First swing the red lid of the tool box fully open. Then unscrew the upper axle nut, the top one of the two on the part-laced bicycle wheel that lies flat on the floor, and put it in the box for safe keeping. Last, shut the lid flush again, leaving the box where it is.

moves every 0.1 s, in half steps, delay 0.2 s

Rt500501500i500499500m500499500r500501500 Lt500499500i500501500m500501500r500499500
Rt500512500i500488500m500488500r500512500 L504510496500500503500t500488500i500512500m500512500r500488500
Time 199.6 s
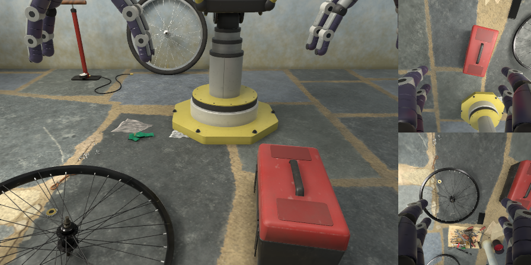C529 R440535407500600500600500503202t529383735i529616735m471616735r471384735e357469489 L600535426500600500400500497202t529617735i529383735m471383735r471617735e694468495

L507528490500502508500
Rt500510499i500489499m500489499r500511499 L516556479502504518500t500490500i500511500m500511500r500489500
Rt500506499i500490499m500490499r500510499 L524582470504506528500t500494500i500511500m500511500r500489500
Rt500505500i500489500m500489500r500511500 L531598466506506532500t500494500i500511500m500511500r500489500
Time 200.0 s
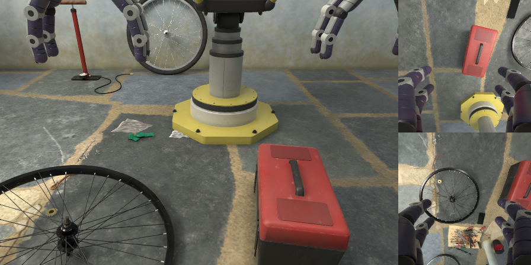C529 R440535407500600500600500503184t529395735i529605735m471605735r471395735e357469489 L601539424496600500400496498185t529605735i529395735m471395735r471605735e695470496

Rt500506500i500488500m500488500r500512500 L532606462503504535500t500494500i500511500m500511500r500489500
Rt500508500i500488500m500488500r500512500 L531606460500504535500t500493500i500511500m500511500r500489500
Rt500508500i500488500m500488500r500512500 L531606463500504535500t500492500i500511500m500511500r500489500
Rt500508500i500488500m500488500r500512500 L525610466500504535500t500492500i500511500m500511500r500489500e520580532
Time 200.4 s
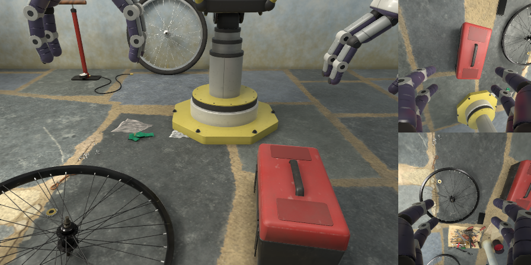C529 R440535407500600500600500503163t529403734i529591735m471591735r471409735e357469489 L605559417474596506403474503164t529597735i529408735m471408735r471592735e702486501

Rt500508500i500488500m500488500r500512500 L521612471499502534500t500492500i500511500m500511500r500489500
Rt500509500i500488500m500488500r500512500 L514612475497502533500t500491500i500511500m500511500r500488500
Rt500510500i500488500m500488500r500512500 L509614481497502533500t500491500i500511500m500511500r500488500
Rt500510500i500488500m500488500r500512500 L501618487497502533500t500491500i500511500m500511500r500488500
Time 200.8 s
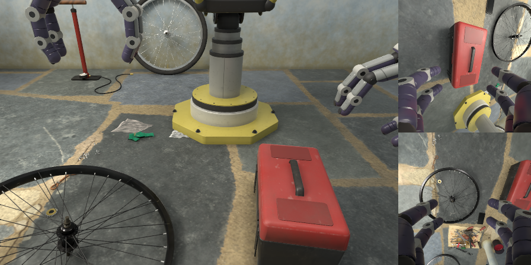C529 R440535407500600500600500503137t529414734i529576734m471576734r471424734e357469489 L609582411451587510413450506139t529587735i529422735m471422735r471578735e705503506

Rt500510500i500488500m500488500r500512500 L494618492497502533500t500491500i500512500m500512500r500488500
Rt500510500i500488500m500488500r500512500 L487618496497502533500t500490500i500512500m500512500r500488500
Rt500510500i500488500m500488500r500512500 L483616501499500531500t500490500i500512500m500512500r500488500
Rt500512500i500488500m500488500r500512500 L479616502498500526500t500490500i500505500m500505500r500495500
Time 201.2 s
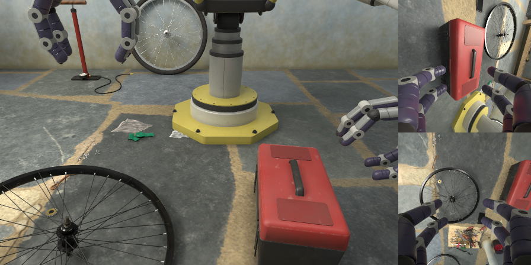C529 R440535407500600500600500503110t529427734i529561734m471561734r471439734e357469489 L608605408431571513429430509113t529575735i529436735m471436735r471563735e699523509

Rt500512500i500488500m500488500r500512500 L479608502498498514500t500489500i500505500m500505500r500496500
Rt500512500i500488500m500488500r500512500 L480580501497498506500t500488500
Rt500512500i500488500m500488500r500512500 L489550501t500498499i500505499m500505499r500495499
Rt500512500i500488500m500488500r500512500 L493524499t500492498i500516497m500516497r500484497
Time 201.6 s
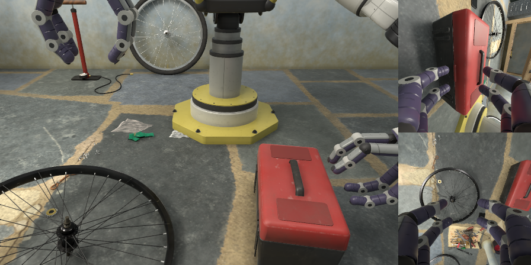C529 R440535407500600500600500503080t529441734i529547735m471547735r471453735e358469489 L604628409420558515443418510091t529561735i529444735m471444735r471555735e684539508

Rt500512500i500488500m500488500r500512500 Lt500496499i500505499m500505499r500495499
Rt500512500i500495500m500495500r500505500 L500502500t500488499i500511498m500511498r500490498
Rt500512500i500496500m500496500r500504500 Lt500500501i500491502m500491502r500509502
Rt500511500i500498500m500498500r500502500
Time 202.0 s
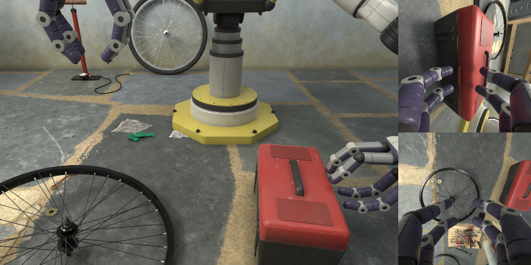C529 R440535407500600500600500503050t529457734i529532735m471532735r471468735e358469489 L602632409420558514443419510073t529553733i529455733m471455733r471545733e680542507

Rt500502499i500492498m500492498r500508498
Rt500501500i500499500m500499500r500501500
Rt500504499i500495499m500495499r500505499 L496504502
Rt500512497i500489496m500489496r500511496 L488508505
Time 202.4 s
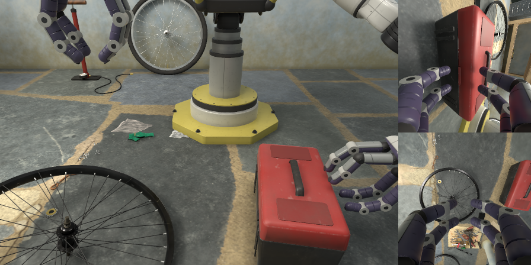C529 R440535407500600500600500503035t529466734i529527734m471527734r471473734e357469489 L602632409420559514442419510081t529553734i529447735m471447735r471553735e681542508

Rt500502501i500502501m500502501r500498501 L475512507
Ri500506502m500506502r500494502 L467514510
L464512510
L468506509
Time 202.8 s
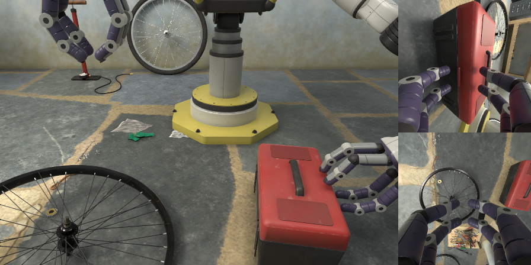C529 R440535407500600500600500503025t529473734i529524733m471524733r471476733e357469489 L599634410420559514442419510081t529553734i529447735m471447735r471553735e681543508

L476500503500498500500
L485498502
L490496502500500500500
L493490502500500500500
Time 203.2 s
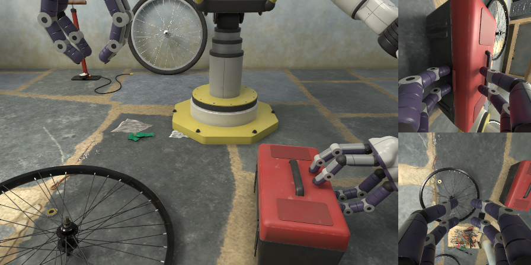C529 R440535407500600500600500503034t529470735i529529735m471529735r471471735e357469489 L593635411420559513442419510081t529553734i529446735m471446735r471553735e680545509

L493480502500500497500
L492470503498500493500i500502499m500503499
L487454502498500487500i500503499e534464498
L483440501498500485500i500505499m500505499e538452494
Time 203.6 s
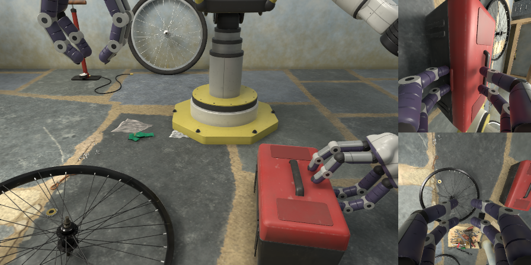C529 R440535407500600500600500503034t529470735i529529735m471529735r471471735e357469489 L592633412422561513439421510084t529553734i529443735m471443735r471553735e682544509

L473424503496502480500i500506499m500507499
L464418508496502475500i500506499
L452412508496502472500m500506499
L444414509496502472500
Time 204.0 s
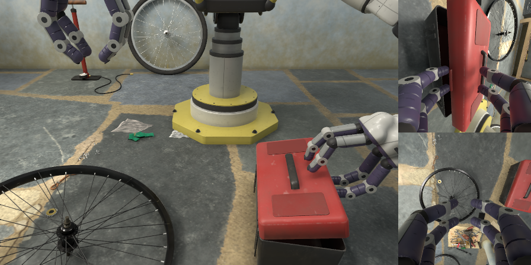C529 R440536407500600500600500503034t529470735i529529735m471529735r471471735e357469489 L587619412433574510427433512082t529553734i529445734m471445734r471553735e692531508

L435424512497502473500m500504500
L428432514497502473500i500503500
L424438512497502473500
L419444513499502472500i500501501m500502500
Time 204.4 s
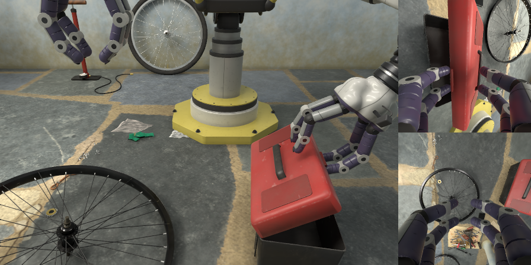C529 R440536407500600500600500503034t529470735i529529735m471529735r471471735e358469489 L577604414449585507416448513080t529554734i529448734m471448734r471553735e692520502

L414456514497502470500m500501500
L409466515496504472500i500499501
L407478516496502472500i500498500m500500501
L407490516497502473500m500499500
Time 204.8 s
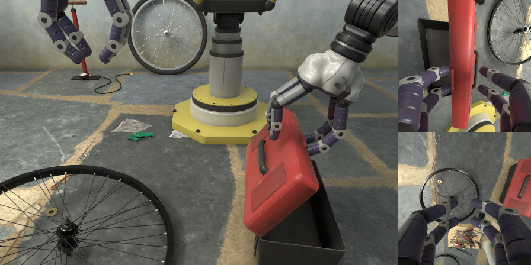C529 R440535407500600501600500503034t529470735i529529735m471529735r471471735e358469489 L561594417468594505407467515079t529554734i529449735m471449734r471553735e680507490

L412504514498502482500m500498500
L416518513i500499500
L428530511499500499500
L440536510
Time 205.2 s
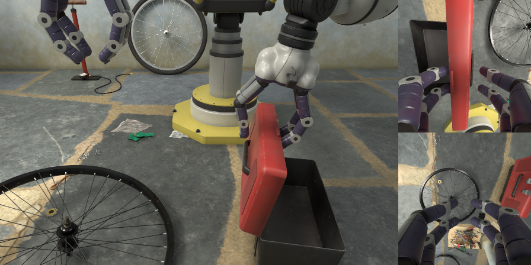C529 R440535407500600501600500503034t529470735i529529735m471529735r471471735e358469489 L542593420483599504403483516081t529554734i529447735m471447734r471553735e658500480

L459532506
L469528504
L478522504
L485518502r500499499
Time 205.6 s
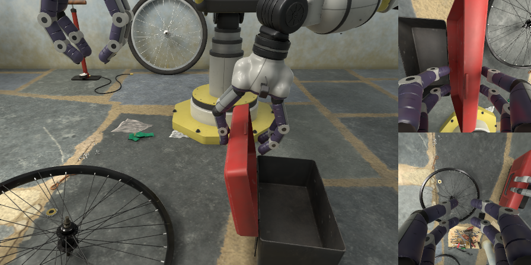C529 R440535408500600500600500503034t529470735i529529735m471529735r471471735e358469489 L530600422484599504403483516082t529555735i529447735m471447734r471554735e646503478

L492510500
hold
hold
hold
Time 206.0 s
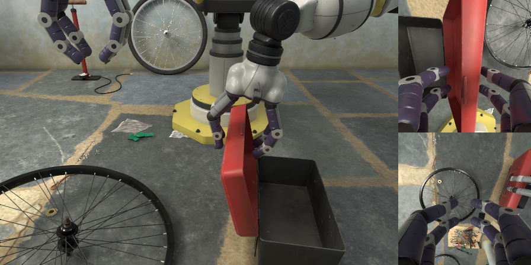C529 R440535407500600500600500503034t529470735i529529735m471529735r471471735e358469489 L527603423483599503403483516082t529554734i529447735m471447734r471553734e643506478

R499504499500498500500 L500498500r500500501
R497516494500488500500 L500484500
R494536489500476503500 L497466500
R489564479502456504500 L496436499
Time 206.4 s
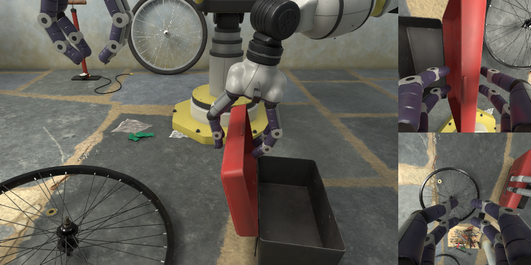C529 R440536407500600500600500505034t529470735i529529735m471529735r471471735e357469489 L527602423483598503403483516082t529554734i529447735m471447734r471554735e643506478

R483588471503440506500 L494412500
R479600467503432506500 L500398506e508440491
R480600468502430507500 L509402514
R480602466502428507500e518528484 L530416530501502499500
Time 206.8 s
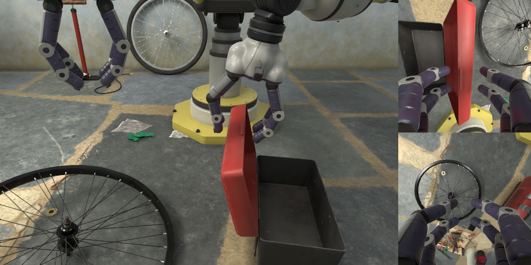C529 R437551402497600503592502540034t529470735i529530735m471530735r471471735e359474487 L526587423483598502403482516082t529554734i529447735m471447734r471553735e644499477

R478604464502428507500e520528483 L555436544503500497500
R480600466503432506500e520530483 L572462554503500494500
R480600466503430506500e523532483 L581474560503500494500
R480604468505430507500e525536482 L583488564504502493500
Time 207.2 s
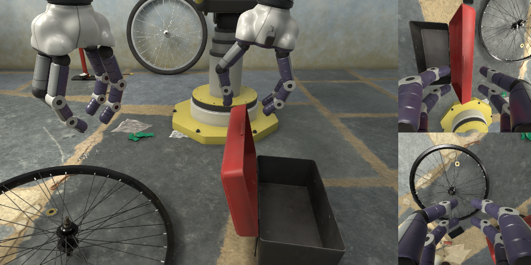C529 R433572395492600504558501581034t529470735i529530735m471530735r471471735e364481483 L535571430484599501403484516082t529554734i529447735m471447734r471553735e653489477

R480604468505430507500e526534483 L584488562505502494500
R479602473506430505500 L583484564507502493500
R478604477506430505500 L584484562505500491500
R478606483507430504500 L584484562505500491500
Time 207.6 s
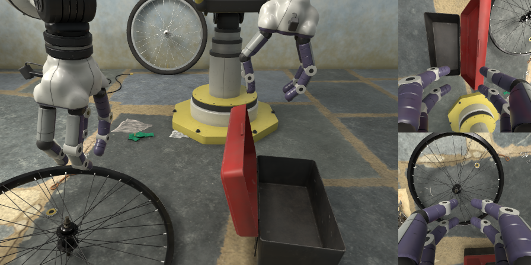C529 R428594389486599506510496599034t529470735i529530735m471530735r471470735e371488478 L552568443487599499402488517082t529554734i529447735m471447734r471553735e671485483

R478608488509432505500 L585486564505500491500
R480600495507440504500 L584486562505500491500
R482592502504452504500 L585486564505500491500
R487562502500474503500 L582486561505502491500
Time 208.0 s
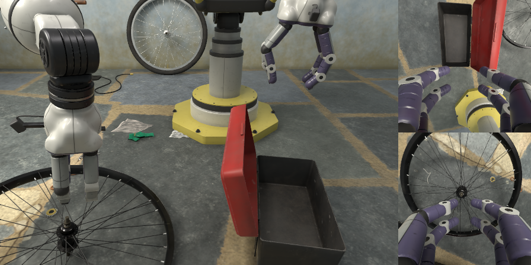C529 R423616385481598507460486590034t529470735i529530735m471530735r471470735e378497475 L570564456492600499402492516082t529554734i529447735m471447734r471553735e687482491

R493536502 L583486564505502491500e560478544
R497512500 L580486561505500491500
L576486556505500491500
L563490546504500493500
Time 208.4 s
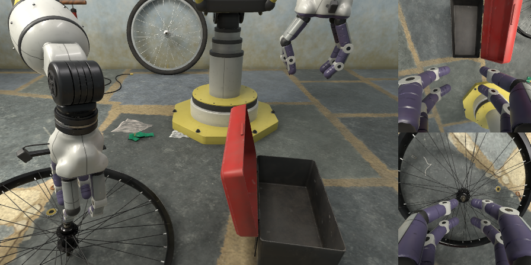C529 R421628386479598506445483582034t529470735i529530735m471530735r471470735e381503474 L587561469496600498401496517082t529554734i529447735m471447734r471553735e703479501

R500500500 L540494531
L521498516
L507502504504500496500
L500502500
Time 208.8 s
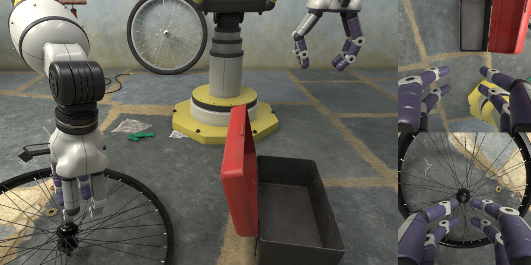C529 R421628386479598505445484582034t529470735i529530735m471530735r471470735e380503475 L599558478498600498401498517082t529554734i529447735m471447734r471553735e713477511

hold
R501500499500502500500
R501502496497514500500
R504504493493532502500
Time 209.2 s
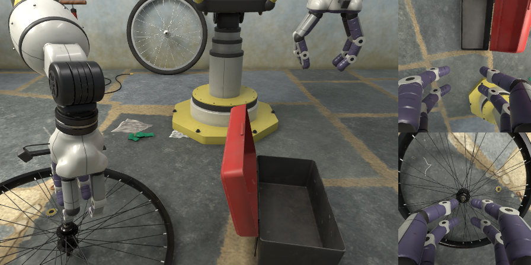C529 R421628386479598505446484583034t529470735i529530735m471530735r471470735e380503475 L599559478500600500401500517082t529554734i529447735m471447734r471553735e713477510

R505508486487556502500e515504489
R507510477483578504500
R504510474480588504500
R502508474479590505500
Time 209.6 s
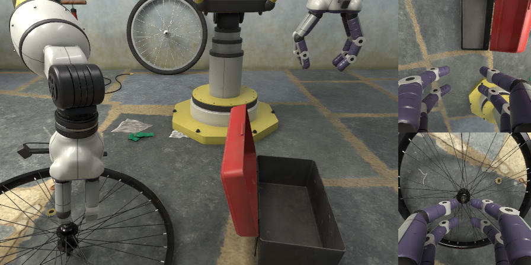C529 R421630383479598505474489596034t529470735i529530735m471530735r471470735e382504474 L599559478500600500401500517082t529554734i529447735m471447734r471553735e713477510

R495508476479590505500
R493510478479590505500
R485514481481588507500
R482512484479586505500
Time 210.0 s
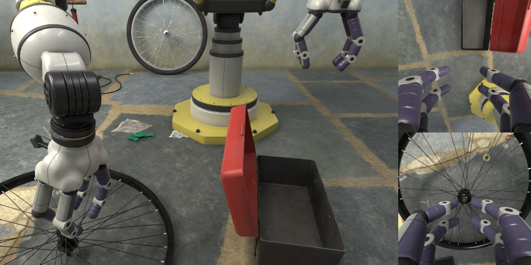C529 R421632378479598505541504591034t529470735i529530735m471530735r471470735e387507471 L599559478500600500401500517082t529554734i529447735m471447734r471553735e712477510

R480516487479588505500
R477516490479588505500e501508501
R477514493480584504500
R477512495483572504500
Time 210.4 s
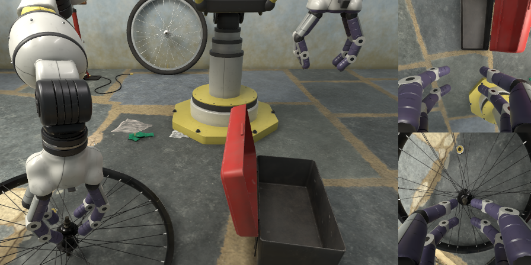C529 R417635375479598506588517544034t529470735i529530735m471530735r471470735e389511471 L599559478500600500401500517082t529554734i529447735m471447734r471553735e713477510

R484512499490542502500
R494512500496514502500
hold
hold
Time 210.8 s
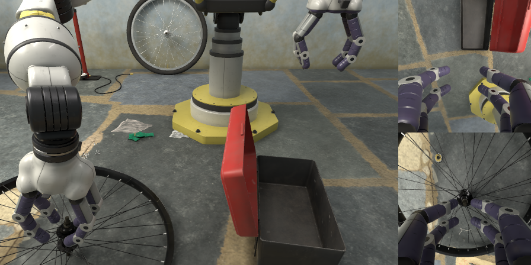C529 R413637374479598506598521500034t529470735i529530735m471530735r471470735e390513472 L599559478500600500401500517082t529554734i529447735m471447734r471553735e713477510

hold
hold
Rt500506500i500495500m500495500r500505500
hold
R500500503t500506500i500495500m500495500r500505500
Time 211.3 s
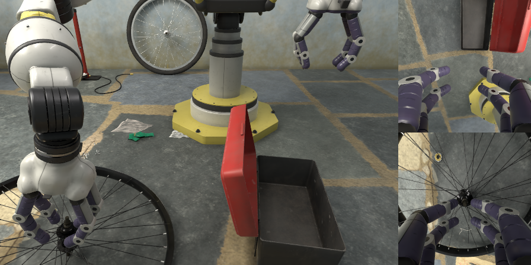C529 R413638374479598505598521501034t529470735i529530735m471530735r471470735e390513472 L599559478500600500401500517082t529554734i529447735m471447734r471553735e713477510

Rt500506500i500495500m500495500r500505500
R500500500t500506500i500495500m500495500r500505500
Rt500506500i500495500m500495500r500505500
Rt500506500i500495500m500495500r500505500
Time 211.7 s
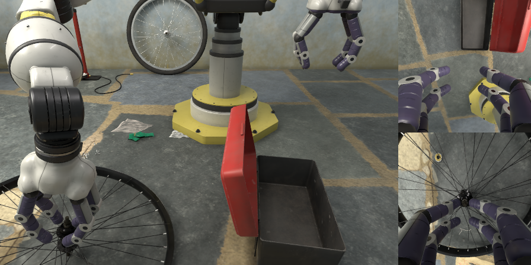C529 R413638374479598505598521501021t529478735i529524735m471524735r471476735e389513472 L599559478500600500401500517082t529554734i529447735m471447734r471553735e713477510

R500500500500498500500t500501500i500495500m500495500r500505500
Rt500500499i500499500m500495500r500505500
R501502501500498500500i500500499m500494500r500506500
R503502500503488500500m500494500r500506500
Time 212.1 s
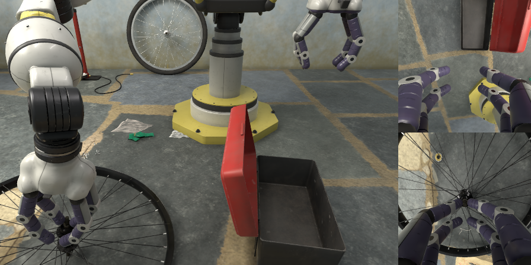C529 R413637374479598505598521502012t529483736i529520735m471518735r471482735e389513472 L599559478500600500401500517082t529554734i529447735m471447734r471553735e713477510

R507502501507472498500m500494500r500506500
R513502504511450497500t500503499i500494498m500497498r500503498
R517504505514430496500t500508497i500488496m500492495r500508495
R519504509517416496500t500512495i500482493m500486492r500514492
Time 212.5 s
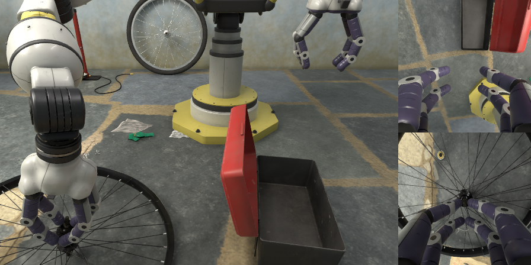C529 R414638374479598505597520513013t529482735i529520735m471512735r471488735e390513472 L599559478500600500401500517082t529554734i529447735m471447734r471553735e713477510

R518504513520412496500t500512495
R515502516520414496500
R514502518520414496500
R509500519518414495500
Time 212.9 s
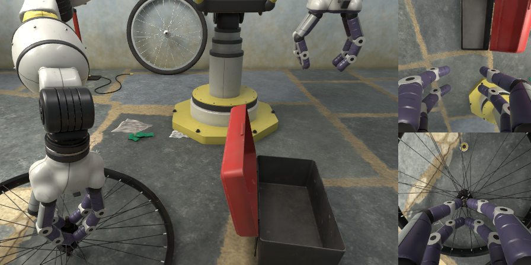C529 R418639376479598505573513567010t529483734i529518734m471510733r471490733e390512471 L599559478500600500401500517082t529554734i529447735m471447734r471553735e713477510

R507500519519414493500e486486504
R502498521521412495500
R500498521520414496500
R495498523521412495500
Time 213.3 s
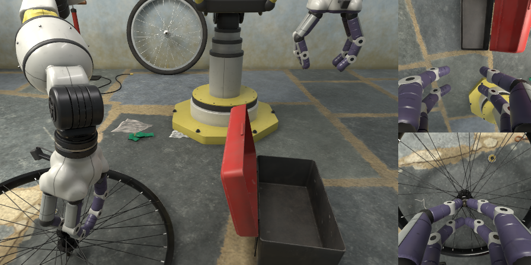C529 R420639381479598504508497600009t529483734i529518734m471510733r471490733e386509472 L599559478500600500401500517082t529554734i529447735m471447734r471553735e713477510

R491496522521412495500
R488496519521412495500
R484496518521412495500
R482494514520414496500
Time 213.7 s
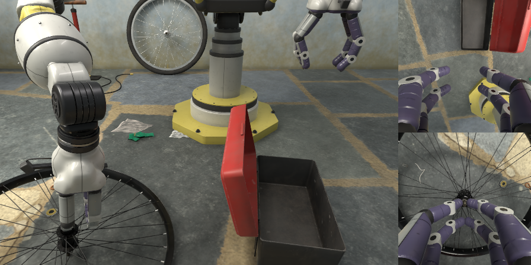C529 R420638385479598504452485586009t529483734i529518734m471510733r471490733e383508474 L599559478500600500401500517082t529554734i529447735m471447734r471553735e713477510

R481494512520414496500e485482505
R478494507521412495500
R477494501521414495500
R477496498520414496500 L500500500
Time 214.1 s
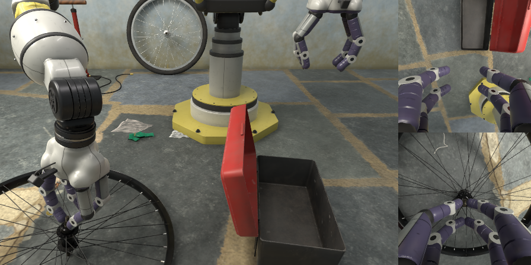C529 R416637388478598504409478535009t529483734i529518734m471510733r471490733e379505476 L599559478500600500401500517082t529554734i529447735m471447734r471553735e713477510

R479494497520412496500
R478496494520414496500
R478496488520414496500
R481496485518414495500e505490494
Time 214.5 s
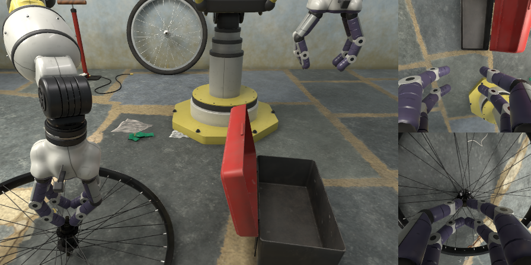C529 R412636388479598505407482468009t529483734i529518734m471510733r471490733e377503477 L599559478500600500401500517082t529554734i529447735m471447734r471553735e713477510

R484496482518412495500
R488498481518410498500
R493500478518412498500
R496500478517414496500
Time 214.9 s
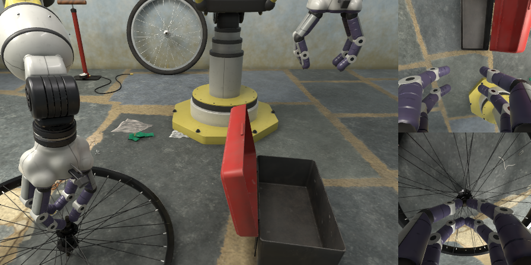C529 R408635385480598505447494416009t530483734i529518734m471510733r471490733e378501476 L599559478500600500401500517082t529554734i529447735m471447734r471553735e713477510

R498500479515424498500
R499500486511444499500
R504502490506462500500
R501502496501482501500
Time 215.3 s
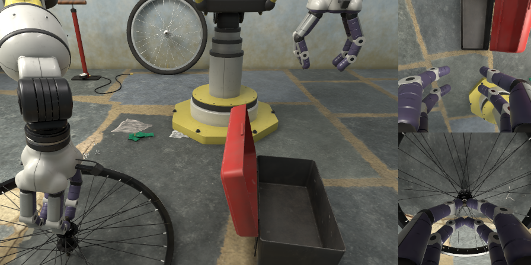C529 R406635381480598506507507401009t530483734i529518734m471510733r471490733e381502474 L599559478500600500401500517082t529554734i529447735m471447734r471553735e713477510

hold
hold
Rt500508497i500488496m500490496r500510496
Rt500503499i500496499m500497499r500503499
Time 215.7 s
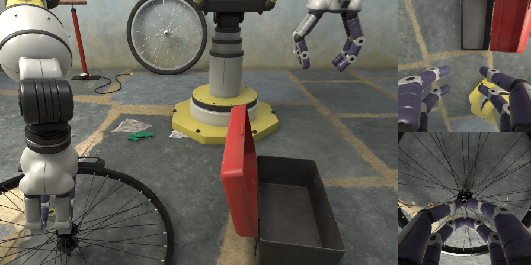C529 R407636380479598505525510404009t530483734i529518734m471510733r471490733e383502473 L599559478500600500401500517082t529554734i529447735m471447734r471553735e713477510

Rt500499500i500501500m500501500r500499500
Rt500497500i500503500m500503500r500497500
R499500501500502500500t500495500i500504500m500505500r500495500
R499500501500504500500t500486500i500513500m500516501r500484501
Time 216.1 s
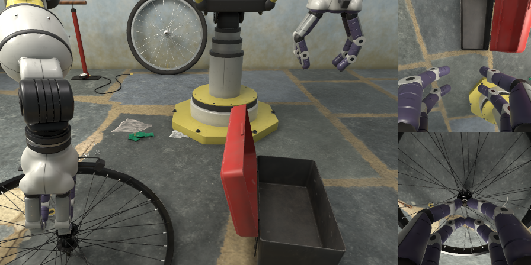C529 R407636380479598505525510404012t530482735i529520735m471512734r471488734e382502473 L599559478500600500401500517082t529554734i529447735m471447734r471553735e713477510

R500500503497514500500t500490500i500511500m500515501r500485501
R500500506493530502500i500506500m500512501r500488501
R501500514487556502500
R501498520483576504500e482492508
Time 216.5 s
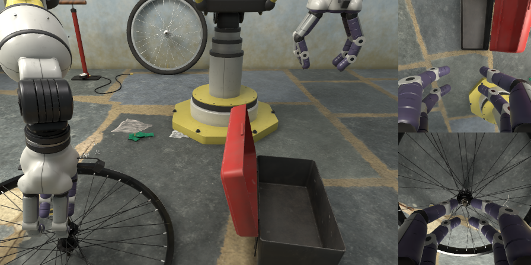C529 R406636380479598505513508401036t530470734i529531735m471527734r471473734e382502473 L599559478500600500401500517082t529554734i529447735m471447734r471553735e713477510

R504500522483584504500i500499500m500501500r500499500
R507500519482586502500
R509502519482588502500
R514502518482588502500
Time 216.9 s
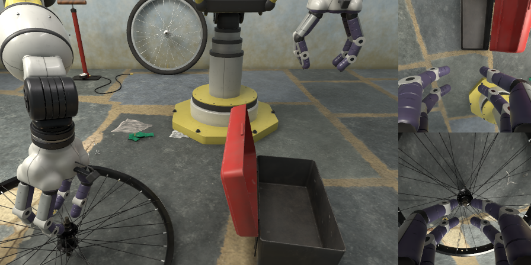C529 R407636384479598505462496408035t530470734i529530734m471529735r471471735e379501475 L599559478500600500401500517082t529554734i529447735m471447734r471553735e713477510

R516504515483586504500
R518504513483588504500
R520504510482590505500e506504497
R522504506482588505500e510504495
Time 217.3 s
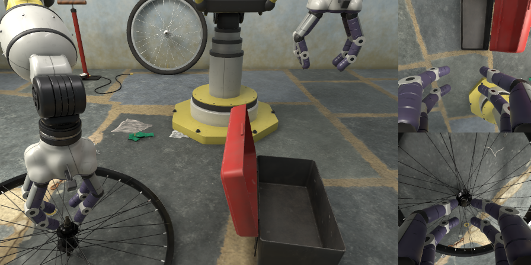C529 R410636387479598504414484452034t530470734i529530734m471529735r471471735e376502477 L599559478500600500401500517082t529554734i529447735m471447734r471553735e713477510

R526504502480590504500e507522501
R525506496480592504500e506558514
R524510492480596504500e510590522
R521510489479596505500e518600525
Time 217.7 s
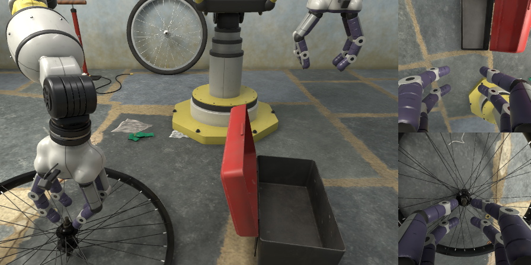C529 R415636388479598505405478521034t530470734i529530734m471529735r471471735e378504476 L599559478500600500401500517082t529554734i529447735m471447734r471553735e713477510

R516508485478598507500e523576516
R513506482478596507500e527542503
R510504477478596507500e527522494
R509504475478598507500
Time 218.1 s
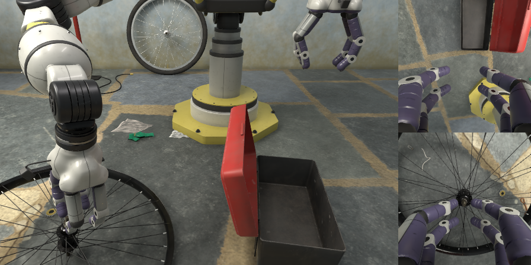C529 R419638385479598505452485587034t530470734i529530734m471529735r471471735e382524480 L599559478500600500401500517082t529554734i529447735m471447734r471553735e713477510

R503504473478600507500
R500502473478600507500
R495498476478596507500
R491500481478592507500
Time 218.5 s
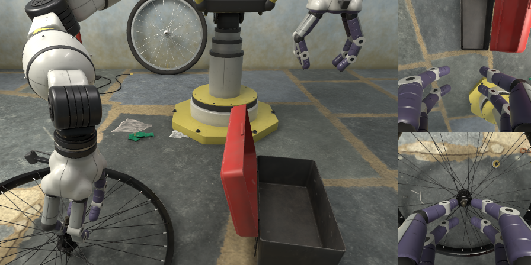C529 R420639380479598506517498599034t530470734i529530734m471529735r471471735e387527479 L599559478500600500401500517082t529554734i529447735m471447734r471553735e713477510

R488500486482572505500
R494500489489546503500
R497500494493522502500
hold
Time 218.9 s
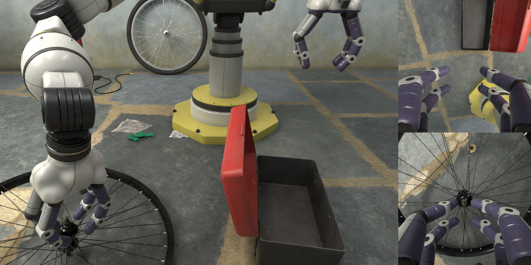C529 R418638377479598505570511570034t530470734i529530734m471529735r471471735e391529478 L599559478500600500401500517082t529554734i529447735m471447734r471553735e713477510

hold
hold
hold
Rt500503500i500497500m500496500r500504500
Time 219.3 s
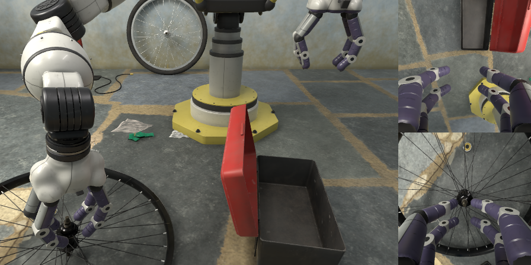C529 R418638376479598505574513566034t530470734i529530734m471529735r471471735e391530478 L599559478500600500401500517082t529554734i529447735m471447734r471553735e713477510

Rt500505500i500495500m500495500r500505500
R500502500m500495500r500505500
Rt500505500i500495500m500495500r500505500
Rt500505500i500495500m500495500r500505500
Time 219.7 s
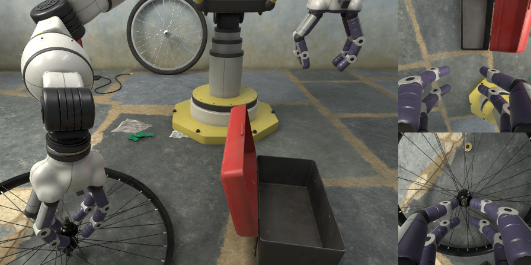C529 R418638376479598504574513566027t530474734i529526734m471526735r471474735e391530478 L599559478500600500401500517082t529554734i529447735m471447734r471553735e713477510

Rt500505500i500495500m500495500r500505500
Rt500505500i500495500m500495500r500505500
Rt500505500i500495500m500495500r500505500
Rt500499500i500495500m500495500r500505500
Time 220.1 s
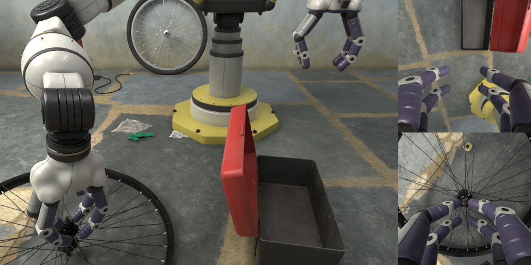C529 R418639376479598504574513566016t530480734i529521734m471520735r471480735e391530478 L599559478500600500401500517082t529554734i529447735m471447734r471553735e713477510

R501500501501496499500t500499500i500500499m500495500r500505500
R503500503504486498500m500495500r500505500
R504500504507470498500i500501500m500495500r500505500
R509500511513442498500t500503499i500497499m500497499r500503499
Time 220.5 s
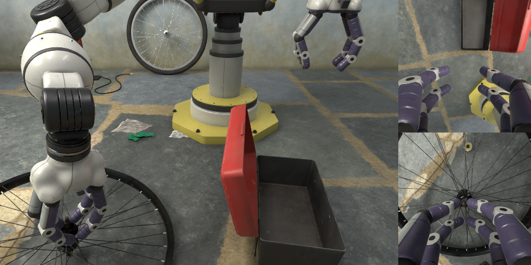C529 R418639376479598505572512568014t530480735i529519734m471514735r471486735e391530478 L599559478500600500401500517082t529554734i529447735m471447734r471553735e713477510

R511502518517416496500t500507497i500490497m500492496r500508496
R510502525521404495500t500511496i500484494m500487493r500514493
R504500525522402496500t500511496i500483494m500485493r500515493
R498498526524400495500t500511496
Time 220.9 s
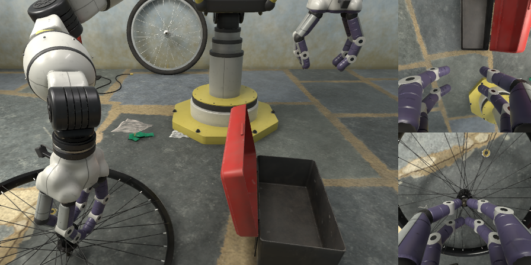C529 R420639379479598504532503595011t530482734i529518734m471511734r471489734e389528478 L599559478500600500401500517082t529554734i529447735m471447734r471553735e713477510

R496498526524400495500i500484494
R490496523522400493500
R487496520522404493500
R484494518522406493500e476472503
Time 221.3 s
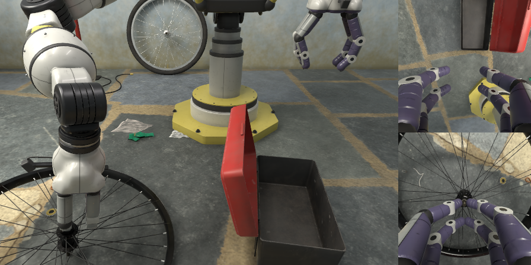C529 R420638385478597504458487590009t530482734i529517734m471510733r471490733e384525480 L599559478500600500401500517082t529554734i529447735m471447734r471553735e713477510

R481494515524406495500e480470501
R478494510524406495500e482474502
R476494505522406493500
R477494501521412495500
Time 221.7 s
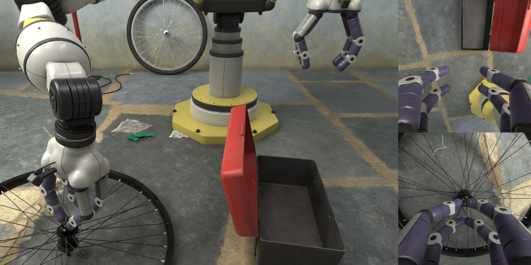C529 R416637388478598504409478536009t530482734i529517734m471510733r471490733e378519481 L599559478500600500401500517082t529554734i529447735m471447734r471553735e713477510

R479496497520412496500
R478496494520412496500
R480496490520412496500
R482496487520412496500
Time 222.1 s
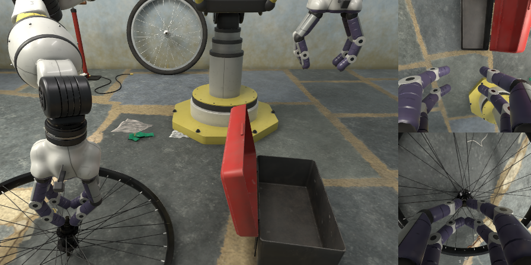C529 R411636388479598504407481468009t530482734i529517734m471510733r471490733e375516482 L599559478500600500401500517082t529554734i529447735m471447734r471553735e713477510

R484496485520412496500
R486498482520412496500
R489498479518414495500
R493500478517412496500e517474478
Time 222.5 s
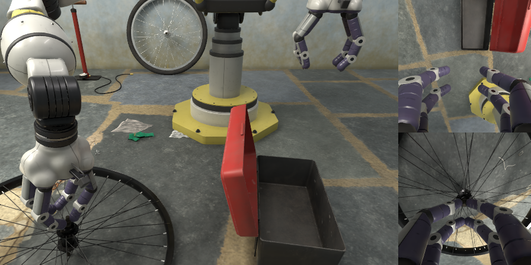C529 R408636386479598505447493415009t530482734i529517734m471510733r471490733e376513480 L599559478500600500401500517082t529554734i529447735m471447734r471553735e713477510

R498500479517416496500e523460472
R499498480514430499500e522472479
R499500486510452498500e514490488
R500500494506476500500
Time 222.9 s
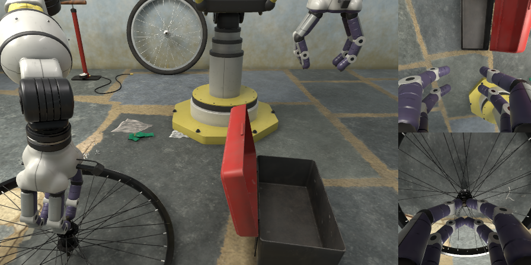C529 R407636381479598505509507401009t530482734i529517734m471510733r471490733e379508476 L599559478500600500401500517082t529554734i529447735m471447734r471553735e712477510

hold
hold
hold
Rt500510496i500485494m500487494r500513494
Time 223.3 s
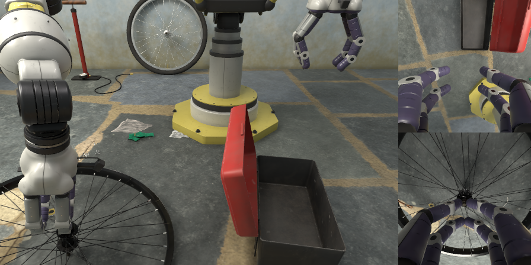C529 R407636380479598506525511404009t530482734i529517734m471510733r471490733e382507474 L599559478500600500401500517082t529554734i529447735m471447734r471553735e712477510

Rt500504499i500493498m500494498r500506498
Rt500499500i500501500m500501500r500499500
Rt500497500i500503500m500503500r500497500
R499500501t500496500i500504500m500504500r500496500
R499500501497502500500t500487500i500512500m500516500r500484500
R499500504496514502500t500491500i500514500m500516501r500484501
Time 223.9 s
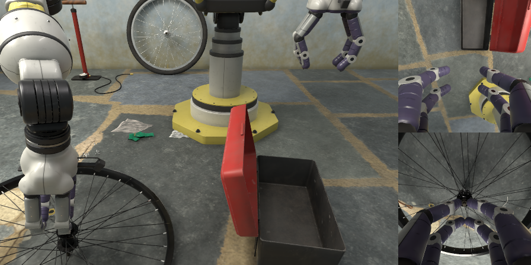C529 R407636380479598505524510404013t530480735i529519735m471512734r471488734e382507475 L599559478500600500401500517082t529554734i529447735m471447734r471553735e713477510

R499500507493530502500i500508500
R499500513487556502500i500502500
R501500520485576502500i500498500m500502500r500498500e479532524
R507500522483586504500e481564536
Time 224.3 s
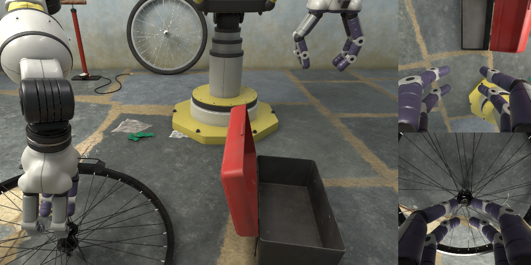C529 R406636381478598504508506401036t530470735i529532735m471528734r471472735e379507476 L599559478500600500401500517082t529554734i529447735m471447734r471553735e713477510

R507504522483588504500m500501500r500499500e485574538
R508504521482588505500e490552529
R511504518481588507500e494530519
R516504515481588507500e498516511
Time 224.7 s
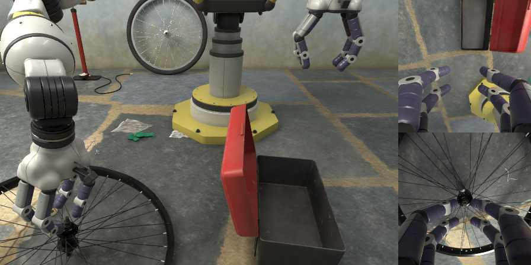C529 R408635385479598505454495411035t530470735i529530735m471529734r471471735e376517481 L599559478500600500401500517082t529554734i529447735m471447734r471553735e713477510

R522506512480588504500
R522506509482588502500
R522506506483590504500
R523506502482592505500
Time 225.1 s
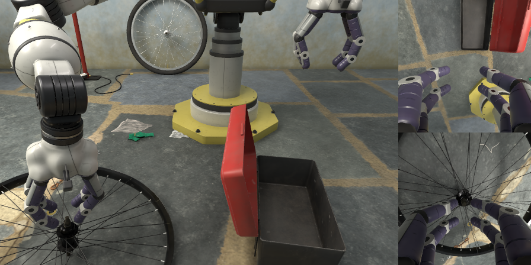C529 R411636388479598504410482461034t530470735i529530735m471529735r471471735e375522484 L599559478500600500401500517082t529554734i529447735m471447734r471553735e713477510

R524506497480592504500
R524506492479594505500
R522504488479596505500
R519506485480594504500
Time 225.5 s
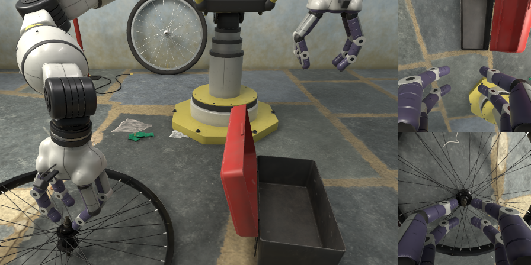C529 R416637388479598505407479530034t530470735i529530735m471530735r471471735e378526485 L599559478500600500401500517082t529554734i529447735m471447734r471553735e713477510

R515506481479596505500
R510504477478598507500
R509502475478596507500
R503502476478598507500
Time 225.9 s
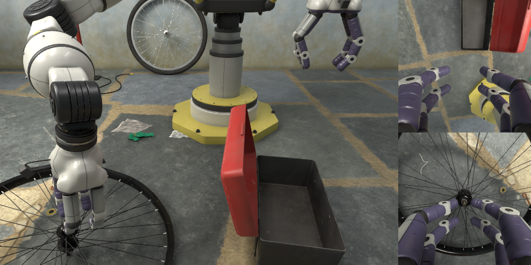C529 R419638385479598505453485587034t530470735i529530735m471530735r471470735e384531483 L599559478500600500401500517082t529554734i529447735m471447734r471553735e713477510

R500502476479598505500
R495500476479596505500
R490500478478592507500
R488498484481572507500
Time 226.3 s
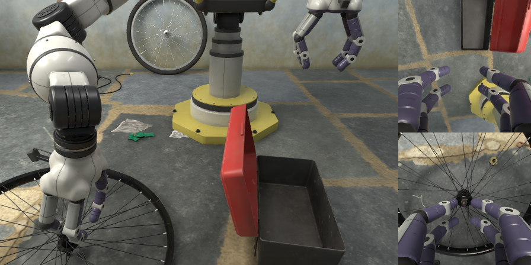C529 R420639379480598506534501594034t530470735i529530735m471530735r471470735e392535480 L599559478500600500401500517082t529554734i529447735m471447734r471553735e713477510

R492500490488546505500
R497500494493522502500
hold
hold
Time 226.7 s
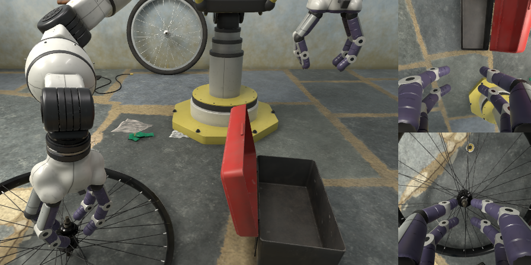C529 R418638376479598505572512568034t530470735i529530735m471530735r471470735e394536480 L599559478500600500401500517082t529554734i529447735m471447734r471553735e713477510

hold
Rt500505500i500495500m500495500r500505500
R499498501
Rt500505500i500495500m500495500r500505500
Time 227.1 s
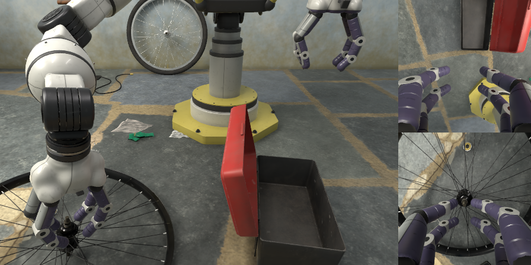C529 R418638376479598504574513566034t530470735i529530735m471530735r471470735e393536480 L599559478500600500401500517082t529554734i529447735m471447734r471553735e713477510

Rt500505500i500495500m500495500r500505500
Rt500505500i500495500m500495500r500505500
Rt500505500i500495500m500495500r500505500
Rt500505500i500495500m500495500r500505500
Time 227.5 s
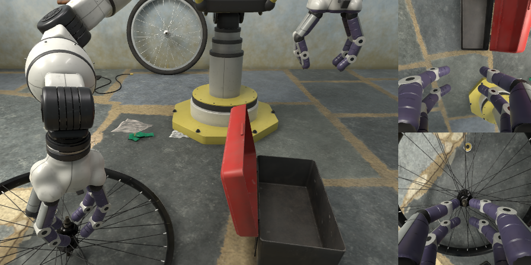C529 R418638376479598504574513566022t530476735i529524735m471524735r471476735e393536481 L599559478500600500401500517082t529554734i529447735m471447734r471553735e713477510

Rt500505500i500495500m500495500r500505500
Rt499500500i500499500m500495500r500505500
R501500501503498500500t500499500m500495500r500505500
R503502503504486498500m500495500r500505500
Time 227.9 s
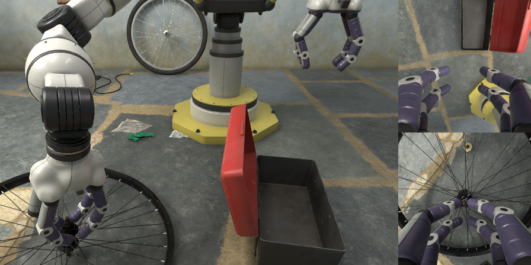C529 R418638376479598504574513566012t530482735i529519735m471518735r471482735e393536481 L599559478500600500401500517082t529554734i529447735m471447734r471553735e713477510

R506502505507468498500m500495500r500505500
R509502511513440498500t500503499i500496499m500497499r500503499
R511500518517418496500t500508497i500489496m500492496r500508496
R510498522521406495500t500512495i500484493m500487493r500514493
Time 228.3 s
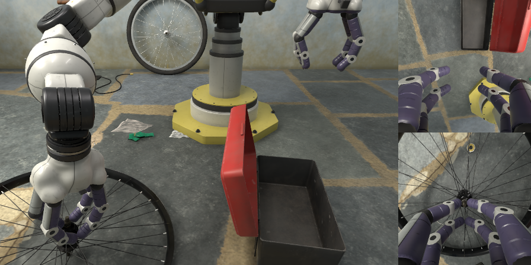C529 R419638377479598505562509578013t530480735i529519735m471512735r471488735e392535480 L599559478500600500401500517082t529554734i529447735m471447734r471553735e713477510

R504498525522402493500t500513495i500483493m500485493r500515493
R500498524522400493500i500483493
R495496523522402493500
R491494522524400495500
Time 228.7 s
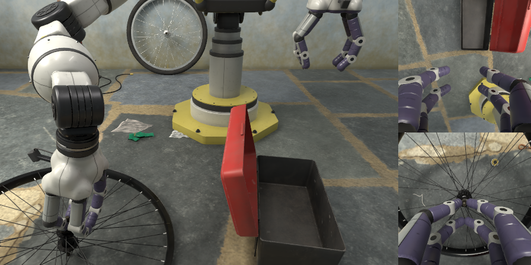C529 R420639381478597504504496600010t530482735i529517734m471510733r471490734e388533481 L599559478500600500401500517082t529554734i529447735m471447734r471553735e713477510

R487494520524406495500
R484494518522404493500
R481494515522408493500
R479494511521406495500
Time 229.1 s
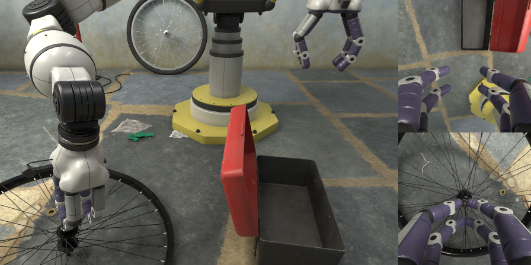C529 R419638386478597504435482574009t530482735i529517734m471510733r471490734e382528483 L599559478500600500401500517082t529554734i529447735m471447734r471553735e713477510

R476492505521408495500
R477492501521410495500
R477494498521410495500
R478494494520414496500
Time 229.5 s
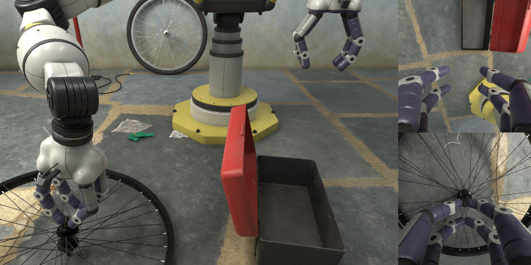C529 R414637389479598504403478511009t530482735i529517734m471510733r471490734e377524484 L599559478500600500401500517082t529554734i529447735m471447734r471553735e713477510

R480494490520414496500
R481494485520416496500
R484494482518416495500
R486496482518414495500
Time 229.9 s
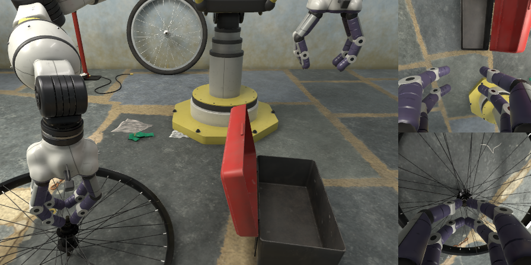C529 R410636388479598505418485445009t530482735i529517734m471510733r471490734e375520483 L599559478500600500401500517082t529554734i529447735m471447734r471553735e713477510

R489498482517414496500e509476484
R495498479517412496500e513456474
R496498478517416496500e520444466
R498500482514432496500e518460474
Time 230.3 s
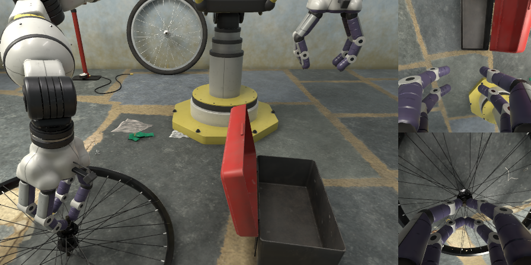C529 R407635383479598505477500403009t530483735i529517734m471510733r471490734e378513479 L599559478500600500401500517082t529554734i529447735m471447734r471553735e712477510

R499498486510454498500
R500500494504476498500
R501498499500492500500
hold
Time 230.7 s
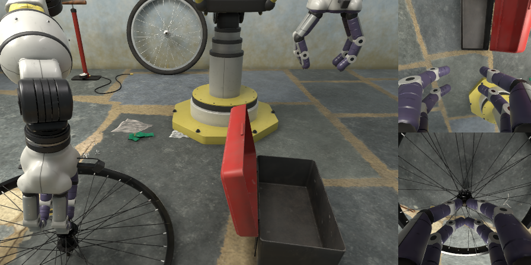C529 R407635380479598506520510402009t530483735i529517734m471510733r471490734e381508475 L599559478500600500401500517082t529554734i529447735m471447734r471553735e712477510

hold
R500500500
R500502500500498500500t500511495i501485494m500487494r500513494
Rt500505498i500493498m500494498r500506498
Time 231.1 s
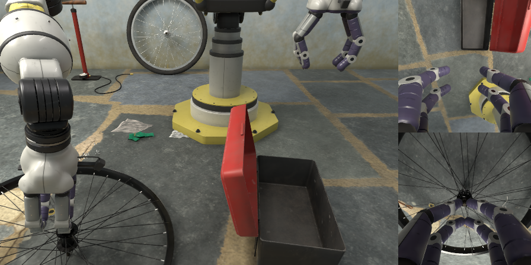C529 R407635380479598505524510403009t530483734i529517734m471510733r471490734e381508475 L599559478500600500401500517082t529554734i529447735m471447734r471553735e713477510

Rt500499500i500501500m500501500r500499500
Rt500497500i500502500m500503500r500497500
R497500500t500495500i500504500m500504500r500496500
Rt500487500i500512500m500515500r500484500
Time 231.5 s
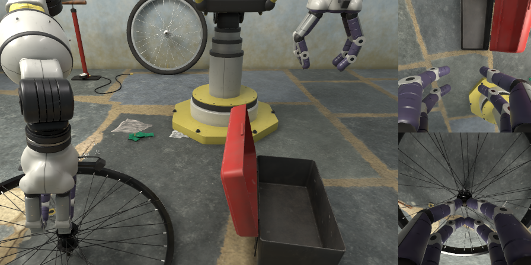C529 R407635380479598505524510404011t530482735i529518735m471511734r471489734e381508475 L599559478500600500401500517082t529554734i529447735m471447734r471553735e713477510

R500500500500502500500t500490500i500513500m500516501r500484501
R500500503497512500500t500494500i500507500
R500500506496524502500
R499500513490546502500m500502500r500498500e486514512
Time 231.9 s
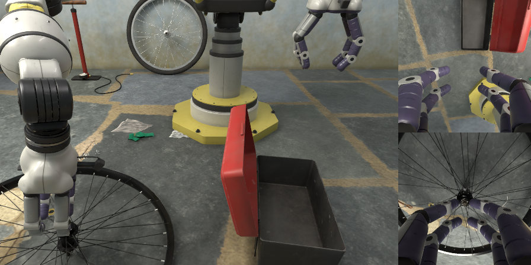C529 R406635380479598505524510403032t530471735i529529735m471523734r471476734e381508476 L599559478500600500401500517082t529554734i529447735m471447734r471553735e713477510

R502500518485570502500e479540527
R501500523482584505500m500501500r500499500e479554532
R507502522482588505500e484542526
R508502521482588505500
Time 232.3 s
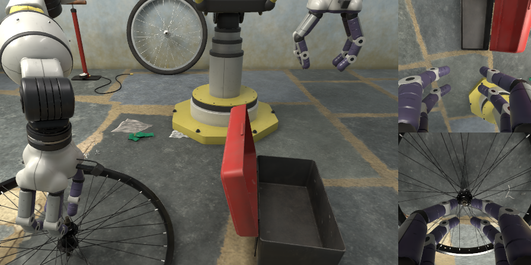C529 R407635382479598505491503400035t530470735i529530735m471529734r471471735e378512478 L599559478500600500401500517082t529554734i529447735m471447734r471553735e713477510

R511502518482588505500
R515504516482588505500
R520506513482586502500
R522506512482588502500
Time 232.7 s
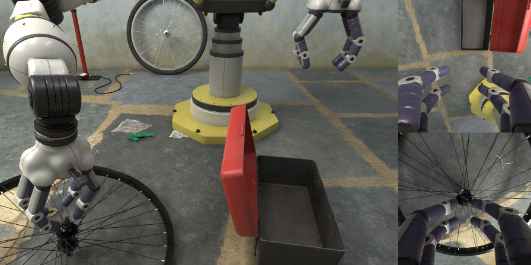C529 R408635386479598505431488428035t530470735i529530735m471530735r471471735e375518483 L599559478500600500401500517082t529554734i529447735m471447734r471553735e713477510

R522504506480590504500
R524504500482588505500
R523506499482588505500
R521506495480592504500
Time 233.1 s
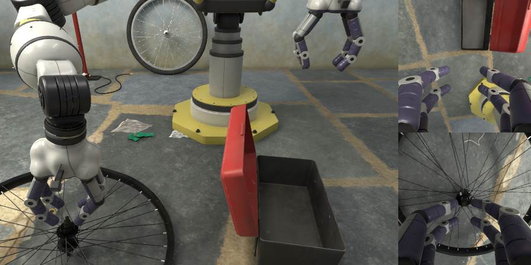C529 R413636388479598504403480489035t530470735i529530735m471530735r471471735e375522484 L599559478500600500401500517082t529554734i529447735m471447734r471553735e713477510

R522506490480594504500
R521506486480594504500
R516506482479594505500
R513502480479596505500
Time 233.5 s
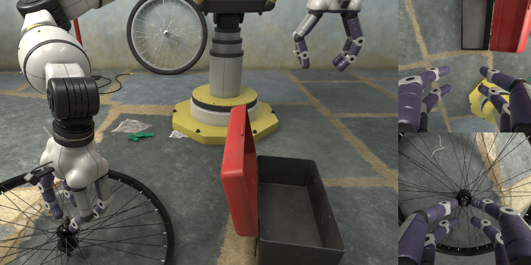C529 R417637387479598505420480557035t530470735i529530735m471530735r471471735e379526483 L599559478500600500401500517082t529554734i529447735m471447734r471553735e713477510

R509502478479596505500
R506504476478596507500
R500504473478600507500
R494500473478600507500
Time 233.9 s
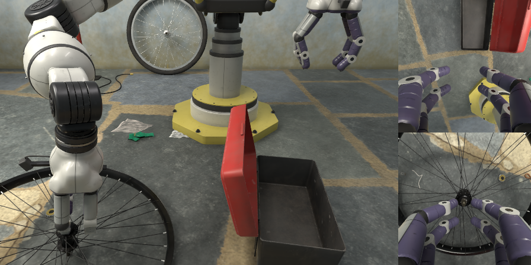C529 R420638383480598505480491598035t530470735i529530735m471530735r471471735e386530481 L599559478500600500401500517082t529554734i529447735m471447734r471553735e713477510

R490498478478596507500
R492498482481580507500
R492500488486554504500
R493500493492532503500
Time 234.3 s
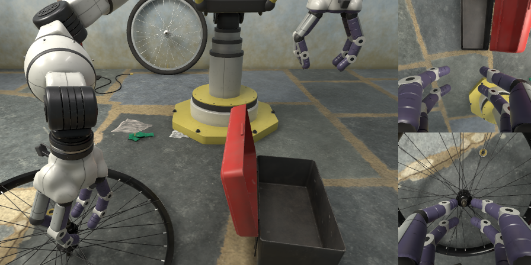C529 R419638378479598506553506585035t530470735i529530735m471530735r471471735e391533480 L599559478500600500401500517082t529554734i529447735m471447734r471553735e713477510

hold
hold
hold
hold
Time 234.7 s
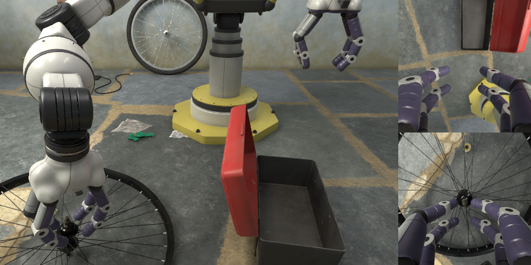C529 R418638376479598505575512565035t530470735i529530735m471530735r471471735e393534479 L599559478500600500401500517082t529554734i529447735m471447734r471553735e713477510

R500500500500500500500t500505500i500495500m500495500r500505500
hold
Rt500505500i500495500m500495500r500505500
Rt500505500i500495500m500495500r500505500
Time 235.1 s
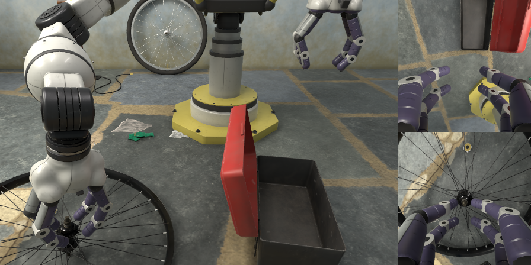C529 R418638376479598505574513566033t530471735i529529735m471529735r471471735e393534479 L599559478500600500401500517082t529554734i529447735m471447734r471553735e713477510

Rt500505500i500495500m500495500r500505500
Rt500505500i500495500m500495500r500505500
R501502499500498500500t500505500i500495500m500495500r500505500
Rt500505500i500495500m500495500r500505500
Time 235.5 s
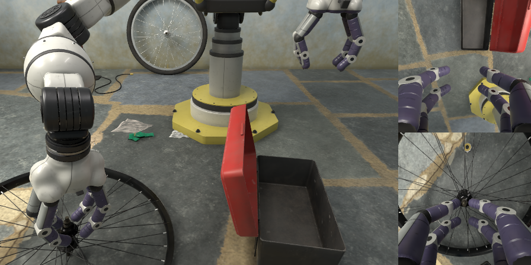C529 R418638376479598505574513566019t530478735i529523735m471522735r471478735e393534479 L599559478500600500401500517082t529554734i529447735m471447734r471553735e713477510

R500500500t500501500i500495500m500495500r500505500
R501500501500498500500t500499500i500500499m500495500r500505500
R503502503503486500500i500500499m500495500r500505500
R505502507507470498500m500495500r500505500
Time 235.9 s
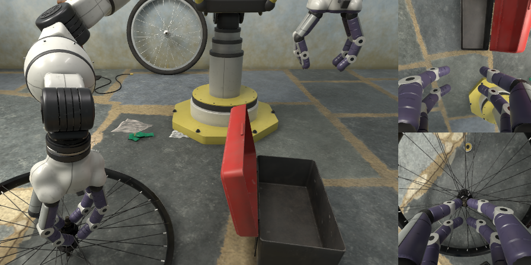C529 R418638376479598505574513566012t530482735i529519735m471516735r471484735e393534479 L599559478500600500401500517082t529554734i529447735m471447734r471553735e713477510

R508500512512442495500t500504499i500496499m500497499r500503499
R509500519518416495500t500508497i500489497m500492496r500508496
R508500521521406495500t500512495i500483494m500487493r500514493
R505500524522400496500t500512495i500482493m500485493r500515493
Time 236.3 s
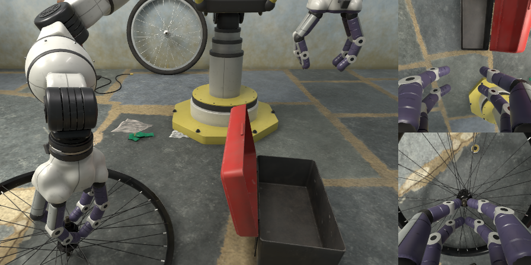C529 R419638377479598505555508583013t530481735i529519735m471512735r471488735e391533480 L599559478500600500401500517082t529554734i529447735m471447734r471553735e713477510

R500498524521402495500t500513495r500515493
R496496526522400493500
R490494523524404495500t500512495
R487494520524404495500i500482493
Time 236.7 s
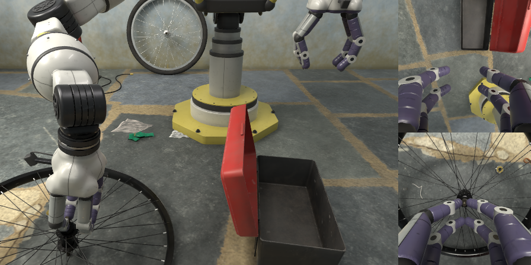C529 R420638382478597504485493599009t530482735i529517734m471510733r471490734e386530481 L599559478500600500401500517082t529554734i529447735m471447734r471553735e713477510

R482494516522404493500
R479492514522404493500
R479492511524406495500
R479494505522408496500
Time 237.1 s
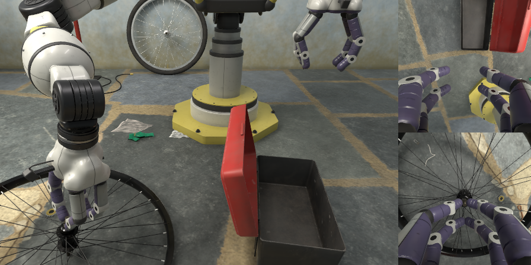C529 R418638387478598504423480561009t530483735i529517734m471510733r471490733e380526483 L599559478500600500401500517082t529554734i529447735m471447734r471553735e713477510

R477494501521410495500e486472498
R479494497519412493500
R478494494518414495500
R480496490520414496500
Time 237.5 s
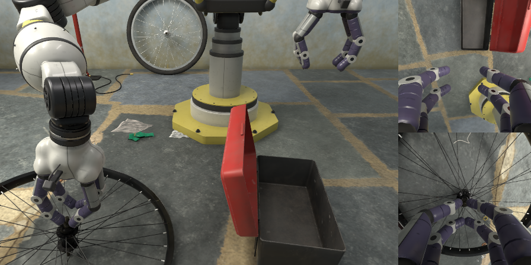C529 R413636389479598505404480484009t530482735i529517734m471510733r471490733e375519483 L599559478500600500401500517082t529554734i529447735m471447734r471553735e713477510

R482494487520412496500
R485496484520414496500
R488496481518414495500
R491498481517414496500e512472481
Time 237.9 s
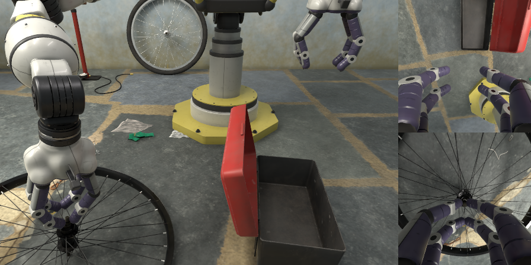C529 R409636387479598505428488431009t530483735i529517735m471510733r471490733e375517482 L599559478500600500401500517082t529554734i529447735m471447734r471553735e713477510

R495498479517414496500e517450472
R496498478517414496500e521448468
R499500480515430498500e520470478
R501498487510450498500
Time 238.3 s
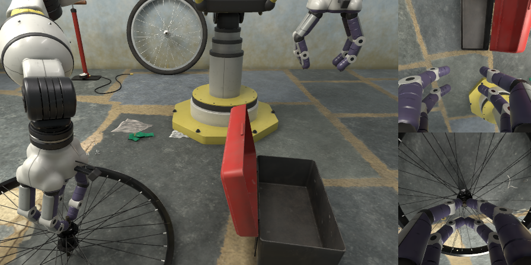C529 R407635382479598505485502401009t530483735i529517735m471510733r471490733e378511478 L599559478500600500401500517082t529554734i529447735m471447734r471553735e712477510

R500498494504474498500
hold
R499500499500500500500
R500498500
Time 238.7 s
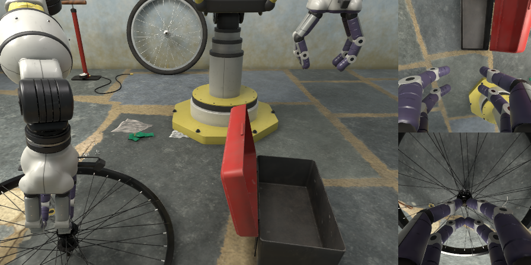C529 R407635380479598505525510404009t530483735i529517735m471510733r471490733e381507475 L599559478500600500401500517082t529554734i529447735m471447734r471553735e713477510

R500498500t500511496i500484493m500487494r500513494
Rt500505498i500493497m500494497r500506497
Rt500499500i500501500m500501500r500499500
Rt500497500i500502500m500503500r500497500
Rt500495500i500504500m500504500r500496500
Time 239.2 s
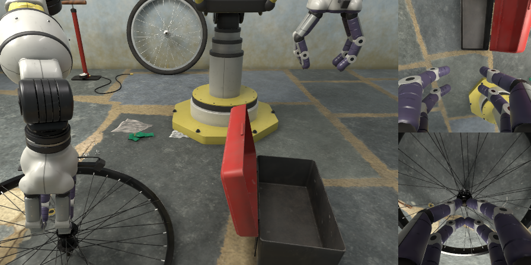C529 R407635379479598505525510404010t530482735i529518735m471511733r471489734e381507475 L599559478500600500401500517082t529554734i529447735m471447734r471553735e713477510

R500500500500502500500t500487499i500512499m500515500r500484500
Rt500490500i500511500m500516501r500484501
R500500503497510500500t500495500i500507500r500487501
R499500507496524502500m500506501
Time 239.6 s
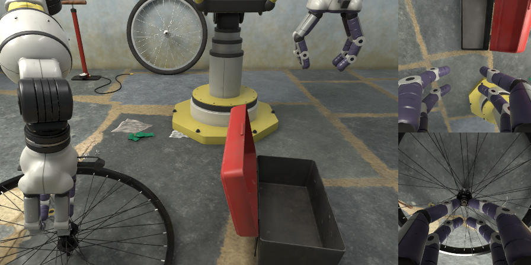C529 R407635379479598505524510403028t530472734i529526734m471520733r471480734e381507475 L599559478500600500401500517082t529554734i529447735m471447734r471553735e713477510

R499500513490548502500
R501500520485570502500e480518517
R503500524482584505500m500501500e476550532
R507504522482588505500e483558533
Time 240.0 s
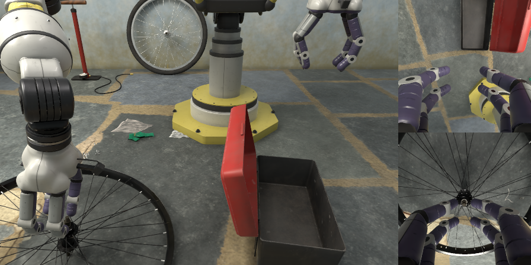C529 R407635381479598505498505400034t530470735i529530734m471529735r471471735e380507476 L599559478500600500401500517082t529554734i529447735m471447734r471553735e713477510

R508506521482588505500
R511502518480588504500
R516502515480586504500
R519506515483586504500
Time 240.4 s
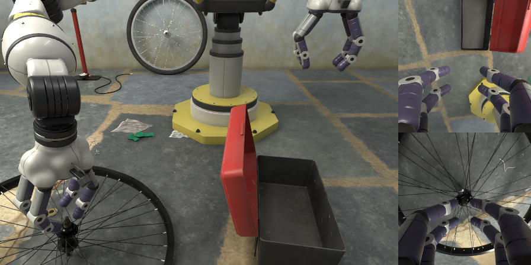C529 R408635386479598505437490423034t530470735i529530734m471530735r471471735e376516481 L599559478500600500401500517082t529554734i529447735m471447734r471553735e713477510

R522504509483586504500
R522504506483586504500
R524506503480590504500
R523506499480590504500
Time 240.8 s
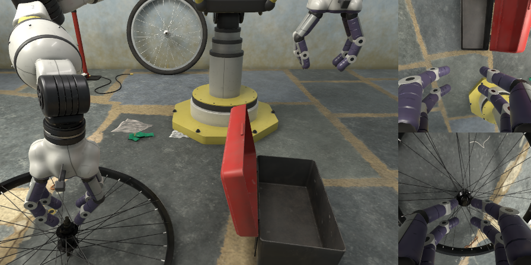C529 R412636388479598505404480480034t530470735i529530734m471530735r471471735e375519483 L599559478500600500401500517082t529554734i529447735m471447734r471553735e713477510

R522506493480594504500
R522506490480596504500
R521506486481594507500
R515504481481594507500
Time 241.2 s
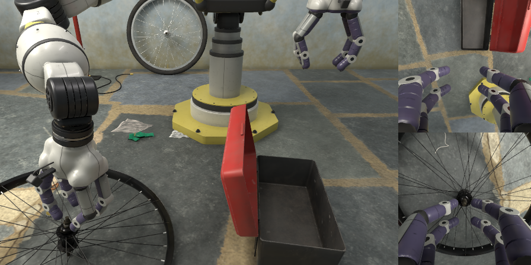C529 R417637388480598505415480549034t530470735i529530734m471530735r471471735e378523483 L599559478500600500401500517082t529554734i529447735m471447734r471553735e713477510

R513506480479594505500
R507504477478598507500
R506502476476600505500
R502500474476600505500
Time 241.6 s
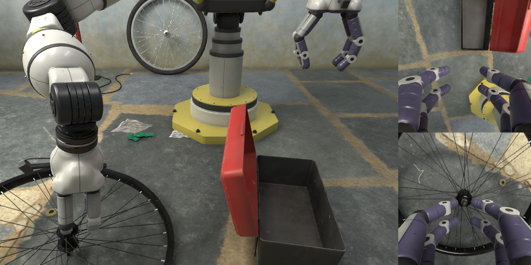C529 R420638383479598506480490597034t530470735i529530734m471530735r471471735e386528481 L599559478500600500401500517082t529554734i529447735m471447734r471553735e713477510

R495500476478596507500
R492500476479594505500
R489500482482582505500
R492500488486558504500
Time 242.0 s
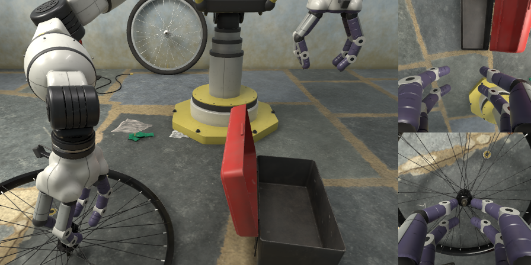C529 R420638378479598506544504590034t530470735i529530734m471530735r471471735e390531479 L599559478500600500401500517082t529554734i529447735m471447734r471553735e713477510

R495498493492532503500
R497498497
hold
R500500500499498501500
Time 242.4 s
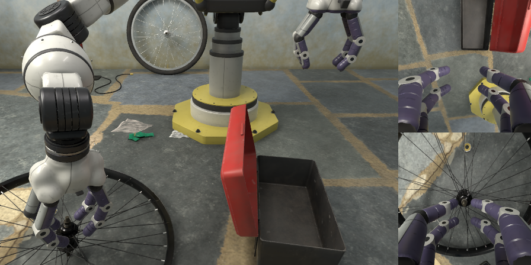C529 R418638376480598506575512565034t530470735i529530734m471530735r471471735e393532479 L599559478500600500401500517082t529554734i529447735m471447734r471553735e713477510

hold
hold
R499502499t500505500i500495500m500495500r500505500
hold
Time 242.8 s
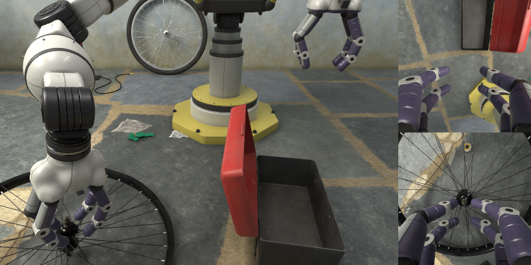C529 R418638376479598505574513566034t530470735i529530734m471530735r471471735e392532479 L599559478500600500401500517082t529554734i529447735m471447734r471553735e713477510

Rt500505500i500495500m500495500r500505500
Rt500505500i500495500m500495500r500505500
Rt500505500i500495500m500495500r500505500
Rt500505500i500495500m500495500r500505500
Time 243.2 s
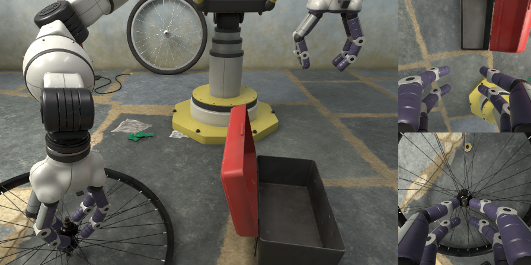C529 R418638376479598505574513566024t530476735i529525734m471525735r471476735e392533479 L599559478500600500401500517082t529554734i529447735m471447734r471553735e713477510

R500500500500498500500t500505500i500495500m500495500r500505500
Rt500505500i500495500m500495500r500505500
Rt500499500i500499500m500495500r500505500
R500500500500498500500m500495500r500505500
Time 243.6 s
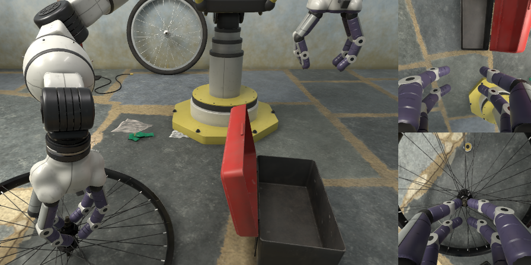C529 R418638376479598505574513566013t530482735i529520735m471519735r471482735e392532479 L599559478500600500401500517082t529554734i529447735m471447734r471553735e713477510

R503502503504486498500t500499499i500500499m500495500r500505500
R505502507507470498500m500495500r500505500
R508502512513442498500t500503499i500497499m500498499r500502499
R511500518517418496500t500507498i500490497m500493496r500507496
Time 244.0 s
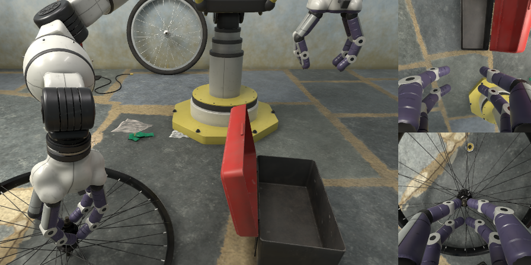C529 R419638376479598505569511572014t530480735i529520735m471513735r471488735e392532479 L599559478500600500401500517082t529554734i529447735m471447734r471553735e713477510

R510500522521404495500t500511496i500484494m500487493r500513493
R504498525522400493500t500512495i500483493m500485493r500515493
R500498527524400495500i500483493
R497496524524402495500
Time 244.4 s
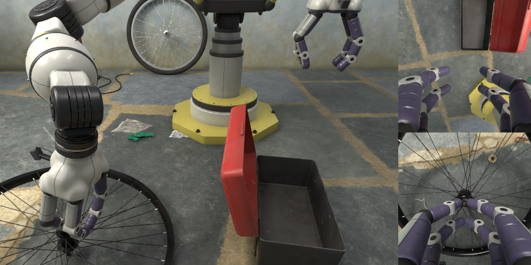C529 R420639380478598504513499599010t530482734i529518734m471511733r471490733e389530480 L599559478500600500401500517082t529554734i529447735m471447734r471553735e713477510

R491494522524402495500
R485494519522404493500
R484494518522404493500
R479492514522406493500
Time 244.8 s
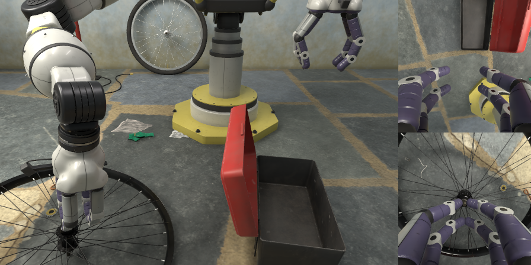C529 R419638385478597504442484580010t530483734i529518734m471510733r471490733e383527481 L599559478500600500401500517082t529554734i529447735m471447734r471553735e713477510

R478492510522406496500e480470501
R478492504521410495500e483470498
R477492501521408495500
R477494498521410495500
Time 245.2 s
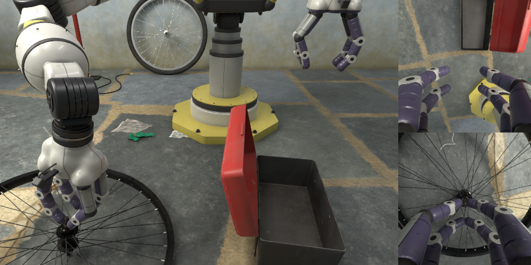C529 R415637388478598504404478519010t530483734i529518734m471510733r471490733e378522483 L599559478500600500401500517082t529554734i529447735m471447734r471553735e713477510

R478494494520414496500
R480494490518416495500
R482494487518414495500
R484496485517414496500
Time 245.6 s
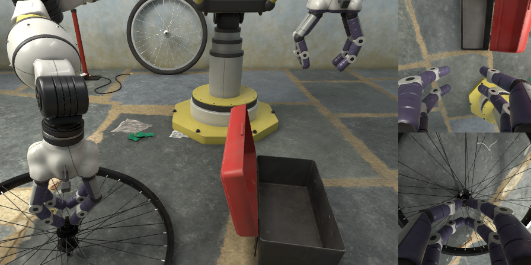C529 R410636387479598505414484451010t530483734i529518734m471510733r471490733e375517482 L599559478500600500401500517082t529554734i529447735m471447734r471553735e713477510

R488496481517414496500
R489496479518414498500e516470479
R495496479518414498500e520462475
R496496478517416496500e520464475
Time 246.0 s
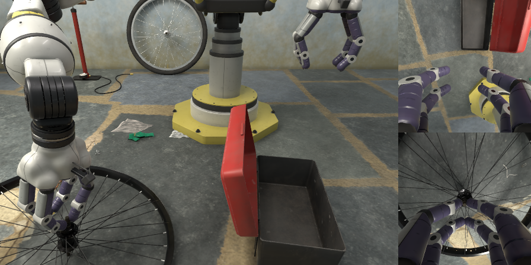C529 R407635384479598505462497408009t530483734i529518734m471510733r471490733e376515481 L599559478500600500401500517082t529554734i529447735m471447734r471553735e713477510

R500500482514432496500e517468478
R501498487510454498500e513476485
R501498493504474498500e505488491
hold
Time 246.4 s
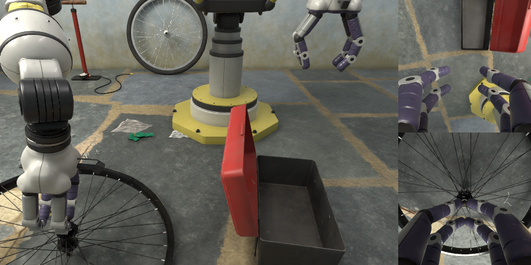C529 R407635380479598505518509402009t530483734i529518734m471510733r471490733e381507475 L599559478500600500401500517082t529554734i529447735m471447734r471553735e712477510

hold
R500498500500500500500
hold
hold
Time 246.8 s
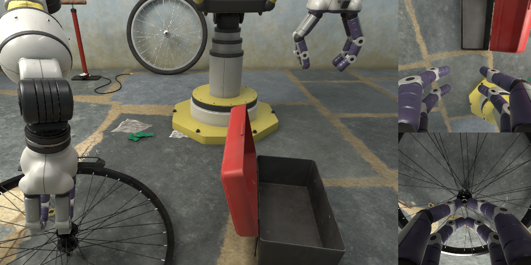C529 R407635379479598505525510404010t530483734i529518734m471510733r471490733e381506474 L599559478500600500401500517082t529554734i529447735m471447734r471553735e713477510

Rt500510496i500485494m500487495r500513495
Rt500504499i500493498m500494498r500506498
Rt500499500i500501500m500501500r500499500
R500498500500502500500t500497500i500503500m500503500r500497500
R499500501t500496500i500504500m500504500r500496500
R500500503500504500500t500487499i500512499m500515500r500484500
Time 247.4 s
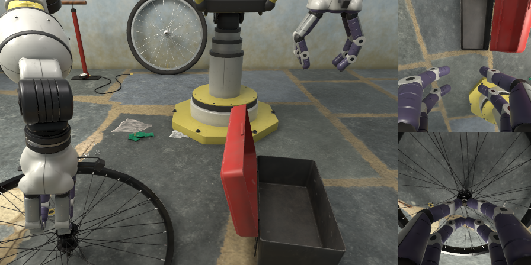C529 R407635379479598505525510404013t530481734i529519735m471512734r471489734e382506474 L599559478500600500401500517082t529554734i529447735m471447734r471553735e713477510

R500500506497514500500t500491500i500510500m500515501r500484501
R499500507493530502500i500506500m500513501
R499500513487554502500r500494501
R501500520483576504500
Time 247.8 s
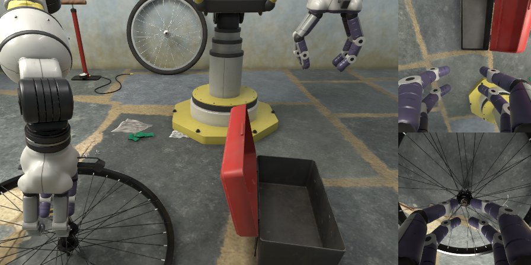C529 R407635380479598505517509402034t530470734i529529734m471526734r471474734e381506474 L599559478500600500401500517082t529554734i529447735m471447734r471553735e713477510

R504500522482586505500e479538527
R508502521480590504500e479572538
R510506522482592502500e486572536
R512506519480592504500e493546523
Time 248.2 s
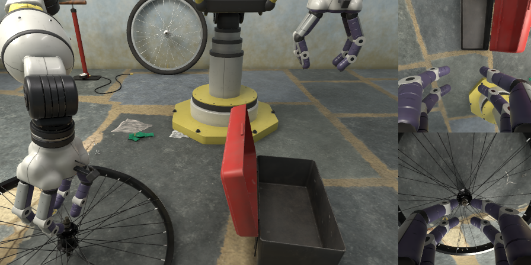C529 R408635384479598505462496408034t530470734i529530734m471529735r471471735e377509478 L599559478500600500401500517082t529554734i529447735m471447734r471553735e713477510

R516502515482590505500
R519506512482586505500
R520506507482584505500
R521504503482588505500
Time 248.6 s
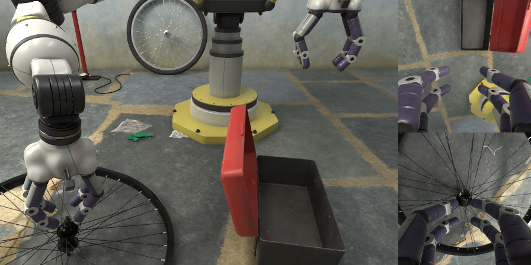C529 R410636388479598505412484455034t530470734i529529734m471529735r471471735e375519483 L599559478500600500401500517082t529554734i529447735m471447734r471553735e713477510

R524504500482590505500
R524508497480592504500
R524506492480592504500
R521504489479594505500
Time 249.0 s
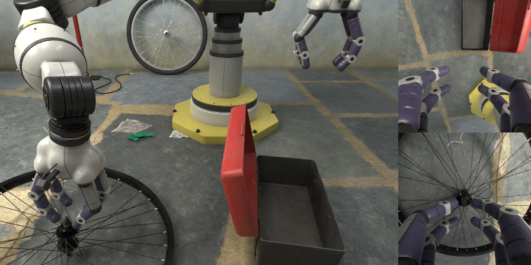C529 R415637388479598505405478522034t530470734i529529734m471529735r471471735e377523484 L599559478500600500401500517082t529554734i529447735m471447734r471553735e713477510

R518506486479594505500
R515506481479594505500
R513504477479598505500
R507502477479598505500
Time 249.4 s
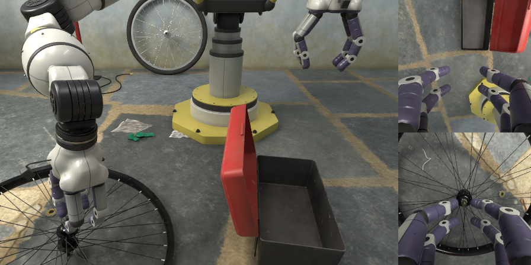C529 R419638386479598505445484582034t530470734i529529734m471529735r471471735e382528483 L599559478500600500401500517082t529554734i529447735m471447734r471553735e713477510

R503502476478598507500
R497500473478600507500
R494500473478598507500
R489500479478592507500
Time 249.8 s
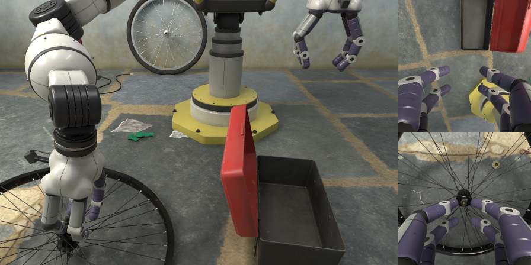C529 R420638380479598506516498599034t530470734i529529734m471529735r471471735e388531480 L599559478500600500401500517082t529554734i529447735m471447734r471553735e713477510

R491500483482572505500
R491498489488548505500
R496498496494522503500
R500500500
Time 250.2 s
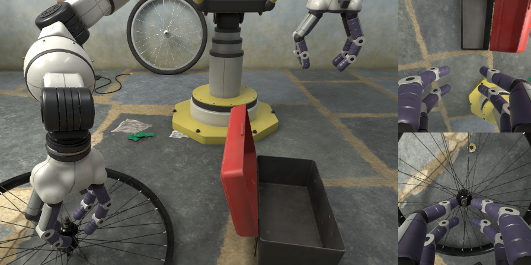C529 R418638376479598506573512568034t530470734i529529734m471529735r471471735e393534479 L599559478500600500401500517082t529554734i529447735m471447734r471553735e713477510

hold
hold
hold
Rt500503500i500497500m500496500r500504500
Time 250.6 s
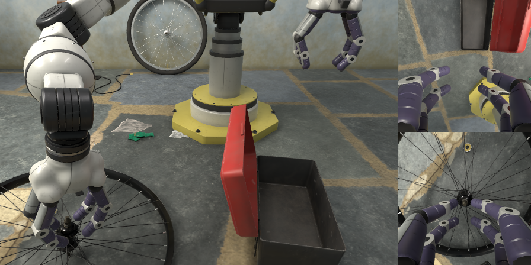C529 R418638376479598505574512566034t530470734i529529734m471529735r471471735e393534479 L599559478500600500401500517082t529554734i529447735m471447734r471553735e713477510

Rt500504500i500496500m500495500r500505500
Rt500504500i500496500m500495500r500505500
Rt500504500i500496500m500495500r500505500
Rt500504500i500496500m500495500r500505500
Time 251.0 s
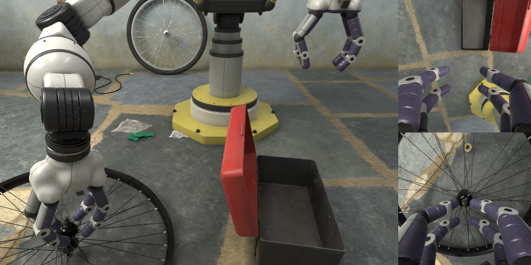C529 R418638376479598505574513566028t530474734i529527734m471526735r471474735e393534479 L599559478500600500401500517082t529554734i529447735m471447734r471553735e713477510

Rt500504500i500496500m500495500r500505500
R501500501t500504500i500496500m500495500r500505500
Rt500504500i500496500m500495500r500505500
Rt500504500i500496500m500495500r500505500
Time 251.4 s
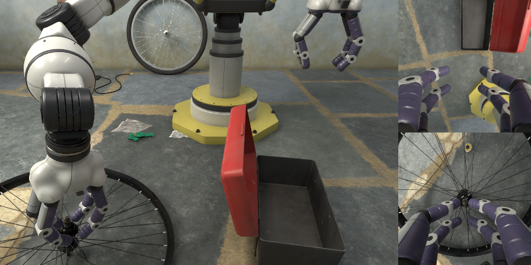C529 R418638376479598505574513566018t530479734i529522734m471520735r471480735e393534479 L599559478500600500401500517082t529554734i529447735m471447734r471553735e713477510

R500500500500496500500t500499500i500495500m500495500r500505500
R503500503501486499500i500501500m500495500r500506500
R506502505507470498500i500501500m500495500r500506500
R508502512513442498500t500503499i500497499m500497499r500503499
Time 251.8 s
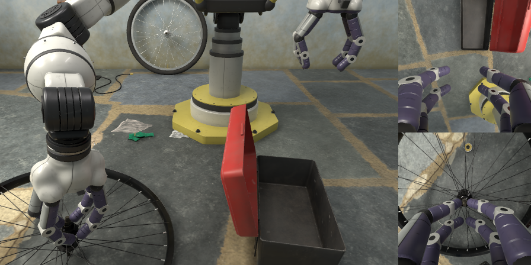C529 R418638376479598505572512568013t530480735i529519735m471514735r471486735e393534479 L599559478500600500401500517082t529554734i529447735m471447734r471553735e713477510

R511502518518418495500t500508498i500489497m500492496r500507496
R507500522521404495500t500512496i500483494m500486493r500513493
R504498522522400493500t500512496i500482493m500485493r500515493
R500496524524398495500t500512495r500515493
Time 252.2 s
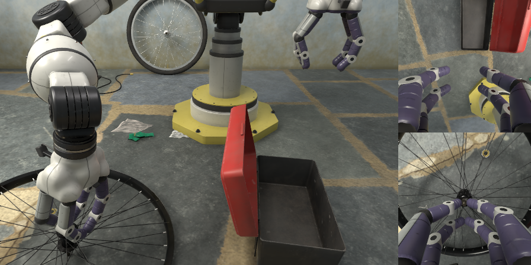C529 R420638380478598505524501597010t530481734i529517734m471511734r471490734e389532480 L599559478500600500401500517082t529554734i529447735m471447734r471553735e713477510

R494496524522402493500
R490496523522404493500
R487494520522406493500
R485494516521406495500
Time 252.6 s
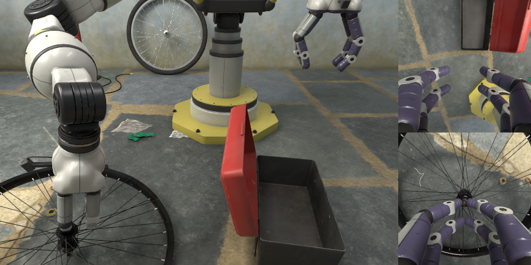C529 R420638384478598504458487590009t530482734i529517734m471510733r471490733e384529481 L599559478500600500401500517082t529554734i529447735m471447734r471553735e713477510

R482494514524404495500
R481494509522406496500
R478494504521408495500
R477492501521410495500
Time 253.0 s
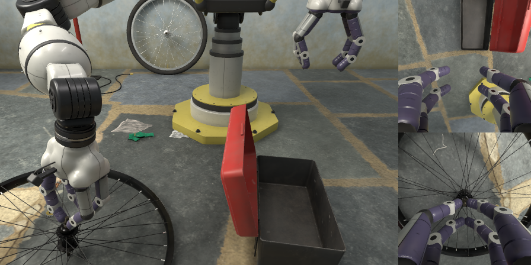C529 R416637388478597505410478537009t530482734i529517734m471510733r471490733e379525483 L599559478500600500401500517082t529554734i529447735m471447734r471553735e713477510

R479494497521412495500
R480494495521412495500
R481494488518414495500
R482496487518414495500
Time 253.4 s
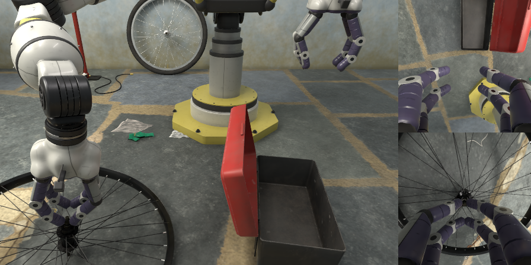C529 R411636388479598505407481467009t530482734i529517734m471510733r471490733e376520483 L599559478500600500401500517082t529554734i529447735m471447734r471553735e713477510

R485496484520412496500
R489496482520412496500
R492498479518412495500e512466478
R496500478518412495500e517444469
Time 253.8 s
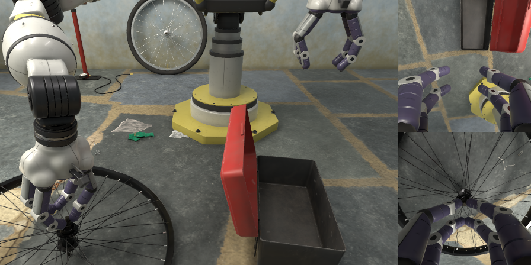C529 R408635385479598505447493416009t530482734i529517734m471510733r471490733e376517482 L599559478500600500401500517082t529554734i529447735m471447734r471553735e713477510

R497498476517414496500e521444468
R500498482514432496500e519470479
R501498487510454498500
R501500493504474498500
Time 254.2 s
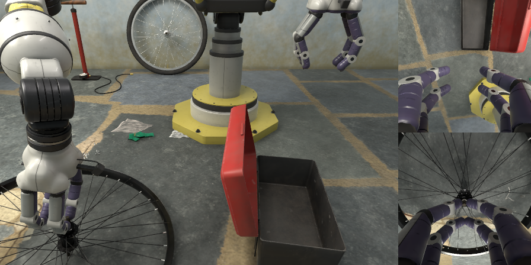C529 R407635381479598505509507401009t530482734i529517734m471510733r471490733e380508476 L599559478500600500401500517082t529554734i529447735m471447734r471553735e712477510

hold
R500498500
hold
Rt500510496i500484493m500487494r500513494
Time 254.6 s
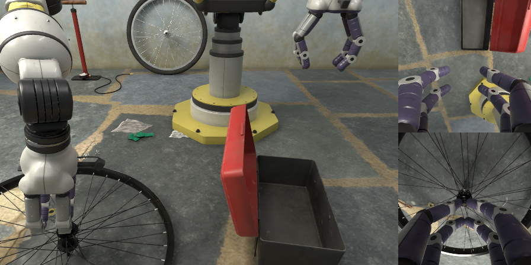C529 R407635379479598505525510404009t530482734i529517734m471510733r471490733e381507475 L599559478500600500401500517082t529554734i529447735m471447734r471553735e713477510

Rt500504499i500493498m500494498r500506498
Rt500499500i500501500m500501500r500499500
Rt500498500i500503500m500503500r500497500
Rt500496500i500504500m500504500r500496500
Rt500487499i500512499m500516500r500484500
R499500501500502500500t500489500i500510500m500516501r500484501
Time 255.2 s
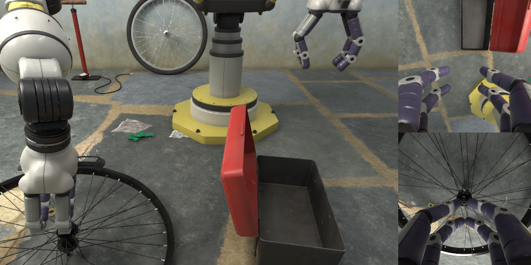C529 R407635379479598505525510404014t530480734i529519735m471513734r471488734e381507475 L599559478500600500401500517082t529554734i529447735m471447734r471553735e713477510

R499500504499512501500t500495500
R499500507496526502500
R501500511490548502500m500502500r500498500
R501500517483570504500e480522519
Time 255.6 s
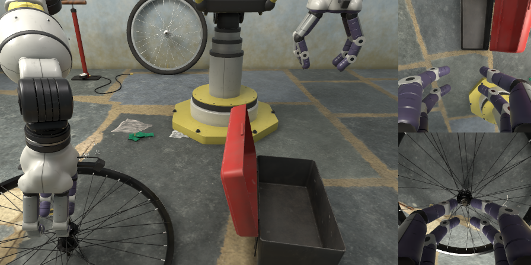C529 R407635380479598505519509402034t530470734i529529734m471528734r471472735e381507475 L599559478500600500401500517082t529554734i529447735m471447734r471553735e713477510

R504502522482584505500r500499500e478554534
R505504524482588505500e482554532
R508504521483586504500e487532520
R511502518480588504500 Le499492499
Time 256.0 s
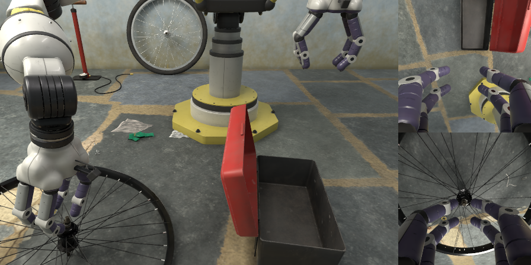C529 R407635384479598505466497406034t530470734i529530735m471529734r471471735e377512479 L599559478500600500401500517082t529554734i529447735m471447734r471553735e713477510

R515504516480588504500
R519506515482588505500
R523504510483588504500
R524504506483588504500
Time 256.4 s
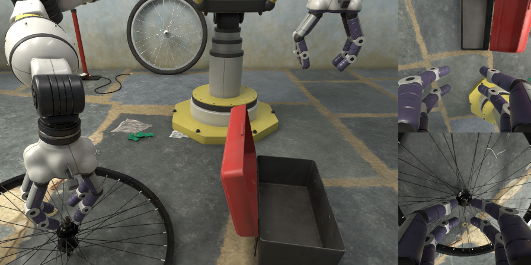C529 R410636388479598504412483455034t530470734i529530735m471529734r471471735e375518483 L599559478500600500401500517082t529554734i529447735m471447734r471553735e713476510

R521506503482588505500
R523506499480590504500
R522506493480592504500
R522506490480596504500
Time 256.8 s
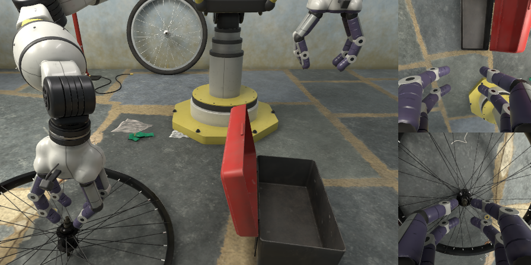C529 R415636388479598505405478523034t530470734i529530735m471529734r471471735e377522483 L599559478500600500401500517082t529554734i529447735m471447734r471553735e713476510

R521506486479594505500
R515504481479592505500
R513504480479594505500
R509504478479598505500
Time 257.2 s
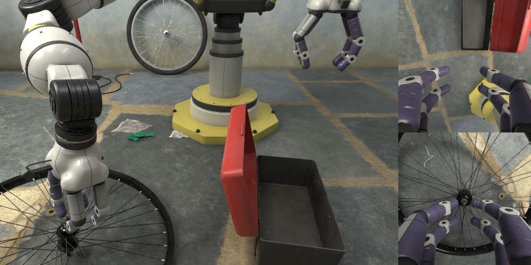C529 R419637386479598505439483577034t530470734i529530735m471529734r471471735e381525482 L599559478500600500401500517082t529554734i529447735m471447734r471553735e713476510

R506502476478600507500
R500500473478596507500
R494500473478598507500
R490500478479594505500
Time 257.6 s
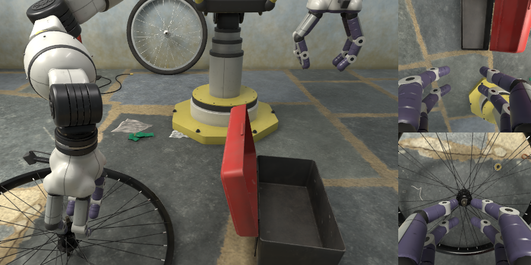C529 R421638381479598505509496600034t530470734i529530735m471529734r471471735e387529480 L599559478500600500401500517082t529554734i529447735m471447734r471553735e713476510

R491500483482580505500
R494500489486556504500
R494500492490532505500
hold
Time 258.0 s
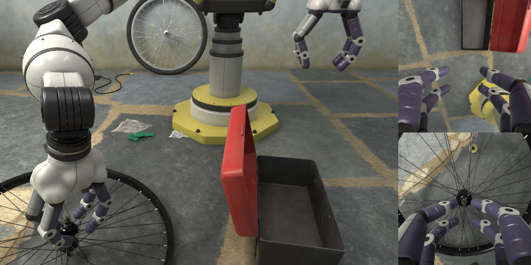C529 R419638377480598506568510572034t530470734i529530735m471529734r471471735e392532479 L599559478500600500401500517082t529554734i529447735m471447734r471553735e713476510

hold
R500500500500498500500
hold
Rt500505500i500495500m500495500r500505500
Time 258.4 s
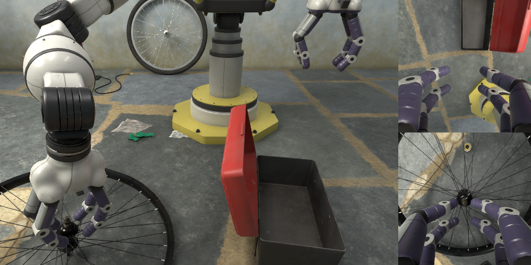C529 R418638376479598505574513566034t530470734i529530735m471529734r471471735e393532479 L599559478500600500401500517082t529554734i529447735m471447734r471553735e713476510

R499498501
Rt500505500i500495500m500495500r500505500
R499500501t500505500i500495500m500495500r500505500
Ri500495500m500495500r500505500
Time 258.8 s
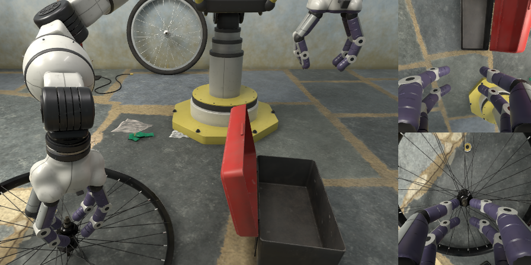C529 R418638376479598505574513566025t530475734i529526735m471525734r471475735e392532479 L599559478500600500401500517082t529554734i529447735m471447734r471553735e713476510

Rt500504500i500495500m500495500r500505500
Rt500504500i500495500m500495500r500505500
R501500501t500504500i500495500m500495500r500505500
R501500501500498500500t500499500i500499500m500495500r500505500
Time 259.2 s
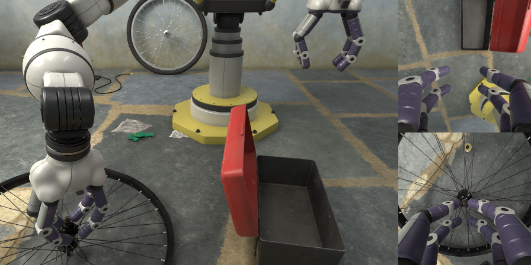C529 R418638376479598505574513566015t530480734i529520735m471520735r471480735e392532479 L599559478500600500401500517082t529554734i529447735m471447734r471553735e713476510

Rt500499500m500495500r500505500
R501500501501494499500m500495500r500505500
R503502503504482498500m500495500r500505500
R506502508510458498500t500503499i500496499m500498499r500503499
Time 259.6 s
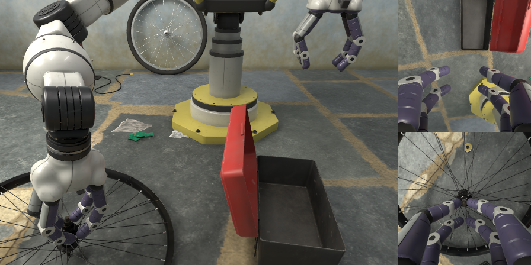C529 R418638376479598505573513567014t530480735i529519735m471514735r471486735e392532479 L599559478500600500401500517082t529554734i529447735m471447734r471553735e713476510

R511500515515430498500t500507497i500489496m500493496r500508496
R509500519518412495500t500511495i500484493m500487493r500513493
R507500522521404495500t500512495i500483493m500485493r500515493
R504498525524402495500i500483493
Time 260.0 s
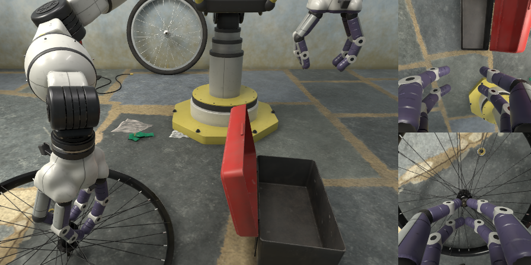C529 R420638379478598505542505591011t530481734i529517735m471511734r471490734e390531479 L599559478500600500401500517082t529554734i529447735m471447734r471553735e713476510

R498496526524400495500
R494494524522398493500
R490494520522404493500
R488494519524406495500
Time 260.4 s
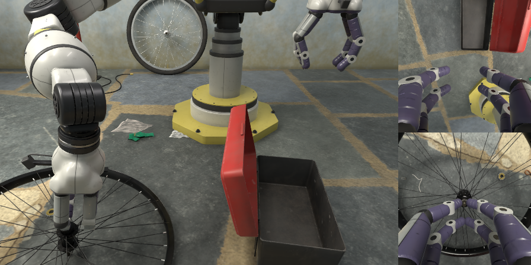C529 R420638384478597504468489594010t530482734i529517734m471511733r471490733e385528481 L599559478500600500401500517082t529554734i529447735m471447734r471553735e713476510

R484492515522406496500
R482492514522404493500
R479492508522406493500e479470502
R478492504521408495500e483470498
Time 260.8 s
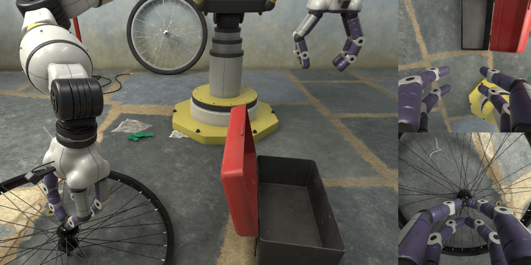C529 R417637388478597504414479547010t530482734i529517734m471511733r471490733e379524482 L599559478500600500401500517082t529554734i529447735m471447734r471553735e713476510

R479492500520410496500
R477494495520412496500
R478492491520414496500
R481494488519412493500
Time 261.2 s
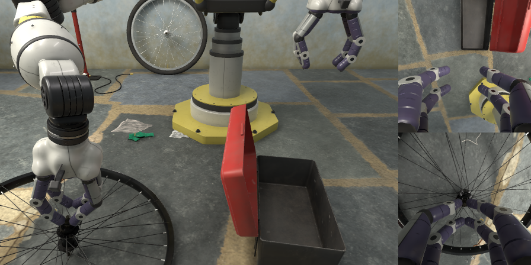C529 R412636389478598505405480478010t530482734i529517734m471511733r471490733e375518483 L599559478500600500401500517082t529554734i529447735m471447734r471553735e713476510

R482494487519412493500
R485496484517414496500
R489496479518414498500e512480487
R490496478518412498500e517468478
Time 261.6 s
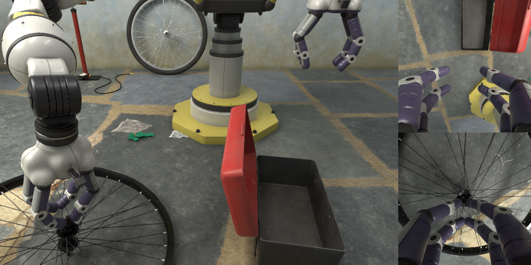C529 R408635386480598505439491421010t530482734i529517734m471511733r471490733e375515482 L599559478500600500401500517082t529554734i529447735m471447734r471553735e713476510

R495496476518410495500e518458474
R498498479517416496500e520454472
R501498484513440498500e516470482
R500498492507464498500e508488491
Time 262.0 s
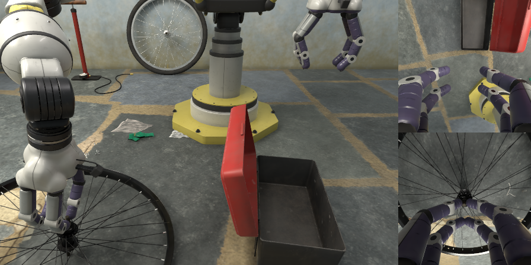C529 R407635381479598505501506400010t530482734i529517734m471511733r471490733e379509477 L599559478500600500401500517082t529554734i529447735m471447734r471553735e712476510

R498498496503484500500
hold
hold
R500498500
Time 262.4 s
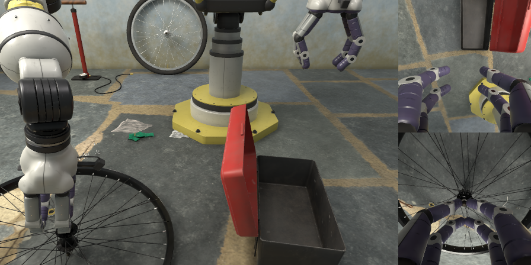C529 R407635380478598505525511404010t530482734i529517734m471511733r471490733e381506474 L599559478500600500401500517082t529554734i529447735m471447734r471553735e712476510

Rt500507497i500489495m500491496r500509496
Rt500502499i500497499m500498499r500502499
Rt500498500i500501500m500501500r500499500
Rt500496500i500503500m500503500r500497500
Rt500493500i500506500m500509500r500491500
R500500503500502500500t500488500i500513499m500516500r500483500
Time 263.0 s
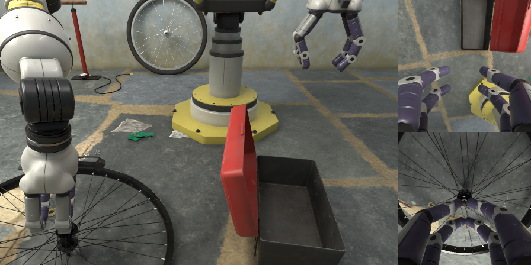C529 R407635380478597505525510404012t530481734i529519735m471512734r471489734e381506474 L599559478500600500401500517082t529554734i529447735m471447734r471553735e713476510

R500500503499506499500t500493501i500510500m500515501r500485501
R499500504496518499500i500506500r500490501
R498500509493534502500r500496501
R499500516487558502500
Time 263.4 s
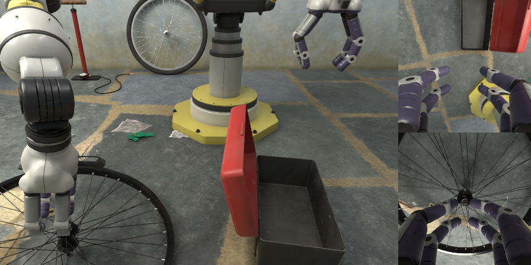C529 R407635380479598505523510403034t530470734i529529734m471525734r471475734e381505475 L599559478500600500401500517082t529554734i529447735m471447734r471553735e713476510

R502500521483578504500e480514517
R505500521482588505500r500499500e480546528
R511504521482590502500e483572536
R509504519480590504500e489562530
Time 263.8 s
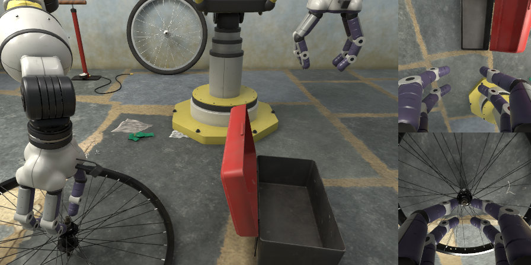C529 R406635383479598504482500402034t530470735i529530734m471529734r471471735e378507477 L599559478500600500401500517082t529554734i529447735m471447734r471553735e713476510

R511504518482588505500e495538520
R518504513482586505500
R520506510482586505500
R523506507482586505500
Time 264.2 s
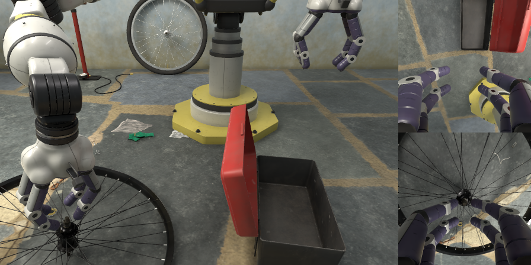C529 R409635387479598505424487436034t530470735i529530734m471529734r471470735e375518483 L599559478500600500401500517082t529554734i529447735m471447734r471553735e713476510

R523504505482588505500
R523506502480590504500
R522506496480592504500
R522506490480592504500
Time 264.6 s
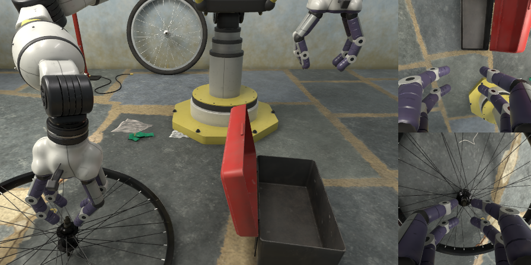C529 R414636389479598505402479499034t530470735i529530734m471529734r471470735e376522484 L599559478500600500401500517082t529554734i529447735m471447734r471553735e713476510

R522504488480594504500
R516506485479594505500
R513504480479594505500
R512504478479594505500
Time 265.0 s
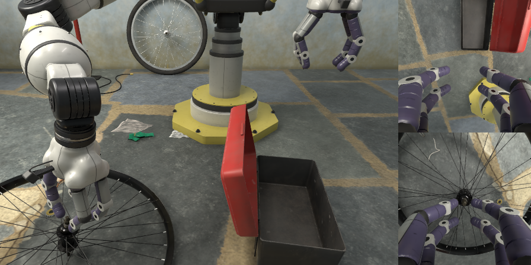C529 R419637387479598505434482573034t530470735i529530734m471529734r471470735e382528483 L599559478500600500401500517082t529554734i529447735m471447734r471553735e713476510

R506502476479598505500
R503502476478598507500
R497500473478598507500
R495500476478596507500
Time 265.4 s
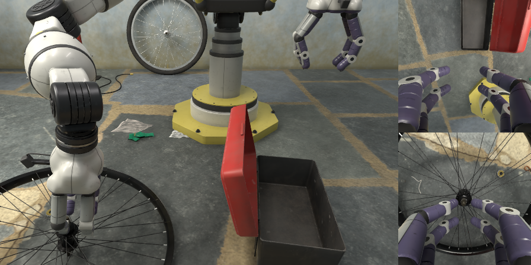C529 R421638382480598505492493599034t530470735i529530734m471529734r471470735e387531481 L599559478500600500401500517082t529554734i529447735m471447734r471553735e713476510

R489500479479590505500
R491500486485566505500
R492500490490540505500
R496500496494518503500
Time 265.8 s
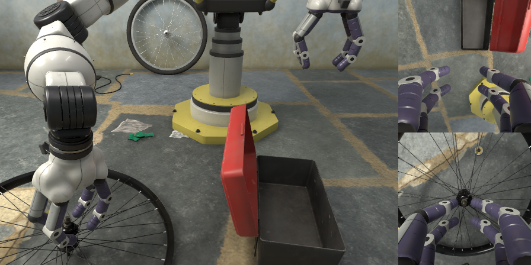C529 R419638377480598506561508579034t530470735i529530734m471529734r471470735e392533480 L599559478500600500401500517082t529554734i529447735m471447734r471553735e713476510

R500500500
hold
hold
Rt500506500i500496500m500496500r500505500
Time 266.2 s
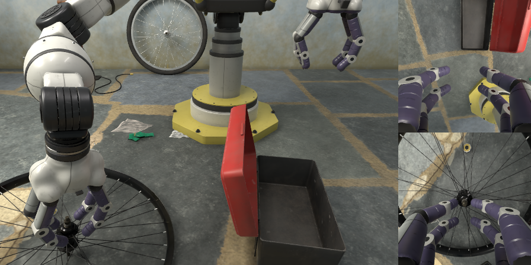C529 R418638376479598505575513565034t530470735i529530734m471529734r471470735e393534479 L599559478500600500401500517082t529554734i529447735m471447734r471553735e713476510

hold
R501500499t500506500i500496500m500496500r500505500
Rt500506500i500496500m500496500r500505500
Rt500506500i500496500m500496500r500505500
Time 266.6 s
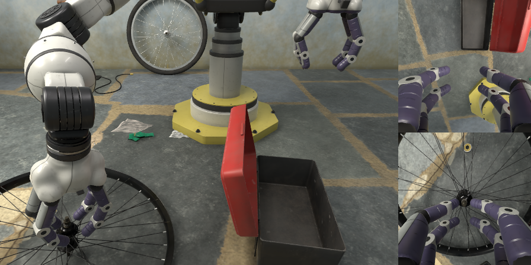C529 R418638376479598505574513566027t530475735i529527734m471527734r471474735e393534480 L599559478500600500401500517082t529554734i529447735m471447734r471553735e713476510

Rt500506500i500496500m500496500r500505500
Rt500506500i500496500m500496500r500505500
Rt500500499i500496500m500496500r500505500
Ri500500501m500496500r500505500
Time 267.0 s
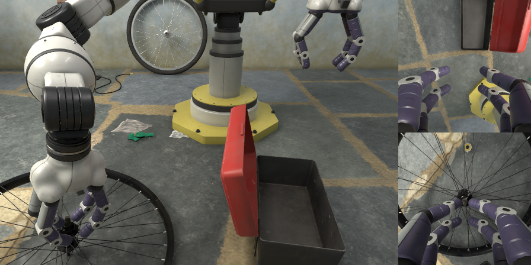C529 R418638376479598505574513566016t530482735i529523734m471522734r471479735e393534479 L599559478500600500401500517082t529554734i529447735m471447734r471553735e713476510

R501500501500496500500m500496500r500505500
R503500503503486500500i500501500m500496500r500505500
R505502507507470498500m500496500r500506500
R508502512512442495500m500496500
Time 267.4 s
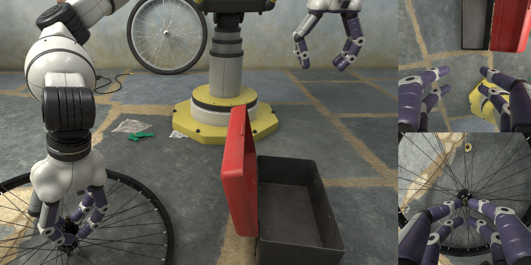C529 R419638376479598505572513568015t530481734i529522735m471517734r471486735e393534480 L599559478500600500401500517082t529554734i529447735m471447734r471553735e713476510

R509502519518416495500m500496500
R508500524521404495500m500495500
R505500524524400495500t500502500i500496499m500497499r500504499
R500498524524400495500t500506498i500489496m500492496r500511495
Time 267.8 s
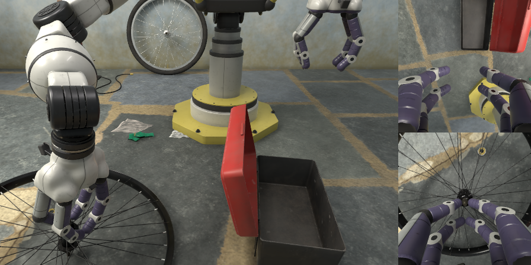C529 R420638378479598504541505591016t530481734i529522735m471514735r471490735e390533480 L599559478500600500401500517082t529554734i529447735m471447734r471553735e713476510

R494496524522400493500t500510496i500484494m500486493r500517492
R490494523522404493500t500511495i500484493m500484492r500518491
R487494520522406493500i500485494m500484493r500518492
R484494518522404493500
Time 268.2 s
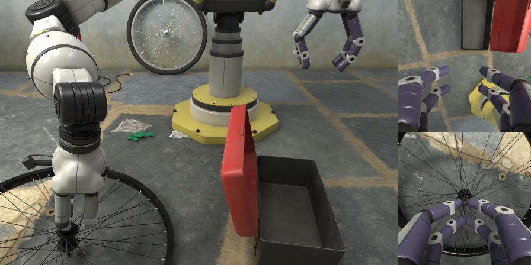C529 R420638384478597504458487590010t530483734i529518734m471512734r471491734e383528482 L599559478500600500401500517082t529554734i529447735m471447734r471553735e713476510

R479492514521406495500
R478492510522406496500
R478492504522408496500
R477492501521408495500e484470497
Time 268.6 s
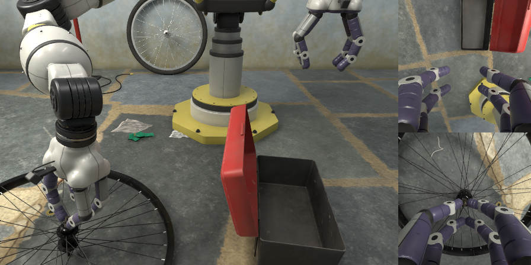C529 R417637388479598504413479545010t530483734i529518734m471512734r471492734e378524483 L599559478500600500401500517082t529554734i529447735m471447734r471553735e713476510

R479492497521410495500e489476498
R478494494520414496500e493482496
R480494490520412496500
R482494487518412495500
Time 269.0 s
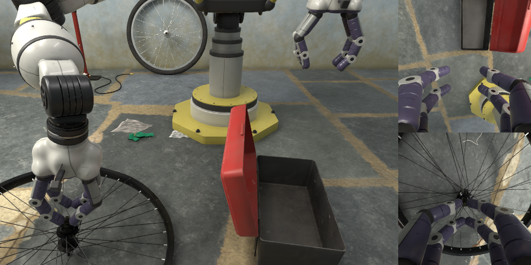C529 R412636388479598505407481468010t530483734i529518734m471512734r471492734e375519483 L599559478500600500401500517082t529554734i529447735m471447734r471553735e713476510

R482494484518412495500
R488496481520412496500
R492498479518414498500e516472479
R495498479517412496500e516458474
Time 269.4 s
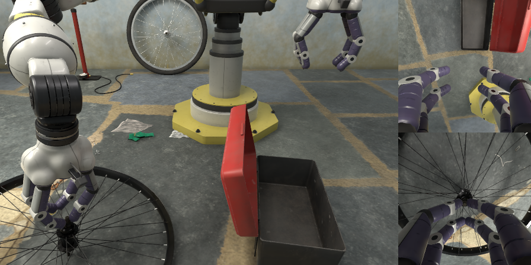C529 R408635386479598505441491420010t530483734i529518734m471512734r471492734e375516482 L599559478500600500401500517082t529554734i529447735m471447734r471553735e713476510

R496498478518414495500e521450471
R500498482514430496500e519464476
R501498487510454498500
R503498494504476498500
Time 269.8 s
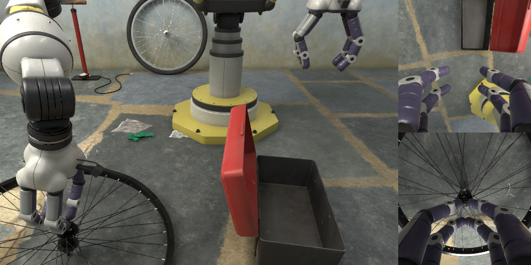C529 R407635381479598505502506400010t530483734i529518733m471512734r471492734e379509477 L599559478500600500401500517082t529554734i529447735m471447734r471553735e712476510

R501498496
hold
R500498500500500500500
hold
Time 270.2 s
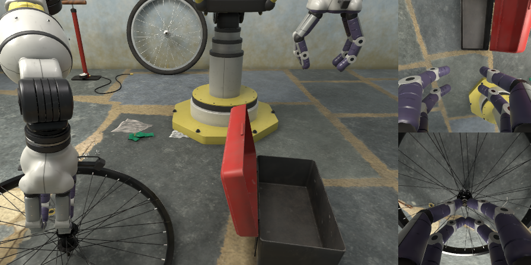C529 R407635380479598505525510404010t530483734i529518734m471512734r471492734e381507475 L599559478500600500401500517082t529554734i529447735m471447734r471553735e713476510

hold
Rt500510496i500487495m500486494r500516493
Rt500505498i500494498m500493497r500507497
Rt500499500i500501500m500501500r500499500
Rt500497500i500502500m500502500r500497500
R500498500500502500500t500496500i500504500m500504500r500496500
R499500501500504500500t500487500i500513500m500515500r500481500
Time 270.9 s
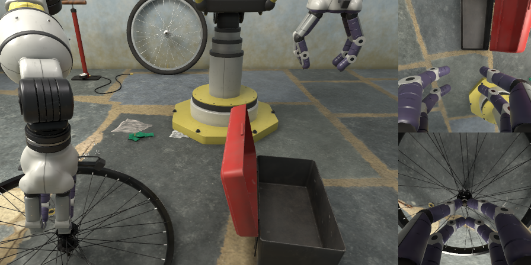C529 R407635379479598505525510404012t530482734i529519734m471513734r471491735e381507475 L599559478500600500401500517082t529554734i529447735m471447734r471553735e713476510

R499500504497516500500t500489500i500511500m500515500
R498500509493530502500t500494500i500505500
R501500514487554502500r500494500
R501502520483576504500i500499501e477530522
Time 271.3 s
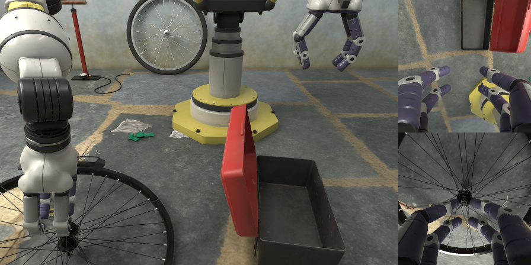C529 R407635380479598505519509402033t530471734i529529734m471525734r471476735e381507475 L599559478500600500401500517082t529554734i529447735m471447734r471553735e713476510

R504502522483584504500e479558532
R505504524483588504500e484552529
R509500519482588505500
R514502518482586505500
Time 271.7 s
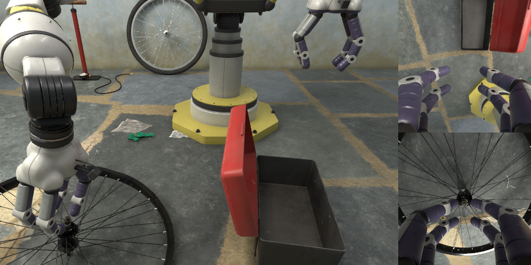C529 R407635384479598505469498405034t530470734i529530735m471529734r471470735e377513480 L599559478500600500401500517082t529554734i529447735m471447734r471553735e713476510

R516506515482586505500
R519506512482586505500
R522502509480588504500
R522504506482588502500
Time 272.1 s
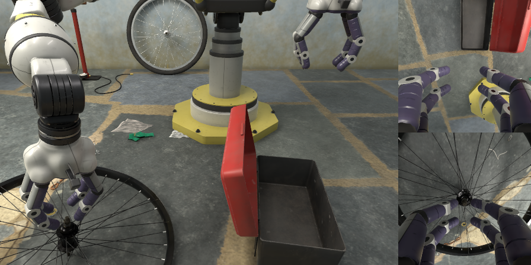C529 R410635388479598505414483453034t530470734i529530735m471529734r471470735e375518483 L599559478500600500401500517082t529554734i529447735m471447734r471553735e713476510

R523508502482590502500
R522506496480590504500
R522504493482592505500
R522506490480596504500
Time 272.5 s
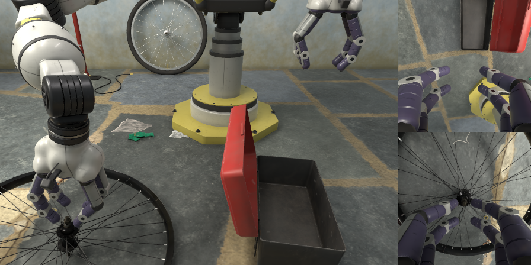C529 R415636388479598505404479520034t530470734i529530735m471529734r471470735e377522483 L599559478500600500401500517082t529554734i529447735m471447734r471553735e713476510

R520506483479596505500
R515504481481594507500
R513504480479596505500
R507504477478598507500
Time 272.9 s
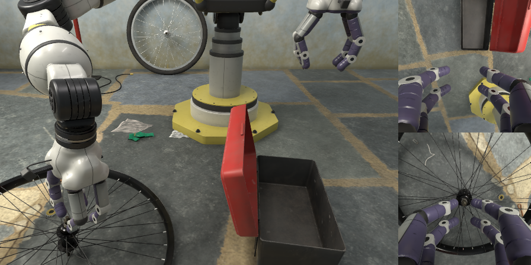C529 R419637386479598505443484581034t530470734i529530735m471529734r471470735e383526481 L599559478500600500401500517082t529554734i529447735m471447734r471553735e713476510

R503502473478596507500
R500500473476600505500
R495500476476598505500
R489500479478596507500
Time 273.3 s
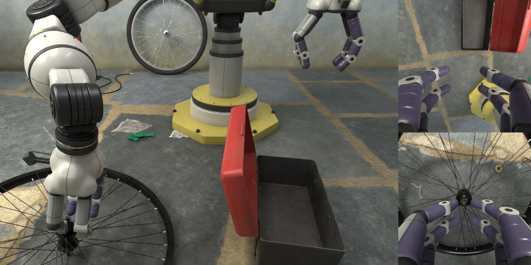C529 R421638381479598506504495600034t530470734i529530735m471529734r471470735e388529480 L599559478500600500401500517082t529554734i529447735m471447734r471553735e713476510

R491500483485574505500
R492498488489550503500
R494498495492522503500
R499500499496506502500
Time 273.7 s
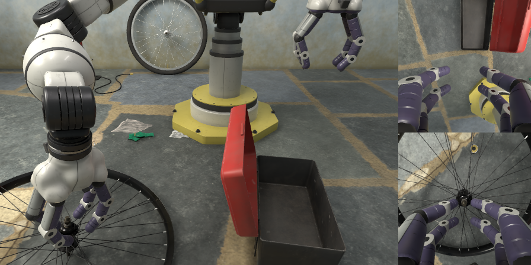C529 R419638377480598506567509573034t530470734i529530735m471529734r471470735e392532479 L599559478500600500401500517082t529554734i529447735m471447734r471553735e713476510

hold
R500500500
hold
hold
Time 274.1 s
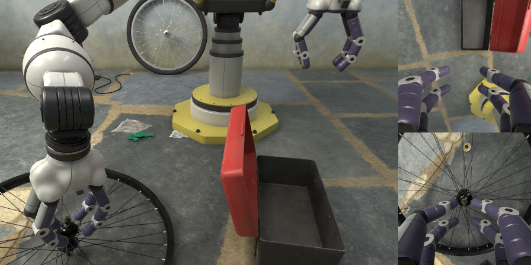C529 R418638376479598505575513565034t530470734i529530735m471529734r471470735e392532479 L599559478500600500401500517082t529554734i529447735m471447734r471553735e713476510

Rt500504501i500494500m500496501r500505500
hold
R497500500t500504500i500494499m500496500r500505500
Rt500506500i500494500m500494500r500505500
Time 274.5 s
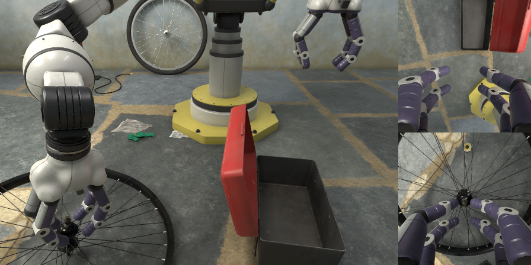C529 R418638376479598505574513566029t530472735i529527735m471528735r471472735e392532479 L599559478500600500401500517082t529554734i529447735m471447734r471553735e713476510

R500500500t500506500i500494500m500494500r500505500
Rt500505500i500495500m500495500r500505500
Rt500506500i500494500m500494500r500505500
Rt500505500i500494500m500494500r500505500
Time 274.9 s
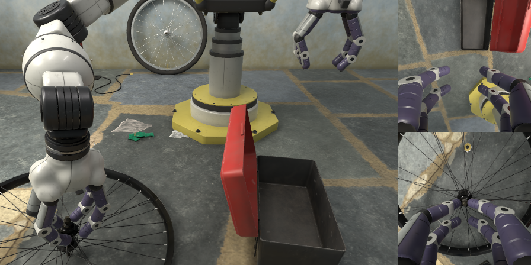C529 R418638376479598505574513566015t530479735i529520735m471521735r471478735e392532479 L599559478500600500401500517082t529554734i529447735m471447734r471553735e713476510

R500500500500498500500t500500499i500499500m500494500r500505500
R500502500500496500500t500499499m500494500r500505500
R503502503503486500500m500494500r500505500
R505502507507470498500r500505500
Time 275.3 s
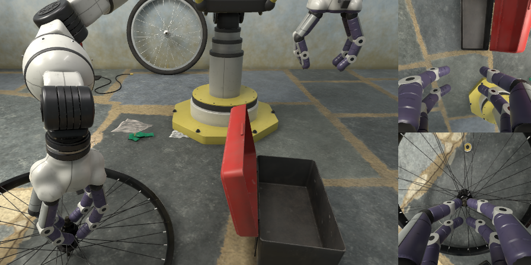C529 R418638376479598505574513567013t530481735i529519736m471515735r471484735e392532479 L599559478500600500401500517082t529554734i529447735m471447734r471553735e713476510

R508500512513442498500t500502499i500495498m500497498r500502499
R511500518518418495500t500506498i500489496m500492496r500508496
R510500522521404495500t500511496i500483493m500486493r500514493
R505500524521400495500t500512495i500482493m500484493r500516493
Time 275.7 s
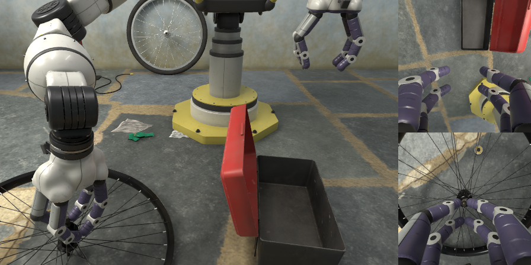C529 R420638378479598505549507587012t530480735i529518735m471511735r471488735e391531479 L599559478500600500401500517082t529554734i529447735m471447734r471553735e713476510

R501498525524400495500t500512495m500484493
R497496524524402495500
R491494522522404493500
R487494520522404493500
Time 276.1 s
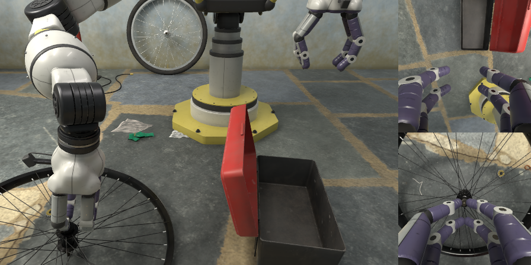C529 R420638383478597504476490597009t530482734i529517735m471509734r471489734e385528481 L599559478500600500401500517082t529554734i529447735m471447734r471553735e713476510

R484494518524406495500
R482494514524404495500
R479492508521406495500e477470501
R478492504521406495500e480470501
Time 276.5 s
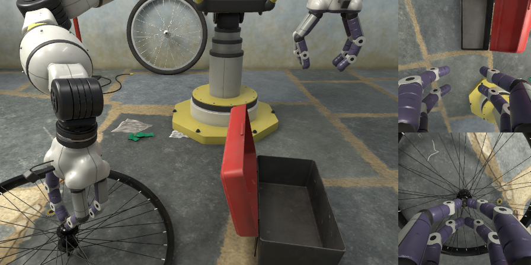C529 R417637388478597505418479553010t530482734i529517735m471509734r471489734e380524482 L599559478500600500401500517082t529554734i529447735m471447734r471553735e713476510

R479494502521408495500e486476501
R479494497521412495500
R478494494521412495500
R480494490518414495500
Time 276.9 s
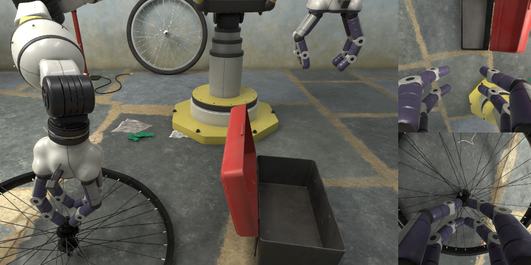C529 R413636388478598504403479484009t530482734i529517735m471509734r471489734e376519482 L599559478500600500401500517082t529554734i529447735m471447734r471553735e713476510

R481494488518412495500
R484496485520412496500
R488496481520412496500
R491498481517414496500e510470480
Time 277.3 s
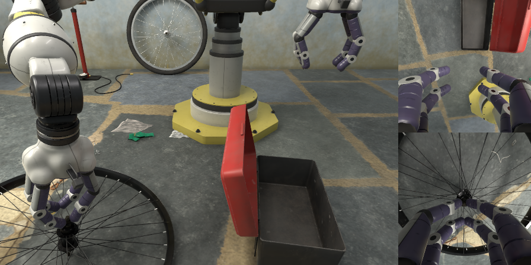C529 R409635386479598505434490425009t530481734i529516735m471509734r471489734e375515482 L599559478500600500401500517082t529554734i529447735m471447734r471553735e713476510

R493498478517412496500e513462477
R496498478517412496500e520462472
R498500482515430498500e520468478
R499496489510454498500e513478485
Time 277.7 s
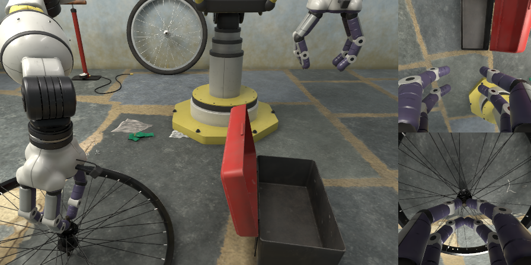C529 R407635382479598505495504400009t530482734i529516735m471509734r471489734e378510478 L599559478500600500401500517082t529554734i529447735m471447734r471553735e712476510

R500498494504476498500
R500498497
R500498500500500500500
hold
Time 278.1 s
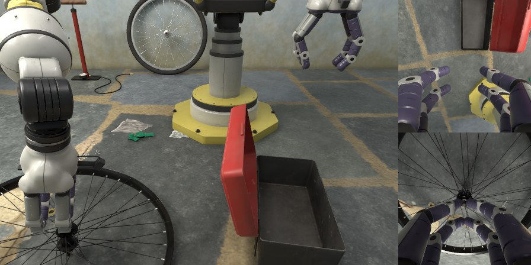C529 R407635380479598505525510404009t530482734i529516735m471509734r471489734e381506475 L599559478500600500401500517082t529554734i529447735m471447734r471553735e712476510

R500498500
Rt500510496i500485494m500487494r500513494
Rt500504499i500494498m500494498r500505498
Rt500499500i500501500m500501500r500499500
Rt500497500i500503500m500503500r500497500
R500500500500502500500t500495500i500504500m500505500r500496500
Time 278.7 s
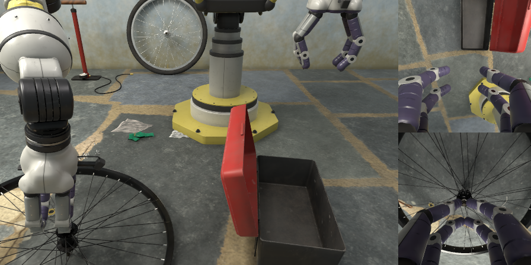C529 R407635379479598505525510404010t530481734i529517735m471509734r471489734e381506474 L599559478500600500401500517082t529554734i529447735m471447734r471553735e713476510

Rt500487500i500513499m500518500r500485500
R500500503500502500500t500492500i500512499r500485500
R499500504497512500500i500508500r500488501
R499500507494526500500i500502500
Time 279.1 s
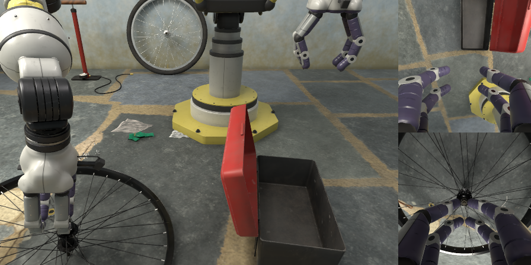C529 R407635379479598505524510403023t530474735i529523735m471516734r471483734e381506474 L599559478500600500401500517082t529554734i529447735m471447734r471553735e713476510

R499500513490550502500m500502500
R500500518485572505500i500499500r500499500
R504500522482584505500e479530524
R508502521480588504500e479564535
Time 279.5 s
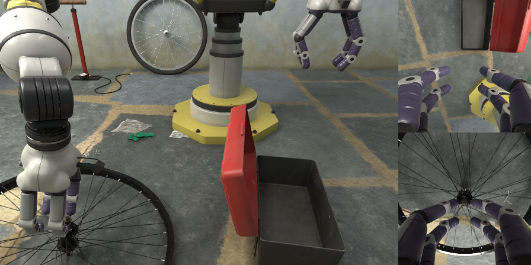C529 R407635381479598505504506400035t530470735i529531735m471529734r471471735e380506476 L599559478500600500401500517082t529554734i529447735m471447734r471553735e713476510

R511504521480590504500e486572536
R511504518480590504500e491550525
R513504515482588505500
R519506512483586504500
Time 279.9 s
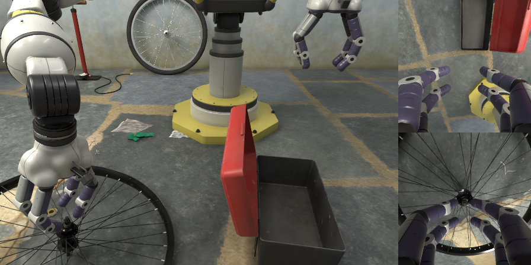C529 R408635386479598505441491420034t530470734i529530735m471529734r471471735e375516482 L599559478500600500401500517082t529554734i529447735m471447734r471553735e713476510

R522506509483584504500
R522504506482586505500
R523504502480590504500
R524506497480590504500
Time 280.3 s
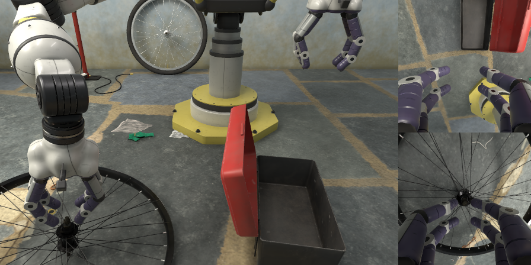C529 R412636388479598505405481474034t530470734i529530735m471529734r471471735e375521484 L599559478500600500401500517082t529554734i529447735m471447734r471553735e713476510

R522506493480594504500
R524506489479596505500
R519506485479596505500
R516506482479596505500
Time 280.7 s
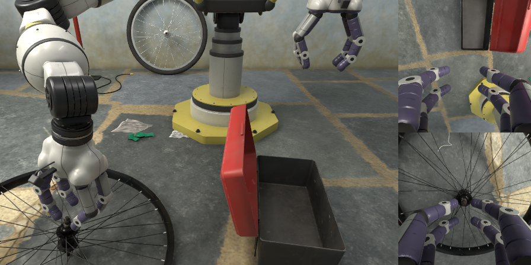C529 R417636388479598505412479543034t530470734i529530735m471529734r471470735e378525483 L599559478500600500401500517082t529554734i529447735m471447734r471553735e713476510

R512502478479596505500
R507502477479598505500
R504502474479596505500
R499502475478600507500
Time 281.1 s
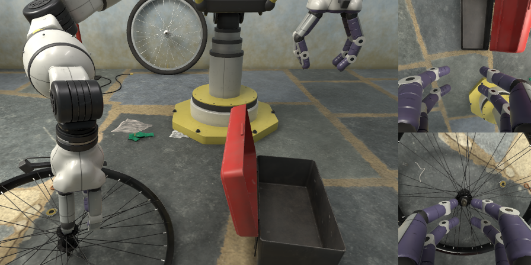C529 R420637384479598505467488594034t530470734i529530735m471529734r471470735e384529482 L599559478500600500401500517082t529554734i529447735m471447734r471553735e713476510

R495500476478596507500
R490500478478594507500
R492500482482576505500
R494500489488552505500
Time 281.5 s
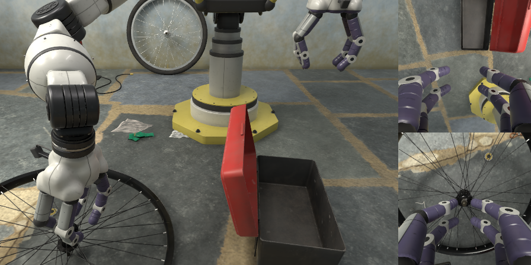C529 R420638379480598506540503592034t530470734i529530735m471529734r471470735e390532480 L599559478500600500401500517082t529554734i529447735m471447734r471553735e713476510

R494498495492528503500
hold
hold
hold
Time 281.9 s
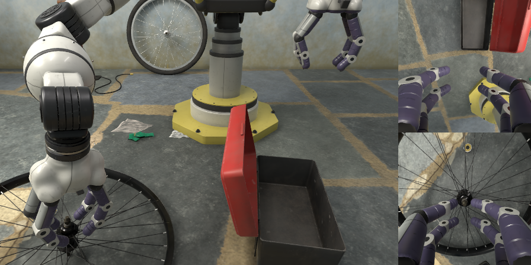C529 R418637376479598505574512566034t530470734i529530735m471529734r471470735e393534479 L599559478500600500401500517082t529554734i529447735m471447734r471553735e713476510

Rt500501500i500499500r500501500
R499502499t500505500i500495500m500496500r500505500
hold
R500502500t500505500i500495500m500496500r500505500
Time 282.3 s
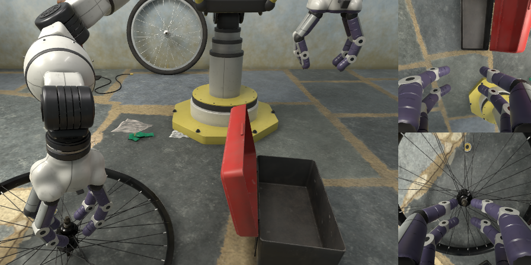C529 R418637376479598505574513566034t530470734i529530735m471529734r471471735e392534480 L599559478500600500401500517082t529554734i529447735m471447734r471553735e713476510

Rt500505500i500495500m500496500r500505500
Rt500505500i500495500m500496500r500505500
Rt500505500i500495500m500496500r500505500
Rt500505500i500495500m500496500r500505500
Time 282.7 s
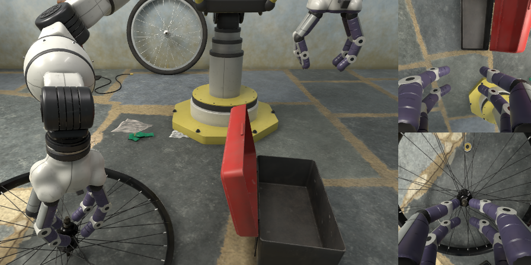C529 R418638376479598505574513566022t530477734i529524735m471525734r471476735e393534480 L599559478500600500401500517082t529554734i529447735m471447734r471553735e713476510

Rt500505500i500495500m500496500r500505500
Rt500499500i500499500m500496501r500505500
R501500501500496500500m500496501r500505500
R503500503503484500500i500500499m500495500r500505500
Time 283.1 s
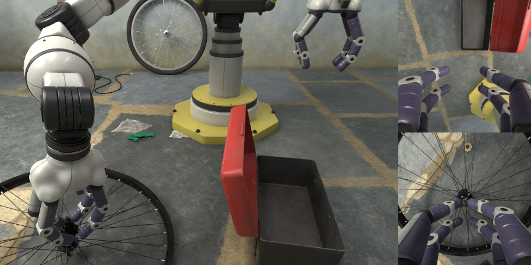C529 R418638376479598505574513566012t530482735i529519735m471520734r471483735e393534480 L599559478500600500401500517082t529554734i529447735m471447734r471553735e713476510

R505500507507470498500m500494500r500505500
R508500512514442496500m500494500r500504500
R511502518520418496500m500494500
R510502522521406495500t500505498i500494498m500495497r500506497
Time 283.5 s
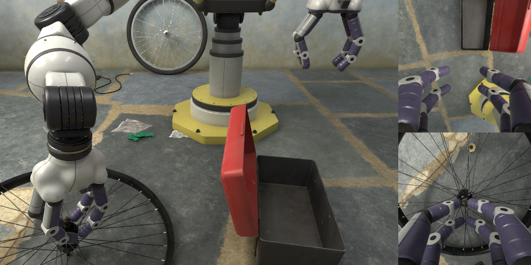C529 R419638377479598505562510578014t530480735i529520735m471514735r471489735e391533480 L599559478500600500401500517082t529554734i529447735m471447734r471553735e713476510

R505500524521402495500t500510496i500487495m500489494r500513494
R498496526521400495500t500513495i500482493m500484491r500518491
R496496526524398495500m500484493
R491494522524404495500r500516493
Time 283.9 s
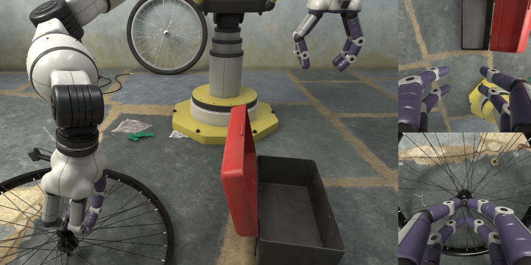C529 R421638381478597504505497600011t530482734i529518734m471512734r471490734e388531481 L599559478500600500401500517082t529554734i529447735m471447734r471553735e713476510

R487494520522404493500
R482492516522406493500
R479492514524404495500
R479492508522408496500
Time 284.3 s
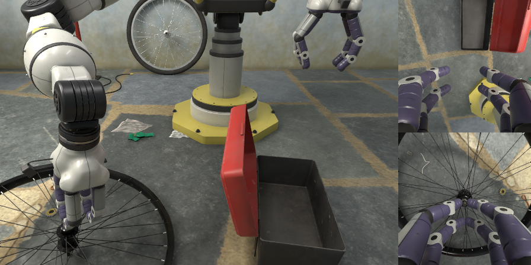C529 R419638386478597504436483575010t530482734i529517734m471511734r471491734e381527483 L599559478500600500401500517082t529554734i529447735m471447734r471553735e713476510

R478492507521406495500
R477492501521410495500
R479492497521412495500
R478494494521412495500
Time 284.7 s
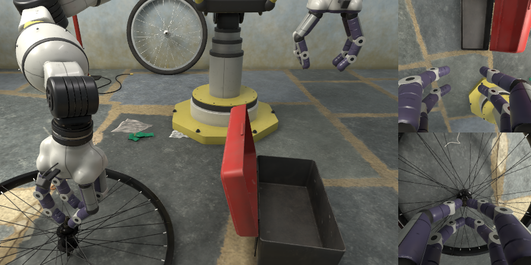C529 R414636389479598504402478502010t530482734i529517734m471511734r471491734e376521484 L599559478500600500401500517082t529554734i529447735m471447734r471553735e713476510

R480494490518412495500
R482494487518414495500
R485494484520412496500
R488494481518412498500e509480487
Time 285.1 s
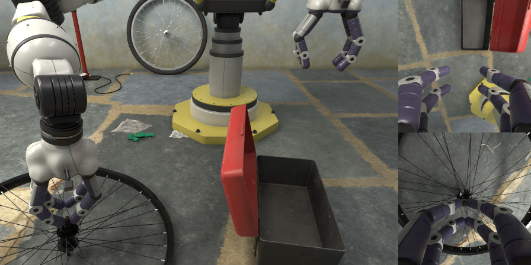C529 R410635387479598505418485445010t530482734i529517734m471511734r471491734e375518483 L599559478500600500401500517082t529554734i529447735m471447734r471553735e713476510

R491496481517414496500e509464481
R495496479517414496500e514448472
R496498478517416496500e518450471
R499496480514432496500e516470479
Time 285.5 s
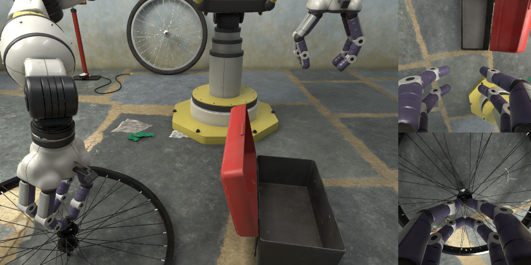C529 R407635384479598505470499405010t530482734i529517734m471511734r471491734e377514480 L599559478500600500401500517082t529554734i529447735m471447734r471553735e712476510

R501498487511454497500e511490491
R500498494506474497500e503496497
hold
hold
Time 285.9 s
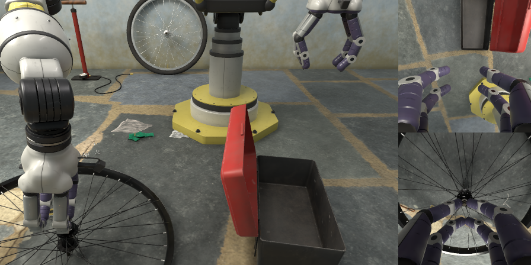C529 R407635380479598506521510403010t530482734i529517734m471511734r471491734e381507475 L599559478500600500401500517082t529554734i529447735m471447734r471553735e712476510

hold
hold
Rt500510496i500485494m500486494r500514494
R500498500t500504498i500493497m500494497r500507497
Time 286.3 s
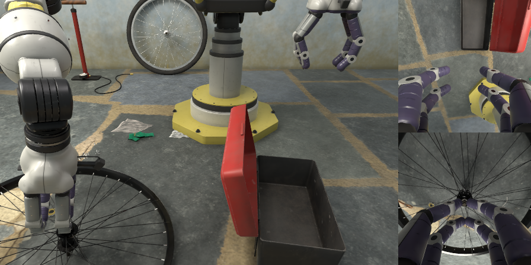C529 R407635380479598505525510404010t530482734i529517734m471511734r471491734e381507475 L599559478500600500401500517082t529554734i529447735m471447734r471553735e713476510

Rt500499500i500501500m500501500r500499500
Rt500497500i500503500m500502500r500497500
R500498500500502500500t500496500i500504500m500504500r500495500
R499500501499504501500t500487500i500512500m500516500r500482500
R499500504497514500500t500491500
R499500507493530502500i500506500
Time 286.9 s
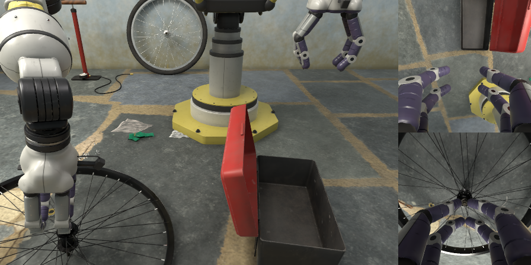C529 R407635380479598505524510403016t530479734i529521734m471514734r471488734e381507475 L599559478500600500401500517082t529554734i529447735m471447734r471553735e713476510

R501500514487554502500i500501500r500494500
R502502521485574502500m500502500e480532522
R504502522483584504500e480560534
R507504522483588504500e484552529
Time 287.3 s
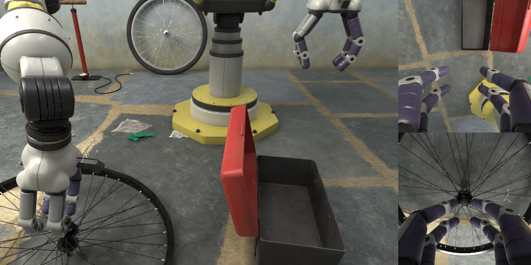C529 R407635381479598504501505400034t530470734i529530734m471529734r471472734e379507476 L599559478500600500401500517082t529554734i529447735m471447734r471553735e713476510

R509504519482588505500e490528518
R514502518482588505500
R516504515482586505500
R520506513482588505500
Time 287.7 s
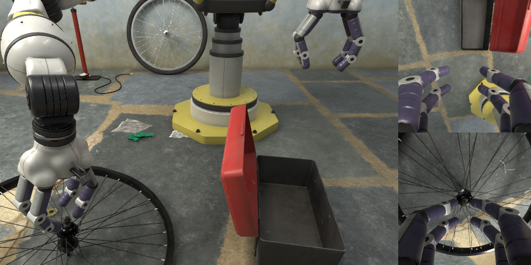C529 R408635386479598505440491421034t530470734i529530734m471530734r471470734e375516482 L599559478500600500401500517082t529554734i529447735m471447734r471553735e713476510

R520504510482586502500
R522504506482586502500
R523506502480592504500
R525508496482592505500
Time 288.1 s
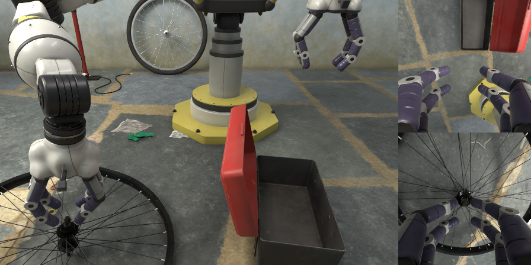C529 R412636388479598504405480476034t530470734i529530734m471530734r471470734e375519483 L599559478500600500401500517082t529554734i529447735m471447734r471553735e713476510

R521504492482590505500
R521504489480594504500
R518506486479594505500
R515506481479596505500
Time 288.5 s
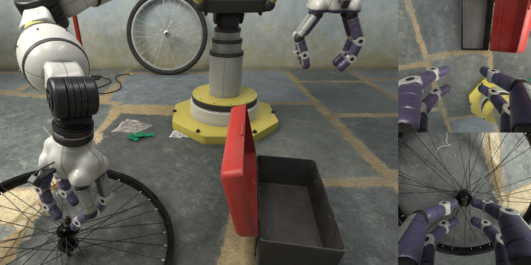C529 R417636388479598505414479546034t530470734i529530734m471530734r471470734e379523482 L599559478500600500401500517082t529554734i529447735m471447734r471553735e713476510

R513504480479594505500
R509502475478598507500
R504502474478598507500
R499500475478598507500
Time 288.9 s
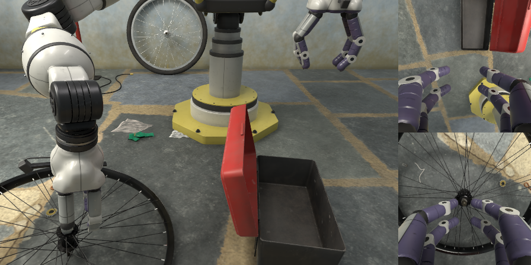C529 R420638384479598506468488594034t530470734i529530734m471530734r471470734e384528481 L599559478500600500401500517082t529554734i529447735m471447734r471553735e713476510

R493500475478598507500
R490500478476596505500
R489500485482572505500
R492500490489548503500
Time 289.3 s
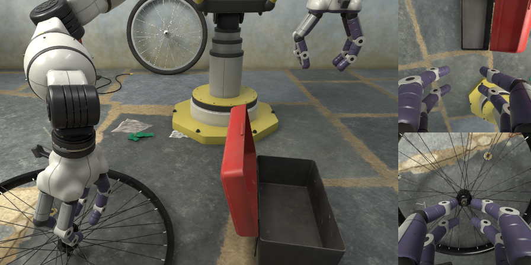C529 R420638378479598506542503591034t530470734i529530734m471530734r471470734e390531479 L599559478500600500401500517082t529554734i529447735m471447734r471553735e713476510

R495498493493524502500
R497500497496508502500
R500500500
hold
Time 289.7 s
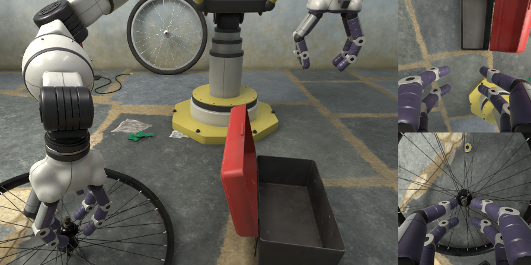C529 R418638376479598506574512566034t530470734i529530734m471530734r471470734e392532479 L599559478500600500401500517082t529554734i529447735m471447734r471553735e713476510

Rt500501500i500498500m500498500r500501500
Rt500504500i500495500m500496500r500504500
hold
Rt500504500i500495500m500496500r500504500
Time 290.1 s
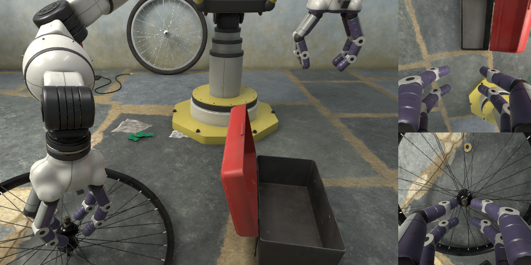C529 R418637376479598505574513566034t530470734i529529734m471529734r471470734e392532479 L599559478500600500401500517082t529554734i529447735m471447734r471553735e713476510

Rt500504500i500495500m500496500r500504500
Rt500504500i500495500m500496500r500504500
Rt500504500i500495500m500496500r500504500
Rt500504500i500495500m500496500r500504500
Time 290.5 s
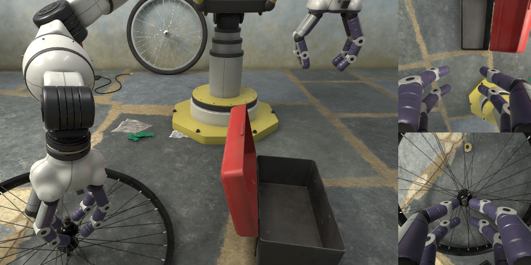C529 R418638376479598505574513566021t530476734i529523734m471524734r471476734e392532479 L599559478500600500401500517082t529554734i529447735m471447734r471553735e713476510

Rt500504500i500495500m500496500r500504500
R500500500500498500500t500504500i500499500m500496500r500504500
Rt500499500i500501499m500496500r500504500
R503500503503490500500i500501499m500496500r500504500
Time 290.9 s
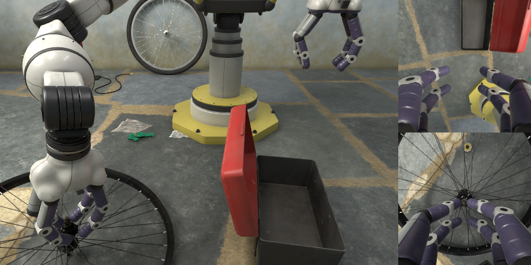C529 R418637376479598505574513566013t530480734i529518735m471520734r471480734e392532479 L599559478500600500401500517082t529554734i529447735m471447734r471553735e713476510

R506500505507476498500m500496500r500504500
R508500510511450497500m500496500r500504500
R511500515517424496500i500501500m500496500r500504500
R510500522520408496500m500496500r500504500
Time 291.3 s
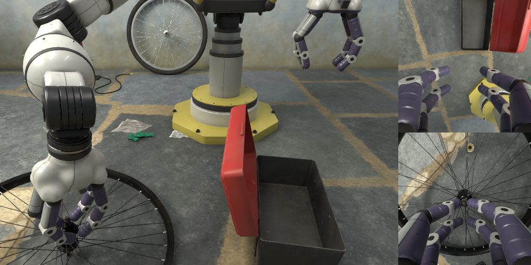C529 R419638377479598505568511573015t530479734i529519734m471515734r471484734e392532479 L599559478500600500401500517082t529554734i529447735m471447734r471553735e713476510

R507500525521402495500m500496500r500504500
R500500527522400493500t500503499i500497499m500497499r500503499
R497498524524402495500t500507498i500490497m500491496r500509496
R493496523524400495500t500511496i500484494m500485493r500515493
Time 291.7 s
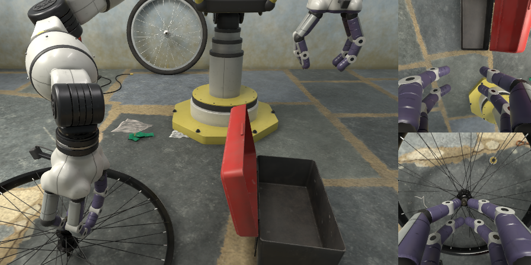C529 R421638381478597504509498600016t530479734i529520734m471512735r471488735e387529480 L599559478500600500401500517082t529554734i529447735m471447734r471553735e713476510

R487496520522402493500t500511496i500485494m500484493r500515493
R485494519522406493500i500485494m500484493r500515493
R481494515524404495500
R479494511524404495500i500485494e482472502
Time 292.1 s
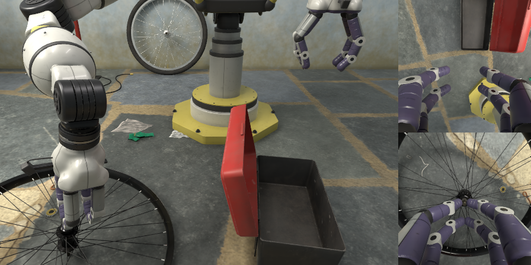C529 R419637386478598504440483578010t530482734i529518734m471510734r471490734e381525482 L599559478500600500401500517082t529554734i529447735m471447734r471553735e713476510

R478492507521408495500e482468500
R478494504521410495500
R477494498521410495500
R478494494521412495500
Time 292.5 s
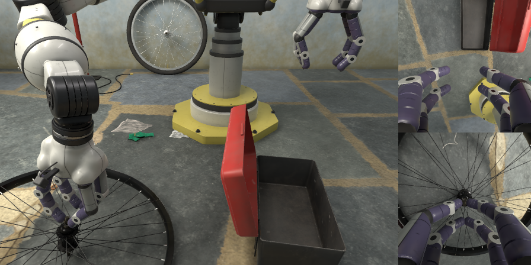C529 R415636388478598504404478516010t530482734i529518733m471510734r471490734e377520482 L599559478500600500401500517082t529554734i529447735m471447734r471553735e713476510

R478494491520414496500
R481496488518414495500
R484496485518414495500
R486496482518412495500
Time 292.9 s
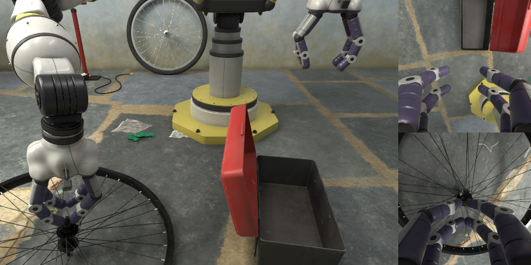C529 R410635388479598505416484449010t530482734i529518733m471510734r471490734e375516482 L599559478500600500401500517082t529554734i529447735m471447734r471553735e713476510

R491498481518412498500e513476482
R493498478518412498500e519468476
R497498476518412498500e521464473
R499500480517424496500e521464476
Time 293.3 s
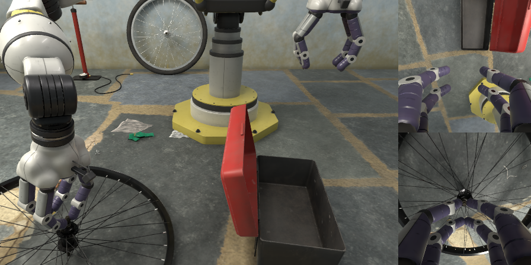C529 R407635384479598505465498406010t530482734i529517733m471510734r471490734e376513480 L599559478500600500401500517082t529554734i529447735m471447734r471553735e713476510

R499498486511446497500e513470482
R500498492504470498500
hold
hold
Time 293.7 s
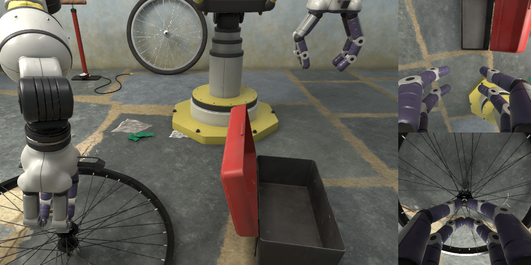C529 R407635380479598505520510402010t530482734i529517733m471510734r471490734e381506475 L599559478500600500401500517082t529554734i529447735m471447734r471553735e712476510

hold
hold
Rt500505498i500492498m500492497r500508497
Rt500501500i500499500m500499500r500501500
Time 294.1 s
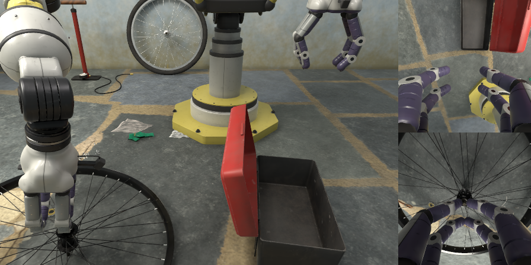C529 R407635379479598504524510404010t530482734i529517733m471510734r471490734e381505475 L599559478500600500401500517082t529554734i529447735m471447734r471553735e713476510

Rt500498500i500502500m500502500r500498500
Rt500496500i500504500m500504500r500496500
Rt500489500i500510500m500516500r500485500
R501500501500504500500t500488500i500513500m500517500r500484500
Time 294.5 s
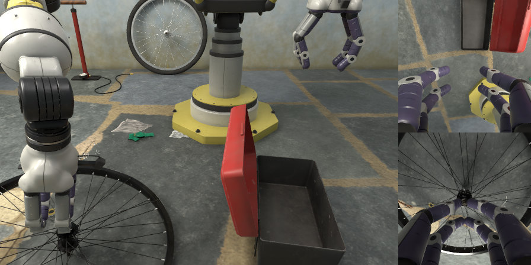C529 R407634379479598504524510403013t530481734i529519734m471511735r471488734e381505475 L599559478500600500401500517082t529554734i529447735m471447734r471553735e713476510

R500500503497514500500t500494500i500507500
R499500507493530502500r500494500
R499500516489554503500
R502500521485574502500m500501500
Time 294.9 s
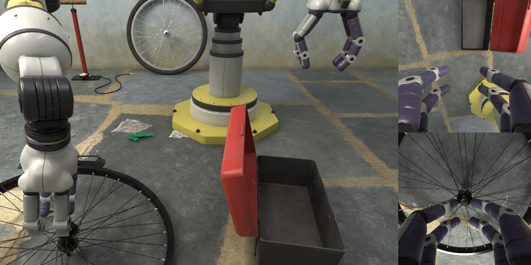C529 R407634380479598505517508402035t530470734i529531734m471528734r471472734e380505475 L599559478500600500401500517082t529554734i529447735m471447734r471553735e713476510

R504502522482586502500r500499500e479538527
R508502521480590504500e482572538
R508504521482592505500e489572533
R512506519482592505500e494546522
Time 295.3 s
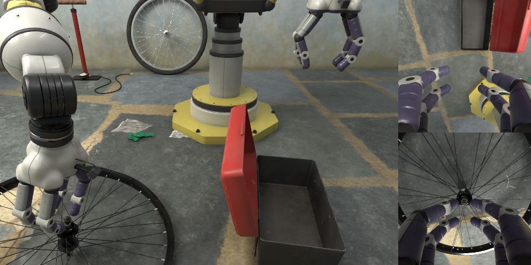C529 R407634383479598504470498405034t530471734i529530734m471529734r471471734e377508478 L599559478500600500401500517082t529554734i529447735m471447734r471553735e713476510

R516506515482590505500e499526513
R520504510482588505500
R522504509482586505500
R523506505482586505500
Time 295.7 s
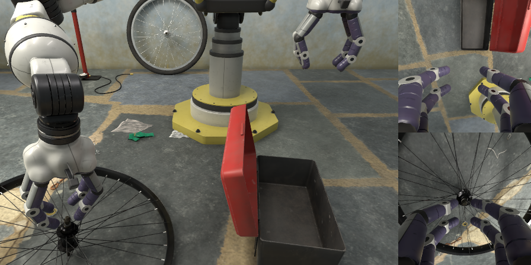C529 R410635387479598505417485447034t530471734i529530734m471529734r471470734e375519483 L599559478500600500401500517082t529554734i529447735m471447734r471553735e713476510

R523506502480590504500
R524506497480592504500
R522506493480594504500
R522504488479594505500
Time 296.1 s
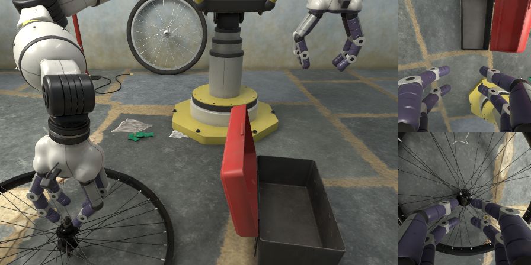C529 R415636388479598505403479513034t530471734i529530734m471529734r471470734e377523484 L599559478500600500401500517082t529554734i529447735m471447734r471553735e713476510

R518506484479594505500
R516506479479596505500
R512504478479596505500
R507502477479598505500
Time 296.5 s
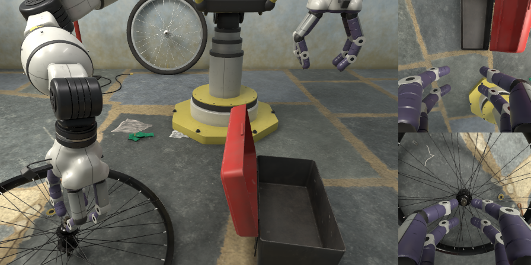C529 R419637386479598505438483576034t530471734i529530734m471529734r471470734e381527483 L599559478500600500401500517082t529554734i529447735m471447734r471553735e713476510

R503502476478598507500
R499500475478600507500
R495500476478594507500
R488498478478590507500
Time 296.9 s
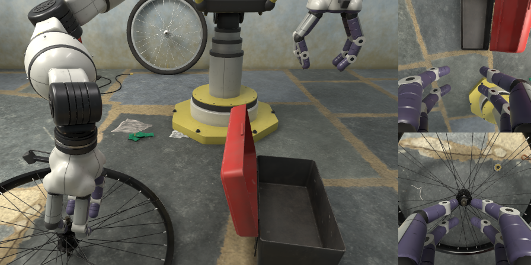C529 R421637381479598506508496600034t530471734i529530734m471529734r471470734e388531481 L599559478500600500401500517082t529554734i529447735m471447734r471553735e713476510

R491500483483570504500
R492500490489546503500
R496500496494524503500
hold
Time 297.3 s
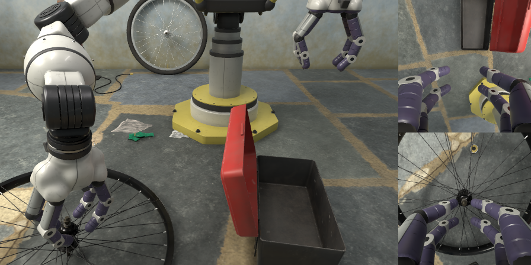C529 R419637377480598505567510573034t530471734i529530734m471529734r471470734e392534479 L599559478500600500401500517082t529554734i529447735m471447734r471553735e713476510

hold
R500500500499496501500t500503500i500498500m500497500r500503500
R500502500499496501500t500504500i500496500m500495500r500504500
Rr500504500
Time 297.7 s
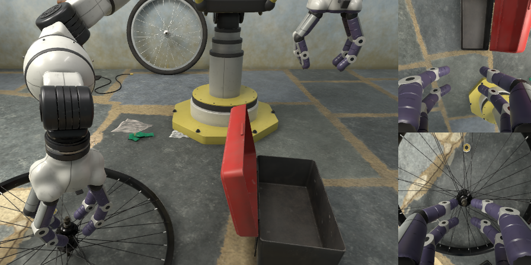C529 R418637376479598505575512565034t530471734i529530734m471529734r471470734e393534479 L599559478500600500401500517082t529554734i529447735m471447734r471553735e713476510

R500500500500498500500t500504500i500496500m500495500r500504500
Rt500504500i500496500m500495500r500504500
Rt500504500i500496500m500495500r500504500
Rt500504500i500496500m500495500r500504500
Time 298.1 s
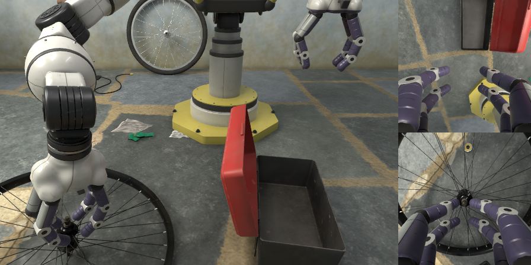C529 R418637376478598504573513567025t530475734i529526734m471524734r471475734e393534480 L599559478500600500401500517082t529554734i529447735m471447734r471553735e713476510

Rt500504500i500496500m500495500r500504500
Rt500504500i500496500m500495500r500504500
R500500500500496500500t500504500i500496500m500495500r500504500
R503502503503484500500t500499500i500501500m500495500r500504500
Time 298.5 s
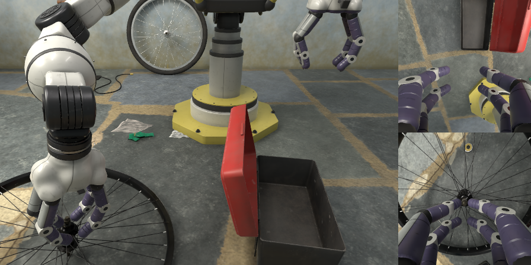C529 R418637376478598504573513567015t530480734i529521734m471518734r471479734e393534480 L599559478500600500401500517082t529554734i529447735m471447734r471553735e713476510

R505502507507468498500m500495500r500504500
R509502514513442498500m500495500r500504500
R511500518517418496500r500504500
R510500522521406495500r500504500
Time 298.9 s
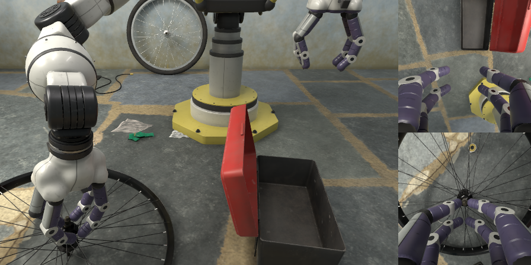C529 R419638377478598504564511576015t530481734i529521734m471512735r471484734e392534480 L599559478500600500401500517082t529554734i529447735m471447734r471553735e713476510

R504500525524402495500r500505500
R498498526524400495500t500502499i500497499m500496498r500503498
R494496524524400495500t500506498i500491497m500489496r500509496
R490496523524402495500t500510496i500484494m500483492r500514493
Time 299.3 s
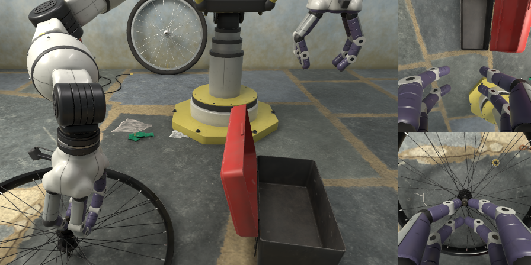C529 R421638381478597503503497600016t530480734i529521734m471510735r471487735e387531481 L599559478500600500401500517082t529554734i529447735m471447734r471553735e713476510

R487496520524406495500t500511496i500485494m500482492r500516493
R482494516522406496500
R481494512522406496500
R478494510524408495500
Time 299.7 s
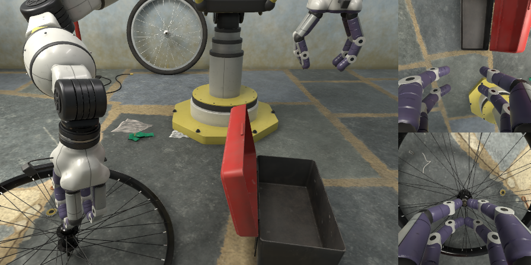C529 R418637387478597503428481567010t530483733i529518733m471508734r471488734e379525483 L599559478500600500401500517082t529554734i529447735m471447734r471553735e713476510

R476494505521410495500e482470500
R477494501521410495500e484474499
R477494498520412496500e489478498
R477496493520412496500
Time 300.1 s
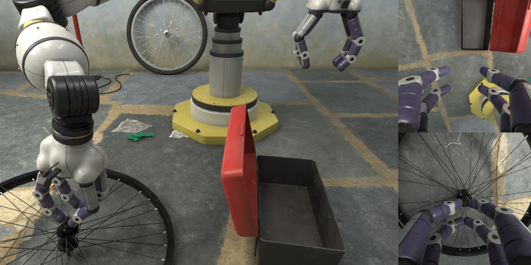C529 R414636388478598503402478501010t530483734i529518733m471508734r471488734e375520483 L599559478500600500401500517082t529554734i529447735m471447734r471553735e713476510

R480494490520414496500
R482496487521414498500
R485496484520412496500
R488498481520412496500
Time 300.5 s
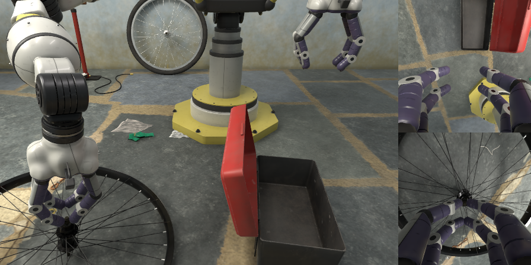C529 R410635387479598504419484444010t530483734i529518733m471508734r471488734e374517483 L599559478500600500401500517082t529554734i529447735m471447734r471553735e713476510

R491498481518414498500e512480484
R495498479518416498500e517452472
R496500478518414498500e522444466
R498498479515428498500e520464478
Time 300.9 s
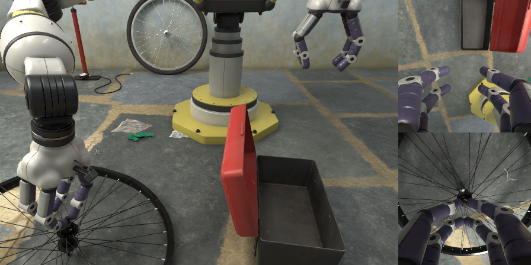C529 R407635384479598504470498405010t530483734i529518733m471508734r471488734e376514480 L599559478500600500401500517082t529554734i529447735m471447734r471553735e712476510

R501500487510454498500e512490489
R501498493504476498500
R500500497
hold
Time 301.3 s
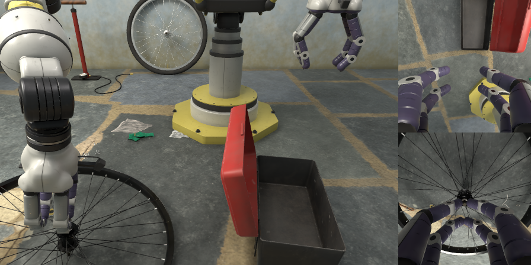C529 R407635380479598505522509403010t530483734i529518733m471508734r471488734e381506475 L599559478500600500401500517082t529554734i529447735m471447734r471553735e712476510

hold
Ri500488496m500485494r500515494
Rt500504498i500495498m500493497r500507497
Rt500499500i500501500m500501500r500499500
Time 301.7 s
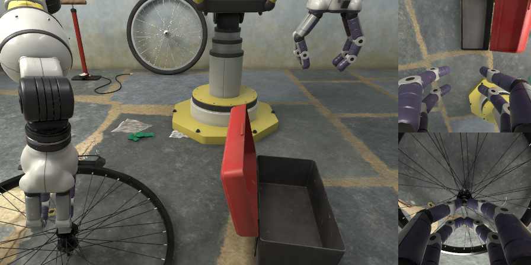C529 R407635379479598504526510404010t530483734i529518733m471508734r471488734e381506475 L599559478500600500401500517082t529554734i529447735m471447734r471553735e713476510

Rt500497500i500502500m500503500r500497500
Rt500495500i500504500m500504500r500496500
R499500501499504501500t500487500i500513500m500519500r500485500
R499500504496516502500t500489500
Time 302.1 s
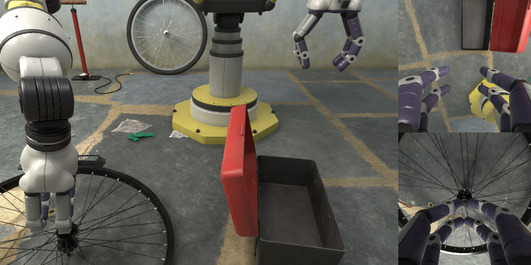C529 R407635379479598504526510404014t530480734i529520734m471510734r471486734e380506475 L599559478500600500401500517082t529554734i529447735m471447734r471553735e713476510

R500498508493530502500t500495501i500506501m500515500r500489500
R501500514489554501500i500500501r500495500e485512513
R501500520485576502500e480544528
R502502521482586502500e479558532
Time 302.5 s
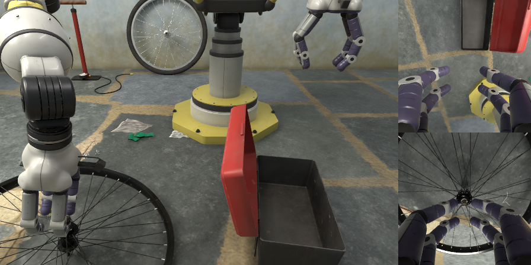C529 R407634381478598504510506401036t530470734i529531734m471528734r471472734e380506476 L599559478500600500401500517082t529554734i529447735m471447734r471553735e713476510

R507504522480588504500e484542526
R509504519480588504500
R514502518480588504500t500499500
R516506518483586504500
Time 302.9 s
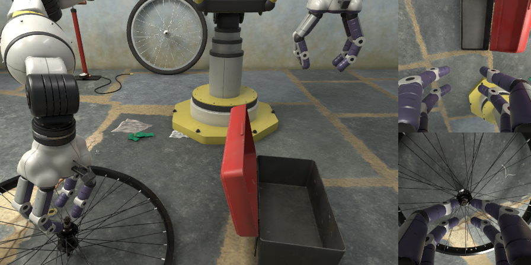C529 R408634385479598503441490420033t530471735i529530735m471530734r471470734e375515482 L599558478500600500401500517082t529554734i529447735m471447734r471553735e713476510

R520508513483588504500
R522504509482586502500
R524504506480588504500
R523506502480588504500
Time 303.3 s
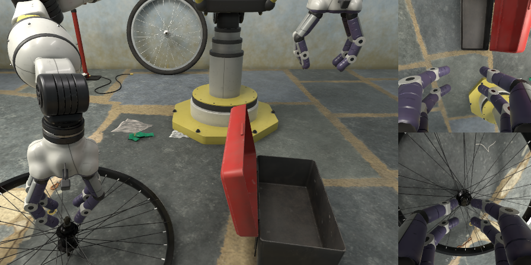C529 R411635388478598504407481468034t530470735i529530735m471530734r471470734e375518483 L599559478500600500401500517082t529554734i529447735m471447734r471553735e713476510

R522506496480592504500
R519504493480594504500
R521506489480594504500
R520506483479594502500
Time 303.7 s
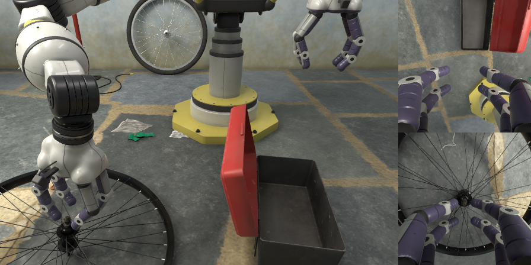C529 R416636388478598504410478537034t530470735i529530735m471530734r471470734e377522483 L599559478500600500401500517082t529554734i529447735m471447734r471553735e713476510

R516504482478596504500
R513504480479596505500
R509504475479596505500
R504502474476598505500
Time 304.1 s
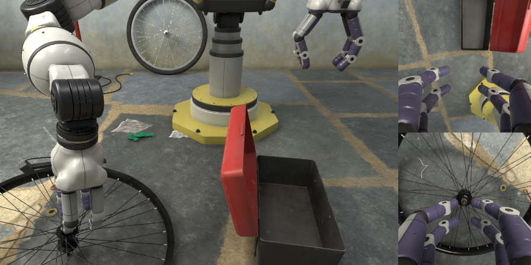C529 R420637385479598504458487590034t530470735i529530735m471530734r471470734e382526482 L599559478500600500401500517082t529554734i529447735m471447734r471553735e713476510

R499502475476600505500
R495500476476598505500
R490498478479592505500
R489498485483572504500
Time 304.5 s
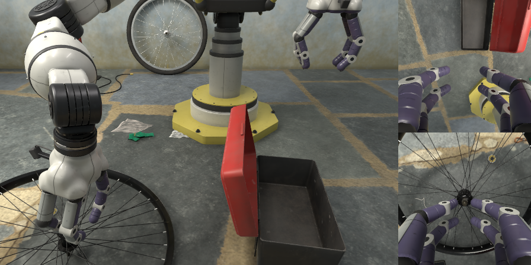C529 R420637379479598505532502595034t530470735i529530735m471530734r471470734e389530480 L599559478500600500401500517082t529554734i529447735m471447734r471553735e713476510

R491498489486550504500
R497500494492524503500
hold
R500500500500500500500
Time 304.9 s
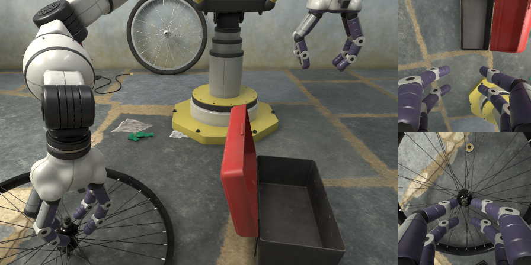C529 R418637376479598504573513567034t530470735i529530735m471530734r471470734e392532479 L599559478500600500401500517082t529554734i529447735m471447734r471553735e713476510

hold
hold
hold
Rt500503500i500498500m500498500r500502500
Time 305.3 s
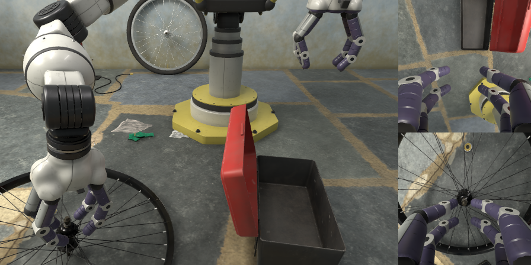C529 R418637376479598504574513566034t530470735i529530735m471530734r471470734e392532479 L599559478500600500401500517082t529554734i529447735m471447734r471553735e713476510

R497500500t500505500i500495500m500495500r500504500
Rt500505500r500504500
R499502499500498500500t500505500i500495500m500495500r500504500
Rt500505500i500495500m500495500r500504500
R501500501t500505500i500495500m500495500r500504500
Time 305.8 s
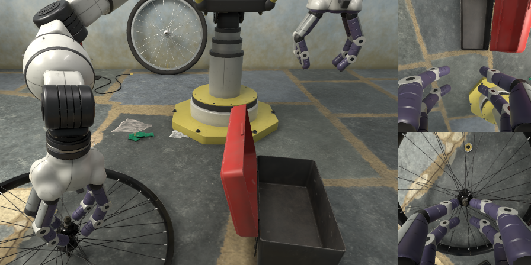C529 R418637376479598504574513566026t530474735i529526735m471526734r471473734e391532479 L599559478500600500401500517082t529554734i529447735m471447734r471553735e713476510

Rt500505500i500495500m500495500r500504500
Rt500505500i500495500m500495500r500504500
Rt500505500i500495500m500495500r500504500
R500500500501498501500t500500499i500500499m500495500r500504500
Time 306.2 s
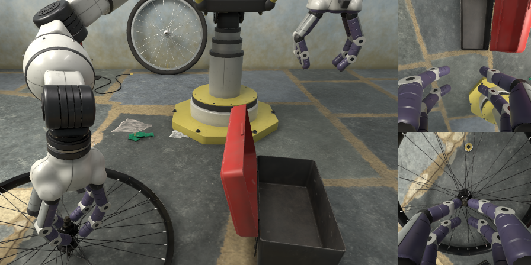C529 R418637376479598504573513567014t530481735i529520735m471520735r471478734e391532480 L599559478500600500401500517082t529554734i529447735m471447734r471553735e713476510

R503502503503486500500t500500499i500500499m500495500r500504500
R506502505507468498500m500495500r500504500
R508500512513442498500m500495500r500504500
R511500518518418498500m500496500r500505500
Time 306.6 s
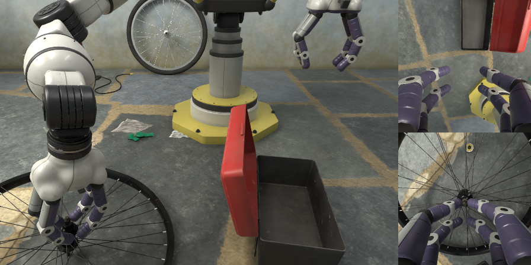C529 R419637376478598504570513570013t530481735i529520735m471515735r471482734e392532479 L599559478500600500401500517082t529554734i529447735m471447734r471553735e713476510

R508500524521404495500r500505500
R504500525524402495500r500505500
R498498526524400495500t500502499i500496498m500496498r500503498
R495498523524402495500t500507497i500490496m500489495r500509495
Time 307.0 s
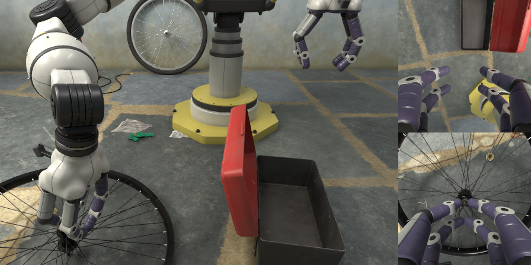C529 R420638380478597503521502598013t530482734i529520735m471511735r471487735e388530480 L599559478500600500401500517082t529554734i529447735m471447734r471553735e713476510

R490496523524402495500t500511496i500484494m500483492r500514493
R487494520524406495500t500511495i500484494m500483492r500516493
R482494516522406496500
R479494514521406495500
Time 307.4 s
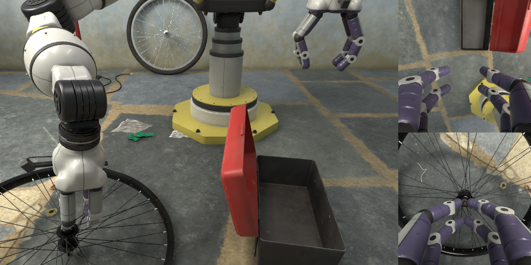C529 R420637385478597503448485584010t530483734i529519734m471509734r471488734e382526482 L599559478500600500401500517082t529554734i529447735m471447734r471553735e713476510

R478492510521408495500e477470501
R476492505522408496500e481468497
R476492500522412496500e489476498
R476494497521414495500e490480499
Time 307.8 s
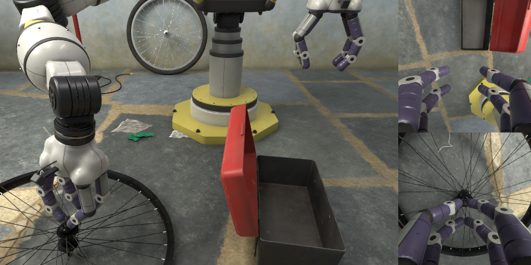C529 R416636388478598503406478526010t530483734i529518734m471509734r471489734e377521483 L599559478500600500401500517082t529554734i529447735m471447734r471553735e713476510

R476492494520414496500
R480494490520412496500
R485496487520414496500
R485496484518414498500
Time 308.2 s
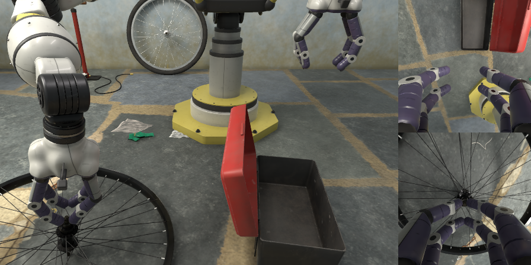C529 R410635388478598504411482458010t530483734i529518734m471509734r471489734e374516483 L599559478500600500401500517082t529554734i529447735m471447734r471553735e713476510

R485496481518414498500
R491498481518414498500e510472482
R496498478517414496500e514458475
R498498479517416496500e520452472
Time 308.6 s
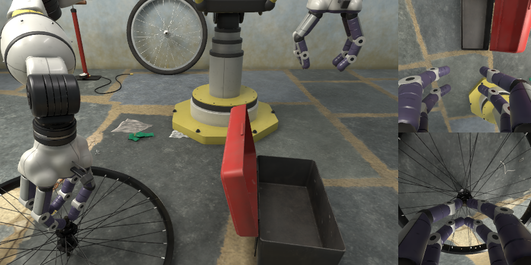C529 R407634385479598505455494411010t530483734i529518734m471509734r471489734e376514481 L599559478500600500401500517082t529554734i529447735m471447734r471553735e713476510

R498498482515432498500e520466478
R499498486510454498500e514486488
R500500494504476498500
R500496497500492500500
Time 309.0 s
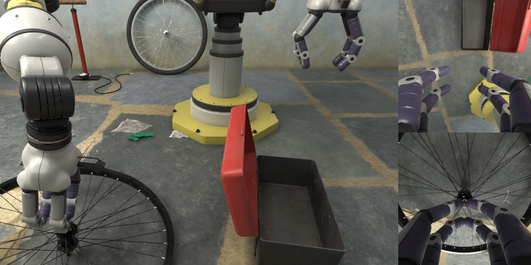C529 R407634380479598504515508401010t530483733i529518734m471509734r471489734e380505475 L599559478500600500401500517082t529554734i529447735m471447734r471553735e712476510

R500500500
hold
hold
Rt500509497i500487495m500485494r500514494
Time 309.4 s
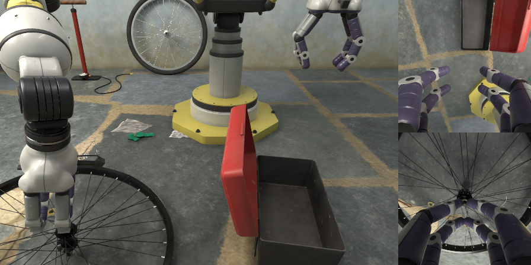C529 R407635379479598504526510404010t530483733i529518734m471509734r471489734e381505475 L599559478500600500401500517082t529554734i529447735m471447734r471553735e713476510

Rt500504499i500494498m500493498r500506498
Rt500499500i500501500m500501500r500499500
Rt500498500i500503500m500503500r500498500
Rt500496500i500504500m500504500r500496500
R499500501500504500500t500487500i500512500m500518500r500485500
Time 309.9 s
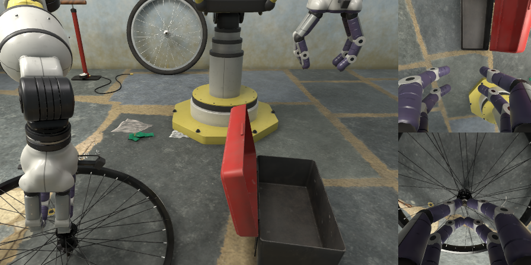C529 R407634379479598504526509404011t530482734i529519734m471509735r471488734e381505475 L599559478500600500401500517082t529554734i529447735m471447734r471553735e713476510

R499500504497516500500t500490500m500518500r500485500
R500500508493530502500i500506500
R501498514487554502500
R501500520485576502500r500498500e480518519
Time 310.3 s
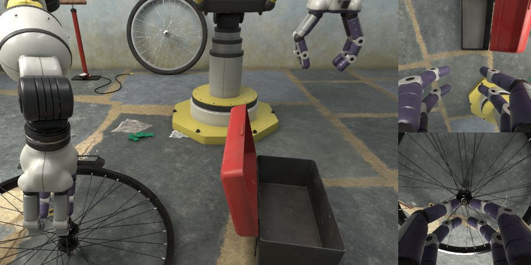C529 R406634380479598504520509403033t530471734i529529734m471524734r471476734e380505475 L599559478500600500401500517082t529554734i529447735m471447734r471553735e713476510

R502500521482584502500e479550529
R508504521482586502500e483572536
R508504521480590504500e487560529
R512504519482588505500e494536519
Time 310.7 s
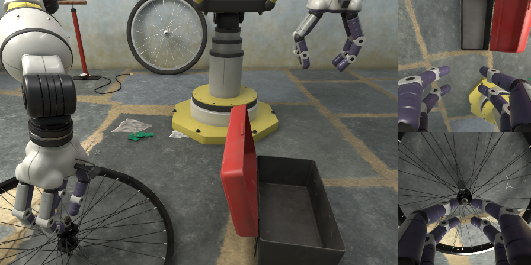C529 R407634383479598504471498404034t530470734i529530734m471529734r471471734e376509479 L599559478500600500401500517082t529554734i529447735m471447734r471553735e713476510

R518504516482588505500
R520504510482586505500
R520506510482588502500
R522506506482586502500
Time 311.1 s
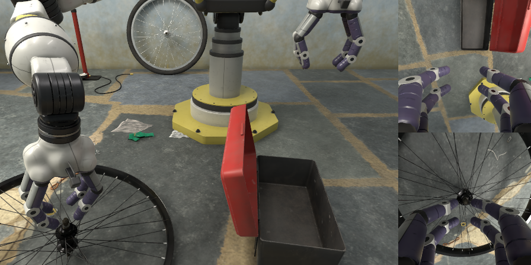C529 R410634387479598504418484444034t530470734i529530734m471530734r471471734e374518484 L599559478500600500401500517082t529554734i529447735m471447734r471553735e713476510

R521504500480588504500
R524506497480590504500
R522508493480594504500
R522506488480596504500
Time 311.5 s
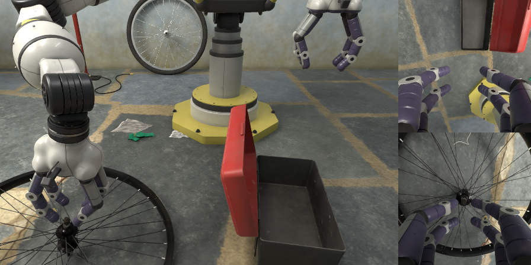C529 R414635388479598504403479510034t530470734i529530734m471530734r471471734e376522484 L599559478500600500401500517082t529554734i529447735m471447734r471553735e713476510

R519506485480594504500
R516504482479594505500
R514502478478596504500
R507504477478598507500
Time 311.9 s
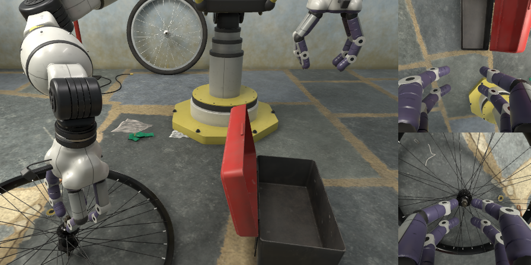C529 R418637386479598505435482574034t530470734i529530734m471530734r471471734e381527483 L599559478500600500401500517082t529554734i529447735m471447734r471553735e713476510

R503502476478598507500
R499500475476598505500
R496500475476598505500
R490500478479594505500
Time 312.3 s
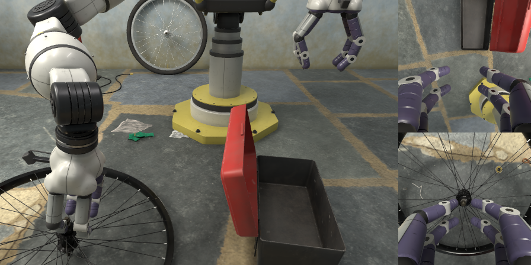C529 R420637381479598505503496600034t530470734i529530734m471530734r471471734e388531481 L599559478500600500401500517082t529554734i529447735m471447734r471553735e713476510

R491500483483572504500
R491498489486548504500
R496500496492524503500
hold
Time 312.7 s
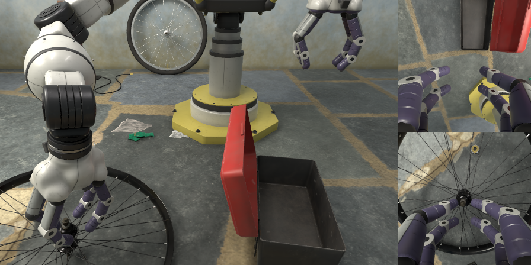C529 R419637376479598505566510575034t530470734i529530734m471530734r471471734e392534480 L599559478500600500401500517082t529554734i529447735m471447734r471553735e713476510

hold
R500500500500498500500
hold
hold
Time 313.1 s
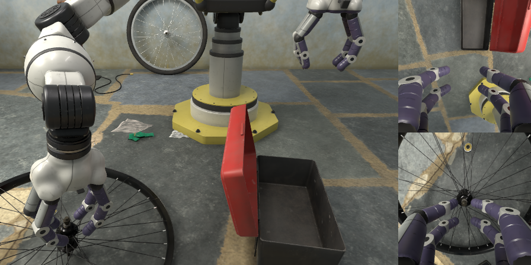C529 R418637376478598504573514566034t530470734i529530734m471530734r471471734e392534480 L599559478500600500401500517082t529554734i529447735m471447734r471553735e713476510

hold
Rt500503500i500496500m500495500r500504500
hold
Rt500503500i500496500m500495500
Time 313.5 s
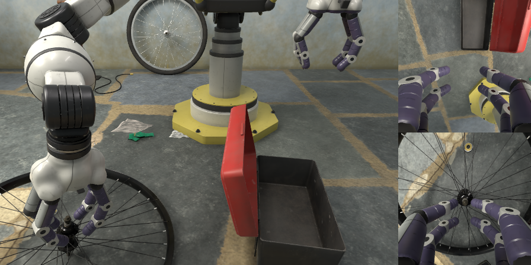C529 R418637376479598504573513567034t530470734i529530734m471530734r471471734e392534480 L599559478500600500401500517082t529554734i529447735m471447734r471553735e713476510

Rt500503500i500496500m500495500r500504500
Rt500503500i500496500m500495500r500504500
Rt500503500i500496500m500495500r500504500
Rt500503501i500496500m500495500r500504500
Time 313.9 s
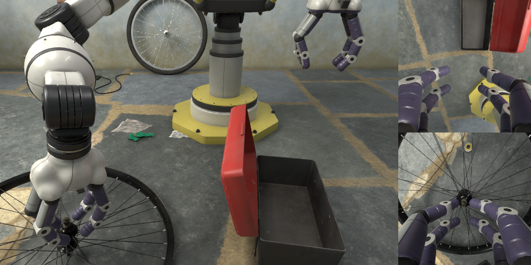C529 R418637376479598504573513567026t530474734i529526734m471524735r471475734e392534480 L599559478500600500401500517082t529554734i529447735m471447734r471553735e713476510

Rt500503500i500496500m500495500r500504500
R500498500500498500500t500504500i500496500m500495500r500504500
R501500501500496500500t500505500i500496500m500495500r500504500
R503500503503486500500i500496500m500495500r500504500
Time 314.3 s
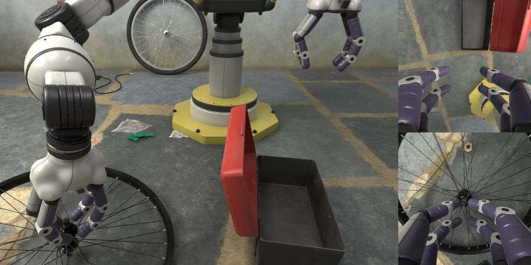C529 R418637376479598504573513567017t530478734i529521734m471518735r471480734e392534480 L599559478500600500401500517082t529554734i529447735m471447734r471553735e713476510

R505502507507470498500t500499500i500501500m500495500r500504500
R508502512513442498500i500501500m500496500r500504500
R509502519518416498500m500497500r500504501
R510500522522404496500r500504500
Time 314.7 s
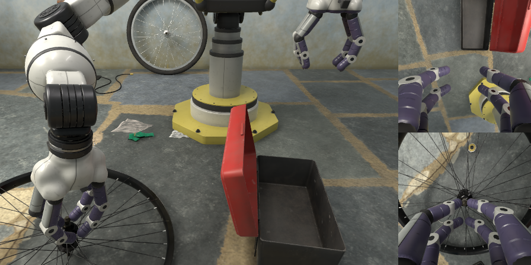C529 R419637377479598504565512575013t530481735i529519735m471512735r471484734e391534480 L599559478500600500401500517082t529554734i529447735m471447734r471553735e713476510

R505500524524402495500r500505500
R498498526524402495500t500504499i500493498m500493497r500506497
R496496526524400495500t500509497i500487495m500486494r500511494
R490496523524400495500t500512496i500482493m500481492r500516492
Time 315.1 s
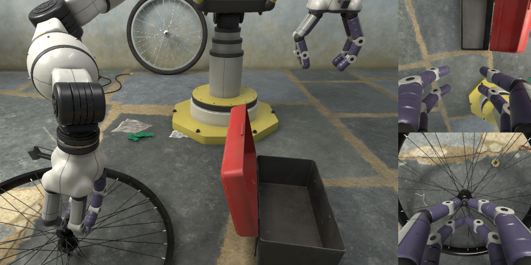C529 R421637381478597503503497600015t530480734i529520735m471511735r471488735e387531481 L599559478500600500401500517082t529554734i529447735m471447734r471553735e713476510

R487496520524404495500m500482492
R482494516522406496500i500483493
R479494514522406496500r500517493
R478492510524406495500
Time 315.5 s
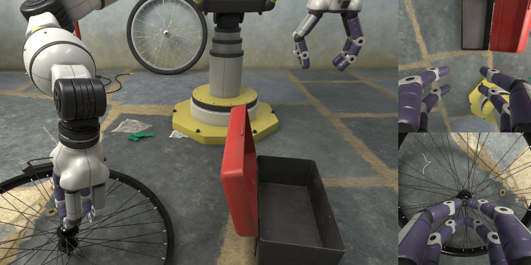C529 R419637386478597503434482573010t530482734i529518734m471508734r471488734e381526483 L599559478500600500401500517082t529554734i529447735m471447734r471553735e713476510

R476494505521410495500e482472500
R477494501521410495500
R477492498520410496500
R477494493520412496500
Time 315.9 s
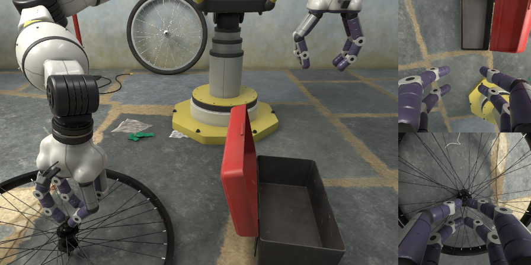C529 R414636388478598504403478510010t530482734i529517734m471508734r471488734e376521484 L599559478500600500401500517082t529554734i529447735m471447734r471553735e713476510

R478494488520412496500
R482494487520414496500
R485496484518414498500
R488496481518414498500
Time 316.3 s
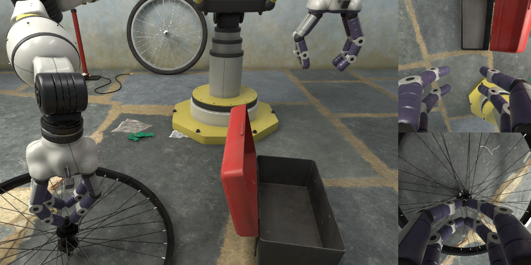C529 R410635387479598504419485444010t530482734i529517734m471508734r471488734e374517483 L599559478500600500401500517082t529554734i529447735m471447734r471553735e713476510

R492498479518414498500e513478482
R495498479518414498500e517450469
R496498478518414498500e521442468
R498498482514430499500e517464478
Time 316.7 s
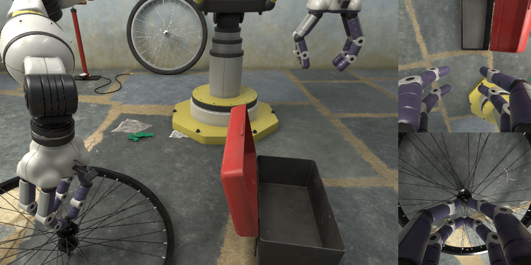C529 R407634383479598504478500402010t530482734i529517734m471508734r471488734e377511478 L599559478500600500401500517082t529554734i529447735m471447734r471553735e713476510

R501498487510452498500
R500498494504476498500
R500498497500492500500
hold
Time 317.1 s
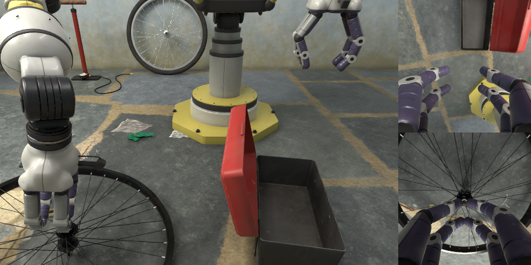C529 R407634380479598504522509403010t530482734i529517734m471508734r471488734e380506475 L599559478500600500401500517082t529554734i529447735m471447734r471553735e712476510

hold
hold
Ri500486495m500485493r500515494
Rt500504498i500494498m500493497r500507497
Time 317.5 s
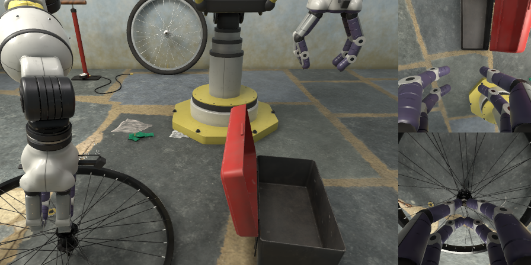C529 R407634379478598504526509404010t530482734i529517734m471508734r471488734e380506475 L599559478500600500401500517082t529554734i529447735m471447734r471553735e713476510

Rt500499500i500501500m500501500r500499500
Rt500497500i500502500m500503500r500497500
Rt500495500i500504500m500504500r500496500
R499500501500504500500t500487500i500512499m500519500r500485500
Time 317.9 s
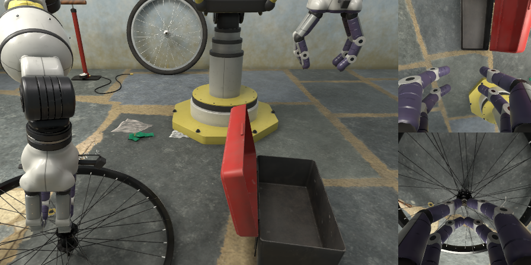C529 R407634379478598504526509404013t530481734i529519735m471510735r471487735e380506475 L599559478500600500401500517082t529554734i529447735m471447734r471553735e713476510

R499500504497516500500t500490500i500511500r500485500
R499500507494530500500t500495500i500507500
R501500514487554502500m500506500e485512513
R501500520483576504500e479544529
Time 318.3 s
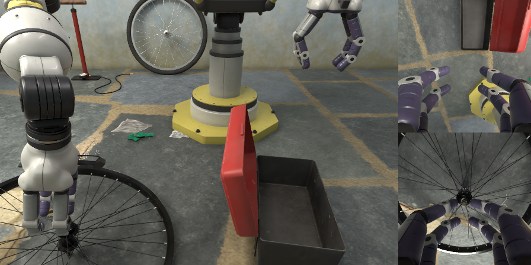C529 R407634380478598504518508402035t530469734i529529734m471526735r471473734e380506475 L599559478500600500401500517082t529554734i529447735m471447734r471553735e713476510

R504502522480586504500e478556534
R504504522482588502500e484542526
R509504519480588504500e489522515
R514502518480588504500
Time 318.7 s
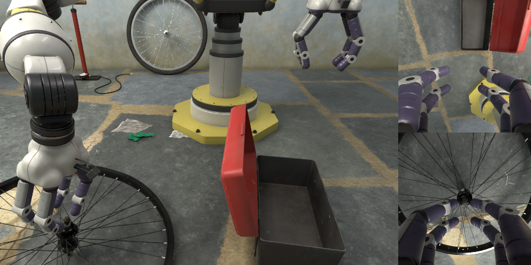C529 R407634384479598504463495407035t530470734i529530734m471530735r471471734e376513480 L599559478500600500401500517082t529554734i529447735m471447734r471553735e713476510

R519506517482586502500
R518506513482588502500
R520502507482588502500
R522506506483588504500
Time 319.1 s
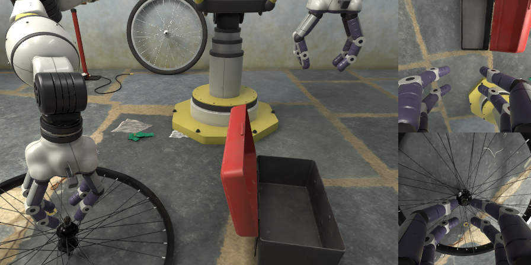C529 R410635388479598503414483451035t530470734i529530734m471530735r471470734e374517483 L599559478500600500401500517082t529554734i529447735m471447734r471553735e713477510

R523506502483588504500
R524506497480590504500
R522504493479594505500
R521506489480592504500
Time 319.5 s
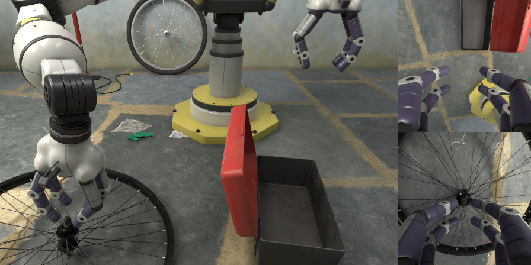C529 R415635388479598504404478519035t530470734i529530734m471530735r471470734e376521483 L599559478500600500401500517082t529554734i529447735m471447734r471553735e713477510

R519506485479594502500
R516504482478594504500
R512504478479596505500
R509504475479598505500
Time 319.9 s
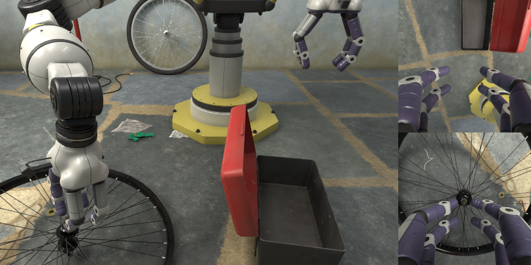C529 R419636385479598504450486585035t530470734i529530734m471530735r471470734e382526482 L599559478500600500401500517082t529554734i529447735m471447734r471553735e713476510

R503502473476600505500
R499500475476598505500
R493500478478594504500
R492500479479592505500
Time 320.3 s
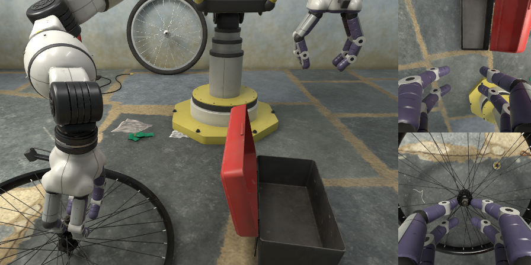C529 R420637380479598505514498599035t530470734i529530734m471530735r471470734e387529480 L599559478500600500401500517082t529554734i529447735m471447734r471553735e713476510

R491500483482576505500
R494500489488548505500
R495498493492524503500
hold
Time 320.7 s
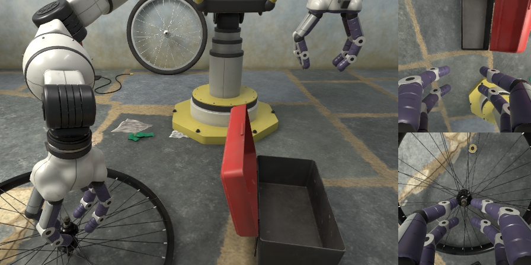C529 R419637377479598505569511572035t530470734i529530734m471530735r471470734e391532479 L599559478500600500401500517082t529554734i529447735m471447734r471553735e713476510

hold
R500500500500498500500
hold
hold
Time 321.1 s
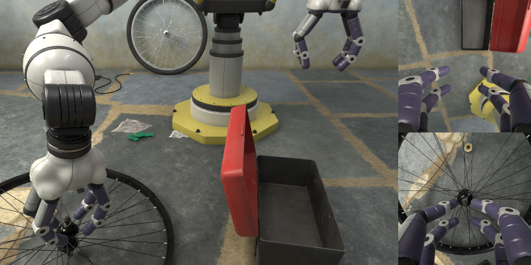C529 R418637376478598504573514566035t530470734i529530734m471530735r471470734e391532479 L599559478500600500401500517082t529554734i529447735m471447734r471553735e713477510

R500502500501500499500t500502500i500498500m500497500r500502500
R501502501501502499500t500505500i500496500m500495500r500505500
Ri500496500m500495500
Rt500504500i500496500m500495500r500505500
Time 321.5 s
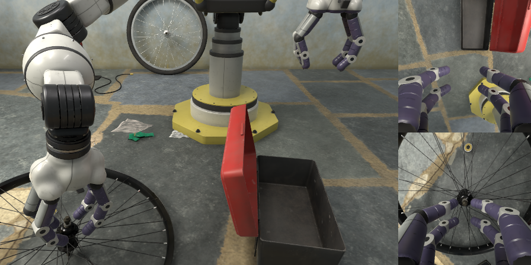C529 R418637376479598504574513566033t530471734i529529734m471529735r471471734e391532479 L599559478500600500401500517082t529554734i529447735m471447734r471553735e713477510

Rt500504500i500496500m500495500r500505500
Rt500504500i500496500m500495500r500505500
Rt500504500i500496500m500495500r500505500
Rt500504500i500496500m500495500r500505500
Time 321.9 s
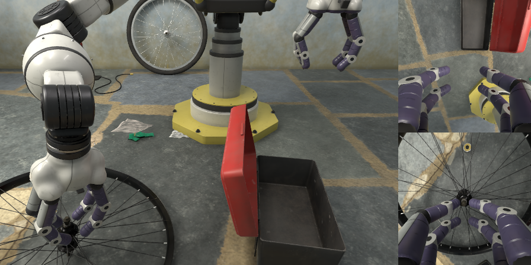C529 R418637376479598505574513566022t530477734i529524734m471522735r471478734e392532479 L599559478500600500401500517082t529554734i529447735m471447734r471553735e713477510

R500500500500498500500t500504500i500496500m500495500r500505500
R500500500501496499500t500504500i500496500m500495500r500505500
R503500503504486498500t500499500i500501500m500495500r500505500
R506502505507470498500t500499500i500501500m500495500r500505500
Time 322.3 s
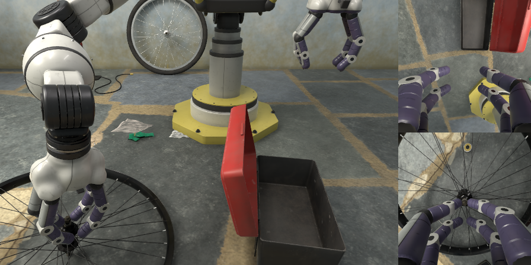C529 R418637376479598504573513567013t530482735i529520735m471516735r471483735e391532479 L599559478500600500401500517082t529554734i529447735m471447734r471553735e713477510

R509502514513442498500m500495500r500505500
R509502519517418496500t500503499i500496499m500497499r500502499
R510500522521404495500t500508498i500489497m500491496r500508496
R504500525524400495500t500512496i500483494m500486493r500514493
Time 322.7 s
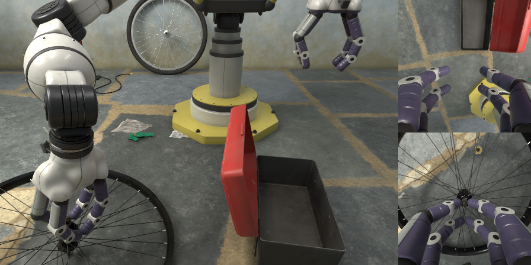C529 R420637378479598505549506587015t530481735i529521735m471512735r471488735e391532479 L599559478500600500401500517082t529554734i529447735m471447734r471553735e713477510

R500498527524398495500t500512495i500483493m500485492r500515493
R496496526522400493500t500512495i500483493m500484493r500516493
R490496523522404493500
R485494519522406493500
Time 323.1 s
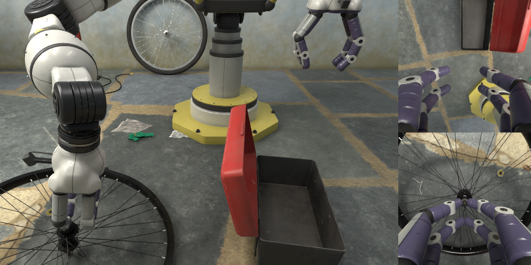C529 R421637383478597504475490596010t530483734i529518734m471510733r471489733e386528480 L599559478500600500401500517082t529554734i529447735m471447734r471553735e713477510

R482494516522406493500
R479494514521406495500
R478494510521406495500e480470501
R476494505521408495500e484470499
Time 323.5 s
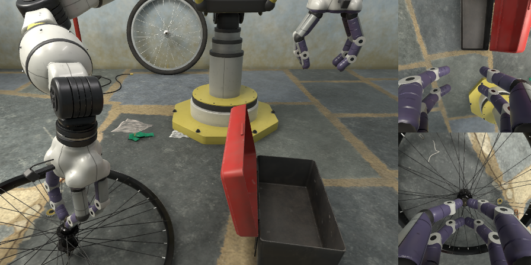C529 R418636388479598504417480552010t530483734i529518734m471510734r471490733e379524482 L599559478500600500401500517082t529554734i529447735m471447734r471553735e713477510

R476492503521410495500e489476498
R476494497521412495500
R477494493520412496500
R480494490520414496500
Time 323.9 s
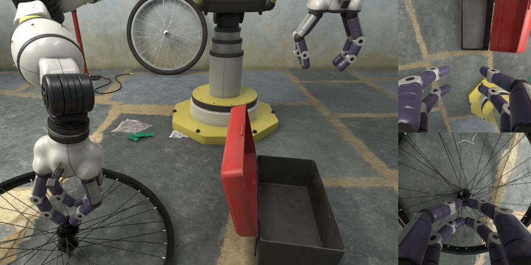C529 R413635389479598505403480483009t530483734i529518734m471510734r471490733e375518483 L599559478500600500401500517082t529554734i529447735m471447734r471553735e713476510

R482496487520414496500
R485496484518414495500
R486496482517414496500
R489498479517414496500e510472482
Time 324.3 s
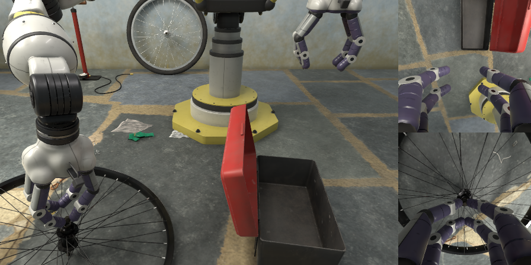C529 R409634386479598506434490425009t530483734i529518734m471510734r471490733e375515482 L599559478500600500401500517082t529554734i529447735m471447734r471553735e713476510

R493498478517412496500e516460474
R496498478517414496500e521450468
R499500483514432496500e519466476
R501498487510454498500
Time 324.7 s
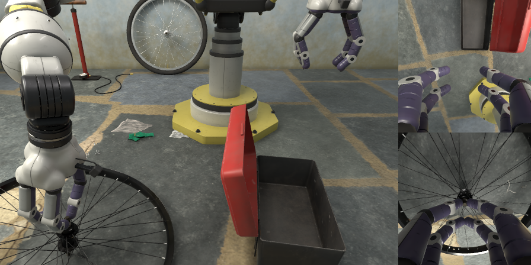C529 R407634382479598505494504400009t530483734i529518734m471510734r471490733e378510478 L599559478500600500401500517082t529554734i529447735m471447734r471553735e713476510

R500500494506476500500
R500498497
hold
hold
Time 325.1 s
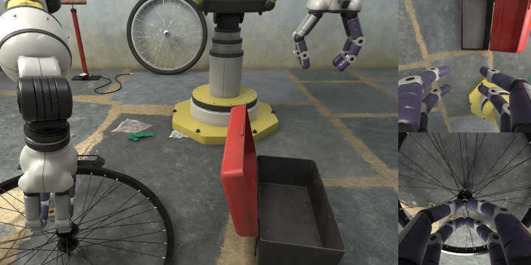C529 R407634380479598505525511404009t530483734i529518734m471510734r471490733e381506475 L599559478500600500401500517082t529554734i529447735m471447734r471553735e712476510

Rt500510496i500485494m500486494r500514494
Rt500505499i500493498m500494498r500506498
Rt500499500i500501500m500501500r500499500
Rt500498500i500503500m500502500r500497500
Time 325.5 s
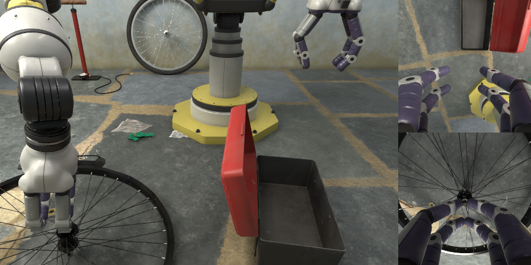C529 R407634380479598505525510404010t530483734i529518734m471510734r471490734e381506474 L599559478500600500401500517082t529554734i529447735m471447734r471553735e713476510

Rt500496500i500504500m500504500r500496500
R500500503499504499500t500487500i500512500m500517500r500485500
R500500506497514500500t500489500r500484501
R498500509493530502500t500493500i500506500m500513501
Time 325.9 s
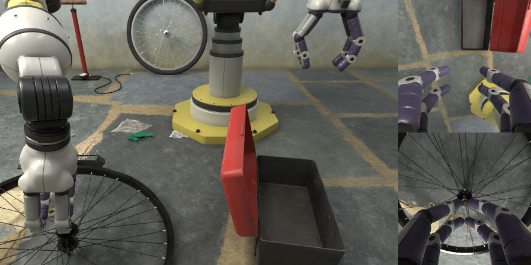C529 R407634380479598505524510403022t530477735i529524735m471516734r471483734e381506475 L599559478500600500401500517082t529554734i529447735m471447734r471553735e713476510

R499500513487556502500
R501500520483576504500m500503500
R505500521483586504500e480538525
R511500521482590502500e481572536
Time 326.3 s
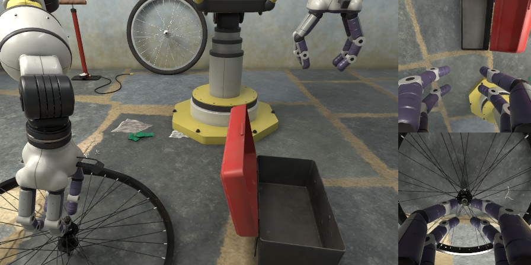C529 R407634382479598505493503400035t530470735i529531735m471528735r471471735e379506476 L599559478500600500401500517082t529554734i529447735m471447734r471553735e713476510

R508506521482590505500e488570535
R512504519482590505500e494544522
R516504515482586505500
R519504512482588505500
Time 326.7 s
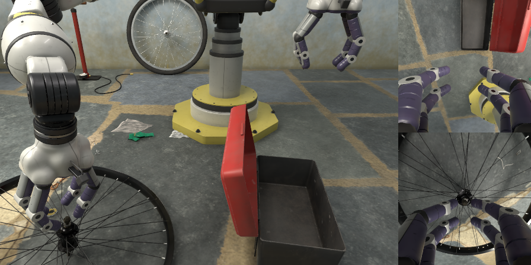C529 R409634386479598505433489427035t530470735i529530735m471530734r471471735e375516482 L599559478500600500401500517082t529554734i529447735m471447734r471553735e713477510

R522506509482586505500
R523506505482586505500
R524506500480590504500
R522506496482590502500
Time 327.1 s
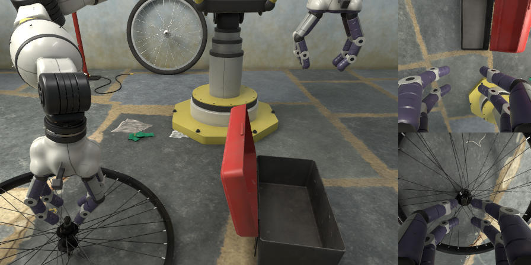C529 R413635389479598504403480487035t530470735i529530735m471530734r471471735e375521484 L599559478500600500401500517082t529554734i529447735m471447734r471553735e713477510

R521504492480594504500
R521504489482594505500
R521506486481594507500
R515506481479594505500
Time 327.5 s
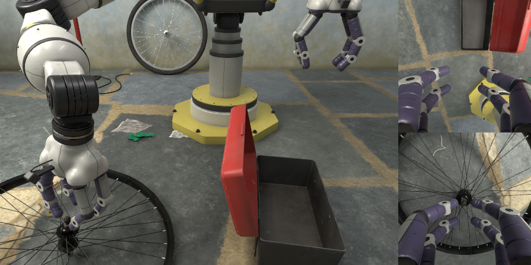C529 R418636387480598505419480555035t530470735i529530735m471530734r471471735e378525484 L599559478500600500401500517082t529554734i529447735m471447734r471553735e713477510

R512504478479596505500
R506504476479598505500
R504502474478600507500
R499500475478600507500
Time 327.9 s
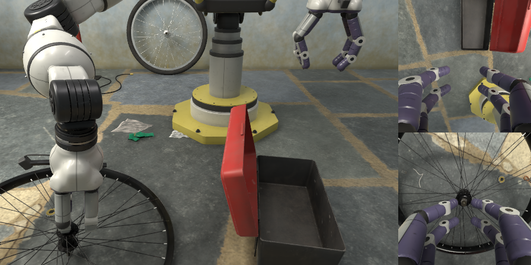C529 R420637383480598506478490597035t530470735i529530735m471530734r471471735e384529482 L599559478500600500401500517082t529554734i529447735m471447734r471553735e713477510

R495500476478596507500
R490500478478592507500
R491500483482572505500
R492498490489546503500
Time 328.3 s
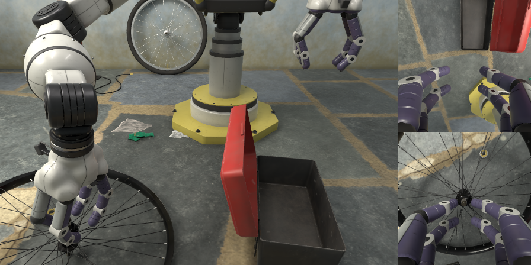C529 R420637378480598506550505586035t530470735i529530735m471530734r471471735e391533480 L599559478500600500401500517082t529554734i529447735m471447734r471553735e713476510

R496500496494522503500
R499500499
hold
hold
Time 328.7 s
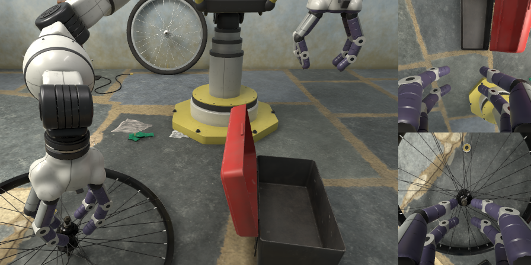C529 R419637376479598505575512565035t530470735i529530735m471530734r471471735e393534479 L599559478500600500401500517082t529554734i529447735m471447734r471553735e713477510

R499500499t500504500i500496500m500497500r500504500
Rt500506500i500495500m500495500r500506500
Rt500506500i500495500
Rt500506500i500495500m500495500r500506500
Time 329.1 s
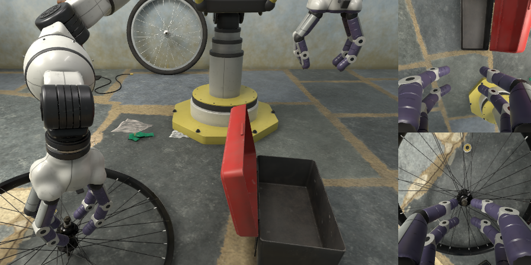C529 R418637376479598505574512566031t530472735i529528735m471529734r471472735e393534479 L599559478500600500401500517082t529554734i529447735m471447734r471553735e713477510

Rt500506500i500495500m500495500r500506500
Rt500506500i500495500m500495500r500506500
Rt500506500i500495500m500495500r500506500
Rt500501500i500495500m500495500r500506500
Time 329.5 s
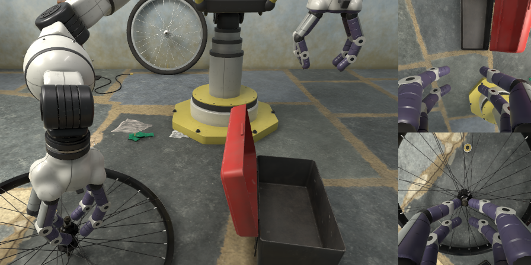C529 R418637376479598505574512566017t530480735i529522735m471523734r471480735e393534479 L599559478500600500401500517082t529554734i529447735m471447734r471553735e713477510

Ri500499499m500495500r500506499
R500500500500496500500i500500499m500495500r500506499
R503500503503486500500m500495500r500505500
R505500507507470498500m500495500
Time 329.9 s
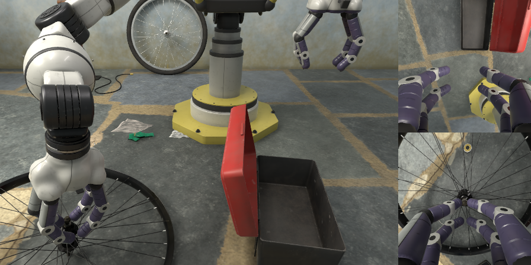C529 R418637376479598505573512567013t530481735i529520735m471516735r471488734e393534479 L599559478500600500401500517082t529554734i529447735m471447734r471553735e713477510

R508502512512442495500m500495500
R511502518518418495500t500503499i500498499m500497499r500503499
R510500522521404495500t500508497i500491497m500492496r500509496
R507498525521400495500t500512495i500485494m500486493r500516492
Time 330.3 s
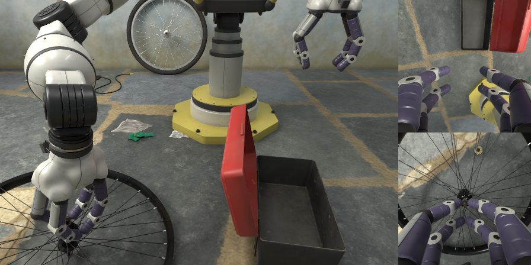C529 R420637378479598505541504591014t530482735i529521734m471512735r471489735e390533480 L599559478500600500401500517082t529554734i529447735m471447734r471553735e713477510

R500496524522398493500t500512495i500483494m500484493r500517492
R495496523522400493500m500484493
R490494523524402495500
R487494523524404495500
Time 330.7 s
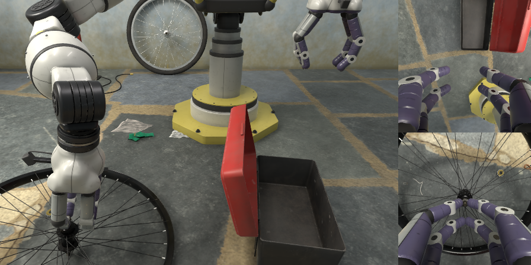C529 R421637383479598504476491597010t530484734i529519734m471511734r471491734e386530481 L599559478500600500401500517082t529554734i529447735m471447734r471553735e713477510

R482494516522404493500
R479492511522406493500
R478492510521408495500
R476492505521408495500
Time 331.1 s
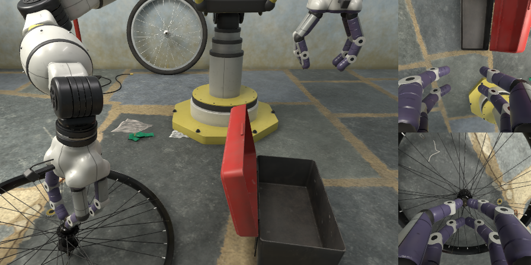C529 R418636387479598504417480552010t530483734i529518734m471511734r471491734e380526483 L599559478500600500401500517082t529554734i529447735m471447734r471553735e713477510

R475492501520410496500
R477494495520412496500
R478494494520414496500
R478494488520412496500
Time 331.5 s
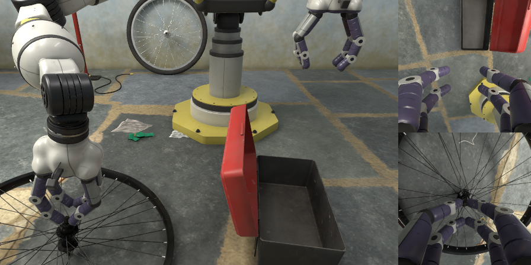C529 R413635388479598505403480484010t530483734i529518734m471511734r471491734e376521484 L599559478500600500401500517082t529554734i529447735m471447734r471553735e713477510

R480494487518414495500
R484496485518414495500
R488496481518412495500
R492498479518414495500e514466478
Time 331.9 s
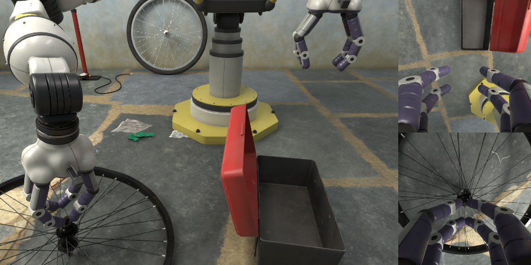C529 R409634386479598505434490425010t530483734i529518734m471511734r471491734e375518483 L599559478500600500401500517082t529554734i529447735m471447734r471553735e713477510

R495498479517414496500e517454472
R496496478515416498500e520446469
R499500483513432498500e517464475
R499496486510452498500
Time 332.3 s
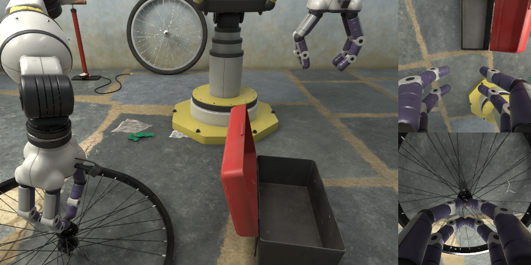C529 R407634382480598505494504400010t530484734i529519734m471511734r471491734e378511478 L599559478500600500401500517082t529554734i529447735m471447734r471553735e712476510

R500500494506476500500
R500498497500492500500
hold
R499498499
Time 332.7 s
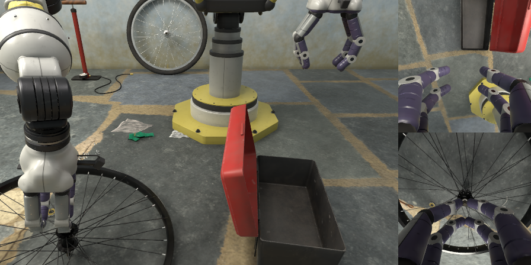C529 R407634380479598505525511404010t530484734i529519734m471511734r471491734e381507475 L599559478500600500401500517082t529554734i529447735m471447734r471553735e712476510

Rt500510496i500485494m500486494r500515494
Rt500505498i500493497m500494497r500507497
Rt500499500i500501500m500501500r500499500
Rt500497500i500503500m500502500r500497500
Rt500495500i500504500m500504500r500495500
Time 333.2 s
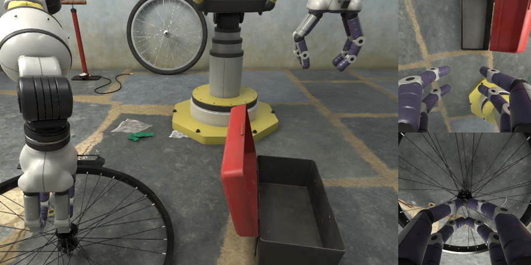C529 R407634379479598505525510404010t530483734i529519734m471512734r471491734e381507475 L599559478500600500401500517082t529554734i529447735m471447734r471553735e713476510

Rt500487500i500512500m500515500r500483500
R501500501500502500500t500490500m500515500r500482500
R500500503497512500500i500505500
R499500507496524502500m500505500
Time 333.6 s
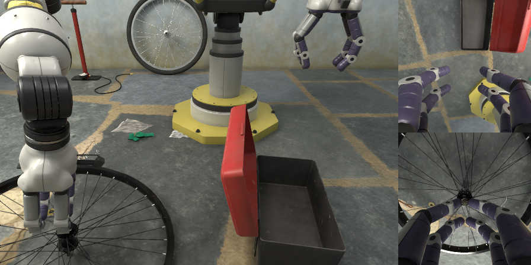C529 R407634379479598505525510404022t530477735i529525734m471518734r471484734e380507475 L599559478500600500401500517082t529554734i529447735m471447734r471553735e713476510

R499500513490548502500
R502500518485570502500e480522519
R504500522483582504500e479554532
R505504524483586504500e483554531
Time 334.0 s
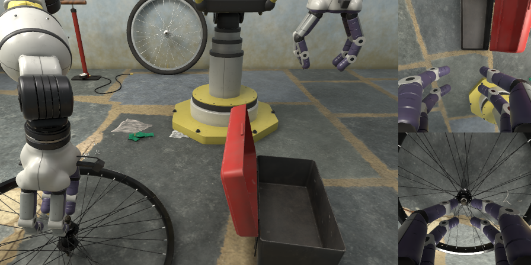C529 R407634381479598505505506400034t530471735i529530734m471529734r471471734e379507476 L599559478500600500401500517082t529554734i529447735m471447734r471553735e713476510

R507504522482588505500e487534520
R511502518482588505500
R516504515482588505500
R520504513483586504500
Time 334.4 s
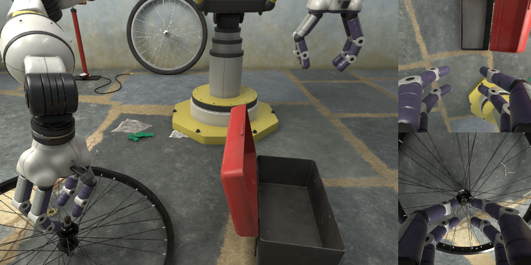C529 R408634385479598505444492417034t530470735i529530734m471529734r471470734e375516482 L599559478500600500401500517082t529554734i529447735m471447734r471553735e713477510

R520504510483586504500
R522504506480588504500
R524506503482588505500
R523506499482588505500
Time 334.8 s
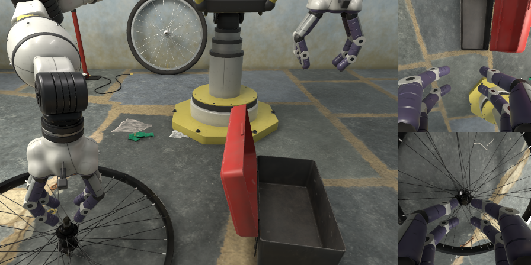C529 R412634388479598505404480480034t530471735i529530734m471529734r471470734e375520483 L599559478500600500401500517082t529554734i529447735m471447734r471553735e713477510

R522504493480592504500
R522506490480594504500
R521508486480596504500
R516506482479596505500
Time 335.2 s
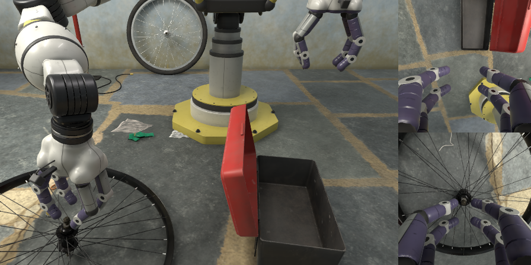C529 R416635388479598505411479540034t530470735i529530734m471529734r471470734e378523483 L599559478500600500401500517082t529554734i529447735m471447734r471553735e713477510

R513504480479596505500
R510504477479596505500
R504502474478598507500
R499500475478598507500
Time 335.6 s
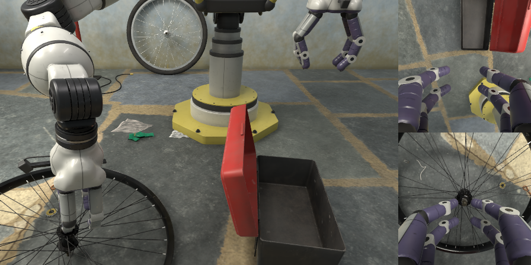C529 R420637384480598506463487592034t530470735i529530734m471529734r471470734e384527481 L599559478500600500401500517082t529554734i529447735m471447734r471553735e713477510

R495500476478596507500
R492500476478596507500
R489500482481584507500
R492500488486556504500
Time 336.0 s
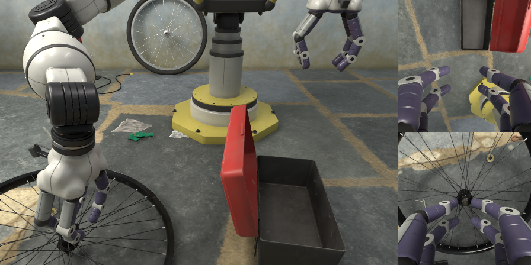C529 R420637379480598506535502594034t530470735i529530734m471529734r471470734e389531479 L599559478500600500401500517082t529554734i529447735m471447734r471553735e713477510

R495498493492530503500
R497498497496512502500
hold
hold
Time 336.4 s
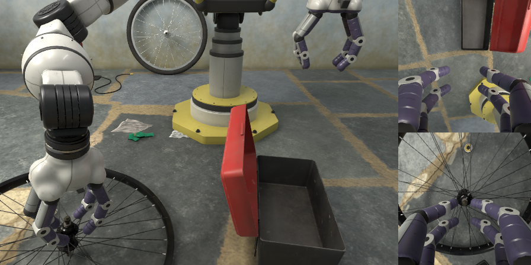C529 R418637376479598505573512567034t530470735i529530734m471529734r471470734e392532479 L599559478500600500401500517082t529554734i529447735m471447734r471553735e713477510

hold
hold
hold
R500502500t500505500i500495500m500496500r500504500
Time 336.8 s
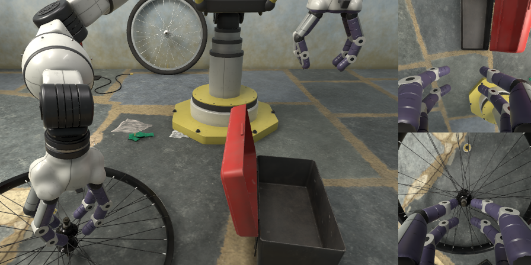C529 R418636376479598505574513566034t530470735i529530734m471529734r471470734e392532479 L599559478500600500401500517082t529554734i529447735m471447734r471553735e713477510

R500504500
Rt500505500i500495500m500496500r500504500
Rt500505500i500495500m500496500r500504500
R501500499500498500500t500505500i500495500m500496500r500504500
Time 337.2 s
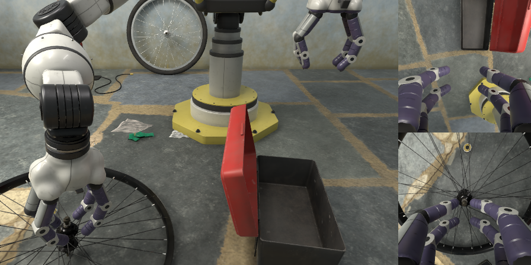C529 R418637376479598505574513566027t530474735i529526734m471527734r471473734e392532479 L599559478500600500401500517082t529554734i529447735m471447734r471553735e713477510

Rt500505500i500495500m500496500r500504500
R500500500t500505500i500495500m500496500r500504500
Rt500505500i500495500m500496500r500504500
Rt499500500i500500499m500496500r500504500
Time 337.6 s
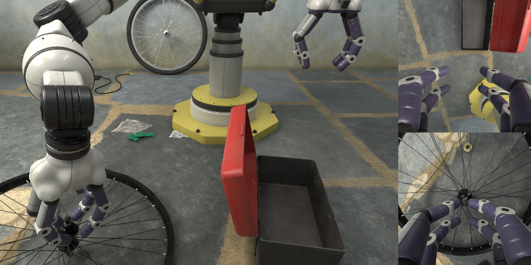C529 R419637376479598505574512566015t530480734i529521735m471522734r471477734e392532479 L599559478500600500401500517082t529554734i529447735m471447734r471553735e713477510

R501500501503498500500i500500499m500496500r500504500
R503500503504486498500m500496500r500504500
R506500505507468498500m500496500r500504500
R508500512511442497500m500496500r500505500
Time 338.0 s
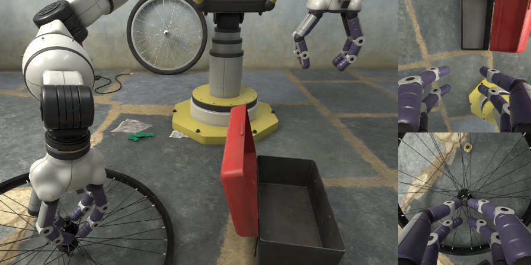C529 R418637376479598505573512567014t529481735i529520735m471518734r471482734e392532479 L599559478500600500401500517082t529554734i529447735m471447734r471553735e713477510

R511502518517418496500m500496500r500505500
R510500522521404495500m500496500r500505500
R506500527524400495500t500502499i500498499m500499499r500501499
R497498527522400493500t500507498i500492498m500493497r500507497
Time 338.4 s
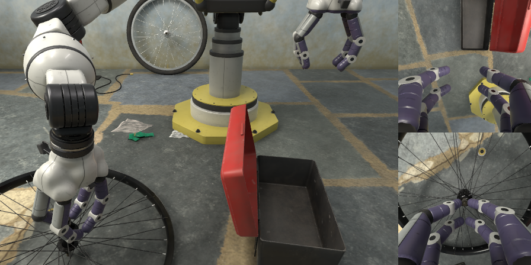C529 R420637378479598505541505591014t529481735i529521734m471513734r471487734e390531479 L599559478500600500401500517082t529554734i529447735m471447734r471553735e713477510

R496498526522402493500t500511496i500486495m500487494r500513494
R490496523522402493500t501512495i500484493m500485493r500515493
R487496520522404493500
R482494516522404493500i500484494m500485494r500515494
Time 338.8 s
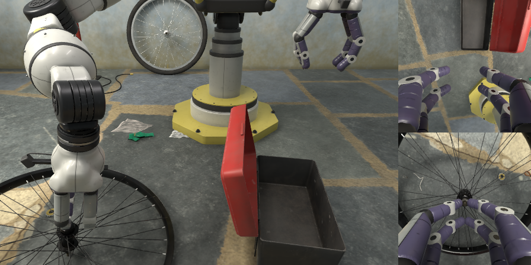C529 R420637384478598504467488594010t529483734i529519734m471511734r471490734e384527481 L599559478500600500401500517082t529554734i529447735m471447734r471553735e713477510

R479492514524404495500
R478492510521408495500e482470500
R476492505521406495500e482468500
R476494503521408495500
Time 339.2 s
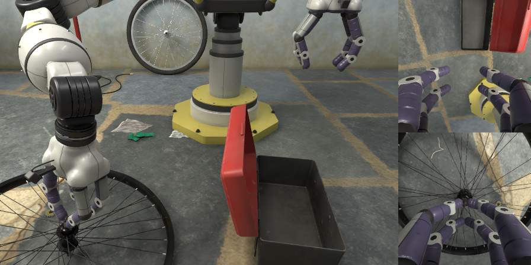C529 R417636388479598505413479545010t530483734i529518734m471510733r471490734e378523482 L599559478500600500401500517082t529554734i529447735m471447734r471553735e713477510

R477494495521412495500
R477494493518414495500
R480496490518414495500
R481496488520412496500
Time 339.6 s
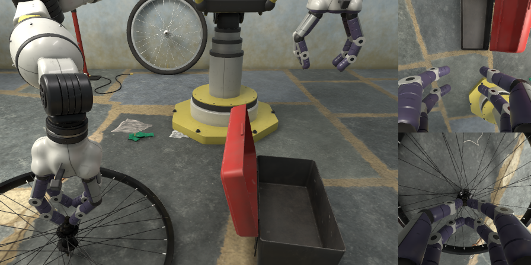C529 R412635388479598505405481475010t530483734i529518734m471510734r471490734e375518482 L599559478500600500401500517082t529554734i529447735m471447734r471553735e713477510

R485496484520412496500
R488496481518414495500
R489498479517414496500e512472481
R493498478517412496500e517462475
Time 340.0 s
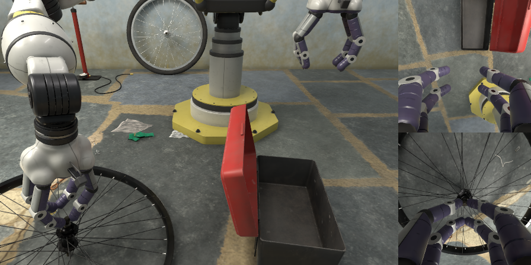C529 R408634385479598506447494415010t530483734i529518734m471510734r471490734e376514481 L599559478500600500401500517082t529554734i529447735m471447734r471553735e713476510

R496498478517412496500e521462471
R500500482514430496500e520468475
R502498489510454498500i501484493r500515493e513478485
R500498494504478498500i501484493
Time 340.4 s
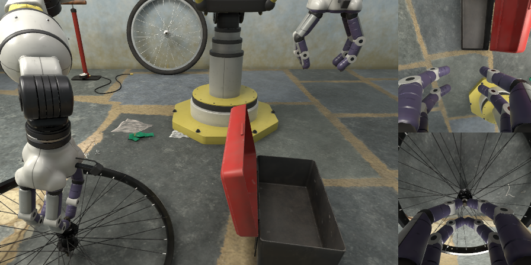C529 R407634381480598505503506400010t530483734i529518734m471510734r471490734e379508476 L599559478500600500401500517082t529554734i529447735m471447734r471553735e713476510

R500500497500494500500i501484493
R500498500499500501500i501484493
Rt499511496i502484494
Rt499510496i501486494m500487494r500513494
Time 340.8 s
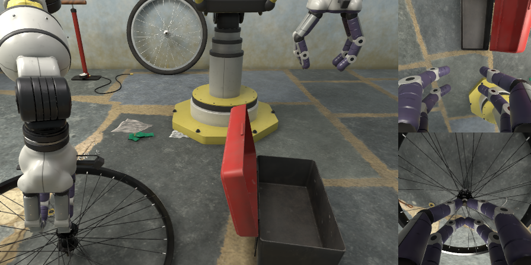C529 R407634379480598505525510404010t530483734i529518734m471510734r471490734e381506474 L599559478500600500401500517082t529554734i529447735m471447734r471553735e713476510

Rt500504499i501494498m500495498r500505498
Rt501499500i500501500m500501500r500499500
Rt501497500i500503500m500503500r500497500
Rt500495500i500504500m500504500r500496500
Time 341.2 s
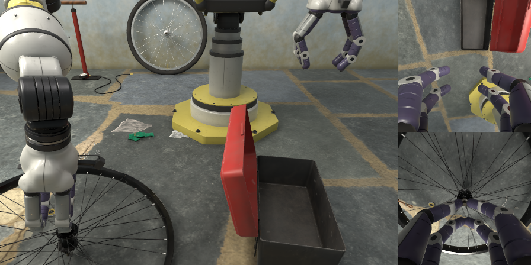C529 R407634379479598505525510404010t529483734i529519734m471511734r471490734e381506474 L599559478500600500401500517082t529554734i529447735m471447734r471553735e713477510

Rt500487500i500513500m500516500r500483500
R500502500500502500500t500490500i500511500m500516500
R500500503497514500500i500505501m500513501r500487501
R499500507494528500500
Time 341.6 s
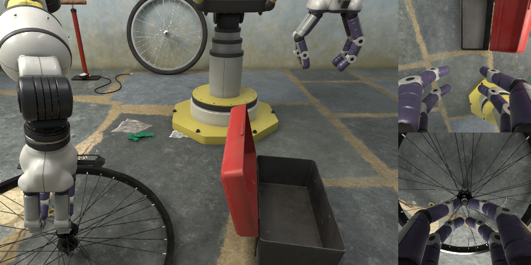C529 R407634379479598505525510404023t530476735i529524734m471517734r471484734e381505475 L599559478500600500401500517082t529554734i529447735m471447734r471553735e713477510

R499498513490550502500i500499500
R501500520486572504500r500499500
R504500522482586505500t499500500e479532524
R508500521480588504500e479564535
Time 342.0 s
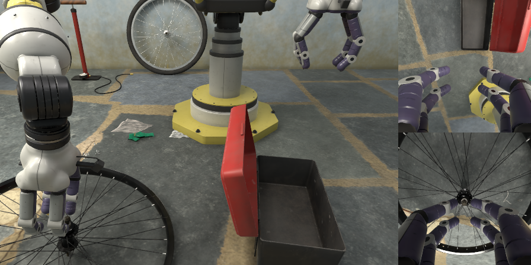C529 R407634381479598505504506400034t530470734i529530735m471529735r471471735e380506475 L599559478500600500401500517082t529554734i529447735m471447734r471553735e713477510

R510504522480592504500e486574536
R511506518482588505500e493548523
R515506516482588505500e498528511
R519506512482586505500
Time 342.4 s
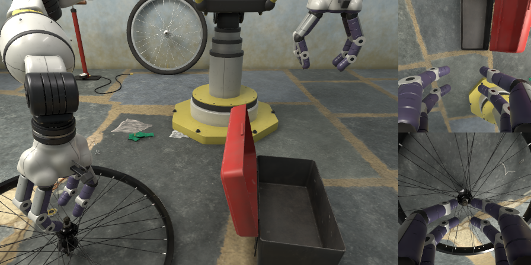C529 R409634386480598505435490425035t529470735i529530734m471529735r471471735e375518483 L599559478500600500401500517082t529554734i529447735m471447734r471553735e713477510

R522504509482588505500
R523504505483588504500
R524506503482590505500
R523506499482592505500
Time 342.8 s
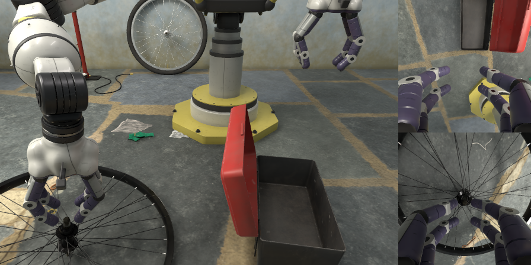C529 R412635388479598505405481474035t529470735i529530734m471529735r471471735e375521484 L599559478500600500401500517082t529554734i529447735m471447734r471553735e713476510

R522506493480592504500
R521504489479594505500
R519506485481594507500
R517506481479596505500
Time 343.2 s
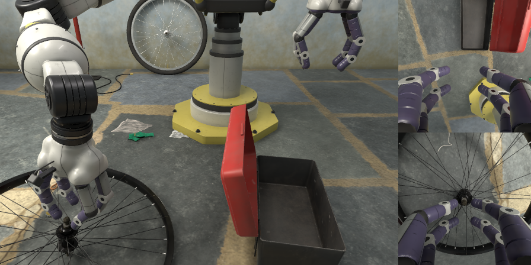C529 R417636387480598505416480551035t529470735i529530734m471529735r471471735e380526483 L599559478500600500401500517082t529554734i529447735m471447734r471553735e713477510

R513504480479596505500
R507502477478598507500
R504502474478598507500
R499502475478600507500
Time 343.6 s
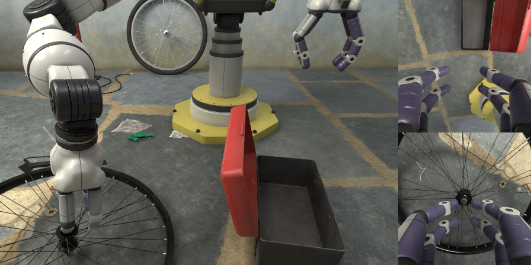C529 R420637384480598506466488593035t529470735i529530734m471529735r471470735e385529482 L599559478500600500401500517082t529554734i529447735m471447734r471553735e713477510

R495500476479596505500
R490500478478596507500
R489498482482578505500
R492500488488552505500
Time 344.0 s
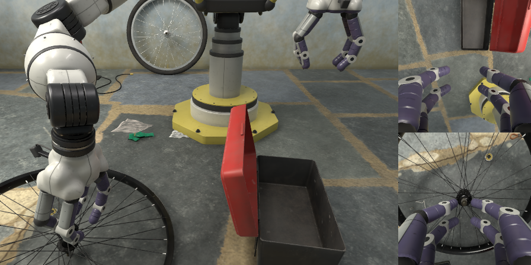C529 R420637379480598506539502592035t529470735i529530734m471529735r471470735e391532480 L599559478500600500401500517082t529554734i529447735m471447734r471553735e713476510

R494500495492528503500
hold
hold
hold
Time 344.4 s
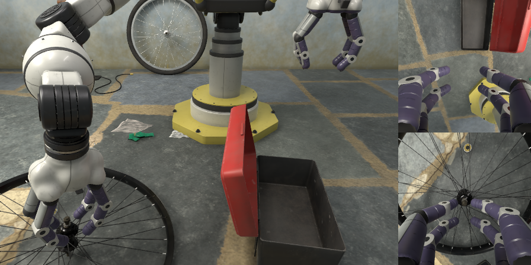C529 R419637376480598506574512566035t529470735i529530734m471529735r471470735e393534479 L599559478500600500401500517082t529554734i529447735m471447734r471553735e713477510

R499500499t500501500i500499500m500498500r500502500
Rt500505500i500495500m500495500r500505500
Rm500495500r500505500
R499500501t500505500i500495500m500495500r500505500
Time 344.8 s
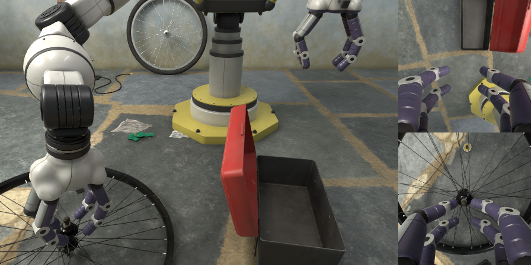C529 R419637376479598505574512566034t529470734i529530734m471529735r471471735e393534480 L599559478500600500401500517082t529554734i529447735m471447734r471553735e713477510

Rt500505500i500495500m500495500r500505500
Rt500505500i500495500m500495500r500505500
Rt500505500i500495500m500495500r500505500
Rt500505500i500495500m500495500r500505500
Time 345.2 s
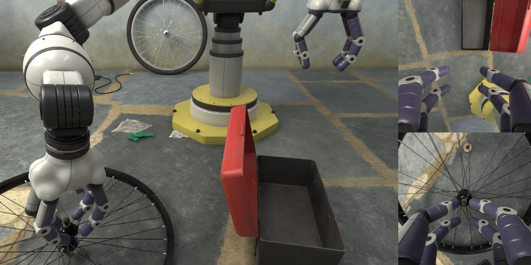C529 R418637376479598505574512566022t529477734i529524734m471523735r471477735e392534480 L599559478500600500401500517082t529554734i529447735m471447734r471553735e713477510

Rt501500500i500495500m500495500r500505500
Ri500499500m500494500r500506500
R500500500503496500500t500498500m500494500r500506500
R503500503504486498500i500501500m500494500r500506500
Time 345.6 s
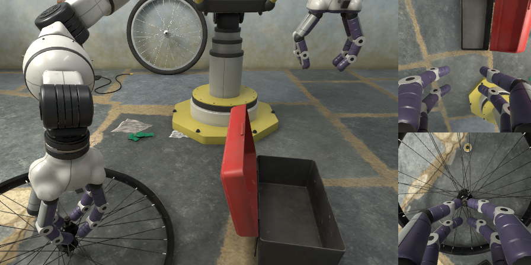C529 R418637376479598505574512566013t529481735i529519735m471517735r471483735e392534480 L599559478500600500401500517082t529554734i529447735m471447734r471553735e713477510

R506500505507470498500t500502499i500496499m500497499r500503499
R509500511511442497500t500507497i500489496m500492496r500508496
R511500518517416496500t500512496i500484494m500486493r500514493
R508500524520406496500t500513495i500483493m500485492r500515492
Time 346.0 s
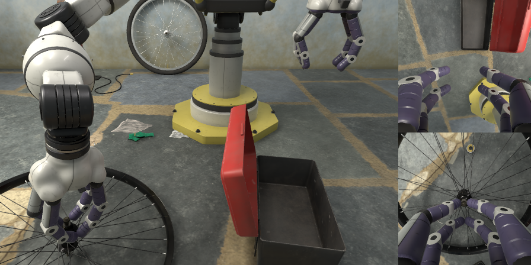C529 R419637376479598505566510574014t529479735i529519735m471512735r471488735e392533479 L599559478500600500401500517082t529554734i529447735m471447734r471553735e713477510

R507498525521402495500m500485493r500515493
R500496524522398493500
R495496523524400492500
R491496522525402493500
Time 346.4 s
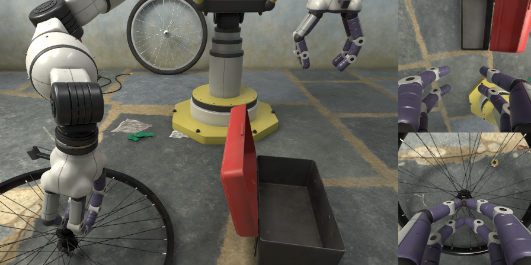C529 R421637381478597504504496600010t530482734i529517734m471510733r471490733e387531481 L599559478500600500401500517082t529554734i529447735m471447734r471553735e713477510

R488494522522406493500
R485494516521406495500
R482494514522404493500
R479494508522404493500
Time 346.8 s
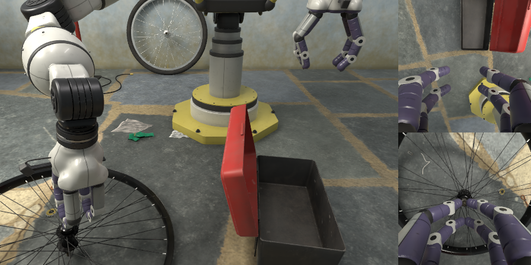C529 R419636386479598505435482574009t530482734i529517734m471510733r471490733e381527482 L599559478500600500401500517082t529554734i529447735m471447734r471553735e713477510

R478492507521408495500
R477492501520412496500
R477494495521412495500
R477494493519410493500
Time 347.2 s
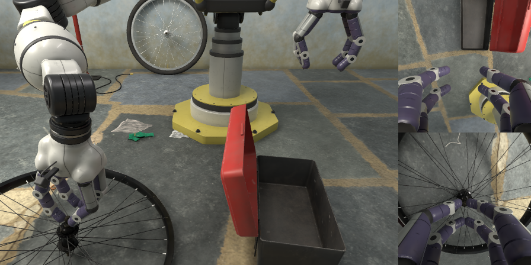C529 R415635388479598505403479510009t530482734i529517734m471510733r471490733e376522484 L599559478500600500401500517082t529554734i529447735m471447734r471553735e713477510

R480494490518414495500
R481494488518414495500
R484496482518412495500
R486496482517412496500
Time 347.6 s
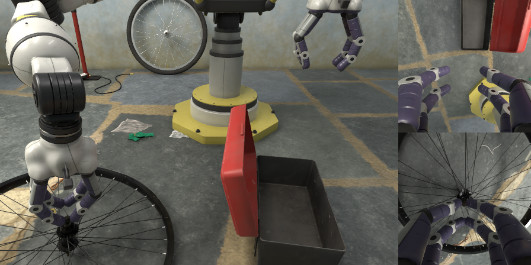C529 R410634387479598505418486445009t530482734i529517734m471510733r471490733e375518483 L599559478500600500401500517082t529554734i529447735m471447734r471553735e713477510

R491496481517412496500e512466478
R495498479518414498500e518446468
R496496475517414496500e522444466
R498498482514430496500e517468478
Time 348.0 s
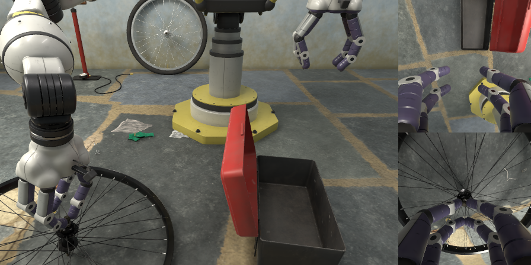C529 R407634384480598506469499405009t530482734i529517734m471510733r471490733e377514480 L599559478500600500401500517082t529554734i529447735m471447734r471553735e713477510

R498496487508454497500
R500500494504476498500
R500498497501490499500
R500498500500500500500
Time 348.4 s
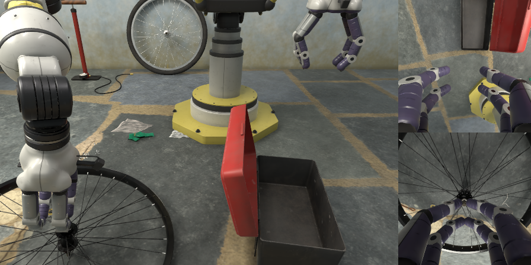C529 R407634379479598505523510403009t530482734i529517734m471510733r471490733e381507475 L599559478500600500401500517082t529554734i529447735m471447734r471553735e712476510

hold
Rt500510496i500485493m500487494r500513494
R500500500500500500500t500504499i500493498m500494498r500506498
Rt500499500i500501500m500501500r500499500
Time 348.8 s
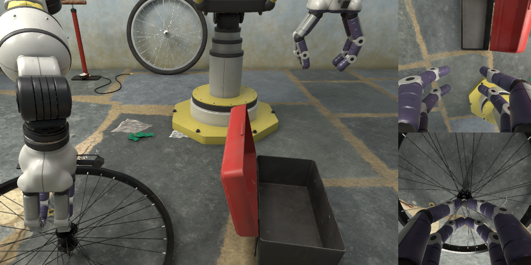C529 R407634379479598505525510404010t530482734i529517734m471510733r471490733e381507475 L599559478500600500401500517082t529554734i529447735m471447734r471553735e713476510

Rt500497500i500503500m500503500r500498500
Rt500496500i500504500m500504500r500496500
Rt500488500i500512500m500516500r500484500
R500500500500502500500t500491500m500516501r500484501
R500498503497512500500t500495500i500507500r500487501
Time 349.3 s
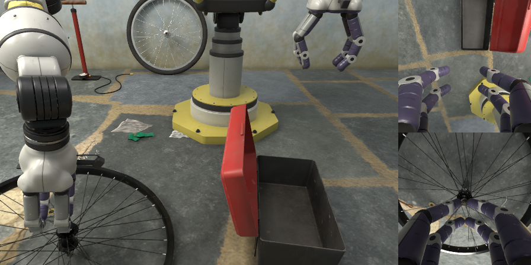C529 R407634379479598505525510404016t530479734i529520735m471513734r471487734e381507475 L599559478500600500401500517082t529554734i529447735m471447734r471553735e713476510

R499498507494524500500
R499500513490546502500m500502500
R501500517486570504500r500499500e484524518
R505500521483584504500m500501500e482552529
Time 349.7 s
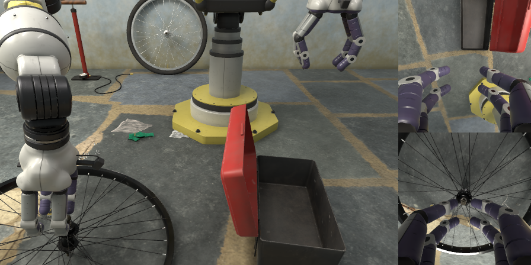C529 R407633380479598505516508402034t530470734i529530735m471528735r471472735e380507476 L599559478500600500401500517082t529554734i529447735m471447734r471553735e713476510

R505502524482588505500e482552529
R508504521482588505500e487532520
R512504519482588505500
R515502516482588505500
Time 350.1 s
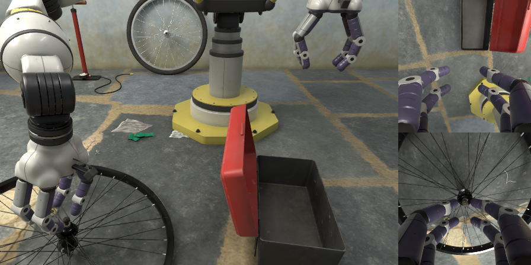C529 R408633384480598505459496409034t530470734i529530735m471529735r471471735e376514481 L599559478500600500401500517082t529554734i529447735m471447734r471553735e713477510

R519504515482588505500
R520506510483588504500
R523504505483588504500
R523504502482590505500
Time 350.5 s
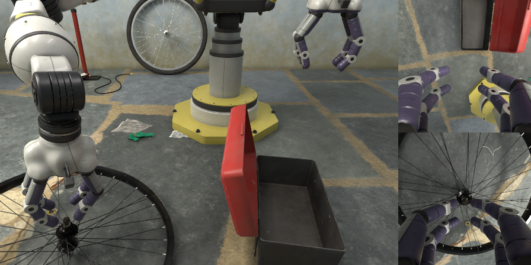C529 R410634388479598505412483455034t530470734i529530735m471529735r471471735e375518483 L599559478500600500401500517082t529554734i529447735m471447734r471553735e713477510

R524506500482590505500
R524506495479594505500
R524506489479596505500
R521506486479596505500
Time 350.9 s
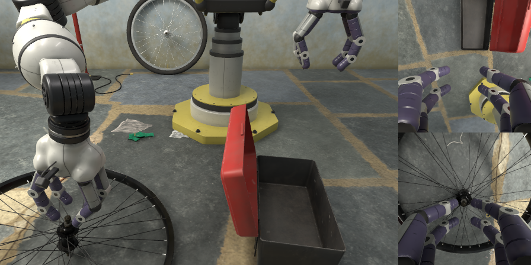C529 R415635388479598506405478522034t530470734i529530735m471529735r471471735e377522483 L599559478500600500401500517082t529554734i529447735m471447734r471553735e713477510

R513504482479594505500
R513504480479596505500
R510504477479598505500
R504504474479598505500
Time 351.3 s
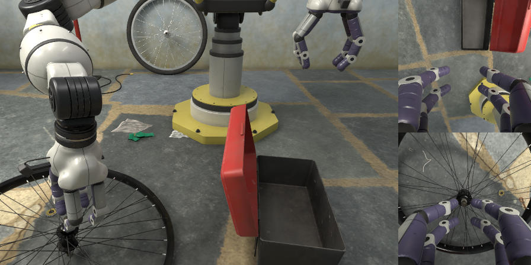C529 R419636385479598505446484583034t530470734i529530735m471530735r471471735e382526482 L599559478500600500401500517082t529554734i529447735m471447734r471553735e713477510

R499500475478598507500
R495500476478598507500
R493500478478596507500
R489500482481580507500
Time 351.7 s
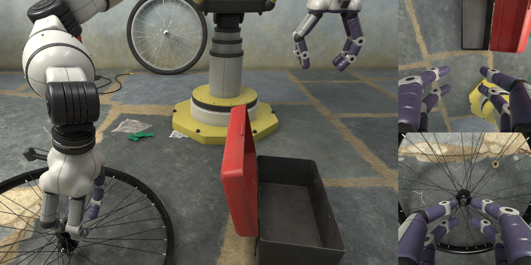C529 R420636380480598506518498598034t530470734i529530735m471530735r471471735e388530479 L599559478500600500401500517082t529554734i529447735m471447734r471553735e713477510

R492500488488556505500
R494498492492532503500
R497500497496512502500
R500500500
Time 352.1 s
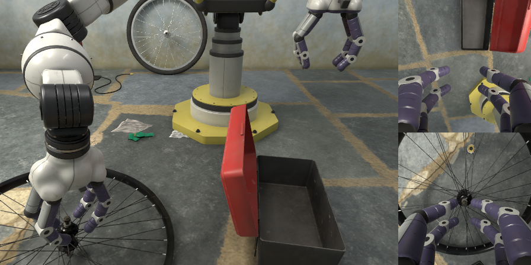C529 R419636376480598506571511570034t530470734i529530735m471530735r471471735e392532479 L599559478500600500401500517082t529554734i529447735m471447734r471553735e713477510

hold
hold
hold
hold
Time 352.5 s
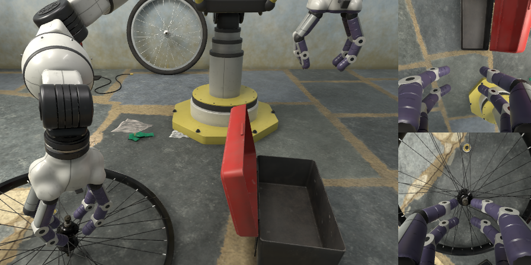C529 R418636376479598505574512566034t530470734i529530735m471530735r471471735e392532479 L599559478500600500401500517082t529554734i529447735m471447734r471553735e713477510

hold
hold
hold
hold
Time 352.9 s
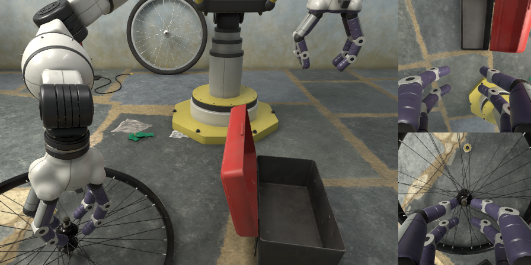C529 R418636376479598505574512566034t530470734i529530735m471530735r471471735e392532479 L599559478500600500401500517082t529554734i529447735m471447734r471553735e713477510

Rt500503500i500496500m500497500r500504500
Rt500505500i500495500m500495500r500505500
Ri500495500r500505500
Rt500505500i500495500m500495500r500505500
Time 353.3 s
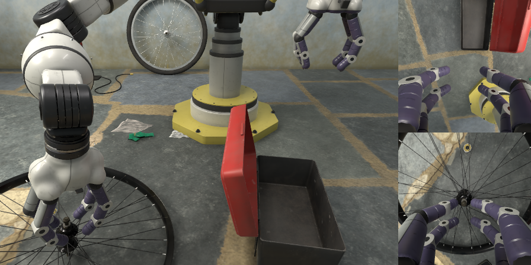C529 R418636376479598505574512566033t530471734i529529735m471529735r471471735e392532479 L599559478500600500401500517082t529554734i529447735m471447734r471553735e713477510

Rt500505500i500495500m500495500r500505500
Rt500505500i500495500m500495500r500505500
R500500500500498500500t500505500i500494500m500495500r500505500
Rt500505500i500500499m500495500r500505500
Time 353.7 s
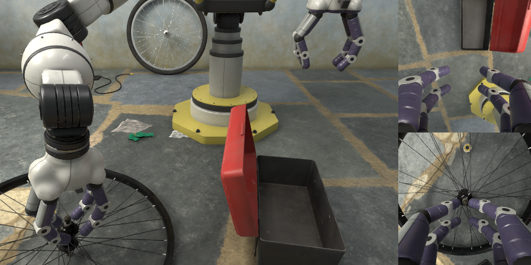C529 R418636376479598505574512566018t530479734i529522735m471522735r471478735e392532479 L599559478500600500401500517082t529554734i529447735m471447734r471553735e713477510

Rt500501500i500501500m500495500r500505500
R500500500501498499500t500499500m500495500r500505500
R503500503504486498500m500495500r500505500
R506500505507470498500m500495500r500505500
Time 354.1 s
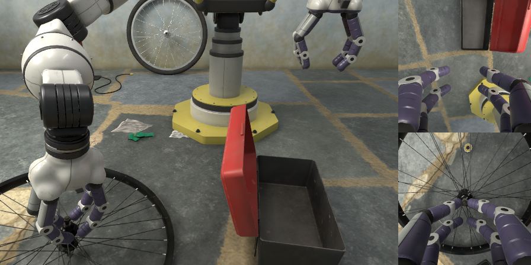C529 R418636376479598505574512567014t530482735i529521735m471517735r471484735e392532479 L599559478500600500401500517082t529554734i529447735m471447734r471553735e713477510

R509500511513442498500m500495500r500505500
R511502518517418496500t500505498i500493497m500495497r500505497
R510500522521404495500t500510496i500486495m500489494r500512494
R506500527522400493500t500514495i500481493m500484492r500516492
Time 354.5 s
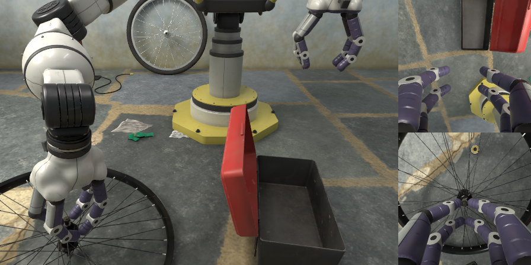C529 R419636377479598506556507583016t530480735i529521735m471512735r471489735e391531479 L599559478500600500401500517082t529554734i529447735m471447734r471553735e713477510

R498498526522400493500i500483494
R494496524522402493500
R490494523522402493500t500511496
R487494520522404493500
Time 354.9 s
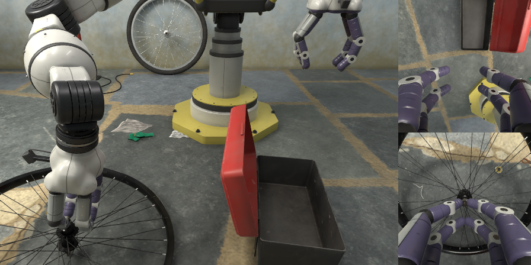C529 R421637382479598505485492599010t530483734i529519734m471510733r471490734e386528480 L599559478500600500401500517082t529554734i529447735m471447734r471553735e713477510

R482494516522404493500
R479494514522406493500e479472502
R476494511521408495500e479468500
R476492505521408495500e483476501
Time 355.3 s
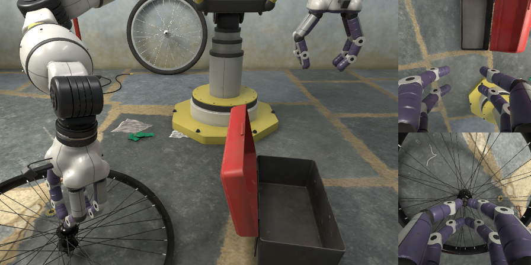C529 R418636387479598504422480560010t530483734i529518734m471510733r471490734e380524482 L599559478500600500401500517082t529554734i529447735m471447734r471553735e713477510

R476494503521410495500
R476494497521412495500
R476494494520412496500
R480496490518416495500
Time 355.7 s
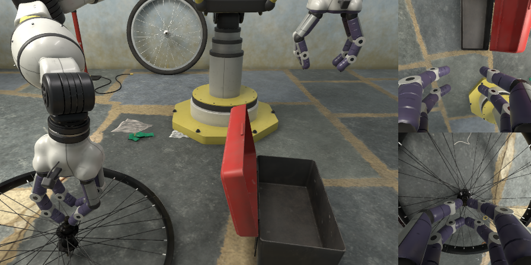C529 R414634388479598505402479493010t530483735i529518734m471510733r471490734e376519483 L599559478500600500401500517082t529554734i529447735m471447734r471553735e713477510

R482496487518414495500
R484496482518414495500e506468484
R488498481520412496500e513450474
R489496479517414496500e517446469
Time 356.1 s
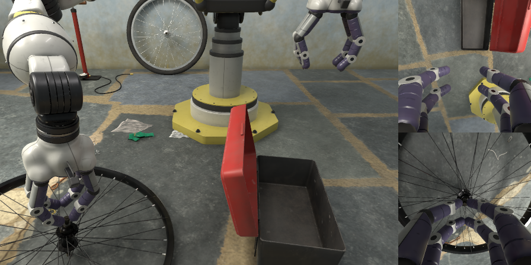C529 R409634386480598505428489431010t530483735i529518734m471510733r471490734e375515482 L599559478500600500401500517082t529554734i529447735m471447734r471553735e713477510

R492498479517416496500e517466478
R493498478517416496500
R500502482514432496500
R504500487510454498500
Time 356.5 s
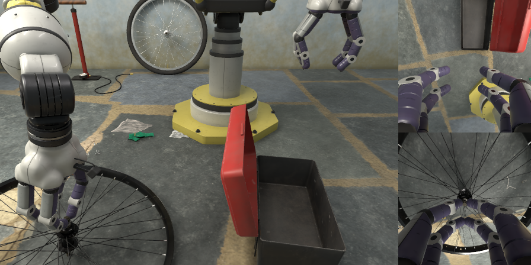C529 R407633382479598505486502401010t530483735i529518734m471510733r471490734e378506476 L599559478500600500401500517082t529554734i529447735m471447734r471553735e713476510

R501500493504474501500
hold
hold
Rt500509496i500488495m500489495r500512495
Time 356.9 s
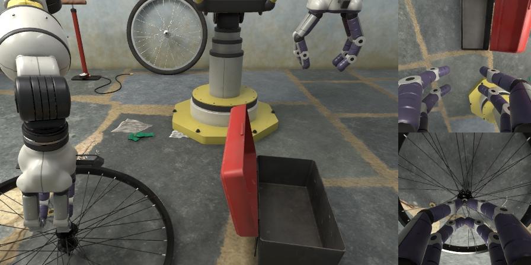C529 R407633379479598506525511404010t530483734i529518734m471510733r471490734e381506474 L599559478500600500401500517082t529554734i529447735m471447734r471553735e713477510

Rt500505497i500493497m500493497r500507497
Rt500502499i500497499m500497499r500503499
Rt500499500i500499500m500501500r500499500
Rt500498500i500502500m500502500r500498500
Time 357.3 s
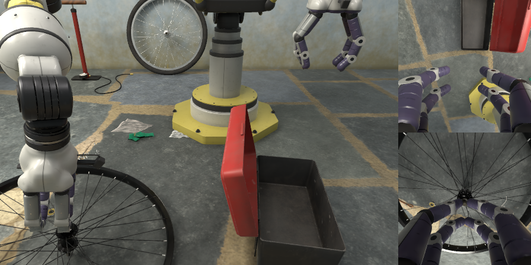C529 R407633379479598505525511404011t530483734i529519734m471511734r471490734e381506474 L599559478500600500401500517082t529554734i529447735m471447734r471553735e713477510

Rt500496500i500504500m500504500r500496500
Rt500487500i500513499m500515500r500484500
R499500501499502499500i500512500m500516500r500483500
R500500503499512499500t500493500i500506500m500513501
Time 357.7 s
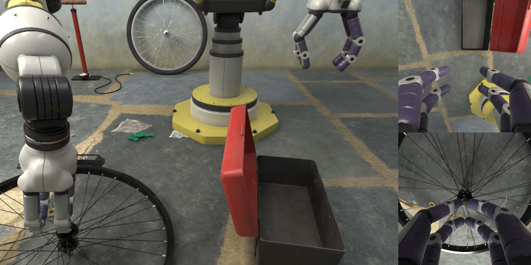C529 R407633379479598505525511404015t530480734i529521735m471513734r471488734e381506475 L599559478500600500401500517082t529554734i529447735m471447734r471553735e713477510

R499500507496524502500
R501498511490548502500t500501500i500498500r500498501
R500498518483570504500
R502500521483584504500e479530524
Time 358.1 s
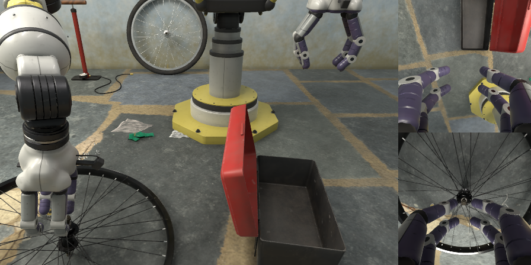C529 R407633380479598506516509402036t530469735i529531734m471529734r471471734e381506475 L599559478500600500401500517082t529554734i529447735m471447734r471553735e713477510

R508502524483590504500e482562532
R510506522482590505500e488574535
R511504518481590507500e493552526
R515504516482588505500
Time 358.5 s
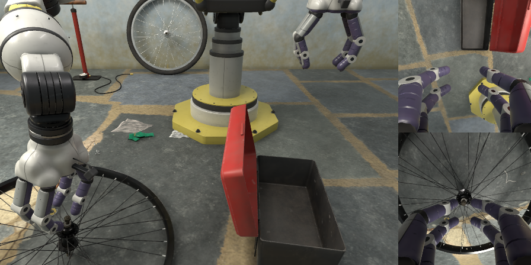C529 R408633384480598506458496409034t530470735i529530734m471529735r471470735e376512480 L599559478500600500401500517082t529554734i529447735m471447734r471553735e713477510

R518504513482586505500
R520506510482588505500
R522506506482590505500
R523506502483588504500
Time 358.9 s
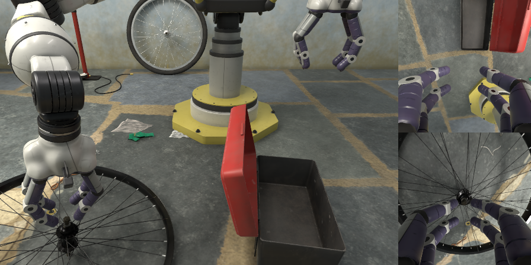C529 R411634387479598505411483457034t530470735i529530734m471529735r471470735e375520484 L599559478500600500401500517082t529554734i529447735m471447734r471553735e713477510

R523506499482590505500
R522504493481594507500
R524506489479592505500
R521508486479594505500
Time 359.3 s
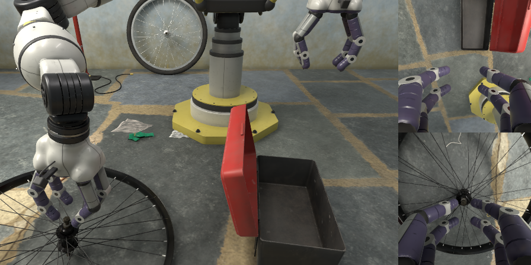C529 R415635388479598506406479526034t530470735i529530734m471529735r471470735e378524484 L599559478500600500401500517082t529554734i529447735m471447734r471553735e713477510

R516504482479596505500
R513502480479596505500
R507504477479596505500
R506504476479596505500
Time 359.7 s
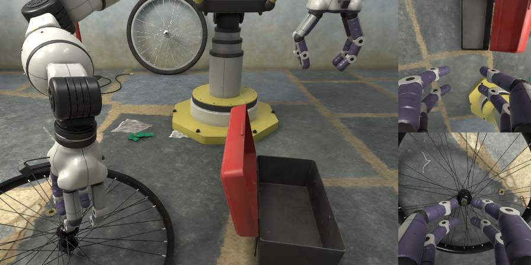C529 R420636384479598506456486589034t530470735i529530734m471529735r471470735e385529482 L599559478500600500401500517082t529554734i529447735m471447734r471553735e713477510

R499502475478598507500
R496500475478596507500
R490500478479594508500
R491500483483578507500
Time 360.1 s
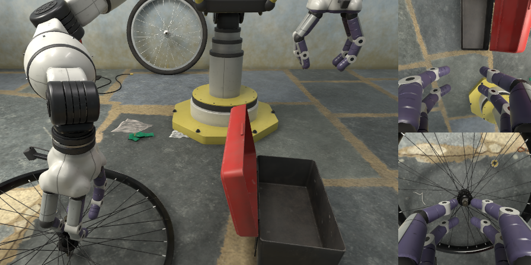C529 R421636380480598506520498598034t530470735i529530734m471529735r471470735e389532480 L599559478500600500401500517082t529554734i529447735m471447734r471553735e713477510

R491498489488556505500
R494500495492528503500
R500500497496510502500
hold
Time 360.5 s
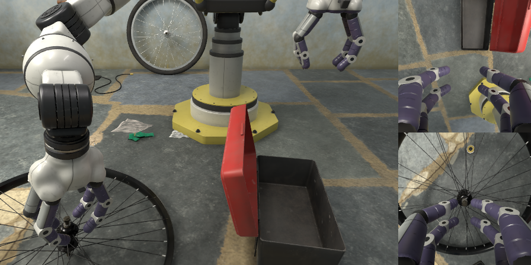C529 R418636376480598507571510569034t530470735i529530734m471529735r471470735e394534479 L599559478500600500401500517082t529554734i529447735m471447734r471553735e713477510

hold
hold
Rt500505500i500496500m500495500r500506500
R500502500
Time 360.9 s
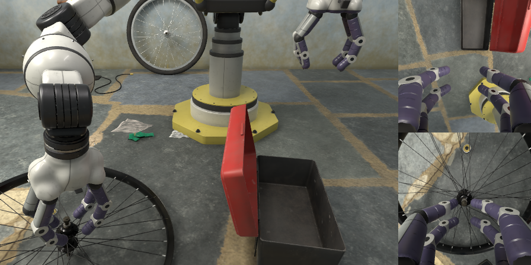C529 R418636376479598506575512566034t530470735i529530734m471529735r471470735e393534479 L599559478500600500401500517082t529554734i529447735m471447734r471553735e713477510

Rt500505500i500496500m500495500r500506500
Rt500505500i500496500m500495500r500506500
R500500500500498500500t500505500i500496500m500495500r500506500
Rt500505500i500496500m500495500r500506500
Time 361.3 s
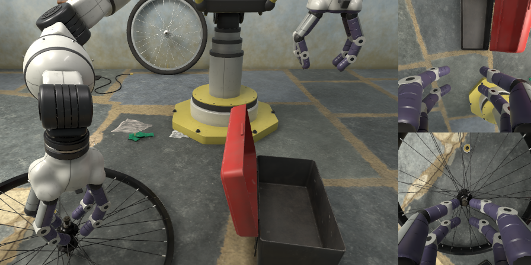C529 R418636376479598506574512566024t530476735i529526734m471524735r471476735e394534479 L599559478500600500401500517082t529554734i529447735m471447734r471553735e713477510

Rt500505500i500496500m500495500r500506500
Rt500505500i500496500m500495500r500506500
Rt500505500i500501500m500495500r500506500
R501500501500498500500t500500499m500495500r500506500
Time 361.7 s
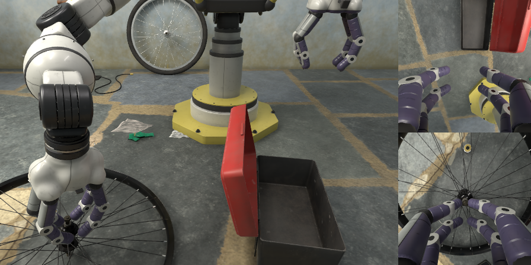C529 R418636376479598506574512566014t530482735i529521734m471518735r471484735e393534479 L599559478500600500401500517082t529554734i529447735m471447734r471553735e713477510

R503500503503486500500t500499500i500501500m500495500
R506500505507468498500m500495500
R509500511512442495500t500504499i500496499m500496498r500505498
R509502519518418495500t500509497i500489496m500490495r500511495
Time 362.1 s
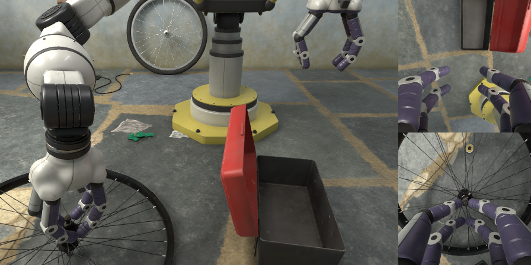C529 R419636376479598505569511572015t530483735i529523735m471513735r471489735e393534479 L599559478500600500401500517082t529554734i529447735m471447734r471553735e713477510

R508500524521406495500t500513495i500483493m500485492r500518491
R504500525521400495500i500483493m500484492
R498498526522400493500r500517492
R493496526522400493500
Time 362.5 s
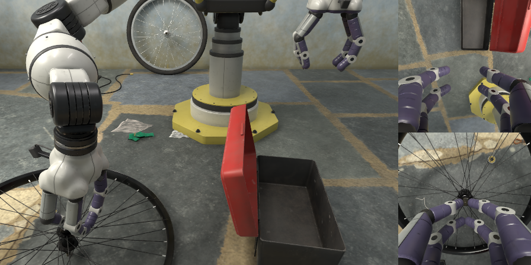C529 R421637380479598505514498599010t530485734i529521734m471511734r471491734e390532480 L599559478500600500401500517082t529554734i529447735m471447734r471553735e713477510

R490494523522404493500m500485493
R484494521522406493500
R482494516524406495500
R478492512524406495500
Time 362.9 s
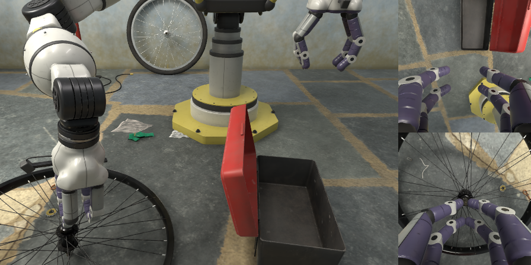C529 R420636385478598504442484580010t529485734i529520734m471511734r471491734e383528482 L599559478500600500401500517082t529554734i529447735m471447734r471553735e713477510

R478492510522408493500
R475492507521408495500
R475492501521410495500
R477494495521410495500
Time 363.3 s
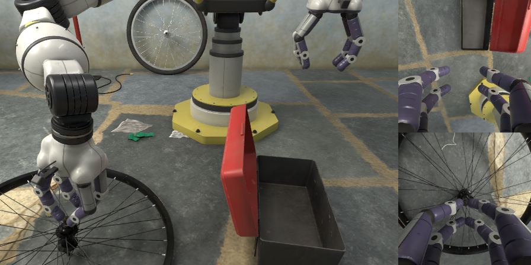C529 R415635388479598505404478519010t529485734i529520734m471511734r471491734e378524483 L599559478500600500401500517082t529554734i529447735m471447734r471553735e713477510

R477494493518414495500
R478494491518412495500
R480494487520414496500
R484496482518412495500
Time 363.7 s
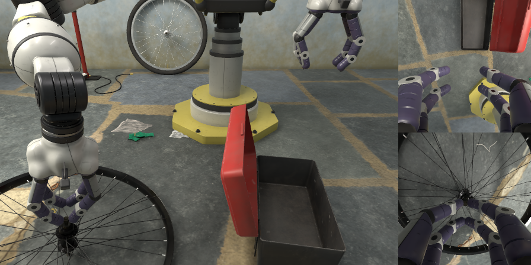C529 R411634387479598505414484452010t530485734i529520734m471511734r471491734e375520483 L599559478500600500401500517082t529554734i529447735m471447734r471553735e713477510

R488496481518412495500e508476485
R489496479517414496500e512462478
R493498478517414496500e516460474
R496498478517416496500e520456472
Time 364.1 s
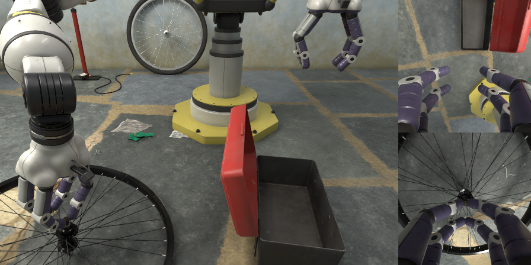C529 R407633383480598506470499405010t530485734i529520734m471511734r471491734e377513480 L599559478500600500401500517082t529554734i529447735m471447734r471553735e712476510

R499500483514430496500e517466478
R501498487508454497500
R503500494504476498500
hold
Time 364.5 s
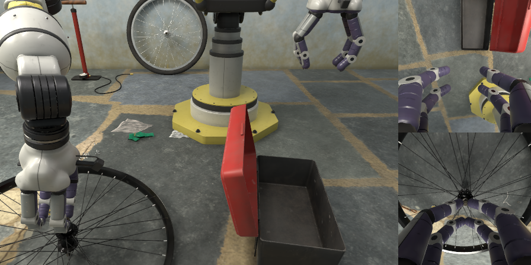C529 R407633380479598506518510402010t530485734i529520734m471511734r471491734e380507475 L599559478500600500401500517082t529554734i529447735m471447734r471553735e712476510

hold
R500498500i500486495m500486494r500515493
Rt500505498i500494498m500494498r500507497
Rt500499500i500501500m500501500r500499500
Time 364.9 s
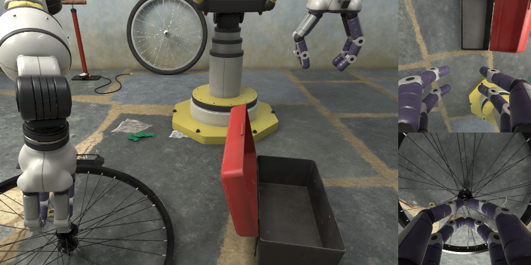C529 R407633379479598506525511404010t530485734i529520734m471511734r471491734e381507475 L599559478500600500401500517082t529554734i529447735m471447734r471553735e713477510

Rt500497500i500502500m500502500r500497500
Rt500495500i500504500m500504500r500496500
R500500500500504500500t500487500i500513500m500514500r500483500
R499500504497514500500t500488500m500515500r500482500
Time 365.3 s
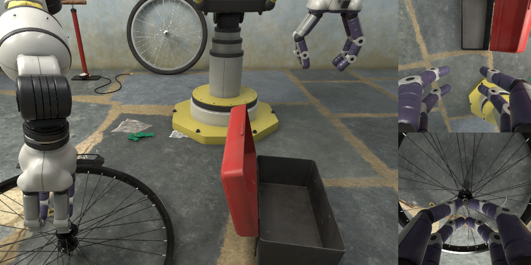C529 R407633379479598505524510404014t530483734i529523734m471513734r471489734e381507475 L599559478500600500401500517082t529554734i529447735m471447734r471553735e713477510

R498500509493530502500i500506500m500512500
R499500516489554503500i500498500
R501500520485576505500e481532521
R505500521483584504500e480562534
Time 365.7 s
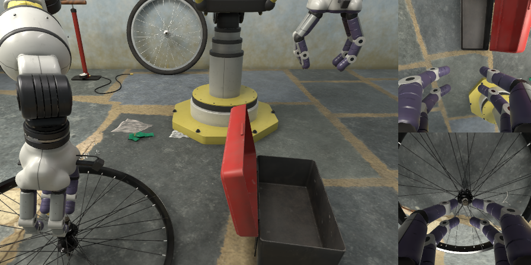C529 R407633380479598505508507401038t530470734i529533734m471528734r471471734e380507476 L599559478500600500401500517082t529554734i529447735m471447734r471553735e713477510

R505504521482588505500m500501500e484552529
R508502521482590505500
R514502518482588505500
R516504515482586505500
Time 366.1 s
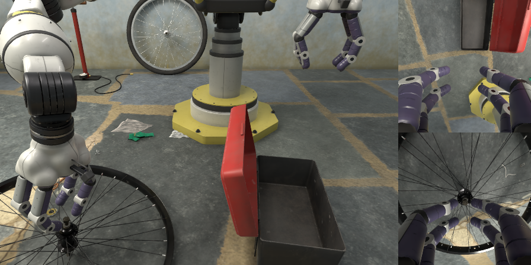C529 R408633385479598505447493416035t530470734i529530734m471529734r471470734e376516481 L599559478500600500401500517082t529554734i529447735m471447734r471553735e713477510

R522506512482588505500
R522504509482588505500
R522506506483586504500
R523506502480588504500
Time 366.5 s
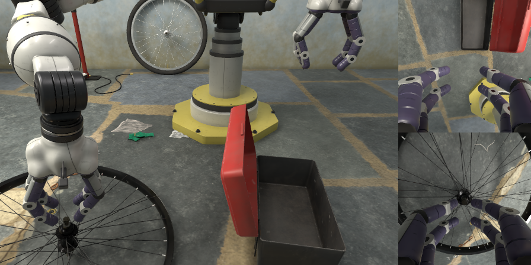C529 R412634388479598505407481469035t530470734i529530734m471530734r471470734e375519483 L599559478500600500401500517082t529554734i529447735m471447734r471553735e713477510

R522506496480592504500
R522504493480594504500
R521506489482592505500
R519504485481596507500
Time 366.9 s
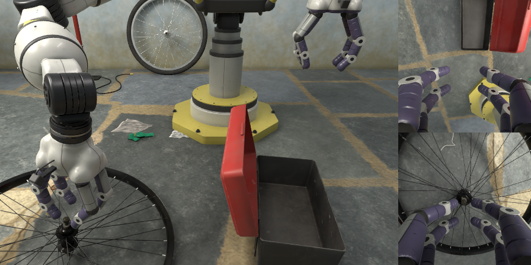C529 R416635388480598505410479537035t530470734i529530734m471530734r471470734e377523483 L599559478500600500401500517082t529554734i529447735m471447734r471553735e713477510

R515506481481594507500
R513504480479596505500
R507504477478598507500
R504502474478600507500
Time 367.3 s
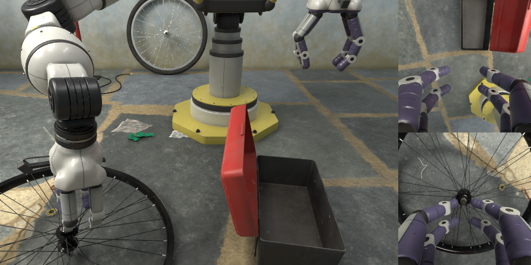C529 R420636384480598506467487594035t530470734i529530734m471530734r471470734e385528481 L599559478500600500401500517082t529554734i529447735m471447734r471553735e713477510

R500502473478600507500
R495500476478598507500
R488500478478594507500
R491500483483574507500
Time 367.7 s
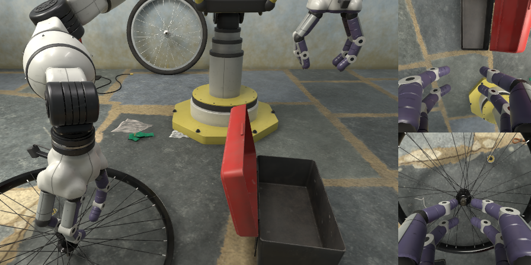C529 R421636379480598506533501594035t530470734i529530734m471530734r471470734e389530479 L599559478500600500401500517082t529554734i529447735m471447734r471553735e713477510

R494498489488548505500
R497498494492524503500
hold
R497500500500500500500
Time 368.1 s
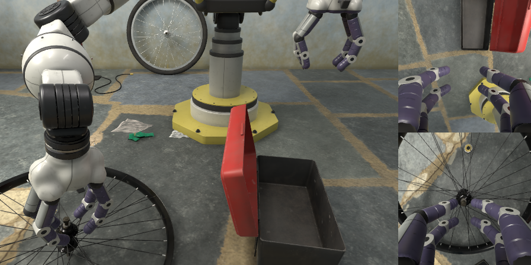C529 R419636376480598506574512567035t530470734i529530734m471530734r471470734e393532478 L599559478500600500401500517082t529554734i529447735m471447734r471553735e713477510

R497500500
hold
Rt500502500i500499500m500499500r500502500
Rt500505500i500496500m500496500r500504500
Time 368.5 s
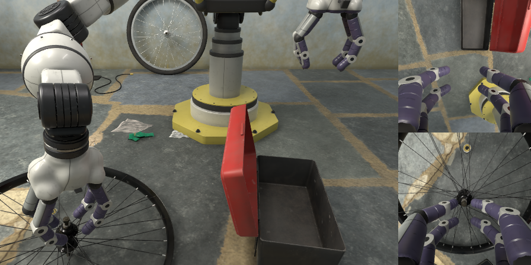C529 R418636376480598505575512565035t530470734i529530734m471530734r471470734e392532479 L599559478500600500401500517082t529554734i529447735m471447734r471553735e713477510

R501502499r500504500
Rt500505500i500496500m500496500r500504500
R501502501500498500500t500504500i500496500m500496500r500504500
Rt500504500i500496500m500496500r500504500
Rt500504500i500496500m500496500r500504500
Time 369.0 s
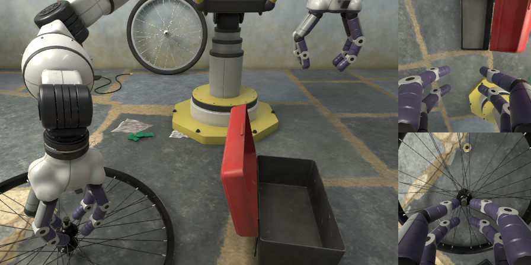C529 R418636376480598506574512566026t530475734i529526734m471526734r471474734e393533479 L599559478500600500401500517082t529554734i529447735m471447734r471553735e713477510

Rt500505500i500496500m500496500r500504500
Rt500499500i500496500m500496500r500504500
Ri500496500m500496500r500505500
Ri500501500m500496500r500505500
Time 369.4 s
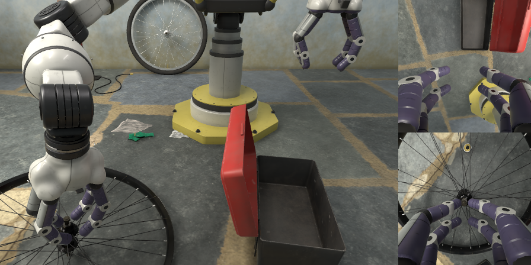C529 R419636376479598505574512566014t530481734i529521734m471521734r471480734e392533479 L599559478500600500401500517082t529554734i529447735m471447734r471553735e713477510

R501500501503490500500i500501500m500496500r500505500
R504500504506474500500m500496500r500505500
R508500510511450497500m500496500r500505500
R511500515517424496500m500496500r500505500
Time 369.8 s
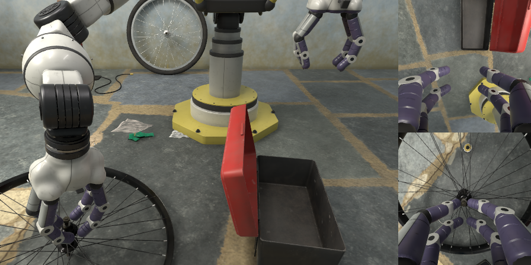C529 R419636376479598505572511568018t530478735i529521734m471516734r471485734e392533479 L599559478500600500401500517082t529554734i529447735m471447734r471553735e713477510

R510500522521408495500m500496500
R508500524522402493500m500496500
R501498525522398493500t500504499i500495498m500496498r500505498
R496498526522402493500t500508497i500488496m500490495r500512495
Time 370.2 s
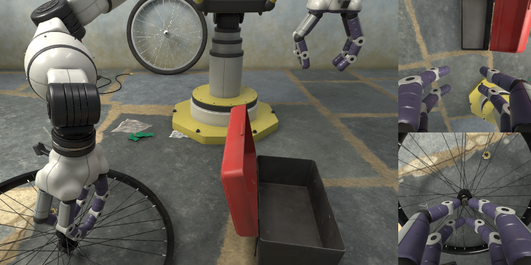C529 R421636379478597505529501596018t530478735i529522735m471513735r471489735e390531479 L599559478500600500401500517082t529554734i529447735m471447734r471553735e713477510

R493496526522404493500t500505500i500496500m500497500r500502499
R488496522522404493500t500499501i500501501m500499500r500502500
R485494519524404492500t500503499i500495498m500492497r500508497
R479496514524404492500t500508496i500487494m500486493r500515493
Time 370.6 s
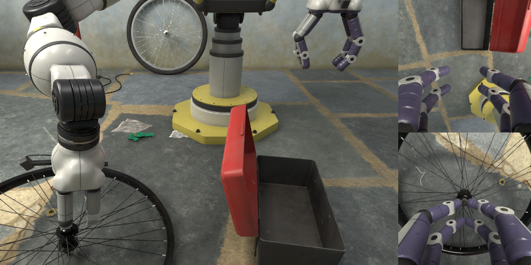C529 R420636384478597505456486588011t530481734i529518734m471512734r471490735e383527481 L599559478500600500401500517082t529554734i529447735m471447734r471553735e713477510

R479494511522406493500t500510495i500485493m500483492r500518491e479472502
R478494507521406495500t500509496i500486494r500517492e480470501
R478494504519410493500t500510497i500486495m500483493
R477494498519410493500r500517493
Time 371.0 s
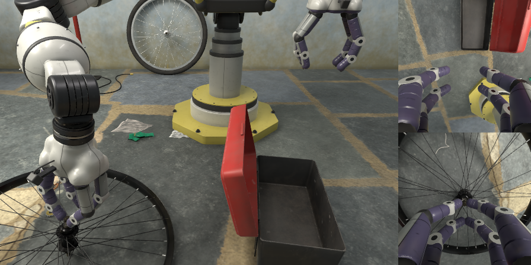C529 R416635388479598505408478532010t530482733i529518733m471511734r471491734e378522482 L599559478500600500401500517082t529554734i529447735m471447734r471553735e713477510

R478494494521412495500
R480496490521412495500
R481496485518412495500
R484496485518412495500
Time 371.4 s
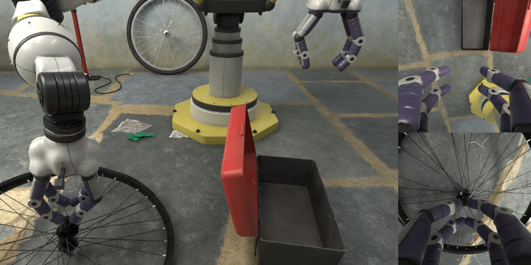C529 R412634388479598505408482465010t530483734i529518733m471511734r471491735e375517482 L599559478500600500401500517082t529554734i529447735m471447734r471553735e713477510

R485498484518412495500
R489498482518412495500e512474481
R493498478517412496500e516466477
R496500478517416496500e524456470
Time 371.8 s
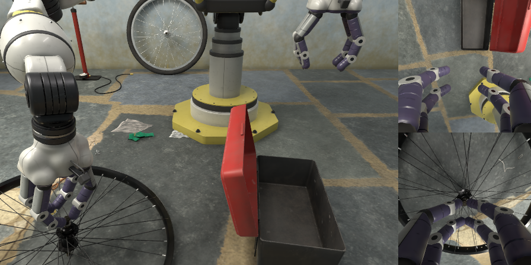C529 R408633384480598506458497409010t530483734i529518734m471511734r471491735e377513480 L599559478500600500401500517082t529554734i529447735m471447734r471553735e713477510

R499500480515426498500e523462475
R501498484510446498500e515478484
R501502493507468498500
hold
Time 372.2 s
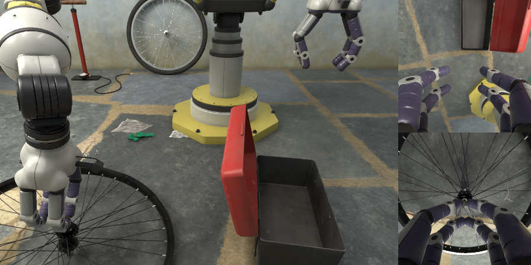C529 R407633380480598506511508401010t530483734i529518734m471511734r471491735e380507475 L599559478500600500401500517082t529554734i529447735m471447734r471553735e712476510

hold
hold
Rt500505498i500492497m500491496r500510496
Rt500501500i500499500m500499500r500501500
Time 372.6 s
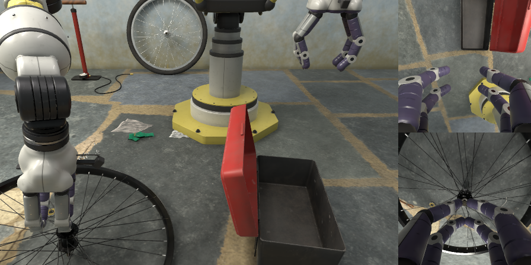C529 R407633379480598506525511404010t530483734i529518734m471511734r471491735e382506474 L599559478500600500401500517082t529554734i529447735m471447734r471553735e713477510

Rt500498500i500502500m500502500r500498500
Rt500496500i500504500m500504500r500496500
Rt500491500i500509500m500513500r500487500
R499500501499504501500t500487500i500514500m500516500r500482500
R499498504496514502500t500493500i500508501
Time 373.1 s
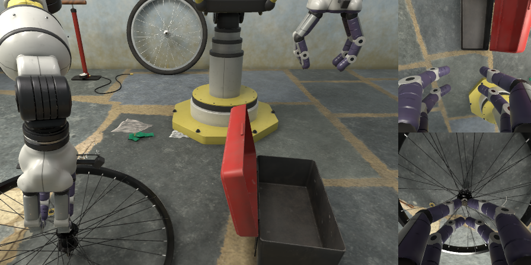C529 R407633379480598506524511404016t530479734i529521734m471514734r471488735e381506474 L599559478500600500401500517082t529554734i529447735m471447734r471553735e713477510

R499498507493530502500i500502501
R499500513489554503500i500499500
R501500520485576502500
R504500522482588505500e479538527
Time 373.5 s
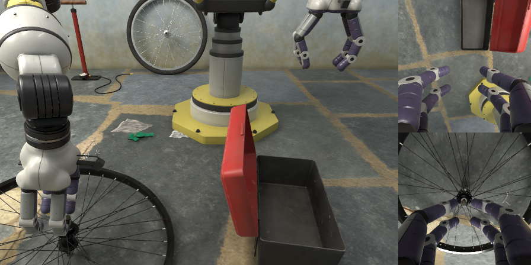C529 R407633380479598505508507401035t530470734i529530735m471529735r471471735e380506475 L599559478500600500401500517082t529554734i529447735m471447734r471553735e713477510

R507500522482590505500e481572536
R510508522482590505500e489572533
R509506519482588505500e494544522
R516502515482586505500
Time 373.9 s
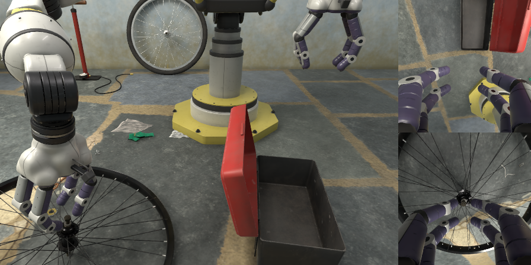C529 R409633385479598505445493416034t530470735i529530734m471529735r471471735e376513480 L599559478500600500401500517082t529554734i529447735m471447734r471553735e713477510

R520504513482588505500
R520508510482588505500
R521506503482588505500
R524504500482590505500
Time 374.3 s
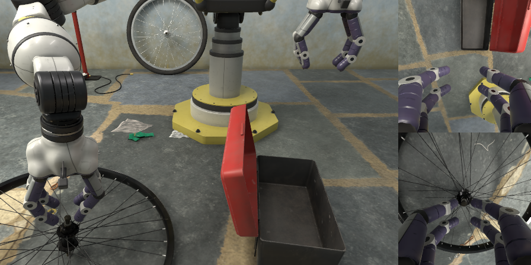C529 R412634388479598505406482470034t530470735i529530734m471529735r471471735e375520484 L599559478500600500401500517082t529554734i529447735m471447734r471553735e713477510

R524506497482592505500
R522506493482594505500
R522506488480594504500
R518506484481594507500
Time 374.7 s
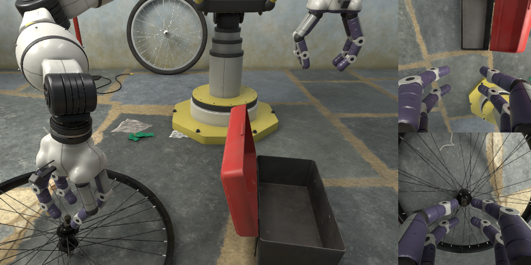C529 R417635387480598506415479548034t530470735i529530734m471529735r471471735e379525483 L599559478500600500401500517082t529554734i529447735m471447734r471553735e713477510

R516504482479594508500
R513504480478596507500
R507504477478598507500
R502502474478600507500
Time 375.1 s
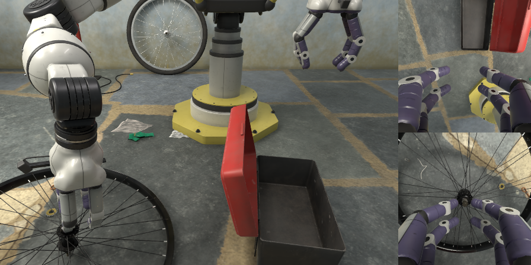C529 R421636384479598506469488594034t530470735i529530734m471529735r471471735e385530481 L599559478500600500401500517082t529554734i529447735m471447734r471553735e713477510

R499502475478598507500
R495500476478598507500
R490500478481590507500
R491498483483570507500
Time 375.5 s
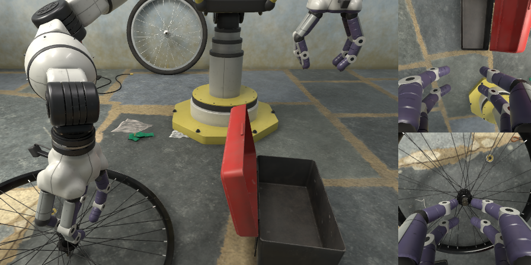C529 R420636379480598506535501594034t530470735i529530734m471529735r471471735e390532480 L599559478500600500401500517082t529554734i529447735m471447734r471553735e713477510

R491500489488548505500
R496500496493522502500
hold
hold
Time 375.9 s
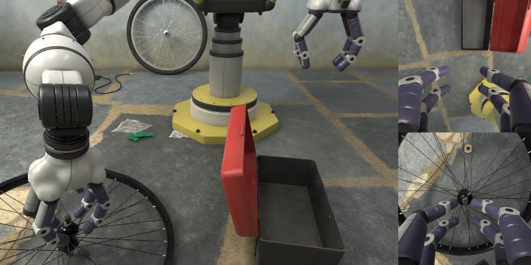C529 R419636376480598506574511566034t530470735i529530734m471529735r471471735e394534479 L599559478500600500401500517082t529554734i529447735m471447734r471553735e713477510

Rt500503500i500497500m500496500r500505499
Rt500505500i500495500m500495500r500506499
Rt500505500m500495500r500506500
Rt500505500i500495500m500495500r500505500
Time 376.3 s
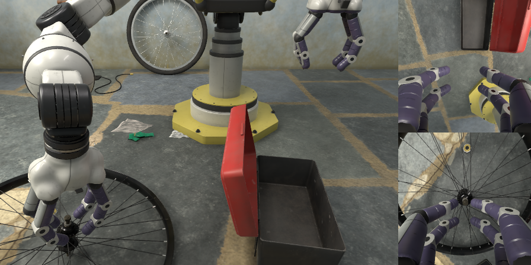C529 R419636376480598506574512566031t530472734i529529734m471528735r471473735e393534479 L599559478500600500401500517082t529554734i529447735m471447734r471553735e713477510

Rt500505500i500495500m500495500r500505500
Rt500505500m500495500r500505500
Rt500505500i500495500m500495500r500505500
Rt500505500i500495500m500495500r500505500
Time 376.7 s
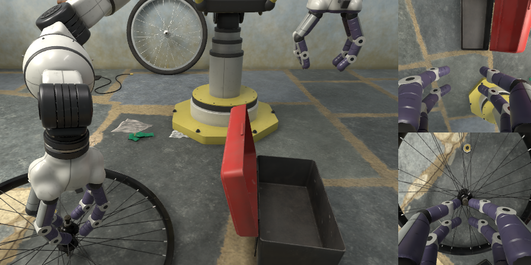C529 R419636376479598506574512566018t530479734i529523734m471521735r471479734e393534479 L599559478500600500401500517082t529554734i529447735m471447734r471553735e713477510

Rt500505500i500495500m500495500r500505500
R501500501500496500500t500499500i500501500m500495500r500505500
R504500504503484500500m500495500r500505500
R506502505507468498500t500499499i500500499m500495500r500505500
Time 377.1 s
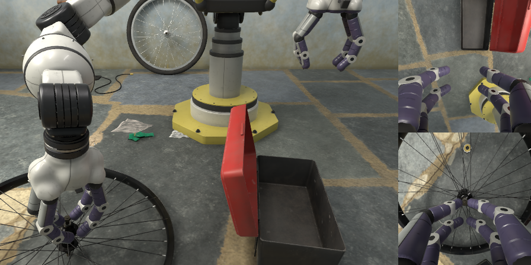C529 R419636376479598506574512566012t530483735i529520735m471516735r471485735e393534479 L599559478500600500401500517082t529554734i529447735m471447734r471553735e713477510

R509502511511442497500t500504499i500495499m500497499r500503499
R511500518517418496500t500509497i500488496m500492496r500508496
R508500524521404495500t500512496i500483494m500486493r500514493
R504500525522400493500t500512495i500482493m500485493r500515493
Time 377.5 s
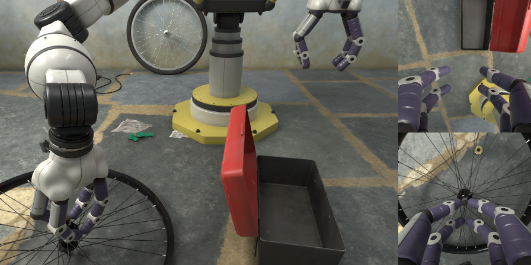C529 R420636377479598505548506587012t530482735i529520735m471512735r471489735e392533480 L599559478500600500401500517082t529554734i529447735m471447734r471553735e713477510

R498496526522402493500t500512495
R494496524522402493500e474488508
R490496523524402495500
R484494521522404493500
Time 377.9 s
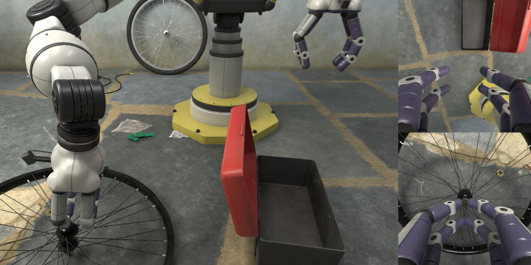C529 R421636383479598504476490597010t529484734i529519734m471511734r471490734e386530481 L599559478500600500401500517082t529554734i529447735m471447734r471553735e713477510

R482494516522406493500
R479494514522408493500
R478492510521406495500
R476492505521408495500e480468498
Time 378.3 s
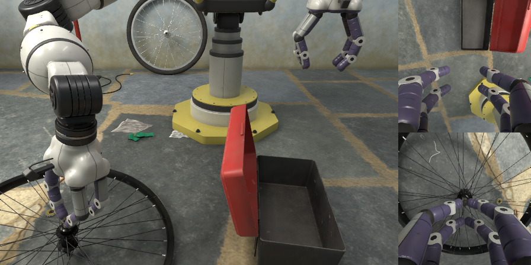C529 R418635387479598505417480552009t529484734i529518734m471511734r471490734e380526483 L599559478500600500401500517082t529554734i529447735m471447734r471553735e713477510

R476494503521412495500
R477494495520414496500
R477494493518414495500
R480494490519412493500
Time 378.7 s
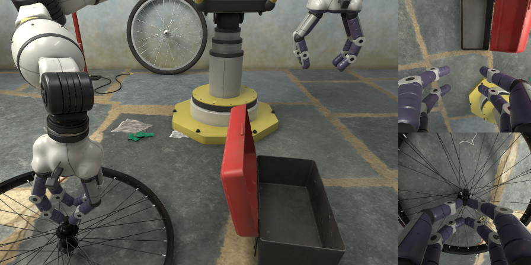C529 R413634388479598505403480484009t530484734i529518734m471511734r471490734e376521483 L599559478500600500401500517082t529554734i529447735m471447734r471553735e713477510

R481496488521412495500
R485496484520412496500
R488496481517412496500e508478485
R492498479517412496500e512468481
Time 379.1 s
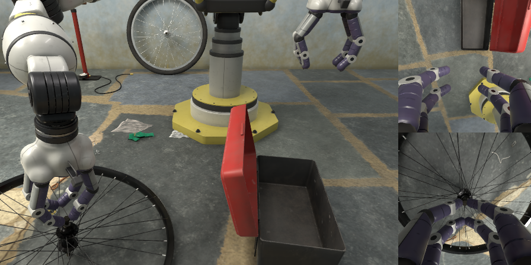C529 R409633386480598506434491425009t530484734i529518734m471511734r471490734e375517482 L599559478500600500401500517082t529554734i529447735m471447734r471553735e713477510

R496498478517414496500e516464477
R499500477518416495500e521458473
R500500482514432496500e517466478
R502498486510452498500
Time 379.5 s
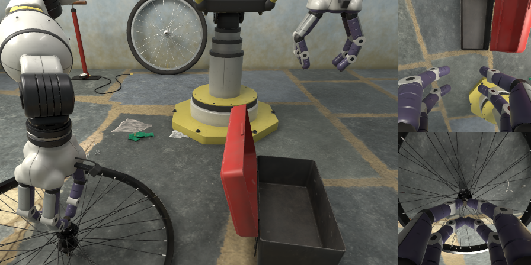C529 R407633382479598506493504400009t529484734i529519734m471511734r471490734e378511478 L599559478500600500401500517082t529554734i529447735m471447734r471553735e712477510

R503500494504474498500
hold
hold
hold
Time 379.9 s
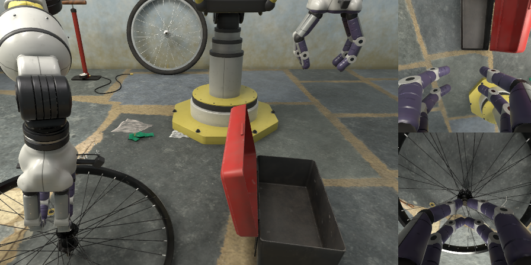C529 R407633379479598506525511404009t529484734i529518734m471511734r471490734e381507475 L599559478500600500401500517082t529554734i529447735m471447734r471553735e713477510

Rt500508497i500489496m500490496r500509496
Rt500502499i500497499m500498499r500502499
Rt500498500i500501500m500502500r500499500
Rt500497500i500504500m500504500r500497500
Rt500494500i500507500m500509500r500491500
R499500501500504500500t500486499i500514499m500516500r500483500
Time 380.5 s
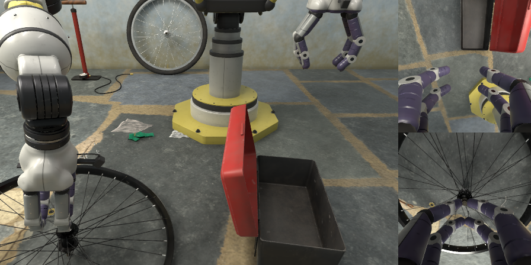C529 R407633379479598505525510404012t529482735i529519735m471512734r471489734e381507475 L599559478500600500401500517082t529554734i529447735m471447734r471553735e713477510

R499500504497516500500t500490500i500508500
R498500509493530502500t500495500i500504500r500490501
R498500514489554503500m500504501
R501500520485576505500t500501500r500498501e483530522
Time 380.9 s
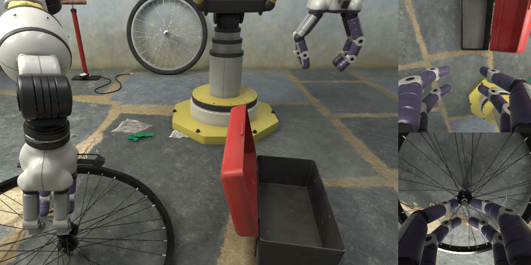C529 R407633379479598505520510402036t529469734i529530734m471526734r471475734e380507475 L599559478500600500401500517082t529554734i529447735m471447734r471553735e713477510

R505500521483584504500e482558532
R507504522480588504500r500499500e483550528
R508504521482588505500e488528519
R514502518482586505500
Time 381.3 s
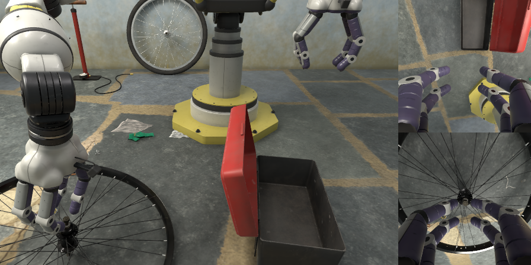C529 R408633383479598505470499405035t529470735i529530734m471530735r471471735e377513480 L599559478500600500401500517082t529554734i529447735m471447734r471553735e713477510

R516504515482588505500
R519506512483588504500
R522504509483588504500
R522504506483588504500
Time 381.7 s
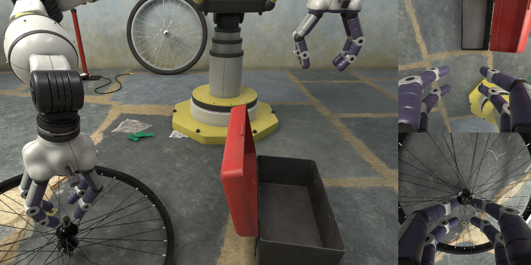C529 R410633387479598505418485445035t529470735i529530734m471530735r471470735e375518483 L599559478500600500401500517082t529554734i529447735m471447734r471553735e713477510

R523506502482590505500
R522506496481590507500
R524506492481590507500
R524506489479596505500
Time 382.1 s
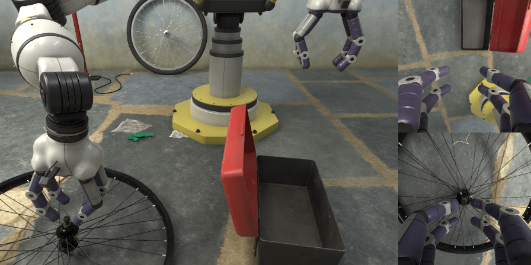C529 R415634388479598505403479512035t529470735i529530734m471530735r471470735e377521483 L599559478500600500401500517082t529554734i529447735m471447734r471553735e713477510

R516504485479594505500
R516504482479596505500
R513506480479594505500
R507504477479596505500
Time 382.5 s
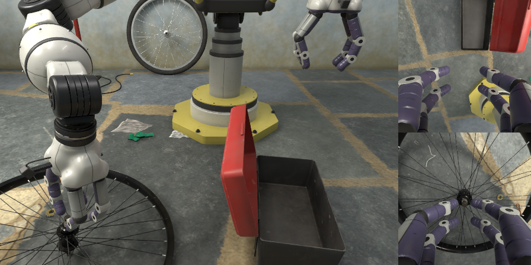C529 R420635385479598505443483581035t529470735i529530734m471530735r471470735e383527481 L599559478500600500401500517082t529554734i529447735m471447734r471553735e713477510

R503502476479598505500
R499500475478598507500
R496502475478598507500
R489500476478594507500
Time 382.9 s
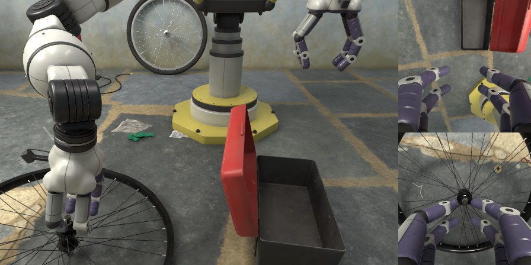C529 R421636381480598506504495600035t529470735i529530734m471530735r471470735e388530480 L599559478500600500401500517082t529554734i529447735m471447734r471553735e713477510

R489500485483574507500
R492498490488548505500
R497498494493524502500
hold
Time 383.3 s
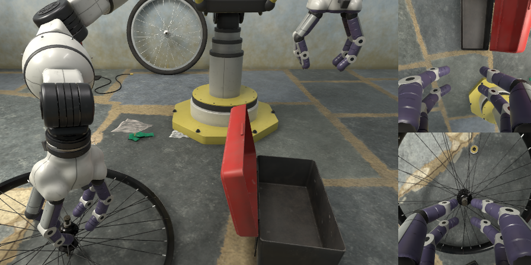C529 R419636376480598506567509574035t529470735i529530734m471530735r471470735e392532479 L599559478500600500401500517082t529554734i529447735m471447734r471553735e713477510

hold
R497502500t500502500i500498500m500497500r500503500
Rt500505500i500495500m500494500r500505500
Rt500505500r500505500
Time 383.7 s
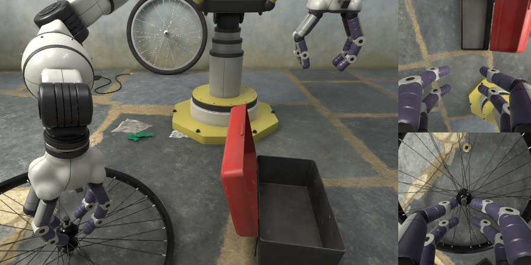C529 R419636376480598506574512566035t529470735i529530734m471530735r471470735e393532479 L599559478500600500401500517082t529554734i529447735m471447734r471553735e713477510

Rt500505500i500495500m500494500r500505500
Rt500505500i500495500m500494500r500505500
Rt500505500i500495500m500494500r500505500
Rt500505500i500495500m500494500r500505500
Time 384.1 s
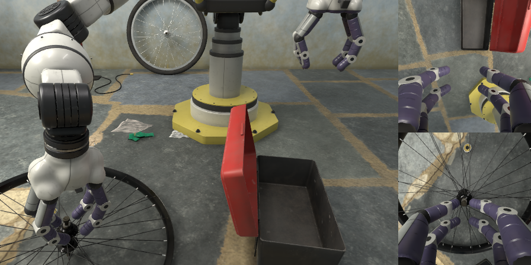C529 R419636376480598505574512566024t529476735i529525734m471524735r471476735e392533479 L599559478500600500401500517082t529554734i529447735m471447734r471553735e713477510

Rt500501500i500495500m500494500r500505500
Rt500499500i500495500m500494500r500505500
R501500501501496501500i500500499m500494500r500505500
R502502504503484500500i500501500m500494500r500505500
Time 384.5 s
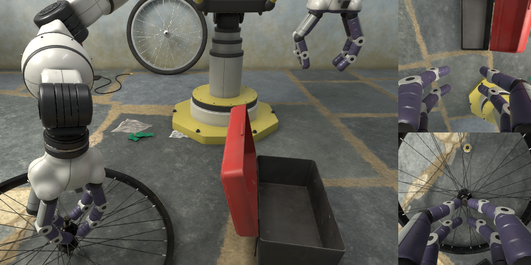C529 R419636376480598505574512566014t529481735i529520735m471517735r471482735e392533479 L599559478500600500401500517082t529554734i529447735m471447734r471553735e713477510

R505502507507470498500r500506500
R508502512511442497500t500501499i500500501m500498499r500501499
R512500516518418495500t500506498i500493497m500492496r500507496
R510498522521406495500t500510497i500486495m500486494r500513494
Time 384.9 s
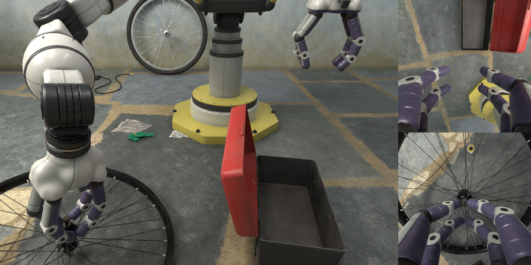C529 R419636377479598505566510575015t529479735i529520735m471510735r471487735e392532479 L599559478500600500401500517082t529554734i529447735m471447734r471553735e713477510

R507498525522402493500t500512496i500483493m500483492r500517493
R501498525522402493500
R497496524522400493500
R493494523522400493500i500484494
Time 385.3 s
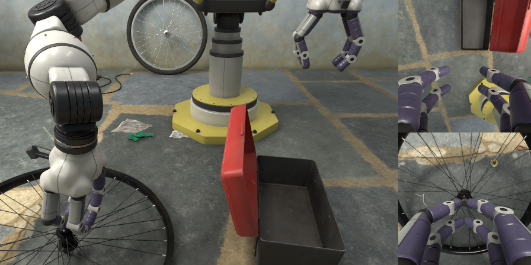C529 R421636381479598505504496600011t529482734i529518734m471509734r471488734e387529480 L599559478500600500401500517082t529554734i529447735m471447734r471553735e713477510

R487494520522404493500t500510496
R482494516522404493500
R481494512522404493500
R479494511521406495500e480472501
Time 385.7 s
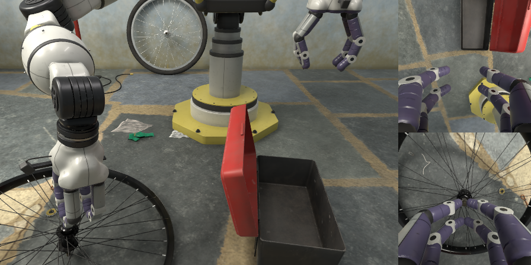C529 R419636386479598505436482574010t529482734i529517734m471509734r471488734e381525482 L599559478500600500401500517082t529554734i529447735m471447734r471553735e713477510

R478492507521410495500
R477494501521410495500
R477494495521410495500
R478494494518414495500
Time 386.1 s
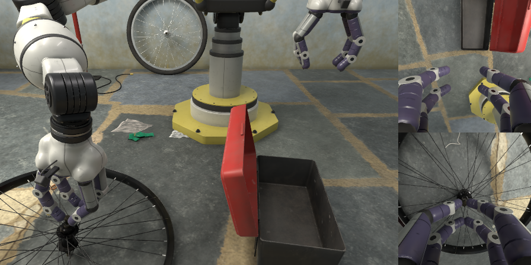C529 R414634388479598505402479501010t529482734i529517734m471509734r471488734e376519483 L599559478500600500401500517082t529554734i529447735m471447734r471553735e713477510

R480494493518414495500
R482494487518414495500
R484496482520414496500
R486496479520412496500
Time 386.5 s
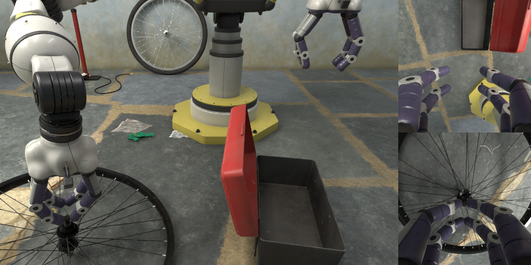C529 R410634387479598505418486444010t529482734i529517734m471509734r471488734e375516482 L599559478500600500401500517082t529554734i529447735m471447734r471553735e713477510

R491498481517412496500e509468481
R493498481517414496500e513450474
R495496479517416496500e518450471
R499498480514432496500e517470481
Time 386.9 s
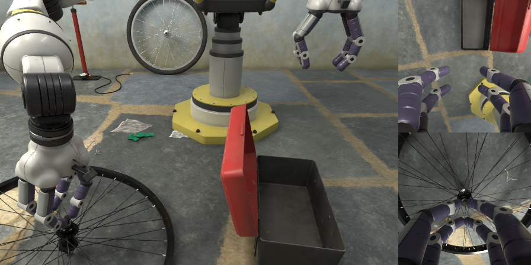C529 R408633383479598506470499404010t529482734i529517734m471509734r471488734e377512479 L599559478500600500401500517082t529554734i529447735m471447734r471553735e713477510

R501498487508452497500
R500498494504476498500
hold
R501498499500500500500
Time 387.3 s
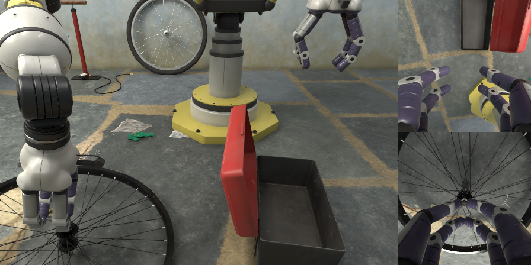C529 R407633380479598506521510403010t529482734i529517734m471509734r471488734e381506475 L599559478500600500401500517082t529554734i529447735m471447734r471553735e712477510

hold
Ri500486495m500485494r500515494
Rt500505498i500494497m500493497r500507497
Rt500499500i500501500m500501500r500499500
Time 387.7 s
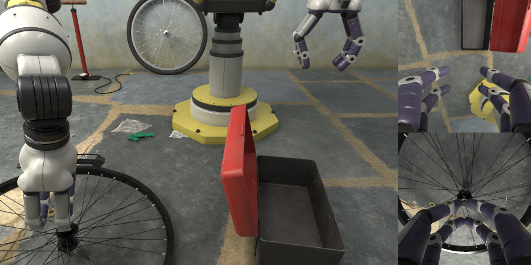C529 R407633379479598505525511404010t529482734i529517734m471509734r471488734e381506475 L599559478500600500401500517082t529554734i529447735m471447734r471553735e713477510

Rt500497500i500502500m500503500r500497500
Rt500495500i500504500m500504500r500496500
Rt500487500i500512500m500518500r500485500
R499502501500502500500t500490500i500511500m500518500r500485500
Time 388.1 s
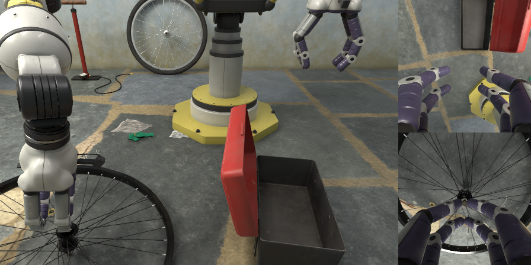C529 R407633379479598505525511404015t529480734i529520735m471511734r471486734e381506475 L599559478500600500401500517082t529554734i529447735m471447734r471553735e713477510

R499502504497512500500t500495500i500507500
R499500507494524500500
R499498510490546502500
R501498517486570504500
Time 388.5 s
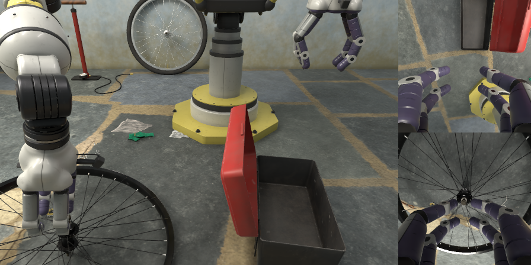C529 R407633380479598505521510403035t529469734i529530734m471528734r471472734e381506475 L599559478500600500401500517082t529554734i529447735m471447734r471553735e713477510

R504500522483584504500e480540525
R507502522482588505500e481572536
R507506522482588505500e488572535
R509506519482588505500e494542522
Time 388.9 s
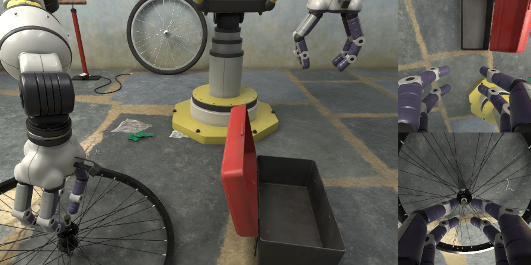C529 R407632383479598505475500403035t529470734i529530735m471529734r471471734e377509478 L599559478500600500401500517082t529554734i529447735m471447734r471553735e713477510

R515502516482588505500e498522511 L500498500
R520504513482588505500
R522508512482588505500
R522504506482588505500
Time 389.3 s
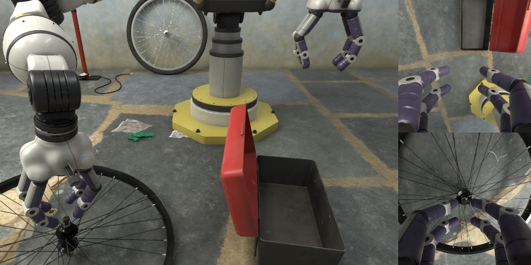C529 R410633387480598505420486441035t529470734i529530735m471529734r471471734e375519484 L599558478500600500401500517082t529554734i529447735m471447734r471553735e713477510

R523504502483588504500
R523508499483588504500
R521506495482590505500
R522504490481592507500
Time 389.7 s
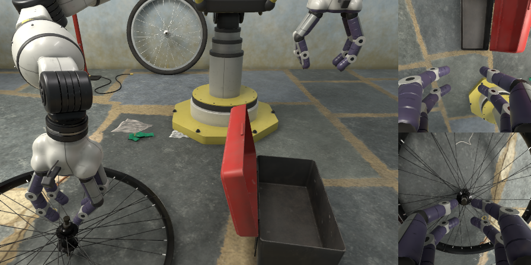C529 R414634388480598505402479507035t529470734i529530735m471529734r471471734e376523484 L599559478500600500401500517082t529554734i529447735m471447734r471553735e713477510

R521506486481594507500
R516504482479596505500
R515504481479598505500
R507504477478598507500
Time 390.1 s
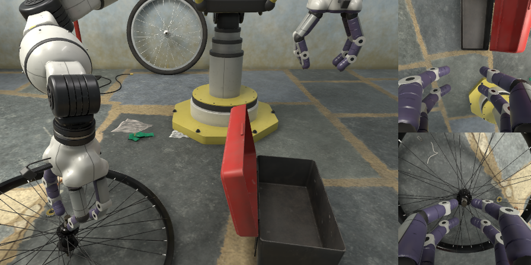C529 R419635386479598506431481570035t529470734i529530734m471529734r471471734e381527483 L599559478500600500401500517082t529554734i529447735m471447734r471553735e713477510

R507504474478598507500
R500502473478600507500
R496500475478598507500
R490500478479592508500
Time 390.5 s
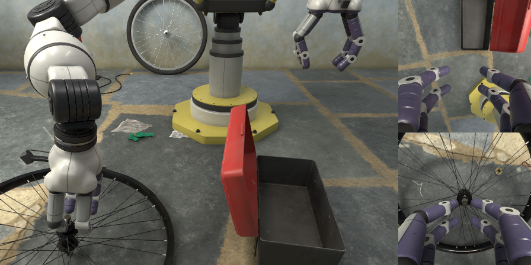C529 R421636381480598506499494600035t529470734i529530735m471529734r471471734e388531481 L599559478500600500401500517082t529554734i529447735m471447734r471553735e713477510

R492500482482580505500
R492500488486558504500
R493498493492532503500
hold
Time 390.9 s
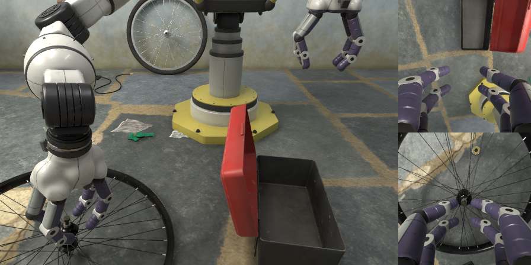C529 R419636377480598506564508576035t529470734i529530735m471529734r471471734e393534479 L599559478500600500401500517082t529554734i529447735m471447734r471553735e713477510

R501500499499500501500
hold
hold
hold
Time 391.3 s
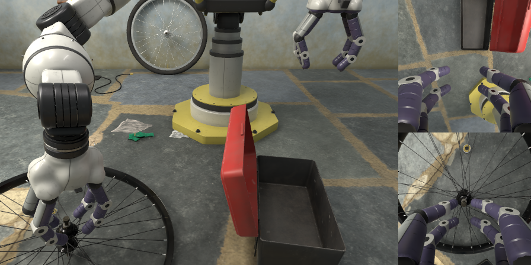C529 R418636376479598506575512566035t529470734i529530734m471529734r471471734e393534479 L599559478500600500401500517082t529554734i529447735m471447734r471553735e713477510

hold
hold
hold
hold
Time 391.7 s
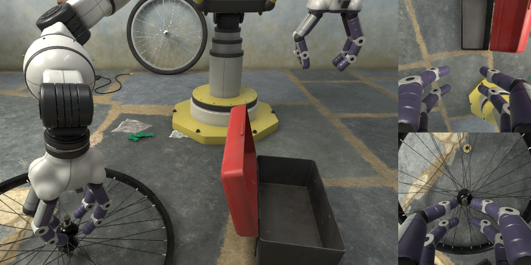C529 R419636376479598506574512566035t529470734i529530735m471529734r471471734e393534479 L599559478500600500401500517082t529554734i529447735m471447734r471553735e713477510

hold
hold
hold
hold
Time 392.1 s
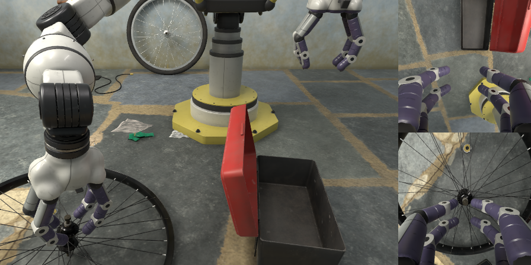C529 R419636376479598506574512566035t529470734i529530735m471529734r471471734e393534479 L599559478500600500401500517082t529554734i529447735m471447734r471553735e713477510

Rt500504500i500495500m500496500r500504500
Rm500495500
R501500501t500504500i500495500
Rt500504500i500495500m500495500r500504500
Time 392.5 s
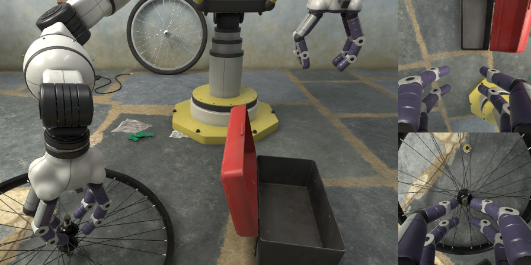C529 R419636376479598506574512566030t529472734i529528735m471528734r471472734e393534479 L599559478500600500401500517082t529554734i529447735m471447734r471553735e713477510

Rt500504500i500495500m500495500r500504500
R499500501500498500500t500504500i500495500m500495500r500504500
Rt500504500i500495500m500495500r500504500
R500500500t500501500i500495500m500495500r500504500
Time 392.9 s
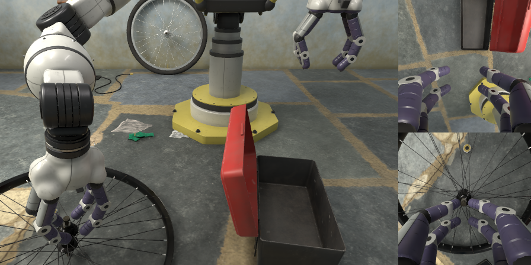C529 R419636376479598505574512566019t529477734i529522735m471522734r471477734e393534479 L599559478500600500401500517082t529554734i529447735m471447734r471553735e713477510

Rt500499500i500495500m500495500r500504500
R500498500500498500500i500499500m500495500r500504500
R501500501503486500500m500495500r500504500
R506500505507470498500i500502500m500495500r500504501
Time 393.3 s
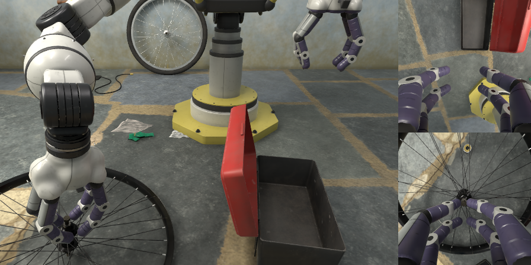C529 R419636376479598505574512567014t529478735i529517735m471516735r471482734e393535480 L599559478500600500401500517082t529554734i529447735m471447734r471553735e713477510

R511502512514442496500m500495500r500504500
R509500519517418496500r500505500
R508500524519404493500r500506500
R504500525522400493500t500504498i500492497m500494497r500506497
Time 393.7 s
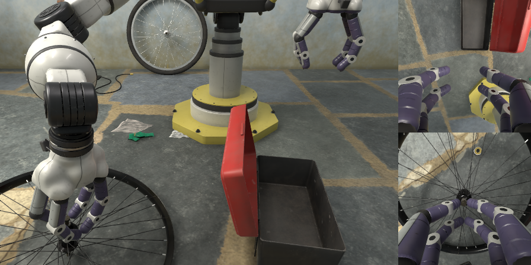C529 R420636378479598505549506587016t529478734i529519735m471510735r471486735e392533480 L599559478500600500401500517082t529554734i529447735m471447734r471553735e713477510

R498498526524398495500t500509497i500485495m500487494r500512494
R494498524522400493500t500512496i500481493m500482492r500516492e472488510
R491496522522404493500i500484493
R488496522522404493500t500511496
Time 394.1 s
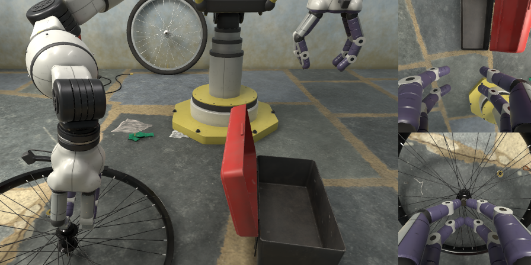C529 R421636383478597504476490597011t529479734i529516734m471509734r471488734e386530481 L599559478500600500401500517082t529554734i529447735m471447734r471553735e713477510

R484494518522404493500
R481494515522406493500
R481494509522406493500
R479494505521408495500e484468497
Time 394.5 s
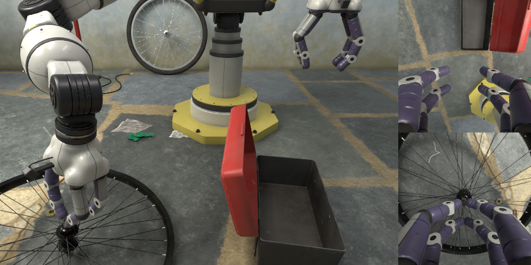C529 R418635387479598504417480553010t529481734i529516734m471508734r471488734e380527484 L599559478500600500401500517082t529554734i529447735m471447734r471553735e713477510

R479494500521408495500
R479494497521412495500
R480496493519414493500
R482494490518410495500e494460486
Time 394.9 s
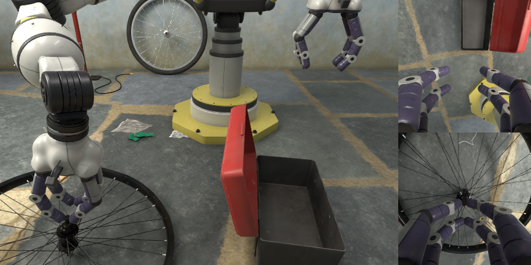C529 R412634388479598505405481476010t529481734i529516734m471508734r471488734e375520483 L599559478500600500401500517082t529554734i529447735m471447734r471553735e713477510

R485496487518412495500e500456482
R486496482520414496500e509444475
R488498481518414495500e515440468
R490496478518412495500e516456474
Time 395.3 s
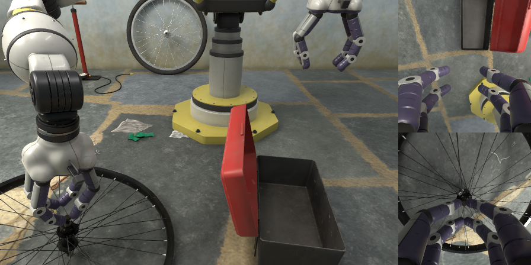C529 R409633386479598505434490425010t529481734i529516734m471508734r471488734e375514481 L599559478500600500401500517082t529554734i529447735m471447734r471553735e713477510

R495498479518416495500
R498500479518418495500
R499498480514432496500
R501500487510452498500
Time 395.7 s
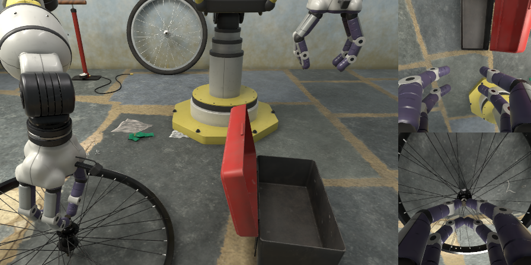C529 R407633382480598505494504400010t529481734i529516734m471508734r471488734e378505476 L599559478500600500401500517082t529554734i529447735m471447734r471553735e713477510

R501498493504474501500
R500498497500492500500
R499498499
hold
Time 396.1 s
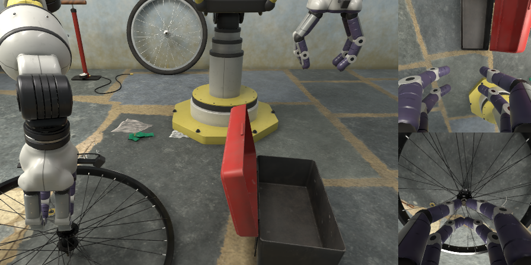C529 R407633379479598506525511404010t529481734i529516734m471508734r471488734e381505474 L599559478500600500401500517082t529554734i529447735m471447734r471553735e713477510

Rt500509497i500485495m500486494r500514494
Rt500504498i500493497m500493497r500507497
Rt500499500i500501500m500501500r500499500
Rt500497500i500502500m500503500r500497500
Rt500496500i500504500m500504500r500496500
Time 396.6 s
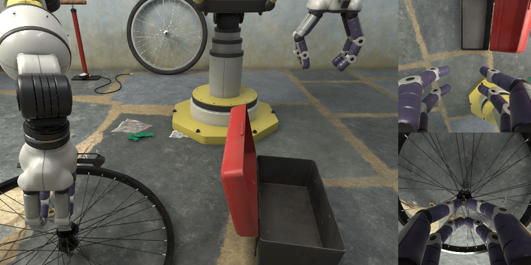C529 R407633379480598505525510404010t529481734i529516734m471509734r471488734e381505475 L599559478500600500401500517082t529554734i529447735m471447734r471553735e713477510

Rt500487500i500512500m500519500r500485500
R500500503500502500500t500491500r500485500
R499500504499512501500t500496500i500508500
R499500507494524503500
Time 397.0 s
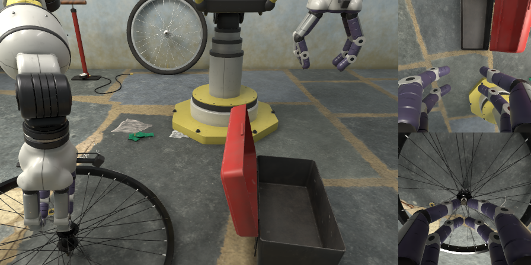C529 R407633379480598505524510404022t529474734i529522734m471515734r471482734e380505475 L599559478500600500401500517082t529554734i529447735m471447734r471553735e713477510

R501500511490546502500m500502500
R501500517485570502500
R502500521483584504500e481516518
R510500522482590505500e483548528
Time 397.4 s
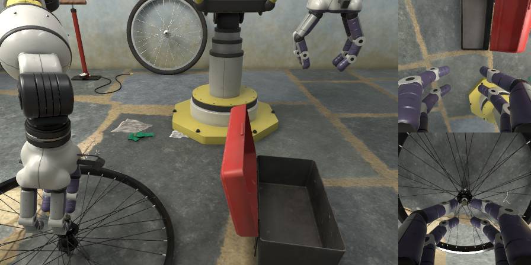C529 R407633381479598505505506400034t529470734i529529734m471529734r471471734e379505476 L599559478500600500401500517082t529554734i529447735m471447734r471553735e713477510

R511502521482590505500e488572535
R511506521482590505500e492564530
R512506516482588505500
R519504512482586505500
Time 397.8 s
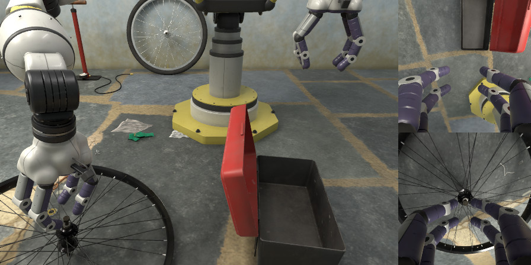C529 R409633386479598505436491424034t529470734i529530734m471530734r471470734e375517482 L599559478500600500401500517082t529554734i529447735m471447734r471553735e713477510

R522504509482588505500
R523506507482588505500
R523506502482588505500
R524504497480592504500
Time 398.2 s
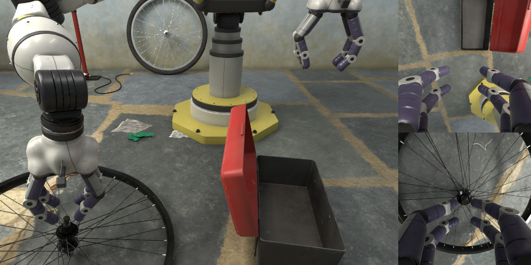C529 R412633388479598505405481474034t529470734i529530734m471530734r471470734e375520484 L599559478500600500401500517082t529554734i529447735m471447734r471553735e713477510

R522506493480592504500
R521506489479594505500
R521506486481596507500
R516506482482594505500
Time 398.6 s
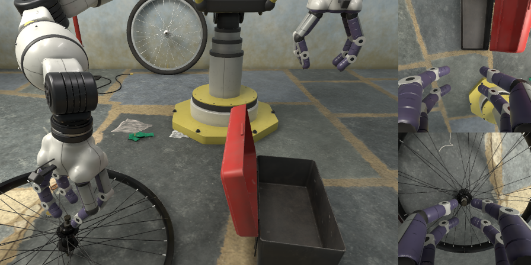C529 R417634388479598505412479542034t529470734i529530734m471530734r471470734e378524483 L599559478500600500401500517082t529554734i529447735m471447734r471553735e713477510

R512504478479594505500
R507502477478596507500
R506502476478598507500
R500502473478600507500
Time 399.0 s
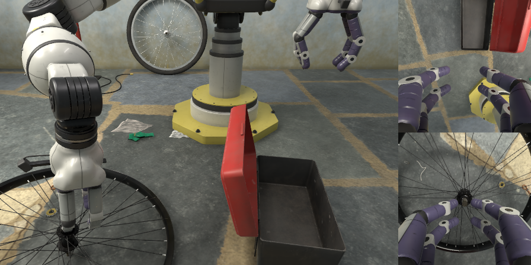C529 R420635384480598506464487592034t529470734i529530734m471530734r471470734e384528481 L599559478500600500401500517082t529554734i529447735m471447734r471553735e713477510

R495500476478596507500
R490498478478594507500
R489498482482580505500
R492500488486554504500
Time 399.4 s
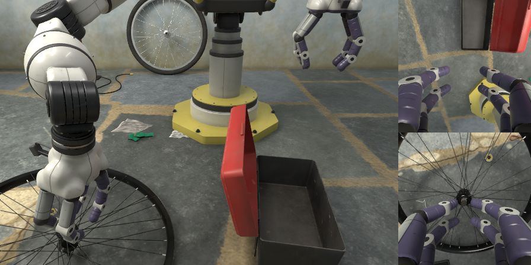C529 R421636379480598506538502593034t529470734i529530734m471530734r471470734e390532479 L599559478500600500401500517082t529554734i529447735m471447734r471553735e713477510

R494500495492528503500
R499500499496510502500
R500500500
hold
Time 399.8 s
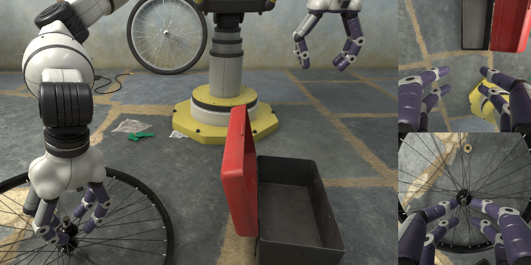C529 R419635376480598505574512566034t529470734i529530734m471530734r471470734e393533479 L599559478500600500401500517082t529554734i529447735m471447734r471553735e713477510

hold
hold
hold
hold
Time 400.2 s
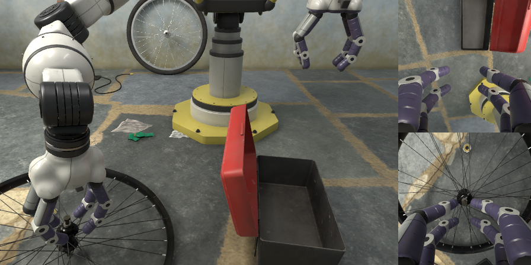C529 R419635376479598505574512566034t529470734i529530734m471530734r471470734e392533479 L599559478500600500401500517082t529554734i529447735m471447734r471553735e713477510

hold
hold
Rt500504500i500495500m500495500r500504500
hold
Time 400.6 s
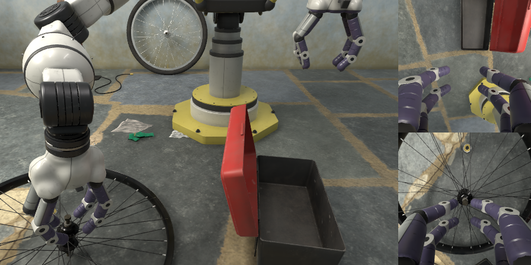C529 R419635376479598505574512566034t529470734i529530734m471530734r471470734e392533479 L599559478500600500401500517082t529554734i529447735m471447734r471553735e713477510

Rt500504500m500495500r500504500
Rt500504500i500495500m500495500r500504500
Rm500495500r500504500
Rt500504500i500495500m500495500r500504500
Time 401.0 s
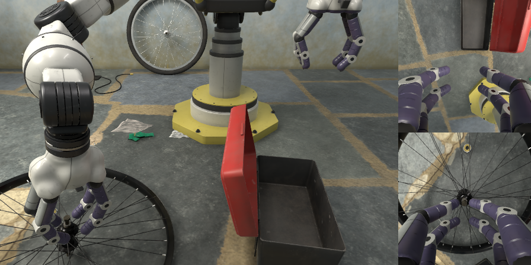C529 R419635376479598505574512566025t529474734i529525734m471525734r471474734e392533479 L599559478500600500401500517082t529554734i529447735m471447734r471553735e713477510

R500500500500498500500t500504500i500495500m500495500r500504500
Ri500495500m500495500r500504500
Rt500499500i500495500m500495500r500504500
R501502501501498501500i500499500m500495500r500504500
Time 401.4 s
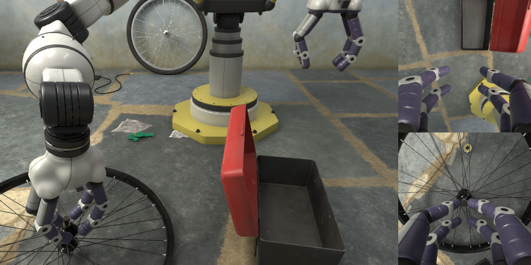C529 R419635376479598505574512567014t529479734i529519734m471519735r471479734e392533479 L599559478500600500401500517082t529554734i529447735m471447734r471553735e713477510

R503502503503486500500i500501500m500495500r500504500
R506502505507470498500m500495500r500504500
R508500512513442498500i500501500m500495500r500504500
R511500518518416495500m500497500r500504500
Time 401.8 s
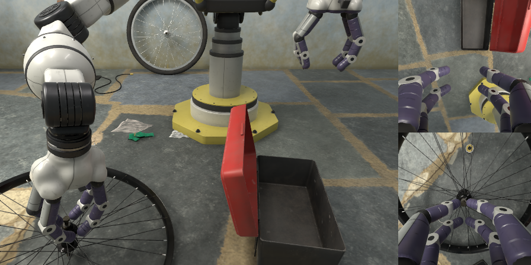C529 R419636376479598505569511572015t529477734i529518735m471513735r471484734e392533479 L599559478500600500401500517082t529554734i529447735m471447734r471553735e713477510

R507500522521404495500r500505500
R505498524522402493500i500499500r500501500
R500496524522402493500t500504499i500493497m500493497r500506497
R496496526522400493500t500508497i500486495m500486494r500512494
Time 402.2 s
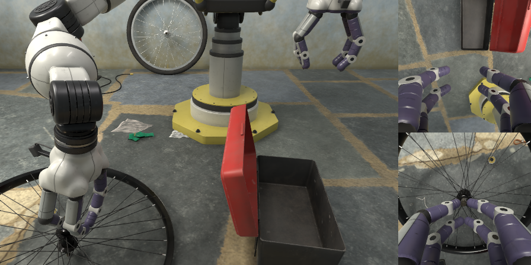C529 R421636380478598505513498599016t529477734i529519735m471510735r471487735e389531480 L599559478500600500401500517082t529554734i529447735m471447734r471553735e713477510

R491498525522400493500t500512496i500482493m500482492r500517493
R486496522524402495500i500485494r500516493
R482494516522406493500m500483492
R481494512522406493500
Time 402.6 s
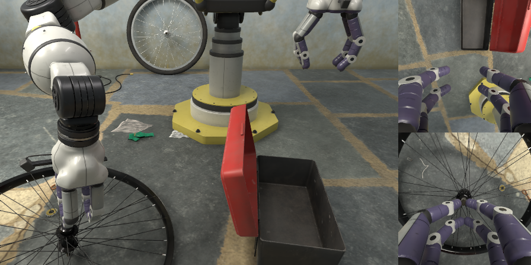C529 R420635386478598504442484580010t529480734i529515734m471508734r471488734e382527482 L599559478500600500401500517082t529554734i529447735m471447734r471553735e713477510

R481494509522406493500
R479494505521408495500
R479494502521408495500
R479496497521410495500
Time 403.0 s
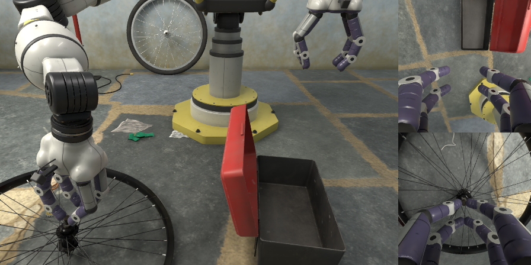C529 R415634388479598505404478519010t529481734i529516734m471508734r471488734e377522483 L599559478500600500401500517082t529554734i529447735m471447734r471553735e713477510

R480496493520414496500
R481496488518412495500
R484498488518414495500
R485498484520412496500
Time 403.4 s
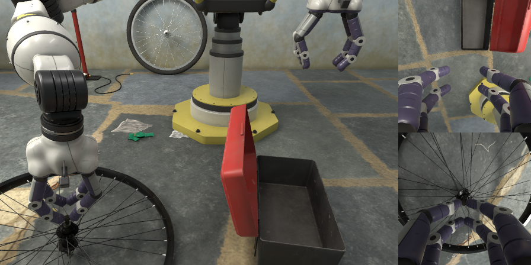C529 R411633388479598505414484452010t529481734i529516734m471508734r471488734e375518483 L599559478500600500401500517082t529554734i529447735m471447734r471553735e713477510

R489498479520410496500
R492498479520410496500e514468478
R495500479518412495500e517444469
R497500476517414496500e521444468
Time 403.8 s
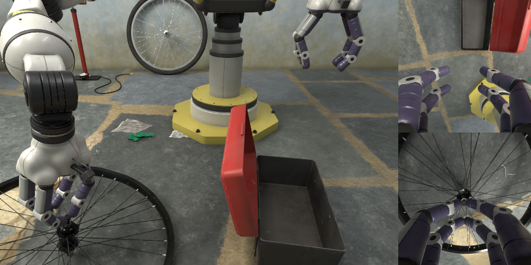C529 R408633384479598505462497408010t529481734i529516734m471508734r471488734e376515481 L599559478500600500401500517082t529554734i529447735m471447734r471553735e713477510

R499500480514432496500e519470479
R501500487510454498500e512490489
R500498494504476498500
R499500499500492500500
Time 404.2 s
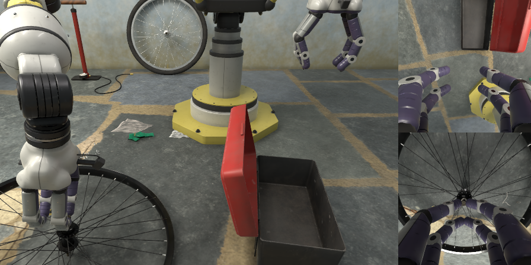C529 R407633380480598505518509402010t529480734i529516734m471508734r471488734e380506475 L599559478500600500401500517082t529554734i529447735m471447734r471553735e713477510

hold
hold
Rt500508496i500487495m500485493r500514494
Rt500504498i500494498m500493497r500507497
Rt500499500i500501500m500501500r500499500
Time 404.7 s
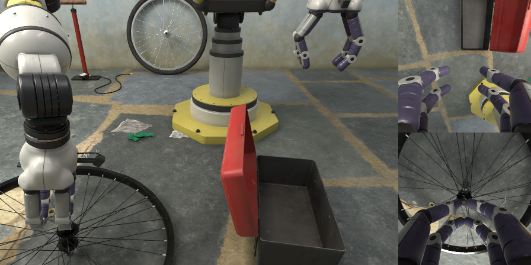C529 R407633379479598505525510404010t529481734i529516734m471508734r471488734e380506475 L599559478500600500401500517082t529554734i529447735m471447734r471553735e713477510

Rt500498500i500503500m500503500r500497500
R500500500500502500500t500496500i500504500m500504500r500496500
R500500500500504500500t500487500i500512500m500519500r500485500
R500498503499514501500t500490501r500485500
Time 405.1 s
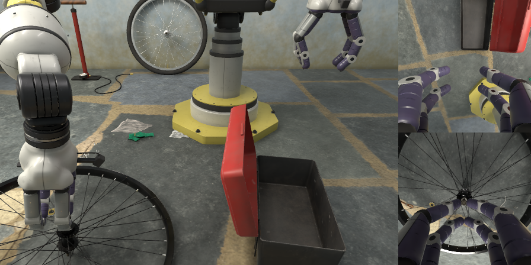C529 R407633379479598505525510404014t529478734i529518734m471511735r471486734e380506475 L599559478500600500401500517082t529554734i529447735m471447734r471553735e713477510

R499498507494530503500t500496500
R501500514489554503500t500502500m500506500
R501502520483574504500e477532525
R504500522480584504500e475558534
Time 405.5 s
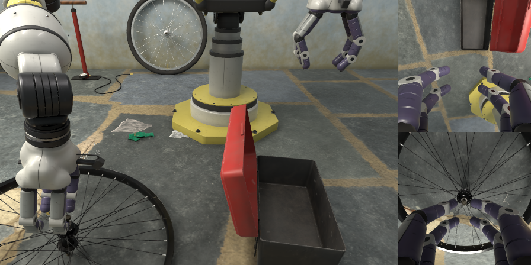C529 R407632380479598505508507401035t529469734i529529734m471528735r471471734e380506475 L599559478500600500401500517082t529554734i529447735m471447734r471553735e713477510

R505502524480590504500e482552529
R509504519482588505500
R515504516482588505500
R518504516483586504500
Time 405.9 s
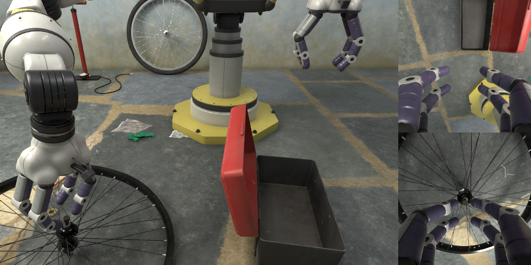C529 R408632385479598505447492416034t529471734i529530734m471530735r471470734e375514481 L599559478500600500401500517082t529554734i529447735m471447734r471553735e713477510

R519504515483586504500
R520504510483588504500
R524506503480586504500
R523508502480590504500
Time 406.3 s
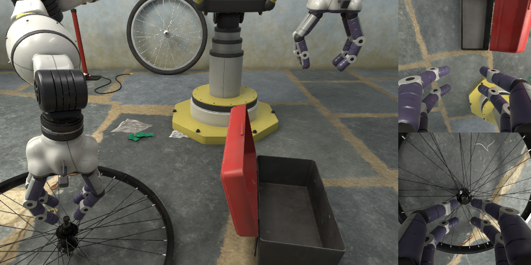C529 R412633388479598505407482468034t529471734i529530734m471530735r471470734e375517483 L599559478500600500401500517082t529554734i529447735m471447734r471553735e713477510

R524506497480592504500
R521504492482594505500
R521506489482594505500
R519506485479594505500
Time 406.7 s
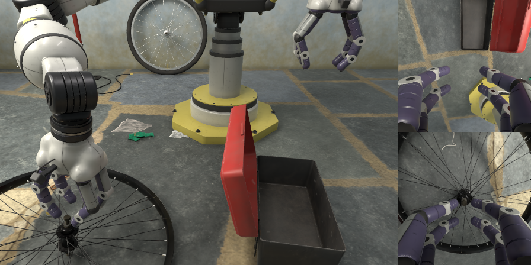C529 R417634387479598505414479546034t529471734i529530734m471530735r471470734e378522483 L599559478500600500401500517082t529554734i529447735m471447734r471553735e713477510

R515504481478596507500
R514502478479598505500
R507504477479598505500
R503504476478598507500
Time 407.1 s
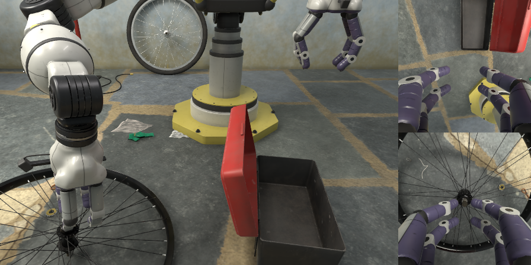C529 R420635384479598505459486590034t529471734i529530734m471530735r471470734e382526481 L599559478500600500401500517082t529554734i529447735m471447734r471553735e713477510

R499502475478598507500
R494500473478598507500
R490498478478594507500
R489498485482572505500
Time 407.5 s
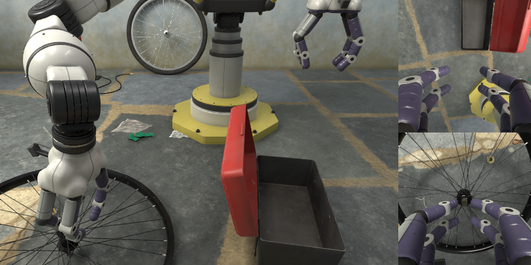C529 R420635378480598506542503591034t529471734i529530734m471530735r471470734e390530479 L599559478500600500401500517082t529554734i529447735m471447734r471553735e713477510

R492500490489548503500
R495500493493524502500
hold
R499500501
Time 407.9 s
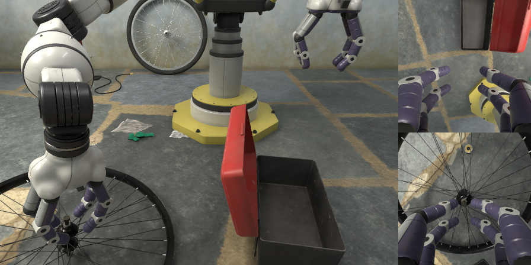C529 R419635376480598506574511567034t529471734i529530734m471530735r471470734e392531479 L599559478500600500401500517082t529554734i529447735m471447734r471553735e713477510

hold
R500500500t500501500i500498500m500498500r500502500
Rt500504500i500496500m500495500r500504500
hold
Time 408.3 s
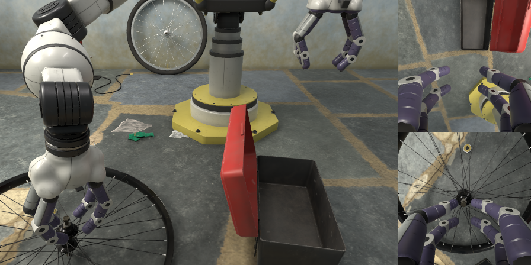C529 R419635376479598505574512566034t529471734i529530734m471530735r471470734e391531479 L599559478500600500401500517082t529554734i529447735m471447734r471553735e713477510

Rt500504500i500496500m500495500r500504500
Rt500504500i500496500m500495500r500504500
Ri500496500m500495500r500504500
Rt500503501i500496500m500495500r500504500
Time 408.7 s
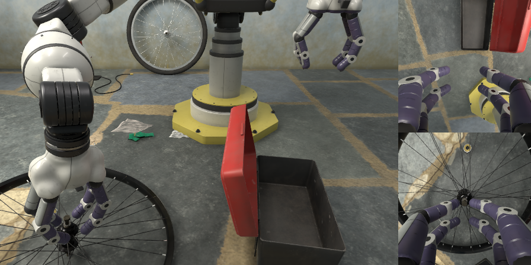C529 R419635376479598505574512566023t529476734i529525734m471523735r471476734e392531479 L599559478500600500401500517082t529554734i529447735m471447734r471553735e713477510

Rt500503501i500496500m500495500r500504500
Rt500504500i500496500m500495500r500504500
Rt500505500i500496500m500495500r500504500
R500502500501498501500t500505500i500501500m500495500r500504500
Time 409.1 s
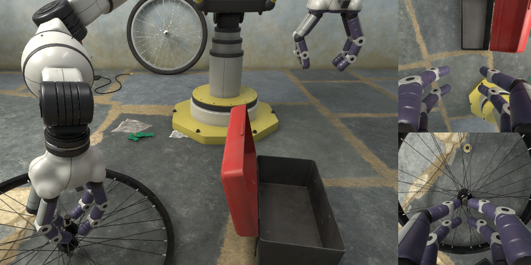C529 R419635376479598505574512566016t529480735i529521734m471518735r471480734e392531479 L599559478500600500401500517082t529554734i529447735m471447734r471553735e713477510

R503502503503490500500t501500500m500495500r500504500
R506502505506476500500m500495500r500504500
R506502511511450497500m500496500r500504500
R509500517517422496500r500504500
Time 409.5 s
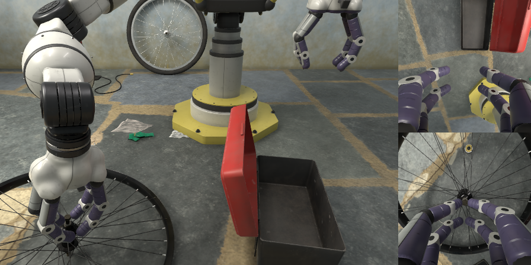C529 R419635376479598505570511570014t530482735i529522735m471512735r471484734e392531479 L599559478500600500401500517082t529554734i529447735m471447734r471553735e713477510

R508500521521406495500r500505500
R508500524522402493500t500502499i500498499m500497498r500502499
R501500525522402493500t500507497i500492497m500491496r500507496
R496496526522402493500t500511496i500485495m500484493r500513494
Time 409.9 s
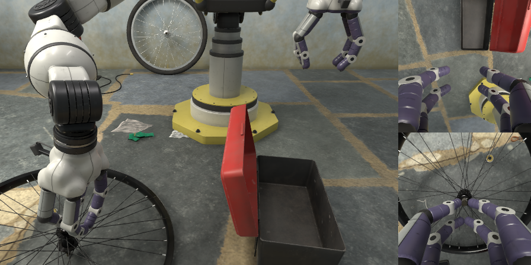C529 R421636380478598505519499598015t530481735i529521734m471511735r471488735e389529479 L599559478500600500401500517082t529554734i529447735m471447734r471553735e713477510

R491494525522402493500t500512496i500483494m500482492r500516493
R487494520522404493500
R484494518522404493500i500485494
R479494514521406495500e475472504
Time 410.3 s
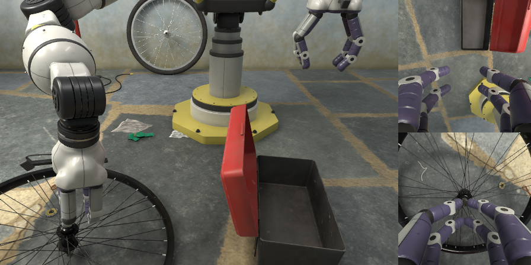C529 R420635385479598505446484583010t530484734i529519734m471508734r471488734e383526481 L599559478500600500401500517082t529554734i529447735m471447734r471553735e713477510

R478492512521408495500e477470501
R476492505521410495500
R476494503522410493500
R474492498521410495500
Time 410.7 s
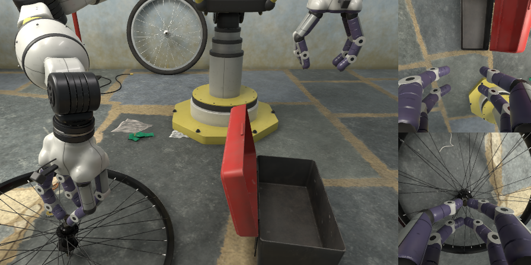C529 R416634388479598505406478524010t530484734i529519734m471508734r471488734e377520482 L599559478500600500401500517082t529554734i529447735m471447734r471553735e713477510

R476494494520412496500
R480494490518414495500
R484496488518414495500e499464486
R484496485518414495500e505444477
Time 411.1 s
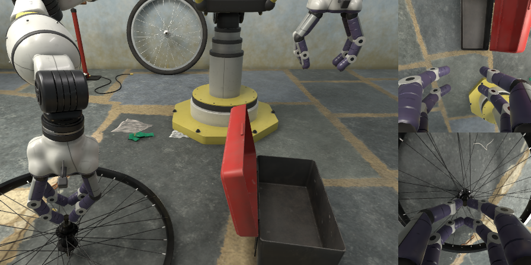C529 R411633387479598505415485449010t530484734i529519734m471508734r471488734e375516482 L599559478500600500401500517082t529554734i529447735m471447734r471553735e713477510

R485494481518412498500e511444473
R488496481520412496500e515466481
R492498479518412495500
R495498476518416495500
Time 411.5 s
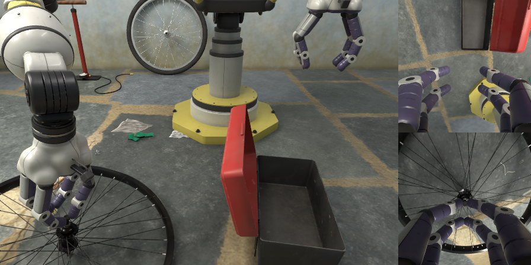C529 R408633384479598505458496410010t530484734i529519734m471508734r471488734e376507478 L599559478500600500401500517082t529554734i529447735m471447734r471553735e713477510

R499500480514426496500
R502500486510444498500
R500498492506468500500
hold
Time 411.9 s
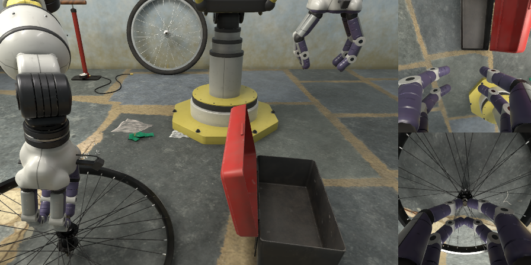C529 R407633380480598506516509402010t530484734i529519734m471508734r471488734e380506475 L599559478500600500401500517082t529554734i529447735m471447734r471553735e712477510

hold
hold
Rt500509496i500488495m500487494r500513494
Rt500503498i500495498m500495498r500505498
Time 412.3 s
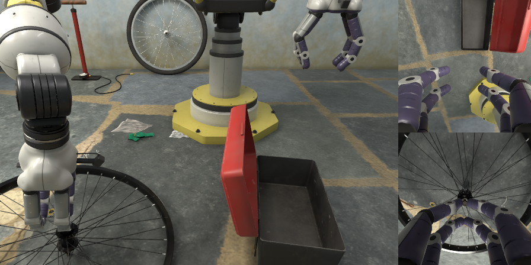C529 R407633379479598506525511404010t530484734i529519734m471508734r471488734e381506475 L599559478500600500401500517082t529554734i529447735m471447734r471553735e713477510

Rt500499500i500501500m500501500r500499500
Rt500497500i500503500m500503500r500497500
Rt500495500i500504500m500505500r500495500
R499500501500504500500t500486500i500514500m500519500r500485500
R499500504497514500500t500489500i500512500
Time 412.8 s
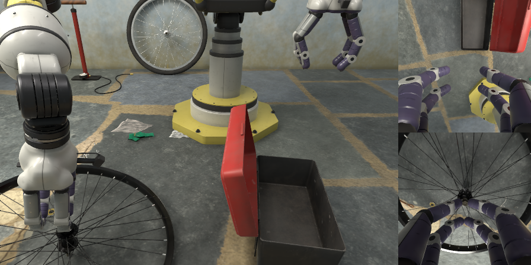C529 R407632379479598505524510404015t530481734i529522734m471511734r471486734e381506475 L599559478500600500401500517082t529554734i529447735m471447734r471553735e713477510

R500500508493530502500t500494500i500505500
R501500514489554503500i500498500r500495500
R501500520483576504500m500502500e480516517
R504500522482586505500e477548531
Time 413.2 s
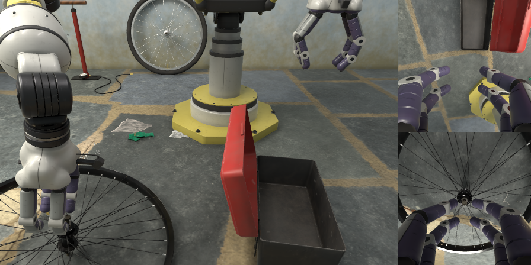C529 R407632381479598505501506400036t530470734i529531734m471529734r471471734e379506476 L599559478500600500401500517082t529554734i529447735m471447734r471553735e713477510

R508502524480588504500e481572536
R510506522483588504500e490564532
R511506518482590505500
R516504515482588505500
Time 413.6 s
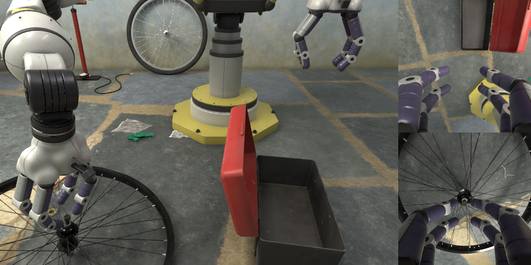C529 R408632386479598505440492420034t530470734i529529734m471529734r471470734e375517482 L599559478500600500401500517082t529554734i529447735m471447734r471553735e713477510

R522504512482588505500
R522506509482586505500
R523504505482588505500
R523506502482590505500
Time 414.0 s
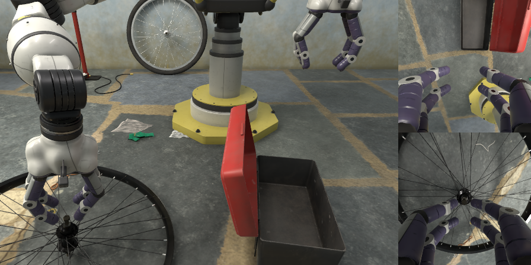C529 R412633388479598505405481476034t530470734i529529734m471530734r471470734e375521484 L599559478500600500401500517082t529554734i529447735m471447734r471553735e713477510

R524506497480592504500
R522506493480592504500
R521506489480592504500
R519506485481596507500
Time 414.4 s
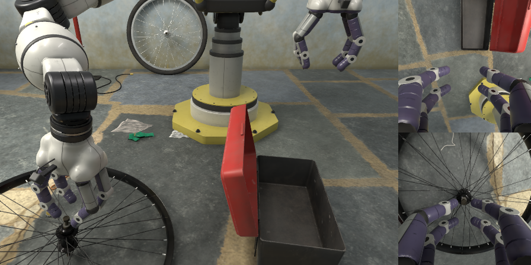C529 R417634388479598505409479537034t530470734i529529734m471530734r471470734e378524484 L599559478500600500401500517082t529554734i529447735m471447734r471553735e713477510

R516504482481596507500
R513504480479594505500
R506504476478596507500
R504502474478598507500
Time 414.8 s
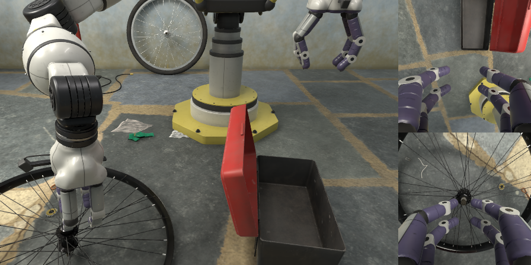C529 R420635384480598506468488594034t530470734i529529734m471530734r471470734e385530482 L599559478500600500401500517082t529554734i529447735m471447734r471553735e713477510

R499500475478598507500
R495500476478598507500
R490500478478594507500
R491500483482574505500
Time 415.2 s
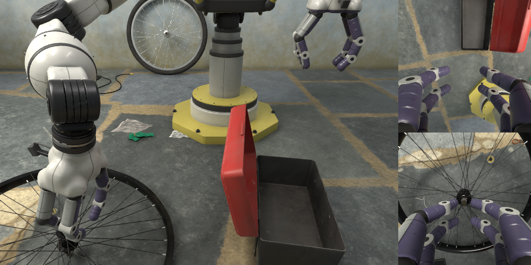C529 R421635379479598506533501594034t530470734i529529734m471530734r471470734e390532480 L599559478500600500401500517082t529554734i529447735m471447734r471553735e713477510

R491498489489550503500
R496500496494524503500
hold
R500500500
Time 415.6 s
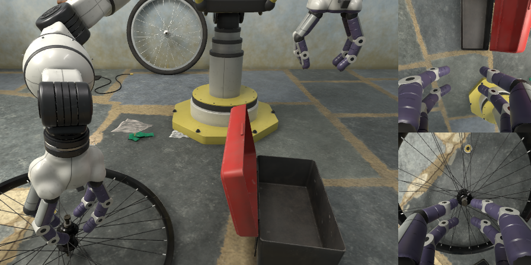C529 R419635376480598506574511566034t530470734i529529734m471530734r471470734e393534479 L599559478500600500401500517082t529554734i529447735m471447734r471553735e713477510

hold
hold
hold
R501500499t499502500i500499500m500498500r500501500
Rt499505500i500496500m500495500r500504500
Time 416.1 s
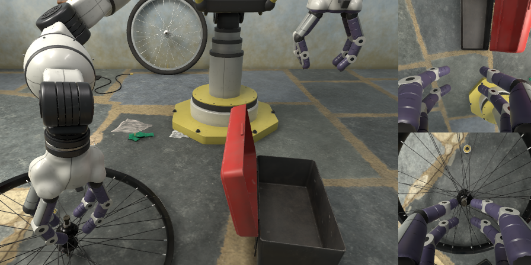C529 R419635376479598506574512566034t530470734i529529734m471530734r471470734e393534479 L599559478500600500401500517082t529554734i529447735m471447734r471553735e713477510

hold
Rt500504500i500496500m500495500r500504500
Rt500504500i500496500m500495500r500504500
Rt500504500i500496500m500495500r500504500
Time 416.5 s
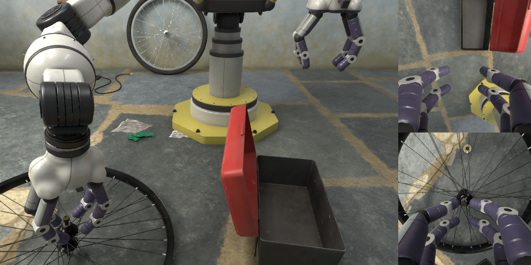C529 R419635376479598506574512566026t529475734i529526734m471525734r471473734e394534479 L599559478500600500401500517082t529554734i529447735m471447734r471553735e713477510

R500500500500498500500t500504500i500496500m500495500r500504500
Rt500504500i500496500m500495500r500504500
Rt500505500i500496500m500495500r500504500
R500500500500498500500t500505500i500496500m500495500r500504500
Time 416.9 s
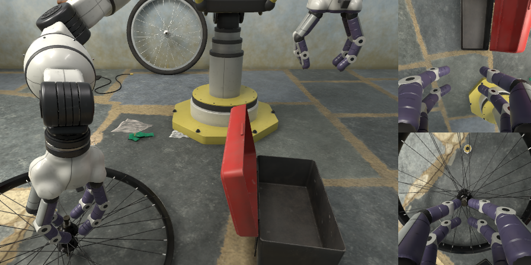C529 R419635376479598505574512567016t529480734i529521734m471519734r471478734e393534479 L599559478500600500401500517082t529554734i529447735m471447734r471553735e713477510

R503502503503486497500t501500500i500501500m500495500r500504500
R506502505507470498500t500499500m500495500r500504501
R508502512513442498500m500495500r500504501
R511500518517418496500m500496500r500505500
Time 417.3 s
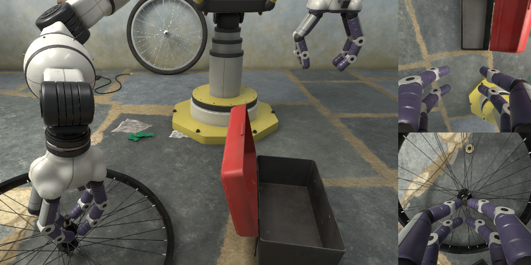C529 R419635376479598505569510572013t530482735i529521735m471514735r471483734e393534479 L599559478500600500401500517082t529554734i529447735m471447734r471553735e713477510

R507500522519404493500r500506500
R504500525522400493500t500503499i500498499m500498499r500503498
R500498527525398493500t500507497i500491497m500491496r500509496
R496496526522400493500t500512496i500485495m500485493r500515493
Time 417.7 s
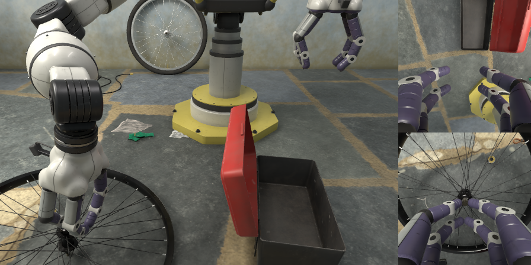C529 R421636381478598504504496600014t529481735i529521734m471510735r471487735e388531481 L599559478500600500401500517082t529554734i529447735m471447734r471553735e713477510

R491496522522402493500t500511496i500483494m500483493r500517493
R485494519522406493500m500484493
R482494516524404495500
R479492514522406493500
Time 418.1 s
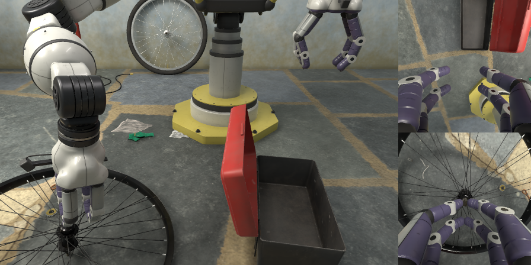C529 R420635385478598504442484580010t529484734i529519734m471508734r471488734e383528482 L599559478500600500401500517082t529554734i529447735m471447734r471553735e713477510

R478492510522406493500
R476494505521410495500
R476494503521410495500
R476494497521410495500
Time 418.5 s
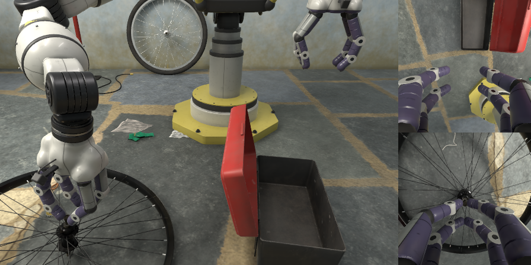C529 R416634388479598505404478519010t529484734i529519734m471508734r471488734e378523483 L599559478500600500401500517082t529554734i529447735m471447734r471553735e713477510

R476494494520412496500
R478494488518414495500
R482496487518414495500
R482496484518412495500
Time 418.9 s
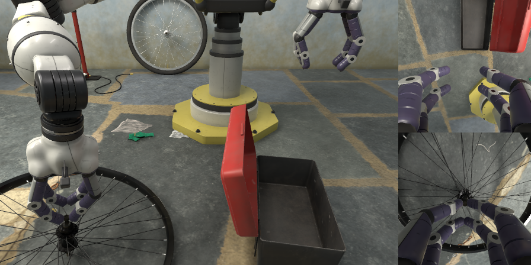C529 R411633387479598505414484452010t529484734i529519734m471508734r471488734e375519483 L599559478500600500401500517082t529554734i529447735m471447734r471553735e713477510

R486496482517412496500
R489498479517412496500e510470480
R496500478518414498500e520448469
R496498478517416496500e522444463
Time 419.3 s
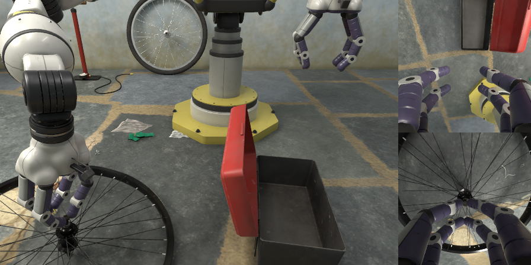C529 R408633383480598505470499405010t529484734i529519734m471508734r471488734e376514480 L599559478500600500401500517082t529554734i529447735m471447734r471553735e713477510

R498498482514432496500e517466478
R501498487510452498500
R503500494504476498500
R500500497500492500500
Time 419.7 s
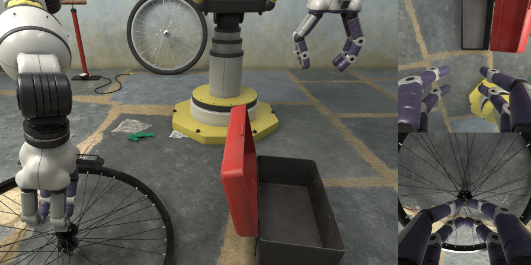C529 R407632379479598506521510403010t529484734i529519734m471508734r471488734e381507475 L599559478500600500401500517082t529554734i529447735m471447734r471553735e712477510

hold
hold
Ri500486495m500485494r500514494
Rt500504498i500493497m500493497r500507497
Rt500499500i500501500m500501500r500499500
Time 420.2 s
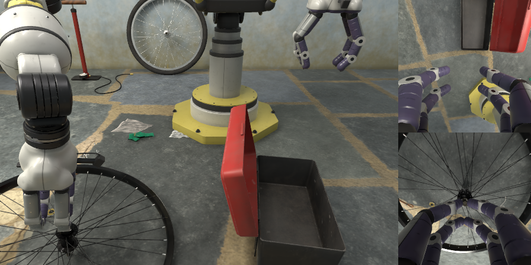C529 R407632379479598505525510404010t529484734i529519734m471508734r471488734e381507475 L599559478500600500401500517082t529554734i529447735m471447734r471553735e713477510

Rt500497500i500502500m500503500r500498500
Rt500496500i500504500m500504500r500496500
R499500501500504500500t500487500i500513500m500518500r500486500
R499498504497516500500t500489500i500513500m500518500r500485500
R500498508493530502500i500506500
R501500514489554503500i500499500e486512512
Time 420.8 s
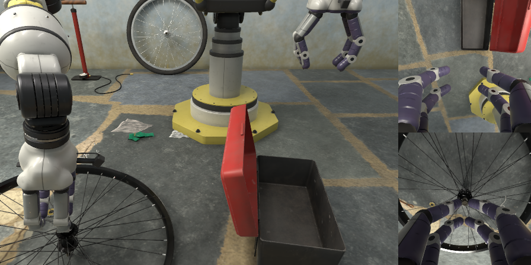C529 R407632379479598505523510403022t529478734i529525734m471515734r471482734e381507475 L599559478500600500401500517082t529554734i529447735m471447734r471553735e713477510

R504502520486576504500r500498500e483546528
R504502522483586504500m500501500e482558532
R505502521482588505500e484540526
R509502519481588507500
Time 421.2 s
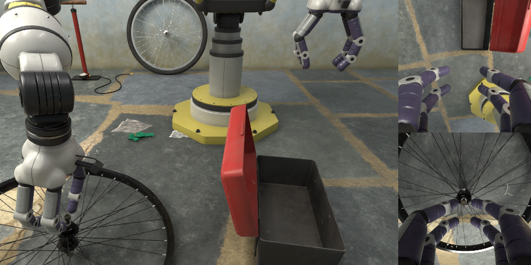C529 R407632382479598505485502401035t529470734i529531734m471529734r471471734e378511478 L599559478500600500401500517082t529554734i529447735m471447734r471553735e713477510

R514504518482588505500
R516504515482586505500
R520504510483586504500
R522504509483586504500
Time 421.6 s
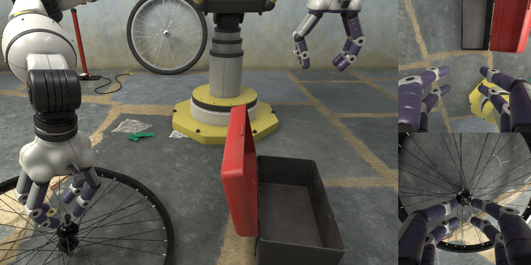C529 R410632387479598505422487438034t529470734i529530734m471530734r471471734e375518483 L599559478500600500401500517082t529554734i529447735m471447734r471553735e713477510

R523506507482588505500
R523506502482590505500
R522506496480590504500
R522506493480594504500
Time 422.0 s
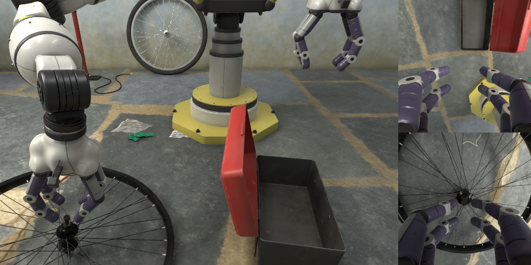C529 R414633388479598505402479493034t529470734i529530734m471530734r471471734e376520483 L599559478500600500401500517082t529554734i529447735m471447734r471553735e713477510

R522506490479594505500
R519504485481594507500
R515504481479596505500
R512506478479596505500
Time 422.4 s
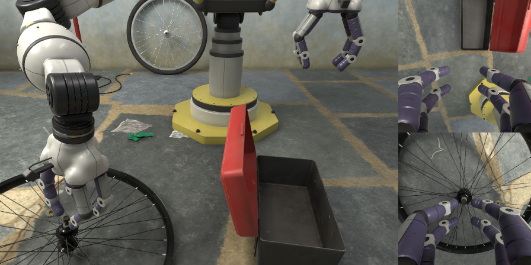C529 R418634387480598505423481561034t529470734i529530734m471530734r471471734e380525483 L599559478500600500401500517082t529554734i529447735m471447734r471553735e713477510

R507504477479598505500
R504500474478598507500
R499500475478598507500
R495502476478596507500
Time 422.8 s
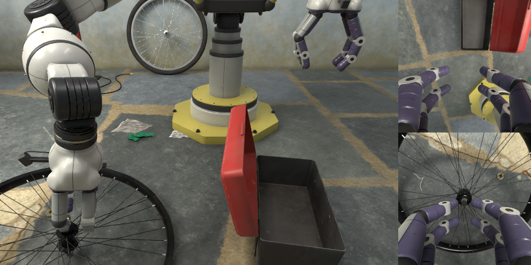C529 R421635382480598506486491599034t529470734i529530734m471530734r471471734e386529481 L599559478500600500401500517082t529554734i529447735m471447734r471553735e713477510

R490500478481594507500
R491498483483574507500
R494498489488548505500
R494500495492524503500
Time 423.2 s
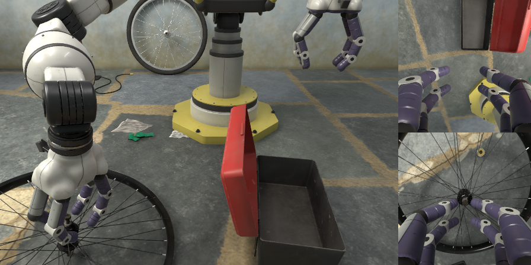C529 R420635377480598506557506582034t529470734i529530734m471530734r471471734e392532479 L599559478500600500401500517082t529554734i529447735m471447734r471553735e713477510

hold
hold
hold
hold
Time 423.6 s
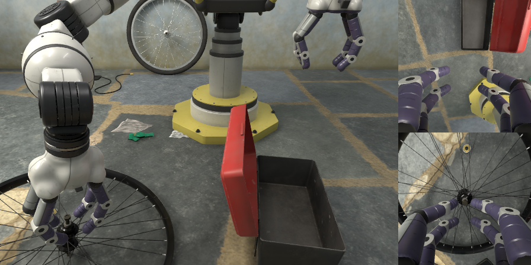C529 R419635376479598505575512565034t529470734i529530734m471530734r471471734e392533479 L599559478500600500401500517082t529554734i529447735m471447734r471553735e713477510

hold
hold
hold
hold
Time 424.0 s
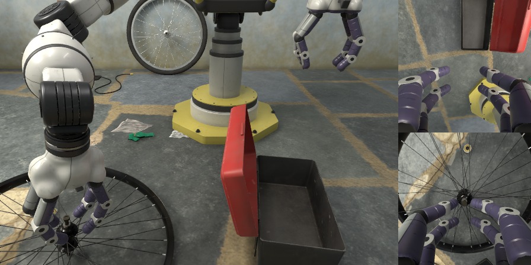C529 R419635376479598505574513566034t529470734i529530734m471530734r471471734e392533479 L599559478500600500401500517082t529554734i529447735m471447734r471553735e713477510

R500502500t500505500i500496500m500495500r500504500
hold
Rt500505500i500496500r500504500
Rt500505500i500496500m500495500r500505500
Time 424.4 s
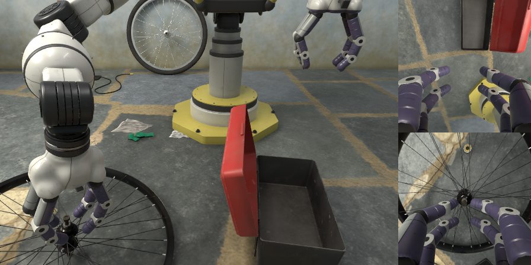C529 R419635376479598505574513566033t529471734i529529734m471529734r471471734e392533479 L599559478500600500401500517082t529554734i529447735m471447734r471553735e713477510

Ri500496500
Rt500504500i500496500m500495500r500505500
Rt500504500i500496500m500495500r500505500
Rt500504500i500496500m500495500r500505500
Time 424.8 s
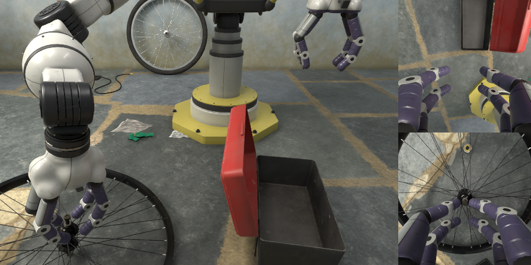C529 R419635376479598505574512566020t529478734i529524734m471523734r471477734e392533479 L599559478500600500401500517082t529554734i529447735m471447734r471553735e713477510

R501502501501498499500t500504500i500500501m500495500r500505500
R501502501501496499500t501500500i500501500m500495500r500505500
R503500503503486500500t500499500m500495500r500505500
R505500507506470500500t500499500m500495500r500505500
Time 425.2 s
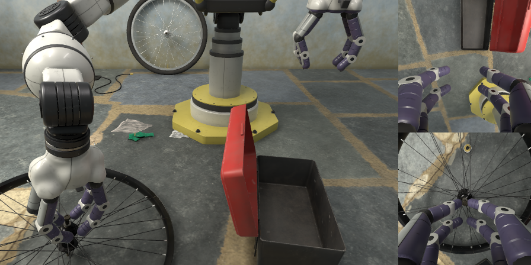C529 R419635376480598505573512567013t529483735i529521735m471516734r471483734e392533479 L599559478500600500401500517082t529554734i529447735m471447734r471553735e713477510

R508500512513442498500m500495500r500505500
R511502518518418495500t500502499i500497499m500498499r500502499
R510500522522404493500t500507498i500491497m500492496r500508496
R505498524522402493500t500511496i500484494m500486493r500514493
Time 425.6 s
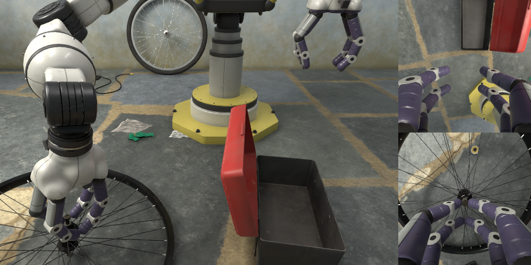C529 R420636377479598505556508583015t529481735i529522735m471512735r471488735e391532479 L599559478500600500401500517082t529554734i529447735m471447734r471553735e713477510

R498498526522400493500t500512496i500483494m500484493r500516493
R494496524522402493500
R490496523522404493500
R487494520522406493500t500511495
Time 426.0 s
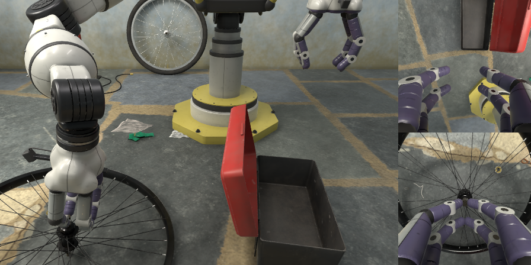C529 R421636382478598505484492598010t529484734i529519734m471510733r471490733e386529480 L599559478500600500401500517082t529554734i529447735m471447734r471553735e713477510

R482494516522406493500
R479494514522406493500
R478494510522406493500e479470502
R475492507521408495500
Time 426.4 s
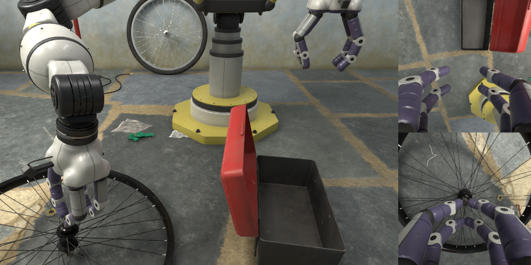C529 R419635387479598505423480561010t529484734i529519734m471510733r471490733e380524482 L599559478500600500401500517082t529554734i529447735m471447734r471553735e713477510

R475492501521410495500
R476494497519410493500
R477494493519412493500
R478496491520412496500
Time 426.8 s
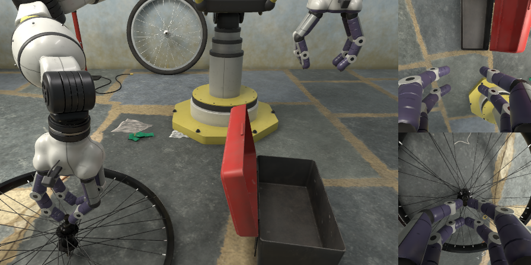C529 R414634388479598505402479493010t529484734i529519734m471510733r471490733e376519483 L599559478500600500401500517082t529554734i529447735m471447734r471553735e713477510

R481496485518414495500
R484496482518414495500
R485496481517412496500
R492498479517414496500e512470481
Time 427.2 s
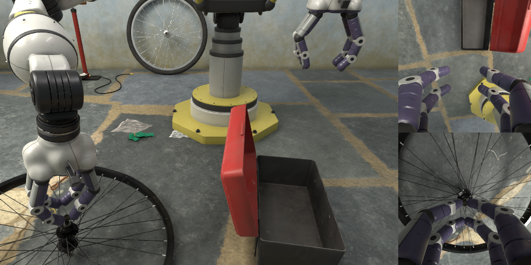C529 R410633386480598506428489431010t529484734i529519734m471510733r471490733e375516482 L599559478500600500401500517082t529554734i529447735m471447734r471553735e713477510

R495498479517414496500e517448469
R496498478517416496500e523450469
R499498483514430496500e517470478
R501498487510452498500
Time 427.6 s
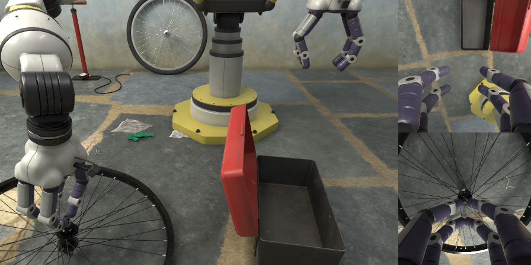C529 R407633382480598506485503401010t529484734i529519734m471510733r471490733e378509478 L599559478500600500401500517082t529554734i529447735m471447734r471553735e713477510

R501500493504474498500
hold
R500500500500500500500
hold
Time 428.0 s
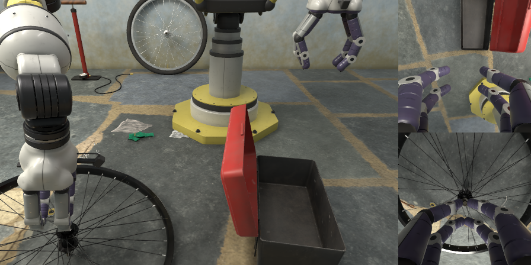C529 R407633379479598506525511404010t529484734i529519734m471510733r471490733e381506475 L599559478500600500401500517082t529554734i529447735m471447734r471553735e713477510

Rt500509496i500486494m500487494r500513494
Rt500504499i500494498m500494498r500506498
Rt500499500i500501500m500501500r500499500
Rt500498500i500503500m500503500r500497500
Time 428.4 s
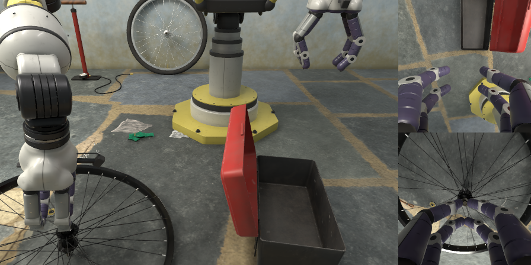C529 R407633379479598506525511404010t529484734i529519734m471510733r471490733e381506475 L599559478500600500401500517082t529554734i529447735m471447734r471553735e713477510

Rt500496500i500504500m500504500r500496500
R500500500500502500500t500487500i500513500m500516500r500484500
Rm500516501r500484501
R500500503497512500500t500493500i500505500m500513501
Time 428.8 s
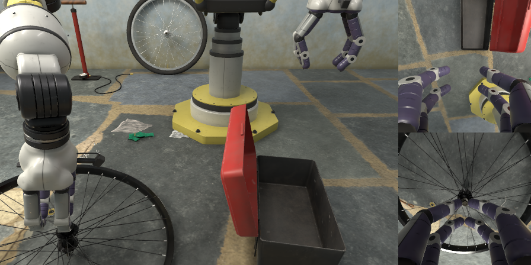C529 R407633379479598506525511404017t529480734i529523734m471514734r471486734e381506475 L599559478500600500401500517082t529554734i529447735m471447734r471553735e713477510

R499500507493524502500
R499498513489548503500r500498500
R500498518486570504500m500501500e484512515
R502500521483582504500m500501500e482542526
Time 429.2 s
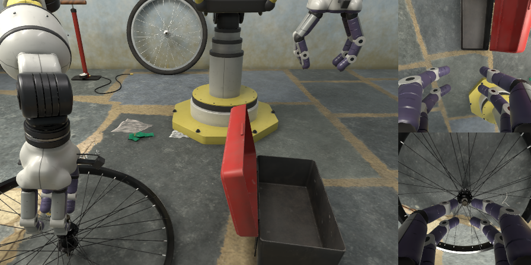C529 R407632380479598505511507401035t529470735i529531734m471529735r471471735e380506475 L599559478500600500401500517082t529554734i529447735m471447734r471553735e713477510

R507502522483588504500e483558531
R508506521482588505500e487544523
R512504519482588505500
R515502516482586505500
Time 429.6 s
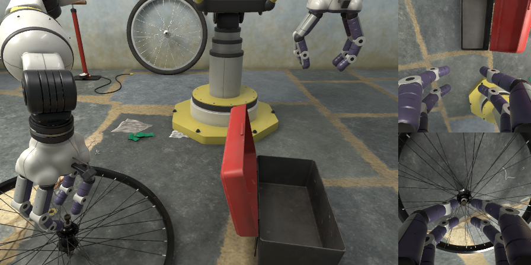C529 R408632385479598505444493418034t529470735i529530734m471529735r471470734e375514481 L599559478500600500401500517082t529554734i529447735m471447734r471553735e713477510

R519502512482586505500
R520506510483586504500
R523506507483586504500
R523504502482588505500
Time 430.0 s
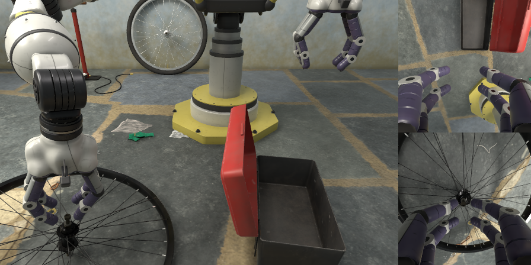C529 R412633388479598505409482464034t529470735i529530734m471530735r471470734e375517483 L599559478500600500401500517082t529554734i529447735m471447734r471553735e713477510

R523506499482592505500
R521508495480594504500
R521506489479594505500
R522504485481594507500
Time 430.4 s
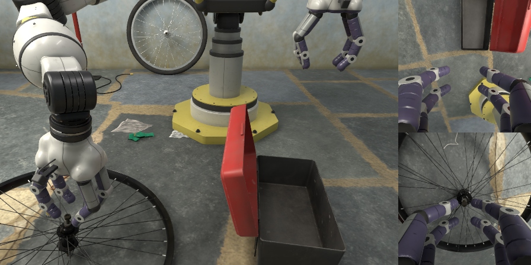C529 R416634388479598506408479532034t529470735i529530734m471530735r471470734e377520482 L599559478500600500401500517082t529554734i529447735m471447734r471553735e713477510

R518504484481596507500
R513506480479596505500
R509502475478596507500
R506502476478598507500
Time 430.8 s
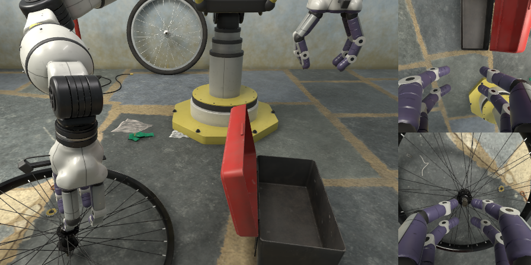C529 R420635385479598506454485587034t529470735i529530734m471530735r471470734e382525481 L599559478500600500401500517082t529554734i529447735m471447734r471553735e713477510

R500502476478598507500
R495502476478598507500
R492500476478596507500
R489498479482582505500
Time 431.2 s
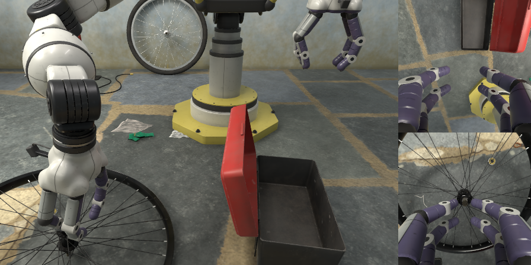C529 R421635379479598506527500596034t529470735i529530734m471530735r471470734e388528479 L599559478500600500401500517082t529554734i529447735m471447734r471553735e713477510

R491498486486556504500
R494500495492530503500
R499500499494512503500
hold
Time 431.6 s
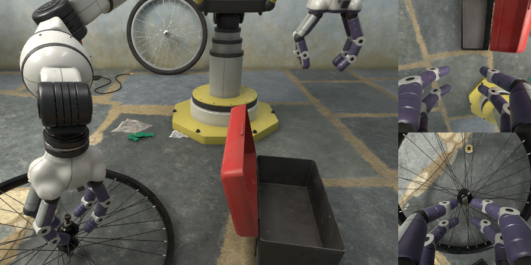C529 R419635376480598506573511567034t529470735i529530734m471530735r471470734e392530478 L599559478500600500401500517082t529554734i529447735m471447734r471553735e713477510

R500500500500498500500
hold
hold
R499500501t500505500i500496500m500495500r500505500
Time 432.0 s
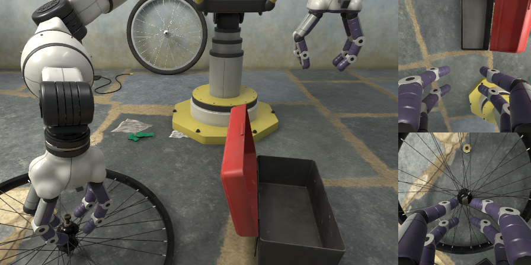C529 R419635376479598505574512566034t529470735i529530734m471530735r471470734e392531478 L599559478500600500401500517082t529554734i529447735m471447734r471553735e713477510

hold
Rt500505500i500496500m500495500r500505500
Rt500505500i500496500m500494500r500505500
Rt500505500i500496500m500495500r500505500
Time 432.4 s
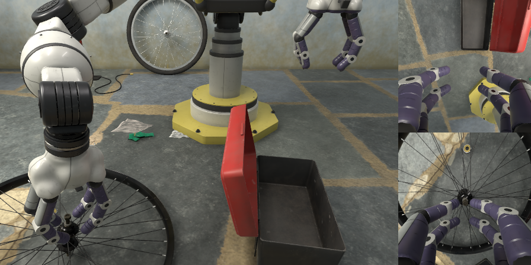C529 R419635376479598505574512566027t529475735i529527734m471526735r471474735e392531478 L599559478500600500401500517082t529554734i529447735m471447734r471553735e713477510

Rt500505500i500496500m500494500r500505500
R500500500500498500500t500505500i500496500m500494500r500505500
Rt500505500i500496500m500494500r500505500
Rt500505500i500496500m500494500r500505500
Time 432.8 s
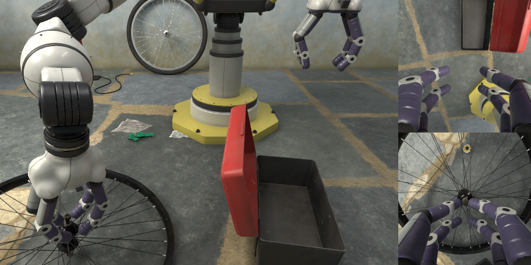C529 R419635376479598505574512566016t529481735i529522734m471519735r471480735e392531478 L599559478500600500401500517082t529554734i529447735m471447734r471553735e713477510

R500500500500498500500t501500500i500501500m500494500r500505500
R503502503503486500500t500499500m500494500r500505500
R505502507507470498500r500505500
R508502512513442498500t500503499i500497499m500497499r500502499
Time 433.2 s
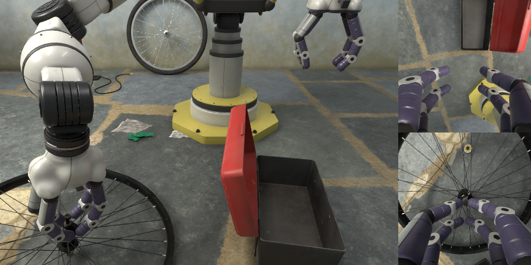C529 R419635376479598505572512568013t530483735i529522735m471512735r471486735e391531478 L599559478500600500401500517082t529554734i529447735m471447734r471553735e713477510

R511500518517418496500t500508497i500490497m500491496r500508496
R510500522521404495500t500512495i500484494m500485492r500514493
R505498524522400493500t500513495i500483494m500483492r500516493
R500496524522402493500t500512495
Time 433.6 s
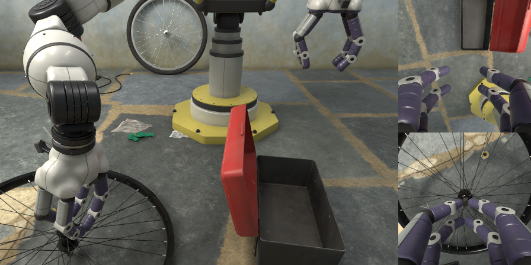C529 R421636379478598505532502595011t530485735i529521734m471510735r471488734e389529479 L599559478500600500401500517082t529554734i529447735m471447734r471553735e713477510

R496496526522400493500m500485493
R490494523522402493500i500483493
R487494520522406493500
R480492517524404495500e476470503
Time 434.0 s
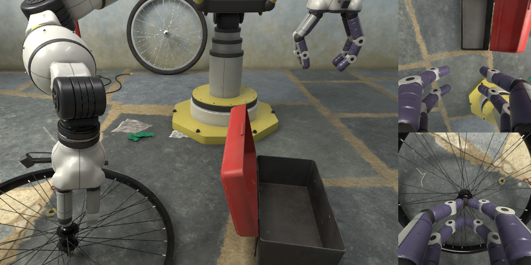C529 R421635384479598504458487590009t529486734i529520734m471509734r471489734e383526481 L599559478500600500401500517082t529554734i529447735m471447734r471553735e713477510

R479492514524406495500e480468501
R475492510521406495500
R476492505521408495500
R475492501521408495500
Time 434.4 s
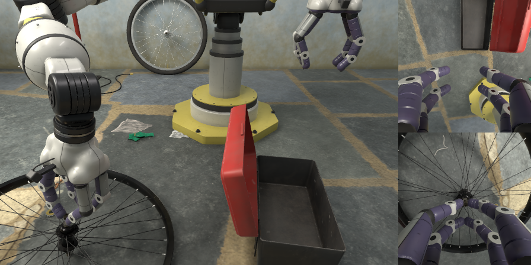C529 R417634388479598505409478537009t529486734i529520734m471509734r471489734e378520482 L599559478500600500401500517082t529554734i529447735m471447734r471553735e713477510

R477492495521412495500
R477494493518414495500
R480494490518412495500e497472492
R481494488518412495500e500454482
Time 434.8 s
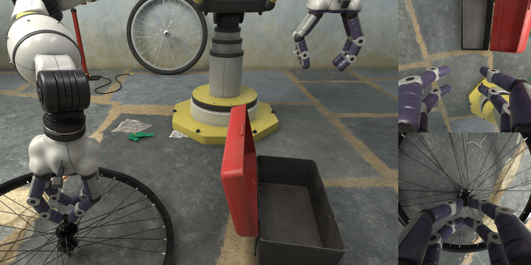C529 R411633388480598505410483460009t530485734i529520734m471509734r471489734e375516482 L599559478500600500401500517082t529554734i529447735m471447734r471553735e713477510

R484494482520412496500e510440474
R488496481518414498500e514458478
R489496479517414496500e513478485
R492498479518412495500
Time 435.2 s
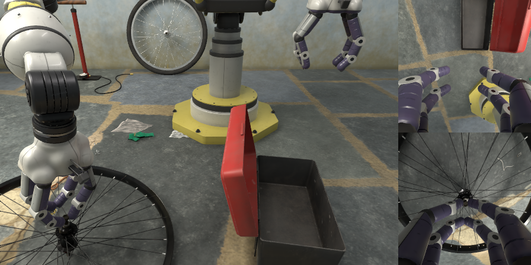C529 R408632385479598506447494415009t530485734i529520734m471509734r471489734e376508479 L599559478500600500401500517082t529554734i529447735m471447734r471553735e713477510

R495498479518416495500
R500500482514432496500
R502498486508452500500
R501498493503474500500
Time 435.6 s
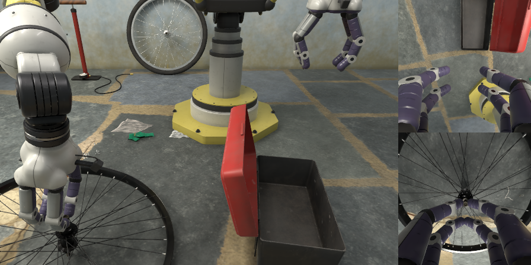C529 R407632381480598506508508401009t530485734i529520734m471509734r471489734e379505476 L599559478500600500401500517082t529554734i529447735m471447734r471553735e712477510

R500498497500492500500
hold
hold
Rt500507497i500489496m500490496r500510496
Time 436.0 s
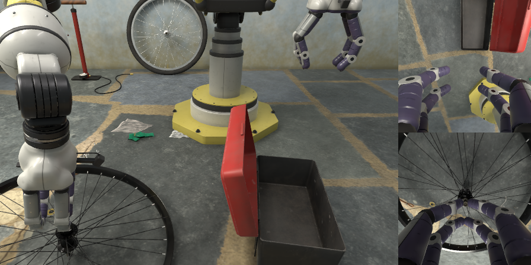C529 R407632379479598505525511404009t530486734i529520734m471509734r471489734e381505475 L599559478500600500401500517082t529554734i529447735m471447734r471553735e713477510

Rt500502499i500497499m500498499r500502499
Rt500498500i500501500m500501500r500499500
Rt500496500i500503500m500503500r500496500
R499500501500502500500t500493500i500506500m500508500r500492500
R500500503500504500500t500486500i500515500m500518500r500485500
R499500504497514500500t500489500i500510500m500517500r500486500
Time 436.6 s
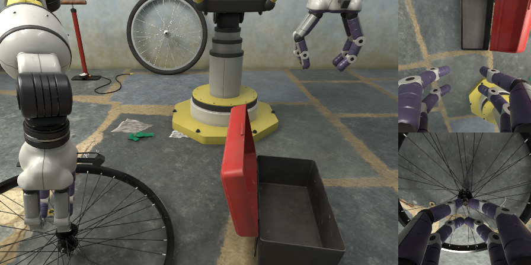C529 R407632379479598505525510404014t530483734i529523735m471511734r471487734e381505475 L599559478500600500401500517082t529554734i529447735m471447734r471553735e713477510

R499500507493530502500i500503500
R501500514487556502500t500499500i500496500
R502500521483576504500
R504500522482588505500e479536524
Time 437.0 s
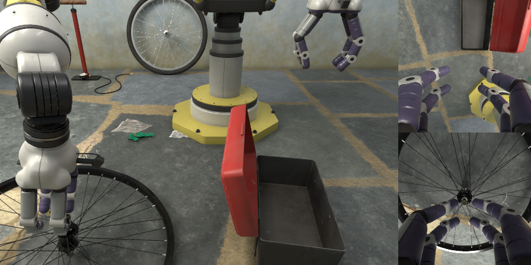C529 R407632380479598505514508401038t530470734i529534734m471528734r471472734e380505475 L599559478500600500401500517082t529554734i529447735m471447734r471553735e713477510

R510500522483588504500e482570535 Le499494499
R510506522483590504500e489572533
R511504518482590505500e495546523
R516502512482586505500
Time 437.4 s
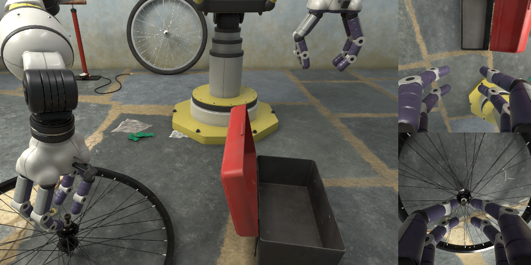C529 R408632385479598505454495411034t530470734i529530734m471530734r471471734e376512480 L599559478500600500401500517082t529554734i529447735m471447734r471553735e713477510

R520506510482588505500
R522506509482586505500
R524506506482588505500
R523504502482588505500
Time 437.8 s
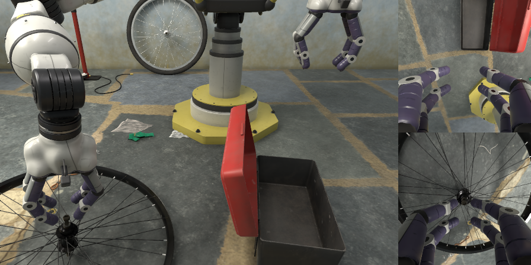C529 R411632388479598505409483462034t530470734i529530734m471530734r471471734e375519484 L599559478500600500401500517082t529554734i529447735m471447734r471553735e713476510

R521506498482592505500
R521506492480594504500
R522504488479594505500
R519506485481594507500
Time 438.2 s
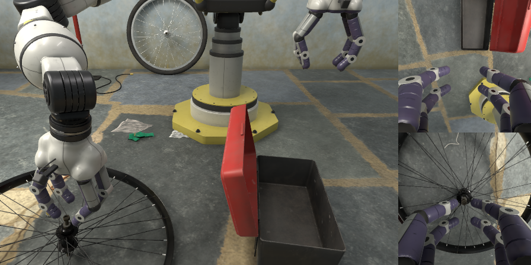C529 R416634388479598505407478530034t530470734i529530734m471530734r471471734e378524484 L599559478500600500401500517082t529554734i529447735m471447734r471553735e713476510

R515506481479596505500
R512504478479596505500
R507502477478598507500
R506502476478598507500
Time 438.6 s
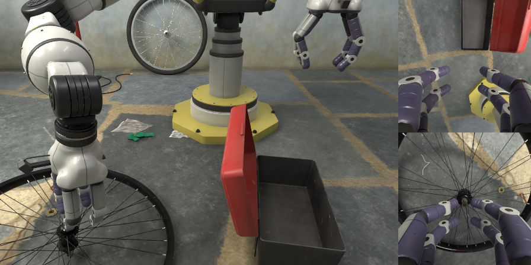C529 R420635385480598506452485586034t530470734i529530734m471530734r471471734e383528482 L599559478500600500401500517082t529554734i529447735m471447734r471553735e713476510

R497502476478598507500
R493500475479596505500
R489498476479592505500
R491498483483572507500
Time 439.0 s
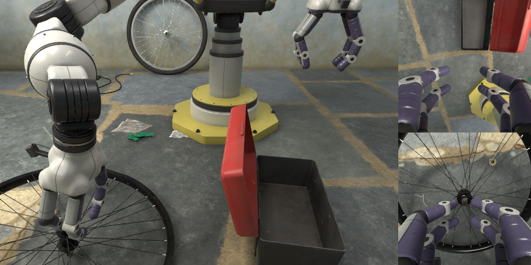C529 R421635380480598506525499597034t530470734i529530734m471530734r471471734e389532480 L599559478500600500401500517082t529554734i529447735m471447734r471553735e713476510

R492500490488548505500
R496500496493522502500
hold
R500500500499498501500
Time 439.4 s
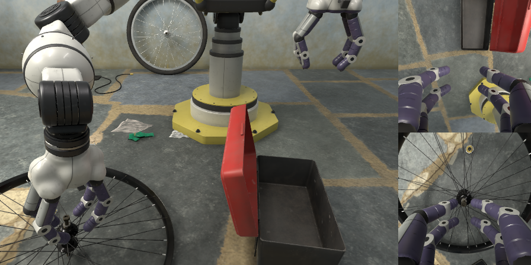C529 R419635376480598506572511568034t530470734i529530734m471530734r471471734e393533479 L599559478500600500401500517082t529554734i529447735m471447734r471553735e713476510

hold
hold
hold
hold
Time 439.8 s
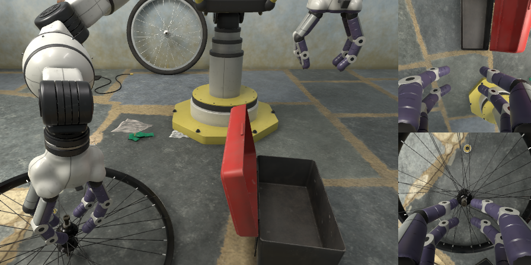C529 R419635376479598505574512566034t530470734i529530734m471530734r471471734e392534479 L599559478500600500401500517082t529554734i529447735m471447734r471553735e713476510

hold
hold
hold
hold
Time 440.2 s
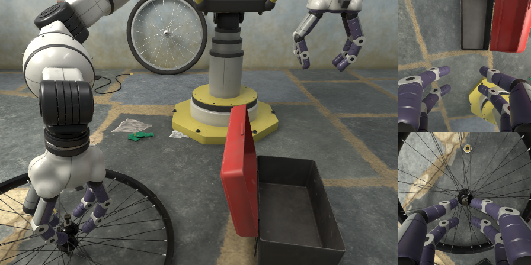C529 R419635376479598505574513566034t530470734i529530734m471530734r471471734e392534480 L599559478500600500401500517082t529554734i529447735m471447734r471553735e713476510

R501500499t500505500i500495500m500496500r500504500
R503500500
Rt500505500i500495500m500496500
Rt500505500i500495500m500496500r500504500
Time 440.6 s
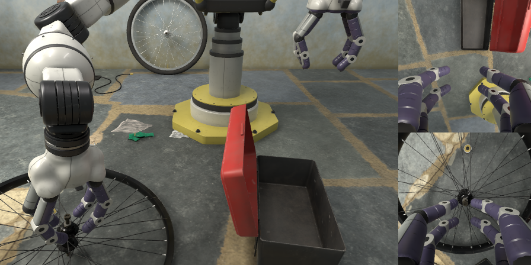C529 R419635376479598505574512566032t530471734i529529735m471529734r471471734e392534479 L599559478500600500401500517082t529554734i529447735m471447734r471553735e713476510

R500500500t500505500i500495500m500496500
Rt500505500i500495500m500496500r500504500
Rt500499500i500495500m500496500r500504500
Rt500499500i500495500m500496500r500504501
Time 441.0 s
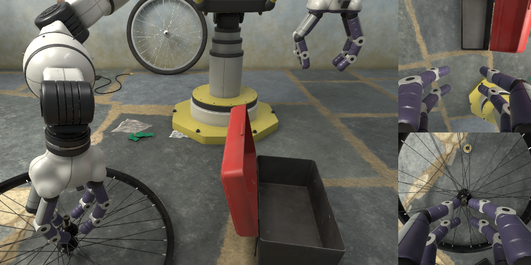C529 R419635376479598505574513566018t530478735i529522735m471524734r471476734e392534479 L599559478500600500401500517082t529554734i529447735m471447734r471553735e713476510

Ri500499500m500496500r500504501
R500500500500496500500i500501500m500496500r500504500
R503500503504486498500m500496500r500506500
R505500507507470498500m500496500r500506500
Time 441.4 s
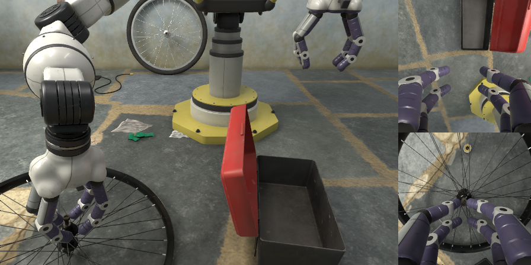C529 R419635376479598505574513566014t530478735i529518735m471519734r471480735e392534479 L599559478500600500401500517082t529554734i529447735m471447734r471553735e713476510

R508500512513442498500m500496500r500505500
R511500518517418496500m500496500r500506500
R510500522521404495500m500496500
R507500525522400493500i500499500m500499500r500501500
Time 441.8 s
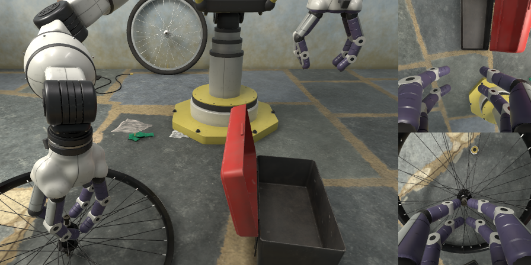C529 R420635377479598505556508582016t530478735i529520735m471514734r471487735e391533480 L599559478500600500401500517082t529554734i529447735m471447734r471553735e713476510

R498498526522400493500t500505498i500492497m500494497r500506496
R494496524524400495500t500510497i500486495m500488495r500513494
R490496523524400495500t500512496i500482493m500484493r500517492
R487496520522404493500t500511496
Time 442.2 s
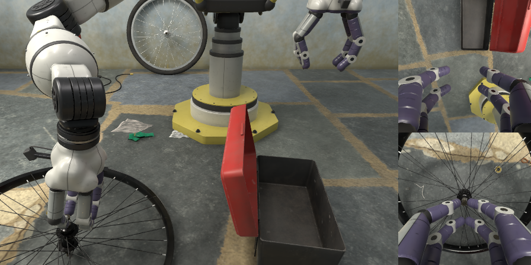C529 R421635383478598504475491596013t530480734i529518734m471512734r471490734e384528482 L599559478500600500401500517082t529554734i529447735m471447734r471553735e713476510

R484494518522406493500m500484493r500516493
R482492514522404493500
R481494509522408493500
R478494504521410495500i500483493
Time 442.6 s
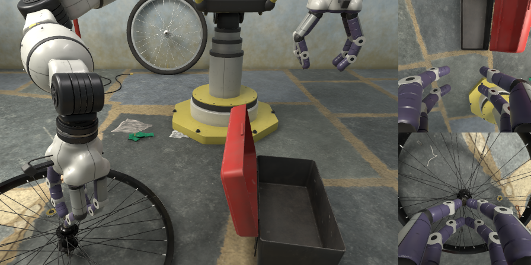C529 R418634387478598504422480559010t530482734i529517734m471511734r471491734e379525483 L599559478500600500401500517082t529554734i529447735m471447734r471553735e713476510

R477494501521410495500
R479494497521410495500
R478494494521410495500
R481494488520410496500
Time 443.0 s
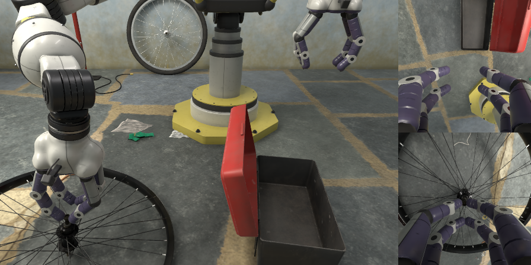C529 R413633388479598505403480484010t529482734i529517734m471511734r471491734e375519484 L599559478500600500401500517082t529554734i529447735m471447734r471553735e713476510

R482496487518412495500
R485496484518412495500
R488496481518412495500
R492498482515426498500
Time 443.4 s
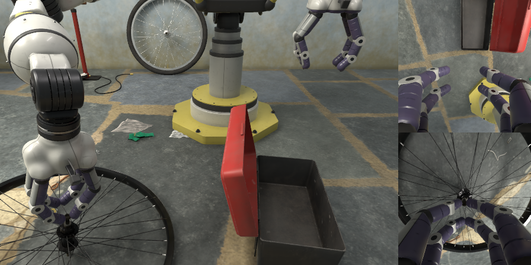C529 R410632387479598505429489431010t529482734i529517734m471511734r471491734e375517483 L599559478500600500401500517082t529554734i529447735m471447734r471553735e713476510

R495498488510450498500
R497498492506472500500
hold
R500498500499498501500
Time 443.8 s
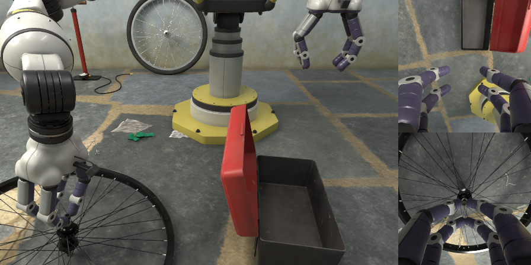C529 R408632383479598506475500403010t529481734i529517734m471511734r471491734e377515480 L599559478500600500401500517082t529554734i529447735m471447734r471553735e713476510

hold
hold
hold
Rt500505498i500492497m500492497r500508497
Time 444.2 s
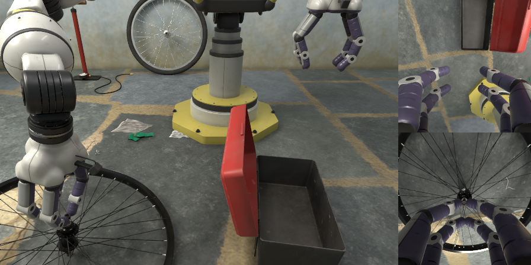C529 R408632383479598505480501402010t529481734i529517734m471511734r471491734e377515480 L599559478500600500401500517082t529554734i529447735m471447734r471553735e713476510

Rt500499500i500499500m500499500r500501500
Rt500498500i500502500m500502500r500498500
Rt500496500i500504500m500504500r500496500
R500500500500502500500t500490500i500511500m500514500r500484500
R500500500500504500500t500488500i500513500m500516500r500483500
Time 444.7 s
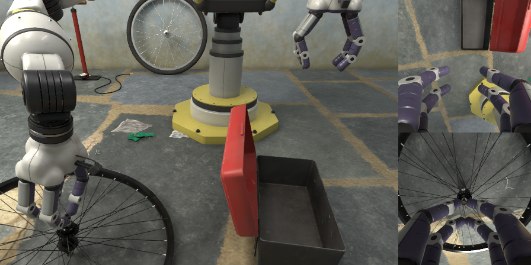C529 R407632383479598505480501402014t529479734i529518734m471513734r471489734e377514480 L599559478500600500401500517082t529554734i529447735m471447734r471553735e713476510

R502502504497516500500t500495500i500508500r500486500
R503502508493534502500r500493500
R506502514487558502500
R509500517483578504500
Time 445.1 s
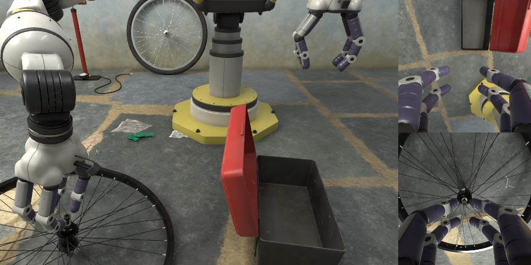C529 R408632383479598505472499404035t529469734i529530734m471528734r471472734e376515481 L599559478500600500401500517082t529554734i529447735m471447734r471553735e713476510

R512500516482586505500
R518504516480588504500
R520504513480586504500
R519504509483586504500
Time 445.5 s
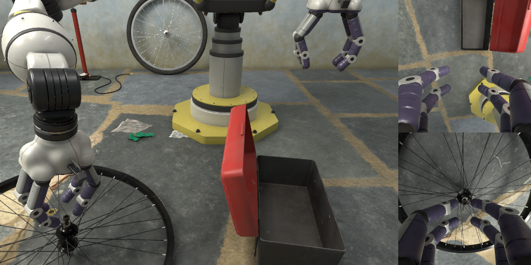C529 R409632386479598505429488430034t529470734i529530734m471529734r471471734e375517482 L599559478500600500401500517082t529554734i529447735m471447734r471553735e713476510

R523506507483590504500
R523506502483590504500
R522504496480588504500
R521506495480590504500
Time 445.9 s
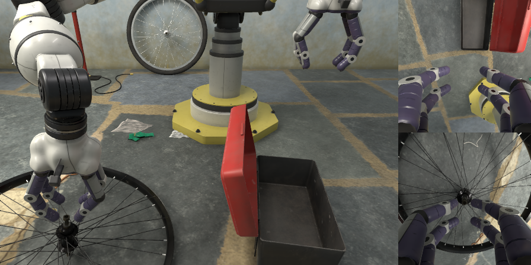C529 R414633388479598505402480492034t529470734i529530734m471529734r471470734e376520483 L599559478500600500401500517082t529554734i529447735m471447734r471553735e713476510

R522508490479594505500e524528497
R519506485481594507500e529528494
R516504482481596507500
R513504477479600505500
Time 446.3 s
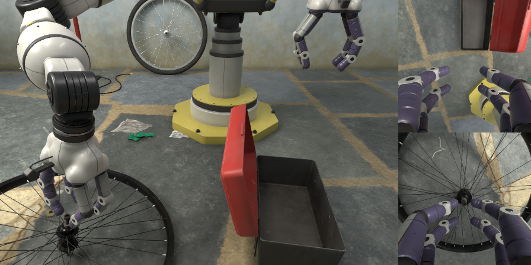C529 R418634387479598505422481559034t529470734i529530734m471529734r471470734e379525483 L599559478500600500401500517082t529554734i529447735m471447734r471553735e713476510

R509502475478598507500
R505502477478596507500
R500502482482576505500
R499502486487550502500
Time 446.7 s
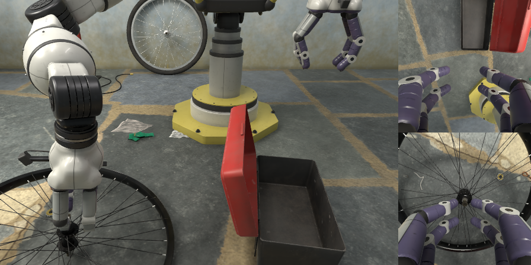C529 R421634382480598506484491598034t529470734i529530734m471529734r471470734e386530481 L599559478500600500401500517082t529554734i529447735m471447734r471553735e713476510

R500500492493526502500
hold
hold
hold
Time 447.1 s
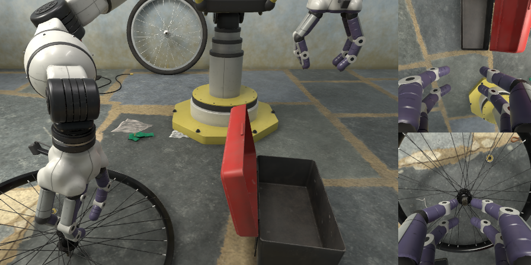C529 R421635379480598506527500596034t529470734i529530734m471529734r471470734e389532480 L599559478500600500401500517082t529554734i529447735m471447734r471553735e713476510

Rt500504500i500496500m500496500r500505500
R497500500
Rt500504500i500496500
R500498500t500504500i500496500m500496500r500505500
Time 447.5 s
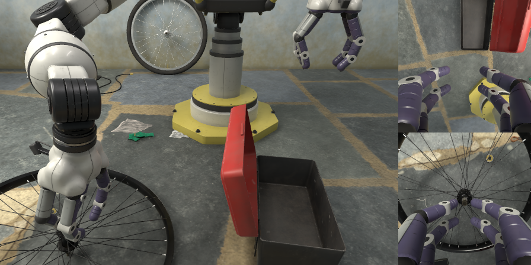C529 R421635379479598505527500596032t529471734i529529734m471529734r471471734e389532480 L599559478500600500401500517082t529554734i529447735m471447734r471553735e713476510

Rt500504500i500496500m500496500r500505500
R500500500t500504500i500496500m500496500r500505500
Rt500504500i500496500m500496500r500505500
Rt500504500i500496500m500496500r500505500
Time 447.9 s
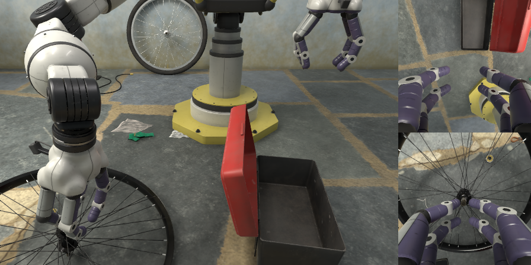C529 R421635379479598505526500596021t529477734i529524734m471524734r471478734e389532480 L599559478500600500401500517082t529554734i529447735m471447734r471553735e713476510

R500500500500498500500t500504500i500496500m500496500r500505500
R500500500500496500500t500504500i500501500m500496500r500505500
R502500504503484500500t500499500i500501500m500496500r500505500
R502500510507466498500t500499500m500496500r500505500
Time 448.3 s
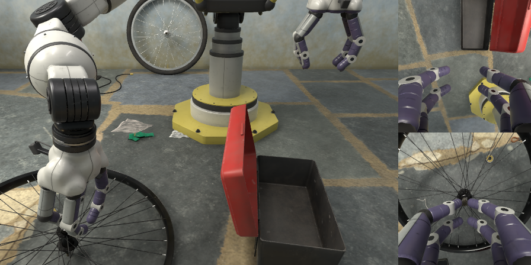C529 R421635379479598505526500597013t529481734i529520735m471519734r471484734e389532480 L599559478500600500401500517082t529554734i529447735m471447734r471553735e713476510

R499498516514438496500m500496500r500505500
R497496521520414496500m500496500
R494496524521402495500m500496500
R490498523522400493500m500495500
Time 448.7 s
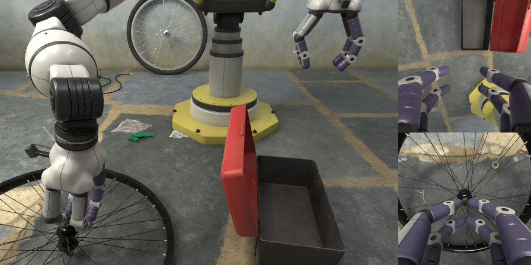C529 R421635381479598505499495600015t529481735i529521735m471514734r471489735e387530481 L599559478500600500401500517082t529554734i529447735m471447734r471553735e713476510

R484496521522402493500t500505498i500494498m500495498r500506497
R484494518522406493500t500509497i500487496m500489495r500513495
R479494514522408493500t500513495i500482493m500484492r500519491
R479494508521408495500
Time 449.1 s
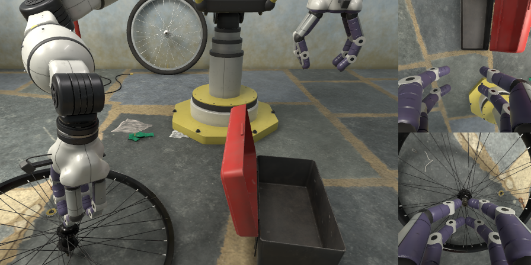C529 R419634386478598504431482570014t529481735i529521735m471512735r471490735e380526483 L599559478500600500401500517082t529554734i529447735m471447734r471553735e713476510

R478494504521408495500m500484492r500518492
R479494500521412495500t500505498i500490496m500483493
R476494497521412495500r500517492
R478496494520414496500t500498503i500502503m500497500r500499500
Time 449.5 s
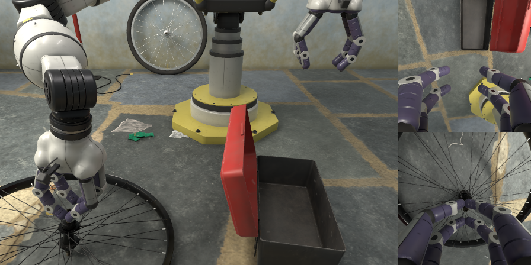C529 R415633388479598504402479506000t530490732i529511731m471511734r471491734e376521484 L599559478500600500401500517082t529554734i529447735m471447734r471553735e713476510

R481496488518414495500t500499503m500497500
R484496485518412495500t500500502i500501503m500497500
R485498484518412495500t500503501i500497501r500502500e504478487
R486498482517414496500t500501500i500499500m500498499r500502499
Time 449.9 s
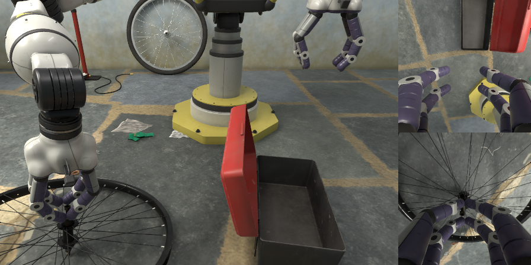C529 R410632387479598505420486441000t530488734i529513734m471512735r471489735e375518483 L599559478500600500401500517082t529554734i529447735m471447734r471553735e713476510

R494496486511444497500t500505498i500493497m500491497r500510497
Rt500506497i500492496m500491496r500510496
Rt500505498i500493498m500492497r500509497
R500502503499502501500t500503499i500496499m500494498r500506498
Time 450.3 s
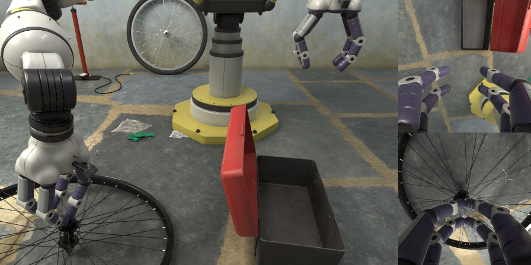C529 R408631384480598505466498406000t530490735i529512735m471511735r471489735e376514481 L599559478500600500401500517082t529554734i529447735m471447734r471553735e713476510

Rt500502499m500495498r500505498
hold
Ri500497498
R503492500t500499499i500500499m500498498r500502498
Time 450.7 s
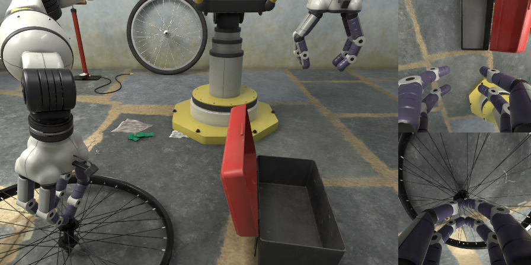C529 R408631384479598505467498406000t530490735i529512735m471511735r471489735e375514481 L599559478500600500401500517082t529554734i529447735m471447734r471553735e713476510

R504480498t500487500i500512500m500512499r500488499
R507468498t500476500i500525500m500524499r500476499
R507466498t500476500i500527500m500529500r500470500
R506476500t500479500i500519500r500479500
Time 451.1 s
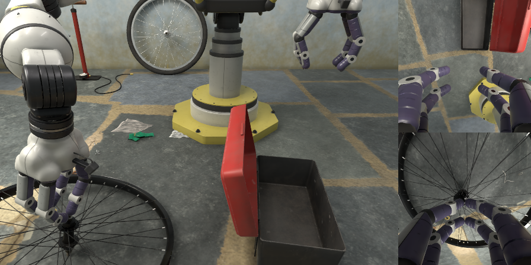C529 R408629384479598504466497406010t530482734i529518734m471516734r471484734e375513481 L599559478500600500401500517082t529554734i529447735m471447734r471553735e713476510

R501488499t500490500
Rt500496500r500497500
Rt500501500
Rm500499500r500501500
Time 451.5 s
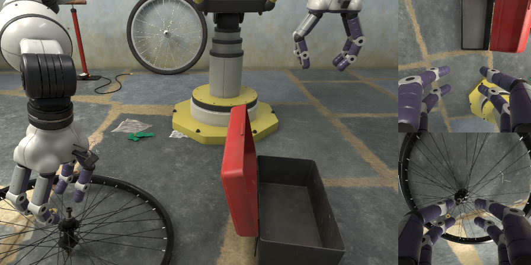C529 R409624383479598504466497406057t530458734i529541734m471541734r471459734e374511481 L599559478500600500401500517082t529554734i529447735m471447734r471553735e713476510

Rm500499500
hold
hold
hold
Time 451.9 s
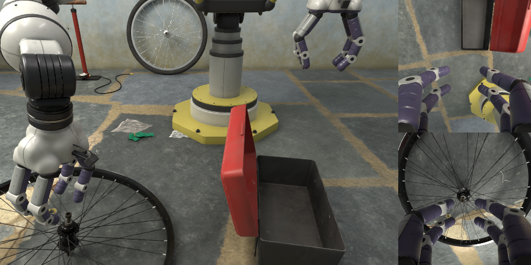C529 R409624383479598505466497406057t530459734i529541734m471541734r471459734e374511481 L599559478500600500401500517082t529554734i529447735m471447734r471553735e713476510

hold
hold
hold
hold
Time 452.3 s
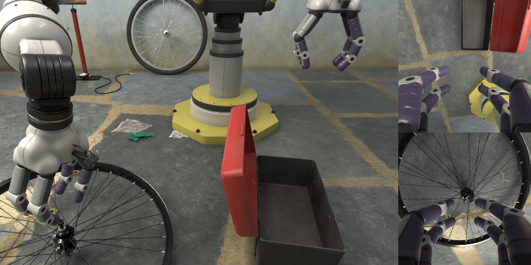C529 R409624383479598505466497406057t530459734i529541734m471541734r471460734e374511481 L599559478500600500401500517082t529554734i529447735m471447734r471553735e713476510

hold
hold
hold
hold
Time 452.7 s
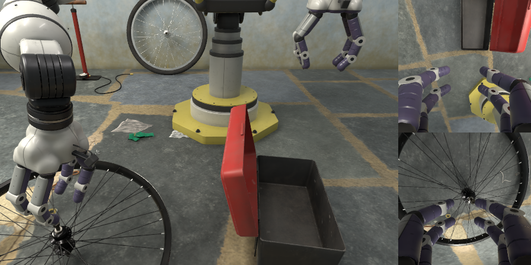C529 R409624383479598505466497406057t530459734i529541734m471541734r471460734e374511481 L599559478500600500401500517082t529554734i529447735m471447734r471553735e713476510

hold
hold
hold
hold
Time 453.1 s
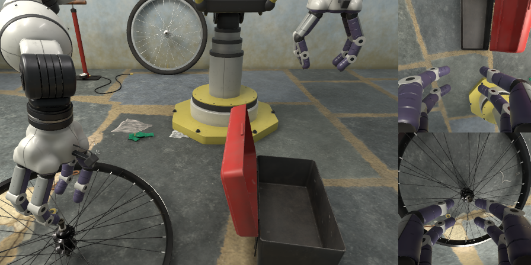C529 R409624383479598505466497406057t530459734i529541734m471541734r471460734e374511481 L599559478500600500401500517082t529554734i529447735m471447734r471553735e713476510

hold
hold
hold
hold
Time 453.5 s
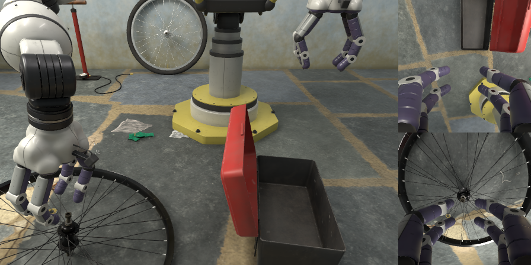C529 R409624383479598505466497406057t530459734i529541734m471541734r471460734e374511481 L599559478500600500401500517082t529554734i529447735m471447734r471553735e713476510

hold
hold
hold
hold
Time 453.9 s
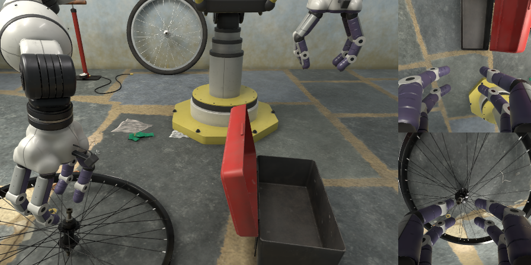C529 R409624383479598505466497406057t530459734i529541734m471541734r471460734e374511481 L599559478500600500401500517082t529554734i529447735m471447734r471553735e713476510

hold
hold
hold
hold
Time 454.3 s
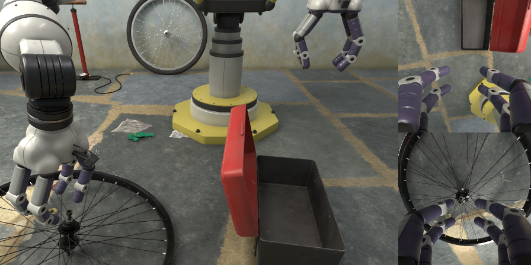C529 R409624383479598505466497406057t530459734i529541734m471541734r471460734e374511481 L599559478500600500401500517082t529554734i529447735m471447734r471553735e713476510

hold
hold
hold
hold
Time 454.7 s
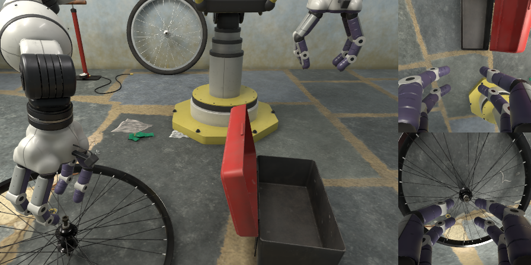C529 R409624383479598505466497406057t530459734i529541734m471541734r471460734e374511481 L599559478500600500401500517082t529554734i529447735m471447734r471553735e713476510

hold
hold
hold
hold
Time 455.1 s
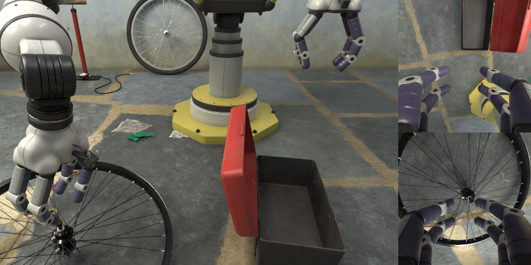C529 R409624383479598505466497406057t530459734i529541734m471541734r471460734e374511481 L599559478500600500401500517082t529554734i529447735m471447734r471553735e713476510

hold
hold
hold
hold
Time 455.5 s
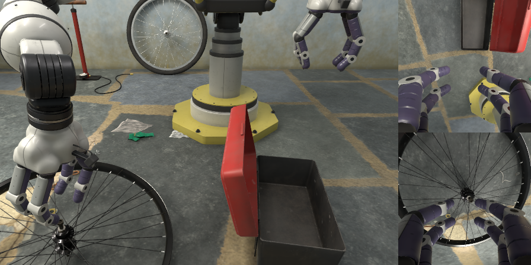C529 R409624383479598505466497406057t530459734i529541734m471541734r471460734e374511481 L599559478500600500401500517082t529554734i529447735m471447734r471553735e713476510

hold
hold
hold
hold
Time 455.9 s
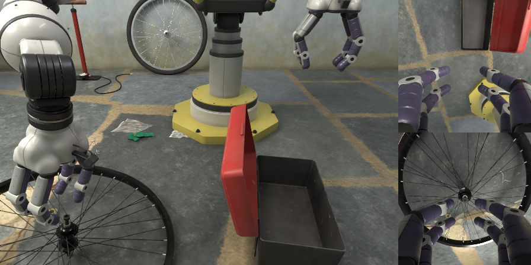C529 R409624383479598505466497406057t530459734i529541734m471541734r471460734e374511481 L599559478500600500401500517082t529554734i529447735m471447734r471553735e713476510

hold
hold
hold
hold
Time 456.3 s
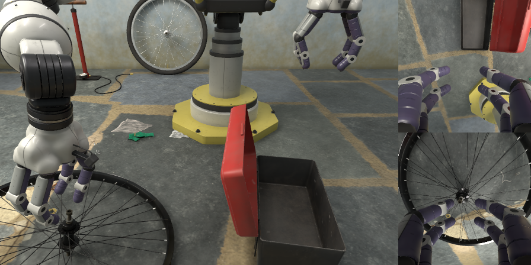C529 R409624383479598505466497406057t530459734i529541734m471541734r471460734e374511481 L599559478500600500401500517082t529554734i529447735m471447734r471553735e713476510

hold
hold
hold
hold
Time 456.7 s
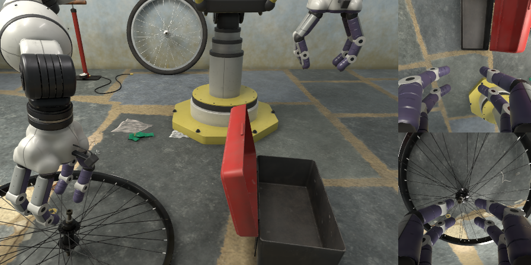C529 R409624383479598505466497406057t530459734i529541734m471541734r471460734e374511481 L599559478500600500401500517082t529554734i529447735m471447734r471553735e713476510

hold
hold
hold
hold
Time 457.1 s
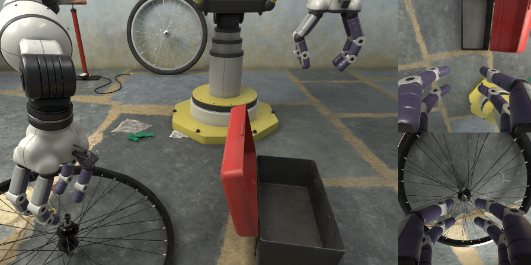C529 R409624383479598505466497406057t530459734i529541734m471541734r471460734e374511481 L599559478500600500401500517082t529554734i529447735m471447734r471553735e713476510

hold
hold
hold
hold
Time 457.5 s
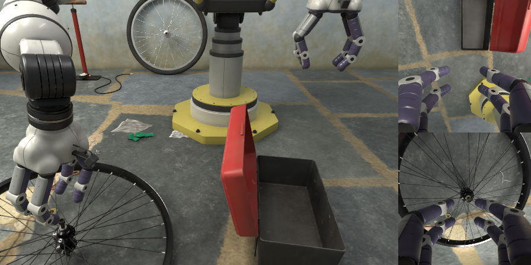C529 R409624383479598505466497406057t530459734i529541734m471541734r471460734e374511481 L599559478500600500401500517082t529554734i529447735m471447734r471553735e713476510

hold
hold
hold
hold
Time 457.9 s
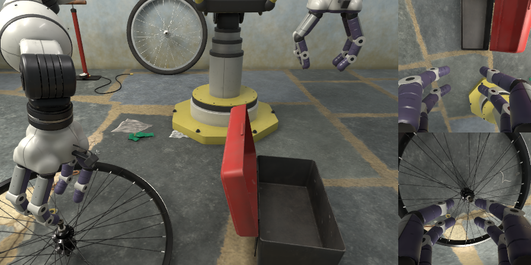C529 R409624383479598505466497406057t530459734i529541734m471541734r471460734e374511481 L599559478500600500401500517082t529554734i529447735m471447734r471553735e713476510

hold
hold
hold
hold
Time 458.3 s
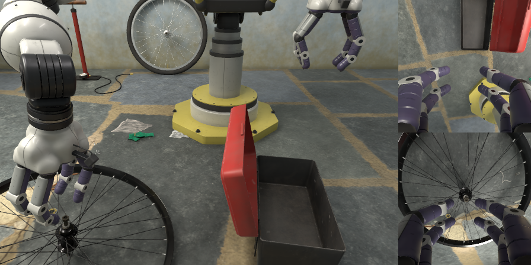C529 R409624383479598505466497406057t530459734i529541734m471541734r471460734e374511481 L599559478500600500401500517082t529554734i529447735m471447734r471553735e713476510

hold
hold
hold
hold
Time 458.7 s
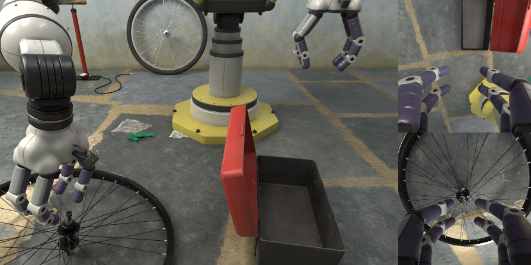C529 R409624383479598505466497406057t530459734i529541734m471541734r471460734e374511481 L599559478500600500401500517082t529554734i529447735m471447734r471553735e713476510

hold
hold
hold
hold
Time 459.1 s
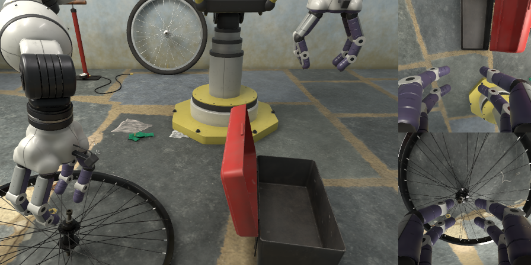C529 R409624383479598505466497406057t530459734i529541734m471541734r471460734e374511481 L599559478500600500401500517082t529554734i529447735m471447734r471553735e713476510

hold
hold
hold
hold
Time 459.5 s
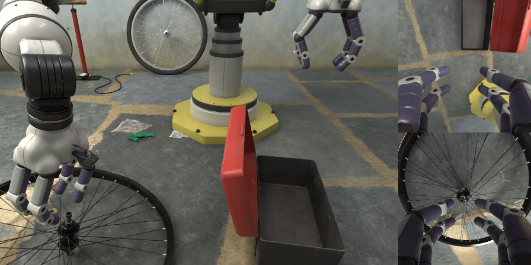C529 R409624383479598505466497406057t530459734i529541734m471541734r471460734e374511481 L599559478500600500401500517082t529554734i529447735m471447734r471553735e713476510

hold
hold
hold
hold
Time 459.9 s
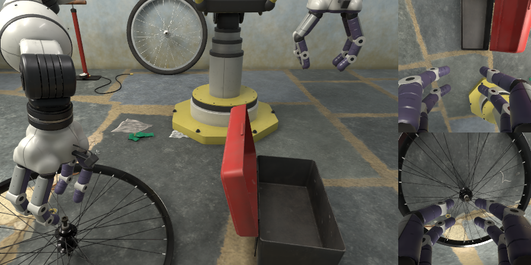C529 R409624383479598505466497406057t530459734i529541734m471541734r471460734e374511481 L599559478500600500401500517082t529554734i529447735m471447734r471553735e713476510

hold
hold
hold
hold
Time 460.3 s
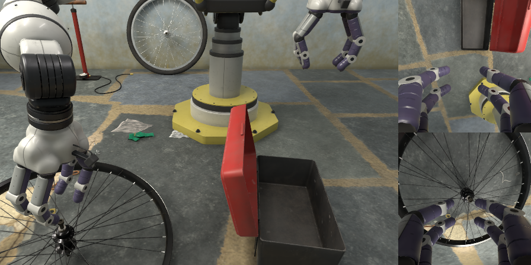C529 R409624383479598505466497406057t530459734i529541734m471541734r471460734e374511481 L599559478500600500401500517082t529554734i529447735m471447734r471553735e713476510

hold
hold
hold
hold
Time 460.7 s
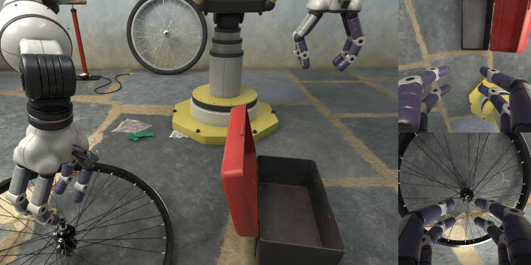C529 R409624383479598505466497406057t530459734i529541734m471541734r471460734e374511481 L599559478500600500401500517082t529554734i529447735m471447734r471553735e713476510

hold
hold
hold
hold
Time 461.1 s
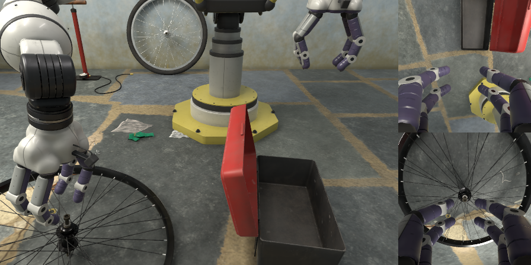C529 R409624383479598505466497406057t530459734i529541734m471541734r471460734e374511481 L599559478500600500401500517082t529554734i529447735m471447734r471553735e713476510

hold
hold
hold
hold
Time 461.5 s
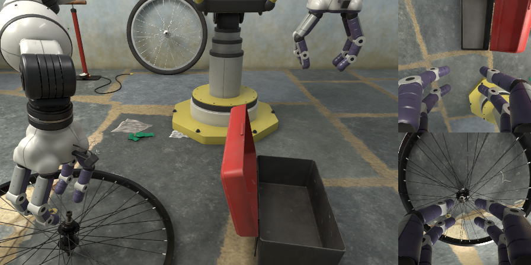C529 R409624383479598505466497406057t530459734i529541734m471541734r471460734e374511481 L599559478500600500401500517082t529554734i529447735m471447734r471553735e713476510

hold
hold
hold
hold
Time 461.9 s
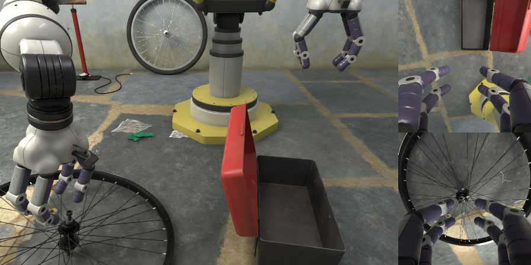C529 R409624383479598505466497406057t530459734i529541734m471541734r471460734e374511481 L599559478500600500401500517082t529554734i529447735m471447734r471553735e713476510

hold
hold
hold
hold
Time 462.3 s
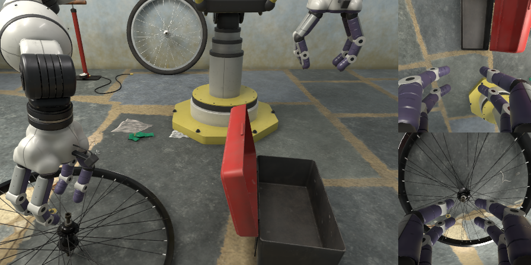C529 R409624383479598505466497406057t530459734i529541734m471541734r471460734e374511481 L599559478500600500401500517082t529554734i529447735m471447734r471553735e713476510

hold
hold
hold
hold
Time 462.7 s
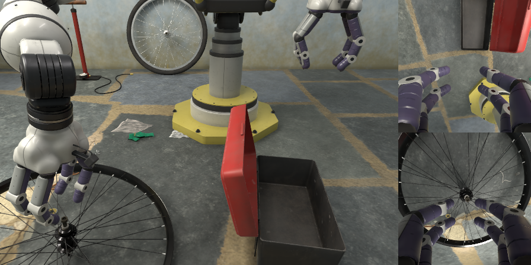C529 R409624383479598505466497406057t530459734i529541734m471541734r471460734e374511481 L599559478500600500401500517082t529554734i529447735m471447734r471553735e713476510

hold
hold
hold
hold
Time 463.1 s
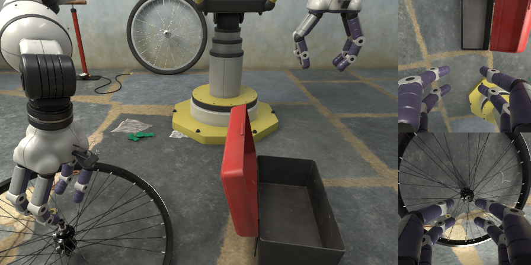C529 R409624383479598505466497406057t530459734i529541734m471541734r471460734e374511481 L599559478500600500401500517082t529554734i529447735m471447734r471553735e713476510

hold
hold
hold
hold
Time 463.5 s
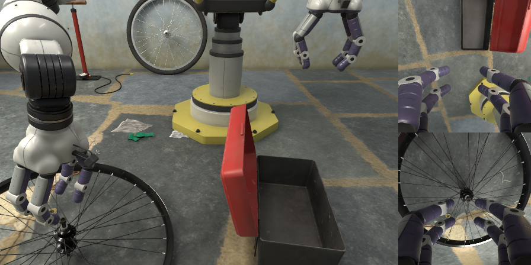C529 R409624383479598505466497406057t530459734i529541734m471541734r471460734e374511481 L599559478500600500401500517082t529554734i529447735m471447734r471553735e713476510

hold
hold
hold
hold
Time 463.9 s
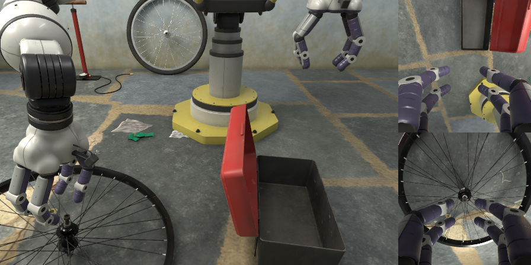C529 R409624383479598505466497406057t530459734i529541734m471541734r471460734e374511481 L599559478500600500401500517082t529554734i529447735m471447734r471553735e713476510

hold
hold
hold
hold
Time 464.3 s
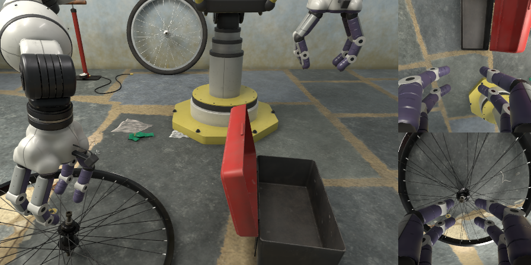C529 R409624383479598505466497406057t530459734i529541734m471541734r471460734e374511481 L599559478500600500401500517082t529554734i529447735m471447734r471553735e713476510

hold
hold
hold
hold
hold
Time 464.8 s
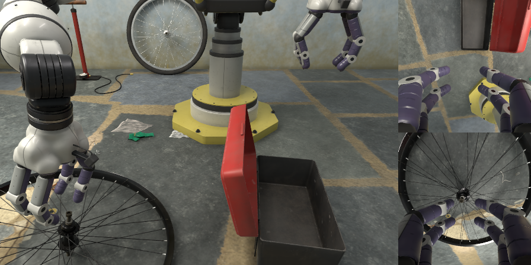C529 R409624383479598505466497406057t530459734i529541734m471541734r471460734e374511481 L599559478500600500401500517082t529554734i529447735m471447734r471553735e713476510

hold
hold
hold
hold
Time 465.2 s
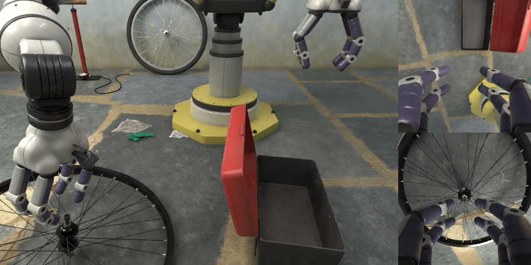C529 R409624383479598505466497406057t530459734i529541734m471541734r471460734e374511481 L599559478500600500401500517082t529554734i529447735m471447734r471553735e713476510

hold
hold
hold
hold
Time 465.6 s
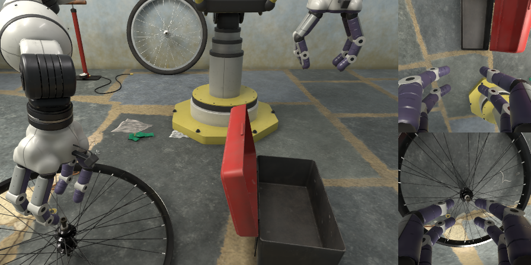C529 R409624383479598505466497406057t530459734i529541734m471541734r471460734e374511481 L599559478500600500401500517082t529554734i529447735m471447734r471553735e713476510

hold
hold
Rt500498500i500501500m500502500r500498500
R501500501500502500500
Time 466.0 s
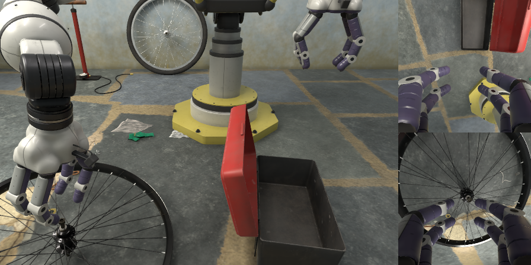C529 R409624383479598505466497406057t530459734i529541734m471541734r471460734e374511481 L599559478500600500401500517082t529554734i529447735m471447734r471553735e713476510

R503500503497512500500
R503502506493526502500i500501500
R506502511489550503500
R511502515486572504500
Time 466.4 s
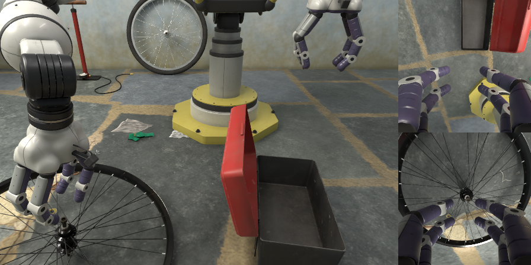C529 R409624384479598505463497407059t530457734i529542734m471542734r471458734e374511481 L599559478500600500401500517082t529554734i529447735m471447734r471553735e713476510

R516502515483584504500
R516504515480588504500
R519506512480590504500
R520504507480588504500
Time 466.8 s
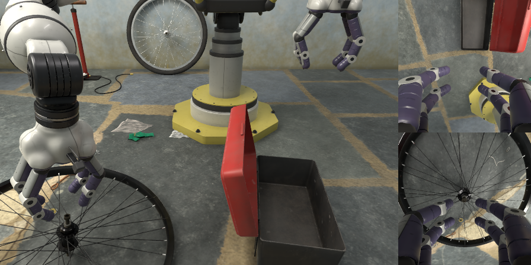C529 R411625386479598505425487436060t530457734i529543734m471543734r471458734e373513482 L599559478500600500401500517082t529554734i529447735m471447734r471553735e713476510

R523504505483588504500
R524506500483590504500
R524506495480590504500
R521506492480590504500
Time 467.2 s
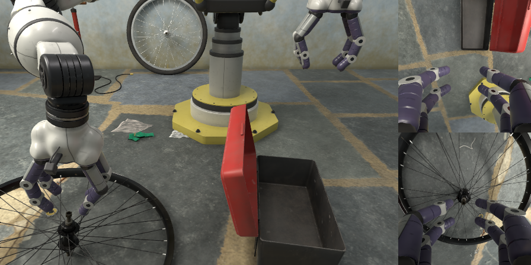C529 R416626388479598504402479501060t530457734i529543734m471543734r471458734e374517483 L599559478500600500401500517082t529554734i529447735m471447734r471553735e713476510

R519506488480592504500
R518504484480590504500
R517504481479592505500
R510504480481592507500
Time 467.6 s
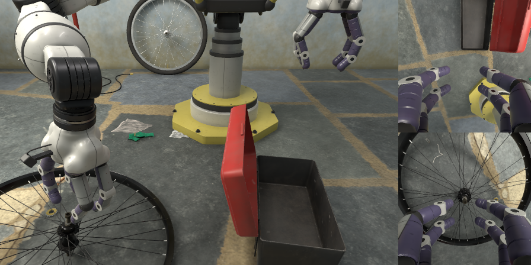C529 R420627386479598505427481565060t530457734i529543734m471543734r471458734e378521482 L599559478500600500401500517082t529554734i529447735m471447734r471553735e713476510

R507502477482586505500
R502502477480582504500
R501502484486562504500
R500502492489540503500
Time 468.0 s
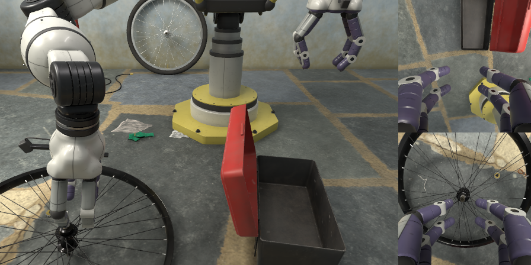C529 R423627381479598505495493600060t530457734i529543734m471543734r471458734e386526479 L599559478500600500401500517082t529554734i529447735m471447734r471553735e713476510

R498506496494518503500
R497512500
R494522500
R494530500
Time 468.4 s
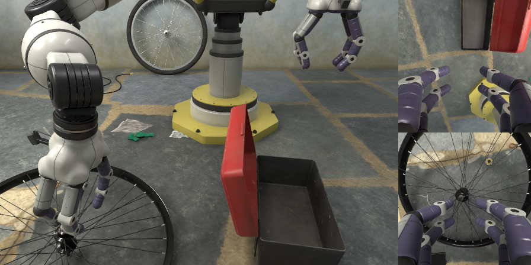C529 R423628380479598505522500598060t530457734i529543734m471543734r471458734e387527479 L599559478500600500401500517082t529554734i529447735m471447734r471553735e713476510

R494528500499500499500
R496520502
hold
R500502500
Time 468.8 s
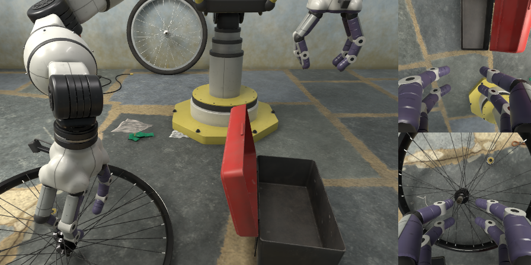C529 R422634380479598505522499598060t530457734i529543734m471543734r471458734e388529479 L599559478500600500401500517082t529554734i529447735m471447734r471553735e713476510

hold
hold
hold
hold
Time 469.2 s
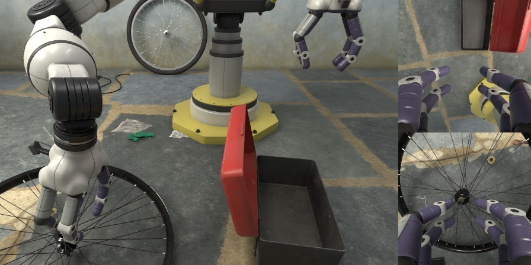C529 R421635380479598505522500598060t530457734i529543734m471543734r471458734e388530480 L599559478500600500401500517082t529554734i529447735m471447734r471553735e713476510

Rt500503500i500497500m500497500r500503500
Rt500511500i500488500m500488500r500512500
Rt500511500
Rt500501500i500499500m500499500r500501500
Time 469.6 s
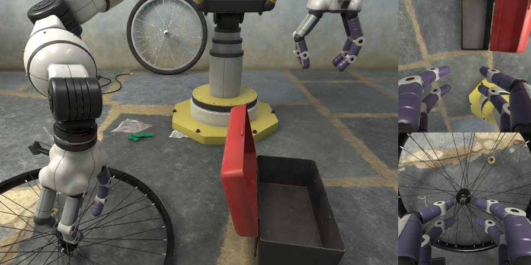C529 R421635380479598505522500598057t530459734i529541734m471541734r471459734e388530480 L599559478500600500401500517082t529554734i529447735m471447734r471553735e713476510

Rt500503499i500494498m500495498r500505498
Rt500501500i500499500m500499500r500501500
Rt500506499i500493499m500493499r500507499
Rt500506499i500491498m500491498r500509498
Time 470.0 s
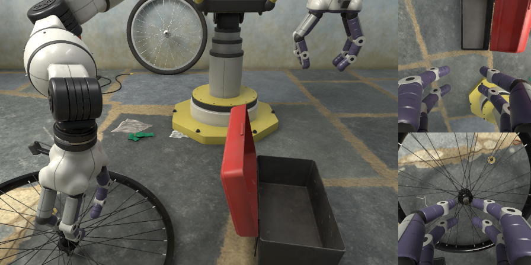C529 R421635380479598505522500598043t530465734i529534734m471534734r471466734e388530480 L599559478500600500401500517082t529554734i529447735m471447734r471553735e713476510

Rt500507498i500489497m500489497r500511497
Rt500498501i500502501m500502501r500498501
Rt500497502m500506503r500494503
hold
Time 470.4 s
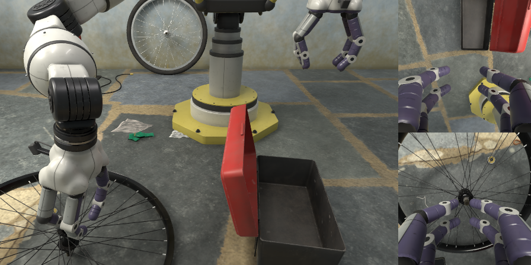C529 R421635380479598505522500598023t530474732i529523732m471523732r471478732e388530480 L599559478500600500401500517082t529554734i529447735m471447734r471553735e713476510

hold
Rr500499500
hold
hold
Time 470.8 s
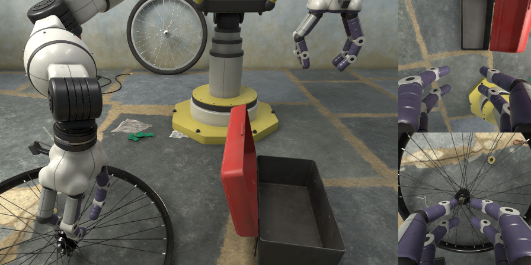C529 R421635380479598504522500598034t530469735i529529734m471529735r471471735e388530480 L599559478500600500401500517082t529554734i529447735m471447734r471553735e713476510

hold
hold
hold
hold
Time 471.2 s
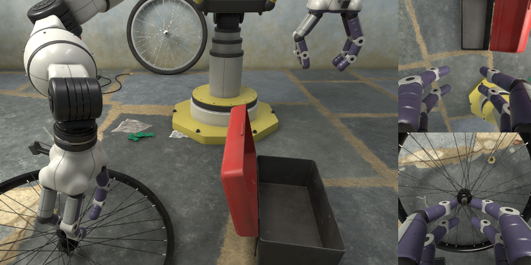C529 R421635380479598505522500598034t530470735i529529734m471529735r471470735e388530480 L599559478500600500401500517082t529554734i529447735m471447734r471553735e713476510

hold
hold
hold
Rt500502499m500498499r500501499
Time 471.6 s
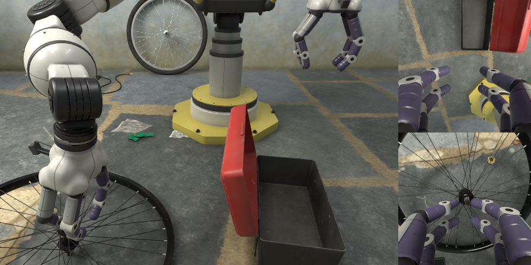C529 R421635380479598505522500598034t530470735i529529734m471529735r471470735e388530480 L599559478500600500401500517082t529554734i529447735m471447734r471553735e713476510

Rt500504498i500496499m500494498r500505498
Rt500501500i500500501m500499500r500501500
Rt500503499i500496499m500496499r500504499
Rt500505499i500493498m500493498r500507498
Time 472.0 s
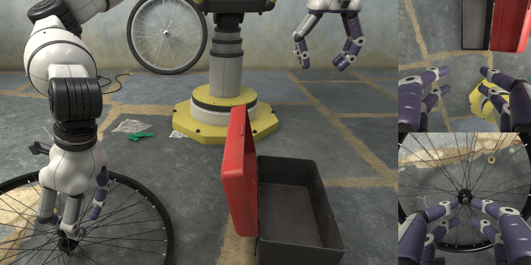C529 R421635380479598505522500598032t530472734i529529734m471528734r471472734e388530480 L599559478500600500401500517082t529554734i529447735m471447734r471553735e713476510

Rt500501501i500498500m500499501r500500501
Rt500499500i500499500m500500501r500499500
Rt500503499i500495499m500496499r500504499
Rt500500501i500501501m500502500r500499501
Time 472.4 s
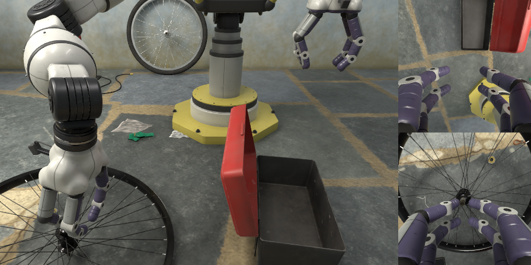C529 R421635380479598505522500598023t530475733i529523733m471522733r471477733e388530480 L599559478500600500401500517082t529554734i529447735m471447734r471553735e713476510

Rm500503501
Rt500498501i500503502
Ri500502501
Ri500501500
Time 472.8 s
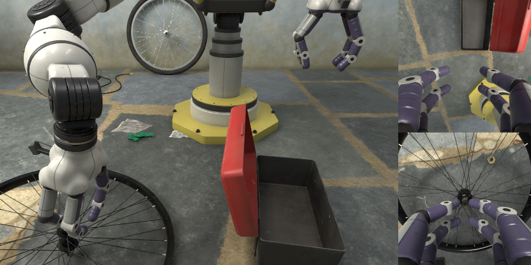C529 R421635380479598505522500598024t530475735i529524734m471524734r471475734e388530480 L599559478500600500401500517082t529554734i529447735m471447734r471553735e713476510

hold
hold
hold
hold
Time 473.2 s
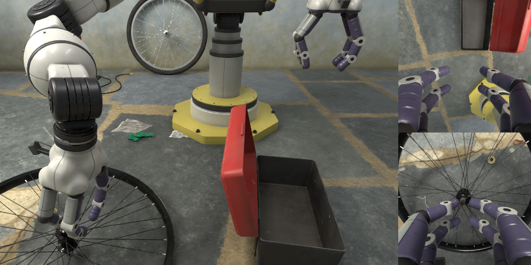C529 R421635380479598505522500598026t530474734i529526735m471526735r471474734e388530480 L599559478500600500401500517082t529554734i529447735m471447734r471553735e713476510

hold
hold
hold
hold
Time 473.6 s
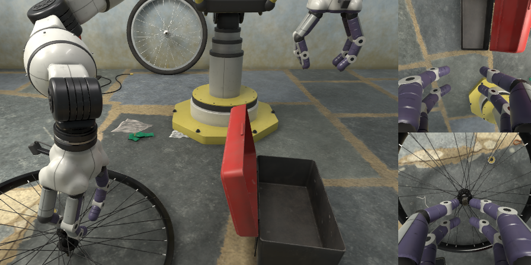C529 R421635380479598505522500598026t530474734i529526735m471526735r471474734e388530480 L599559478500600500401500517082t529554734i529447735m471447734r471553735e713476510

Rt500501500i500498500m500498500r500501500
Rt500504499i500494498m500494498r500505498
Rt500501500i500499500m500499500r500501500
Rt500503499i500495499m500495499r500505499
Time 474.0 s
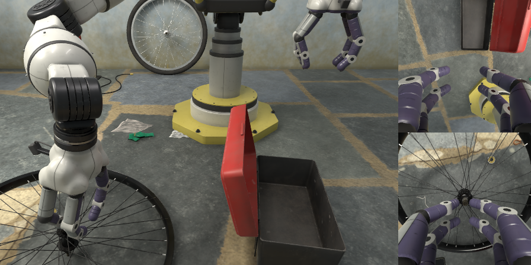C529 R421635380479598505522500598026t530474734i529526735m471525735r471474734e388530480 L599559478500600500401500517082t529554734i529447735m471447734r471553735e713476510

Rt500499500i500501500m500500501r500499500
Rt500503499i500496499m500495499r500504499
Rt500506498i500492497m500492497r500508497
Rt500508498i500490497m500490496r500510497
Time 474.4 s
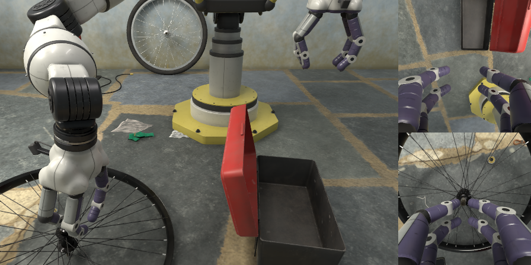C529 R421635380479598505522500598019t530477734i529521734m471521734r471478733e388530480 L599559478500600500401500517082t529554734i529447735m471447734r471553735e713476510

Rt500498502i500504502m500505502r500496502
R500500500t500496502m500509503
Rt500496502i500507503
Ri500503501
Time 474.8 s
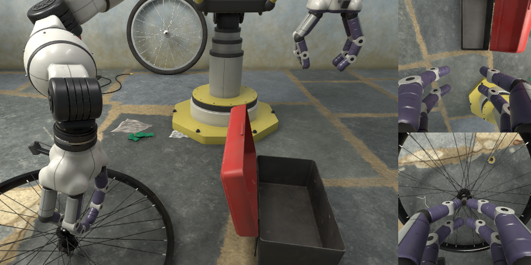C529 R421635380479598505522500598013t530480733i529518733m471514731r471485731e388530480 L599559478500600500401500517082t529554734i529447735m471447734r471553735e713476510

Ri500500499
Rt500501499i500499499
hold
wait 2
Rt500504500i500496500m500496500r500505500
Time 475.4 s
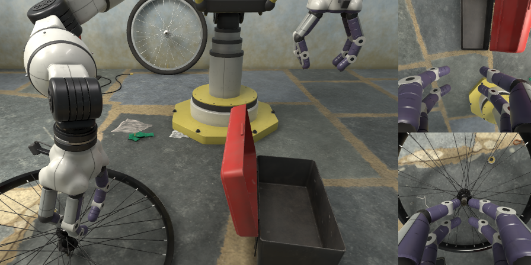C529 R421635380479598505522500598020t530477734i529523734m471523734r471477734e388530480 L599559478500600500401500517082t529554734i529447735m471447734r471553735e713476510

hold
Rt500504500i500495500m500495500r500505500
Rt500499500i500495500m500495500r500505500
R500500500500498500500i500500499m500495500r500505500
Ri500501500m500495500r500505500
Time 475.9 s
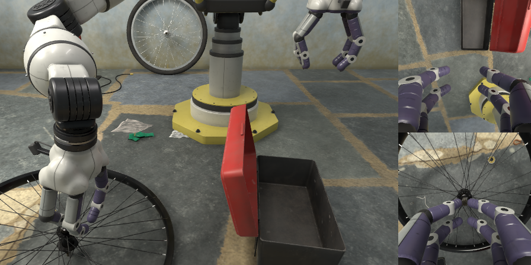C529 R421635380479598505522500598013t530481734i529520735m471519734r471482735e388530480 L599559478500600500401500517082t529554734i529447735m471447734r471553735e713476510

Rm500495500r500505500
Rm500495500r500505500
Rm500499500r500501500
R501500501501498501500t500505498i500493497m500494497r500506497
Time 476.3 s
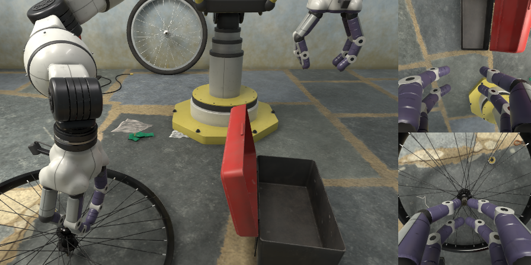C529 R421635380479598504521500598015t530479734i529520735m471513735r471488735e388530480 L599559478500600500401500517082t529554734i529447735m471447734r471553735e713476510

R502500504503484500500t500509497i500486495m500488494r500512494
R500500508507466498500t500512495i500483493m500484492r500517492
R499498516514438496500t500510496m500485493
R497498521520416496500i500485494r500515493
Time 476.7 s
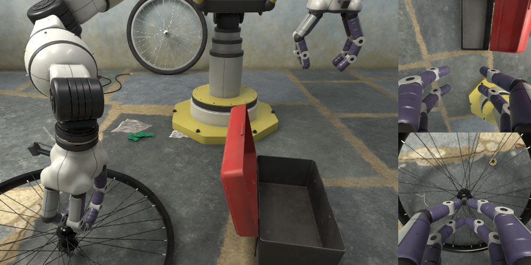C529 R421635381479598504512498599010t530481734i529517734m471511734r471490734e387529480 L599559478500600500401500517082t529554734i529447735m471447734r471553735e713476510

R493496523521402495500
R490494523522402493500
R485494519524404495500
R482494516521406495500
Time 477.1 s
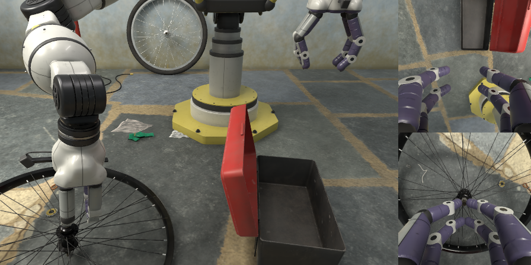C529 R420634385478598504451486586010t530481733i529516733m471510733r471490733e383526481 L599559478500600500401500517082t529554734i529447735m471447734r471553735e713476510

R481494512521406495500
R479494508521410495500
R478494504521410495500
R479494500521412495500
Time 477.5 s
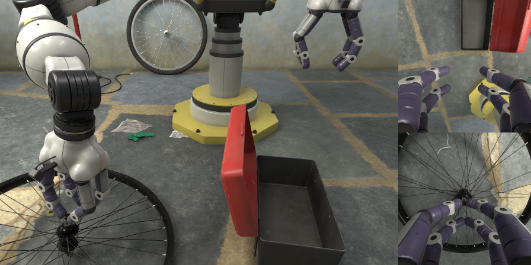C529 R416633388479598504405478520010t530482733i529517734m471510733r471490733e376521483 L599559478500600500401500517082t529554734i529447735m471447734r471553735e713476510

R478494494520410496500
R478494491520410496500
R482496490520412496500
R484496485520414496500
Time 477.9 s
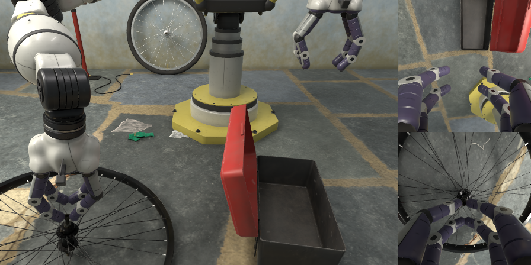C529 R412632388479598504410482461010t530482733i529517733m471510733r471490733e374518483 L599559478500600500401500517082t529554734i529447735m471447734r471553735e713476510

R486496482520414496500e506476487
R489498482517418496500e506476487
R492496485513432498500
R495498490510454498500
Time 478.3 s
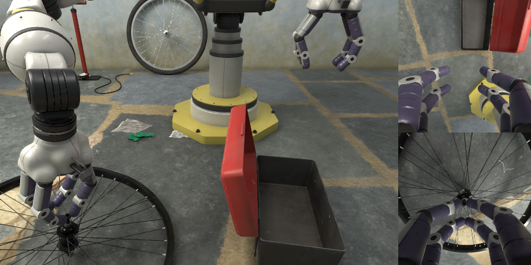C529 R408632384479598505459496409010t530482733i529517733m471510733r471490733e375513480 L599559478500600500401500517082t529554734i529447735m471447734r471553735e713476510

R498498493504478498500
hold
hold
hold
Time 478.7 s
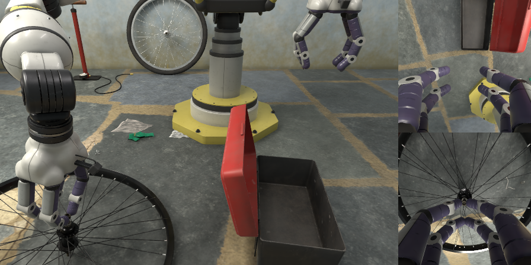C529 R408632383479598505480501402010t530481734i529517733m471510733r471490733e376512479 L599559478500600500401500517082t529554734i529447735m471447734r471553735e713476510

R499498501t500506498i500492497m500492497r500508497
Rt500501500i500499500m500499500r500501500
Rt500498500i500502500m500502500r500498500
Rt500496500i500504500m500504500r500496500
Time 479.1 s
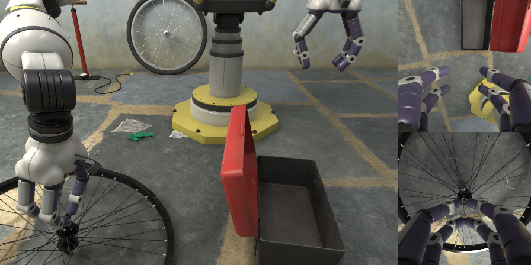C529 R408631383479598505479500402010t530481734i529517734m471511734r471490734e376512480 L599559478500600500401500517082t529554734i529447735m471447734r471553735e713476510

Rt500491500i500509500m500514500r500487500
R500500500500504500500t500488500i500512500m500516500r500483500
R502502504496516502500t500494500i500508500
R503502508493532502500m500507501
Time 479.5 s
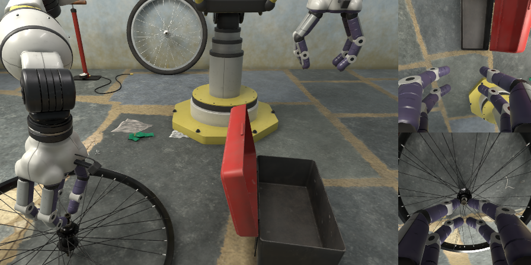C529 R407631383479598505479500402024t530474734i529523734m471519734r471482734e376512480 L599559478500600500401500517082t529554734i529447735m471447734r471553735e713476510

R506502514487558502500i500501501r500497501e492534517
R509500517483578504500e493546523
R514504521482588505500
R516504515482588505500
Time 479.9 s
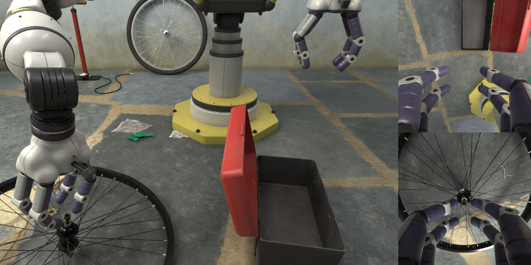C529 R408631385479598505448493415034t530470734i529530734m471529735r471471734e375514481 L599559478500600500401500517082t529554734i529447735m471447734r471553735e713476510

R519504512480588504500
R522506509480590504500
R524506506480592504500
R524506500483590504500
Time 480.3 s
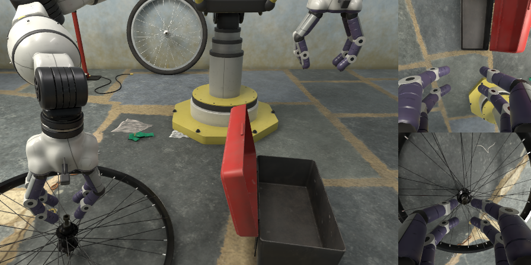C529 R412632388479598504407481467035t530470734i529530735m471529735r471470735e374520484 L599559478500600500401500517082t529554734i529447735m471447734r471553735e713476510

R524506497482592505500
R522506493480592504500
R521506489480592504500
R516504485479594505500
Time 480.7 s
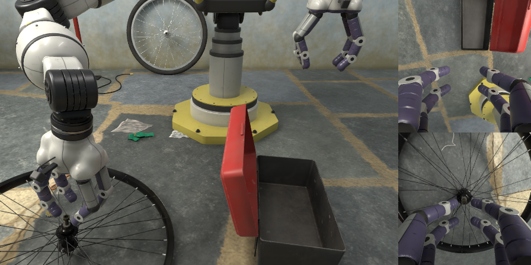C529 R417633388479598505409479537035t530470734i529530735m471529735r471470735e377525484 L599559478500600500401500517082t529554734i529447735m471447734r471553735e713476510

R516504482479596505500
R513506480478600507500
R509504475479600505500
R504502474479598505500
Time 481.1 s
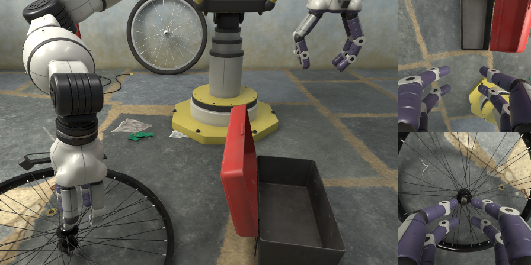C529 R421634385480598505458487590035t530470734i529530735m471529735r471470735e382529483 L599559478500600500401500517082t529554734i529447735m471447734r471553735e713476510

R499500480482574505500
R499500489488546505500
R500500494494522503500
hold
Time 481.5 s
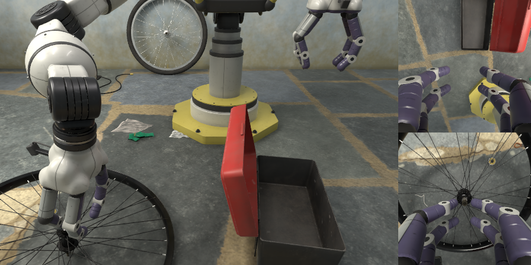C529 R421634380479598505525500597035t530470734i529530735m471529735r471470735e389533481 L599559478500600500401500517082t529554734i529447735m471447734r471553735e713476510

hold
R500500500
Rt500504501i500495500m500495500r500505500
Ri500494500
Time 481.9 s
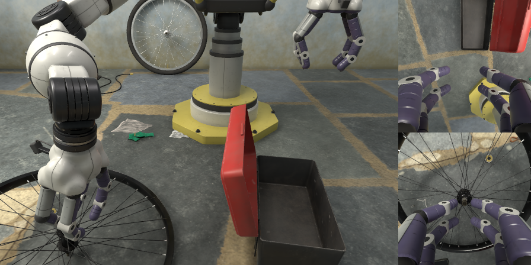C529 R421634380479598505527501596034t530470734i529530735m471529735r471470735e390533481 L599559478500600500401500517082t529554734i529447735m471447734r471553735e713476510

R500502500t500504500i500494500m500495500r500506500
Rt500506500i500494500m500495500r500506500
Rt500506500i500494500m500495500r500506500
Rt500505500i500494500m500495500r500506500
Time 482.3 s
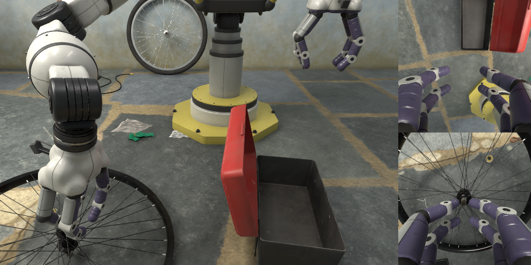C529 R421635380479598505527501596024t530474735i529524735m471524735r471476735e390533481 L599559478500600500401500517082t529554734i529447735m471447734r471553735e713476510

Rt500500499i500494500m500495500r500506500
Rt500498500i500499500m500495500r500506500
Rm500495500r500506500
Rm500494500r500506500
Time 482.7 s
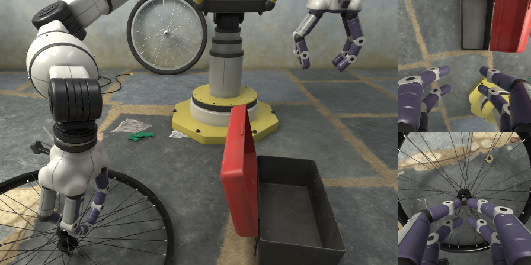C529 R421635380479598505527501596014t530479734i529518735m471518735r471483735e390533481 L599559478500600500401500517082t529554734i529447735m471447734r471553735e713476510

R500500500500498500500m500494500r500505500
R500500503501486499500m500494500
R500500508507468498500t500505498i500493497m500495497r500506497
R499498516513440498500t500510497i500486495m500489494r500513494
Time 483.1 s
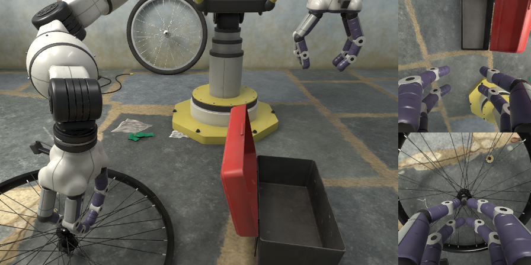C529 R421635380479598505525501597016t530477735i529519735m471512735r471489735e390533481 L599559478500600500401500517082t529554734i529447735m471447734r471553735e713476510

R500498521518414495500t500513495i500481492m500484491r500518491
R495496523521402495500i500483493m500484493
R490494523524398495500
R487494520524402495500
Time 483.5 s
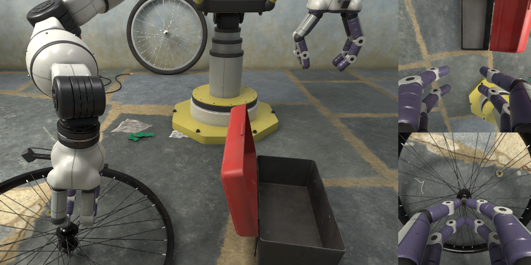C529 R421635384478598504465488593010t530480734i529515734m471511734r471491734e384530483 L599559478500600500401500517082t529554734i529447735m471447734r471553735e713476510

R485494516522404493500 L500500500
R482494514522408493500
R481492509521408495500
R479492505521406495500
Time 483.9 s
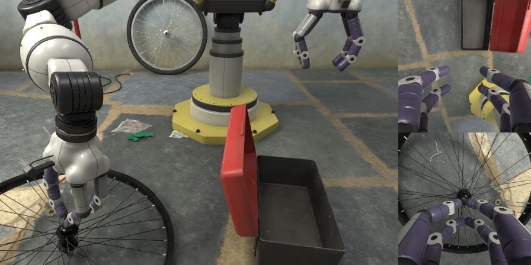C529 R418634388478598504416479551010t530481734i529516734m471511734r471491734e379526484 L599559478500600500401500517082t529554734i529447735m471447734r471553735e713476510

R479494500521408495500
R480494495521410495500
R481494491521410495500
R481494488521410495500
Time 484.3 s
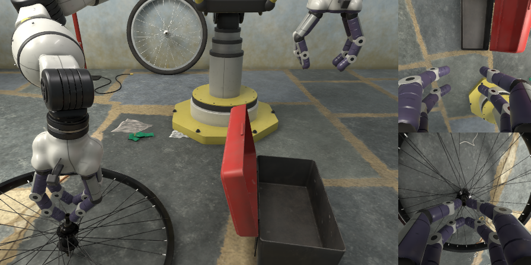C529 R413633389479598504404480482010t530481734i529516734m471511734r471491734e375522484 L599559478500600500401500517082t529554734i529447735m471447734r471553735e713476510

R484494485518412495500
R486496482518412495500
R489496482517412496500
R492496482514430496500
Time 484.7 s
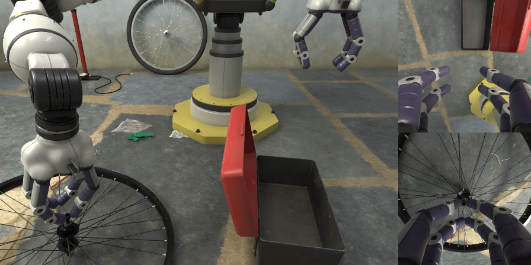C529 R409632386479598505437490423010t530481734i529515734m471511734r471491734e374518483 L599559478500600500401500517082t529554734i529447735m471447734r471553735e713476510

R496498486510454498500
R497498492506476500500
R499498499500492500500
hold
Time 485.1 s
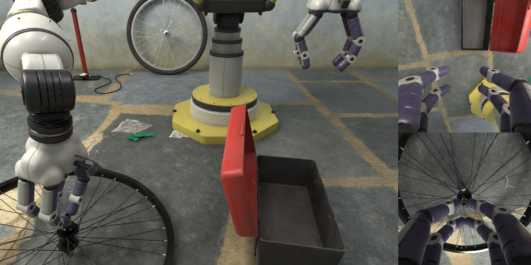C529 R408632383479598505479501402010t530480734i529515734m471511734r471491734e376516481 L599559478500600500401500517082t529554734i529447735m471447734r471553735e713476510

hold
R500496500
hold
R500494500
hold
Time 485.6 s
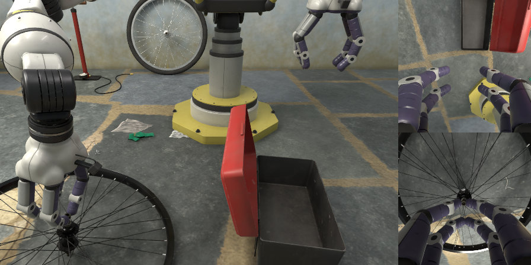C529 R408631383479598504480500402010t530480734i529515734m471511734r471491734e376516481 L599559478500600500401500517082t529554734i529447735m471447734r471553735e713476510

R501494499
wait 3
R500496500
R500498500
R500500500
R499500501
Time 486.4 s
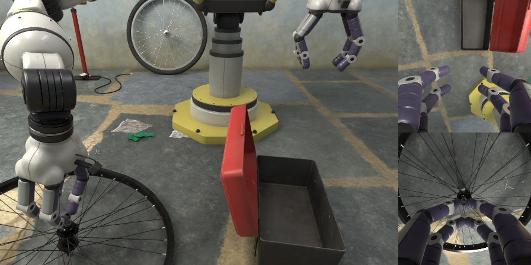C529 R408631383479598504480500402010t530480734i529515734m471511734r471491734e376515481 L599559478500600500401500517082t529554734i529447735m471447734r471553735e713476510

R499500501
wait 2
Rt500505498i500491497m500492497r500508497
Rt500499500i500499500m500499500r500501500
Rt500498500i500502500m500502500r500498500
Rt500496500i500504500m500504500r500496500
R500500500500502500500t500490500i500512500m500514500r500484500
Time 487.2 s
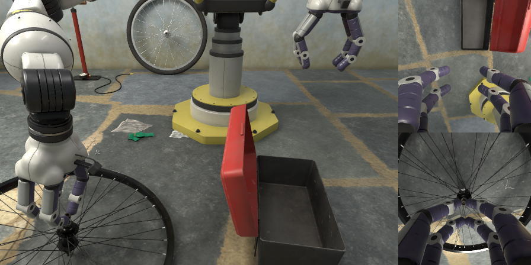C529 R408631383479598504480500402011t530479734i529516734m471512734r471490734e376515481 L599559478500600500401500517082t529554734i529447735m471447734r471553735e713476510

R501500501500504500500t500489500i500513500m500516500r500482500
R502500504496516502500t500495500i500510500
R503500508493532502500t500501500i500504500
R506502514489558503500
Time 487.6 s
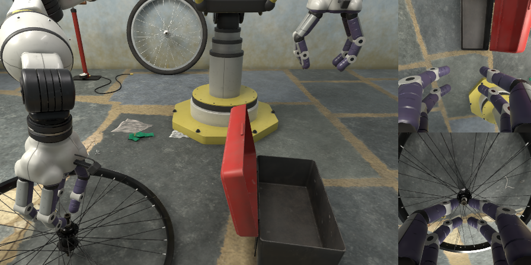C529 R407631383479598505478500402031t530470734i529526734m471523734r471477734e376516481 L599559478500600500401500517082t529554734i529447735m471447734r471553735e713476510

R509502517483578504500
R514504518480588504500
R516502515480590504500e498522511
R520504513482588502500
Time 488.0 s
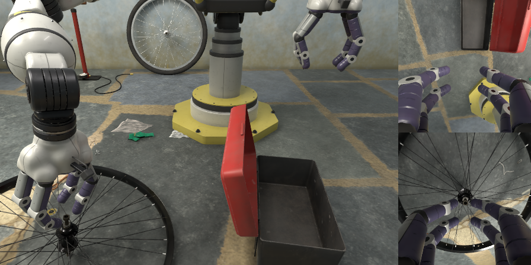C529 R409632385479598504442491419034t530470734i529530734m471529734r471471734e375517483 L599559478500600500401500517082t529554734i529447735m471447734r471553735e713476510

R522506509483588504500
R523506507483592504500
R524504500480592504500
R522504496479592505500
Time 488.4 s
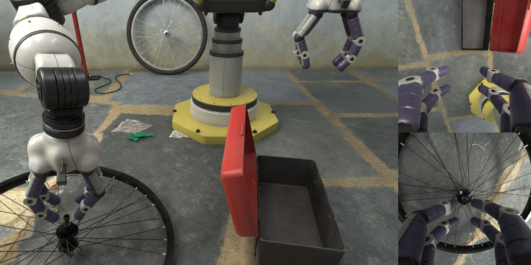C529 R412632388479598504405481475034t530471734i529530734m471529734r471471734e375521485 L599559478500600500401500517082t529554734i529447735m471447734r471553735e713476510

R522506493480590504500
R522508490480594504500
R518504486480596504500
R515504481479596505500
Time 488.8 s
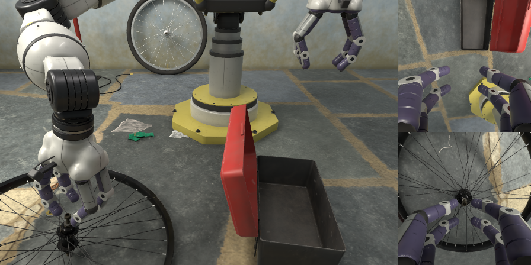C529 R418633387479598504418480553034t530471734i529530734m471529734r471471734e379527484 L599559478500600500401500517082t529554734i529447735m471447734r471553735e713476510

R513504477479598505500
R509504475479598505500
R503502476478596507500
R500502482482576505500
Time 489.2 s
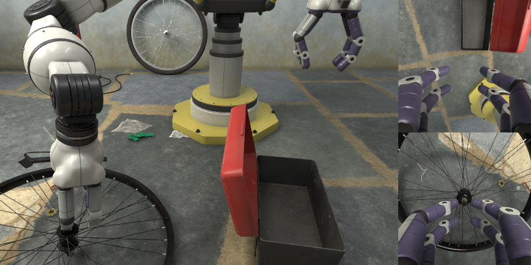C529 R421634384480598505468488594034t530471734i529530734m471529734r471471734e384531482 L599559478500600500401500517082t529554734i529447735m471447734r471553735e713476510

R501502487489548503500
R498500493494522503500
hold
hold
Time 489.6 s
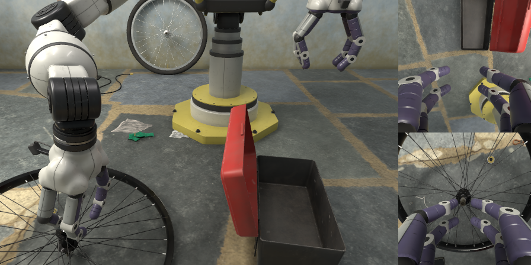C529 R421635380480598505525500597034t530471734i529530734m471529734r471470734e389533481 L599559478500600500401500517082t529554734i529447735m471447734r471553735e713476510

hold
hold
hold
hold
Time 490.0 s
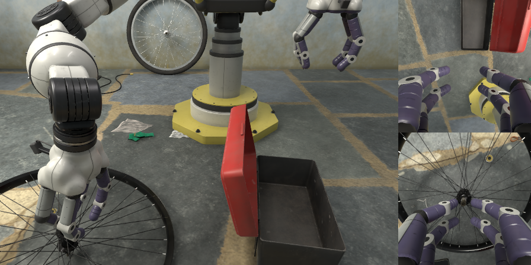C529 R421635379479598505527501596034t530471734i529530734m471529734r471470734e390533481 L599559478500600500401500517082t529554734i529447735m471447734r471553735e713476510

hold
hold
hold
hold
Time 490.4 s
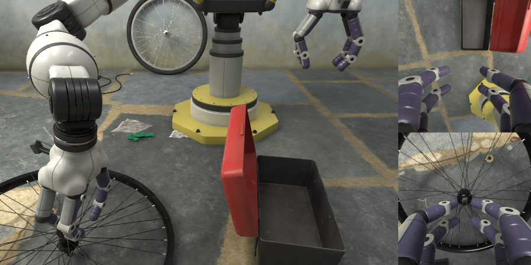C529 R421635379479598505527501596034t530471734i529530734m471529734r471470734e390533481 L599559478500600500401500517082t529554734i529447735m471447734r471553735e713476510

hold
hold
hold
R500498500500498500500t500504500i500496500m500496500r500505500
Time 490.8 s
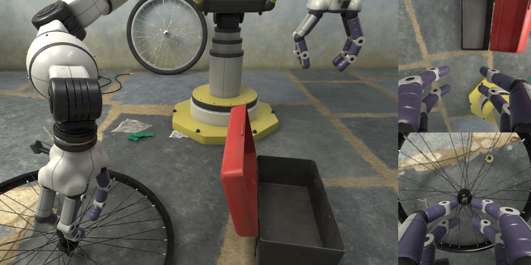C529 R421635379479598505527501596034t530471734i529530734m471529734r471470734e390533481 L599559478500600500401500517082t529554734i529447735m471447734r471553735e713476510

R501498501499498501500
R501500501499498501500t500504500i500496500m500496500r500505500
Rt500504500i500496500m500496500r500505500
Rt500504500i500496500m500496500r500505500
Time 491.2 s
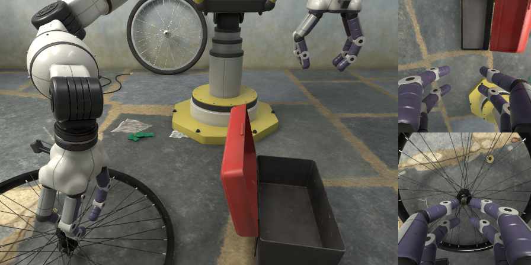C529 R421634380478598504526502597027t530474734i529527734m471526734r471475734e389533481 L599559478500600500401500517082t529554734i529447735m471447734r471553735e713476510

Rt500504500i500496500m500496500r500505500
Rt500498500i500496500m500496500r500505500
Ri500496500m500496500r500505500
R500500500500498500500i500496500m500496500r500505500
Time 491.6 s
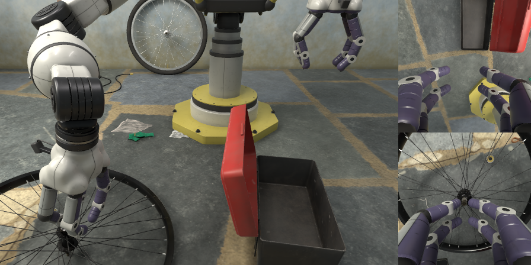C529 R421634380478598504526502597018t530479734i529522734m471522734r471480735e389533481 L599559478500600500401500517082t529554734i529447735m471447734r471553735e713476510

R500500500501496499500i500501500m500496500r500505500
R500500503504484498500m500496500r500505500
R500498508507468498500m500496500r500505500
R501498517513438498500m500496500r500505500
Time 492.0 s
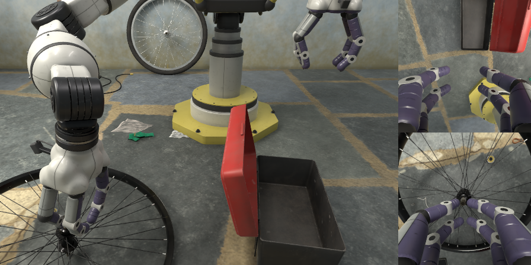C529 R421634380479598504520500598021t530475734i529521734m471516734r471487735e389533481 L599559478500600500401500517082t529554734i529447735m471447734r471553735e713476510

R498498523520412496500m500496500r500503500
R494498524522400496500m500496500
R490496523522400496500i500499500m500499500r500502499
R484494521524400495500t500504499i500494498m500495498r500507497
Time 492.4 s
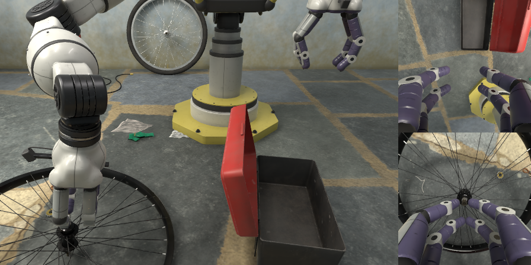C529 R421634383478597503472490595022t530475734i529522735m471513735r471490735e385531482 L599559478500600500401500517082t529554734i529447735m471447734r471553735e713476510

R482494516524404495500t500508498i500488496m500489495r500513495
R479496514524406495500t500511496i500483494m500483492r500518492
R479494508521408495500
R478494504521408495500t500508497i500486495m500482493r500518492
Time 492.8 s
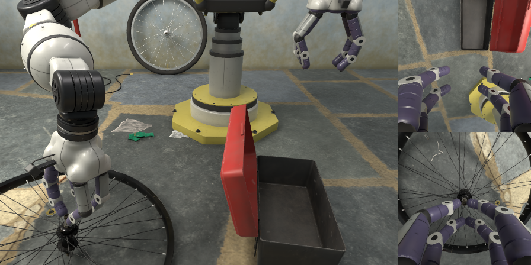C529 R418633388478597503415479548012t530480733i529517733m471512734r471492734e379526484 L599559478500600500401500517082t529554734i529447735m471447734r471553735e713476510

R479494500522408496500
R479494497522410496500
R481494491521410495500
R484496488520412496500
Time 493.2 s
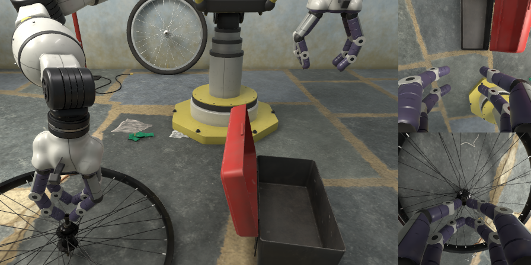C529 R413632388478597504405479478010t530481733i529517733m471512734r471492734e375521485 L599559478500600500401500517082t529554734i529447735m471447734r471553735e713476510

R485496484520412496500
R486498482520412496500
R491498481520414496500
R495498485513434498500
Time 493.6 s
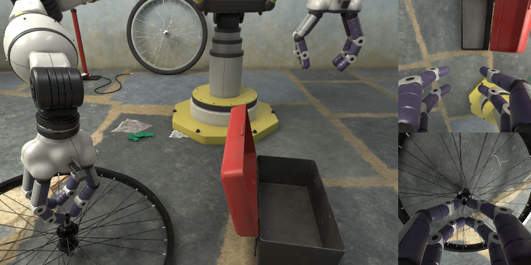C529 R409631386479598504440490421010t530481733i529516733m471512735r471492735e374517483 L599559478500600500401500517082t529554734i529447735m471447734r471553735e713476510

R498498487508456500500
R501500493504478498500
R501500496500492500500
hold
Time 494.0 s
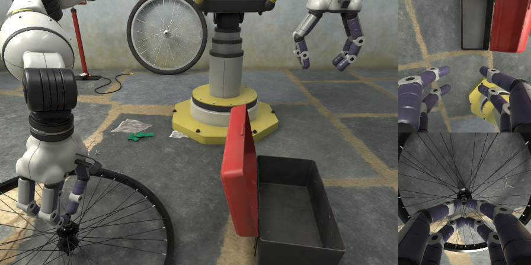C529 R408631383479598504481500402010t530481733i529516733m471512735r471492735e376515481 L599559478500600500401500517082t529554734i529447735m471447734r471553735e713476510

hold
R500498500500502500500
hold
R503496500
R503494500
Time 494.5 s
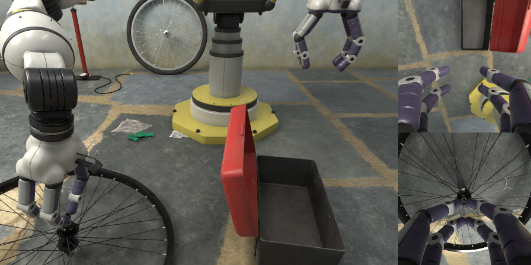C529 R407631383478598504481499402010t530481733i529516733m471512735r471492735e376515481 L599559478500600500401500517082t529554734i529447735m471447734r471553735e713476510

hold
hold
hold
hold
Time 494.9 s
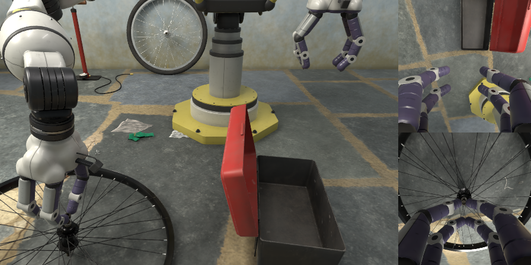C529 R408630383478598504481499402010t530481733i529516733m471512735r471492735e376515481 L599559478500600500401500517082t529554734i529447735m471447734r471553735e713476510

R500502500
R499504501
R499506501
hold
hold
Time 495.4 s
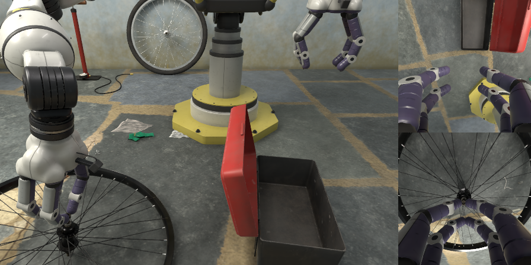C529 R408630383479598503481499402009t530481733i529515733m471512735r471492735e376515481 L599559478500600500401500517082t529554734i529447735m471447734r471553735e713476510

hold
Rt500504498i500494497m500491496r500510496
Rt499500500i500499500m500499500r500501500
Rt500498500i500502500m500502500r500498500
Rt500496500i500504500m500504500r500496500
Rt501489500i500511500m500515499r500485499
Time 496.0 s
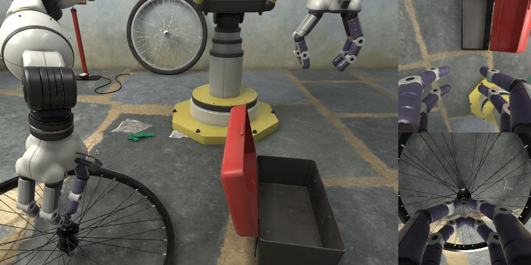C529 R408630383479598503481499402010t530480733i529515733m471512735r471491735e375515481 L599559478500600500401500517082t529554734i529447735m471447734r471553735e713476510

R499502501500504500500t500487501i500514501m500516500r500481500
R500500503496518502500t500493501i500510501m500512500r500484500
R502500507493534502500t500501501
R506502514487558502500
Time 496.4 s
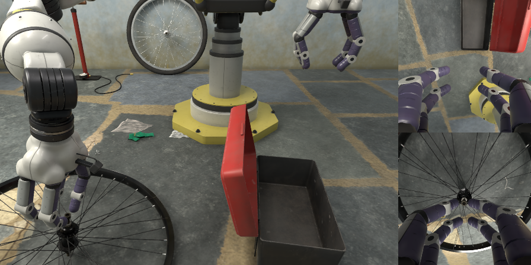C529 R408631383479598504480499402030t530469733i529525733m471524734r471479734e376515481 L599559478500600500401500517082t529554734i529447735m471447734r471553735e713476510

R509502519483576504500
R515504519480586504500
R516504515482588502500
R518504513482588502500i500500501
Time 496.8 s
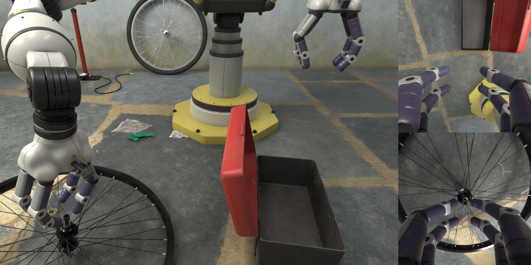C529 R409631386478598503436488424034t530470734i529530734m471529735r471470735e374517484 L599559478500600500401500517082t529554734i529447735m471447734r471553735e713476510

R519504509482588502500
R524506506480590504500
R524506500480592504500e517528499
R524508497480592504500
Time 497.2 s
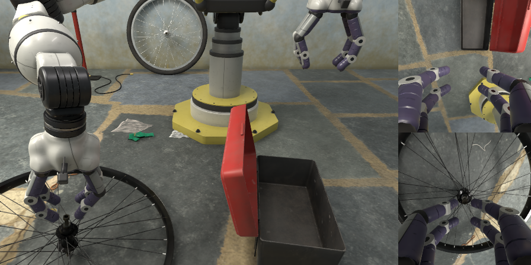C529 R413632388479598503404479483034t530470734i529530735m471529735r471470735e375521485 L599559478500600500401500517082t529554734i529447735m471447734r471553735e713476510

R521506495480592504500
R521504489480594504500
R519504485479594502500
R515506481478596504500
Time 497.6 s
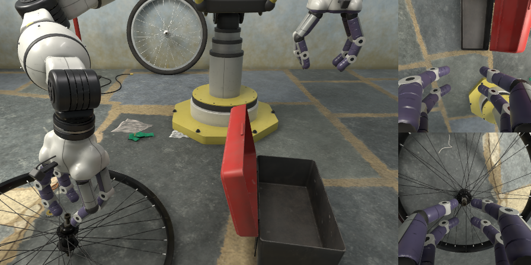C529 R417633388478598504413479544034t530470734i529530735m471529735r471470735e378526484 L599559478500600500401500517082t529554734i529447735m471447734r471553735e713477510

R513506480479598505500
R509502475479600505500
R504502474479594505500
R502502480480576504500
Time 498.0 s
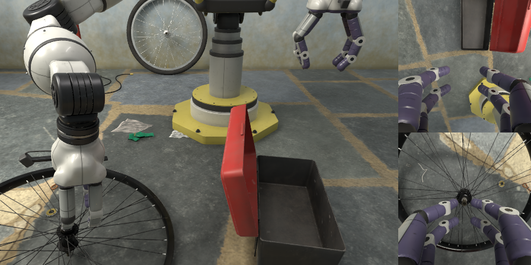C529 R421634384479598504467489594034t530470734i529530735m471529735r471470735e384530483 L599559478500600500401500517082t529554734i529447735m471447734r471553735e713476510

R501502487486550504500
R498500496492522503500
R499500499
R499500499500498500500
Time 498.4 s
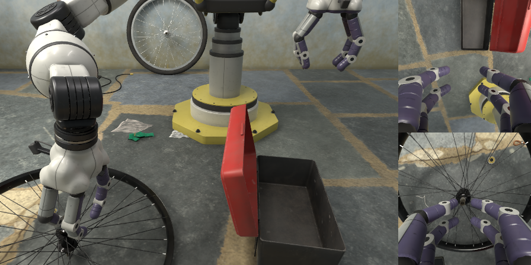C529 R422634380479598504524501597034t530470734i529530735m471529735r471470735e389533481 L599559478500600500401500517082t529554734i529447735m471447734r471553735e713476510

R500500500
hold
hold
hold
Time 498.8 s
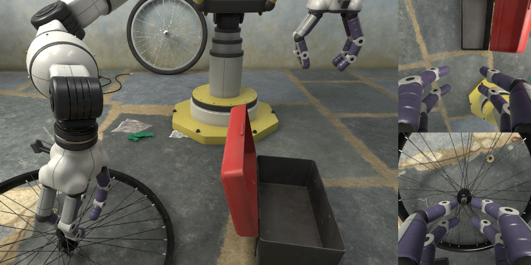C529 R421634380479598504526502597034t530470734i529530735m471529735r471470735e389533481 L599559478500600500401500517082t529554734i529447735m471447734r471553735e713476510

hold
hold
hold
Rt500505500i500494500m500495500r500505500
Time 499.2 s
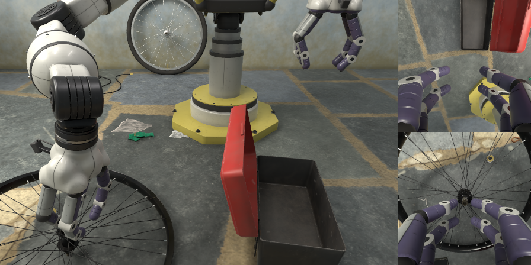C529 R421634380479598504526502597034t530470734i529530735m471529735r471470735e388533481 L599559478500600500401500517082t529554734i529447735m471447734r471553735e713476510

R499500499
Rt500505500i500494500m500495500r500505500
Rt500504500i500494500m500495500r500505500
Rt500504500i500494500m500495500r500505500
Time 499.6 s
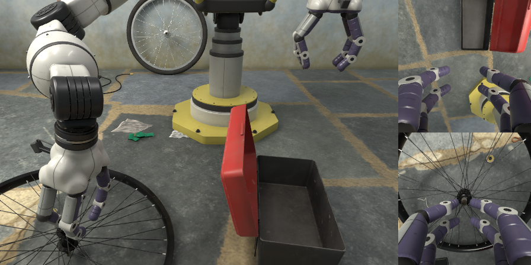C529 R421634380479598504526502597026t530474734i529526735m471526735r471474735e388533481 L599559478500600500401500517082t529554734i529447735m471447734r471553735e713476510

Rt500504500i500494500m500495500r500505500
Rt500499500i500494500m500495500r500505500
Ri500499500m500495500r500505500
R500500500500498500500m500495500r500505500
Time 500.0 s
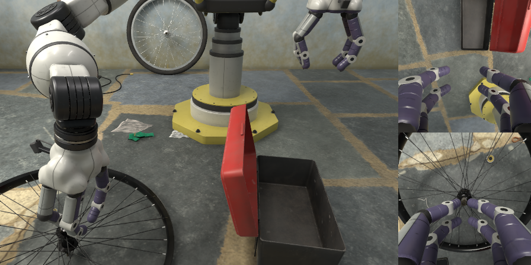C529 R421634380479598504526502597015t530479734i529519735m471520735r471479735e388533481 L599559478500600500401500517082t529554734i529447735m471447734r471553735e713476510

R501500501501496501500m500495500r500506500
R502500504503484500500m500495500r500506500
R502500507507466498500m500495500r500506500
R499500516514436496500t500503499i500495498m500497498r500503498
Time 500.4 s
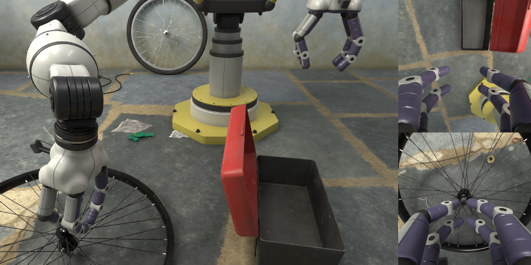C529 R421634380478598504524502597016t530476735i529518735m471515735r471485735e389533481 L599559478500600500401500517082t529554734i529447735m471447734r471553735e713476510

R498498523520412496500t500507498i500488496m500491496r500509496
R493498526522402496500t500511496i500482493m500485493r500514493
R490496523522400496500t500512496i500484493m500484493r500516493
R487494520524402495500i500484493
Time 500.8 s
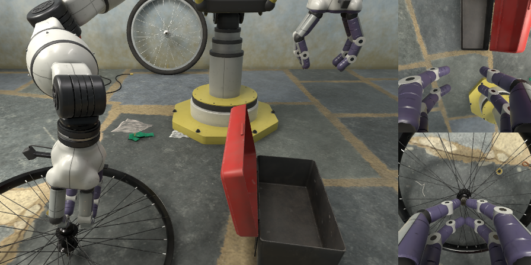C529 R421634383478598503481492598012t530478734i529515734m471511734r471489734e385531482 L599559478500600500401500517082t529554734i529447735m471447734r471553735e713477510

R482494516524402495500
R482494511522406496500
R479494508522406496500
R480494504521408495500
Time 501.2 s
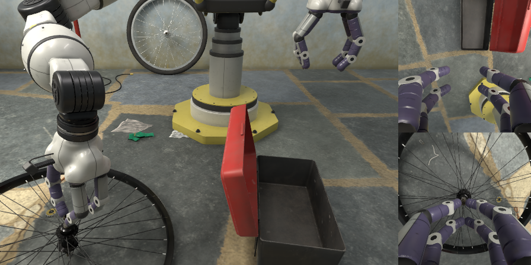C529 R418633387478597503420480557010t530480734i529515734m471510734r471490734e378526484 L599559478500600500401500517082t529554734i529447735m471447734r471553735e713477510

R480494501521408495500
R480494495521412495500
R481494491522412496500
R484496488520410496500
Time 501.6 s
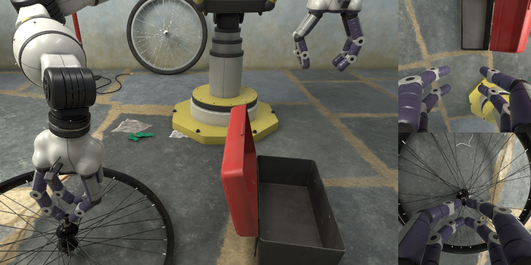C529 R413632389478598503403479488010t530481734i529516734m471510734r471490734e374521485 L599559478500600500401500517082t529554734i529447735m471447734r471553735e713477510

R487496485520410496500
R488498481520412496500
R490498478520410496500
R496498478518412498500e515476481
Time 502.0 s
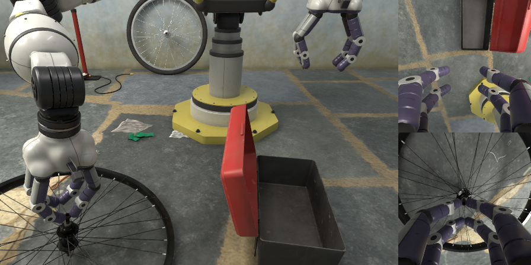C529 R409631387479598504432488428010t530480734i529515734m471510734r471490734e374517484 L599559478500600500401500517082t529554734i529447735m471447734r471553735e713477510

R500500476518408498500e518446468
R500498476518416498500e522436463
R500498482514436496500e517458475
R501500490507462498500
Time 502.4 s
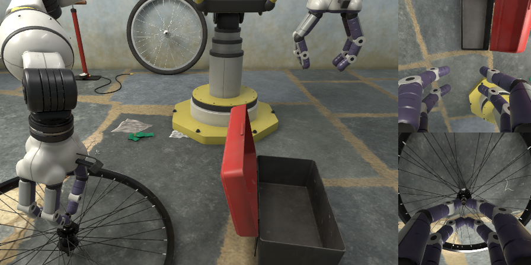C529 R408631382478598504493502400009t530480734i529515734m471510734r471490734e377511479 L599559478500600500401500517082t529554734i529447735m471447734r471553735e712476510

R501498496503484500500
L500500500
hold
R499498499
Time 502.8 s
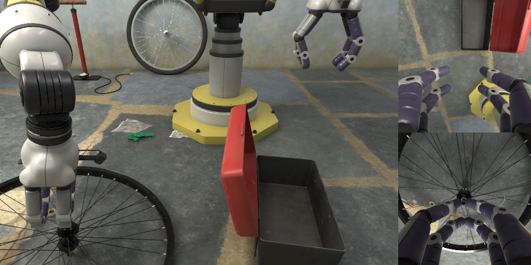C529 R408631380478598504526510404010t530480734i529515734m471510734r471490734e379506476 L599559478500600500401500517082t529554734i529447735m471447734r471553735e713476510

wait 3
R500496500
hold
R500494500
hold
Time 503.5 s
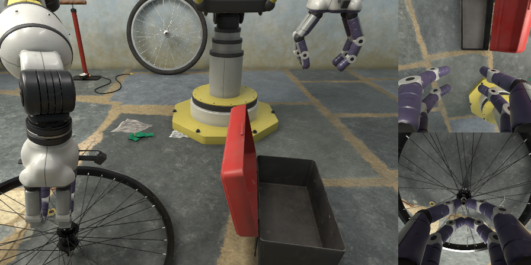C529 R408631379478598504525510404010t530480734i529515734m471510734r471490734e379506475 L599559478500600500401500517082t529554734i529447735m471447734r471553735e713476510

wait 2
R501498499
hold
R500500500
hold
R499500501
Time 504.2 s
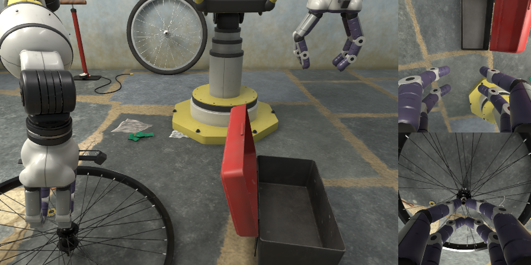C529 R408631379478598504526509404010t530480734i529515734m471510734r471490734e380506475 L599559478500600500401500517082t529554734i529447735m471447734r471553735e713476510

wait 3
R500500500t500505498i500491497m500492497r500508497
Rt500499500i500499500m500499500r500501500
Rt500498500i500502500m500502500r500498500
Rt500496500i500504500m500504500r500496500
Rt500490500i500512500m500515500r500485500
R499500501499504499500t500489500i500515500m500516500r500483500
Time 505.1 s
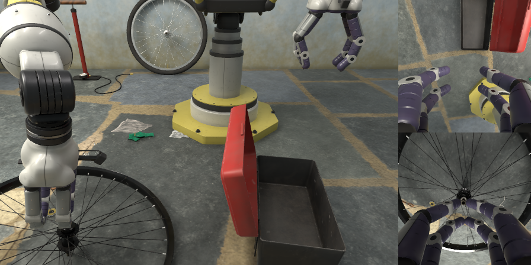C529 R408631379478598504525510404014t530478734i529517734m471512734r471488734e379506476 L599559478500600500401500517082t529554734i529447735m471447734r471553735e713476510

R499500504497516500500t500496500i500510500m500513500
R499500507493530502500m500507500
R504500514487554502500e484536521
R502498521482578502500e477552531
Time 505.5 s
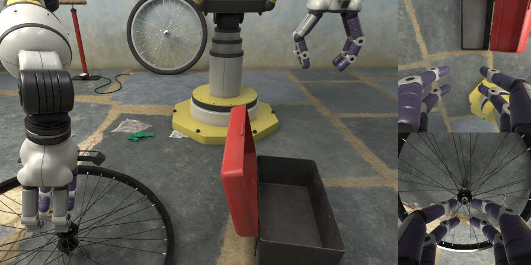C529 R407631380479598504517508402036t530469734i529530734m471528734r471472734e379506476 L599559478500600500401500517082t529554734i529447735m471447734r471553735e713476510

R503504524482588502500e482548529
R505502521480590504500e487530520
R509504519480588504500
R515504519482588502500
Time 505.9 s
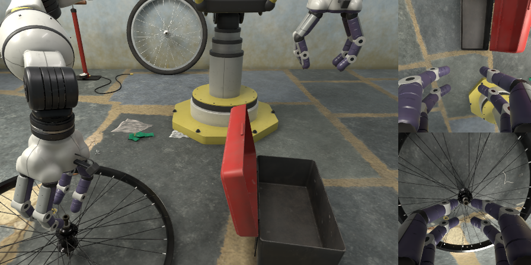C529 R408631384479598503461495408035t530470734i529530734m471530734r471471734e375514481 L599559478500600500401500517082t529554734i529447735m471447734r471553735e713477510

R518504516482586502500
R519504512483588504500
R522504509483588504500
R523504505482586502500
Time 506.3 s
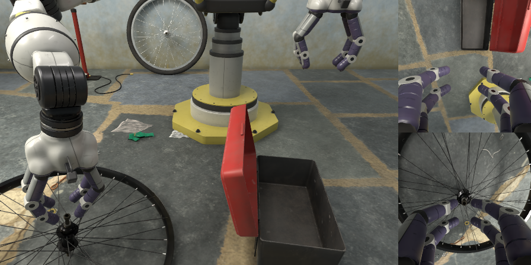C529 R411631388479598503413482454035t530470734i529530734m471530734r471471734e373517484 L599559478500600500401500517082t529554734i529447735m471447734r471553735e713477510

R523506502480588504500
R522506496480592504500
R522506493480592504500
R521506489480592504500
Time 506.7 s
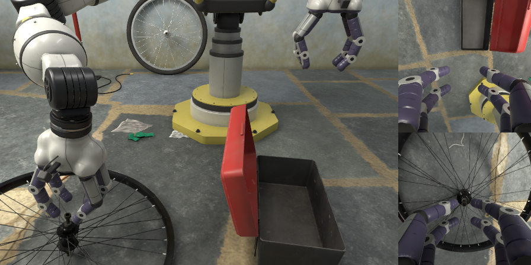C529 R417632388479598504407478530035t530470734i529530734m471530734r471471734e376523484 L599559478500600500401500517082t529554734i529447735m471447734r471553735e713477510

R520506483479594502500
R515506481478596504500
R510504480479596505500
R509502475479598505500
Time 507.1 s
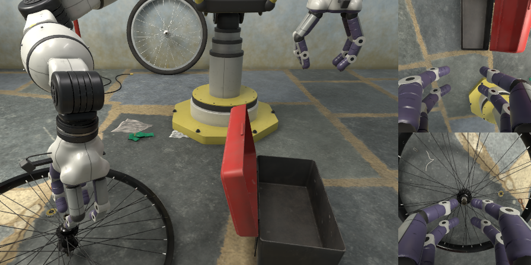C529 R420634385479598504444485581035t530470734i529530734m471530734r471471734e380526483 L599559478500600500401500517082t529554734i529447735m471447734r471553735e713477510

R503500473476600505500
R499502475476598505500
R493500478476598505500
R492500479479592505500
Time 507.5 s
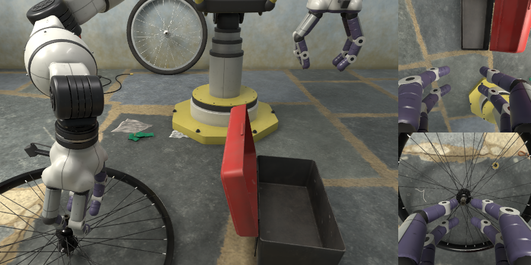C529 R421634380479598504515499599035t530470734i529530734m471530734r471471734e387530481 L599559478500600500401500517082t529554734i529447735m471447734r471553735e713477510

R491498483483570504500
R494498489489544503500
R496500496493522502500
hold
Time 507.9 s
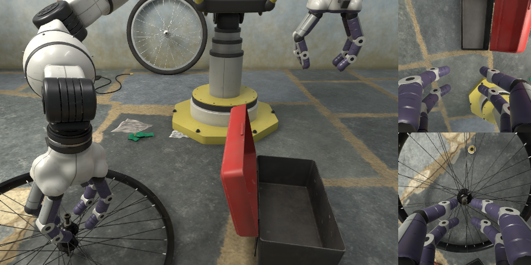C529 R420634376479598505569511571035t530470734i529530734m471530734r471471734e391533479 L599559478500600500401500517082t529554734i529447735m471447734r471553735e713477510

R497500500499500501500
R500500500
hold
hold
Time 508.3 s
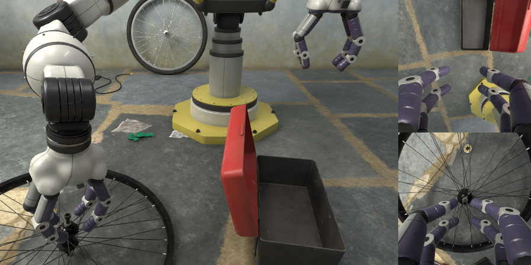C529 R419634376479598504574514566035t530470734i529530734m471530734r471471734e391533480 L599559478500600500401500517082t529554734i529447735m471447734r471553735e713477510

hold
hold
hold
hold
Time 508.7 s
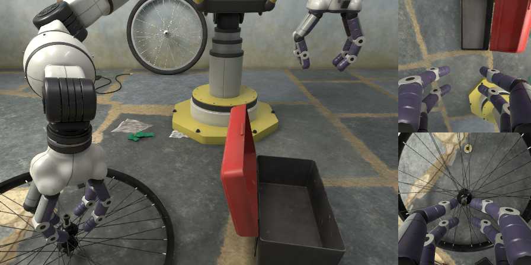C529 R419634376478598504574514566035t530470734i529530734m471530734r471471734e391533480 L599559478500600500401500517082t529554734i529447735m471447734r471553735e713477510

hold
Rt500504500i500496500m500496500r500504500
R500502500
Rt500504500i500496500r500504500
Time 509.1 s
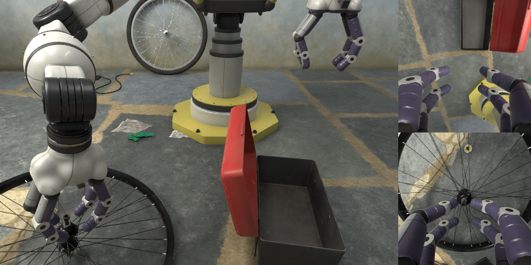C529 R419634376478598504574514566033t530471734i529529734m471529734r471471734e391533480 L599559478500600500401500517082t529554734i529447735m471447734r471553735e713477510

Rt500504500i500496500m500496500r500504500
R500500500500498500500t500504500i500496500m500496500r500504500
Rt500504500i500496500m500496500r500504500
Rt500504500i500496500m500496500r500504500
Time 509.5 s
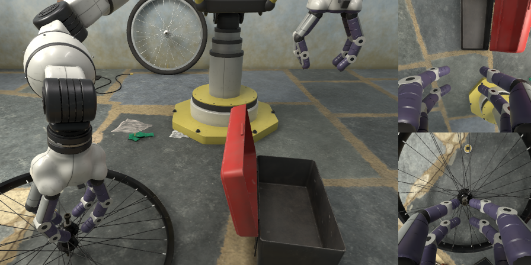C529 R419634376478598504573514566023t530476734i529525734m471525734r471476734e391533480 L599559478500600500401500517082t529554734i529447735m471447734r471553735e713477510

Rt500504500i500496500m500496500r500504500
Rt500504500i500495500m500496500r500504500
R500500500501498499500t500504500i500495500m500496500r500504500
R503500503504486498500t500499500i500501500m500496500r500504500
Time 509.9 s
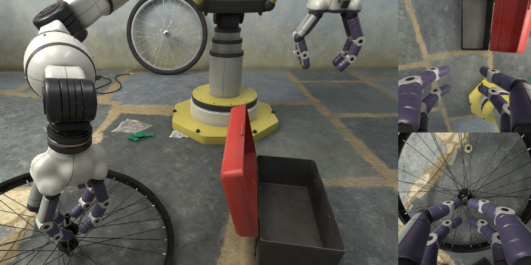C529 R419634376478598504573514567014t530481734i529520734m471520734r471481734e391533480 L599559478500600500401500517082t529554734i529447735m471447734r471553735e713477510

R506500505507470498500m500496501r500504501
R508502512513442498500i500500499m500496500r500504500
R511502518518418498500m500495500r500505500
R510500522521402498500m500495500r500505500
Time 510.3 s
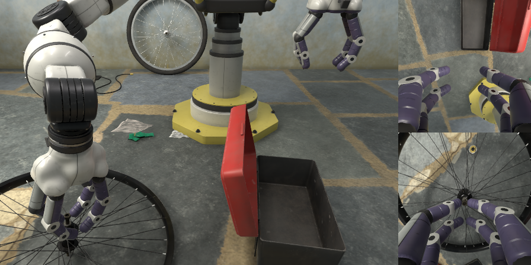C529 R420634377479598504562510578015t530480735i529521735m471515735r471485735e391533480 L599559478500600500401500517082t529554734i529447735m471447734r471553735e713477510

R504498525522400496500t500501499i500498499m500499499r500502499
R496498526524402495500t500506497i500492497m500493496r500508496
R494498524525400493500t500511496i500485494m500487493r500514493
R490496523524402495500t500512496i500484494m500484493r500516493
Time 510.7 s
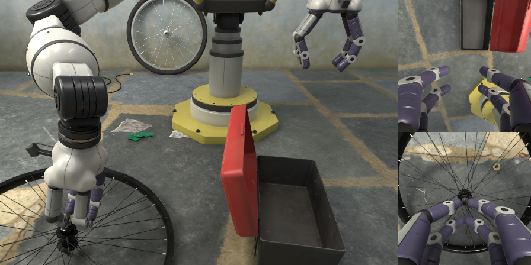C529 R421634382477597503494495600014t530480734i529519734m471512734r471489735e386530481 L599559478500600500401500517082t529554734i529447735m471447734r471553735e713477510

R487494520524404495500
R482494516524406495500
R479494514524404495500
R478494510521406495500i500484494
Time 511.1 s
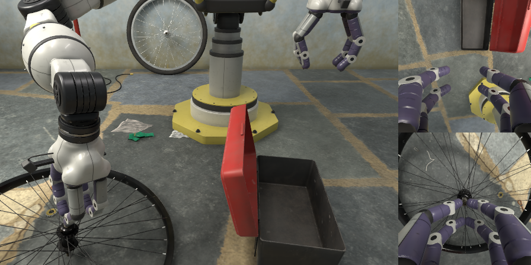C529 R419633387478597504423480560010t530483734i529518733m471511733r471491733e379524483 L599559478500600500401500517082t529554734i529447735m471447734r471553735e713477510

R476494505521406495500e479470502
R476494503521408495500
R477494498520412496500
R478494494520414496500
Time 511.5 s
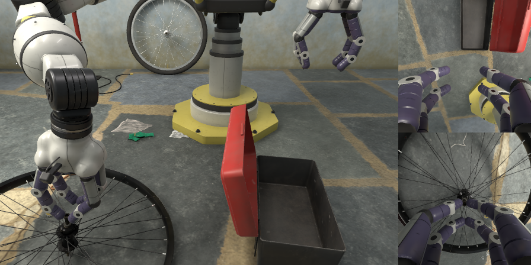C529 R415632388478598503402478500010t530483734i529518734m471511733r471491733e375520483 L599559478500600500401500517082t529554734i529447735m471447734r471553735e713477510

R480494490521414498500
R481496485520414496500
R485496484520414496500
R486496482518412498500
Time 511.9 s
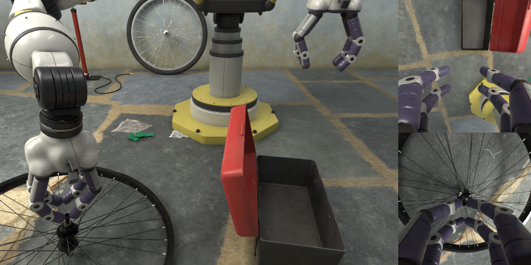C529 R410631386479598504429487431010t530483734i529518734m471511733r471491733e374515482 L599559478500600500401500517082t529554734i529447735m471447734r471553735e713476510

R490498478518412498500e513476482
R496500478518414498500e518448471
R499498477518412498500e522442466
R498498482515430498500e517466481
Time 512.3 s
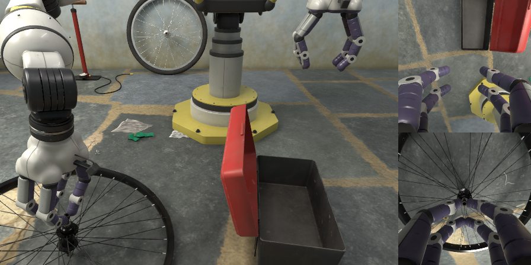C529 R408631383479598504479500402010t530482734i529517734m471511733r471491733e376512480 L599559478500600500401500517082t529554734i529447735m471447734r471553735e713476510

R499500489510456498500
R500500494504478498500
R500500497500492500500
hold
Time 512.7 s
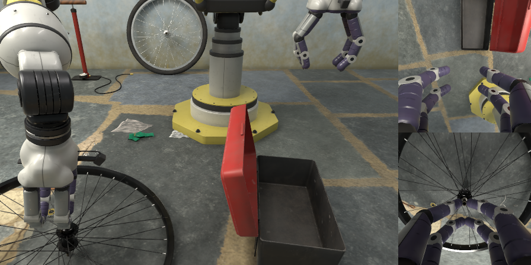C529 R408631379479598505524510404010t530483734i529518734m471511733r471491733e380505475 L599559478500600500401500517082t529554734i529447735m471447734r471553735e712476510

hold
R499498501
R500496500
R500496500
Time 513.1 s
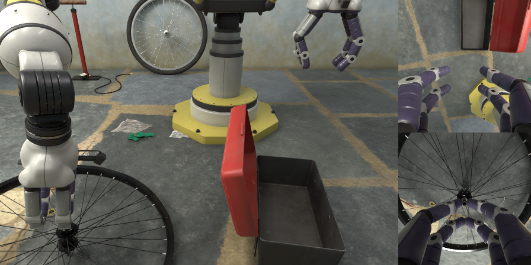C529 R408631379479598504526510404010t530483734i529518734m471511733r471491733e380505475 L599559478500600500401500517082t529554734i529447735m471447734r471553735e713476510

R501494499
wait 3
R500498500
R500500500
hold
R499500501
R499500501
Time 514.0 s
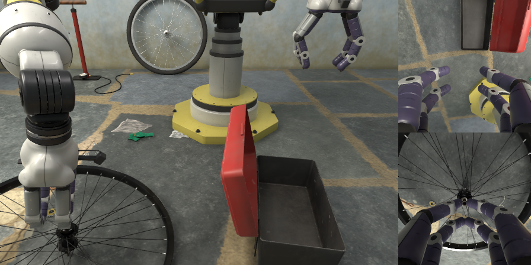C529 R408631379478598504526510404010t530483734i529518734m471511733r471491733e380505475 L599559478500600500401500517082t529554734i529447735m471447734r471553735e713476510

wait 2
Rt500505498i500492497m500492497r500507497
Rt500499500i500499500m500499500r500501500
Rt500498500i500502500m500502500r500498500
Rt500496500i500504500m500504500r500496500
Rt500490500i500511500m500513500r500485500
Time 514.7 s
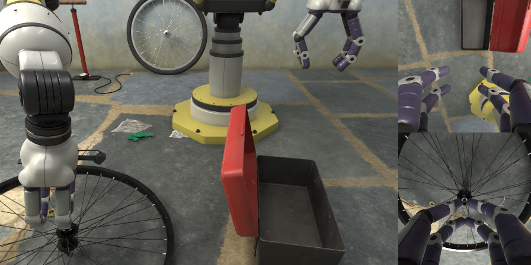C529 R408631379479598504526509404012t530481734i529519734m471512734r471489734e380505475 L599559478500600500401500517082t529554734i529447735m471447734r471553735e713476510

R499500501500504500500t500489500i500513500m500515500r500483500
R499500504497516500500t500494501i500507501m500513501r500486501
R499500507493530502500t500498500i500502500
R501500514487556502500i500499500e485512513
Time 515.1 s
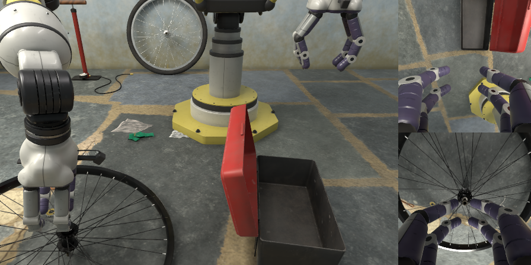C529 R407631380479598504521509403035t530470734i529531734m471526734r471473734e379505475 L599559478500600500401500517082t529554734i529447735m471447734r471553735e713476510

R505500521483578504500m500502500e480546528
R504502522480588504500m500501500r500499500e479558532
R504504522480588504500e483540525
R509502519480588504500
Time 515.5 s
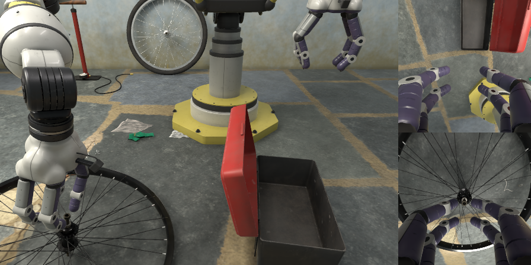C529 R408631383479598504477499403035t530470734i529530734m471529734r471471735e377509478 L599559478500600500401500517082t529554734i529447735m471447734r471553735e713476510

R516500518482588502500
R518506516483588504500
R518506510483586504500
R520504507482586502500
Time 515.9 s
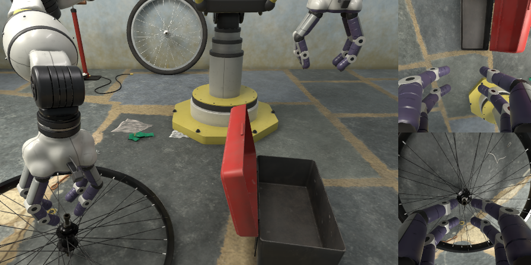C529 R410631387479598504422485440035t530470734i529530734m471529734r471470735e374515483 L599559478500600500401500517082t529554734i529447735m471447734r471553735e713476510

R522504506480586504500
R524506503480588504500
R524508497480590504500
R521506492480592504500
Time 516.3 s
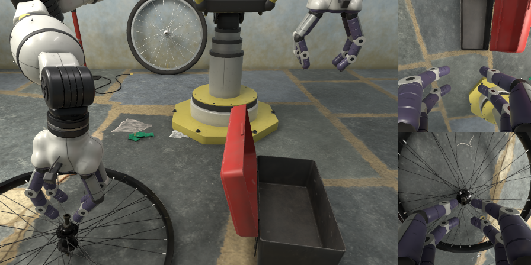C529 R415632388479598504402478504034t530470734i529530734m471529734r471470735e374519484 L599559478500600500401500517082t529554734i529447735m471447734r471553735e713476510

R521504486480594504500
R519504485480594504500
R516504482480594504500
R512502478478594504500
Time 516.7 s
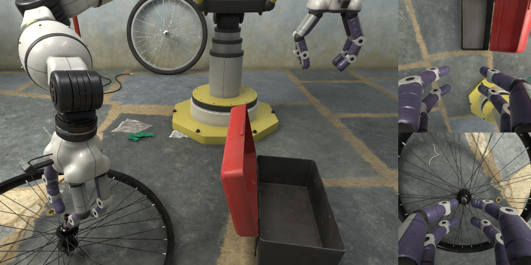C529 R419633386479598504431482570034t530470734i529530734m471529734r471470735e379523482 L599559478500600500401500517082t529554734i529447735m471447734r471553735e713476510

R509504475476598505500
R502504474476598505500
R500500473476600505500
R492498476479596505500
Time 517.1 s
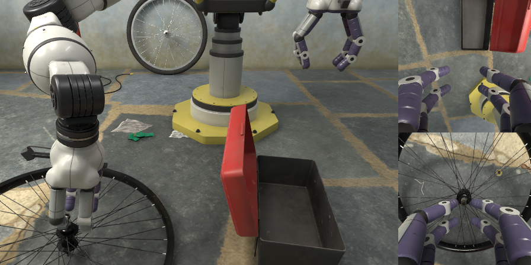C529 R422634382479598504496495600034t530470734i529530734m471529734r471470735e385528481 L599559478500600500401500517082t529554734i529447735m471447734r471553735e713476510

R490500478479592505500
R489500485482574505500
R494500492489546503500
R497498494493522502500
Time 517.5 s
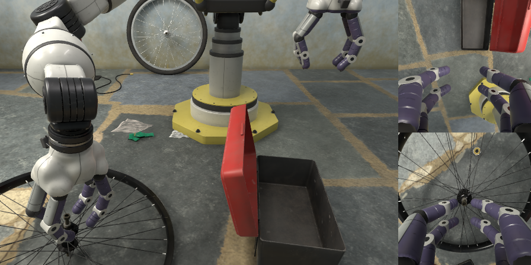C529 R420634377479598505563510577034t530470734i529530734m471529734r471470735e390531479 L599559478500600500401500517082t529554734i529447735m471447734r471553735e713476510

hold
hold
hold
Rt500503500i500497500m500497500r500504500
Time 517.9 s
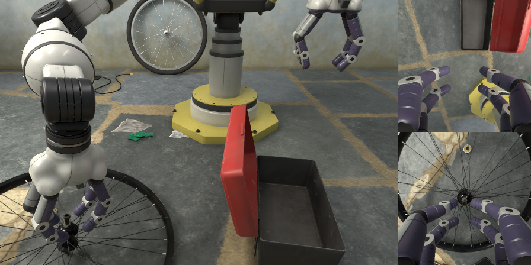C529 R419634376479598504574513566034t530470734i529530734m471529734r471470735e391532479 L599559478500600500401500517082t529554734i529447735m471447734r471553735e713476510

R499502501t500504500i500495500m500496500r500505500
Rt500504500m500496500r500505500
Rt500504500i500495500m500496500r500505500
Rt500504500i500495500m500496500r500505500
Rt500504500i500495500m500496500r500505500
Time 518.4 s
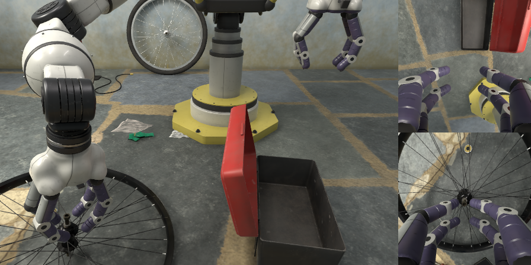C529 R419634376479598504573513567027t530474734i529526734m471526734r471475735e391532479 L599559478500600500401500517082t529554734i529447735m471447734r471553735e713476510

Rt500504500i500495500m500496500r500505500
Rt500504500i500495500m500496500r500505500
R501500499500498500500t500504500i500495500m500496500r500505500
R503500500500496500500t499500500i500499500m500495500r500505500
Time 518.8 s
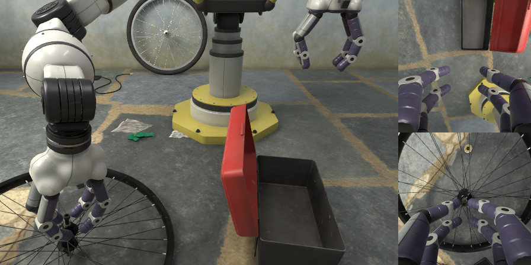C529 R419634376479598504573513567016t530479734i529520734m471522734r471480735e391532479 L599559478500600500401500517082t529554734i529447735m471447734r471553735e713476510

R503500503503486500500m500495500r500505500
R505500507507470498500t500499500i500501500m500495500r500505500
R508500512513442498500m500495500r500505500
R511502518520418496500m500495500
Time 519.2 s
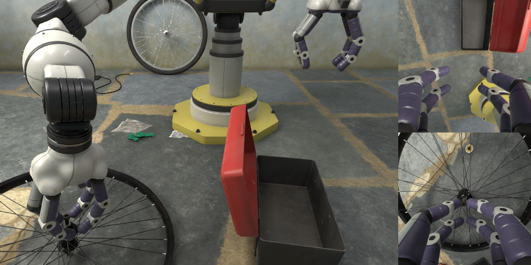C529 R419634376478598504568512572014t529480735i529519735m471515734r471487735e390531479 L599559478500600500401500517082t529554734i529447735m471447734r471553735e713477510

R508502524522404496500t500501500i500499500m500499500r500501500
R504500525522400496500t500505498i500492497m500494497r500507497
R498498526524400495500t500510496i500485494m500488494r500514493
R495498523524402495500t500512495i500481492m500483492r500518491
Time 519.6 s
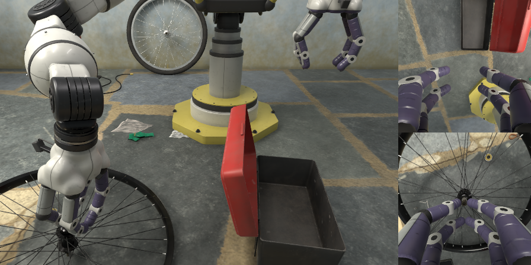C529 R421634380478597504522501597015t530479735i529519735m471513735r471489735e388529480 L599559478500600500401500517082t529554734i529447735m471447734r471553735e713477510

R491496522522404493500i500483493r500517492
R487494520522406493500t500511496
R484494518524404495500
R482494514522404496500
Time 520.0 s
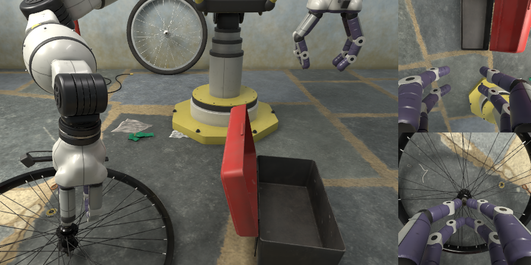C529 R420634385478597503450486585010t530481734i529517734m471511734r471491734e381525482 L599559478500600500401500517082t529554734i529447735m471447734r471553735e713477510

R478494510522404496500e477468501
R478494507521408495500e482468500
R477492501521412495500
R477494498521410495500
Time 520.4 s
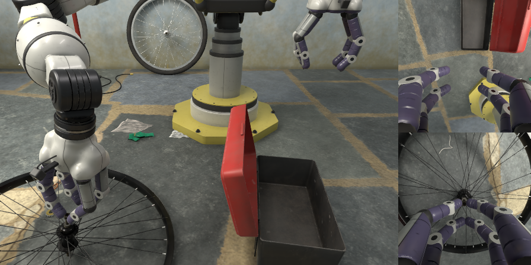C529 R416633388478597503406478526010t530482734i529517734m471511734r471491734e376520483 L599559478500600500401500517082t529554734i529447735m471447734r471553735e713477510

R478496494521412495500
R480496490520414496500
R482494487518414498500
R484496482518414498500
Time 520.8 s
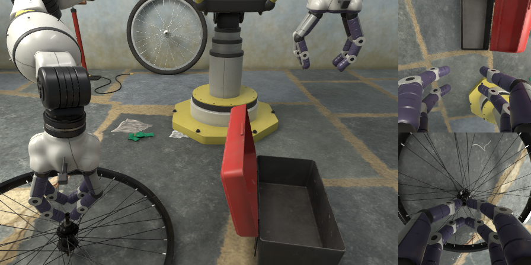C529 R412632388479598504411482458010t530482734i529517734m471511734r471491734e374515483 L599559478500600500401500517082t529554734i529447735m471447734r471553735e713476510

R488498481518414498500
R491498481518414498500e512476481
R495500479518414498500e517462475
R496498478518416498500e523448469
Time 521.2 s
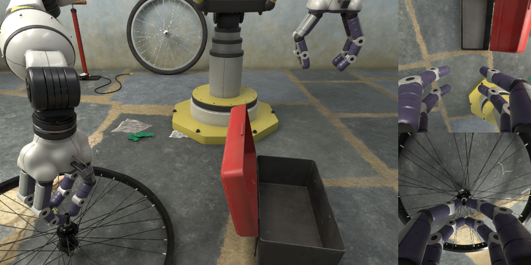C529 R408631384479598504455494411010t530482734i529517734m471511734r471491734e375513481 L599559478500600500401500517082t529554734i529447735m471447734r471553735e713476510

R498498482514432496500e519460476
R501498487510454498500
R500500494506476500500 L500500500
R500500497500492500500
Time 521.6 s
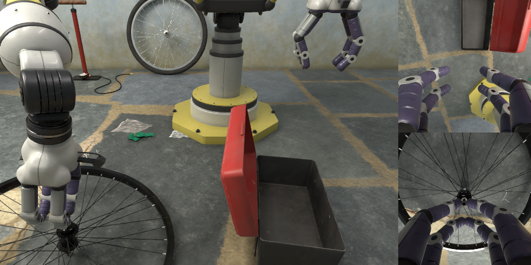C529 R408631380479598504514507401010t530482734i529517734m471511734r471491734e379504475 L599559478500600500401500517082t529554734i529447735m471447734r471553735e712476510

hold
hold
R500498500
R500496500
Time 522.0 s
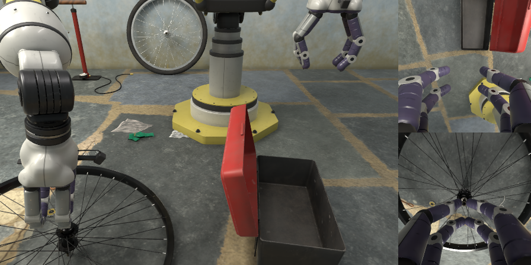C529 R408631379479598504525509404010t530482734i529517734m471511734r471491734e380504475 L599559478500600500401500517082t529554734i529447735m471447734r471553735e713476510

hold
R500496500
hold
hold
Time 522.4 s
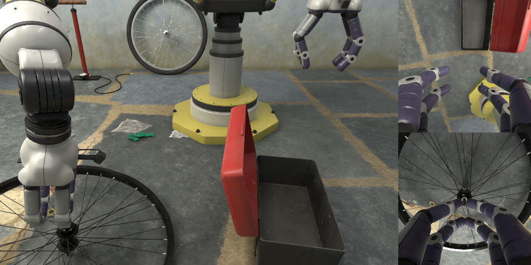C529 R408630379479598504525509404010t530482734i529517734m471511734r471491734e379503475 L599559478500600500401500517082t529554734i529447735m471447734r471553735e713476510

hold
R503492500
R506478500
R517450499500498500500
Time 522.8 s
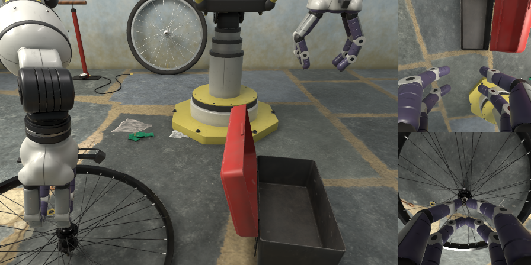C529 R408630379479598504525509404010t530482734i529517734m471511734r471491734e379503475 L599559478500600500401500517082t529554734i529447735m471447734r471553735e713476510

R531430504
R553420513503502500500
R569424519503504500500
R579426526501504499500
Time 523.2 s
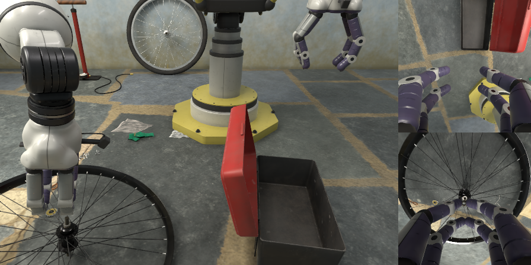C529 R413618380479598502526508404010t530482734i529517734m471511734r471491734e377499475 L599559478500600500401500517082t529554734i529447735m471447734r471553735e713476510

R581426527500506497500
R581426527501508496500
R582428526504508496500
R581428527504508496500e516468485
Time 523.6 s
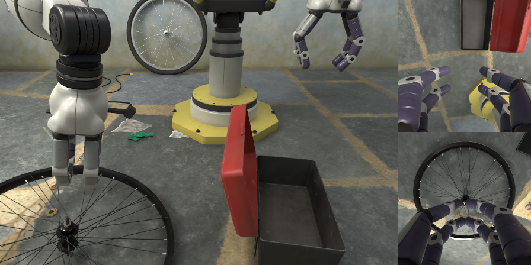C529 R431600386480598501522505403010t530482734i529517734m471511734r471491734e377490474 L599559478500600500401500517082t529554734i529447735m471447734r471553735e713476510

R582426526503508494500
R583430527501508496500
R588436528503508497500
R595444529503506497500
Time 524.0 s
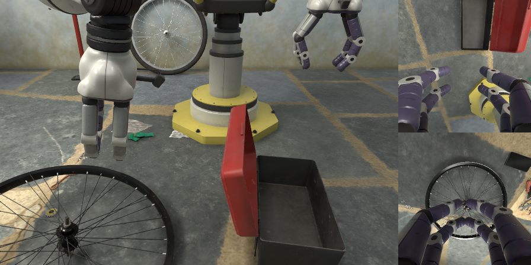C529 R447587390483599501517504402010t530482734i529517734m471511734r471491734e378485472 L599559478500600500401500517082t529554734i529447735m471447734r471553735e713477510

R598454529503506494500
R602460530501508496500
R606464531501508496500e555486472
R609476531501506496500e558488472
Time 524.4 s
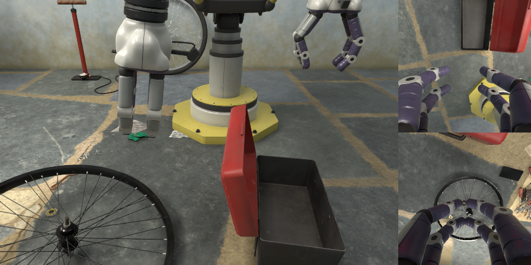C529 R466575396485599501512503401010t530482734i529517734m471511734r471491734e385482468 L599559478500600500401500517082t529554734i529447735m471447734r471553735e713477510

R608484530501506496500
R606496531501508496500
R611498533500508494500
R608498530500506494500
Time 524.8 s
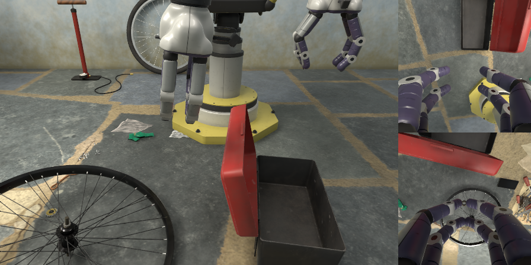C529 R492570404488599502506502400010t530482734i529517734m471511734r471491734e401480461 L599559478500600500401500517082t529554734i529447735m471447734r471553735e713477510

R608502530500506494500
R611502530500506494500
R608500530497506494500
R611498530497506494500e573500485
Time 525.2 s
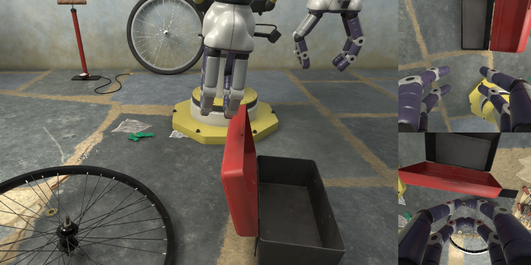C529 R513570410490599502501502400010t530482734i529517734m471511734r471491734e412481457 L599559478500600500401500517082t529554734i529447735m471447734r471553735e713477510

R608500530498506493500e573500488
R608500530498506493500
R608502530498508493500
R611504530497508494500
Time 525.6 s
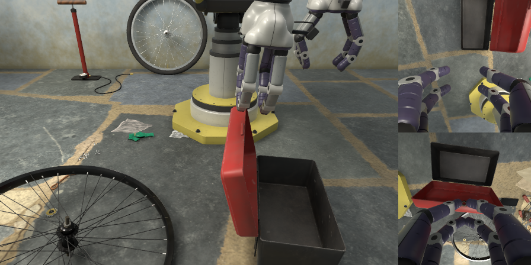C529 R536570416493600501496501400010t530482734i529517734m471511734r471491734e428481454 L599559478500600500401500517082t529554734i529447735m471447734r471553735e712476510

R608506530497506494500
R605520530498506493500
R595540526498506493500
R579570520497506494500
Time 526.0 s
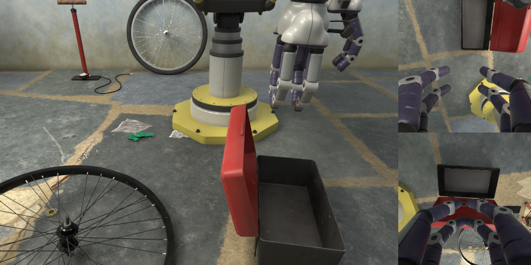C529 R559571422495600501491500400010t530482734i529517734m471511734r471491734e447483453 L599559478500600500401500517082t529554734i529447735m471447734r471553735e712476510

R555588514495506493500
R530606508
R510612501497502494500
R501614499
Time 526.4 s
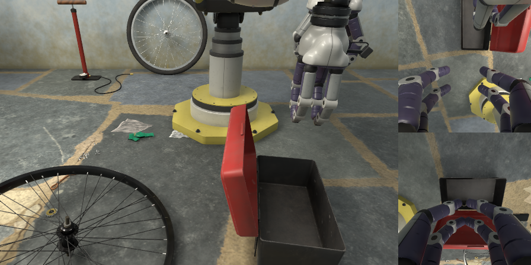C529 R574587427498600501486500401010t530482734i529517734m471511734r471491734e462491454 L599559478500600500401500517082t529554734i529447735m471447734r471553735e713476510

R497616500
R496616499
R496608499
R497584497
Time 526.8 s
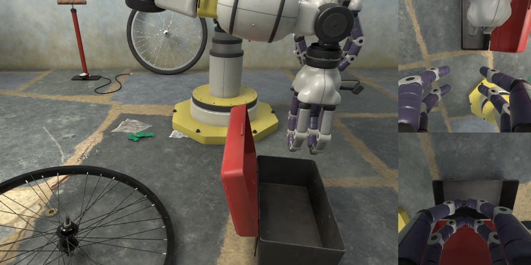C529 R575611427498600501485501401010t530482734i529517734m471511734r471491734e465503456 L599559478500600500401500517082t529554734i529447735m471447734r471553735e713476510

R497556497
R497526497
R497510500
hold
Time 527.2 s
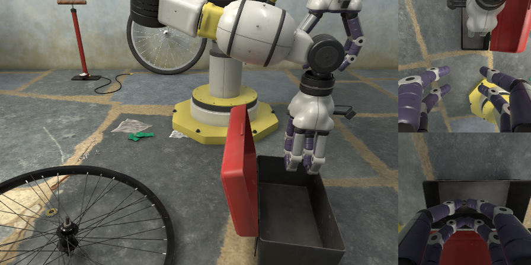C529 R575626426499600501485500401010t530482734i529517734m471511734r471491734e467513459 L599559478500600500401500517082t529554734i529447735m471447734r471553735e713476510

hold
R500514497499502499500
R500530494
R500558492
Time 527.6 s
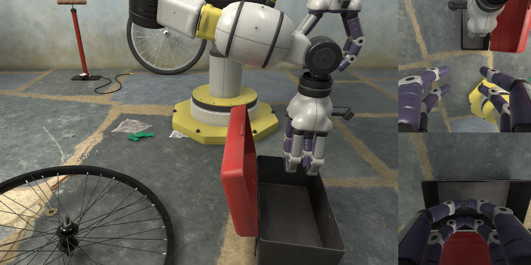C529 R575627426500600499485499401010t530482734i529517734m471511734r471491734e466513459 L599559478500600500401500517082t529554734i529447735m471447734r471553735e713476510

R502574489500502500500
R501590493
R501592496
R500592500497500497500
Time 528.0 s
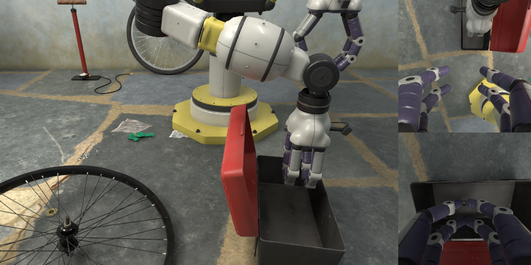C529 R575640425499600501483501401010t530482734i529517734m471511734r471491734e469519462 L599559478500600500401500517082t529554734i529447735m471447734r471553735e713476510

R499588499
R499580499
R500566500
R500544500
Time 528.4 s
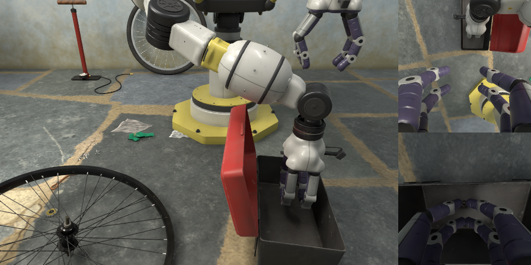C529 R575659424500600502483501401010t530482734i529517734m471511734r471491734e475529467 L599559478500600500401500517082t529554734i529447735m471447734r471553735e713476510

R500528500
R500516500
R499510499
hold
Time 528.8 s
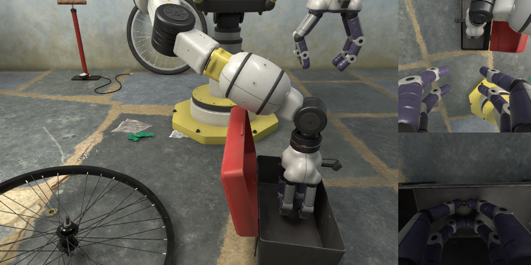C529 R576668424500600500483500401010t530482734i529516734m471511734r471491734e479535471 L599559478500600500401500517082t529554734i529447735m471447734r471553735e713476510

hold
Rt500508497i500488496m500488495r500512495
Rt500503499i500496499m500496499r500504499
Rt500499500i500501500m500501500r500499500
Rt500497500i500503500m500503500r500497500
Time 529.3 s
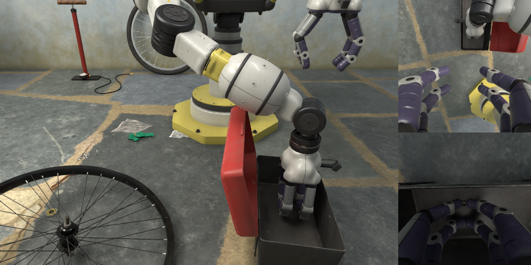C529 R576668424500600500483500401010t529481734i529517734m471511734r471491734e478535471 L599559478500600500401500517082t529554734i529447735m471447734r471553735e713476510

Rt500495500i500505500m500505500r500495500
Rt500489500i500510500m500513500r500483500
Rt500488500i500512500m500514500r500481500
Rt500489501i500511501m500514501r500481501
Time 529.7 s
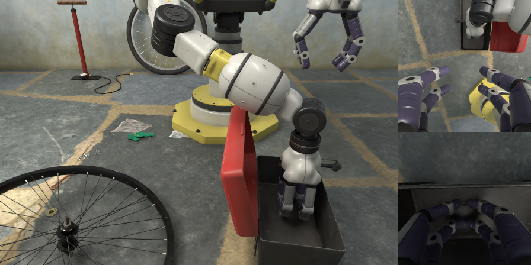C529 R576668424500600500483500401015t529479734i529519734m471514734r471489734e478535471 L599559478500600500401500517082t529554734i529447735m471447734r471553735e713476510

Ri500508501m500510501r500487501
Rt500502501i500500501m500503501r500498501
Ri500497501m500499501r500502501
Rt500505500i500496500
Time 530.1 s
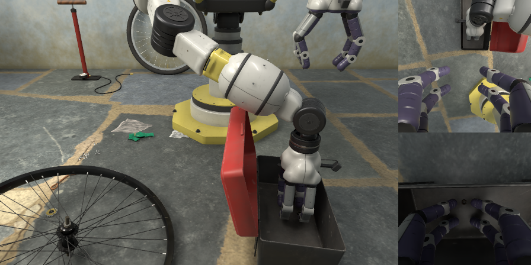C529 R575668424501600500483500401038t529467734i529531734m471529734r471470734e478535471 L599559478500600500401500517082t529554734i529447735m471447734r471553735e713476510

Rt500502499i500497499m500497499r500502499
R500506503t500507498i500490497m500490497r500509497
Rt500510497i500485495m500484495r500515495
R500500500t500511497i500484495m500484495r500515496
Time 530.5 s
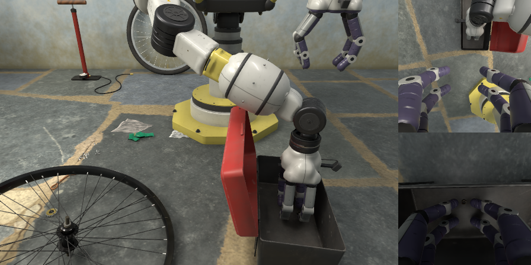C529 R576668424500600500483500401031t529471734i529528735m471528735r471471734e478535471 L599559478500600500401500517082t529554734i529447735m471447734r471553735e713476510

R499484499t500496502i500507503m500507503r500495503
R500460500i500512504
R500440500
R501458501
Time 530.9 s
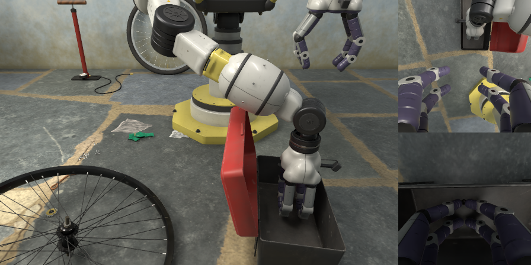C529 R575667424500600500483500401009t529480732i529515731m471514731r471484731e478534470 L599559478500600500401500517082t529554734i529447735m471447734r471553735e713476510

Rm500501500
R500504503
hold
hold
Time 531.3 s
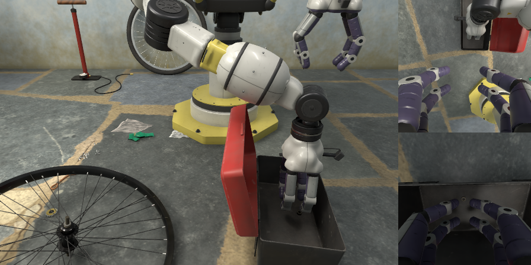C529 R576659424501600499483499401028t529473735i529526734m471527735r471474735e474530467 L599559478500600500401500517082t529554734i529447735m471447734r471553735e713476510

R499486501 L500502500
R499466501
R500432500
R501406499
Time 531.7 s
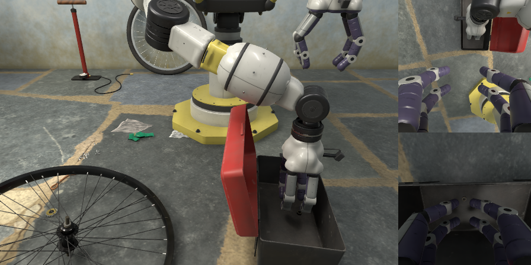C529 R575658425500600500483500401028t529473735i529527734m471526735r471474735e474530467 L599559478500600500401500517082t529554734i529447735m471447734r471553735e713477510

R499394499
R500392500
R500394500
R500392500
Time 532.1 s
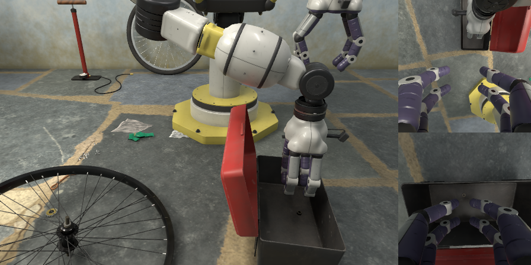C529 R575640424501600498483498401028t529473735i529527734m471526735r471474735e468520462 L599559478500600500401500517082t529554734i529447735m471447734r471553735e713477510

R500392500
R499394499
R500394500
R500390500
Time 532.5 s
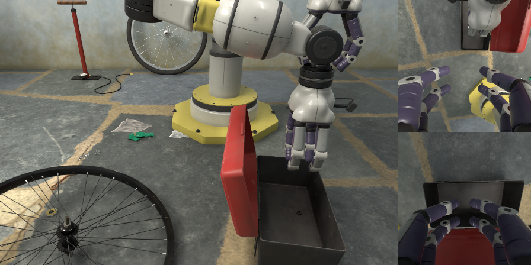C529 R575618425501600498483498401028t529473735i529527734m471526735r471474735e463508457 L599559478500600500401500517082t529554734i529447735m471447734r471553735e713477510

R500390500
R499390499
R496392502
R488396505
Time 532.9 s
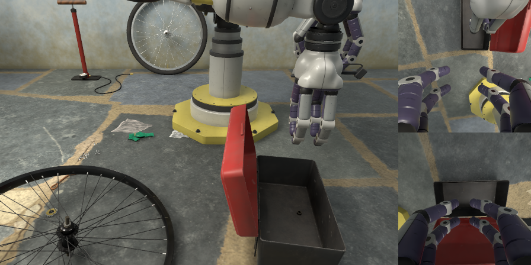C529 R575595425501600498483499401028t529473735i529527734m471526735r471474735e460496455 L599559478500600500401500517082t529554734i529447735m471447734r471553735e713477510

R462410512
R436428520
R414456527
R401476532
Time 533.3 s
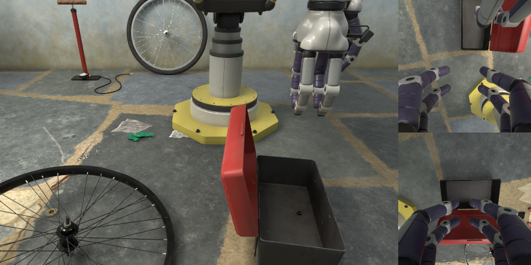C529 R572573426501600498483499401028t529473735i529527734m471526735r471474735e455485453 L599559478500600500401500517082t529554734i529447735m471447734r471553735e713477510

R400488533
R397490534
R396490535
R396492535
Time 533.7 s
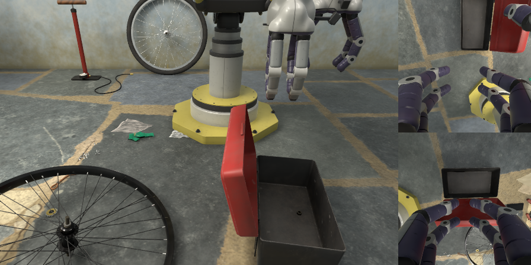C529 R552566432502600497483498401028t529473735i529527734m471526735r471474735e434482453 L599559478500600500401500517082t529554734i529447735m471447734r471553735e713477510

R396492535
R400492533
R397492534
R394494534
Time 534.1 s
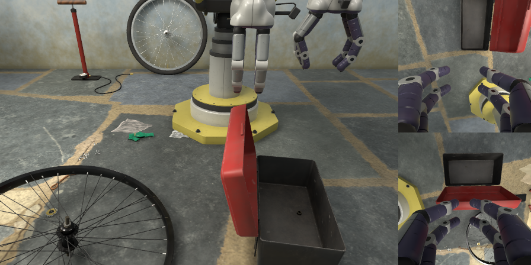C529 R531564440502600497483498401028t529473735i529527734m471526735r471474735e412481457 L599559478500600499401500517082t529554734i529447735m471447734r471553735e713477510

R396494535e410490540
R398492535
R396490535
R397492534
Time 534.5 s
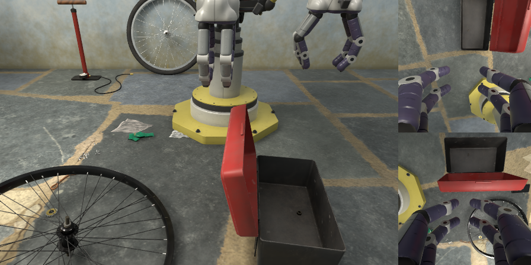C529 R509563447502600498483498401028t529473735i529527734m471526735r471474735e391480466 L599559478500600499401500517082t529554734i529447735m471447734r471553735e713477510

R397494534
R397492534e415490564
R400492533e421488566
R404492532e428490567
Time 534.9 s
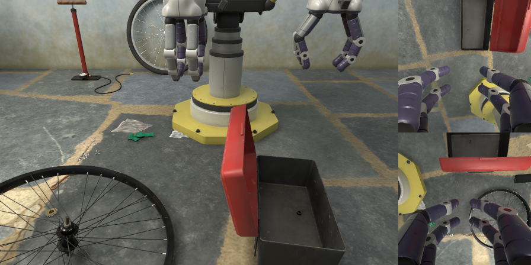C529 R487560454502600498484498401028t529473735i529527734m471526735r471474735e370480478 L599559478500600500401500517082t529554734i529447735m471447734r471553735e713477510

R428494523
R450496517 L499500499
R476500508 L488504492
R492500503 L474508482501500501500
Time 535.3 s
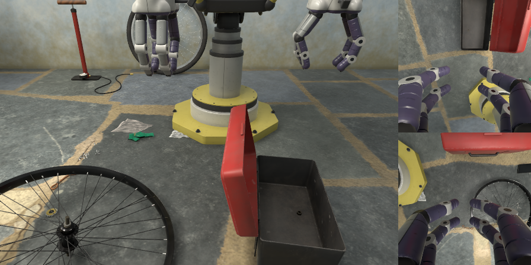C529 R468559461502600498483499401028t529473735i529527734m471526735r471474735e353478494 L599559478500600499401500517082t529554734i529447735m471447734r471553735e713477510

L453512463502500504500
L435516449500500506500
L424520444500500506500
R499500499501500501500 L421520442499500504500e437512451
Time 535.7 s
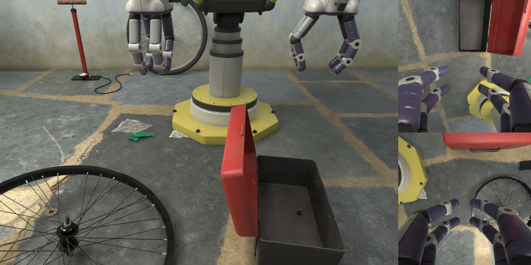C529 R465558462501600499483500401028t529473735i529527734m471526735r471474735e351478496 L593560474498600501401498516082t529554734i529447735m471447734r471553735e708478506

L419522438497500506500e434512454
L420520439496500507500e439514461
L421520442498500509500
L421520442498500509500
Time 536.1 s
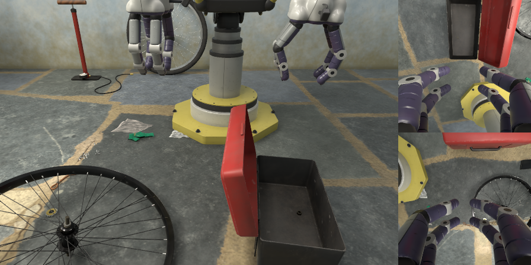C529 R465558462500600500483500401028t529473735i529527734m471526735r471474735e352478495 L577564461496600503401496517082t529554734i529447735m471447734r471553735e693481494

L422520440495500509500
L420520439495500509500
L421520442495498509500
L419522440495498509500
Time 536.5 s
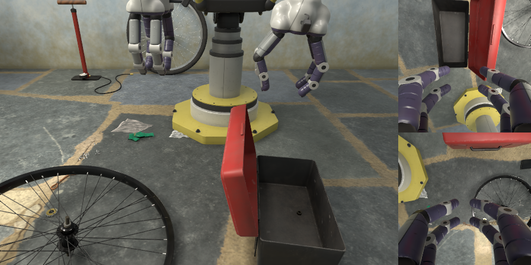C529 R465558462500600501483500401028t529473735i529527734m471526735r471474735e352478495 L560569448492600504402491517082t529554734i529447735m471447734r471553735e677485486

L420522439495500509500
L423520439496500507500
L422520440496498507500
L426520444493498507500
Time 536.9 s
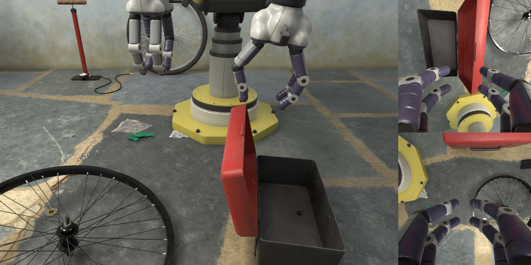C529 R465558462500600501483500401028t529473735i529527734m471526735r471474735e352478495 L542573436487599505402487516082t529554734i529447735m471447734r471553735e661490480

L443516456
L462510471
L482504487
hold
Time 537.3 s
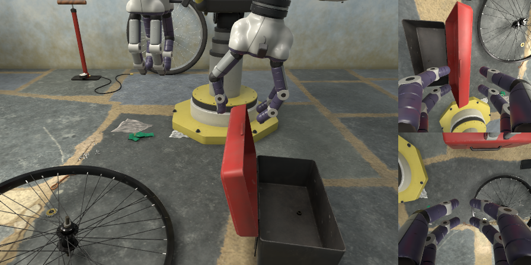C529 R465559462500600500483500401028t529473735i529527734m471526735r471474735e352478495 L527577425484599506403483516082t529554734i529447735m471447734r471553735e645493476

hold
L501500499499500501500
hold
hold
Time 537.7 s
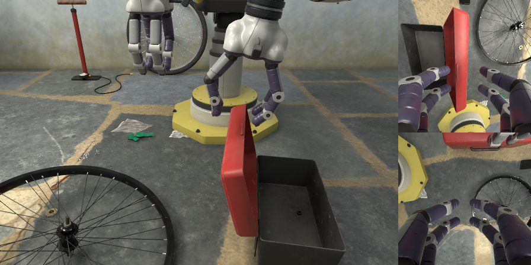C529 R465558462500600500483500401028t529473735i529527734m471526735r471474735e352478495 L525578423483599503403483516082t529554734i529447735m471447734r471553735e643493476

L503524500
L506550500
L508576500
L510582498
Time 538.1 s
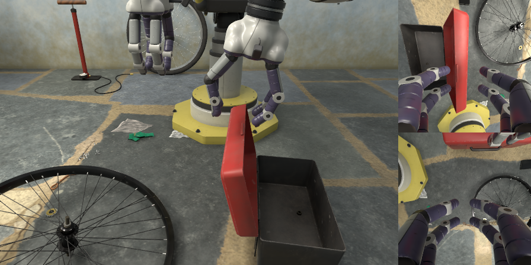C529 R465558462500600500483500401028t529473735i529527734m471526735r471474735e352478495 L525579423483599503403483516082t529554734i529447735m471447734r471553735e643494476

L508572500
L507562501
L506544500e504516504
L506530500
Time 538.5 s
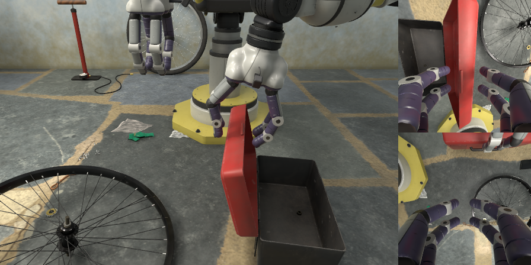C529 R465558462500600500483500401028t529473735i529527734m471526735r471474735e352478495 L527595423483598504403483516082t529554734i529447735m471447734r471553735e643502478

L508510497
L514494496
L525480496
L534470495
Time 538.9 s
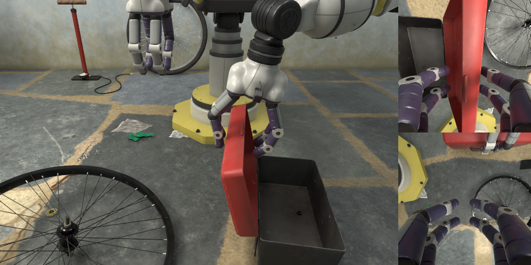C529 R465558462500600500483500401028t529473735i529527734m471526735r471474735e352478495 L528602422483598503403483516082t529554734i529447735m471447734r471553735e644505478

L541466494r500500499
L546466491
L555472490
L565476488501500501500t500499500
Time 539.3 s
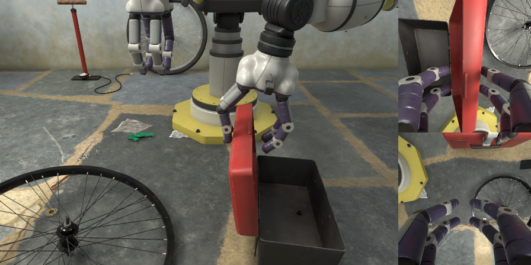C529 R465558462500600500483500401028t529473735i529527734m471526735r471474735e352478495 L535597421483599502403483516082t529554735i529447735m471447734r471554735e650502479

L573486488503500508500
L579496488504500517500
L587510484505500524500t500499500r500499500
L590520484507500528500
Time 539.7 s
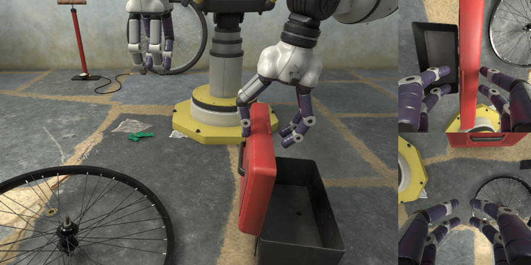C529 R465558462500600500483500401028t529473735i529527734m471526735r471474735e352478495 L547592419481598502403480516082t529554735i529447735m471447734r471554734e662500482

L587534484507500528500
L583546486507500528500
L579554488506498529500
L579562488504498531500
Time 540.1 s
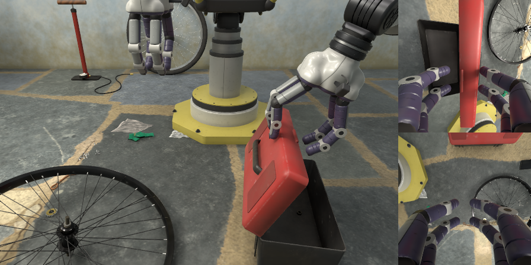C529 R465558462500600500483500401028t529473735i529527734m471526735r471474735e351478495 L565595416463593506409463516081t529553735i529446735m471447734r471554734e681508492

L570570488504498531500
L563576490506498529500
L558582490504498528500
L552584490504498528500
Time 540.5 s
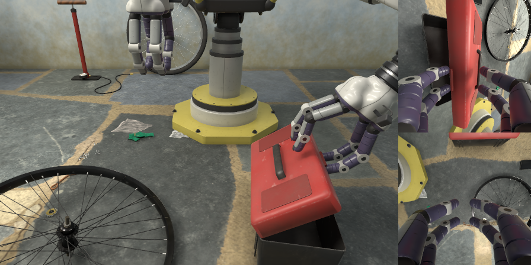C529 R465558462500600500483500401028t529473735i529527734m471526735r471474735e352478495 L580607414444582510419443514082t529553735i529445735m471446735r471554734e691522503

L538574494503498524500i500502499
L528566496502496518500
L513550498501496511500m500502500
L507540498499498507500
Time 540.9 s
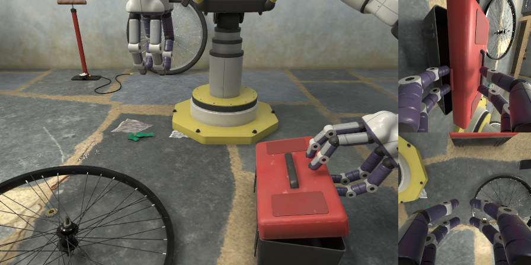C529 R465558462500600500483500401028t529473735i529527734m471526735r471474735e352478495 L590623412427567513434426512083t529553735i529445735m471445735r471554734e688537509

L504532498500500506500
L501528499502500504500i500503500m500503500
L500522497501498501500
L499514499500498500500i500502500m500501500
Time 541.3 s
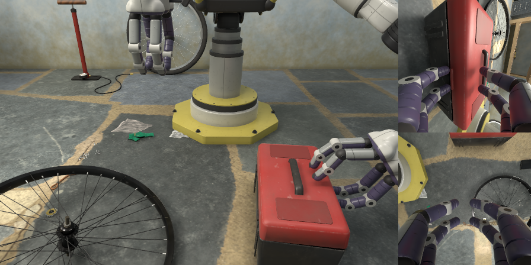C529 R465558462500600500483500401028t529473735i529527734m471526735r471474735e352478495 L593632412421560514441420510083t529553735i529445734m471445735r471554734e683543509

L500508500i500499500
Lm500499500
hold
hold
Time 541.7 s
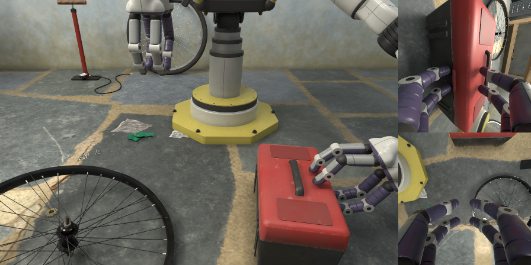C529 R465558462500600500483500401028t529473735i529527734m471526735r471474735e352478495 L593635412420558513442419510080t529553735i529447734m471447735r471554734e680545509

L515500498
L534494493
L552474490
L556452491
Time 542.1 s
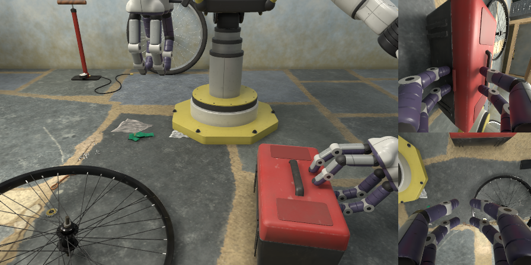C529 R465559462500600500483500401028t529473735i529527734m471526735r471474735e352478495 L593635412420559513442419510081t529553735i529447734m471447735r471554734e680545509

L539426492e544462502
L515406498e550456505
L502396510
L502400521
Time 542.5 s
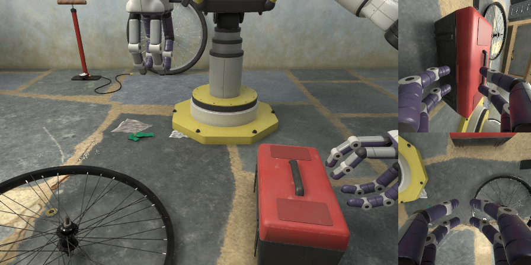C529 R465558462500600500483500401028t529473735i529527734m471526735r471474735e352478495 L604626410420559512442419509081t529553735i529446734m471446735r471554734e687540510

L506412541
L510426555502502504500
L510448549
L507468534
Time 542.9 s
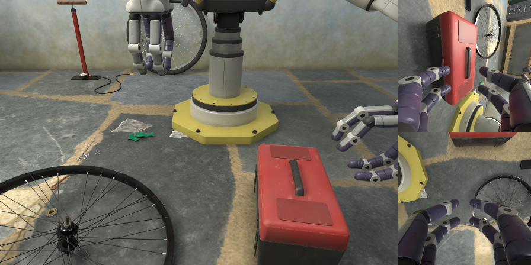C529 R465559462500600500483500401028t529473735i529527734m471526735r471474735e352478495 L605603416421561512440421510081t529553735i529446734m471446735r471554734e705530519

L502484518
hold
hold
hold
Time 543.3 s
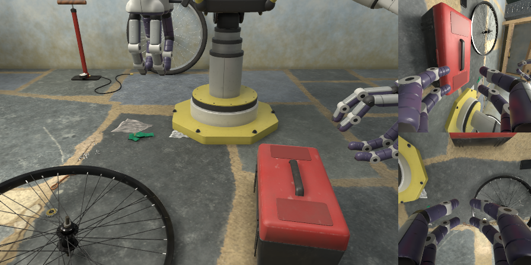C529 R465559462500600500483500401028t529473735i529527734m471526735r471474735e352478495 L606597422421560512441420510081t529553735i529446734m471446735r471554734e710529523

hold
hold
hold
hold
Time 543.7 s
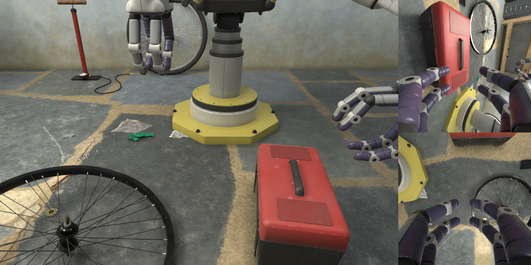C529 R465558462500600500483500401028t529473735i529527734m471526735r471474735e352478495 L606597422420559513442419510081t529553735i529446734m471446735r471554734e709529522

hold
hold
hold
hold
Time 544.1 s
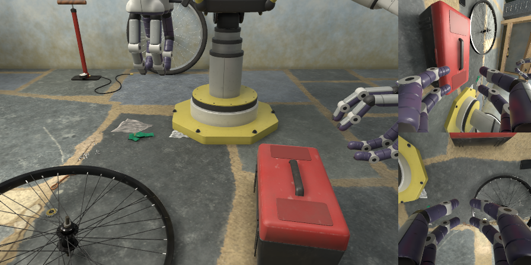C529 R465558462500600500483500401028t529473735i529527734m471526735r471474735e352478495 L606597422420559513442419510081t529553735i529446734m471446735r471554734e709529522

hold
hold
hold
hold
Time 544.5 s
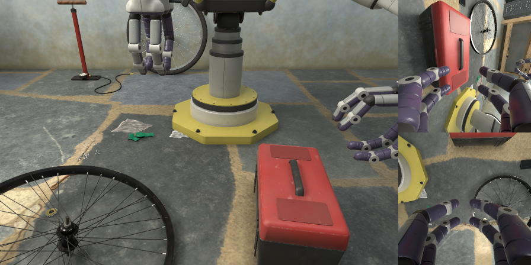C529 R465558462500600500483500401028t529473735i529527734m471526735r471474735e352478495 L606597422420559513442419510081t529553735i529446734m471446735r471554734e709529522

done
